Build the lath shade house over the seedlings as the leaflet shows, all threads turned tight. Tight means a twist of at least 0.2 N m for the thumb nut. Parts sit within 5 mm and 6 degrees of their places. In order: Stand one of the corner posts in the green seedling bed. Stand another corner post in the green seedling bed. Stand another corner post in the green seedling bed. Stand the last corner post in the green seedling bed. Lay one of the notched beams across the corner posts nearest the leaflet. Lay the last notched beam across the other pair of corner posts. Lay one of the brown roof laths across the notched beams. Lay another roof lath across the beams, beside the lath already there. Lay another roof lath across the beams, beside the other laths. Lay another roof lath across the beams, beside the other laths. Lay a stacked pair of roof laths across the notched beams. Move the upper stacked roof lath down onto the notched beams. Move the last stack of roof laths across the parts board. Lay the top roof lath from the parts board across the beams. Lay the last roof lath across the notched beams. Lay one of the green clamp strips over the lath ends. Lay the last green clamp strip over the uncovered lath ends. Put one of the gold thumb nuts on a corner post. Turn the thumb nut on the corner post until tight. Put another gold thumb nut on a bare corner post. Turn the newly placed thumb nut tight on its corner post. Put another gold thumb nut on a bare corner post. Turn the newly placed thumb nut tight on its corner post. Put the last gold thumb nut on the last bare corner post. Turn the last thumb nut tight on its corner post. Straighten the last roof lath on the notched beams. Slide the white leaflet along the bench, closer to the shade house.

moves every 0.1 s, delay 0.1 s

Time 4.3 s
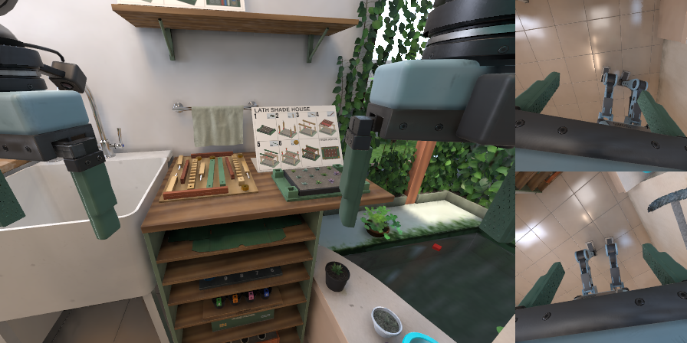C524 R534532289500600500599500485110e600506259 L447537294500600499599500485110e385490249 E509524

hold
R500498500e500502503 L500498500
R500493499e498505508 L500493499e502491496
R500488499e497504511 L500488499e503485494
R500482499e495499510 L500482499e503480494
R500477500e495490506 L500477500501500500500e503477494
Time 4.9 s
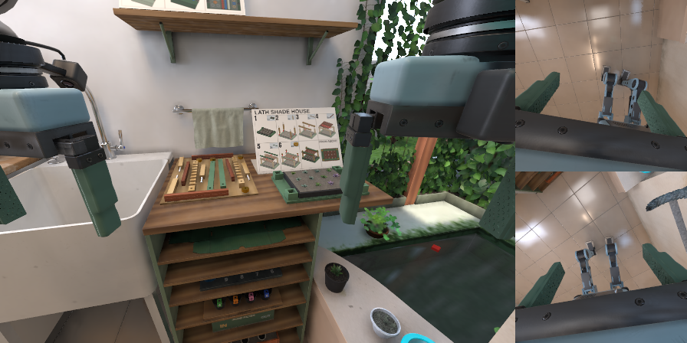C524 R534532290500600500599500486110e599511263 L447536295500600499599500485110e386490249 E509524

R500475500e496482500 L500474500e504476494
R500477500501500500500e497480497 L500477500e503478496
R500480500e498480497 L500480500e502479497
R500481500e499480497 L500481500e502479497
R500480500e498479497 L500480500e502479497
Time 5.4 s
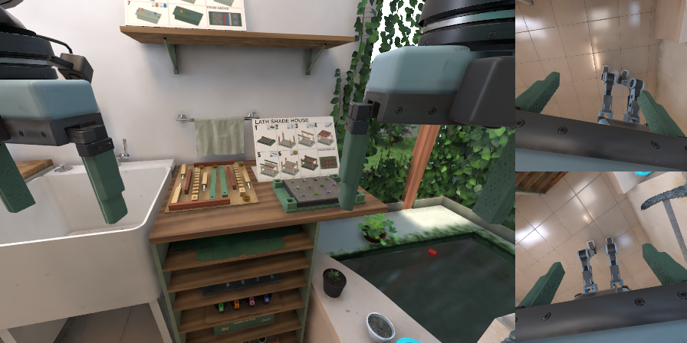C524 R535530293500600501599500485110e598513266 L448535298500600500599500485110e388489249 E509524

R500479500e498479497 L500479500e502479497
R500479500e498479497 L500479500e502479497
R500479500e498479497 L500479500e502479497
R500480500e498479497 L500480500e502479497
R500481500e499480497 L500481500e502479497
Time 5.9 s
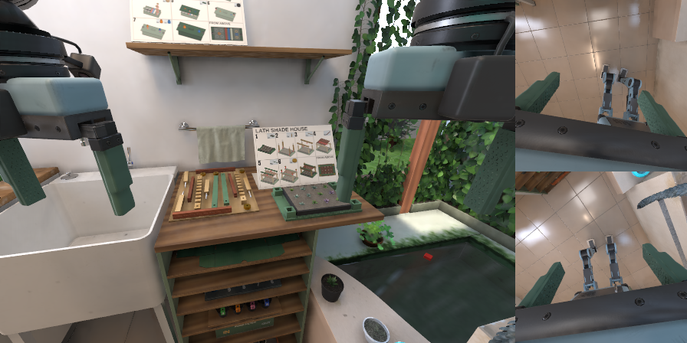C524 R535530296500600501599500485110e597513267 L448534301500600500599500485110e390489251 E509524

R500481500e499480497 L500480500e502479497
R500480500e498480497 L500480500e502479497
R500481500e498481497 L500482500e502479497
R500483500e499482497 L500483501e501479498
R500486501e500483497 L500485501e501479499
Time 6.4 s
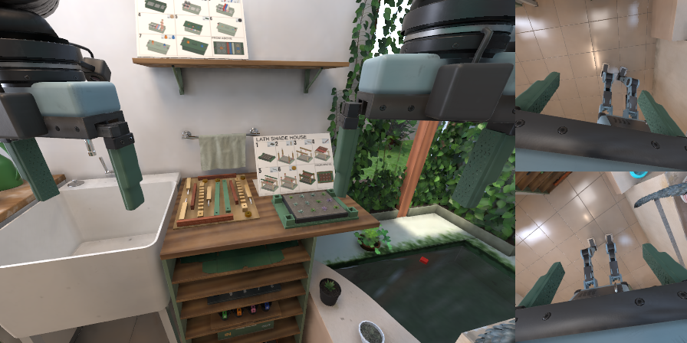C524 R536531300500600501599500485110e597514269 L449535304500600500599500485110e392489253 E509524

R500491502e501486498 L500490501e501481500
R501498501499500500500 L500498501499500500500e501490501
R501501501
hold
L500497500
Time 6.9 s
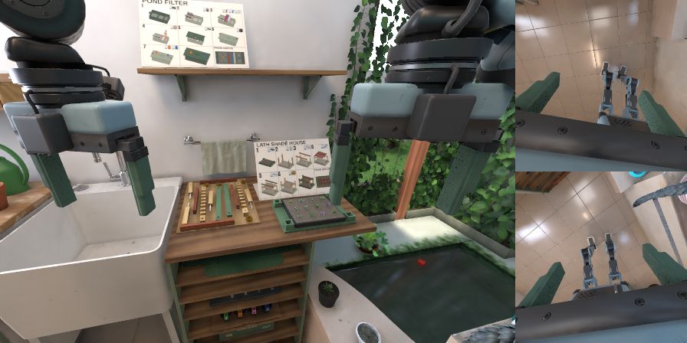C524 R536535303500600500599500485110e598516272 L449540308500600499599500485110e393489256 E509524

hold
hold
B503501502
B510503507
B518507513
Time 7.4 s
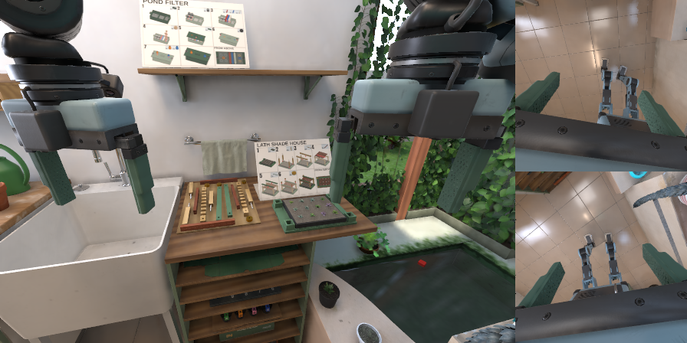C524 R536535303500600500599500485110e598515271 L449539308500600499599500485110e393489256 E509524

B526510519
B534513524
B540515529
B546518533
B552520537
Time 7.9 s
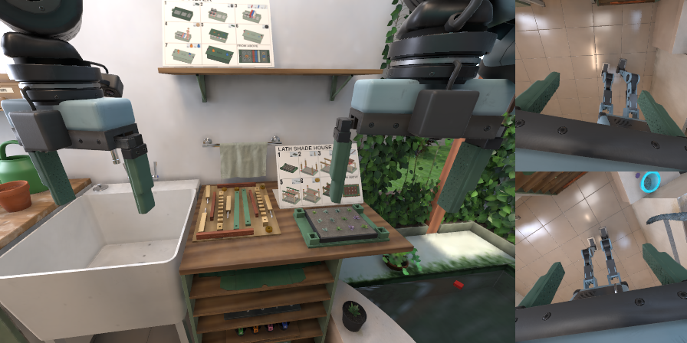C524 R536535303500600500599500485110e599515268 L449539308500600499599500485110e394489255 E509524

B556522540
B559524543
B562525545
B564525547
B564526547
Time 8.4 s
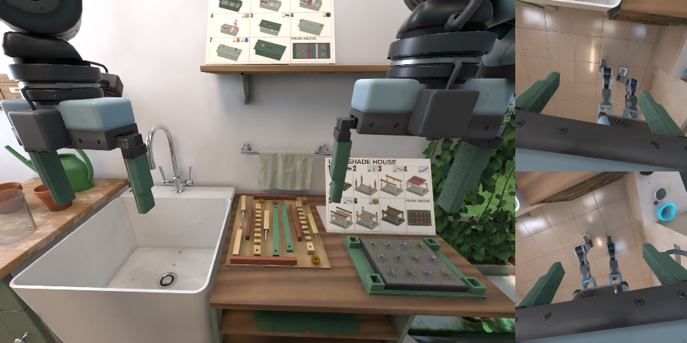C524 R536535303500600500599500485110e599515266 L449539308500600499599500485110e394489254 E509524

L500500500 B563526546
B562525545
B560524543
B556522541
B552520538
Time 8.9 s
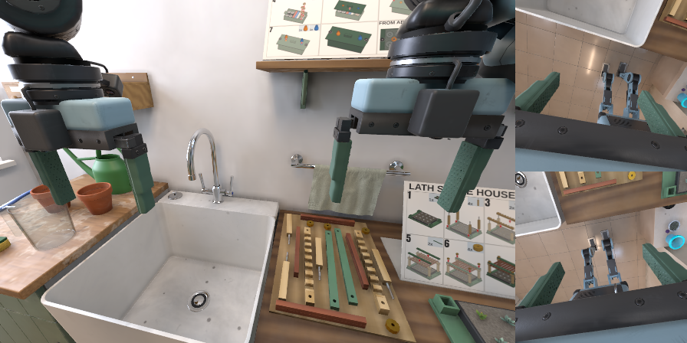C524 R536535303500600500599500485110e599515266 L449539308500600499599500485110e394488254 E509524

B547518534
B541516530
B535514525
B527511520
B519507514
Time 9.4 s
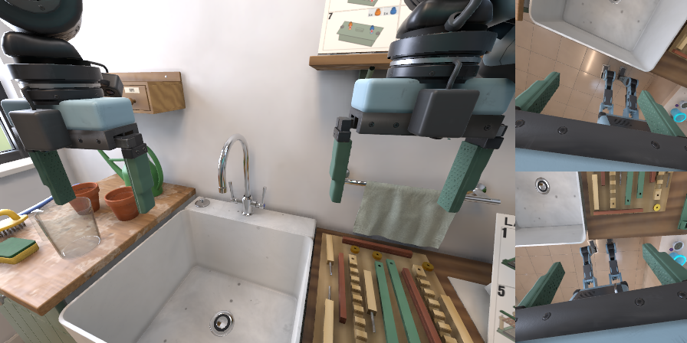C524 R536535303500600500599500485110e599515269 L449539308500600499599500485110e394488254 E509524

B512504509
hold
hold
hold
hold
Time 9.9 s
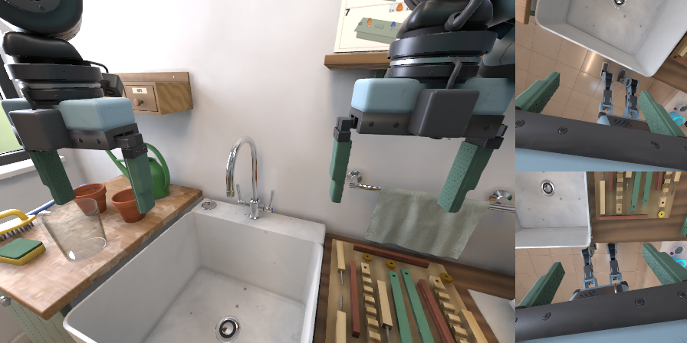C524 R536535303500600500599500485110e598515272 L449539308500600499599500485110e393488256 E509524

hold
hold
E492502
E470507
E440514
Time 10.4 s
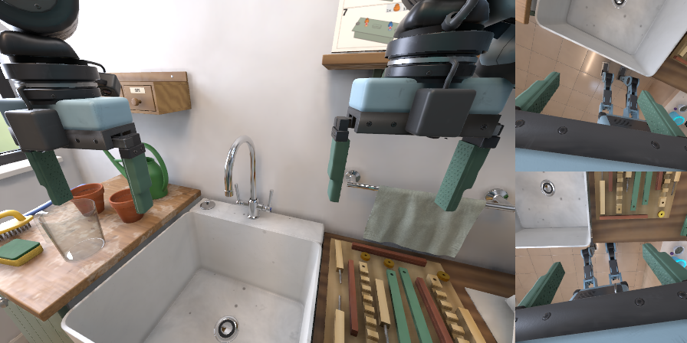C524 R535535304500600500599500487110e597515273 L448539307500600499599500487110e392488254 E508524

E407522
E380529
E361534
E352536
E356535
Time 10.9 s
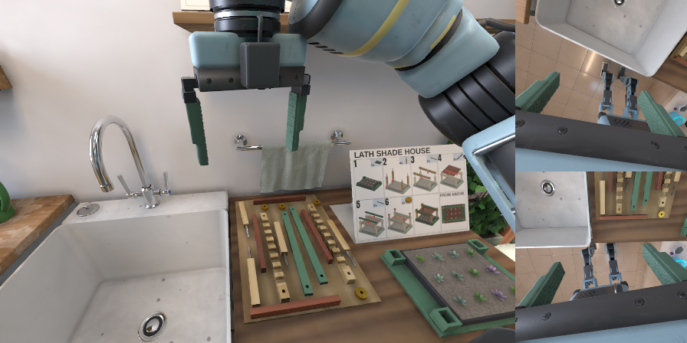C532 R489532311500600500590500543110e557512319 L414536267501600499591500542110e396485192 E476532

E371531
E396525
E428517
hold
hold
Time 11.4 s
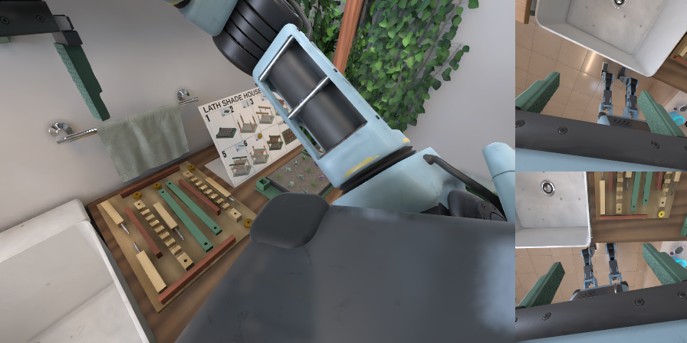C540 R444529291500600500550500587110e496509337 L407533212501600500550500586110e435482140 E441540

hold
hold
hold
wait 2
R498510506500500501460e506500505
R495522513501501501460e512501510
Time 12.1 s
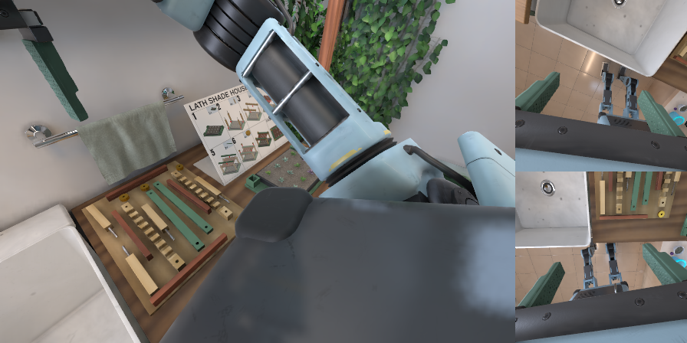C541 R442529290500600500547500588108e492509337 L408533209501600500547500588110e438482138 E439541

R493533520502503503460e517501513
R490541525504505506460e522500515
R490545529504505506460e519508517
R490545529504505505467e513517517
R490546529503505505500e508523516
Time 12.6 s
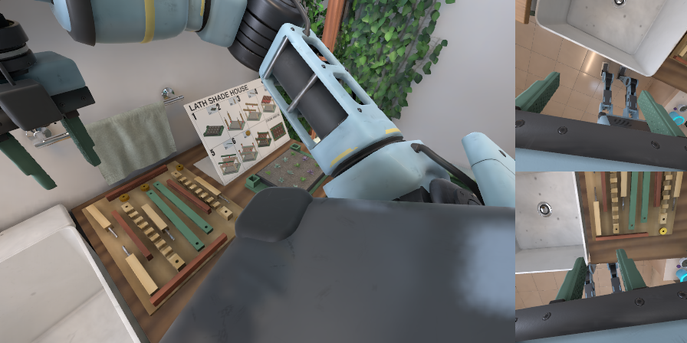C541 R437550303492600506553499585036e501511344 L408533209501600500547500588110e438482138 E439541

R489546530503504505500e508523515
R490546530503503504500
R491546529503503504500
R491545529503504504500
R490545529503504504500
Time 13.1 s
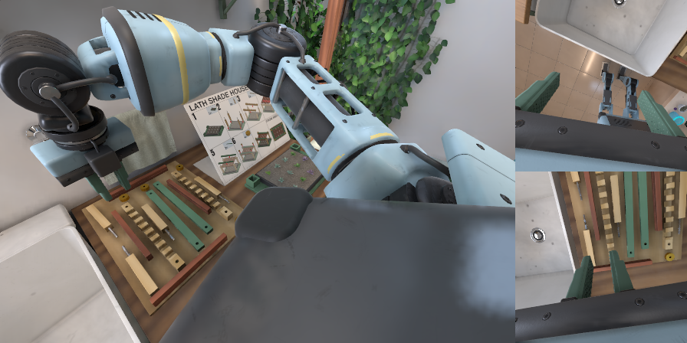C541 R432573317485598512558499581024e505524352 L408533209501600500547500588110e438482138 E439541

R490546529503503503500
R491545529503502503500
R491545529502503503500
R491546528502503503500
R490546526502502503500
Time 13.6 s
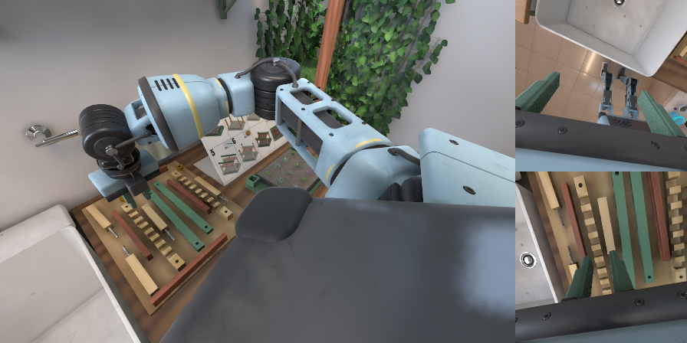C541 R426601334480596518564499577024e507537356 L408533209501600500547500588110e438482138 E439541

R490543523502502503500
R493534516502502502500
R495524509
R497512503501500501500
hold
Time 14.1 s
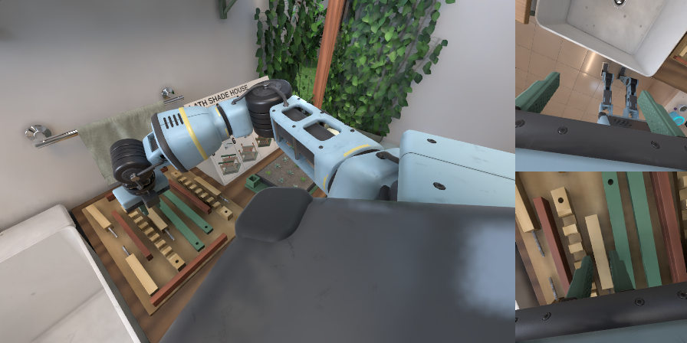C541 R422620343477595521566499576024e506548356 L408533209501600500547500588110e438482138 E439541

R500500500
hold
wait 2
R499502499499500500500
R498504498
R497509499499499500500
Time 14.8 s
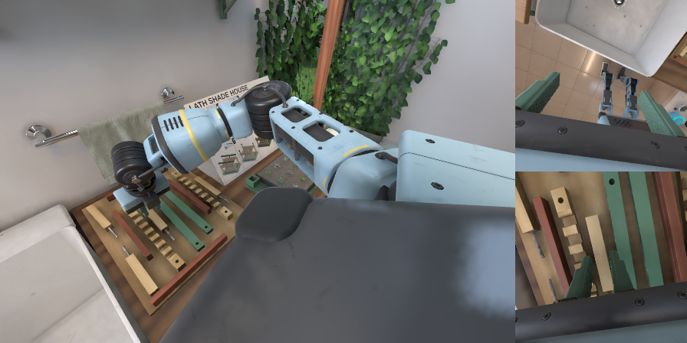C541 R421621343477595520565500576024e505549356 L408533209501600500547500588110e438482138 E439541

R497513502
R496516504
R496517504
R496515503
R497510503
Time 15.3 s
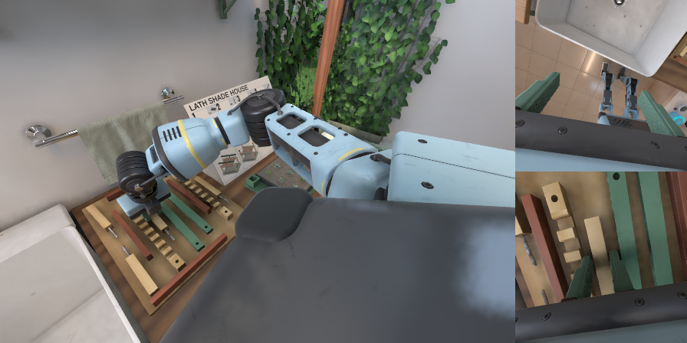C541 R419629344477595519565500576024e503552355 L408533209501600500547500588110e438482138 E439541

R499506501
hold
hold
hold
hold
R500499500500500500476
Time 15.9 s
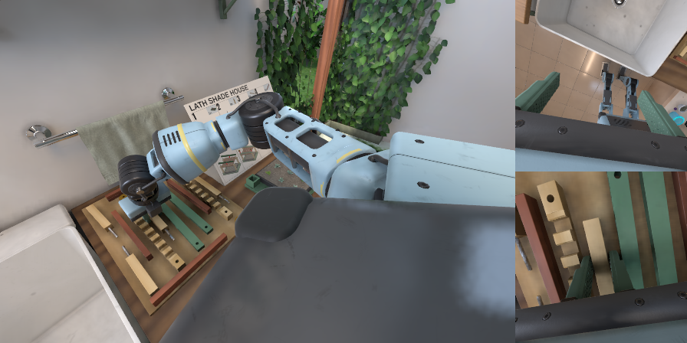C541 R419631345477595520565500576024e503554355 L408533209501600500547500588110e438482138 E439541

hold
hold
hold
R500498500
R500489500
R501480501499501501500
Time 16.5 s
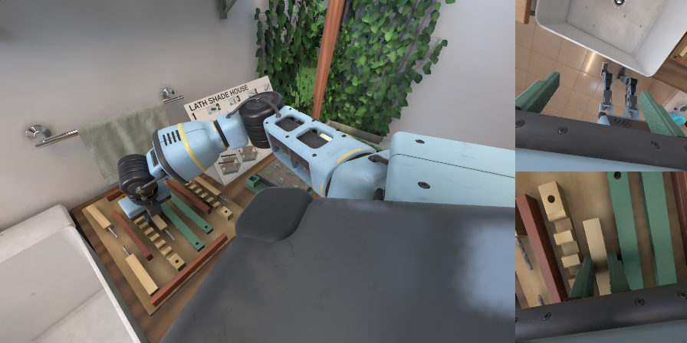C541 R419630345477595520565500576019e503554355 L408533209501600500547500588110e438482138 E439541

R506477504495506504500
R512481507492511507500
R517486511490513509500e532495512
R521492514490513509500
R523495516490513508500
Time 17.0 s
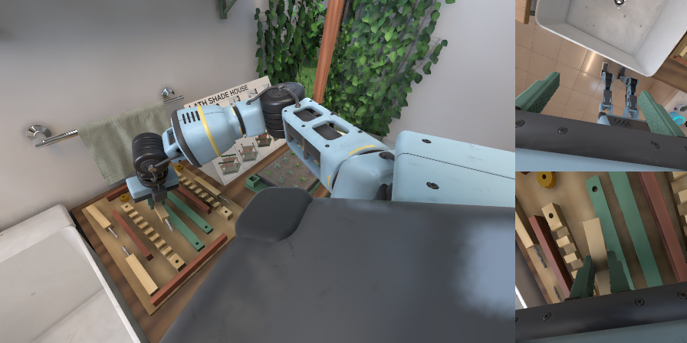C541 R424620349469594512575517564019e513550359 L408533209501600500547500588110e438482138 E439541

R523496516490513508500
R524496517490513509500
R525497517490514509500
R525497517490513509500
R525497518490513509500
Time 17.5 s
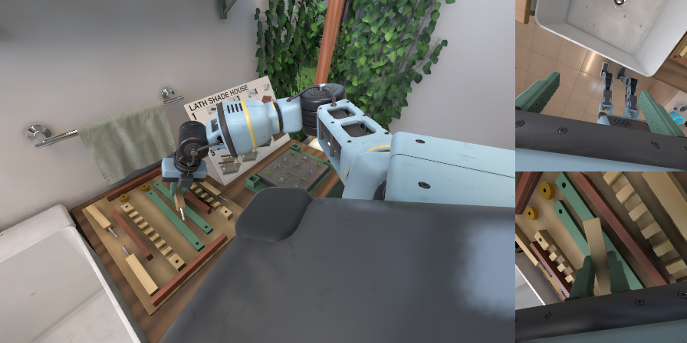C541 R437617358456590504584540537019e535551363 L408533209501600500547500588110e438482138 E439541

R525497518490513509500
R525497518490513509500
R525497519489513509500
R525497519489513509500
R526497519490513508500
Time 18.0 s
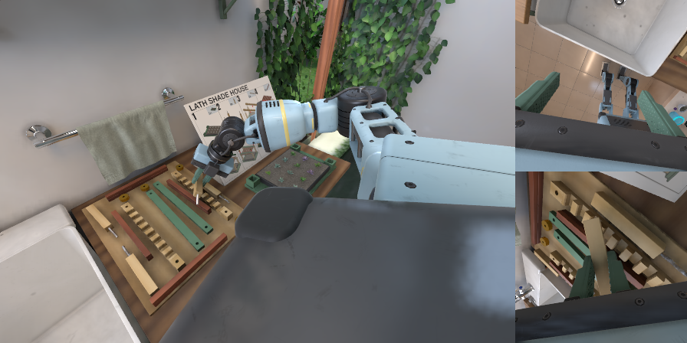C541 R451616369442581499581558506019e557552362 L408533209501600500547500588110e438482138 E439541

R526496519490514508500
R526496519490514509500
R526496520490513509500
R527497521490513509500
R527496521490514509500
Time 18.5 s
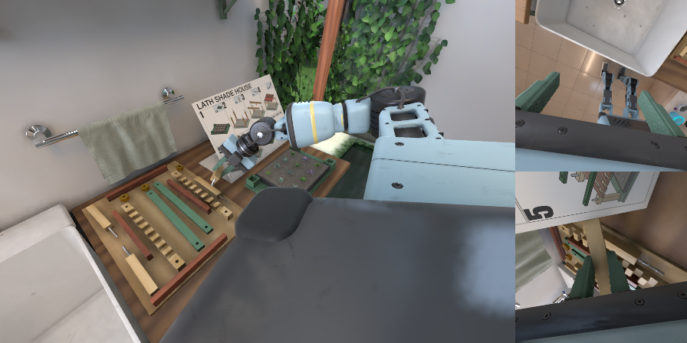C541 R465613379429571501568568474019e573550357 L408533209501600500547500588110e438482138 E439541

R527496521490514508500
R526495520490513508500e521500489
R526495520490513509500
R526495521490513509500
R527494521490514509500
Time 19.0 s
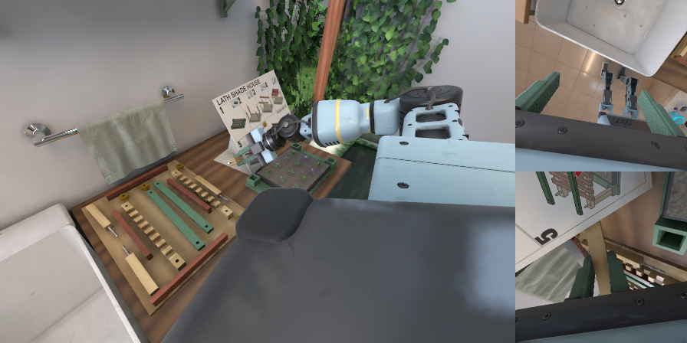C541 R480610391420559508546570445019e585548350 L408532209501600500547500588110e438482138 E439541

R527495520490514509500
R527495520490514509500
R528495521490514509500
R528495521490513509500
R527495521490513509500e513510489
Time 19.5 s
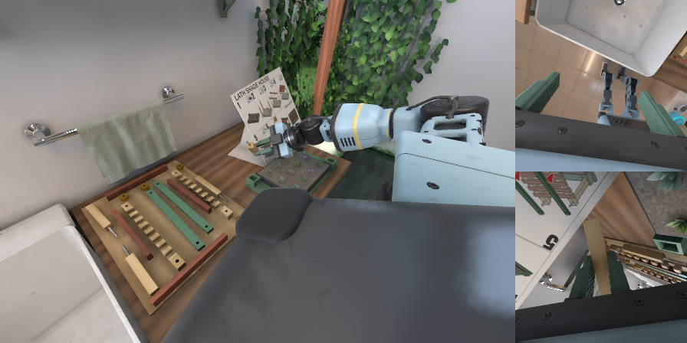C541 R493607401415549518520563425019e594550344 L408532209501600500547500588110e438482138 E439541

R527495521490514509500e511510490
R527495521490514508500e509507491
R527495521490513508500e508507491 Le500500500
R527494521491513509500
R527495521491513509500
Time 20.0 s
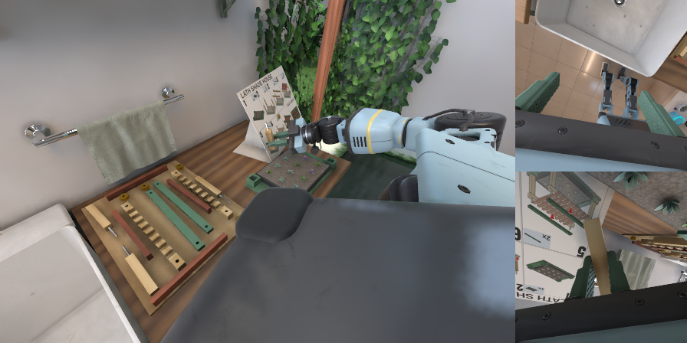C541 R510604415414539533487546412019e599555338 L408532209501600500547500588110e438482138 E439541

R527496520490513509500
R526495520490514509500
R527496520490514508500
R526497520490513509500
R525499519490513509500
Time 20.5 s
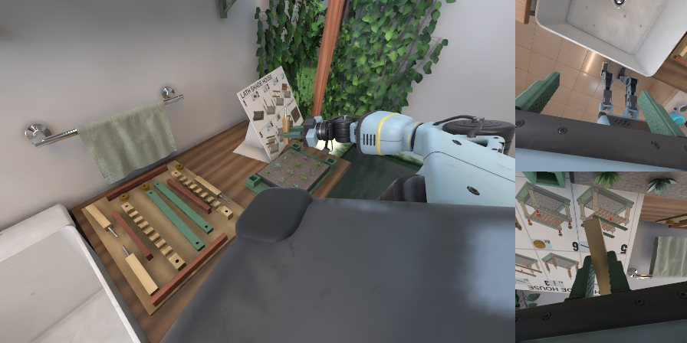C541 R524602426418533548459524412019e602557335 L408532209501600500547500588110e438482138 E439541

R524502518490513508500
R522506516491513508500
R515511511492511507500
R508514506494508505500
R503510503
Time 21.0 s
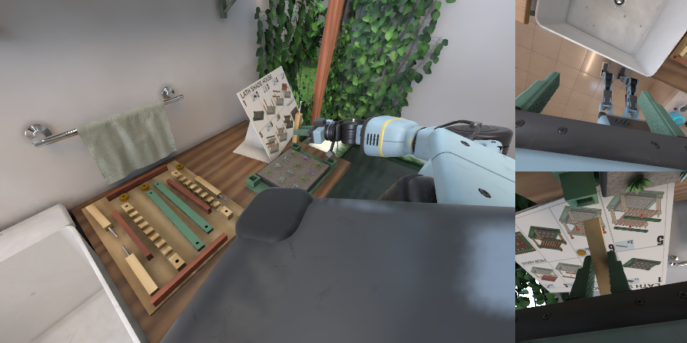C541 R535605435426531560438502422019e602560334 L408532209501600500547500588110e438482138 E439541

R501504501
R500501500500500500500
hold
R500500499
R501501498499500499500
R502503498498500499500
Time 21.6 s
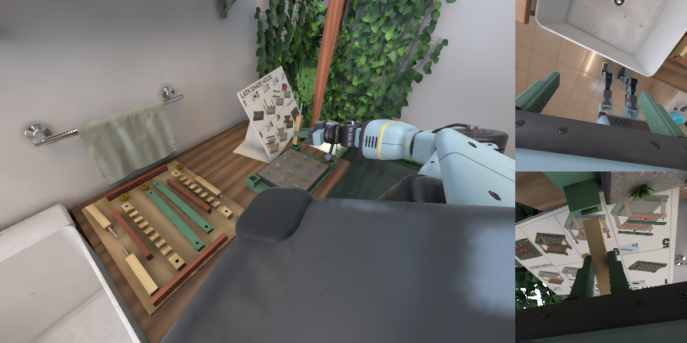C541 R536607435427531561436500423019e602561334 L408532209501600500547500588110e438482138 E439541

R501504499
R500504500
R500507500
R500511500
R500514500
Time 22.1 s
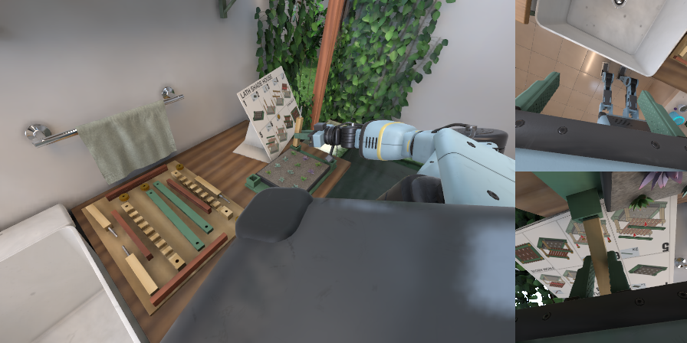C541 R536610435427532560436499423019e601562335 L408532209501600500547500588110e438482138 E439541

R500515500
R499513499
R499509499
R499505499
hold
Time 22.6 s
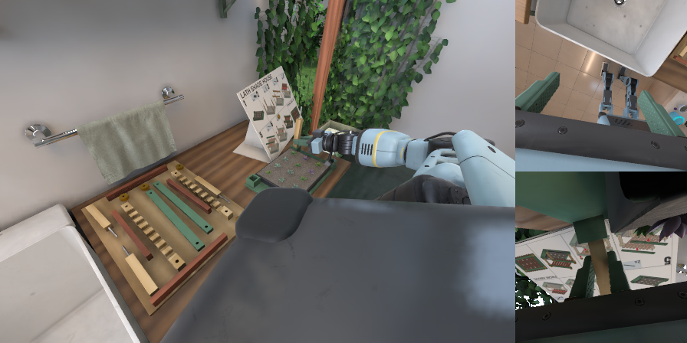C541 R536616435427532561436500423019e600566335 L408532209501600500547500588110e438482138 E439541

R500500500
hold
R500500500500500500512
hold
hold
hold
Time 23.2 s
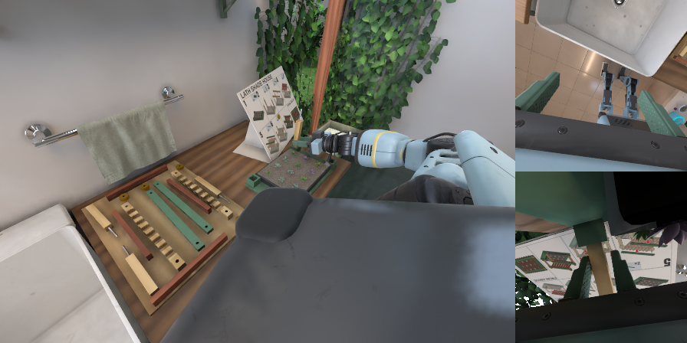C541 R536617435427532561436499423031e600567335 L408532209501600500547500588110e438482138 E439541

R502499499
R509496493
R515493485
R516490479498497501500
R510489475496493503500
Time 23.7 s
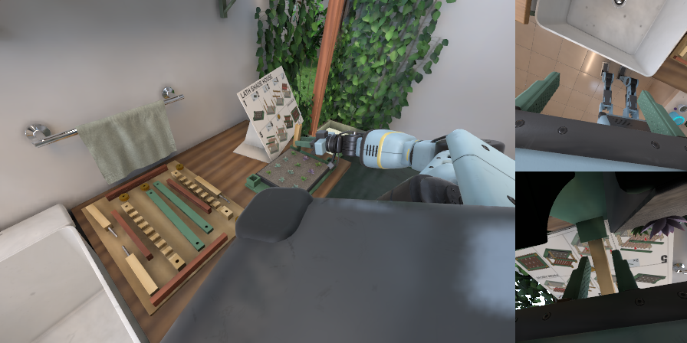C541 R540616431427532561436499423031e603565331 L408532209501600500547500588110e438482138 E439541

R496491471494488504500
R481493469492486504500
R472495469490485503500
R468496468489485501500
R466497467488486500500
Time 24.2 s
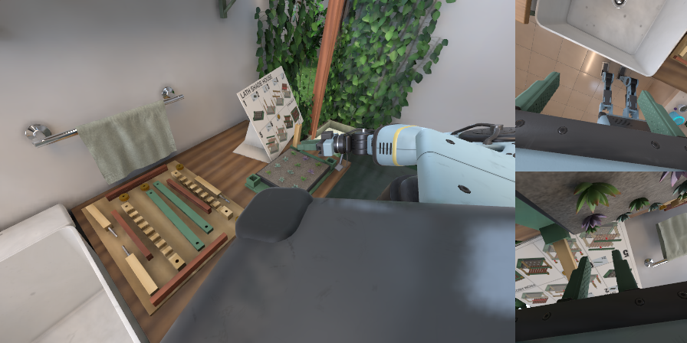C541 R535611415415535539454485413031e607557329 L408532209501600500547500588110e438482138 E439541

R466498467487486499500
R464499467487487497500
R464500467487488495500
R464500468486488494500
R464500468486488493500
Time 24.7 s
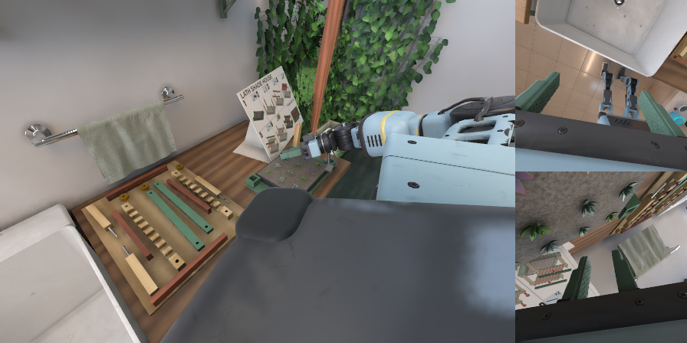C541 R517611396411544508474465410031e602546336 L408532209501600500547500588110e438482138 E439541

R464501467487489492500
R465501468488490491500
R465501468488491490500
R465502468488492488500e481504516
R465502468488492487500
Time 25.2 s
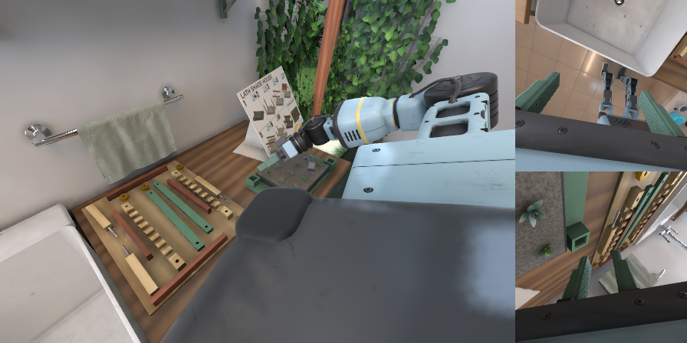C541 R499611380419555481484448416031e591541345 L408532209501600500547500588110e438482138 E439541

R465501469489493486500
R466503468490494485500
R466502469491495485500
R467502470492495484500
R466501470493495483500
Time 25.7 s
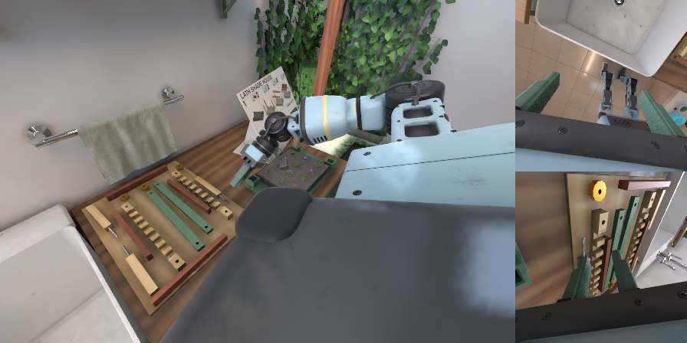C541 R478613360442569457478436426031e577548355 L408533209501600500547500588110e438482138 E439541

R466501470494496483500
R467502470495497482500
R467502470496497482500e449514510
R467501470497497482500e445509507
R468501471499498482500
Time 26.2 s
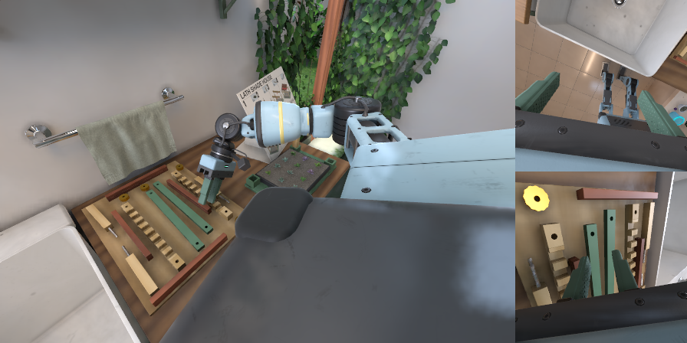C541 R460614343471579446463438431031e552558362 L408533209501600500547500588110e438482138 E439541

R468502471500499481500
R468501471501499481500
R469501471502498482500
R469501472504499482500
R470501472505499483500
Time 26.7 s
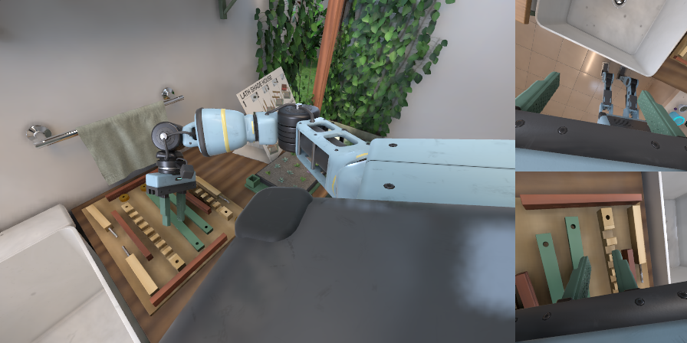C541 R442614327502584446446455428031e519562360 L408533209501600500547500588110e438482138 E439541

R471502473506499483500
R472503474508500483500
R475505475509500485500
R480507476509500486500
R490511481508500488500
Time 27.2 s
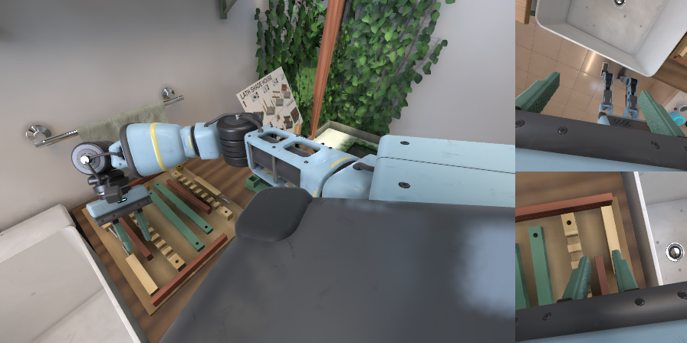C541 R427616312530586458437485424031e488560344 L408533209501600500547500588110e438482139 E439541

R498513487507499492500
R501509494
hold
R500501501500501500500
hold
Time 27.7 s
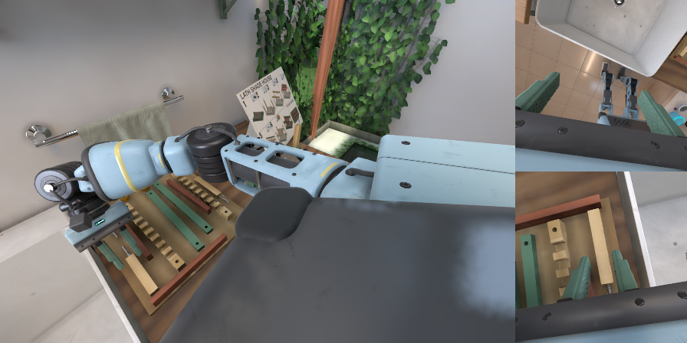C541 R425620306541585467436500423031e478561335 L408533209501600500547500588110e438482139 E439541

hold
R503505497
R505511495e503502503
R508516494
R509518493
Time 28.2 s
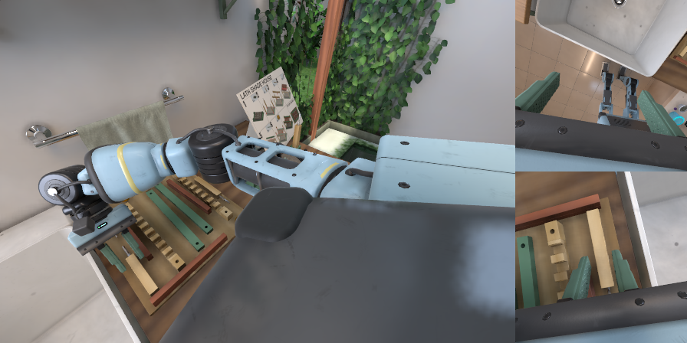C541 R426622305541585466436500423031e479562336 L408533209501600500547500588110e438482139 E439541

R508517494
R505512495
R503506497
hold
hold
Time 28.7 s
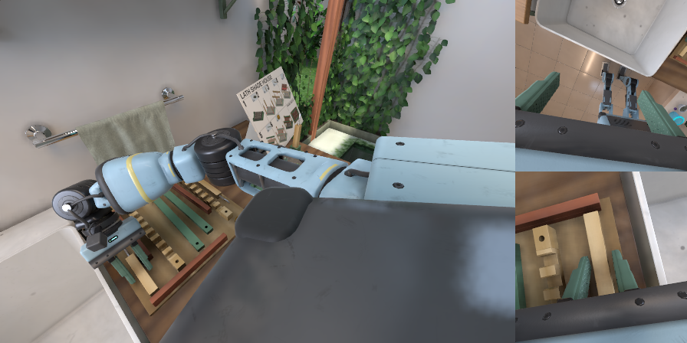C541 R429630302541585466436500423031e481565337 L408533209501600500547500588110e438482138 E439541

R500500501499499500469
hold
R500500500500500500500
hold
R500498500
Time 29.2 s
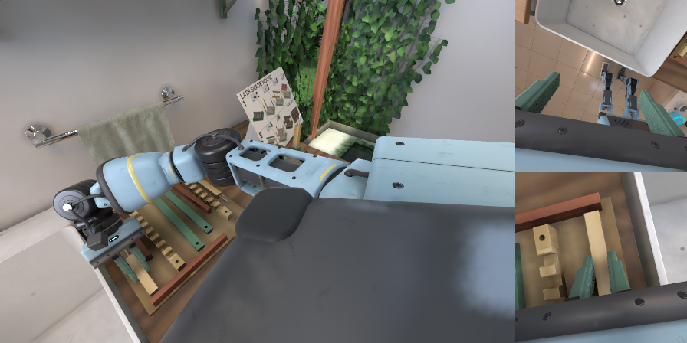C541 R430630302541585466436500423019e481566337 L408533209501600500547500588110e438482138 E439541

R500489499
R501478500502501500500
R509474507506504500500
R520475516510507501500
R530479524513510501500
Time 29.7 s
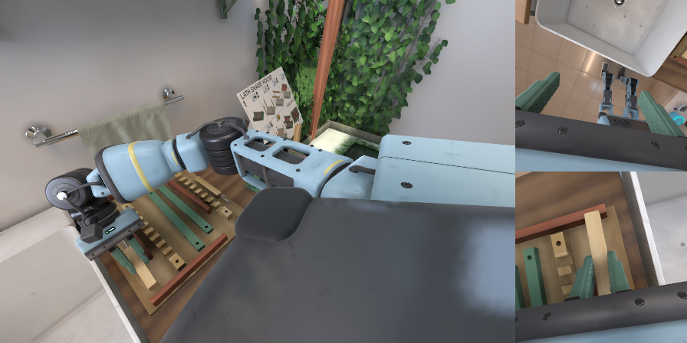C541 R432621304539587470433505426019e483561341 L408533209501600500547500588110e438482139 E439541

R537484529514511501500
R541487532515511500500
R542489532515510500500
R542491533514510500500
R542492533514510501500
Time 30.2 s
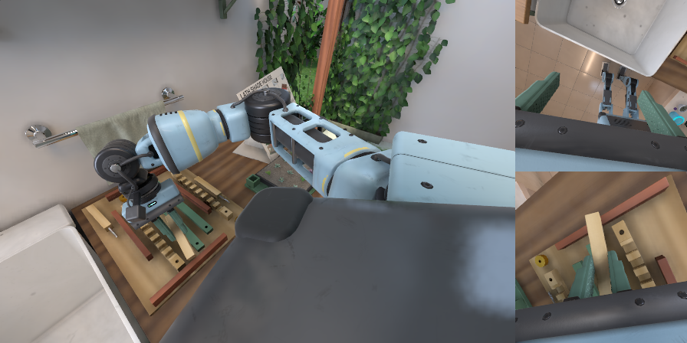C541 R453613321532594488419520444020e505551356 L408533209501600500547500588110e438482138 E439541

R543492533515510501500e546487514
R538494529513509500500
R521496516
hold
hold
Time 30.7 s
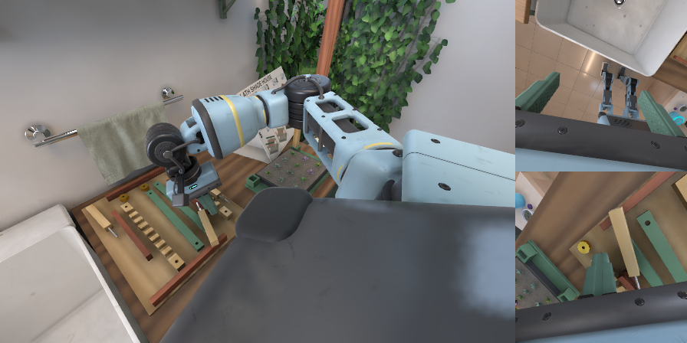C541 R470610335529596502412528461000e525546362 L408533209501600500547500588110e438482138 E439541

R497501501494500501531
R494503503489499501500
R491503506485499501500
R488503506484499502500
R487503507484499502500
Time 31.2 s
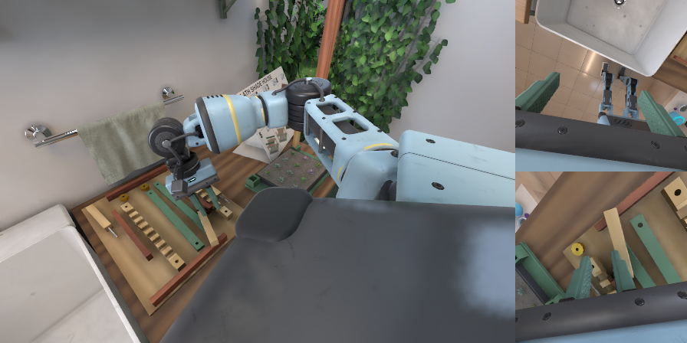C541 R467610337529595486412520456031e526548362 L408533209501600500547500588110e438482138 E439541

R486503507483498502500
R487504507483498502500
R489506505485499502500
R493509500488500501500
R498511497492500501500
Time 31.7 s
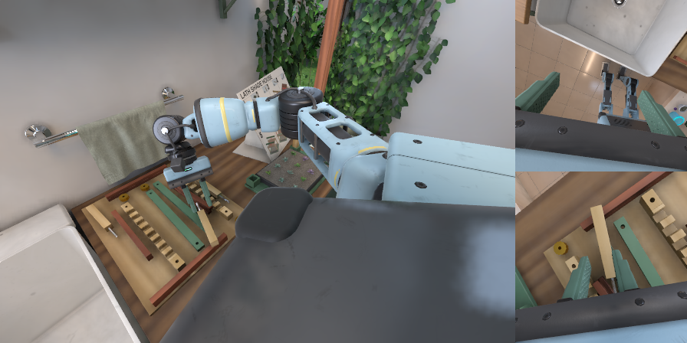C541 R460613339527587459413503450031e523553362 L408533209501600500547500588110e438482138 E439541

R500507497
R501502499
hold
hold
hold
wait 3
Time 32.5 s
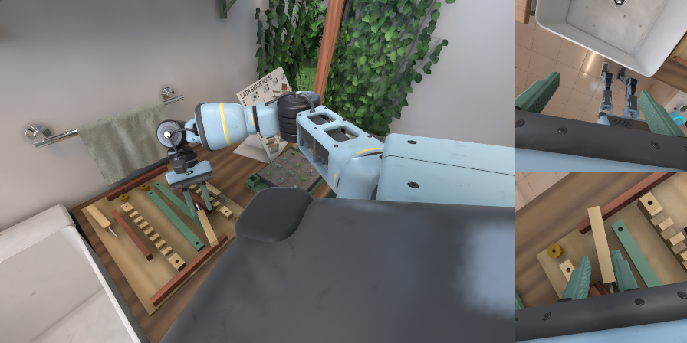C541 R460616339526585455413500450031e522555361 L408533209501600500547500588110e438482138 E439541

R501505498
R503511494500499500500
R505516491
R506519490
R505517492
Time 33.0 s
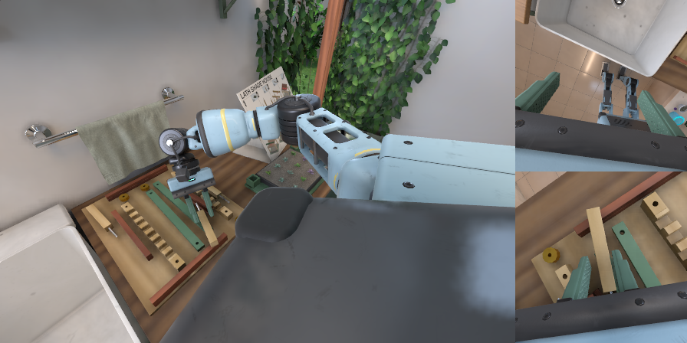C541 R462621336527585455414500449031e523557361 L408533209501600500547500588110e438482138 E439541

R503512494
R502506496
hold
hold
hold
R499500500500500500469
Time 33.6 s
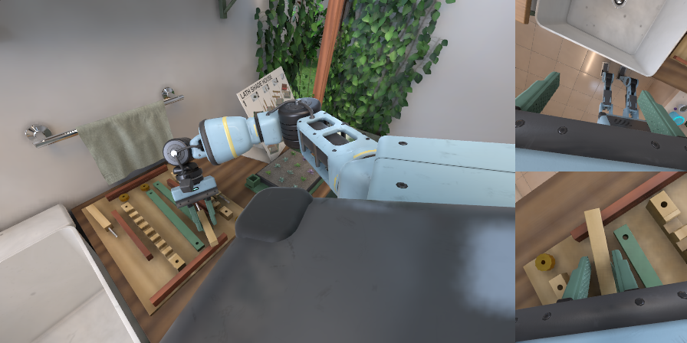C541 R463625333527585455414500449031e524559361 L408533209501600500547500588110e438482138 E439541

hold
R500500500
hold
R500494500
R500484500
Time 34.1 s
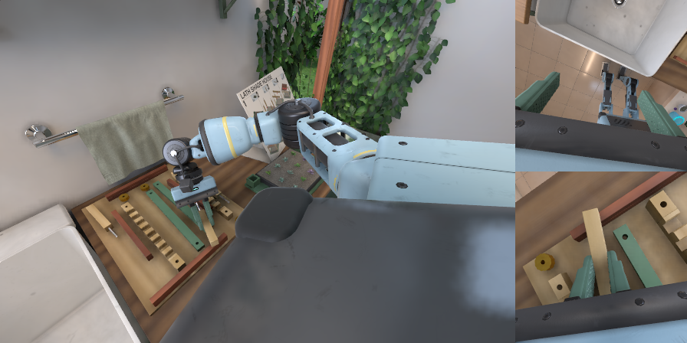C541 R463625333527585455414500449019e524559361 L408533209501600500547500588110e438482138 E439541

R504476504503502499500e507485503
R512474509509505499500
R521477515513507499500
R528482520515507498500
R531487523516508498500
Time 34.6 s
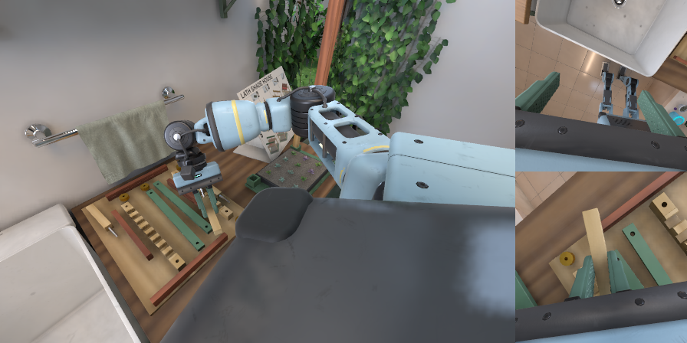C541 R468614337525590464411507456019e531551363 L408532209501600500547500588110e438482138 E439541

R532490525516508498500
R533492525516508498500
R535493525516508498500
R535493525516508498500
R535493526516509498500
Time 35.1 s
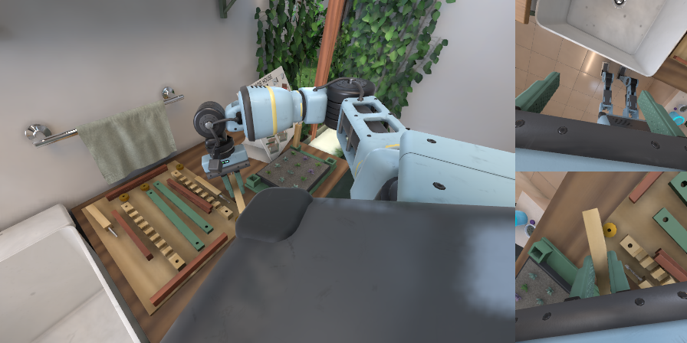C541 R484608350523596486406519472019e551548363 L408533209501600500547500588110e438482138 E439541

R536494526516509498500
R536494526516508498500
R536494526516508498500
R536495526516508498500
R536495525516508498500
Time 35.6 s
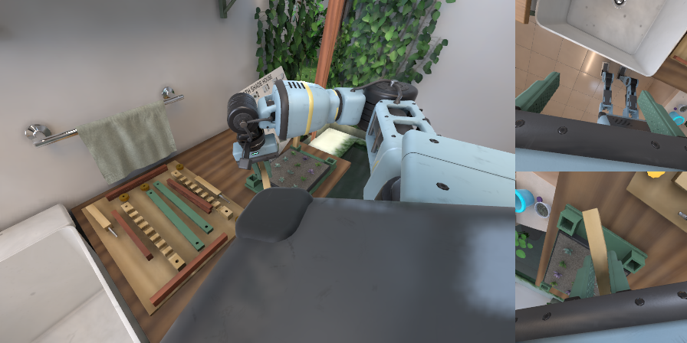C541 R505604366526595515404527497019e569548358 L408533209501600500547500588110e438482138 E439541

R536494525516508498500
R536494525515508498500
R537494525515509498500e525503485
R537494526516509498500e525504485
R536494525517508498500e523502484
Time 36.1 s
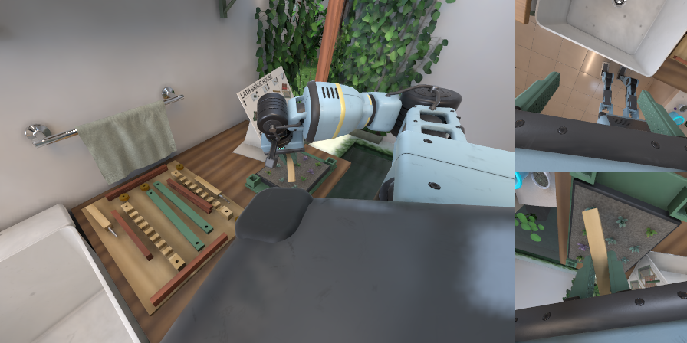C541 R525601380533587537406526521019e585548350 L408532209501600500547500588110e438482138 E439541

R536494525517508498500e521499484
R537496524516508498500e519501484
R536496524516508498500e517501485
R536496524516508498500e515499486
R535497523516508498500e512499488
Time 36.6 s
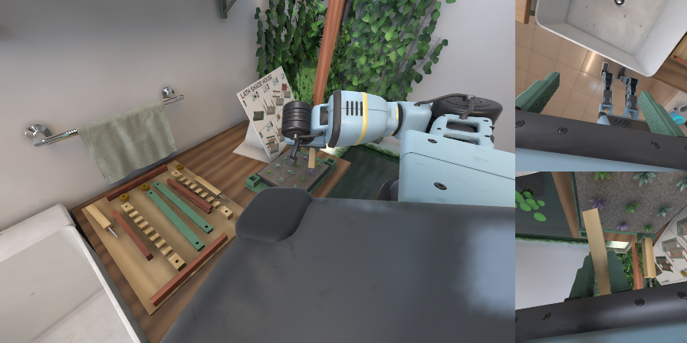C541 R545598395542571557411519543019e596550342 L408533209501600500547500588110e438482138 E439541

R535498522516508498500
R533502521516508499500
R531506520516509499500
R524511515514507498500
R513516509509505498500
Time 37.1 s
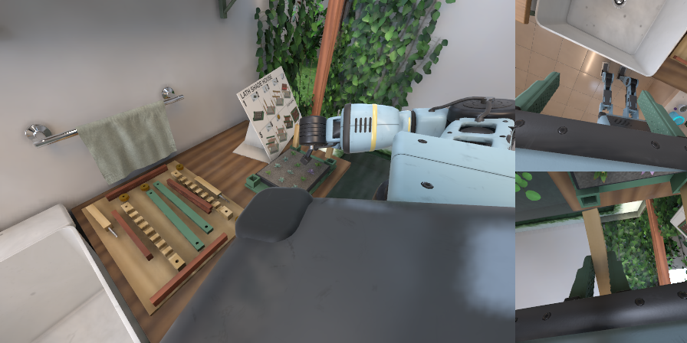C541 R564599407554551567420505560019e601548337 L408533209501600500547500588110e438482138 E439541

R505513504505502500500
R501506501502501500500
hold
R500500499
hold
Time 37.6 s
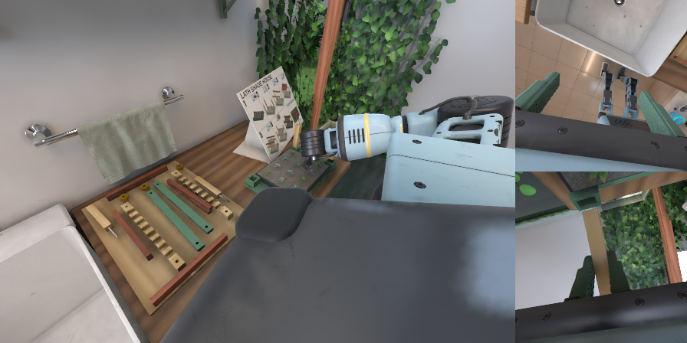C541 R567604410558543569423500564019e599548339 L408533209501600500547500588110e438482138 E439541

R500502500
R500506500
R500510500
R500511500
R500513500
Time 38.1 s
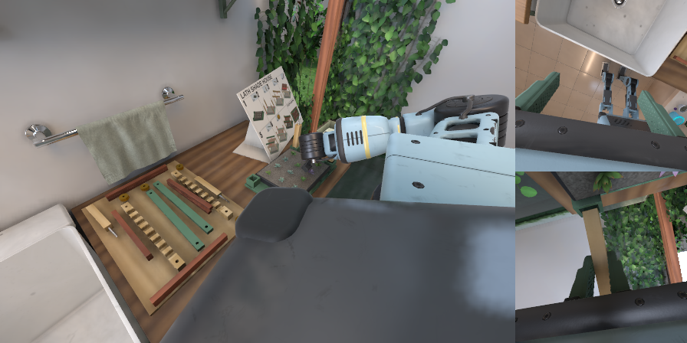C541 R567607410558544569423500564019e598548340 L408533209501600500547500588110e438482138 E439541

R500514500
R500513500
R500511500
R500507500
hold
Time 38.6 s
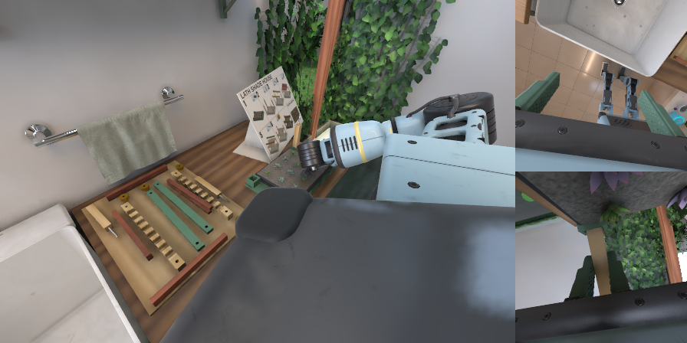C541 R567614410558544569423500564019e595549342 L408533209501600500547500588110e438482138 E439541

hold
hold
R500502500500500501512
hold
hold
hold
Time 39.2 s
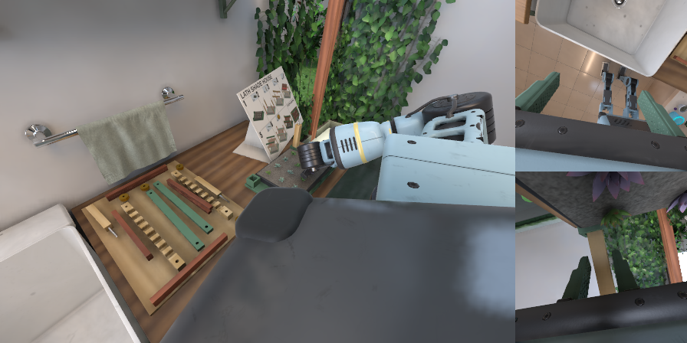C541 R567614410557544569423499564031e595549343 L408533209501600500547500588110e438482138 E439541

R496496496
R489491488500500499500
R483488482498499498500
R479487480495496496500
R476488482493492493500
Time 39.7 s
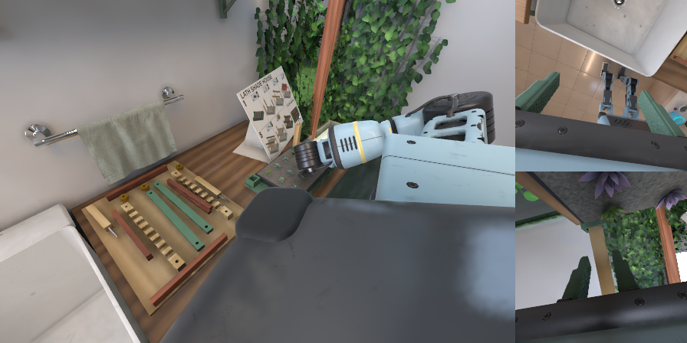C541 R563611405557544569423501563031e595548343 L408533209501600500547500588110e438482138 E439541

R473491485491489492500
R472495489490488491500
R472497491489488490500
R473499493490488490500
R474500493490487490500
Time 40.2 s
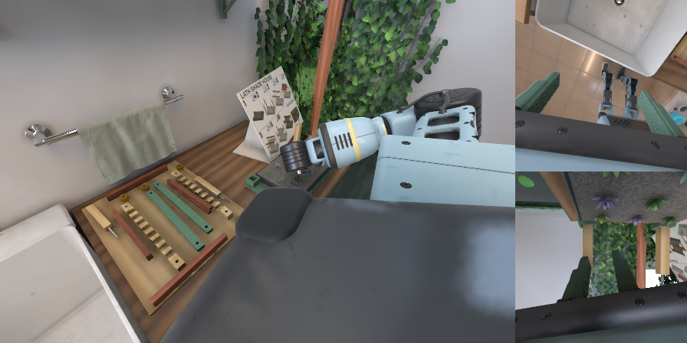C541 R549607397550547572414523545031e591548346 L408533209501600500547500588110e438482138 E439541

R476501494490487491500
R477501495491487491500
R477502495491487490500
R479502495491487490500
R480502495492487490500
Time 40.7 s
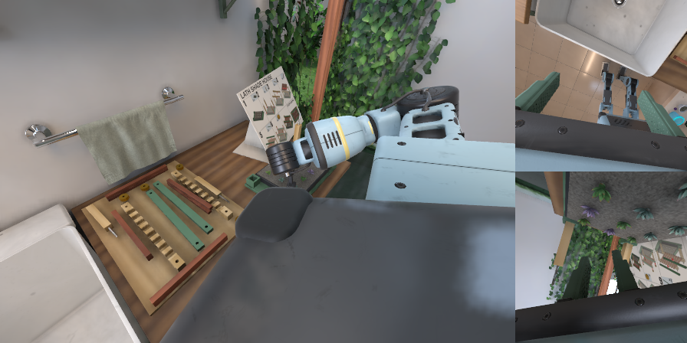C541 R535607393542551575413546517031e584549351 L408533209501600500547500588110e438482138 E439541

R480502495492487490500
R480502495492486490500
R482502495493486490500
R482502495493486490500
R482502496493486490500
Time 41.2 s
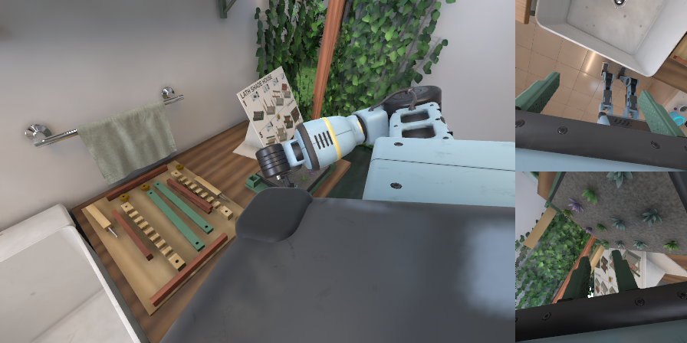C541 R525608390532555577423563487031e579550354 L408533209501600500547500588110e438482138 E439541

R483502496493486490500
R484503496494486490500
R484502496494486490500
R484502495494485490500
R484502495495485490500
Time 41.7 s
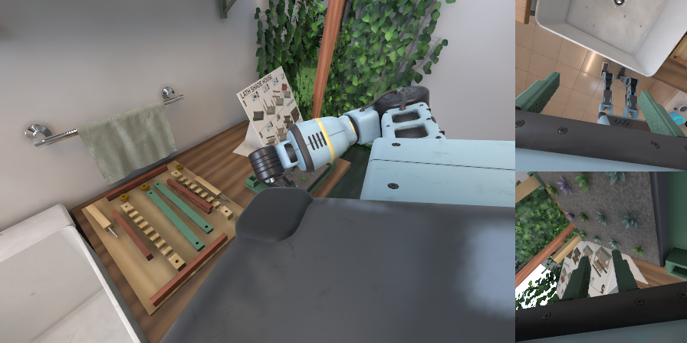C541 R516610388524559578442572463031e575550356 L408533209501600500547500588110e438482138 E439541

R485502496495486489500
R485502496495486489500
R485502496495485490500
R486502496496485490500
R486502495496485490500
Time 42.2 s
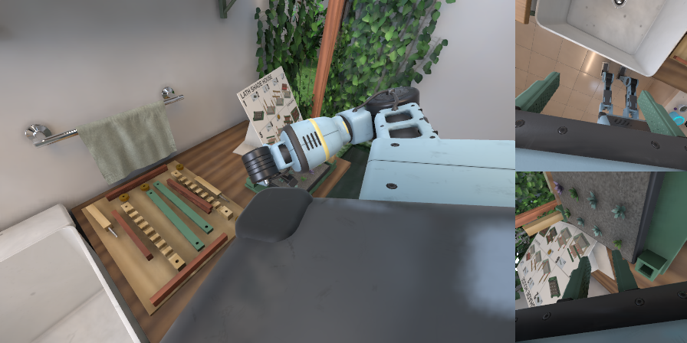C541 R507611385513562577474577442031e572551357 L408533209501600500547500588110e438482138 E439541

R486502495496485490500
R486502496497484490500
R486502496497484490500
R487502496497485490500
R487502496498485491500
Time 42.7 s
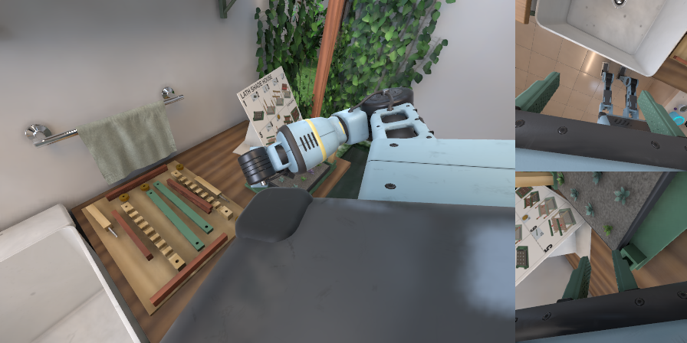C541 R499612382503565576508575435031e569552358 L408533209501600500547500588110e438482138 E439541

R487502496498484491500
R487502495498484490500
R488502495498484490500
R488501496499484491500
R488501496499484491500e497497502
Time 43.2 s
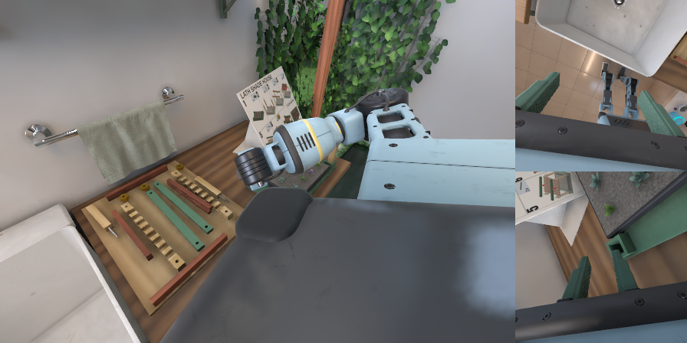C541 R492613380493568573541568440031e568552359 L408533209501600500547500588110e438482138 E439541

R488502496500484491500
R488501497500484491500
R489502496500484490500
R489501496500484491500
R488502496500483491500
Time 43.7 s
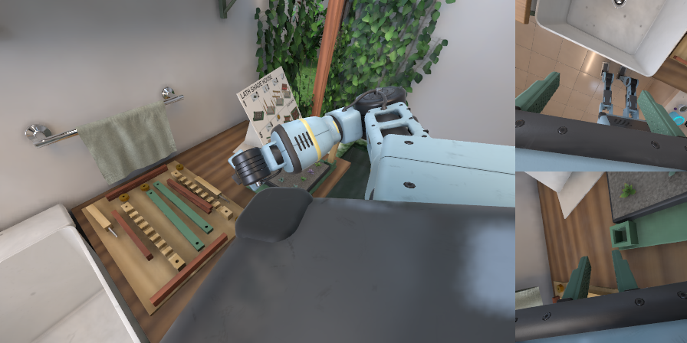C541 R486614377484570569569558457031e566552359 L408533209501600500547500588110e438482138 E439541

R489502496501483492500
R489501496502484492500
R489501496502484492500
R489502496502483492500
R490502497502483492500
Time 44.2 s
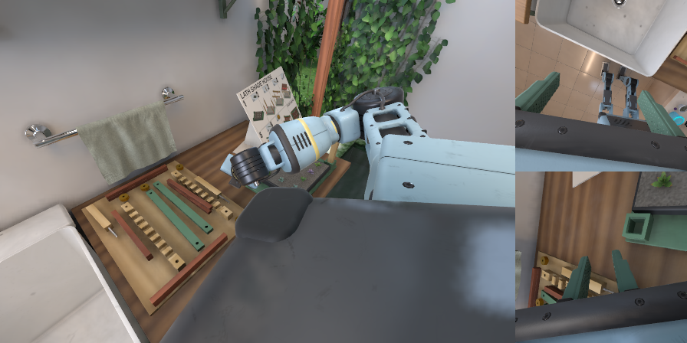C541 R479614375474572565587546484031e565552359 L408533209501600500547500588110e438482138 E439541

R490501497502484492500
R490501497503484492500
R489501496503483493500
R490502496503483493500
R490502497504483493500
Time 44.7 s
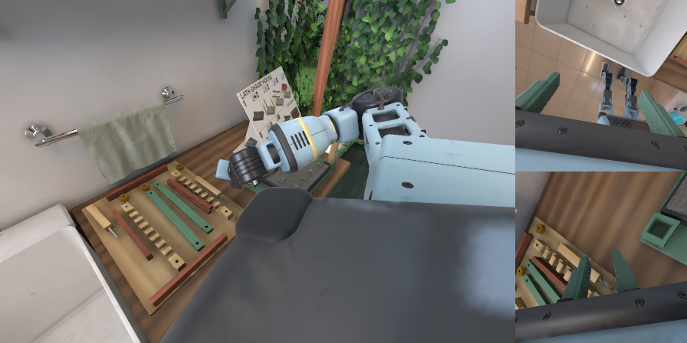C541 R474615373465573559593533515031e565552360 L408533209501600500547500588110e438482138 E439541

R490502497504483493500
R490502497504483493500
R490502498504483494500
R491503498505483494500
R491503498505483494500
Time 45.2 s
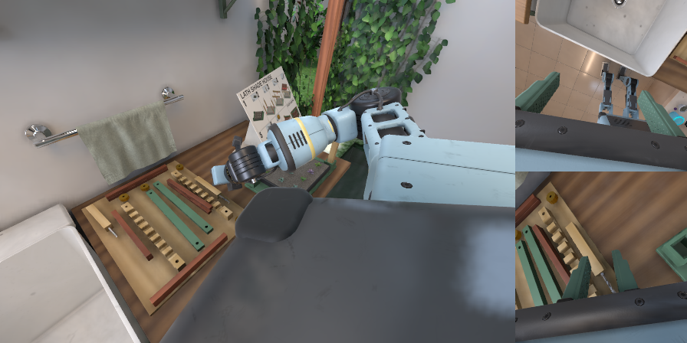C541 R468616371456574552586518547031e564552360 L408533209501600500547500588110e438482138 E439541

R490504499505483494500
R490505500506484495500e496496502
R490507501505485496500e495496502
R489508503505487497500e494502501
R492508503503492497500e495502502
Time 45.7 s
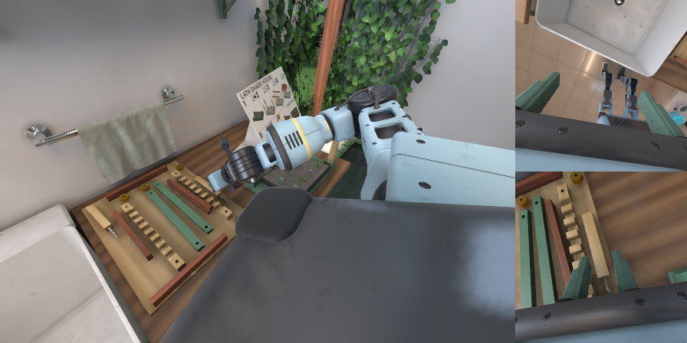C541 R463619371448573544568504573031e563551360 L408533209501600500547500588110e438482138 E439541

R497504502501497499500
hold
hold
hold
R497503502
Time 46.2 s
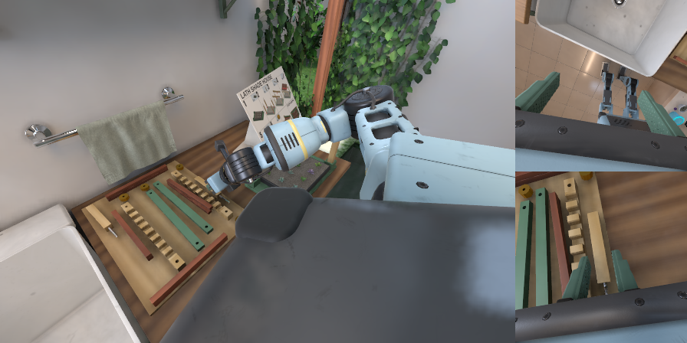C541 R461621371446573543562500578031e561552361 L408533209501600500547500588110e438482138 E439541

R494508505
R490513508
R489516509
R490514508
R493510506
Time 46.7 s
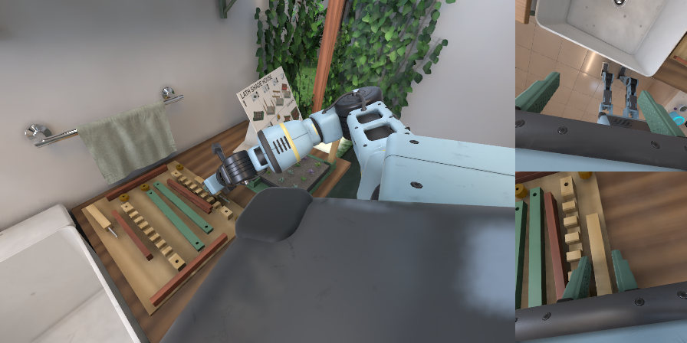C541 R457626374446573543563500578031e556553362 L408533209501600500547500588110e438482138 E439541

R496504503
hold
R500500500
hold
R500500500500500500469
hold
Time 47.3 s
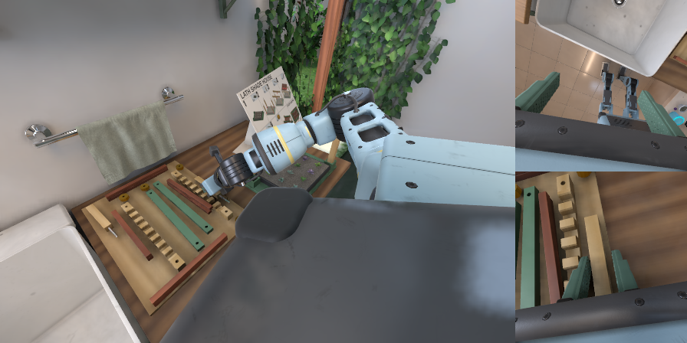C541 R455629376446573543563500578031e553554362 L408533209501600500547500588110e438482138 E439541

hold
hold
R500498500
R500488500
R501478500498501500500
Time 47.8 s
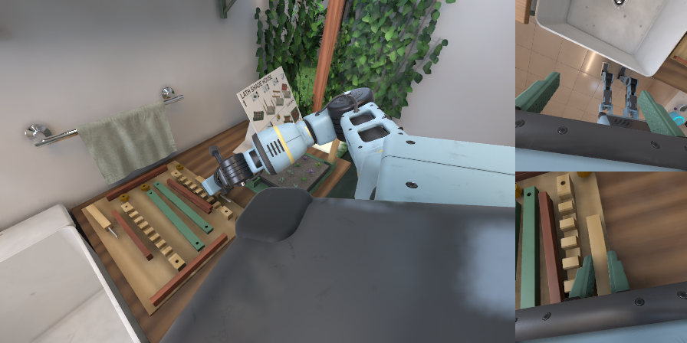C541 R455629376447573543563500578019e553554362 L408533209501600500547500588110e438482138 E439541

R506475497493505500500
R513479493488509499500
R517485490485510499500
R519491490485510499500
R519494492485511498500
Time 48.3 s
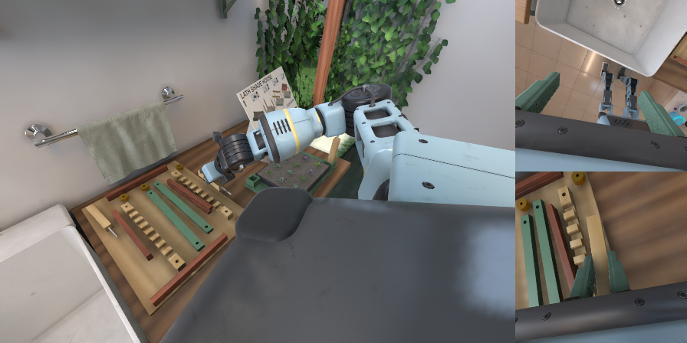C541 R460618374452580536571511570019e560551361 L408533209501600500547500588110e438482138 E439541

R519496492484511498500
R519496493484511499500
R519496495485511499500
R517496496485511499500
R516496496484511499500
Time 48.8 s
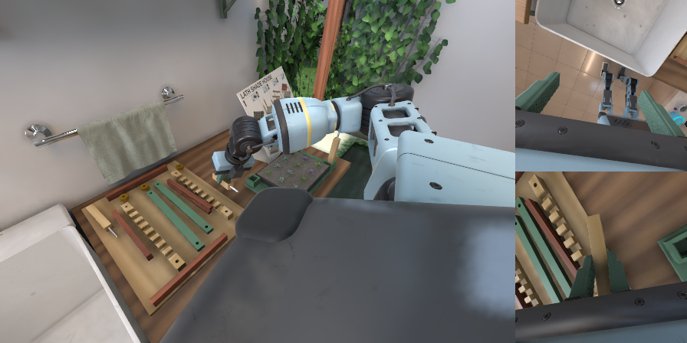C541 R470615370461590521584526548019e568549359 L408533209501600500547500588110e438482138 E439541

R516495497484511498500
R516495498485511498500
R515495499485511499500
R514494501485511499500
R513493502485510499500
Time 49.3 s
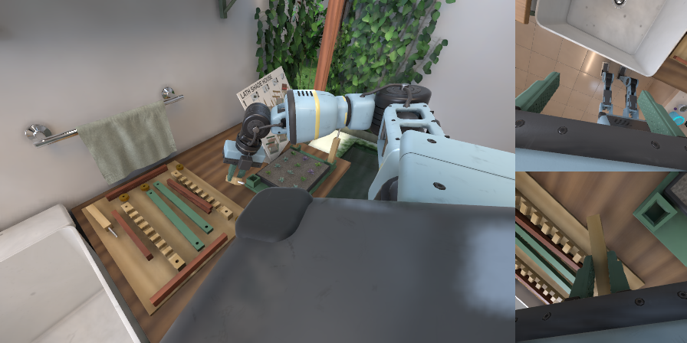C541 R478613369466594503592533522019e574549356 L408533209501600500547500588110e438482138 E439541

R512493502485510499500
R512492503484511499500
R512492504484511499500
R511491505485511498500
R510491506485511498500
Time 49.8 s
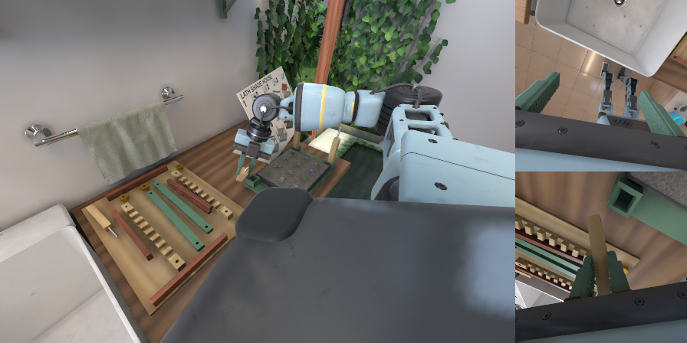C541 R486608370466592480594532490019e577549355 L408533209501600500547500588110e438482138 E439541

R509491507485511499500
R508491508485511499500
R508491509485511499500
R507491510484510499500
R506491512484510499500
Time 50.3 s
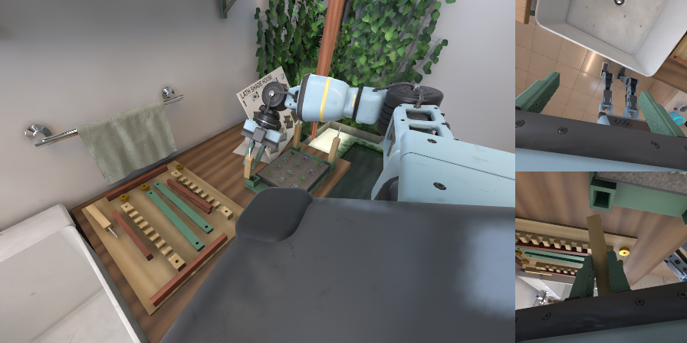C541 R491603375463585462590522462019e577549355 L408533209501600500547500588110e438482138 E439541

R505493513485511498500
R504496513485511498500
R502500513486510499500
R501508510489508499500
R500515505492506499500
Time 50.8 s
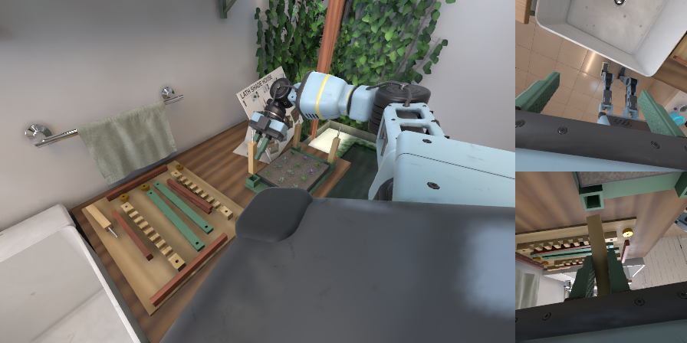C541 R493600382456572447580505441019e572549357 L408533209501600500547500588110e438482138 E439541

R500511502
hold
hold
R500503500
R500507500500501500500
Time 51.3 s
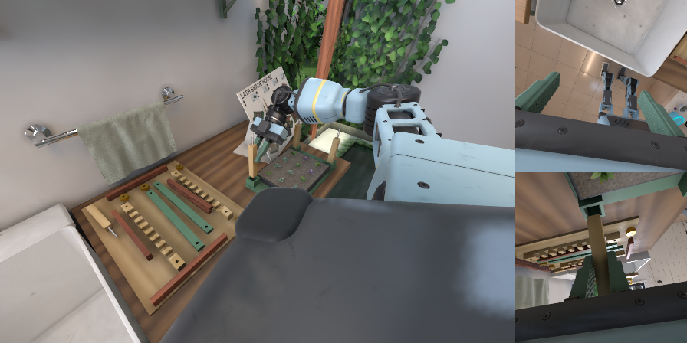C541 R494604383454569444577500436019e570550358 L408533209501600500547500588110e438482138 E439541

R500510500
R501512500
R500514500
R500515500
R500513500
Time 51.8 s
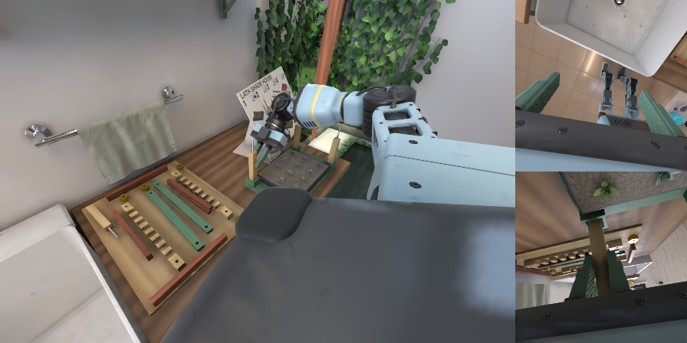C541 R494610383454569444577500436019e569550358 L408533209501600500547500588110e438482138 E439541

R500509500
R500505500
hold
hold
hold
R500500500500500500512
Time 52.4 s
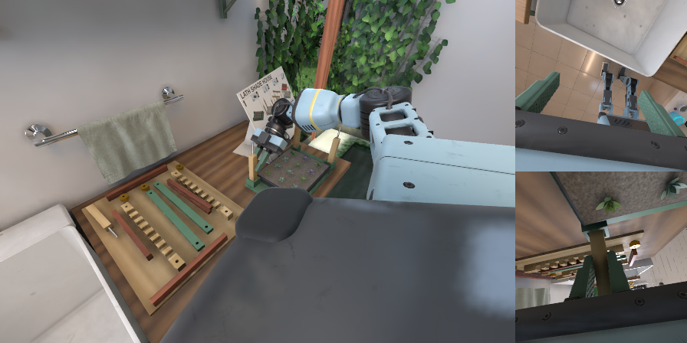C541 R494614383453569445576500436019e568551358 L408533209501600500547500588110e438482138 E439541

hold
hold
hold
R503495503
R508488509
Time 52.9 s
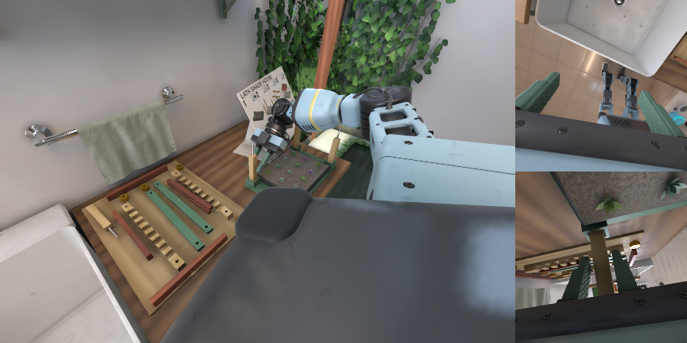C541 R494614383454569444576500436031e568551358 L408533209501600500547500588110e438482138 E439541

R511482515502498500500
R511481519506495501500
R502485517509492501500
R490493512512489501500
R479499506514488501500
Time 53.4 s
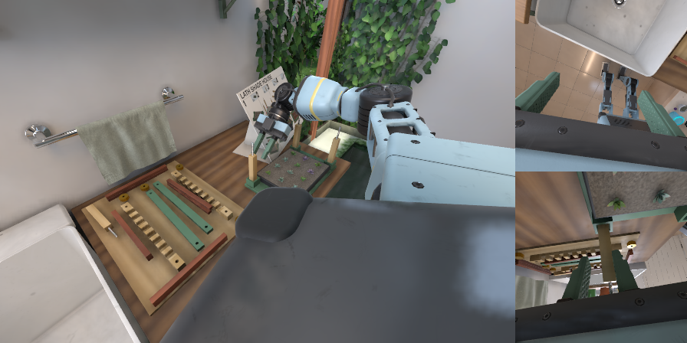C541 R497606391457574448582507443031e567550359 L408533209501600500547500588110e438482138 E439541

R473502501514488502500
R470503497514487502500
R468505495514487501500
R465505492514488501500
R463504490514488502500
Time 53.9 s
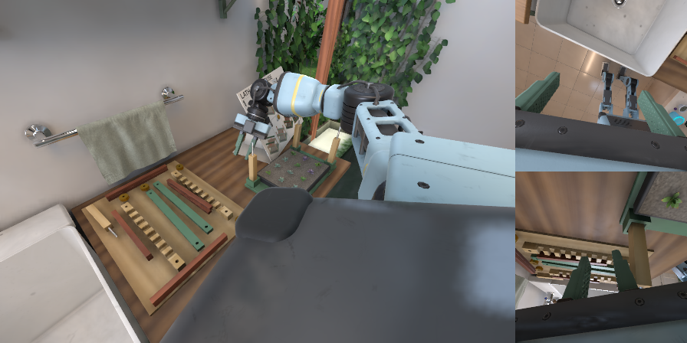C541 R481607390466585460592522469031e558550361 L408533209501600500547500588110e438482138 E439541

R462504488514488502500
R462505486514488501500e478496504
R460505484514487501500
R459504483514487502500
R459505481514488502500
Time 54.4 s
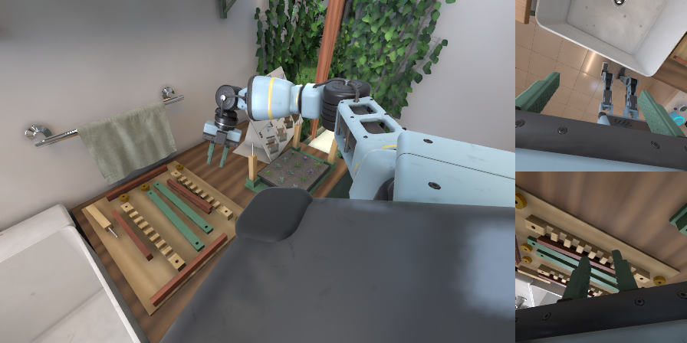C541 R460610382471593476596530499031e547549363 L408533209501600500547500588110e438482138 E439541

R459504479514488502500
R458503478514488501500
R457503477514488501500
R457503476514487502500e466495496
R457503474514487502500e464494494
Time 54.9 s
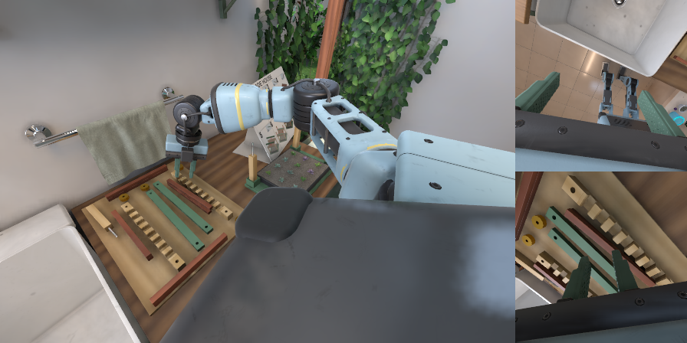C541 R436612370471596494591529530031e531549363 L408533209501600500547500588110e438482138 E439541

R457502473514488502500
R458503472514488501500
R457502471514487501500
R457502470514487502500
R459503469514487502500
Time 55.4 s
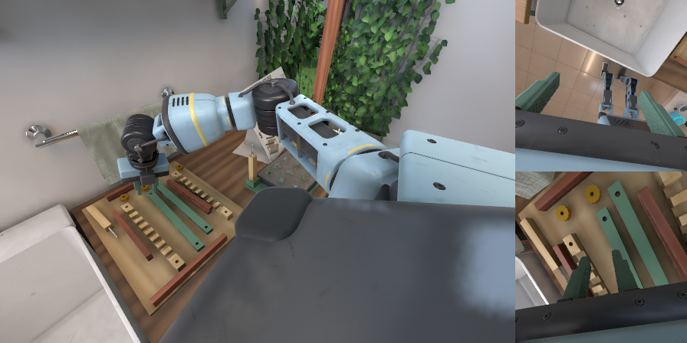C541 R413614354467594512579520558031e509547358 L408533209501600500547500588110e438482139 E439541

R459503469514488502500e460497479
R460505470514488502500
R462506472514487502500
R469510479512489501500
R478515491509493501500
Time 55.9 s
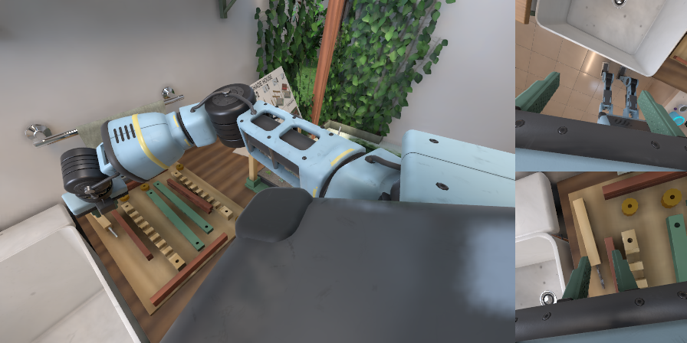C541 R392616337459587527562505578031e488547345 L408533209501600500547500588110e438482138 E439541

R487512499505496501500
R495506501
hold
hold
hold
R498505502500499500500
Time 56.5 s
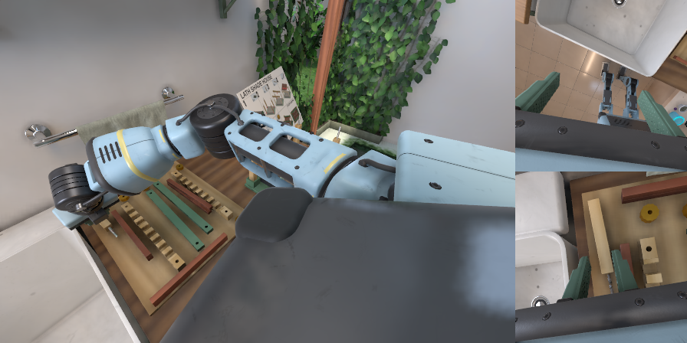C541 R387620336457585530558500582031e482550340 L408533209501600500547500588110e438482138 E439541

R495511504
R493516506
R491518507
R492516506501500501500
R494512504
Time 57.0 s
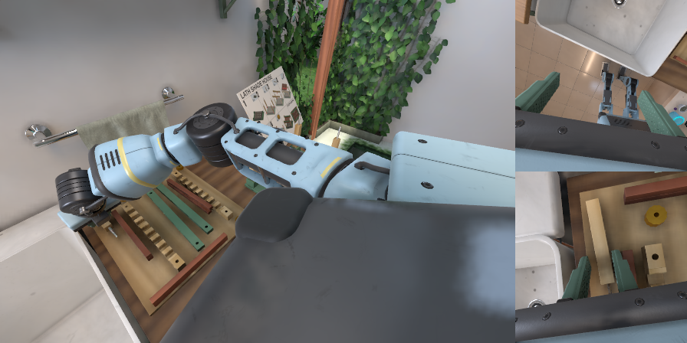C541 R384626338457585530557500582031e479554338 L408533209501600500547500588110e438482138 E439541

R497506502500500500500
hold
hold
hold
R500500501500500500469
hold
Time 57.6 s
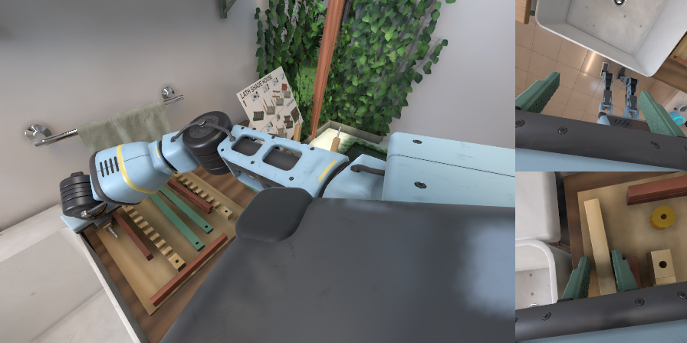C541 R382630339456585530557500582031e478557336 L408533209501600500547500588110e438482138 E439541

R500500500
hold
R500494499
R500484499
R506475500497502500500
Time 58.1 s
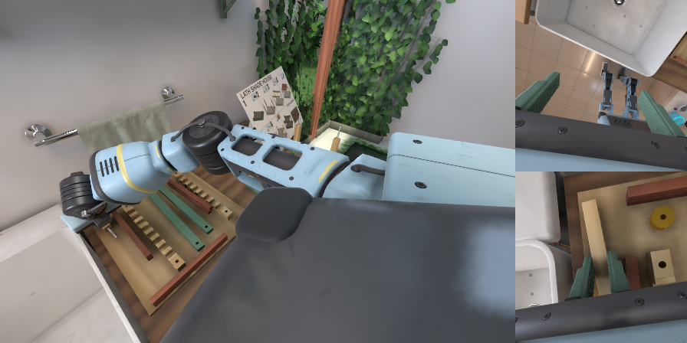C541 R382629339456585530557500582019e478556336 L408533209501600500547500588110e438482138 E439541

R517473501491506499500
R527477502487509498500
R535482503486510498500
R541487504485511498500
R544489504485511498500
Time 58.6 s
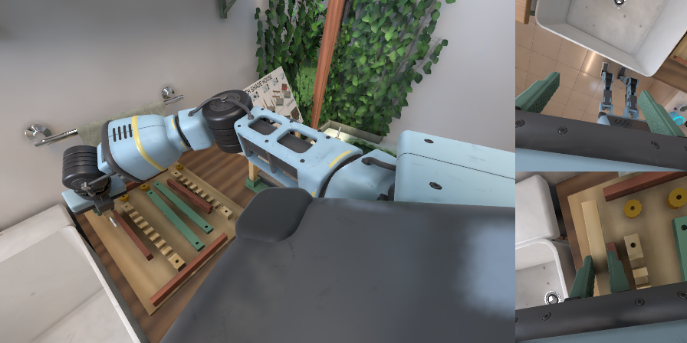C541 R393616340461590521566511574019e488549346 L408533209501600500547500588110e438482138 E439541

R545492504485511498500
R546493504485511498500e542495521
R546493504485511498500e543496518
R546494504485511498500e546499516
R547494504484511498500e546501513
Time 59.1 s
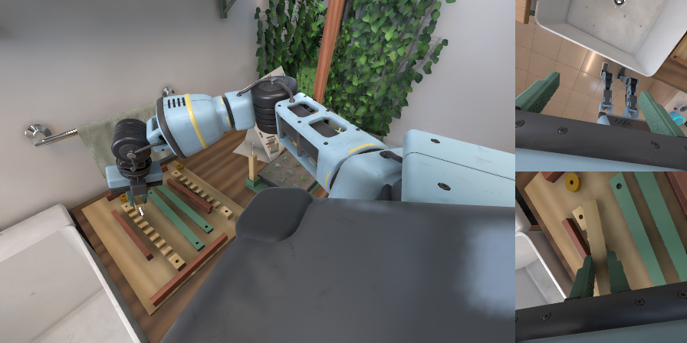C541 R417611343467594503581527553019e510546358 L408533209501600500547500588110e438482138 E439541

R548495504484511498500
R546493505485511498500
R546496504485510498500
R546494504485510498500
R546494505485511498500
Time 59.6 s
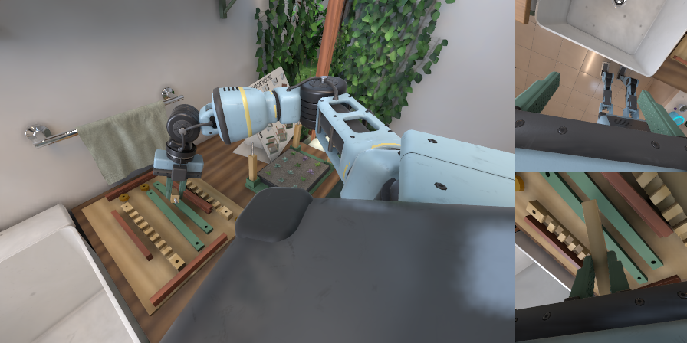C541 R443608346469593482590535526019e537548364 L408533209501600500547500588110e438482138 E439541

R546493504485511498500
R546493504485511498500
R546493505485511498500
R545493505485510498500
R545493504485510498500
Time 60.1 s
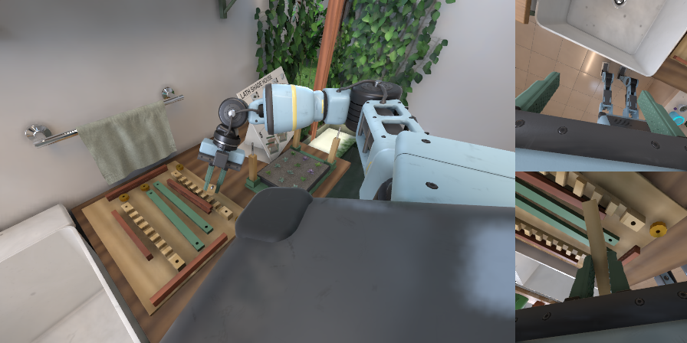C541 R468604349467587464594534496019e564549360 L408533209501600500547500588110e438482138 E439541

R544492504485510498500
R544492505485510498500
R544492506486511498500e535502480
R544492505486511498500e533504478
R543492505485511498500e529502478
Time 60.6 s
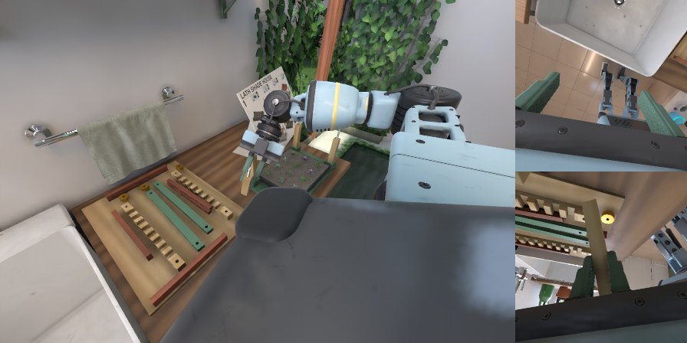C541 R493600352461576448591526468019e585548350 L408533209501600500547500588110e438482138 E439541

R542493506485510498500e524501480
R541495505485510498500e522500480
R539496505486510498500e520500481
R536500505486510498500
R527506504488509499500
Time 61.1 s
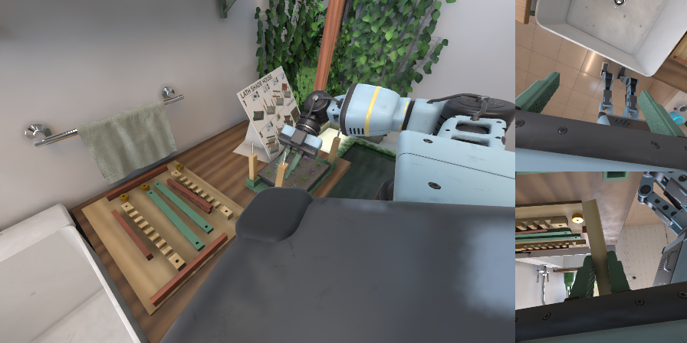C541 R516596356452562438583510445019e599550338 L408533209501600500547500588110e438482138 E439541

R516513502491506499500
R506512501495504499500
R501506500
R500501500
hold
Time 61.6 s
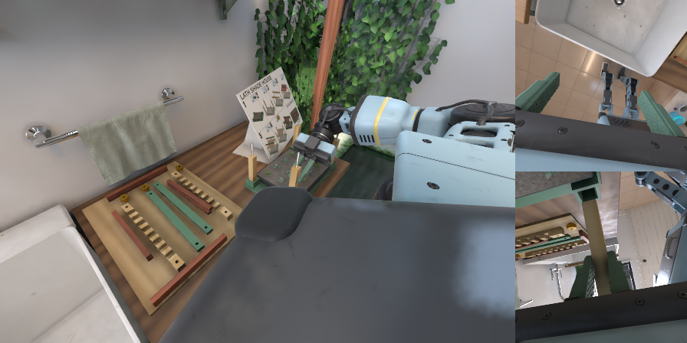C541 R524601357446554435577500436019e602550336 L408534209501600500547500588110e438482138 E439541

hold
R500504501
R500508501499500500500
R500510500
R500511500
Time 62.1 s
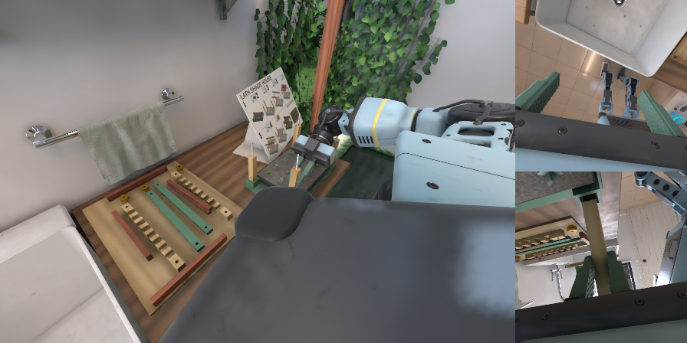C541 R524604357446553435577499436019e601550336 L408534209501600500547500588110e438482139 E439541

R500514500
R500515500
R500513500
R500509500
R500505500
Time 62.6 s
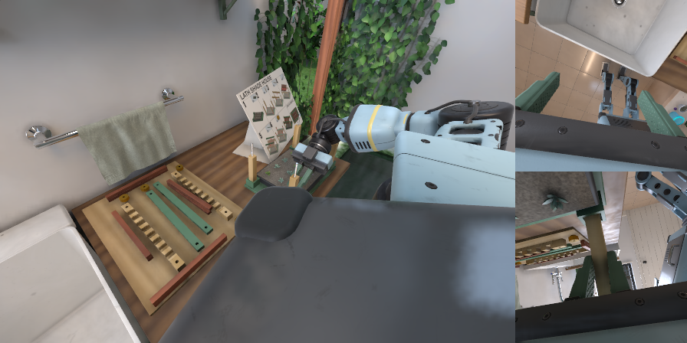C541 R524611357446553435577499436019e599551338 L408534209501600500547500588110e438482138 E439541

hold
hold
hold
R500501501500500500511
hold
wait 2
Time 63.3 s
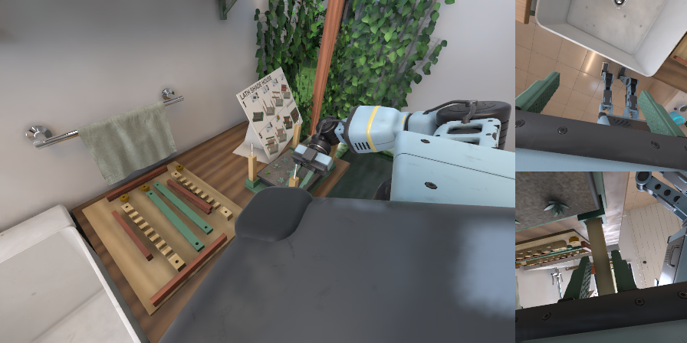C541 R524611357446553435577499436030e599551339 L408534209501600500547500588110e438482139 E439541

R504496503
R510490510
R513485516501500499500e501503499
R512481519502500498500
R500478517505500496500
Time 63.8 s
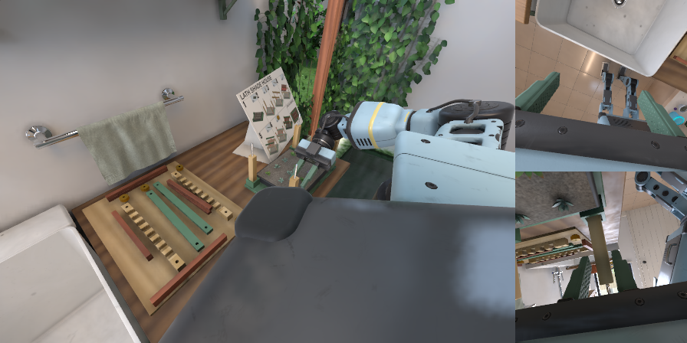C541 R527607361446554435577499436030e599551338 L408533209501600500547500588110e438482139 E439541

R482475512508500493500
R466478506510499491500
R456484503512500490500
R452490502512500490500
R450496501512500490500
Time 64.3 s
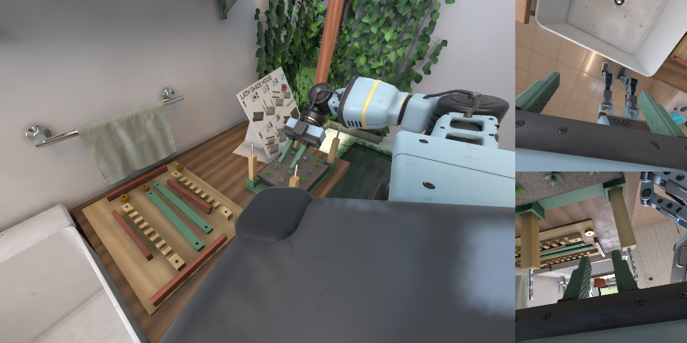C541 R516596367455570445577500436030e595548343 L408533209501600500547500588110e438482139 E439541

R449501501512500490500
R449504501512500490500
R450507501512500490500
R451510501512500490500
R451513502513500490500
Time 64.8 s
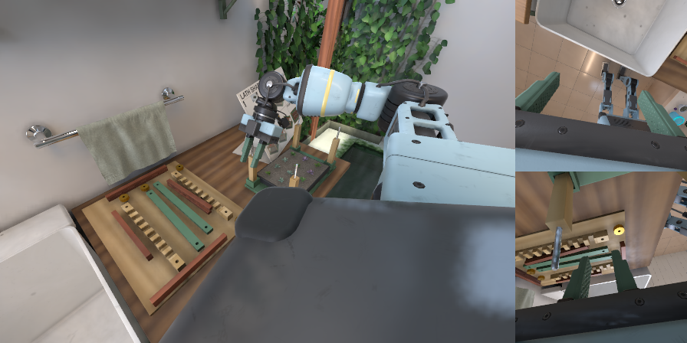C541 R488597367470588463577500436030e575548356 L408533209501600500547500588110e438482139 E439541

R452515503513500490500
R453517503512500490500e443501513
R453519504512500490500
R456521505512500490500
R461525504512500490500
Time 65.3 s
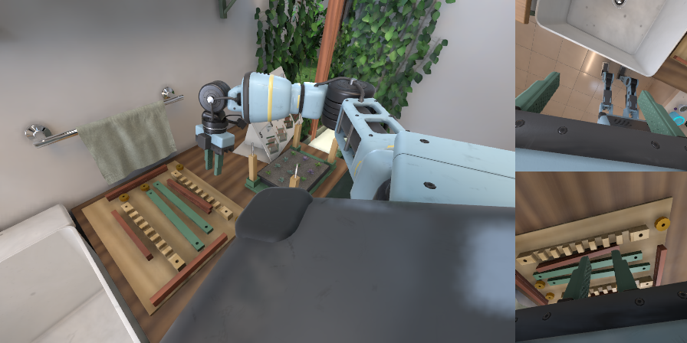C541 R461605368488598485577500437030e545549363 L408533209501600500547500588110e438482138 E439541

R471527503510500492500
R485524502506500496500
R496518501503500498500
R500508501
hold
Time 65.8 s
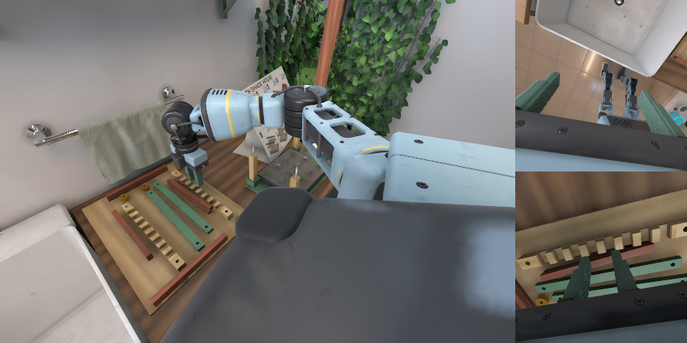C541 R448617369500600500577500437030e525552362 L408533209501600500547500588110e438482138 E439541

hold
hold
R500506500500500500490
R500512500
R501518500
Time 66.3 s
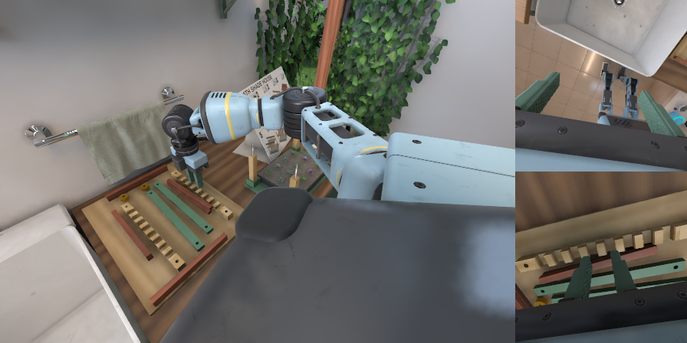C541 R448619369500600500578500437021e525553362 L408533209501600500547500588110e438482138 E439541

R500522500
R500520500
R500514500
R500507500
hold
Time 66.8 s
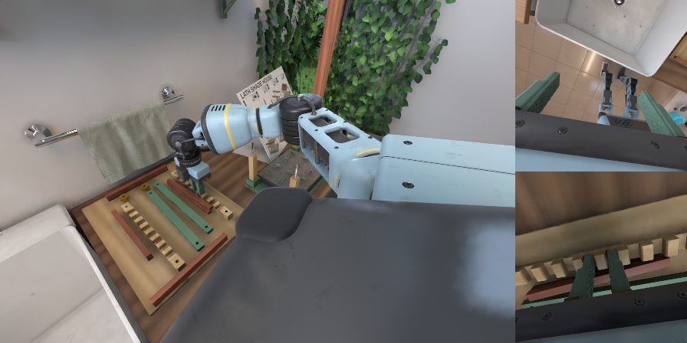C541 R448629369500600500578500437020e524557362 L408533209501600500547500588110e438482138 E439541

hold
hold
R500500500500500500480
hold
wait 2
R500494500
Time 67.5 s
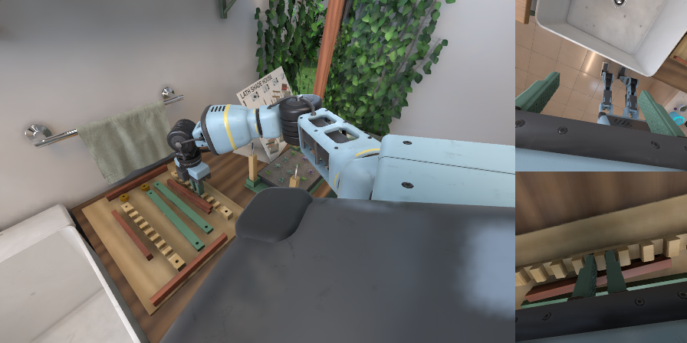C541 R448629369500600500578500437014e524557362 L408533209501600500547500588110e438482138 E439541

R500483500e502490501
R504470495500504500500
R510462486500510500500
R518460480500514500500
R525461479500517500500
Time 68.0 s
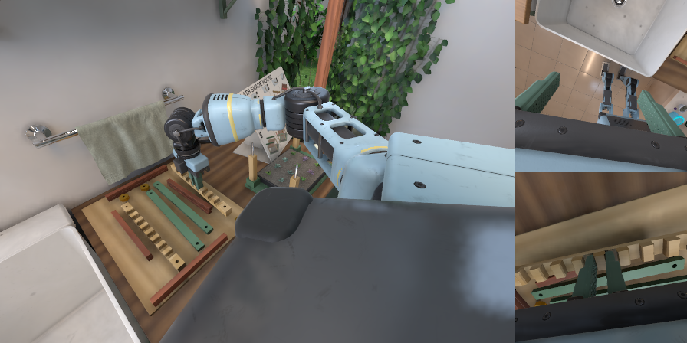C541 R450617367500600501573501431014e528552363 L408533209501600500547500588110e438482138 E439541

R529463481499518500500
R531466485499519499500
R533469490499519499500
R533471495499519499500
R534472500500519500500
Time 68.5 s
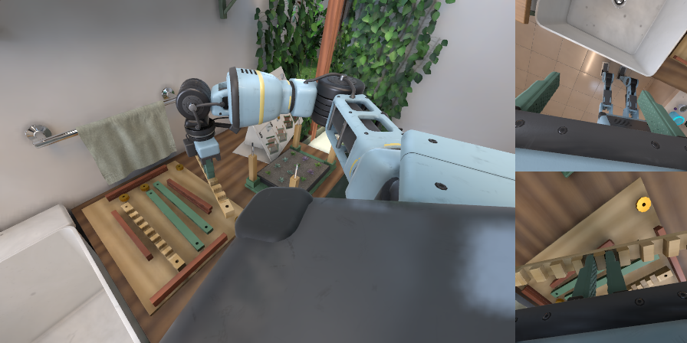C541 R466598358500600501545501411014e544546363 L408533209501600500547500588110e438482138 E439541

R534474505500519500500
R533476509499519500500
R533478514499519499500
R533480519500519499500
R532481523500518500500
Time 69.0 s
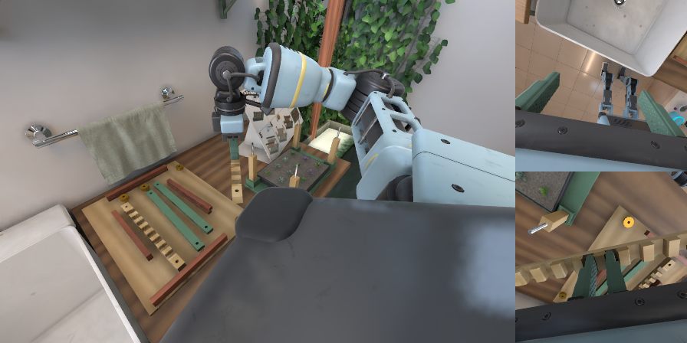C541 R484584362500600500510500401014e561544361 L408533209501600500547500588110e438482138 E439541

R531483526500518500500
R530486530500518499500
R529488535500519499500
R528490539500519500500
R526494543501518500500
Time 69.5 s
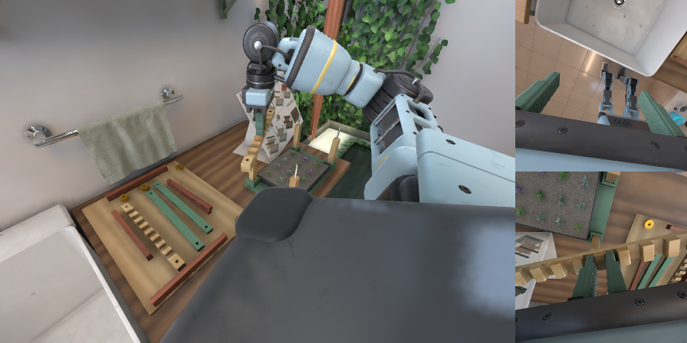C541 R501575378500600500475500403014e571545357 L408533209501600500547500588110e438482138 E439541

R525499546501518500500
R521505547501518500500
R517512547501517499500
R511517537501514499500
R506520521501509500500
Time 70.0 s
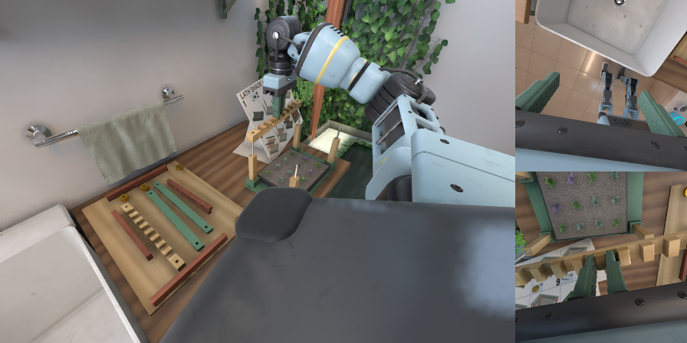C541 R513576403500600500443500418014e571545357 L408533209501600500547500588110e438482138 E439541

R501516509501504500500
R500508503
R499502500500500500500
hold
hold
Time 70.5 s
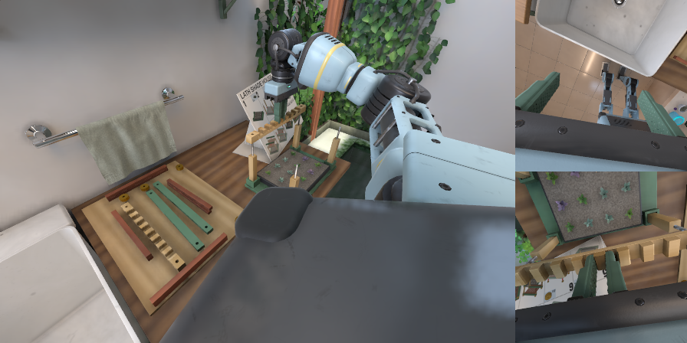C541 R515582409501600500436501423014e570546358 L408533209501600500547500588110e438482138 E439541

R500501501
R499503501501500501500
R499506500
R500507500
R500506500
R500506500
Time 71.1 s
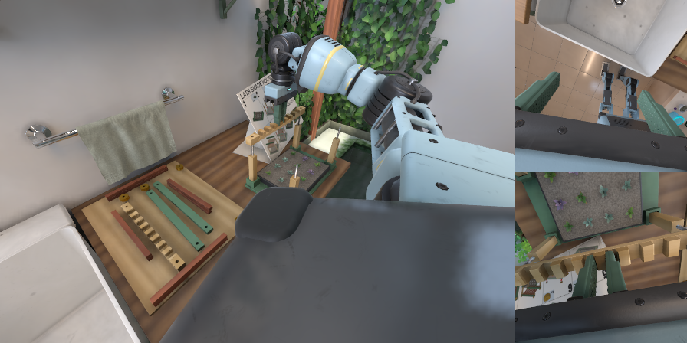C541 R515584409500600501436501423014e571546357 L408533209501600500547500588110e438482138 E439541

hold
hold
hold
R500506500
R501512500
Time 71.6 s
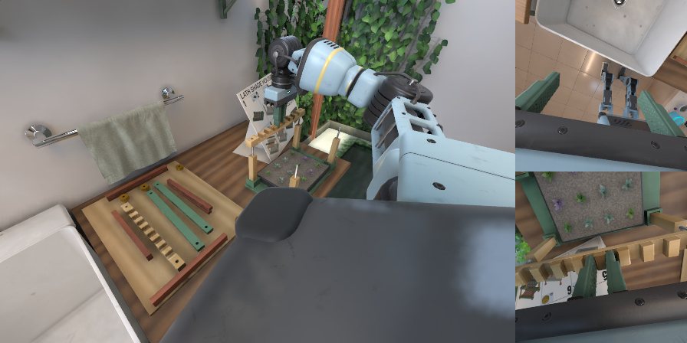C541 R515586409500600501436501423014e571546357 L408533209501600500547500588110e438482138 E439541

R501516500
R500516500
R500515500
R500512500
R500508500
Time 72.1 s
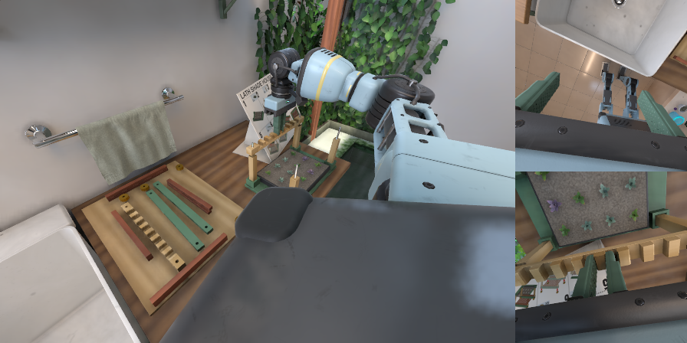C541 R515594409500600501436501423014e573547357 L408533209501600500547500588110e438482138 E439541

R500504500
hold
hold
R499501500500500500510
R499501500500500500505
hold
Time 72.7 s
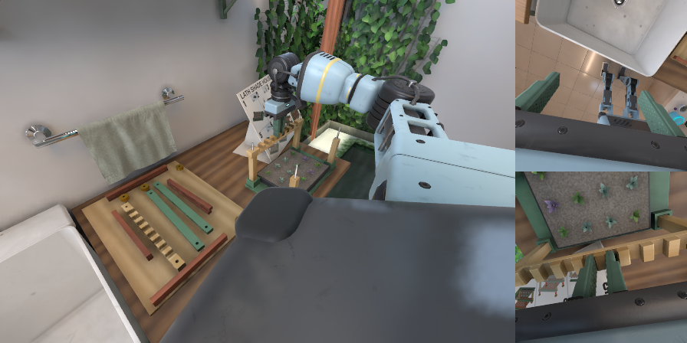C541 R515596409500600501436501423014e573547357 L408533209501600500547500588110e438482139 E439541

R500500500
R500494500
R501484500
R496478498
R487480496499500499500
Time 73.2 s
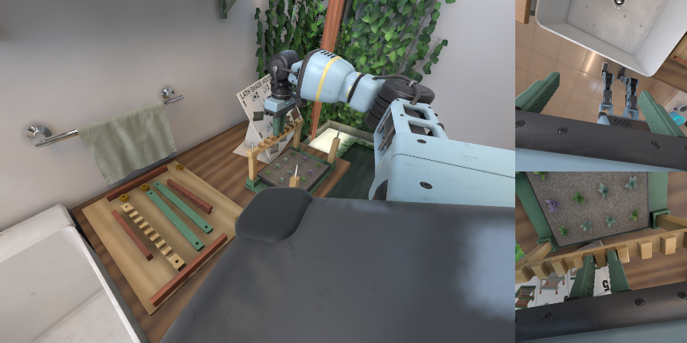C541 R515593409500600501436501423019e573547357 L408533209501600500547500588110e438482138 E439541

R475488493498500498500
R462498489498500497500
R455505485498500497500
R453508482497499497500
R454510480497499497500
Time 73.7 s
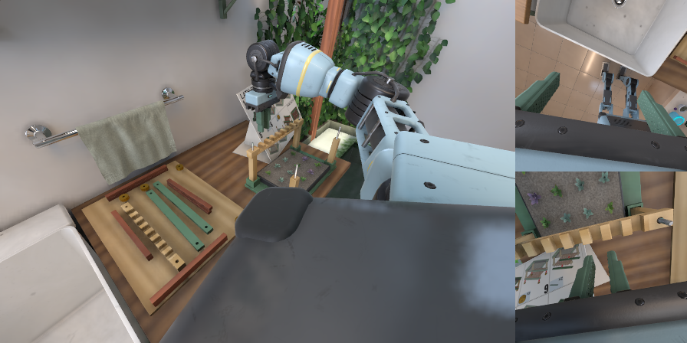C541 R499588404503600498436501423019e560547361 L408533209501600500547500588110e438482138 E439541

R454511479498500498500e465499506
R456511478498500498500
R456509476498500498500
R457511474498500497500
R458510473498500497500
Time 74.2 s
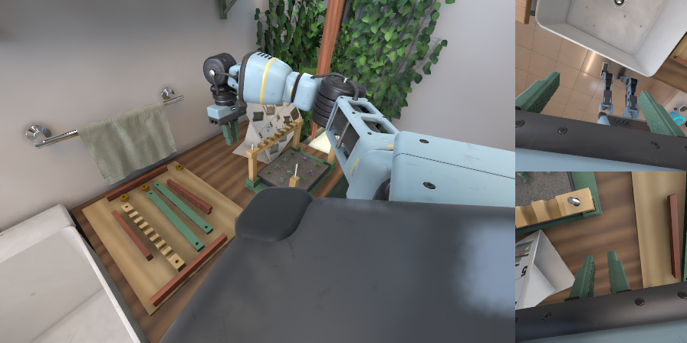C541 R474594391508599494437500422019e541548364 L408533209501600500547500588110e438482139 E439541

R459510471497500497500
R459510470497500498500
R460510470498500498500
R462510468498499498500
R463510466498499497500
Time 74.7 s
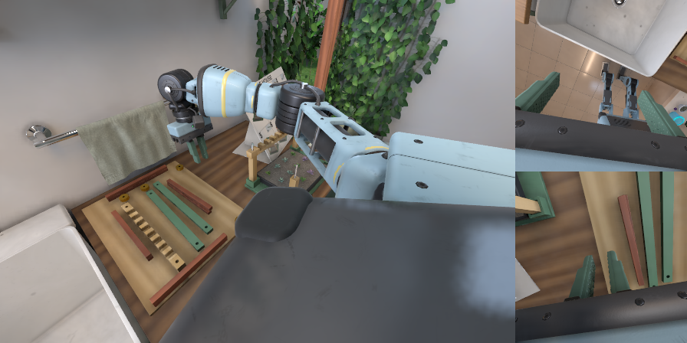C541 R452600375514598489437500423019e519551361 L408533209501600500547500588110e438482138 E439541

R464510465498500497500e463502487
R465511464498500498500
R466511464498500498500
R468513462498500497500
R470514460498500497500
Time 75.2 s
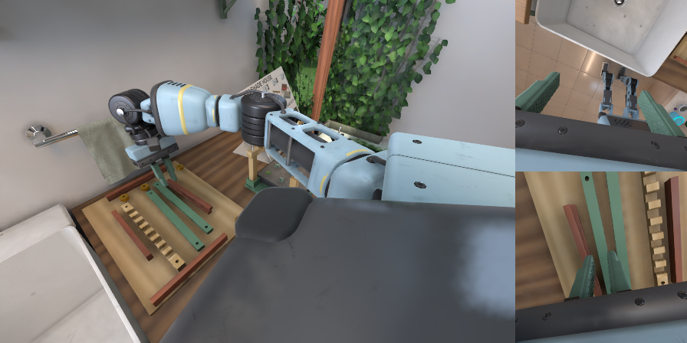C541 R432606355519597485437500422019e499553353 L408533209501600500547500588110e438482138 E439541

R474517461498500498500
R479521463498500498500
R487523470498500498500
R495521481
R500515492499500500500
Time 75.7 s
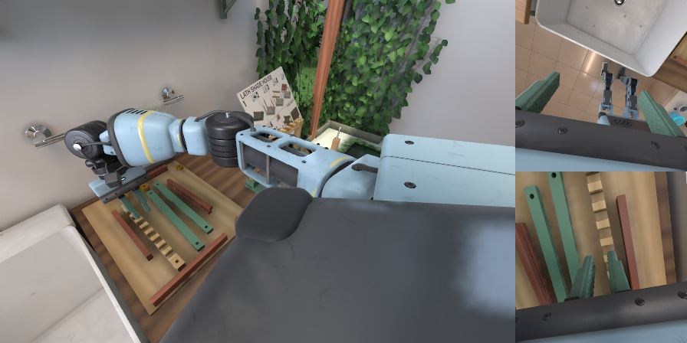C541 R420616334524595482438501422019e485559342 L408533209501600500547500588110e438482139 E439541

R501506498
hold
hold
R500500500500500500513
hold
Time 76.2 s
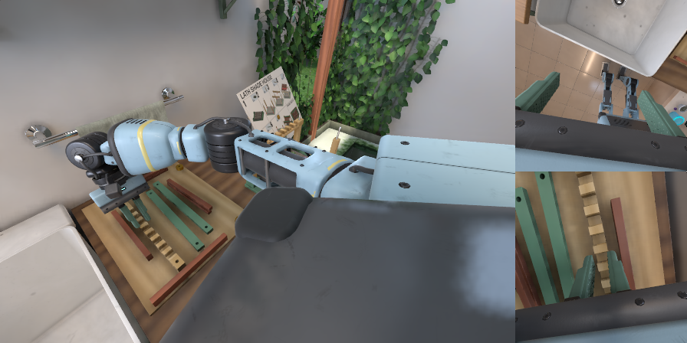C541 R420620332524595481438500422019e484561342 L408533209501600500547500588110e438482138 E439541

hold
hold
R500501500
R501505499
R503511498
R505517497
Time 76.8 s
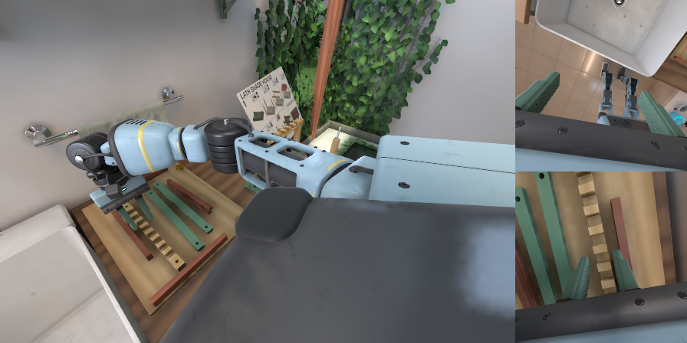C541 R420621332524595481438500422032e485561342 L408533209501600500547500588110e438482138 E439541

R505521496
R504519496
R503513497
R502507499
hold
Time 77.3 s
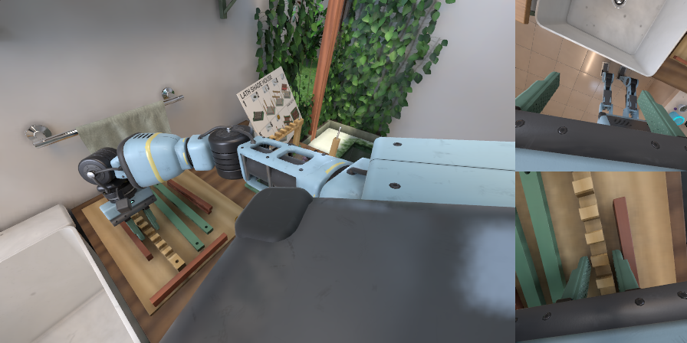C541 R423630330524595481438500422032e486566342 L408533209501600500547500588110e438482138 E439541

hold
hold
R500499500500499500468
hold
R500500500
hold
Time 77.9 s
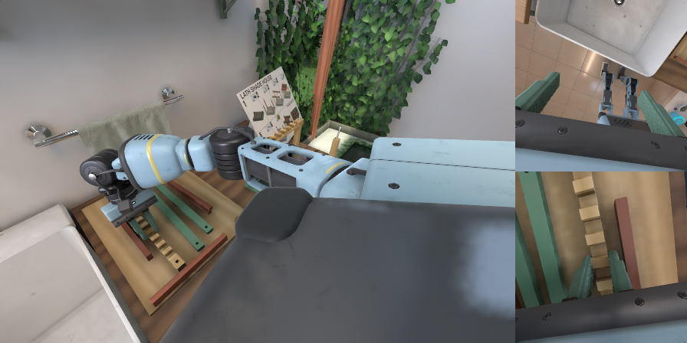C541 R423630330524595481438500421022e486566342 L408533209501600500547500588110e438482138 E439541

R500495500
R500484500500501500500
R504472502500504500500
R514464505500508500500
R524460509499512500500
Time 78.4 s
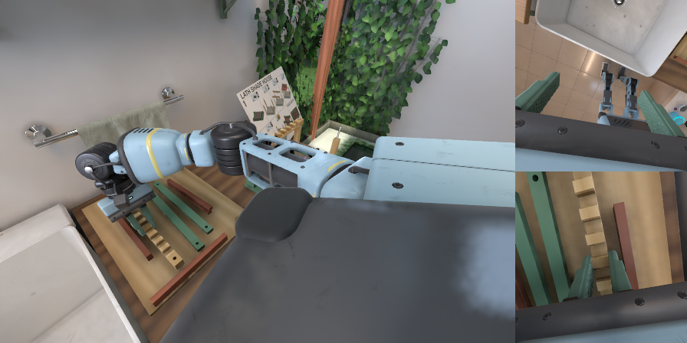C541 R424624330524595481436500423021e488563344 L408533209501600500547500588110e438482138 E439541

R532462513499514500500
R536466514499514500500
R539469515500514499500
R541471516500514499500
R542473516499514500500
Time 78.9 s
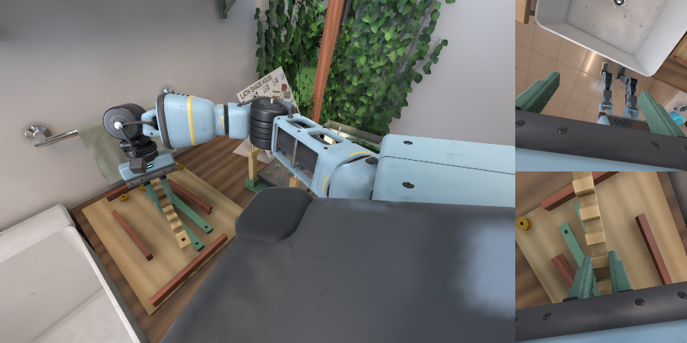C541 R441604337517595475419500441021e508556357 L408533209501600500547500588110e438482138 E439541

R543476517499515500500e548488512
R544478518500515499500e550487509
R545479518500515499500
R545481518499515499500
R545481518499515500500
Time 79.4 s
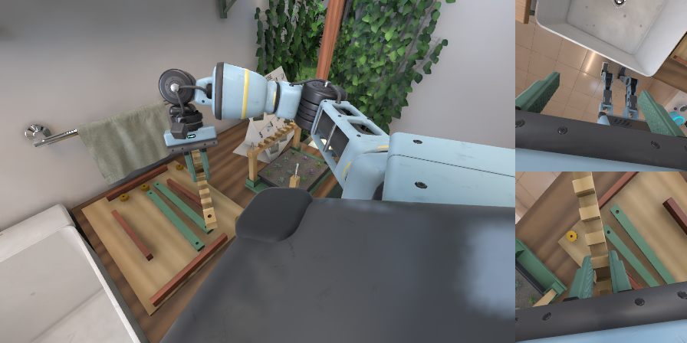C541 R462592346511595472407500464021e536550363 L408533209501600500547500588110e438482138 E439541

R545484518500515500500
R546485519500516500500
R546486519500516499500
R546487519500516499500
R546488519500515500500
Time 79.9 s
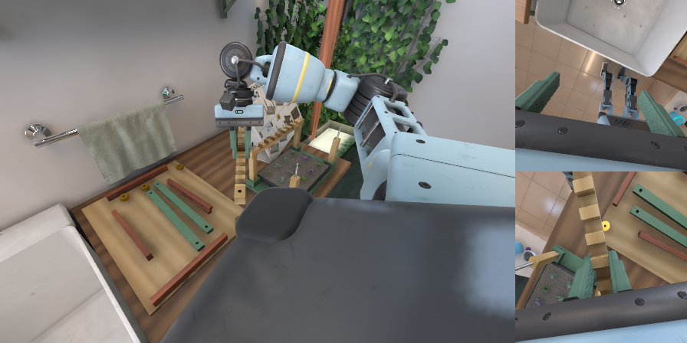C541 R490582358501595469400500497021e564547360 L408533209501600500547500588110e438482138 E439541

R547490520500516500500
R547492520500516500500
R547493520500516500500
R548495520500516499500
R547497520499517499500
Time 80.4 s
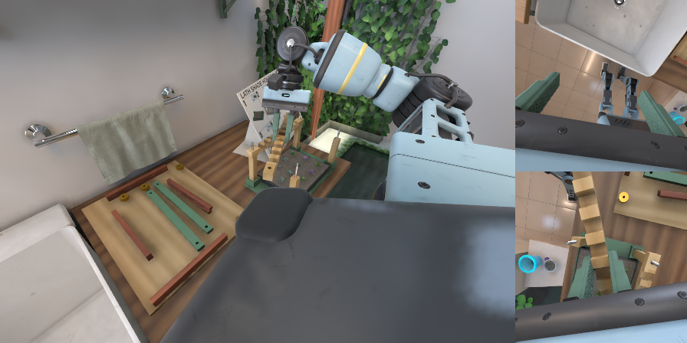C541 R515576370491595471404499527021e586545349 L408533209501600500547500588110e438482138 E439541

R547499520500517500500
R546503519500517500500e525488476
R543509519500517500500
R533514514501514499500
R518518508501509499500
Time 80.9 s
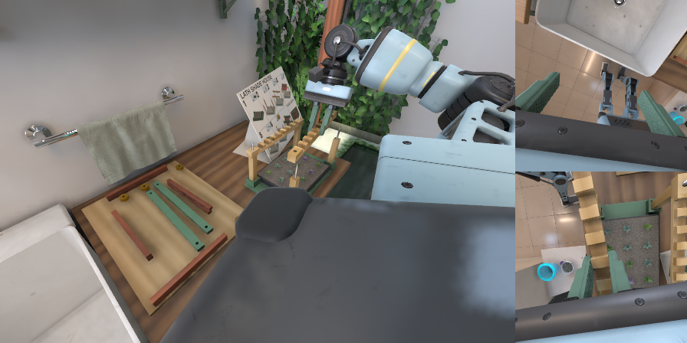C541 R540578381482595474418500557021e600541337 L408533209501600500547500588110e438482138 E439541

R506515503500505500500
R502507501
R500501500500500500500
hold
hold
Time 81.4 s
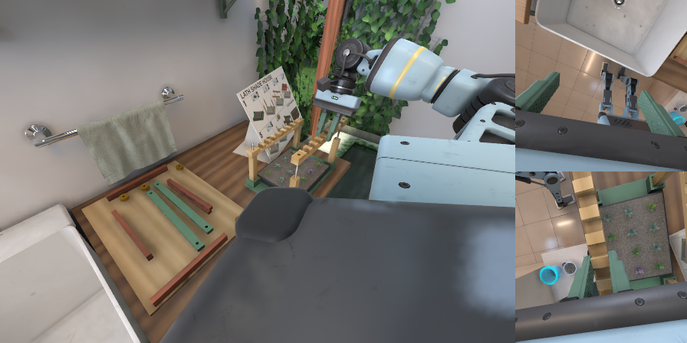C541 R546583383480595476423500564021e603540334 L408533209501600500547500588110e438482138 E439541

R500500500
hold
R500502500
R500504500
R500505500501500499500
R500506501
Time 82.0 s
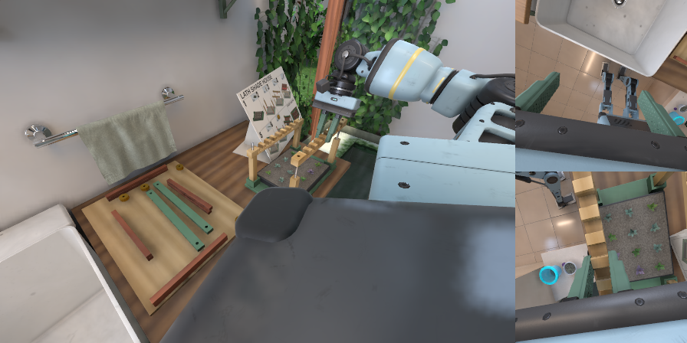C541 R546584383480595476423500564021e603540334 L408533209501600500547500588110e438482138 E439541

R500506500500500500500
R500506500
hold
R500501500
hold
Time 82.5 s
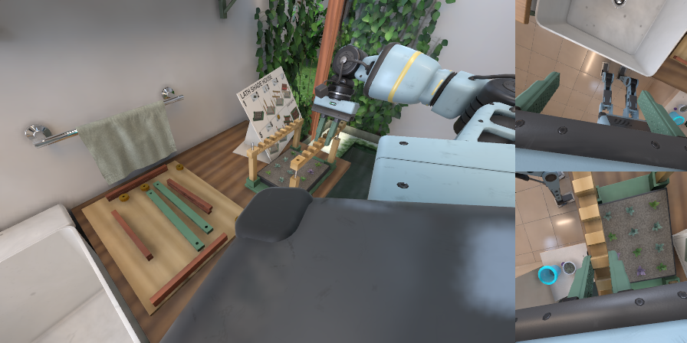C541 R546587383481595477423500564021e603540334 L408533209501600500547500588110e438482138 E439541

hold
R500506500
R500512500
R500515500
R500517501
R500515500
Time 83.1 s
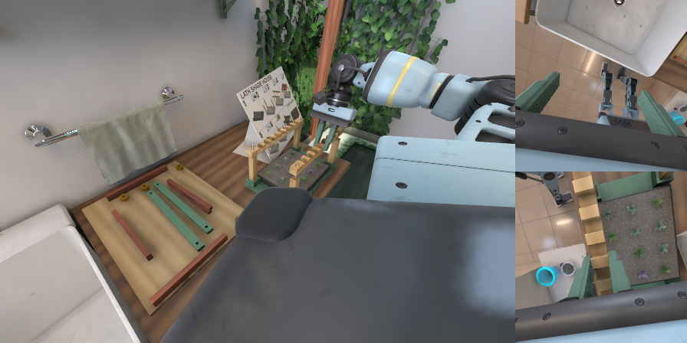C541 R546593383481595477423500564021e603540334 L408533209501600500547500588110e438482138 E439541

R500512500e501503499
R500507500e501503499
R500504500e501503499
hold
hold
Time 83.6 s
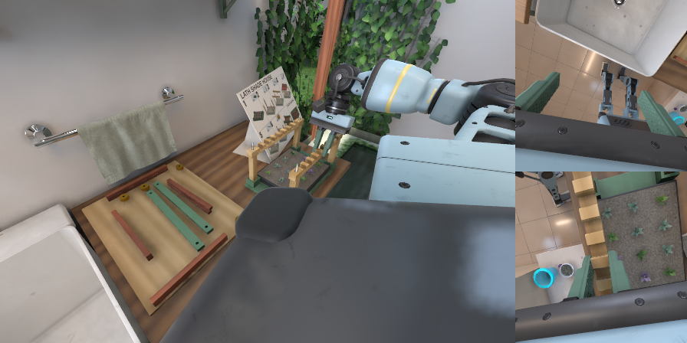C541 R546597383481595477423500564021e603541334 L408533209501600500547500588110e438482138 E439541

R500502500500500500510
R500502500500500500509
hold
hold
R501497501
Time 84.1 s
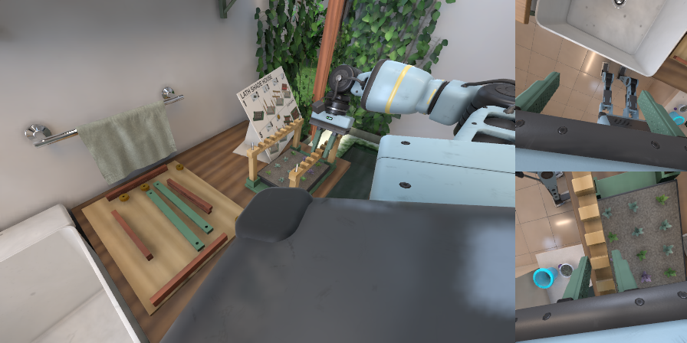C541 R546598383481595477423500564030e603542334 L408533209501600500547500588110e438482138 E439541

R502487503
R502477504500500501500
R495473502502500506500
R485472497503500512500
R474476491504500516500e508508491
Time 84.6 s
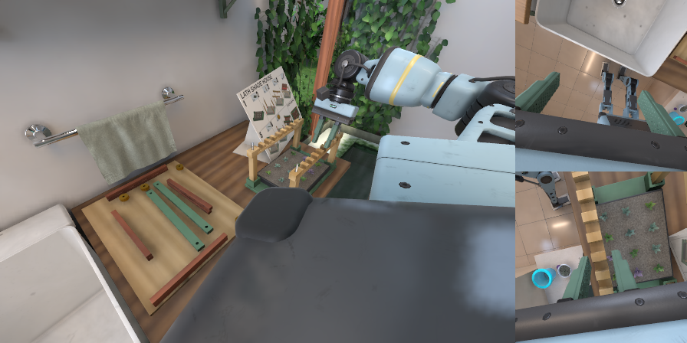C541 R545589384477595478423496564030e603541333 L408533209501600500547500588110e438482138 E439541

R465481486504500518500e508511491
R459483483504500518500e507511492
R457484481504500518500e507511491
R455484480505500519500e505511493
R453484479505500519500e503510495
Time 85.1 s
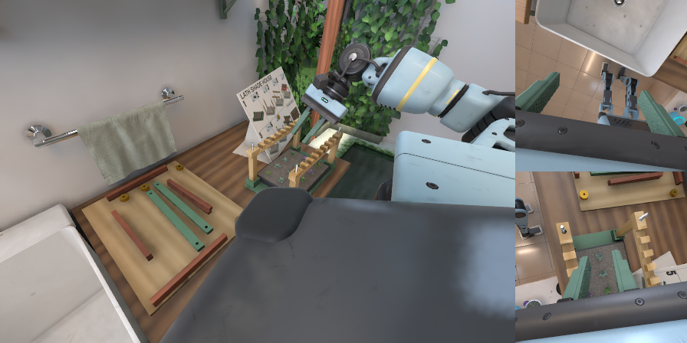C541 R524578375445582485430464562030e607546329 L408533209501600500547500588110e438482138 E439541

R453484479504500519500e501510498
R453486479504500519500e501512499
R454490480504500518500e500511501
R458495481504500516500e498510503
R466495485503500512500
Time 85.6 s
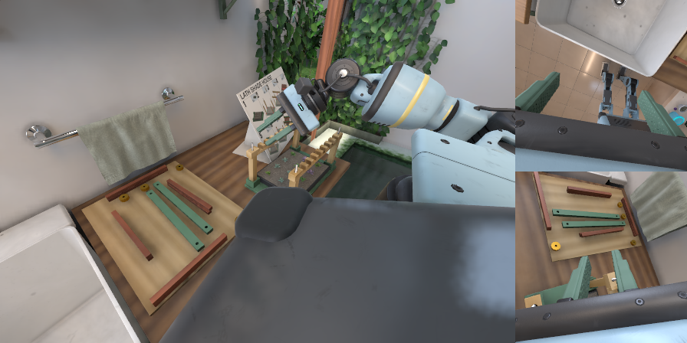C541 R498571363420559491447438558030e608552328 L408533209501600500547500588110e438482139 E439541

R477494490502500506500
R488497495500500502500
R496499498
hold
hold
hold
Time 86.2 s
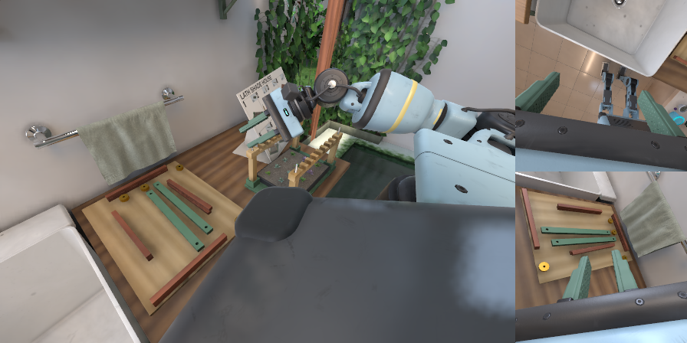C541 R490569359415552491453433557030e606553331 L408533209501600500547500588110e438482138 E439541

R499499500500500501500
R495496499500499503500
R490493497499499505500
R485488495497498507500
R481484493496498510500e493497508
R477480493495498512500e492494510
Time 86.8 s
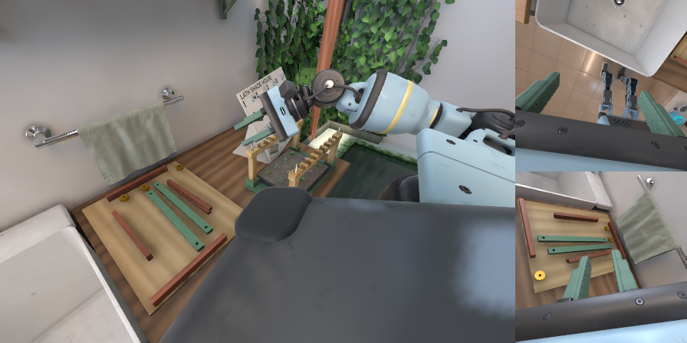C541 R485566358412546489457431558030e604554333 L408533209501600500547500588110e438482139 E439541

R474476494494499513500e489496513
R472473496493500515500e488497514
R471473497492501516500e486498515
R470472500490503516500e484499516
R470473503489505515500e481498517
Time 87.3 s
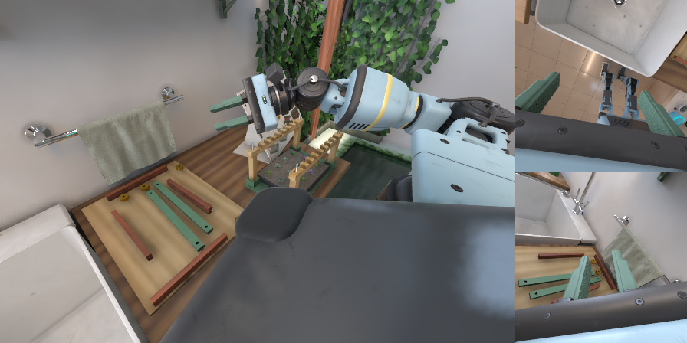C541 R473554355404523484472429565030e598551340 L408533209501600500547500588110e438482138 E439541

R470477507487508513500e480497517
R470481512486510511500e479497517
R471488515485511508500e476497516
R471497518485513505500e475497517
R472507519484515501500e474497516
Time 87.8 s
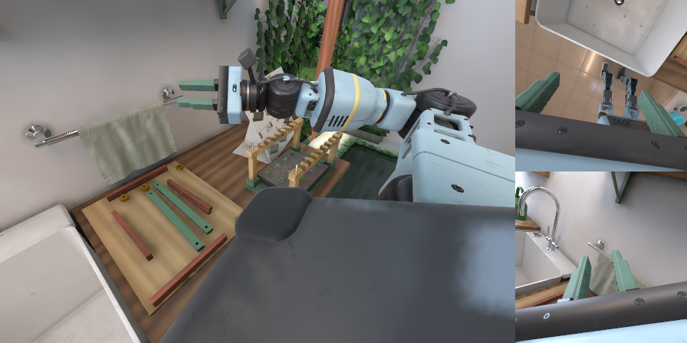C541 R455541359400496497500446584030e586549349 L408533209501600500547500588110e438482138 E439541

R474517518484515496500e473497515
R476527515485515491500
R479536511485514488500
R482544506486513484500
R489549503485512481500
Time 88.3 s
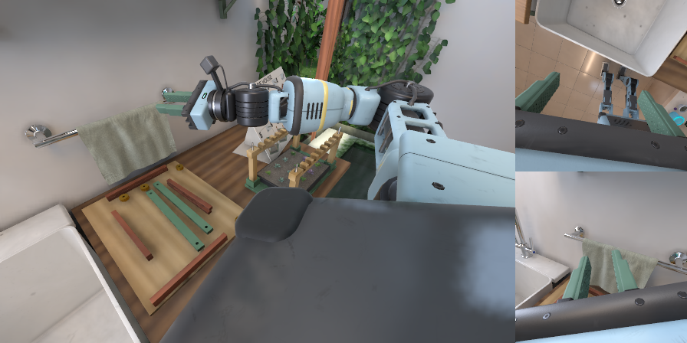C541 R441552367404509525521471593030e571548357 L408533209501600500547500588110e438482138 E439541

R497552501482513481500e476496509
R504553499480514481500e478497506
R509550495480514481500
R512549490482512480500
R514543488485510481500
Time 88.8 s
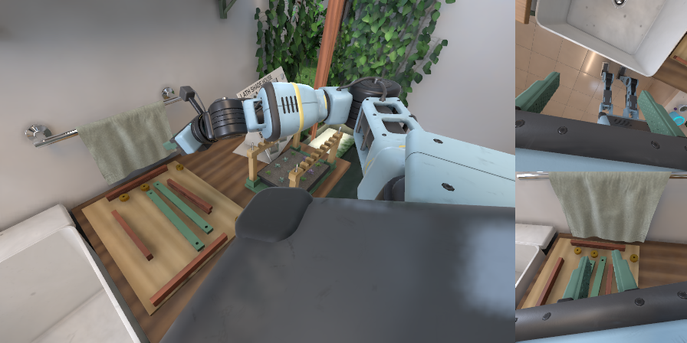C541 R440581367423552536537491592030e559547361 L408533209501600500547500588110e438482138 E439541

R516537486487508482500
R516530486489507484500
R515523489491507486500
R513518492492507490500
R510513495493507493500
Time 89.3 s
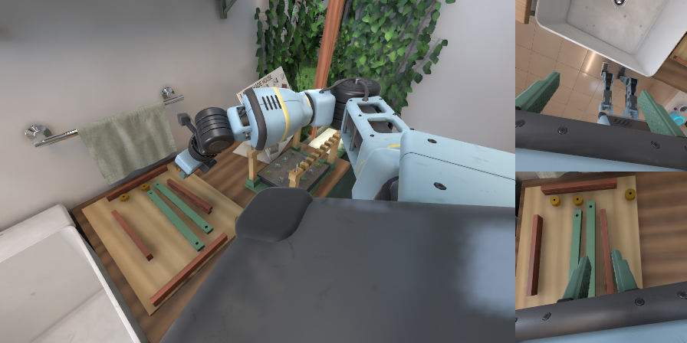C541 R447598361448579532549498587030e551548363 L408533209501600500547500588110e438482138 E439541

R507508497495505495500
hold
R501501500
hold
hold
hold
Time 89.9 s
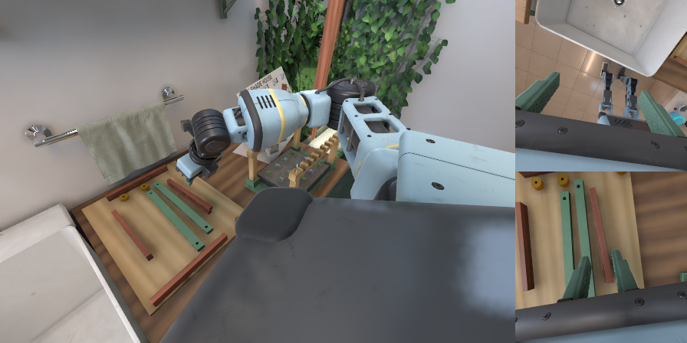C541 R452603359459587528556500583030e549548363 L408533209501600500547500588110e438482138 E439541

R493503505498500498496
R486508510496500495500
R483519512495500492500
R484529511494500490500
R489527508495500493500
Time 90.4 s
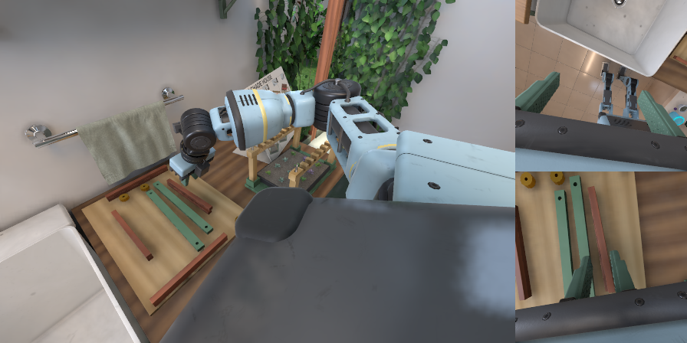C541 R446610363467592523556499583026e542549364 L408533209501600500547500588110e438482138 E439541

R494520505498501497500
R498510502499501499500
hold
hold
R498505501501499500500
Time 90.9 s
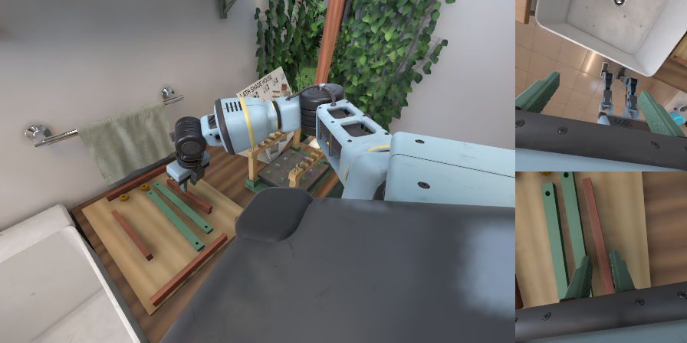C541 R443617365472594519557500582026e535551363 L408533209501600500547500588110e438482138 E439541

R497512503
R495518503
R494521504
R495518504
R496513503
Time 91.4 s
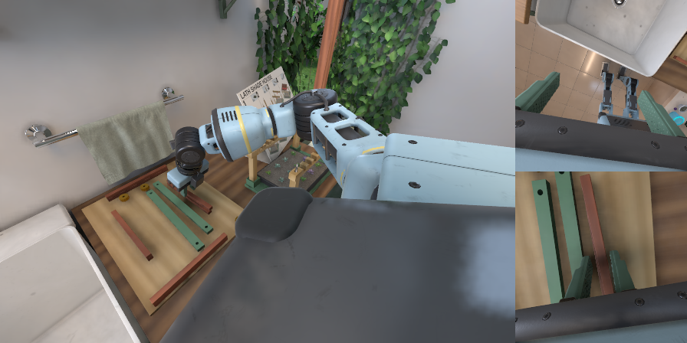C541 R441625366473594520556499583026e532554363 L408533209501600500547500588110e438482138 E439541

R498506502
R500502501
hold
hold
R500500500500500500474
hold
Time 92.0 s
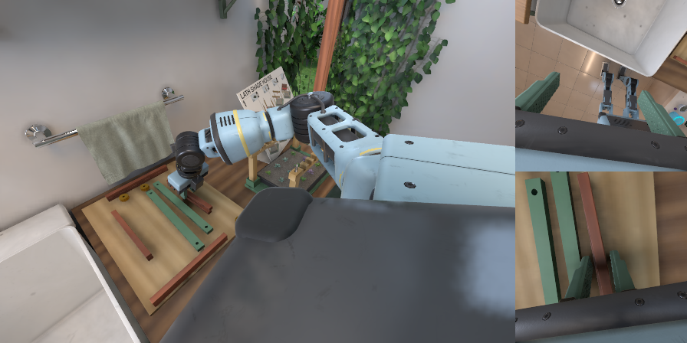C541 R440628367472594520556499583026e530556363 L408533209501600500547500588110e438482138 E439541

hold
hold
R500494500
R500483500
R503470501
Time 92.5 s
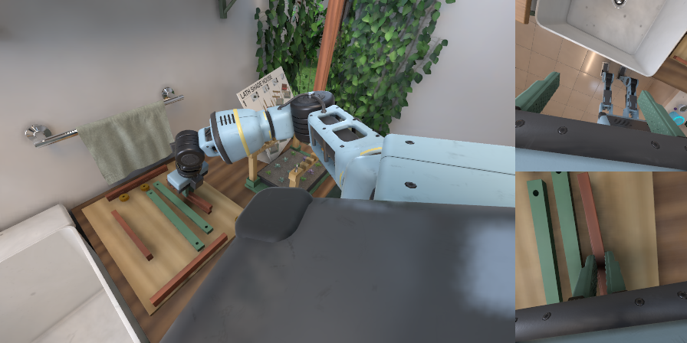C541 R440626367472594520556499583013e531555363 L408533209501600500547500588110e438482138 E439541

R510460504e514484502
R517455507500501500500e521482502
R523456510e525485501
R527458512e529488499
R531461514500501500500
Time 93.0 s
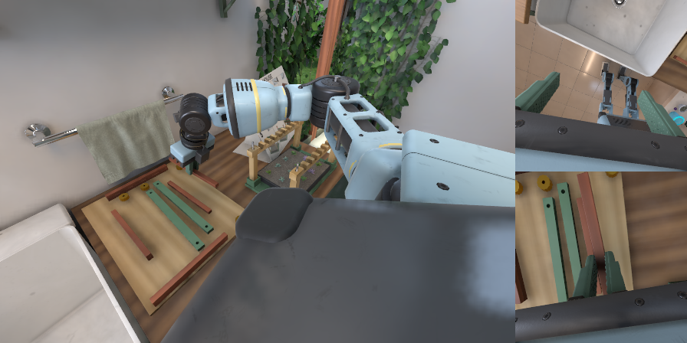C541 R449603371472594521557499582013e540547364 L408532209501600500547500588110e438482138 E439541

R534466515
R538470516499501499500
R540471518
R542476519500501500500
R544480519
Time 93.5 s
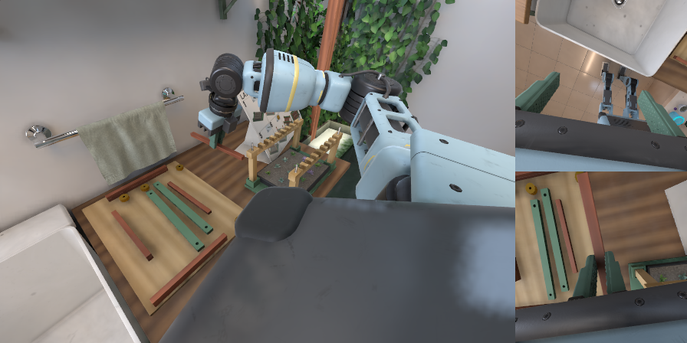C541 R469586380473594520558499581013e558545361 L408533209501600500547500588110e438482138 E439541

R545483520500501500500
R546487520
R547491520500502499500
R547495521e529507485
R547498521e526509486
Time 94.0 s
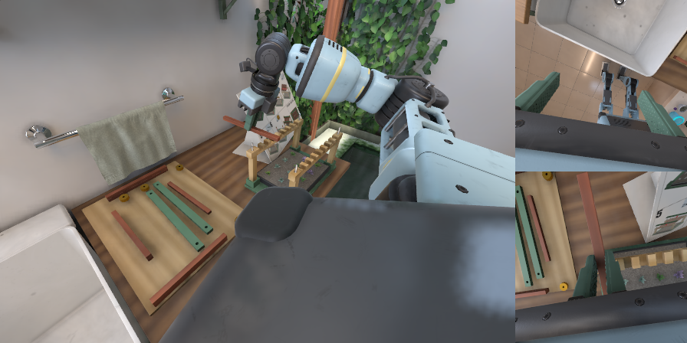C541 R494578392474594521560499580013e577547355 L408533209501600500547500588110e438482138 E439541

R548499522500501500500e526508484
R548501521500502500500e523508485
R547504521
R547506521
R547507521500501500500
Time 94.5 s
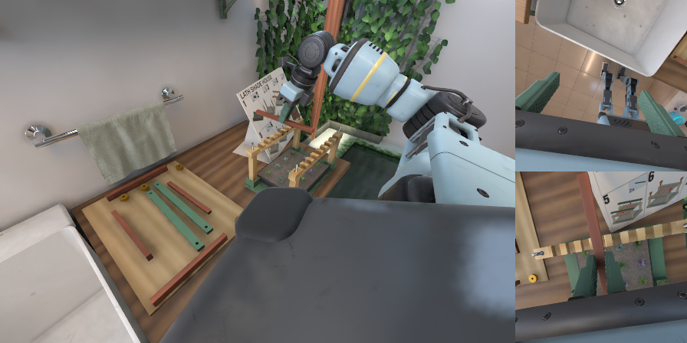C541 R520578404474594521562499579013e591551346 L408533209501600500547500588110e438482138 E439541

R547509521500502500500
R545511520e511506490
R543514519
R532517514500501499500
R517518507
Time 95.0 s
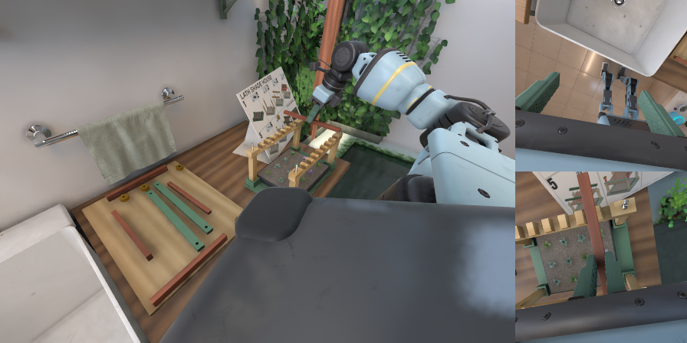C541 R542584414474594521563500578013e598553340 L408533209501600500547500588110e438482138 E439541

R506514503501501500500
R502507501
hold
hold
R499502500
R499505500499499499500
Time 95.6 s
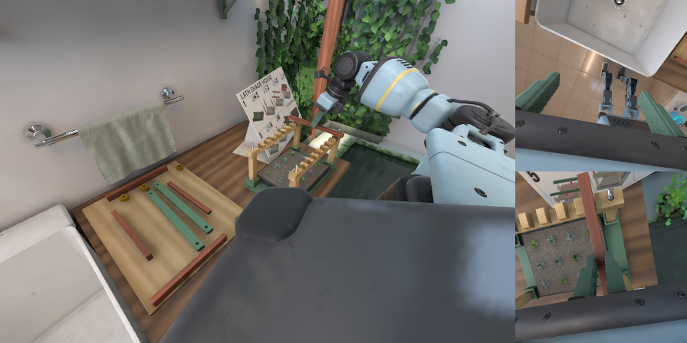C541 R547589416475594522564499577013e599554338 L408533209501600500547500588110e438482138 E439541

R500507500
R500509500500500500500
R501510500
R500509500
R500505500
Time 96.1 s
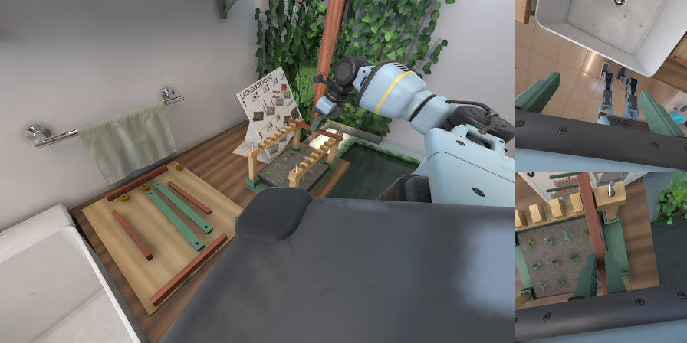C541 R547594416475594521563499577013e599554338 L408533209501600500547500588110e438482138 E439541

hold
hold
hold
R500500500500500500510
R500500500500500500509
hold
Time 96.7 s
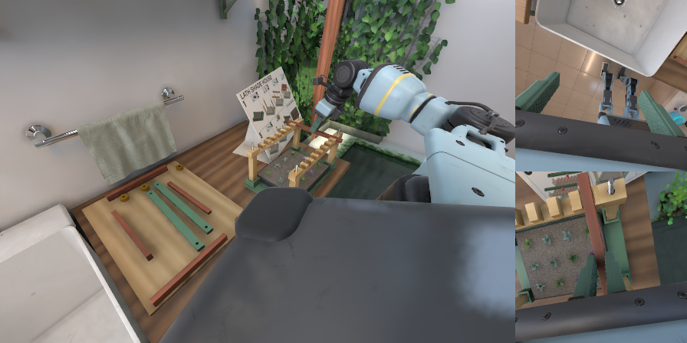C541 R547595416475594521563499577014e600554338 L408533209501600500547500588110e438482138 E439541

hold
R501495498
R504484496
R500478495e500501500
R490478495e495501505
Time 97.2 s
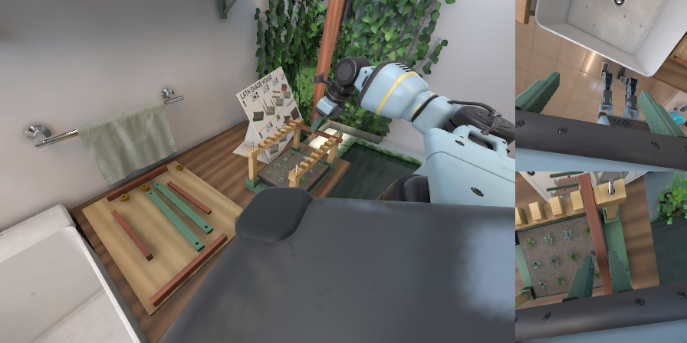C541 R548592415475594521563499577022e600554337 L408533209501600500547500588110e438482138 E439541

R475484496
R459493496500499500500
R449499494
R446503492
R446505490500499500500
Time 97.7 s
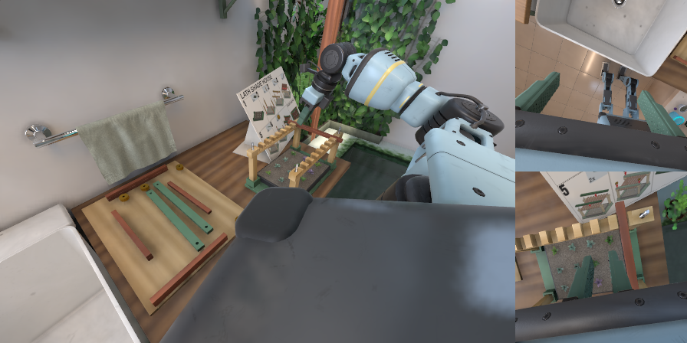C541 R532585412475594521563499578022e595552343 L408533209501600500547500588110e438482138 E439541

R447507487
R448508485
R449509483
R450510481500499500500
R450511479
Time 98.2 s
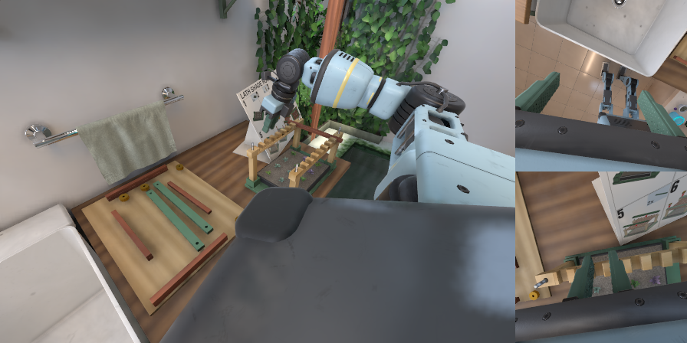C541 R503589404475594521562499578022e582548352 L408533209501600500547500588110e438482138 E439541

R452511478
R453512476500499501500
R454513474
R456515472500499500500e468496512
R457516470
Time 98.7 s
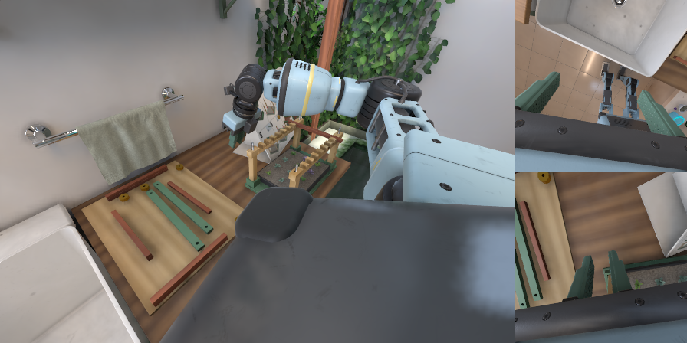C541 R477596391474594521561499579022e566547359 L408533209501600500547500588110e438482138 E439541

R458516469
R461520467500499500500
R463521468
R465525469e464503503
R468529471e464505501
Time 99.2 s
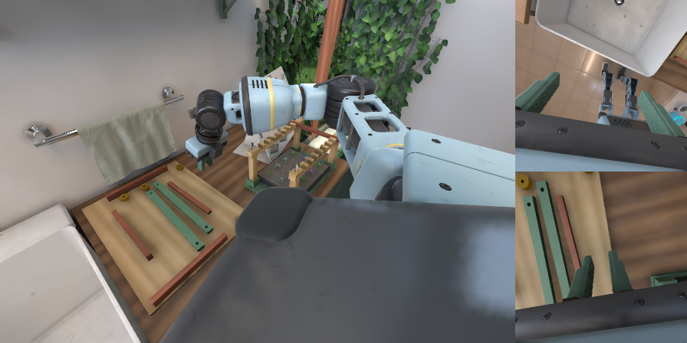C541 R454606373474594521560499580022e546547363 L408533209501600500547500588110e438482138 E439541

R474528478500499501500e471507500
R484525489
R492516498
R497507500
hold
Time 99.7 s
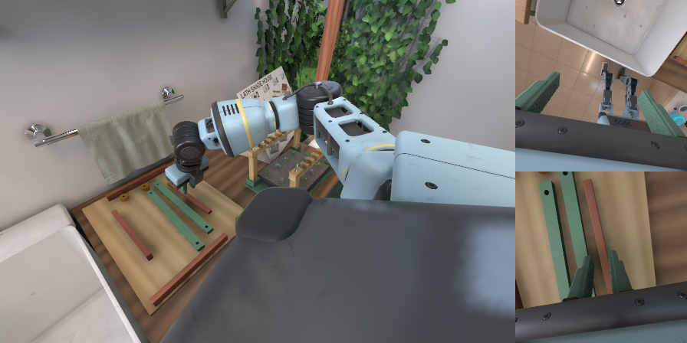C541 R443619364473594521559499580022e533550363 L408533209501600500547500588110e438482138 E439541

hold
R499505502500500500504
R497511503499499499500
R495518504
R494521505500500500500
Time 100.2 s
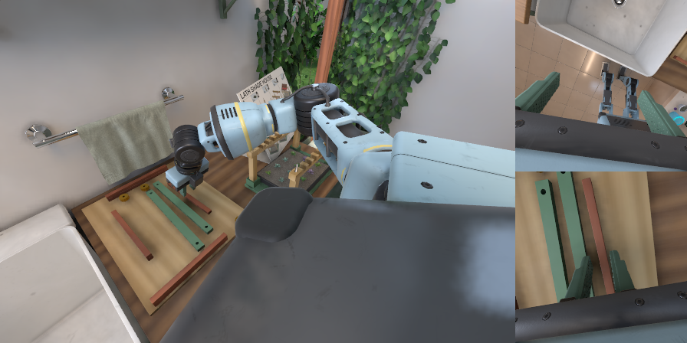C541 R442622364473594520559499581026e531552363 L408533209501600500547500588110e438482138 E439541

R495518505
R497512503
R498506501
hold
hold
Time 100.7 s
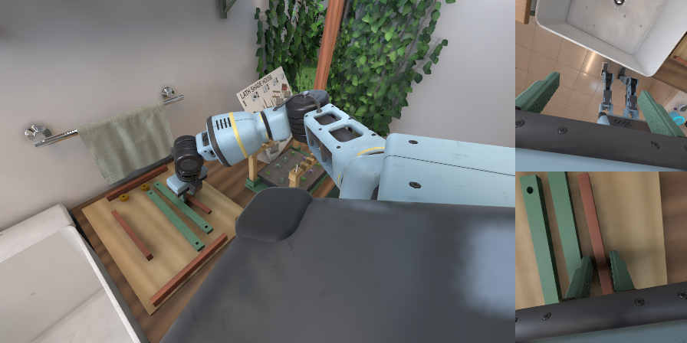C541 R440630366473594520559499581026e528555362 L408533209501600500547500588110e438482138 E439541

hold
R500500500500500500474
hold
hold
hold
R500494500
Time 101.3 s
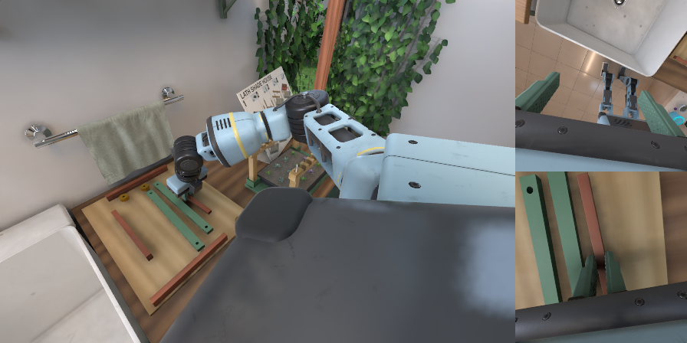C541 R439630366473594520559499581013e528555362 L408533209501600500547500588110e438482138 E439541

R500482500
R504468502e509486502
R511458504e515482502
R518453507e524483502
R524453510500501500500e528485501
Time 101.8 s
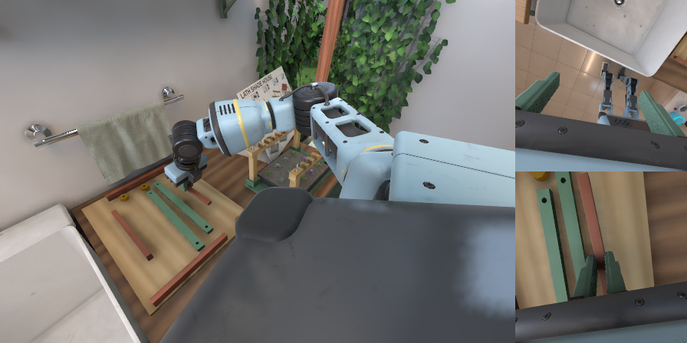C541 R442618367473594520559499581013e532550363 L408533209501600500547500588110e438482138 E439541

R530456512e532489500
R533458513e534490498
R537464514
R539465516500501500500
R542472518
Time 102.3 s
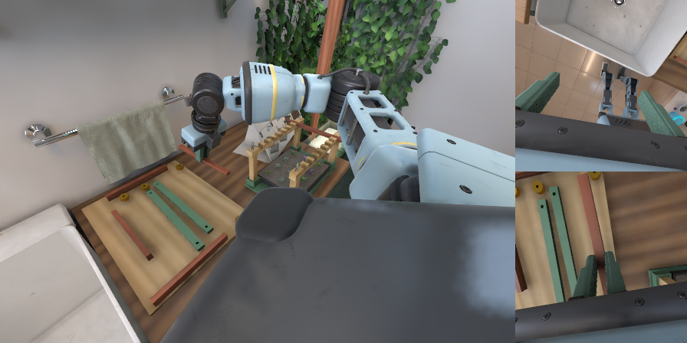C541 R456595373473594521560499580013e551543363 L408532209501600500547500588110e438482138 E439541

R544475519
R547480519500501499500
R548484520
R549489520500501500500
R550492520
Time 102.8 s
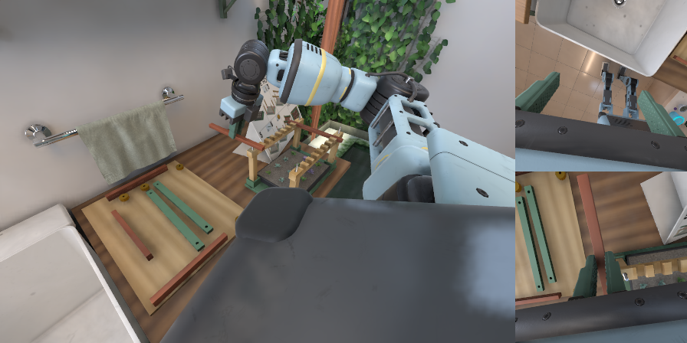C541 R483580385474594521561499579013e571546357 L408533209501600500547500588110e438482138 E439541

R550495521500501500500
R551498521
R551501521500501499500e526510483
R550504521e523510483
R550506521500501500500e521509483
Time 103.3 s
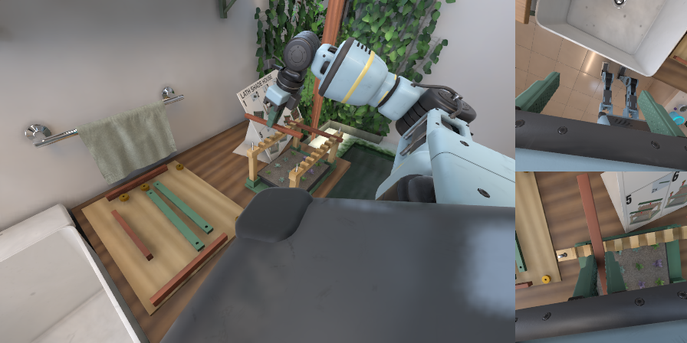C541 R511578397475594521562499578013e589550348 L408532209501600500547500588110e438482138 E439541

R550507521500501500500e519508484
R549510520500501500500e514508485
R545513518e512507487
R535516514500501499500e509505490
R519519508
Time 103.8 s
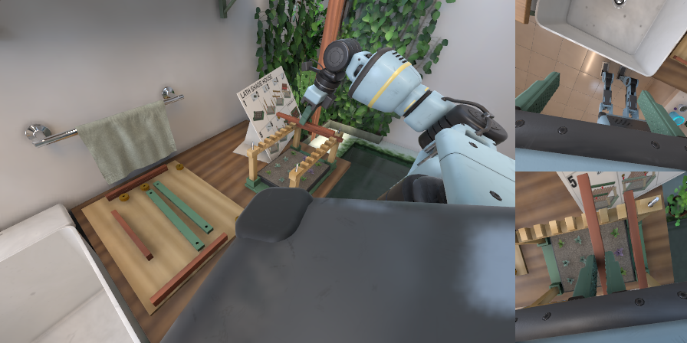C541 R538583408474594521563500578013e598555339 L408533209501600500547500588110e438482138 E439541

R507516504501501500500
R501507501
hold
hold
hold
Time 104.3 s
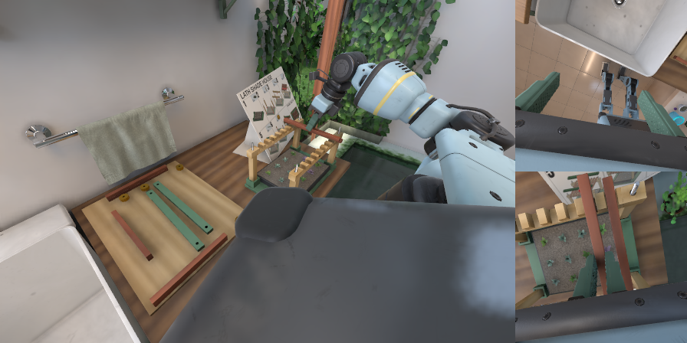C541 R543589411475594522564499577013e600557337 L408533209501600500547500588110e438482138 E439541

R500502500499500500500
R501504500
R501507500
R500509500
R500509500
R500509500
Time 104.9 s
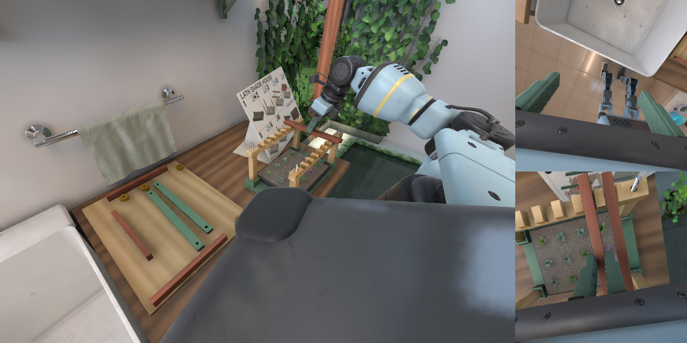C541 R543592411475595521564500577013e600557337 L408533209501600500547500588110e438482138 E439541

R500506500
hold
hold
R500500500500500500510
R500500500500500500509
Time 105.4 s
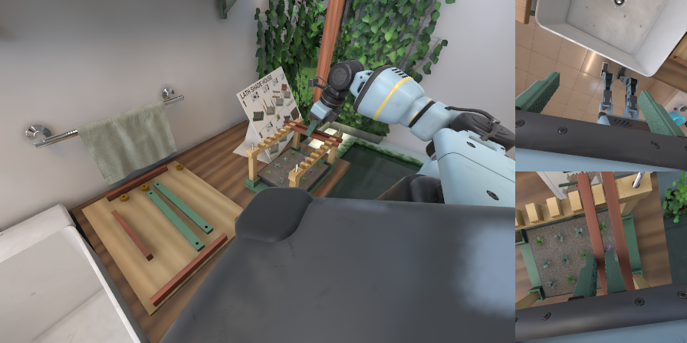C541 R543594411475595521564500577013e601557336 L408533209501600500547500588110e438482138 E439541

hold
hold
R500498500
R503490498
R504481494500499500500
R500480488500495500500e502503497
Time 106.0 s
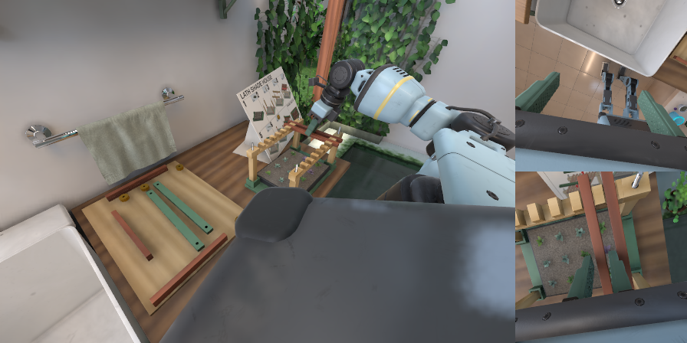C541 R543592410475595521564500577022e601557336 L408533209501600500547500588110e438482138 E439541

R494484482500491500500
R483494474500487500500
R473503467500484500500
R468508464500482500500e502503497
R466511462499482500500e499504500
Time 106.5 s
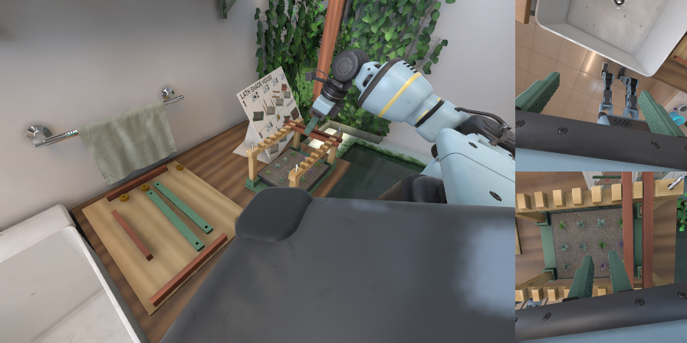C541 R537587398472595516548499588022e603557334 L408533209501600500547500588110e438482138 E439541

R465512462499483500500e499503501
R465512463500483501500e497500503
R465513463500483501500e496499505
R465512463500483500500e494498508
R466512462499483500500e489497512
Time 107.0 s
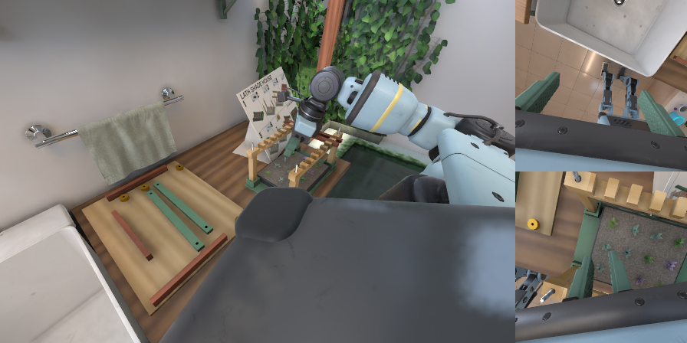C541 R518593377468594506517500599022e601558335 L408533209501600500547500588110e438482138 E439541

R465511462499483501500e487495514
R466511462500483501500e486494515
R466511462500483500500e480492519
R466510462500482500500e477491521
R466510462500482500500e472490523
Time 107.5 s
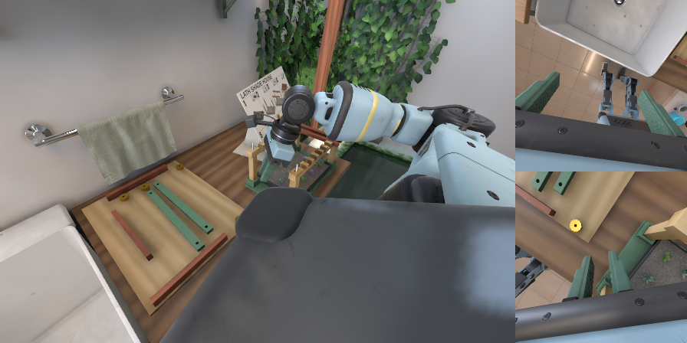C541 R500600356468594495484500599022e593555343 L408533209501600500547500588110e438482138 E439541

R466510462500483500500
R466509462500483500500
R467509462500483501500
R467509462499482501500
R467509462499482500500
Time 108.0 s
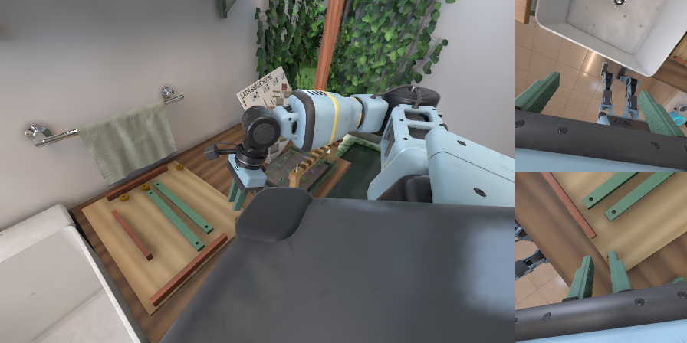C541 R483605336471595486455500589022e574549356 L408533209501600500547500588110e438482138 E439541

R467511463500483500500e445489516
R469514465500483501500e446490511
R473516469500484501500
R482517478500489500500
R490515488500494500500
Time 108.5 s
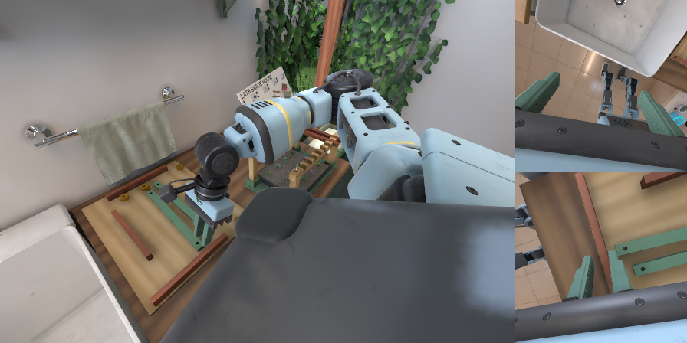C541 R465613314478594475426500567022e545544363 L408533209501600500547500588110e438482138 E439541

R497510495
R500503499500499501500
R500500500
hold
R500501500500500500504
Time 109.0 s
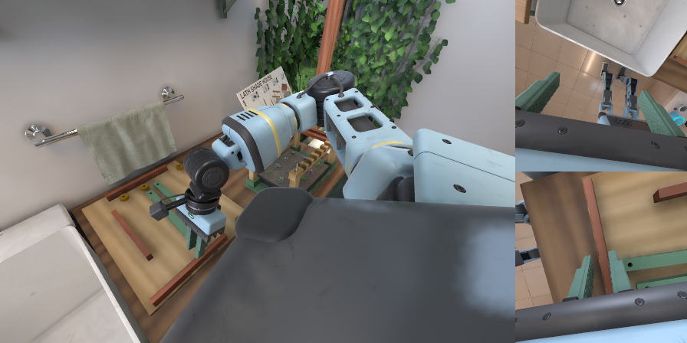C541 R462617311479594474422500563022e539545364 L408533209501600500547500588110e438482138 E439541

R499505499
R497511497
R495517496
R495520495
R496518495500501500500
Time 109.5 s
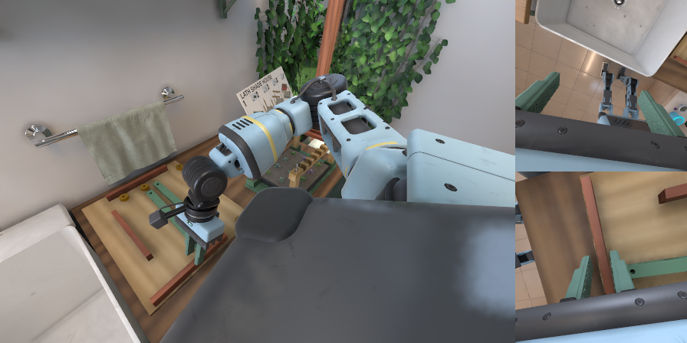C541 R461623309479594474422500563026e536547364 L408533209501600500547500588110e438482138 E439541

R497513496
R499507498
hold
R500500500
hold
R500500500500500500474
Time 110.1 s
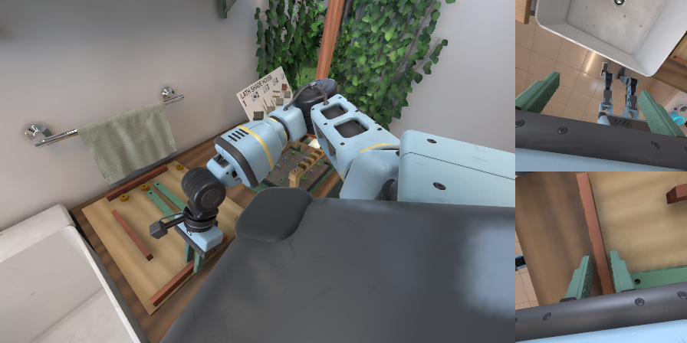C541 R460627308479594474423500563026e532550363 L408533209501600500547500588110e438482138 E439541

hold
hold
hold
R500498500
R500489500
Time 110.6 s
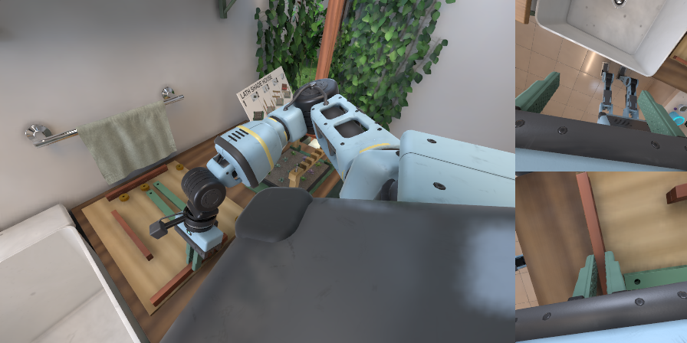C541 R460627308479594474423500563013e532550363 L408533209501600500547500588110e438482138 E439541

R501477501500501500500e505487500
R506467508500506500500
R513461516500511500500
R519460523500513500500
R523463528500514500500
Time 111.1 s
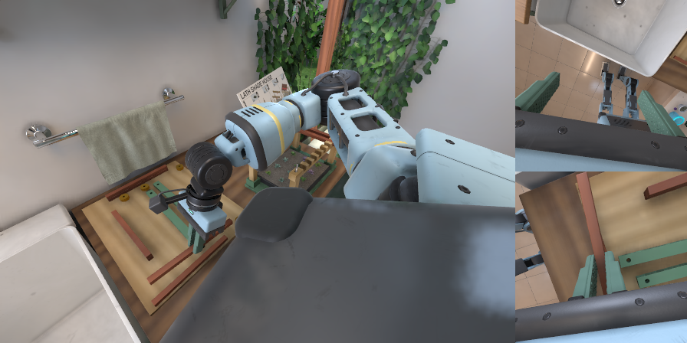C541 R464612313476594477430500572013e541545364 L408533209501600500547500588110e438482138 E439541

R526467531500515500500
R527469532500515499500
R528472534499515499500
R529474536500516500500
R530476537500516500500
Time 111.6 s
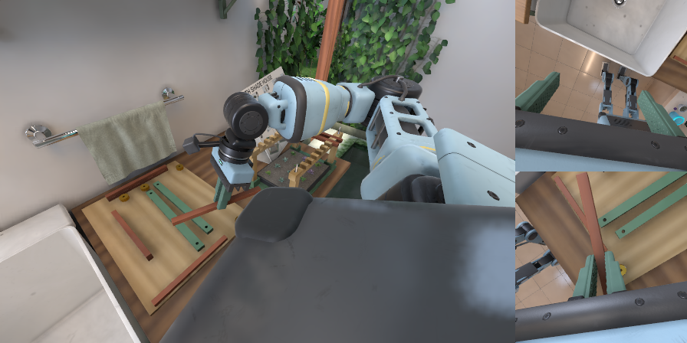C541 R478594331470594484454500589013e567546359 L408533209501600500547500588110e438482138 E439541

R531478537500517499500
R531480538500517499500e529514482
R531482539500517500500e526516483
R532484540500517500500e522514484
R533486540500517499500e518511486
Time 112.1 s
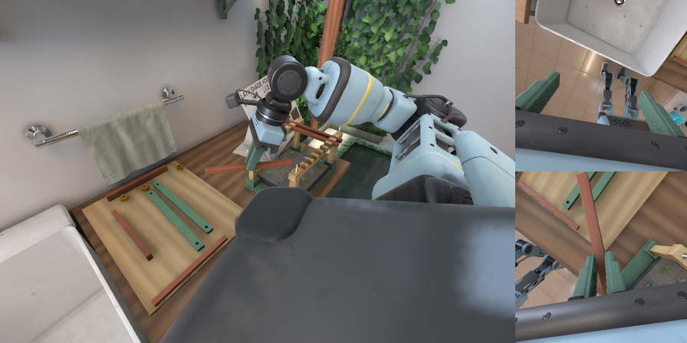C541 R495583352466594495485500599013e586553349 L408533209501600500547500588110e438482138 E439541

R533488540501518499500e516509487
R533490541501518499500e512508489
R534493541500518500500e510506490
R535496542500518500500e509505491
R535499541500518499500e508506492
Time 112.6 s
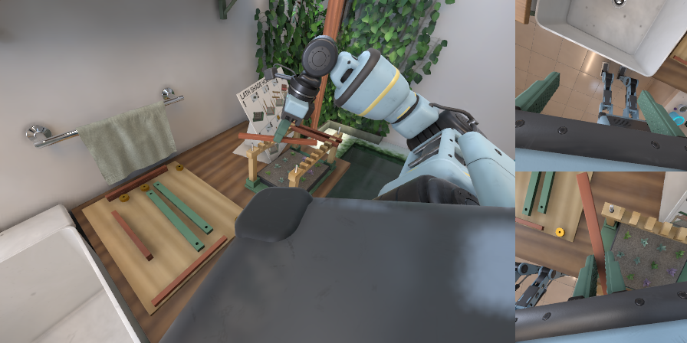C541 R511577373467594505515500599013e594558342 L408533209501600500547500588110e438482138 E439541

R534500541501518500500e505504494
R533505540501519500500
R533511539501519499500
R531518537501518499500
R526522532501516500500e503505496
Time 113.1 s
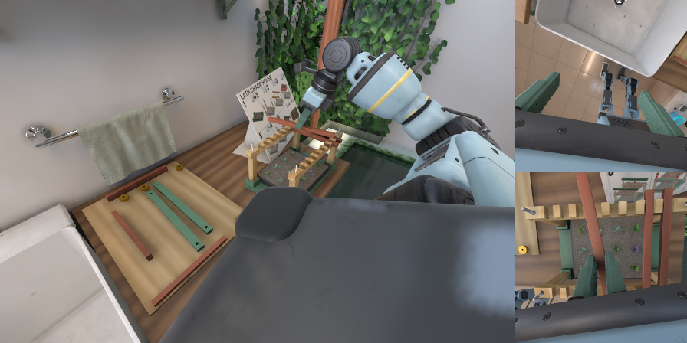C541 R532580397472594517551499586013e598560339 L408534209501600500547500588110e438482139 E439541

R517524520500512500500
R507521509500507500500
R502512502
hold
hold
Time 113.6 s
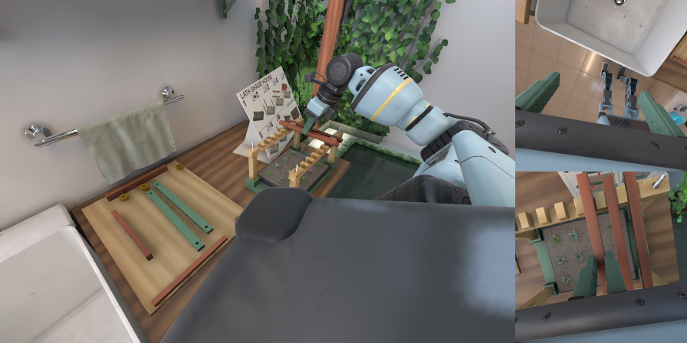C541 R538589405475594522564499577013e600561336 L408533209501600500547500588110e438482138 E439541

hold
R499502501
R499505501
R500508500
R500509500
R500509500
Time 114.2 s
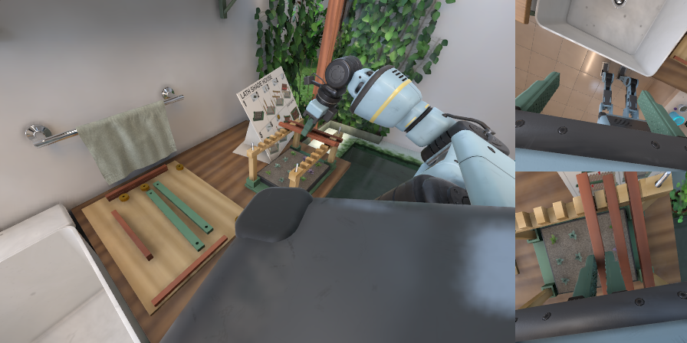C541 R538591405475594522564499577013e600561336 L408533209501600500547500588110e438482138 E439541

R500509500
R500506500
hold
hold
R500500500500500500510
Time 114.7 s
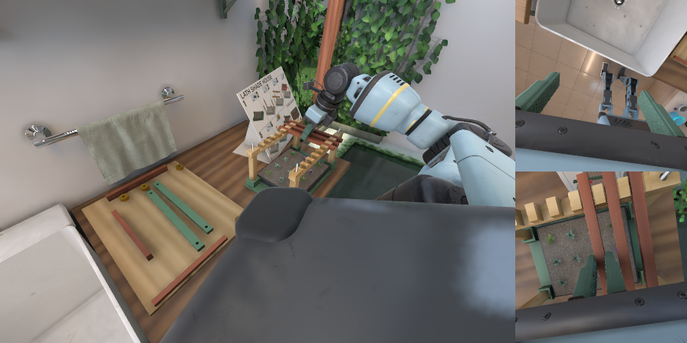C541 R538595405475594522564499577013e601562335 L408533209501600500547500588110e438482138 E439541

R500500500500500500509
hold
hold
R501494499
R504484496
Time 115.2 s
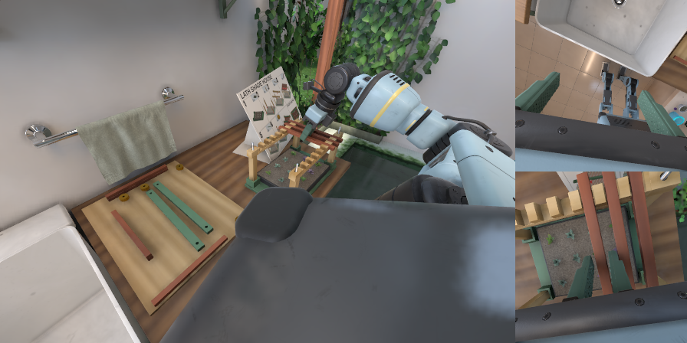C541 R538594405475594522564499577022e601562335 L408533209501600500547500588110e438482138 E439541

R502480490500497500500e501503498
R496483484500492500500
R486491476500487500500
R475501468500483500500
R469508464500481500500e500503499
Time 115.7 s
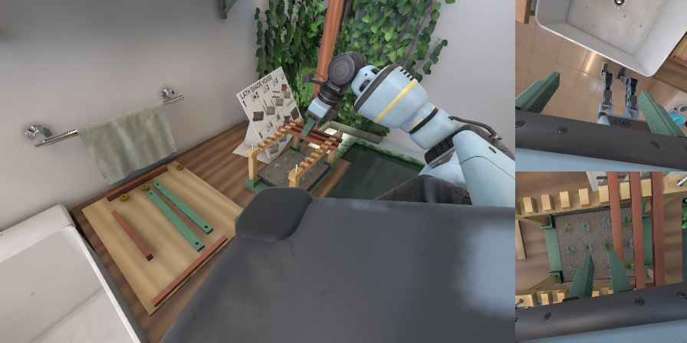C541 R535587396472594518552499585022e601562334 L408533209501600500547500588110e438482138 E439541

R466512463499481500500e499503501
R464514462499481500500e498500503
R464515461500481500500e496499505
R464514461500481501500e494498507
R464514461500482501500e490496511
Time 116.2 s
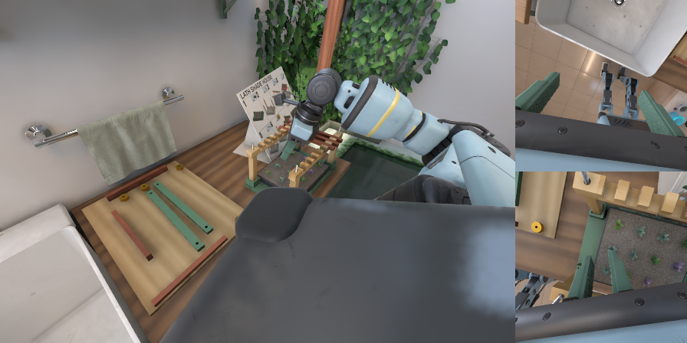C541 R516594374468594507518499598022e601562335 L408533209501600500547500588110e438482138 E439541

R464514461500482500500e487492515
R464514461499481500500e484491518
R464513461499481500500e479489521
R465512462500481500500e477488522
R466512462500481501500
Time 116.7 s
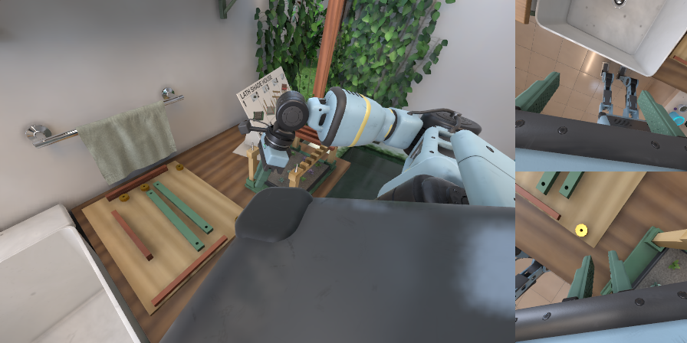C541 R496602352468595494482500598022e592558344 L408533209501600500547500588110e438482138 E439541

R466511461500481501500
R466511461500482500500
R466510462500482500500
R466511462500481500500
R467511462500481500500
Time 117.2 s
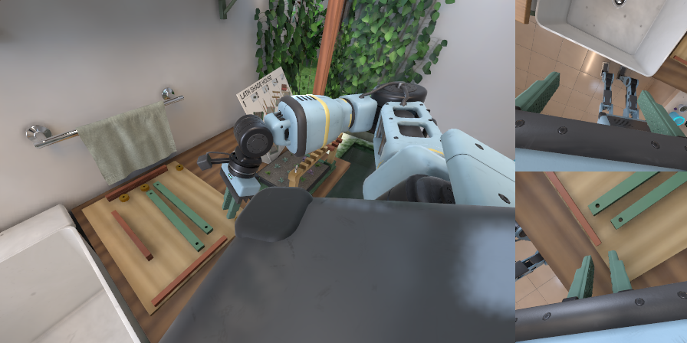C541 R478609331472594483449500586022e571548357 L408533209501600500547500588110e438482139 E439541

R468513463499482501500
R470516465499482501500e445489509
R476518472500485500500
R485517483500490500500
R493514491500495501500
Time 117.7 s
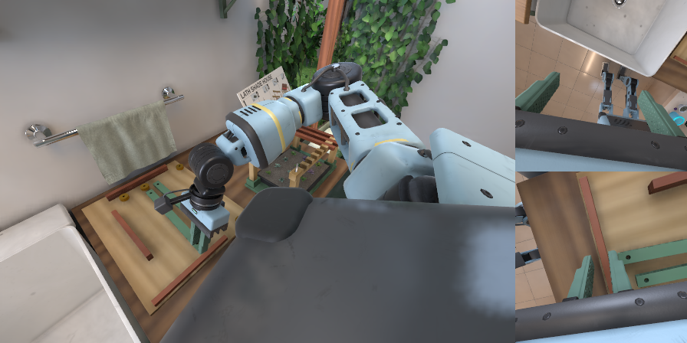C541 R463617312479594475424501565022e541541363 L408533209501600500547500588110e438482138 E439541

R498507497
hold
hold
hold
hold
R499505499500500500504
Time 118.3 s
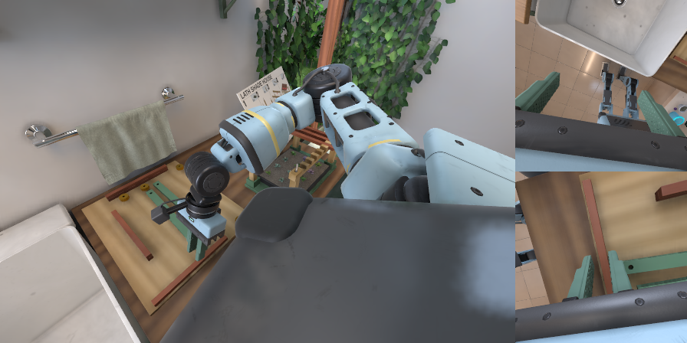C541 R462620311479594474422500563022e537542363 L408533209501600500547500588110e438482138 E439541

R497511498
R496518496
R495521495
R496518495
R497513496
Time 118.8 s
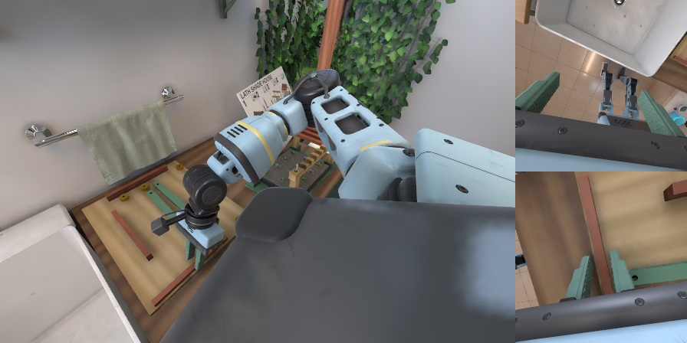C541 R460628309479594474422500563026e532545363 L408533209501600500547500588110e438482138 E439541

R499507498
hold
hold
R500500500500500500474
hold
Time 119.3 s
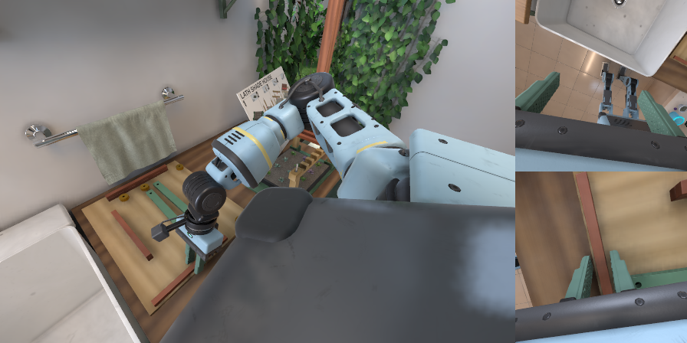C541 R460630308479594474422500563024e530547363 L408533209501600500547500588110e438482138 E439541

hold
hold
R500498500
R500489500
R501478501500501500500e506487500
R506467507500506500500
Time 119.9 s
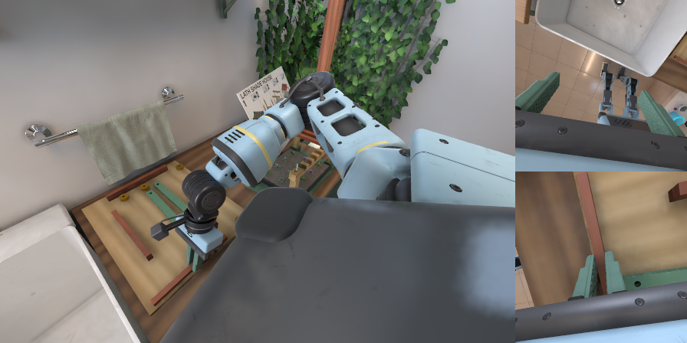C541 R460628308479594474422500563013e530546363 L408533209501600500547500588110e438482138 E439541

R511460514500511500500
R517460521500513500500
R522463526500514500500
R524466529500515499500
R525468531500515499500
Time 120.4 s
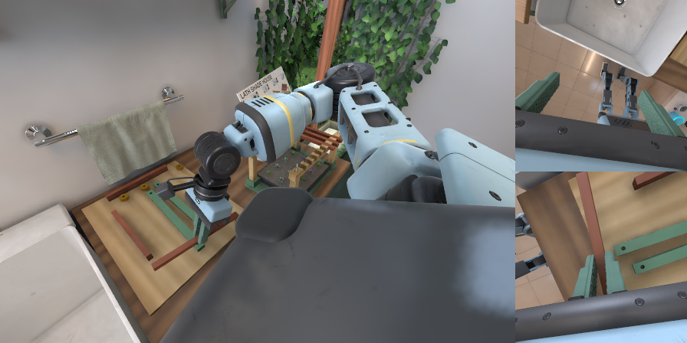C541 R465610316474594478434499575013e550541363 L408533209501600500547500588110e438482138 E439541

R527470533500516500500
R528472534500516500500
R529474535500516499500
R529477536500517499500
R530479537500518500500
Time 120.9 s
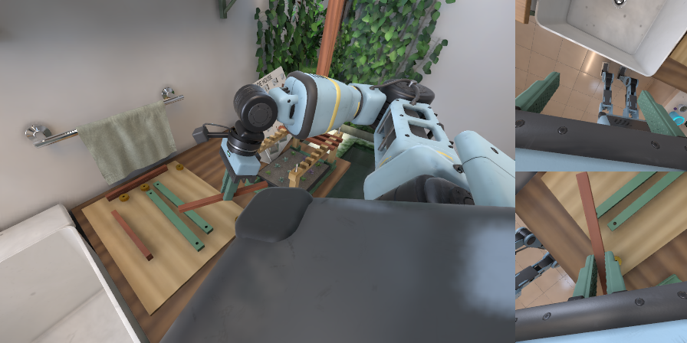C541 R481592336469594488462499593013e574548356 L408533209501600500547500588110e438482138 E439541

R531480538500518500500e526520483
R532483538500517499500e521519485
R531485539500517499500
R531487539500518499500
R532489539500519500500
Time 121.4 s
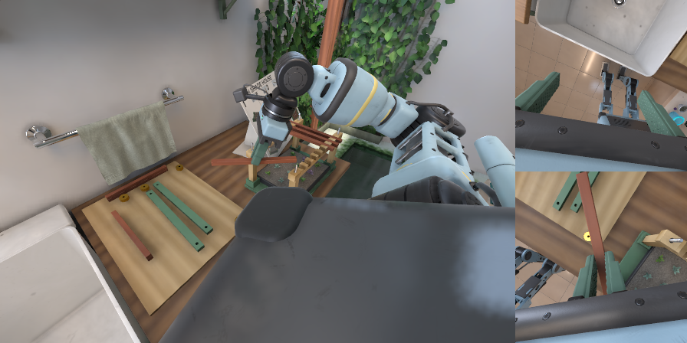C541 R496582354467594497492500600013e588558347 L408533209501600500547500588110e438482138 E439541

R533492539501518500500
R533495539501518499500
R532497539500518499500
R531500538500518500500
R531505537501518500500e506505493
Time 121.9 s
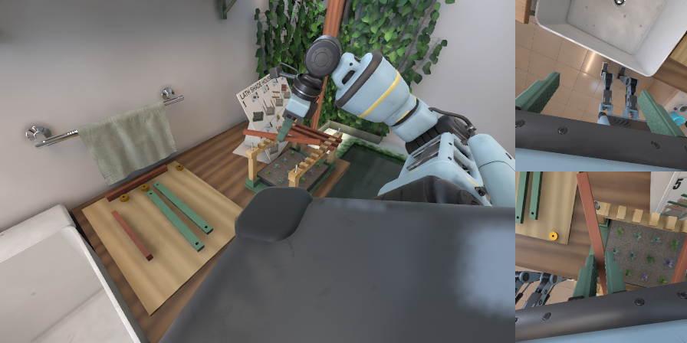C541 R516577378468594510530500596013e595561341 L408533209501600500547500588110e438482138 E439541

R531510535501518499500e505505494
R528516533500518500500e506505493
R524522529500516500500e506504493
R516523518501511500500e505506493
R507520507501506499500
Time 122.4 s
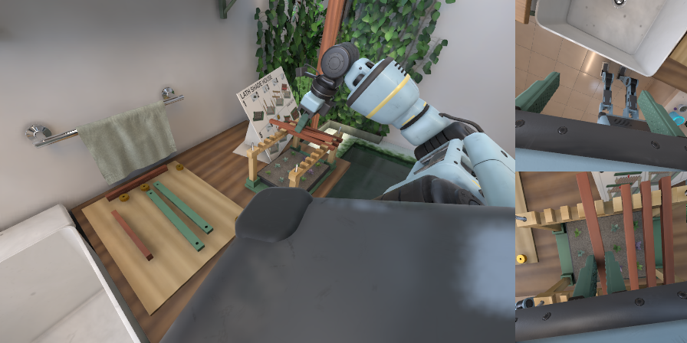C541 R531584397473594520559500581013e598563337 L408533209501600500547500588110e438482138 E439541

R502511502500503500500
R500504500500501500500
hold
hold
R500502500
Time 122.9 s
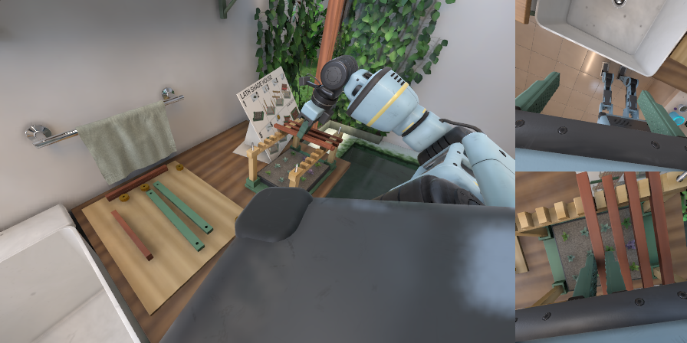C541 R533589399475594522564499577013e600564336 L408533209501600500547500588110e438482138 E439541

R500505501
R500507501
R500509500
R500510499
R500509500
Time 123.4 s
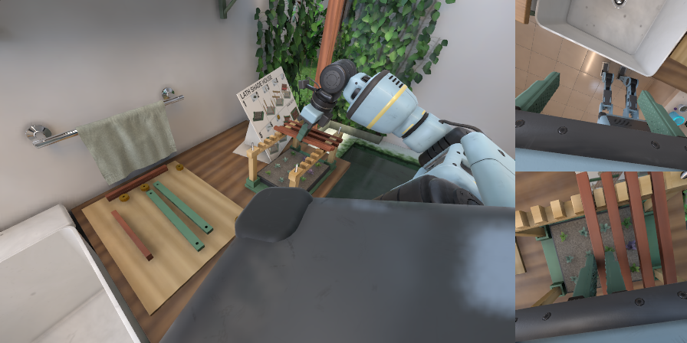C541 R533592399475594522564499577013e600564335 L408533209501600500547500588110e438482138 E439541

R500505500
hold
hold
hold
R500500500500500500510
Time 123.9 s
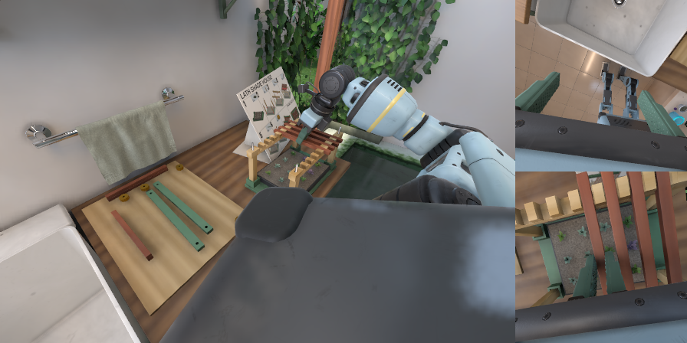C541 R533595399475594522564499577013e601565335 L408533209501600500547500588110e438482138 E439541

R500500500500500500509
hold
hold
R501495499
R504485497
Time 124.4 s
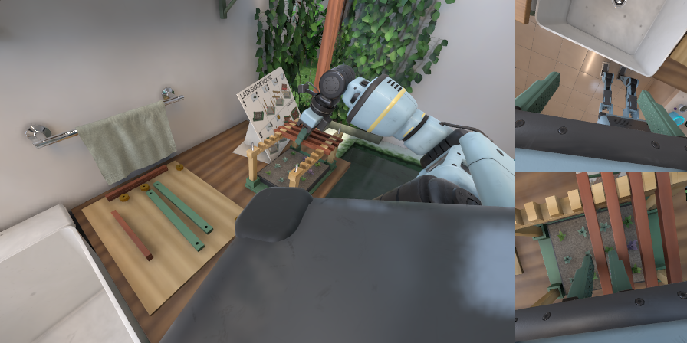C541 R533594399475594522564499577022e601565335 L408533209501600500547500588110e438482138 E439541

R501479493e499501501
R494481488
R481487483
R467495478
R458501476e488493514
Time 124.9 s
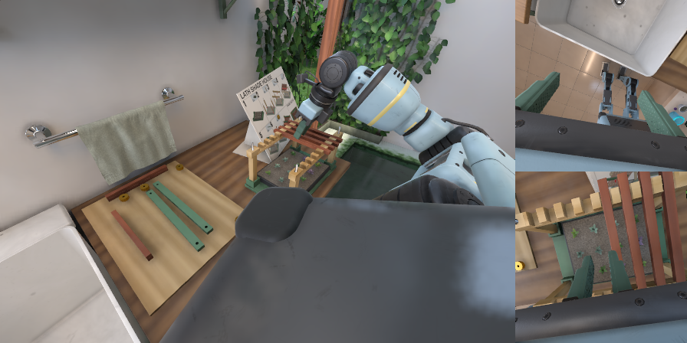C541 R529586393475594523564499577022e600564336 L408533209501600500547500588110e438482138 E439541

R454504475e485491517
R453505475e484489518
R454506474e480487520
R454505475
R454507475
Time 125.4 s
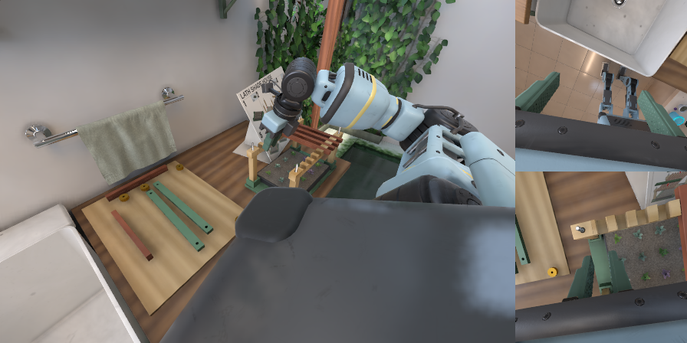C541 R504588378475594523564498577022e591558345 L408533209501600500547500588110e438482138 E439541

R454506475
R454506474
R454506475
R454506474
R454507474e452480517
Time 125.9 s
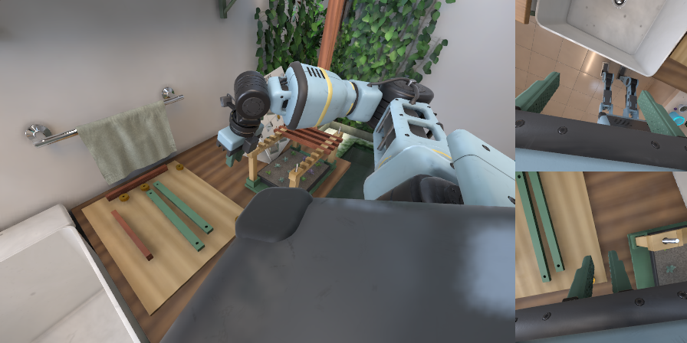C541 R478592364475594523564499577022e572547357 L408533209501600500547500588110e438482138 E439541

R455507475e450480513
R455507475e448482509
R455508474e447485504
R455508475e445488501
R454509474e445490498
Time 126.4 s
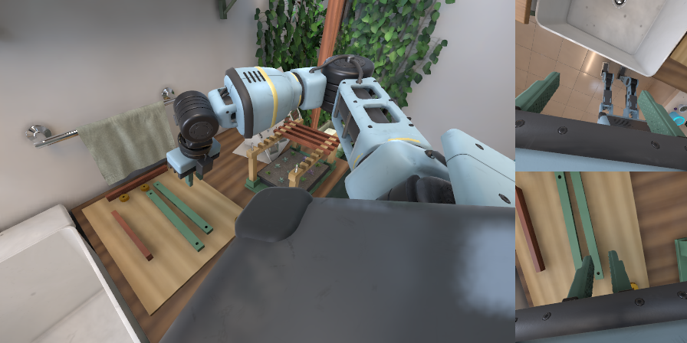C541 R453597349475594523564499577022e543537363 L408533209501600500547500588110e438482138 E439541

R455511474
R455512475
R456514476
R457516476
R459520478e454507482
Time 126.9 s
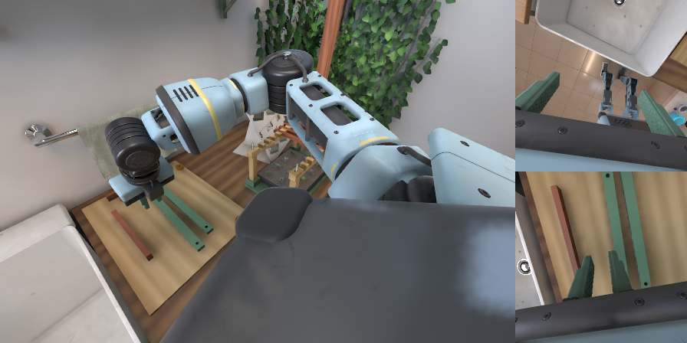C541 R429604335475594522564499577022e513535358 L408533209501600500547500588110e438482138 E439541

R461525481e458510481
R470526487e468513484
R482524495500499500500
R491514501
R498507501
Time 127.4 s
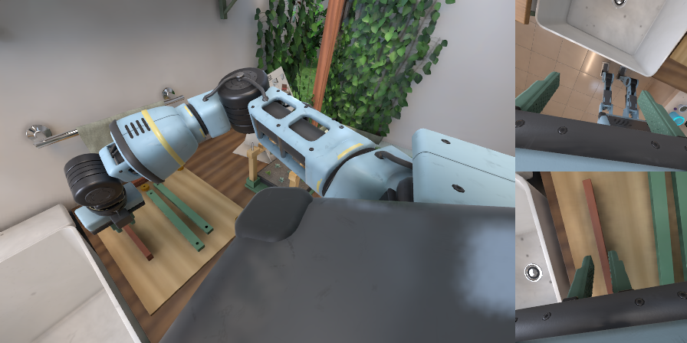C541 R413616327474594522563499577022e494541349 L408533209501600500547500588110e438482139 E439541

hold
hold
hold
R500506501500500500504
R499511501
hold
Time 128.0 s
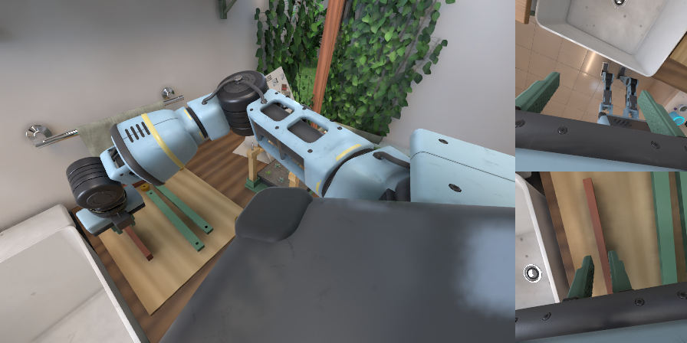C541 R412618327474594522563499578022e493543349 L408533209501600500547500588110e438482138 E439541

R500502500
hold
hold
hold
hold
R502502499
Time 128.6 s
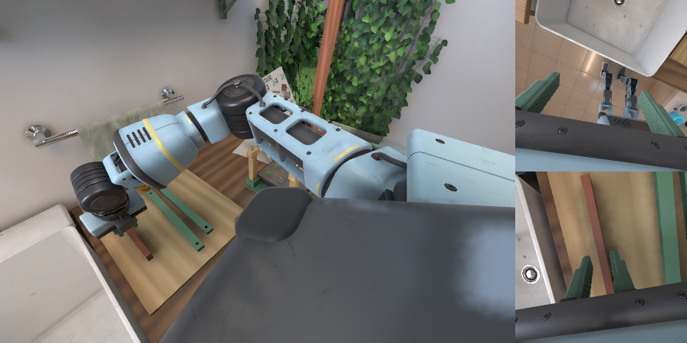C541 R412620327474594522563499578026e492544349 L408533209501600500547500588110e438482138 E439541

R505505498
R503509500
R498512503
R495516504
R495518504
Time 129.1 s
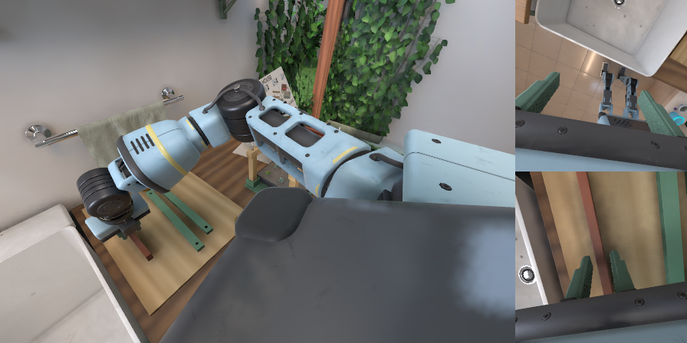C541 R413625328474594522563499578026e493546349 L408533209501600500547500588110e438482138 E439541

R496515504e495506497
R497510503
R498505501
hold
R500500500
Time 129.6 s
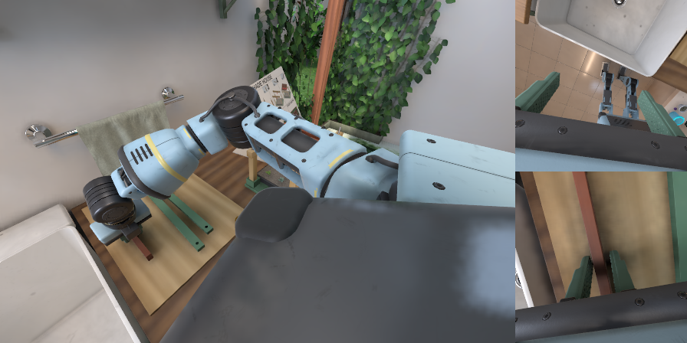C541 R411630329474594522563499578026e491549348 L408533209501600500547500588110e438482138 E439541

hold
R501500500500500500474
hold
R500500500
hold
R500498500
R500488500
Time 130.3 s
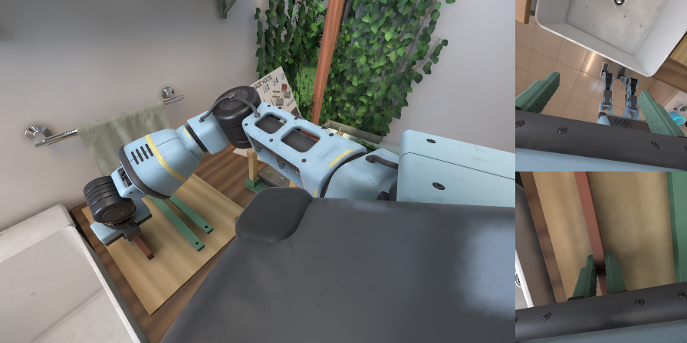C541 R411630329474594522563499578013e491549348 L408533209501600500547500588110e438482138 E439541

R501476501
R511468506
R523467513e526480515
R533468518e536478518
R540471521
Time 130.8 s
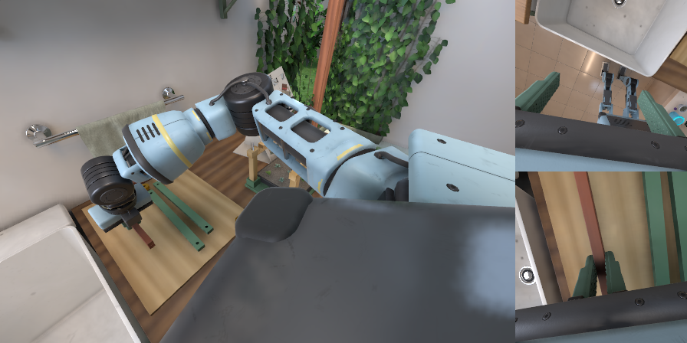C541 R415620331474594522563499578013e498542352 L408533209501600500547500588110e438482138 E439541

R543475522
R544477523
R544477523
R544477523e553495509
R545478524e553498505
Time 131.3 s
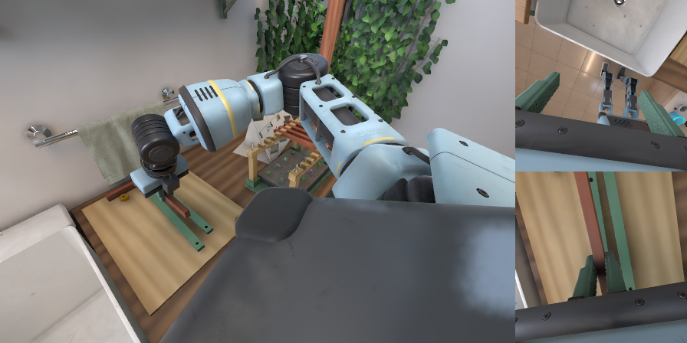C541 R439603345474594522563499578013e525537361 L408533209501600500547500588110e438482138 E439541

R545479524e554504500
R545480524e553507497
R546481524e552510494
R546481524
R546482524500501500500
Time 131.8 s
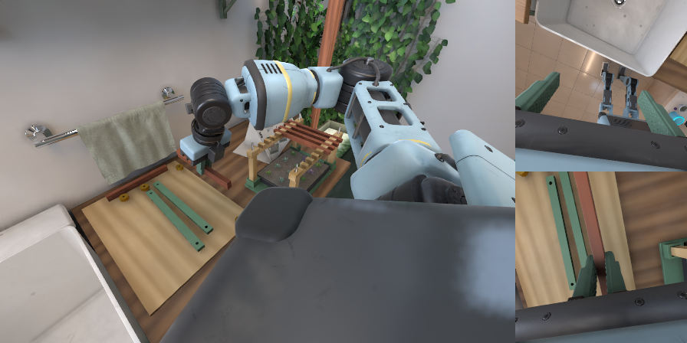C541 R462593357474594522563499578013e555539362 L408533209501600500547500588110e438482138 E439541

R546484525
R546485526
R547487526
R547488525
R548490525e528521481
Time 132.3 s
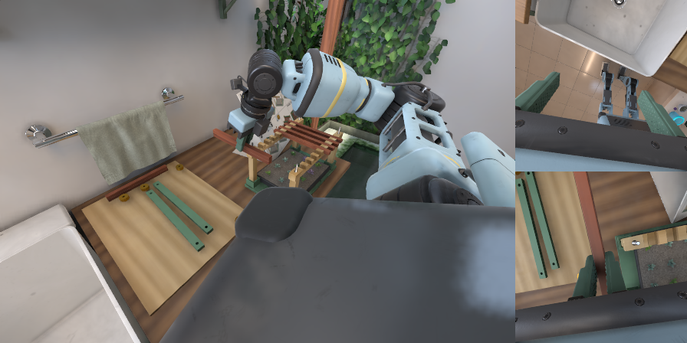C541 R490582372474594522564499577013e579550354 L408533209501600500547500588110e438482138 E439541

R548493525e525521481
R548497526e524516480
R548502526e522511480
R546510524e520511480
R540518521e517513481
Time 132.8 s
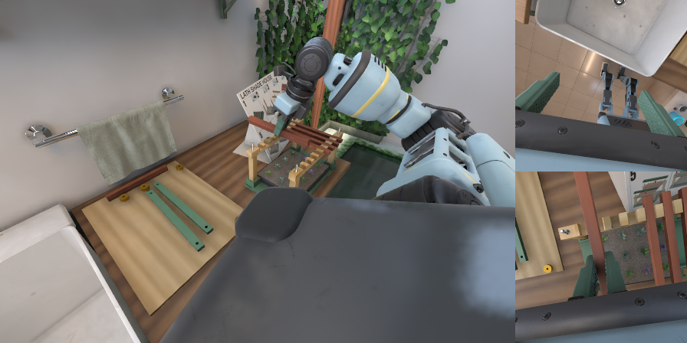C541 R513579385474594522564499577013e594560343 L408533209501600500547500588110e438482138 E439541

R526521514
R511520507
R503513502
hold
hold
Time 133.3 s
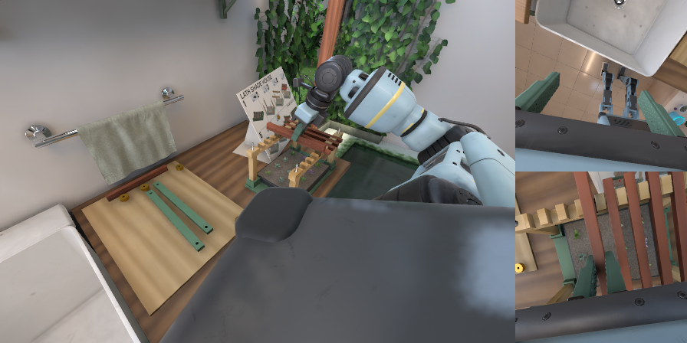C541 R528589394475594522564499577013e600564336 L408533209501600500547500588110e438482138 E439541

hold
R502501497500501500500
R504503495501502501500
R504504496
R502505499
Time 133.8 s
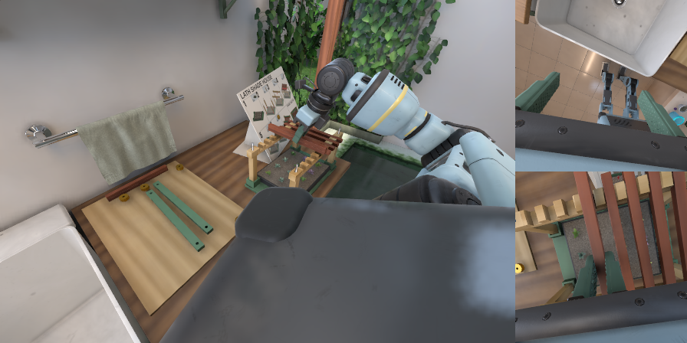C541 R529590392474594524565499576013e601564334 L408533209501600500547500588110e438482138 E439541

R500507500
R500509500
R500509500
R500509500
R500506500
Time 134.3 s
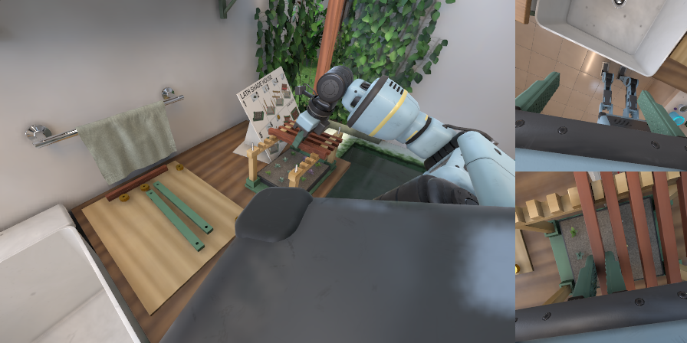C541 R530594392474594523565499576013e602565333 L408533209501600500547500588110e438482138 E439541

hold
hold
R500502500500500500510
hold
hold
hold
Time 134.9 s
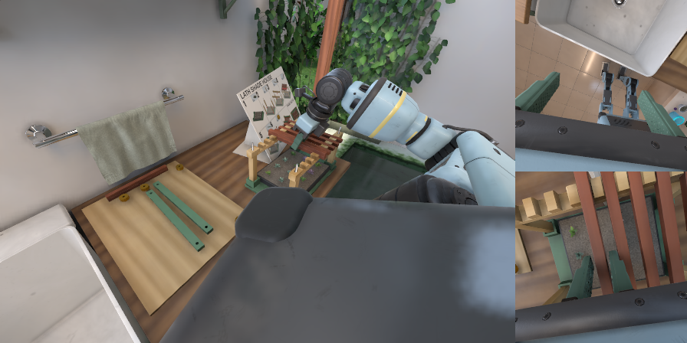C541 R530595392475594523565499576023e602565333 L408533209501600500547500588110e438482138 E439541

R500497500
R500494500e497504502
R500492500e498501502
R500493500e499498502
R500495500e498500502
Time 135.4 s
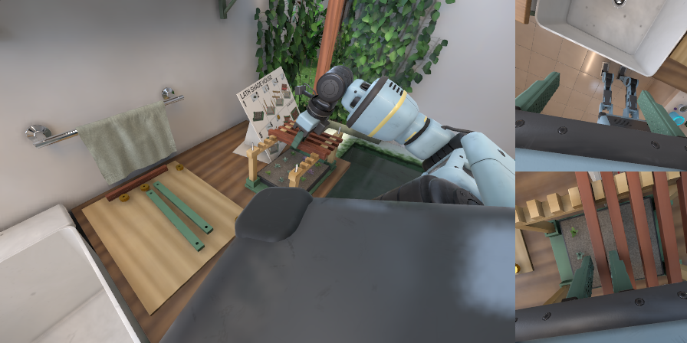C541 R530593392474594524565499576023e602566333 L408533209501600500547500588110e438482138 E439541

R500497500e499501501
hold
hold
hold
R500500500500500500477
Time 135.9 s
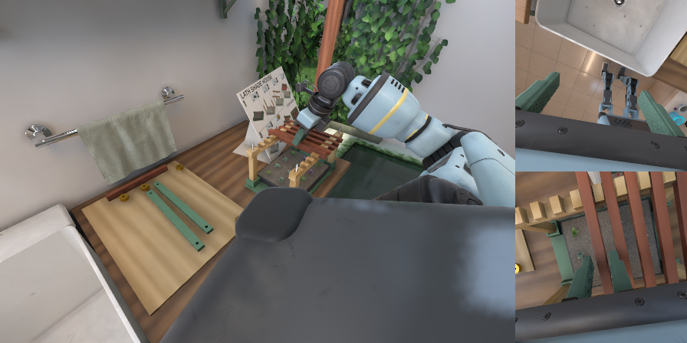C541 R530591392474594524565499576023e601565333 L408533209501600500547500588110e438482138 E439541

hold
hold
hold
R499497499
R499492499
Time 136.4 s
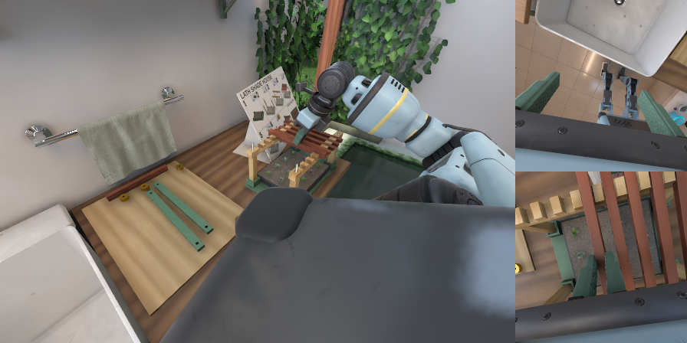C541 R530591392474594524565499576013e601565333 L408533209501600500547500588110e438482138 E439541

R496491495
R491495490500499500500
R489498488
R491500489500499500500
R494501493
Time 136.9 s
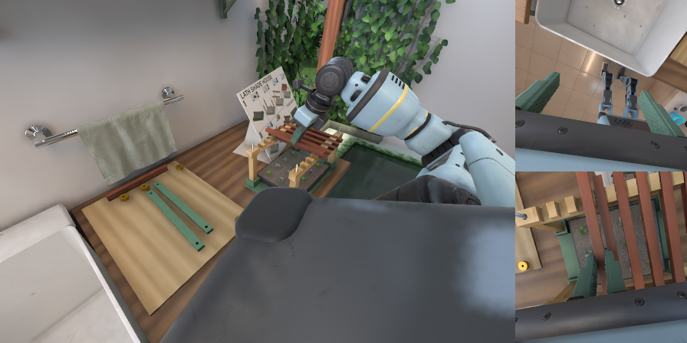C541 R527588389474594523564499576013e601564334 L408533209501600500547500588110e438482138 E439541

R498501497
hold
hold
hold
R500503500
R500506500500500501500
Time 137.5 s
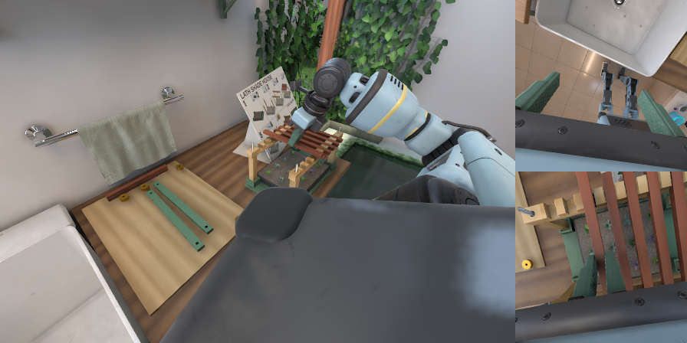C541 R525589386474594523564499577013e601564334 L408533209501600500547500588110e438482138 E439541

R500508500e500504498
R500509500e500505498
R500509500
R500509500
R500506500
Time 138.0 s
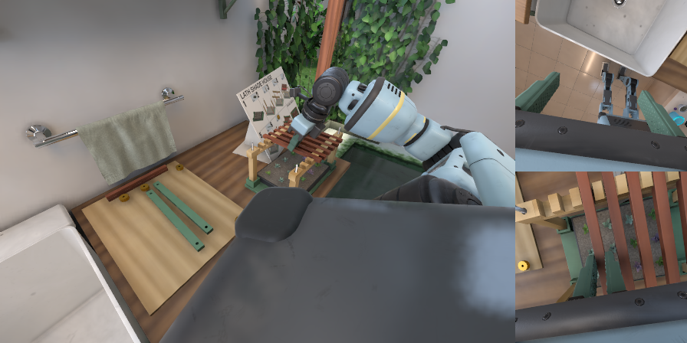C541 R525594386473594523564499577013e601566333 L408533209501600500547500588110e438482138 E439541

hold
hold
R500500500500500500510
R500500500500500500509
hold
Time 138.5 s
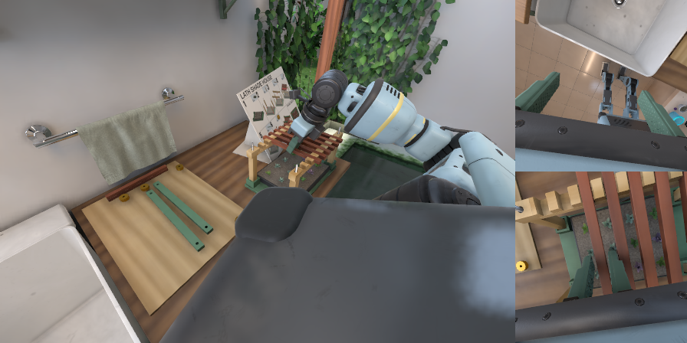C541 R525595386474594523564499577023e602566333 L408533209501600500547500588110e438482138 E439541

hold
R501495499
R503486497
R503476497
R500466500e493495510
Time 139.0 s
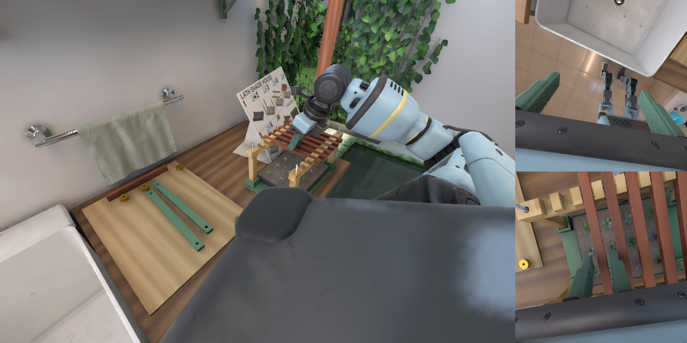C541 R526590386473594523564499577022e602565333 L408533209501600500547500588110e438482138 E439541

R498466502e490495513
R497474503e490494512
R498485502
R499494501
hold
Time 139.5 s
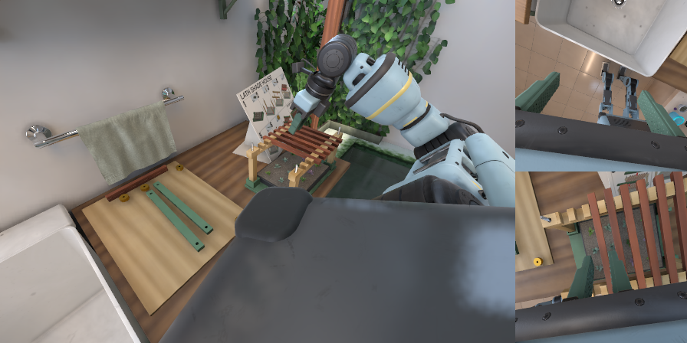C541 R525577386474594523564499577022e598563338 L408533209501600500547500588110e438482138 E439541

hold
B500500501
B501502507
B503505520
B504509534
B506513547
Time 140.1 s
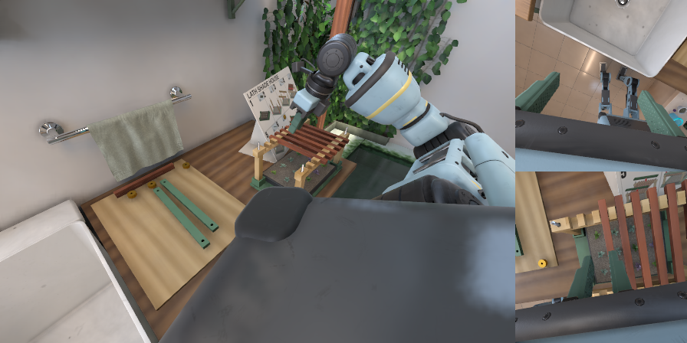C541 R525577387473594523564499577022e599563337 L408533209501600500547500588110e437482140 E439541

B507515557
B508517565
B508519571
B508519573
B508519572
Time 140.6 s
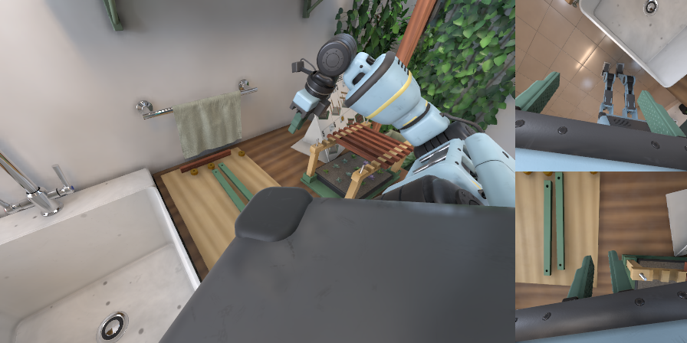C541 R525577387474594523564499577022e602563336 L408533209501600500547500588110e437482141 E439541

B508518567
B507516561
B506513552
B505510540
B503507527
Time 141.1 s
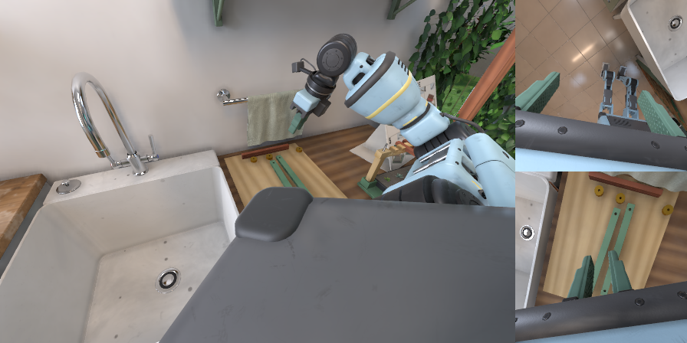C541 R525577387474594523564499577022e600563337 L408533209501600500548500588110e437482140 E439541

B502503513
hold
hold
hold
hold
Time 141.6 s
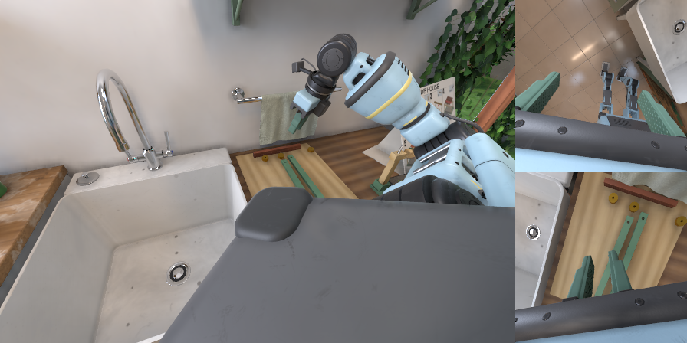C541 R525577387474594523564499577022e598563338 L408533209501600500547500588110e438482138 E439541

hold
hold
hold
R494506503499497497519
R488512505499494493500
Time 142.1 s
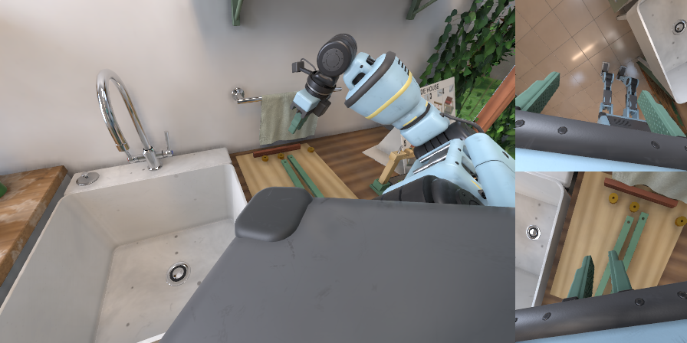C541 R525577387474594523564499577023e598563338 L408533209501600500547500588110e438482138 E439541

R487512504499492490500
R488510500498490487500
R490509499498489486500
R491509499498489486500
R491510500498489486500
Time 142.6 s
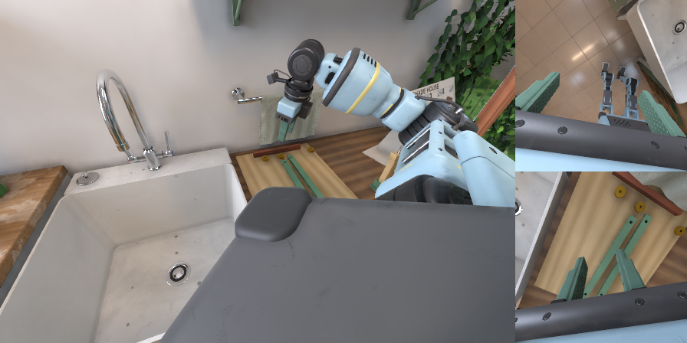C541 R518584388492598517548489587041e590555346 L408533209501600500547500588110e438482138 E439541

R490511502498489487500
R489512504498489487500
R489513505499489486500
R488515507499489486500
R488516509498489487500
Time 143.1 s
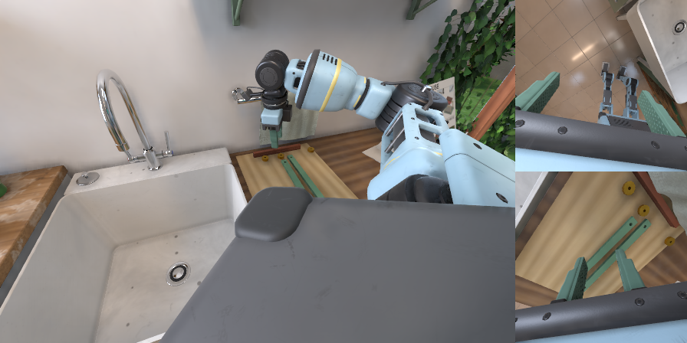C541 R513589389512598514527483595041e578549354 L408533209501600500547500588110e438482138 E439541

R487516511498489487500
R486517512498489486500
R485518514499489486500
R484518516499490487500e461494510
R484518518499490487500e459495508
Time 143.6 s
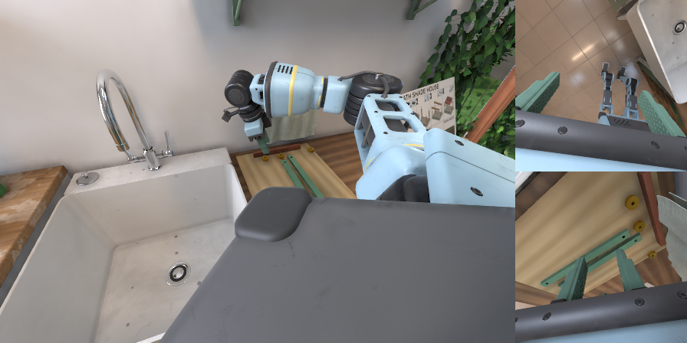C541 R505600396537591516499483599041e560545361 L408533209501600500547500588110e438482138 E439541

R483518520498489487500
R483519521498489487500
R482519524499489487500
R482520526499489487500
R483521528498489487500
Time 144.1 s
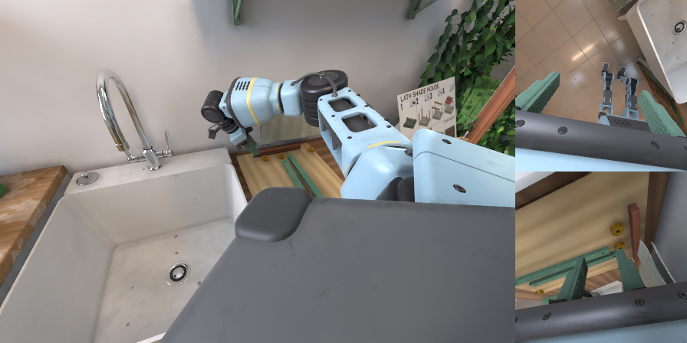C541 R495610408555580523475490596041e535545363 L408533209501600500547500588110e438482138 E439541

R486521528499489487500
R490519528499490488500
R497517523499492491500
R505515516500494494500
R507510509
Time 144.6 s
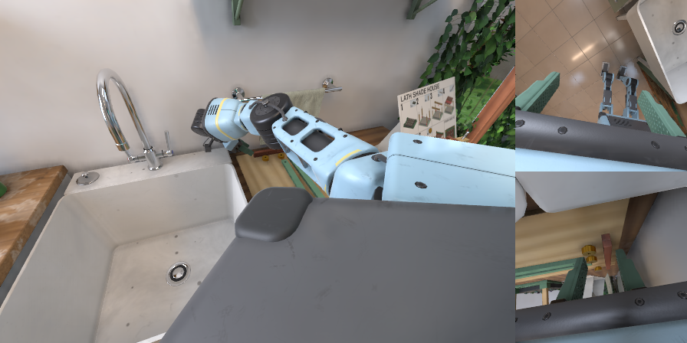C541 R490621421567568531458500591041e509556357 L408533209501600500547500588110e438482138 E439541

hold
hold
hold
R503504501
R507508502500501500500
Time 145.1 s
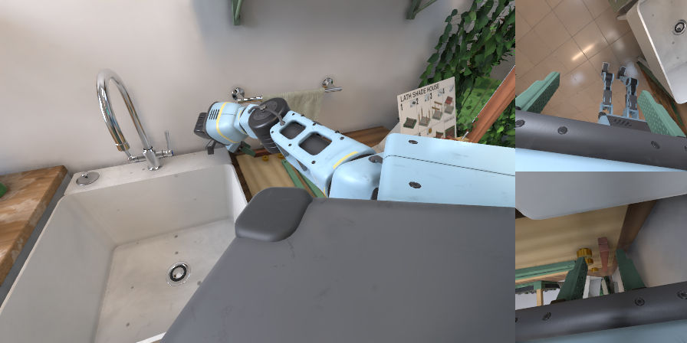C541 R491623422567567532457500590041e508558357 L408533209501600500547500588110e438482138 E439541

R511511503
R512512505
R512511505
R509509504
R504505502
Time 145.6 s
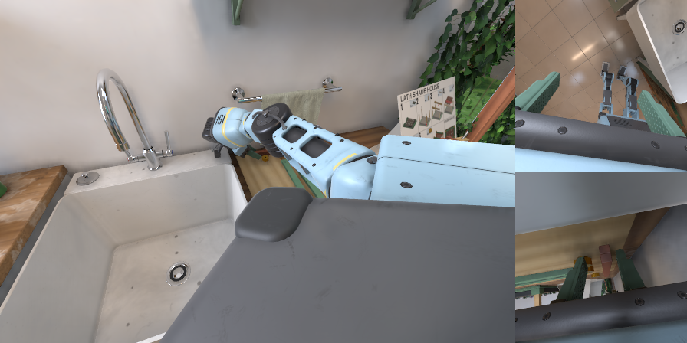C541 R497629425568567531458500591041e510561357 L408533209501600500547500588110e438482138 E439541

hold
hold
hold
R500500500500500500460
hold
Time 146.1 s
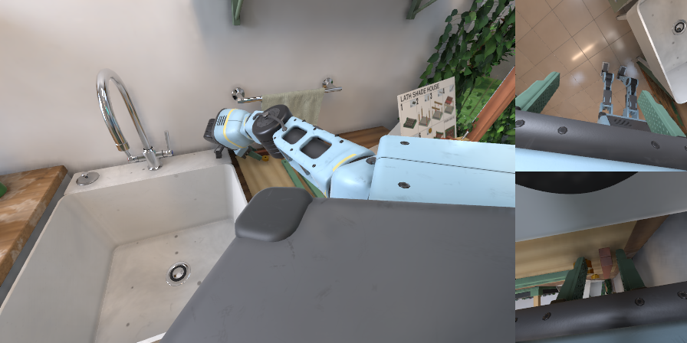C541 R497630425567567531457500591040e510562357 L408533209501600500547500588110e438482138 E439541

hold
R500500500
R500499500
R500496500
R500492500
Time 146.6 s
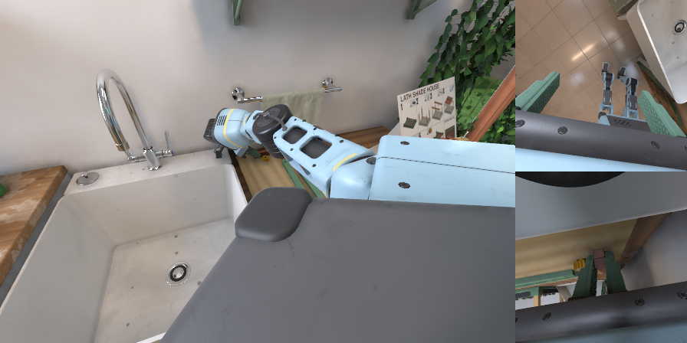C541 R497629425567567531458501591013e511562357 L408533209501600500547500588110e438482138 E439541

R500489499
R501487499e505487503
R501491499
hold
hold
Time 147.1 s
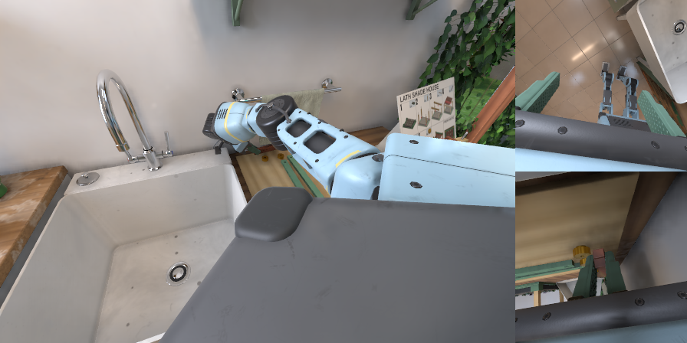C541 R497624425567567531457500590013e513558359 L408533209501600500547500588110e438482139 E439541

hold
R503499490
R507498479
R510498471
R512498466
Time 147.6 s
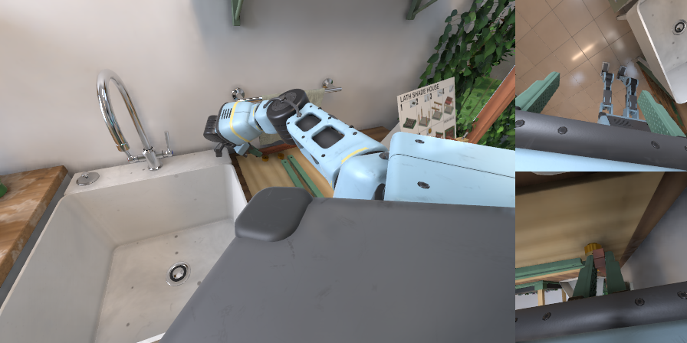C541 R499624419567567532457500590013e519555361 L408533209501600500547500588110e438482138 E439541

R513498462
R513498459499501500500
R513498455499502500500
R513499453
R513499453500503499500e519497500
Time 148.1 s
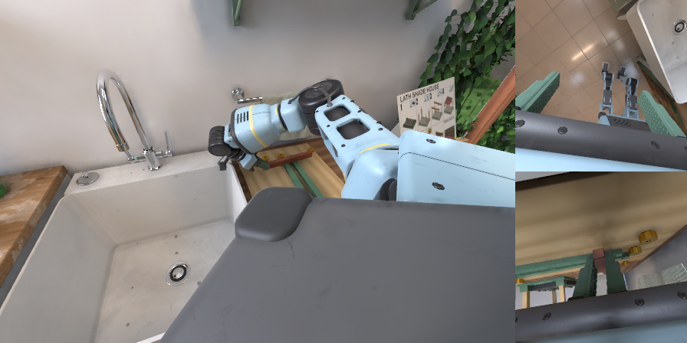C541 R507623396567567531458500591013e536550364 L408533209501600500547500588110e438482138 E439541

R514499452e515496500
R514499452499502499500e515500499
R514499452499503500500e513502499
R514499452
R514500452500502499500
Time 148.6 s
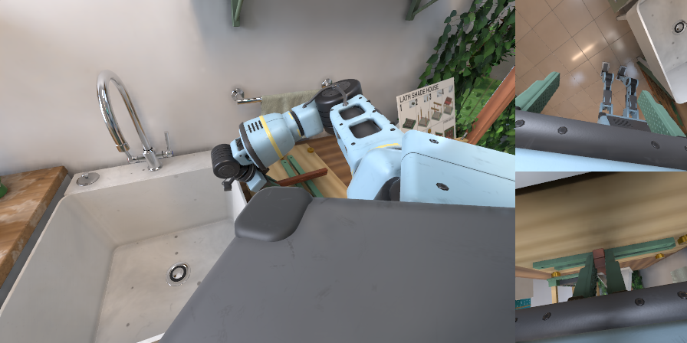C541 R515622370568567529461499592013e546550363 L408534209501600500547500588110e438482138 E439541

R513499452500503499500
R513500452
R514500452499502500500
R514500452499502500500
R512502456499502499500
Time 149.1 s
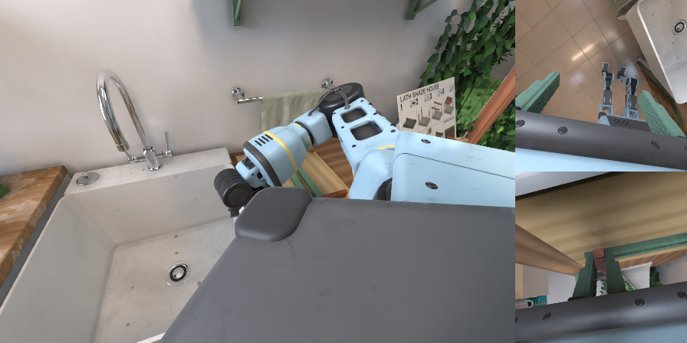C541 R523621344569567527464499593013e548552363 L408533209501600500547500588110e438482138 E439541

R510506462499502499500e483505501
R506513476
R502518491
R501516499
R500511500
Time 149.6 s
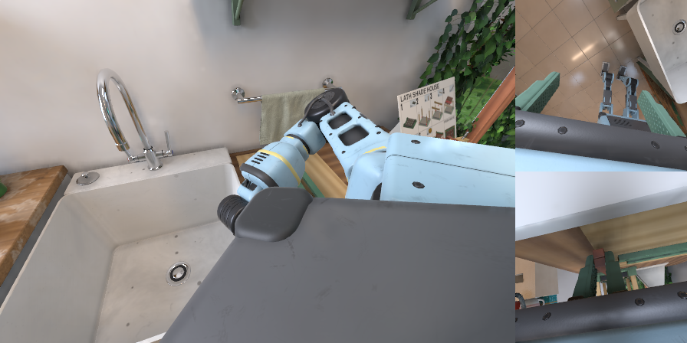C541 R527626331570567525466500594013e541555363 L408533209501600500547500588110e438482139 E439541

hold
hold
R500501500
hold
R500501500500500500515
hold
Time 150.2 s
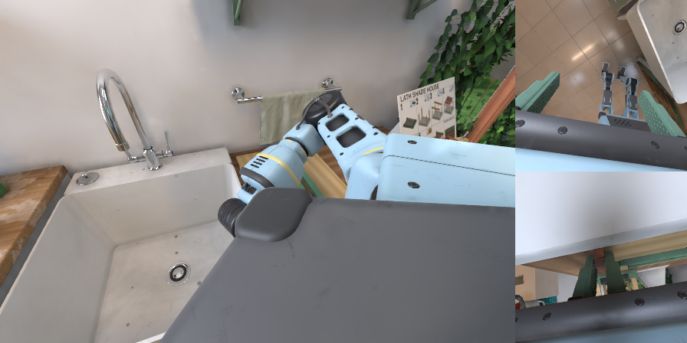C541 R527629331570567525466500594013e540556363 L408533209501600500547500588110e438482139 E439541

hold
hold
R499499500
R495494498
R490487497
R488477496
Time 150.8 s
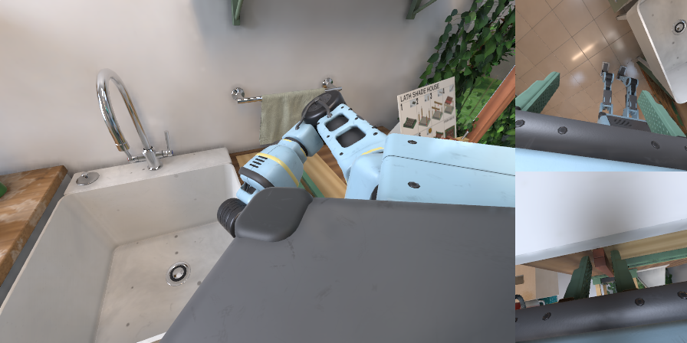C541 R526628331570567525466500594028e539556363 L408533209501600500547500588110e438482138 E439541

R489469496
R490466497e494479501
R493467498e494477500
R495474499e498484500
R497484499e499492500
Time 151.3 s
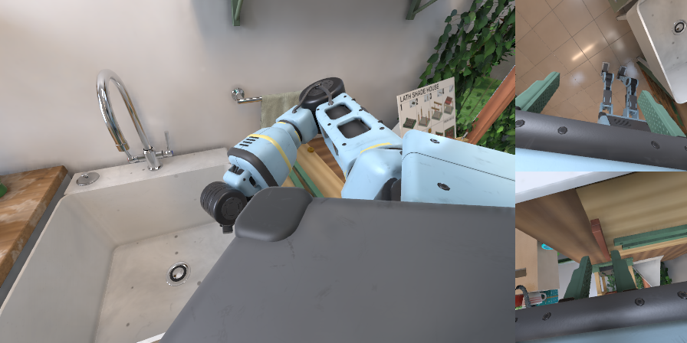C541 R520612329569567526466500594028e536548364 L408533209501600500547500588110e438482139 E439541

R499492499
hold
hold
hold
B499499497
B498497487
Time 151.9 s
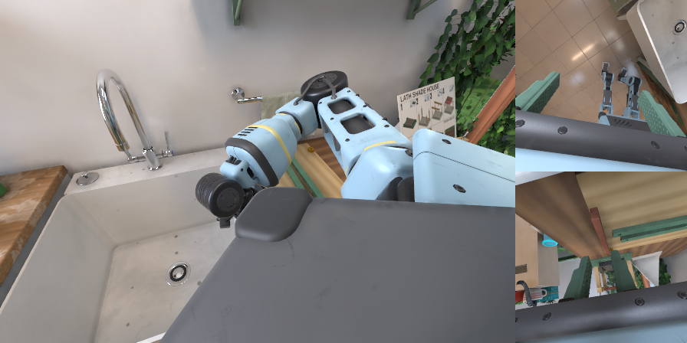C541 R520608328570567526466500594028e536546364 L408533209501600500547500588110e438482138 E439541

B496493473
B494489459
B492486448
B490484439
B489483432
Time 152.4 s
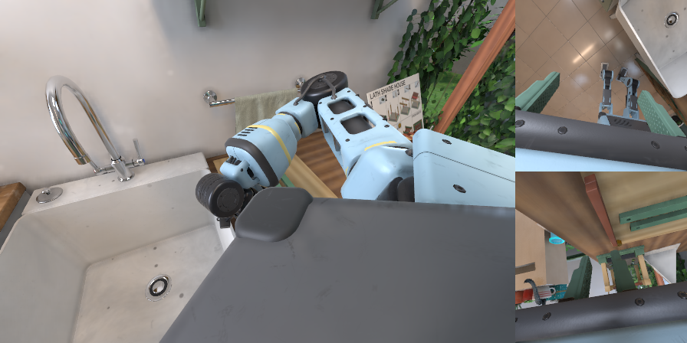C541 R520608328570567526466500594028e536546364 L408533209501600500548500588110e438482138 E439541

B488482428
B488482428
B489483431
B490484436
B491486444
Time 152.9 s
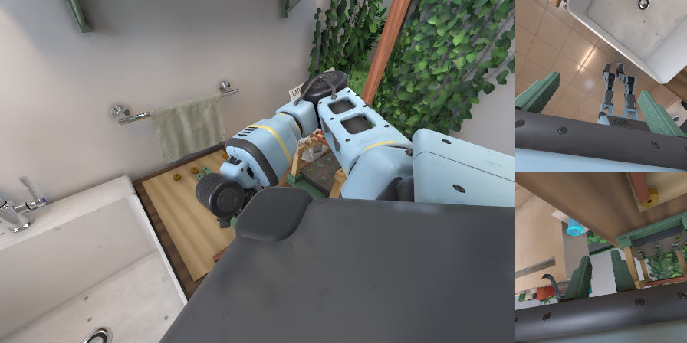C541 R520608328570567525466500594028e536546363 L408533209501600499547500588110e438482138 E439541

B492488454
B494491466
B497495480
hold
hold
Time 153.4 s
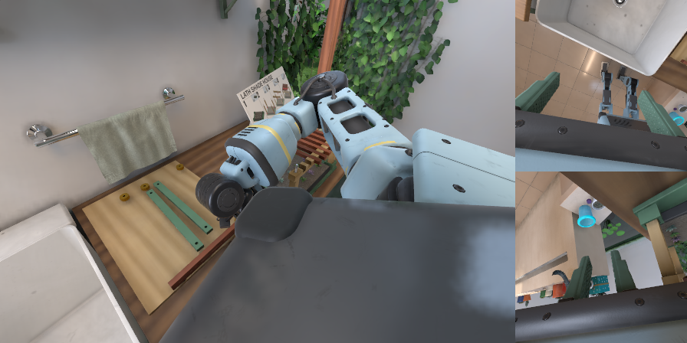C541 R520608328570567526466500594028e536546363 L408533209501600499547500588110e438482138 E439541

hold
hold
R501500501
hold
hold
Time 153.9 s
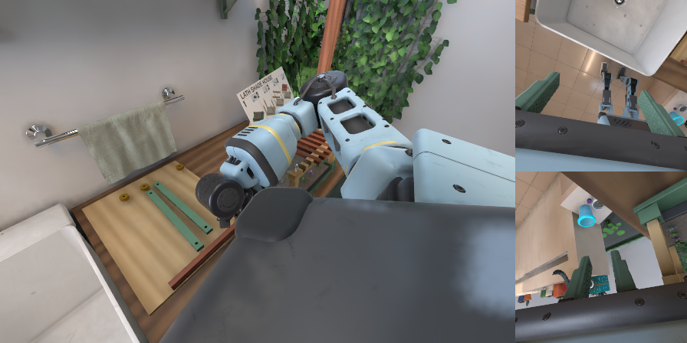C541 R520608329570567526466500594028e536546364 L408533209501600500547500588110e438482138 E439541

R489502499498498504497e495494500
R479504498495496508500e490488499
R475504498492495511500
R475503498491494513500
R474503498490493514500
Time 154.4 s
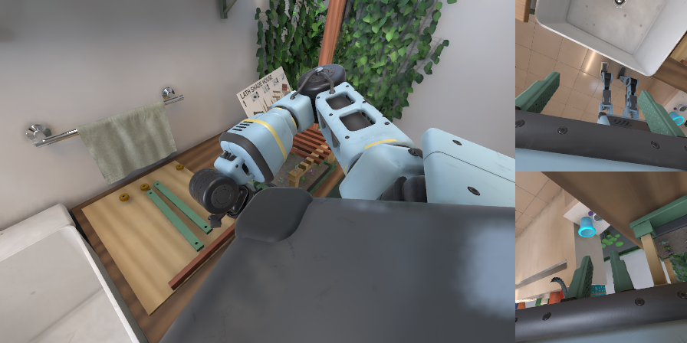C541 R513609328561575524461503592025e534542363 L408533209501600500547500588110e438482138 E439541

R474503497490492515500
R473502497490493515500
R473501498490493515500
R474500498490493514500
R474500497491493514500
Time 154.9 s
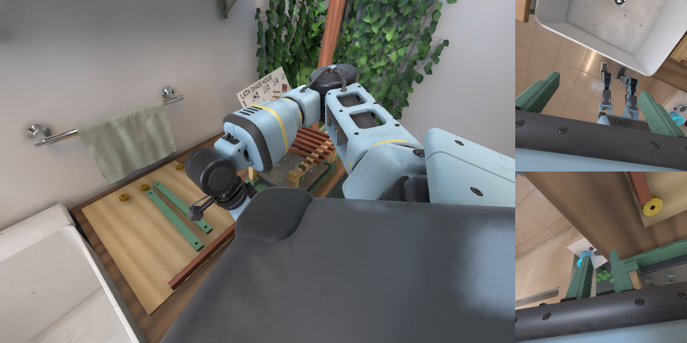C541 R500610326539591515449508585025e539542363 L408533209501600500547500588110e438482138 E439541

R474500497491493515500
R475501497490493515500
R476501497490493514500
R476501497490494514500
R476501496490494515500
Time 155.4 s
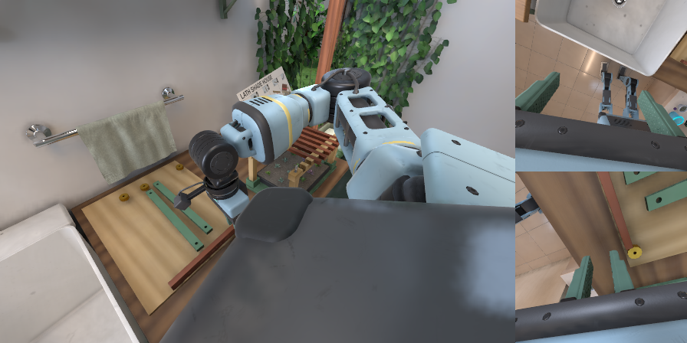C541 R484610324510600498434508575025e545544363 L408533209501600500547500588110e438482138 E439541

R478502495490493515500
R479504495491493514500
R480508495491494514500
R484513494492495511500
R489515494495497507500
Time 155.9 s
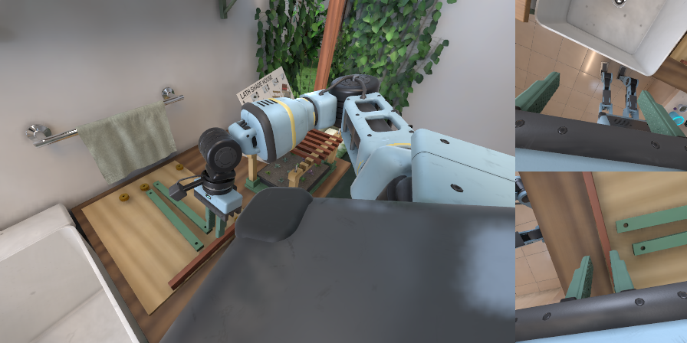C541 R472613321485597479424502565025e551547363 L408533209501600500547500588110e438482138 E439541

R495510496498498504500
hold
hold
R500500499
hold
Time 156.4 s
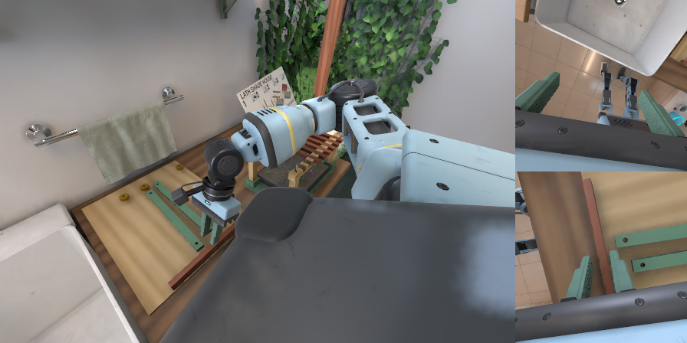C541 R469617319479594474422500562025e551549363 L408533209501600500547500588110e438482138 E439541

R500501500
R498506499500500499500
R497512497
R495517495
R495520494500501500500
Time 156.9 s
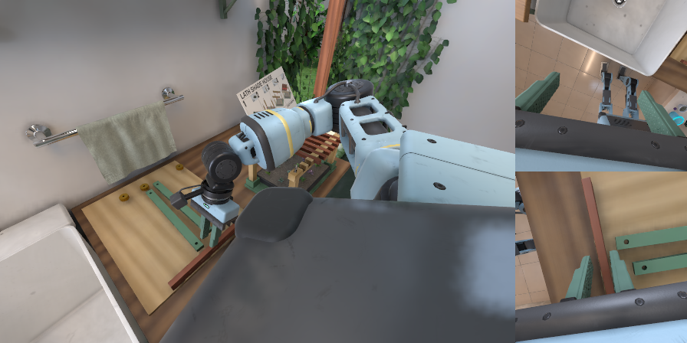C541 R468620319480594474422500562025e549549363 L408533209501600500547500588110e438482138 E439541

R496518495e489502501
R497513496
R498506498
hold
R500500501
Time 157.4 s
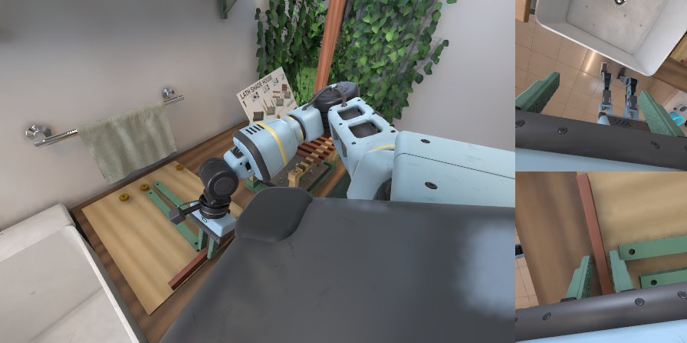C541 R466628316480594474422501563025e544551363 L408533209501600500547500588110e438482138 E439541

hold
R500500500500500500475
hold
hold
hold
R500498500
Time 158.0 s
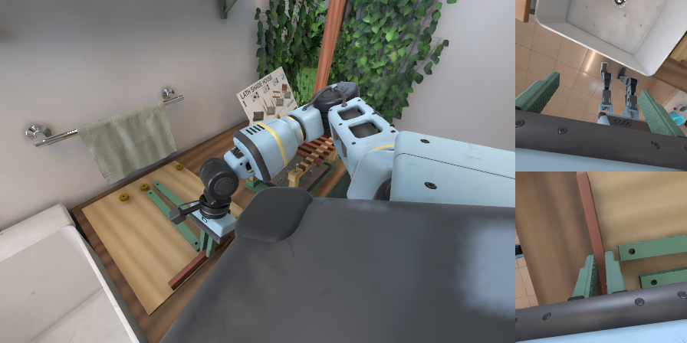C541 R466628316480594474422501563013e544551363 L408533209501600500547500588110e438482138 E439541

R500488500
R500477502500501500500
R502470511500507499500
R505466522500513500500
R509469532500517500500
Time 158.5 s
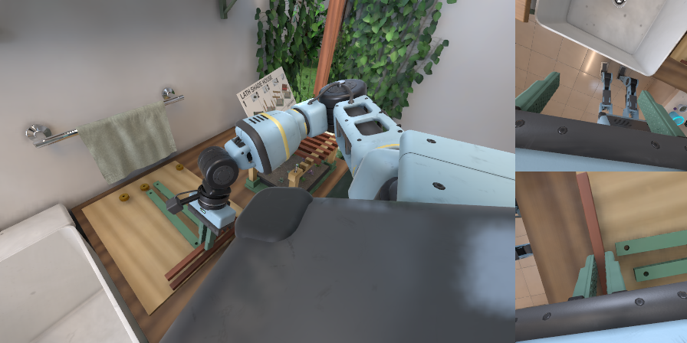C541 R467619318479594475425501566013e547549363 L408533209501600500547500588110e438482138 E439541

R511473538500518500500
R513476539500518500500
R514478538500518500500
R516479536500519499500
R518480535500519499500
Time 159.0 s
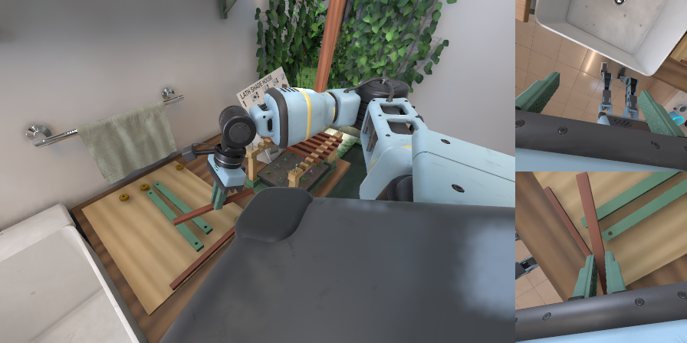C541 R473604338471594484451500587013e565547360 L408533209501600500547500588110e438482138 E439541

R519481533500518500500
R520482532500518500500
R521483531501518500500
R522483529501518500500
R523484527500519500500e518506490
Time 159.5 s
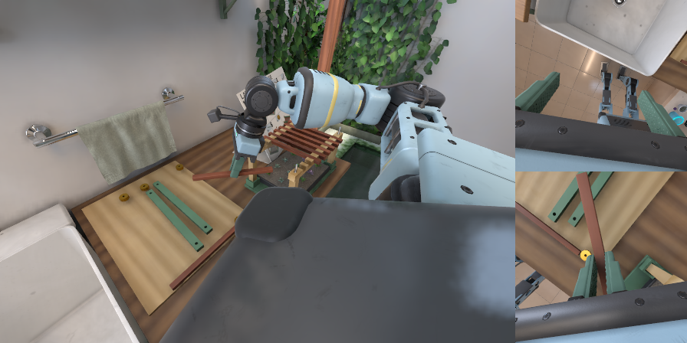C541 R483593357468594495485500599013e578548354 L408533209501600500547500588110e438482138 E439541

R525485526500518500500e516508490 Le500502500
R526486524500518500500e515506489
R527487523500519500500e515504489
R528490521500519499500e514506489
R528491518500518499500
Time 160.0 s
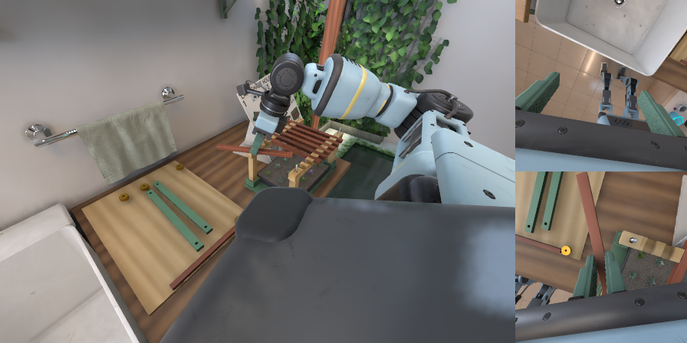C541 R497585371468594507521500598013e588551348 L408533209501600500547500588110e438482138 E439541

R530493516500518500500
R530497514500518500500
R530504512501518499500
R528510509501517499500e516508483
R519516505500513500500e512507487
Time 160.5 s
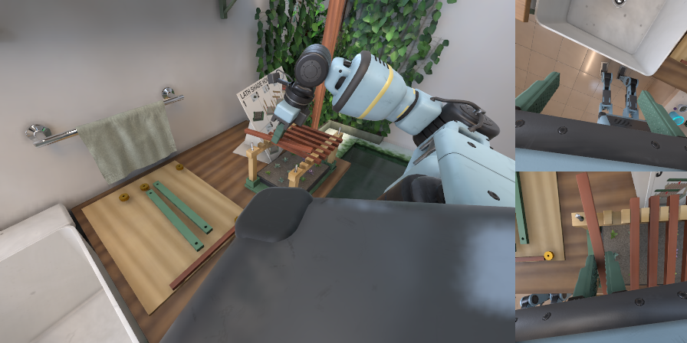C541 R513583380473594518553499585013e596554341 L408533209501600500547500588110e438482138 E439541

R509518502500508500500e506505492
R503513501e504501496
Re501499499
hold
hold
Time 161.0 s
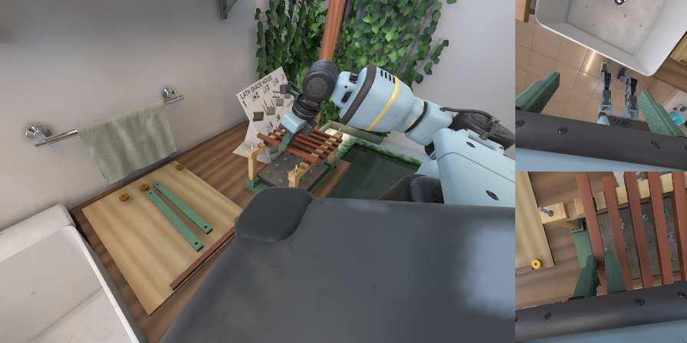C541 R518589381476594522564499577013e600556337 L408533209501600500547500588110e438482138 E439541

R500503500500500501500
R500506500
R500508500
R500509500
R500510500
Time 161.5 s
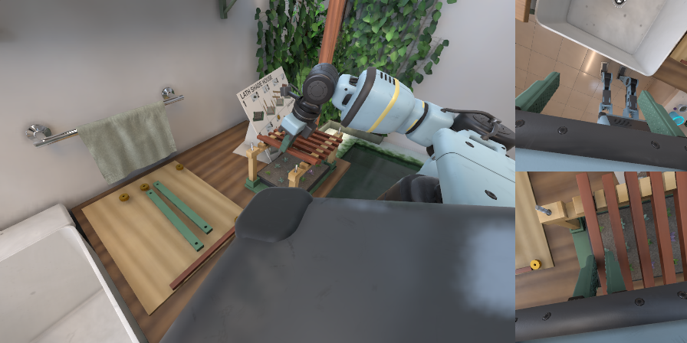C541 R518591381475594522564499577013e601556336 L408533209501600500547500588110e438482138 E439541

R500509500
hold
R500502500
hold
hold
R500500500500500501510
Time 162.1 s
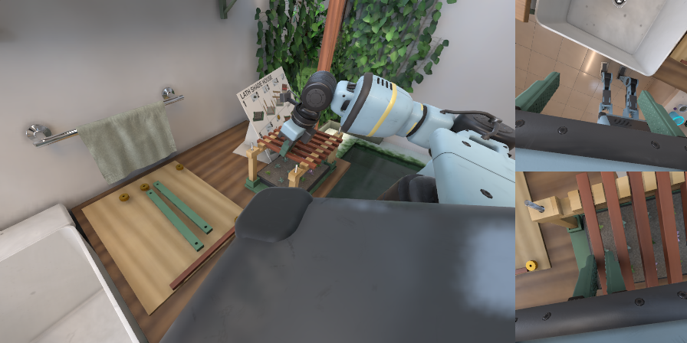C541 R518595382475594522564499577013e601556336 L408533209501600500547500588110e438482138 E439541

R500500500500500501509
hold
hold
R502494498
R504484496e500503499
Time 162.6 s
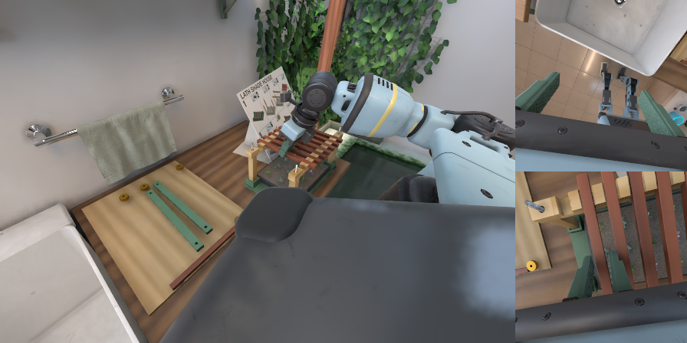C541 R518595381474594522564500577022e601556336 L408533209501600500547500588110e438482138 E439541

R502480491500497499500e500503500
R497483485500492499500e499502501
R488493479500487500500
R478504473500483500500
R473512469500481500500
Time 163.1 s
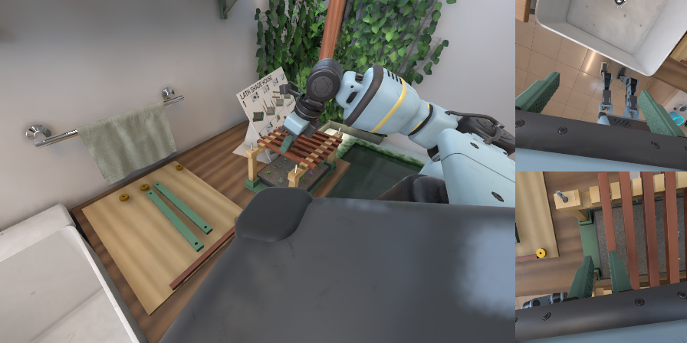C541 R517588375472594519555499583022e601558336 L408533209501600500547500588110e438482138 E439541

R470516468500481500500
R470518469500482500500e488498512
R470518469500481500500e485498515
R471517470499481500500e484496516
R472517470499482500500
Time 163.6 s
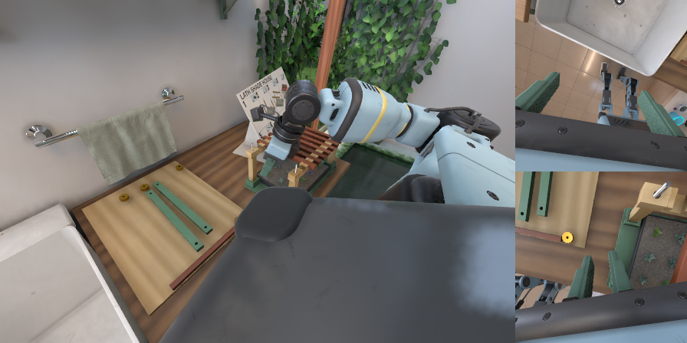C541 R502596358468594508522499597022e595555342 L408533209501600500547500588110e438482138 E439541

R472516471500482501500
R474515472500481501500
R476514473500481500500
R476513474500482500500
R477512476500482500500
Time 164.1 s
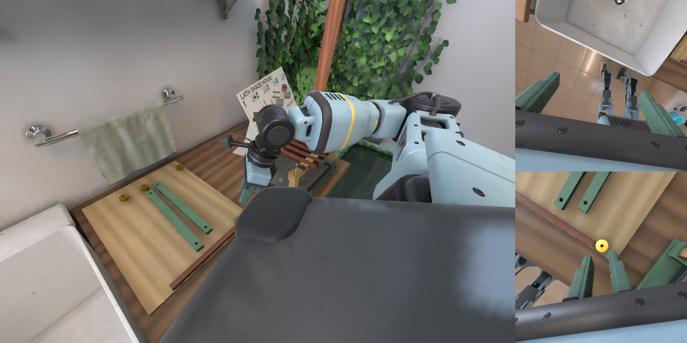C541 R487605341467594496487500599022e582551352 L408533209501600500547500588110e438482138 E439541

R479510478500482500500
R481509478500482500500
R483508480500482500500
R484507482500481500500
R485507483499481501500
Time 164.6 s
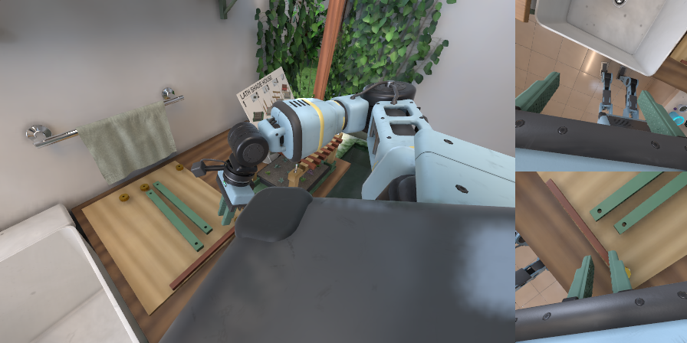C541 R477611330470594486457500590022e566548359 L408533209501600500547500588110e438482138 E439541

R488508485499482501500
R491510487500482500500e477497505
R492513490500484500500
R494516492500488500500
R497514495500494500500
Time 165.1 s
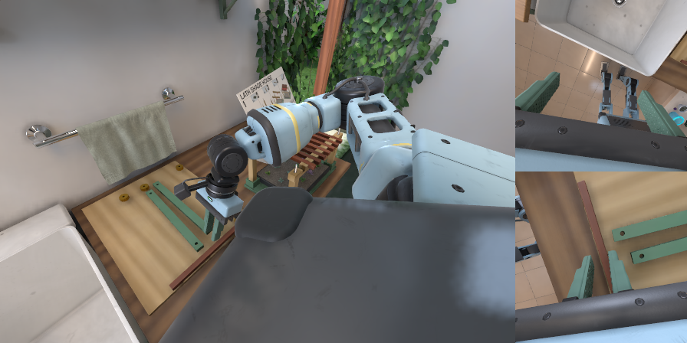C541 R470616321478594475426500567022e553547363 L408533209501600500547500588110e438482139 E439541

R499507498
hold
R500500500500500500500
hold
hold
R499505499500500500504
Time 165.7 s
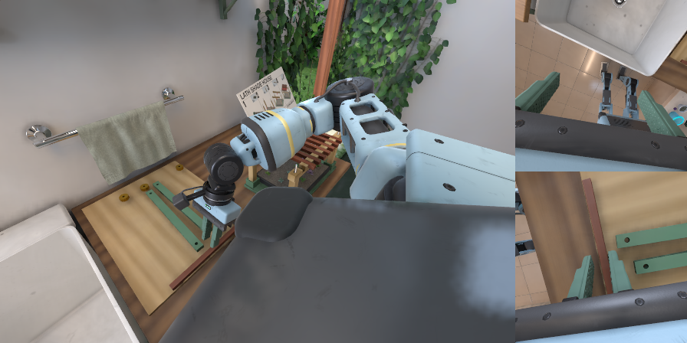C541 R469620319479594474422501563022e550548363 L408533209501600500547500588110e438482138 E439541

R497511497
R496518496501500500500
R495521495
R496518495
R497513496
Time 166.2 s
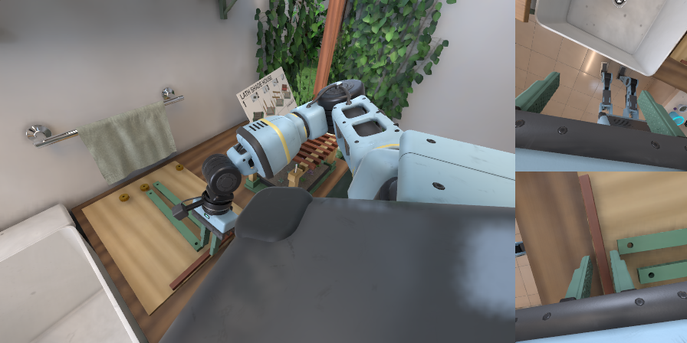C541 R467627317479594474422500563026e545550363 L408533209501600500547500588110e438482138 E439541

R498506498
hold
R500500500
hold
R500500500500500500474
hold
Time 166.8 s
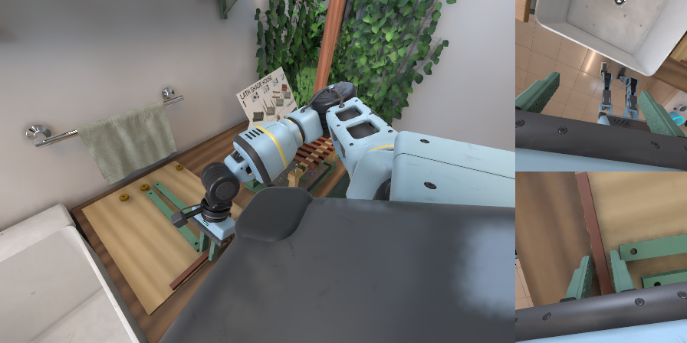C541 R467631316479594474422500563026e543552363 L408533209501600500547500588110e438482138 E439541

hold
hold
R500498500
R500488500
R500477500500502500500e505490500
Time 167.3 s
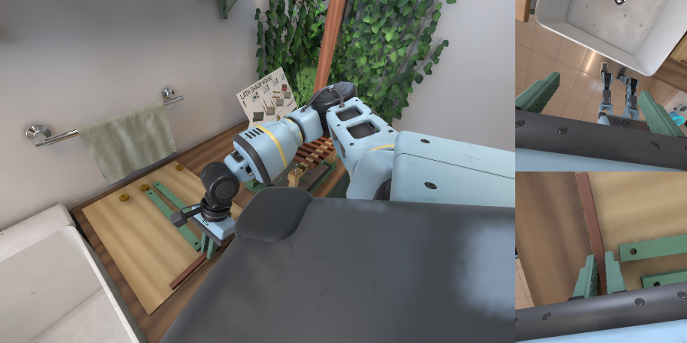C541 R467630316479594474422500563013e543551363 L408533209501600500547500588110e438482138 E439541

R501471502500508500500e511487500
R503469505500513500500
R506471509500517499500
R509475512500518499500
R511477515500518500500
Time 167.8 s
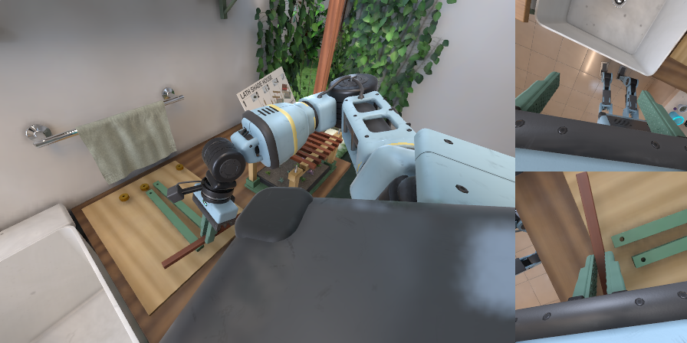C541 R468614319474595480438500578013e550546363 L408533209501600500547500588110e438482138 E439541

R513478517500518500500
R515479519500518500500
R517478521500518500500
R519478523500518500500
R519478524500518500500
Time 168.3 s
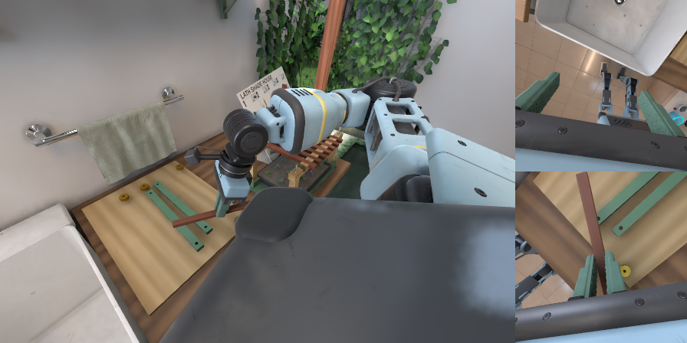C541 R476601330469594490468499595013e566547359 L408533209501600500547500588110e438482138 E439541

R521478525500519500500
R522479527500518500500
R523480528500518500500
R524480529500518499500
R524482530500518499500e518511487
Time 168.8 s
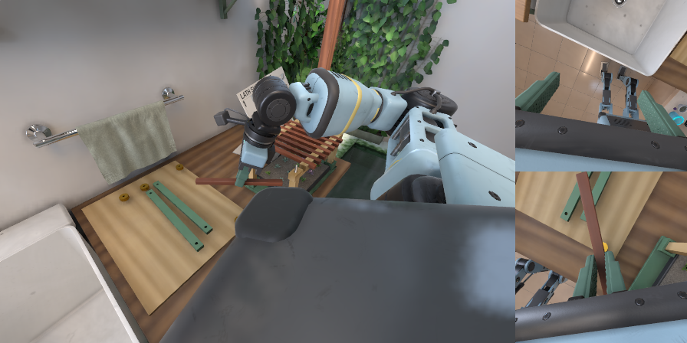C541 R488590345467594502504499600013e582550352 L408533209501600500547500588110e438482138 E439541

R525483530500519500500
R526485531500519500500
R527489531500518499500
R527493531500518500500
R527497531500518500500
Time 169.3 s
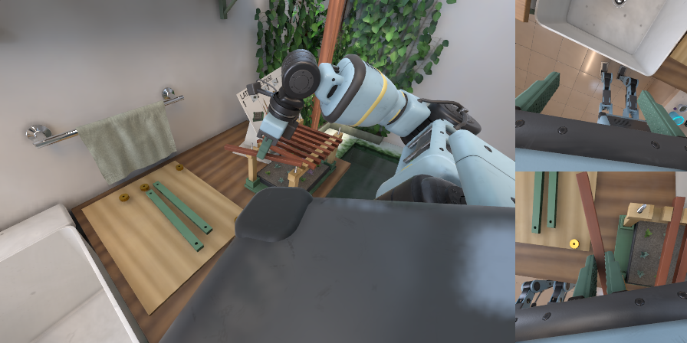C541 R501582361470594512535499594013e591555346 L408533209501600500547500588110e438482138 E439541

R526505530500518500500e511508489
R523513527501517499500e509509490
R515518518501513499500
R507519508500508500500
R502514502
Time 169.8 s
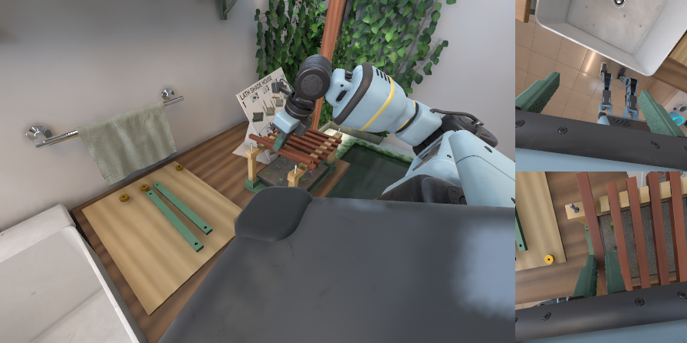C541 R513588376475595521563499578013e596559340 L408534209501600500547500588110e438482138 E439541

R500503500
hold
hold
R500503500
R500507500501500500500
R500508499
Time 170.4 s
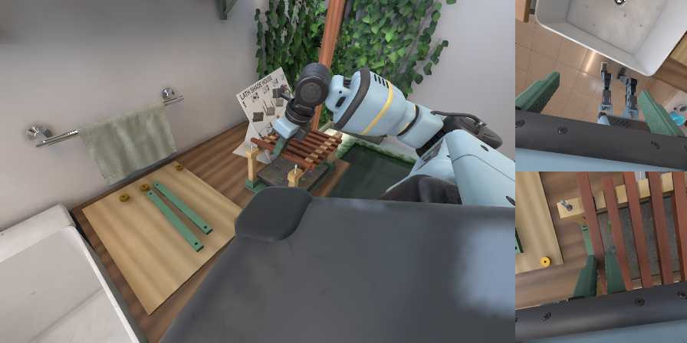C541 R514591376475594522564499577013e598559339 L408534209501600500547500588110e438482139 E439541

R500508499
R500509500
R500509501
R500506500
R500502500
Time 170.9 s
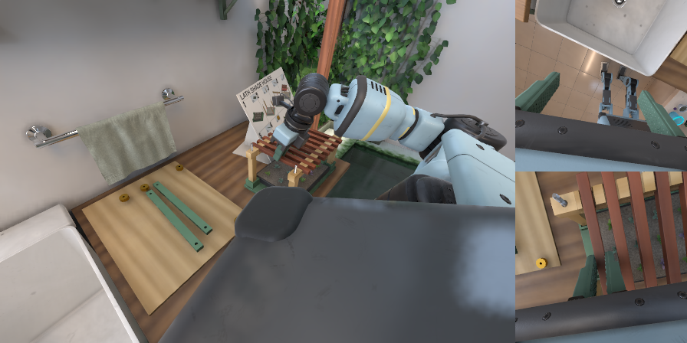C541 R513595376475594523564498577013e599559338 L408534209501600500547500588110e438482139 E439541

hold
hold
R500500500500500500510
R500500500500500500509
hold
hold
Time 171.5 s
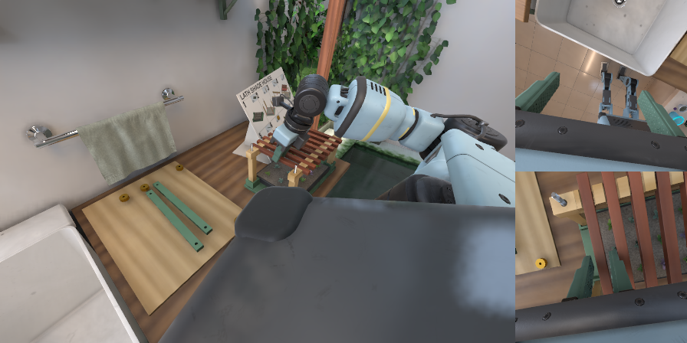C541 R513595376475594523564498577022e599559338 L408534209501600500547500588110e438482139 E439541

R502495499
R504485496
R501480494e500502501
R495482492501500501500e496502504
R483491490e491498510
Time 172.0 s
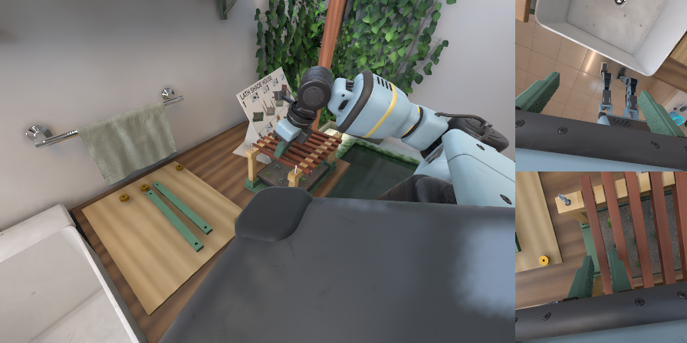C541 R514590374475594523564498577022e599559338 L408533209501600500547500588110e438482138 E439541

R469503489501500502500
R459515489502500502500
R455520489502500502500
R453521488502500503500
R453521487502500503500
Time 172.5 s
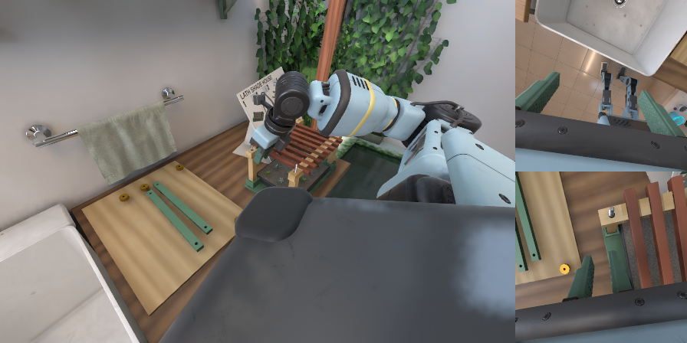C541 R497593368472593526564498577022e589554347 L408533209501600500547500588110e438482138 E439541

R453520487502499502500
R452519487502499502500
R452519487502500503500
R453518487502500503500
R453516486502500503500e448492513
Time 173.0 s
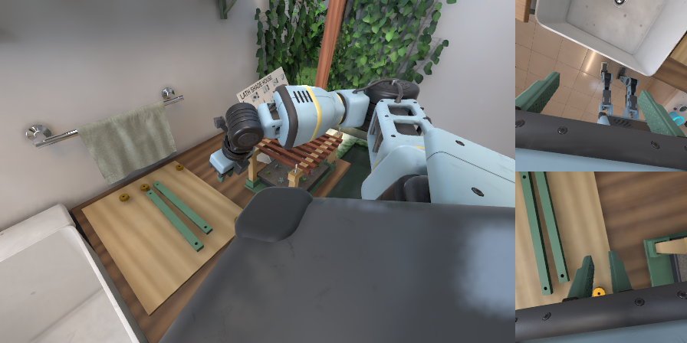C541 R471604361468590529564498577022e565547360 L408533209501600500547500588110e438482138 E439541

R452516486502500503500e445494509
R453518488502500503500e447498505
R456521490501500503500e450502501
R466521495501499502500
R479520501501499501500
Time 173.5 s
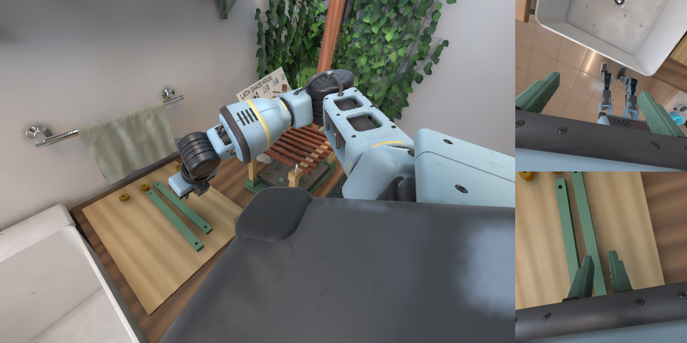C541 R446614353463587532564499577022e536545364 L408533209501600500547500588110e438482138 E439541

R490513504
R497506503
hold
hold
hold
R500499500500500500510
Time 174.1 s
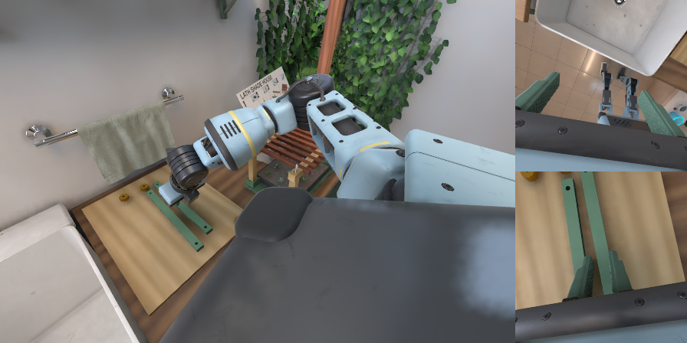C541 R440620354462587532563499577022e529547363 L408533209501600500547500588110e438482138 E439541

hold
hold
hold
R499503501
R497508503
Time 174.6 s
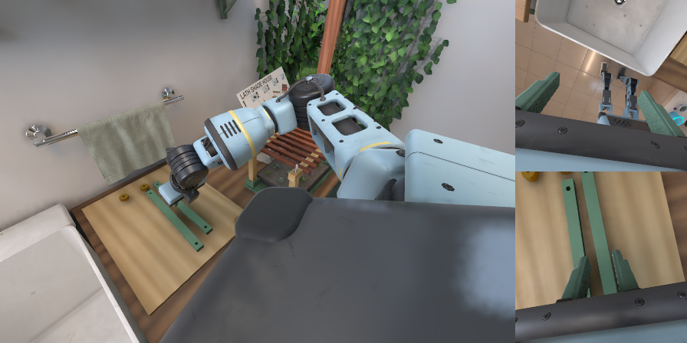C541 R440620354462587532563499577032e529547363 L408533209501600500547500588110e438482138 E439541

R494513505501501501500
R492518507
R492519507500500500500
R494514506
R497508503
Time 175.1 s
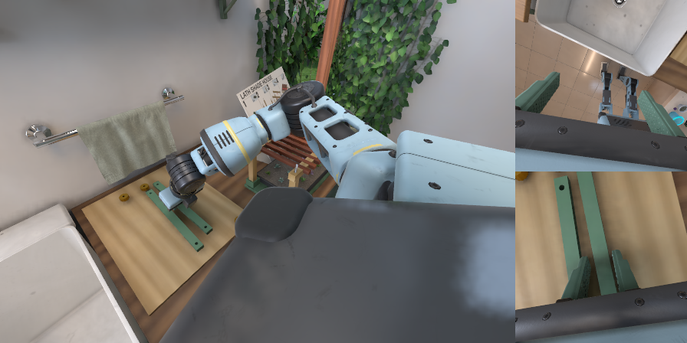C541 R436628357462586533564499577032e525551362 L408533209501600500547500588110e438482138 E439541

R499504501
hold
hold
R500499500500500500468
hold
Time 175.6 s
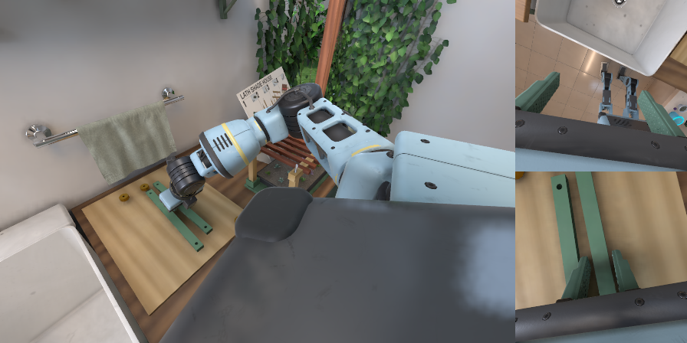C541 R435630357462586533564499577031e524552362 L408533209501600500547500588110e438482138 E439541

R500500500
hold
R500498500
R500489500
R502478500500499500500e508487502
R511470500500493500500e521484503
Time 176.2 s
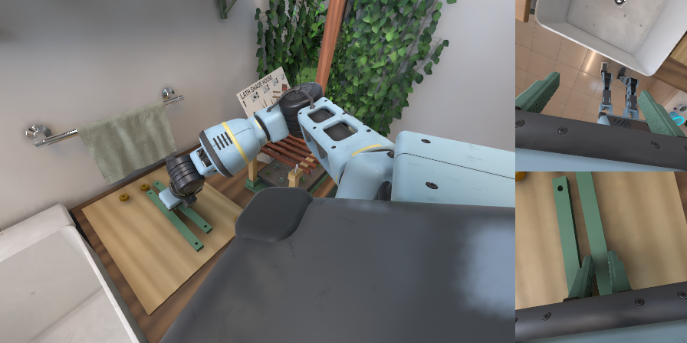C541 R436629357462586533564499577021e525551362 L408533209501600500547500588110e438482138 E439541

R522466501500487500500e537486503
R532466503500484500500
R538468505500482500500
R540469508500481500500
R539468510500481500500
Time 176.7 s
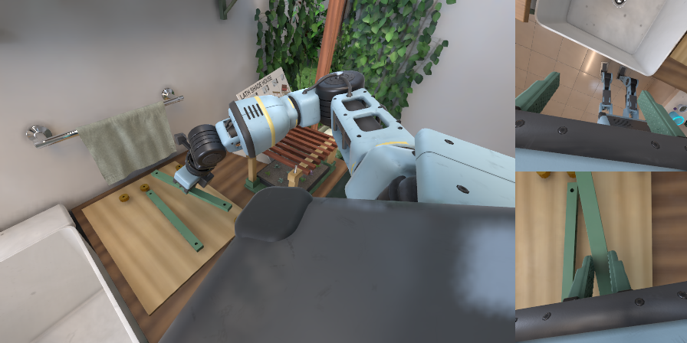C541 R448611359455586523544499590021e547545363 L408534209501600500547500588110e438482138 E439541

R539468512500482500500
R539468515500481499500
R538469517500481499500
R537470518500482500500
R537471520500482500500e523510487
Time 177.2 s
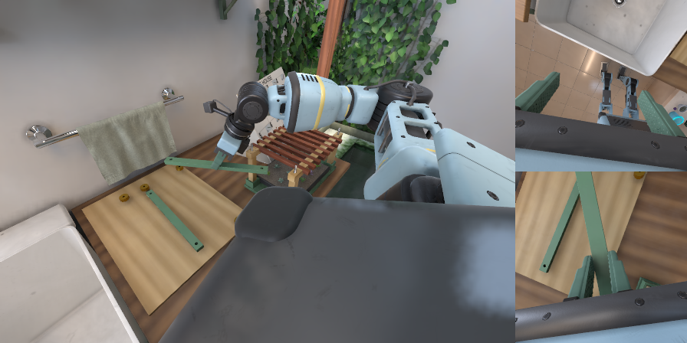C541 R470593366451587506510499600021e574548356 L408533209501600500547500588110e438482138 E439541

R536472522500481499500e515509491
R535474524500481499500e508506495
R534476526500481500500
R533479528500481500500
R532482529500482499500
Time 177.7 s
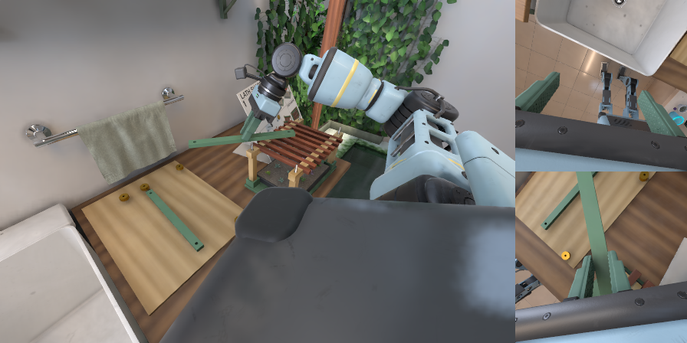C541 R490577379452587487474500597021e583552351 L408533209501600500547500588110e438482138 E439541

R531486530501482499500
R530491532501481499500
R528498534500481499500
R527505535501482499500
R524516534501483499500
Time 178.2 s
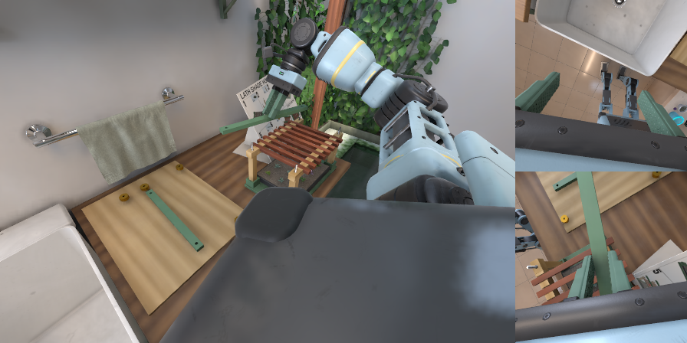C541 R507571396459586470442501581021e576547355 L408533209501600500547500588110e438482138 E439541

R519524530501484499500
R512526520501488499500
R505523510501493498500
R501514504
R500505501
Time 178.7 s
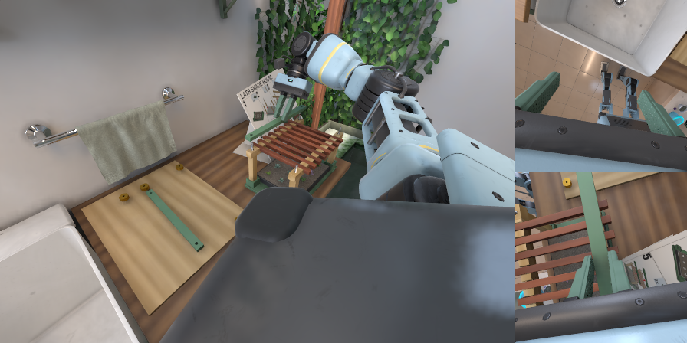C541 R515581408468586461423501564021e565544360 L408533209501600500547500588110e438482138 E439541

R500501500500500500500
hold
hold
R500501500
R500502499
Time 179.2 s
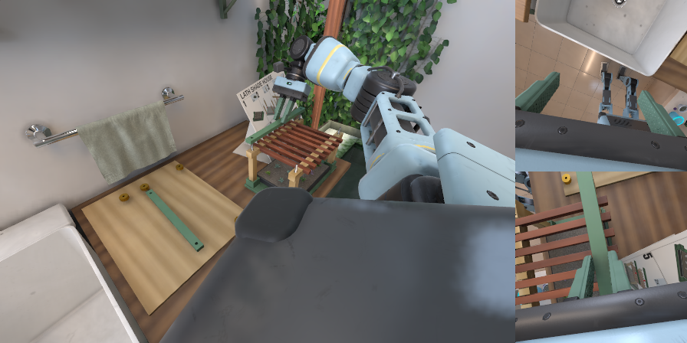C541 R515582409469587461423501564021e564544360 L408533209501600500547500588110e438482138 E439541

R500505499
R501506500
R501506501
R500506500
R499504500
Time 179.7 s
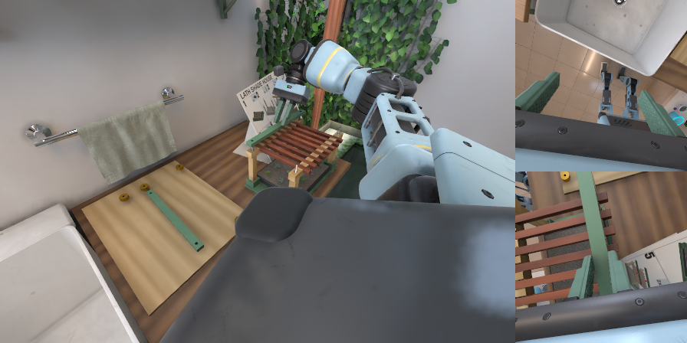C541 R516585409469587461423501564021e565545360 L408533209501600500547500588110e438482138 E439541

hold
R500500500
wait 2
R500504500
R500509499
R500511499
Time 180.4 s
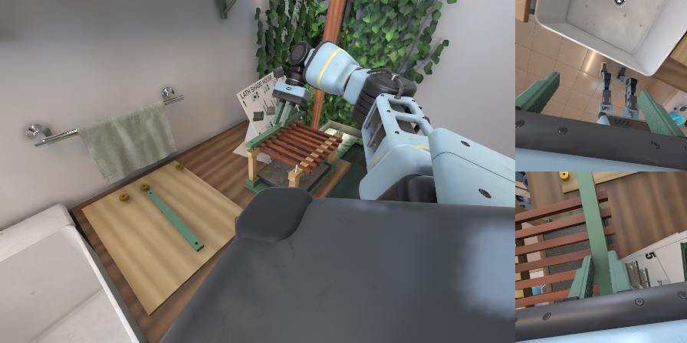C541 R515587409469587461423501564021e565545360 L408533209501600500547500588110e438482138 E439541

R500509500500500501500
R499505500
hold
R500500500
hold
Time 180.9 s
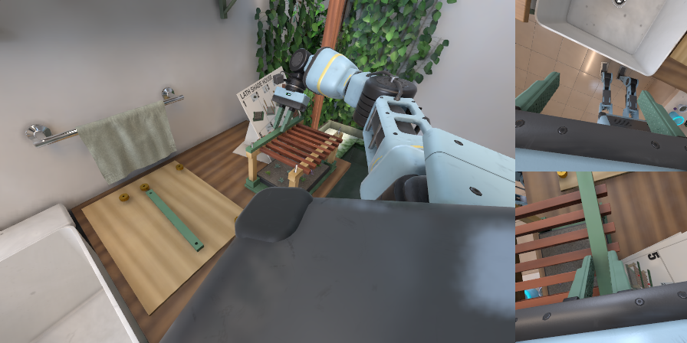C541 R515591408468586461423500564021e566546359 L408533209501600500547500588110e438482138 E439541

R500500500500500499511
hold
R500500500500500500500
hold
R501498501
R503491504
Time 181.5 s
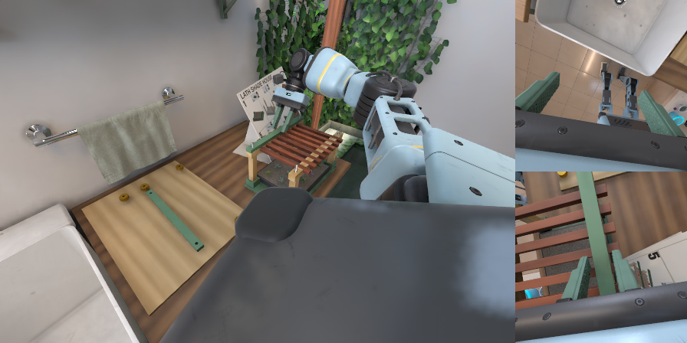C541 R515591408468586461423501564032e565546359 L408533209501600500547500588110e438482138 E439541

R505482507500501501500
R502476505500505501500
R497475500500509500500
R486480490500513499500
R475485480500516499500
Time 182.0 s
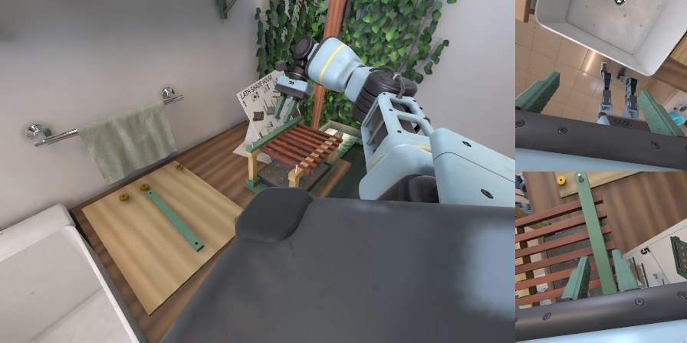C541 R516581410465586463428500569032e565544359 L408533209501600500547500588110e438482138 E439541

R469491474500517500500
R467497472499518501500
R465503471499518501500
R465506470499518500500e513509493 Le499500500
R465509469500518500500
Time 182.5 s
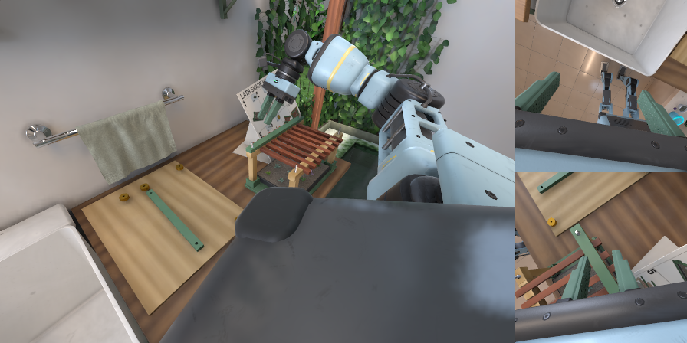C541 R500577397456587477454500589032e577547355 L408533209501600500547500588110e438482138 E439541

R463511468500519500500
R465515468499518500500
R466516469499517500500
R466517469499518500500
R466518470500518500500
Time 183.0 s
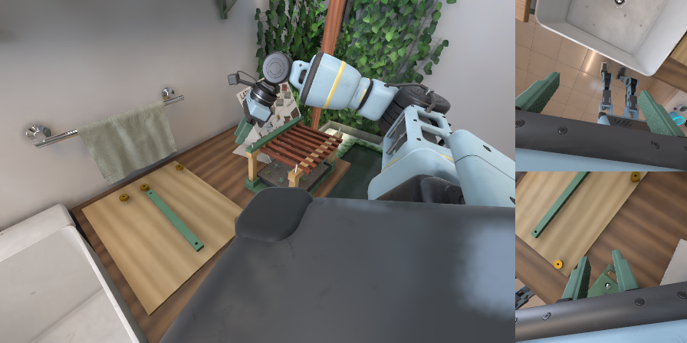C541 R481584379451587494486499599032e579550354 L408533209501600500547500588110e438483138 E439541

R467520469500518500500
R468520470499518501500
R468521470499518501500
R468522470500518500500
R468523470500518500500e453491513
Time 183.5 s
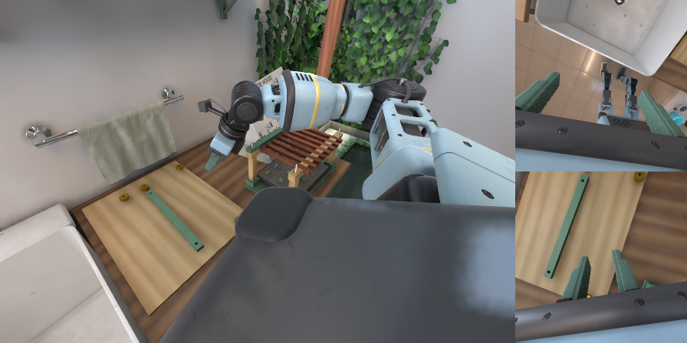C541 R463595362451587511520499598032e568547359 L408533209501600500547500588110e438482138 E439541

R469524471499518500500e449491511
R469525472499518500500e443492508
R471527473500518500500e440498504
R472527478500518500500
R474528482499517500500
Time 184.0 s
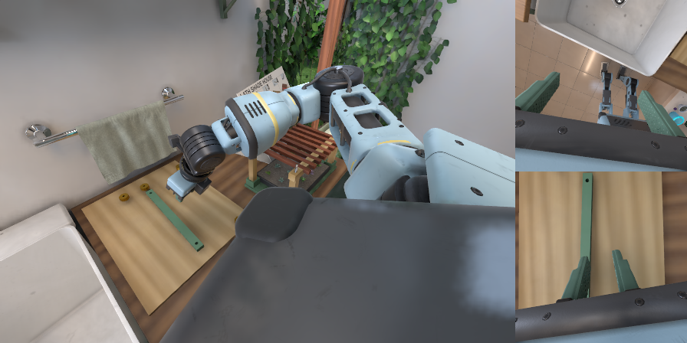C541 R446608346458587527552499586032e538543363 L408533209501600500547500588110e438482138 E439541

R480525491500512500500
R488519499500507500500
R495510502
hold
hold
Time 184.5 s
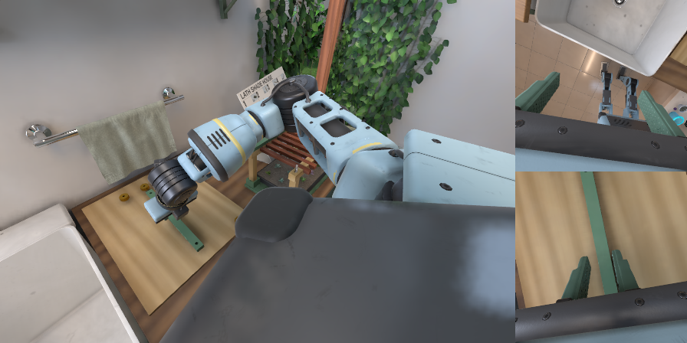C541 R437620341464587534567499574032e520547361 L408533209501600500547500588110e438482138 E439541

hold
R498505503
R496511506
R494517507
R493519507
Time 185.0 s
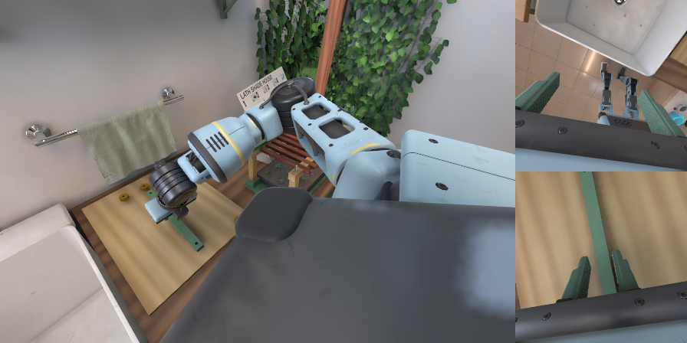C541 R436623343463587534567499574032e519548361 L408533209501600500547500588110e438482138 E439541

R493516506
R495512505e494503498
R497506503
R499501501
hold
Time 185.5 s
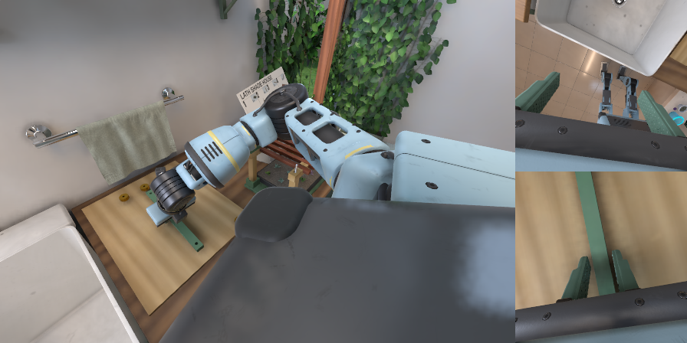C541 R433630346463587534567499574032e516552360 L408533209501600500547500588110e438482138 E439541

hold
R500500500500500500468
hold
hold
hold
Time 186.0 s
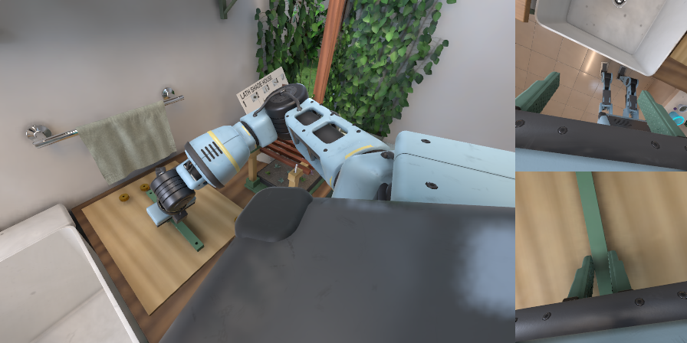C541 R433630345463587534567499574021e516552360 L408533209501600500547500588110e438483138 E439541

R500498500
R500489500
R501478500500501500500
R508466503500505500500
R516458506500509500500e517480504
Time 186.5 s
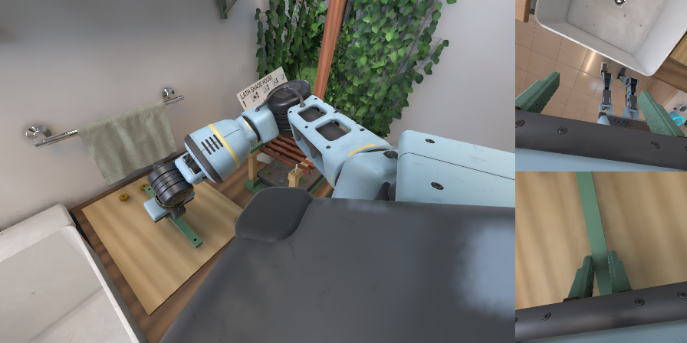C541 R433623346464587534568499573021e518550361 L408533209501600500547500588110e438483138 E439541

R524456508500512500500e522479504
R530459510500513500500e525484503
R534463512500514500500e529488503
R538466513500515499500e530491502
R541468514500516499500e533493501
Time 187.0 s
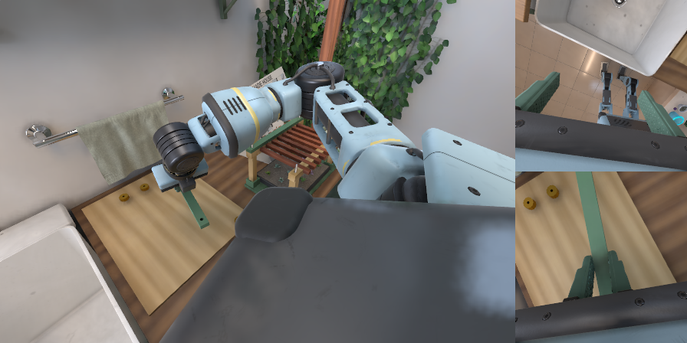C541 R449601351472586542583500555021e531540363 L408533209501600500547500588110e438482138 E439541

R543471514500516500500e536495500
R544475515500516500500
R546478516500517499500
R547480516500518499500
R548483515500518500500
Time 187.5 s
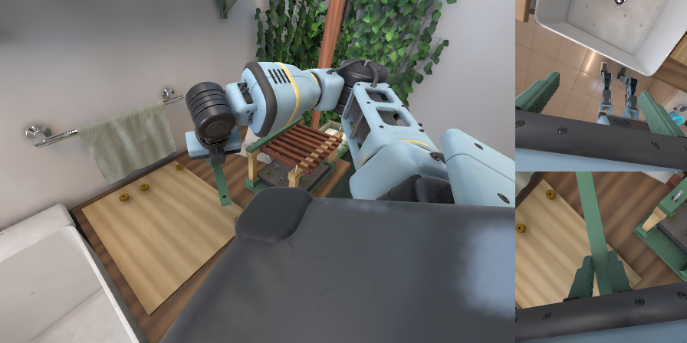C541 R473586360487586548596500527021e550539362 L408533209501600500547500588110e438482138 E439541

R550485516500518500500
R550487516500518499500
R550490516500519499500
R547492515501518500500
R539494512500514500500
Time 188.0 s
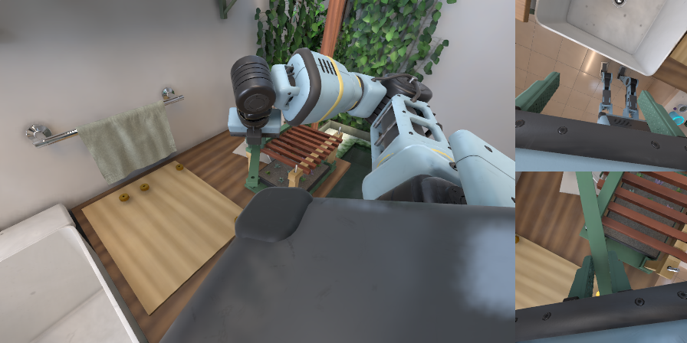C541 R500578369504586550600500493021e571545358 L408533209501600500547500588110e438483138 E439541

R529497509500510499500
R524498507500509499500
R524498507500510500500
R531497510500512500500e521500487 Le500500499
R539497512500514500500e526495483 Le500500499
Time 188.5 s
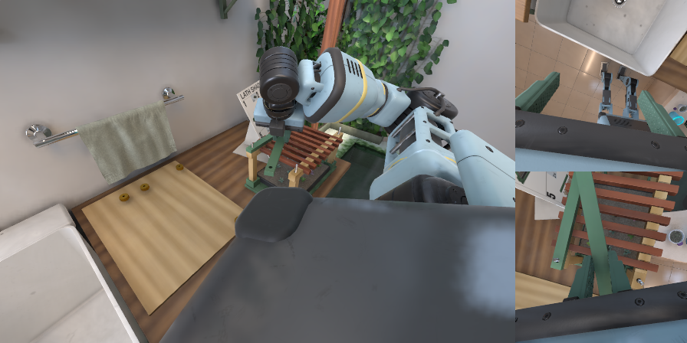C541 R516577374514586548596500473021e582550352 L408533209501600500547500588110e438482138 E439541

R543498512500515499500e527494480
R545499513501517499500e527495479
R544502512501518500500e525493478
R540507511500517500500e522488479
R529512508500513500500e515487484
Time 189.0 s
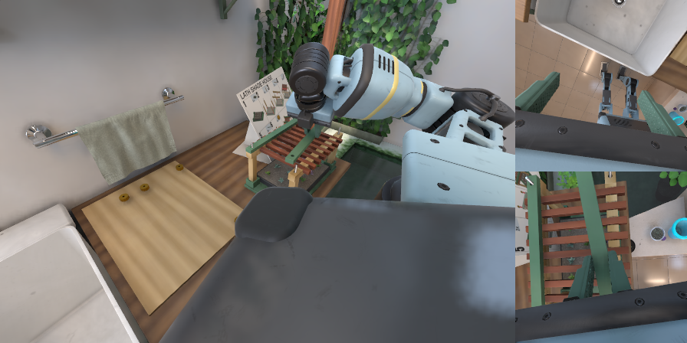C541 R539577381528586542583500444021e596547341 L408533209501600500547500588110e438483138 E439541

R516515504500509500500e507487491
R506512501e503492496
R501506500500501500500e500496499
hold
hold
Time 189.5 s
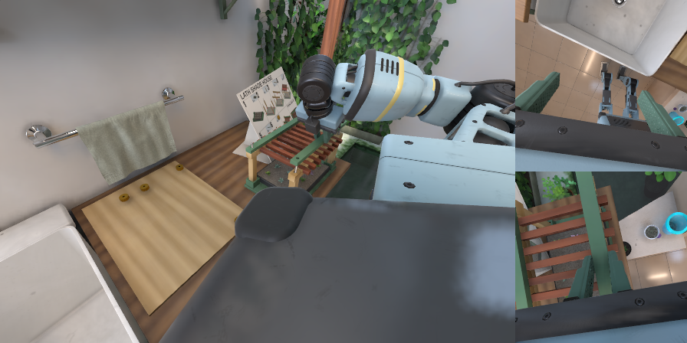C541 R546583383533586538576500435021e601542336 L408533209501600500547500588110e438483138 E439541

hold
hold
R500502500
R500504500500500499500e500495500
R500506500e499492500
R500507500e500494499
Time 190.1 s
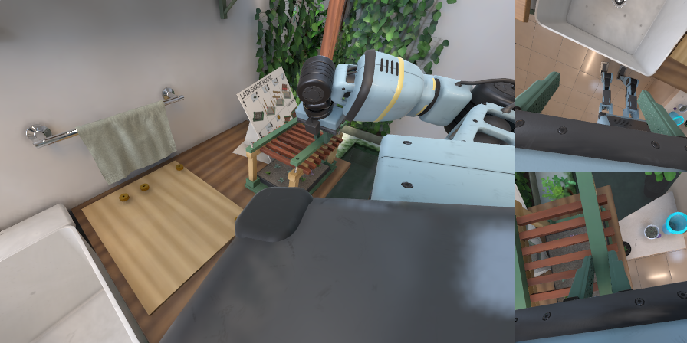C541 R546583383533586538576499435021e601541336 L408533209501600500547500588110e438483138 E439541

R500506500
R500505500
R500504500
hold
hold
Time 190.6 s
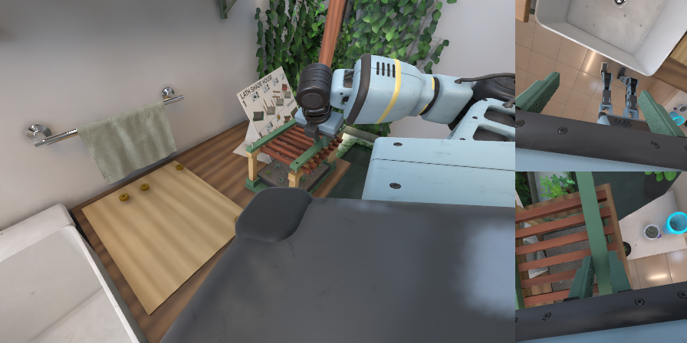C541 R546586383534586538576499435021e601539336 L408533209501600500547500588110e438483138 E439541

hold
R500505500
R500510500
R500511500
R500509500
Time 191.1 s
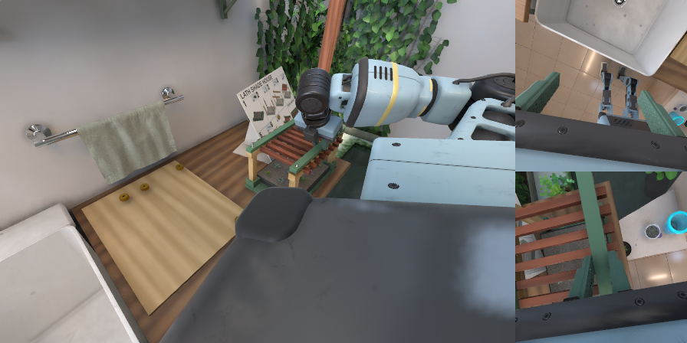C541 R546589383534586538576499436021e601539336 L408533209501600500547500588110e438483138 E439541

hold
R500501500
R500500500
hold
R500500500500500500519
hold
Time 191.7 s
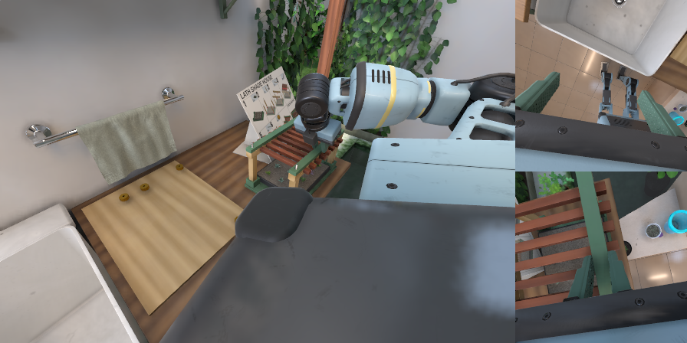C541 R546591383533586538576499436021e601539336 L408533209501600500547500588110e438483138 E439541

hold
hold
R499498499
R496490496
R491481491500499500500
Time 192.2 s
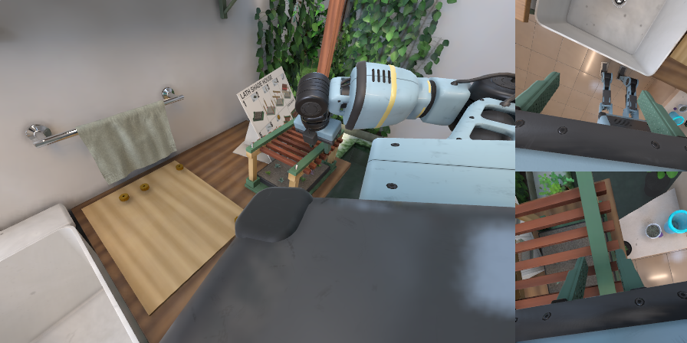C541 R545590382534586538576499435040e601539336 L408533209501600500547500588110e438483138 E439541

R480478486500494500500e492489507
R468482483500488500500e486482511
R457494482500484500500e478492519
R450505483499482500500
R447510486499482500500
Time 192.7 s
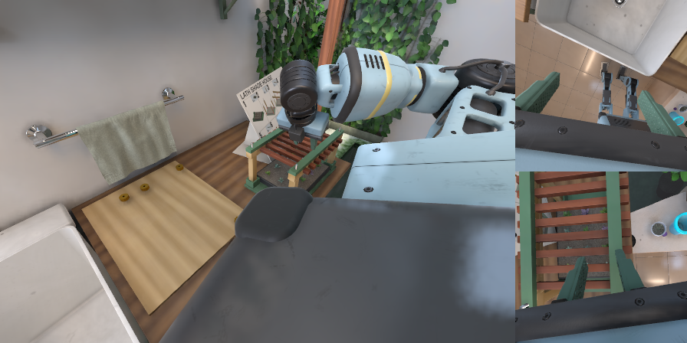C541 R532583375527586543586499448040e594535342 L408533209501600500547500588110e438483139 E439541

R446513489499482500500
R446515491500482500500
R446515492500483500500
R445515494499484500500
R445515495499484501500
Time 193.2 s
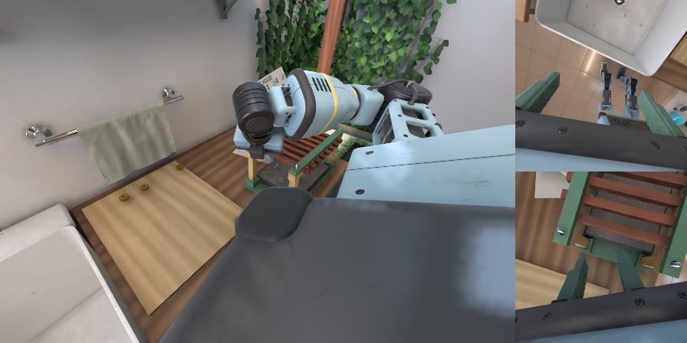C541 R499590367510587549599498483040e572547357 L408533209501600500547500588110e438483138 E439541

R445516496500484501500e457520511
R445515497500484500500
R445514499500484500500
R446515500500484500500
R445514500500484501500
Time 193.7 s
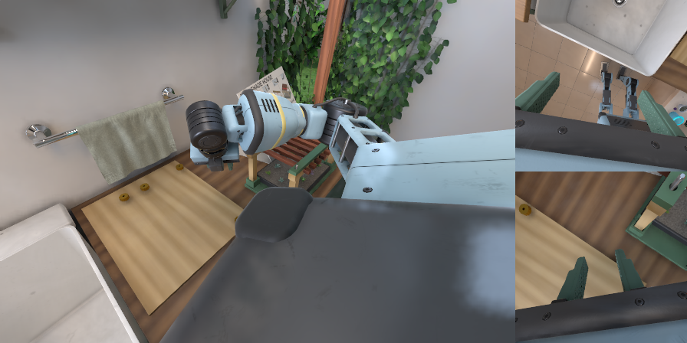C541 R472598365497587549599498510040e547559362 L408533209501600500547500588110e438482138 E439541

R445513501499485501500
R445513503499485501500e463508496
R445513504500485501500e464506494
R446513505500486501500
R446513506500486500500
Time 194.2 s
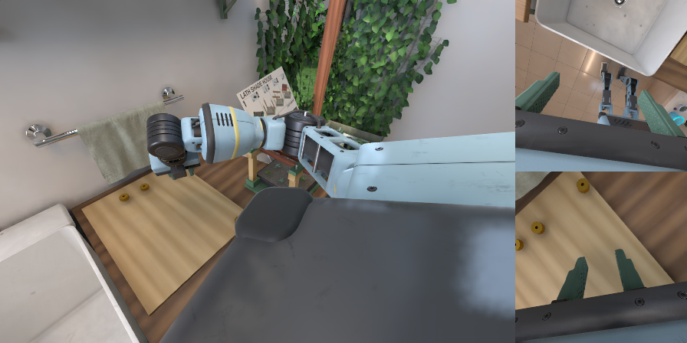C541 R438607366482588544591499541040e526566360 L408533209501600500547500588110e438483138 E439541

R446513508500486500500
R446514509500486501500
R449516511499486501500
R454517512499487501500
R467517512500491501500
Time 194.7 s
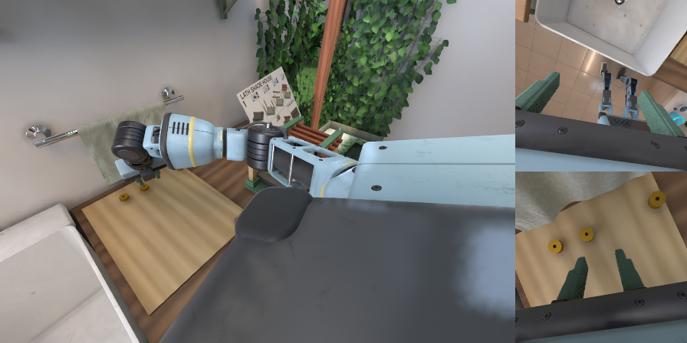C541 R409615370471589536577499563040e504570353 L408533209501600500547500588110e438483138 E439541

R481516510500495501500
R493510506500497501500
hold
hold
hold
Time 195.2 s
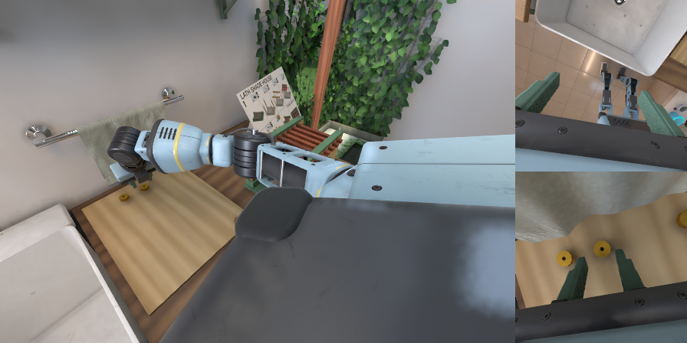C541 R401620372468588534572500569040e496571348 L408533209501600500547500588110e438483138 E439541

R498505503500501500500
R497511505
R495517507
R493519509
R494517507
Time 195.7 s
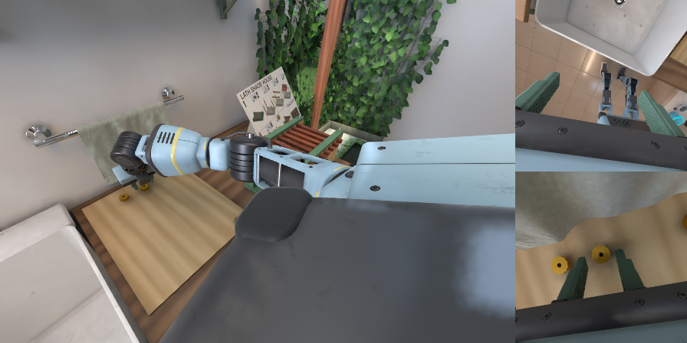C541 R400626375468589534573500569040e494573346 L408533209501600500547500588110e438483138 E439541

R496512505
R498506502
hold
R500500500
hold
R500500500501500500460
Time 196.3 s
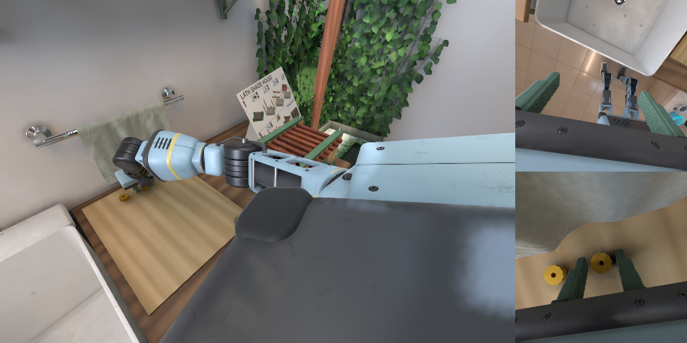C541 R398630377468588534573500569040e491574343 L408533209501600500547500588110e438483138 E439541

R500500500
R500500500500500500500
hold
R501499500
R504490495
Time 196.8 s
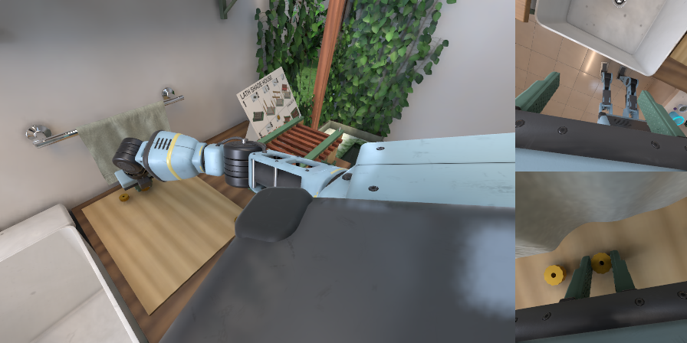C541 R398630376468588535573499569027e491574343 L408533209501600500547500588110e438483138 E439541

R508480491
R515471492499501500500e519489517
R524466497499502500500
R532464505500502500500
R537465512500503500500
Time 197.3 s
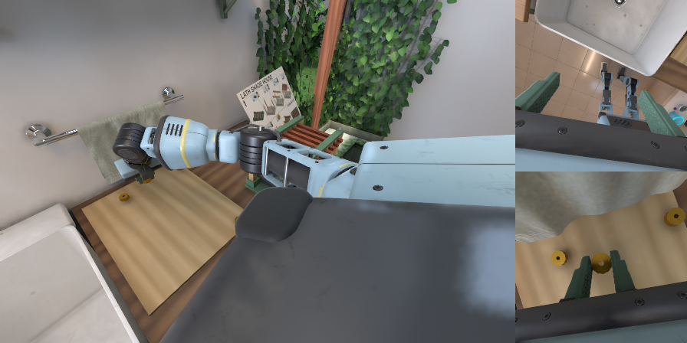C541 R407616374468588535574500568027e500570350 L408533209501600500547500588110e438483138 E439541

R540468516499503500500
R541471518499503500500
R543473520500503499500
R544475521500503499500
R544477521500503500500e539485509
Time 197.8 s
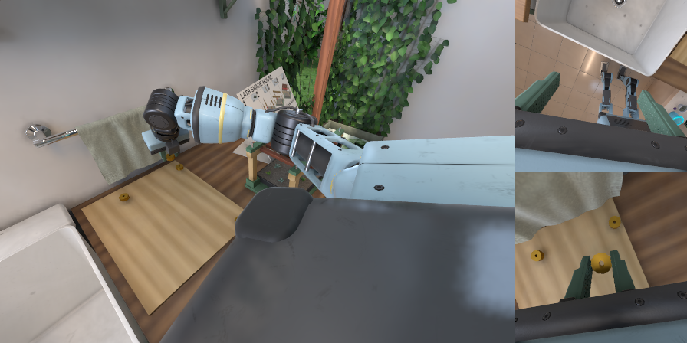C541 R429600384471588537577499563027e520564360 L408533209501600500547500588110e438483138 E439541

R544479521500503500500
R544480522500503500500
R545482522499503499500
R546483522500503500500
R546484521500503500500
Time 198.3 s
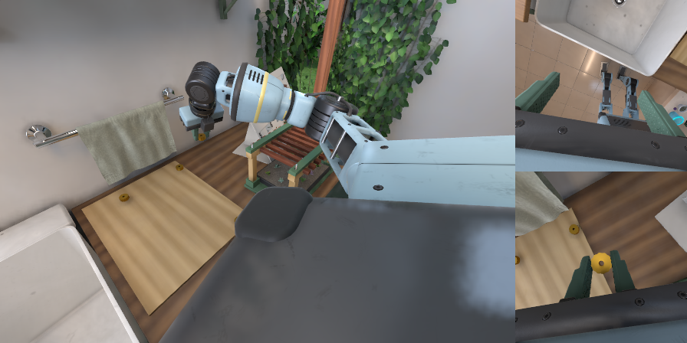C541 R453589396473588538581500559027e541558363 L408533209501600500547500588110e438483138 E439541

R547485522500504500500
R546485522500504500500
R547486522500503500500
R548487522500503499500
R548489522500503499500
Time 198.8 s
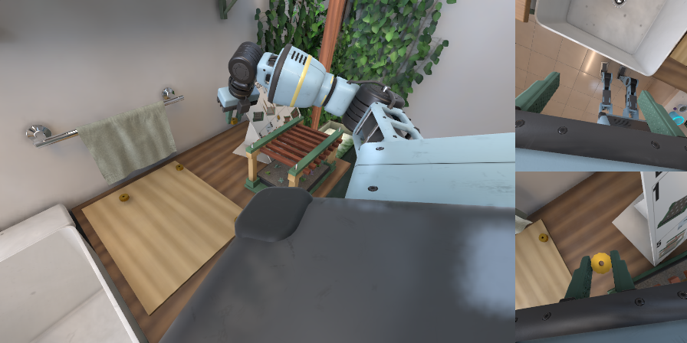C541 R479581409475588540584500554027e562551361 L408533209501600500547500588110e438483138 E439541

R547489522500504500500
R548489522500504500500
R548490522500503500500
R548491522500503500500e523493488
R548492521500503500500
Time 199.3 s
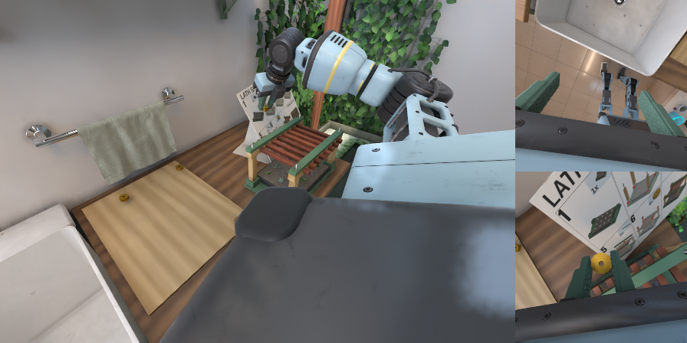C541 R505575421478589541588499548027e577544354 L408533209501600500547500588110e438483138 E439541

R548494521500504500500
R548496521500504500500
R545500520500503500500
R541505518500503499500
R526511512500503499500
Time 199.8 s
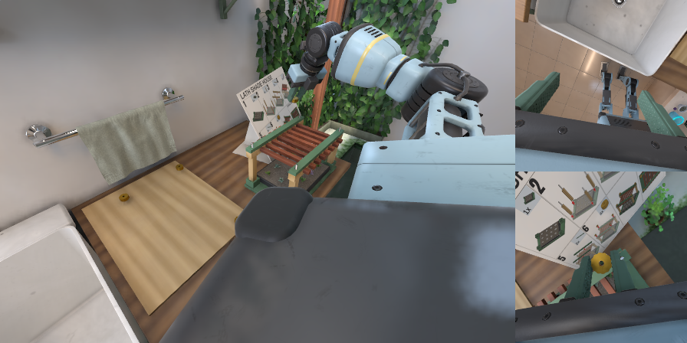C541 R531573433480589542590500543027e586540349 L408533209501600500547500588110e438483138 E439541

R512514505
R504510501
hold
hold
hold
R499507500
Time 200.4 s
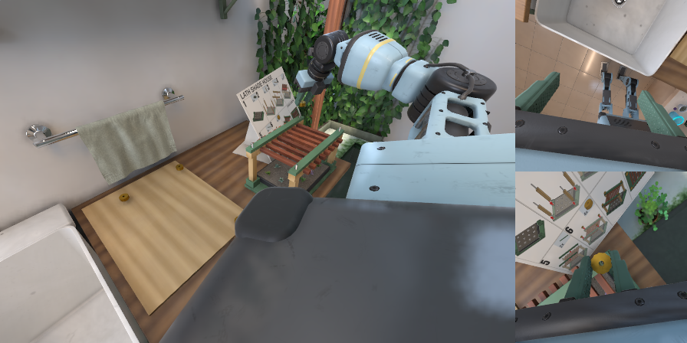C541 R536578436482589542591499541027e588540348 L408533209501600500547500588110e438483138 E439541

R499513499501500501500
R500514500
R501512500500500500500
R499511500
R499510500
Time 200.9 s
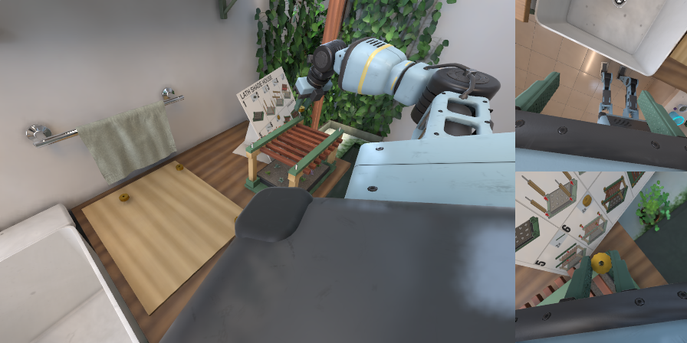C541 R536584435481588543591499541027e589539347 L408533209501600500547500588110e438483138 E439541

R499509500
R500509500
hold
R500501500
hold
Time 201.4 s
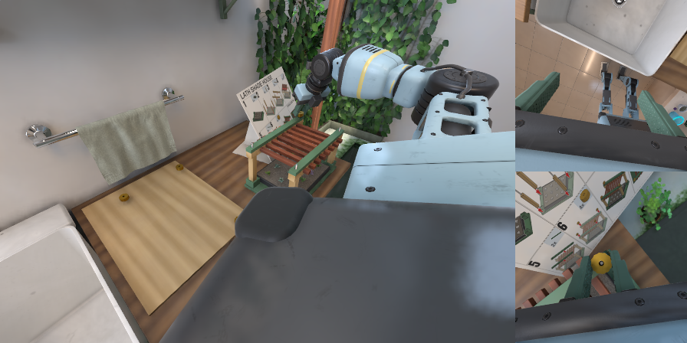C541 R536588435481588543591499541027e589540347 L408533209501600500547500588110e438483138 E439541

hold
R500501500500500500510
hold
R500501500
hold
R500500500497500499500
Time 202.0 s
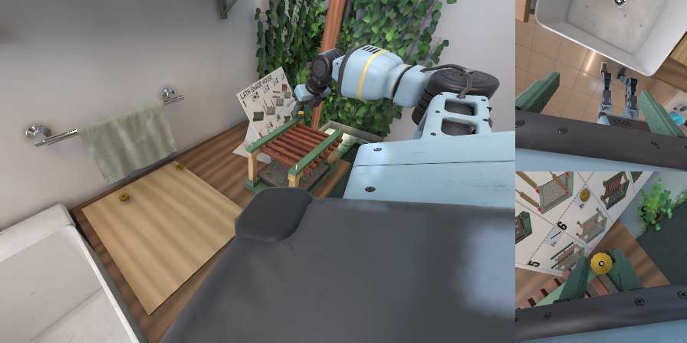C541 R536589435482588543591499541037e589540347 L408533209501600500547500588110e438483138 E439541

R501499500492500497500
R500500500487500495500
R500501500484500493500
R500502499483500492500
R501501499483501492500
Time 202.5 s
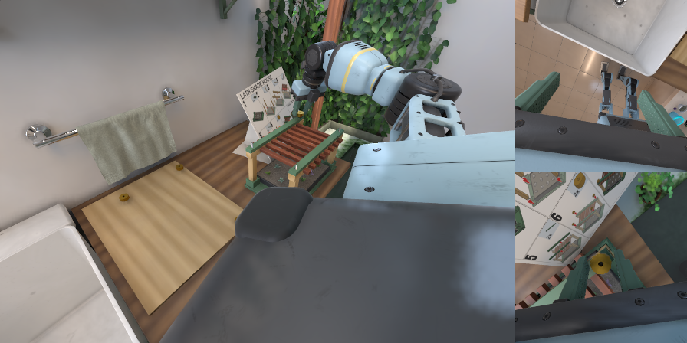C541 R537588435490597523591500541037e580543353 L408533209501600500547500588110e438483138 E439541

R501501499484501493500
R500501498487500494500
R500501498491500495500
hold
hold
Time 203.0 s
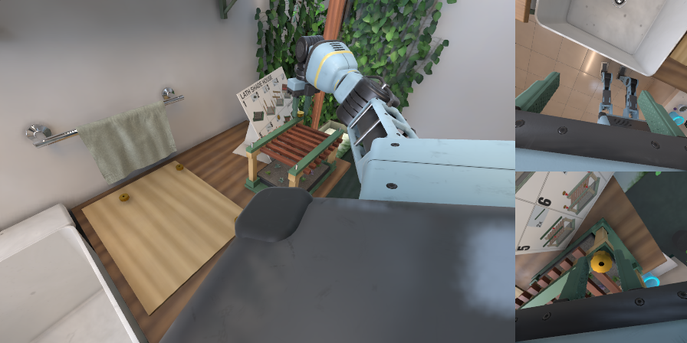C541 R537589434501600500591500540037e559549361 L408533209501600500547500588110e438483138 E439541

R501499501500500500500
hold
R499500500
R500500500500500500463
R500500500
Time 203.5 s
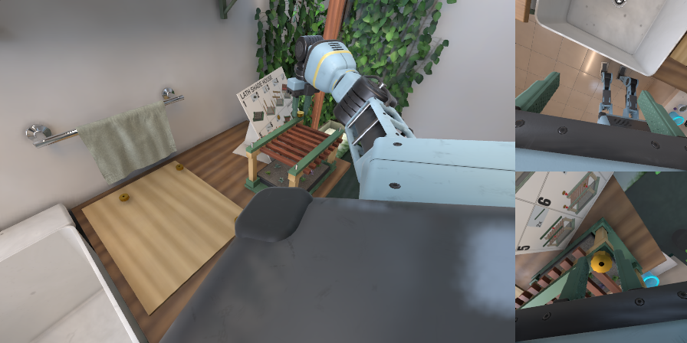C541 R537589435501600500591499540037e557549362 L408533209501600500547500588110e438483138 E439541

hold
hold
R500500500500511500500
R500500500500530500500
R500500500500544500500
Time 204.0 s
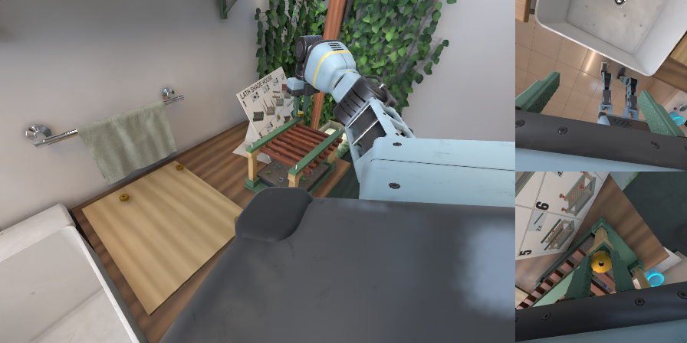C541 R537589435501600500596499528027e557549362 L408533209501600500547500588110e438483138 E439541

R500500500500548500500
R499500500500548500500e501497500
R499500500500548500500
R500500500500548501500
R500501500500548501500
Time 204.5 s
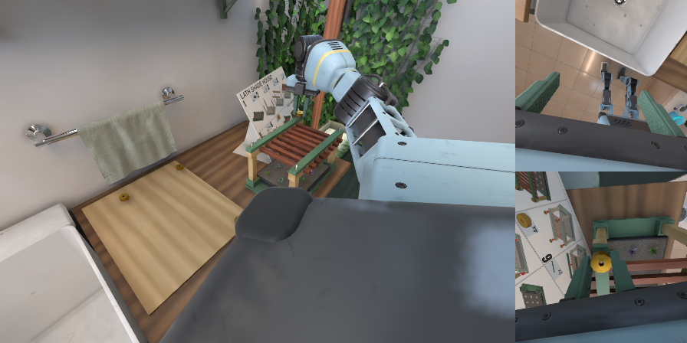C541 R537588435502600500582498442027e557548362 L408533209501600500547500588110e438483138 E439541

R499501500500549501500
R499501500500548500500
R499501500500548500500
R499501500500548500500
R500501500500549500500
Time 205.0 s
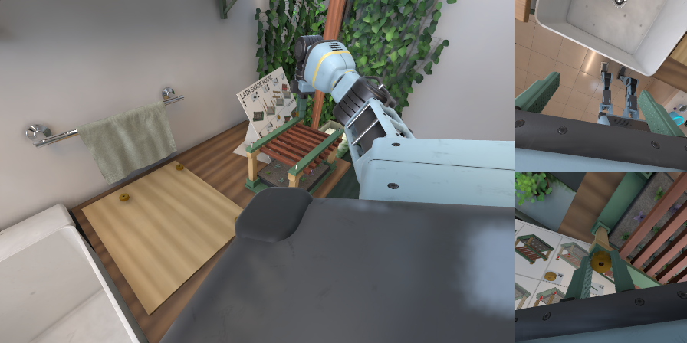C541 R537588434502600499504499400027e557549362 L408533209501600500547500588110e438483138 E439541

R500501500500548501500
R499501500500548501500
R499501500500548500500
R499501500500537500500
R500501500500518500500
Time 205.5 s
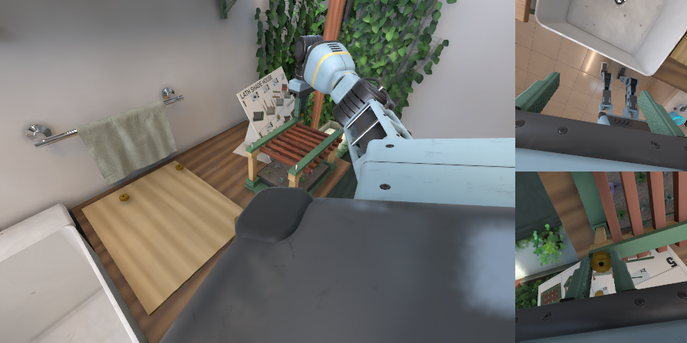C541 R537589434502600500424501435027e557550362 L408533209501600500547500588110e438483138 E439541

hold
hold
R500501501500500500510
R500501501500500500508
hold
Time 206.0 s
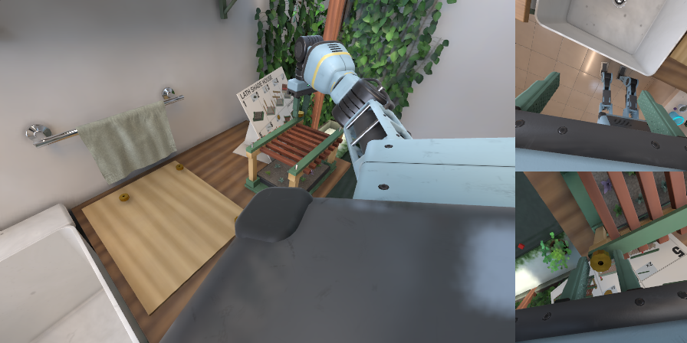C541 R537589434502600500419501442037e557550362 L408533209501600500547500588110e438483138 E439541

hold
R500500499500496500500
R500500500500477500500
R500500500500457500500e502497500
R499500500500448500500
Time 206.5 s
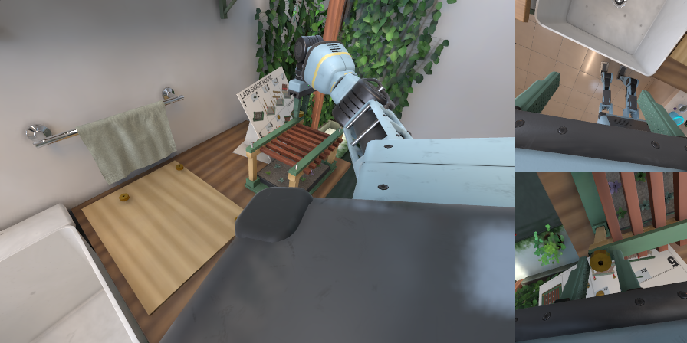C541 R537589434502600500435501424035e557550362 L408533209501600500547500588110e438483138 E439541

R500500500500446500500
R500500500500445500500
R501500500500446500500
R501500500500446500500
R500500500500446500500
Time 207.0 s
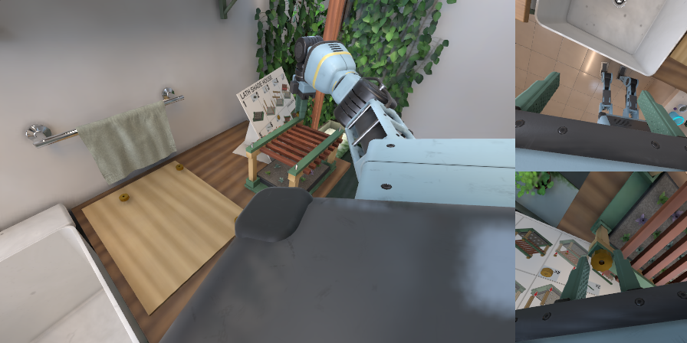C541 R537589434501600500531500405035e557550362 L408533209501600500547500588110e438483138 E439541

R500500500500446500500
R500500500500446499500e500497501
R500500500500446499500
R500500500500446500500
R500500500500446500500
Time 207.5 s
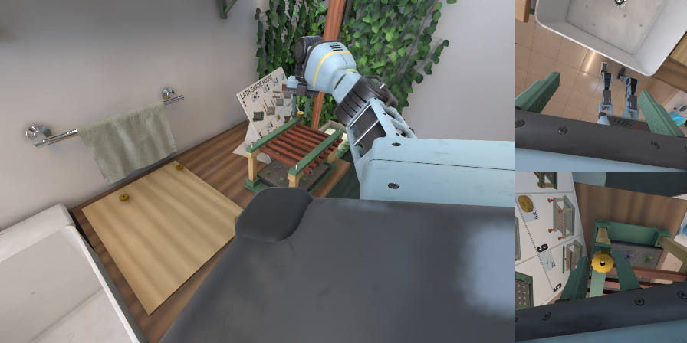C541 R537589434501600500597499478035e558549362 L408533209501600500547500588110e438483138 E439541

R500500500500446500500
R500500500500446500500
R500500500500446500500
R500500500500446500500
R500500500500446499500
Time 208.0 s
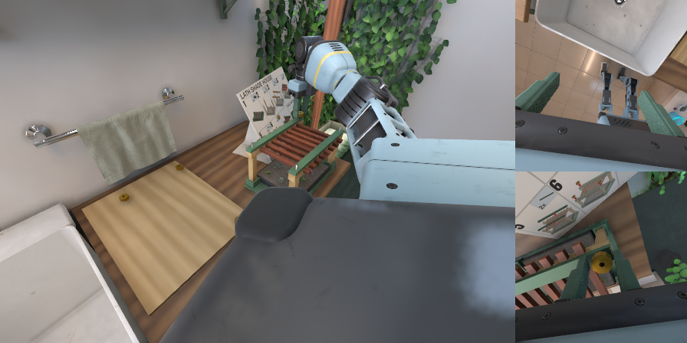C541 R537589434500600500570500572035e558549362 L408533209501600500547500588110e438483138 E439541

R500500500500446499500e500497500
R500500500500446500500
R501500500500446500500
R500500500500446500500
R500500500500446500500
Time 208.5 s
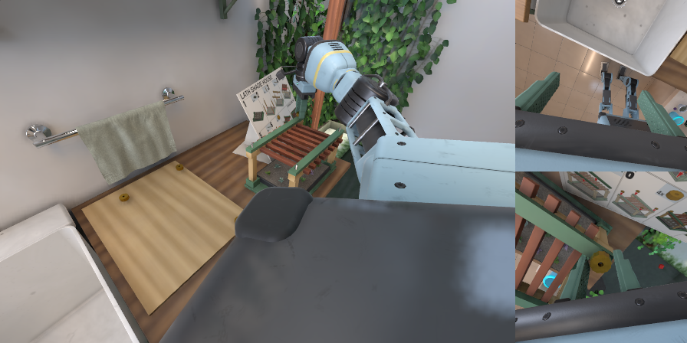C541 R537589434501600500474501597035e558548362 L408533209501600500547500588110e438483138 E439541

R499500500500446500500
R500500500500446500500
R500500500500446500500
R500500500500446500500
R500500500500449500500
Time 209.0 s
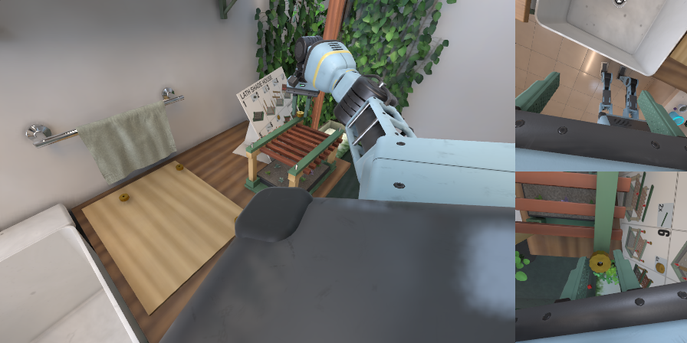C541 R537589434501600499404501528035e557548362 L408533209501600500547500588110e438483138 E439541

R500500500500469500500
R500500500500489500500
hold
hold
R500500500500500500465
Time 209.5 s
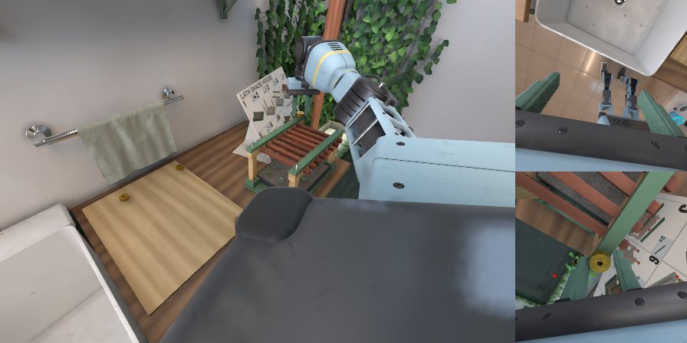C541 R537589434501600499401501490035e557548362 L408533209501600500547500588110e438483138 E439541

hold
hold
hold
R500500500500504500500
R500500500500523500500e502497499
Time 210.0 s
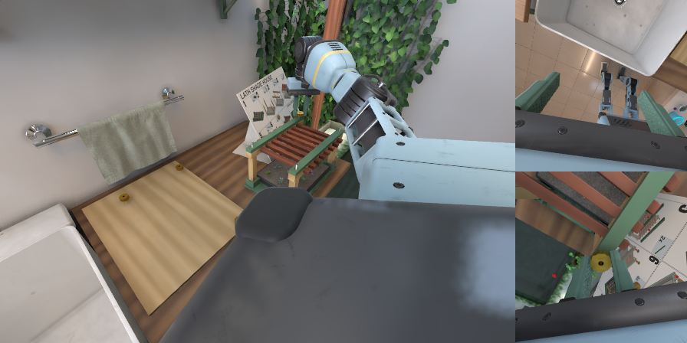C541 R537589434501600499400501490027e557548362 L408533209501600500547500588110e438483138 E439541

R500500500500544500500
R500500500500552500500
R500500500500553500500
R500500500500554500500
R500500500500555500500
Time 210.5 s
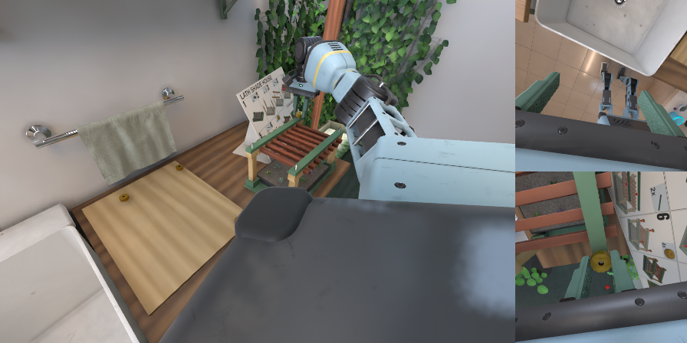C541 R537589435501600500427501568027e557548362 L408533209501600500547500588110e438483138 E439541

R500500500500555500500
R500500500500554500500
R500500499500554500500
R500500499500554501500
R500500500500554501500e502497500
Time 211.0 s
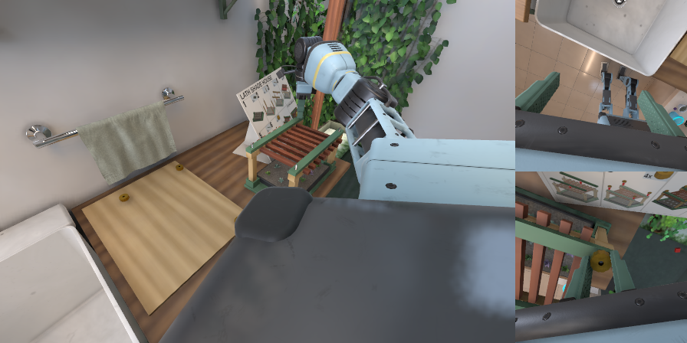C541 R537589434502600500521500598027e557549362 L408533209501600500547500588110e438483138 E439541

R500500500499554501500
R500500500499554501500
R499500500500554500500
R499500500500555500500
R500500500500554501500
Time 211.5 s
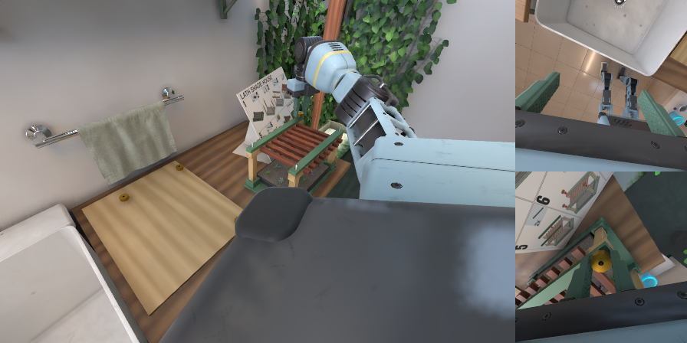C541 R537589434502600500595498532027e558549362 L408533209501600500547500588110e438483138 E439541

R500500500500554501500
R500500500500554501500
R500500500500554500500
R500500500500554500500
R500500500500554501500
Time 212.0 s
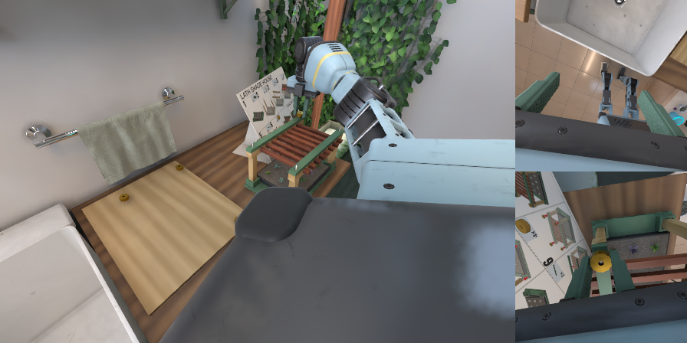C541 R537589434502600499577498436027e557549362 L408533209501600500547500588110e438483138 E439541

R500500500501554501500e504498500
R500500500501554500500
R500500500500554500500
R500500501500554500500
R500500501500554500500
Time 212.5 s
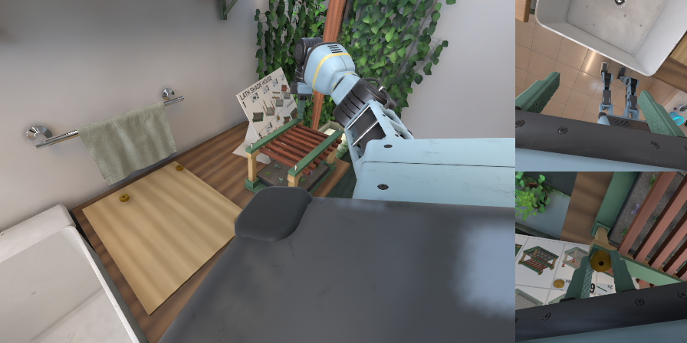C541 R537590434501600499495499400027e557550362 L408534209501600500547500588110e437483138 E439541

R500500500500554500500
R500500500500550500500
R500500500500531500500
R500500500500511500500
hold
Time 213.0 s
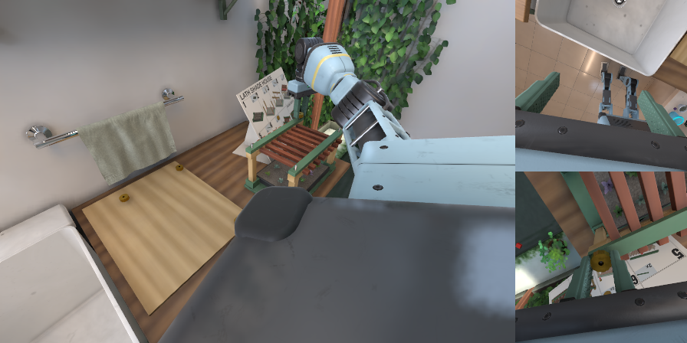C541 R537590434501600499419500441027e556551362 L408534209501600500547500588110e437483138 E439541

hold
R500500500500500500510
R500500500500500500508
hold
hold
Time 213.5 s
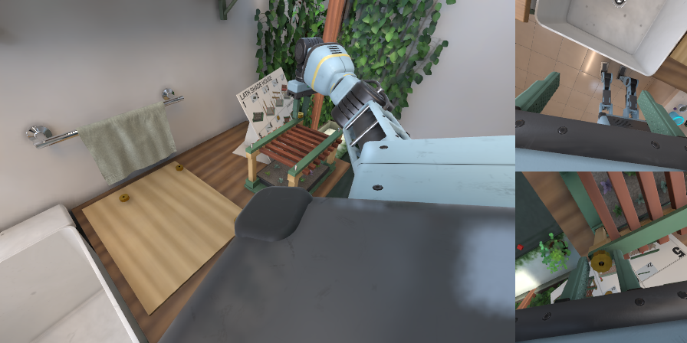C541 R537590434501600499418500442035e556551362 L408534209501600500547500588110e437483138 E439541

R500500500500496500500
R500500500500477500500
R500500500500457500500
R500500500501448500500
R500500500501446500500
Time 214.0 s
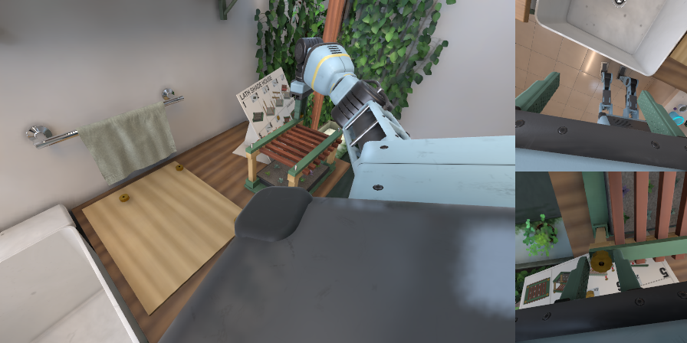C541 R537590434501600499451500413035e556551362 L408534209501600500547500588110e437483138 E439541

R500500500500446500500
R500500500500446500500
R500500500500445500500
R501500500500445500500
R500500500500446500500
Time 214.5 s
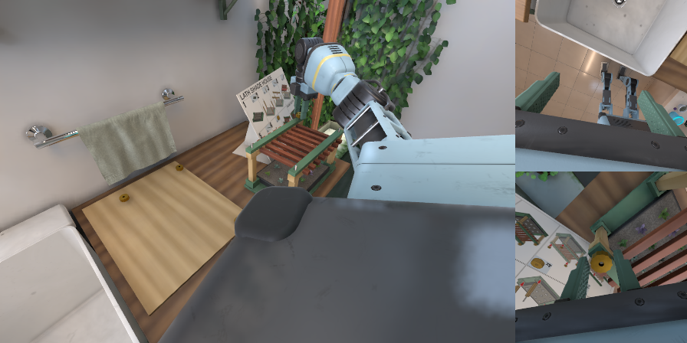C541 R537590434501600500550499413035e557551362 L408534209501600500547500588110e437483138 E439541

R500500500500446500500
R500500500500446499500e502496499
R500500500500446499500
R500500500500446500500
R500501500500446500500
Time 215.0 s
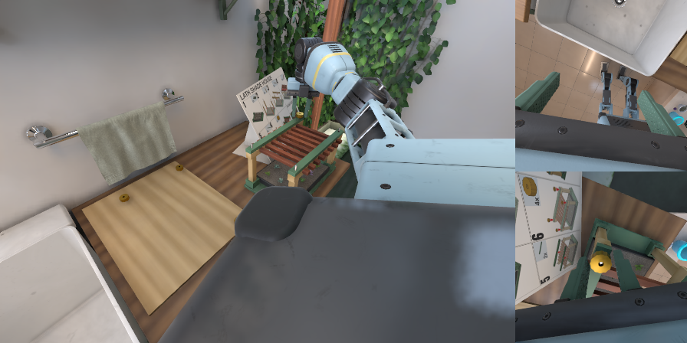C541 R537590435501600500600499498035e557550362 L408534209501600500547500588110e437483138 E439541

R500500500500446500500
R500500500500446500500
R500500500500446500500
R500500500500446500500
R500500500500446500500
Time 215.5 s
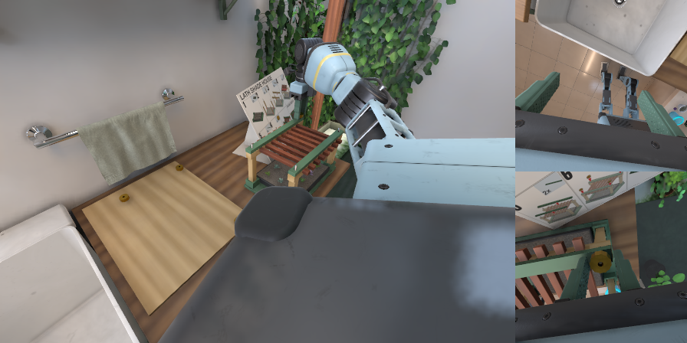C541 R537590435501600500553500585035e558550362 L408534209501600500547500588110e437483138 E439541

R500500500500446500500
R500500500500446500500
R500500500500446500500
R500500500500446500500
R500500500500446500500
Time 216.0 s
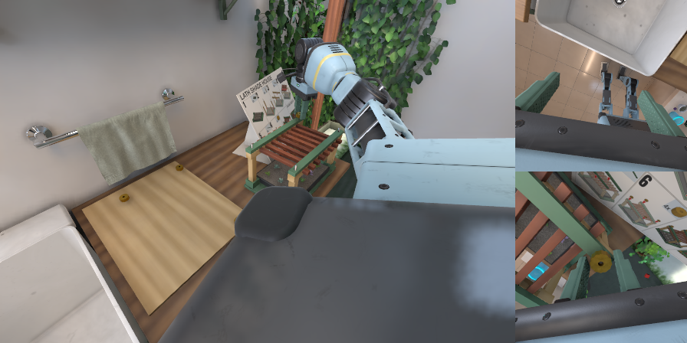C541 R537590434501600499455501589035e557550362 L408534209501600500547500588110e437483138 E439541

R500500500500446500500e501496500
R500500500500447500500
R501499500501446500500
R500500500501450500500
R500500500500469500500
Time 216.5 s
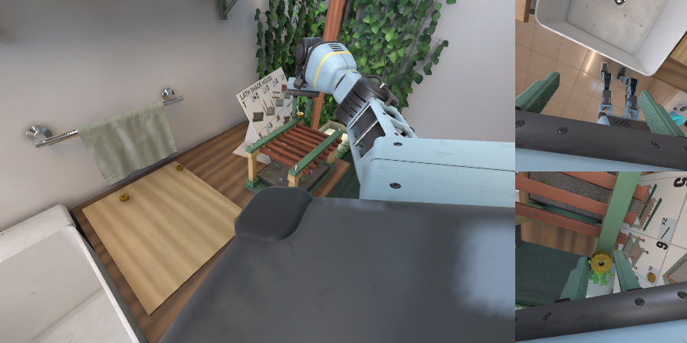C541 R537590434501600500400501509035e558549362 L408534209501600500547500588110e437483138 E439541

R500500500500489500500
hold
hold
R500500500500500500465
hold
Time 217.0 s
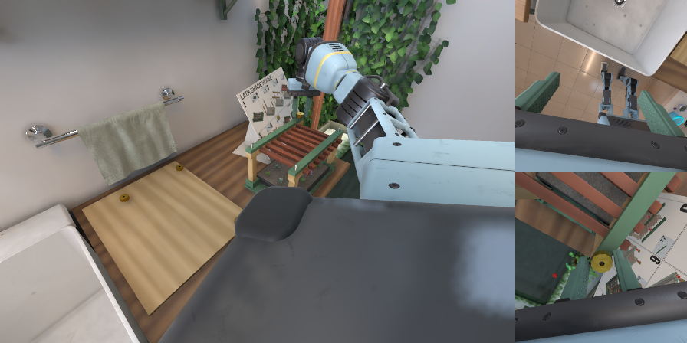C541 R537590434501600500400501490035e558549362 L408534209501600500547500588110e437483138 E439541

hold
hold
R500500500500504500500
R500501500500523500500
R500501500500543500500
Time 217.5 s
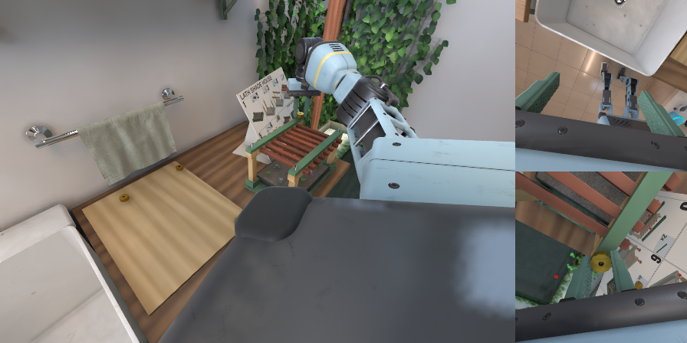C541 R537590434501600500400501497027e558549362 L408534209501600500547500588110e437483138 E439541

R500501500500552500500
R500501500499554500500
R500501500500554500500
R500501500500554500500
R500501501500554500500
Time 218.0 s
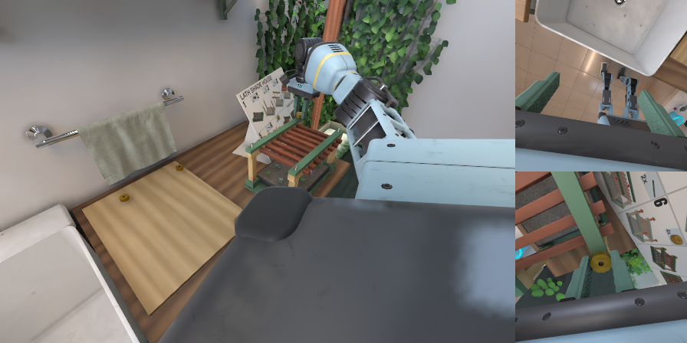C541 R537590434501600500442501582027e558549362 L408534209501600500547500588110e437483138 E439541

R500501501500554500500e499499501
R500501500500554500500
R500501500500554500500
R500501501500554500500
R500501501500554500500
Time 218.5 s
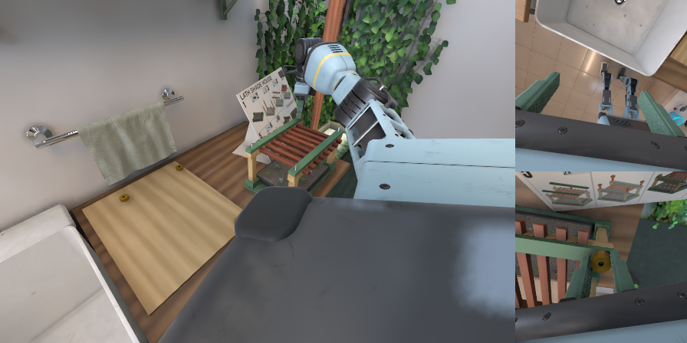C541 R537590434501600499540500592027e558550362 L408534209501600500547500588110e437483139 E439541

R500501500500554500500
R501501500500554500500
R501501500500554500500e502498500
R500501500500554500500
R500501500500554500500
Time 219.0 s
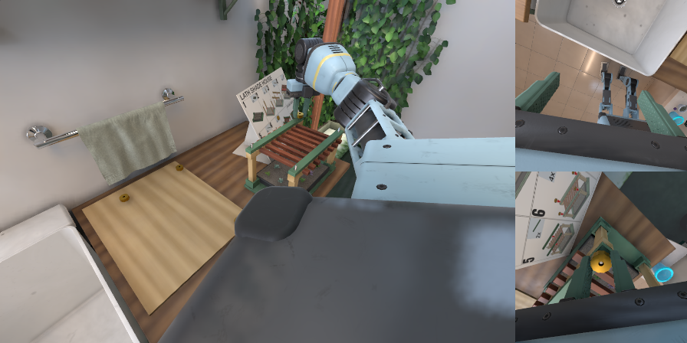C541 R537590434501600500599499513027e557550362 L408534210501600500547500588110e437483139 E439541

R500501500500554500500
R500501501500554500500
R500501501500554500500
R500501500500554500500
R500501500500554500500
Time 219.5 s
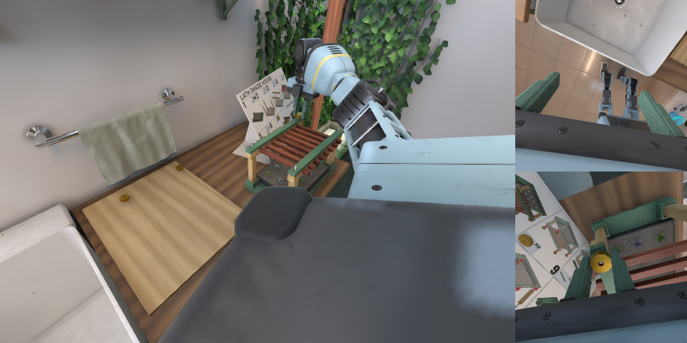C541 R537590435501600500563499422027e557551362 L408534210501600500547500588110e437483139 E439541

R500501500500554500500
R500501500500554500500e500498501
R500501500500554500500
R500501500500554500500
R500501500500554500500
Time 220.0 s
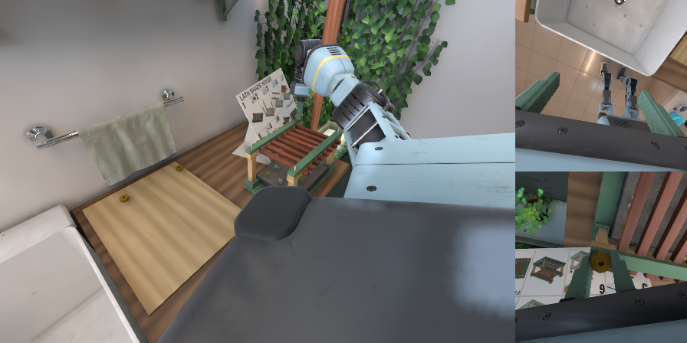C541 R536591435501600500465500406027e557551362 L407535210501600500547500588110e437483139 E439541

R500501500499550500500
R500501500500531500500
R500500500500511500500
hold
hold
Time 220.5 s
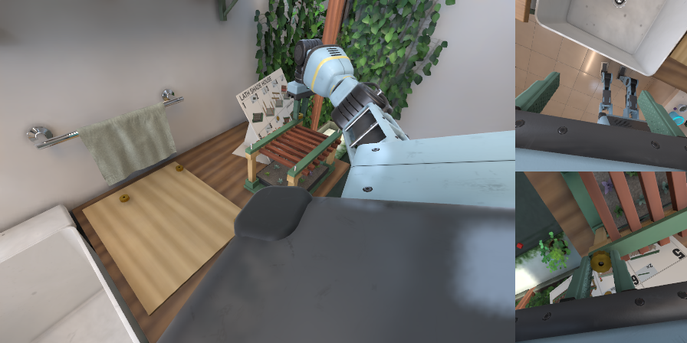C541 R537591435501600500419501441027e557552362 L407535210501600500547500588110e437483139 E439541

R500500500500500500510
R500500500500500500508
hold
hold
R500500500500496500500
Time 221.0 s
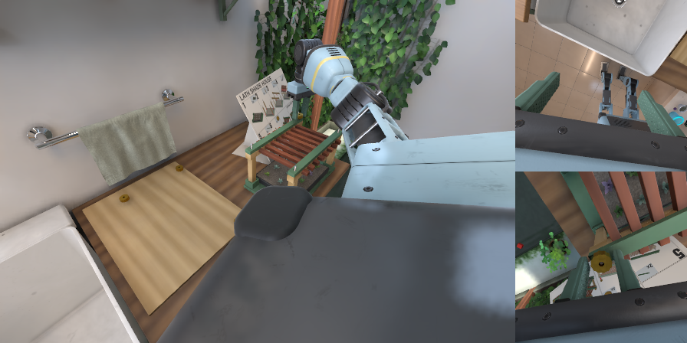C541 R537591435501600500419501441035e556552362 L407535210501600500547500588110e437483139 E439541

R500500500500477500500
R500500500500457500500
R500500500500448500500
R500500500500446500500
R500500500500446500500
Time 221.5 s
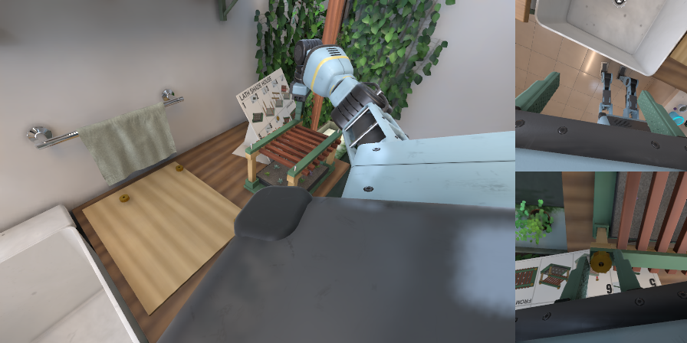C541 R536591435501600500471500404035e556552362 L407535210501600500547500588110e437483139 E439541

R500500500500446500500
R500500500500446500500e503496500
R500500500500446500500
R500500500500446500500
R500500500500446500500
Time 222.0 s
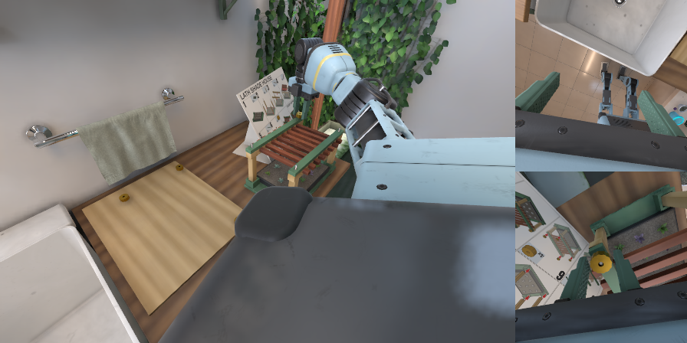C541 R537590434501600500567499426035e558550362 L408534209501600500547500588110e437483138 E439541

R500501500500446500500
R500500500500446500500
R500500500500446500500
R500500500500446500500
R500500500500446500500
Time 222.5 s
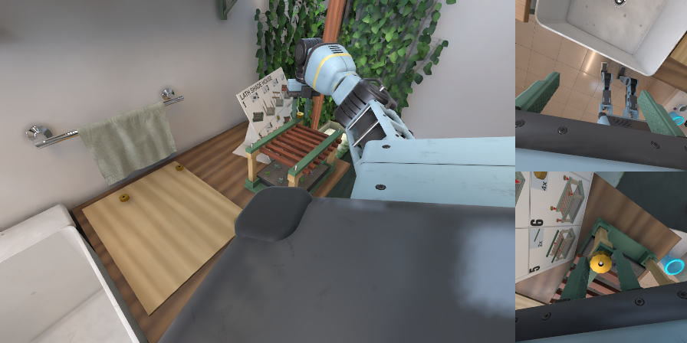C541 R537590434501600500598499519035e558550362 L408534209501600500547500588110e437483138 E439541

R500500500500446500500
R500500500500446499500
R500500500500446499500
R500500500500446500500
R500500500500446500500e502496500
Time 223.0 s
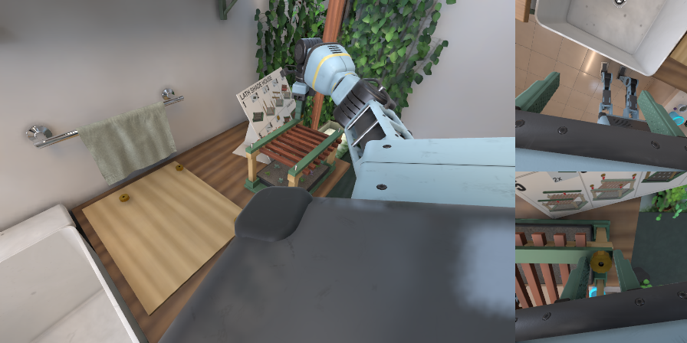C541 R537590434501600499534500594035e557550362 L408534209501600500547500588110e437483138 E439541

R501500500500446500500
R501500500500446500500
R500501500500446500500
R499500500500446500500
R500500500500446500500
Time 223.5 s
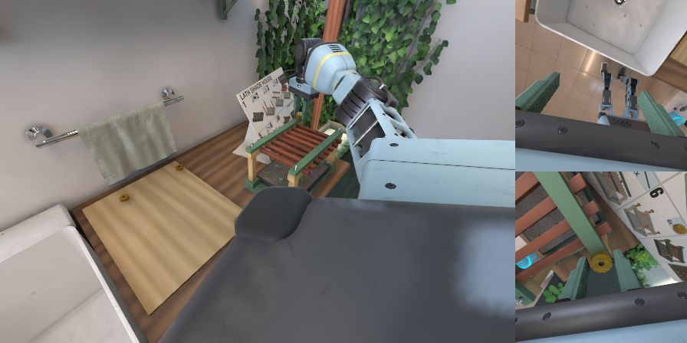C541 R537590434501600499437501578035e558549362 L408534209501600500547500588110e437483138 E439541

R500500500500446500500
R500500500500446500500
R500500500500449500500
R500500500500469500500
R500500501500490500500
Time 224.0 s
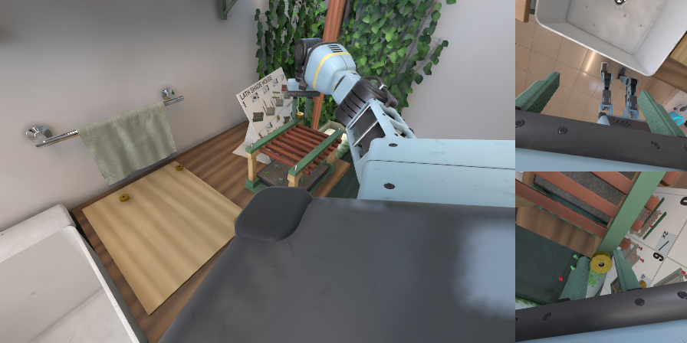C541 R537590434502600499400501493035e558549362 L408534209501600500547500588110e437483138 E439541

hold
R500500500
R500500500500500500500
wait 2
R500500500500500500465
hold
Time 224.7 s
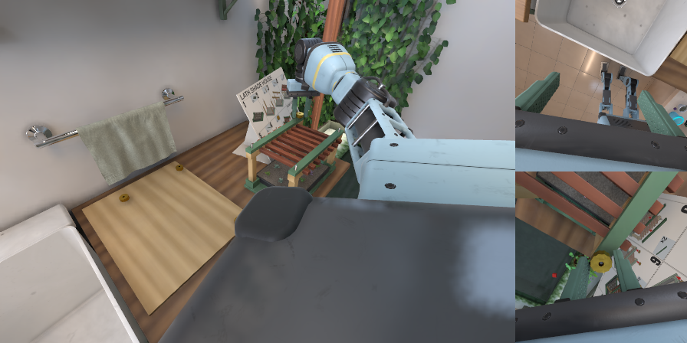C541 R537590435501600499401501489035e557549362 L408534209501600500547500588110e437483138 E439541

hold
hold
R500500500500504500500
R500500500500523500500
R500500500500543500500
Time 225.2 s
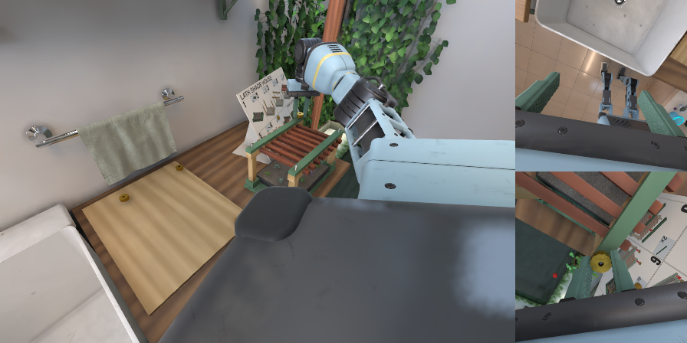C541 R537590434501600499400501491027e557549362 L408534209501600500547500588110e437483138 E439541

R500500500500552500500
R500500500500554500500e503497498
R500500500500554500500
R500500500500555500500
R500500500500555500500
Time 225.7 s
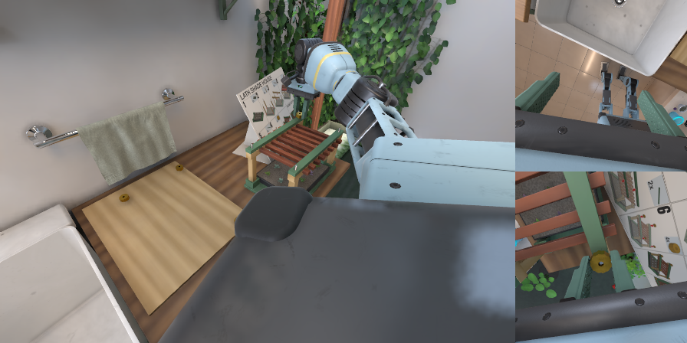C541 R537590434501600499426501567027e557549362 L408534209501600500547500588110e437483138 E439541

R500500500501554500500
R500500500500554500500
R500500500500554500500
R500500500500554500500
R500500500500554500500
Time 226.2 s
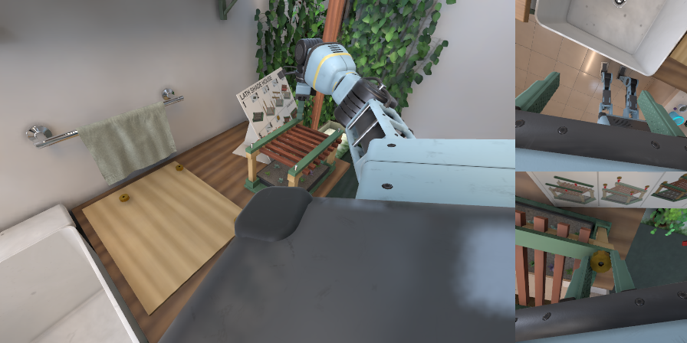C541 R537591434501600499530500595027e558550362 L408534209501600500547500588110e437483138 E439541

R500500500500554500500
R500500500500554500500
R500500500500554500500
R500500501500554499500
R500500501500554500500e500498500
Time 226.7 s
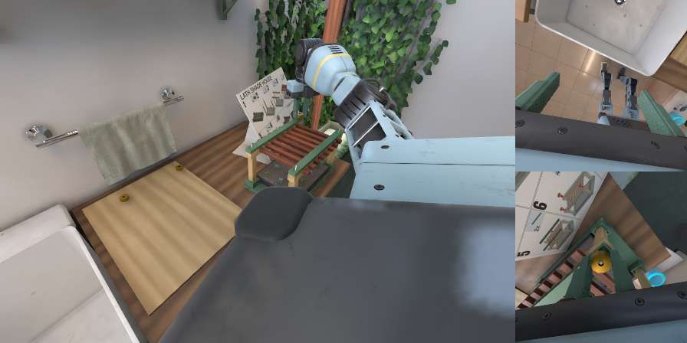C541 R537591434501600499597499524027e558550362 L408534209501600500547500588110e437483138 E439541

R500500500500554500500
R501500500500554500500
R500500500500554500500
R500500500500554500500
R500500500500554499500
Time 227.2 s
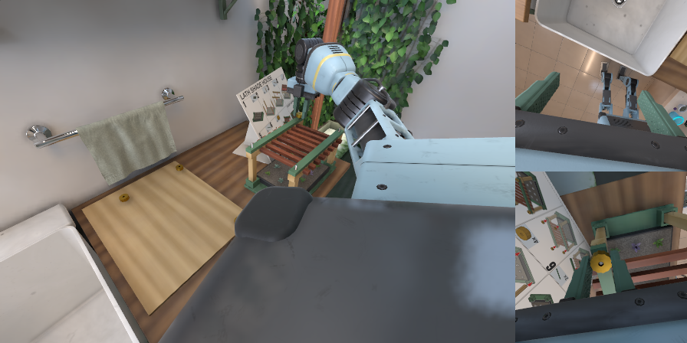C541 R537590434501600499570499429027e557550362 L408534209501600500547500588110e437483138 E439541

R500500500500555500500
R500500500500554500500
R500500500500554500500
R500500500500554500500e501498500
R500500500500554500500
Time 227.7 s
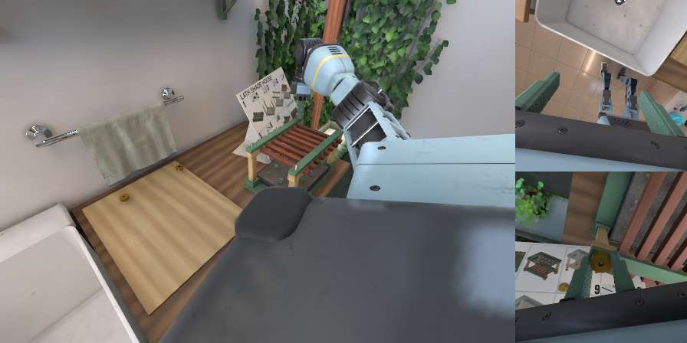C541 R537591434501600499475500403027e557551362 L408534209501600500547500588110e437483138 E439541

R500500500500550500500
R500500500500531500500
R500500500500511500500
hold
hold
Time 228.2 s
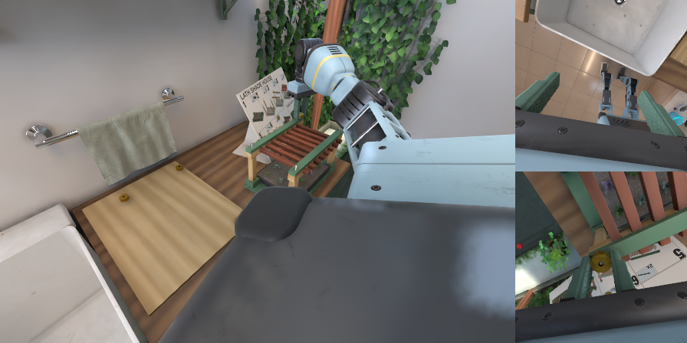C541 R537591434501600499419501441027e557551362 L408534209501600500547500588110e437483138 E439541

R500500500500500500510
R500500500500500500508
hold
hold
R500500500500496500500
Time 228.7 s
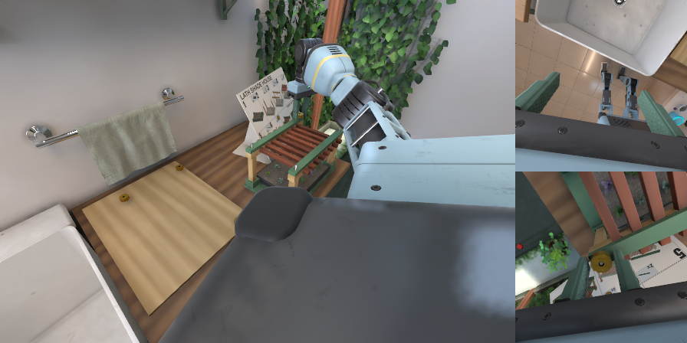C541 R537591434501600499419501441035e557551362 L408534209501600500547500588110e437483138 E439541

R500500500500477500500
R500500500500457500500
R500500500500448500500
R500500500500446500500
R500500500500446500500
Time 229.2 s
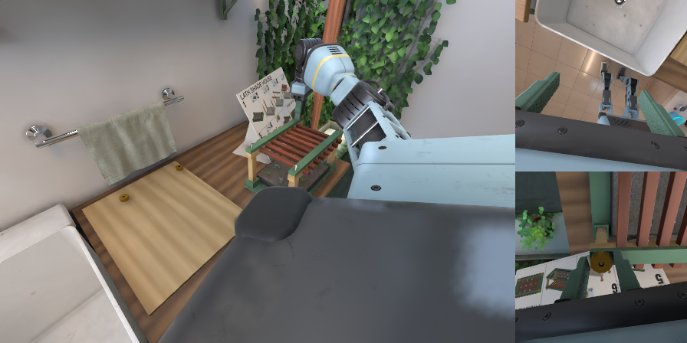C541 R537591434501600499461500408035e557551362 L408534209501600500547500588110e437483138 E439541

R500500500500446500500
R500500500500446500500
R500500500500446500500
R500500500500446500500e502496500
R500500500500446500500
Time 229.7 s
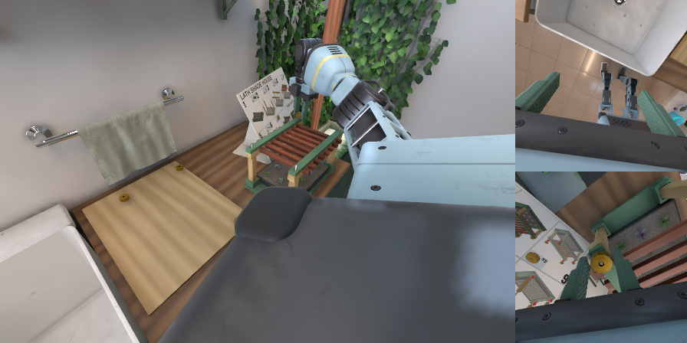C541 R537591434501600500559499419035e557551362 L408534209501600500547500588110e437483138 E439541

R501500500500446500500
R500500500500447500500
R500500500500446500500
R500500500500446500500
R500500500500446500500
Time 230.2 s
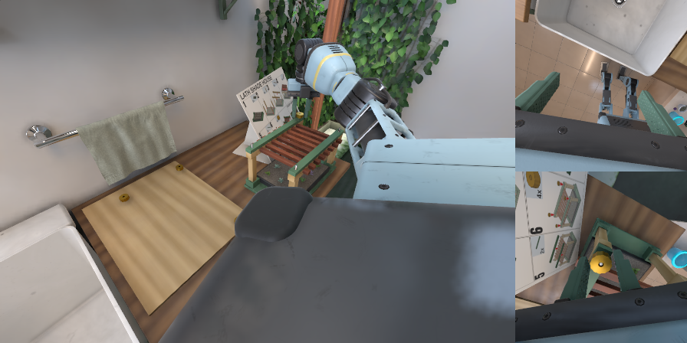C541 R537591434501600500600499508035e558550362 L408533209501600500547500588110e437483138 E439541

R500500500500446500500
R500500500500446500500
R500500500500446500500
R500500500500446500500
R500500500500446500500
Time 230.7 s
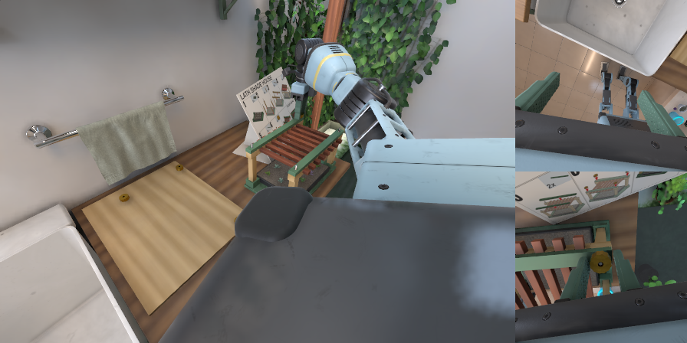C541 R537591434501600500553500585035e557550362 L408534209501600500547500588110e437483138 E439541

R500500500500446500500e502495499
R500500500500446500500
R501500500501446500500
R500501500501446500500
R500500500500446500500
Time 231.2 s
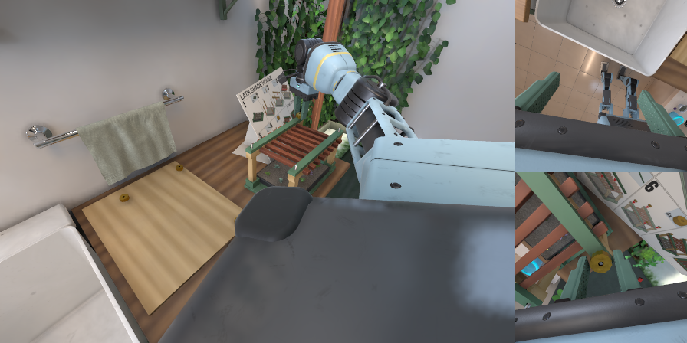C541 R537591434501600500446501584035e558549362 L408534209501600500547500588110e437483138 E439541

R499500500500446500500
R499500500500446500500
R501500500500450500500
R500500500500469500500
R500500500500489500500
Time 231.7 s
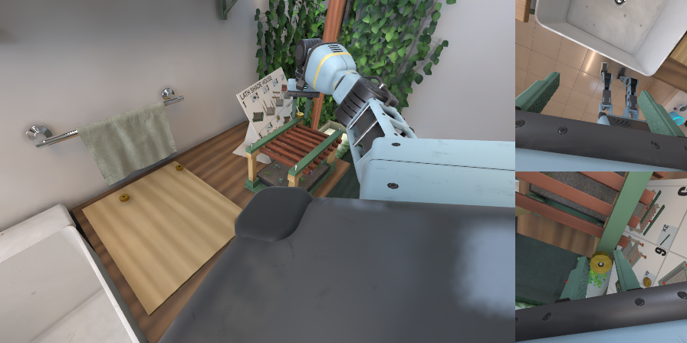C541 R537591434501600499400501500035e558549362 L408534209501600500547500588110e437483138 E439541

hold
hold
R500500500500500500465
hold
hold
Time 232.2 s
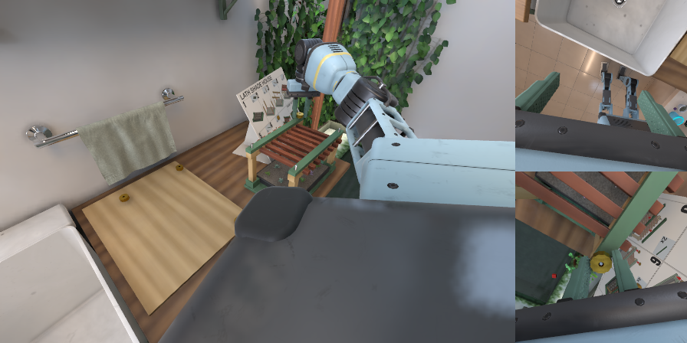C541 R537591434501600499401501490027e558549362 L408534209501600500547500588110e437483138 E439541

hold
R500500500500504500500
R500500500500522500500
R500500500500542500500
R500500500500550500500
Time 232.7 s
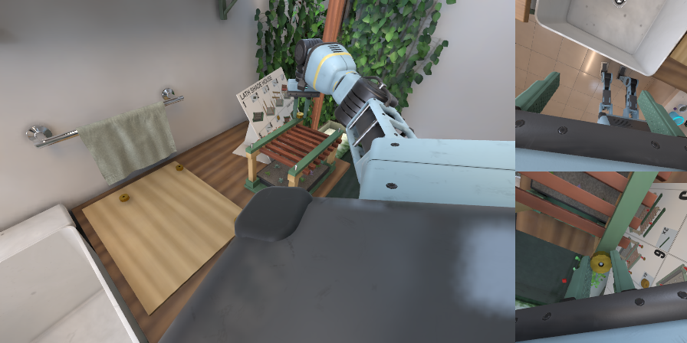C541 R537591434501600499401501513027e558549362 L408534209501600500547500588110e437483138 E439541

R500500500500552499500
R500500500500552499500
R501500500500553500500
R501500500500552500500
R500500500500552500500e501498500
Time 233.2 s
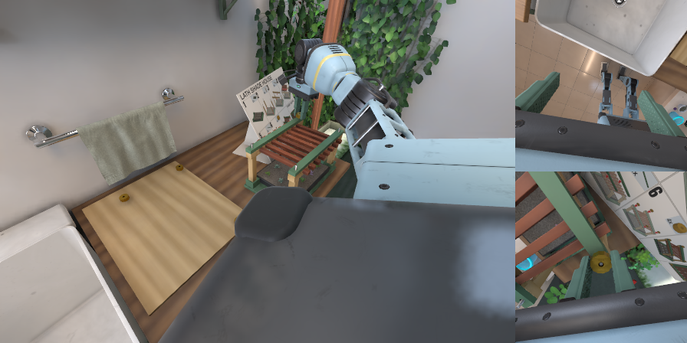C541 R537591434501600499447501585027e558550362 L408534209501600500547500588110e437483138 E439541

R500500500500552500500
R500500500500552500500
R500500500500553500500
R500500500500553500500
R500500500500552500500
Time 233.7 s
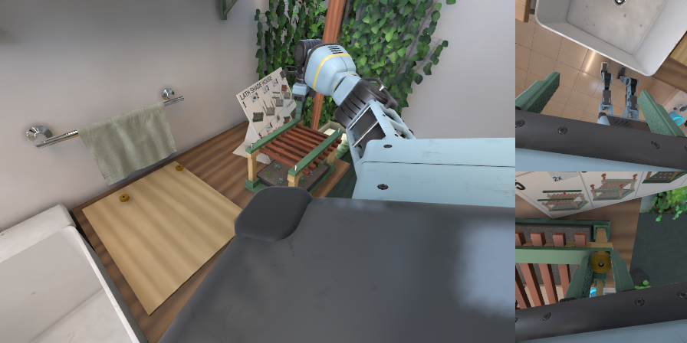C541 R537591434501600500552500586027e558550362 L408534209501600500547500588110e437483138 E439541

R500500500500552500500
R500500500500552500500
R500500500500552500500
R500500500500553500500e500498501
R500500500500553500500
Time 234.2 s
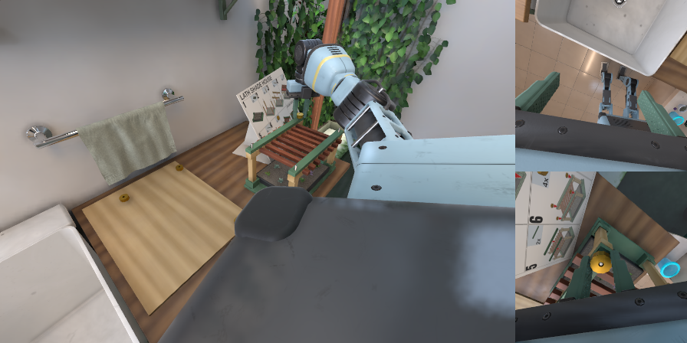C541 R537591434501600500600499504027e557551362 L408534209501600500547500588110e437483138 E439541

R500500500500552500500
R500500500500552500500
R500500500500552500500
R500500500500552500500
R500500500500552500500
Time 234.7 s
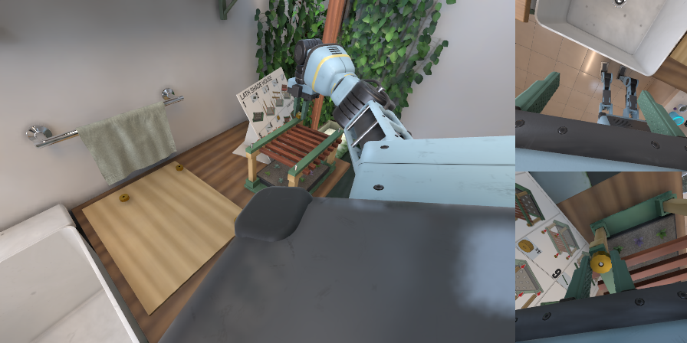C541 R537591434501600499558499418027e557551362 L408534209501600500547500588110e437483138 E439541

R500500500500553500500
R500500500500553500500
R500500500500548500500e502497499
R500500500500530500500
R501500500500511500500
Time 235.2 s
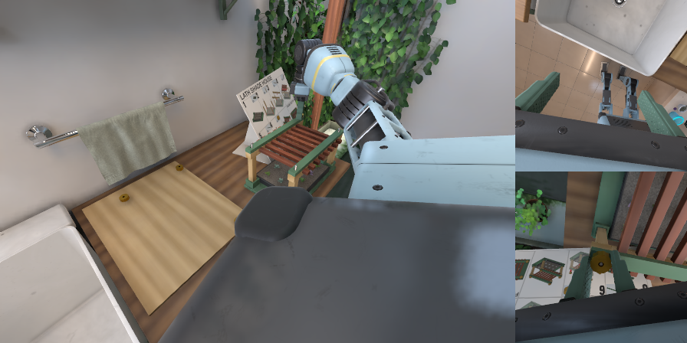C541 R537591434501600499470500405027e557551362 L408534209501600500547500588110e437483138 E439541

hold
hold
R500500500500506500500
R500500500500511500500
R500500500500508500500
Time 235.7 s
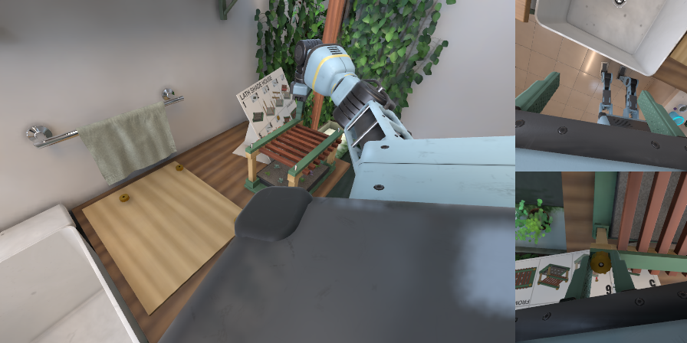C541 R537591434501600499463500407026e557550362 L408534209501600500547500588110e437483138 E439541

hold
hold
R500500500500507500500
R500500500500512500500
R500500500500509500500
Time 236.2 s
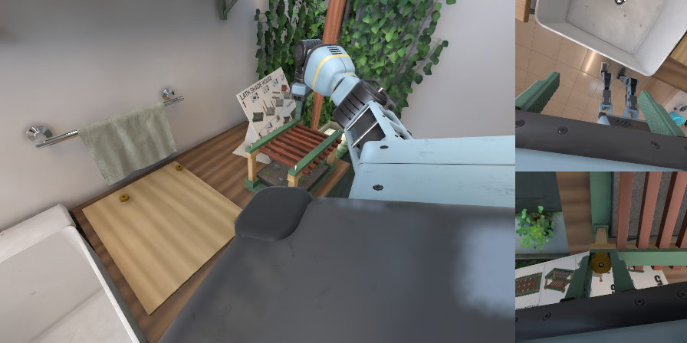C541 R537591434501600499451500413026e557551362 L408534209501600500547500588110e437483138 E439541

hold
hold
R500500500500511500500
R500500500500520500500
R500500500500515500500
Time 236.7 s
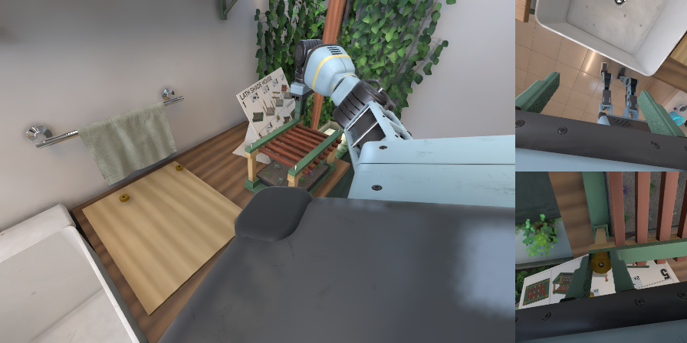C541 R537591434501600499439500421026e557551362 L408534209501600500547500588110e437483138 E439541

R500500500500506500500
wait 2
R500500500500501500500
R500500500500500500500
hold
R500500500500500500500
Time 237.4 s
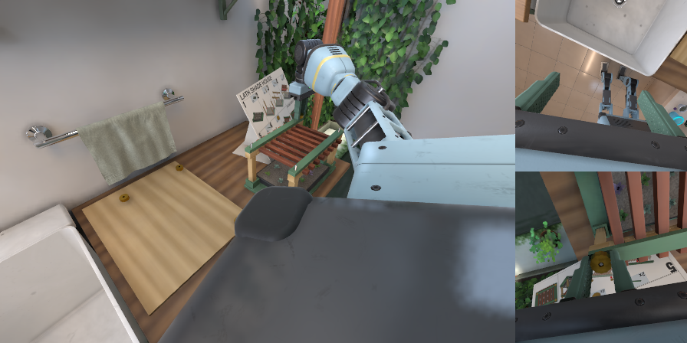C541 R537591434501600499433500426026e557551362 L408534209501600500547500588110e437483138 E439541

hold
hold
R500500500500500500514
hold
hold
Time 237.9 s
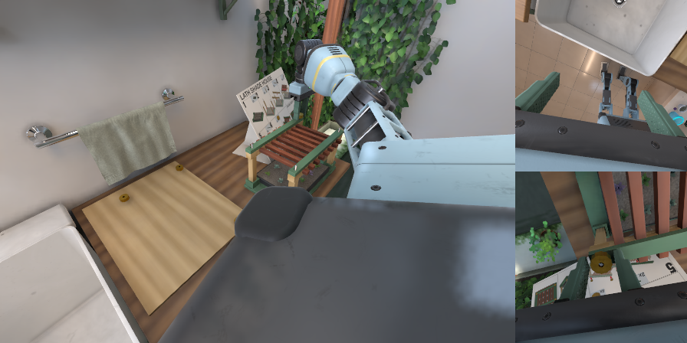C541 R537591434501600499433500425040e557551362 L408534209501600500547500588110e437483138 E439541

hold
R500495500
R500486500500499500500
R497482498501494499500
R492484496503487498500
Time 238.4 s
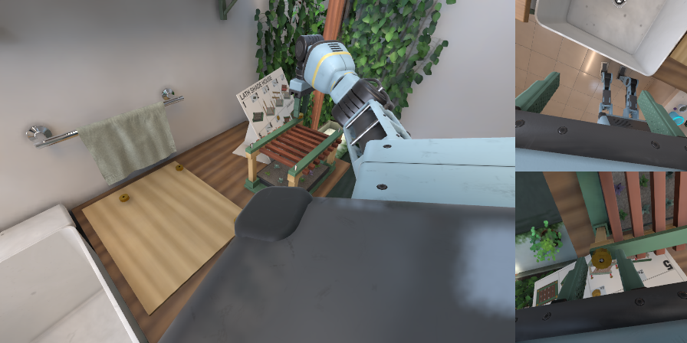C541 R537587434501600500434500425040e556550362 L408534209501600500547500588110e437483138 E439541

R488489494504483498500
R485493493504482498500
R482496492504481498500
R481498492504481497500
R480499491504482497500
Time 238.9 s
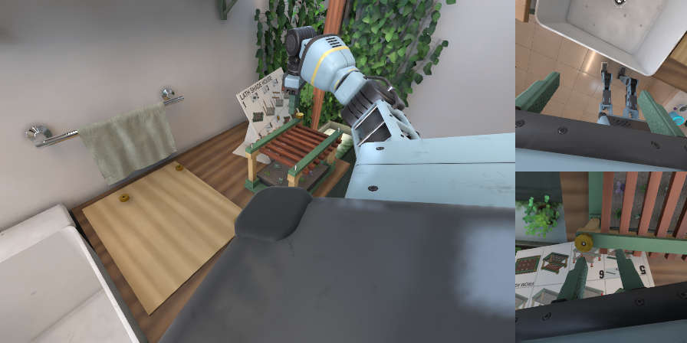C541 R529583431504600508463509408040e561550361 L408534209501600500547500588110e437483138 E439541

R479499491503483498500
R479500491503482498500
R477501490504482498500
R477502490504482498500
R477503490504482498500
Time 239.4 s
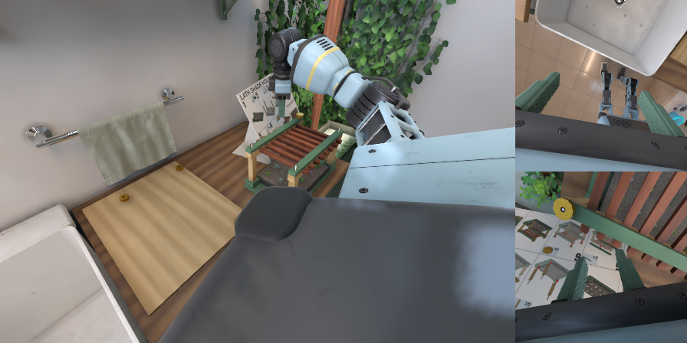C541 R517583425505598517497517402040e564550360 L408534209501600500547500588110e437483138 E439541

R476503489504482498500
R475503489504482498500
R474504489503482498500
R474505489503482498500
R474505488504482498500
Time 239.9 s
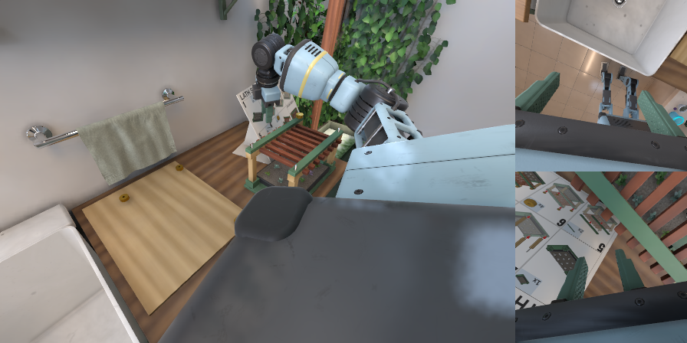C541 R503585419501597525531523408040e563551360 L408534209501600500547500588110e437483139 E439541

R474505488504482498500
R473505488504482498500
R472505487504482497500
R472506487504482497500e491503502
R472506487504482498500
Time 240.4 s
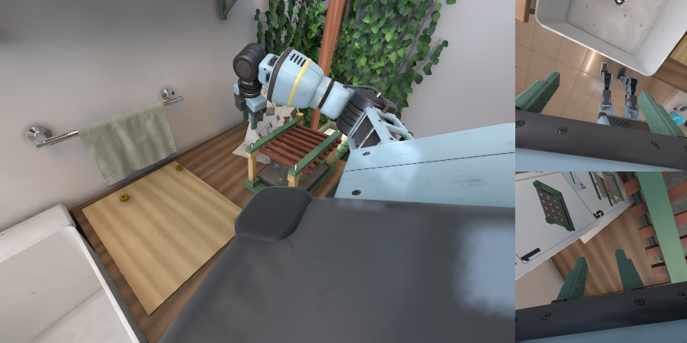C541 R489588412496595532562527427040e559554361 L408534209501600500547500588110e437483138 E439541

R472506487504482498500
R471507487503482498500
R470507487503482498500
R469507486504482498500
R469507485504482498500
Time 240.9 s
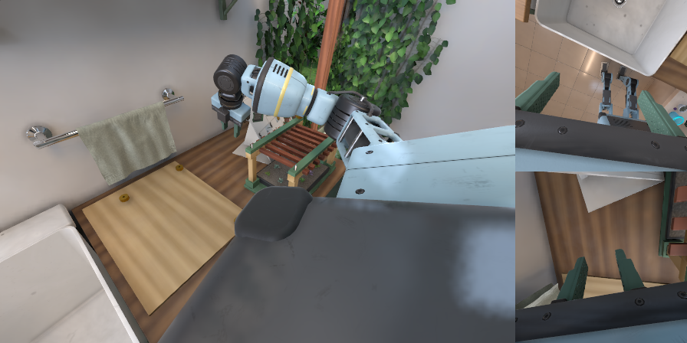C541 R473591404487593535584529454040e553557362 L408534209501600500547500588110e437483138 E439541

R470508485504483498500
R469508485504482498500
R468508485504482498500
R468509485504482498500
R468509484504482497500e481504500
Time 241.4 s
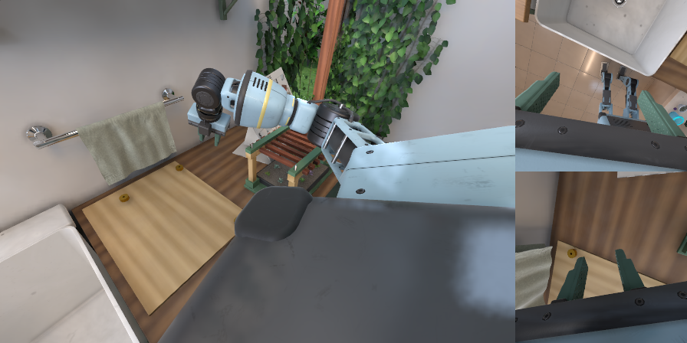C541 R455596395479591537595527488040e543562362 L408534209501600500547500588110e437483138 E439541

R468509484504482497500
R468509484504482498500
R467510483504482498500
R467510483504482498500
R467510483504482498500
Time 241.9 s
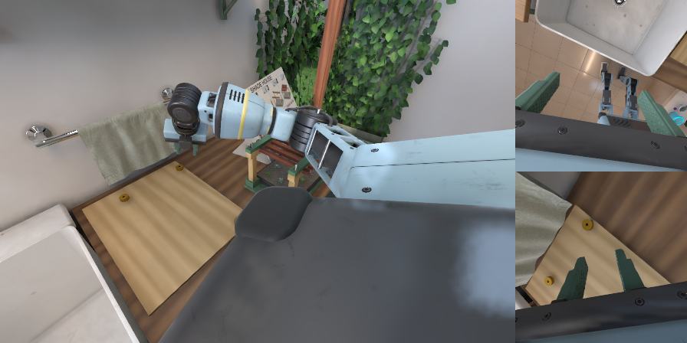C541 R438601386470589535595522524040e531565362 L408534209501600500547500588110e437483138 E439541

R467510483504482498500
R466510482504482498500
R466511482504482498500
R467511482504482498500
R467511482504482498500e475501492
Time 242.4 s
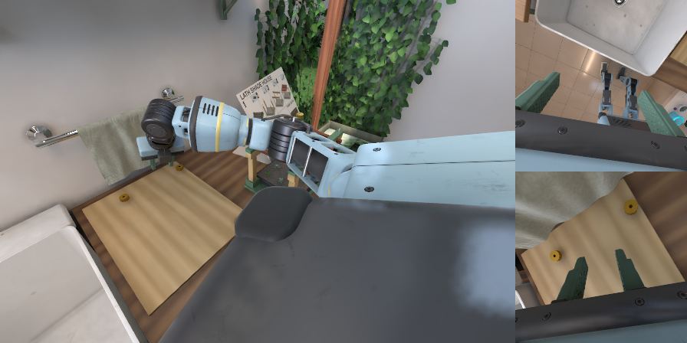C541 R419606376463588530581515556040e518569358 L408534209501600500547500588110e437483138 E439541

R468511482504482498500
R468510483504482498500
R469511484504482497500
R470511484504482498500
R474511486503483498500
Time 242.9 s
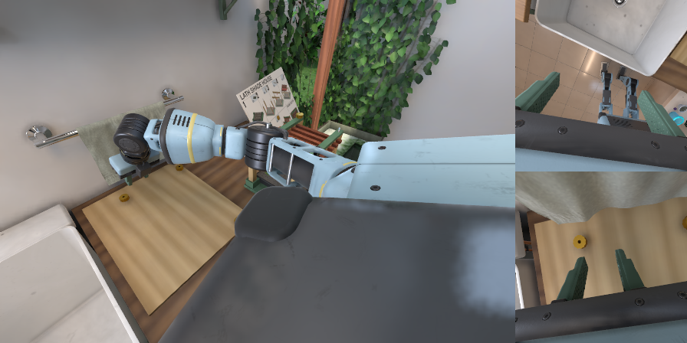C541 R402613366458588522557507582040e503570352 L408534209501600500547500588110e437483138 E439541

R478513490504483498500
R482515494504484498500
R487517498503487498500
R491513501502492499500
hold
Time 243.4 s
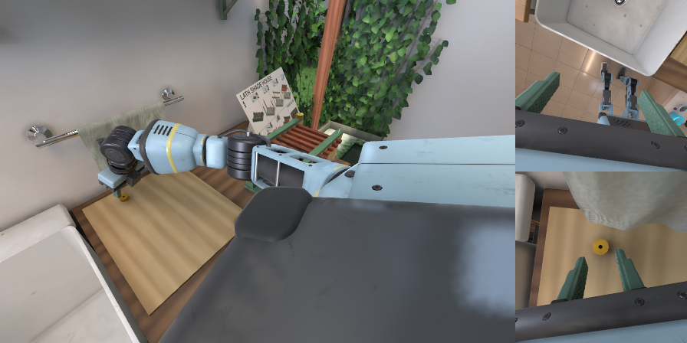C541 R391621362456589515532500595040e493571346 L408534209501600500547500588110e437483138 E439541

R500501500500499500500
hold
hold
R497505501
R494511502
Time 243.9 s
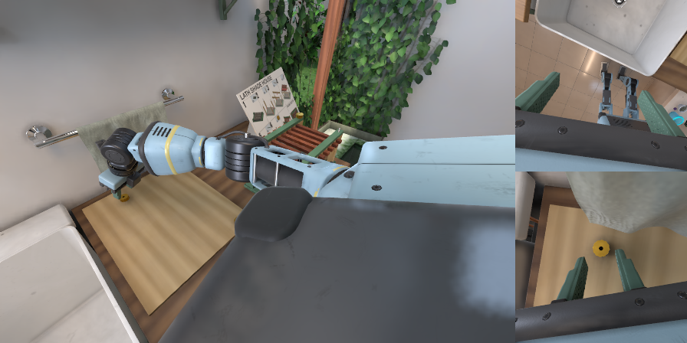C541 R391621362456589515530499595040e492572345 L408534209501600500547500588110e437483138 E439541

R491516503
R490518504500501501500
R491517503
R494512502500500500500
R497506501
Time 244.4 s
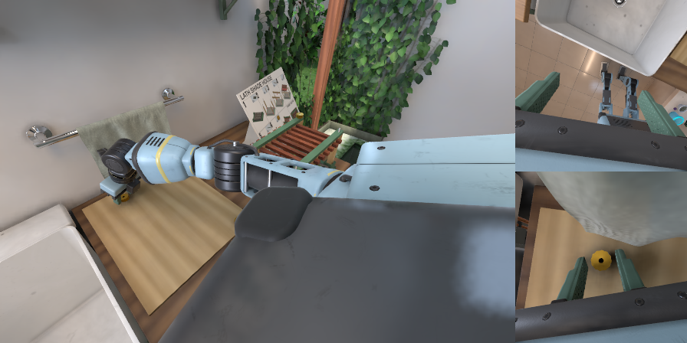C541 R386630364456588514531500595040e487574339 L408534209501600500547500588110e437483138 E439541

hold
hold
R501500501500500500460
hold
R500500500
hold
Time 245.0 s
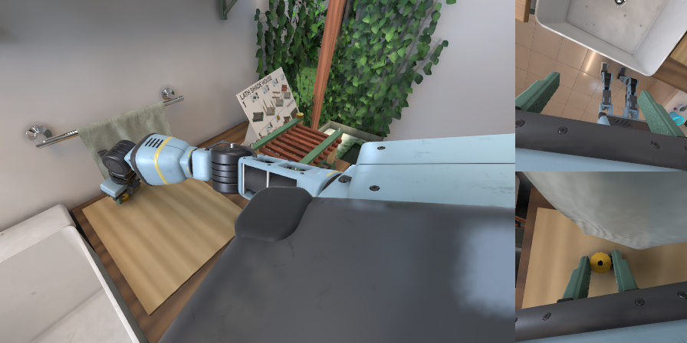C541 R386631364456588514531500595026e485574338 L408534209501600500547500588110e437483138 E439541

R500499499
R504492495
R508483491e515495515
R515476490500502500500e521493519
R521473491500505500500e525493520
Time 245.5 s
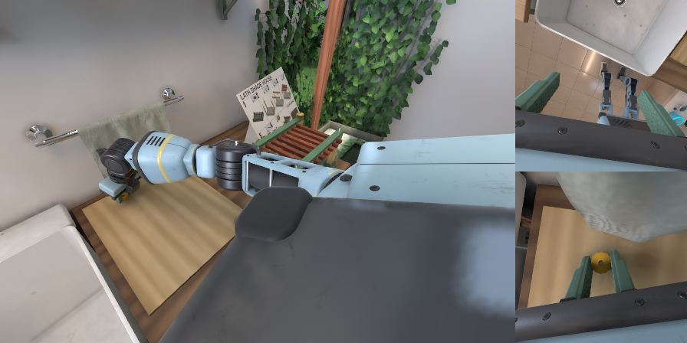C541 R388627362456588515531500595026e489573341 L408534209501600500547500588110e438483138 E439541

R531475499499507500500
R540479507499508500500
R545480512500507500500
R547480512500506500500
R547479512499506499500
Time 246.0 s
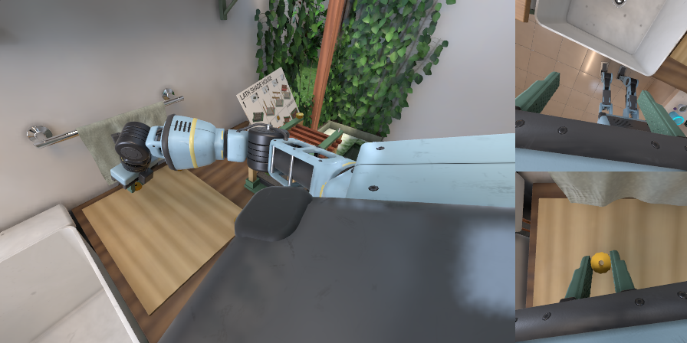C541 R403616362457588520541500591026e507571354 L408534209501600500547500588110e437483138 E439541

R546478512499506499500
R546478511500505500500
R547478511500505500500e543485510
R546478511500505500500e542482508
R545477511500504500500
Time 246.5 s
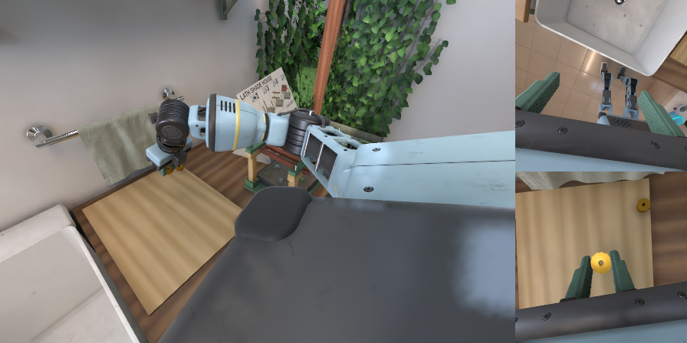C541 R431603369460588525552500586026e530565361 L408534209501600500547500588110e437483138 E439541

R546477511499504499500
R546476511499504500500
R545477510500504500500
R545477510500504500500
R545477510500504499500
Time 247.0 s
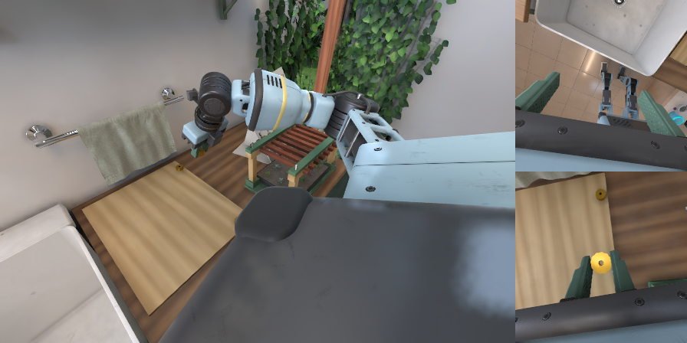C541 R457590376462588528558500581026e554555362 L408534209501600500547500588110e437483138 E439541

R545477510500504499500
R546478509500504500500
R546480509500504500500
R542486508500504500500
R535492507500504500500
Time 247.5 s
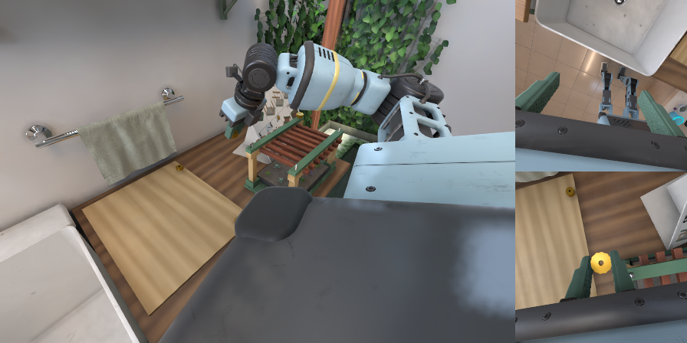C541 R482578381465588531564499577026e577544355 L408534209501600500547500588110e437483138 E439541

R522503505500503500500
R510511503
R503509501
hold
R500500500
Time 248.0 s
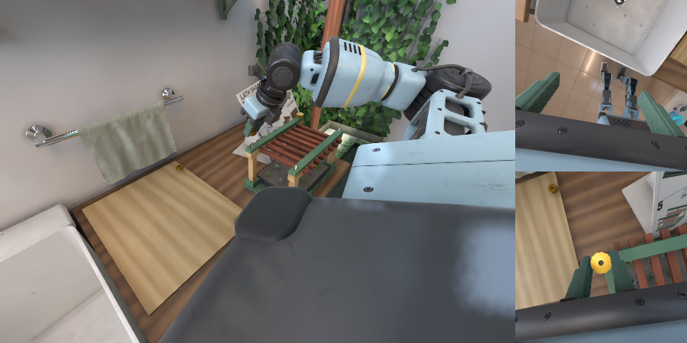C541 R492579384466588532568499574026e587539349 L408534209501600500547500588110e437483138 E439541

R500500500
R500501500
R499507500
R499512499500501500500
R500513499
R501512500
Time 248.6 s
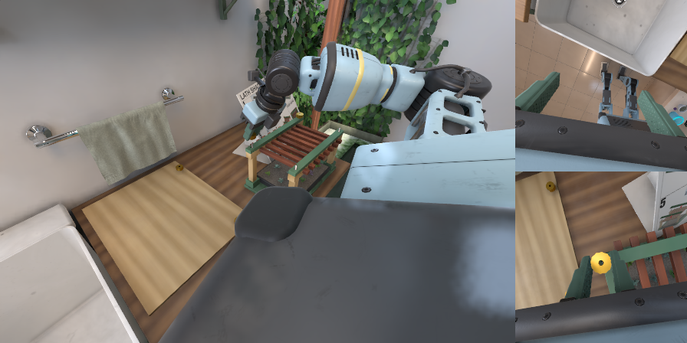C541 R492583383466588532568499573026e587539348 L408534209501600500547500588110e438483138 E439541

R500511500
R500510500
R500509500
R500509500
R500506500
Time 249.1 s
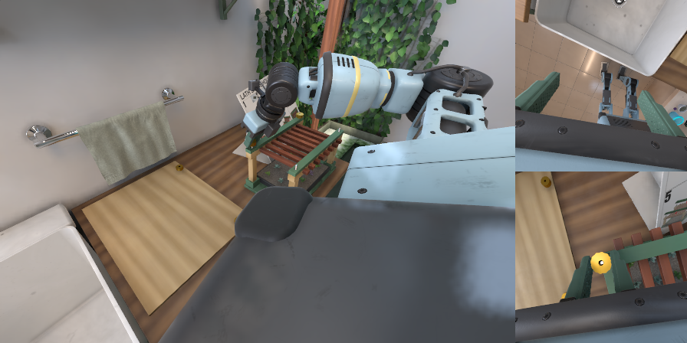C541 R492588383466588532568500573026e587539348 L408534209501600500547500588110e438483138 E439541

hold
hold
R500503500499500499510
hold
hold
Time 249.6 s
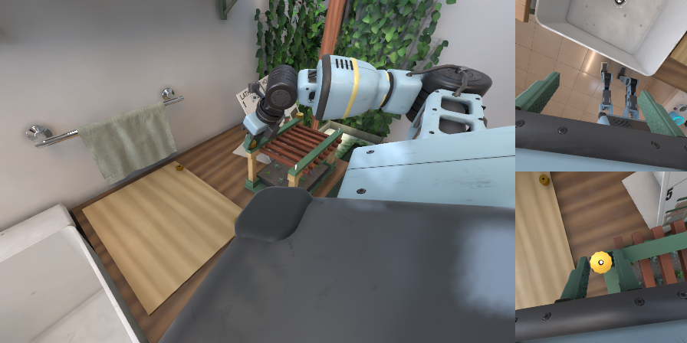C541 R492590383467589532568499573036e587539348 L408534209501600500547500588110e437483138 E439541

R500499500
hold
R500499500496500496500
R501499500492500492500
R500500499489500489500
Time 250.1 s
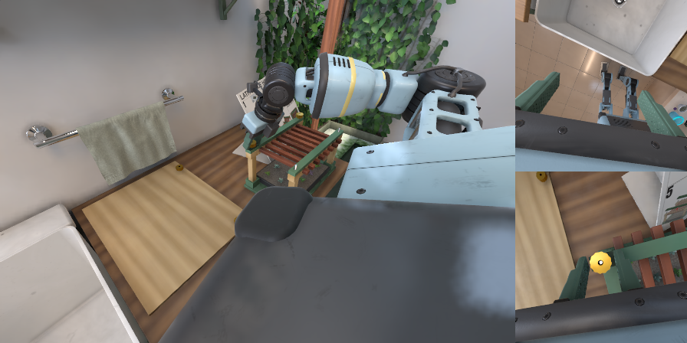C541 R492589383470591528568499573036e585540349 L408534209501600500547500588110e437483139 E439541

R500501499487500487500
R501501499487500486500
R501501499488500487500
R501500499489500488500
R501500499491500490500
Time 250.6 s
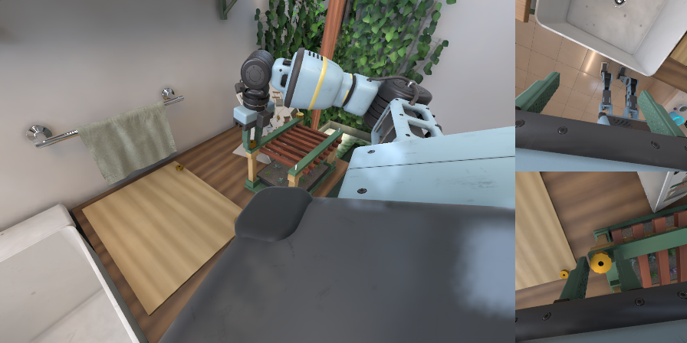C541 R493590383494600506568500573036e572547357 L408534209501600500547500588110e438483138 E439541

R500500500495500495500
hold
hold
hold
R500500500500500499464
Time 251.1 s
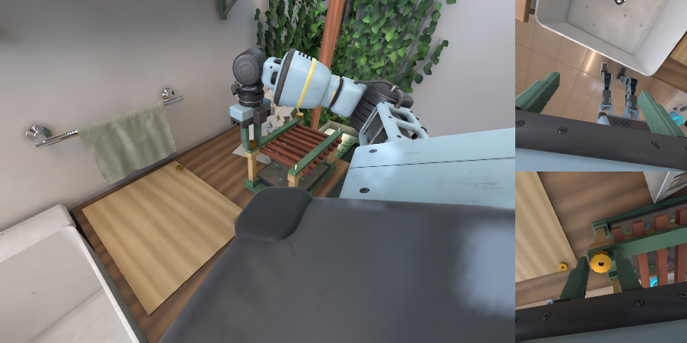C541 R493589383500600500568500573036e565550360 L408534209501600500547500588110e437483138 E439541

hold
hold
hold
R500500500500504501500
R500500500500522501500
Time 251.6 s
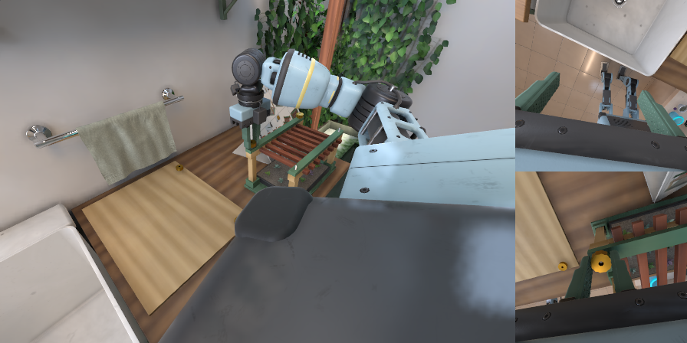C541 R493589383501600500569499573026e565550360 L408534209501600500547500588110e437483138 E439541

R500501500500541500500
R500501500500549500500e501497500
R500501500500551500500
R500501500500552500500
R500501500500552500500
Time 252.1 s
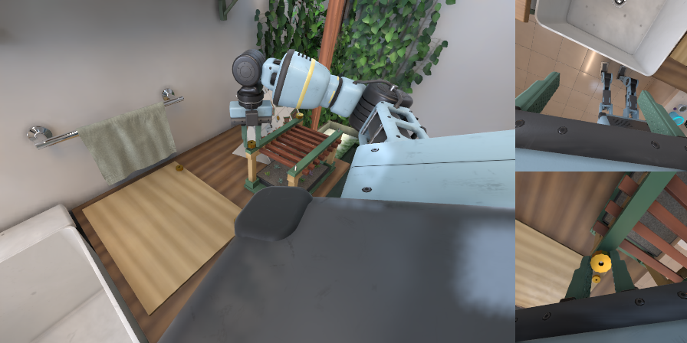C541 R493590383501600500600499501026e565550360 L408534210501600500547500588110e437483139 E439541

R500501500500551500500
R500501500500551500500
R500501500500552500500
R500501500500551500500
R500501500500551500500
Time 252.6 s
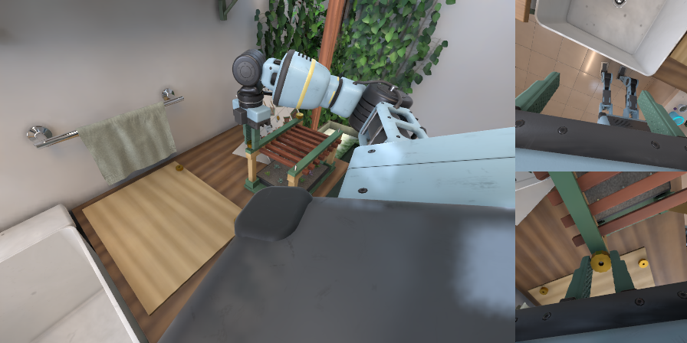C541 R493590383501600500557499418026e565550360 L408534210501600500547500588110e437483139 E439541

R500501500500548500500
R500501500500530500500
R500501500500510500500
hold
hold
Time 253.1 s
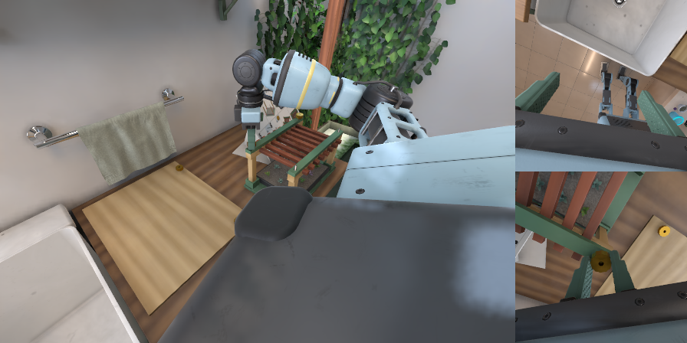C541 R493590383501600500504500400026e565550360 L408534210501600500547500588110e437483139 E439541

R500501500500500500510
R500501500500500500509
hold
hold
R500500500500487500500
R500500500500465500500
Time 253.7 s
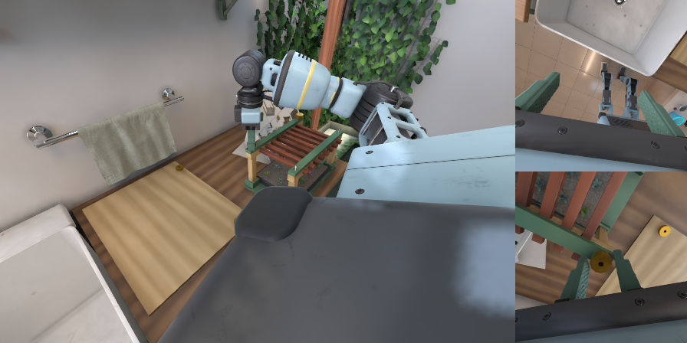C541 R493590383501600500504500400035e565550360 L408534210501600500547500588110e437483138 E439541

R500500500500451500500
R500500500500447500500e500497501
R500500500500446500500
R500499500500446500500
R500500500500446500500
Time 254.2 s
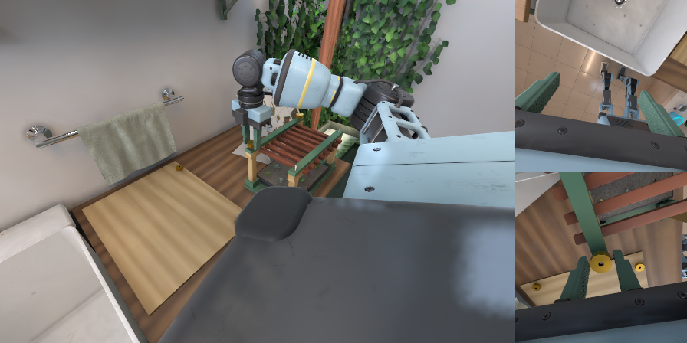C541 R493590383501600500578500438035e566550359 L408534209501600500547500588110e437483138 E439541

R500500500500446500500
R500500500500446500500
R500500500500446500500
R500500500500446500500
R500500500500446500500
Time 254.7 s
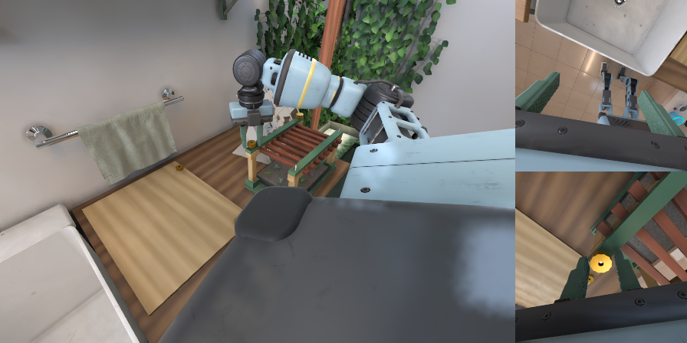C541 R493590383501600500594499535035e565550359 L408534209501600500547500588110e437483138 E439541

R500500500500446500500
R500500500500446500500
R500500500500446500500
R500500500500446500500
R500500500501446500500e500497501
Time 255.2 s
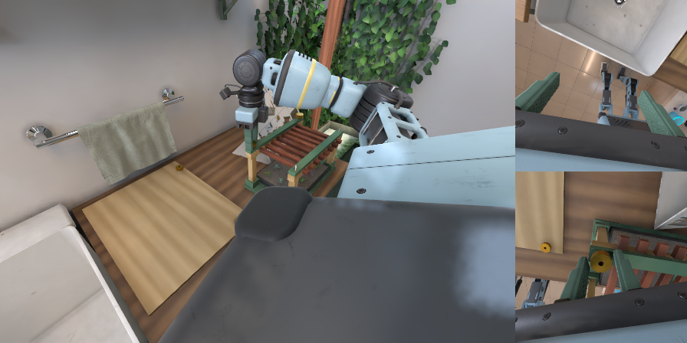C541 R493590383501600500529500596035e565550360 L408534209501600500547500588110e437483138 E439541

R500500500501446500500
R500499500500446500500
R500500500500446500500
R500500500500446500500
R500500500500446500500
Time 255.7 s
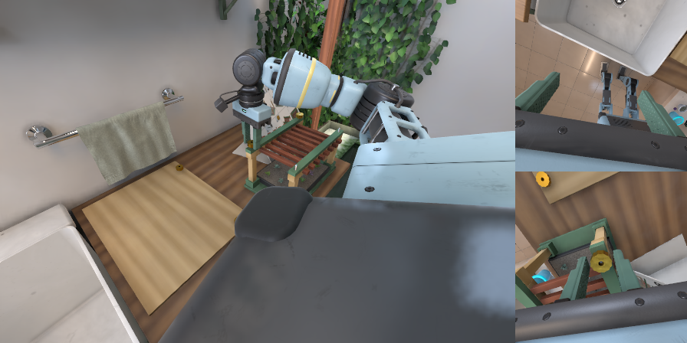C541 R493590383501600500426500567035e565550360 L408534209501600500547500588110e437483138 E439541

R500500500500446500500
R500500500500446500500
R500500500500446500500
R500500500500446500500
R500500500501446500500
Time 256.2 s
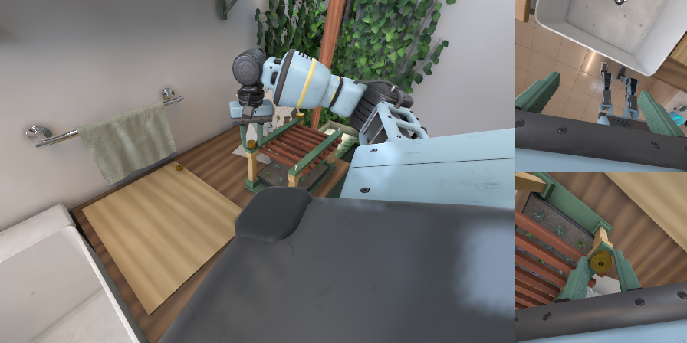C541 R493590383501600500402501481035e565550360 L408534209501600500547500588110e437483138 E439541

R500500500500446500500
R500500500500458500500e501495501
R500500500500480500500
hold
hold
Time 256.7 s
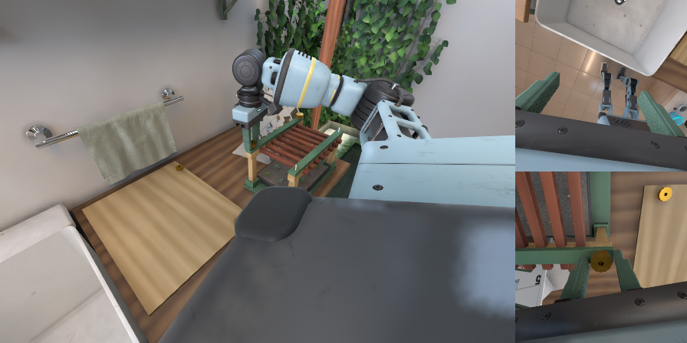C541 R493589383501600500454501411035e565549360 L408534209501600500547500588110e437483138 E439541

hold
R499500500500500500465
hold
R500500500
hold
R500500500500513500500
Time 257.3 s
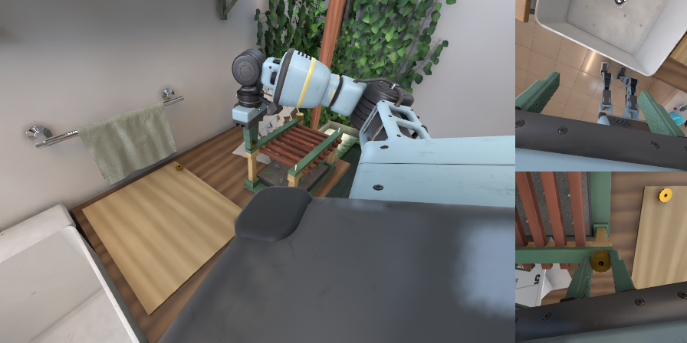C541 R493590383501600500454501411026e565549360 L408534209501600500547500588110e437483138 E439541

R500500500500535500500
R500500500500549500500
R500500500500553500500
R500500500500554500500
R500500500500554500500
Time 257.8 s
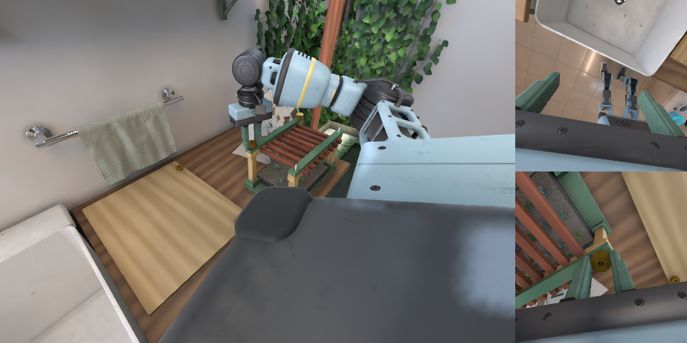C541 R493590383501600500410501457026e565549360 L408534209501600500547500588110e437483138 E439541

R500500500500554500500
R500500500500554500500
R500500500500554500500
R500500500500554500500
R500500500500554500500
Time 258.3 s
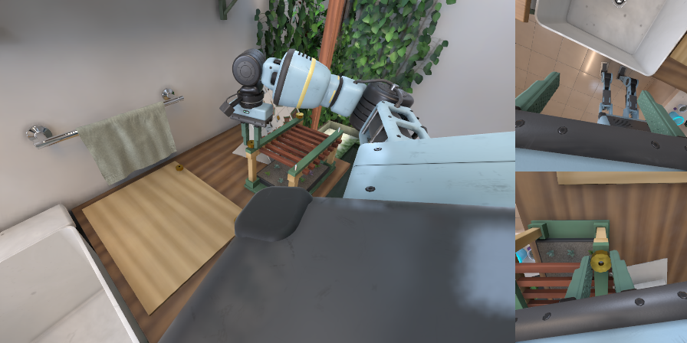C541 R493590383501600500416501555026e565550360 L408534209501600500547500588110e437483138 E439541

R500500500500554500500
R500500500500554500500
R500500500500555500500
R500500500500555500500
R500500500500554500500
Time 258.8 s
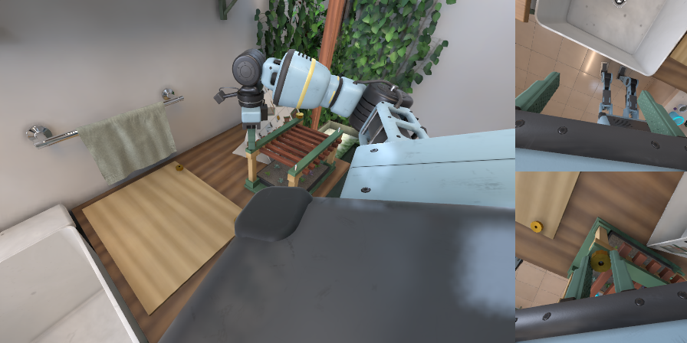C541 R493590383501600500504500600026e565550360 L408534209501600500547500588110e437483138 E439541

R500500500500554500500
R500500500500554500500
R500500500500554500500
R500500500500554500500e503496500
R500500500500554501500
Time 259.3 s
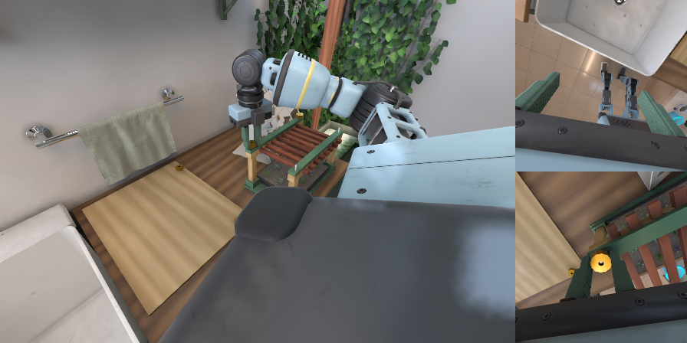C541 R493590383501600500582499557026e565551360 L408534209501600500547500588110e437483138 E439541

R500500500500554501500
R500500500500554500500
R499500500500554500500
R500500500500554500500
R500500500500555500500
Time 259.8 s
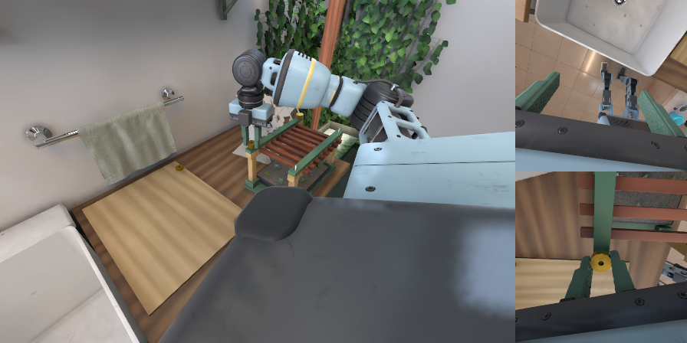C541 R493590383501600500587499450026e565550360 L408534209501600500547500588110e437483138 E439541

R500500500500554500500
R500500500500554500500
R500500500500542500500
R500500500500520500500
R500500500500505500500
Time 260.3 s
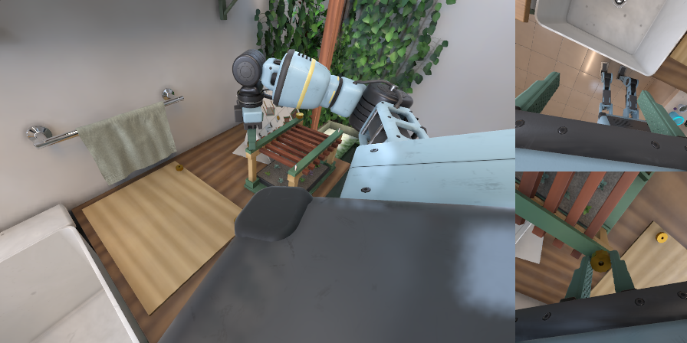C541 R493590383501600500509500400026e565550360 L408534209501600500547500588110e437483138 E439541

hold
hold
R500500500500500500510
R500500500500500500509
hold
hold
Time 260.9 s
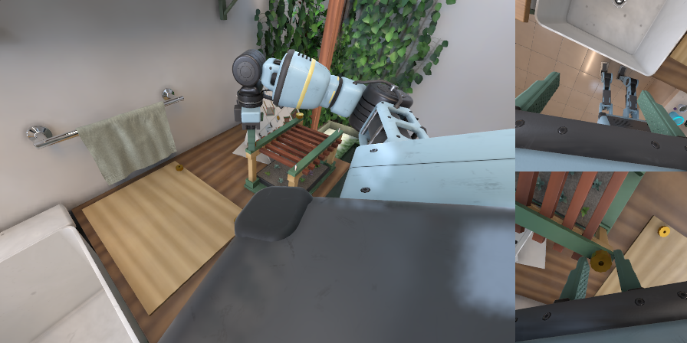C541 R493590383501600500505500400035e565550360 L408534209501600500547500588110e437483138 E439541

R500500500500488500500
R500500500500466500500
R500500500500451500500
R500500500500447500500
R500500500500446500500
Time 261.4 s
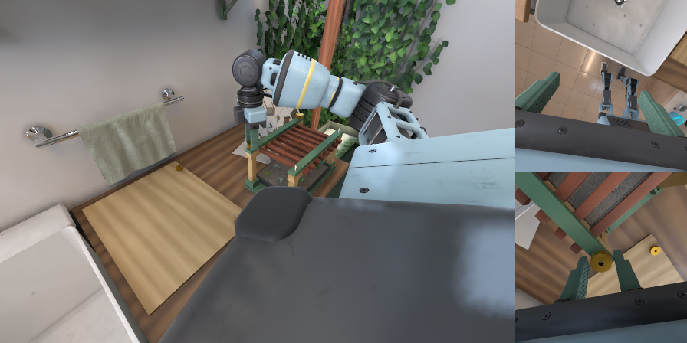C541 R493590383501600500538499407035e565550360 L408534209501600500547500588110e437483138 E439541

R500500500500445500500
R500500500500446500500
R500500500500446500500
R500500500500446500500e501496501
R500500500500446500500
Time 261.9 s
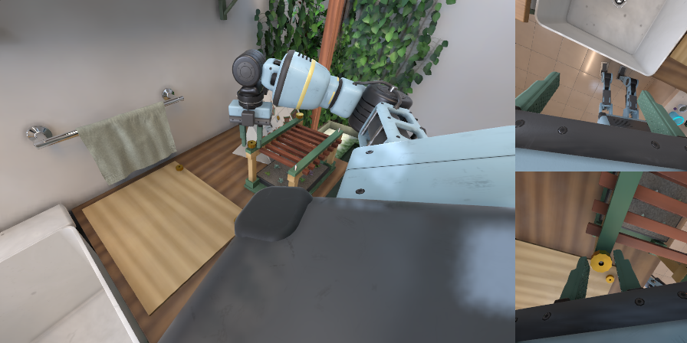C541 R493590383501600500600499495035e565551360 L408534209501600500547500588110e437483138 E439541

R500499500500446500500
R500501499500446500500
R500501500500446500500
R500500500500446500500
R500500500500446500500
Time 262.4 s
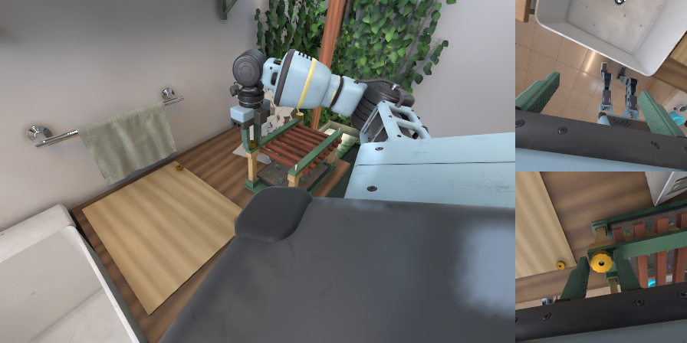C541 R493590383501600500556499583035e566550359 L408534209501600500547500588110e437483138 E439541

R500500500500445500500
R500500500500446500500
R500500500500446500500
R500500500500446500500
R500500500500446500500
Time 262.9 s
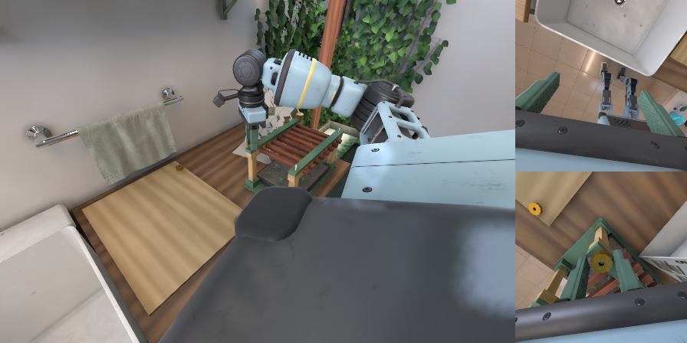C541 R493590383501600500458500591035e566550359 L408534209501600500547500588110e437483138 E439541

R500500500500446500500
R500500500501446500500
R500500500501446500500
R500500500500446500500
R500500500500446500500e499497501
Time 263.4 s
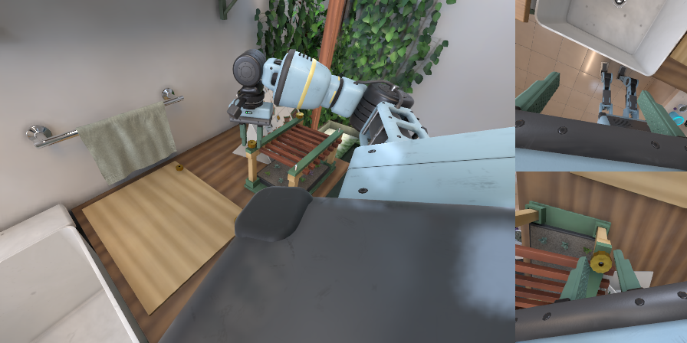C541 R493590383501600500401501511035e566550359 L408534209501600500547500588110e437483138 E439541

R500500500500446500500
R500499500500446500500
R500501500500446500500
R500500500500458500500
R500500500500480500500
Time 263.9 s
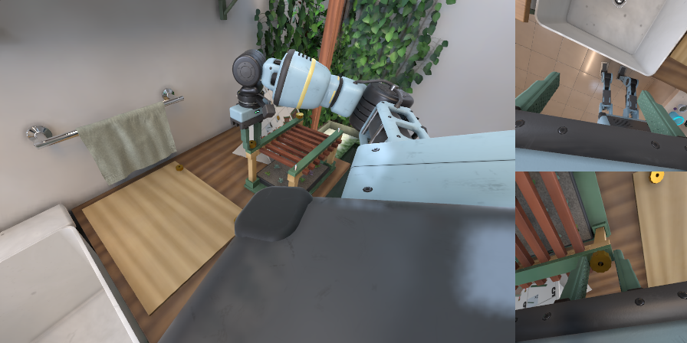C541 R493590383501600500439500421035e565550360 L408534209501600500547500588110e437483138 E439541

hold
hold
R500500500500500500465
hold
hold
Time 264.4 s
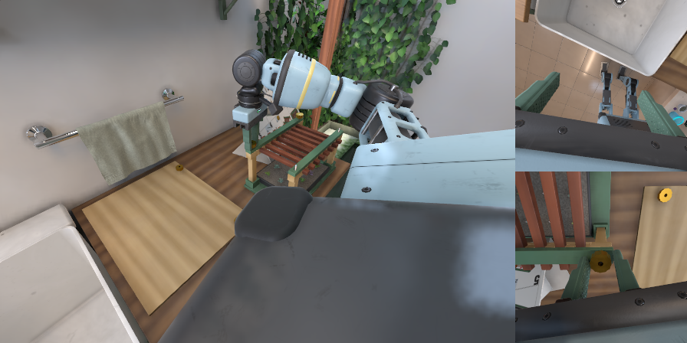C541 R493590383501600500454500411026e565550360 L408534209501600500547500588110e437483138 E439541

hold
R500500500500504500500
R500500500500523500500
R500500500500543500500
R500500500500552500500
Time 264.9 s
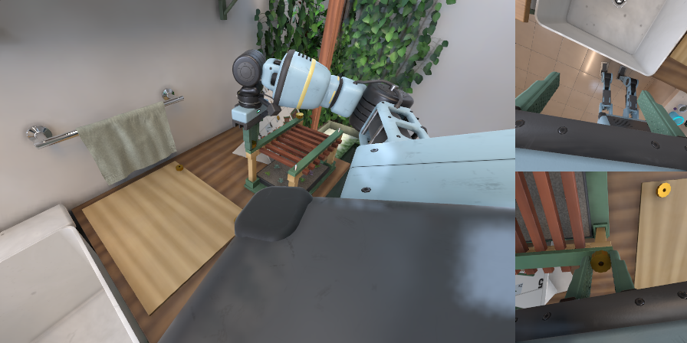C541 R493590383501600500441500419026e565550360 L408534209501600500547500588110e437483138 E439541

R500500500500554500500
R500500500500554500500
R500500500500554500500
R500500500500554500500
R500500500500554500500
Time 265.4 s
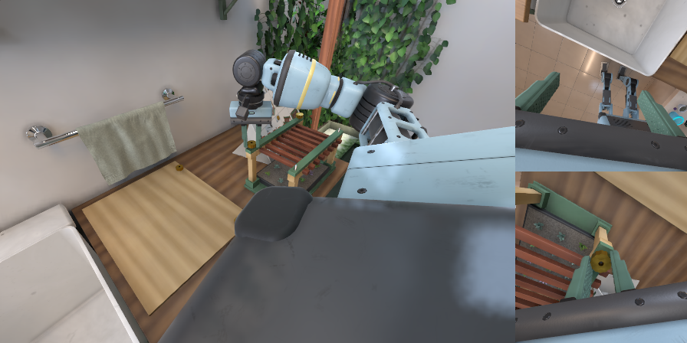C541 R493590383501600500400501507026e565550359 L408534209501600500547500588110e437483138 E439541

R500500500500554500500e500497501
R500500500500554500500
R500500500500555500500
R500500500499554500500
R500500500499554500500
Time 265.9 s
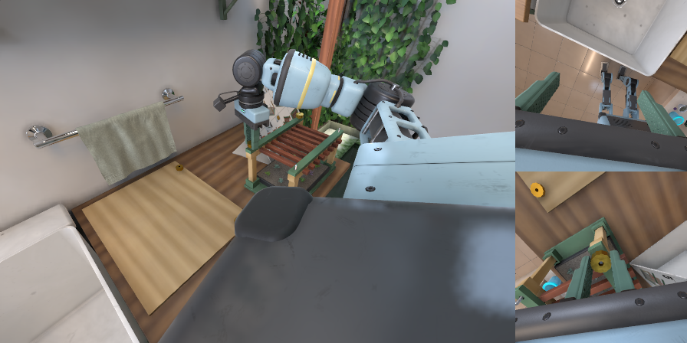C541 R493590383501600501454500589026e566550359 L408534209501600500547500588110e437483138 E439541

R500500500500554500500
R500500499500554500500
R500500499500554500500
R500500500500554500500
R500500500499555500500
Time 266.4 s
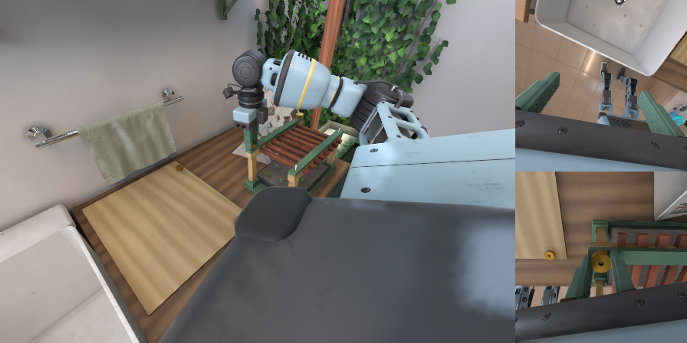C541 R493590383501600501552499585026e565550359 L408534209501600500547500588110e437483138 E439541

R500500500500554500500
R500500500500554501500
R500500500500554501500
R499500500500554500500e502498500
R499500500500554500500
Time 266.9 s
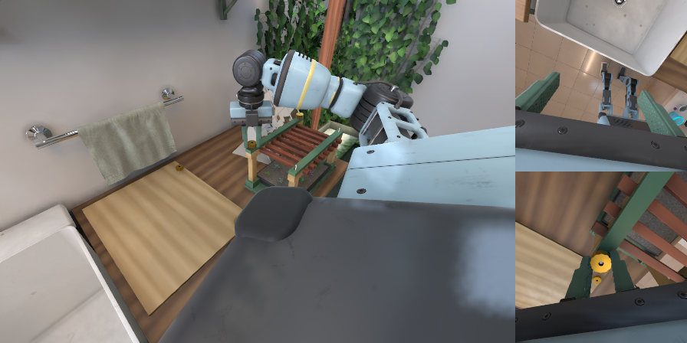C541 R493590383501600500600499499026e565550360 L408534209501600500547500588110e437483138 E439541

R500500500500555501500
R500500500500554501500
R500500500500554500500
R499500500500554500500
R500500500500550500500
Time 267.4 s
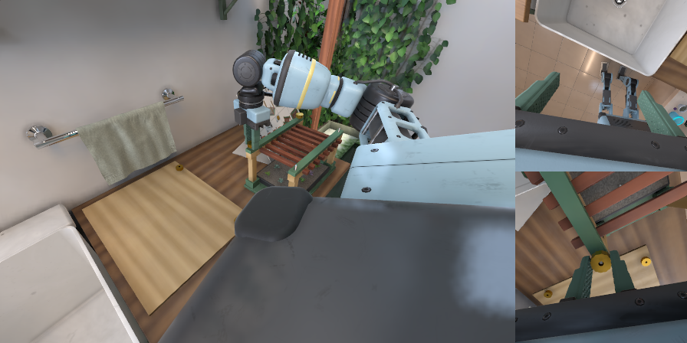C541 R493590383501600500551499414026e565550360 L408534209501600500547500588110e437483138 E439541

R500500500500531500500
hold
hold
hold
R500500500500500500510
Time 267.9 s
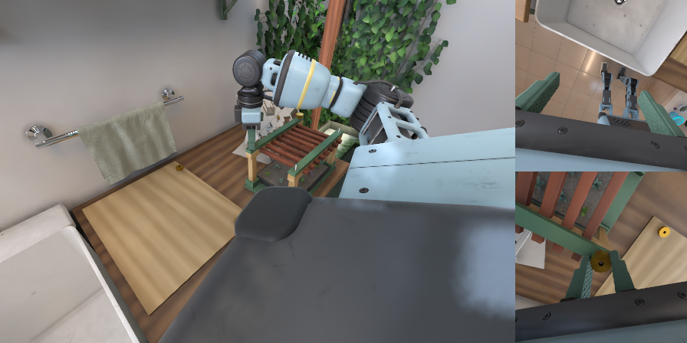C541 R493590383501600500505500400026e565550360 L408534209501600500547500588110e437483138 E439541

R500500500500500500509
hold
hold
R500500500500488500500
R500500500500466500500
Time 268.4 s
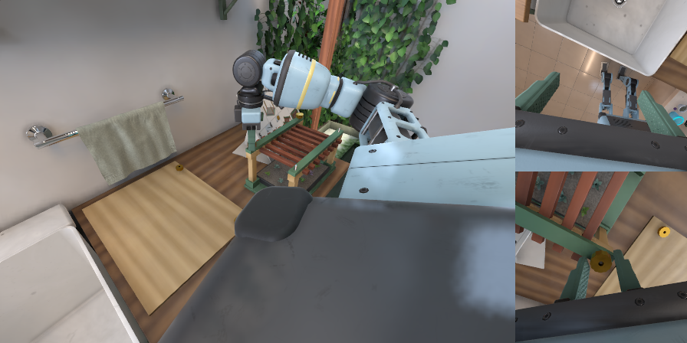C541 R493590383501600500508500400035e565550360 L408534209501600500547500588110e437483138 E439541

R500500500500451500500
R500500500500447500500
R500500500500446500500
R500500500500446500500e500496501
R500500500500446500500
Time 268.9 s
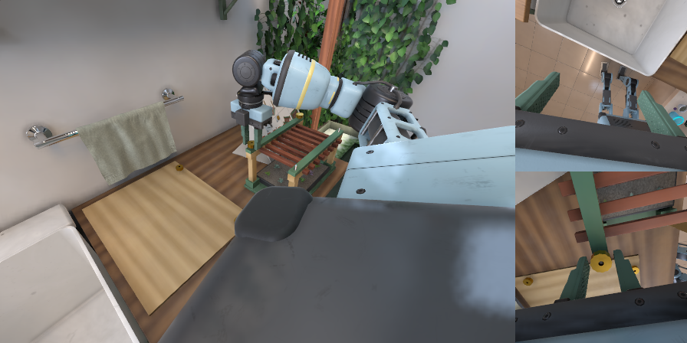C541 R493590383501600500584499446035e565551360 L408534209501600500547500588110e437483138 E439541

R500500500500446501500
R500501500500446500500
R500500500500446500500
R500500500500446500500
R500500500500446500500
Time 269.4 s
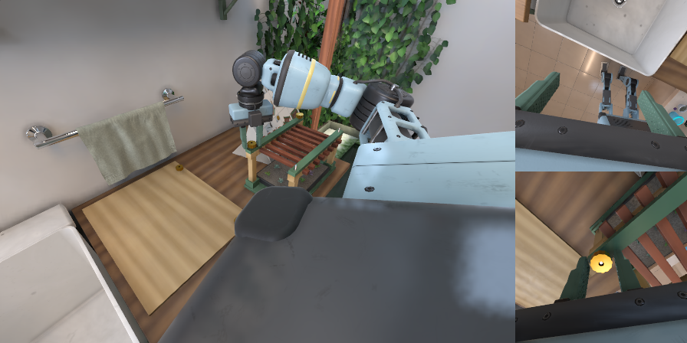C541 R493590383501600500590499544035e565550359 L408534209501600500547500588110e437483138 E439541

R500500500500446500500
R500500500500446500500
R500500500500446500500
R500500500500446500500
R500500500500446500500
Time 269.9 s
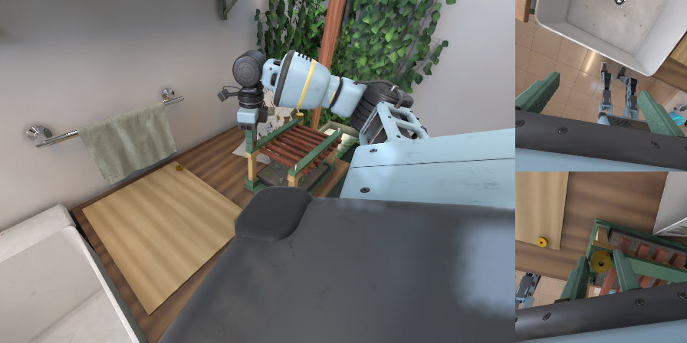C541 R493590383501600500518500598035e565550360 L408534209501600500547500588110e437483138 E439541

R500500500500446500500
R500500500500446500500
R500500500500445500500
R500500500501445500500
R500500500501446500500e500496501
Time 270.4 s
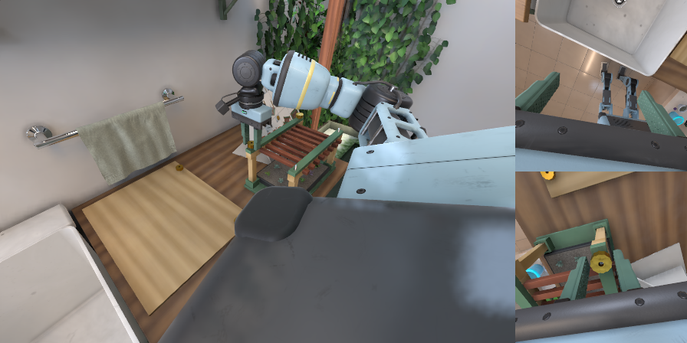C541 R493590383501600500419501558035e565551360 L408534209501600500547500588110e437483138 E439541

R500500500500446500500
R500499500500446500500
R500500500500447500500
R500500500500446500500
R500500500500446500500
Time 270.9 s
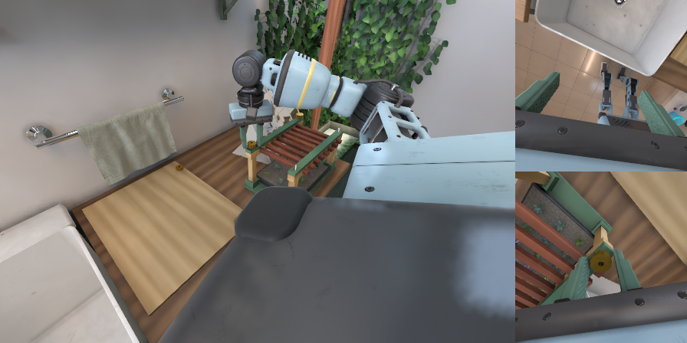C541 R493590383501600500408501461035e565550360 L408534209501600500547500588110e437483138 E439541

R500500500500446500500
R500500500500458500500
R500500500500480500500
hold
hold
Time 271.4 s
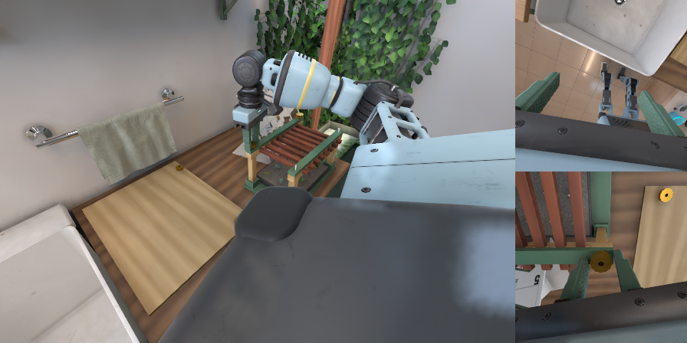C541 R493590383501600500455501411035e565550359 L408534209501600500547500588110e437483138 E439541

R500500500500500500465
hold
hold
hold
R500500500500504500500
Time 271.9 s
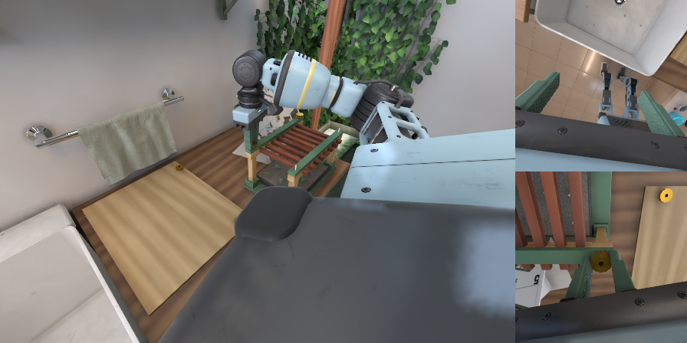C541 R493590383501600500455501411026e565550359 L408534209501600500547500588110e437483138 E439541

R500500500500523500500
R500500500500544500500
R500501500500552500500
R500501500500554500500
R500501500500554500500
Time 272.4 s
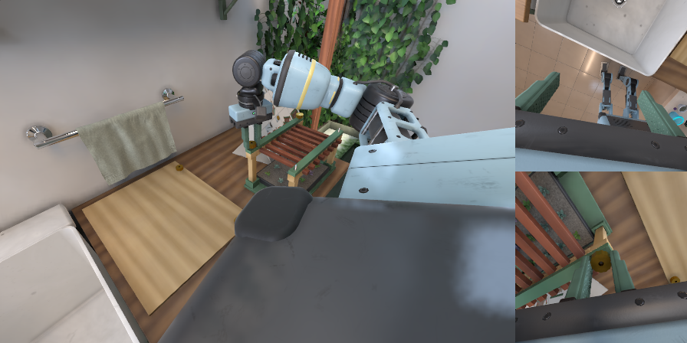C541 R493590383501600500410501456026e565550360 L408534209501600500547500588110e437483138 E439541

R500501500500554500500
R500501500500555500500
R500501500500554500500
R500501500500554500500e502498500
R500501500500555500500
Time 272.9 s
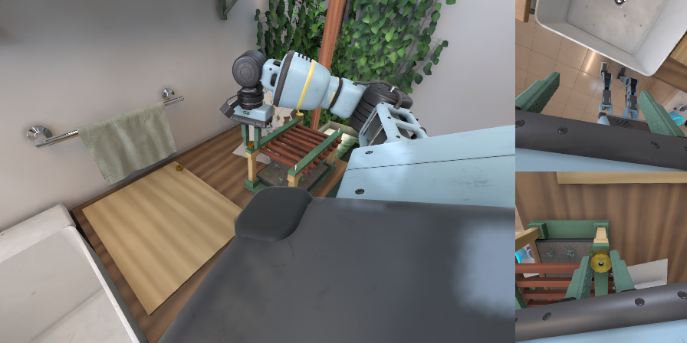C541 R493590383501600500416501554026e565551360 L408534209501600500547500588110e437483139 E439541

R500501500500555500500
R500501500500554500500
R500501500500554500500
R500501500500554500500
R500501500500554500500
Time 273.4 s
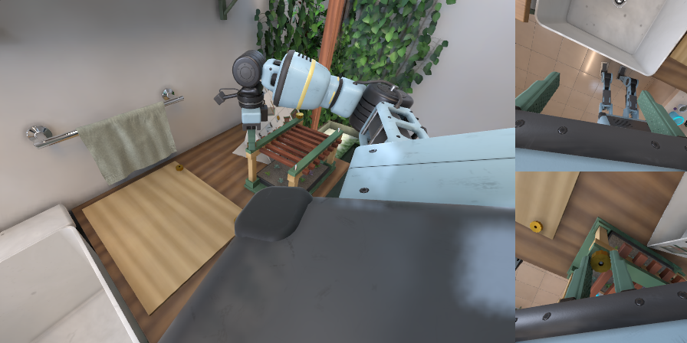C541 R493590383501600500504500600026e565550360 L408534209501600500547500588110e437483138 E439541

R500501500500554500500
R500501500500554500500
R500501500500554500500
R500501500500554500500e502498500
R500501500500554500500
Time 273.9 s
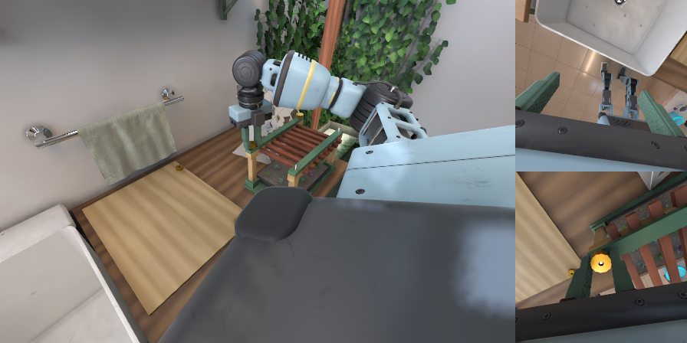C541 R493590383501600500588499548026e565551360 L408534209501600500547500588110e437483138 E439541

R500501500500554500500
R500501500500554500500
R500501500500554500500
R500501500500555500500
R500501500500554500500
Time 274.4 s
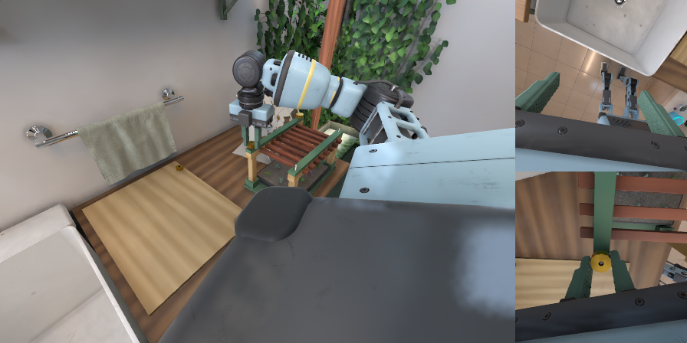C541 R493590383501600500587499450026e565550360 L408534209501600500547500588110e437483138 E439541

R500501500500554500500
R500501500500554500500
R500501500500550500500
R500501500500532500500
hold
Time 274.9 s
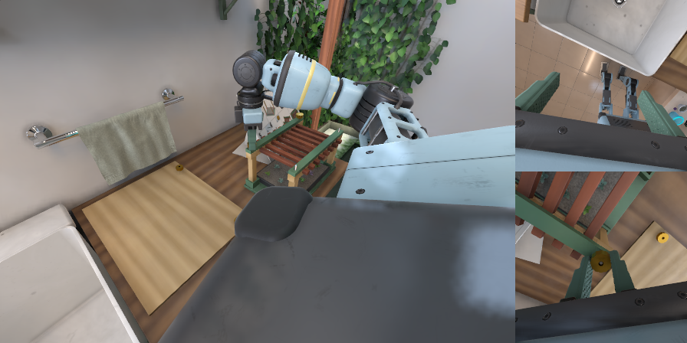C541 R493590383501600500509500400026e565550360 L408534209501600500547500588110e437483138 E439541

hold
hold
R500501500500500500510
R500501500500500500509
hold
hold
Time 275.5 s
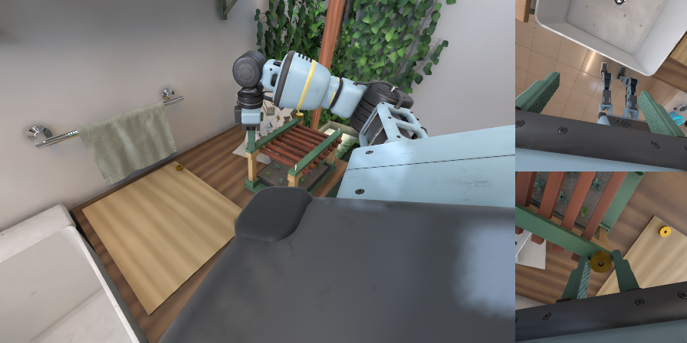C541 R493591383501600500504500400036e565550359 L408534209501600500547500588110e437483138 E439541

R500499500500487500500e500496501
R500499500500466500500
R500500500500451500500
R500501500500446500500
R499500500500446500500
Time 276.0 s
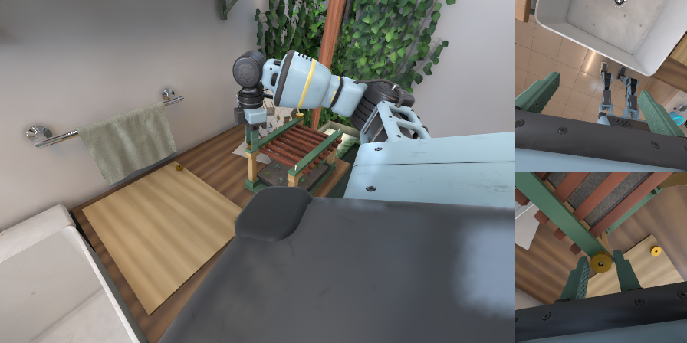C541 R493591383501600500547500412035e566550359 L408534209501600500547500588110e437483138 E439541

R500500500500446500500
R500500500500446500500
R500500500500446500500
R500500500500446499500
R500500500500446499500
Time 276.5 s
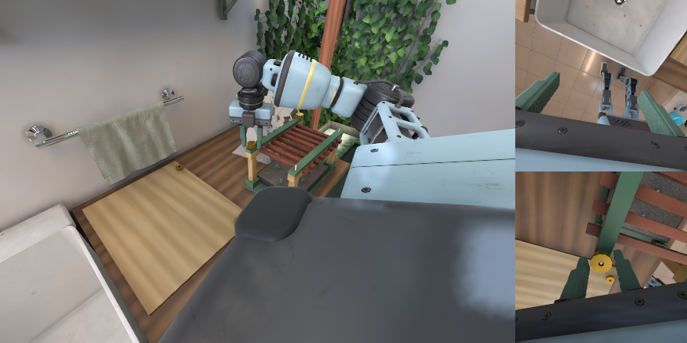C541 R493591383501600500599499485035e566550359 L408534209501600500547500588110e437483138 E439541

R500500500500446500500
R500500500500446500500
R500500500500446500500
R500500500500446500500
R500500500500446500500
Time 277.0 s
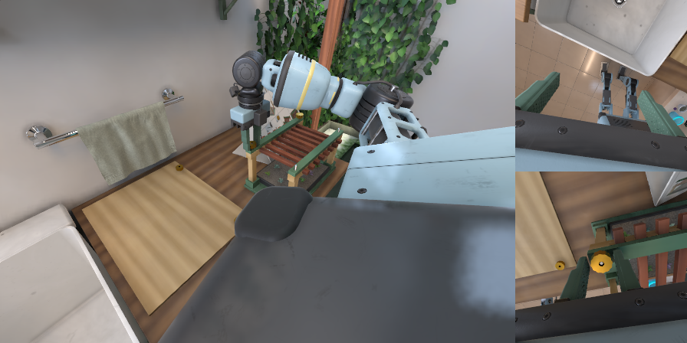C541 R493591383501600500556499583035e565550359 L408534209501600500547500588110e437483138 E439541

R500500500500446500500e500497501
R500500500500446500500
R500500501500446500500
R500501500500446499500
R500500500500446500500
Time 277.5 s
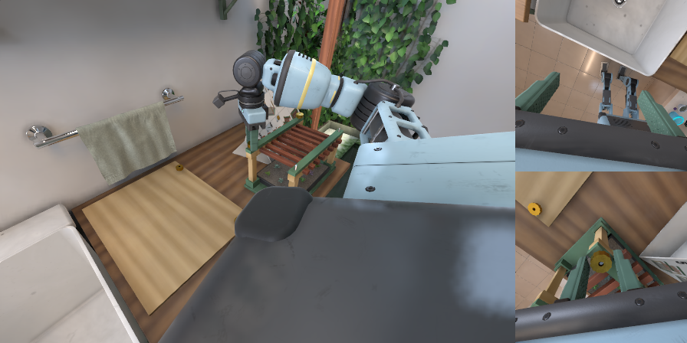C541 R493591383501600500458500591035e566550359 L408534209501600500547500588110e437483138 E439541

R500500500500446500500
R500500500500446500500
R500500500500446500500
R500500500500446500500
R500500500500446500500
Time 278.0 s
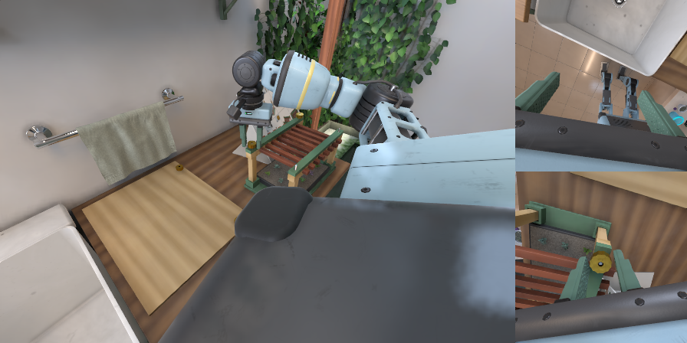C541 R493591383501600500401501511035e565550360 L408534209501600500547500588110e437483138 E439541

R500500500500446500500
R500500500500446500500
R500500500500446500500
R500500500500458500500e502497500
R500500500500480500500
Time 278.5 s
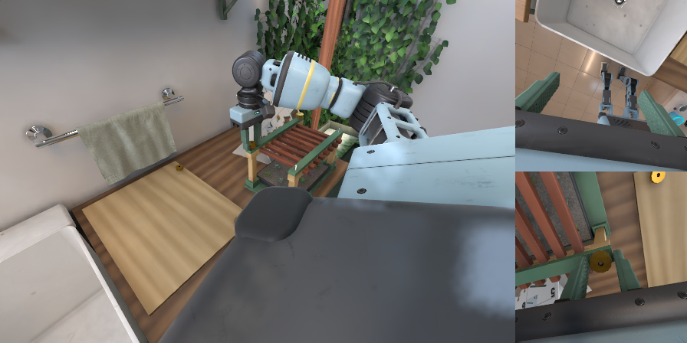C541 R493591383501600500439501420035e565551360 L408534209501600500547500588110e437483138 E439541

hold
hold
R500500500
R500500500500500500465
hold
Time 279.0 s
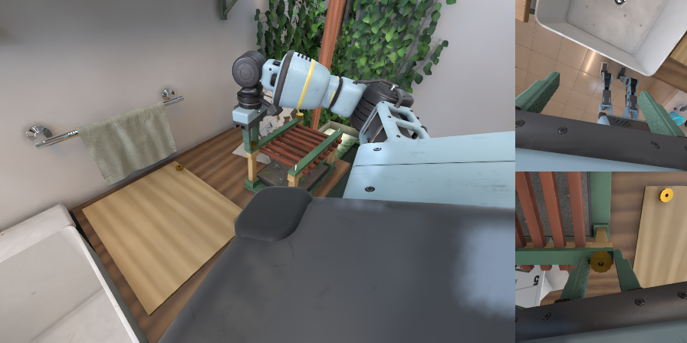C541 R493591383501600500454501411034e565550360 L408534209501600500547500588110e437483138 E439541

hold
hold
R500500500500513500500
R500500500500535500500
R500500500500549500500
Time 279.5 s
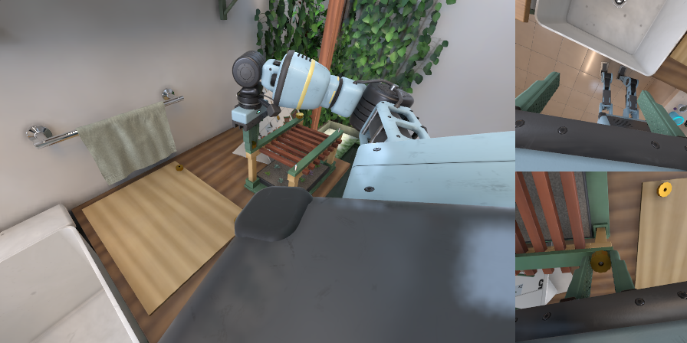C541 R493591383501600500441501419026e565550360 L408534209501600500547500588110e437483138 E439541

R500500500500553500500
R500500500500554500500
R500500500500554500500
R500500500500554500500
R500500500500554500500
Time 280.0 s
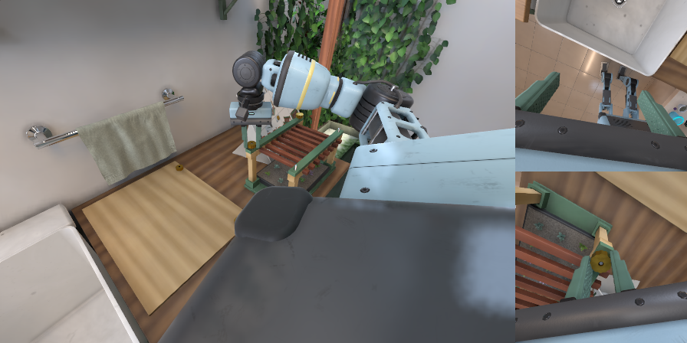C541 R493591383501600500400501507026e565550360 L408534209501600500547500588110e437483138 E439541

R500500500500554500500
R500500500500554500500
R500500500500554500500
R500500500500554500500
R500500500500554500500e502498500
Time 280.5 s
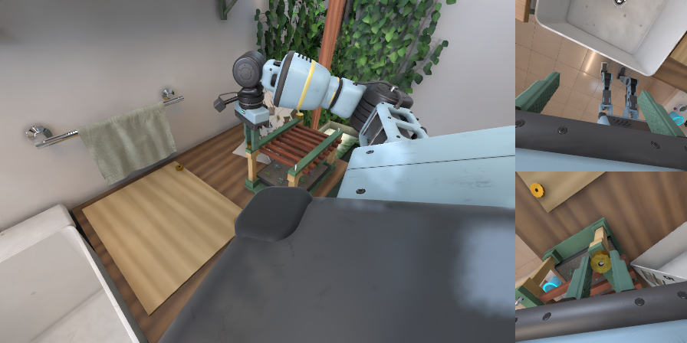C541 R493591383501600500454500589026e565550359 L408534209501600500547500588110e437483138 E439541

R500500500500554500500
R500500500500554500500
R500500500500554500500
R500500500500554500500
R500500500500554500500
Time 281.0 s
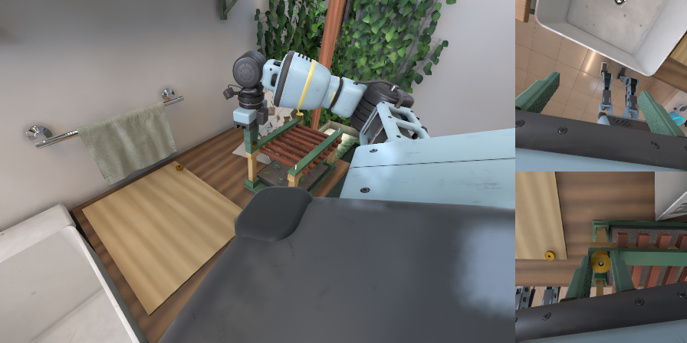C541 R493591383501600500552499585026e566550359 L408534209501600500547500588110e437483138 E439541

R500500500500554500500
R500500500500554500500
R500500500500554500500
R500500500500554500500
R500500500500554500500e502497500
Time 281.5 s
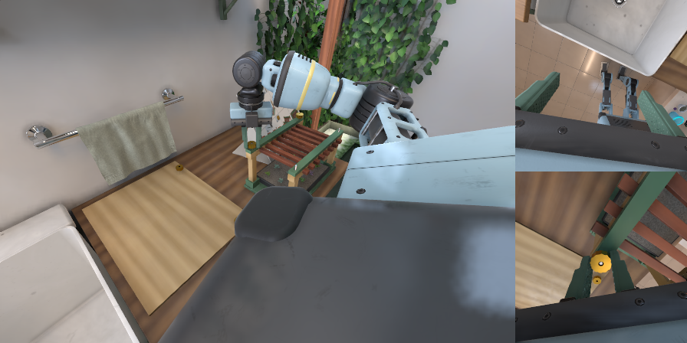C541 R493591383501600500600499510026e565550359 L408534209501600500547500588110e437483138 E439541

R500500500500554500500
R500500500500554500500
R500500500500554500500
R500501500500554500500
R500501500500554500500
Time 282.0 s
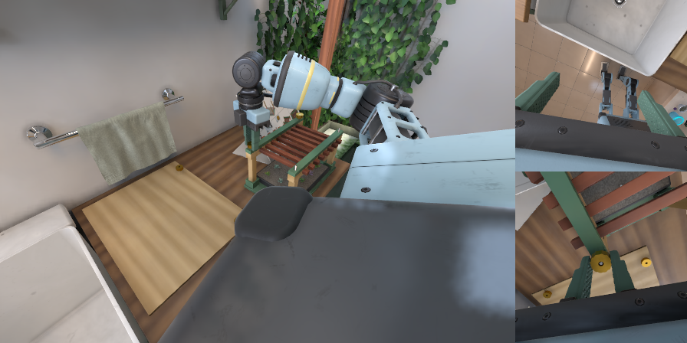C541 R493591383501600500552499414026e565550360 L408534209501600500547500588110e437483138 E439541

R500500500500542500500
R500500500500521500500
hold
hold
R500500500500501500514
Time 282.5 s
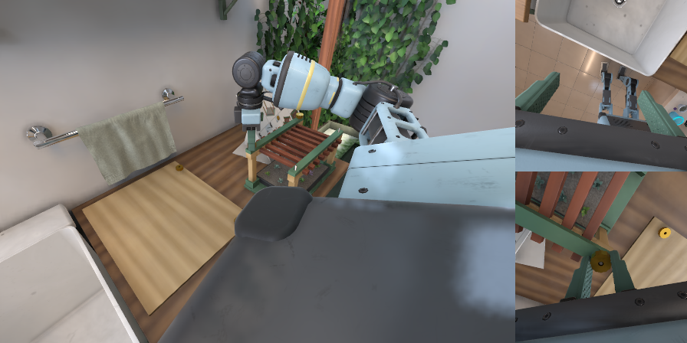C541 R493591383501600500506500400026e565550360 L408534209501600500547500588110e437483138 E439541

hold
hold
hold
R500499500
R500490500500499500500
R499482499501497500500
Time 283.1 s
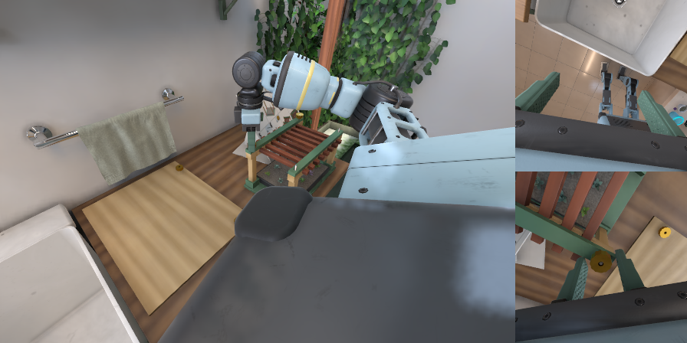C541 R493591383501600500505500400040e565550360 L408534209501600500547500588110e437483138 E439541

R495483498502491499500
R489491497503486498500
R484500496504483497500e483502505
R481507496505482497500
R479511497505482497500
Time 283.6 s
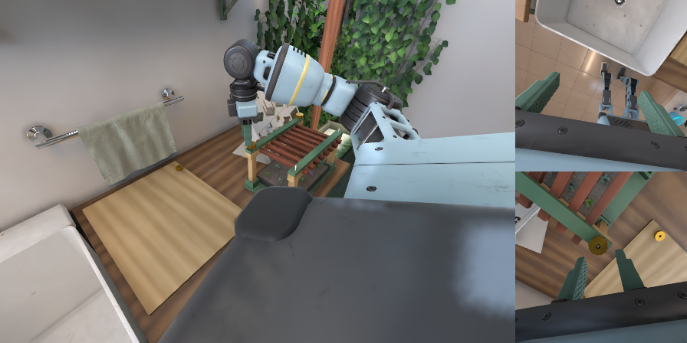C541 R489585382503600505524504403040e560551361 L408534209501600500547500588110e437483138 E439541

R478513498504483497500
R477514500504483498500
R476514501505482498500
R476514501505482498500
R476514501505483497500
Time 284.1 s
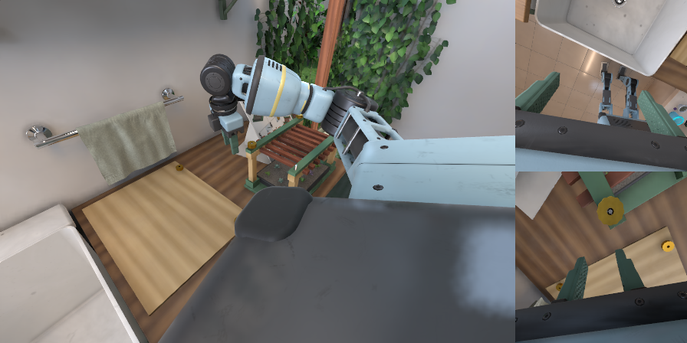C541 R477592381505599515556510418040e549555363 L408534209501600500547500588110e437483138 E439541

R476514502505483497500
R475513503504482498500
R475512504504482498500
R475511505505483498500
R475511505505483498500
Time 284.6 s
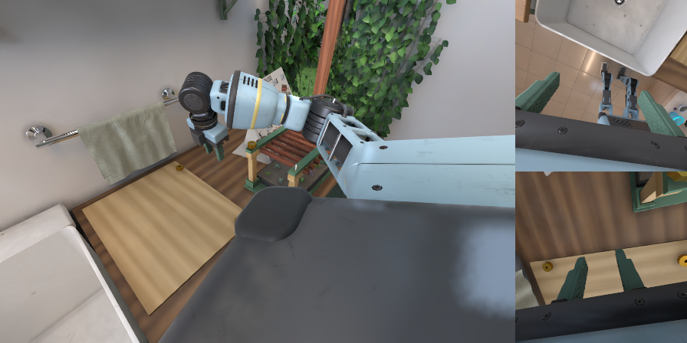C541 R463599382503597524581512442040e538559363 L408534209501600500547500588110e437483138 E439541

R475511505505482497500e482503498
R475511506505482497500e482501498
R475510507504483498500
R476510508504483498500
R476509509505482498500
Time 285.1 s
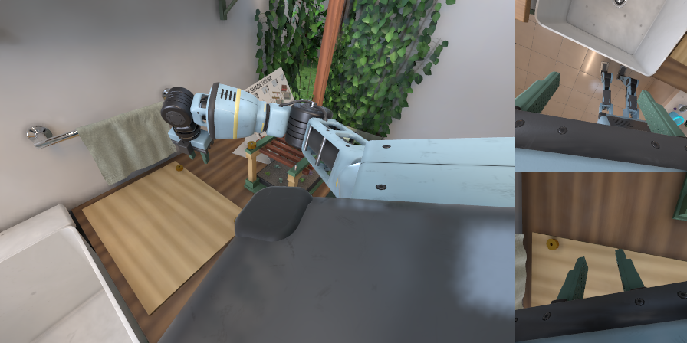C541 R449605385498594533596512473040e527561362 L408534209501600500547500588110e437483139 E439541

R477509509505482498500
R477508510505483498500
R477508510505483497500
R478509511505482497500
R479509512504482498500
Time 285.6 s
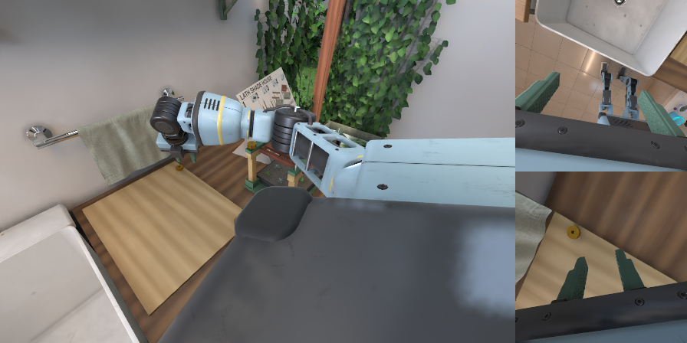C541 R436610390490592539599507508040e518563360 L408534209501600500547500588110e437483138 E439541

R480510513504483498500
R481513514505483498500e488500496
R484515515505483498500
R487516514503487498500
R492517511502492499500
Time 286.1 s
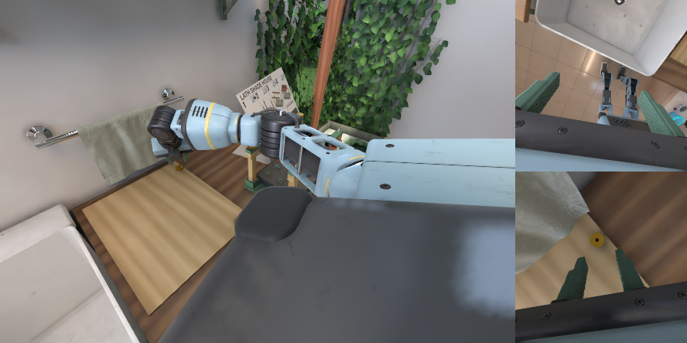C541 R425617397481589541591501540040e511564357 L408534209501600500547500588110e437483138 E439541

R496510506501496500500
hold
hold
hold
hold
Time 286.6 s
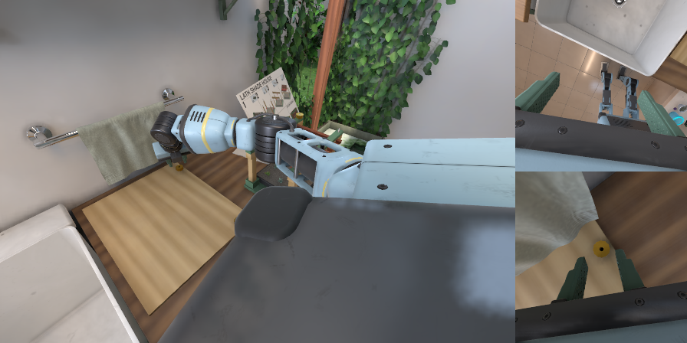C541 R423621400478589541588499547040e509566356 L408534209501600500547500588110e437483139 E439541

R499505502
R497511505501500500500
R496517508
R495519509
R496517508
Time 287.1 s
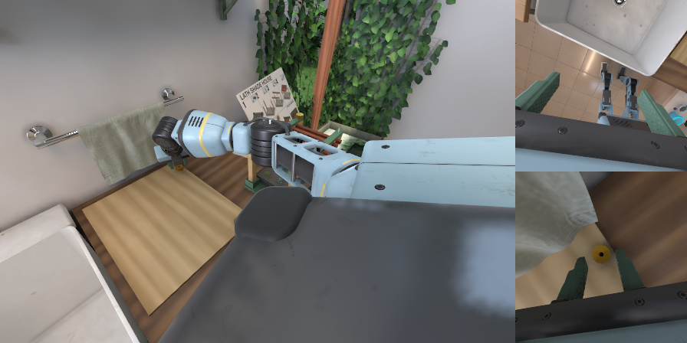C541 R421627403479588542588499547040e506568354 L408534209501600500547500588110e437483138 E439541

R497512506
R499506503
hold
R500500500
hold
R500500500500500500460
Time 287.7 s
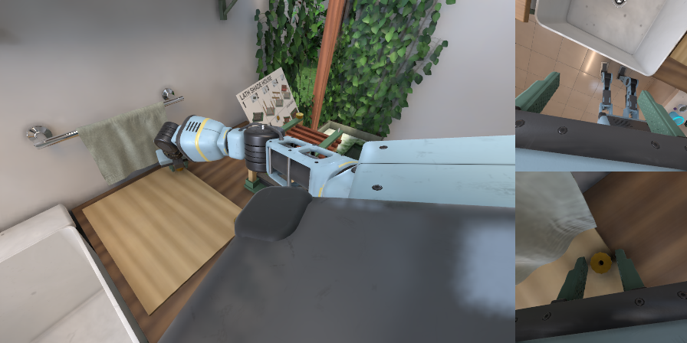C541 R420631405478588542588499547040e503570352 L408534209501600500547500588110e437483138 E439541

hold
hold
hold
R500498499
R502491494
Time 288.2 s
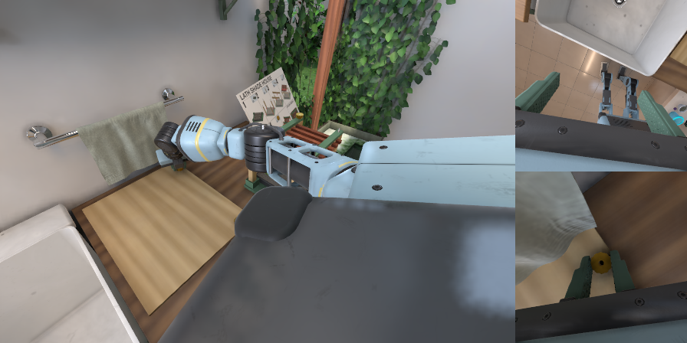C541 R420631404479588542588499547026e503570352 L408534209501600500547500588110e437483138 E439541

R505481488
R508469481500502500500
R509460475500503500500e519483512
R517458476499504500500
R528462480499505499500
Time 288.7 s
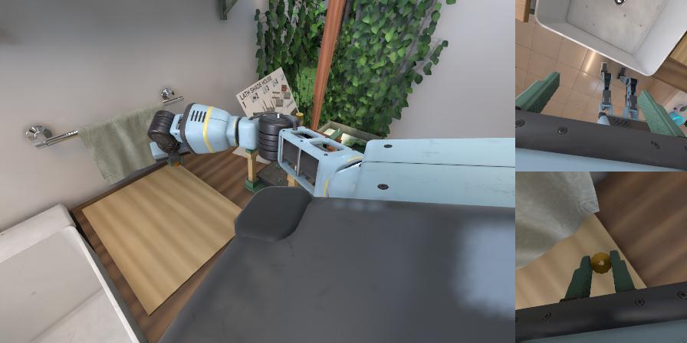C541 R424616395479588543589499545026e511565357 L408534209501600500547500588110e437483138 E439541

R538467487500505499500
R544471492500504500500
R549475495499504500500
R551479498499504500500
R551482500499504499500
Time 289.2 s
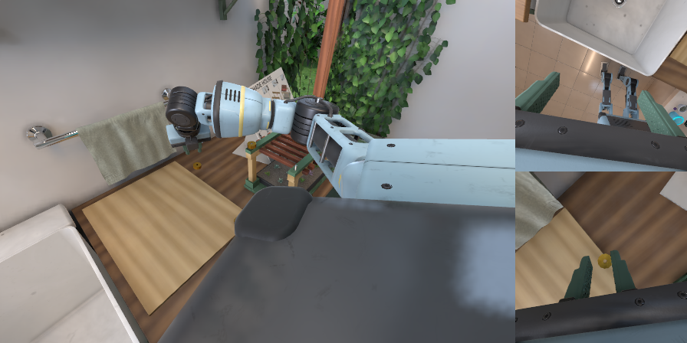C541 R447600390483588544593500537023e531559363 L408534209501600500547500588110e437483138 E439541

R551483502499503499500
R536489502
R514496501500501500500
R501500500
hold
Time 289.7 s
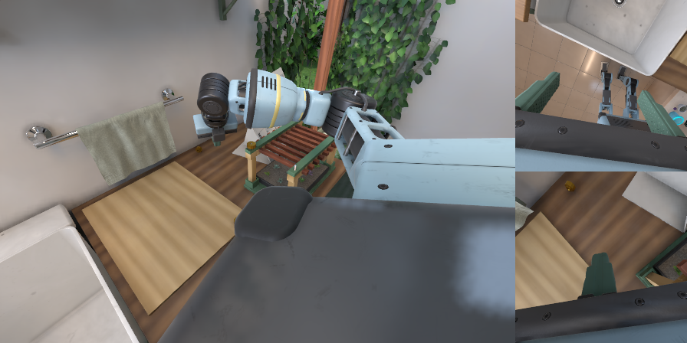C541 R464594391484588545594500534000e550554363 L408534209501600500547500588110e437483138 E439541

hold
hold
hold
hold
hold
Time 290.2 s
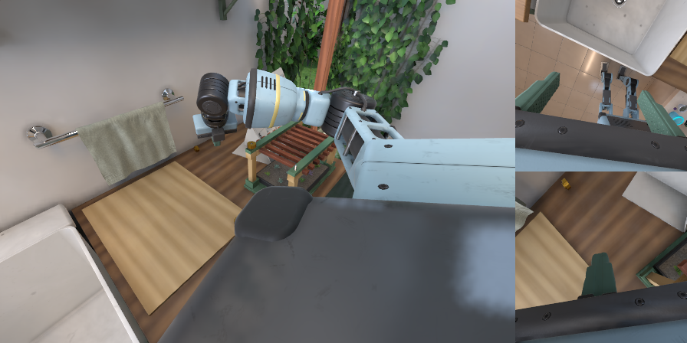C541 R464594391485588545594499534000e550554363 L408534209501600500547500588110e437483138 E439541

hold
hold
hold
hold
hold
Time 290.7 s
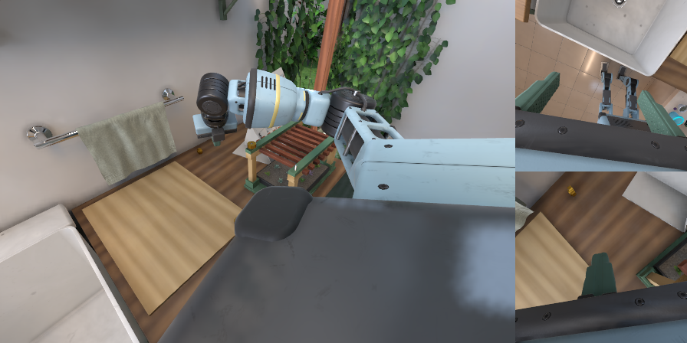C541 R464594391485588545594499533000e550554363 L408534210501600500547500588110e437483138 E439541

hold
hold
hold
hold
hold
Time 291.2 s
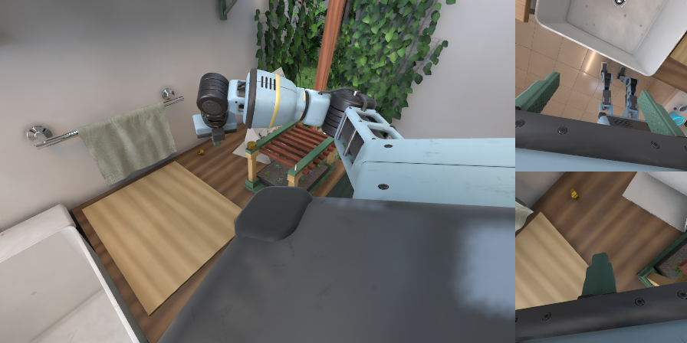C541 R464594391485588545594499534000e550554363 L408534210501600500547500588110e437483138 E439541

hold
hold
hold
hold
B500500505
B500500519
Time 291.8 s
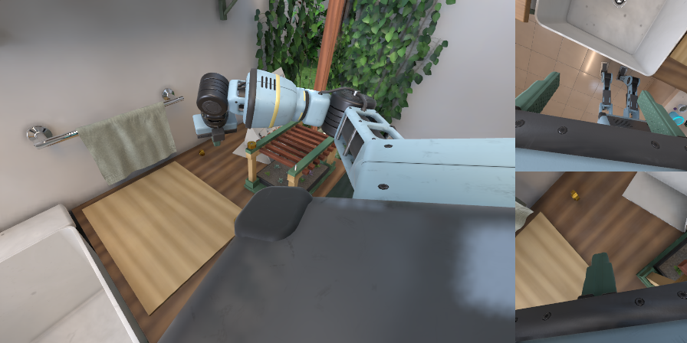C541 R464594391485588545594499534000e550554363 L408534209501600500547500588110e437483138 E439541

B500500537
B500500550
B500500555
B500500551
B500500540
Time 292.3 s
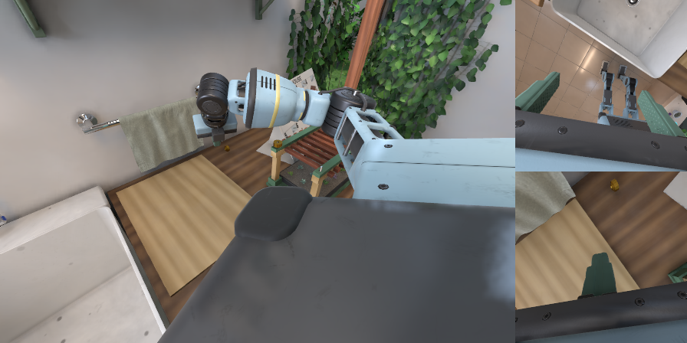C541 R464594391485588545594499534000e550554363 L408534209501600500547500588110e437483138 E439541

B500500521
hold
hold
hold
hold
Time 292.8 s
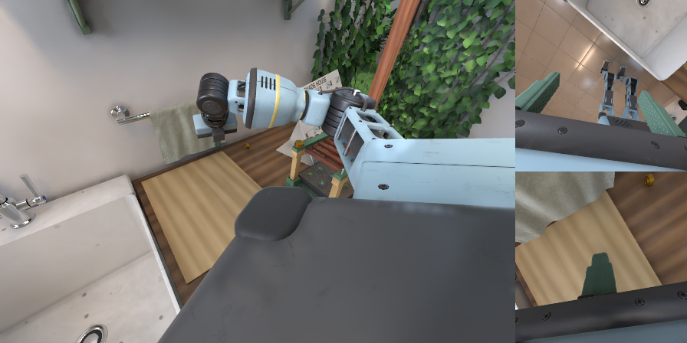C541 R464594391485588545594499533000e550554363 L408534210501600500547500588110e437483138 E439541

hold
R501494503500500500540
R503489509499499500500
R508496519499498500500
R511508527499497499500
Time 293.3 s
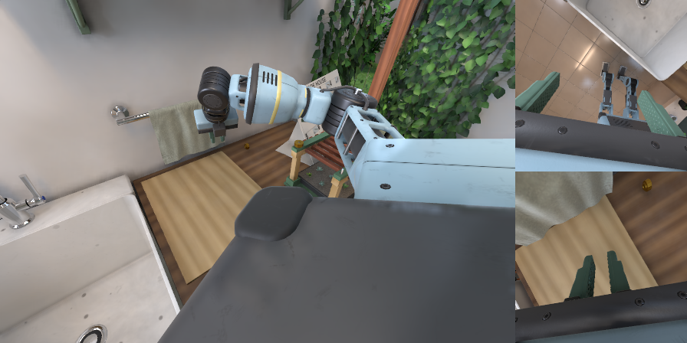C541 R465591394484588544594500535026e550554363 L408534210501600500547500588110e437483139 E439541

R514517534499497499500
R516522539498497500500
R517525540498496499500
R516524539499496499500
R517523538499496499500
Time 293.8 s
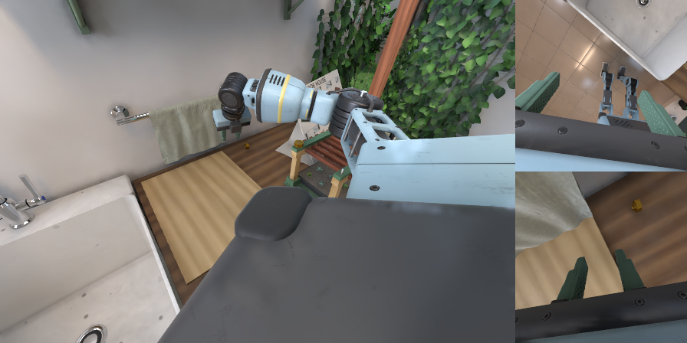C541 R473602414484590540591499541040e554555362 L408534209501600500547500588110e437483138 E439541

R517523539498496499500
R518522540498496500500
R518521539498495499500
R514519533498494499500e480506502
R508519525498495499500e478504501
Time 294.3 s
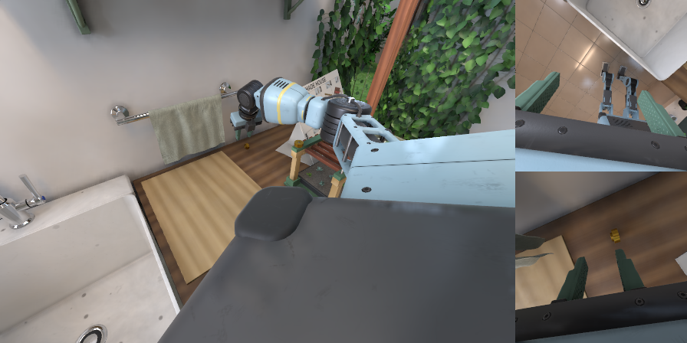C541 R483614435482592534587499549040e549559362 L408534209501600500547500588110e437483138 E439541

R502517516499497499500
R498516509
R498510504
hold
hold
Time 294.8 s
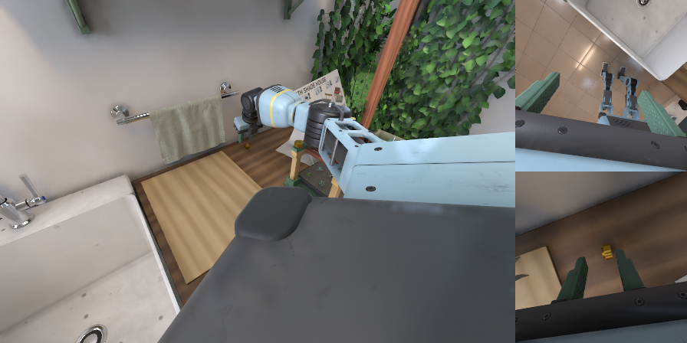C541 R483622441481593532585499552040e540561363 L408534209501600500547500588110e437483138 E439541

hold
R499505502
R498511505
R497514506
R497514505
R497512503
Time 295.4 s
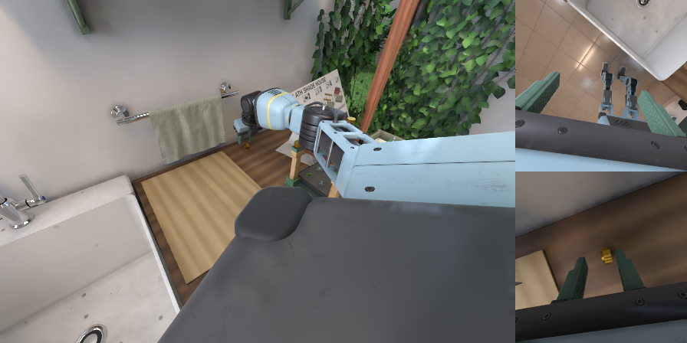C541 R482626443481593532585499552040e535563362 L408534209501600500547500588110e437483138 E439541

R497508502
R495504500
R493501497
R493500496
R494500496
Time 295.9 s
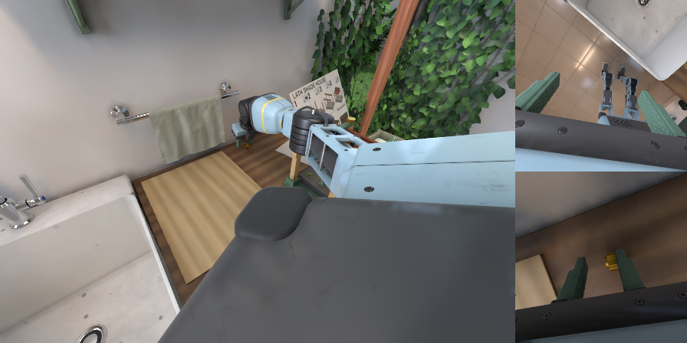C541 R480630443481593532585499552040e531565361 L408534209501600500547500588110e437483138 E439541

R494500496
R495500497
hold
hold
hold
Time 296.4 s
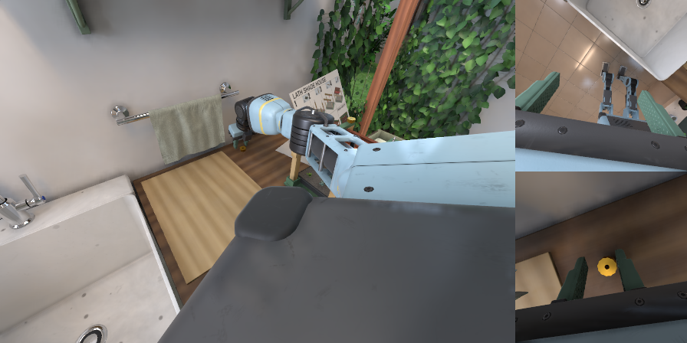C541 R477630442482593532585499552040e531565361 L408534209501600500547500588110e437483138 E439541

hold
R505501498500503500500
R509503495500507500500
R507506496500506500500
R502509499
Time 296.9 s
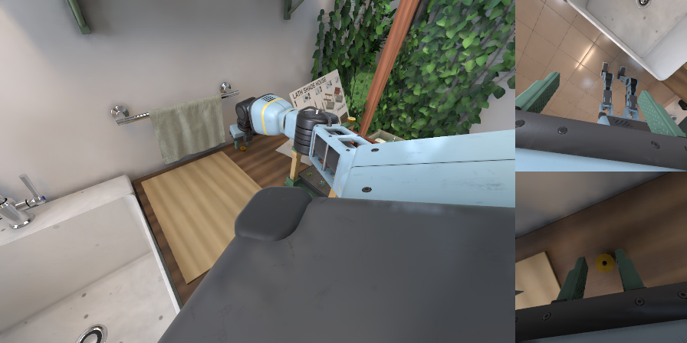C541 R479630441483593532587499549040e534565362 L408534210501600500547500588110e437483138 E439541

R499508500
R499505500
R500503500
hold
R500500500
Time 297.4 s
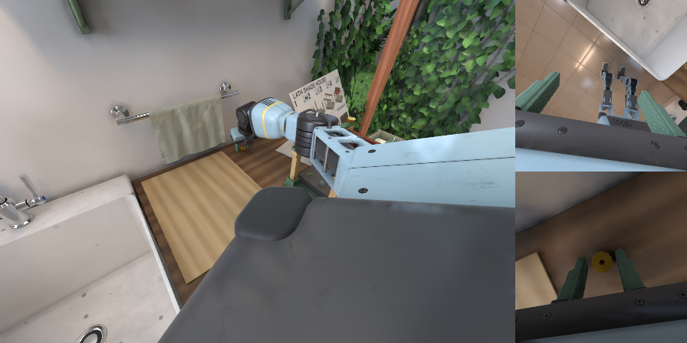C541 R480634440484593533589499546040e534567361 L408534210501600500547500588110e437483138 E439541

hold
R500500500500500500460
hold
hold
hold
R501498499
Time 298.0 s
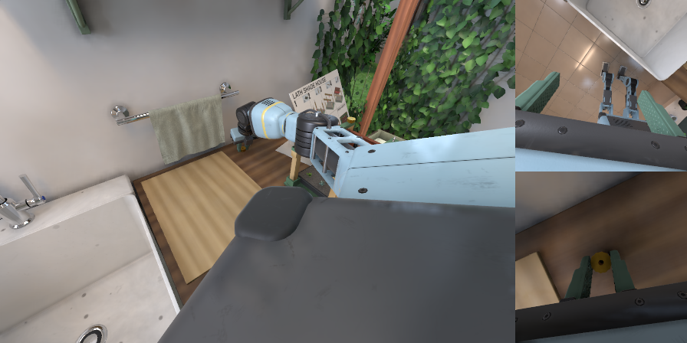C541 R480634440484593533589499546026e534567361 L408534209501600500547500588110e437483138 E439541

R504491495
R508482489
R515472482500501500500
R521465478500503500500
R526462476499504500500
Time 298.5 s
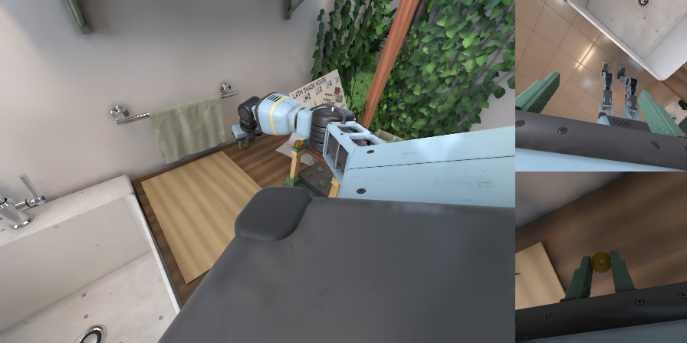C541 R483626436484593534589499545026e545563362 L408534209501600500547500588110e437483138 E439541

R529462476499504500500
R532464476499505500500
R534467476499505500500
R537470476500505500500
R539472477500505500500
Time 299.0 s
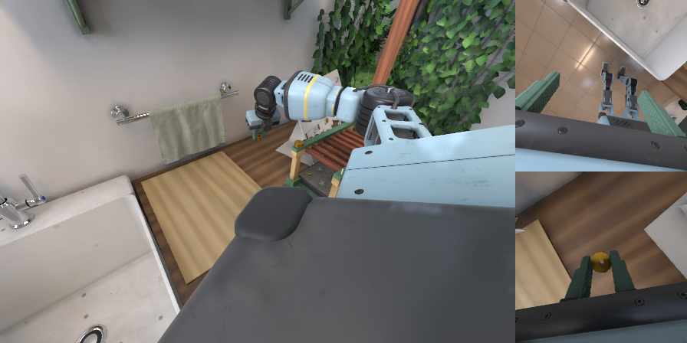C541 R498608424487593535592499538026e570550358 L408534209501600500547500588110e437483138 E439541

R541474477499506501500e538478478
R542475478499506501500e537482475
R544478479499506500500
R545480480499506500500
R546482481500506500500
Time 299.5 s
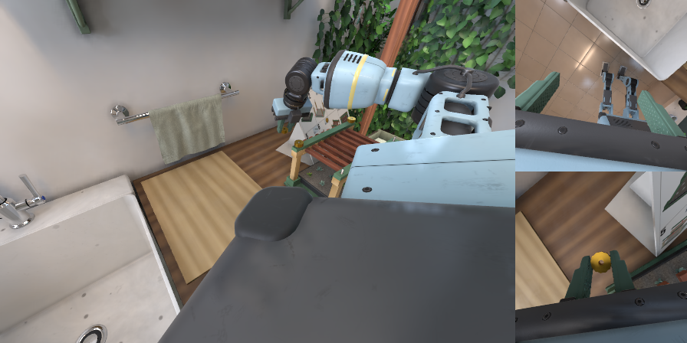C541 R523592411491593536596499527026e591538345 L408534209501600500547500588110e437483138 E439541

R547483481500506500500e529485466
R548485482499507500500e527489465
R549487484499507500500e525492464
R550489486500506500500e522493464
R550489487500506500500e520494464
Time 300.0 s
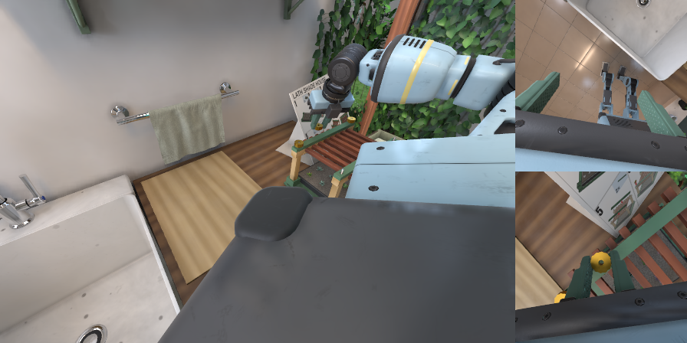C541 R549583402495593537599499515026e607531326 L408534209501600500547500588110e437483138 E439541

R551490488500507499500e516496466
R552491489500507499500
R552491491500507500500
R552491493500507500500
R552492496500507500500
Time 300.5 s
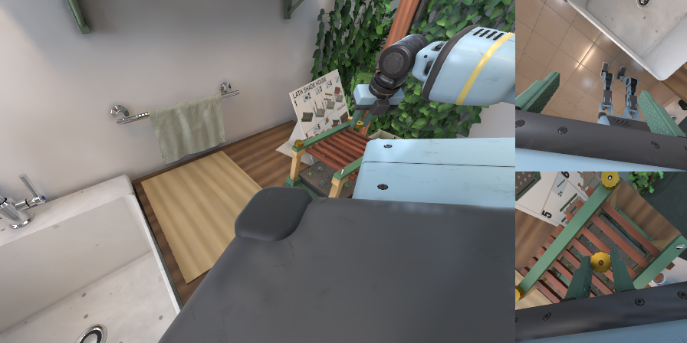C541 R578578396500593537600499502026e616528307 L408534209501600500547500588110e437483138 E439541

R551492498500507500500
R548495499500507500500e504504489
R541500501500507499500e503506494
R526508502500505499500e502505498
R512513501
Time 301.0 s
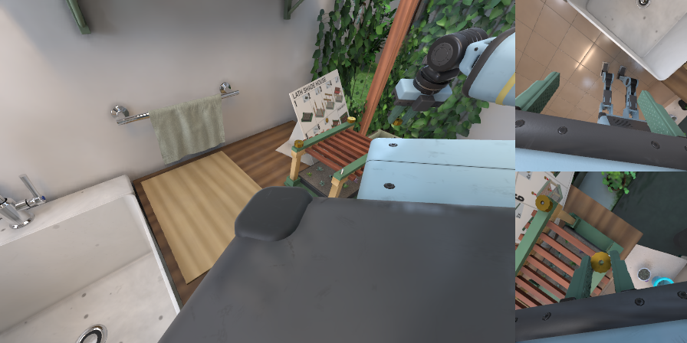C541 R604575395505593537599499489026e619530299 L408534209501600500547500588110e437483138 E439541

R504509501500501500500
hold
hold
hold
R499507500
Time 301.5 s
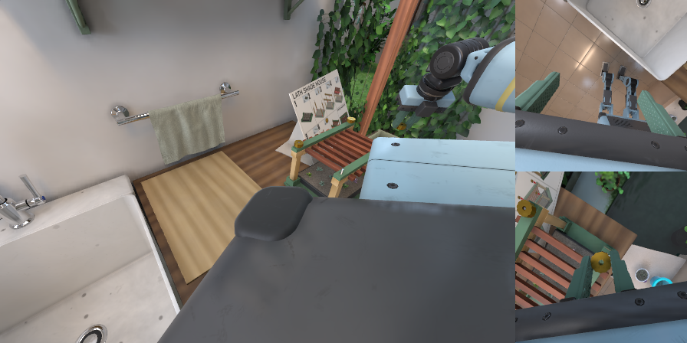C541 R607579396506593537599499487026e619531299 L408534210501600500547500588110e437483138 E439541

R498514499499500500500
R499515500
R499513500
R500511500
R500509500
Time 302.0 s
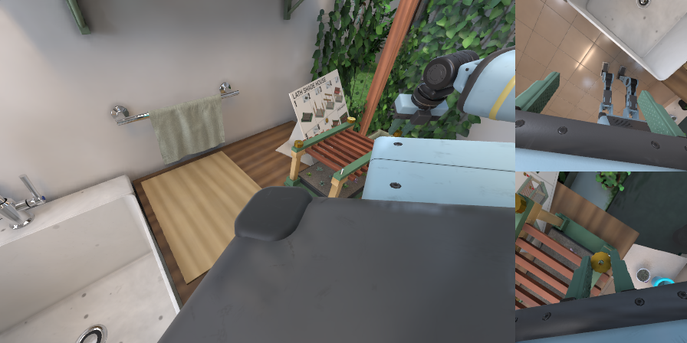C541 R607585395506593536599499487026e619533299 L408534210501600500547500588110e437483138 E439541

R500509500
R500509500
R500506500
hold
hold
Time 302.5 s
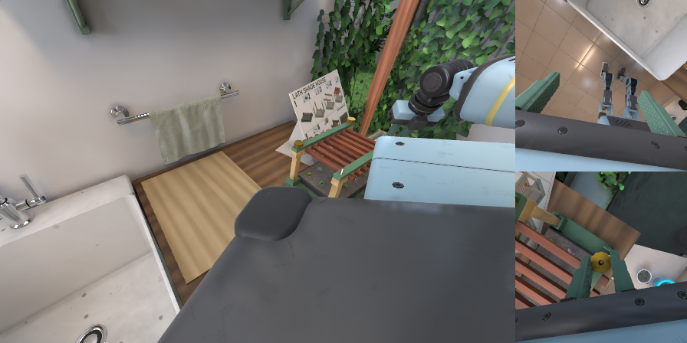C541 R607589396506593536599499487026e620535300 L408534210501600500547500588110e437483139 E439541

hold
R500503500499500500510
hold
hold
hold
R500499499498500500500
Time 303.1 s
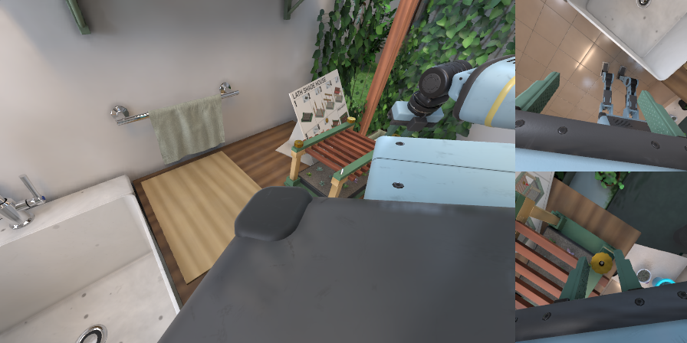C541 R607590395506593535599499487036e619535300 L408534210501600500547500588110e437483138 E439541

R500498499494500501500
R500498500490500502500
R500500500487500502500
R500501499485500502500
R500501499485500502500
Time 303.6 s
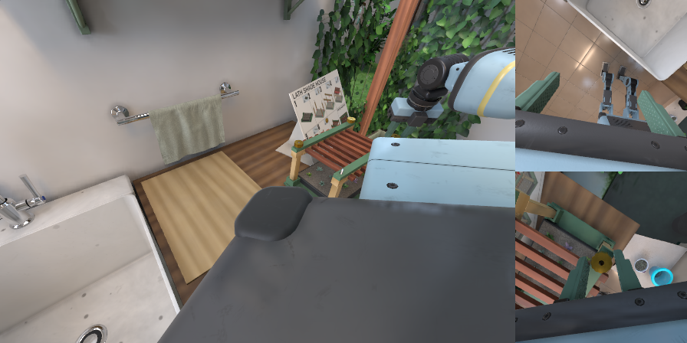C541 R607589395504597522599499487036e617533306 L408534210501600500547500588110e437483138 E439541

R500501499487500502500
R500500499489500502500
R500500499493500501500
R500500499497500500500
hold
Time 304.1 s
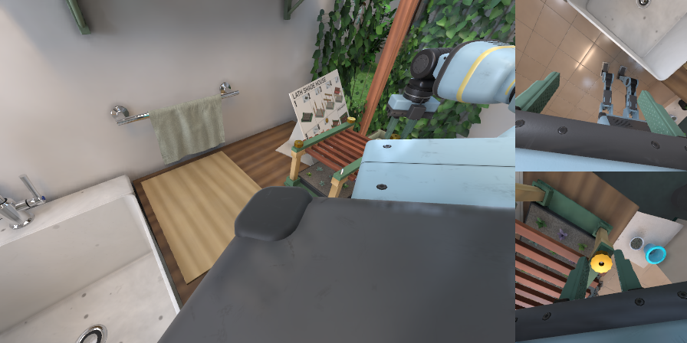C541 R607590394501600500599499487036e612531317 L408534210501600500547500588110e437483138 E439541

hold
hold
R500500501500500500464
hold
hold
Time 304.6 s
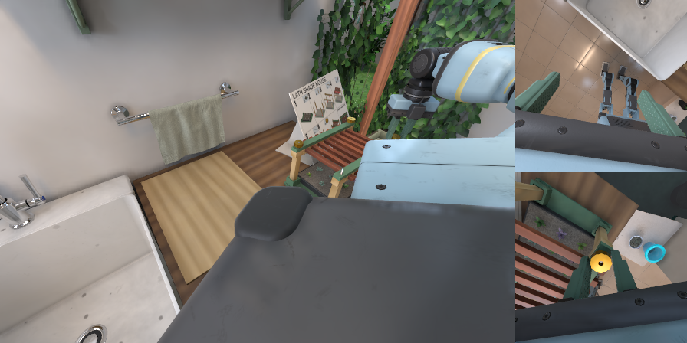C541 R607590394501600499599499487029e612531317 L408534210501600500547500588110e437483138 E439541

hold
R500500500500511500500
R500500500500531500500
R500500500500544500500
R500500500500548500500
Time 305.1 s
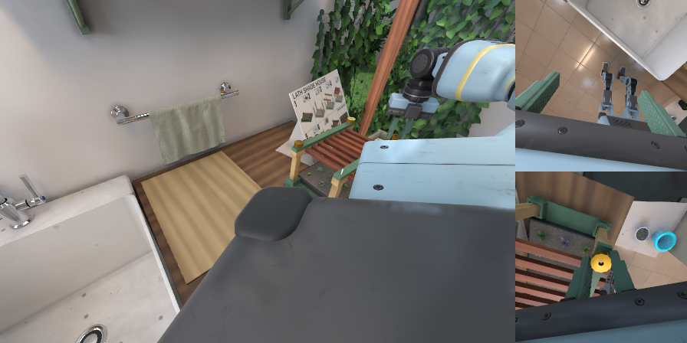C541 R607590394501600499591499458026e612530317 L408534210501600500547500588110e437483139 E439541

R500500500500548500500e499497500
R500500500500548500500
R500500500500549500500
R500500500500549500500
R500500501500549500500
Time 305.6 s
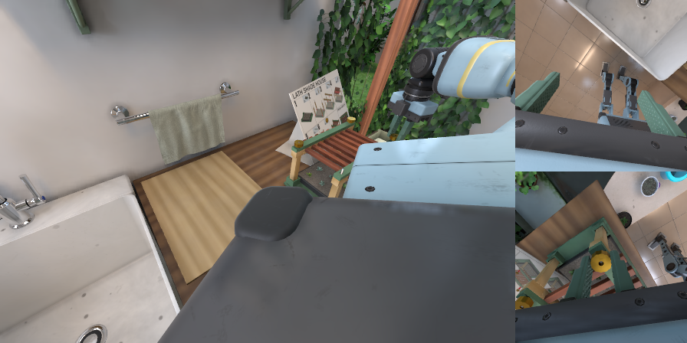C541 R607590394501600499521498402026e611527318 L408534209501600500547500588110e437483138 E439541

R500500501500548500500
R499500500501548500500
R500500500501548500500
R500500501501549500500e498494501
R500500501500549500500
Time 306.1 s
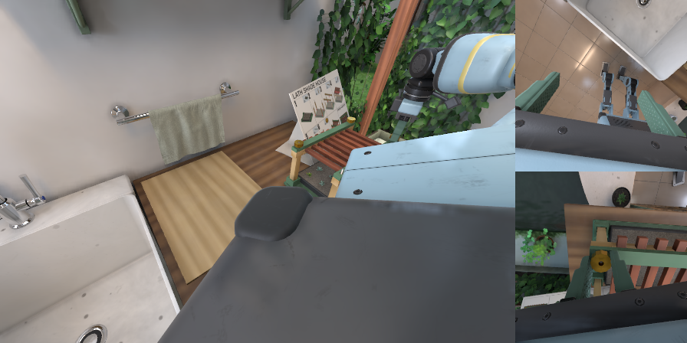C541 R607590394501600499435500424026e609522318 L408534210501600500547500588110e437483139 E439541

R500500501500537500500
R500500501501518500500
hold
hold
R500500500500500500510
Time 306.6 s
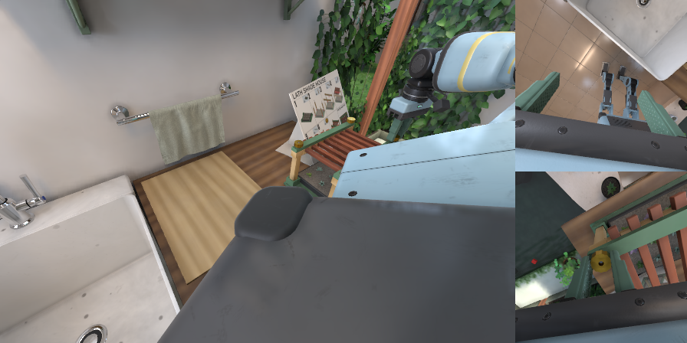C541 R607590395501600498409500459026e608520319 L408534210501600500547500588110e437483139 E439541

R500500500500500500509
hold
hold
R500500500501496500500
R500500500500477500500
R500500500500457500500
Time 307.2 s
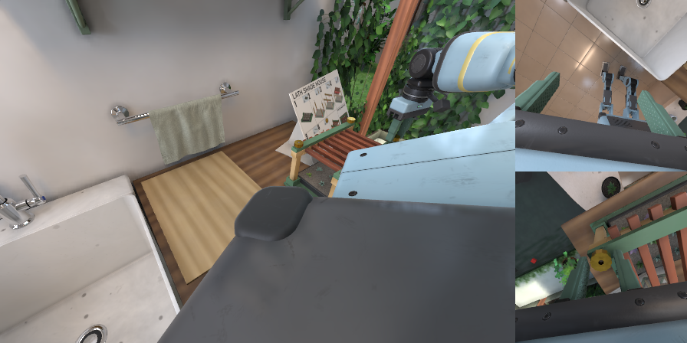C541 R607590395501600499410500457035e608520319 L408534210501600500547500588110e437483139 E439541

R500500500500447500500
R500500500500446500500
R500501500500446500500
R500501500500446500500
R500500500500446500500
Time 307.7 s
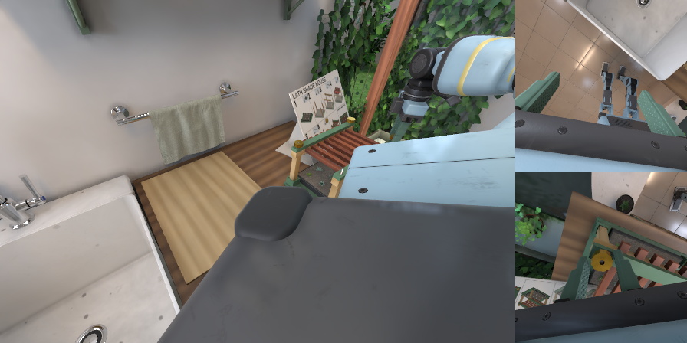C541 R607590395501600499481499402035e610525318 L408534210501600500547500588110e437483139 E439541

R500500500500446499500
R500501499500446499500
R500501500500446500500
R500500500499446500500
R500500500500446500500
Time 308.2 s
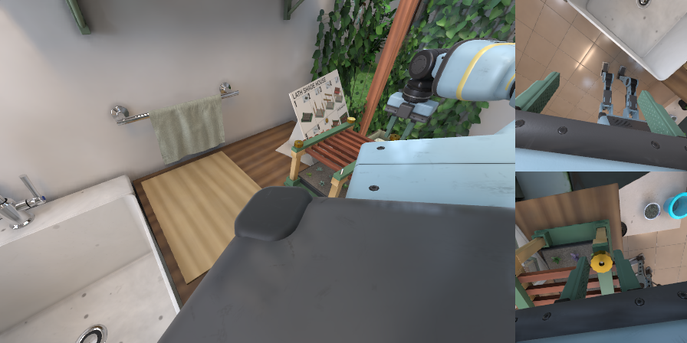C541 R607590395501600500567499426035e612529317 L408534210501600500547500588110e437483139 E439541

R500500500500446500500
R500500500500446500500e502509500
R499500500500446500500
R500500500500446500500
R500500500500446500500
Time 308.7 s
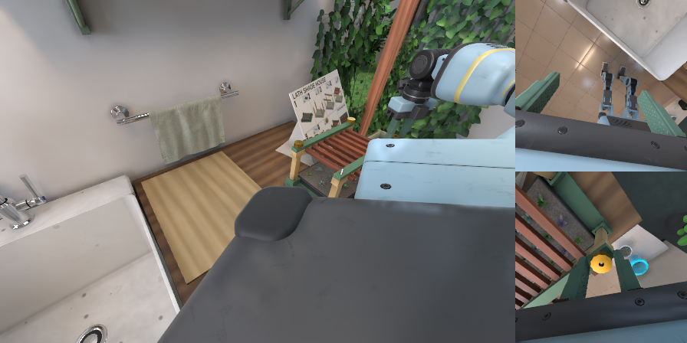C541 R607590395501600500596500529035e613533317 L407534210501600500547500588110e437483139 E439541

R500500500500446500500
R500500500500446500500
R500500500500446500500
R500501500500446500500
R500501500500446500500
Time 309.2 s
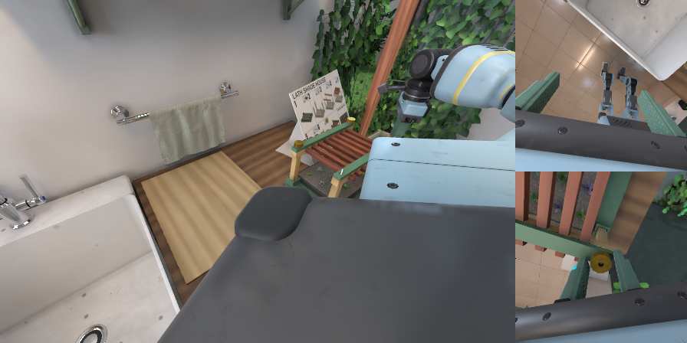C541 R607590395500600499524501597035e613536318 L407534210501600500547500588110e437483139 E439541

R500500500500446500500
R500500500501446500500
R500500499501446500500
R500500499500446500500e501507499
R500500500500446500500
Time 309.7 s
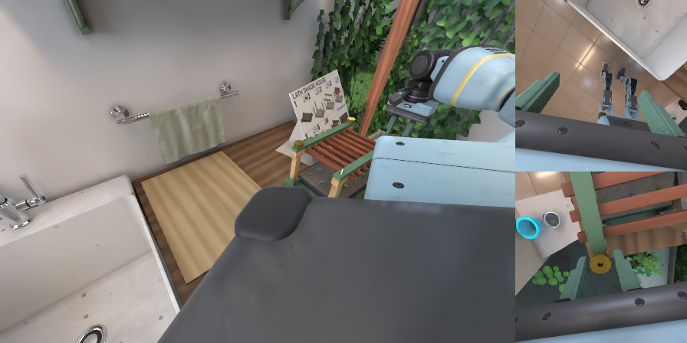C541 R607590395501600499430501571035e613537317 L407534210501600500547500588110e437483139 E439541

R500500501500450500500
R501500500500469500500
R500500500500489500500
hold
hold
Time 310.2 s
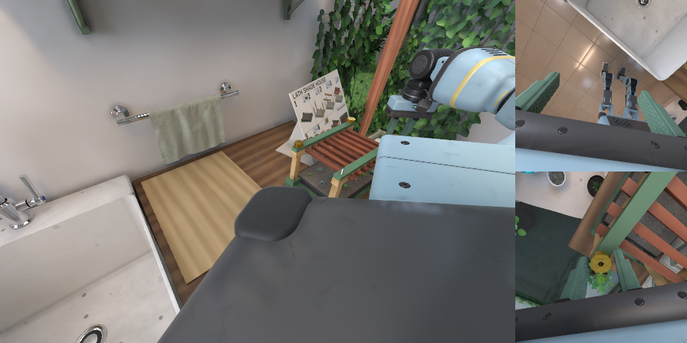C541 R607590395501600499400501510035e613539318 L408534210501600500547500588110e437483139 E439541

R500500500500500500465
hold
hold
hold
R500500500500513500500
R500500500500535500500
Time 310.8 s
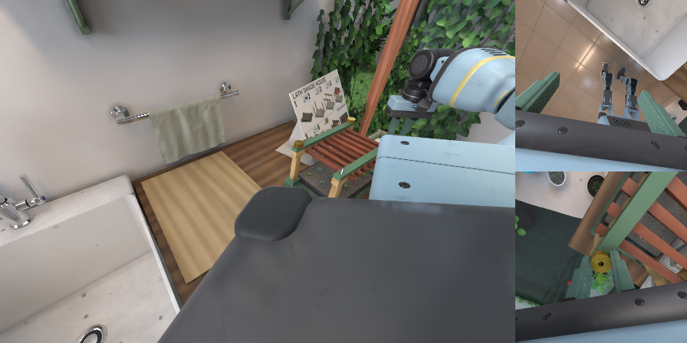C541 R607590395501600499400501509026e613539318 L408534210501600500547500588110e437483138 E439541

R500500500500549500500
R500500500500553500500
R500500500500554500500e500499500
R500500500499554500500
R500500500499554500500
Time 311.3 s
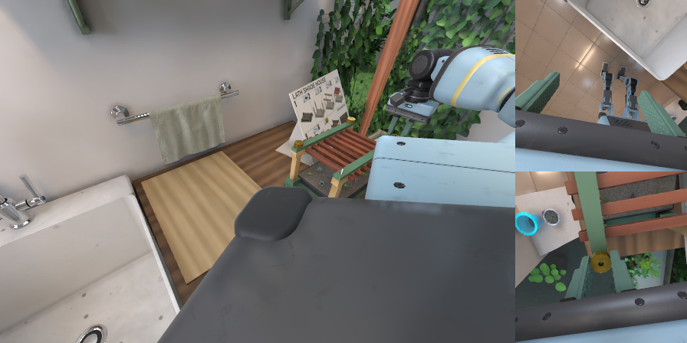C541 R607590395501600499434501575026e613538318 L408534210501600500547500588110e437483139 E439541

R500500500500554500500
R500500499500554500500
R500500500500554500500
R499500500499554500500e499498501
R499500500499554500500
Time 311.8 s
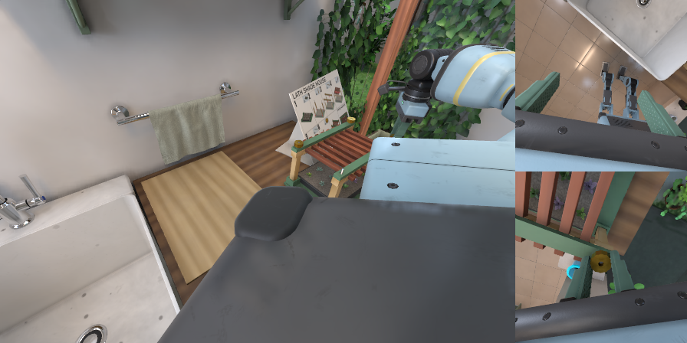C541 R607590395501600500539500592026e613535317 L408534210501600500547500588110e437483139 E439541

R500500500500554501500
R500500500500554501500
R499500500500554501500
R499500500500554500500
R499500500500554500500
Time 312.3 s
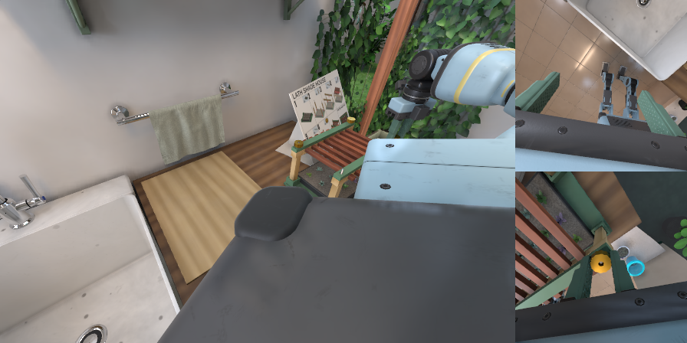C541 R607590395501600499597499524026e612532317 L408534210501600500547500588110e437483139 E439541

R500500501500554501500e499497500
R500499501500554501500
R500499501501554500500
R499499500501554500500
R500499500501554500500
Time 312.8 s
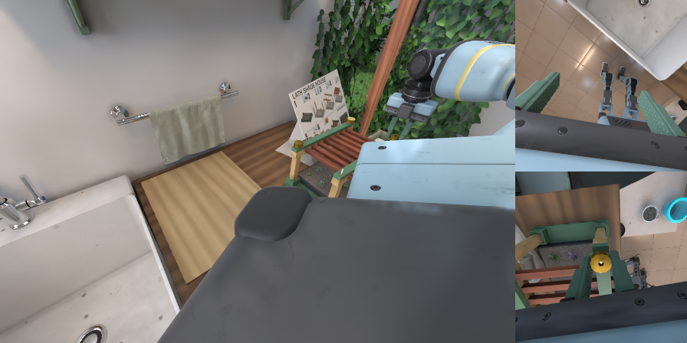C541 R607590395502600498563498423026e611529318 L407534210501600500547500588110e437483138 E439541

R500499500501554500500
R500499501501554500500e498495500
R500499501501554500500
R500499501501554500500
R500499501501554500500
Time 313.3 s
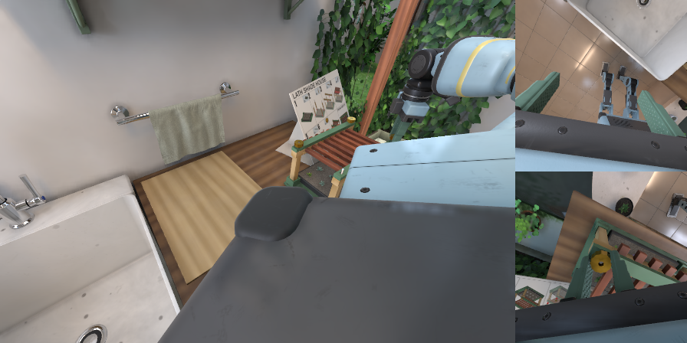C541 R607590394501600498467499406026e610525318 L408534209501600500547500588110e437483138 E439541

R500499500501554500500
R500499500501542500500
R500499500501520500500
R500499501501505500500
hold
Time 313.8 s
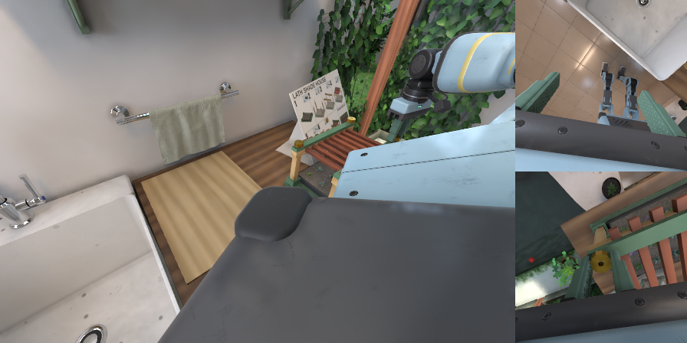C541 R607590394501600498410500457026e608521319 L408534209501600500547500588110e437483138 E439541

hold
R500499500
R500499500500500500510
R500499500500500500509
hold
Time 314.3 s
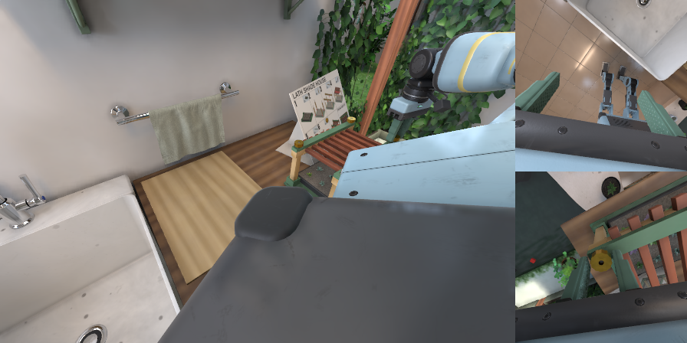C541 R607590395501600498409500458036e608521319 L408534209501600500547500588110e437483138 E439541

hold
R500500500500496500500
R500500500500477500500
R500500500500457500500
R500501500500448500500
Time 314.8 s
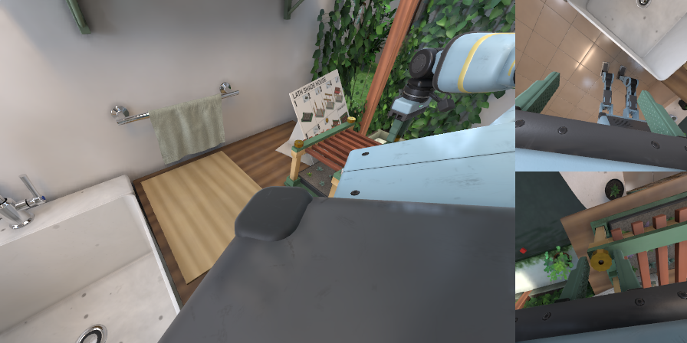C541 R607590395501600499422500437035e609521319 L408534209501600500547500588110e437483138 E439541

R500501500500446500500
R500500500500446500500
R500500499500446500500
R500501499500446500500
R500501500500446500500
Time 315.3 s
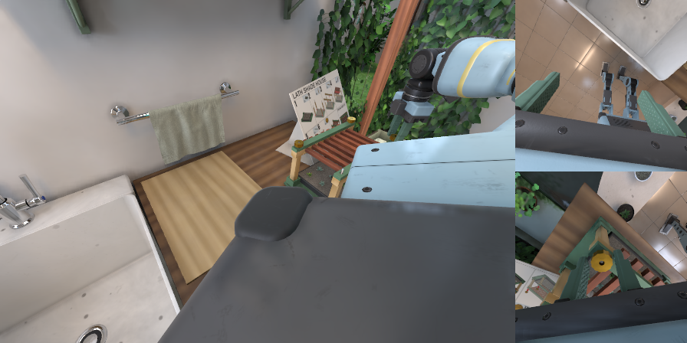C541 R607590395501600499502499400035e611526318 L408534209501600500547500588110e437483138 E439541

R500500500500446500500
R500500500500446500500e503510499
R500500500500446500500
R500500500500446500500
R500500500500446500500
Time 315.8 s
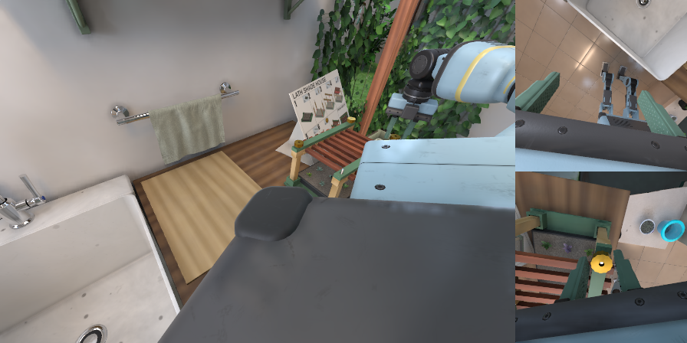C541 R607590395501600499592499460035e612531317 L408534209501600500547500588110e437483138 E439541

R500500500500446500500
R500500500500446500500
R500500500500446500500
R500500500500445500500
R500501500500446500500
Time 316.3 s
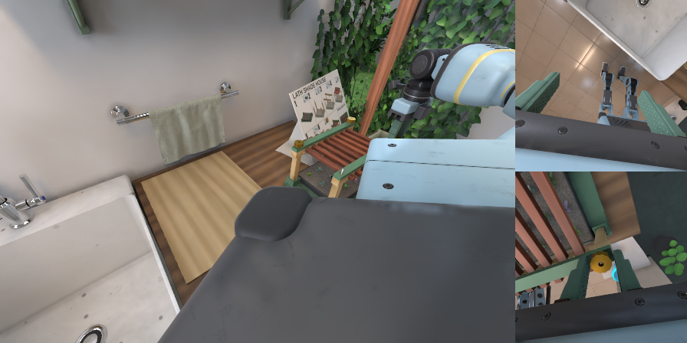C541 R607590394501600499582500558035e613534317 L408534209501600500547500588110e437483138 E439541

R500501500500446500500
R500500500500446500500
R500500500501446500500
R500500500501446500500
R500500500500446500500
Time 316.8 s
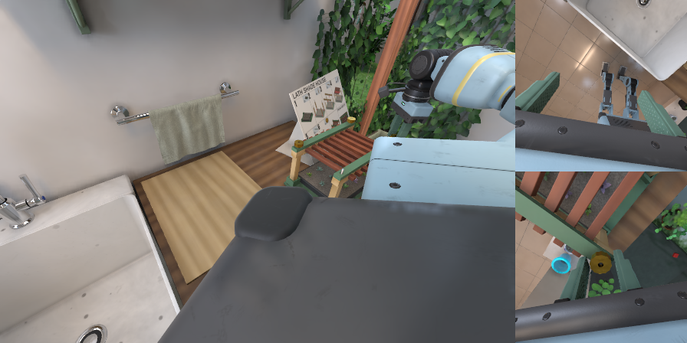C541 R607590395501600499493501600035e613536317 L408534209501600500547500588110e437483138 E439541

R500500500500446500500e501507501
R500500500500446500500
R500500500500446500500
R500500500500446500500
R500500500500450500500
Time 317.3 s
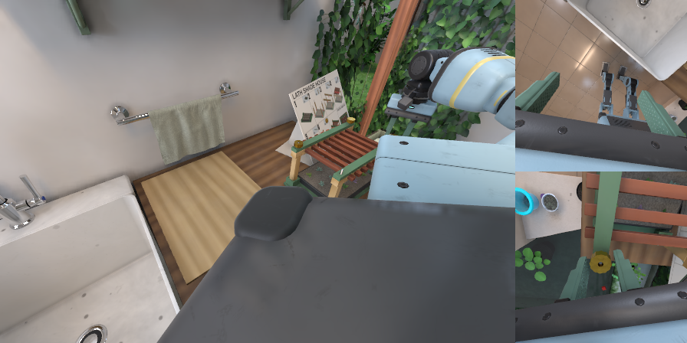C541 R607590395501600499411501545035e613539318 L407534210501600500547500588110e437483139 E439541

R500500500500469500500
R500500500500489500500
hold
hold
R500500500500500500465
hold
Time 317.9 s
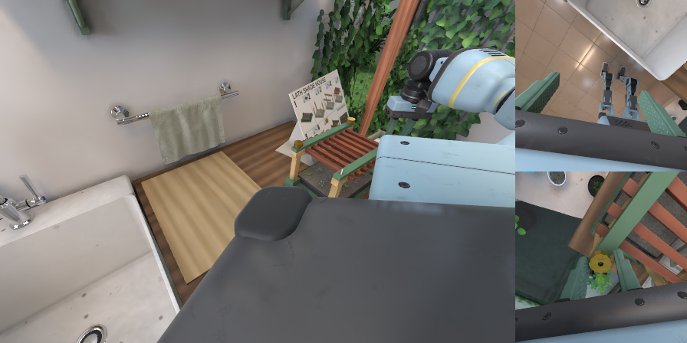C541 R607590395501600499400501509035e613539318 L407534210501600500547500588110e437483139 E439541

hold
hold
R500500500500512500500
R500500500500534500500
R500500500500549500500
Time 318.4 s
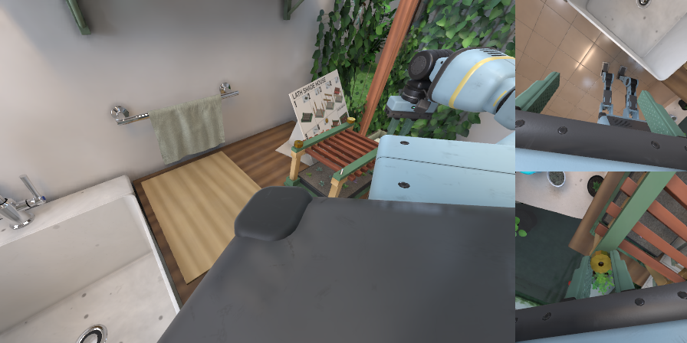C541 R607590395501600499401501516026e613539318 L407534210501600500547500588110e437483139 E439541

R500500500500553500500e500500499
R500500500500554500500
R500500500500554500500
R500500500500554500500
R500500500500554500500
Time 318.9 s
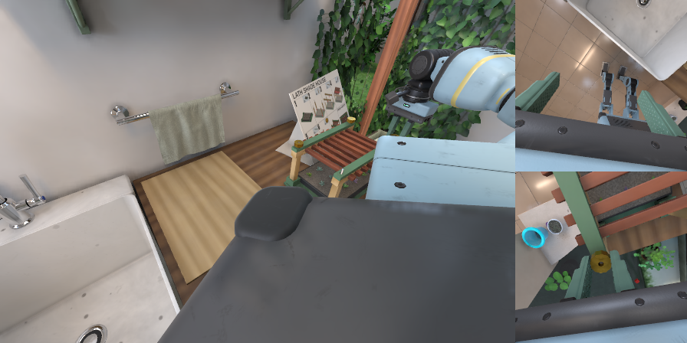C541 R607590395501600499458501591026e613537318 L408534210501600500547500588110e437483138 E439541

R500500500500554500500
R500500500500554500500e500499500
R500500500500555500500
R499500500500554500500
R500500500500554500500
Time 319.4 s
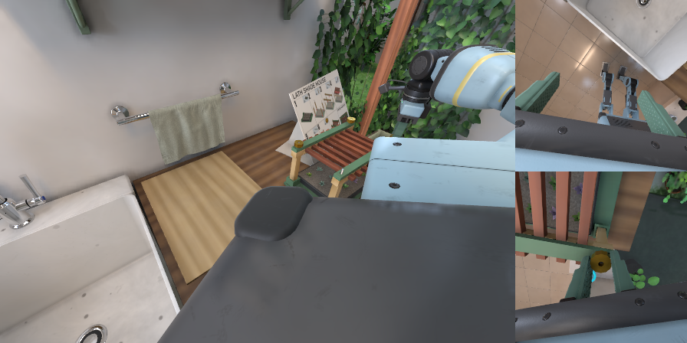C541 R607590395501600499556500583026e613536317 L408534210501600500547500588110e437483139 E439541

R500500500500554500500
R500500500500554501500
R500500500500554501500
R500500501500554500500e499497501
R499500501500554500500
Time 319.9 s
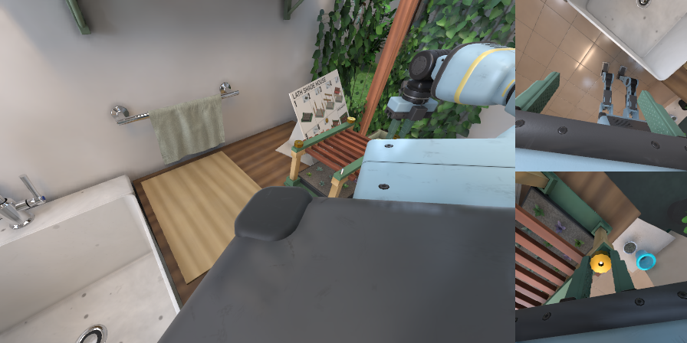C541 R607590394501600499600499494026e612532317 L408534210501600500547500588110e437483139 E439541

R499500500500554500500
R500500500501554500500
R500500500501554501500
R500499501501555501500
R500499501500554500500
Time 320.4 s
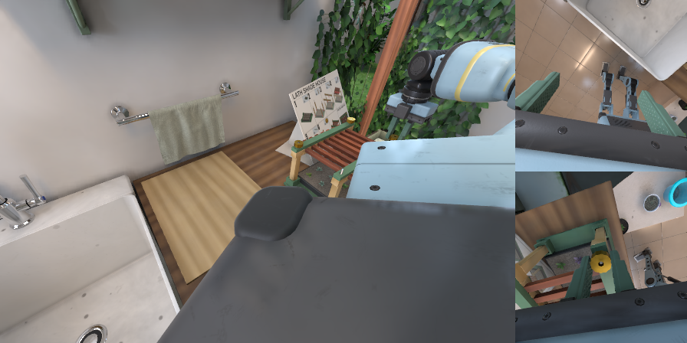C541 R607591394501600499547498412026e611529318 L407534210501600500547500588110e437483139 E439541

R500499501501554500500e498495500
R500499500501554500500
R500499500501554500500
R500499501501554500500
R500499501501554500500
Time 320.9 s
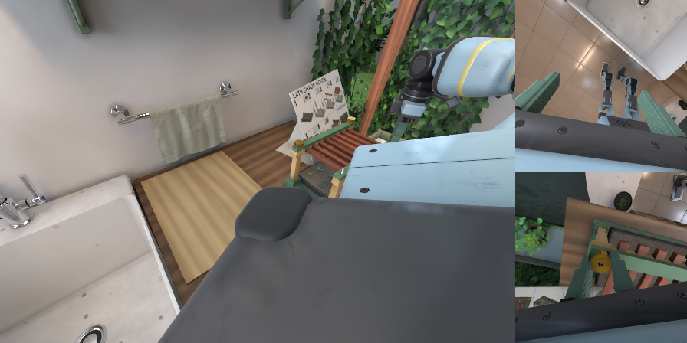C541 R607590394501600498448499414026e610525318 L408534209501600500547500588110e437483138 E439541

R500499501501542500500
R500499500500520500500
hold
hold
hold
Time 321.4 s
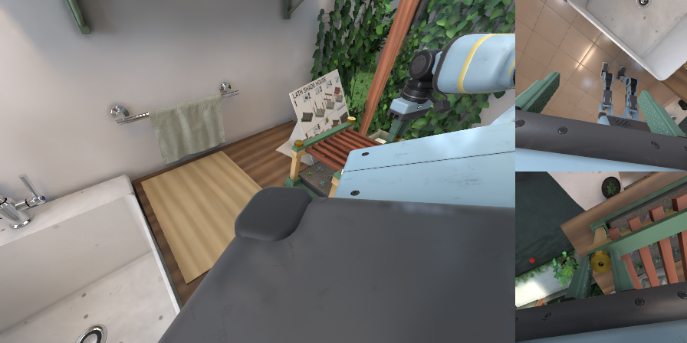C541 R607591394501600498410500457026e608521319 L408534209501600500547500588110e437483138 E439541

hold
hold
R500498500
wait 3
R500499500500500500510
R500499500500500500509
hold
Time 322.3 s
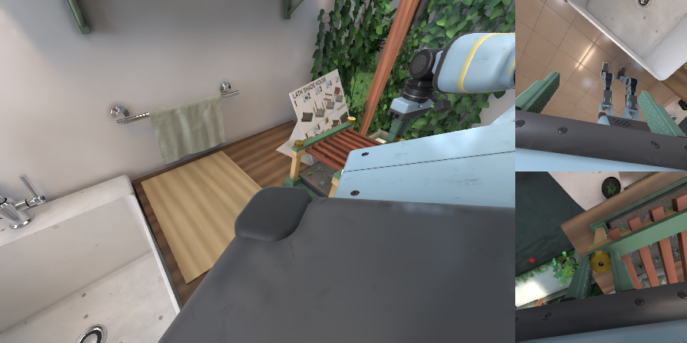C541 R607590394501600498410500457026e608521319 L408534209501600500547500588110e437483138 E439541

hold
R500501500500488500500
R500501500500466500500
R500501499500451500500
R500500499500447500500
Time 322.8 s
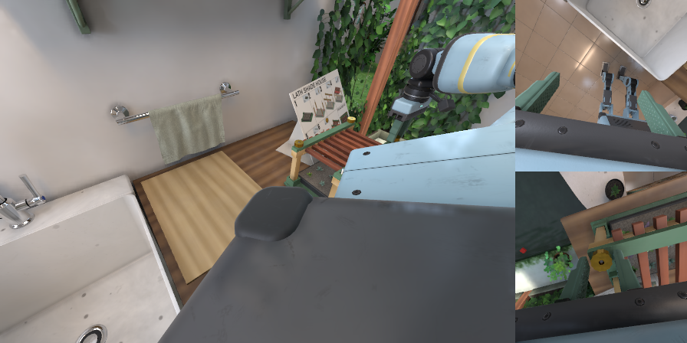C541 R607590394501600499422500437035e609522318 L408534209501600500547500588110e437483138 E439541

R500500500500446500500
R500500500500446500500
R500501500500446500500
R500501500500446500500e504511499
R499500500500446500500
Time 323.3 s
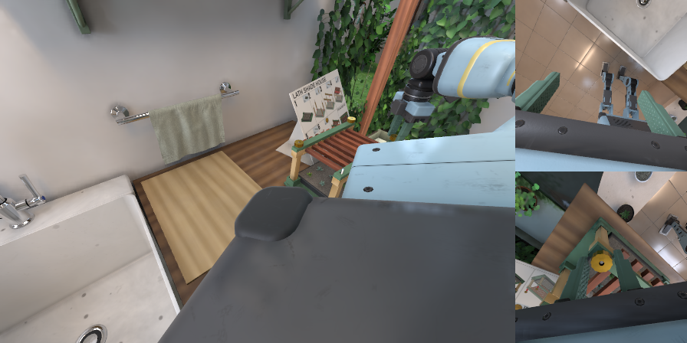C541 R607590394501600499514499401035e611527318 L408534209501600500547500588110e437483138 E439541

R500500500500446500500
R500501500500446500500
R500500500500446500500
R500500500500446500500
R500500500500446500500
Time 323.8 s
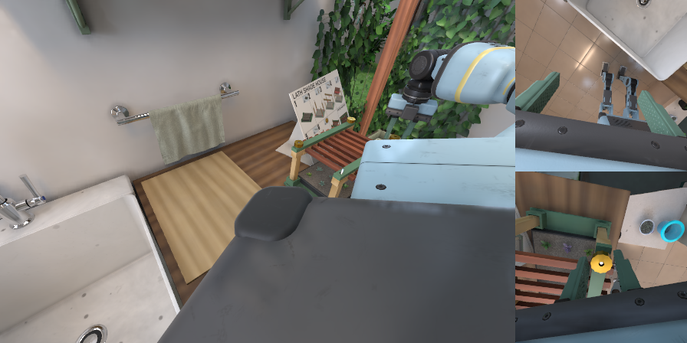C541 R607590394501600499592499460035e612532317 L408534210501600500547500588110e437483138 E439541

R500500500500446500500
R500500500500446500500
R500500500500446500500
R500500500500446500500
R500500500500446500500
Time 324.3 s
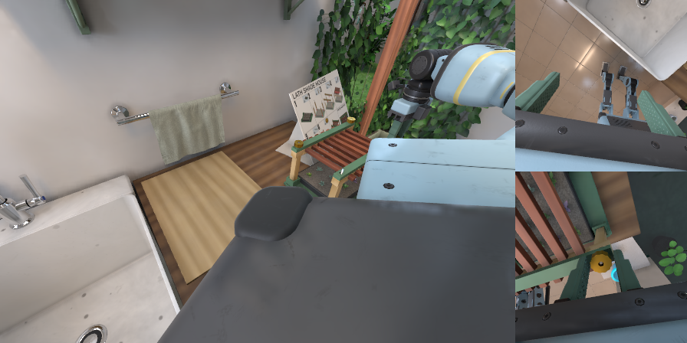C541 R607590394501600499587500550035e613534317 L408534210501600500547500588110e437483139 E439541

R500500500500446500500
R500500500500447500500e501507500
R500500500500446500500
R500501500501445500500
R500501499501446500500
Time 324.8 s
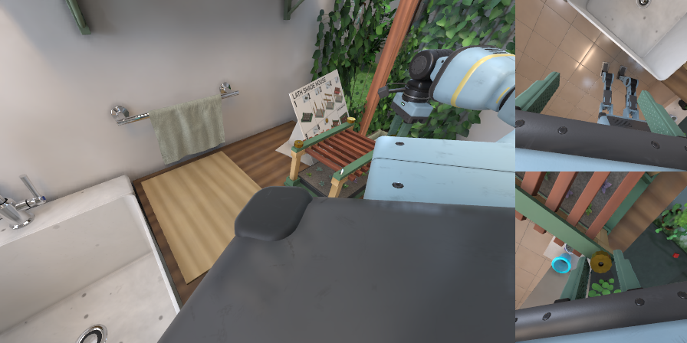C541 R607590395501600499492501600035e613537318 L407534210501600500547500588110e437483139 E439541

R500500499500446500500
R500500500500446500500
R500500501500446500500
R500500500500446500500
R500500500500458500500
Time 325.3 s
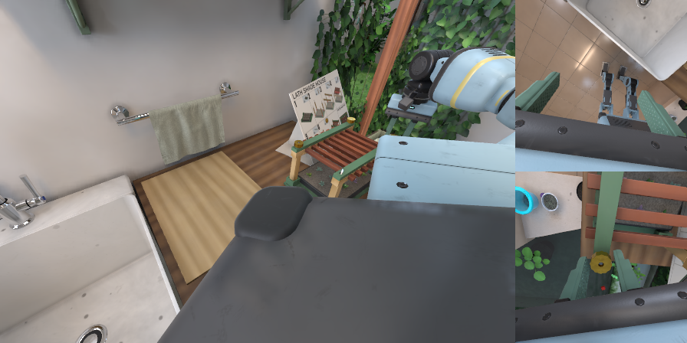C541 R607590394501600499411501545035e613538318 L407534210501600500547500588110e437483139 E439541

R500500500500480500500
hold
hold
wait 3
R500501500
hold
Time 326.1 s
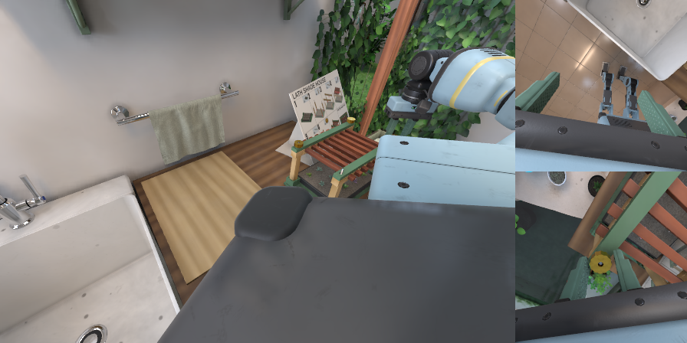C541 R607590395501600499400501508035e613539318 L407534210501600500547500588110e437483139 E439541

hold
hold
R500500500500500500465
hold
hold
hold
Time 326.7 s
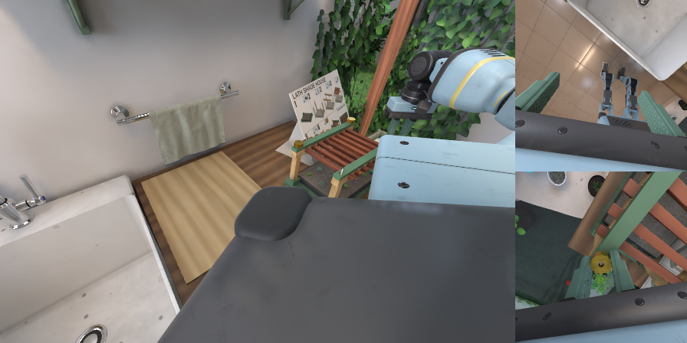C541 R607591395501600499400501508026e613539318 L407534210501600500547500588110e437483139 E439541

R500500500500512500500e500503500
R500500500500534500500
R500500500500549500500
R500500500500554500500
R500500500500554500500
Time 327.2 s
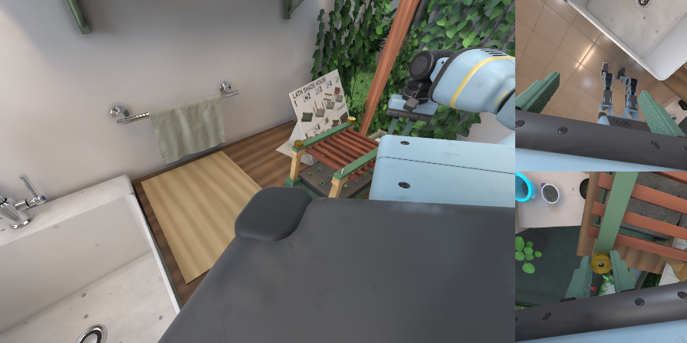C541 R607590394501600499413501550026e613539318 L408534209501600500547500588110e437483138 E439541

R500500500500554500500e500499500
R500500500499554500500
R500500500499554500500
R500500500500554500500
R500500500500554500500
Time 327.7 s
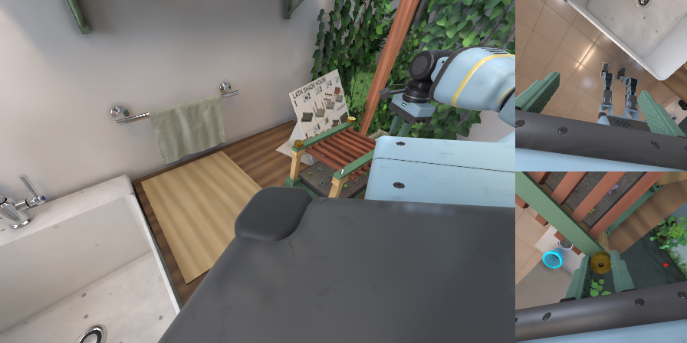C541 R607590395501600499498501600026e613537317 L408534209501600500547500588110e437483138 E439541

R500500500499554500500
R500500500499554500500e499498501
R500500500499554500500
R500499500500554500500
R500499500500554500500
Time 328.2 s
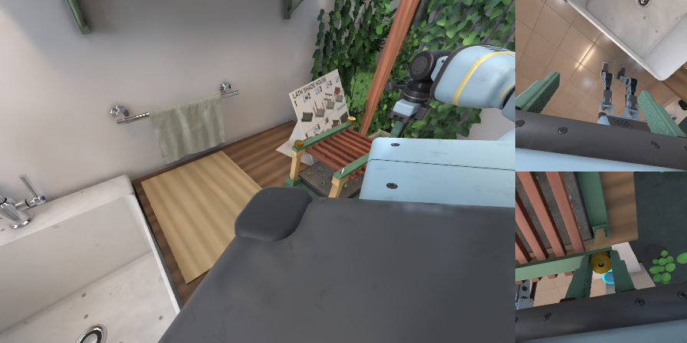C541 R607591395501600499584500554026e613535317 L408534209501600500547500588110e437483138 E439541

R500499500500554500500
R500499500500554500500
R500499500500554500500e500498499
R500499500500555500500
R499499500500555500500
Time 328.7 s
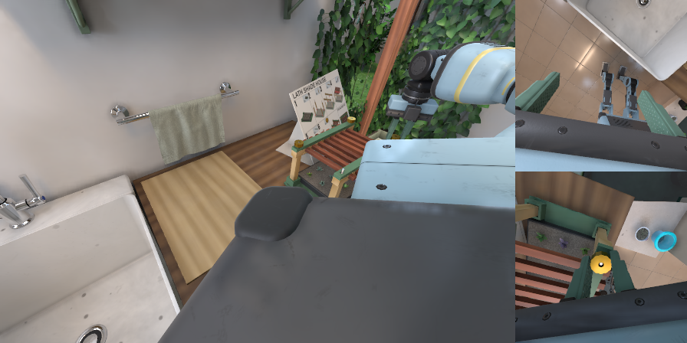C541 R607591395501600499590498456026e612532318 L408534209501600500547500588110e437483138 E439541

R499499500501554500500
R500499500501554500500
R500499500501553501500
R500499501501554500500
R500499501501554500500
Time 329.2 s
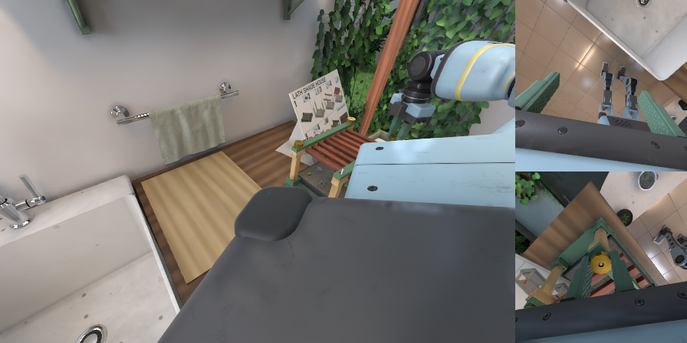C541 R607591394501600498508498400026e611528318 L408534210501600500547500588110e437483138 E439541

R500499501501554500500
R500499501501554500500e498494500
R500499501501554500500
R500499500501541500500
R500499500501520500500
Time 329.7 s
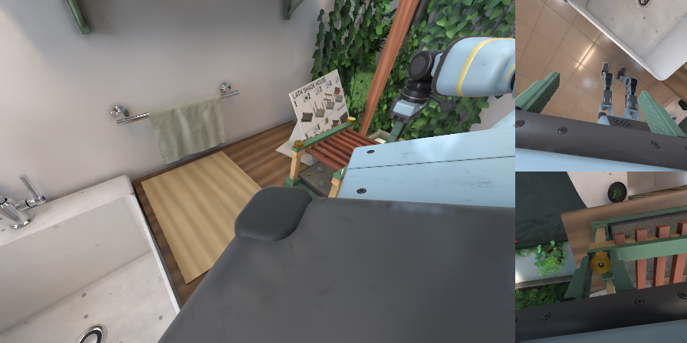C541 R607591394501600498419500442026e609524319 L408534209501600500547500588110e437483138 E439541

hold
hold
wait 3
R500498500
hold
hold
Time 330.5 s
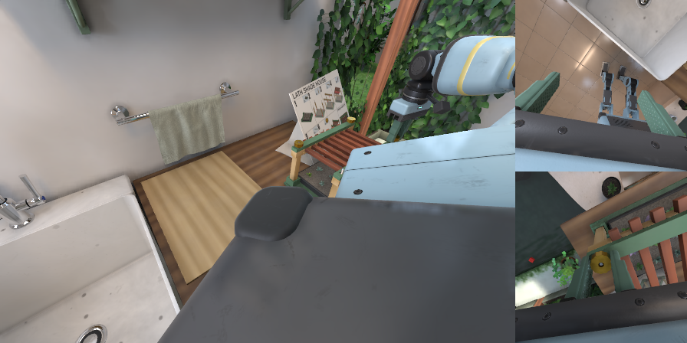C541 R607591394501600499410500457026e609523318 L408534209501600500547500588110e437483138 E439541

hold
R500499501500500500510
R500499501500500500509
hold
hold
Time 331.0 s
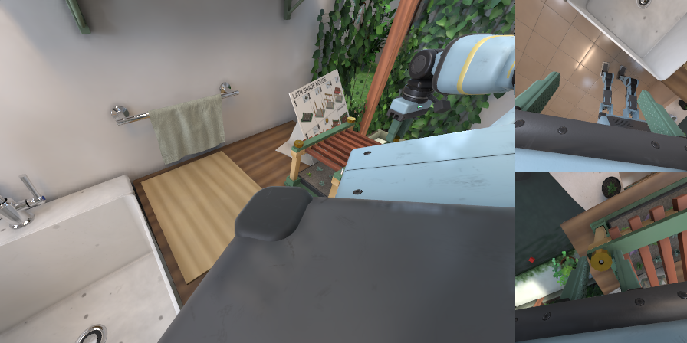C541 R607590395501600499410500457035e609523319 L408534209501600500547500588110e437483138 E439541

R500501499500488500500
R500501499500466500500
R500500500500451500500
R500500501500447500500
R500501500500446500500
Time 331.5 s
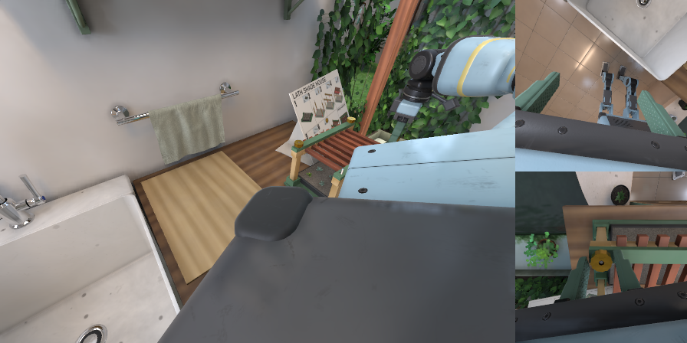C541 R607590395501600499445499416035e610525318 L408534210501600500547500588110e437483138 E439541

R499501500500446500500
R500500500500446500500
R500500500500446500500
R500500500500446500500
R500500499500446500500
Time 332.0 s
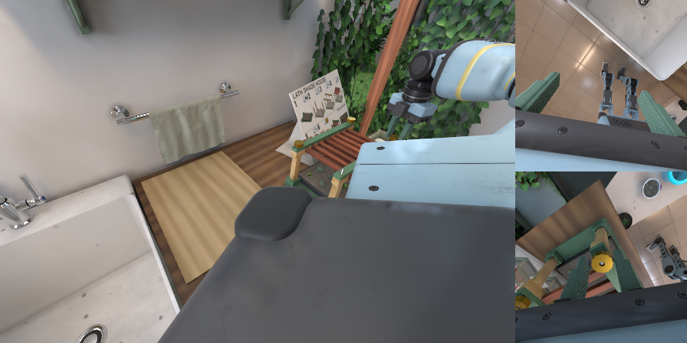C541 R607591395501600499543499410035e611529318 L408534210501600500547500588110e437483138 E439541

R500501500500446500500
R500501500500446500500
R500500500500446500500e502509500
R500500500500446500500
R500500500500446500500
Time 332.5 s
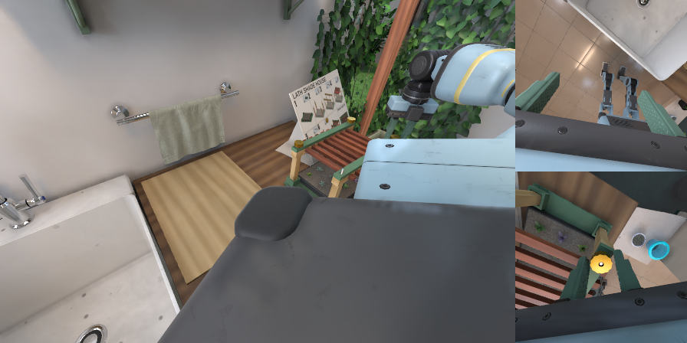C541 R607591395501600499600499490035e613533317 L408534210501600500547500588110e437483138 E439541

R500500500500446500500
R500500500500446500500
R500500500500446500500
R500500500500445500500
R500500500500446500500
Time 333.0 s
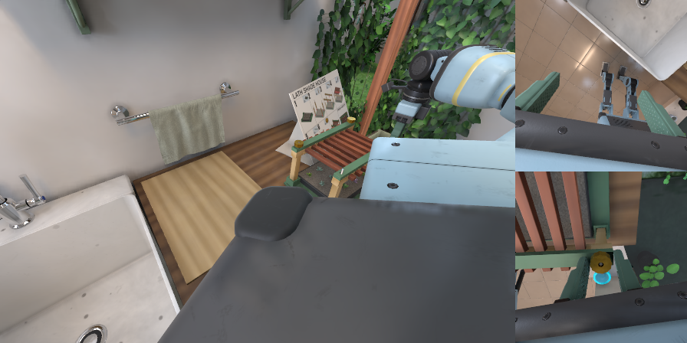C541 R607591395501600499560501580035e613535318 L408534209501600500547500588110e437483138 E439541

R500500500500446500500
R500500500500446500500
R500500500500446500500
R500500500500446500500e501507499
R500500500500446500500
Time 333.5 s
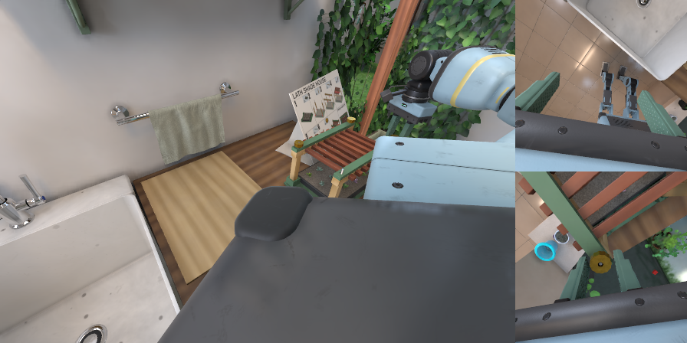C541 R607591395501600498472502596035e613537318 L408534209501600500547500588110e437483138 E439541

R500500500500446501500
R500500500500446501500
R500500500501446500500
R500500500501458500500
R500500499500480500500
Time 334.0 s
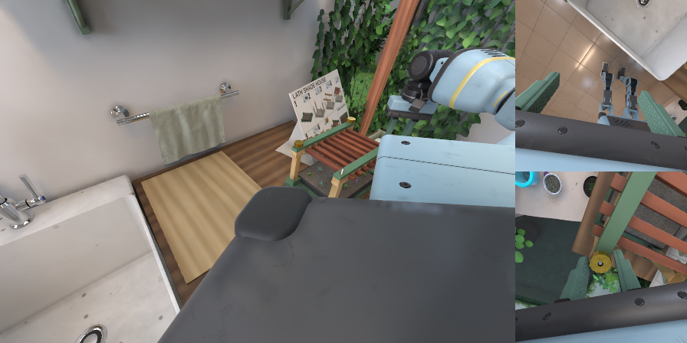C541 R607591395501600499402501517035e613539318 L408534210501600500547500588110e437483138 E439541

hold
hold
R500500500500500500500
hold
R500500500500500500465
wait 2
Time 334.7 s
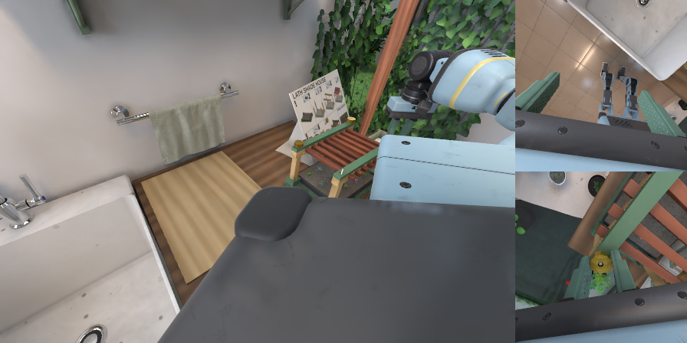C541 R607591394501600499400501508026e613539318 L408534210501600500547500588110e437483138 E439541

hold
R500500500500512500500
R500500500500533500500
R500500500500547500500
R500500500500551500500e500500500
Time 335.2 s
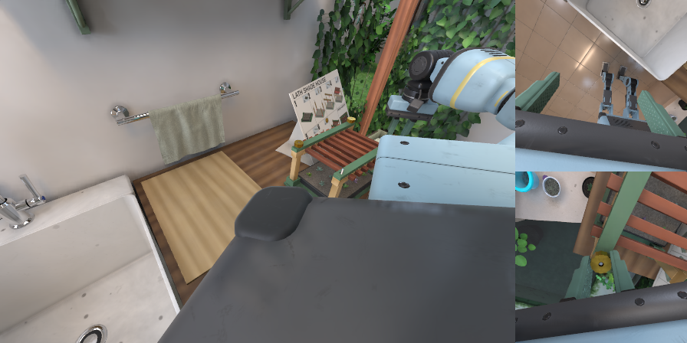C541 R607591394501600499408501539026e613539318 L408534210501600500547500588110e437483138 E439541

R500500500500552500500
R500500500500552500500
R500500500499552500500
R500500500499552500500
R500500500499552500500e499499502
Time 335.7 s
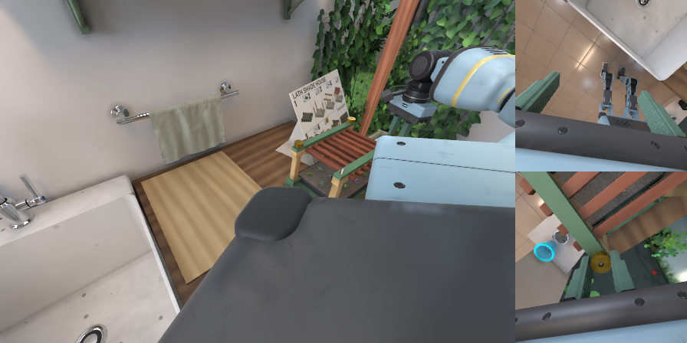C541 R607591395501600499482501598026e613537317 L408534209501600500547500588110e437483138 E439541

R500500500500552500500
R500500500500552500500
R500500500499552500500
R500500500499552500500
R500500500500552500500
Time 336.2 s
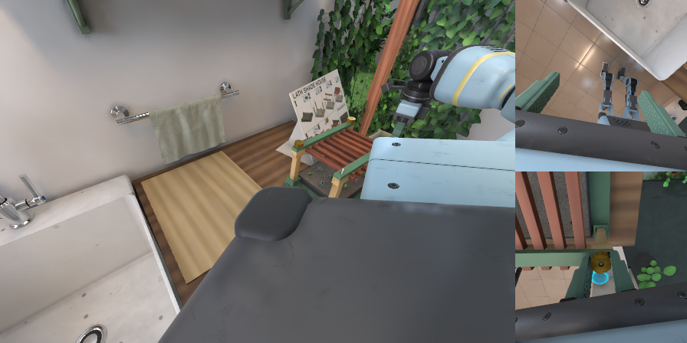C541 R607591395501600499572500569026e613535318 L408534209501600500547500588110e437483138 E439541

R500500500500552500500
R500500500500552500500e500499500
R500500500500552500500
R500500500500552500500
R500500500500552500500
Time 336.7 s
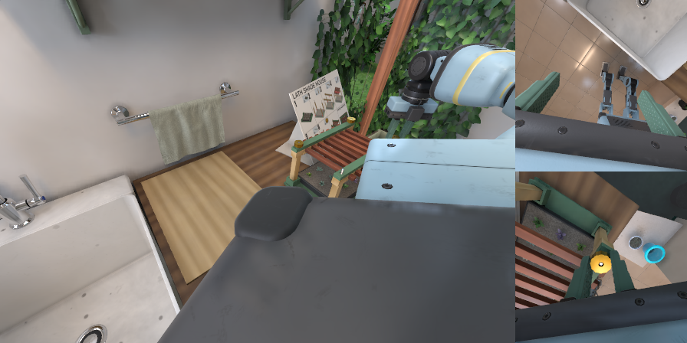C541 R607591395501600499597498478026e613534318 L408534210501600500547500588110e437483138 E439541

R500500500500552500500
R500500500500552500500
R500500500501552500500
R500500500501552500500
R500500501500551500500e498495500
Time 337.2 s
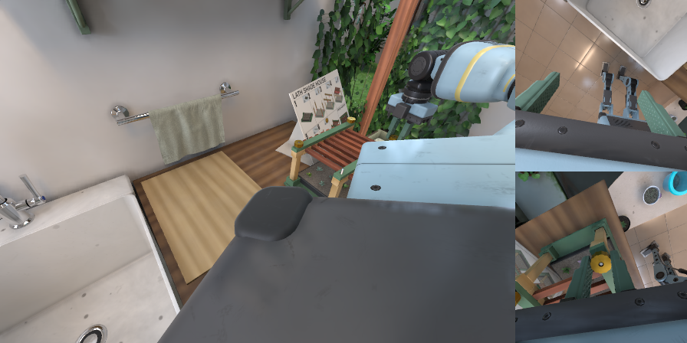C541 R607591394501600499535498406026e612530318 L408534210501600500547500588110e437483139 E439541

R500500501500551500500
R499499501501552500500
R500499501501552500500
R500499501501552500500e498494500
R500499501501540500500
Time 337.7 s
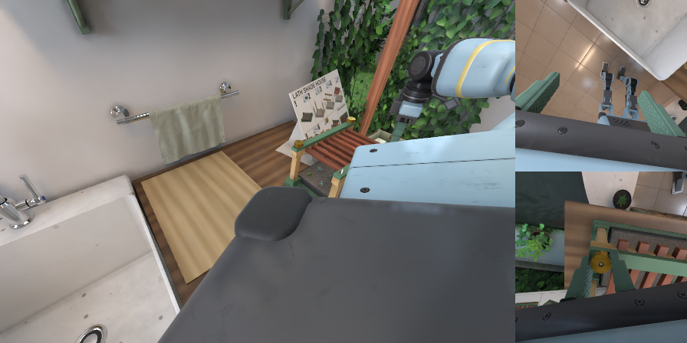C541 R607591394501600498442499419026e610526318 L408534209501600500547500588110e437483138 E439541

R500499500501520500500
hold
hold
hold
R500499500500507500500
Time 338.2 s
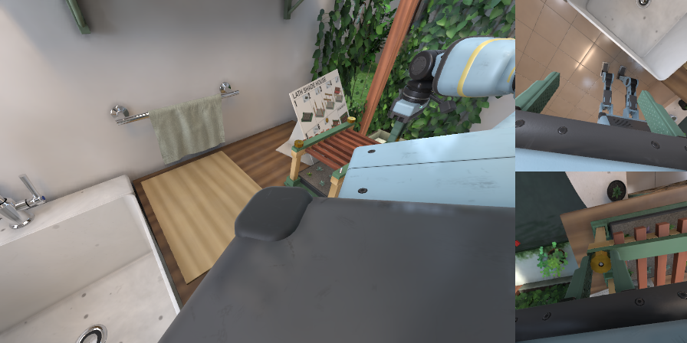C541 R607591394501600499423500437026e610524318 L408534209501600500547500588110e437483138 E439541

R500499500500512500500
R500499500500509500500
hold
hold
R500499500500500500500
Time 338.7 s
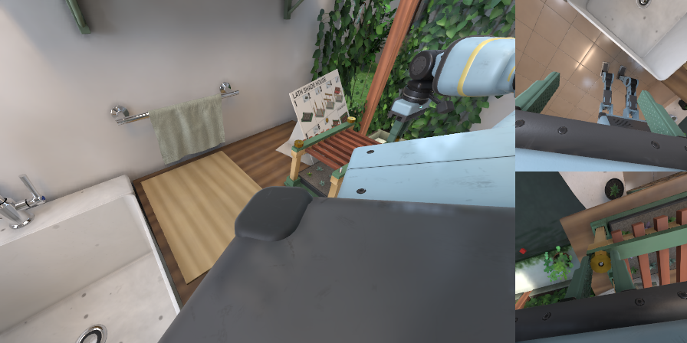C541 R607591394501600499416500445026e610524318 L408534209501600500547500588110e437483138 E439541

hold
R500499500500499500500
hold
hold
R500499500500500500514
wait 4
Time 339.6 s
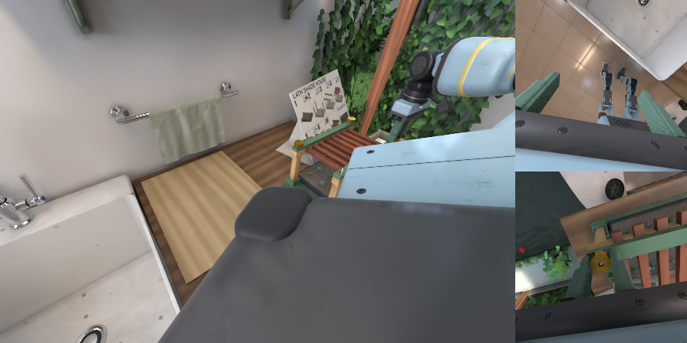C541 R607591394501600499417500444026e610524318 L408534209501600500547500588110e437483138 E439541

hold
R500500500
hold
R500499500
R499491500
R497482500500498500500
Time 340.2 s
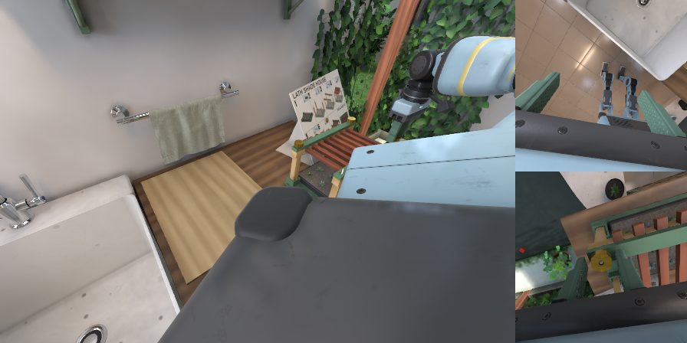C541 R607591394501600499417500444040e610524318 L408534209501600500547500588110e437483138 E439541

R488481501500493500500
R478485501500489500500
R465492499500485500500
R456498496500483500500
R454501492500482500500
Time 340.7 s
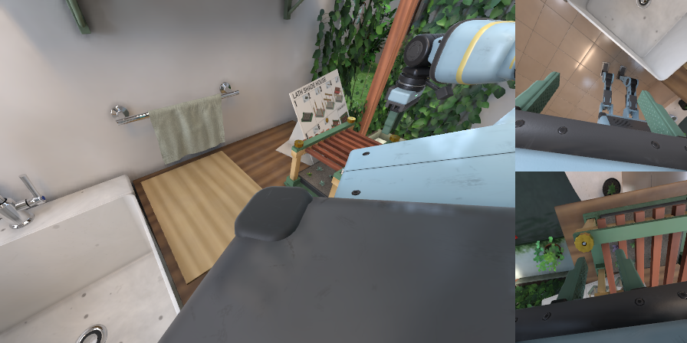C541 R598583394501600499427500432040e608520318 L408534209501600500547500588110e437483138 E439541

R457501490500482500500e500502502
R460501488500482500500
R461502487499482501500
R463503486499482500500
R464504486500483500500
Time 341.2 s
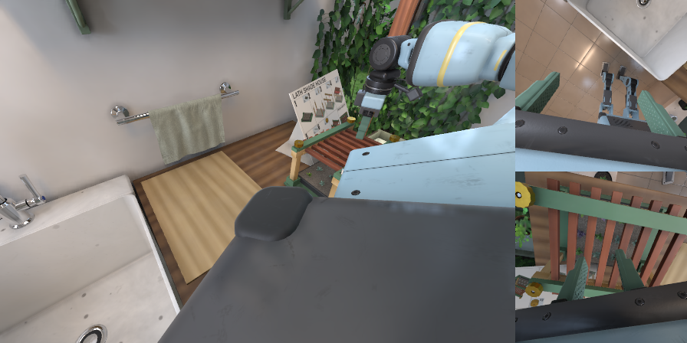C541 R574583388501600499454500411040e608520319 L408534209501600500547500588110e437483139 E439541

R466504485500482501500
R468504484500482501500
R469505484500482500500
R469506484500482500500e497506509
R470508484500482500500e497508510
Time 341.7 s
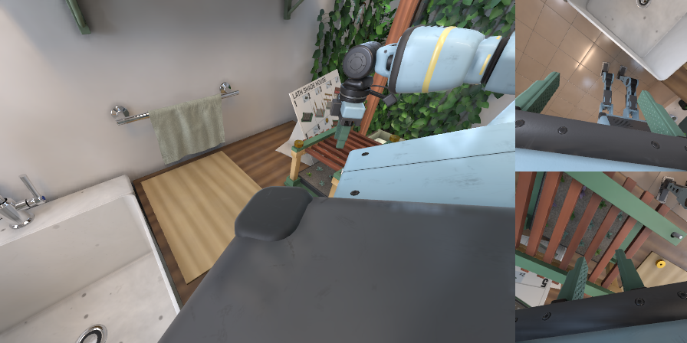C541 R558585381501600500484500401040e606521322 L408534209501600500547500588110e437483139 E439541

R472508484500483500500
R473509484499483500500
R474509484499482501500
R474511483500482501500
R475512483500482500500
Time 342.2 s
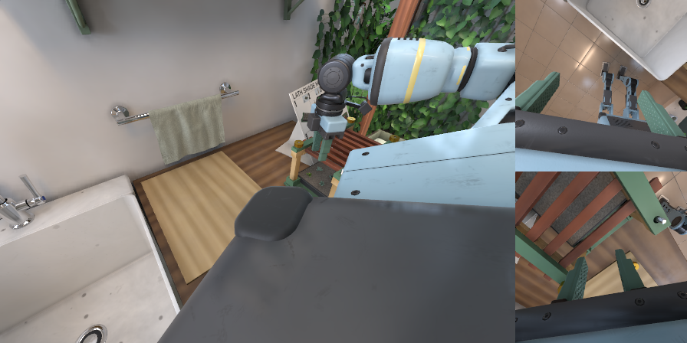C541 R541590371501600499522499402040e604524328 L408534210501600500547500588110e437483139 E439541

R476513483500482500500
R477514483500482500500e492510514
R478515484500482500500
R478516484500482500500
R479518483500483500500
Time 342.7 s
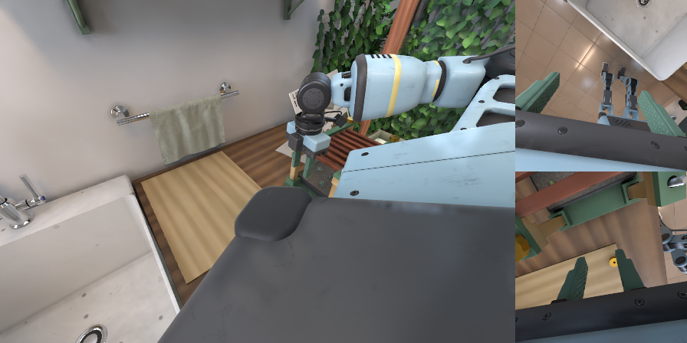C541 R528598361501600500554499416040e599528335 L408534210501600500547500588110e437483139 E439541

R479520483500483500500
R480521484500482500500
R482523484500482500500
R483526485499482500500
R485527487500483500500
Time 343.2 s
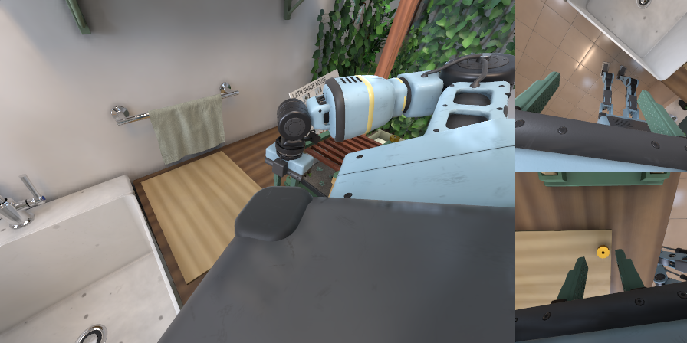C541 R517609352501600500579499439040e591534344 L408534210501600500547500588110e437483138 E439541

R490526491500487500500
R495521495500492501500
R498511498
R500504499500499500500
R500500500
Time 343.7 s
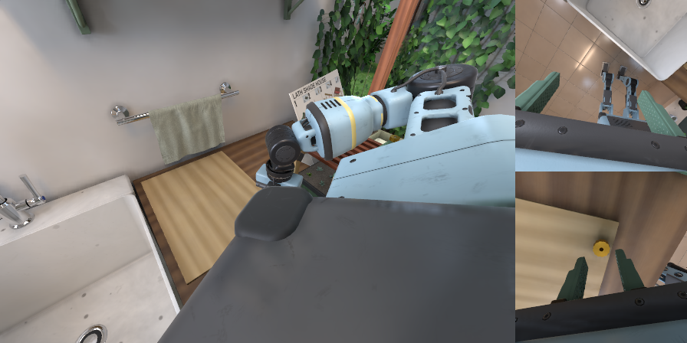C541 R512621347500600500590500456040e585539350 L408534210501600500547500588110e437483138 E439541

hold
R500500500500499500500
R500501500500495500500
R500503500500491500500
R499508500500489500500
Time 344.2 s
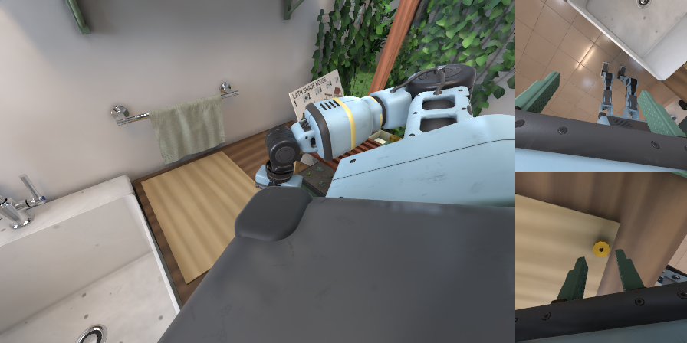C541 R512621347501600500592499461040e584539350 L408534210501600500547500588110e437483138 E439541

R500514500500490500500
R501518501500494500500
R500519501
R500516500
R500512500
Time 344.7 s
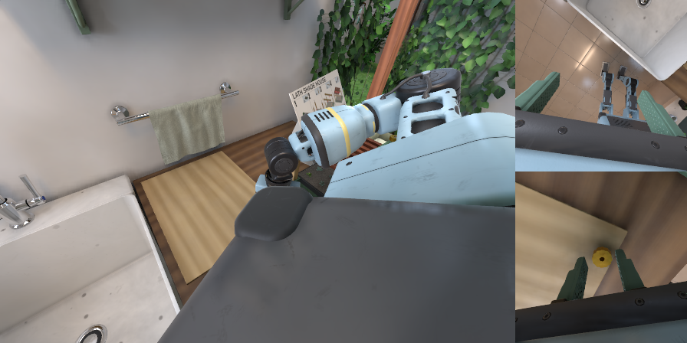C541 R512630347501600500596499472040e582541352 L408534210501600500547500588110e437483138 E439541

R500506500
hold
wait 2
R500499500500500500460
hold
R500500500
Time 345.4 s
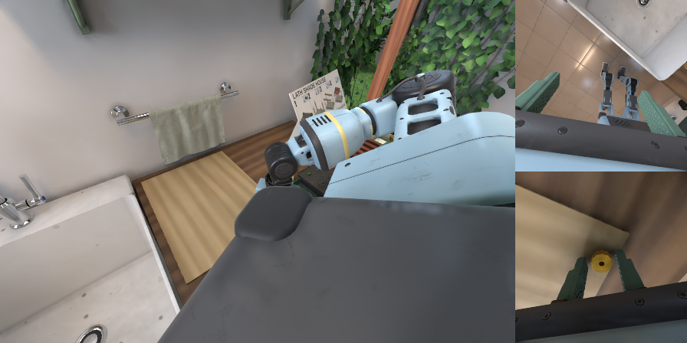C541 R512632347501600500596499472040e581542352 L408534210501600500547500588110e437483138 E439541

hold
hold
hold
R500495500
R500484500
R500477500500497500500
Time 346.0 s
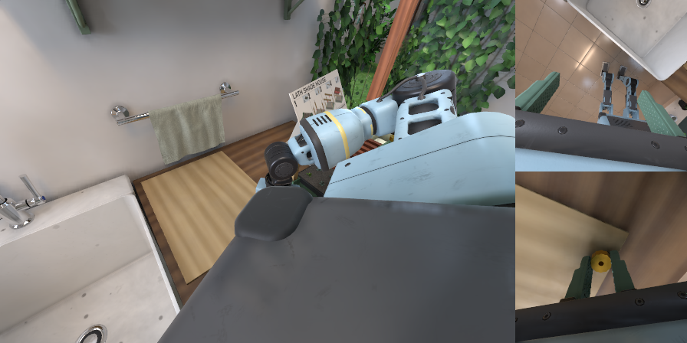C541 R512631347501600500596499472026e581542352 L408534210501600500547500588110e437483138 E439541

R501475500500492500500e508494494
R507475501500487500500e513491490
R517476503500484500500e520483483
R525474503500482500500
R530468504500482500500
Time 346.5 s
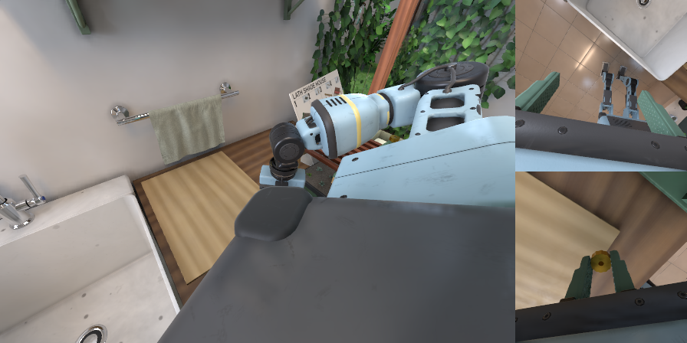C541 R516618348501600500599500490026e588536347 L408534209501600500547500588110e437483138 E439541

R532464504500482500500
R533462504499481500500e528479461
R533461504499481499500e526484461
R533460505500482499500e523488461
R533461505500482500500e520492462
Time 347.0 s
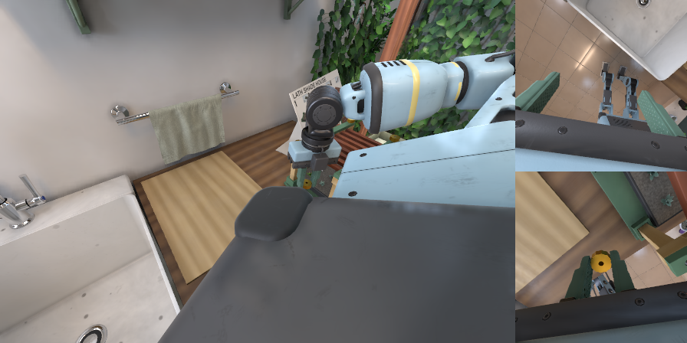C541 R533598350500600500597500525026e604523327 L408534209501600500547500588110e437483138 E439541

R532462504500481500500e517496465
R530466504500481499500e513499471
R528473504500482499500
R522486504500485500500
R514501503500490500500
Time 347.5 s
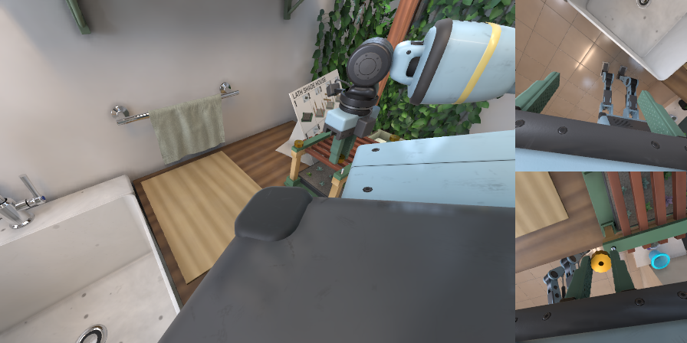C541 R550579353501600500583499556026e613521309 L408534209501600500547500588110e437483139 E439541

R506508501500494499500
hold
R500502500
hold
hold
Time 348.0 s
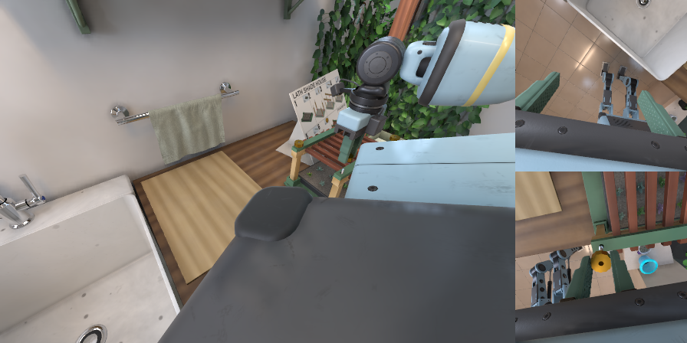C541 R554580354501600500576499565026e615522306 L408534209501600500547500588110e437483138 E439541

hold
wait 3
R500507500
R500513500
R500514501
R500512501
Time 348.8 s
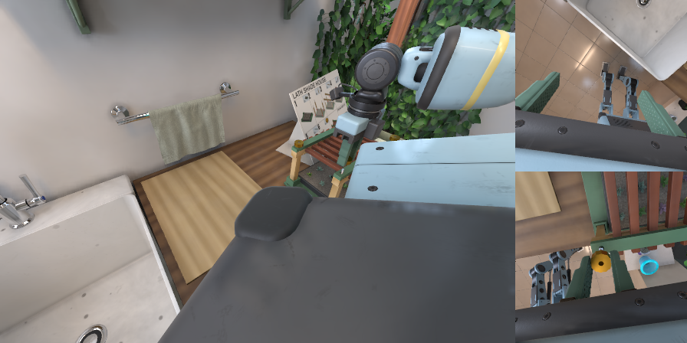C541 R554583354501600500576499564026e615523307 L408534209501600500547500588110e437483138 E439541

R501511500
R501510499
R500509500
R500509500
hold
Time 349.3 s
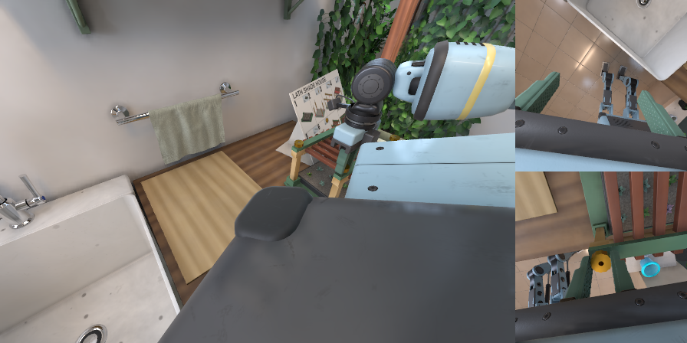C541 R554589354501600500576499564026e615524307 L408534209501600500547500588110e437483138 E439541

R500503500
hold
hold
R500503501500521500500e500499500
R500503501500541500500
R500503501500548500500e498491499
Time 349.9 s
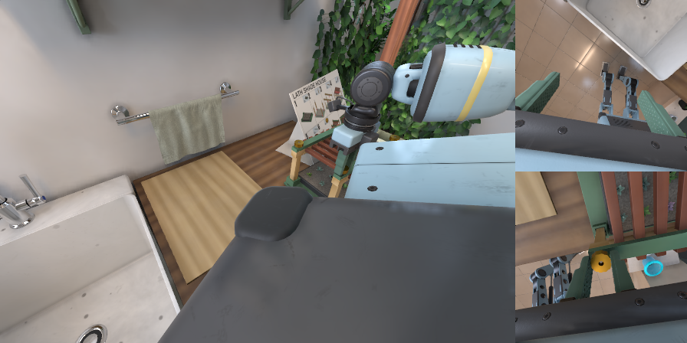C541 R554589354501600500584499555026e614523308 L408534209501600500547500588110e437483139 E439541

R500503500500548501500
R500503501500549501500
R500503501500549500500e496489500
R500502501500549500500
R500502501500548501500e496490499
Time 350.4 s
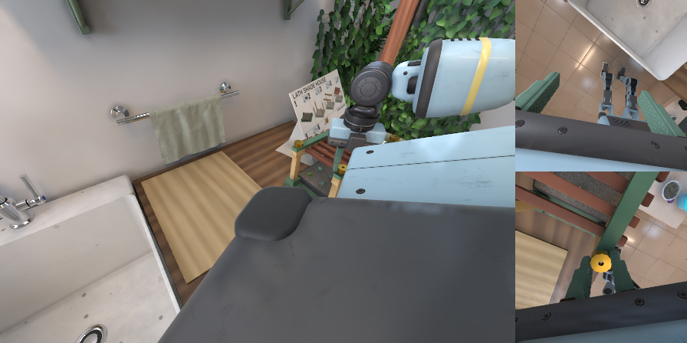C541 R554590354501600500594498467026e612517307 L408534210501600500547500588110e437483139 E439541

R500502501500549501500
R500502501501549500500e494488498
R499502501501548500500
R499502501501549500500
R500502501501549501500e494487499
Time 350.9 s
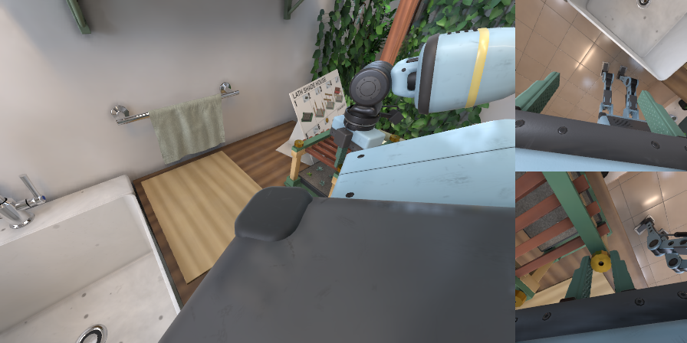C541 R554589354502600499532499405026e609510306 L408534209501600500547500588110e437483139 E439541

R500501501501545501500
R500501501501528500500
hold
R500501501501502500500
hold
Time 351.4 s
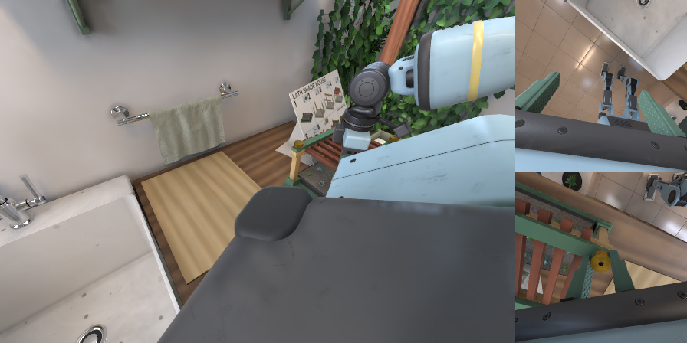C541 R554590354501600499472499404026e606505306 L407534210501600500547500588110e437483139 E439541

R500501501501500500510
R500501501501500500509
hold
hold
R500500500500496500500
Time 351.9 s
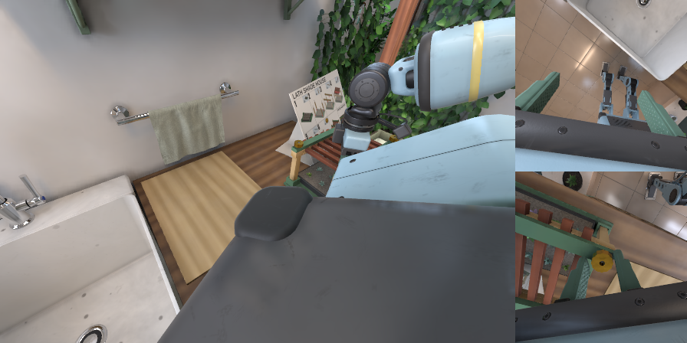C541 R554590354501600500471500404035e606505306 L408534210501600500547500588110e437483138 E439541

R500500500500477500500
R500500500500457500500e509516501
R500501500500448500500
R500501500500446500500
R500500500500446500500e507516501
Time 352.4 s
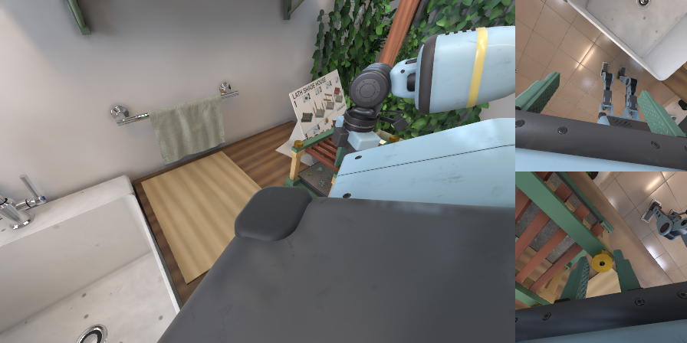C541 R554590354501600500525500403035e609510306 L407534210501600500547500588110e437483138 E439541

R500500499499446500500
R500500499500446499500e506516502
R500500500500446499500
R500500500500446500500
R500500500500446500500e505514501
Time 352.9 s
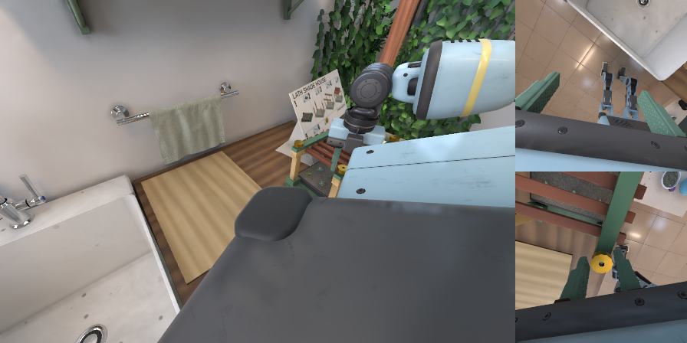C541 R554590354501600500596499471035e613518307 L408534210501600500547500588110e437483138 E439541

R500500500500446500500
R500501500500446500500
R500501500500446500500e503512502
R500500499500446500500
R500500500500446500500e503512502
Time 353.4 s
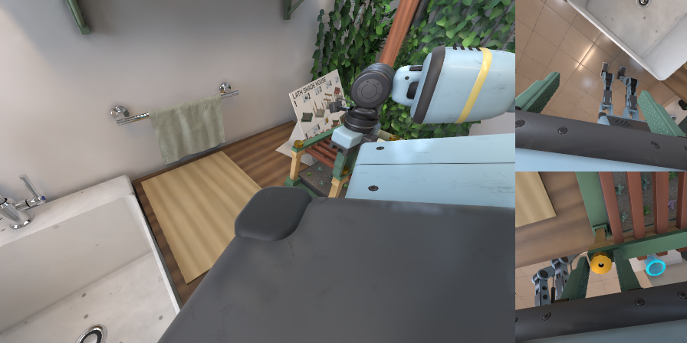C541 R554590354501600500574500567035e615525307 L408534210501600500547500588110e437483138 E439541

R500500500500446500500
R500500500500446500500e502511502
R500500499500446500500
R500500499500446500500e501510502
R500500500500446500500
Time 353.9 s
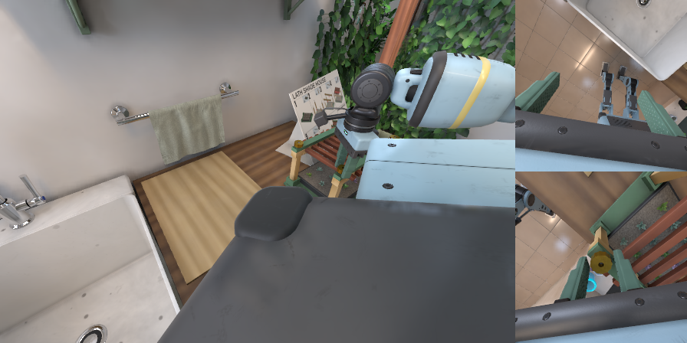C541 R554590354500600499490501600035e616531308 L407534210501600500547500588110e437483139 E439541

R500500500500446500500e501510502
R500500500501446500500
R500501500501446500500
R500500500500446500500e502509501
R500500500500446500500
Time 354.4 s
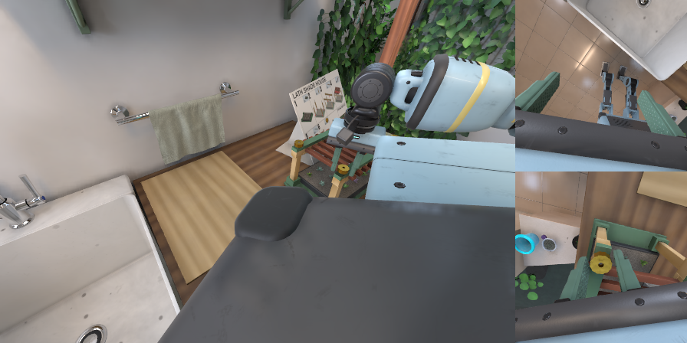C541 R554590354501600500406501534035e617535309 L408534209501600500547500588110e437483138 E439541

R500500500500446500500e501509501
R500500499500446500500
R500500500500450501500e500508501
R500500500500469500500
R500500500500489500500
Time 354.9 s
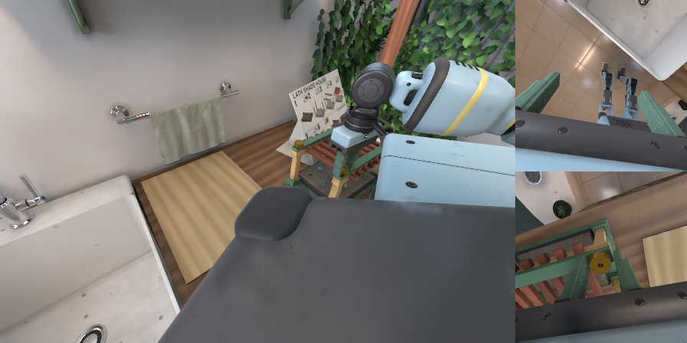C541 R554590354501600499421500439035e617540310 L408534209501600500547500588110e437483138 E439541

hold
hold
R500500500500500500465
hold
hold
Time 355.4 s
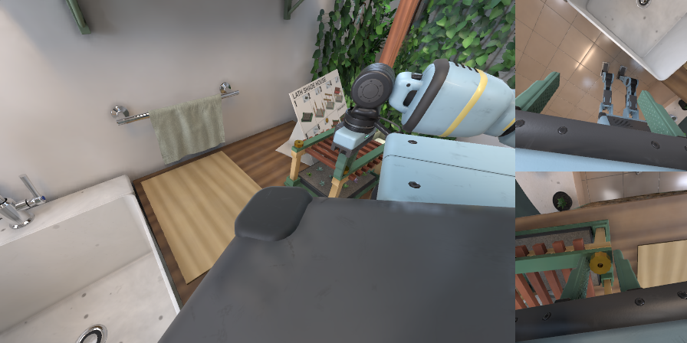C541 R554590354501600499427500431034e617541310 L408534209501600500547500588110e437483138 E439541

hold
R500500500500504500500
R500500500500523500500
R500500500500543500500e500495499
R500500500500552499500
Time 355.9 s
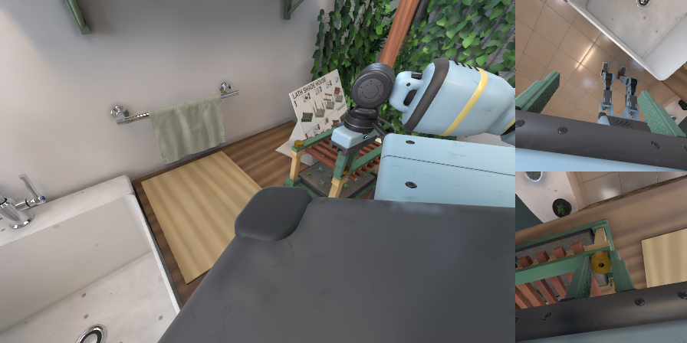C541 R554590354501600499413500450026e617539310 L408534209501600500547500588110e437483138 E439541

R500500500500553499500e500493499
R501500500500553500500
R501500500500554499500e499493499
R500500500499554499500
R500500500499554499500e499491500
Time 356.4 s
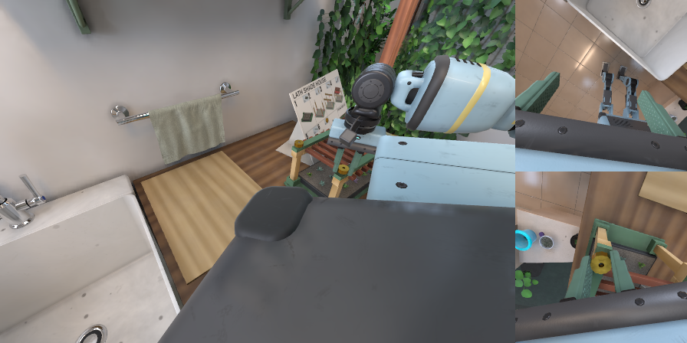C541 R554590354501600500412501547026e617536309 L408534209501600500547500588110e437483138 E439541

R501500500500554499500
R501500500500554499500e499491500
R501500500499554500500
R500500500499554500500e498491500
R500500500500553500500
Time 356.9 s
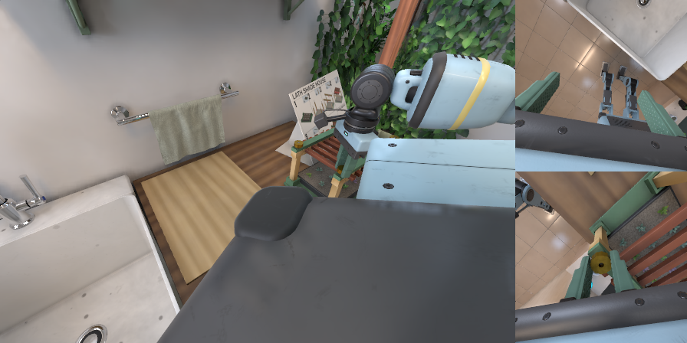C541 R554591354501600500495500600026e616531308 L407534210501600500547500588110e437483138 E439541

R500500500500553500500e497490499
R500500500499554500500
R500500500499554500500e497490500
R500500500500553500500
R500500500500554500500e497489499
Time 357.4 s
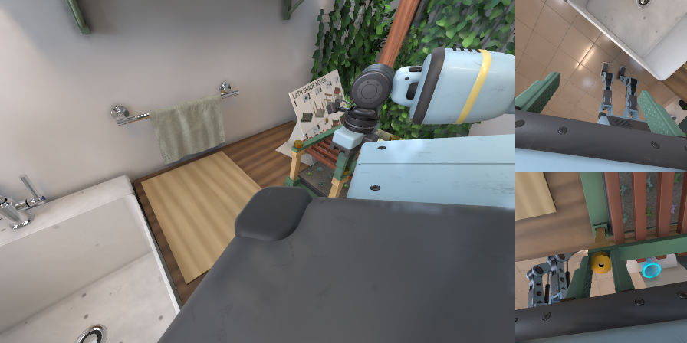C541 R554591354501600499582500557026e615525307 L408534210501600500547500588110e437483138 E439541

R500500500500554500500
R500500500500553500500e496489498
R500500500500553500500
R500500500500554500500e496488499
R500500501500554500500
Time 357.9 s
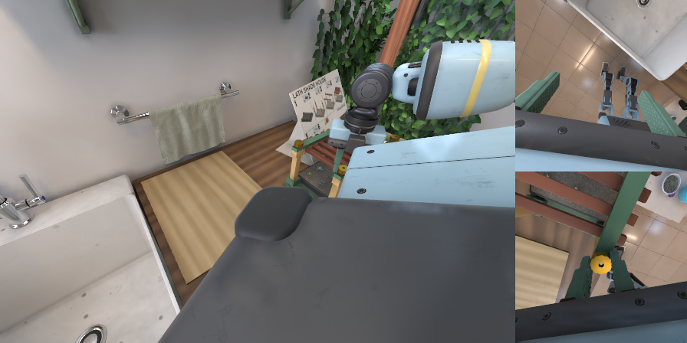C541 R554590353501600499592499460026e613518307 L408534209501600500547500588110e437483139 E439541

R500500501501554500500e494487498
R500499500501554500500
R500499500501554500500e494486498
R500499501501553500500
R500500501501549500500
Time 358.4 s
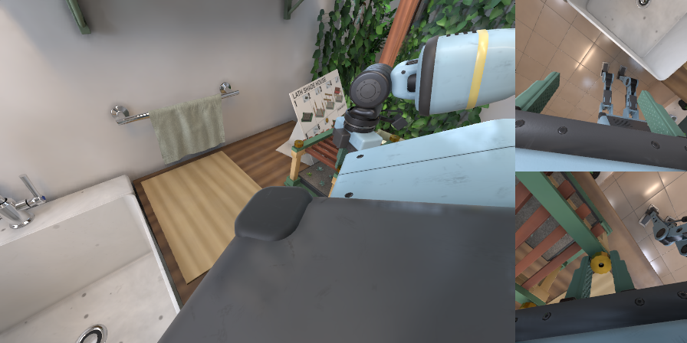C541 R554591353501600499513499401026e609511306 L408534210501600500547500588110e437483139 E439541

R500500501501531500500
R500499501501511500500
hold
R500499501501500500500
R500499501501500500510
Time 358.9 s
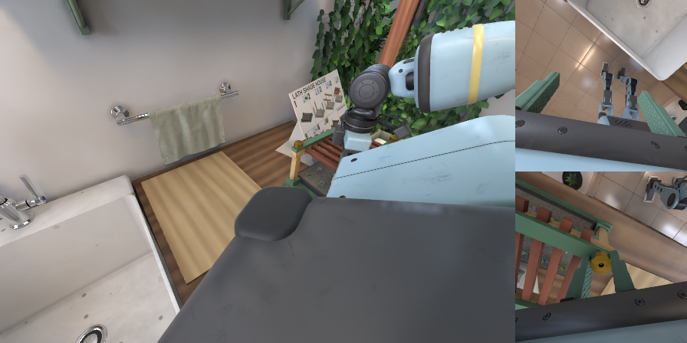C541 R554591353501600499476499403026e607506306 L407534210501600500547500588110e437483139 E439541

R500499501501500500509
R500500500
hold
R500500499500496500500
R500500500500477500500e505510500
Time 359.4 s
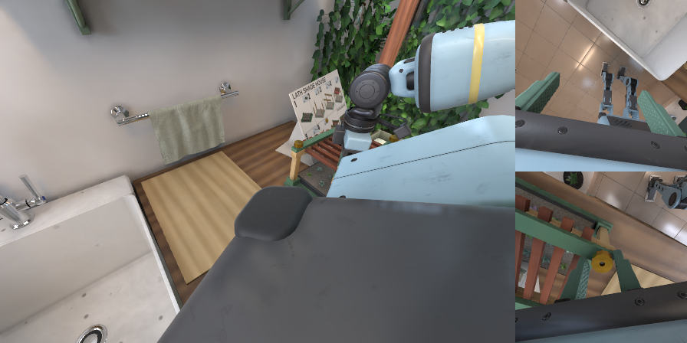C541 R554591354501600499476500403035e607506306 L407534210501600500547500588110e437483139 E439541

R500500500500457500500
R500501500500448500500
R500500500500446500500e508517502
R500500499500446500500
R500501500500446500500
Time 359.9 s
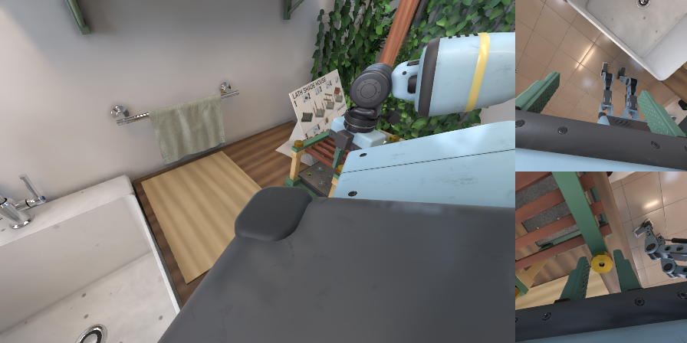C541 R554590354501600500549499413035e611513306 L408534210501600500547500588110e437483138 E439541

R500501500500446499500e505514503
R500500500500446500500
R500500500500446500500
R500500500500446500500e504513502
R500500499500446500500
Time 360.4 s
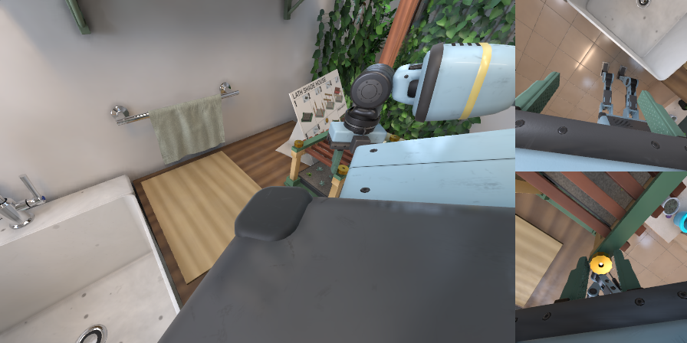C541 R554591354501600500600499507035e613520307 L408534209501600500547500588110e437483138 E439541

R500500500500447500500e504513502
R500500500500446500500
R500500500500446500500e502511502
R500500500500446500500
R500500500500446500500e502511502
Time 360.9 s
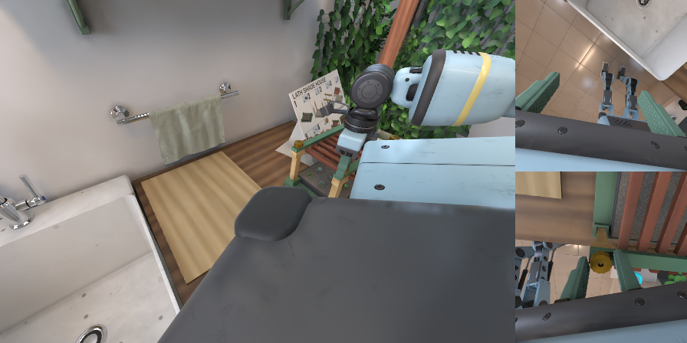C541 R554590354501600499546500589035e615527308 L408534209501600500547500588110e437483138 E439541

R500500500500446500500
R500501500500446500500e502511502
R500501499500446500500
R500500499500446500500e502510501
R500500500501446500500
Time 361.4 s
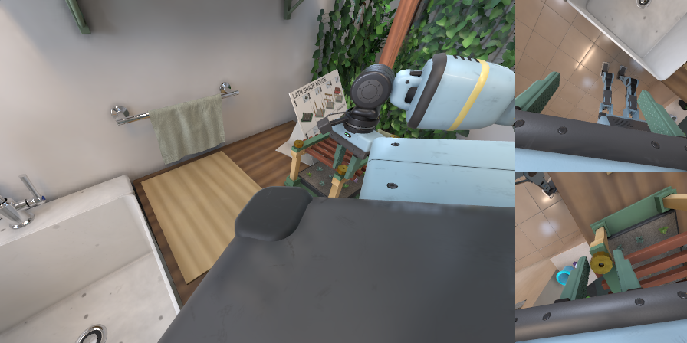C541 R554591353501600499448502585035e616532308 L408534209501600500547500588110e437483138 E439541

R500500500501446500500
R500500500500446500500e501509502
R500500500500446500500
R500500500500446500500e501509501
R500500500500446500500
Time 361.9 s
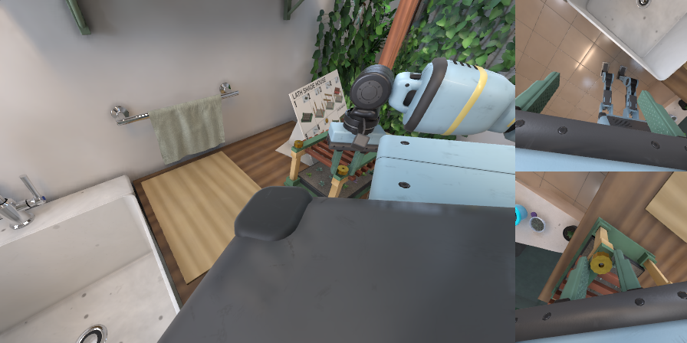C541 R554591354501600500400501499035e617537309 L407534210501600500547500588110e437483138 E439541

R500500500500446500500e501510501
R500500500500450500500
R500500500500469500500
R500500500499489500500
hold
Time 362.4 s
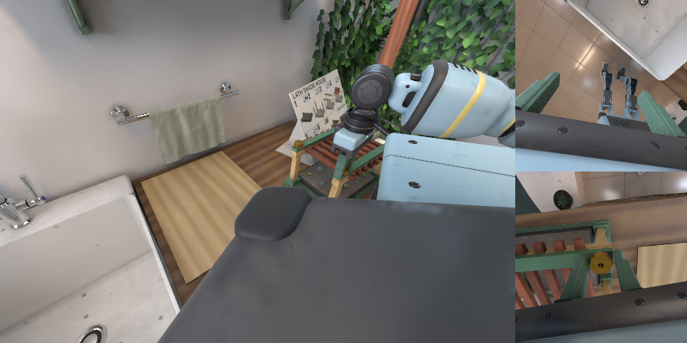C541 R554591354501600500430501428035e617541310 L408534210501600500547500588110e437483138 E439541

hold
R500500500500500500465
hold
hold
hold
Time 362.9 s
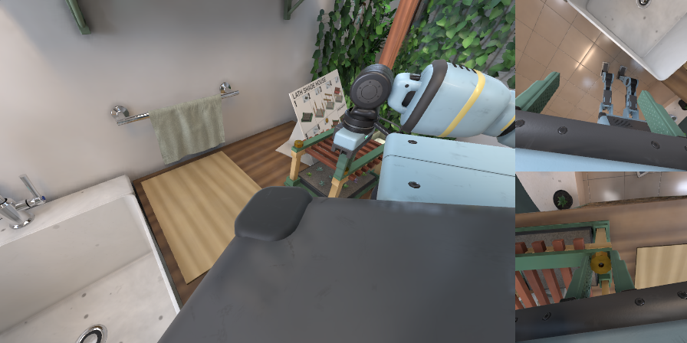C541 R554591354501600499431500428026e617541310 L408534210501600500547500588110e437483138 E439541

R500500500500504500500
R500500500500523500500e500498499
R500500500500544500500
R500500500500553500500e500494498
R500500500500554500500
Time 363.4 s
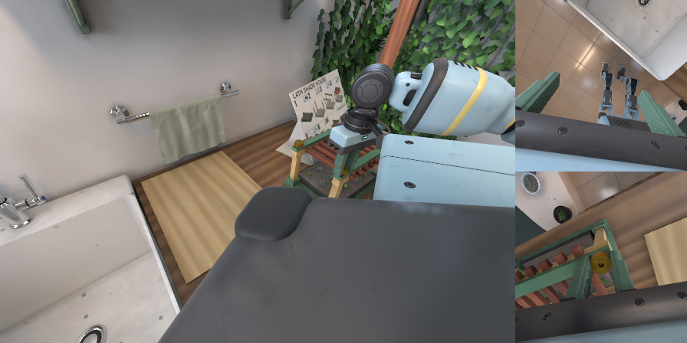C541 R554590353501600499406501465026e617539310 L408534209501600500547500588110e437483138 E439541

R500500500500554499500e500493499
R500500500500554499500
R500500500500554499500e499492500
R501500500500554499500
R501500500500554499500e499492499
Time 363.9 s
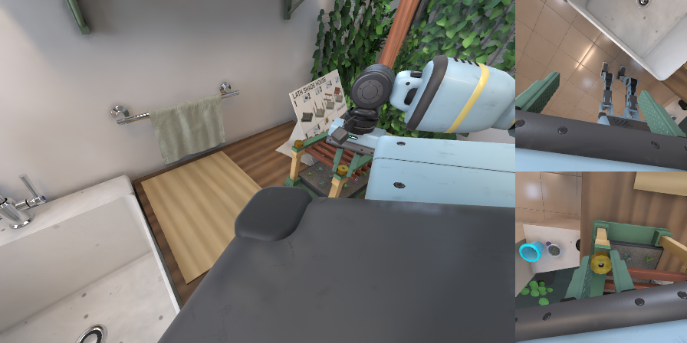C541 R554591354501600499421501562026e617535309 L408534210501600500547500588110e437483138 E439541

R501500500500554499500
R501500500500554499500e498491500
R500500500499554500500
R500500500499554500500e498490500
R500500500499554499500
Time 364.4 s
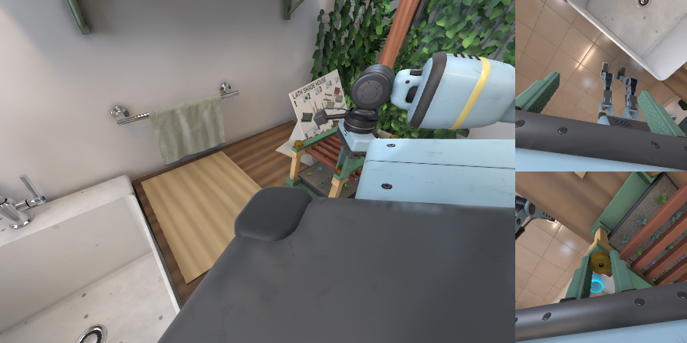C541 R554591354501600500512500599026e616530308 L408534210501600500547500588110e437483138 E439541

R500500500500555500500e497490499
R500500500500555500500
R500500500500554500500e497491499
R500500500500553500500
R500500500500554500500e497489499
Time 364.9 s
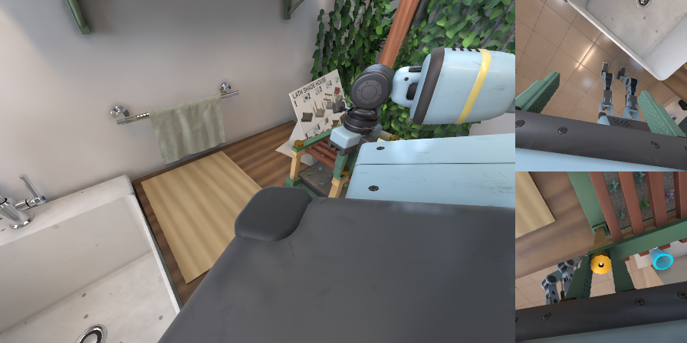C541 R554591354501600500591499541026e615524307 L408534209501600500547500588110e437483138 E439541

R500500500500554500500
R500500500500554500500e496489499
R500500501500554500500
R500500501500554500500e495488499
R500499501500554500500
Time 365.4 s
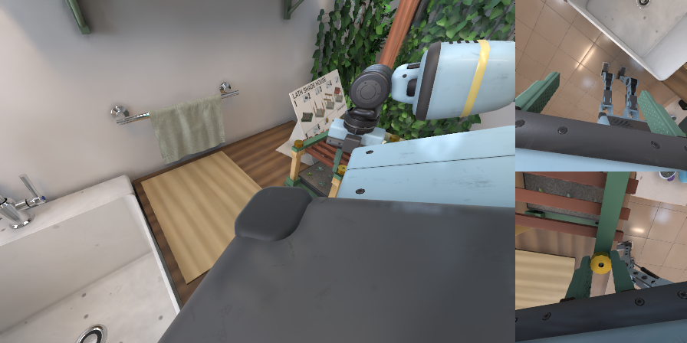C541 R554591354501600499582498443026e612517307 L408534209501600500547500588110e437483139 E439541

R500499500501554500500e495486498
R500499500501554500500
R500500501501554500500e493486498
R500500501501551500500
R500499501501532500500
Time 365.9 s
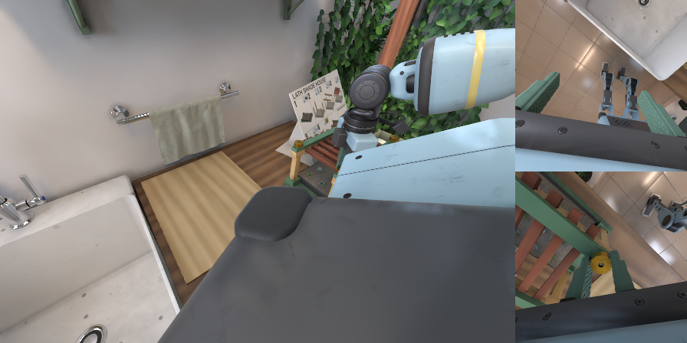C541 R554591353501600499494499400026e609510306 L408534209501600500547500588110e437483139 E439541

hold
hold
hold
R500499501501500500510
R500499501501500500509
R500500500
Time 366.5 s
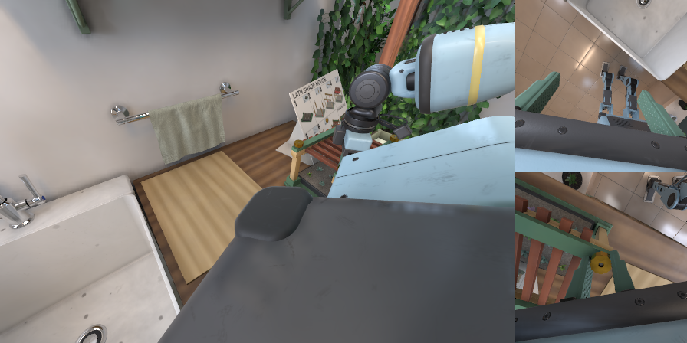C541 R554591353501600499476499403026e607507306 L408534209501600500547500588110e437483138 E439541

hold
R500500499500488500500
R500500500500466500500e507512501
R500501500500451500500
R500501500500447500500
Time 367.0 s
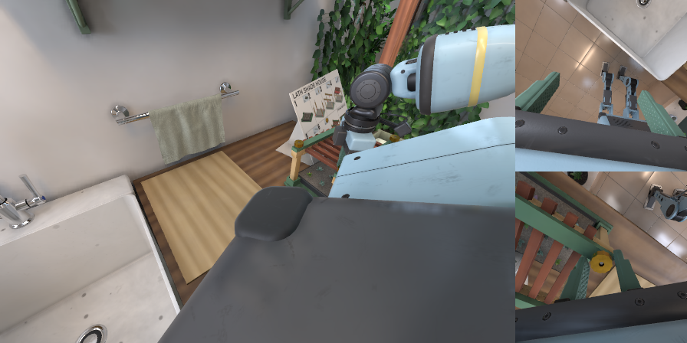C541 R554591354501600499490499400035e609509306 L408534209501600500547500588110e437483138 E439541

R500500499500446499500e507516502
R500500500500446500500
R500500500500446500500
R500500500500446500500e505513501
R500500500500446500500
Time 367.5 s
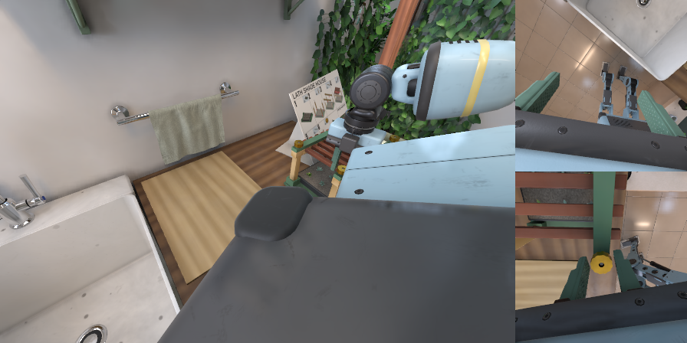C541 R554591354501600500585499447035e612517307 L408534210501600500547500588110e437483138 E439541

R500500500500446500500e504513502
R500500500500446500500
R500501500500446500500e503512502
R500501500500446500500
R500500500500446500500e503512502
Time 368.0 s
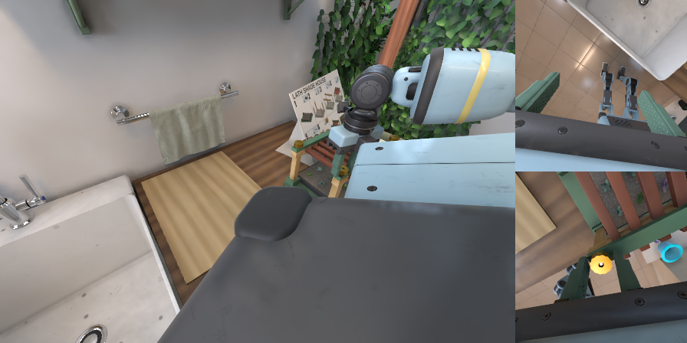C541 R554591354501600499589500546035e615524307 L408534210501600500547500588110e437483138 E439541

R500499500500446500500
R500500500500446500500e502510502
R500501499500446500500
R500500499500446500500e502510501
R500500500500446500500
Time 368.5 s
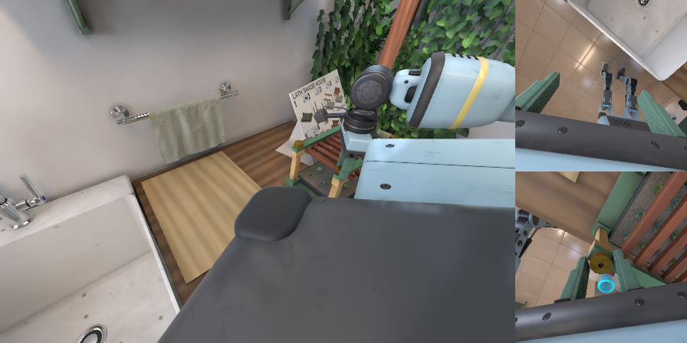C541 R554591354501600499507501600035e616530308 L407534210501600500547500588110e437483138 E439541

R500500500501446500500e501510501
R500500500501446500500
R500500500500446500500e501509501
R500500500500446500500
R500500500500446500500e502510501
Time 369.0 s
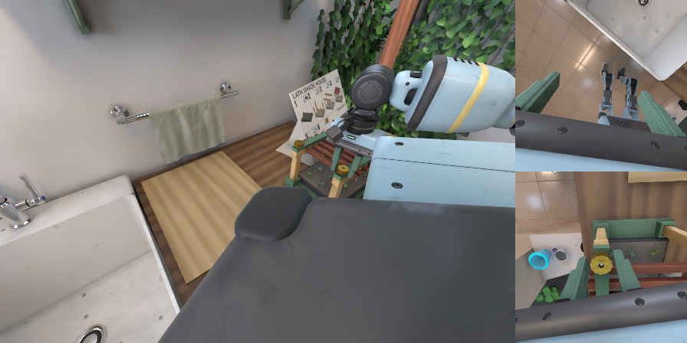C541 R554591354501600500424501565035e617535309 L408534209501600500547500588110e437483138 E439541

R500500500500446500500
R500501500500445500500
R500500500500446500500e501509501
R500500500500446501500
R500500500500458501500
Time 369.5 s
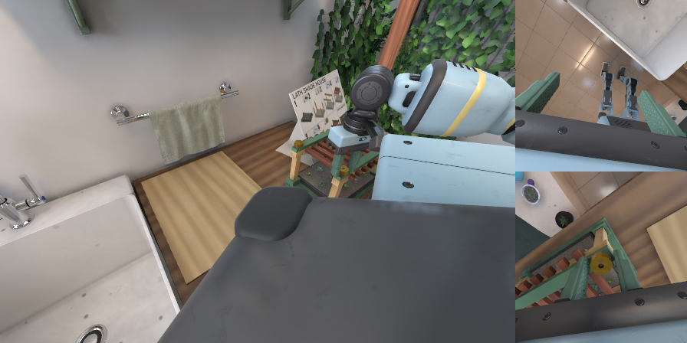C541 R554591354501600500409501459035e617540310 L408534210501600500547500588110e437483139 E439541

R500500500500480500500
R500500500
hold
hold
R500500500500500500465
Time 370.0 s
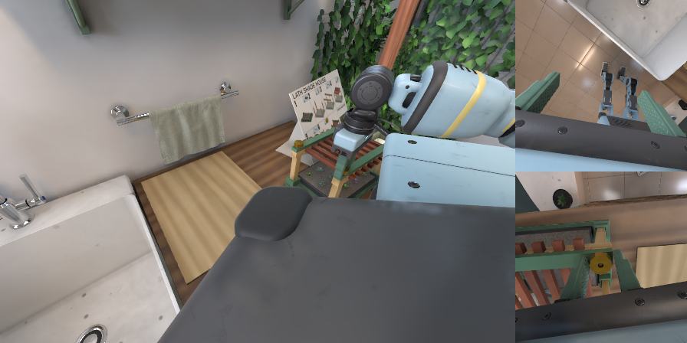C541 R554591354501600500431500428035e617540310 L408534210501600500547500588110e437483138 E439541

hold
hold
hold
R500500500500513500500e500501500
R500500500500534500500
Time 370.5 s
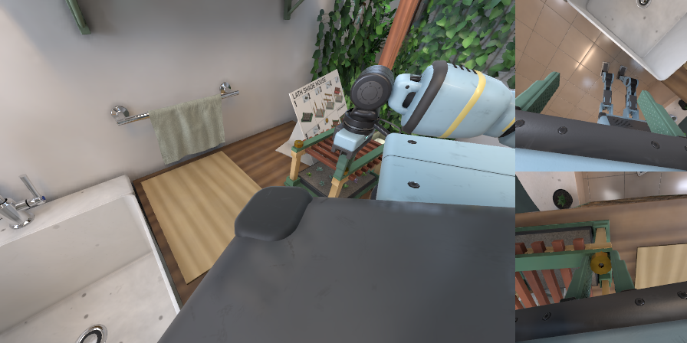C541 R554591354501600500429500430026e617540310 L408534210501600500547500588110e437483138 E439541

R500500500500549500500e500495499
R500500500500554500500
R500500500500554500500e499492499
R500500500500554500500
R500500500499554500500e499493500
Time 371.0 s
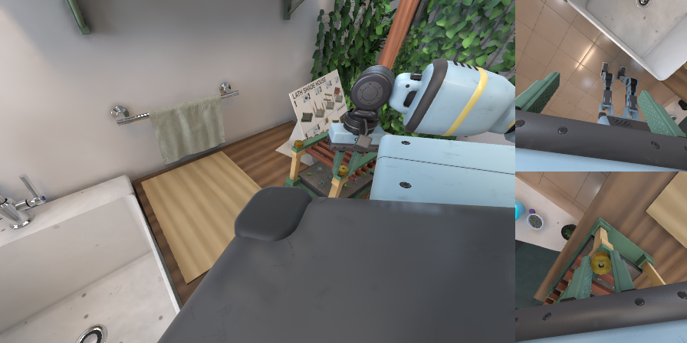C541 R554591354501600500400501505026e617538309 L408534210501600500547500588110e437483139 E439541

R500500500499554500500
R500500500500554500500e499494499
R500500500500554499500
R500500500499554500500e498492500
R500500500500555500500
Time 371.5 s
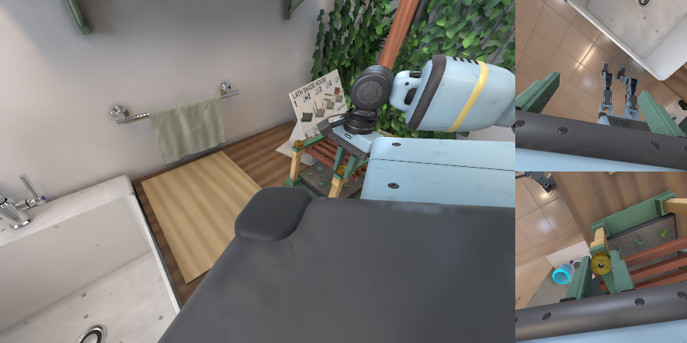C541 R554591354501600500462501592026e616533309 L408534209501600500547500588110e437483139 E439541

R500500500500554500500e498491499
R500500500500554500500
R500500500500554500500e498491499
R500500500500554500500
R500499500500554500500e497491500
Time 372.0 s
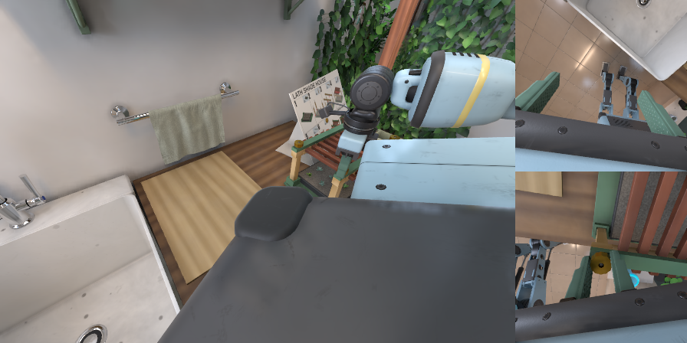C541 R554591354501600500560500580026e616528308 L408534210501600500547500588110e437483138 E439541

R500499500500554500500
R500499500500554500500e497490499
R500499500500554500500
R500499501500554500500e496489499
R500499501500554500500
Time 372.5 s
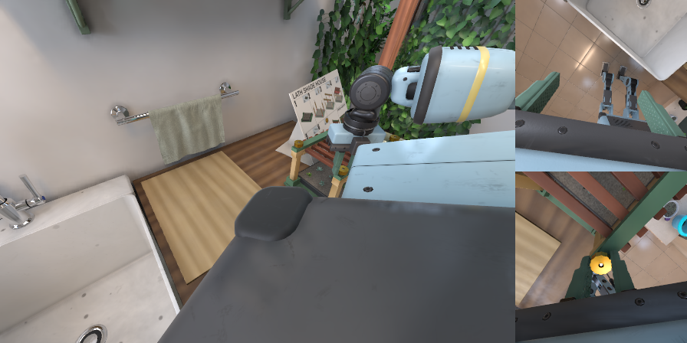C541 R554591353501600499600499491026e614522307 L408534209501600500547500588110e437483138 E439541

R500499500500554500500e496488498
R500499500501555500500
R500499500501554500500e495487499
R500499501501554500500
R500499501501554500500e494486499
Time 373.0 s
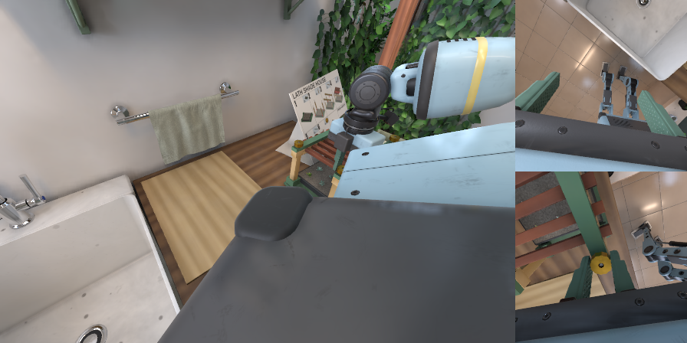C541 R554591353501600499543499410026e611515307 L408534210501600500547500588110e437483139 E439541

R500499501501554500500
R500499501501542500500
R500499501501520500500
hold
hold
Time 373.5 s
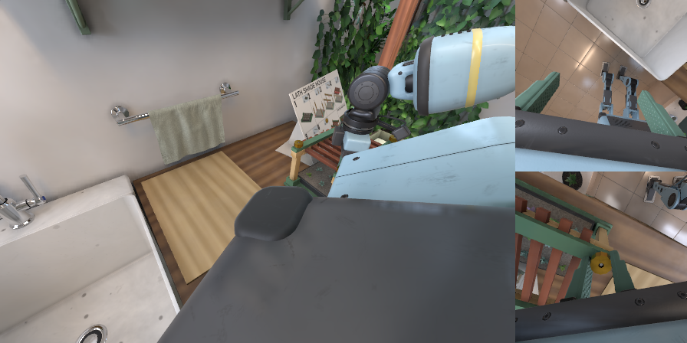C541 R554592354501600499475499403026e608508307 L407534210501600500547500588110e437483139 E439541

R500499500501500500510
R500500500501500500509
R500500500
hold
R500500500500496500500
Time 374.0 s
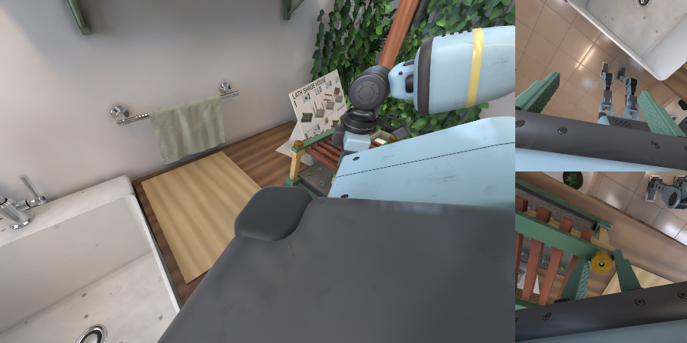C541 R554591354501600499475500403035e608508307 L407534210501600500547500588110e437483139 E439541

R500500500500477500500e505510500
R500500500500457500500
R500500499500448500500
R500500499500446500500e507515501
R500501500500446500500
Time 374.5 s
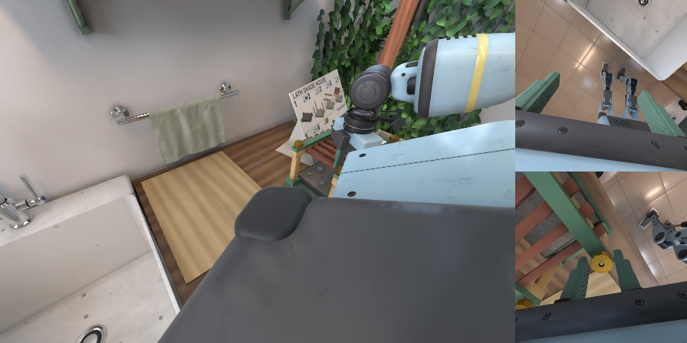C541 R554591354501600500539500408035e610512306 L408534210501600500547500588110e437483138 E439541

R500501500500446500500e505515502
R500500500500446499500
R500499500500446500500e504513502
R500500500499446500500
R500500500500446500500e504513502
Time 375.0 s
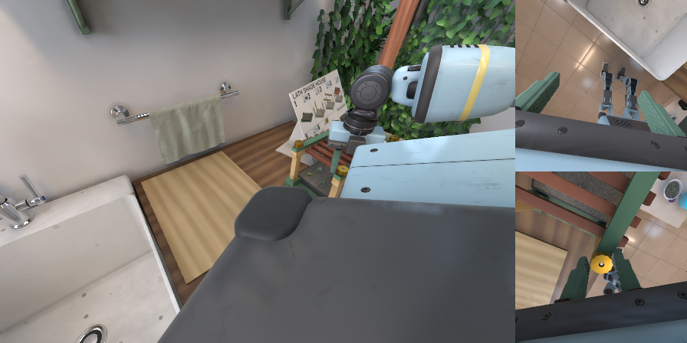C541 R554591354501600500599499486035e613520307 L408534210501600500547500588110e437483139 E439541

R500500500500446500500
R501500500500446500500e503512501
R500500500500446500500
R500500500500446500500e502511501
R500500499500446500500
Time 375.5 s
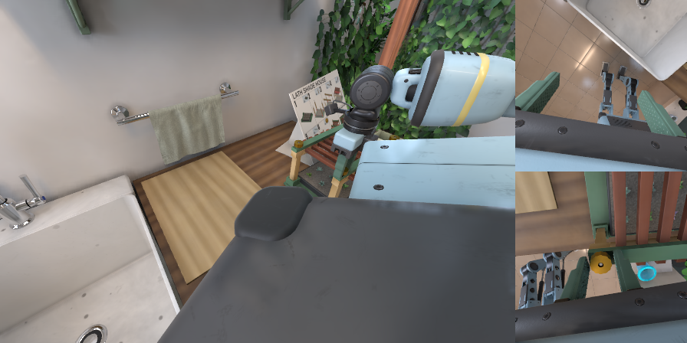C541 R554591354501600499563500577035e615527308 L408534210501600500547500588110e437483139 E439541

R500500500500446500500e502510501
R500500500500446500500
R500500500500446500500e502510502
R500500500500446500500
R500500500500446500500e502509501
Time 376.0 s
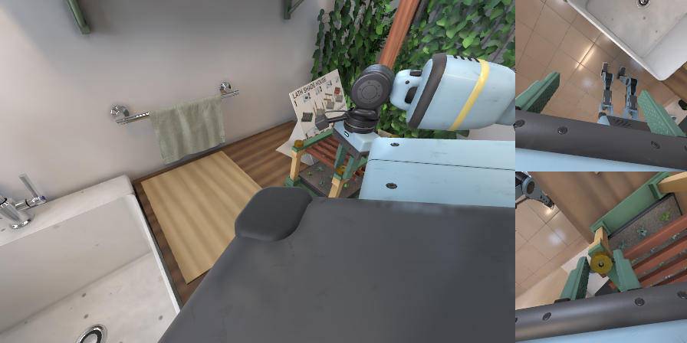C541 R554591354501600499466501594035e616532308 L408534209501600500547500588110e437483138 E439541

R500500500500446500500
R500500500500446500500e501510502
R500500500500446501500
R500500500500446501500
R500500500500446500500e501508501
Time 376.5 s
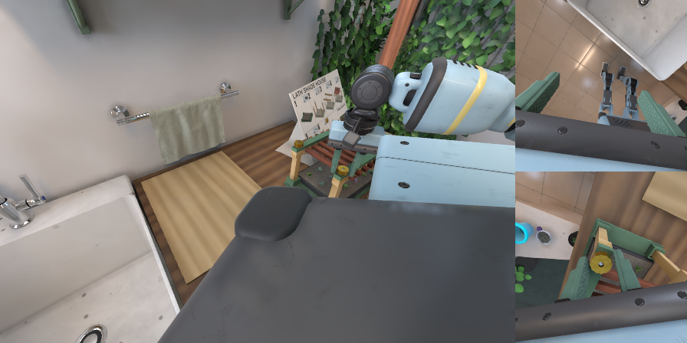C541 R554591354501600499402501519035e617537309 L408534210501600500547500588110e437483138 E439541

R500500499501446500500
R500500500500446500500e501508501
R500500500500450500500
R500500500500469501500
hold
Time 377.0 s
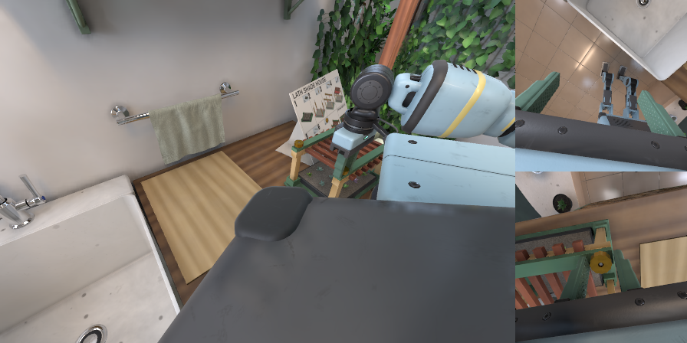C541 R554591354501600500424501435035e617541310 L408534209501600500547500588110e437483138 E439541

R500500500500499500500
hold
R500500500500500500465
hold
hold
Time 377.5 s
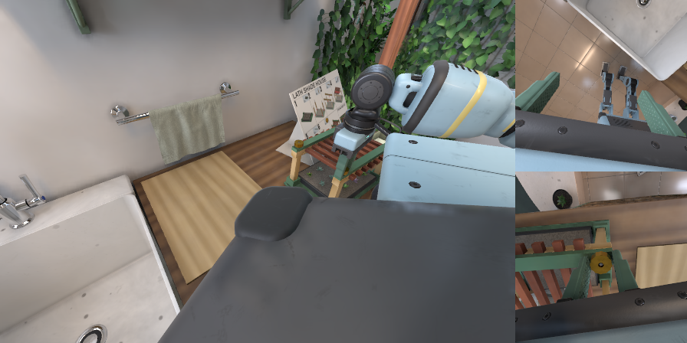C541 R554591354501600500430500428026e617541309 L408534209501600500547500588110e437483138 E439541

hold
R500500500500504500500
R500500500500522500500e499500501
R500500500500542499500
R500500500500551499500e500494500
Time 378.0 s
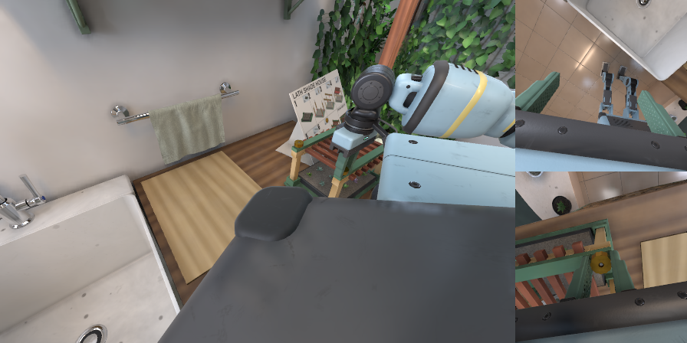C541 R554591354501600500416500446026e617541309 L408534210501600500547500588110e437483138 E439541

R500500500500552500500
R500500500500553500500e499492499
R500500500499553500500
R500500500499553500500e499493500
R500500500500552499500
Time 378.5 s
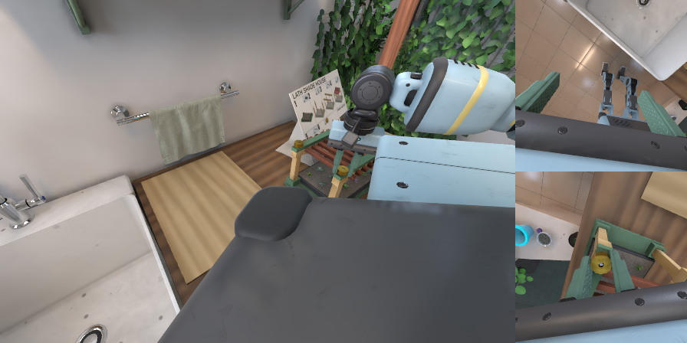C541 R554591354501600500405501532026e617536309 L408534209501600500547500588110e437483139 E439541

R500500500500552499500e499493500
R500500500500553500500
R501500500499552500500e499492499
R501500500499552500500
R500500500500553500500e498491499
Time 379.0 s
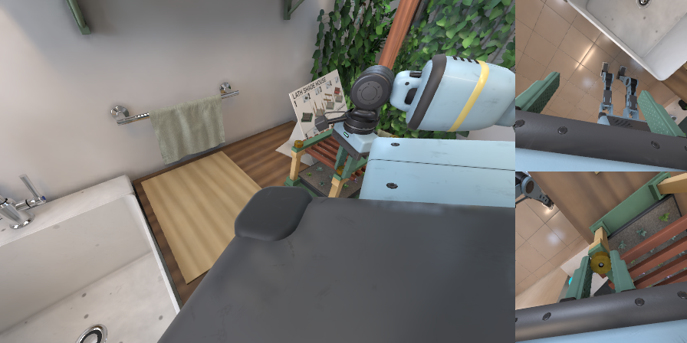C541 R554591354501600500485500599026e616533308 L407534210501600500547500588110e437483139 E439541

R500500500500553499500
R500500500499552500500e497491500
R500500500500552500500
R500500500500552500500e498491499
R500500500500552500500
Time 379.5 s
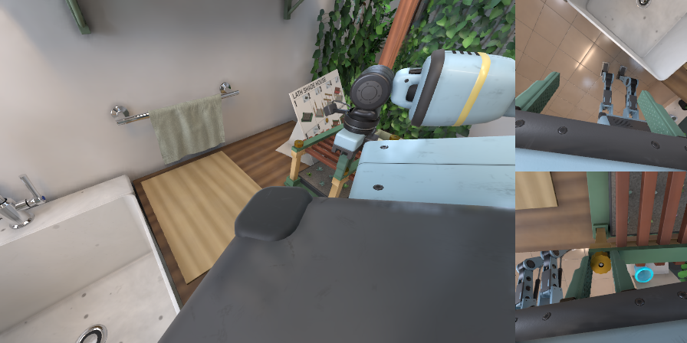C541 R554591354501600500568500573026e615526308 L408534209501600500547500588110e437483138 E439541

R500500500500553500500e497491499
R500500500500553500500
R500500500500553500500e497489499
R500500501500552500500
R500500501500552500500e496489499
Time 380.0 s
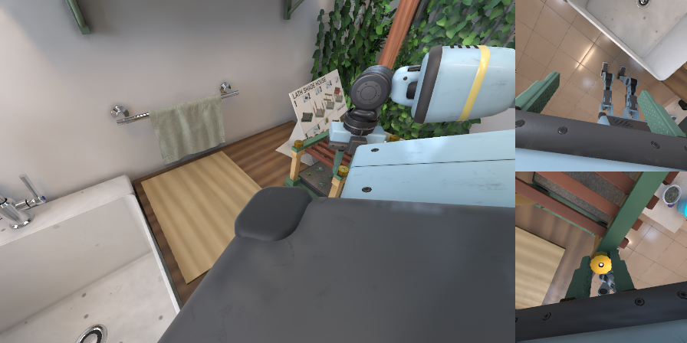C541 R554591354501600499596499473026e614521307 L408534210501600500547500588110e437483139 E439541

R500500500501552500500
R500500500501553500500e495488498
R500500501500553500500
R500499501500552500500e494487499
R500499501501549500500
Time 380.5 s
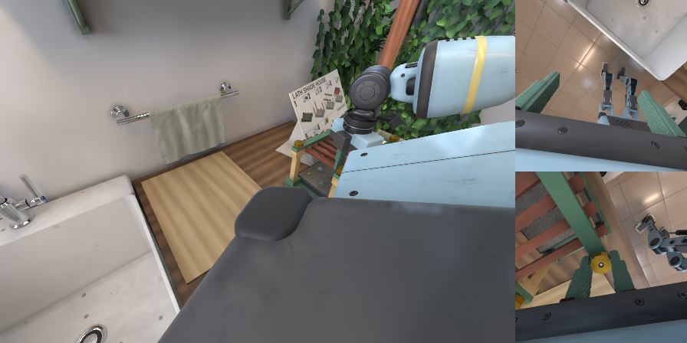C541 R554591354501600499530499404026e611514307 L408534210501600500547500588110e437483139 E439541

R500499501501531500500
hold
hold
hold
R500500500500501500510
hold
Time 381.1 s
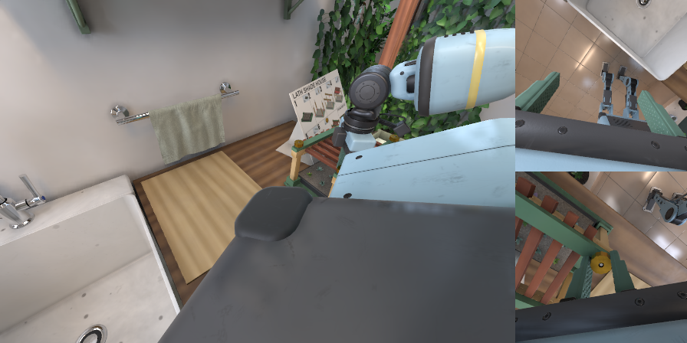C541 R554591353501600499494499400026e609510306 L408534209501600500547500588110e437483138 E439541

hold
R500500500
R500495500
R500487499500498500500e502500495
R500484499501493500500e506508495
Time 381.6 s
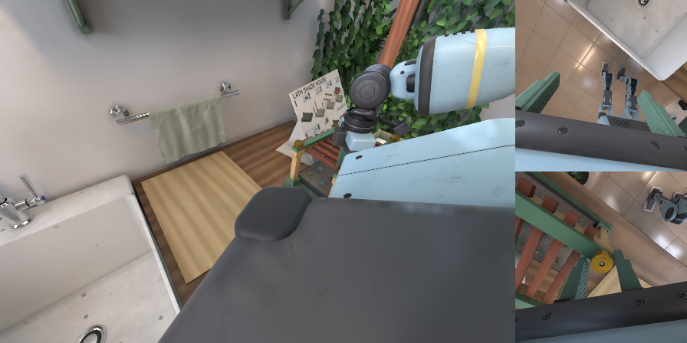C541 R554590354501600499493499400036e609510306 L408534209501600500547500588110e437483138 E439541

R499487501501486499500e509517500
R499492503501482499500e509522504
R500496503501481499500e509524505
R500498504502481499500e506518504
R499499504502481499500e502509503
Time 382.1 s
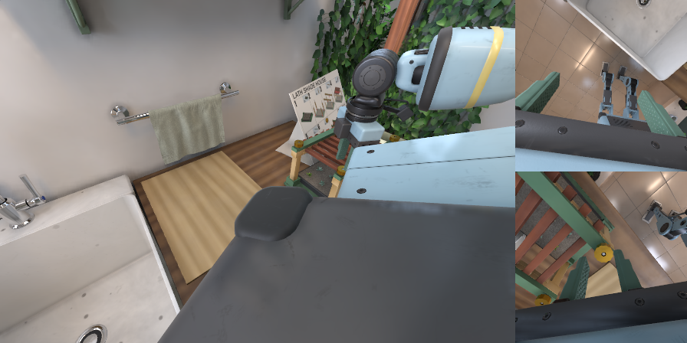C541 R554584354502600502519501402036e613519306 L408534210501600500547500588110e437483138 E439541

R499499503502481499500e501506502
R499499504502481499500
R499500504501482499500
R499500504501482499500
R499500505502481499500
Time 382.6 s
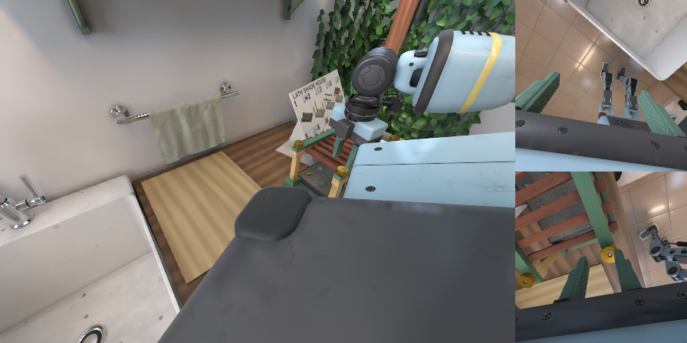C541 R553584357502600506552503415036e614522307 L408534210501600500547500588110e437483139 E439541

R499500505502481499500
R499500505501481499500
R499500505501482499500e501507503
R499500505502482499500e502508502
R499500505502481499500
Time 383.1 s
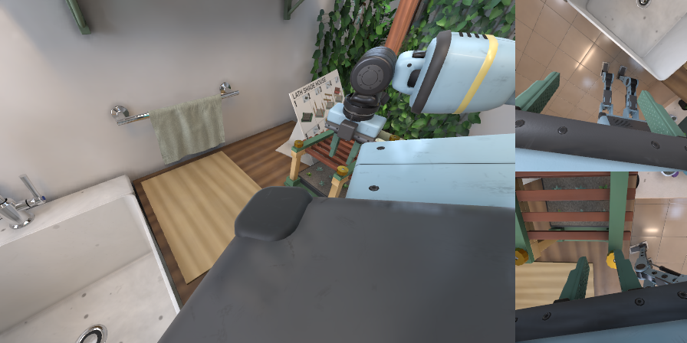C541 R553584359502600508577504437036e614525309 L408534210501600500547500588110e437483139 E439541

R499500505502481499500
R498500505501481499500
R498500505501481499500
R498500506502482499500
R498499506502482500500e501508502
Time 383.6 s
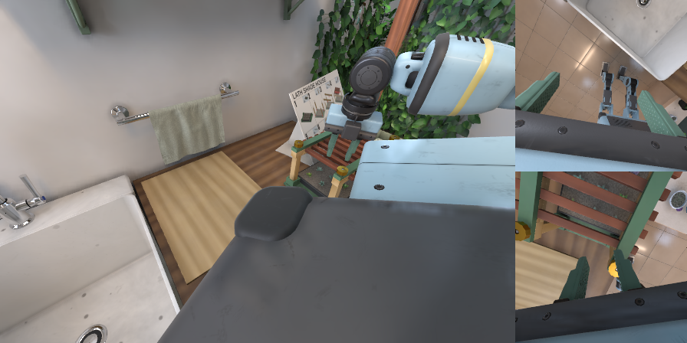C541 R552584362499599511596504472036e615527310 L408534210501600500547500588110e437483139 E439541

R498499506501481499500
R499499506501481499500
R499499507502481499500
R498499507502481499500
R498498507502481499500
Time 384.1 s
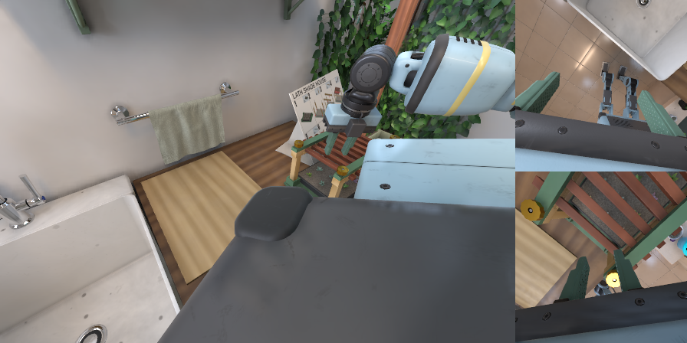C541 R551583366496599513600503508036e615530311 L408534210501600500547500588110e437483138 E439541

R498498508502482499500e499506505
R498498508501482499500e499507506
R497498509501481499500e499506506
R497499510502481499500
R497504509502483499500
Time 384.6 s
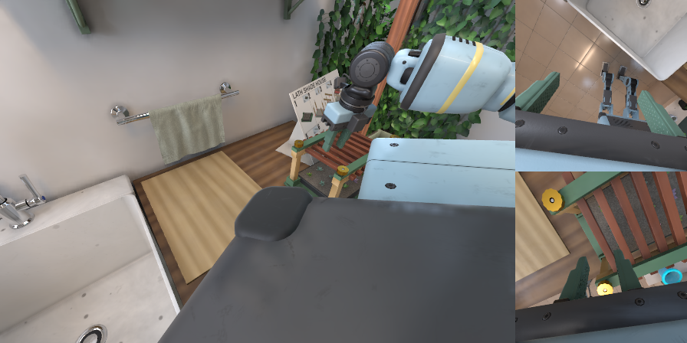C541 R549582370493599514590501543036e614532314 L408534209501600500547500588110e437483138 E439541

R498510507501487500500
R498511504501491500500
hold
hold
R500500500
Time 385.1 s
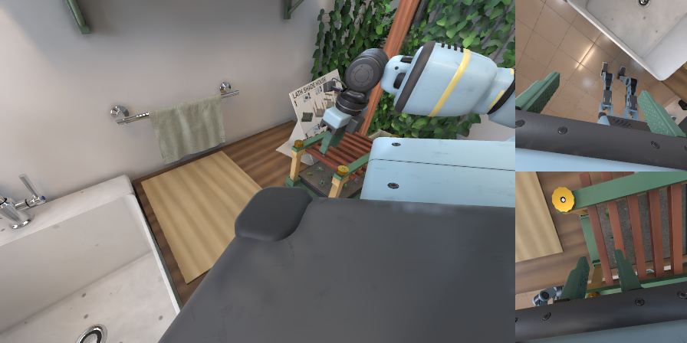C541 R548586373490599514579499561036e613534316 L408534209501600500547500588110e437483138 E439541

hold
R500500500500500500485
R500500500
hold
hold
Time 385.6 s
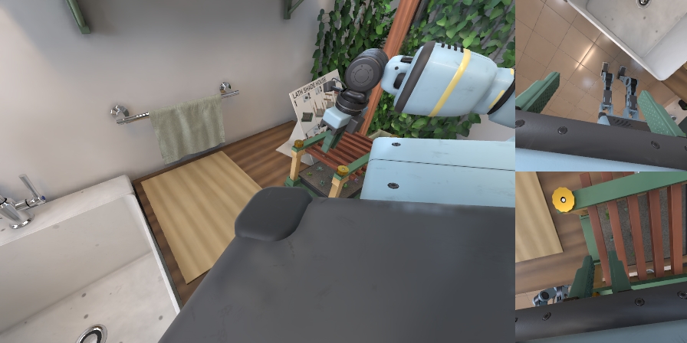C541 R548586373490599514579499561021e613534316 L408534209501600500547500588110e437483138 E439541

R500503501
R499508502499500500500
R499515502
R498520503
R497520503
R498517502e499505504
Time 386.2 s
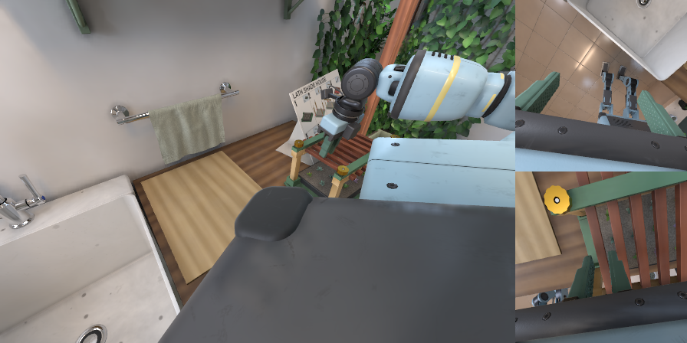C541 R548592374490599513579500561021e613534317 L408534209501600500547500588110e437483138 E439541

R500511501
R500504501
hold
hold
R500500500500500500479
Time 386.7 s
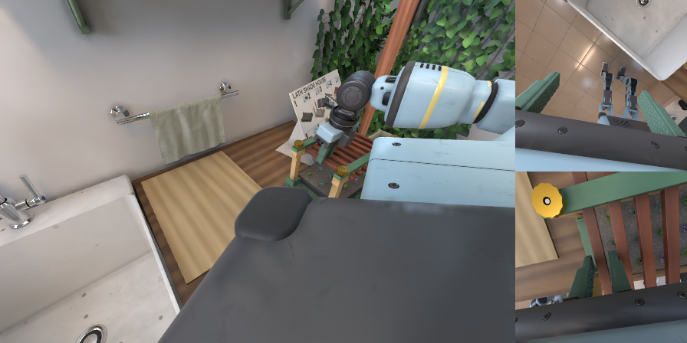C541 R547597375490599513579500561021e612536319 L408534209501600500547500588110e437483138 E439541

hold
hold
hold
hold
R501500499
R501500498
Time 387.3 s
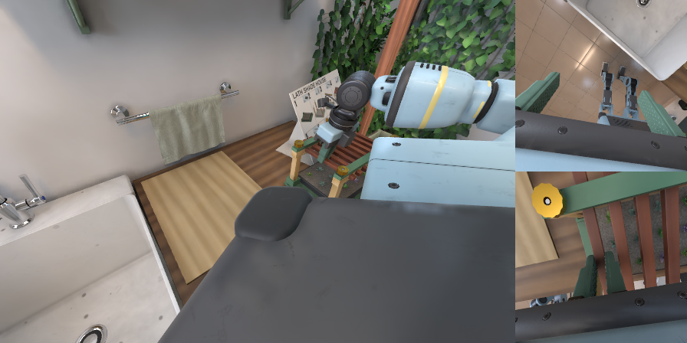C541 R547597375490599513579500561013e613536319 L408534209501600500547500588110e437483138 E439541

R501500497
R501500498
R501500499
hold
hold
R500500500500500500510
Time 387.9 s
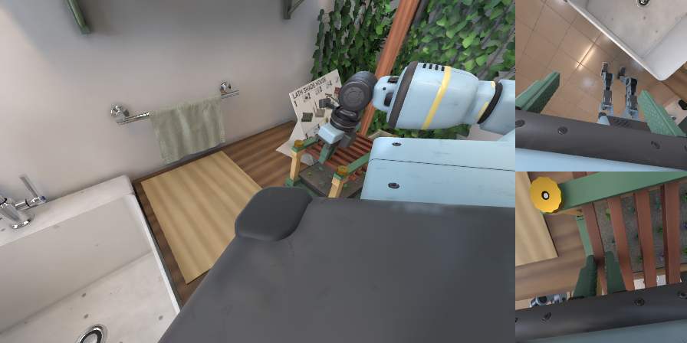C541 R548597374490599513579500561013e613535318 L408534209501600500547500588110e437483138 E439541

R500500500500500500509
hold
hold
R500499500
R501490498
R502480498
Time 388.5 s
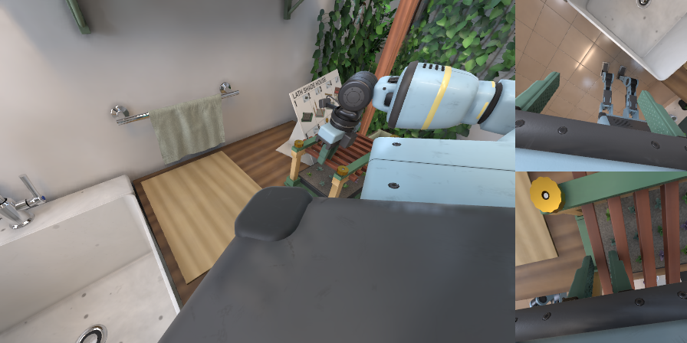C541 R548597374490599513579500561022e613535317 L408534209501600500547500588110e437483138 E439541

R500476508503504498500
R497477520505509496500e492496515
R493484534507512494500e485498527
R489492544509514493500e478498535
R487498546509514493500e475502537
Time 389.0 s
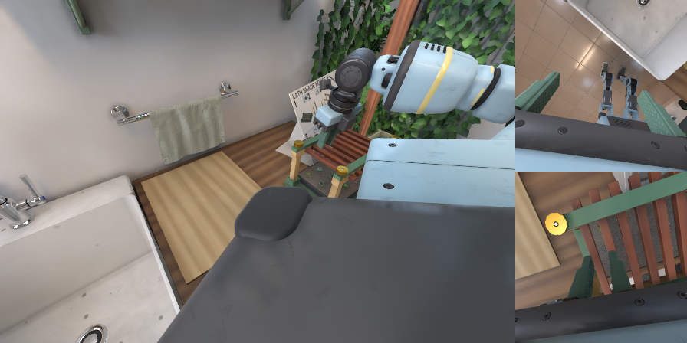C541 R546586382497598521585491552022e610533323 L408534210501600500547500588110e437483139 E439541

R487500544509514493500
R487502541510514493500
R487504537510514493500
R487505534510514493500
R488505530510514493500
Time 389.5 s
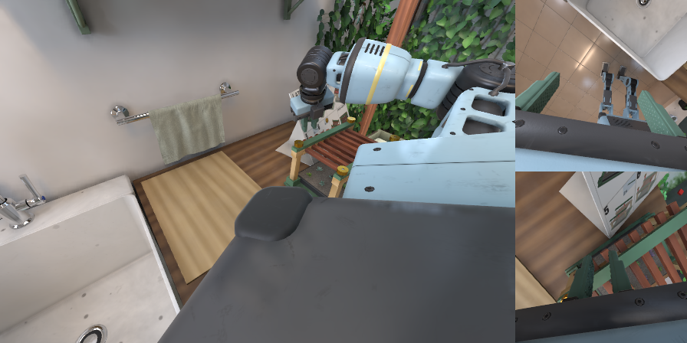C541 R539586405517592536593473524022e594536342 L408534210501600500547500588110e437483138 E439541

R488505526510515493500
R488504523509515493500
R488504519509514493500
R488504515510514493500
R489504510510514493500
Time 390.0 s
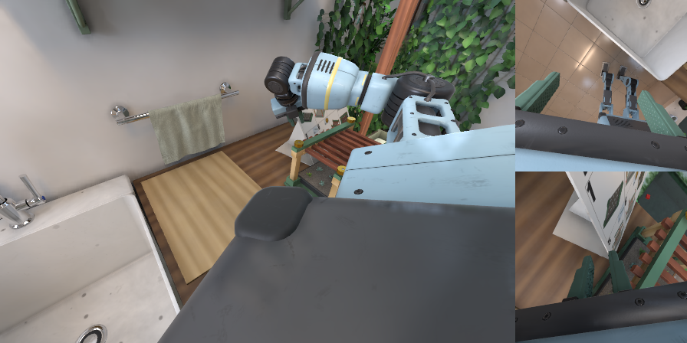C541 R532588419540581543591460492022e577545355 L408534209501600500547500588110e437483138 E439541

R490503506509514493500
R492502501509514493500
R494501497509514493500
R497502496507511494500e483502505
R501504496505508496500e492491503
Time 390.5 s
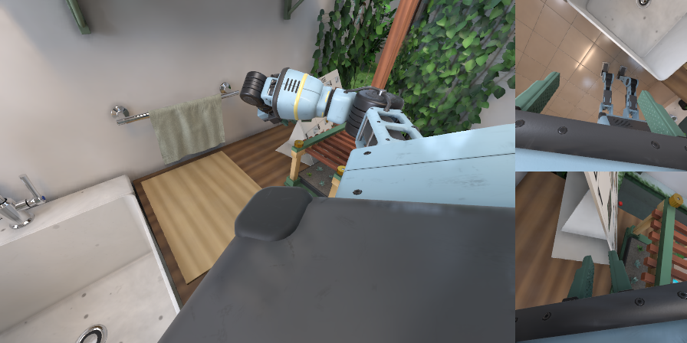C541 R527590421561567543579453460022e562554360 L408534209501600500547500588110e437483138 E439541

R504504495505506497500e496488502
R505504495504506497500e496488502
R508506498503506497500e497491501
R513510503502504498500e501499500
R512509504501502499500
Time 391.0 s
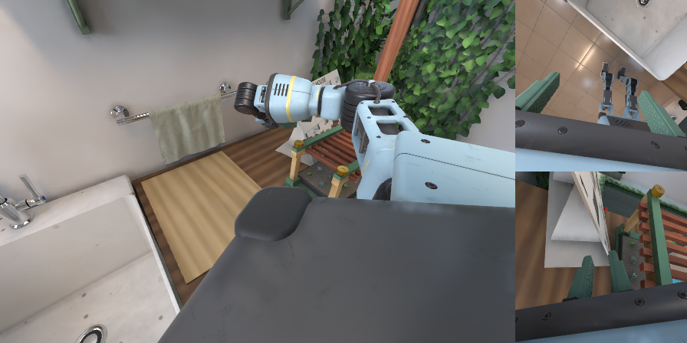C541 R529592419571558540570452446022e558549362 L408534209501600500547500588110e437483139 E439541

hold
hold
hold
R505502504499500498500
R511506509498501497500
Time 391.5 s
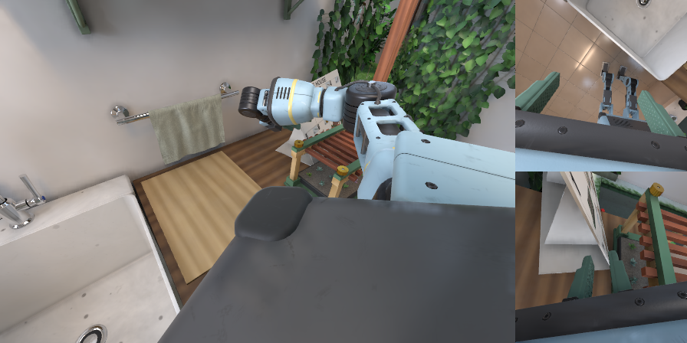C541 R532594420572557539568452445022e559549361 L408534209501600500547500588110e437483139 E439541

R514509510
R515511509
R517512508
R516512507
R513510506
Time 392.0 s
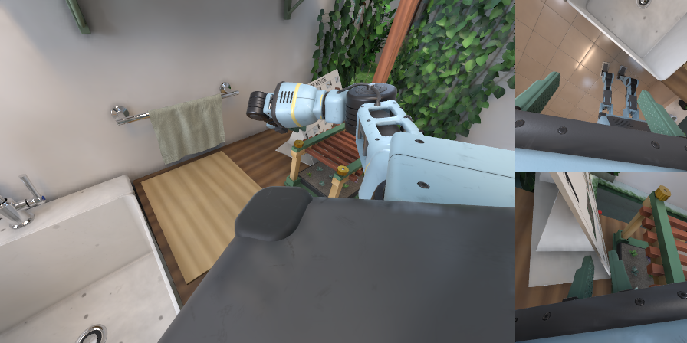C541 R539599425574556538566449445022e561550361 L408534209501600500547500588110e437483138 E439541

R509508505
R505504503
hold
hold
hold
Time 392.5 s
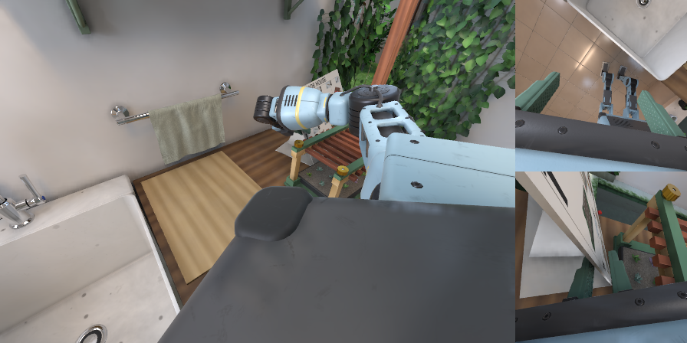C541 R544602427574556538566450445022e562551360 L408534209501600500547500588110e437483138 E439541

R500500500500500500495
hold
R500500500500500500495
R500500500500500500495
R500500500500500500495
R500500500500500500497
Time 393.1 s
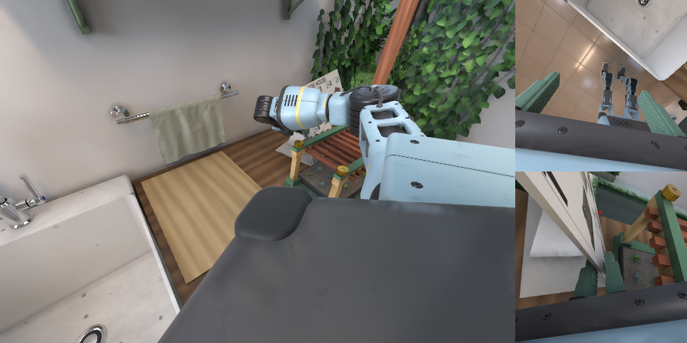C541 R544602427574556538566450445012e562551360 L408534209501600500547500588110e437483138 E439541

R500500500500500500497
hold
R500500500500500500497
hold
hold
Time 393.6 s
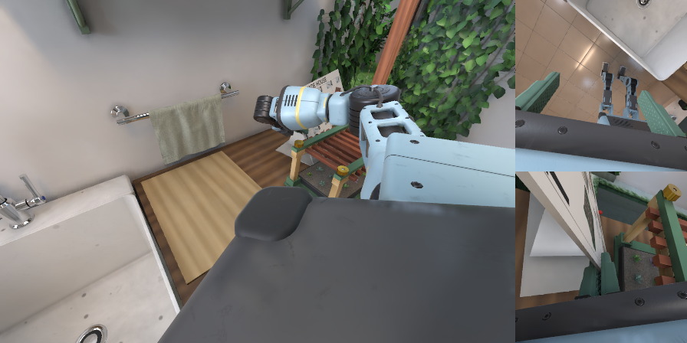C541 R544602427574556538567450445003e562551360 L408534209501600500547500588110e437483138 E439541

R500500500501500500505
R495500497501501500500
R487500493500502500500
R478500490500504500500
R473500488501504500500
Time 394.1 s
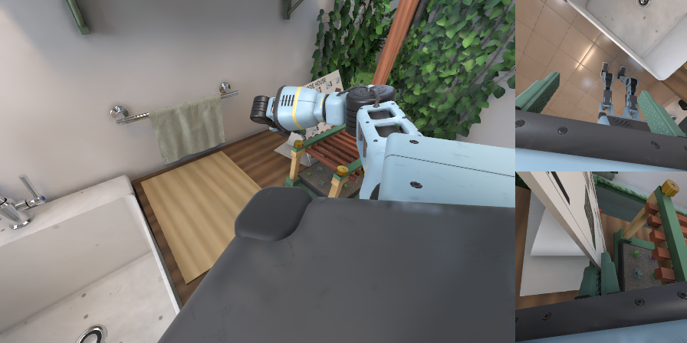C541 R541603426574556537566449444003e560551361 L408534209501600500547500588110e437483138 E439541

R471500488501504499500
R471500488501504500500
R471500487500504500500
R471500487500503500500e476499503
R471500487500504500500e474494502
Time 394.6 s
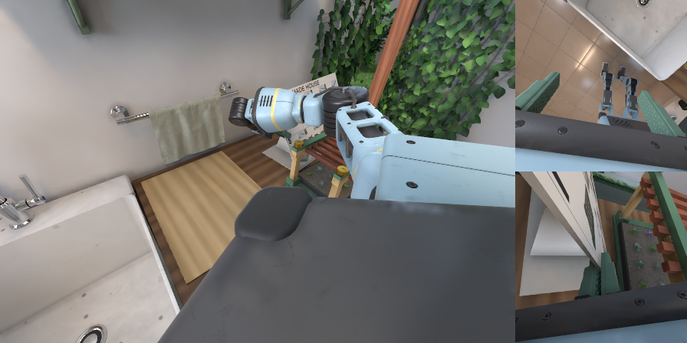C541 R525603418577556529560449438003e548553363 L408534209501600500547500588110e437483138 E439541

R471499488500504500500e472489501
R471499488501503500500e470489501
R472499488501504500500e470490499
R472499487500504499500e469491497
R472499487501504499500e470494496
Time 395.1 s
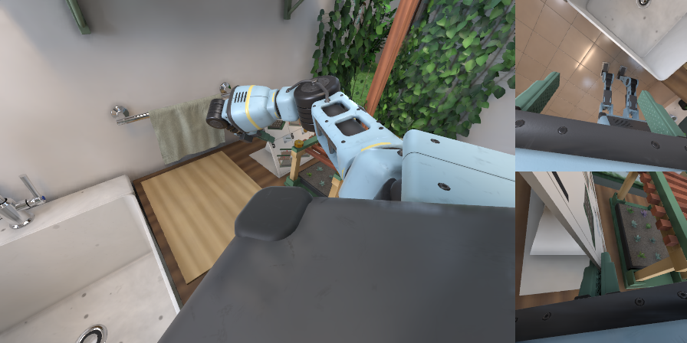C541 R509603411579556523555450434003e532548363 L408534210501600500547500588110e437483138 E439541

R474499489501504500500e471496496
R479499491500503500500e476498496
R486499494e483498497
R494499497501501499500
hold
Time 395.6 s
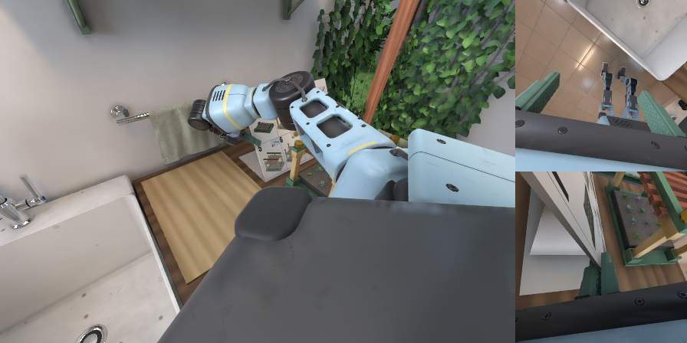C541 R498603406581556519552449431003e519546361 L408534210501600500547500588110e437483138 E439541

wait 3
R501500500500500499540
R501500500500500499540
R500500500501500500540
R500500500501500500535
hold
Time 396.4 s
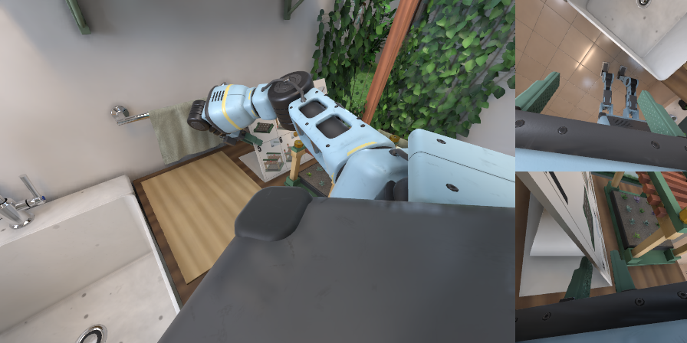C541 R498603406581556519551450430034e519546361 L408534210501600500547500588110e437483138 E439541

R500500500
R498500499
R492500495
R486499489e490496497
R485496479500500504500e498487499
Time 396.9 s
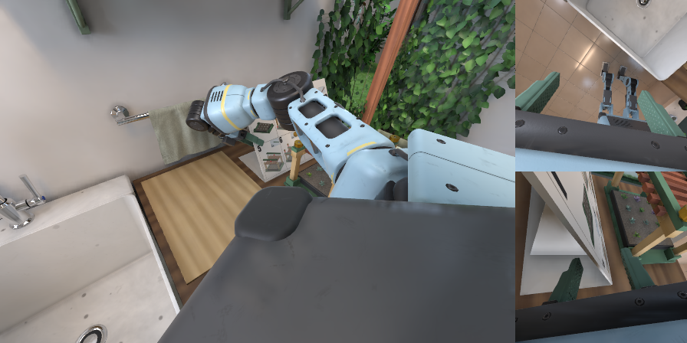C541 R497602405581555519551450430055e517546361 L408534210501600500547500588110e437483138 E439541

R487492472501500508500e511483502
R498488469503500513500e530482506
R508486468503500516500
R512483468503500518500
R512483468503501517500
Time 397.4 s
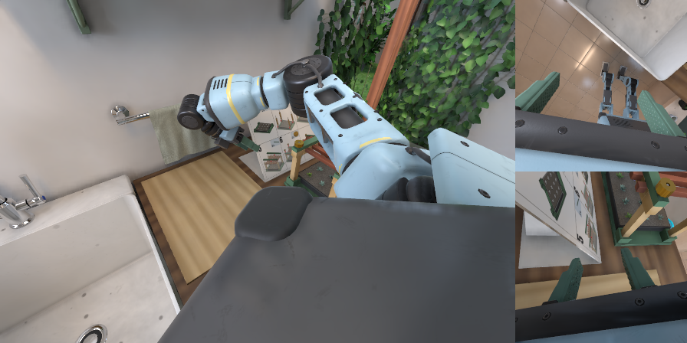C541 R494597390570568522560462429055e529538362 L408534210501600500547500588110e437483139 E439541

R511483468503501517500
R511483469503500517500
R511483469503500517500
R510484471503501516500
R508487477502501513500
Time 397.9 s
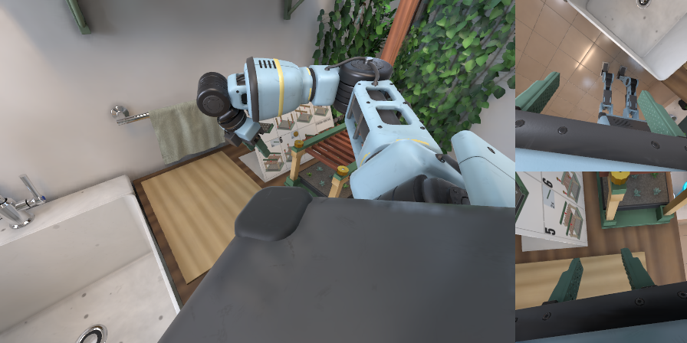C541 R500588373544586527568488428055e554539362 L408534210501600500547500588110e437483138 E439541

R505491484501500509500
R502495492500500505500
hold
hold
hold
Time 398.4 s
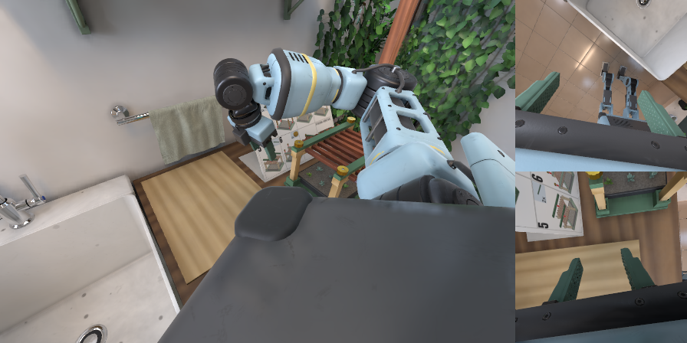C541 R503584366530591529569500427055e563541360 L408534209501600500547500588110e437483139 E439541

hold
hold
hold
hold
hold
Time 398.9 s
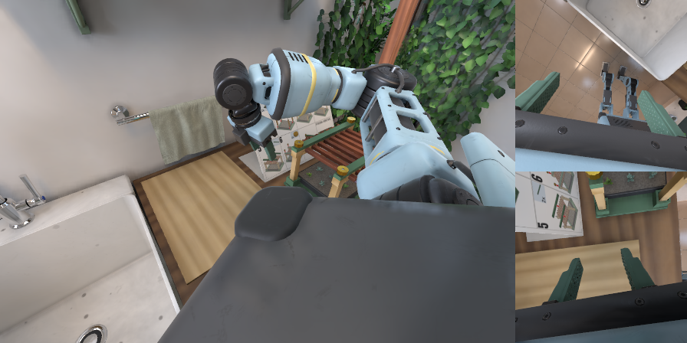C541 R503584366531591529569500427055e563541360 L408534209501600500547500588110e437483138 E439541

hold
hold
hold
hold
hold
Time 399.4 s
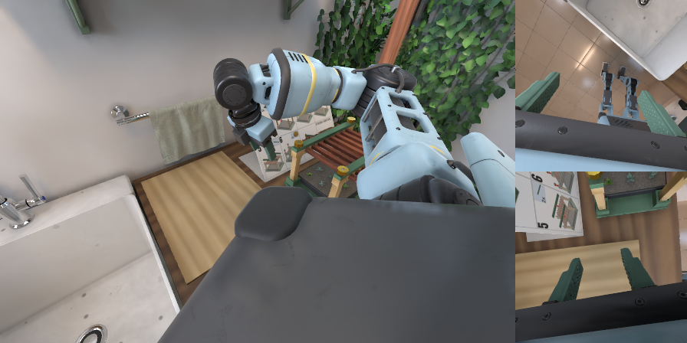C541 R503584366531591529569500427055e563541360 L408534210501600500547500588110e437483138 E439541

done
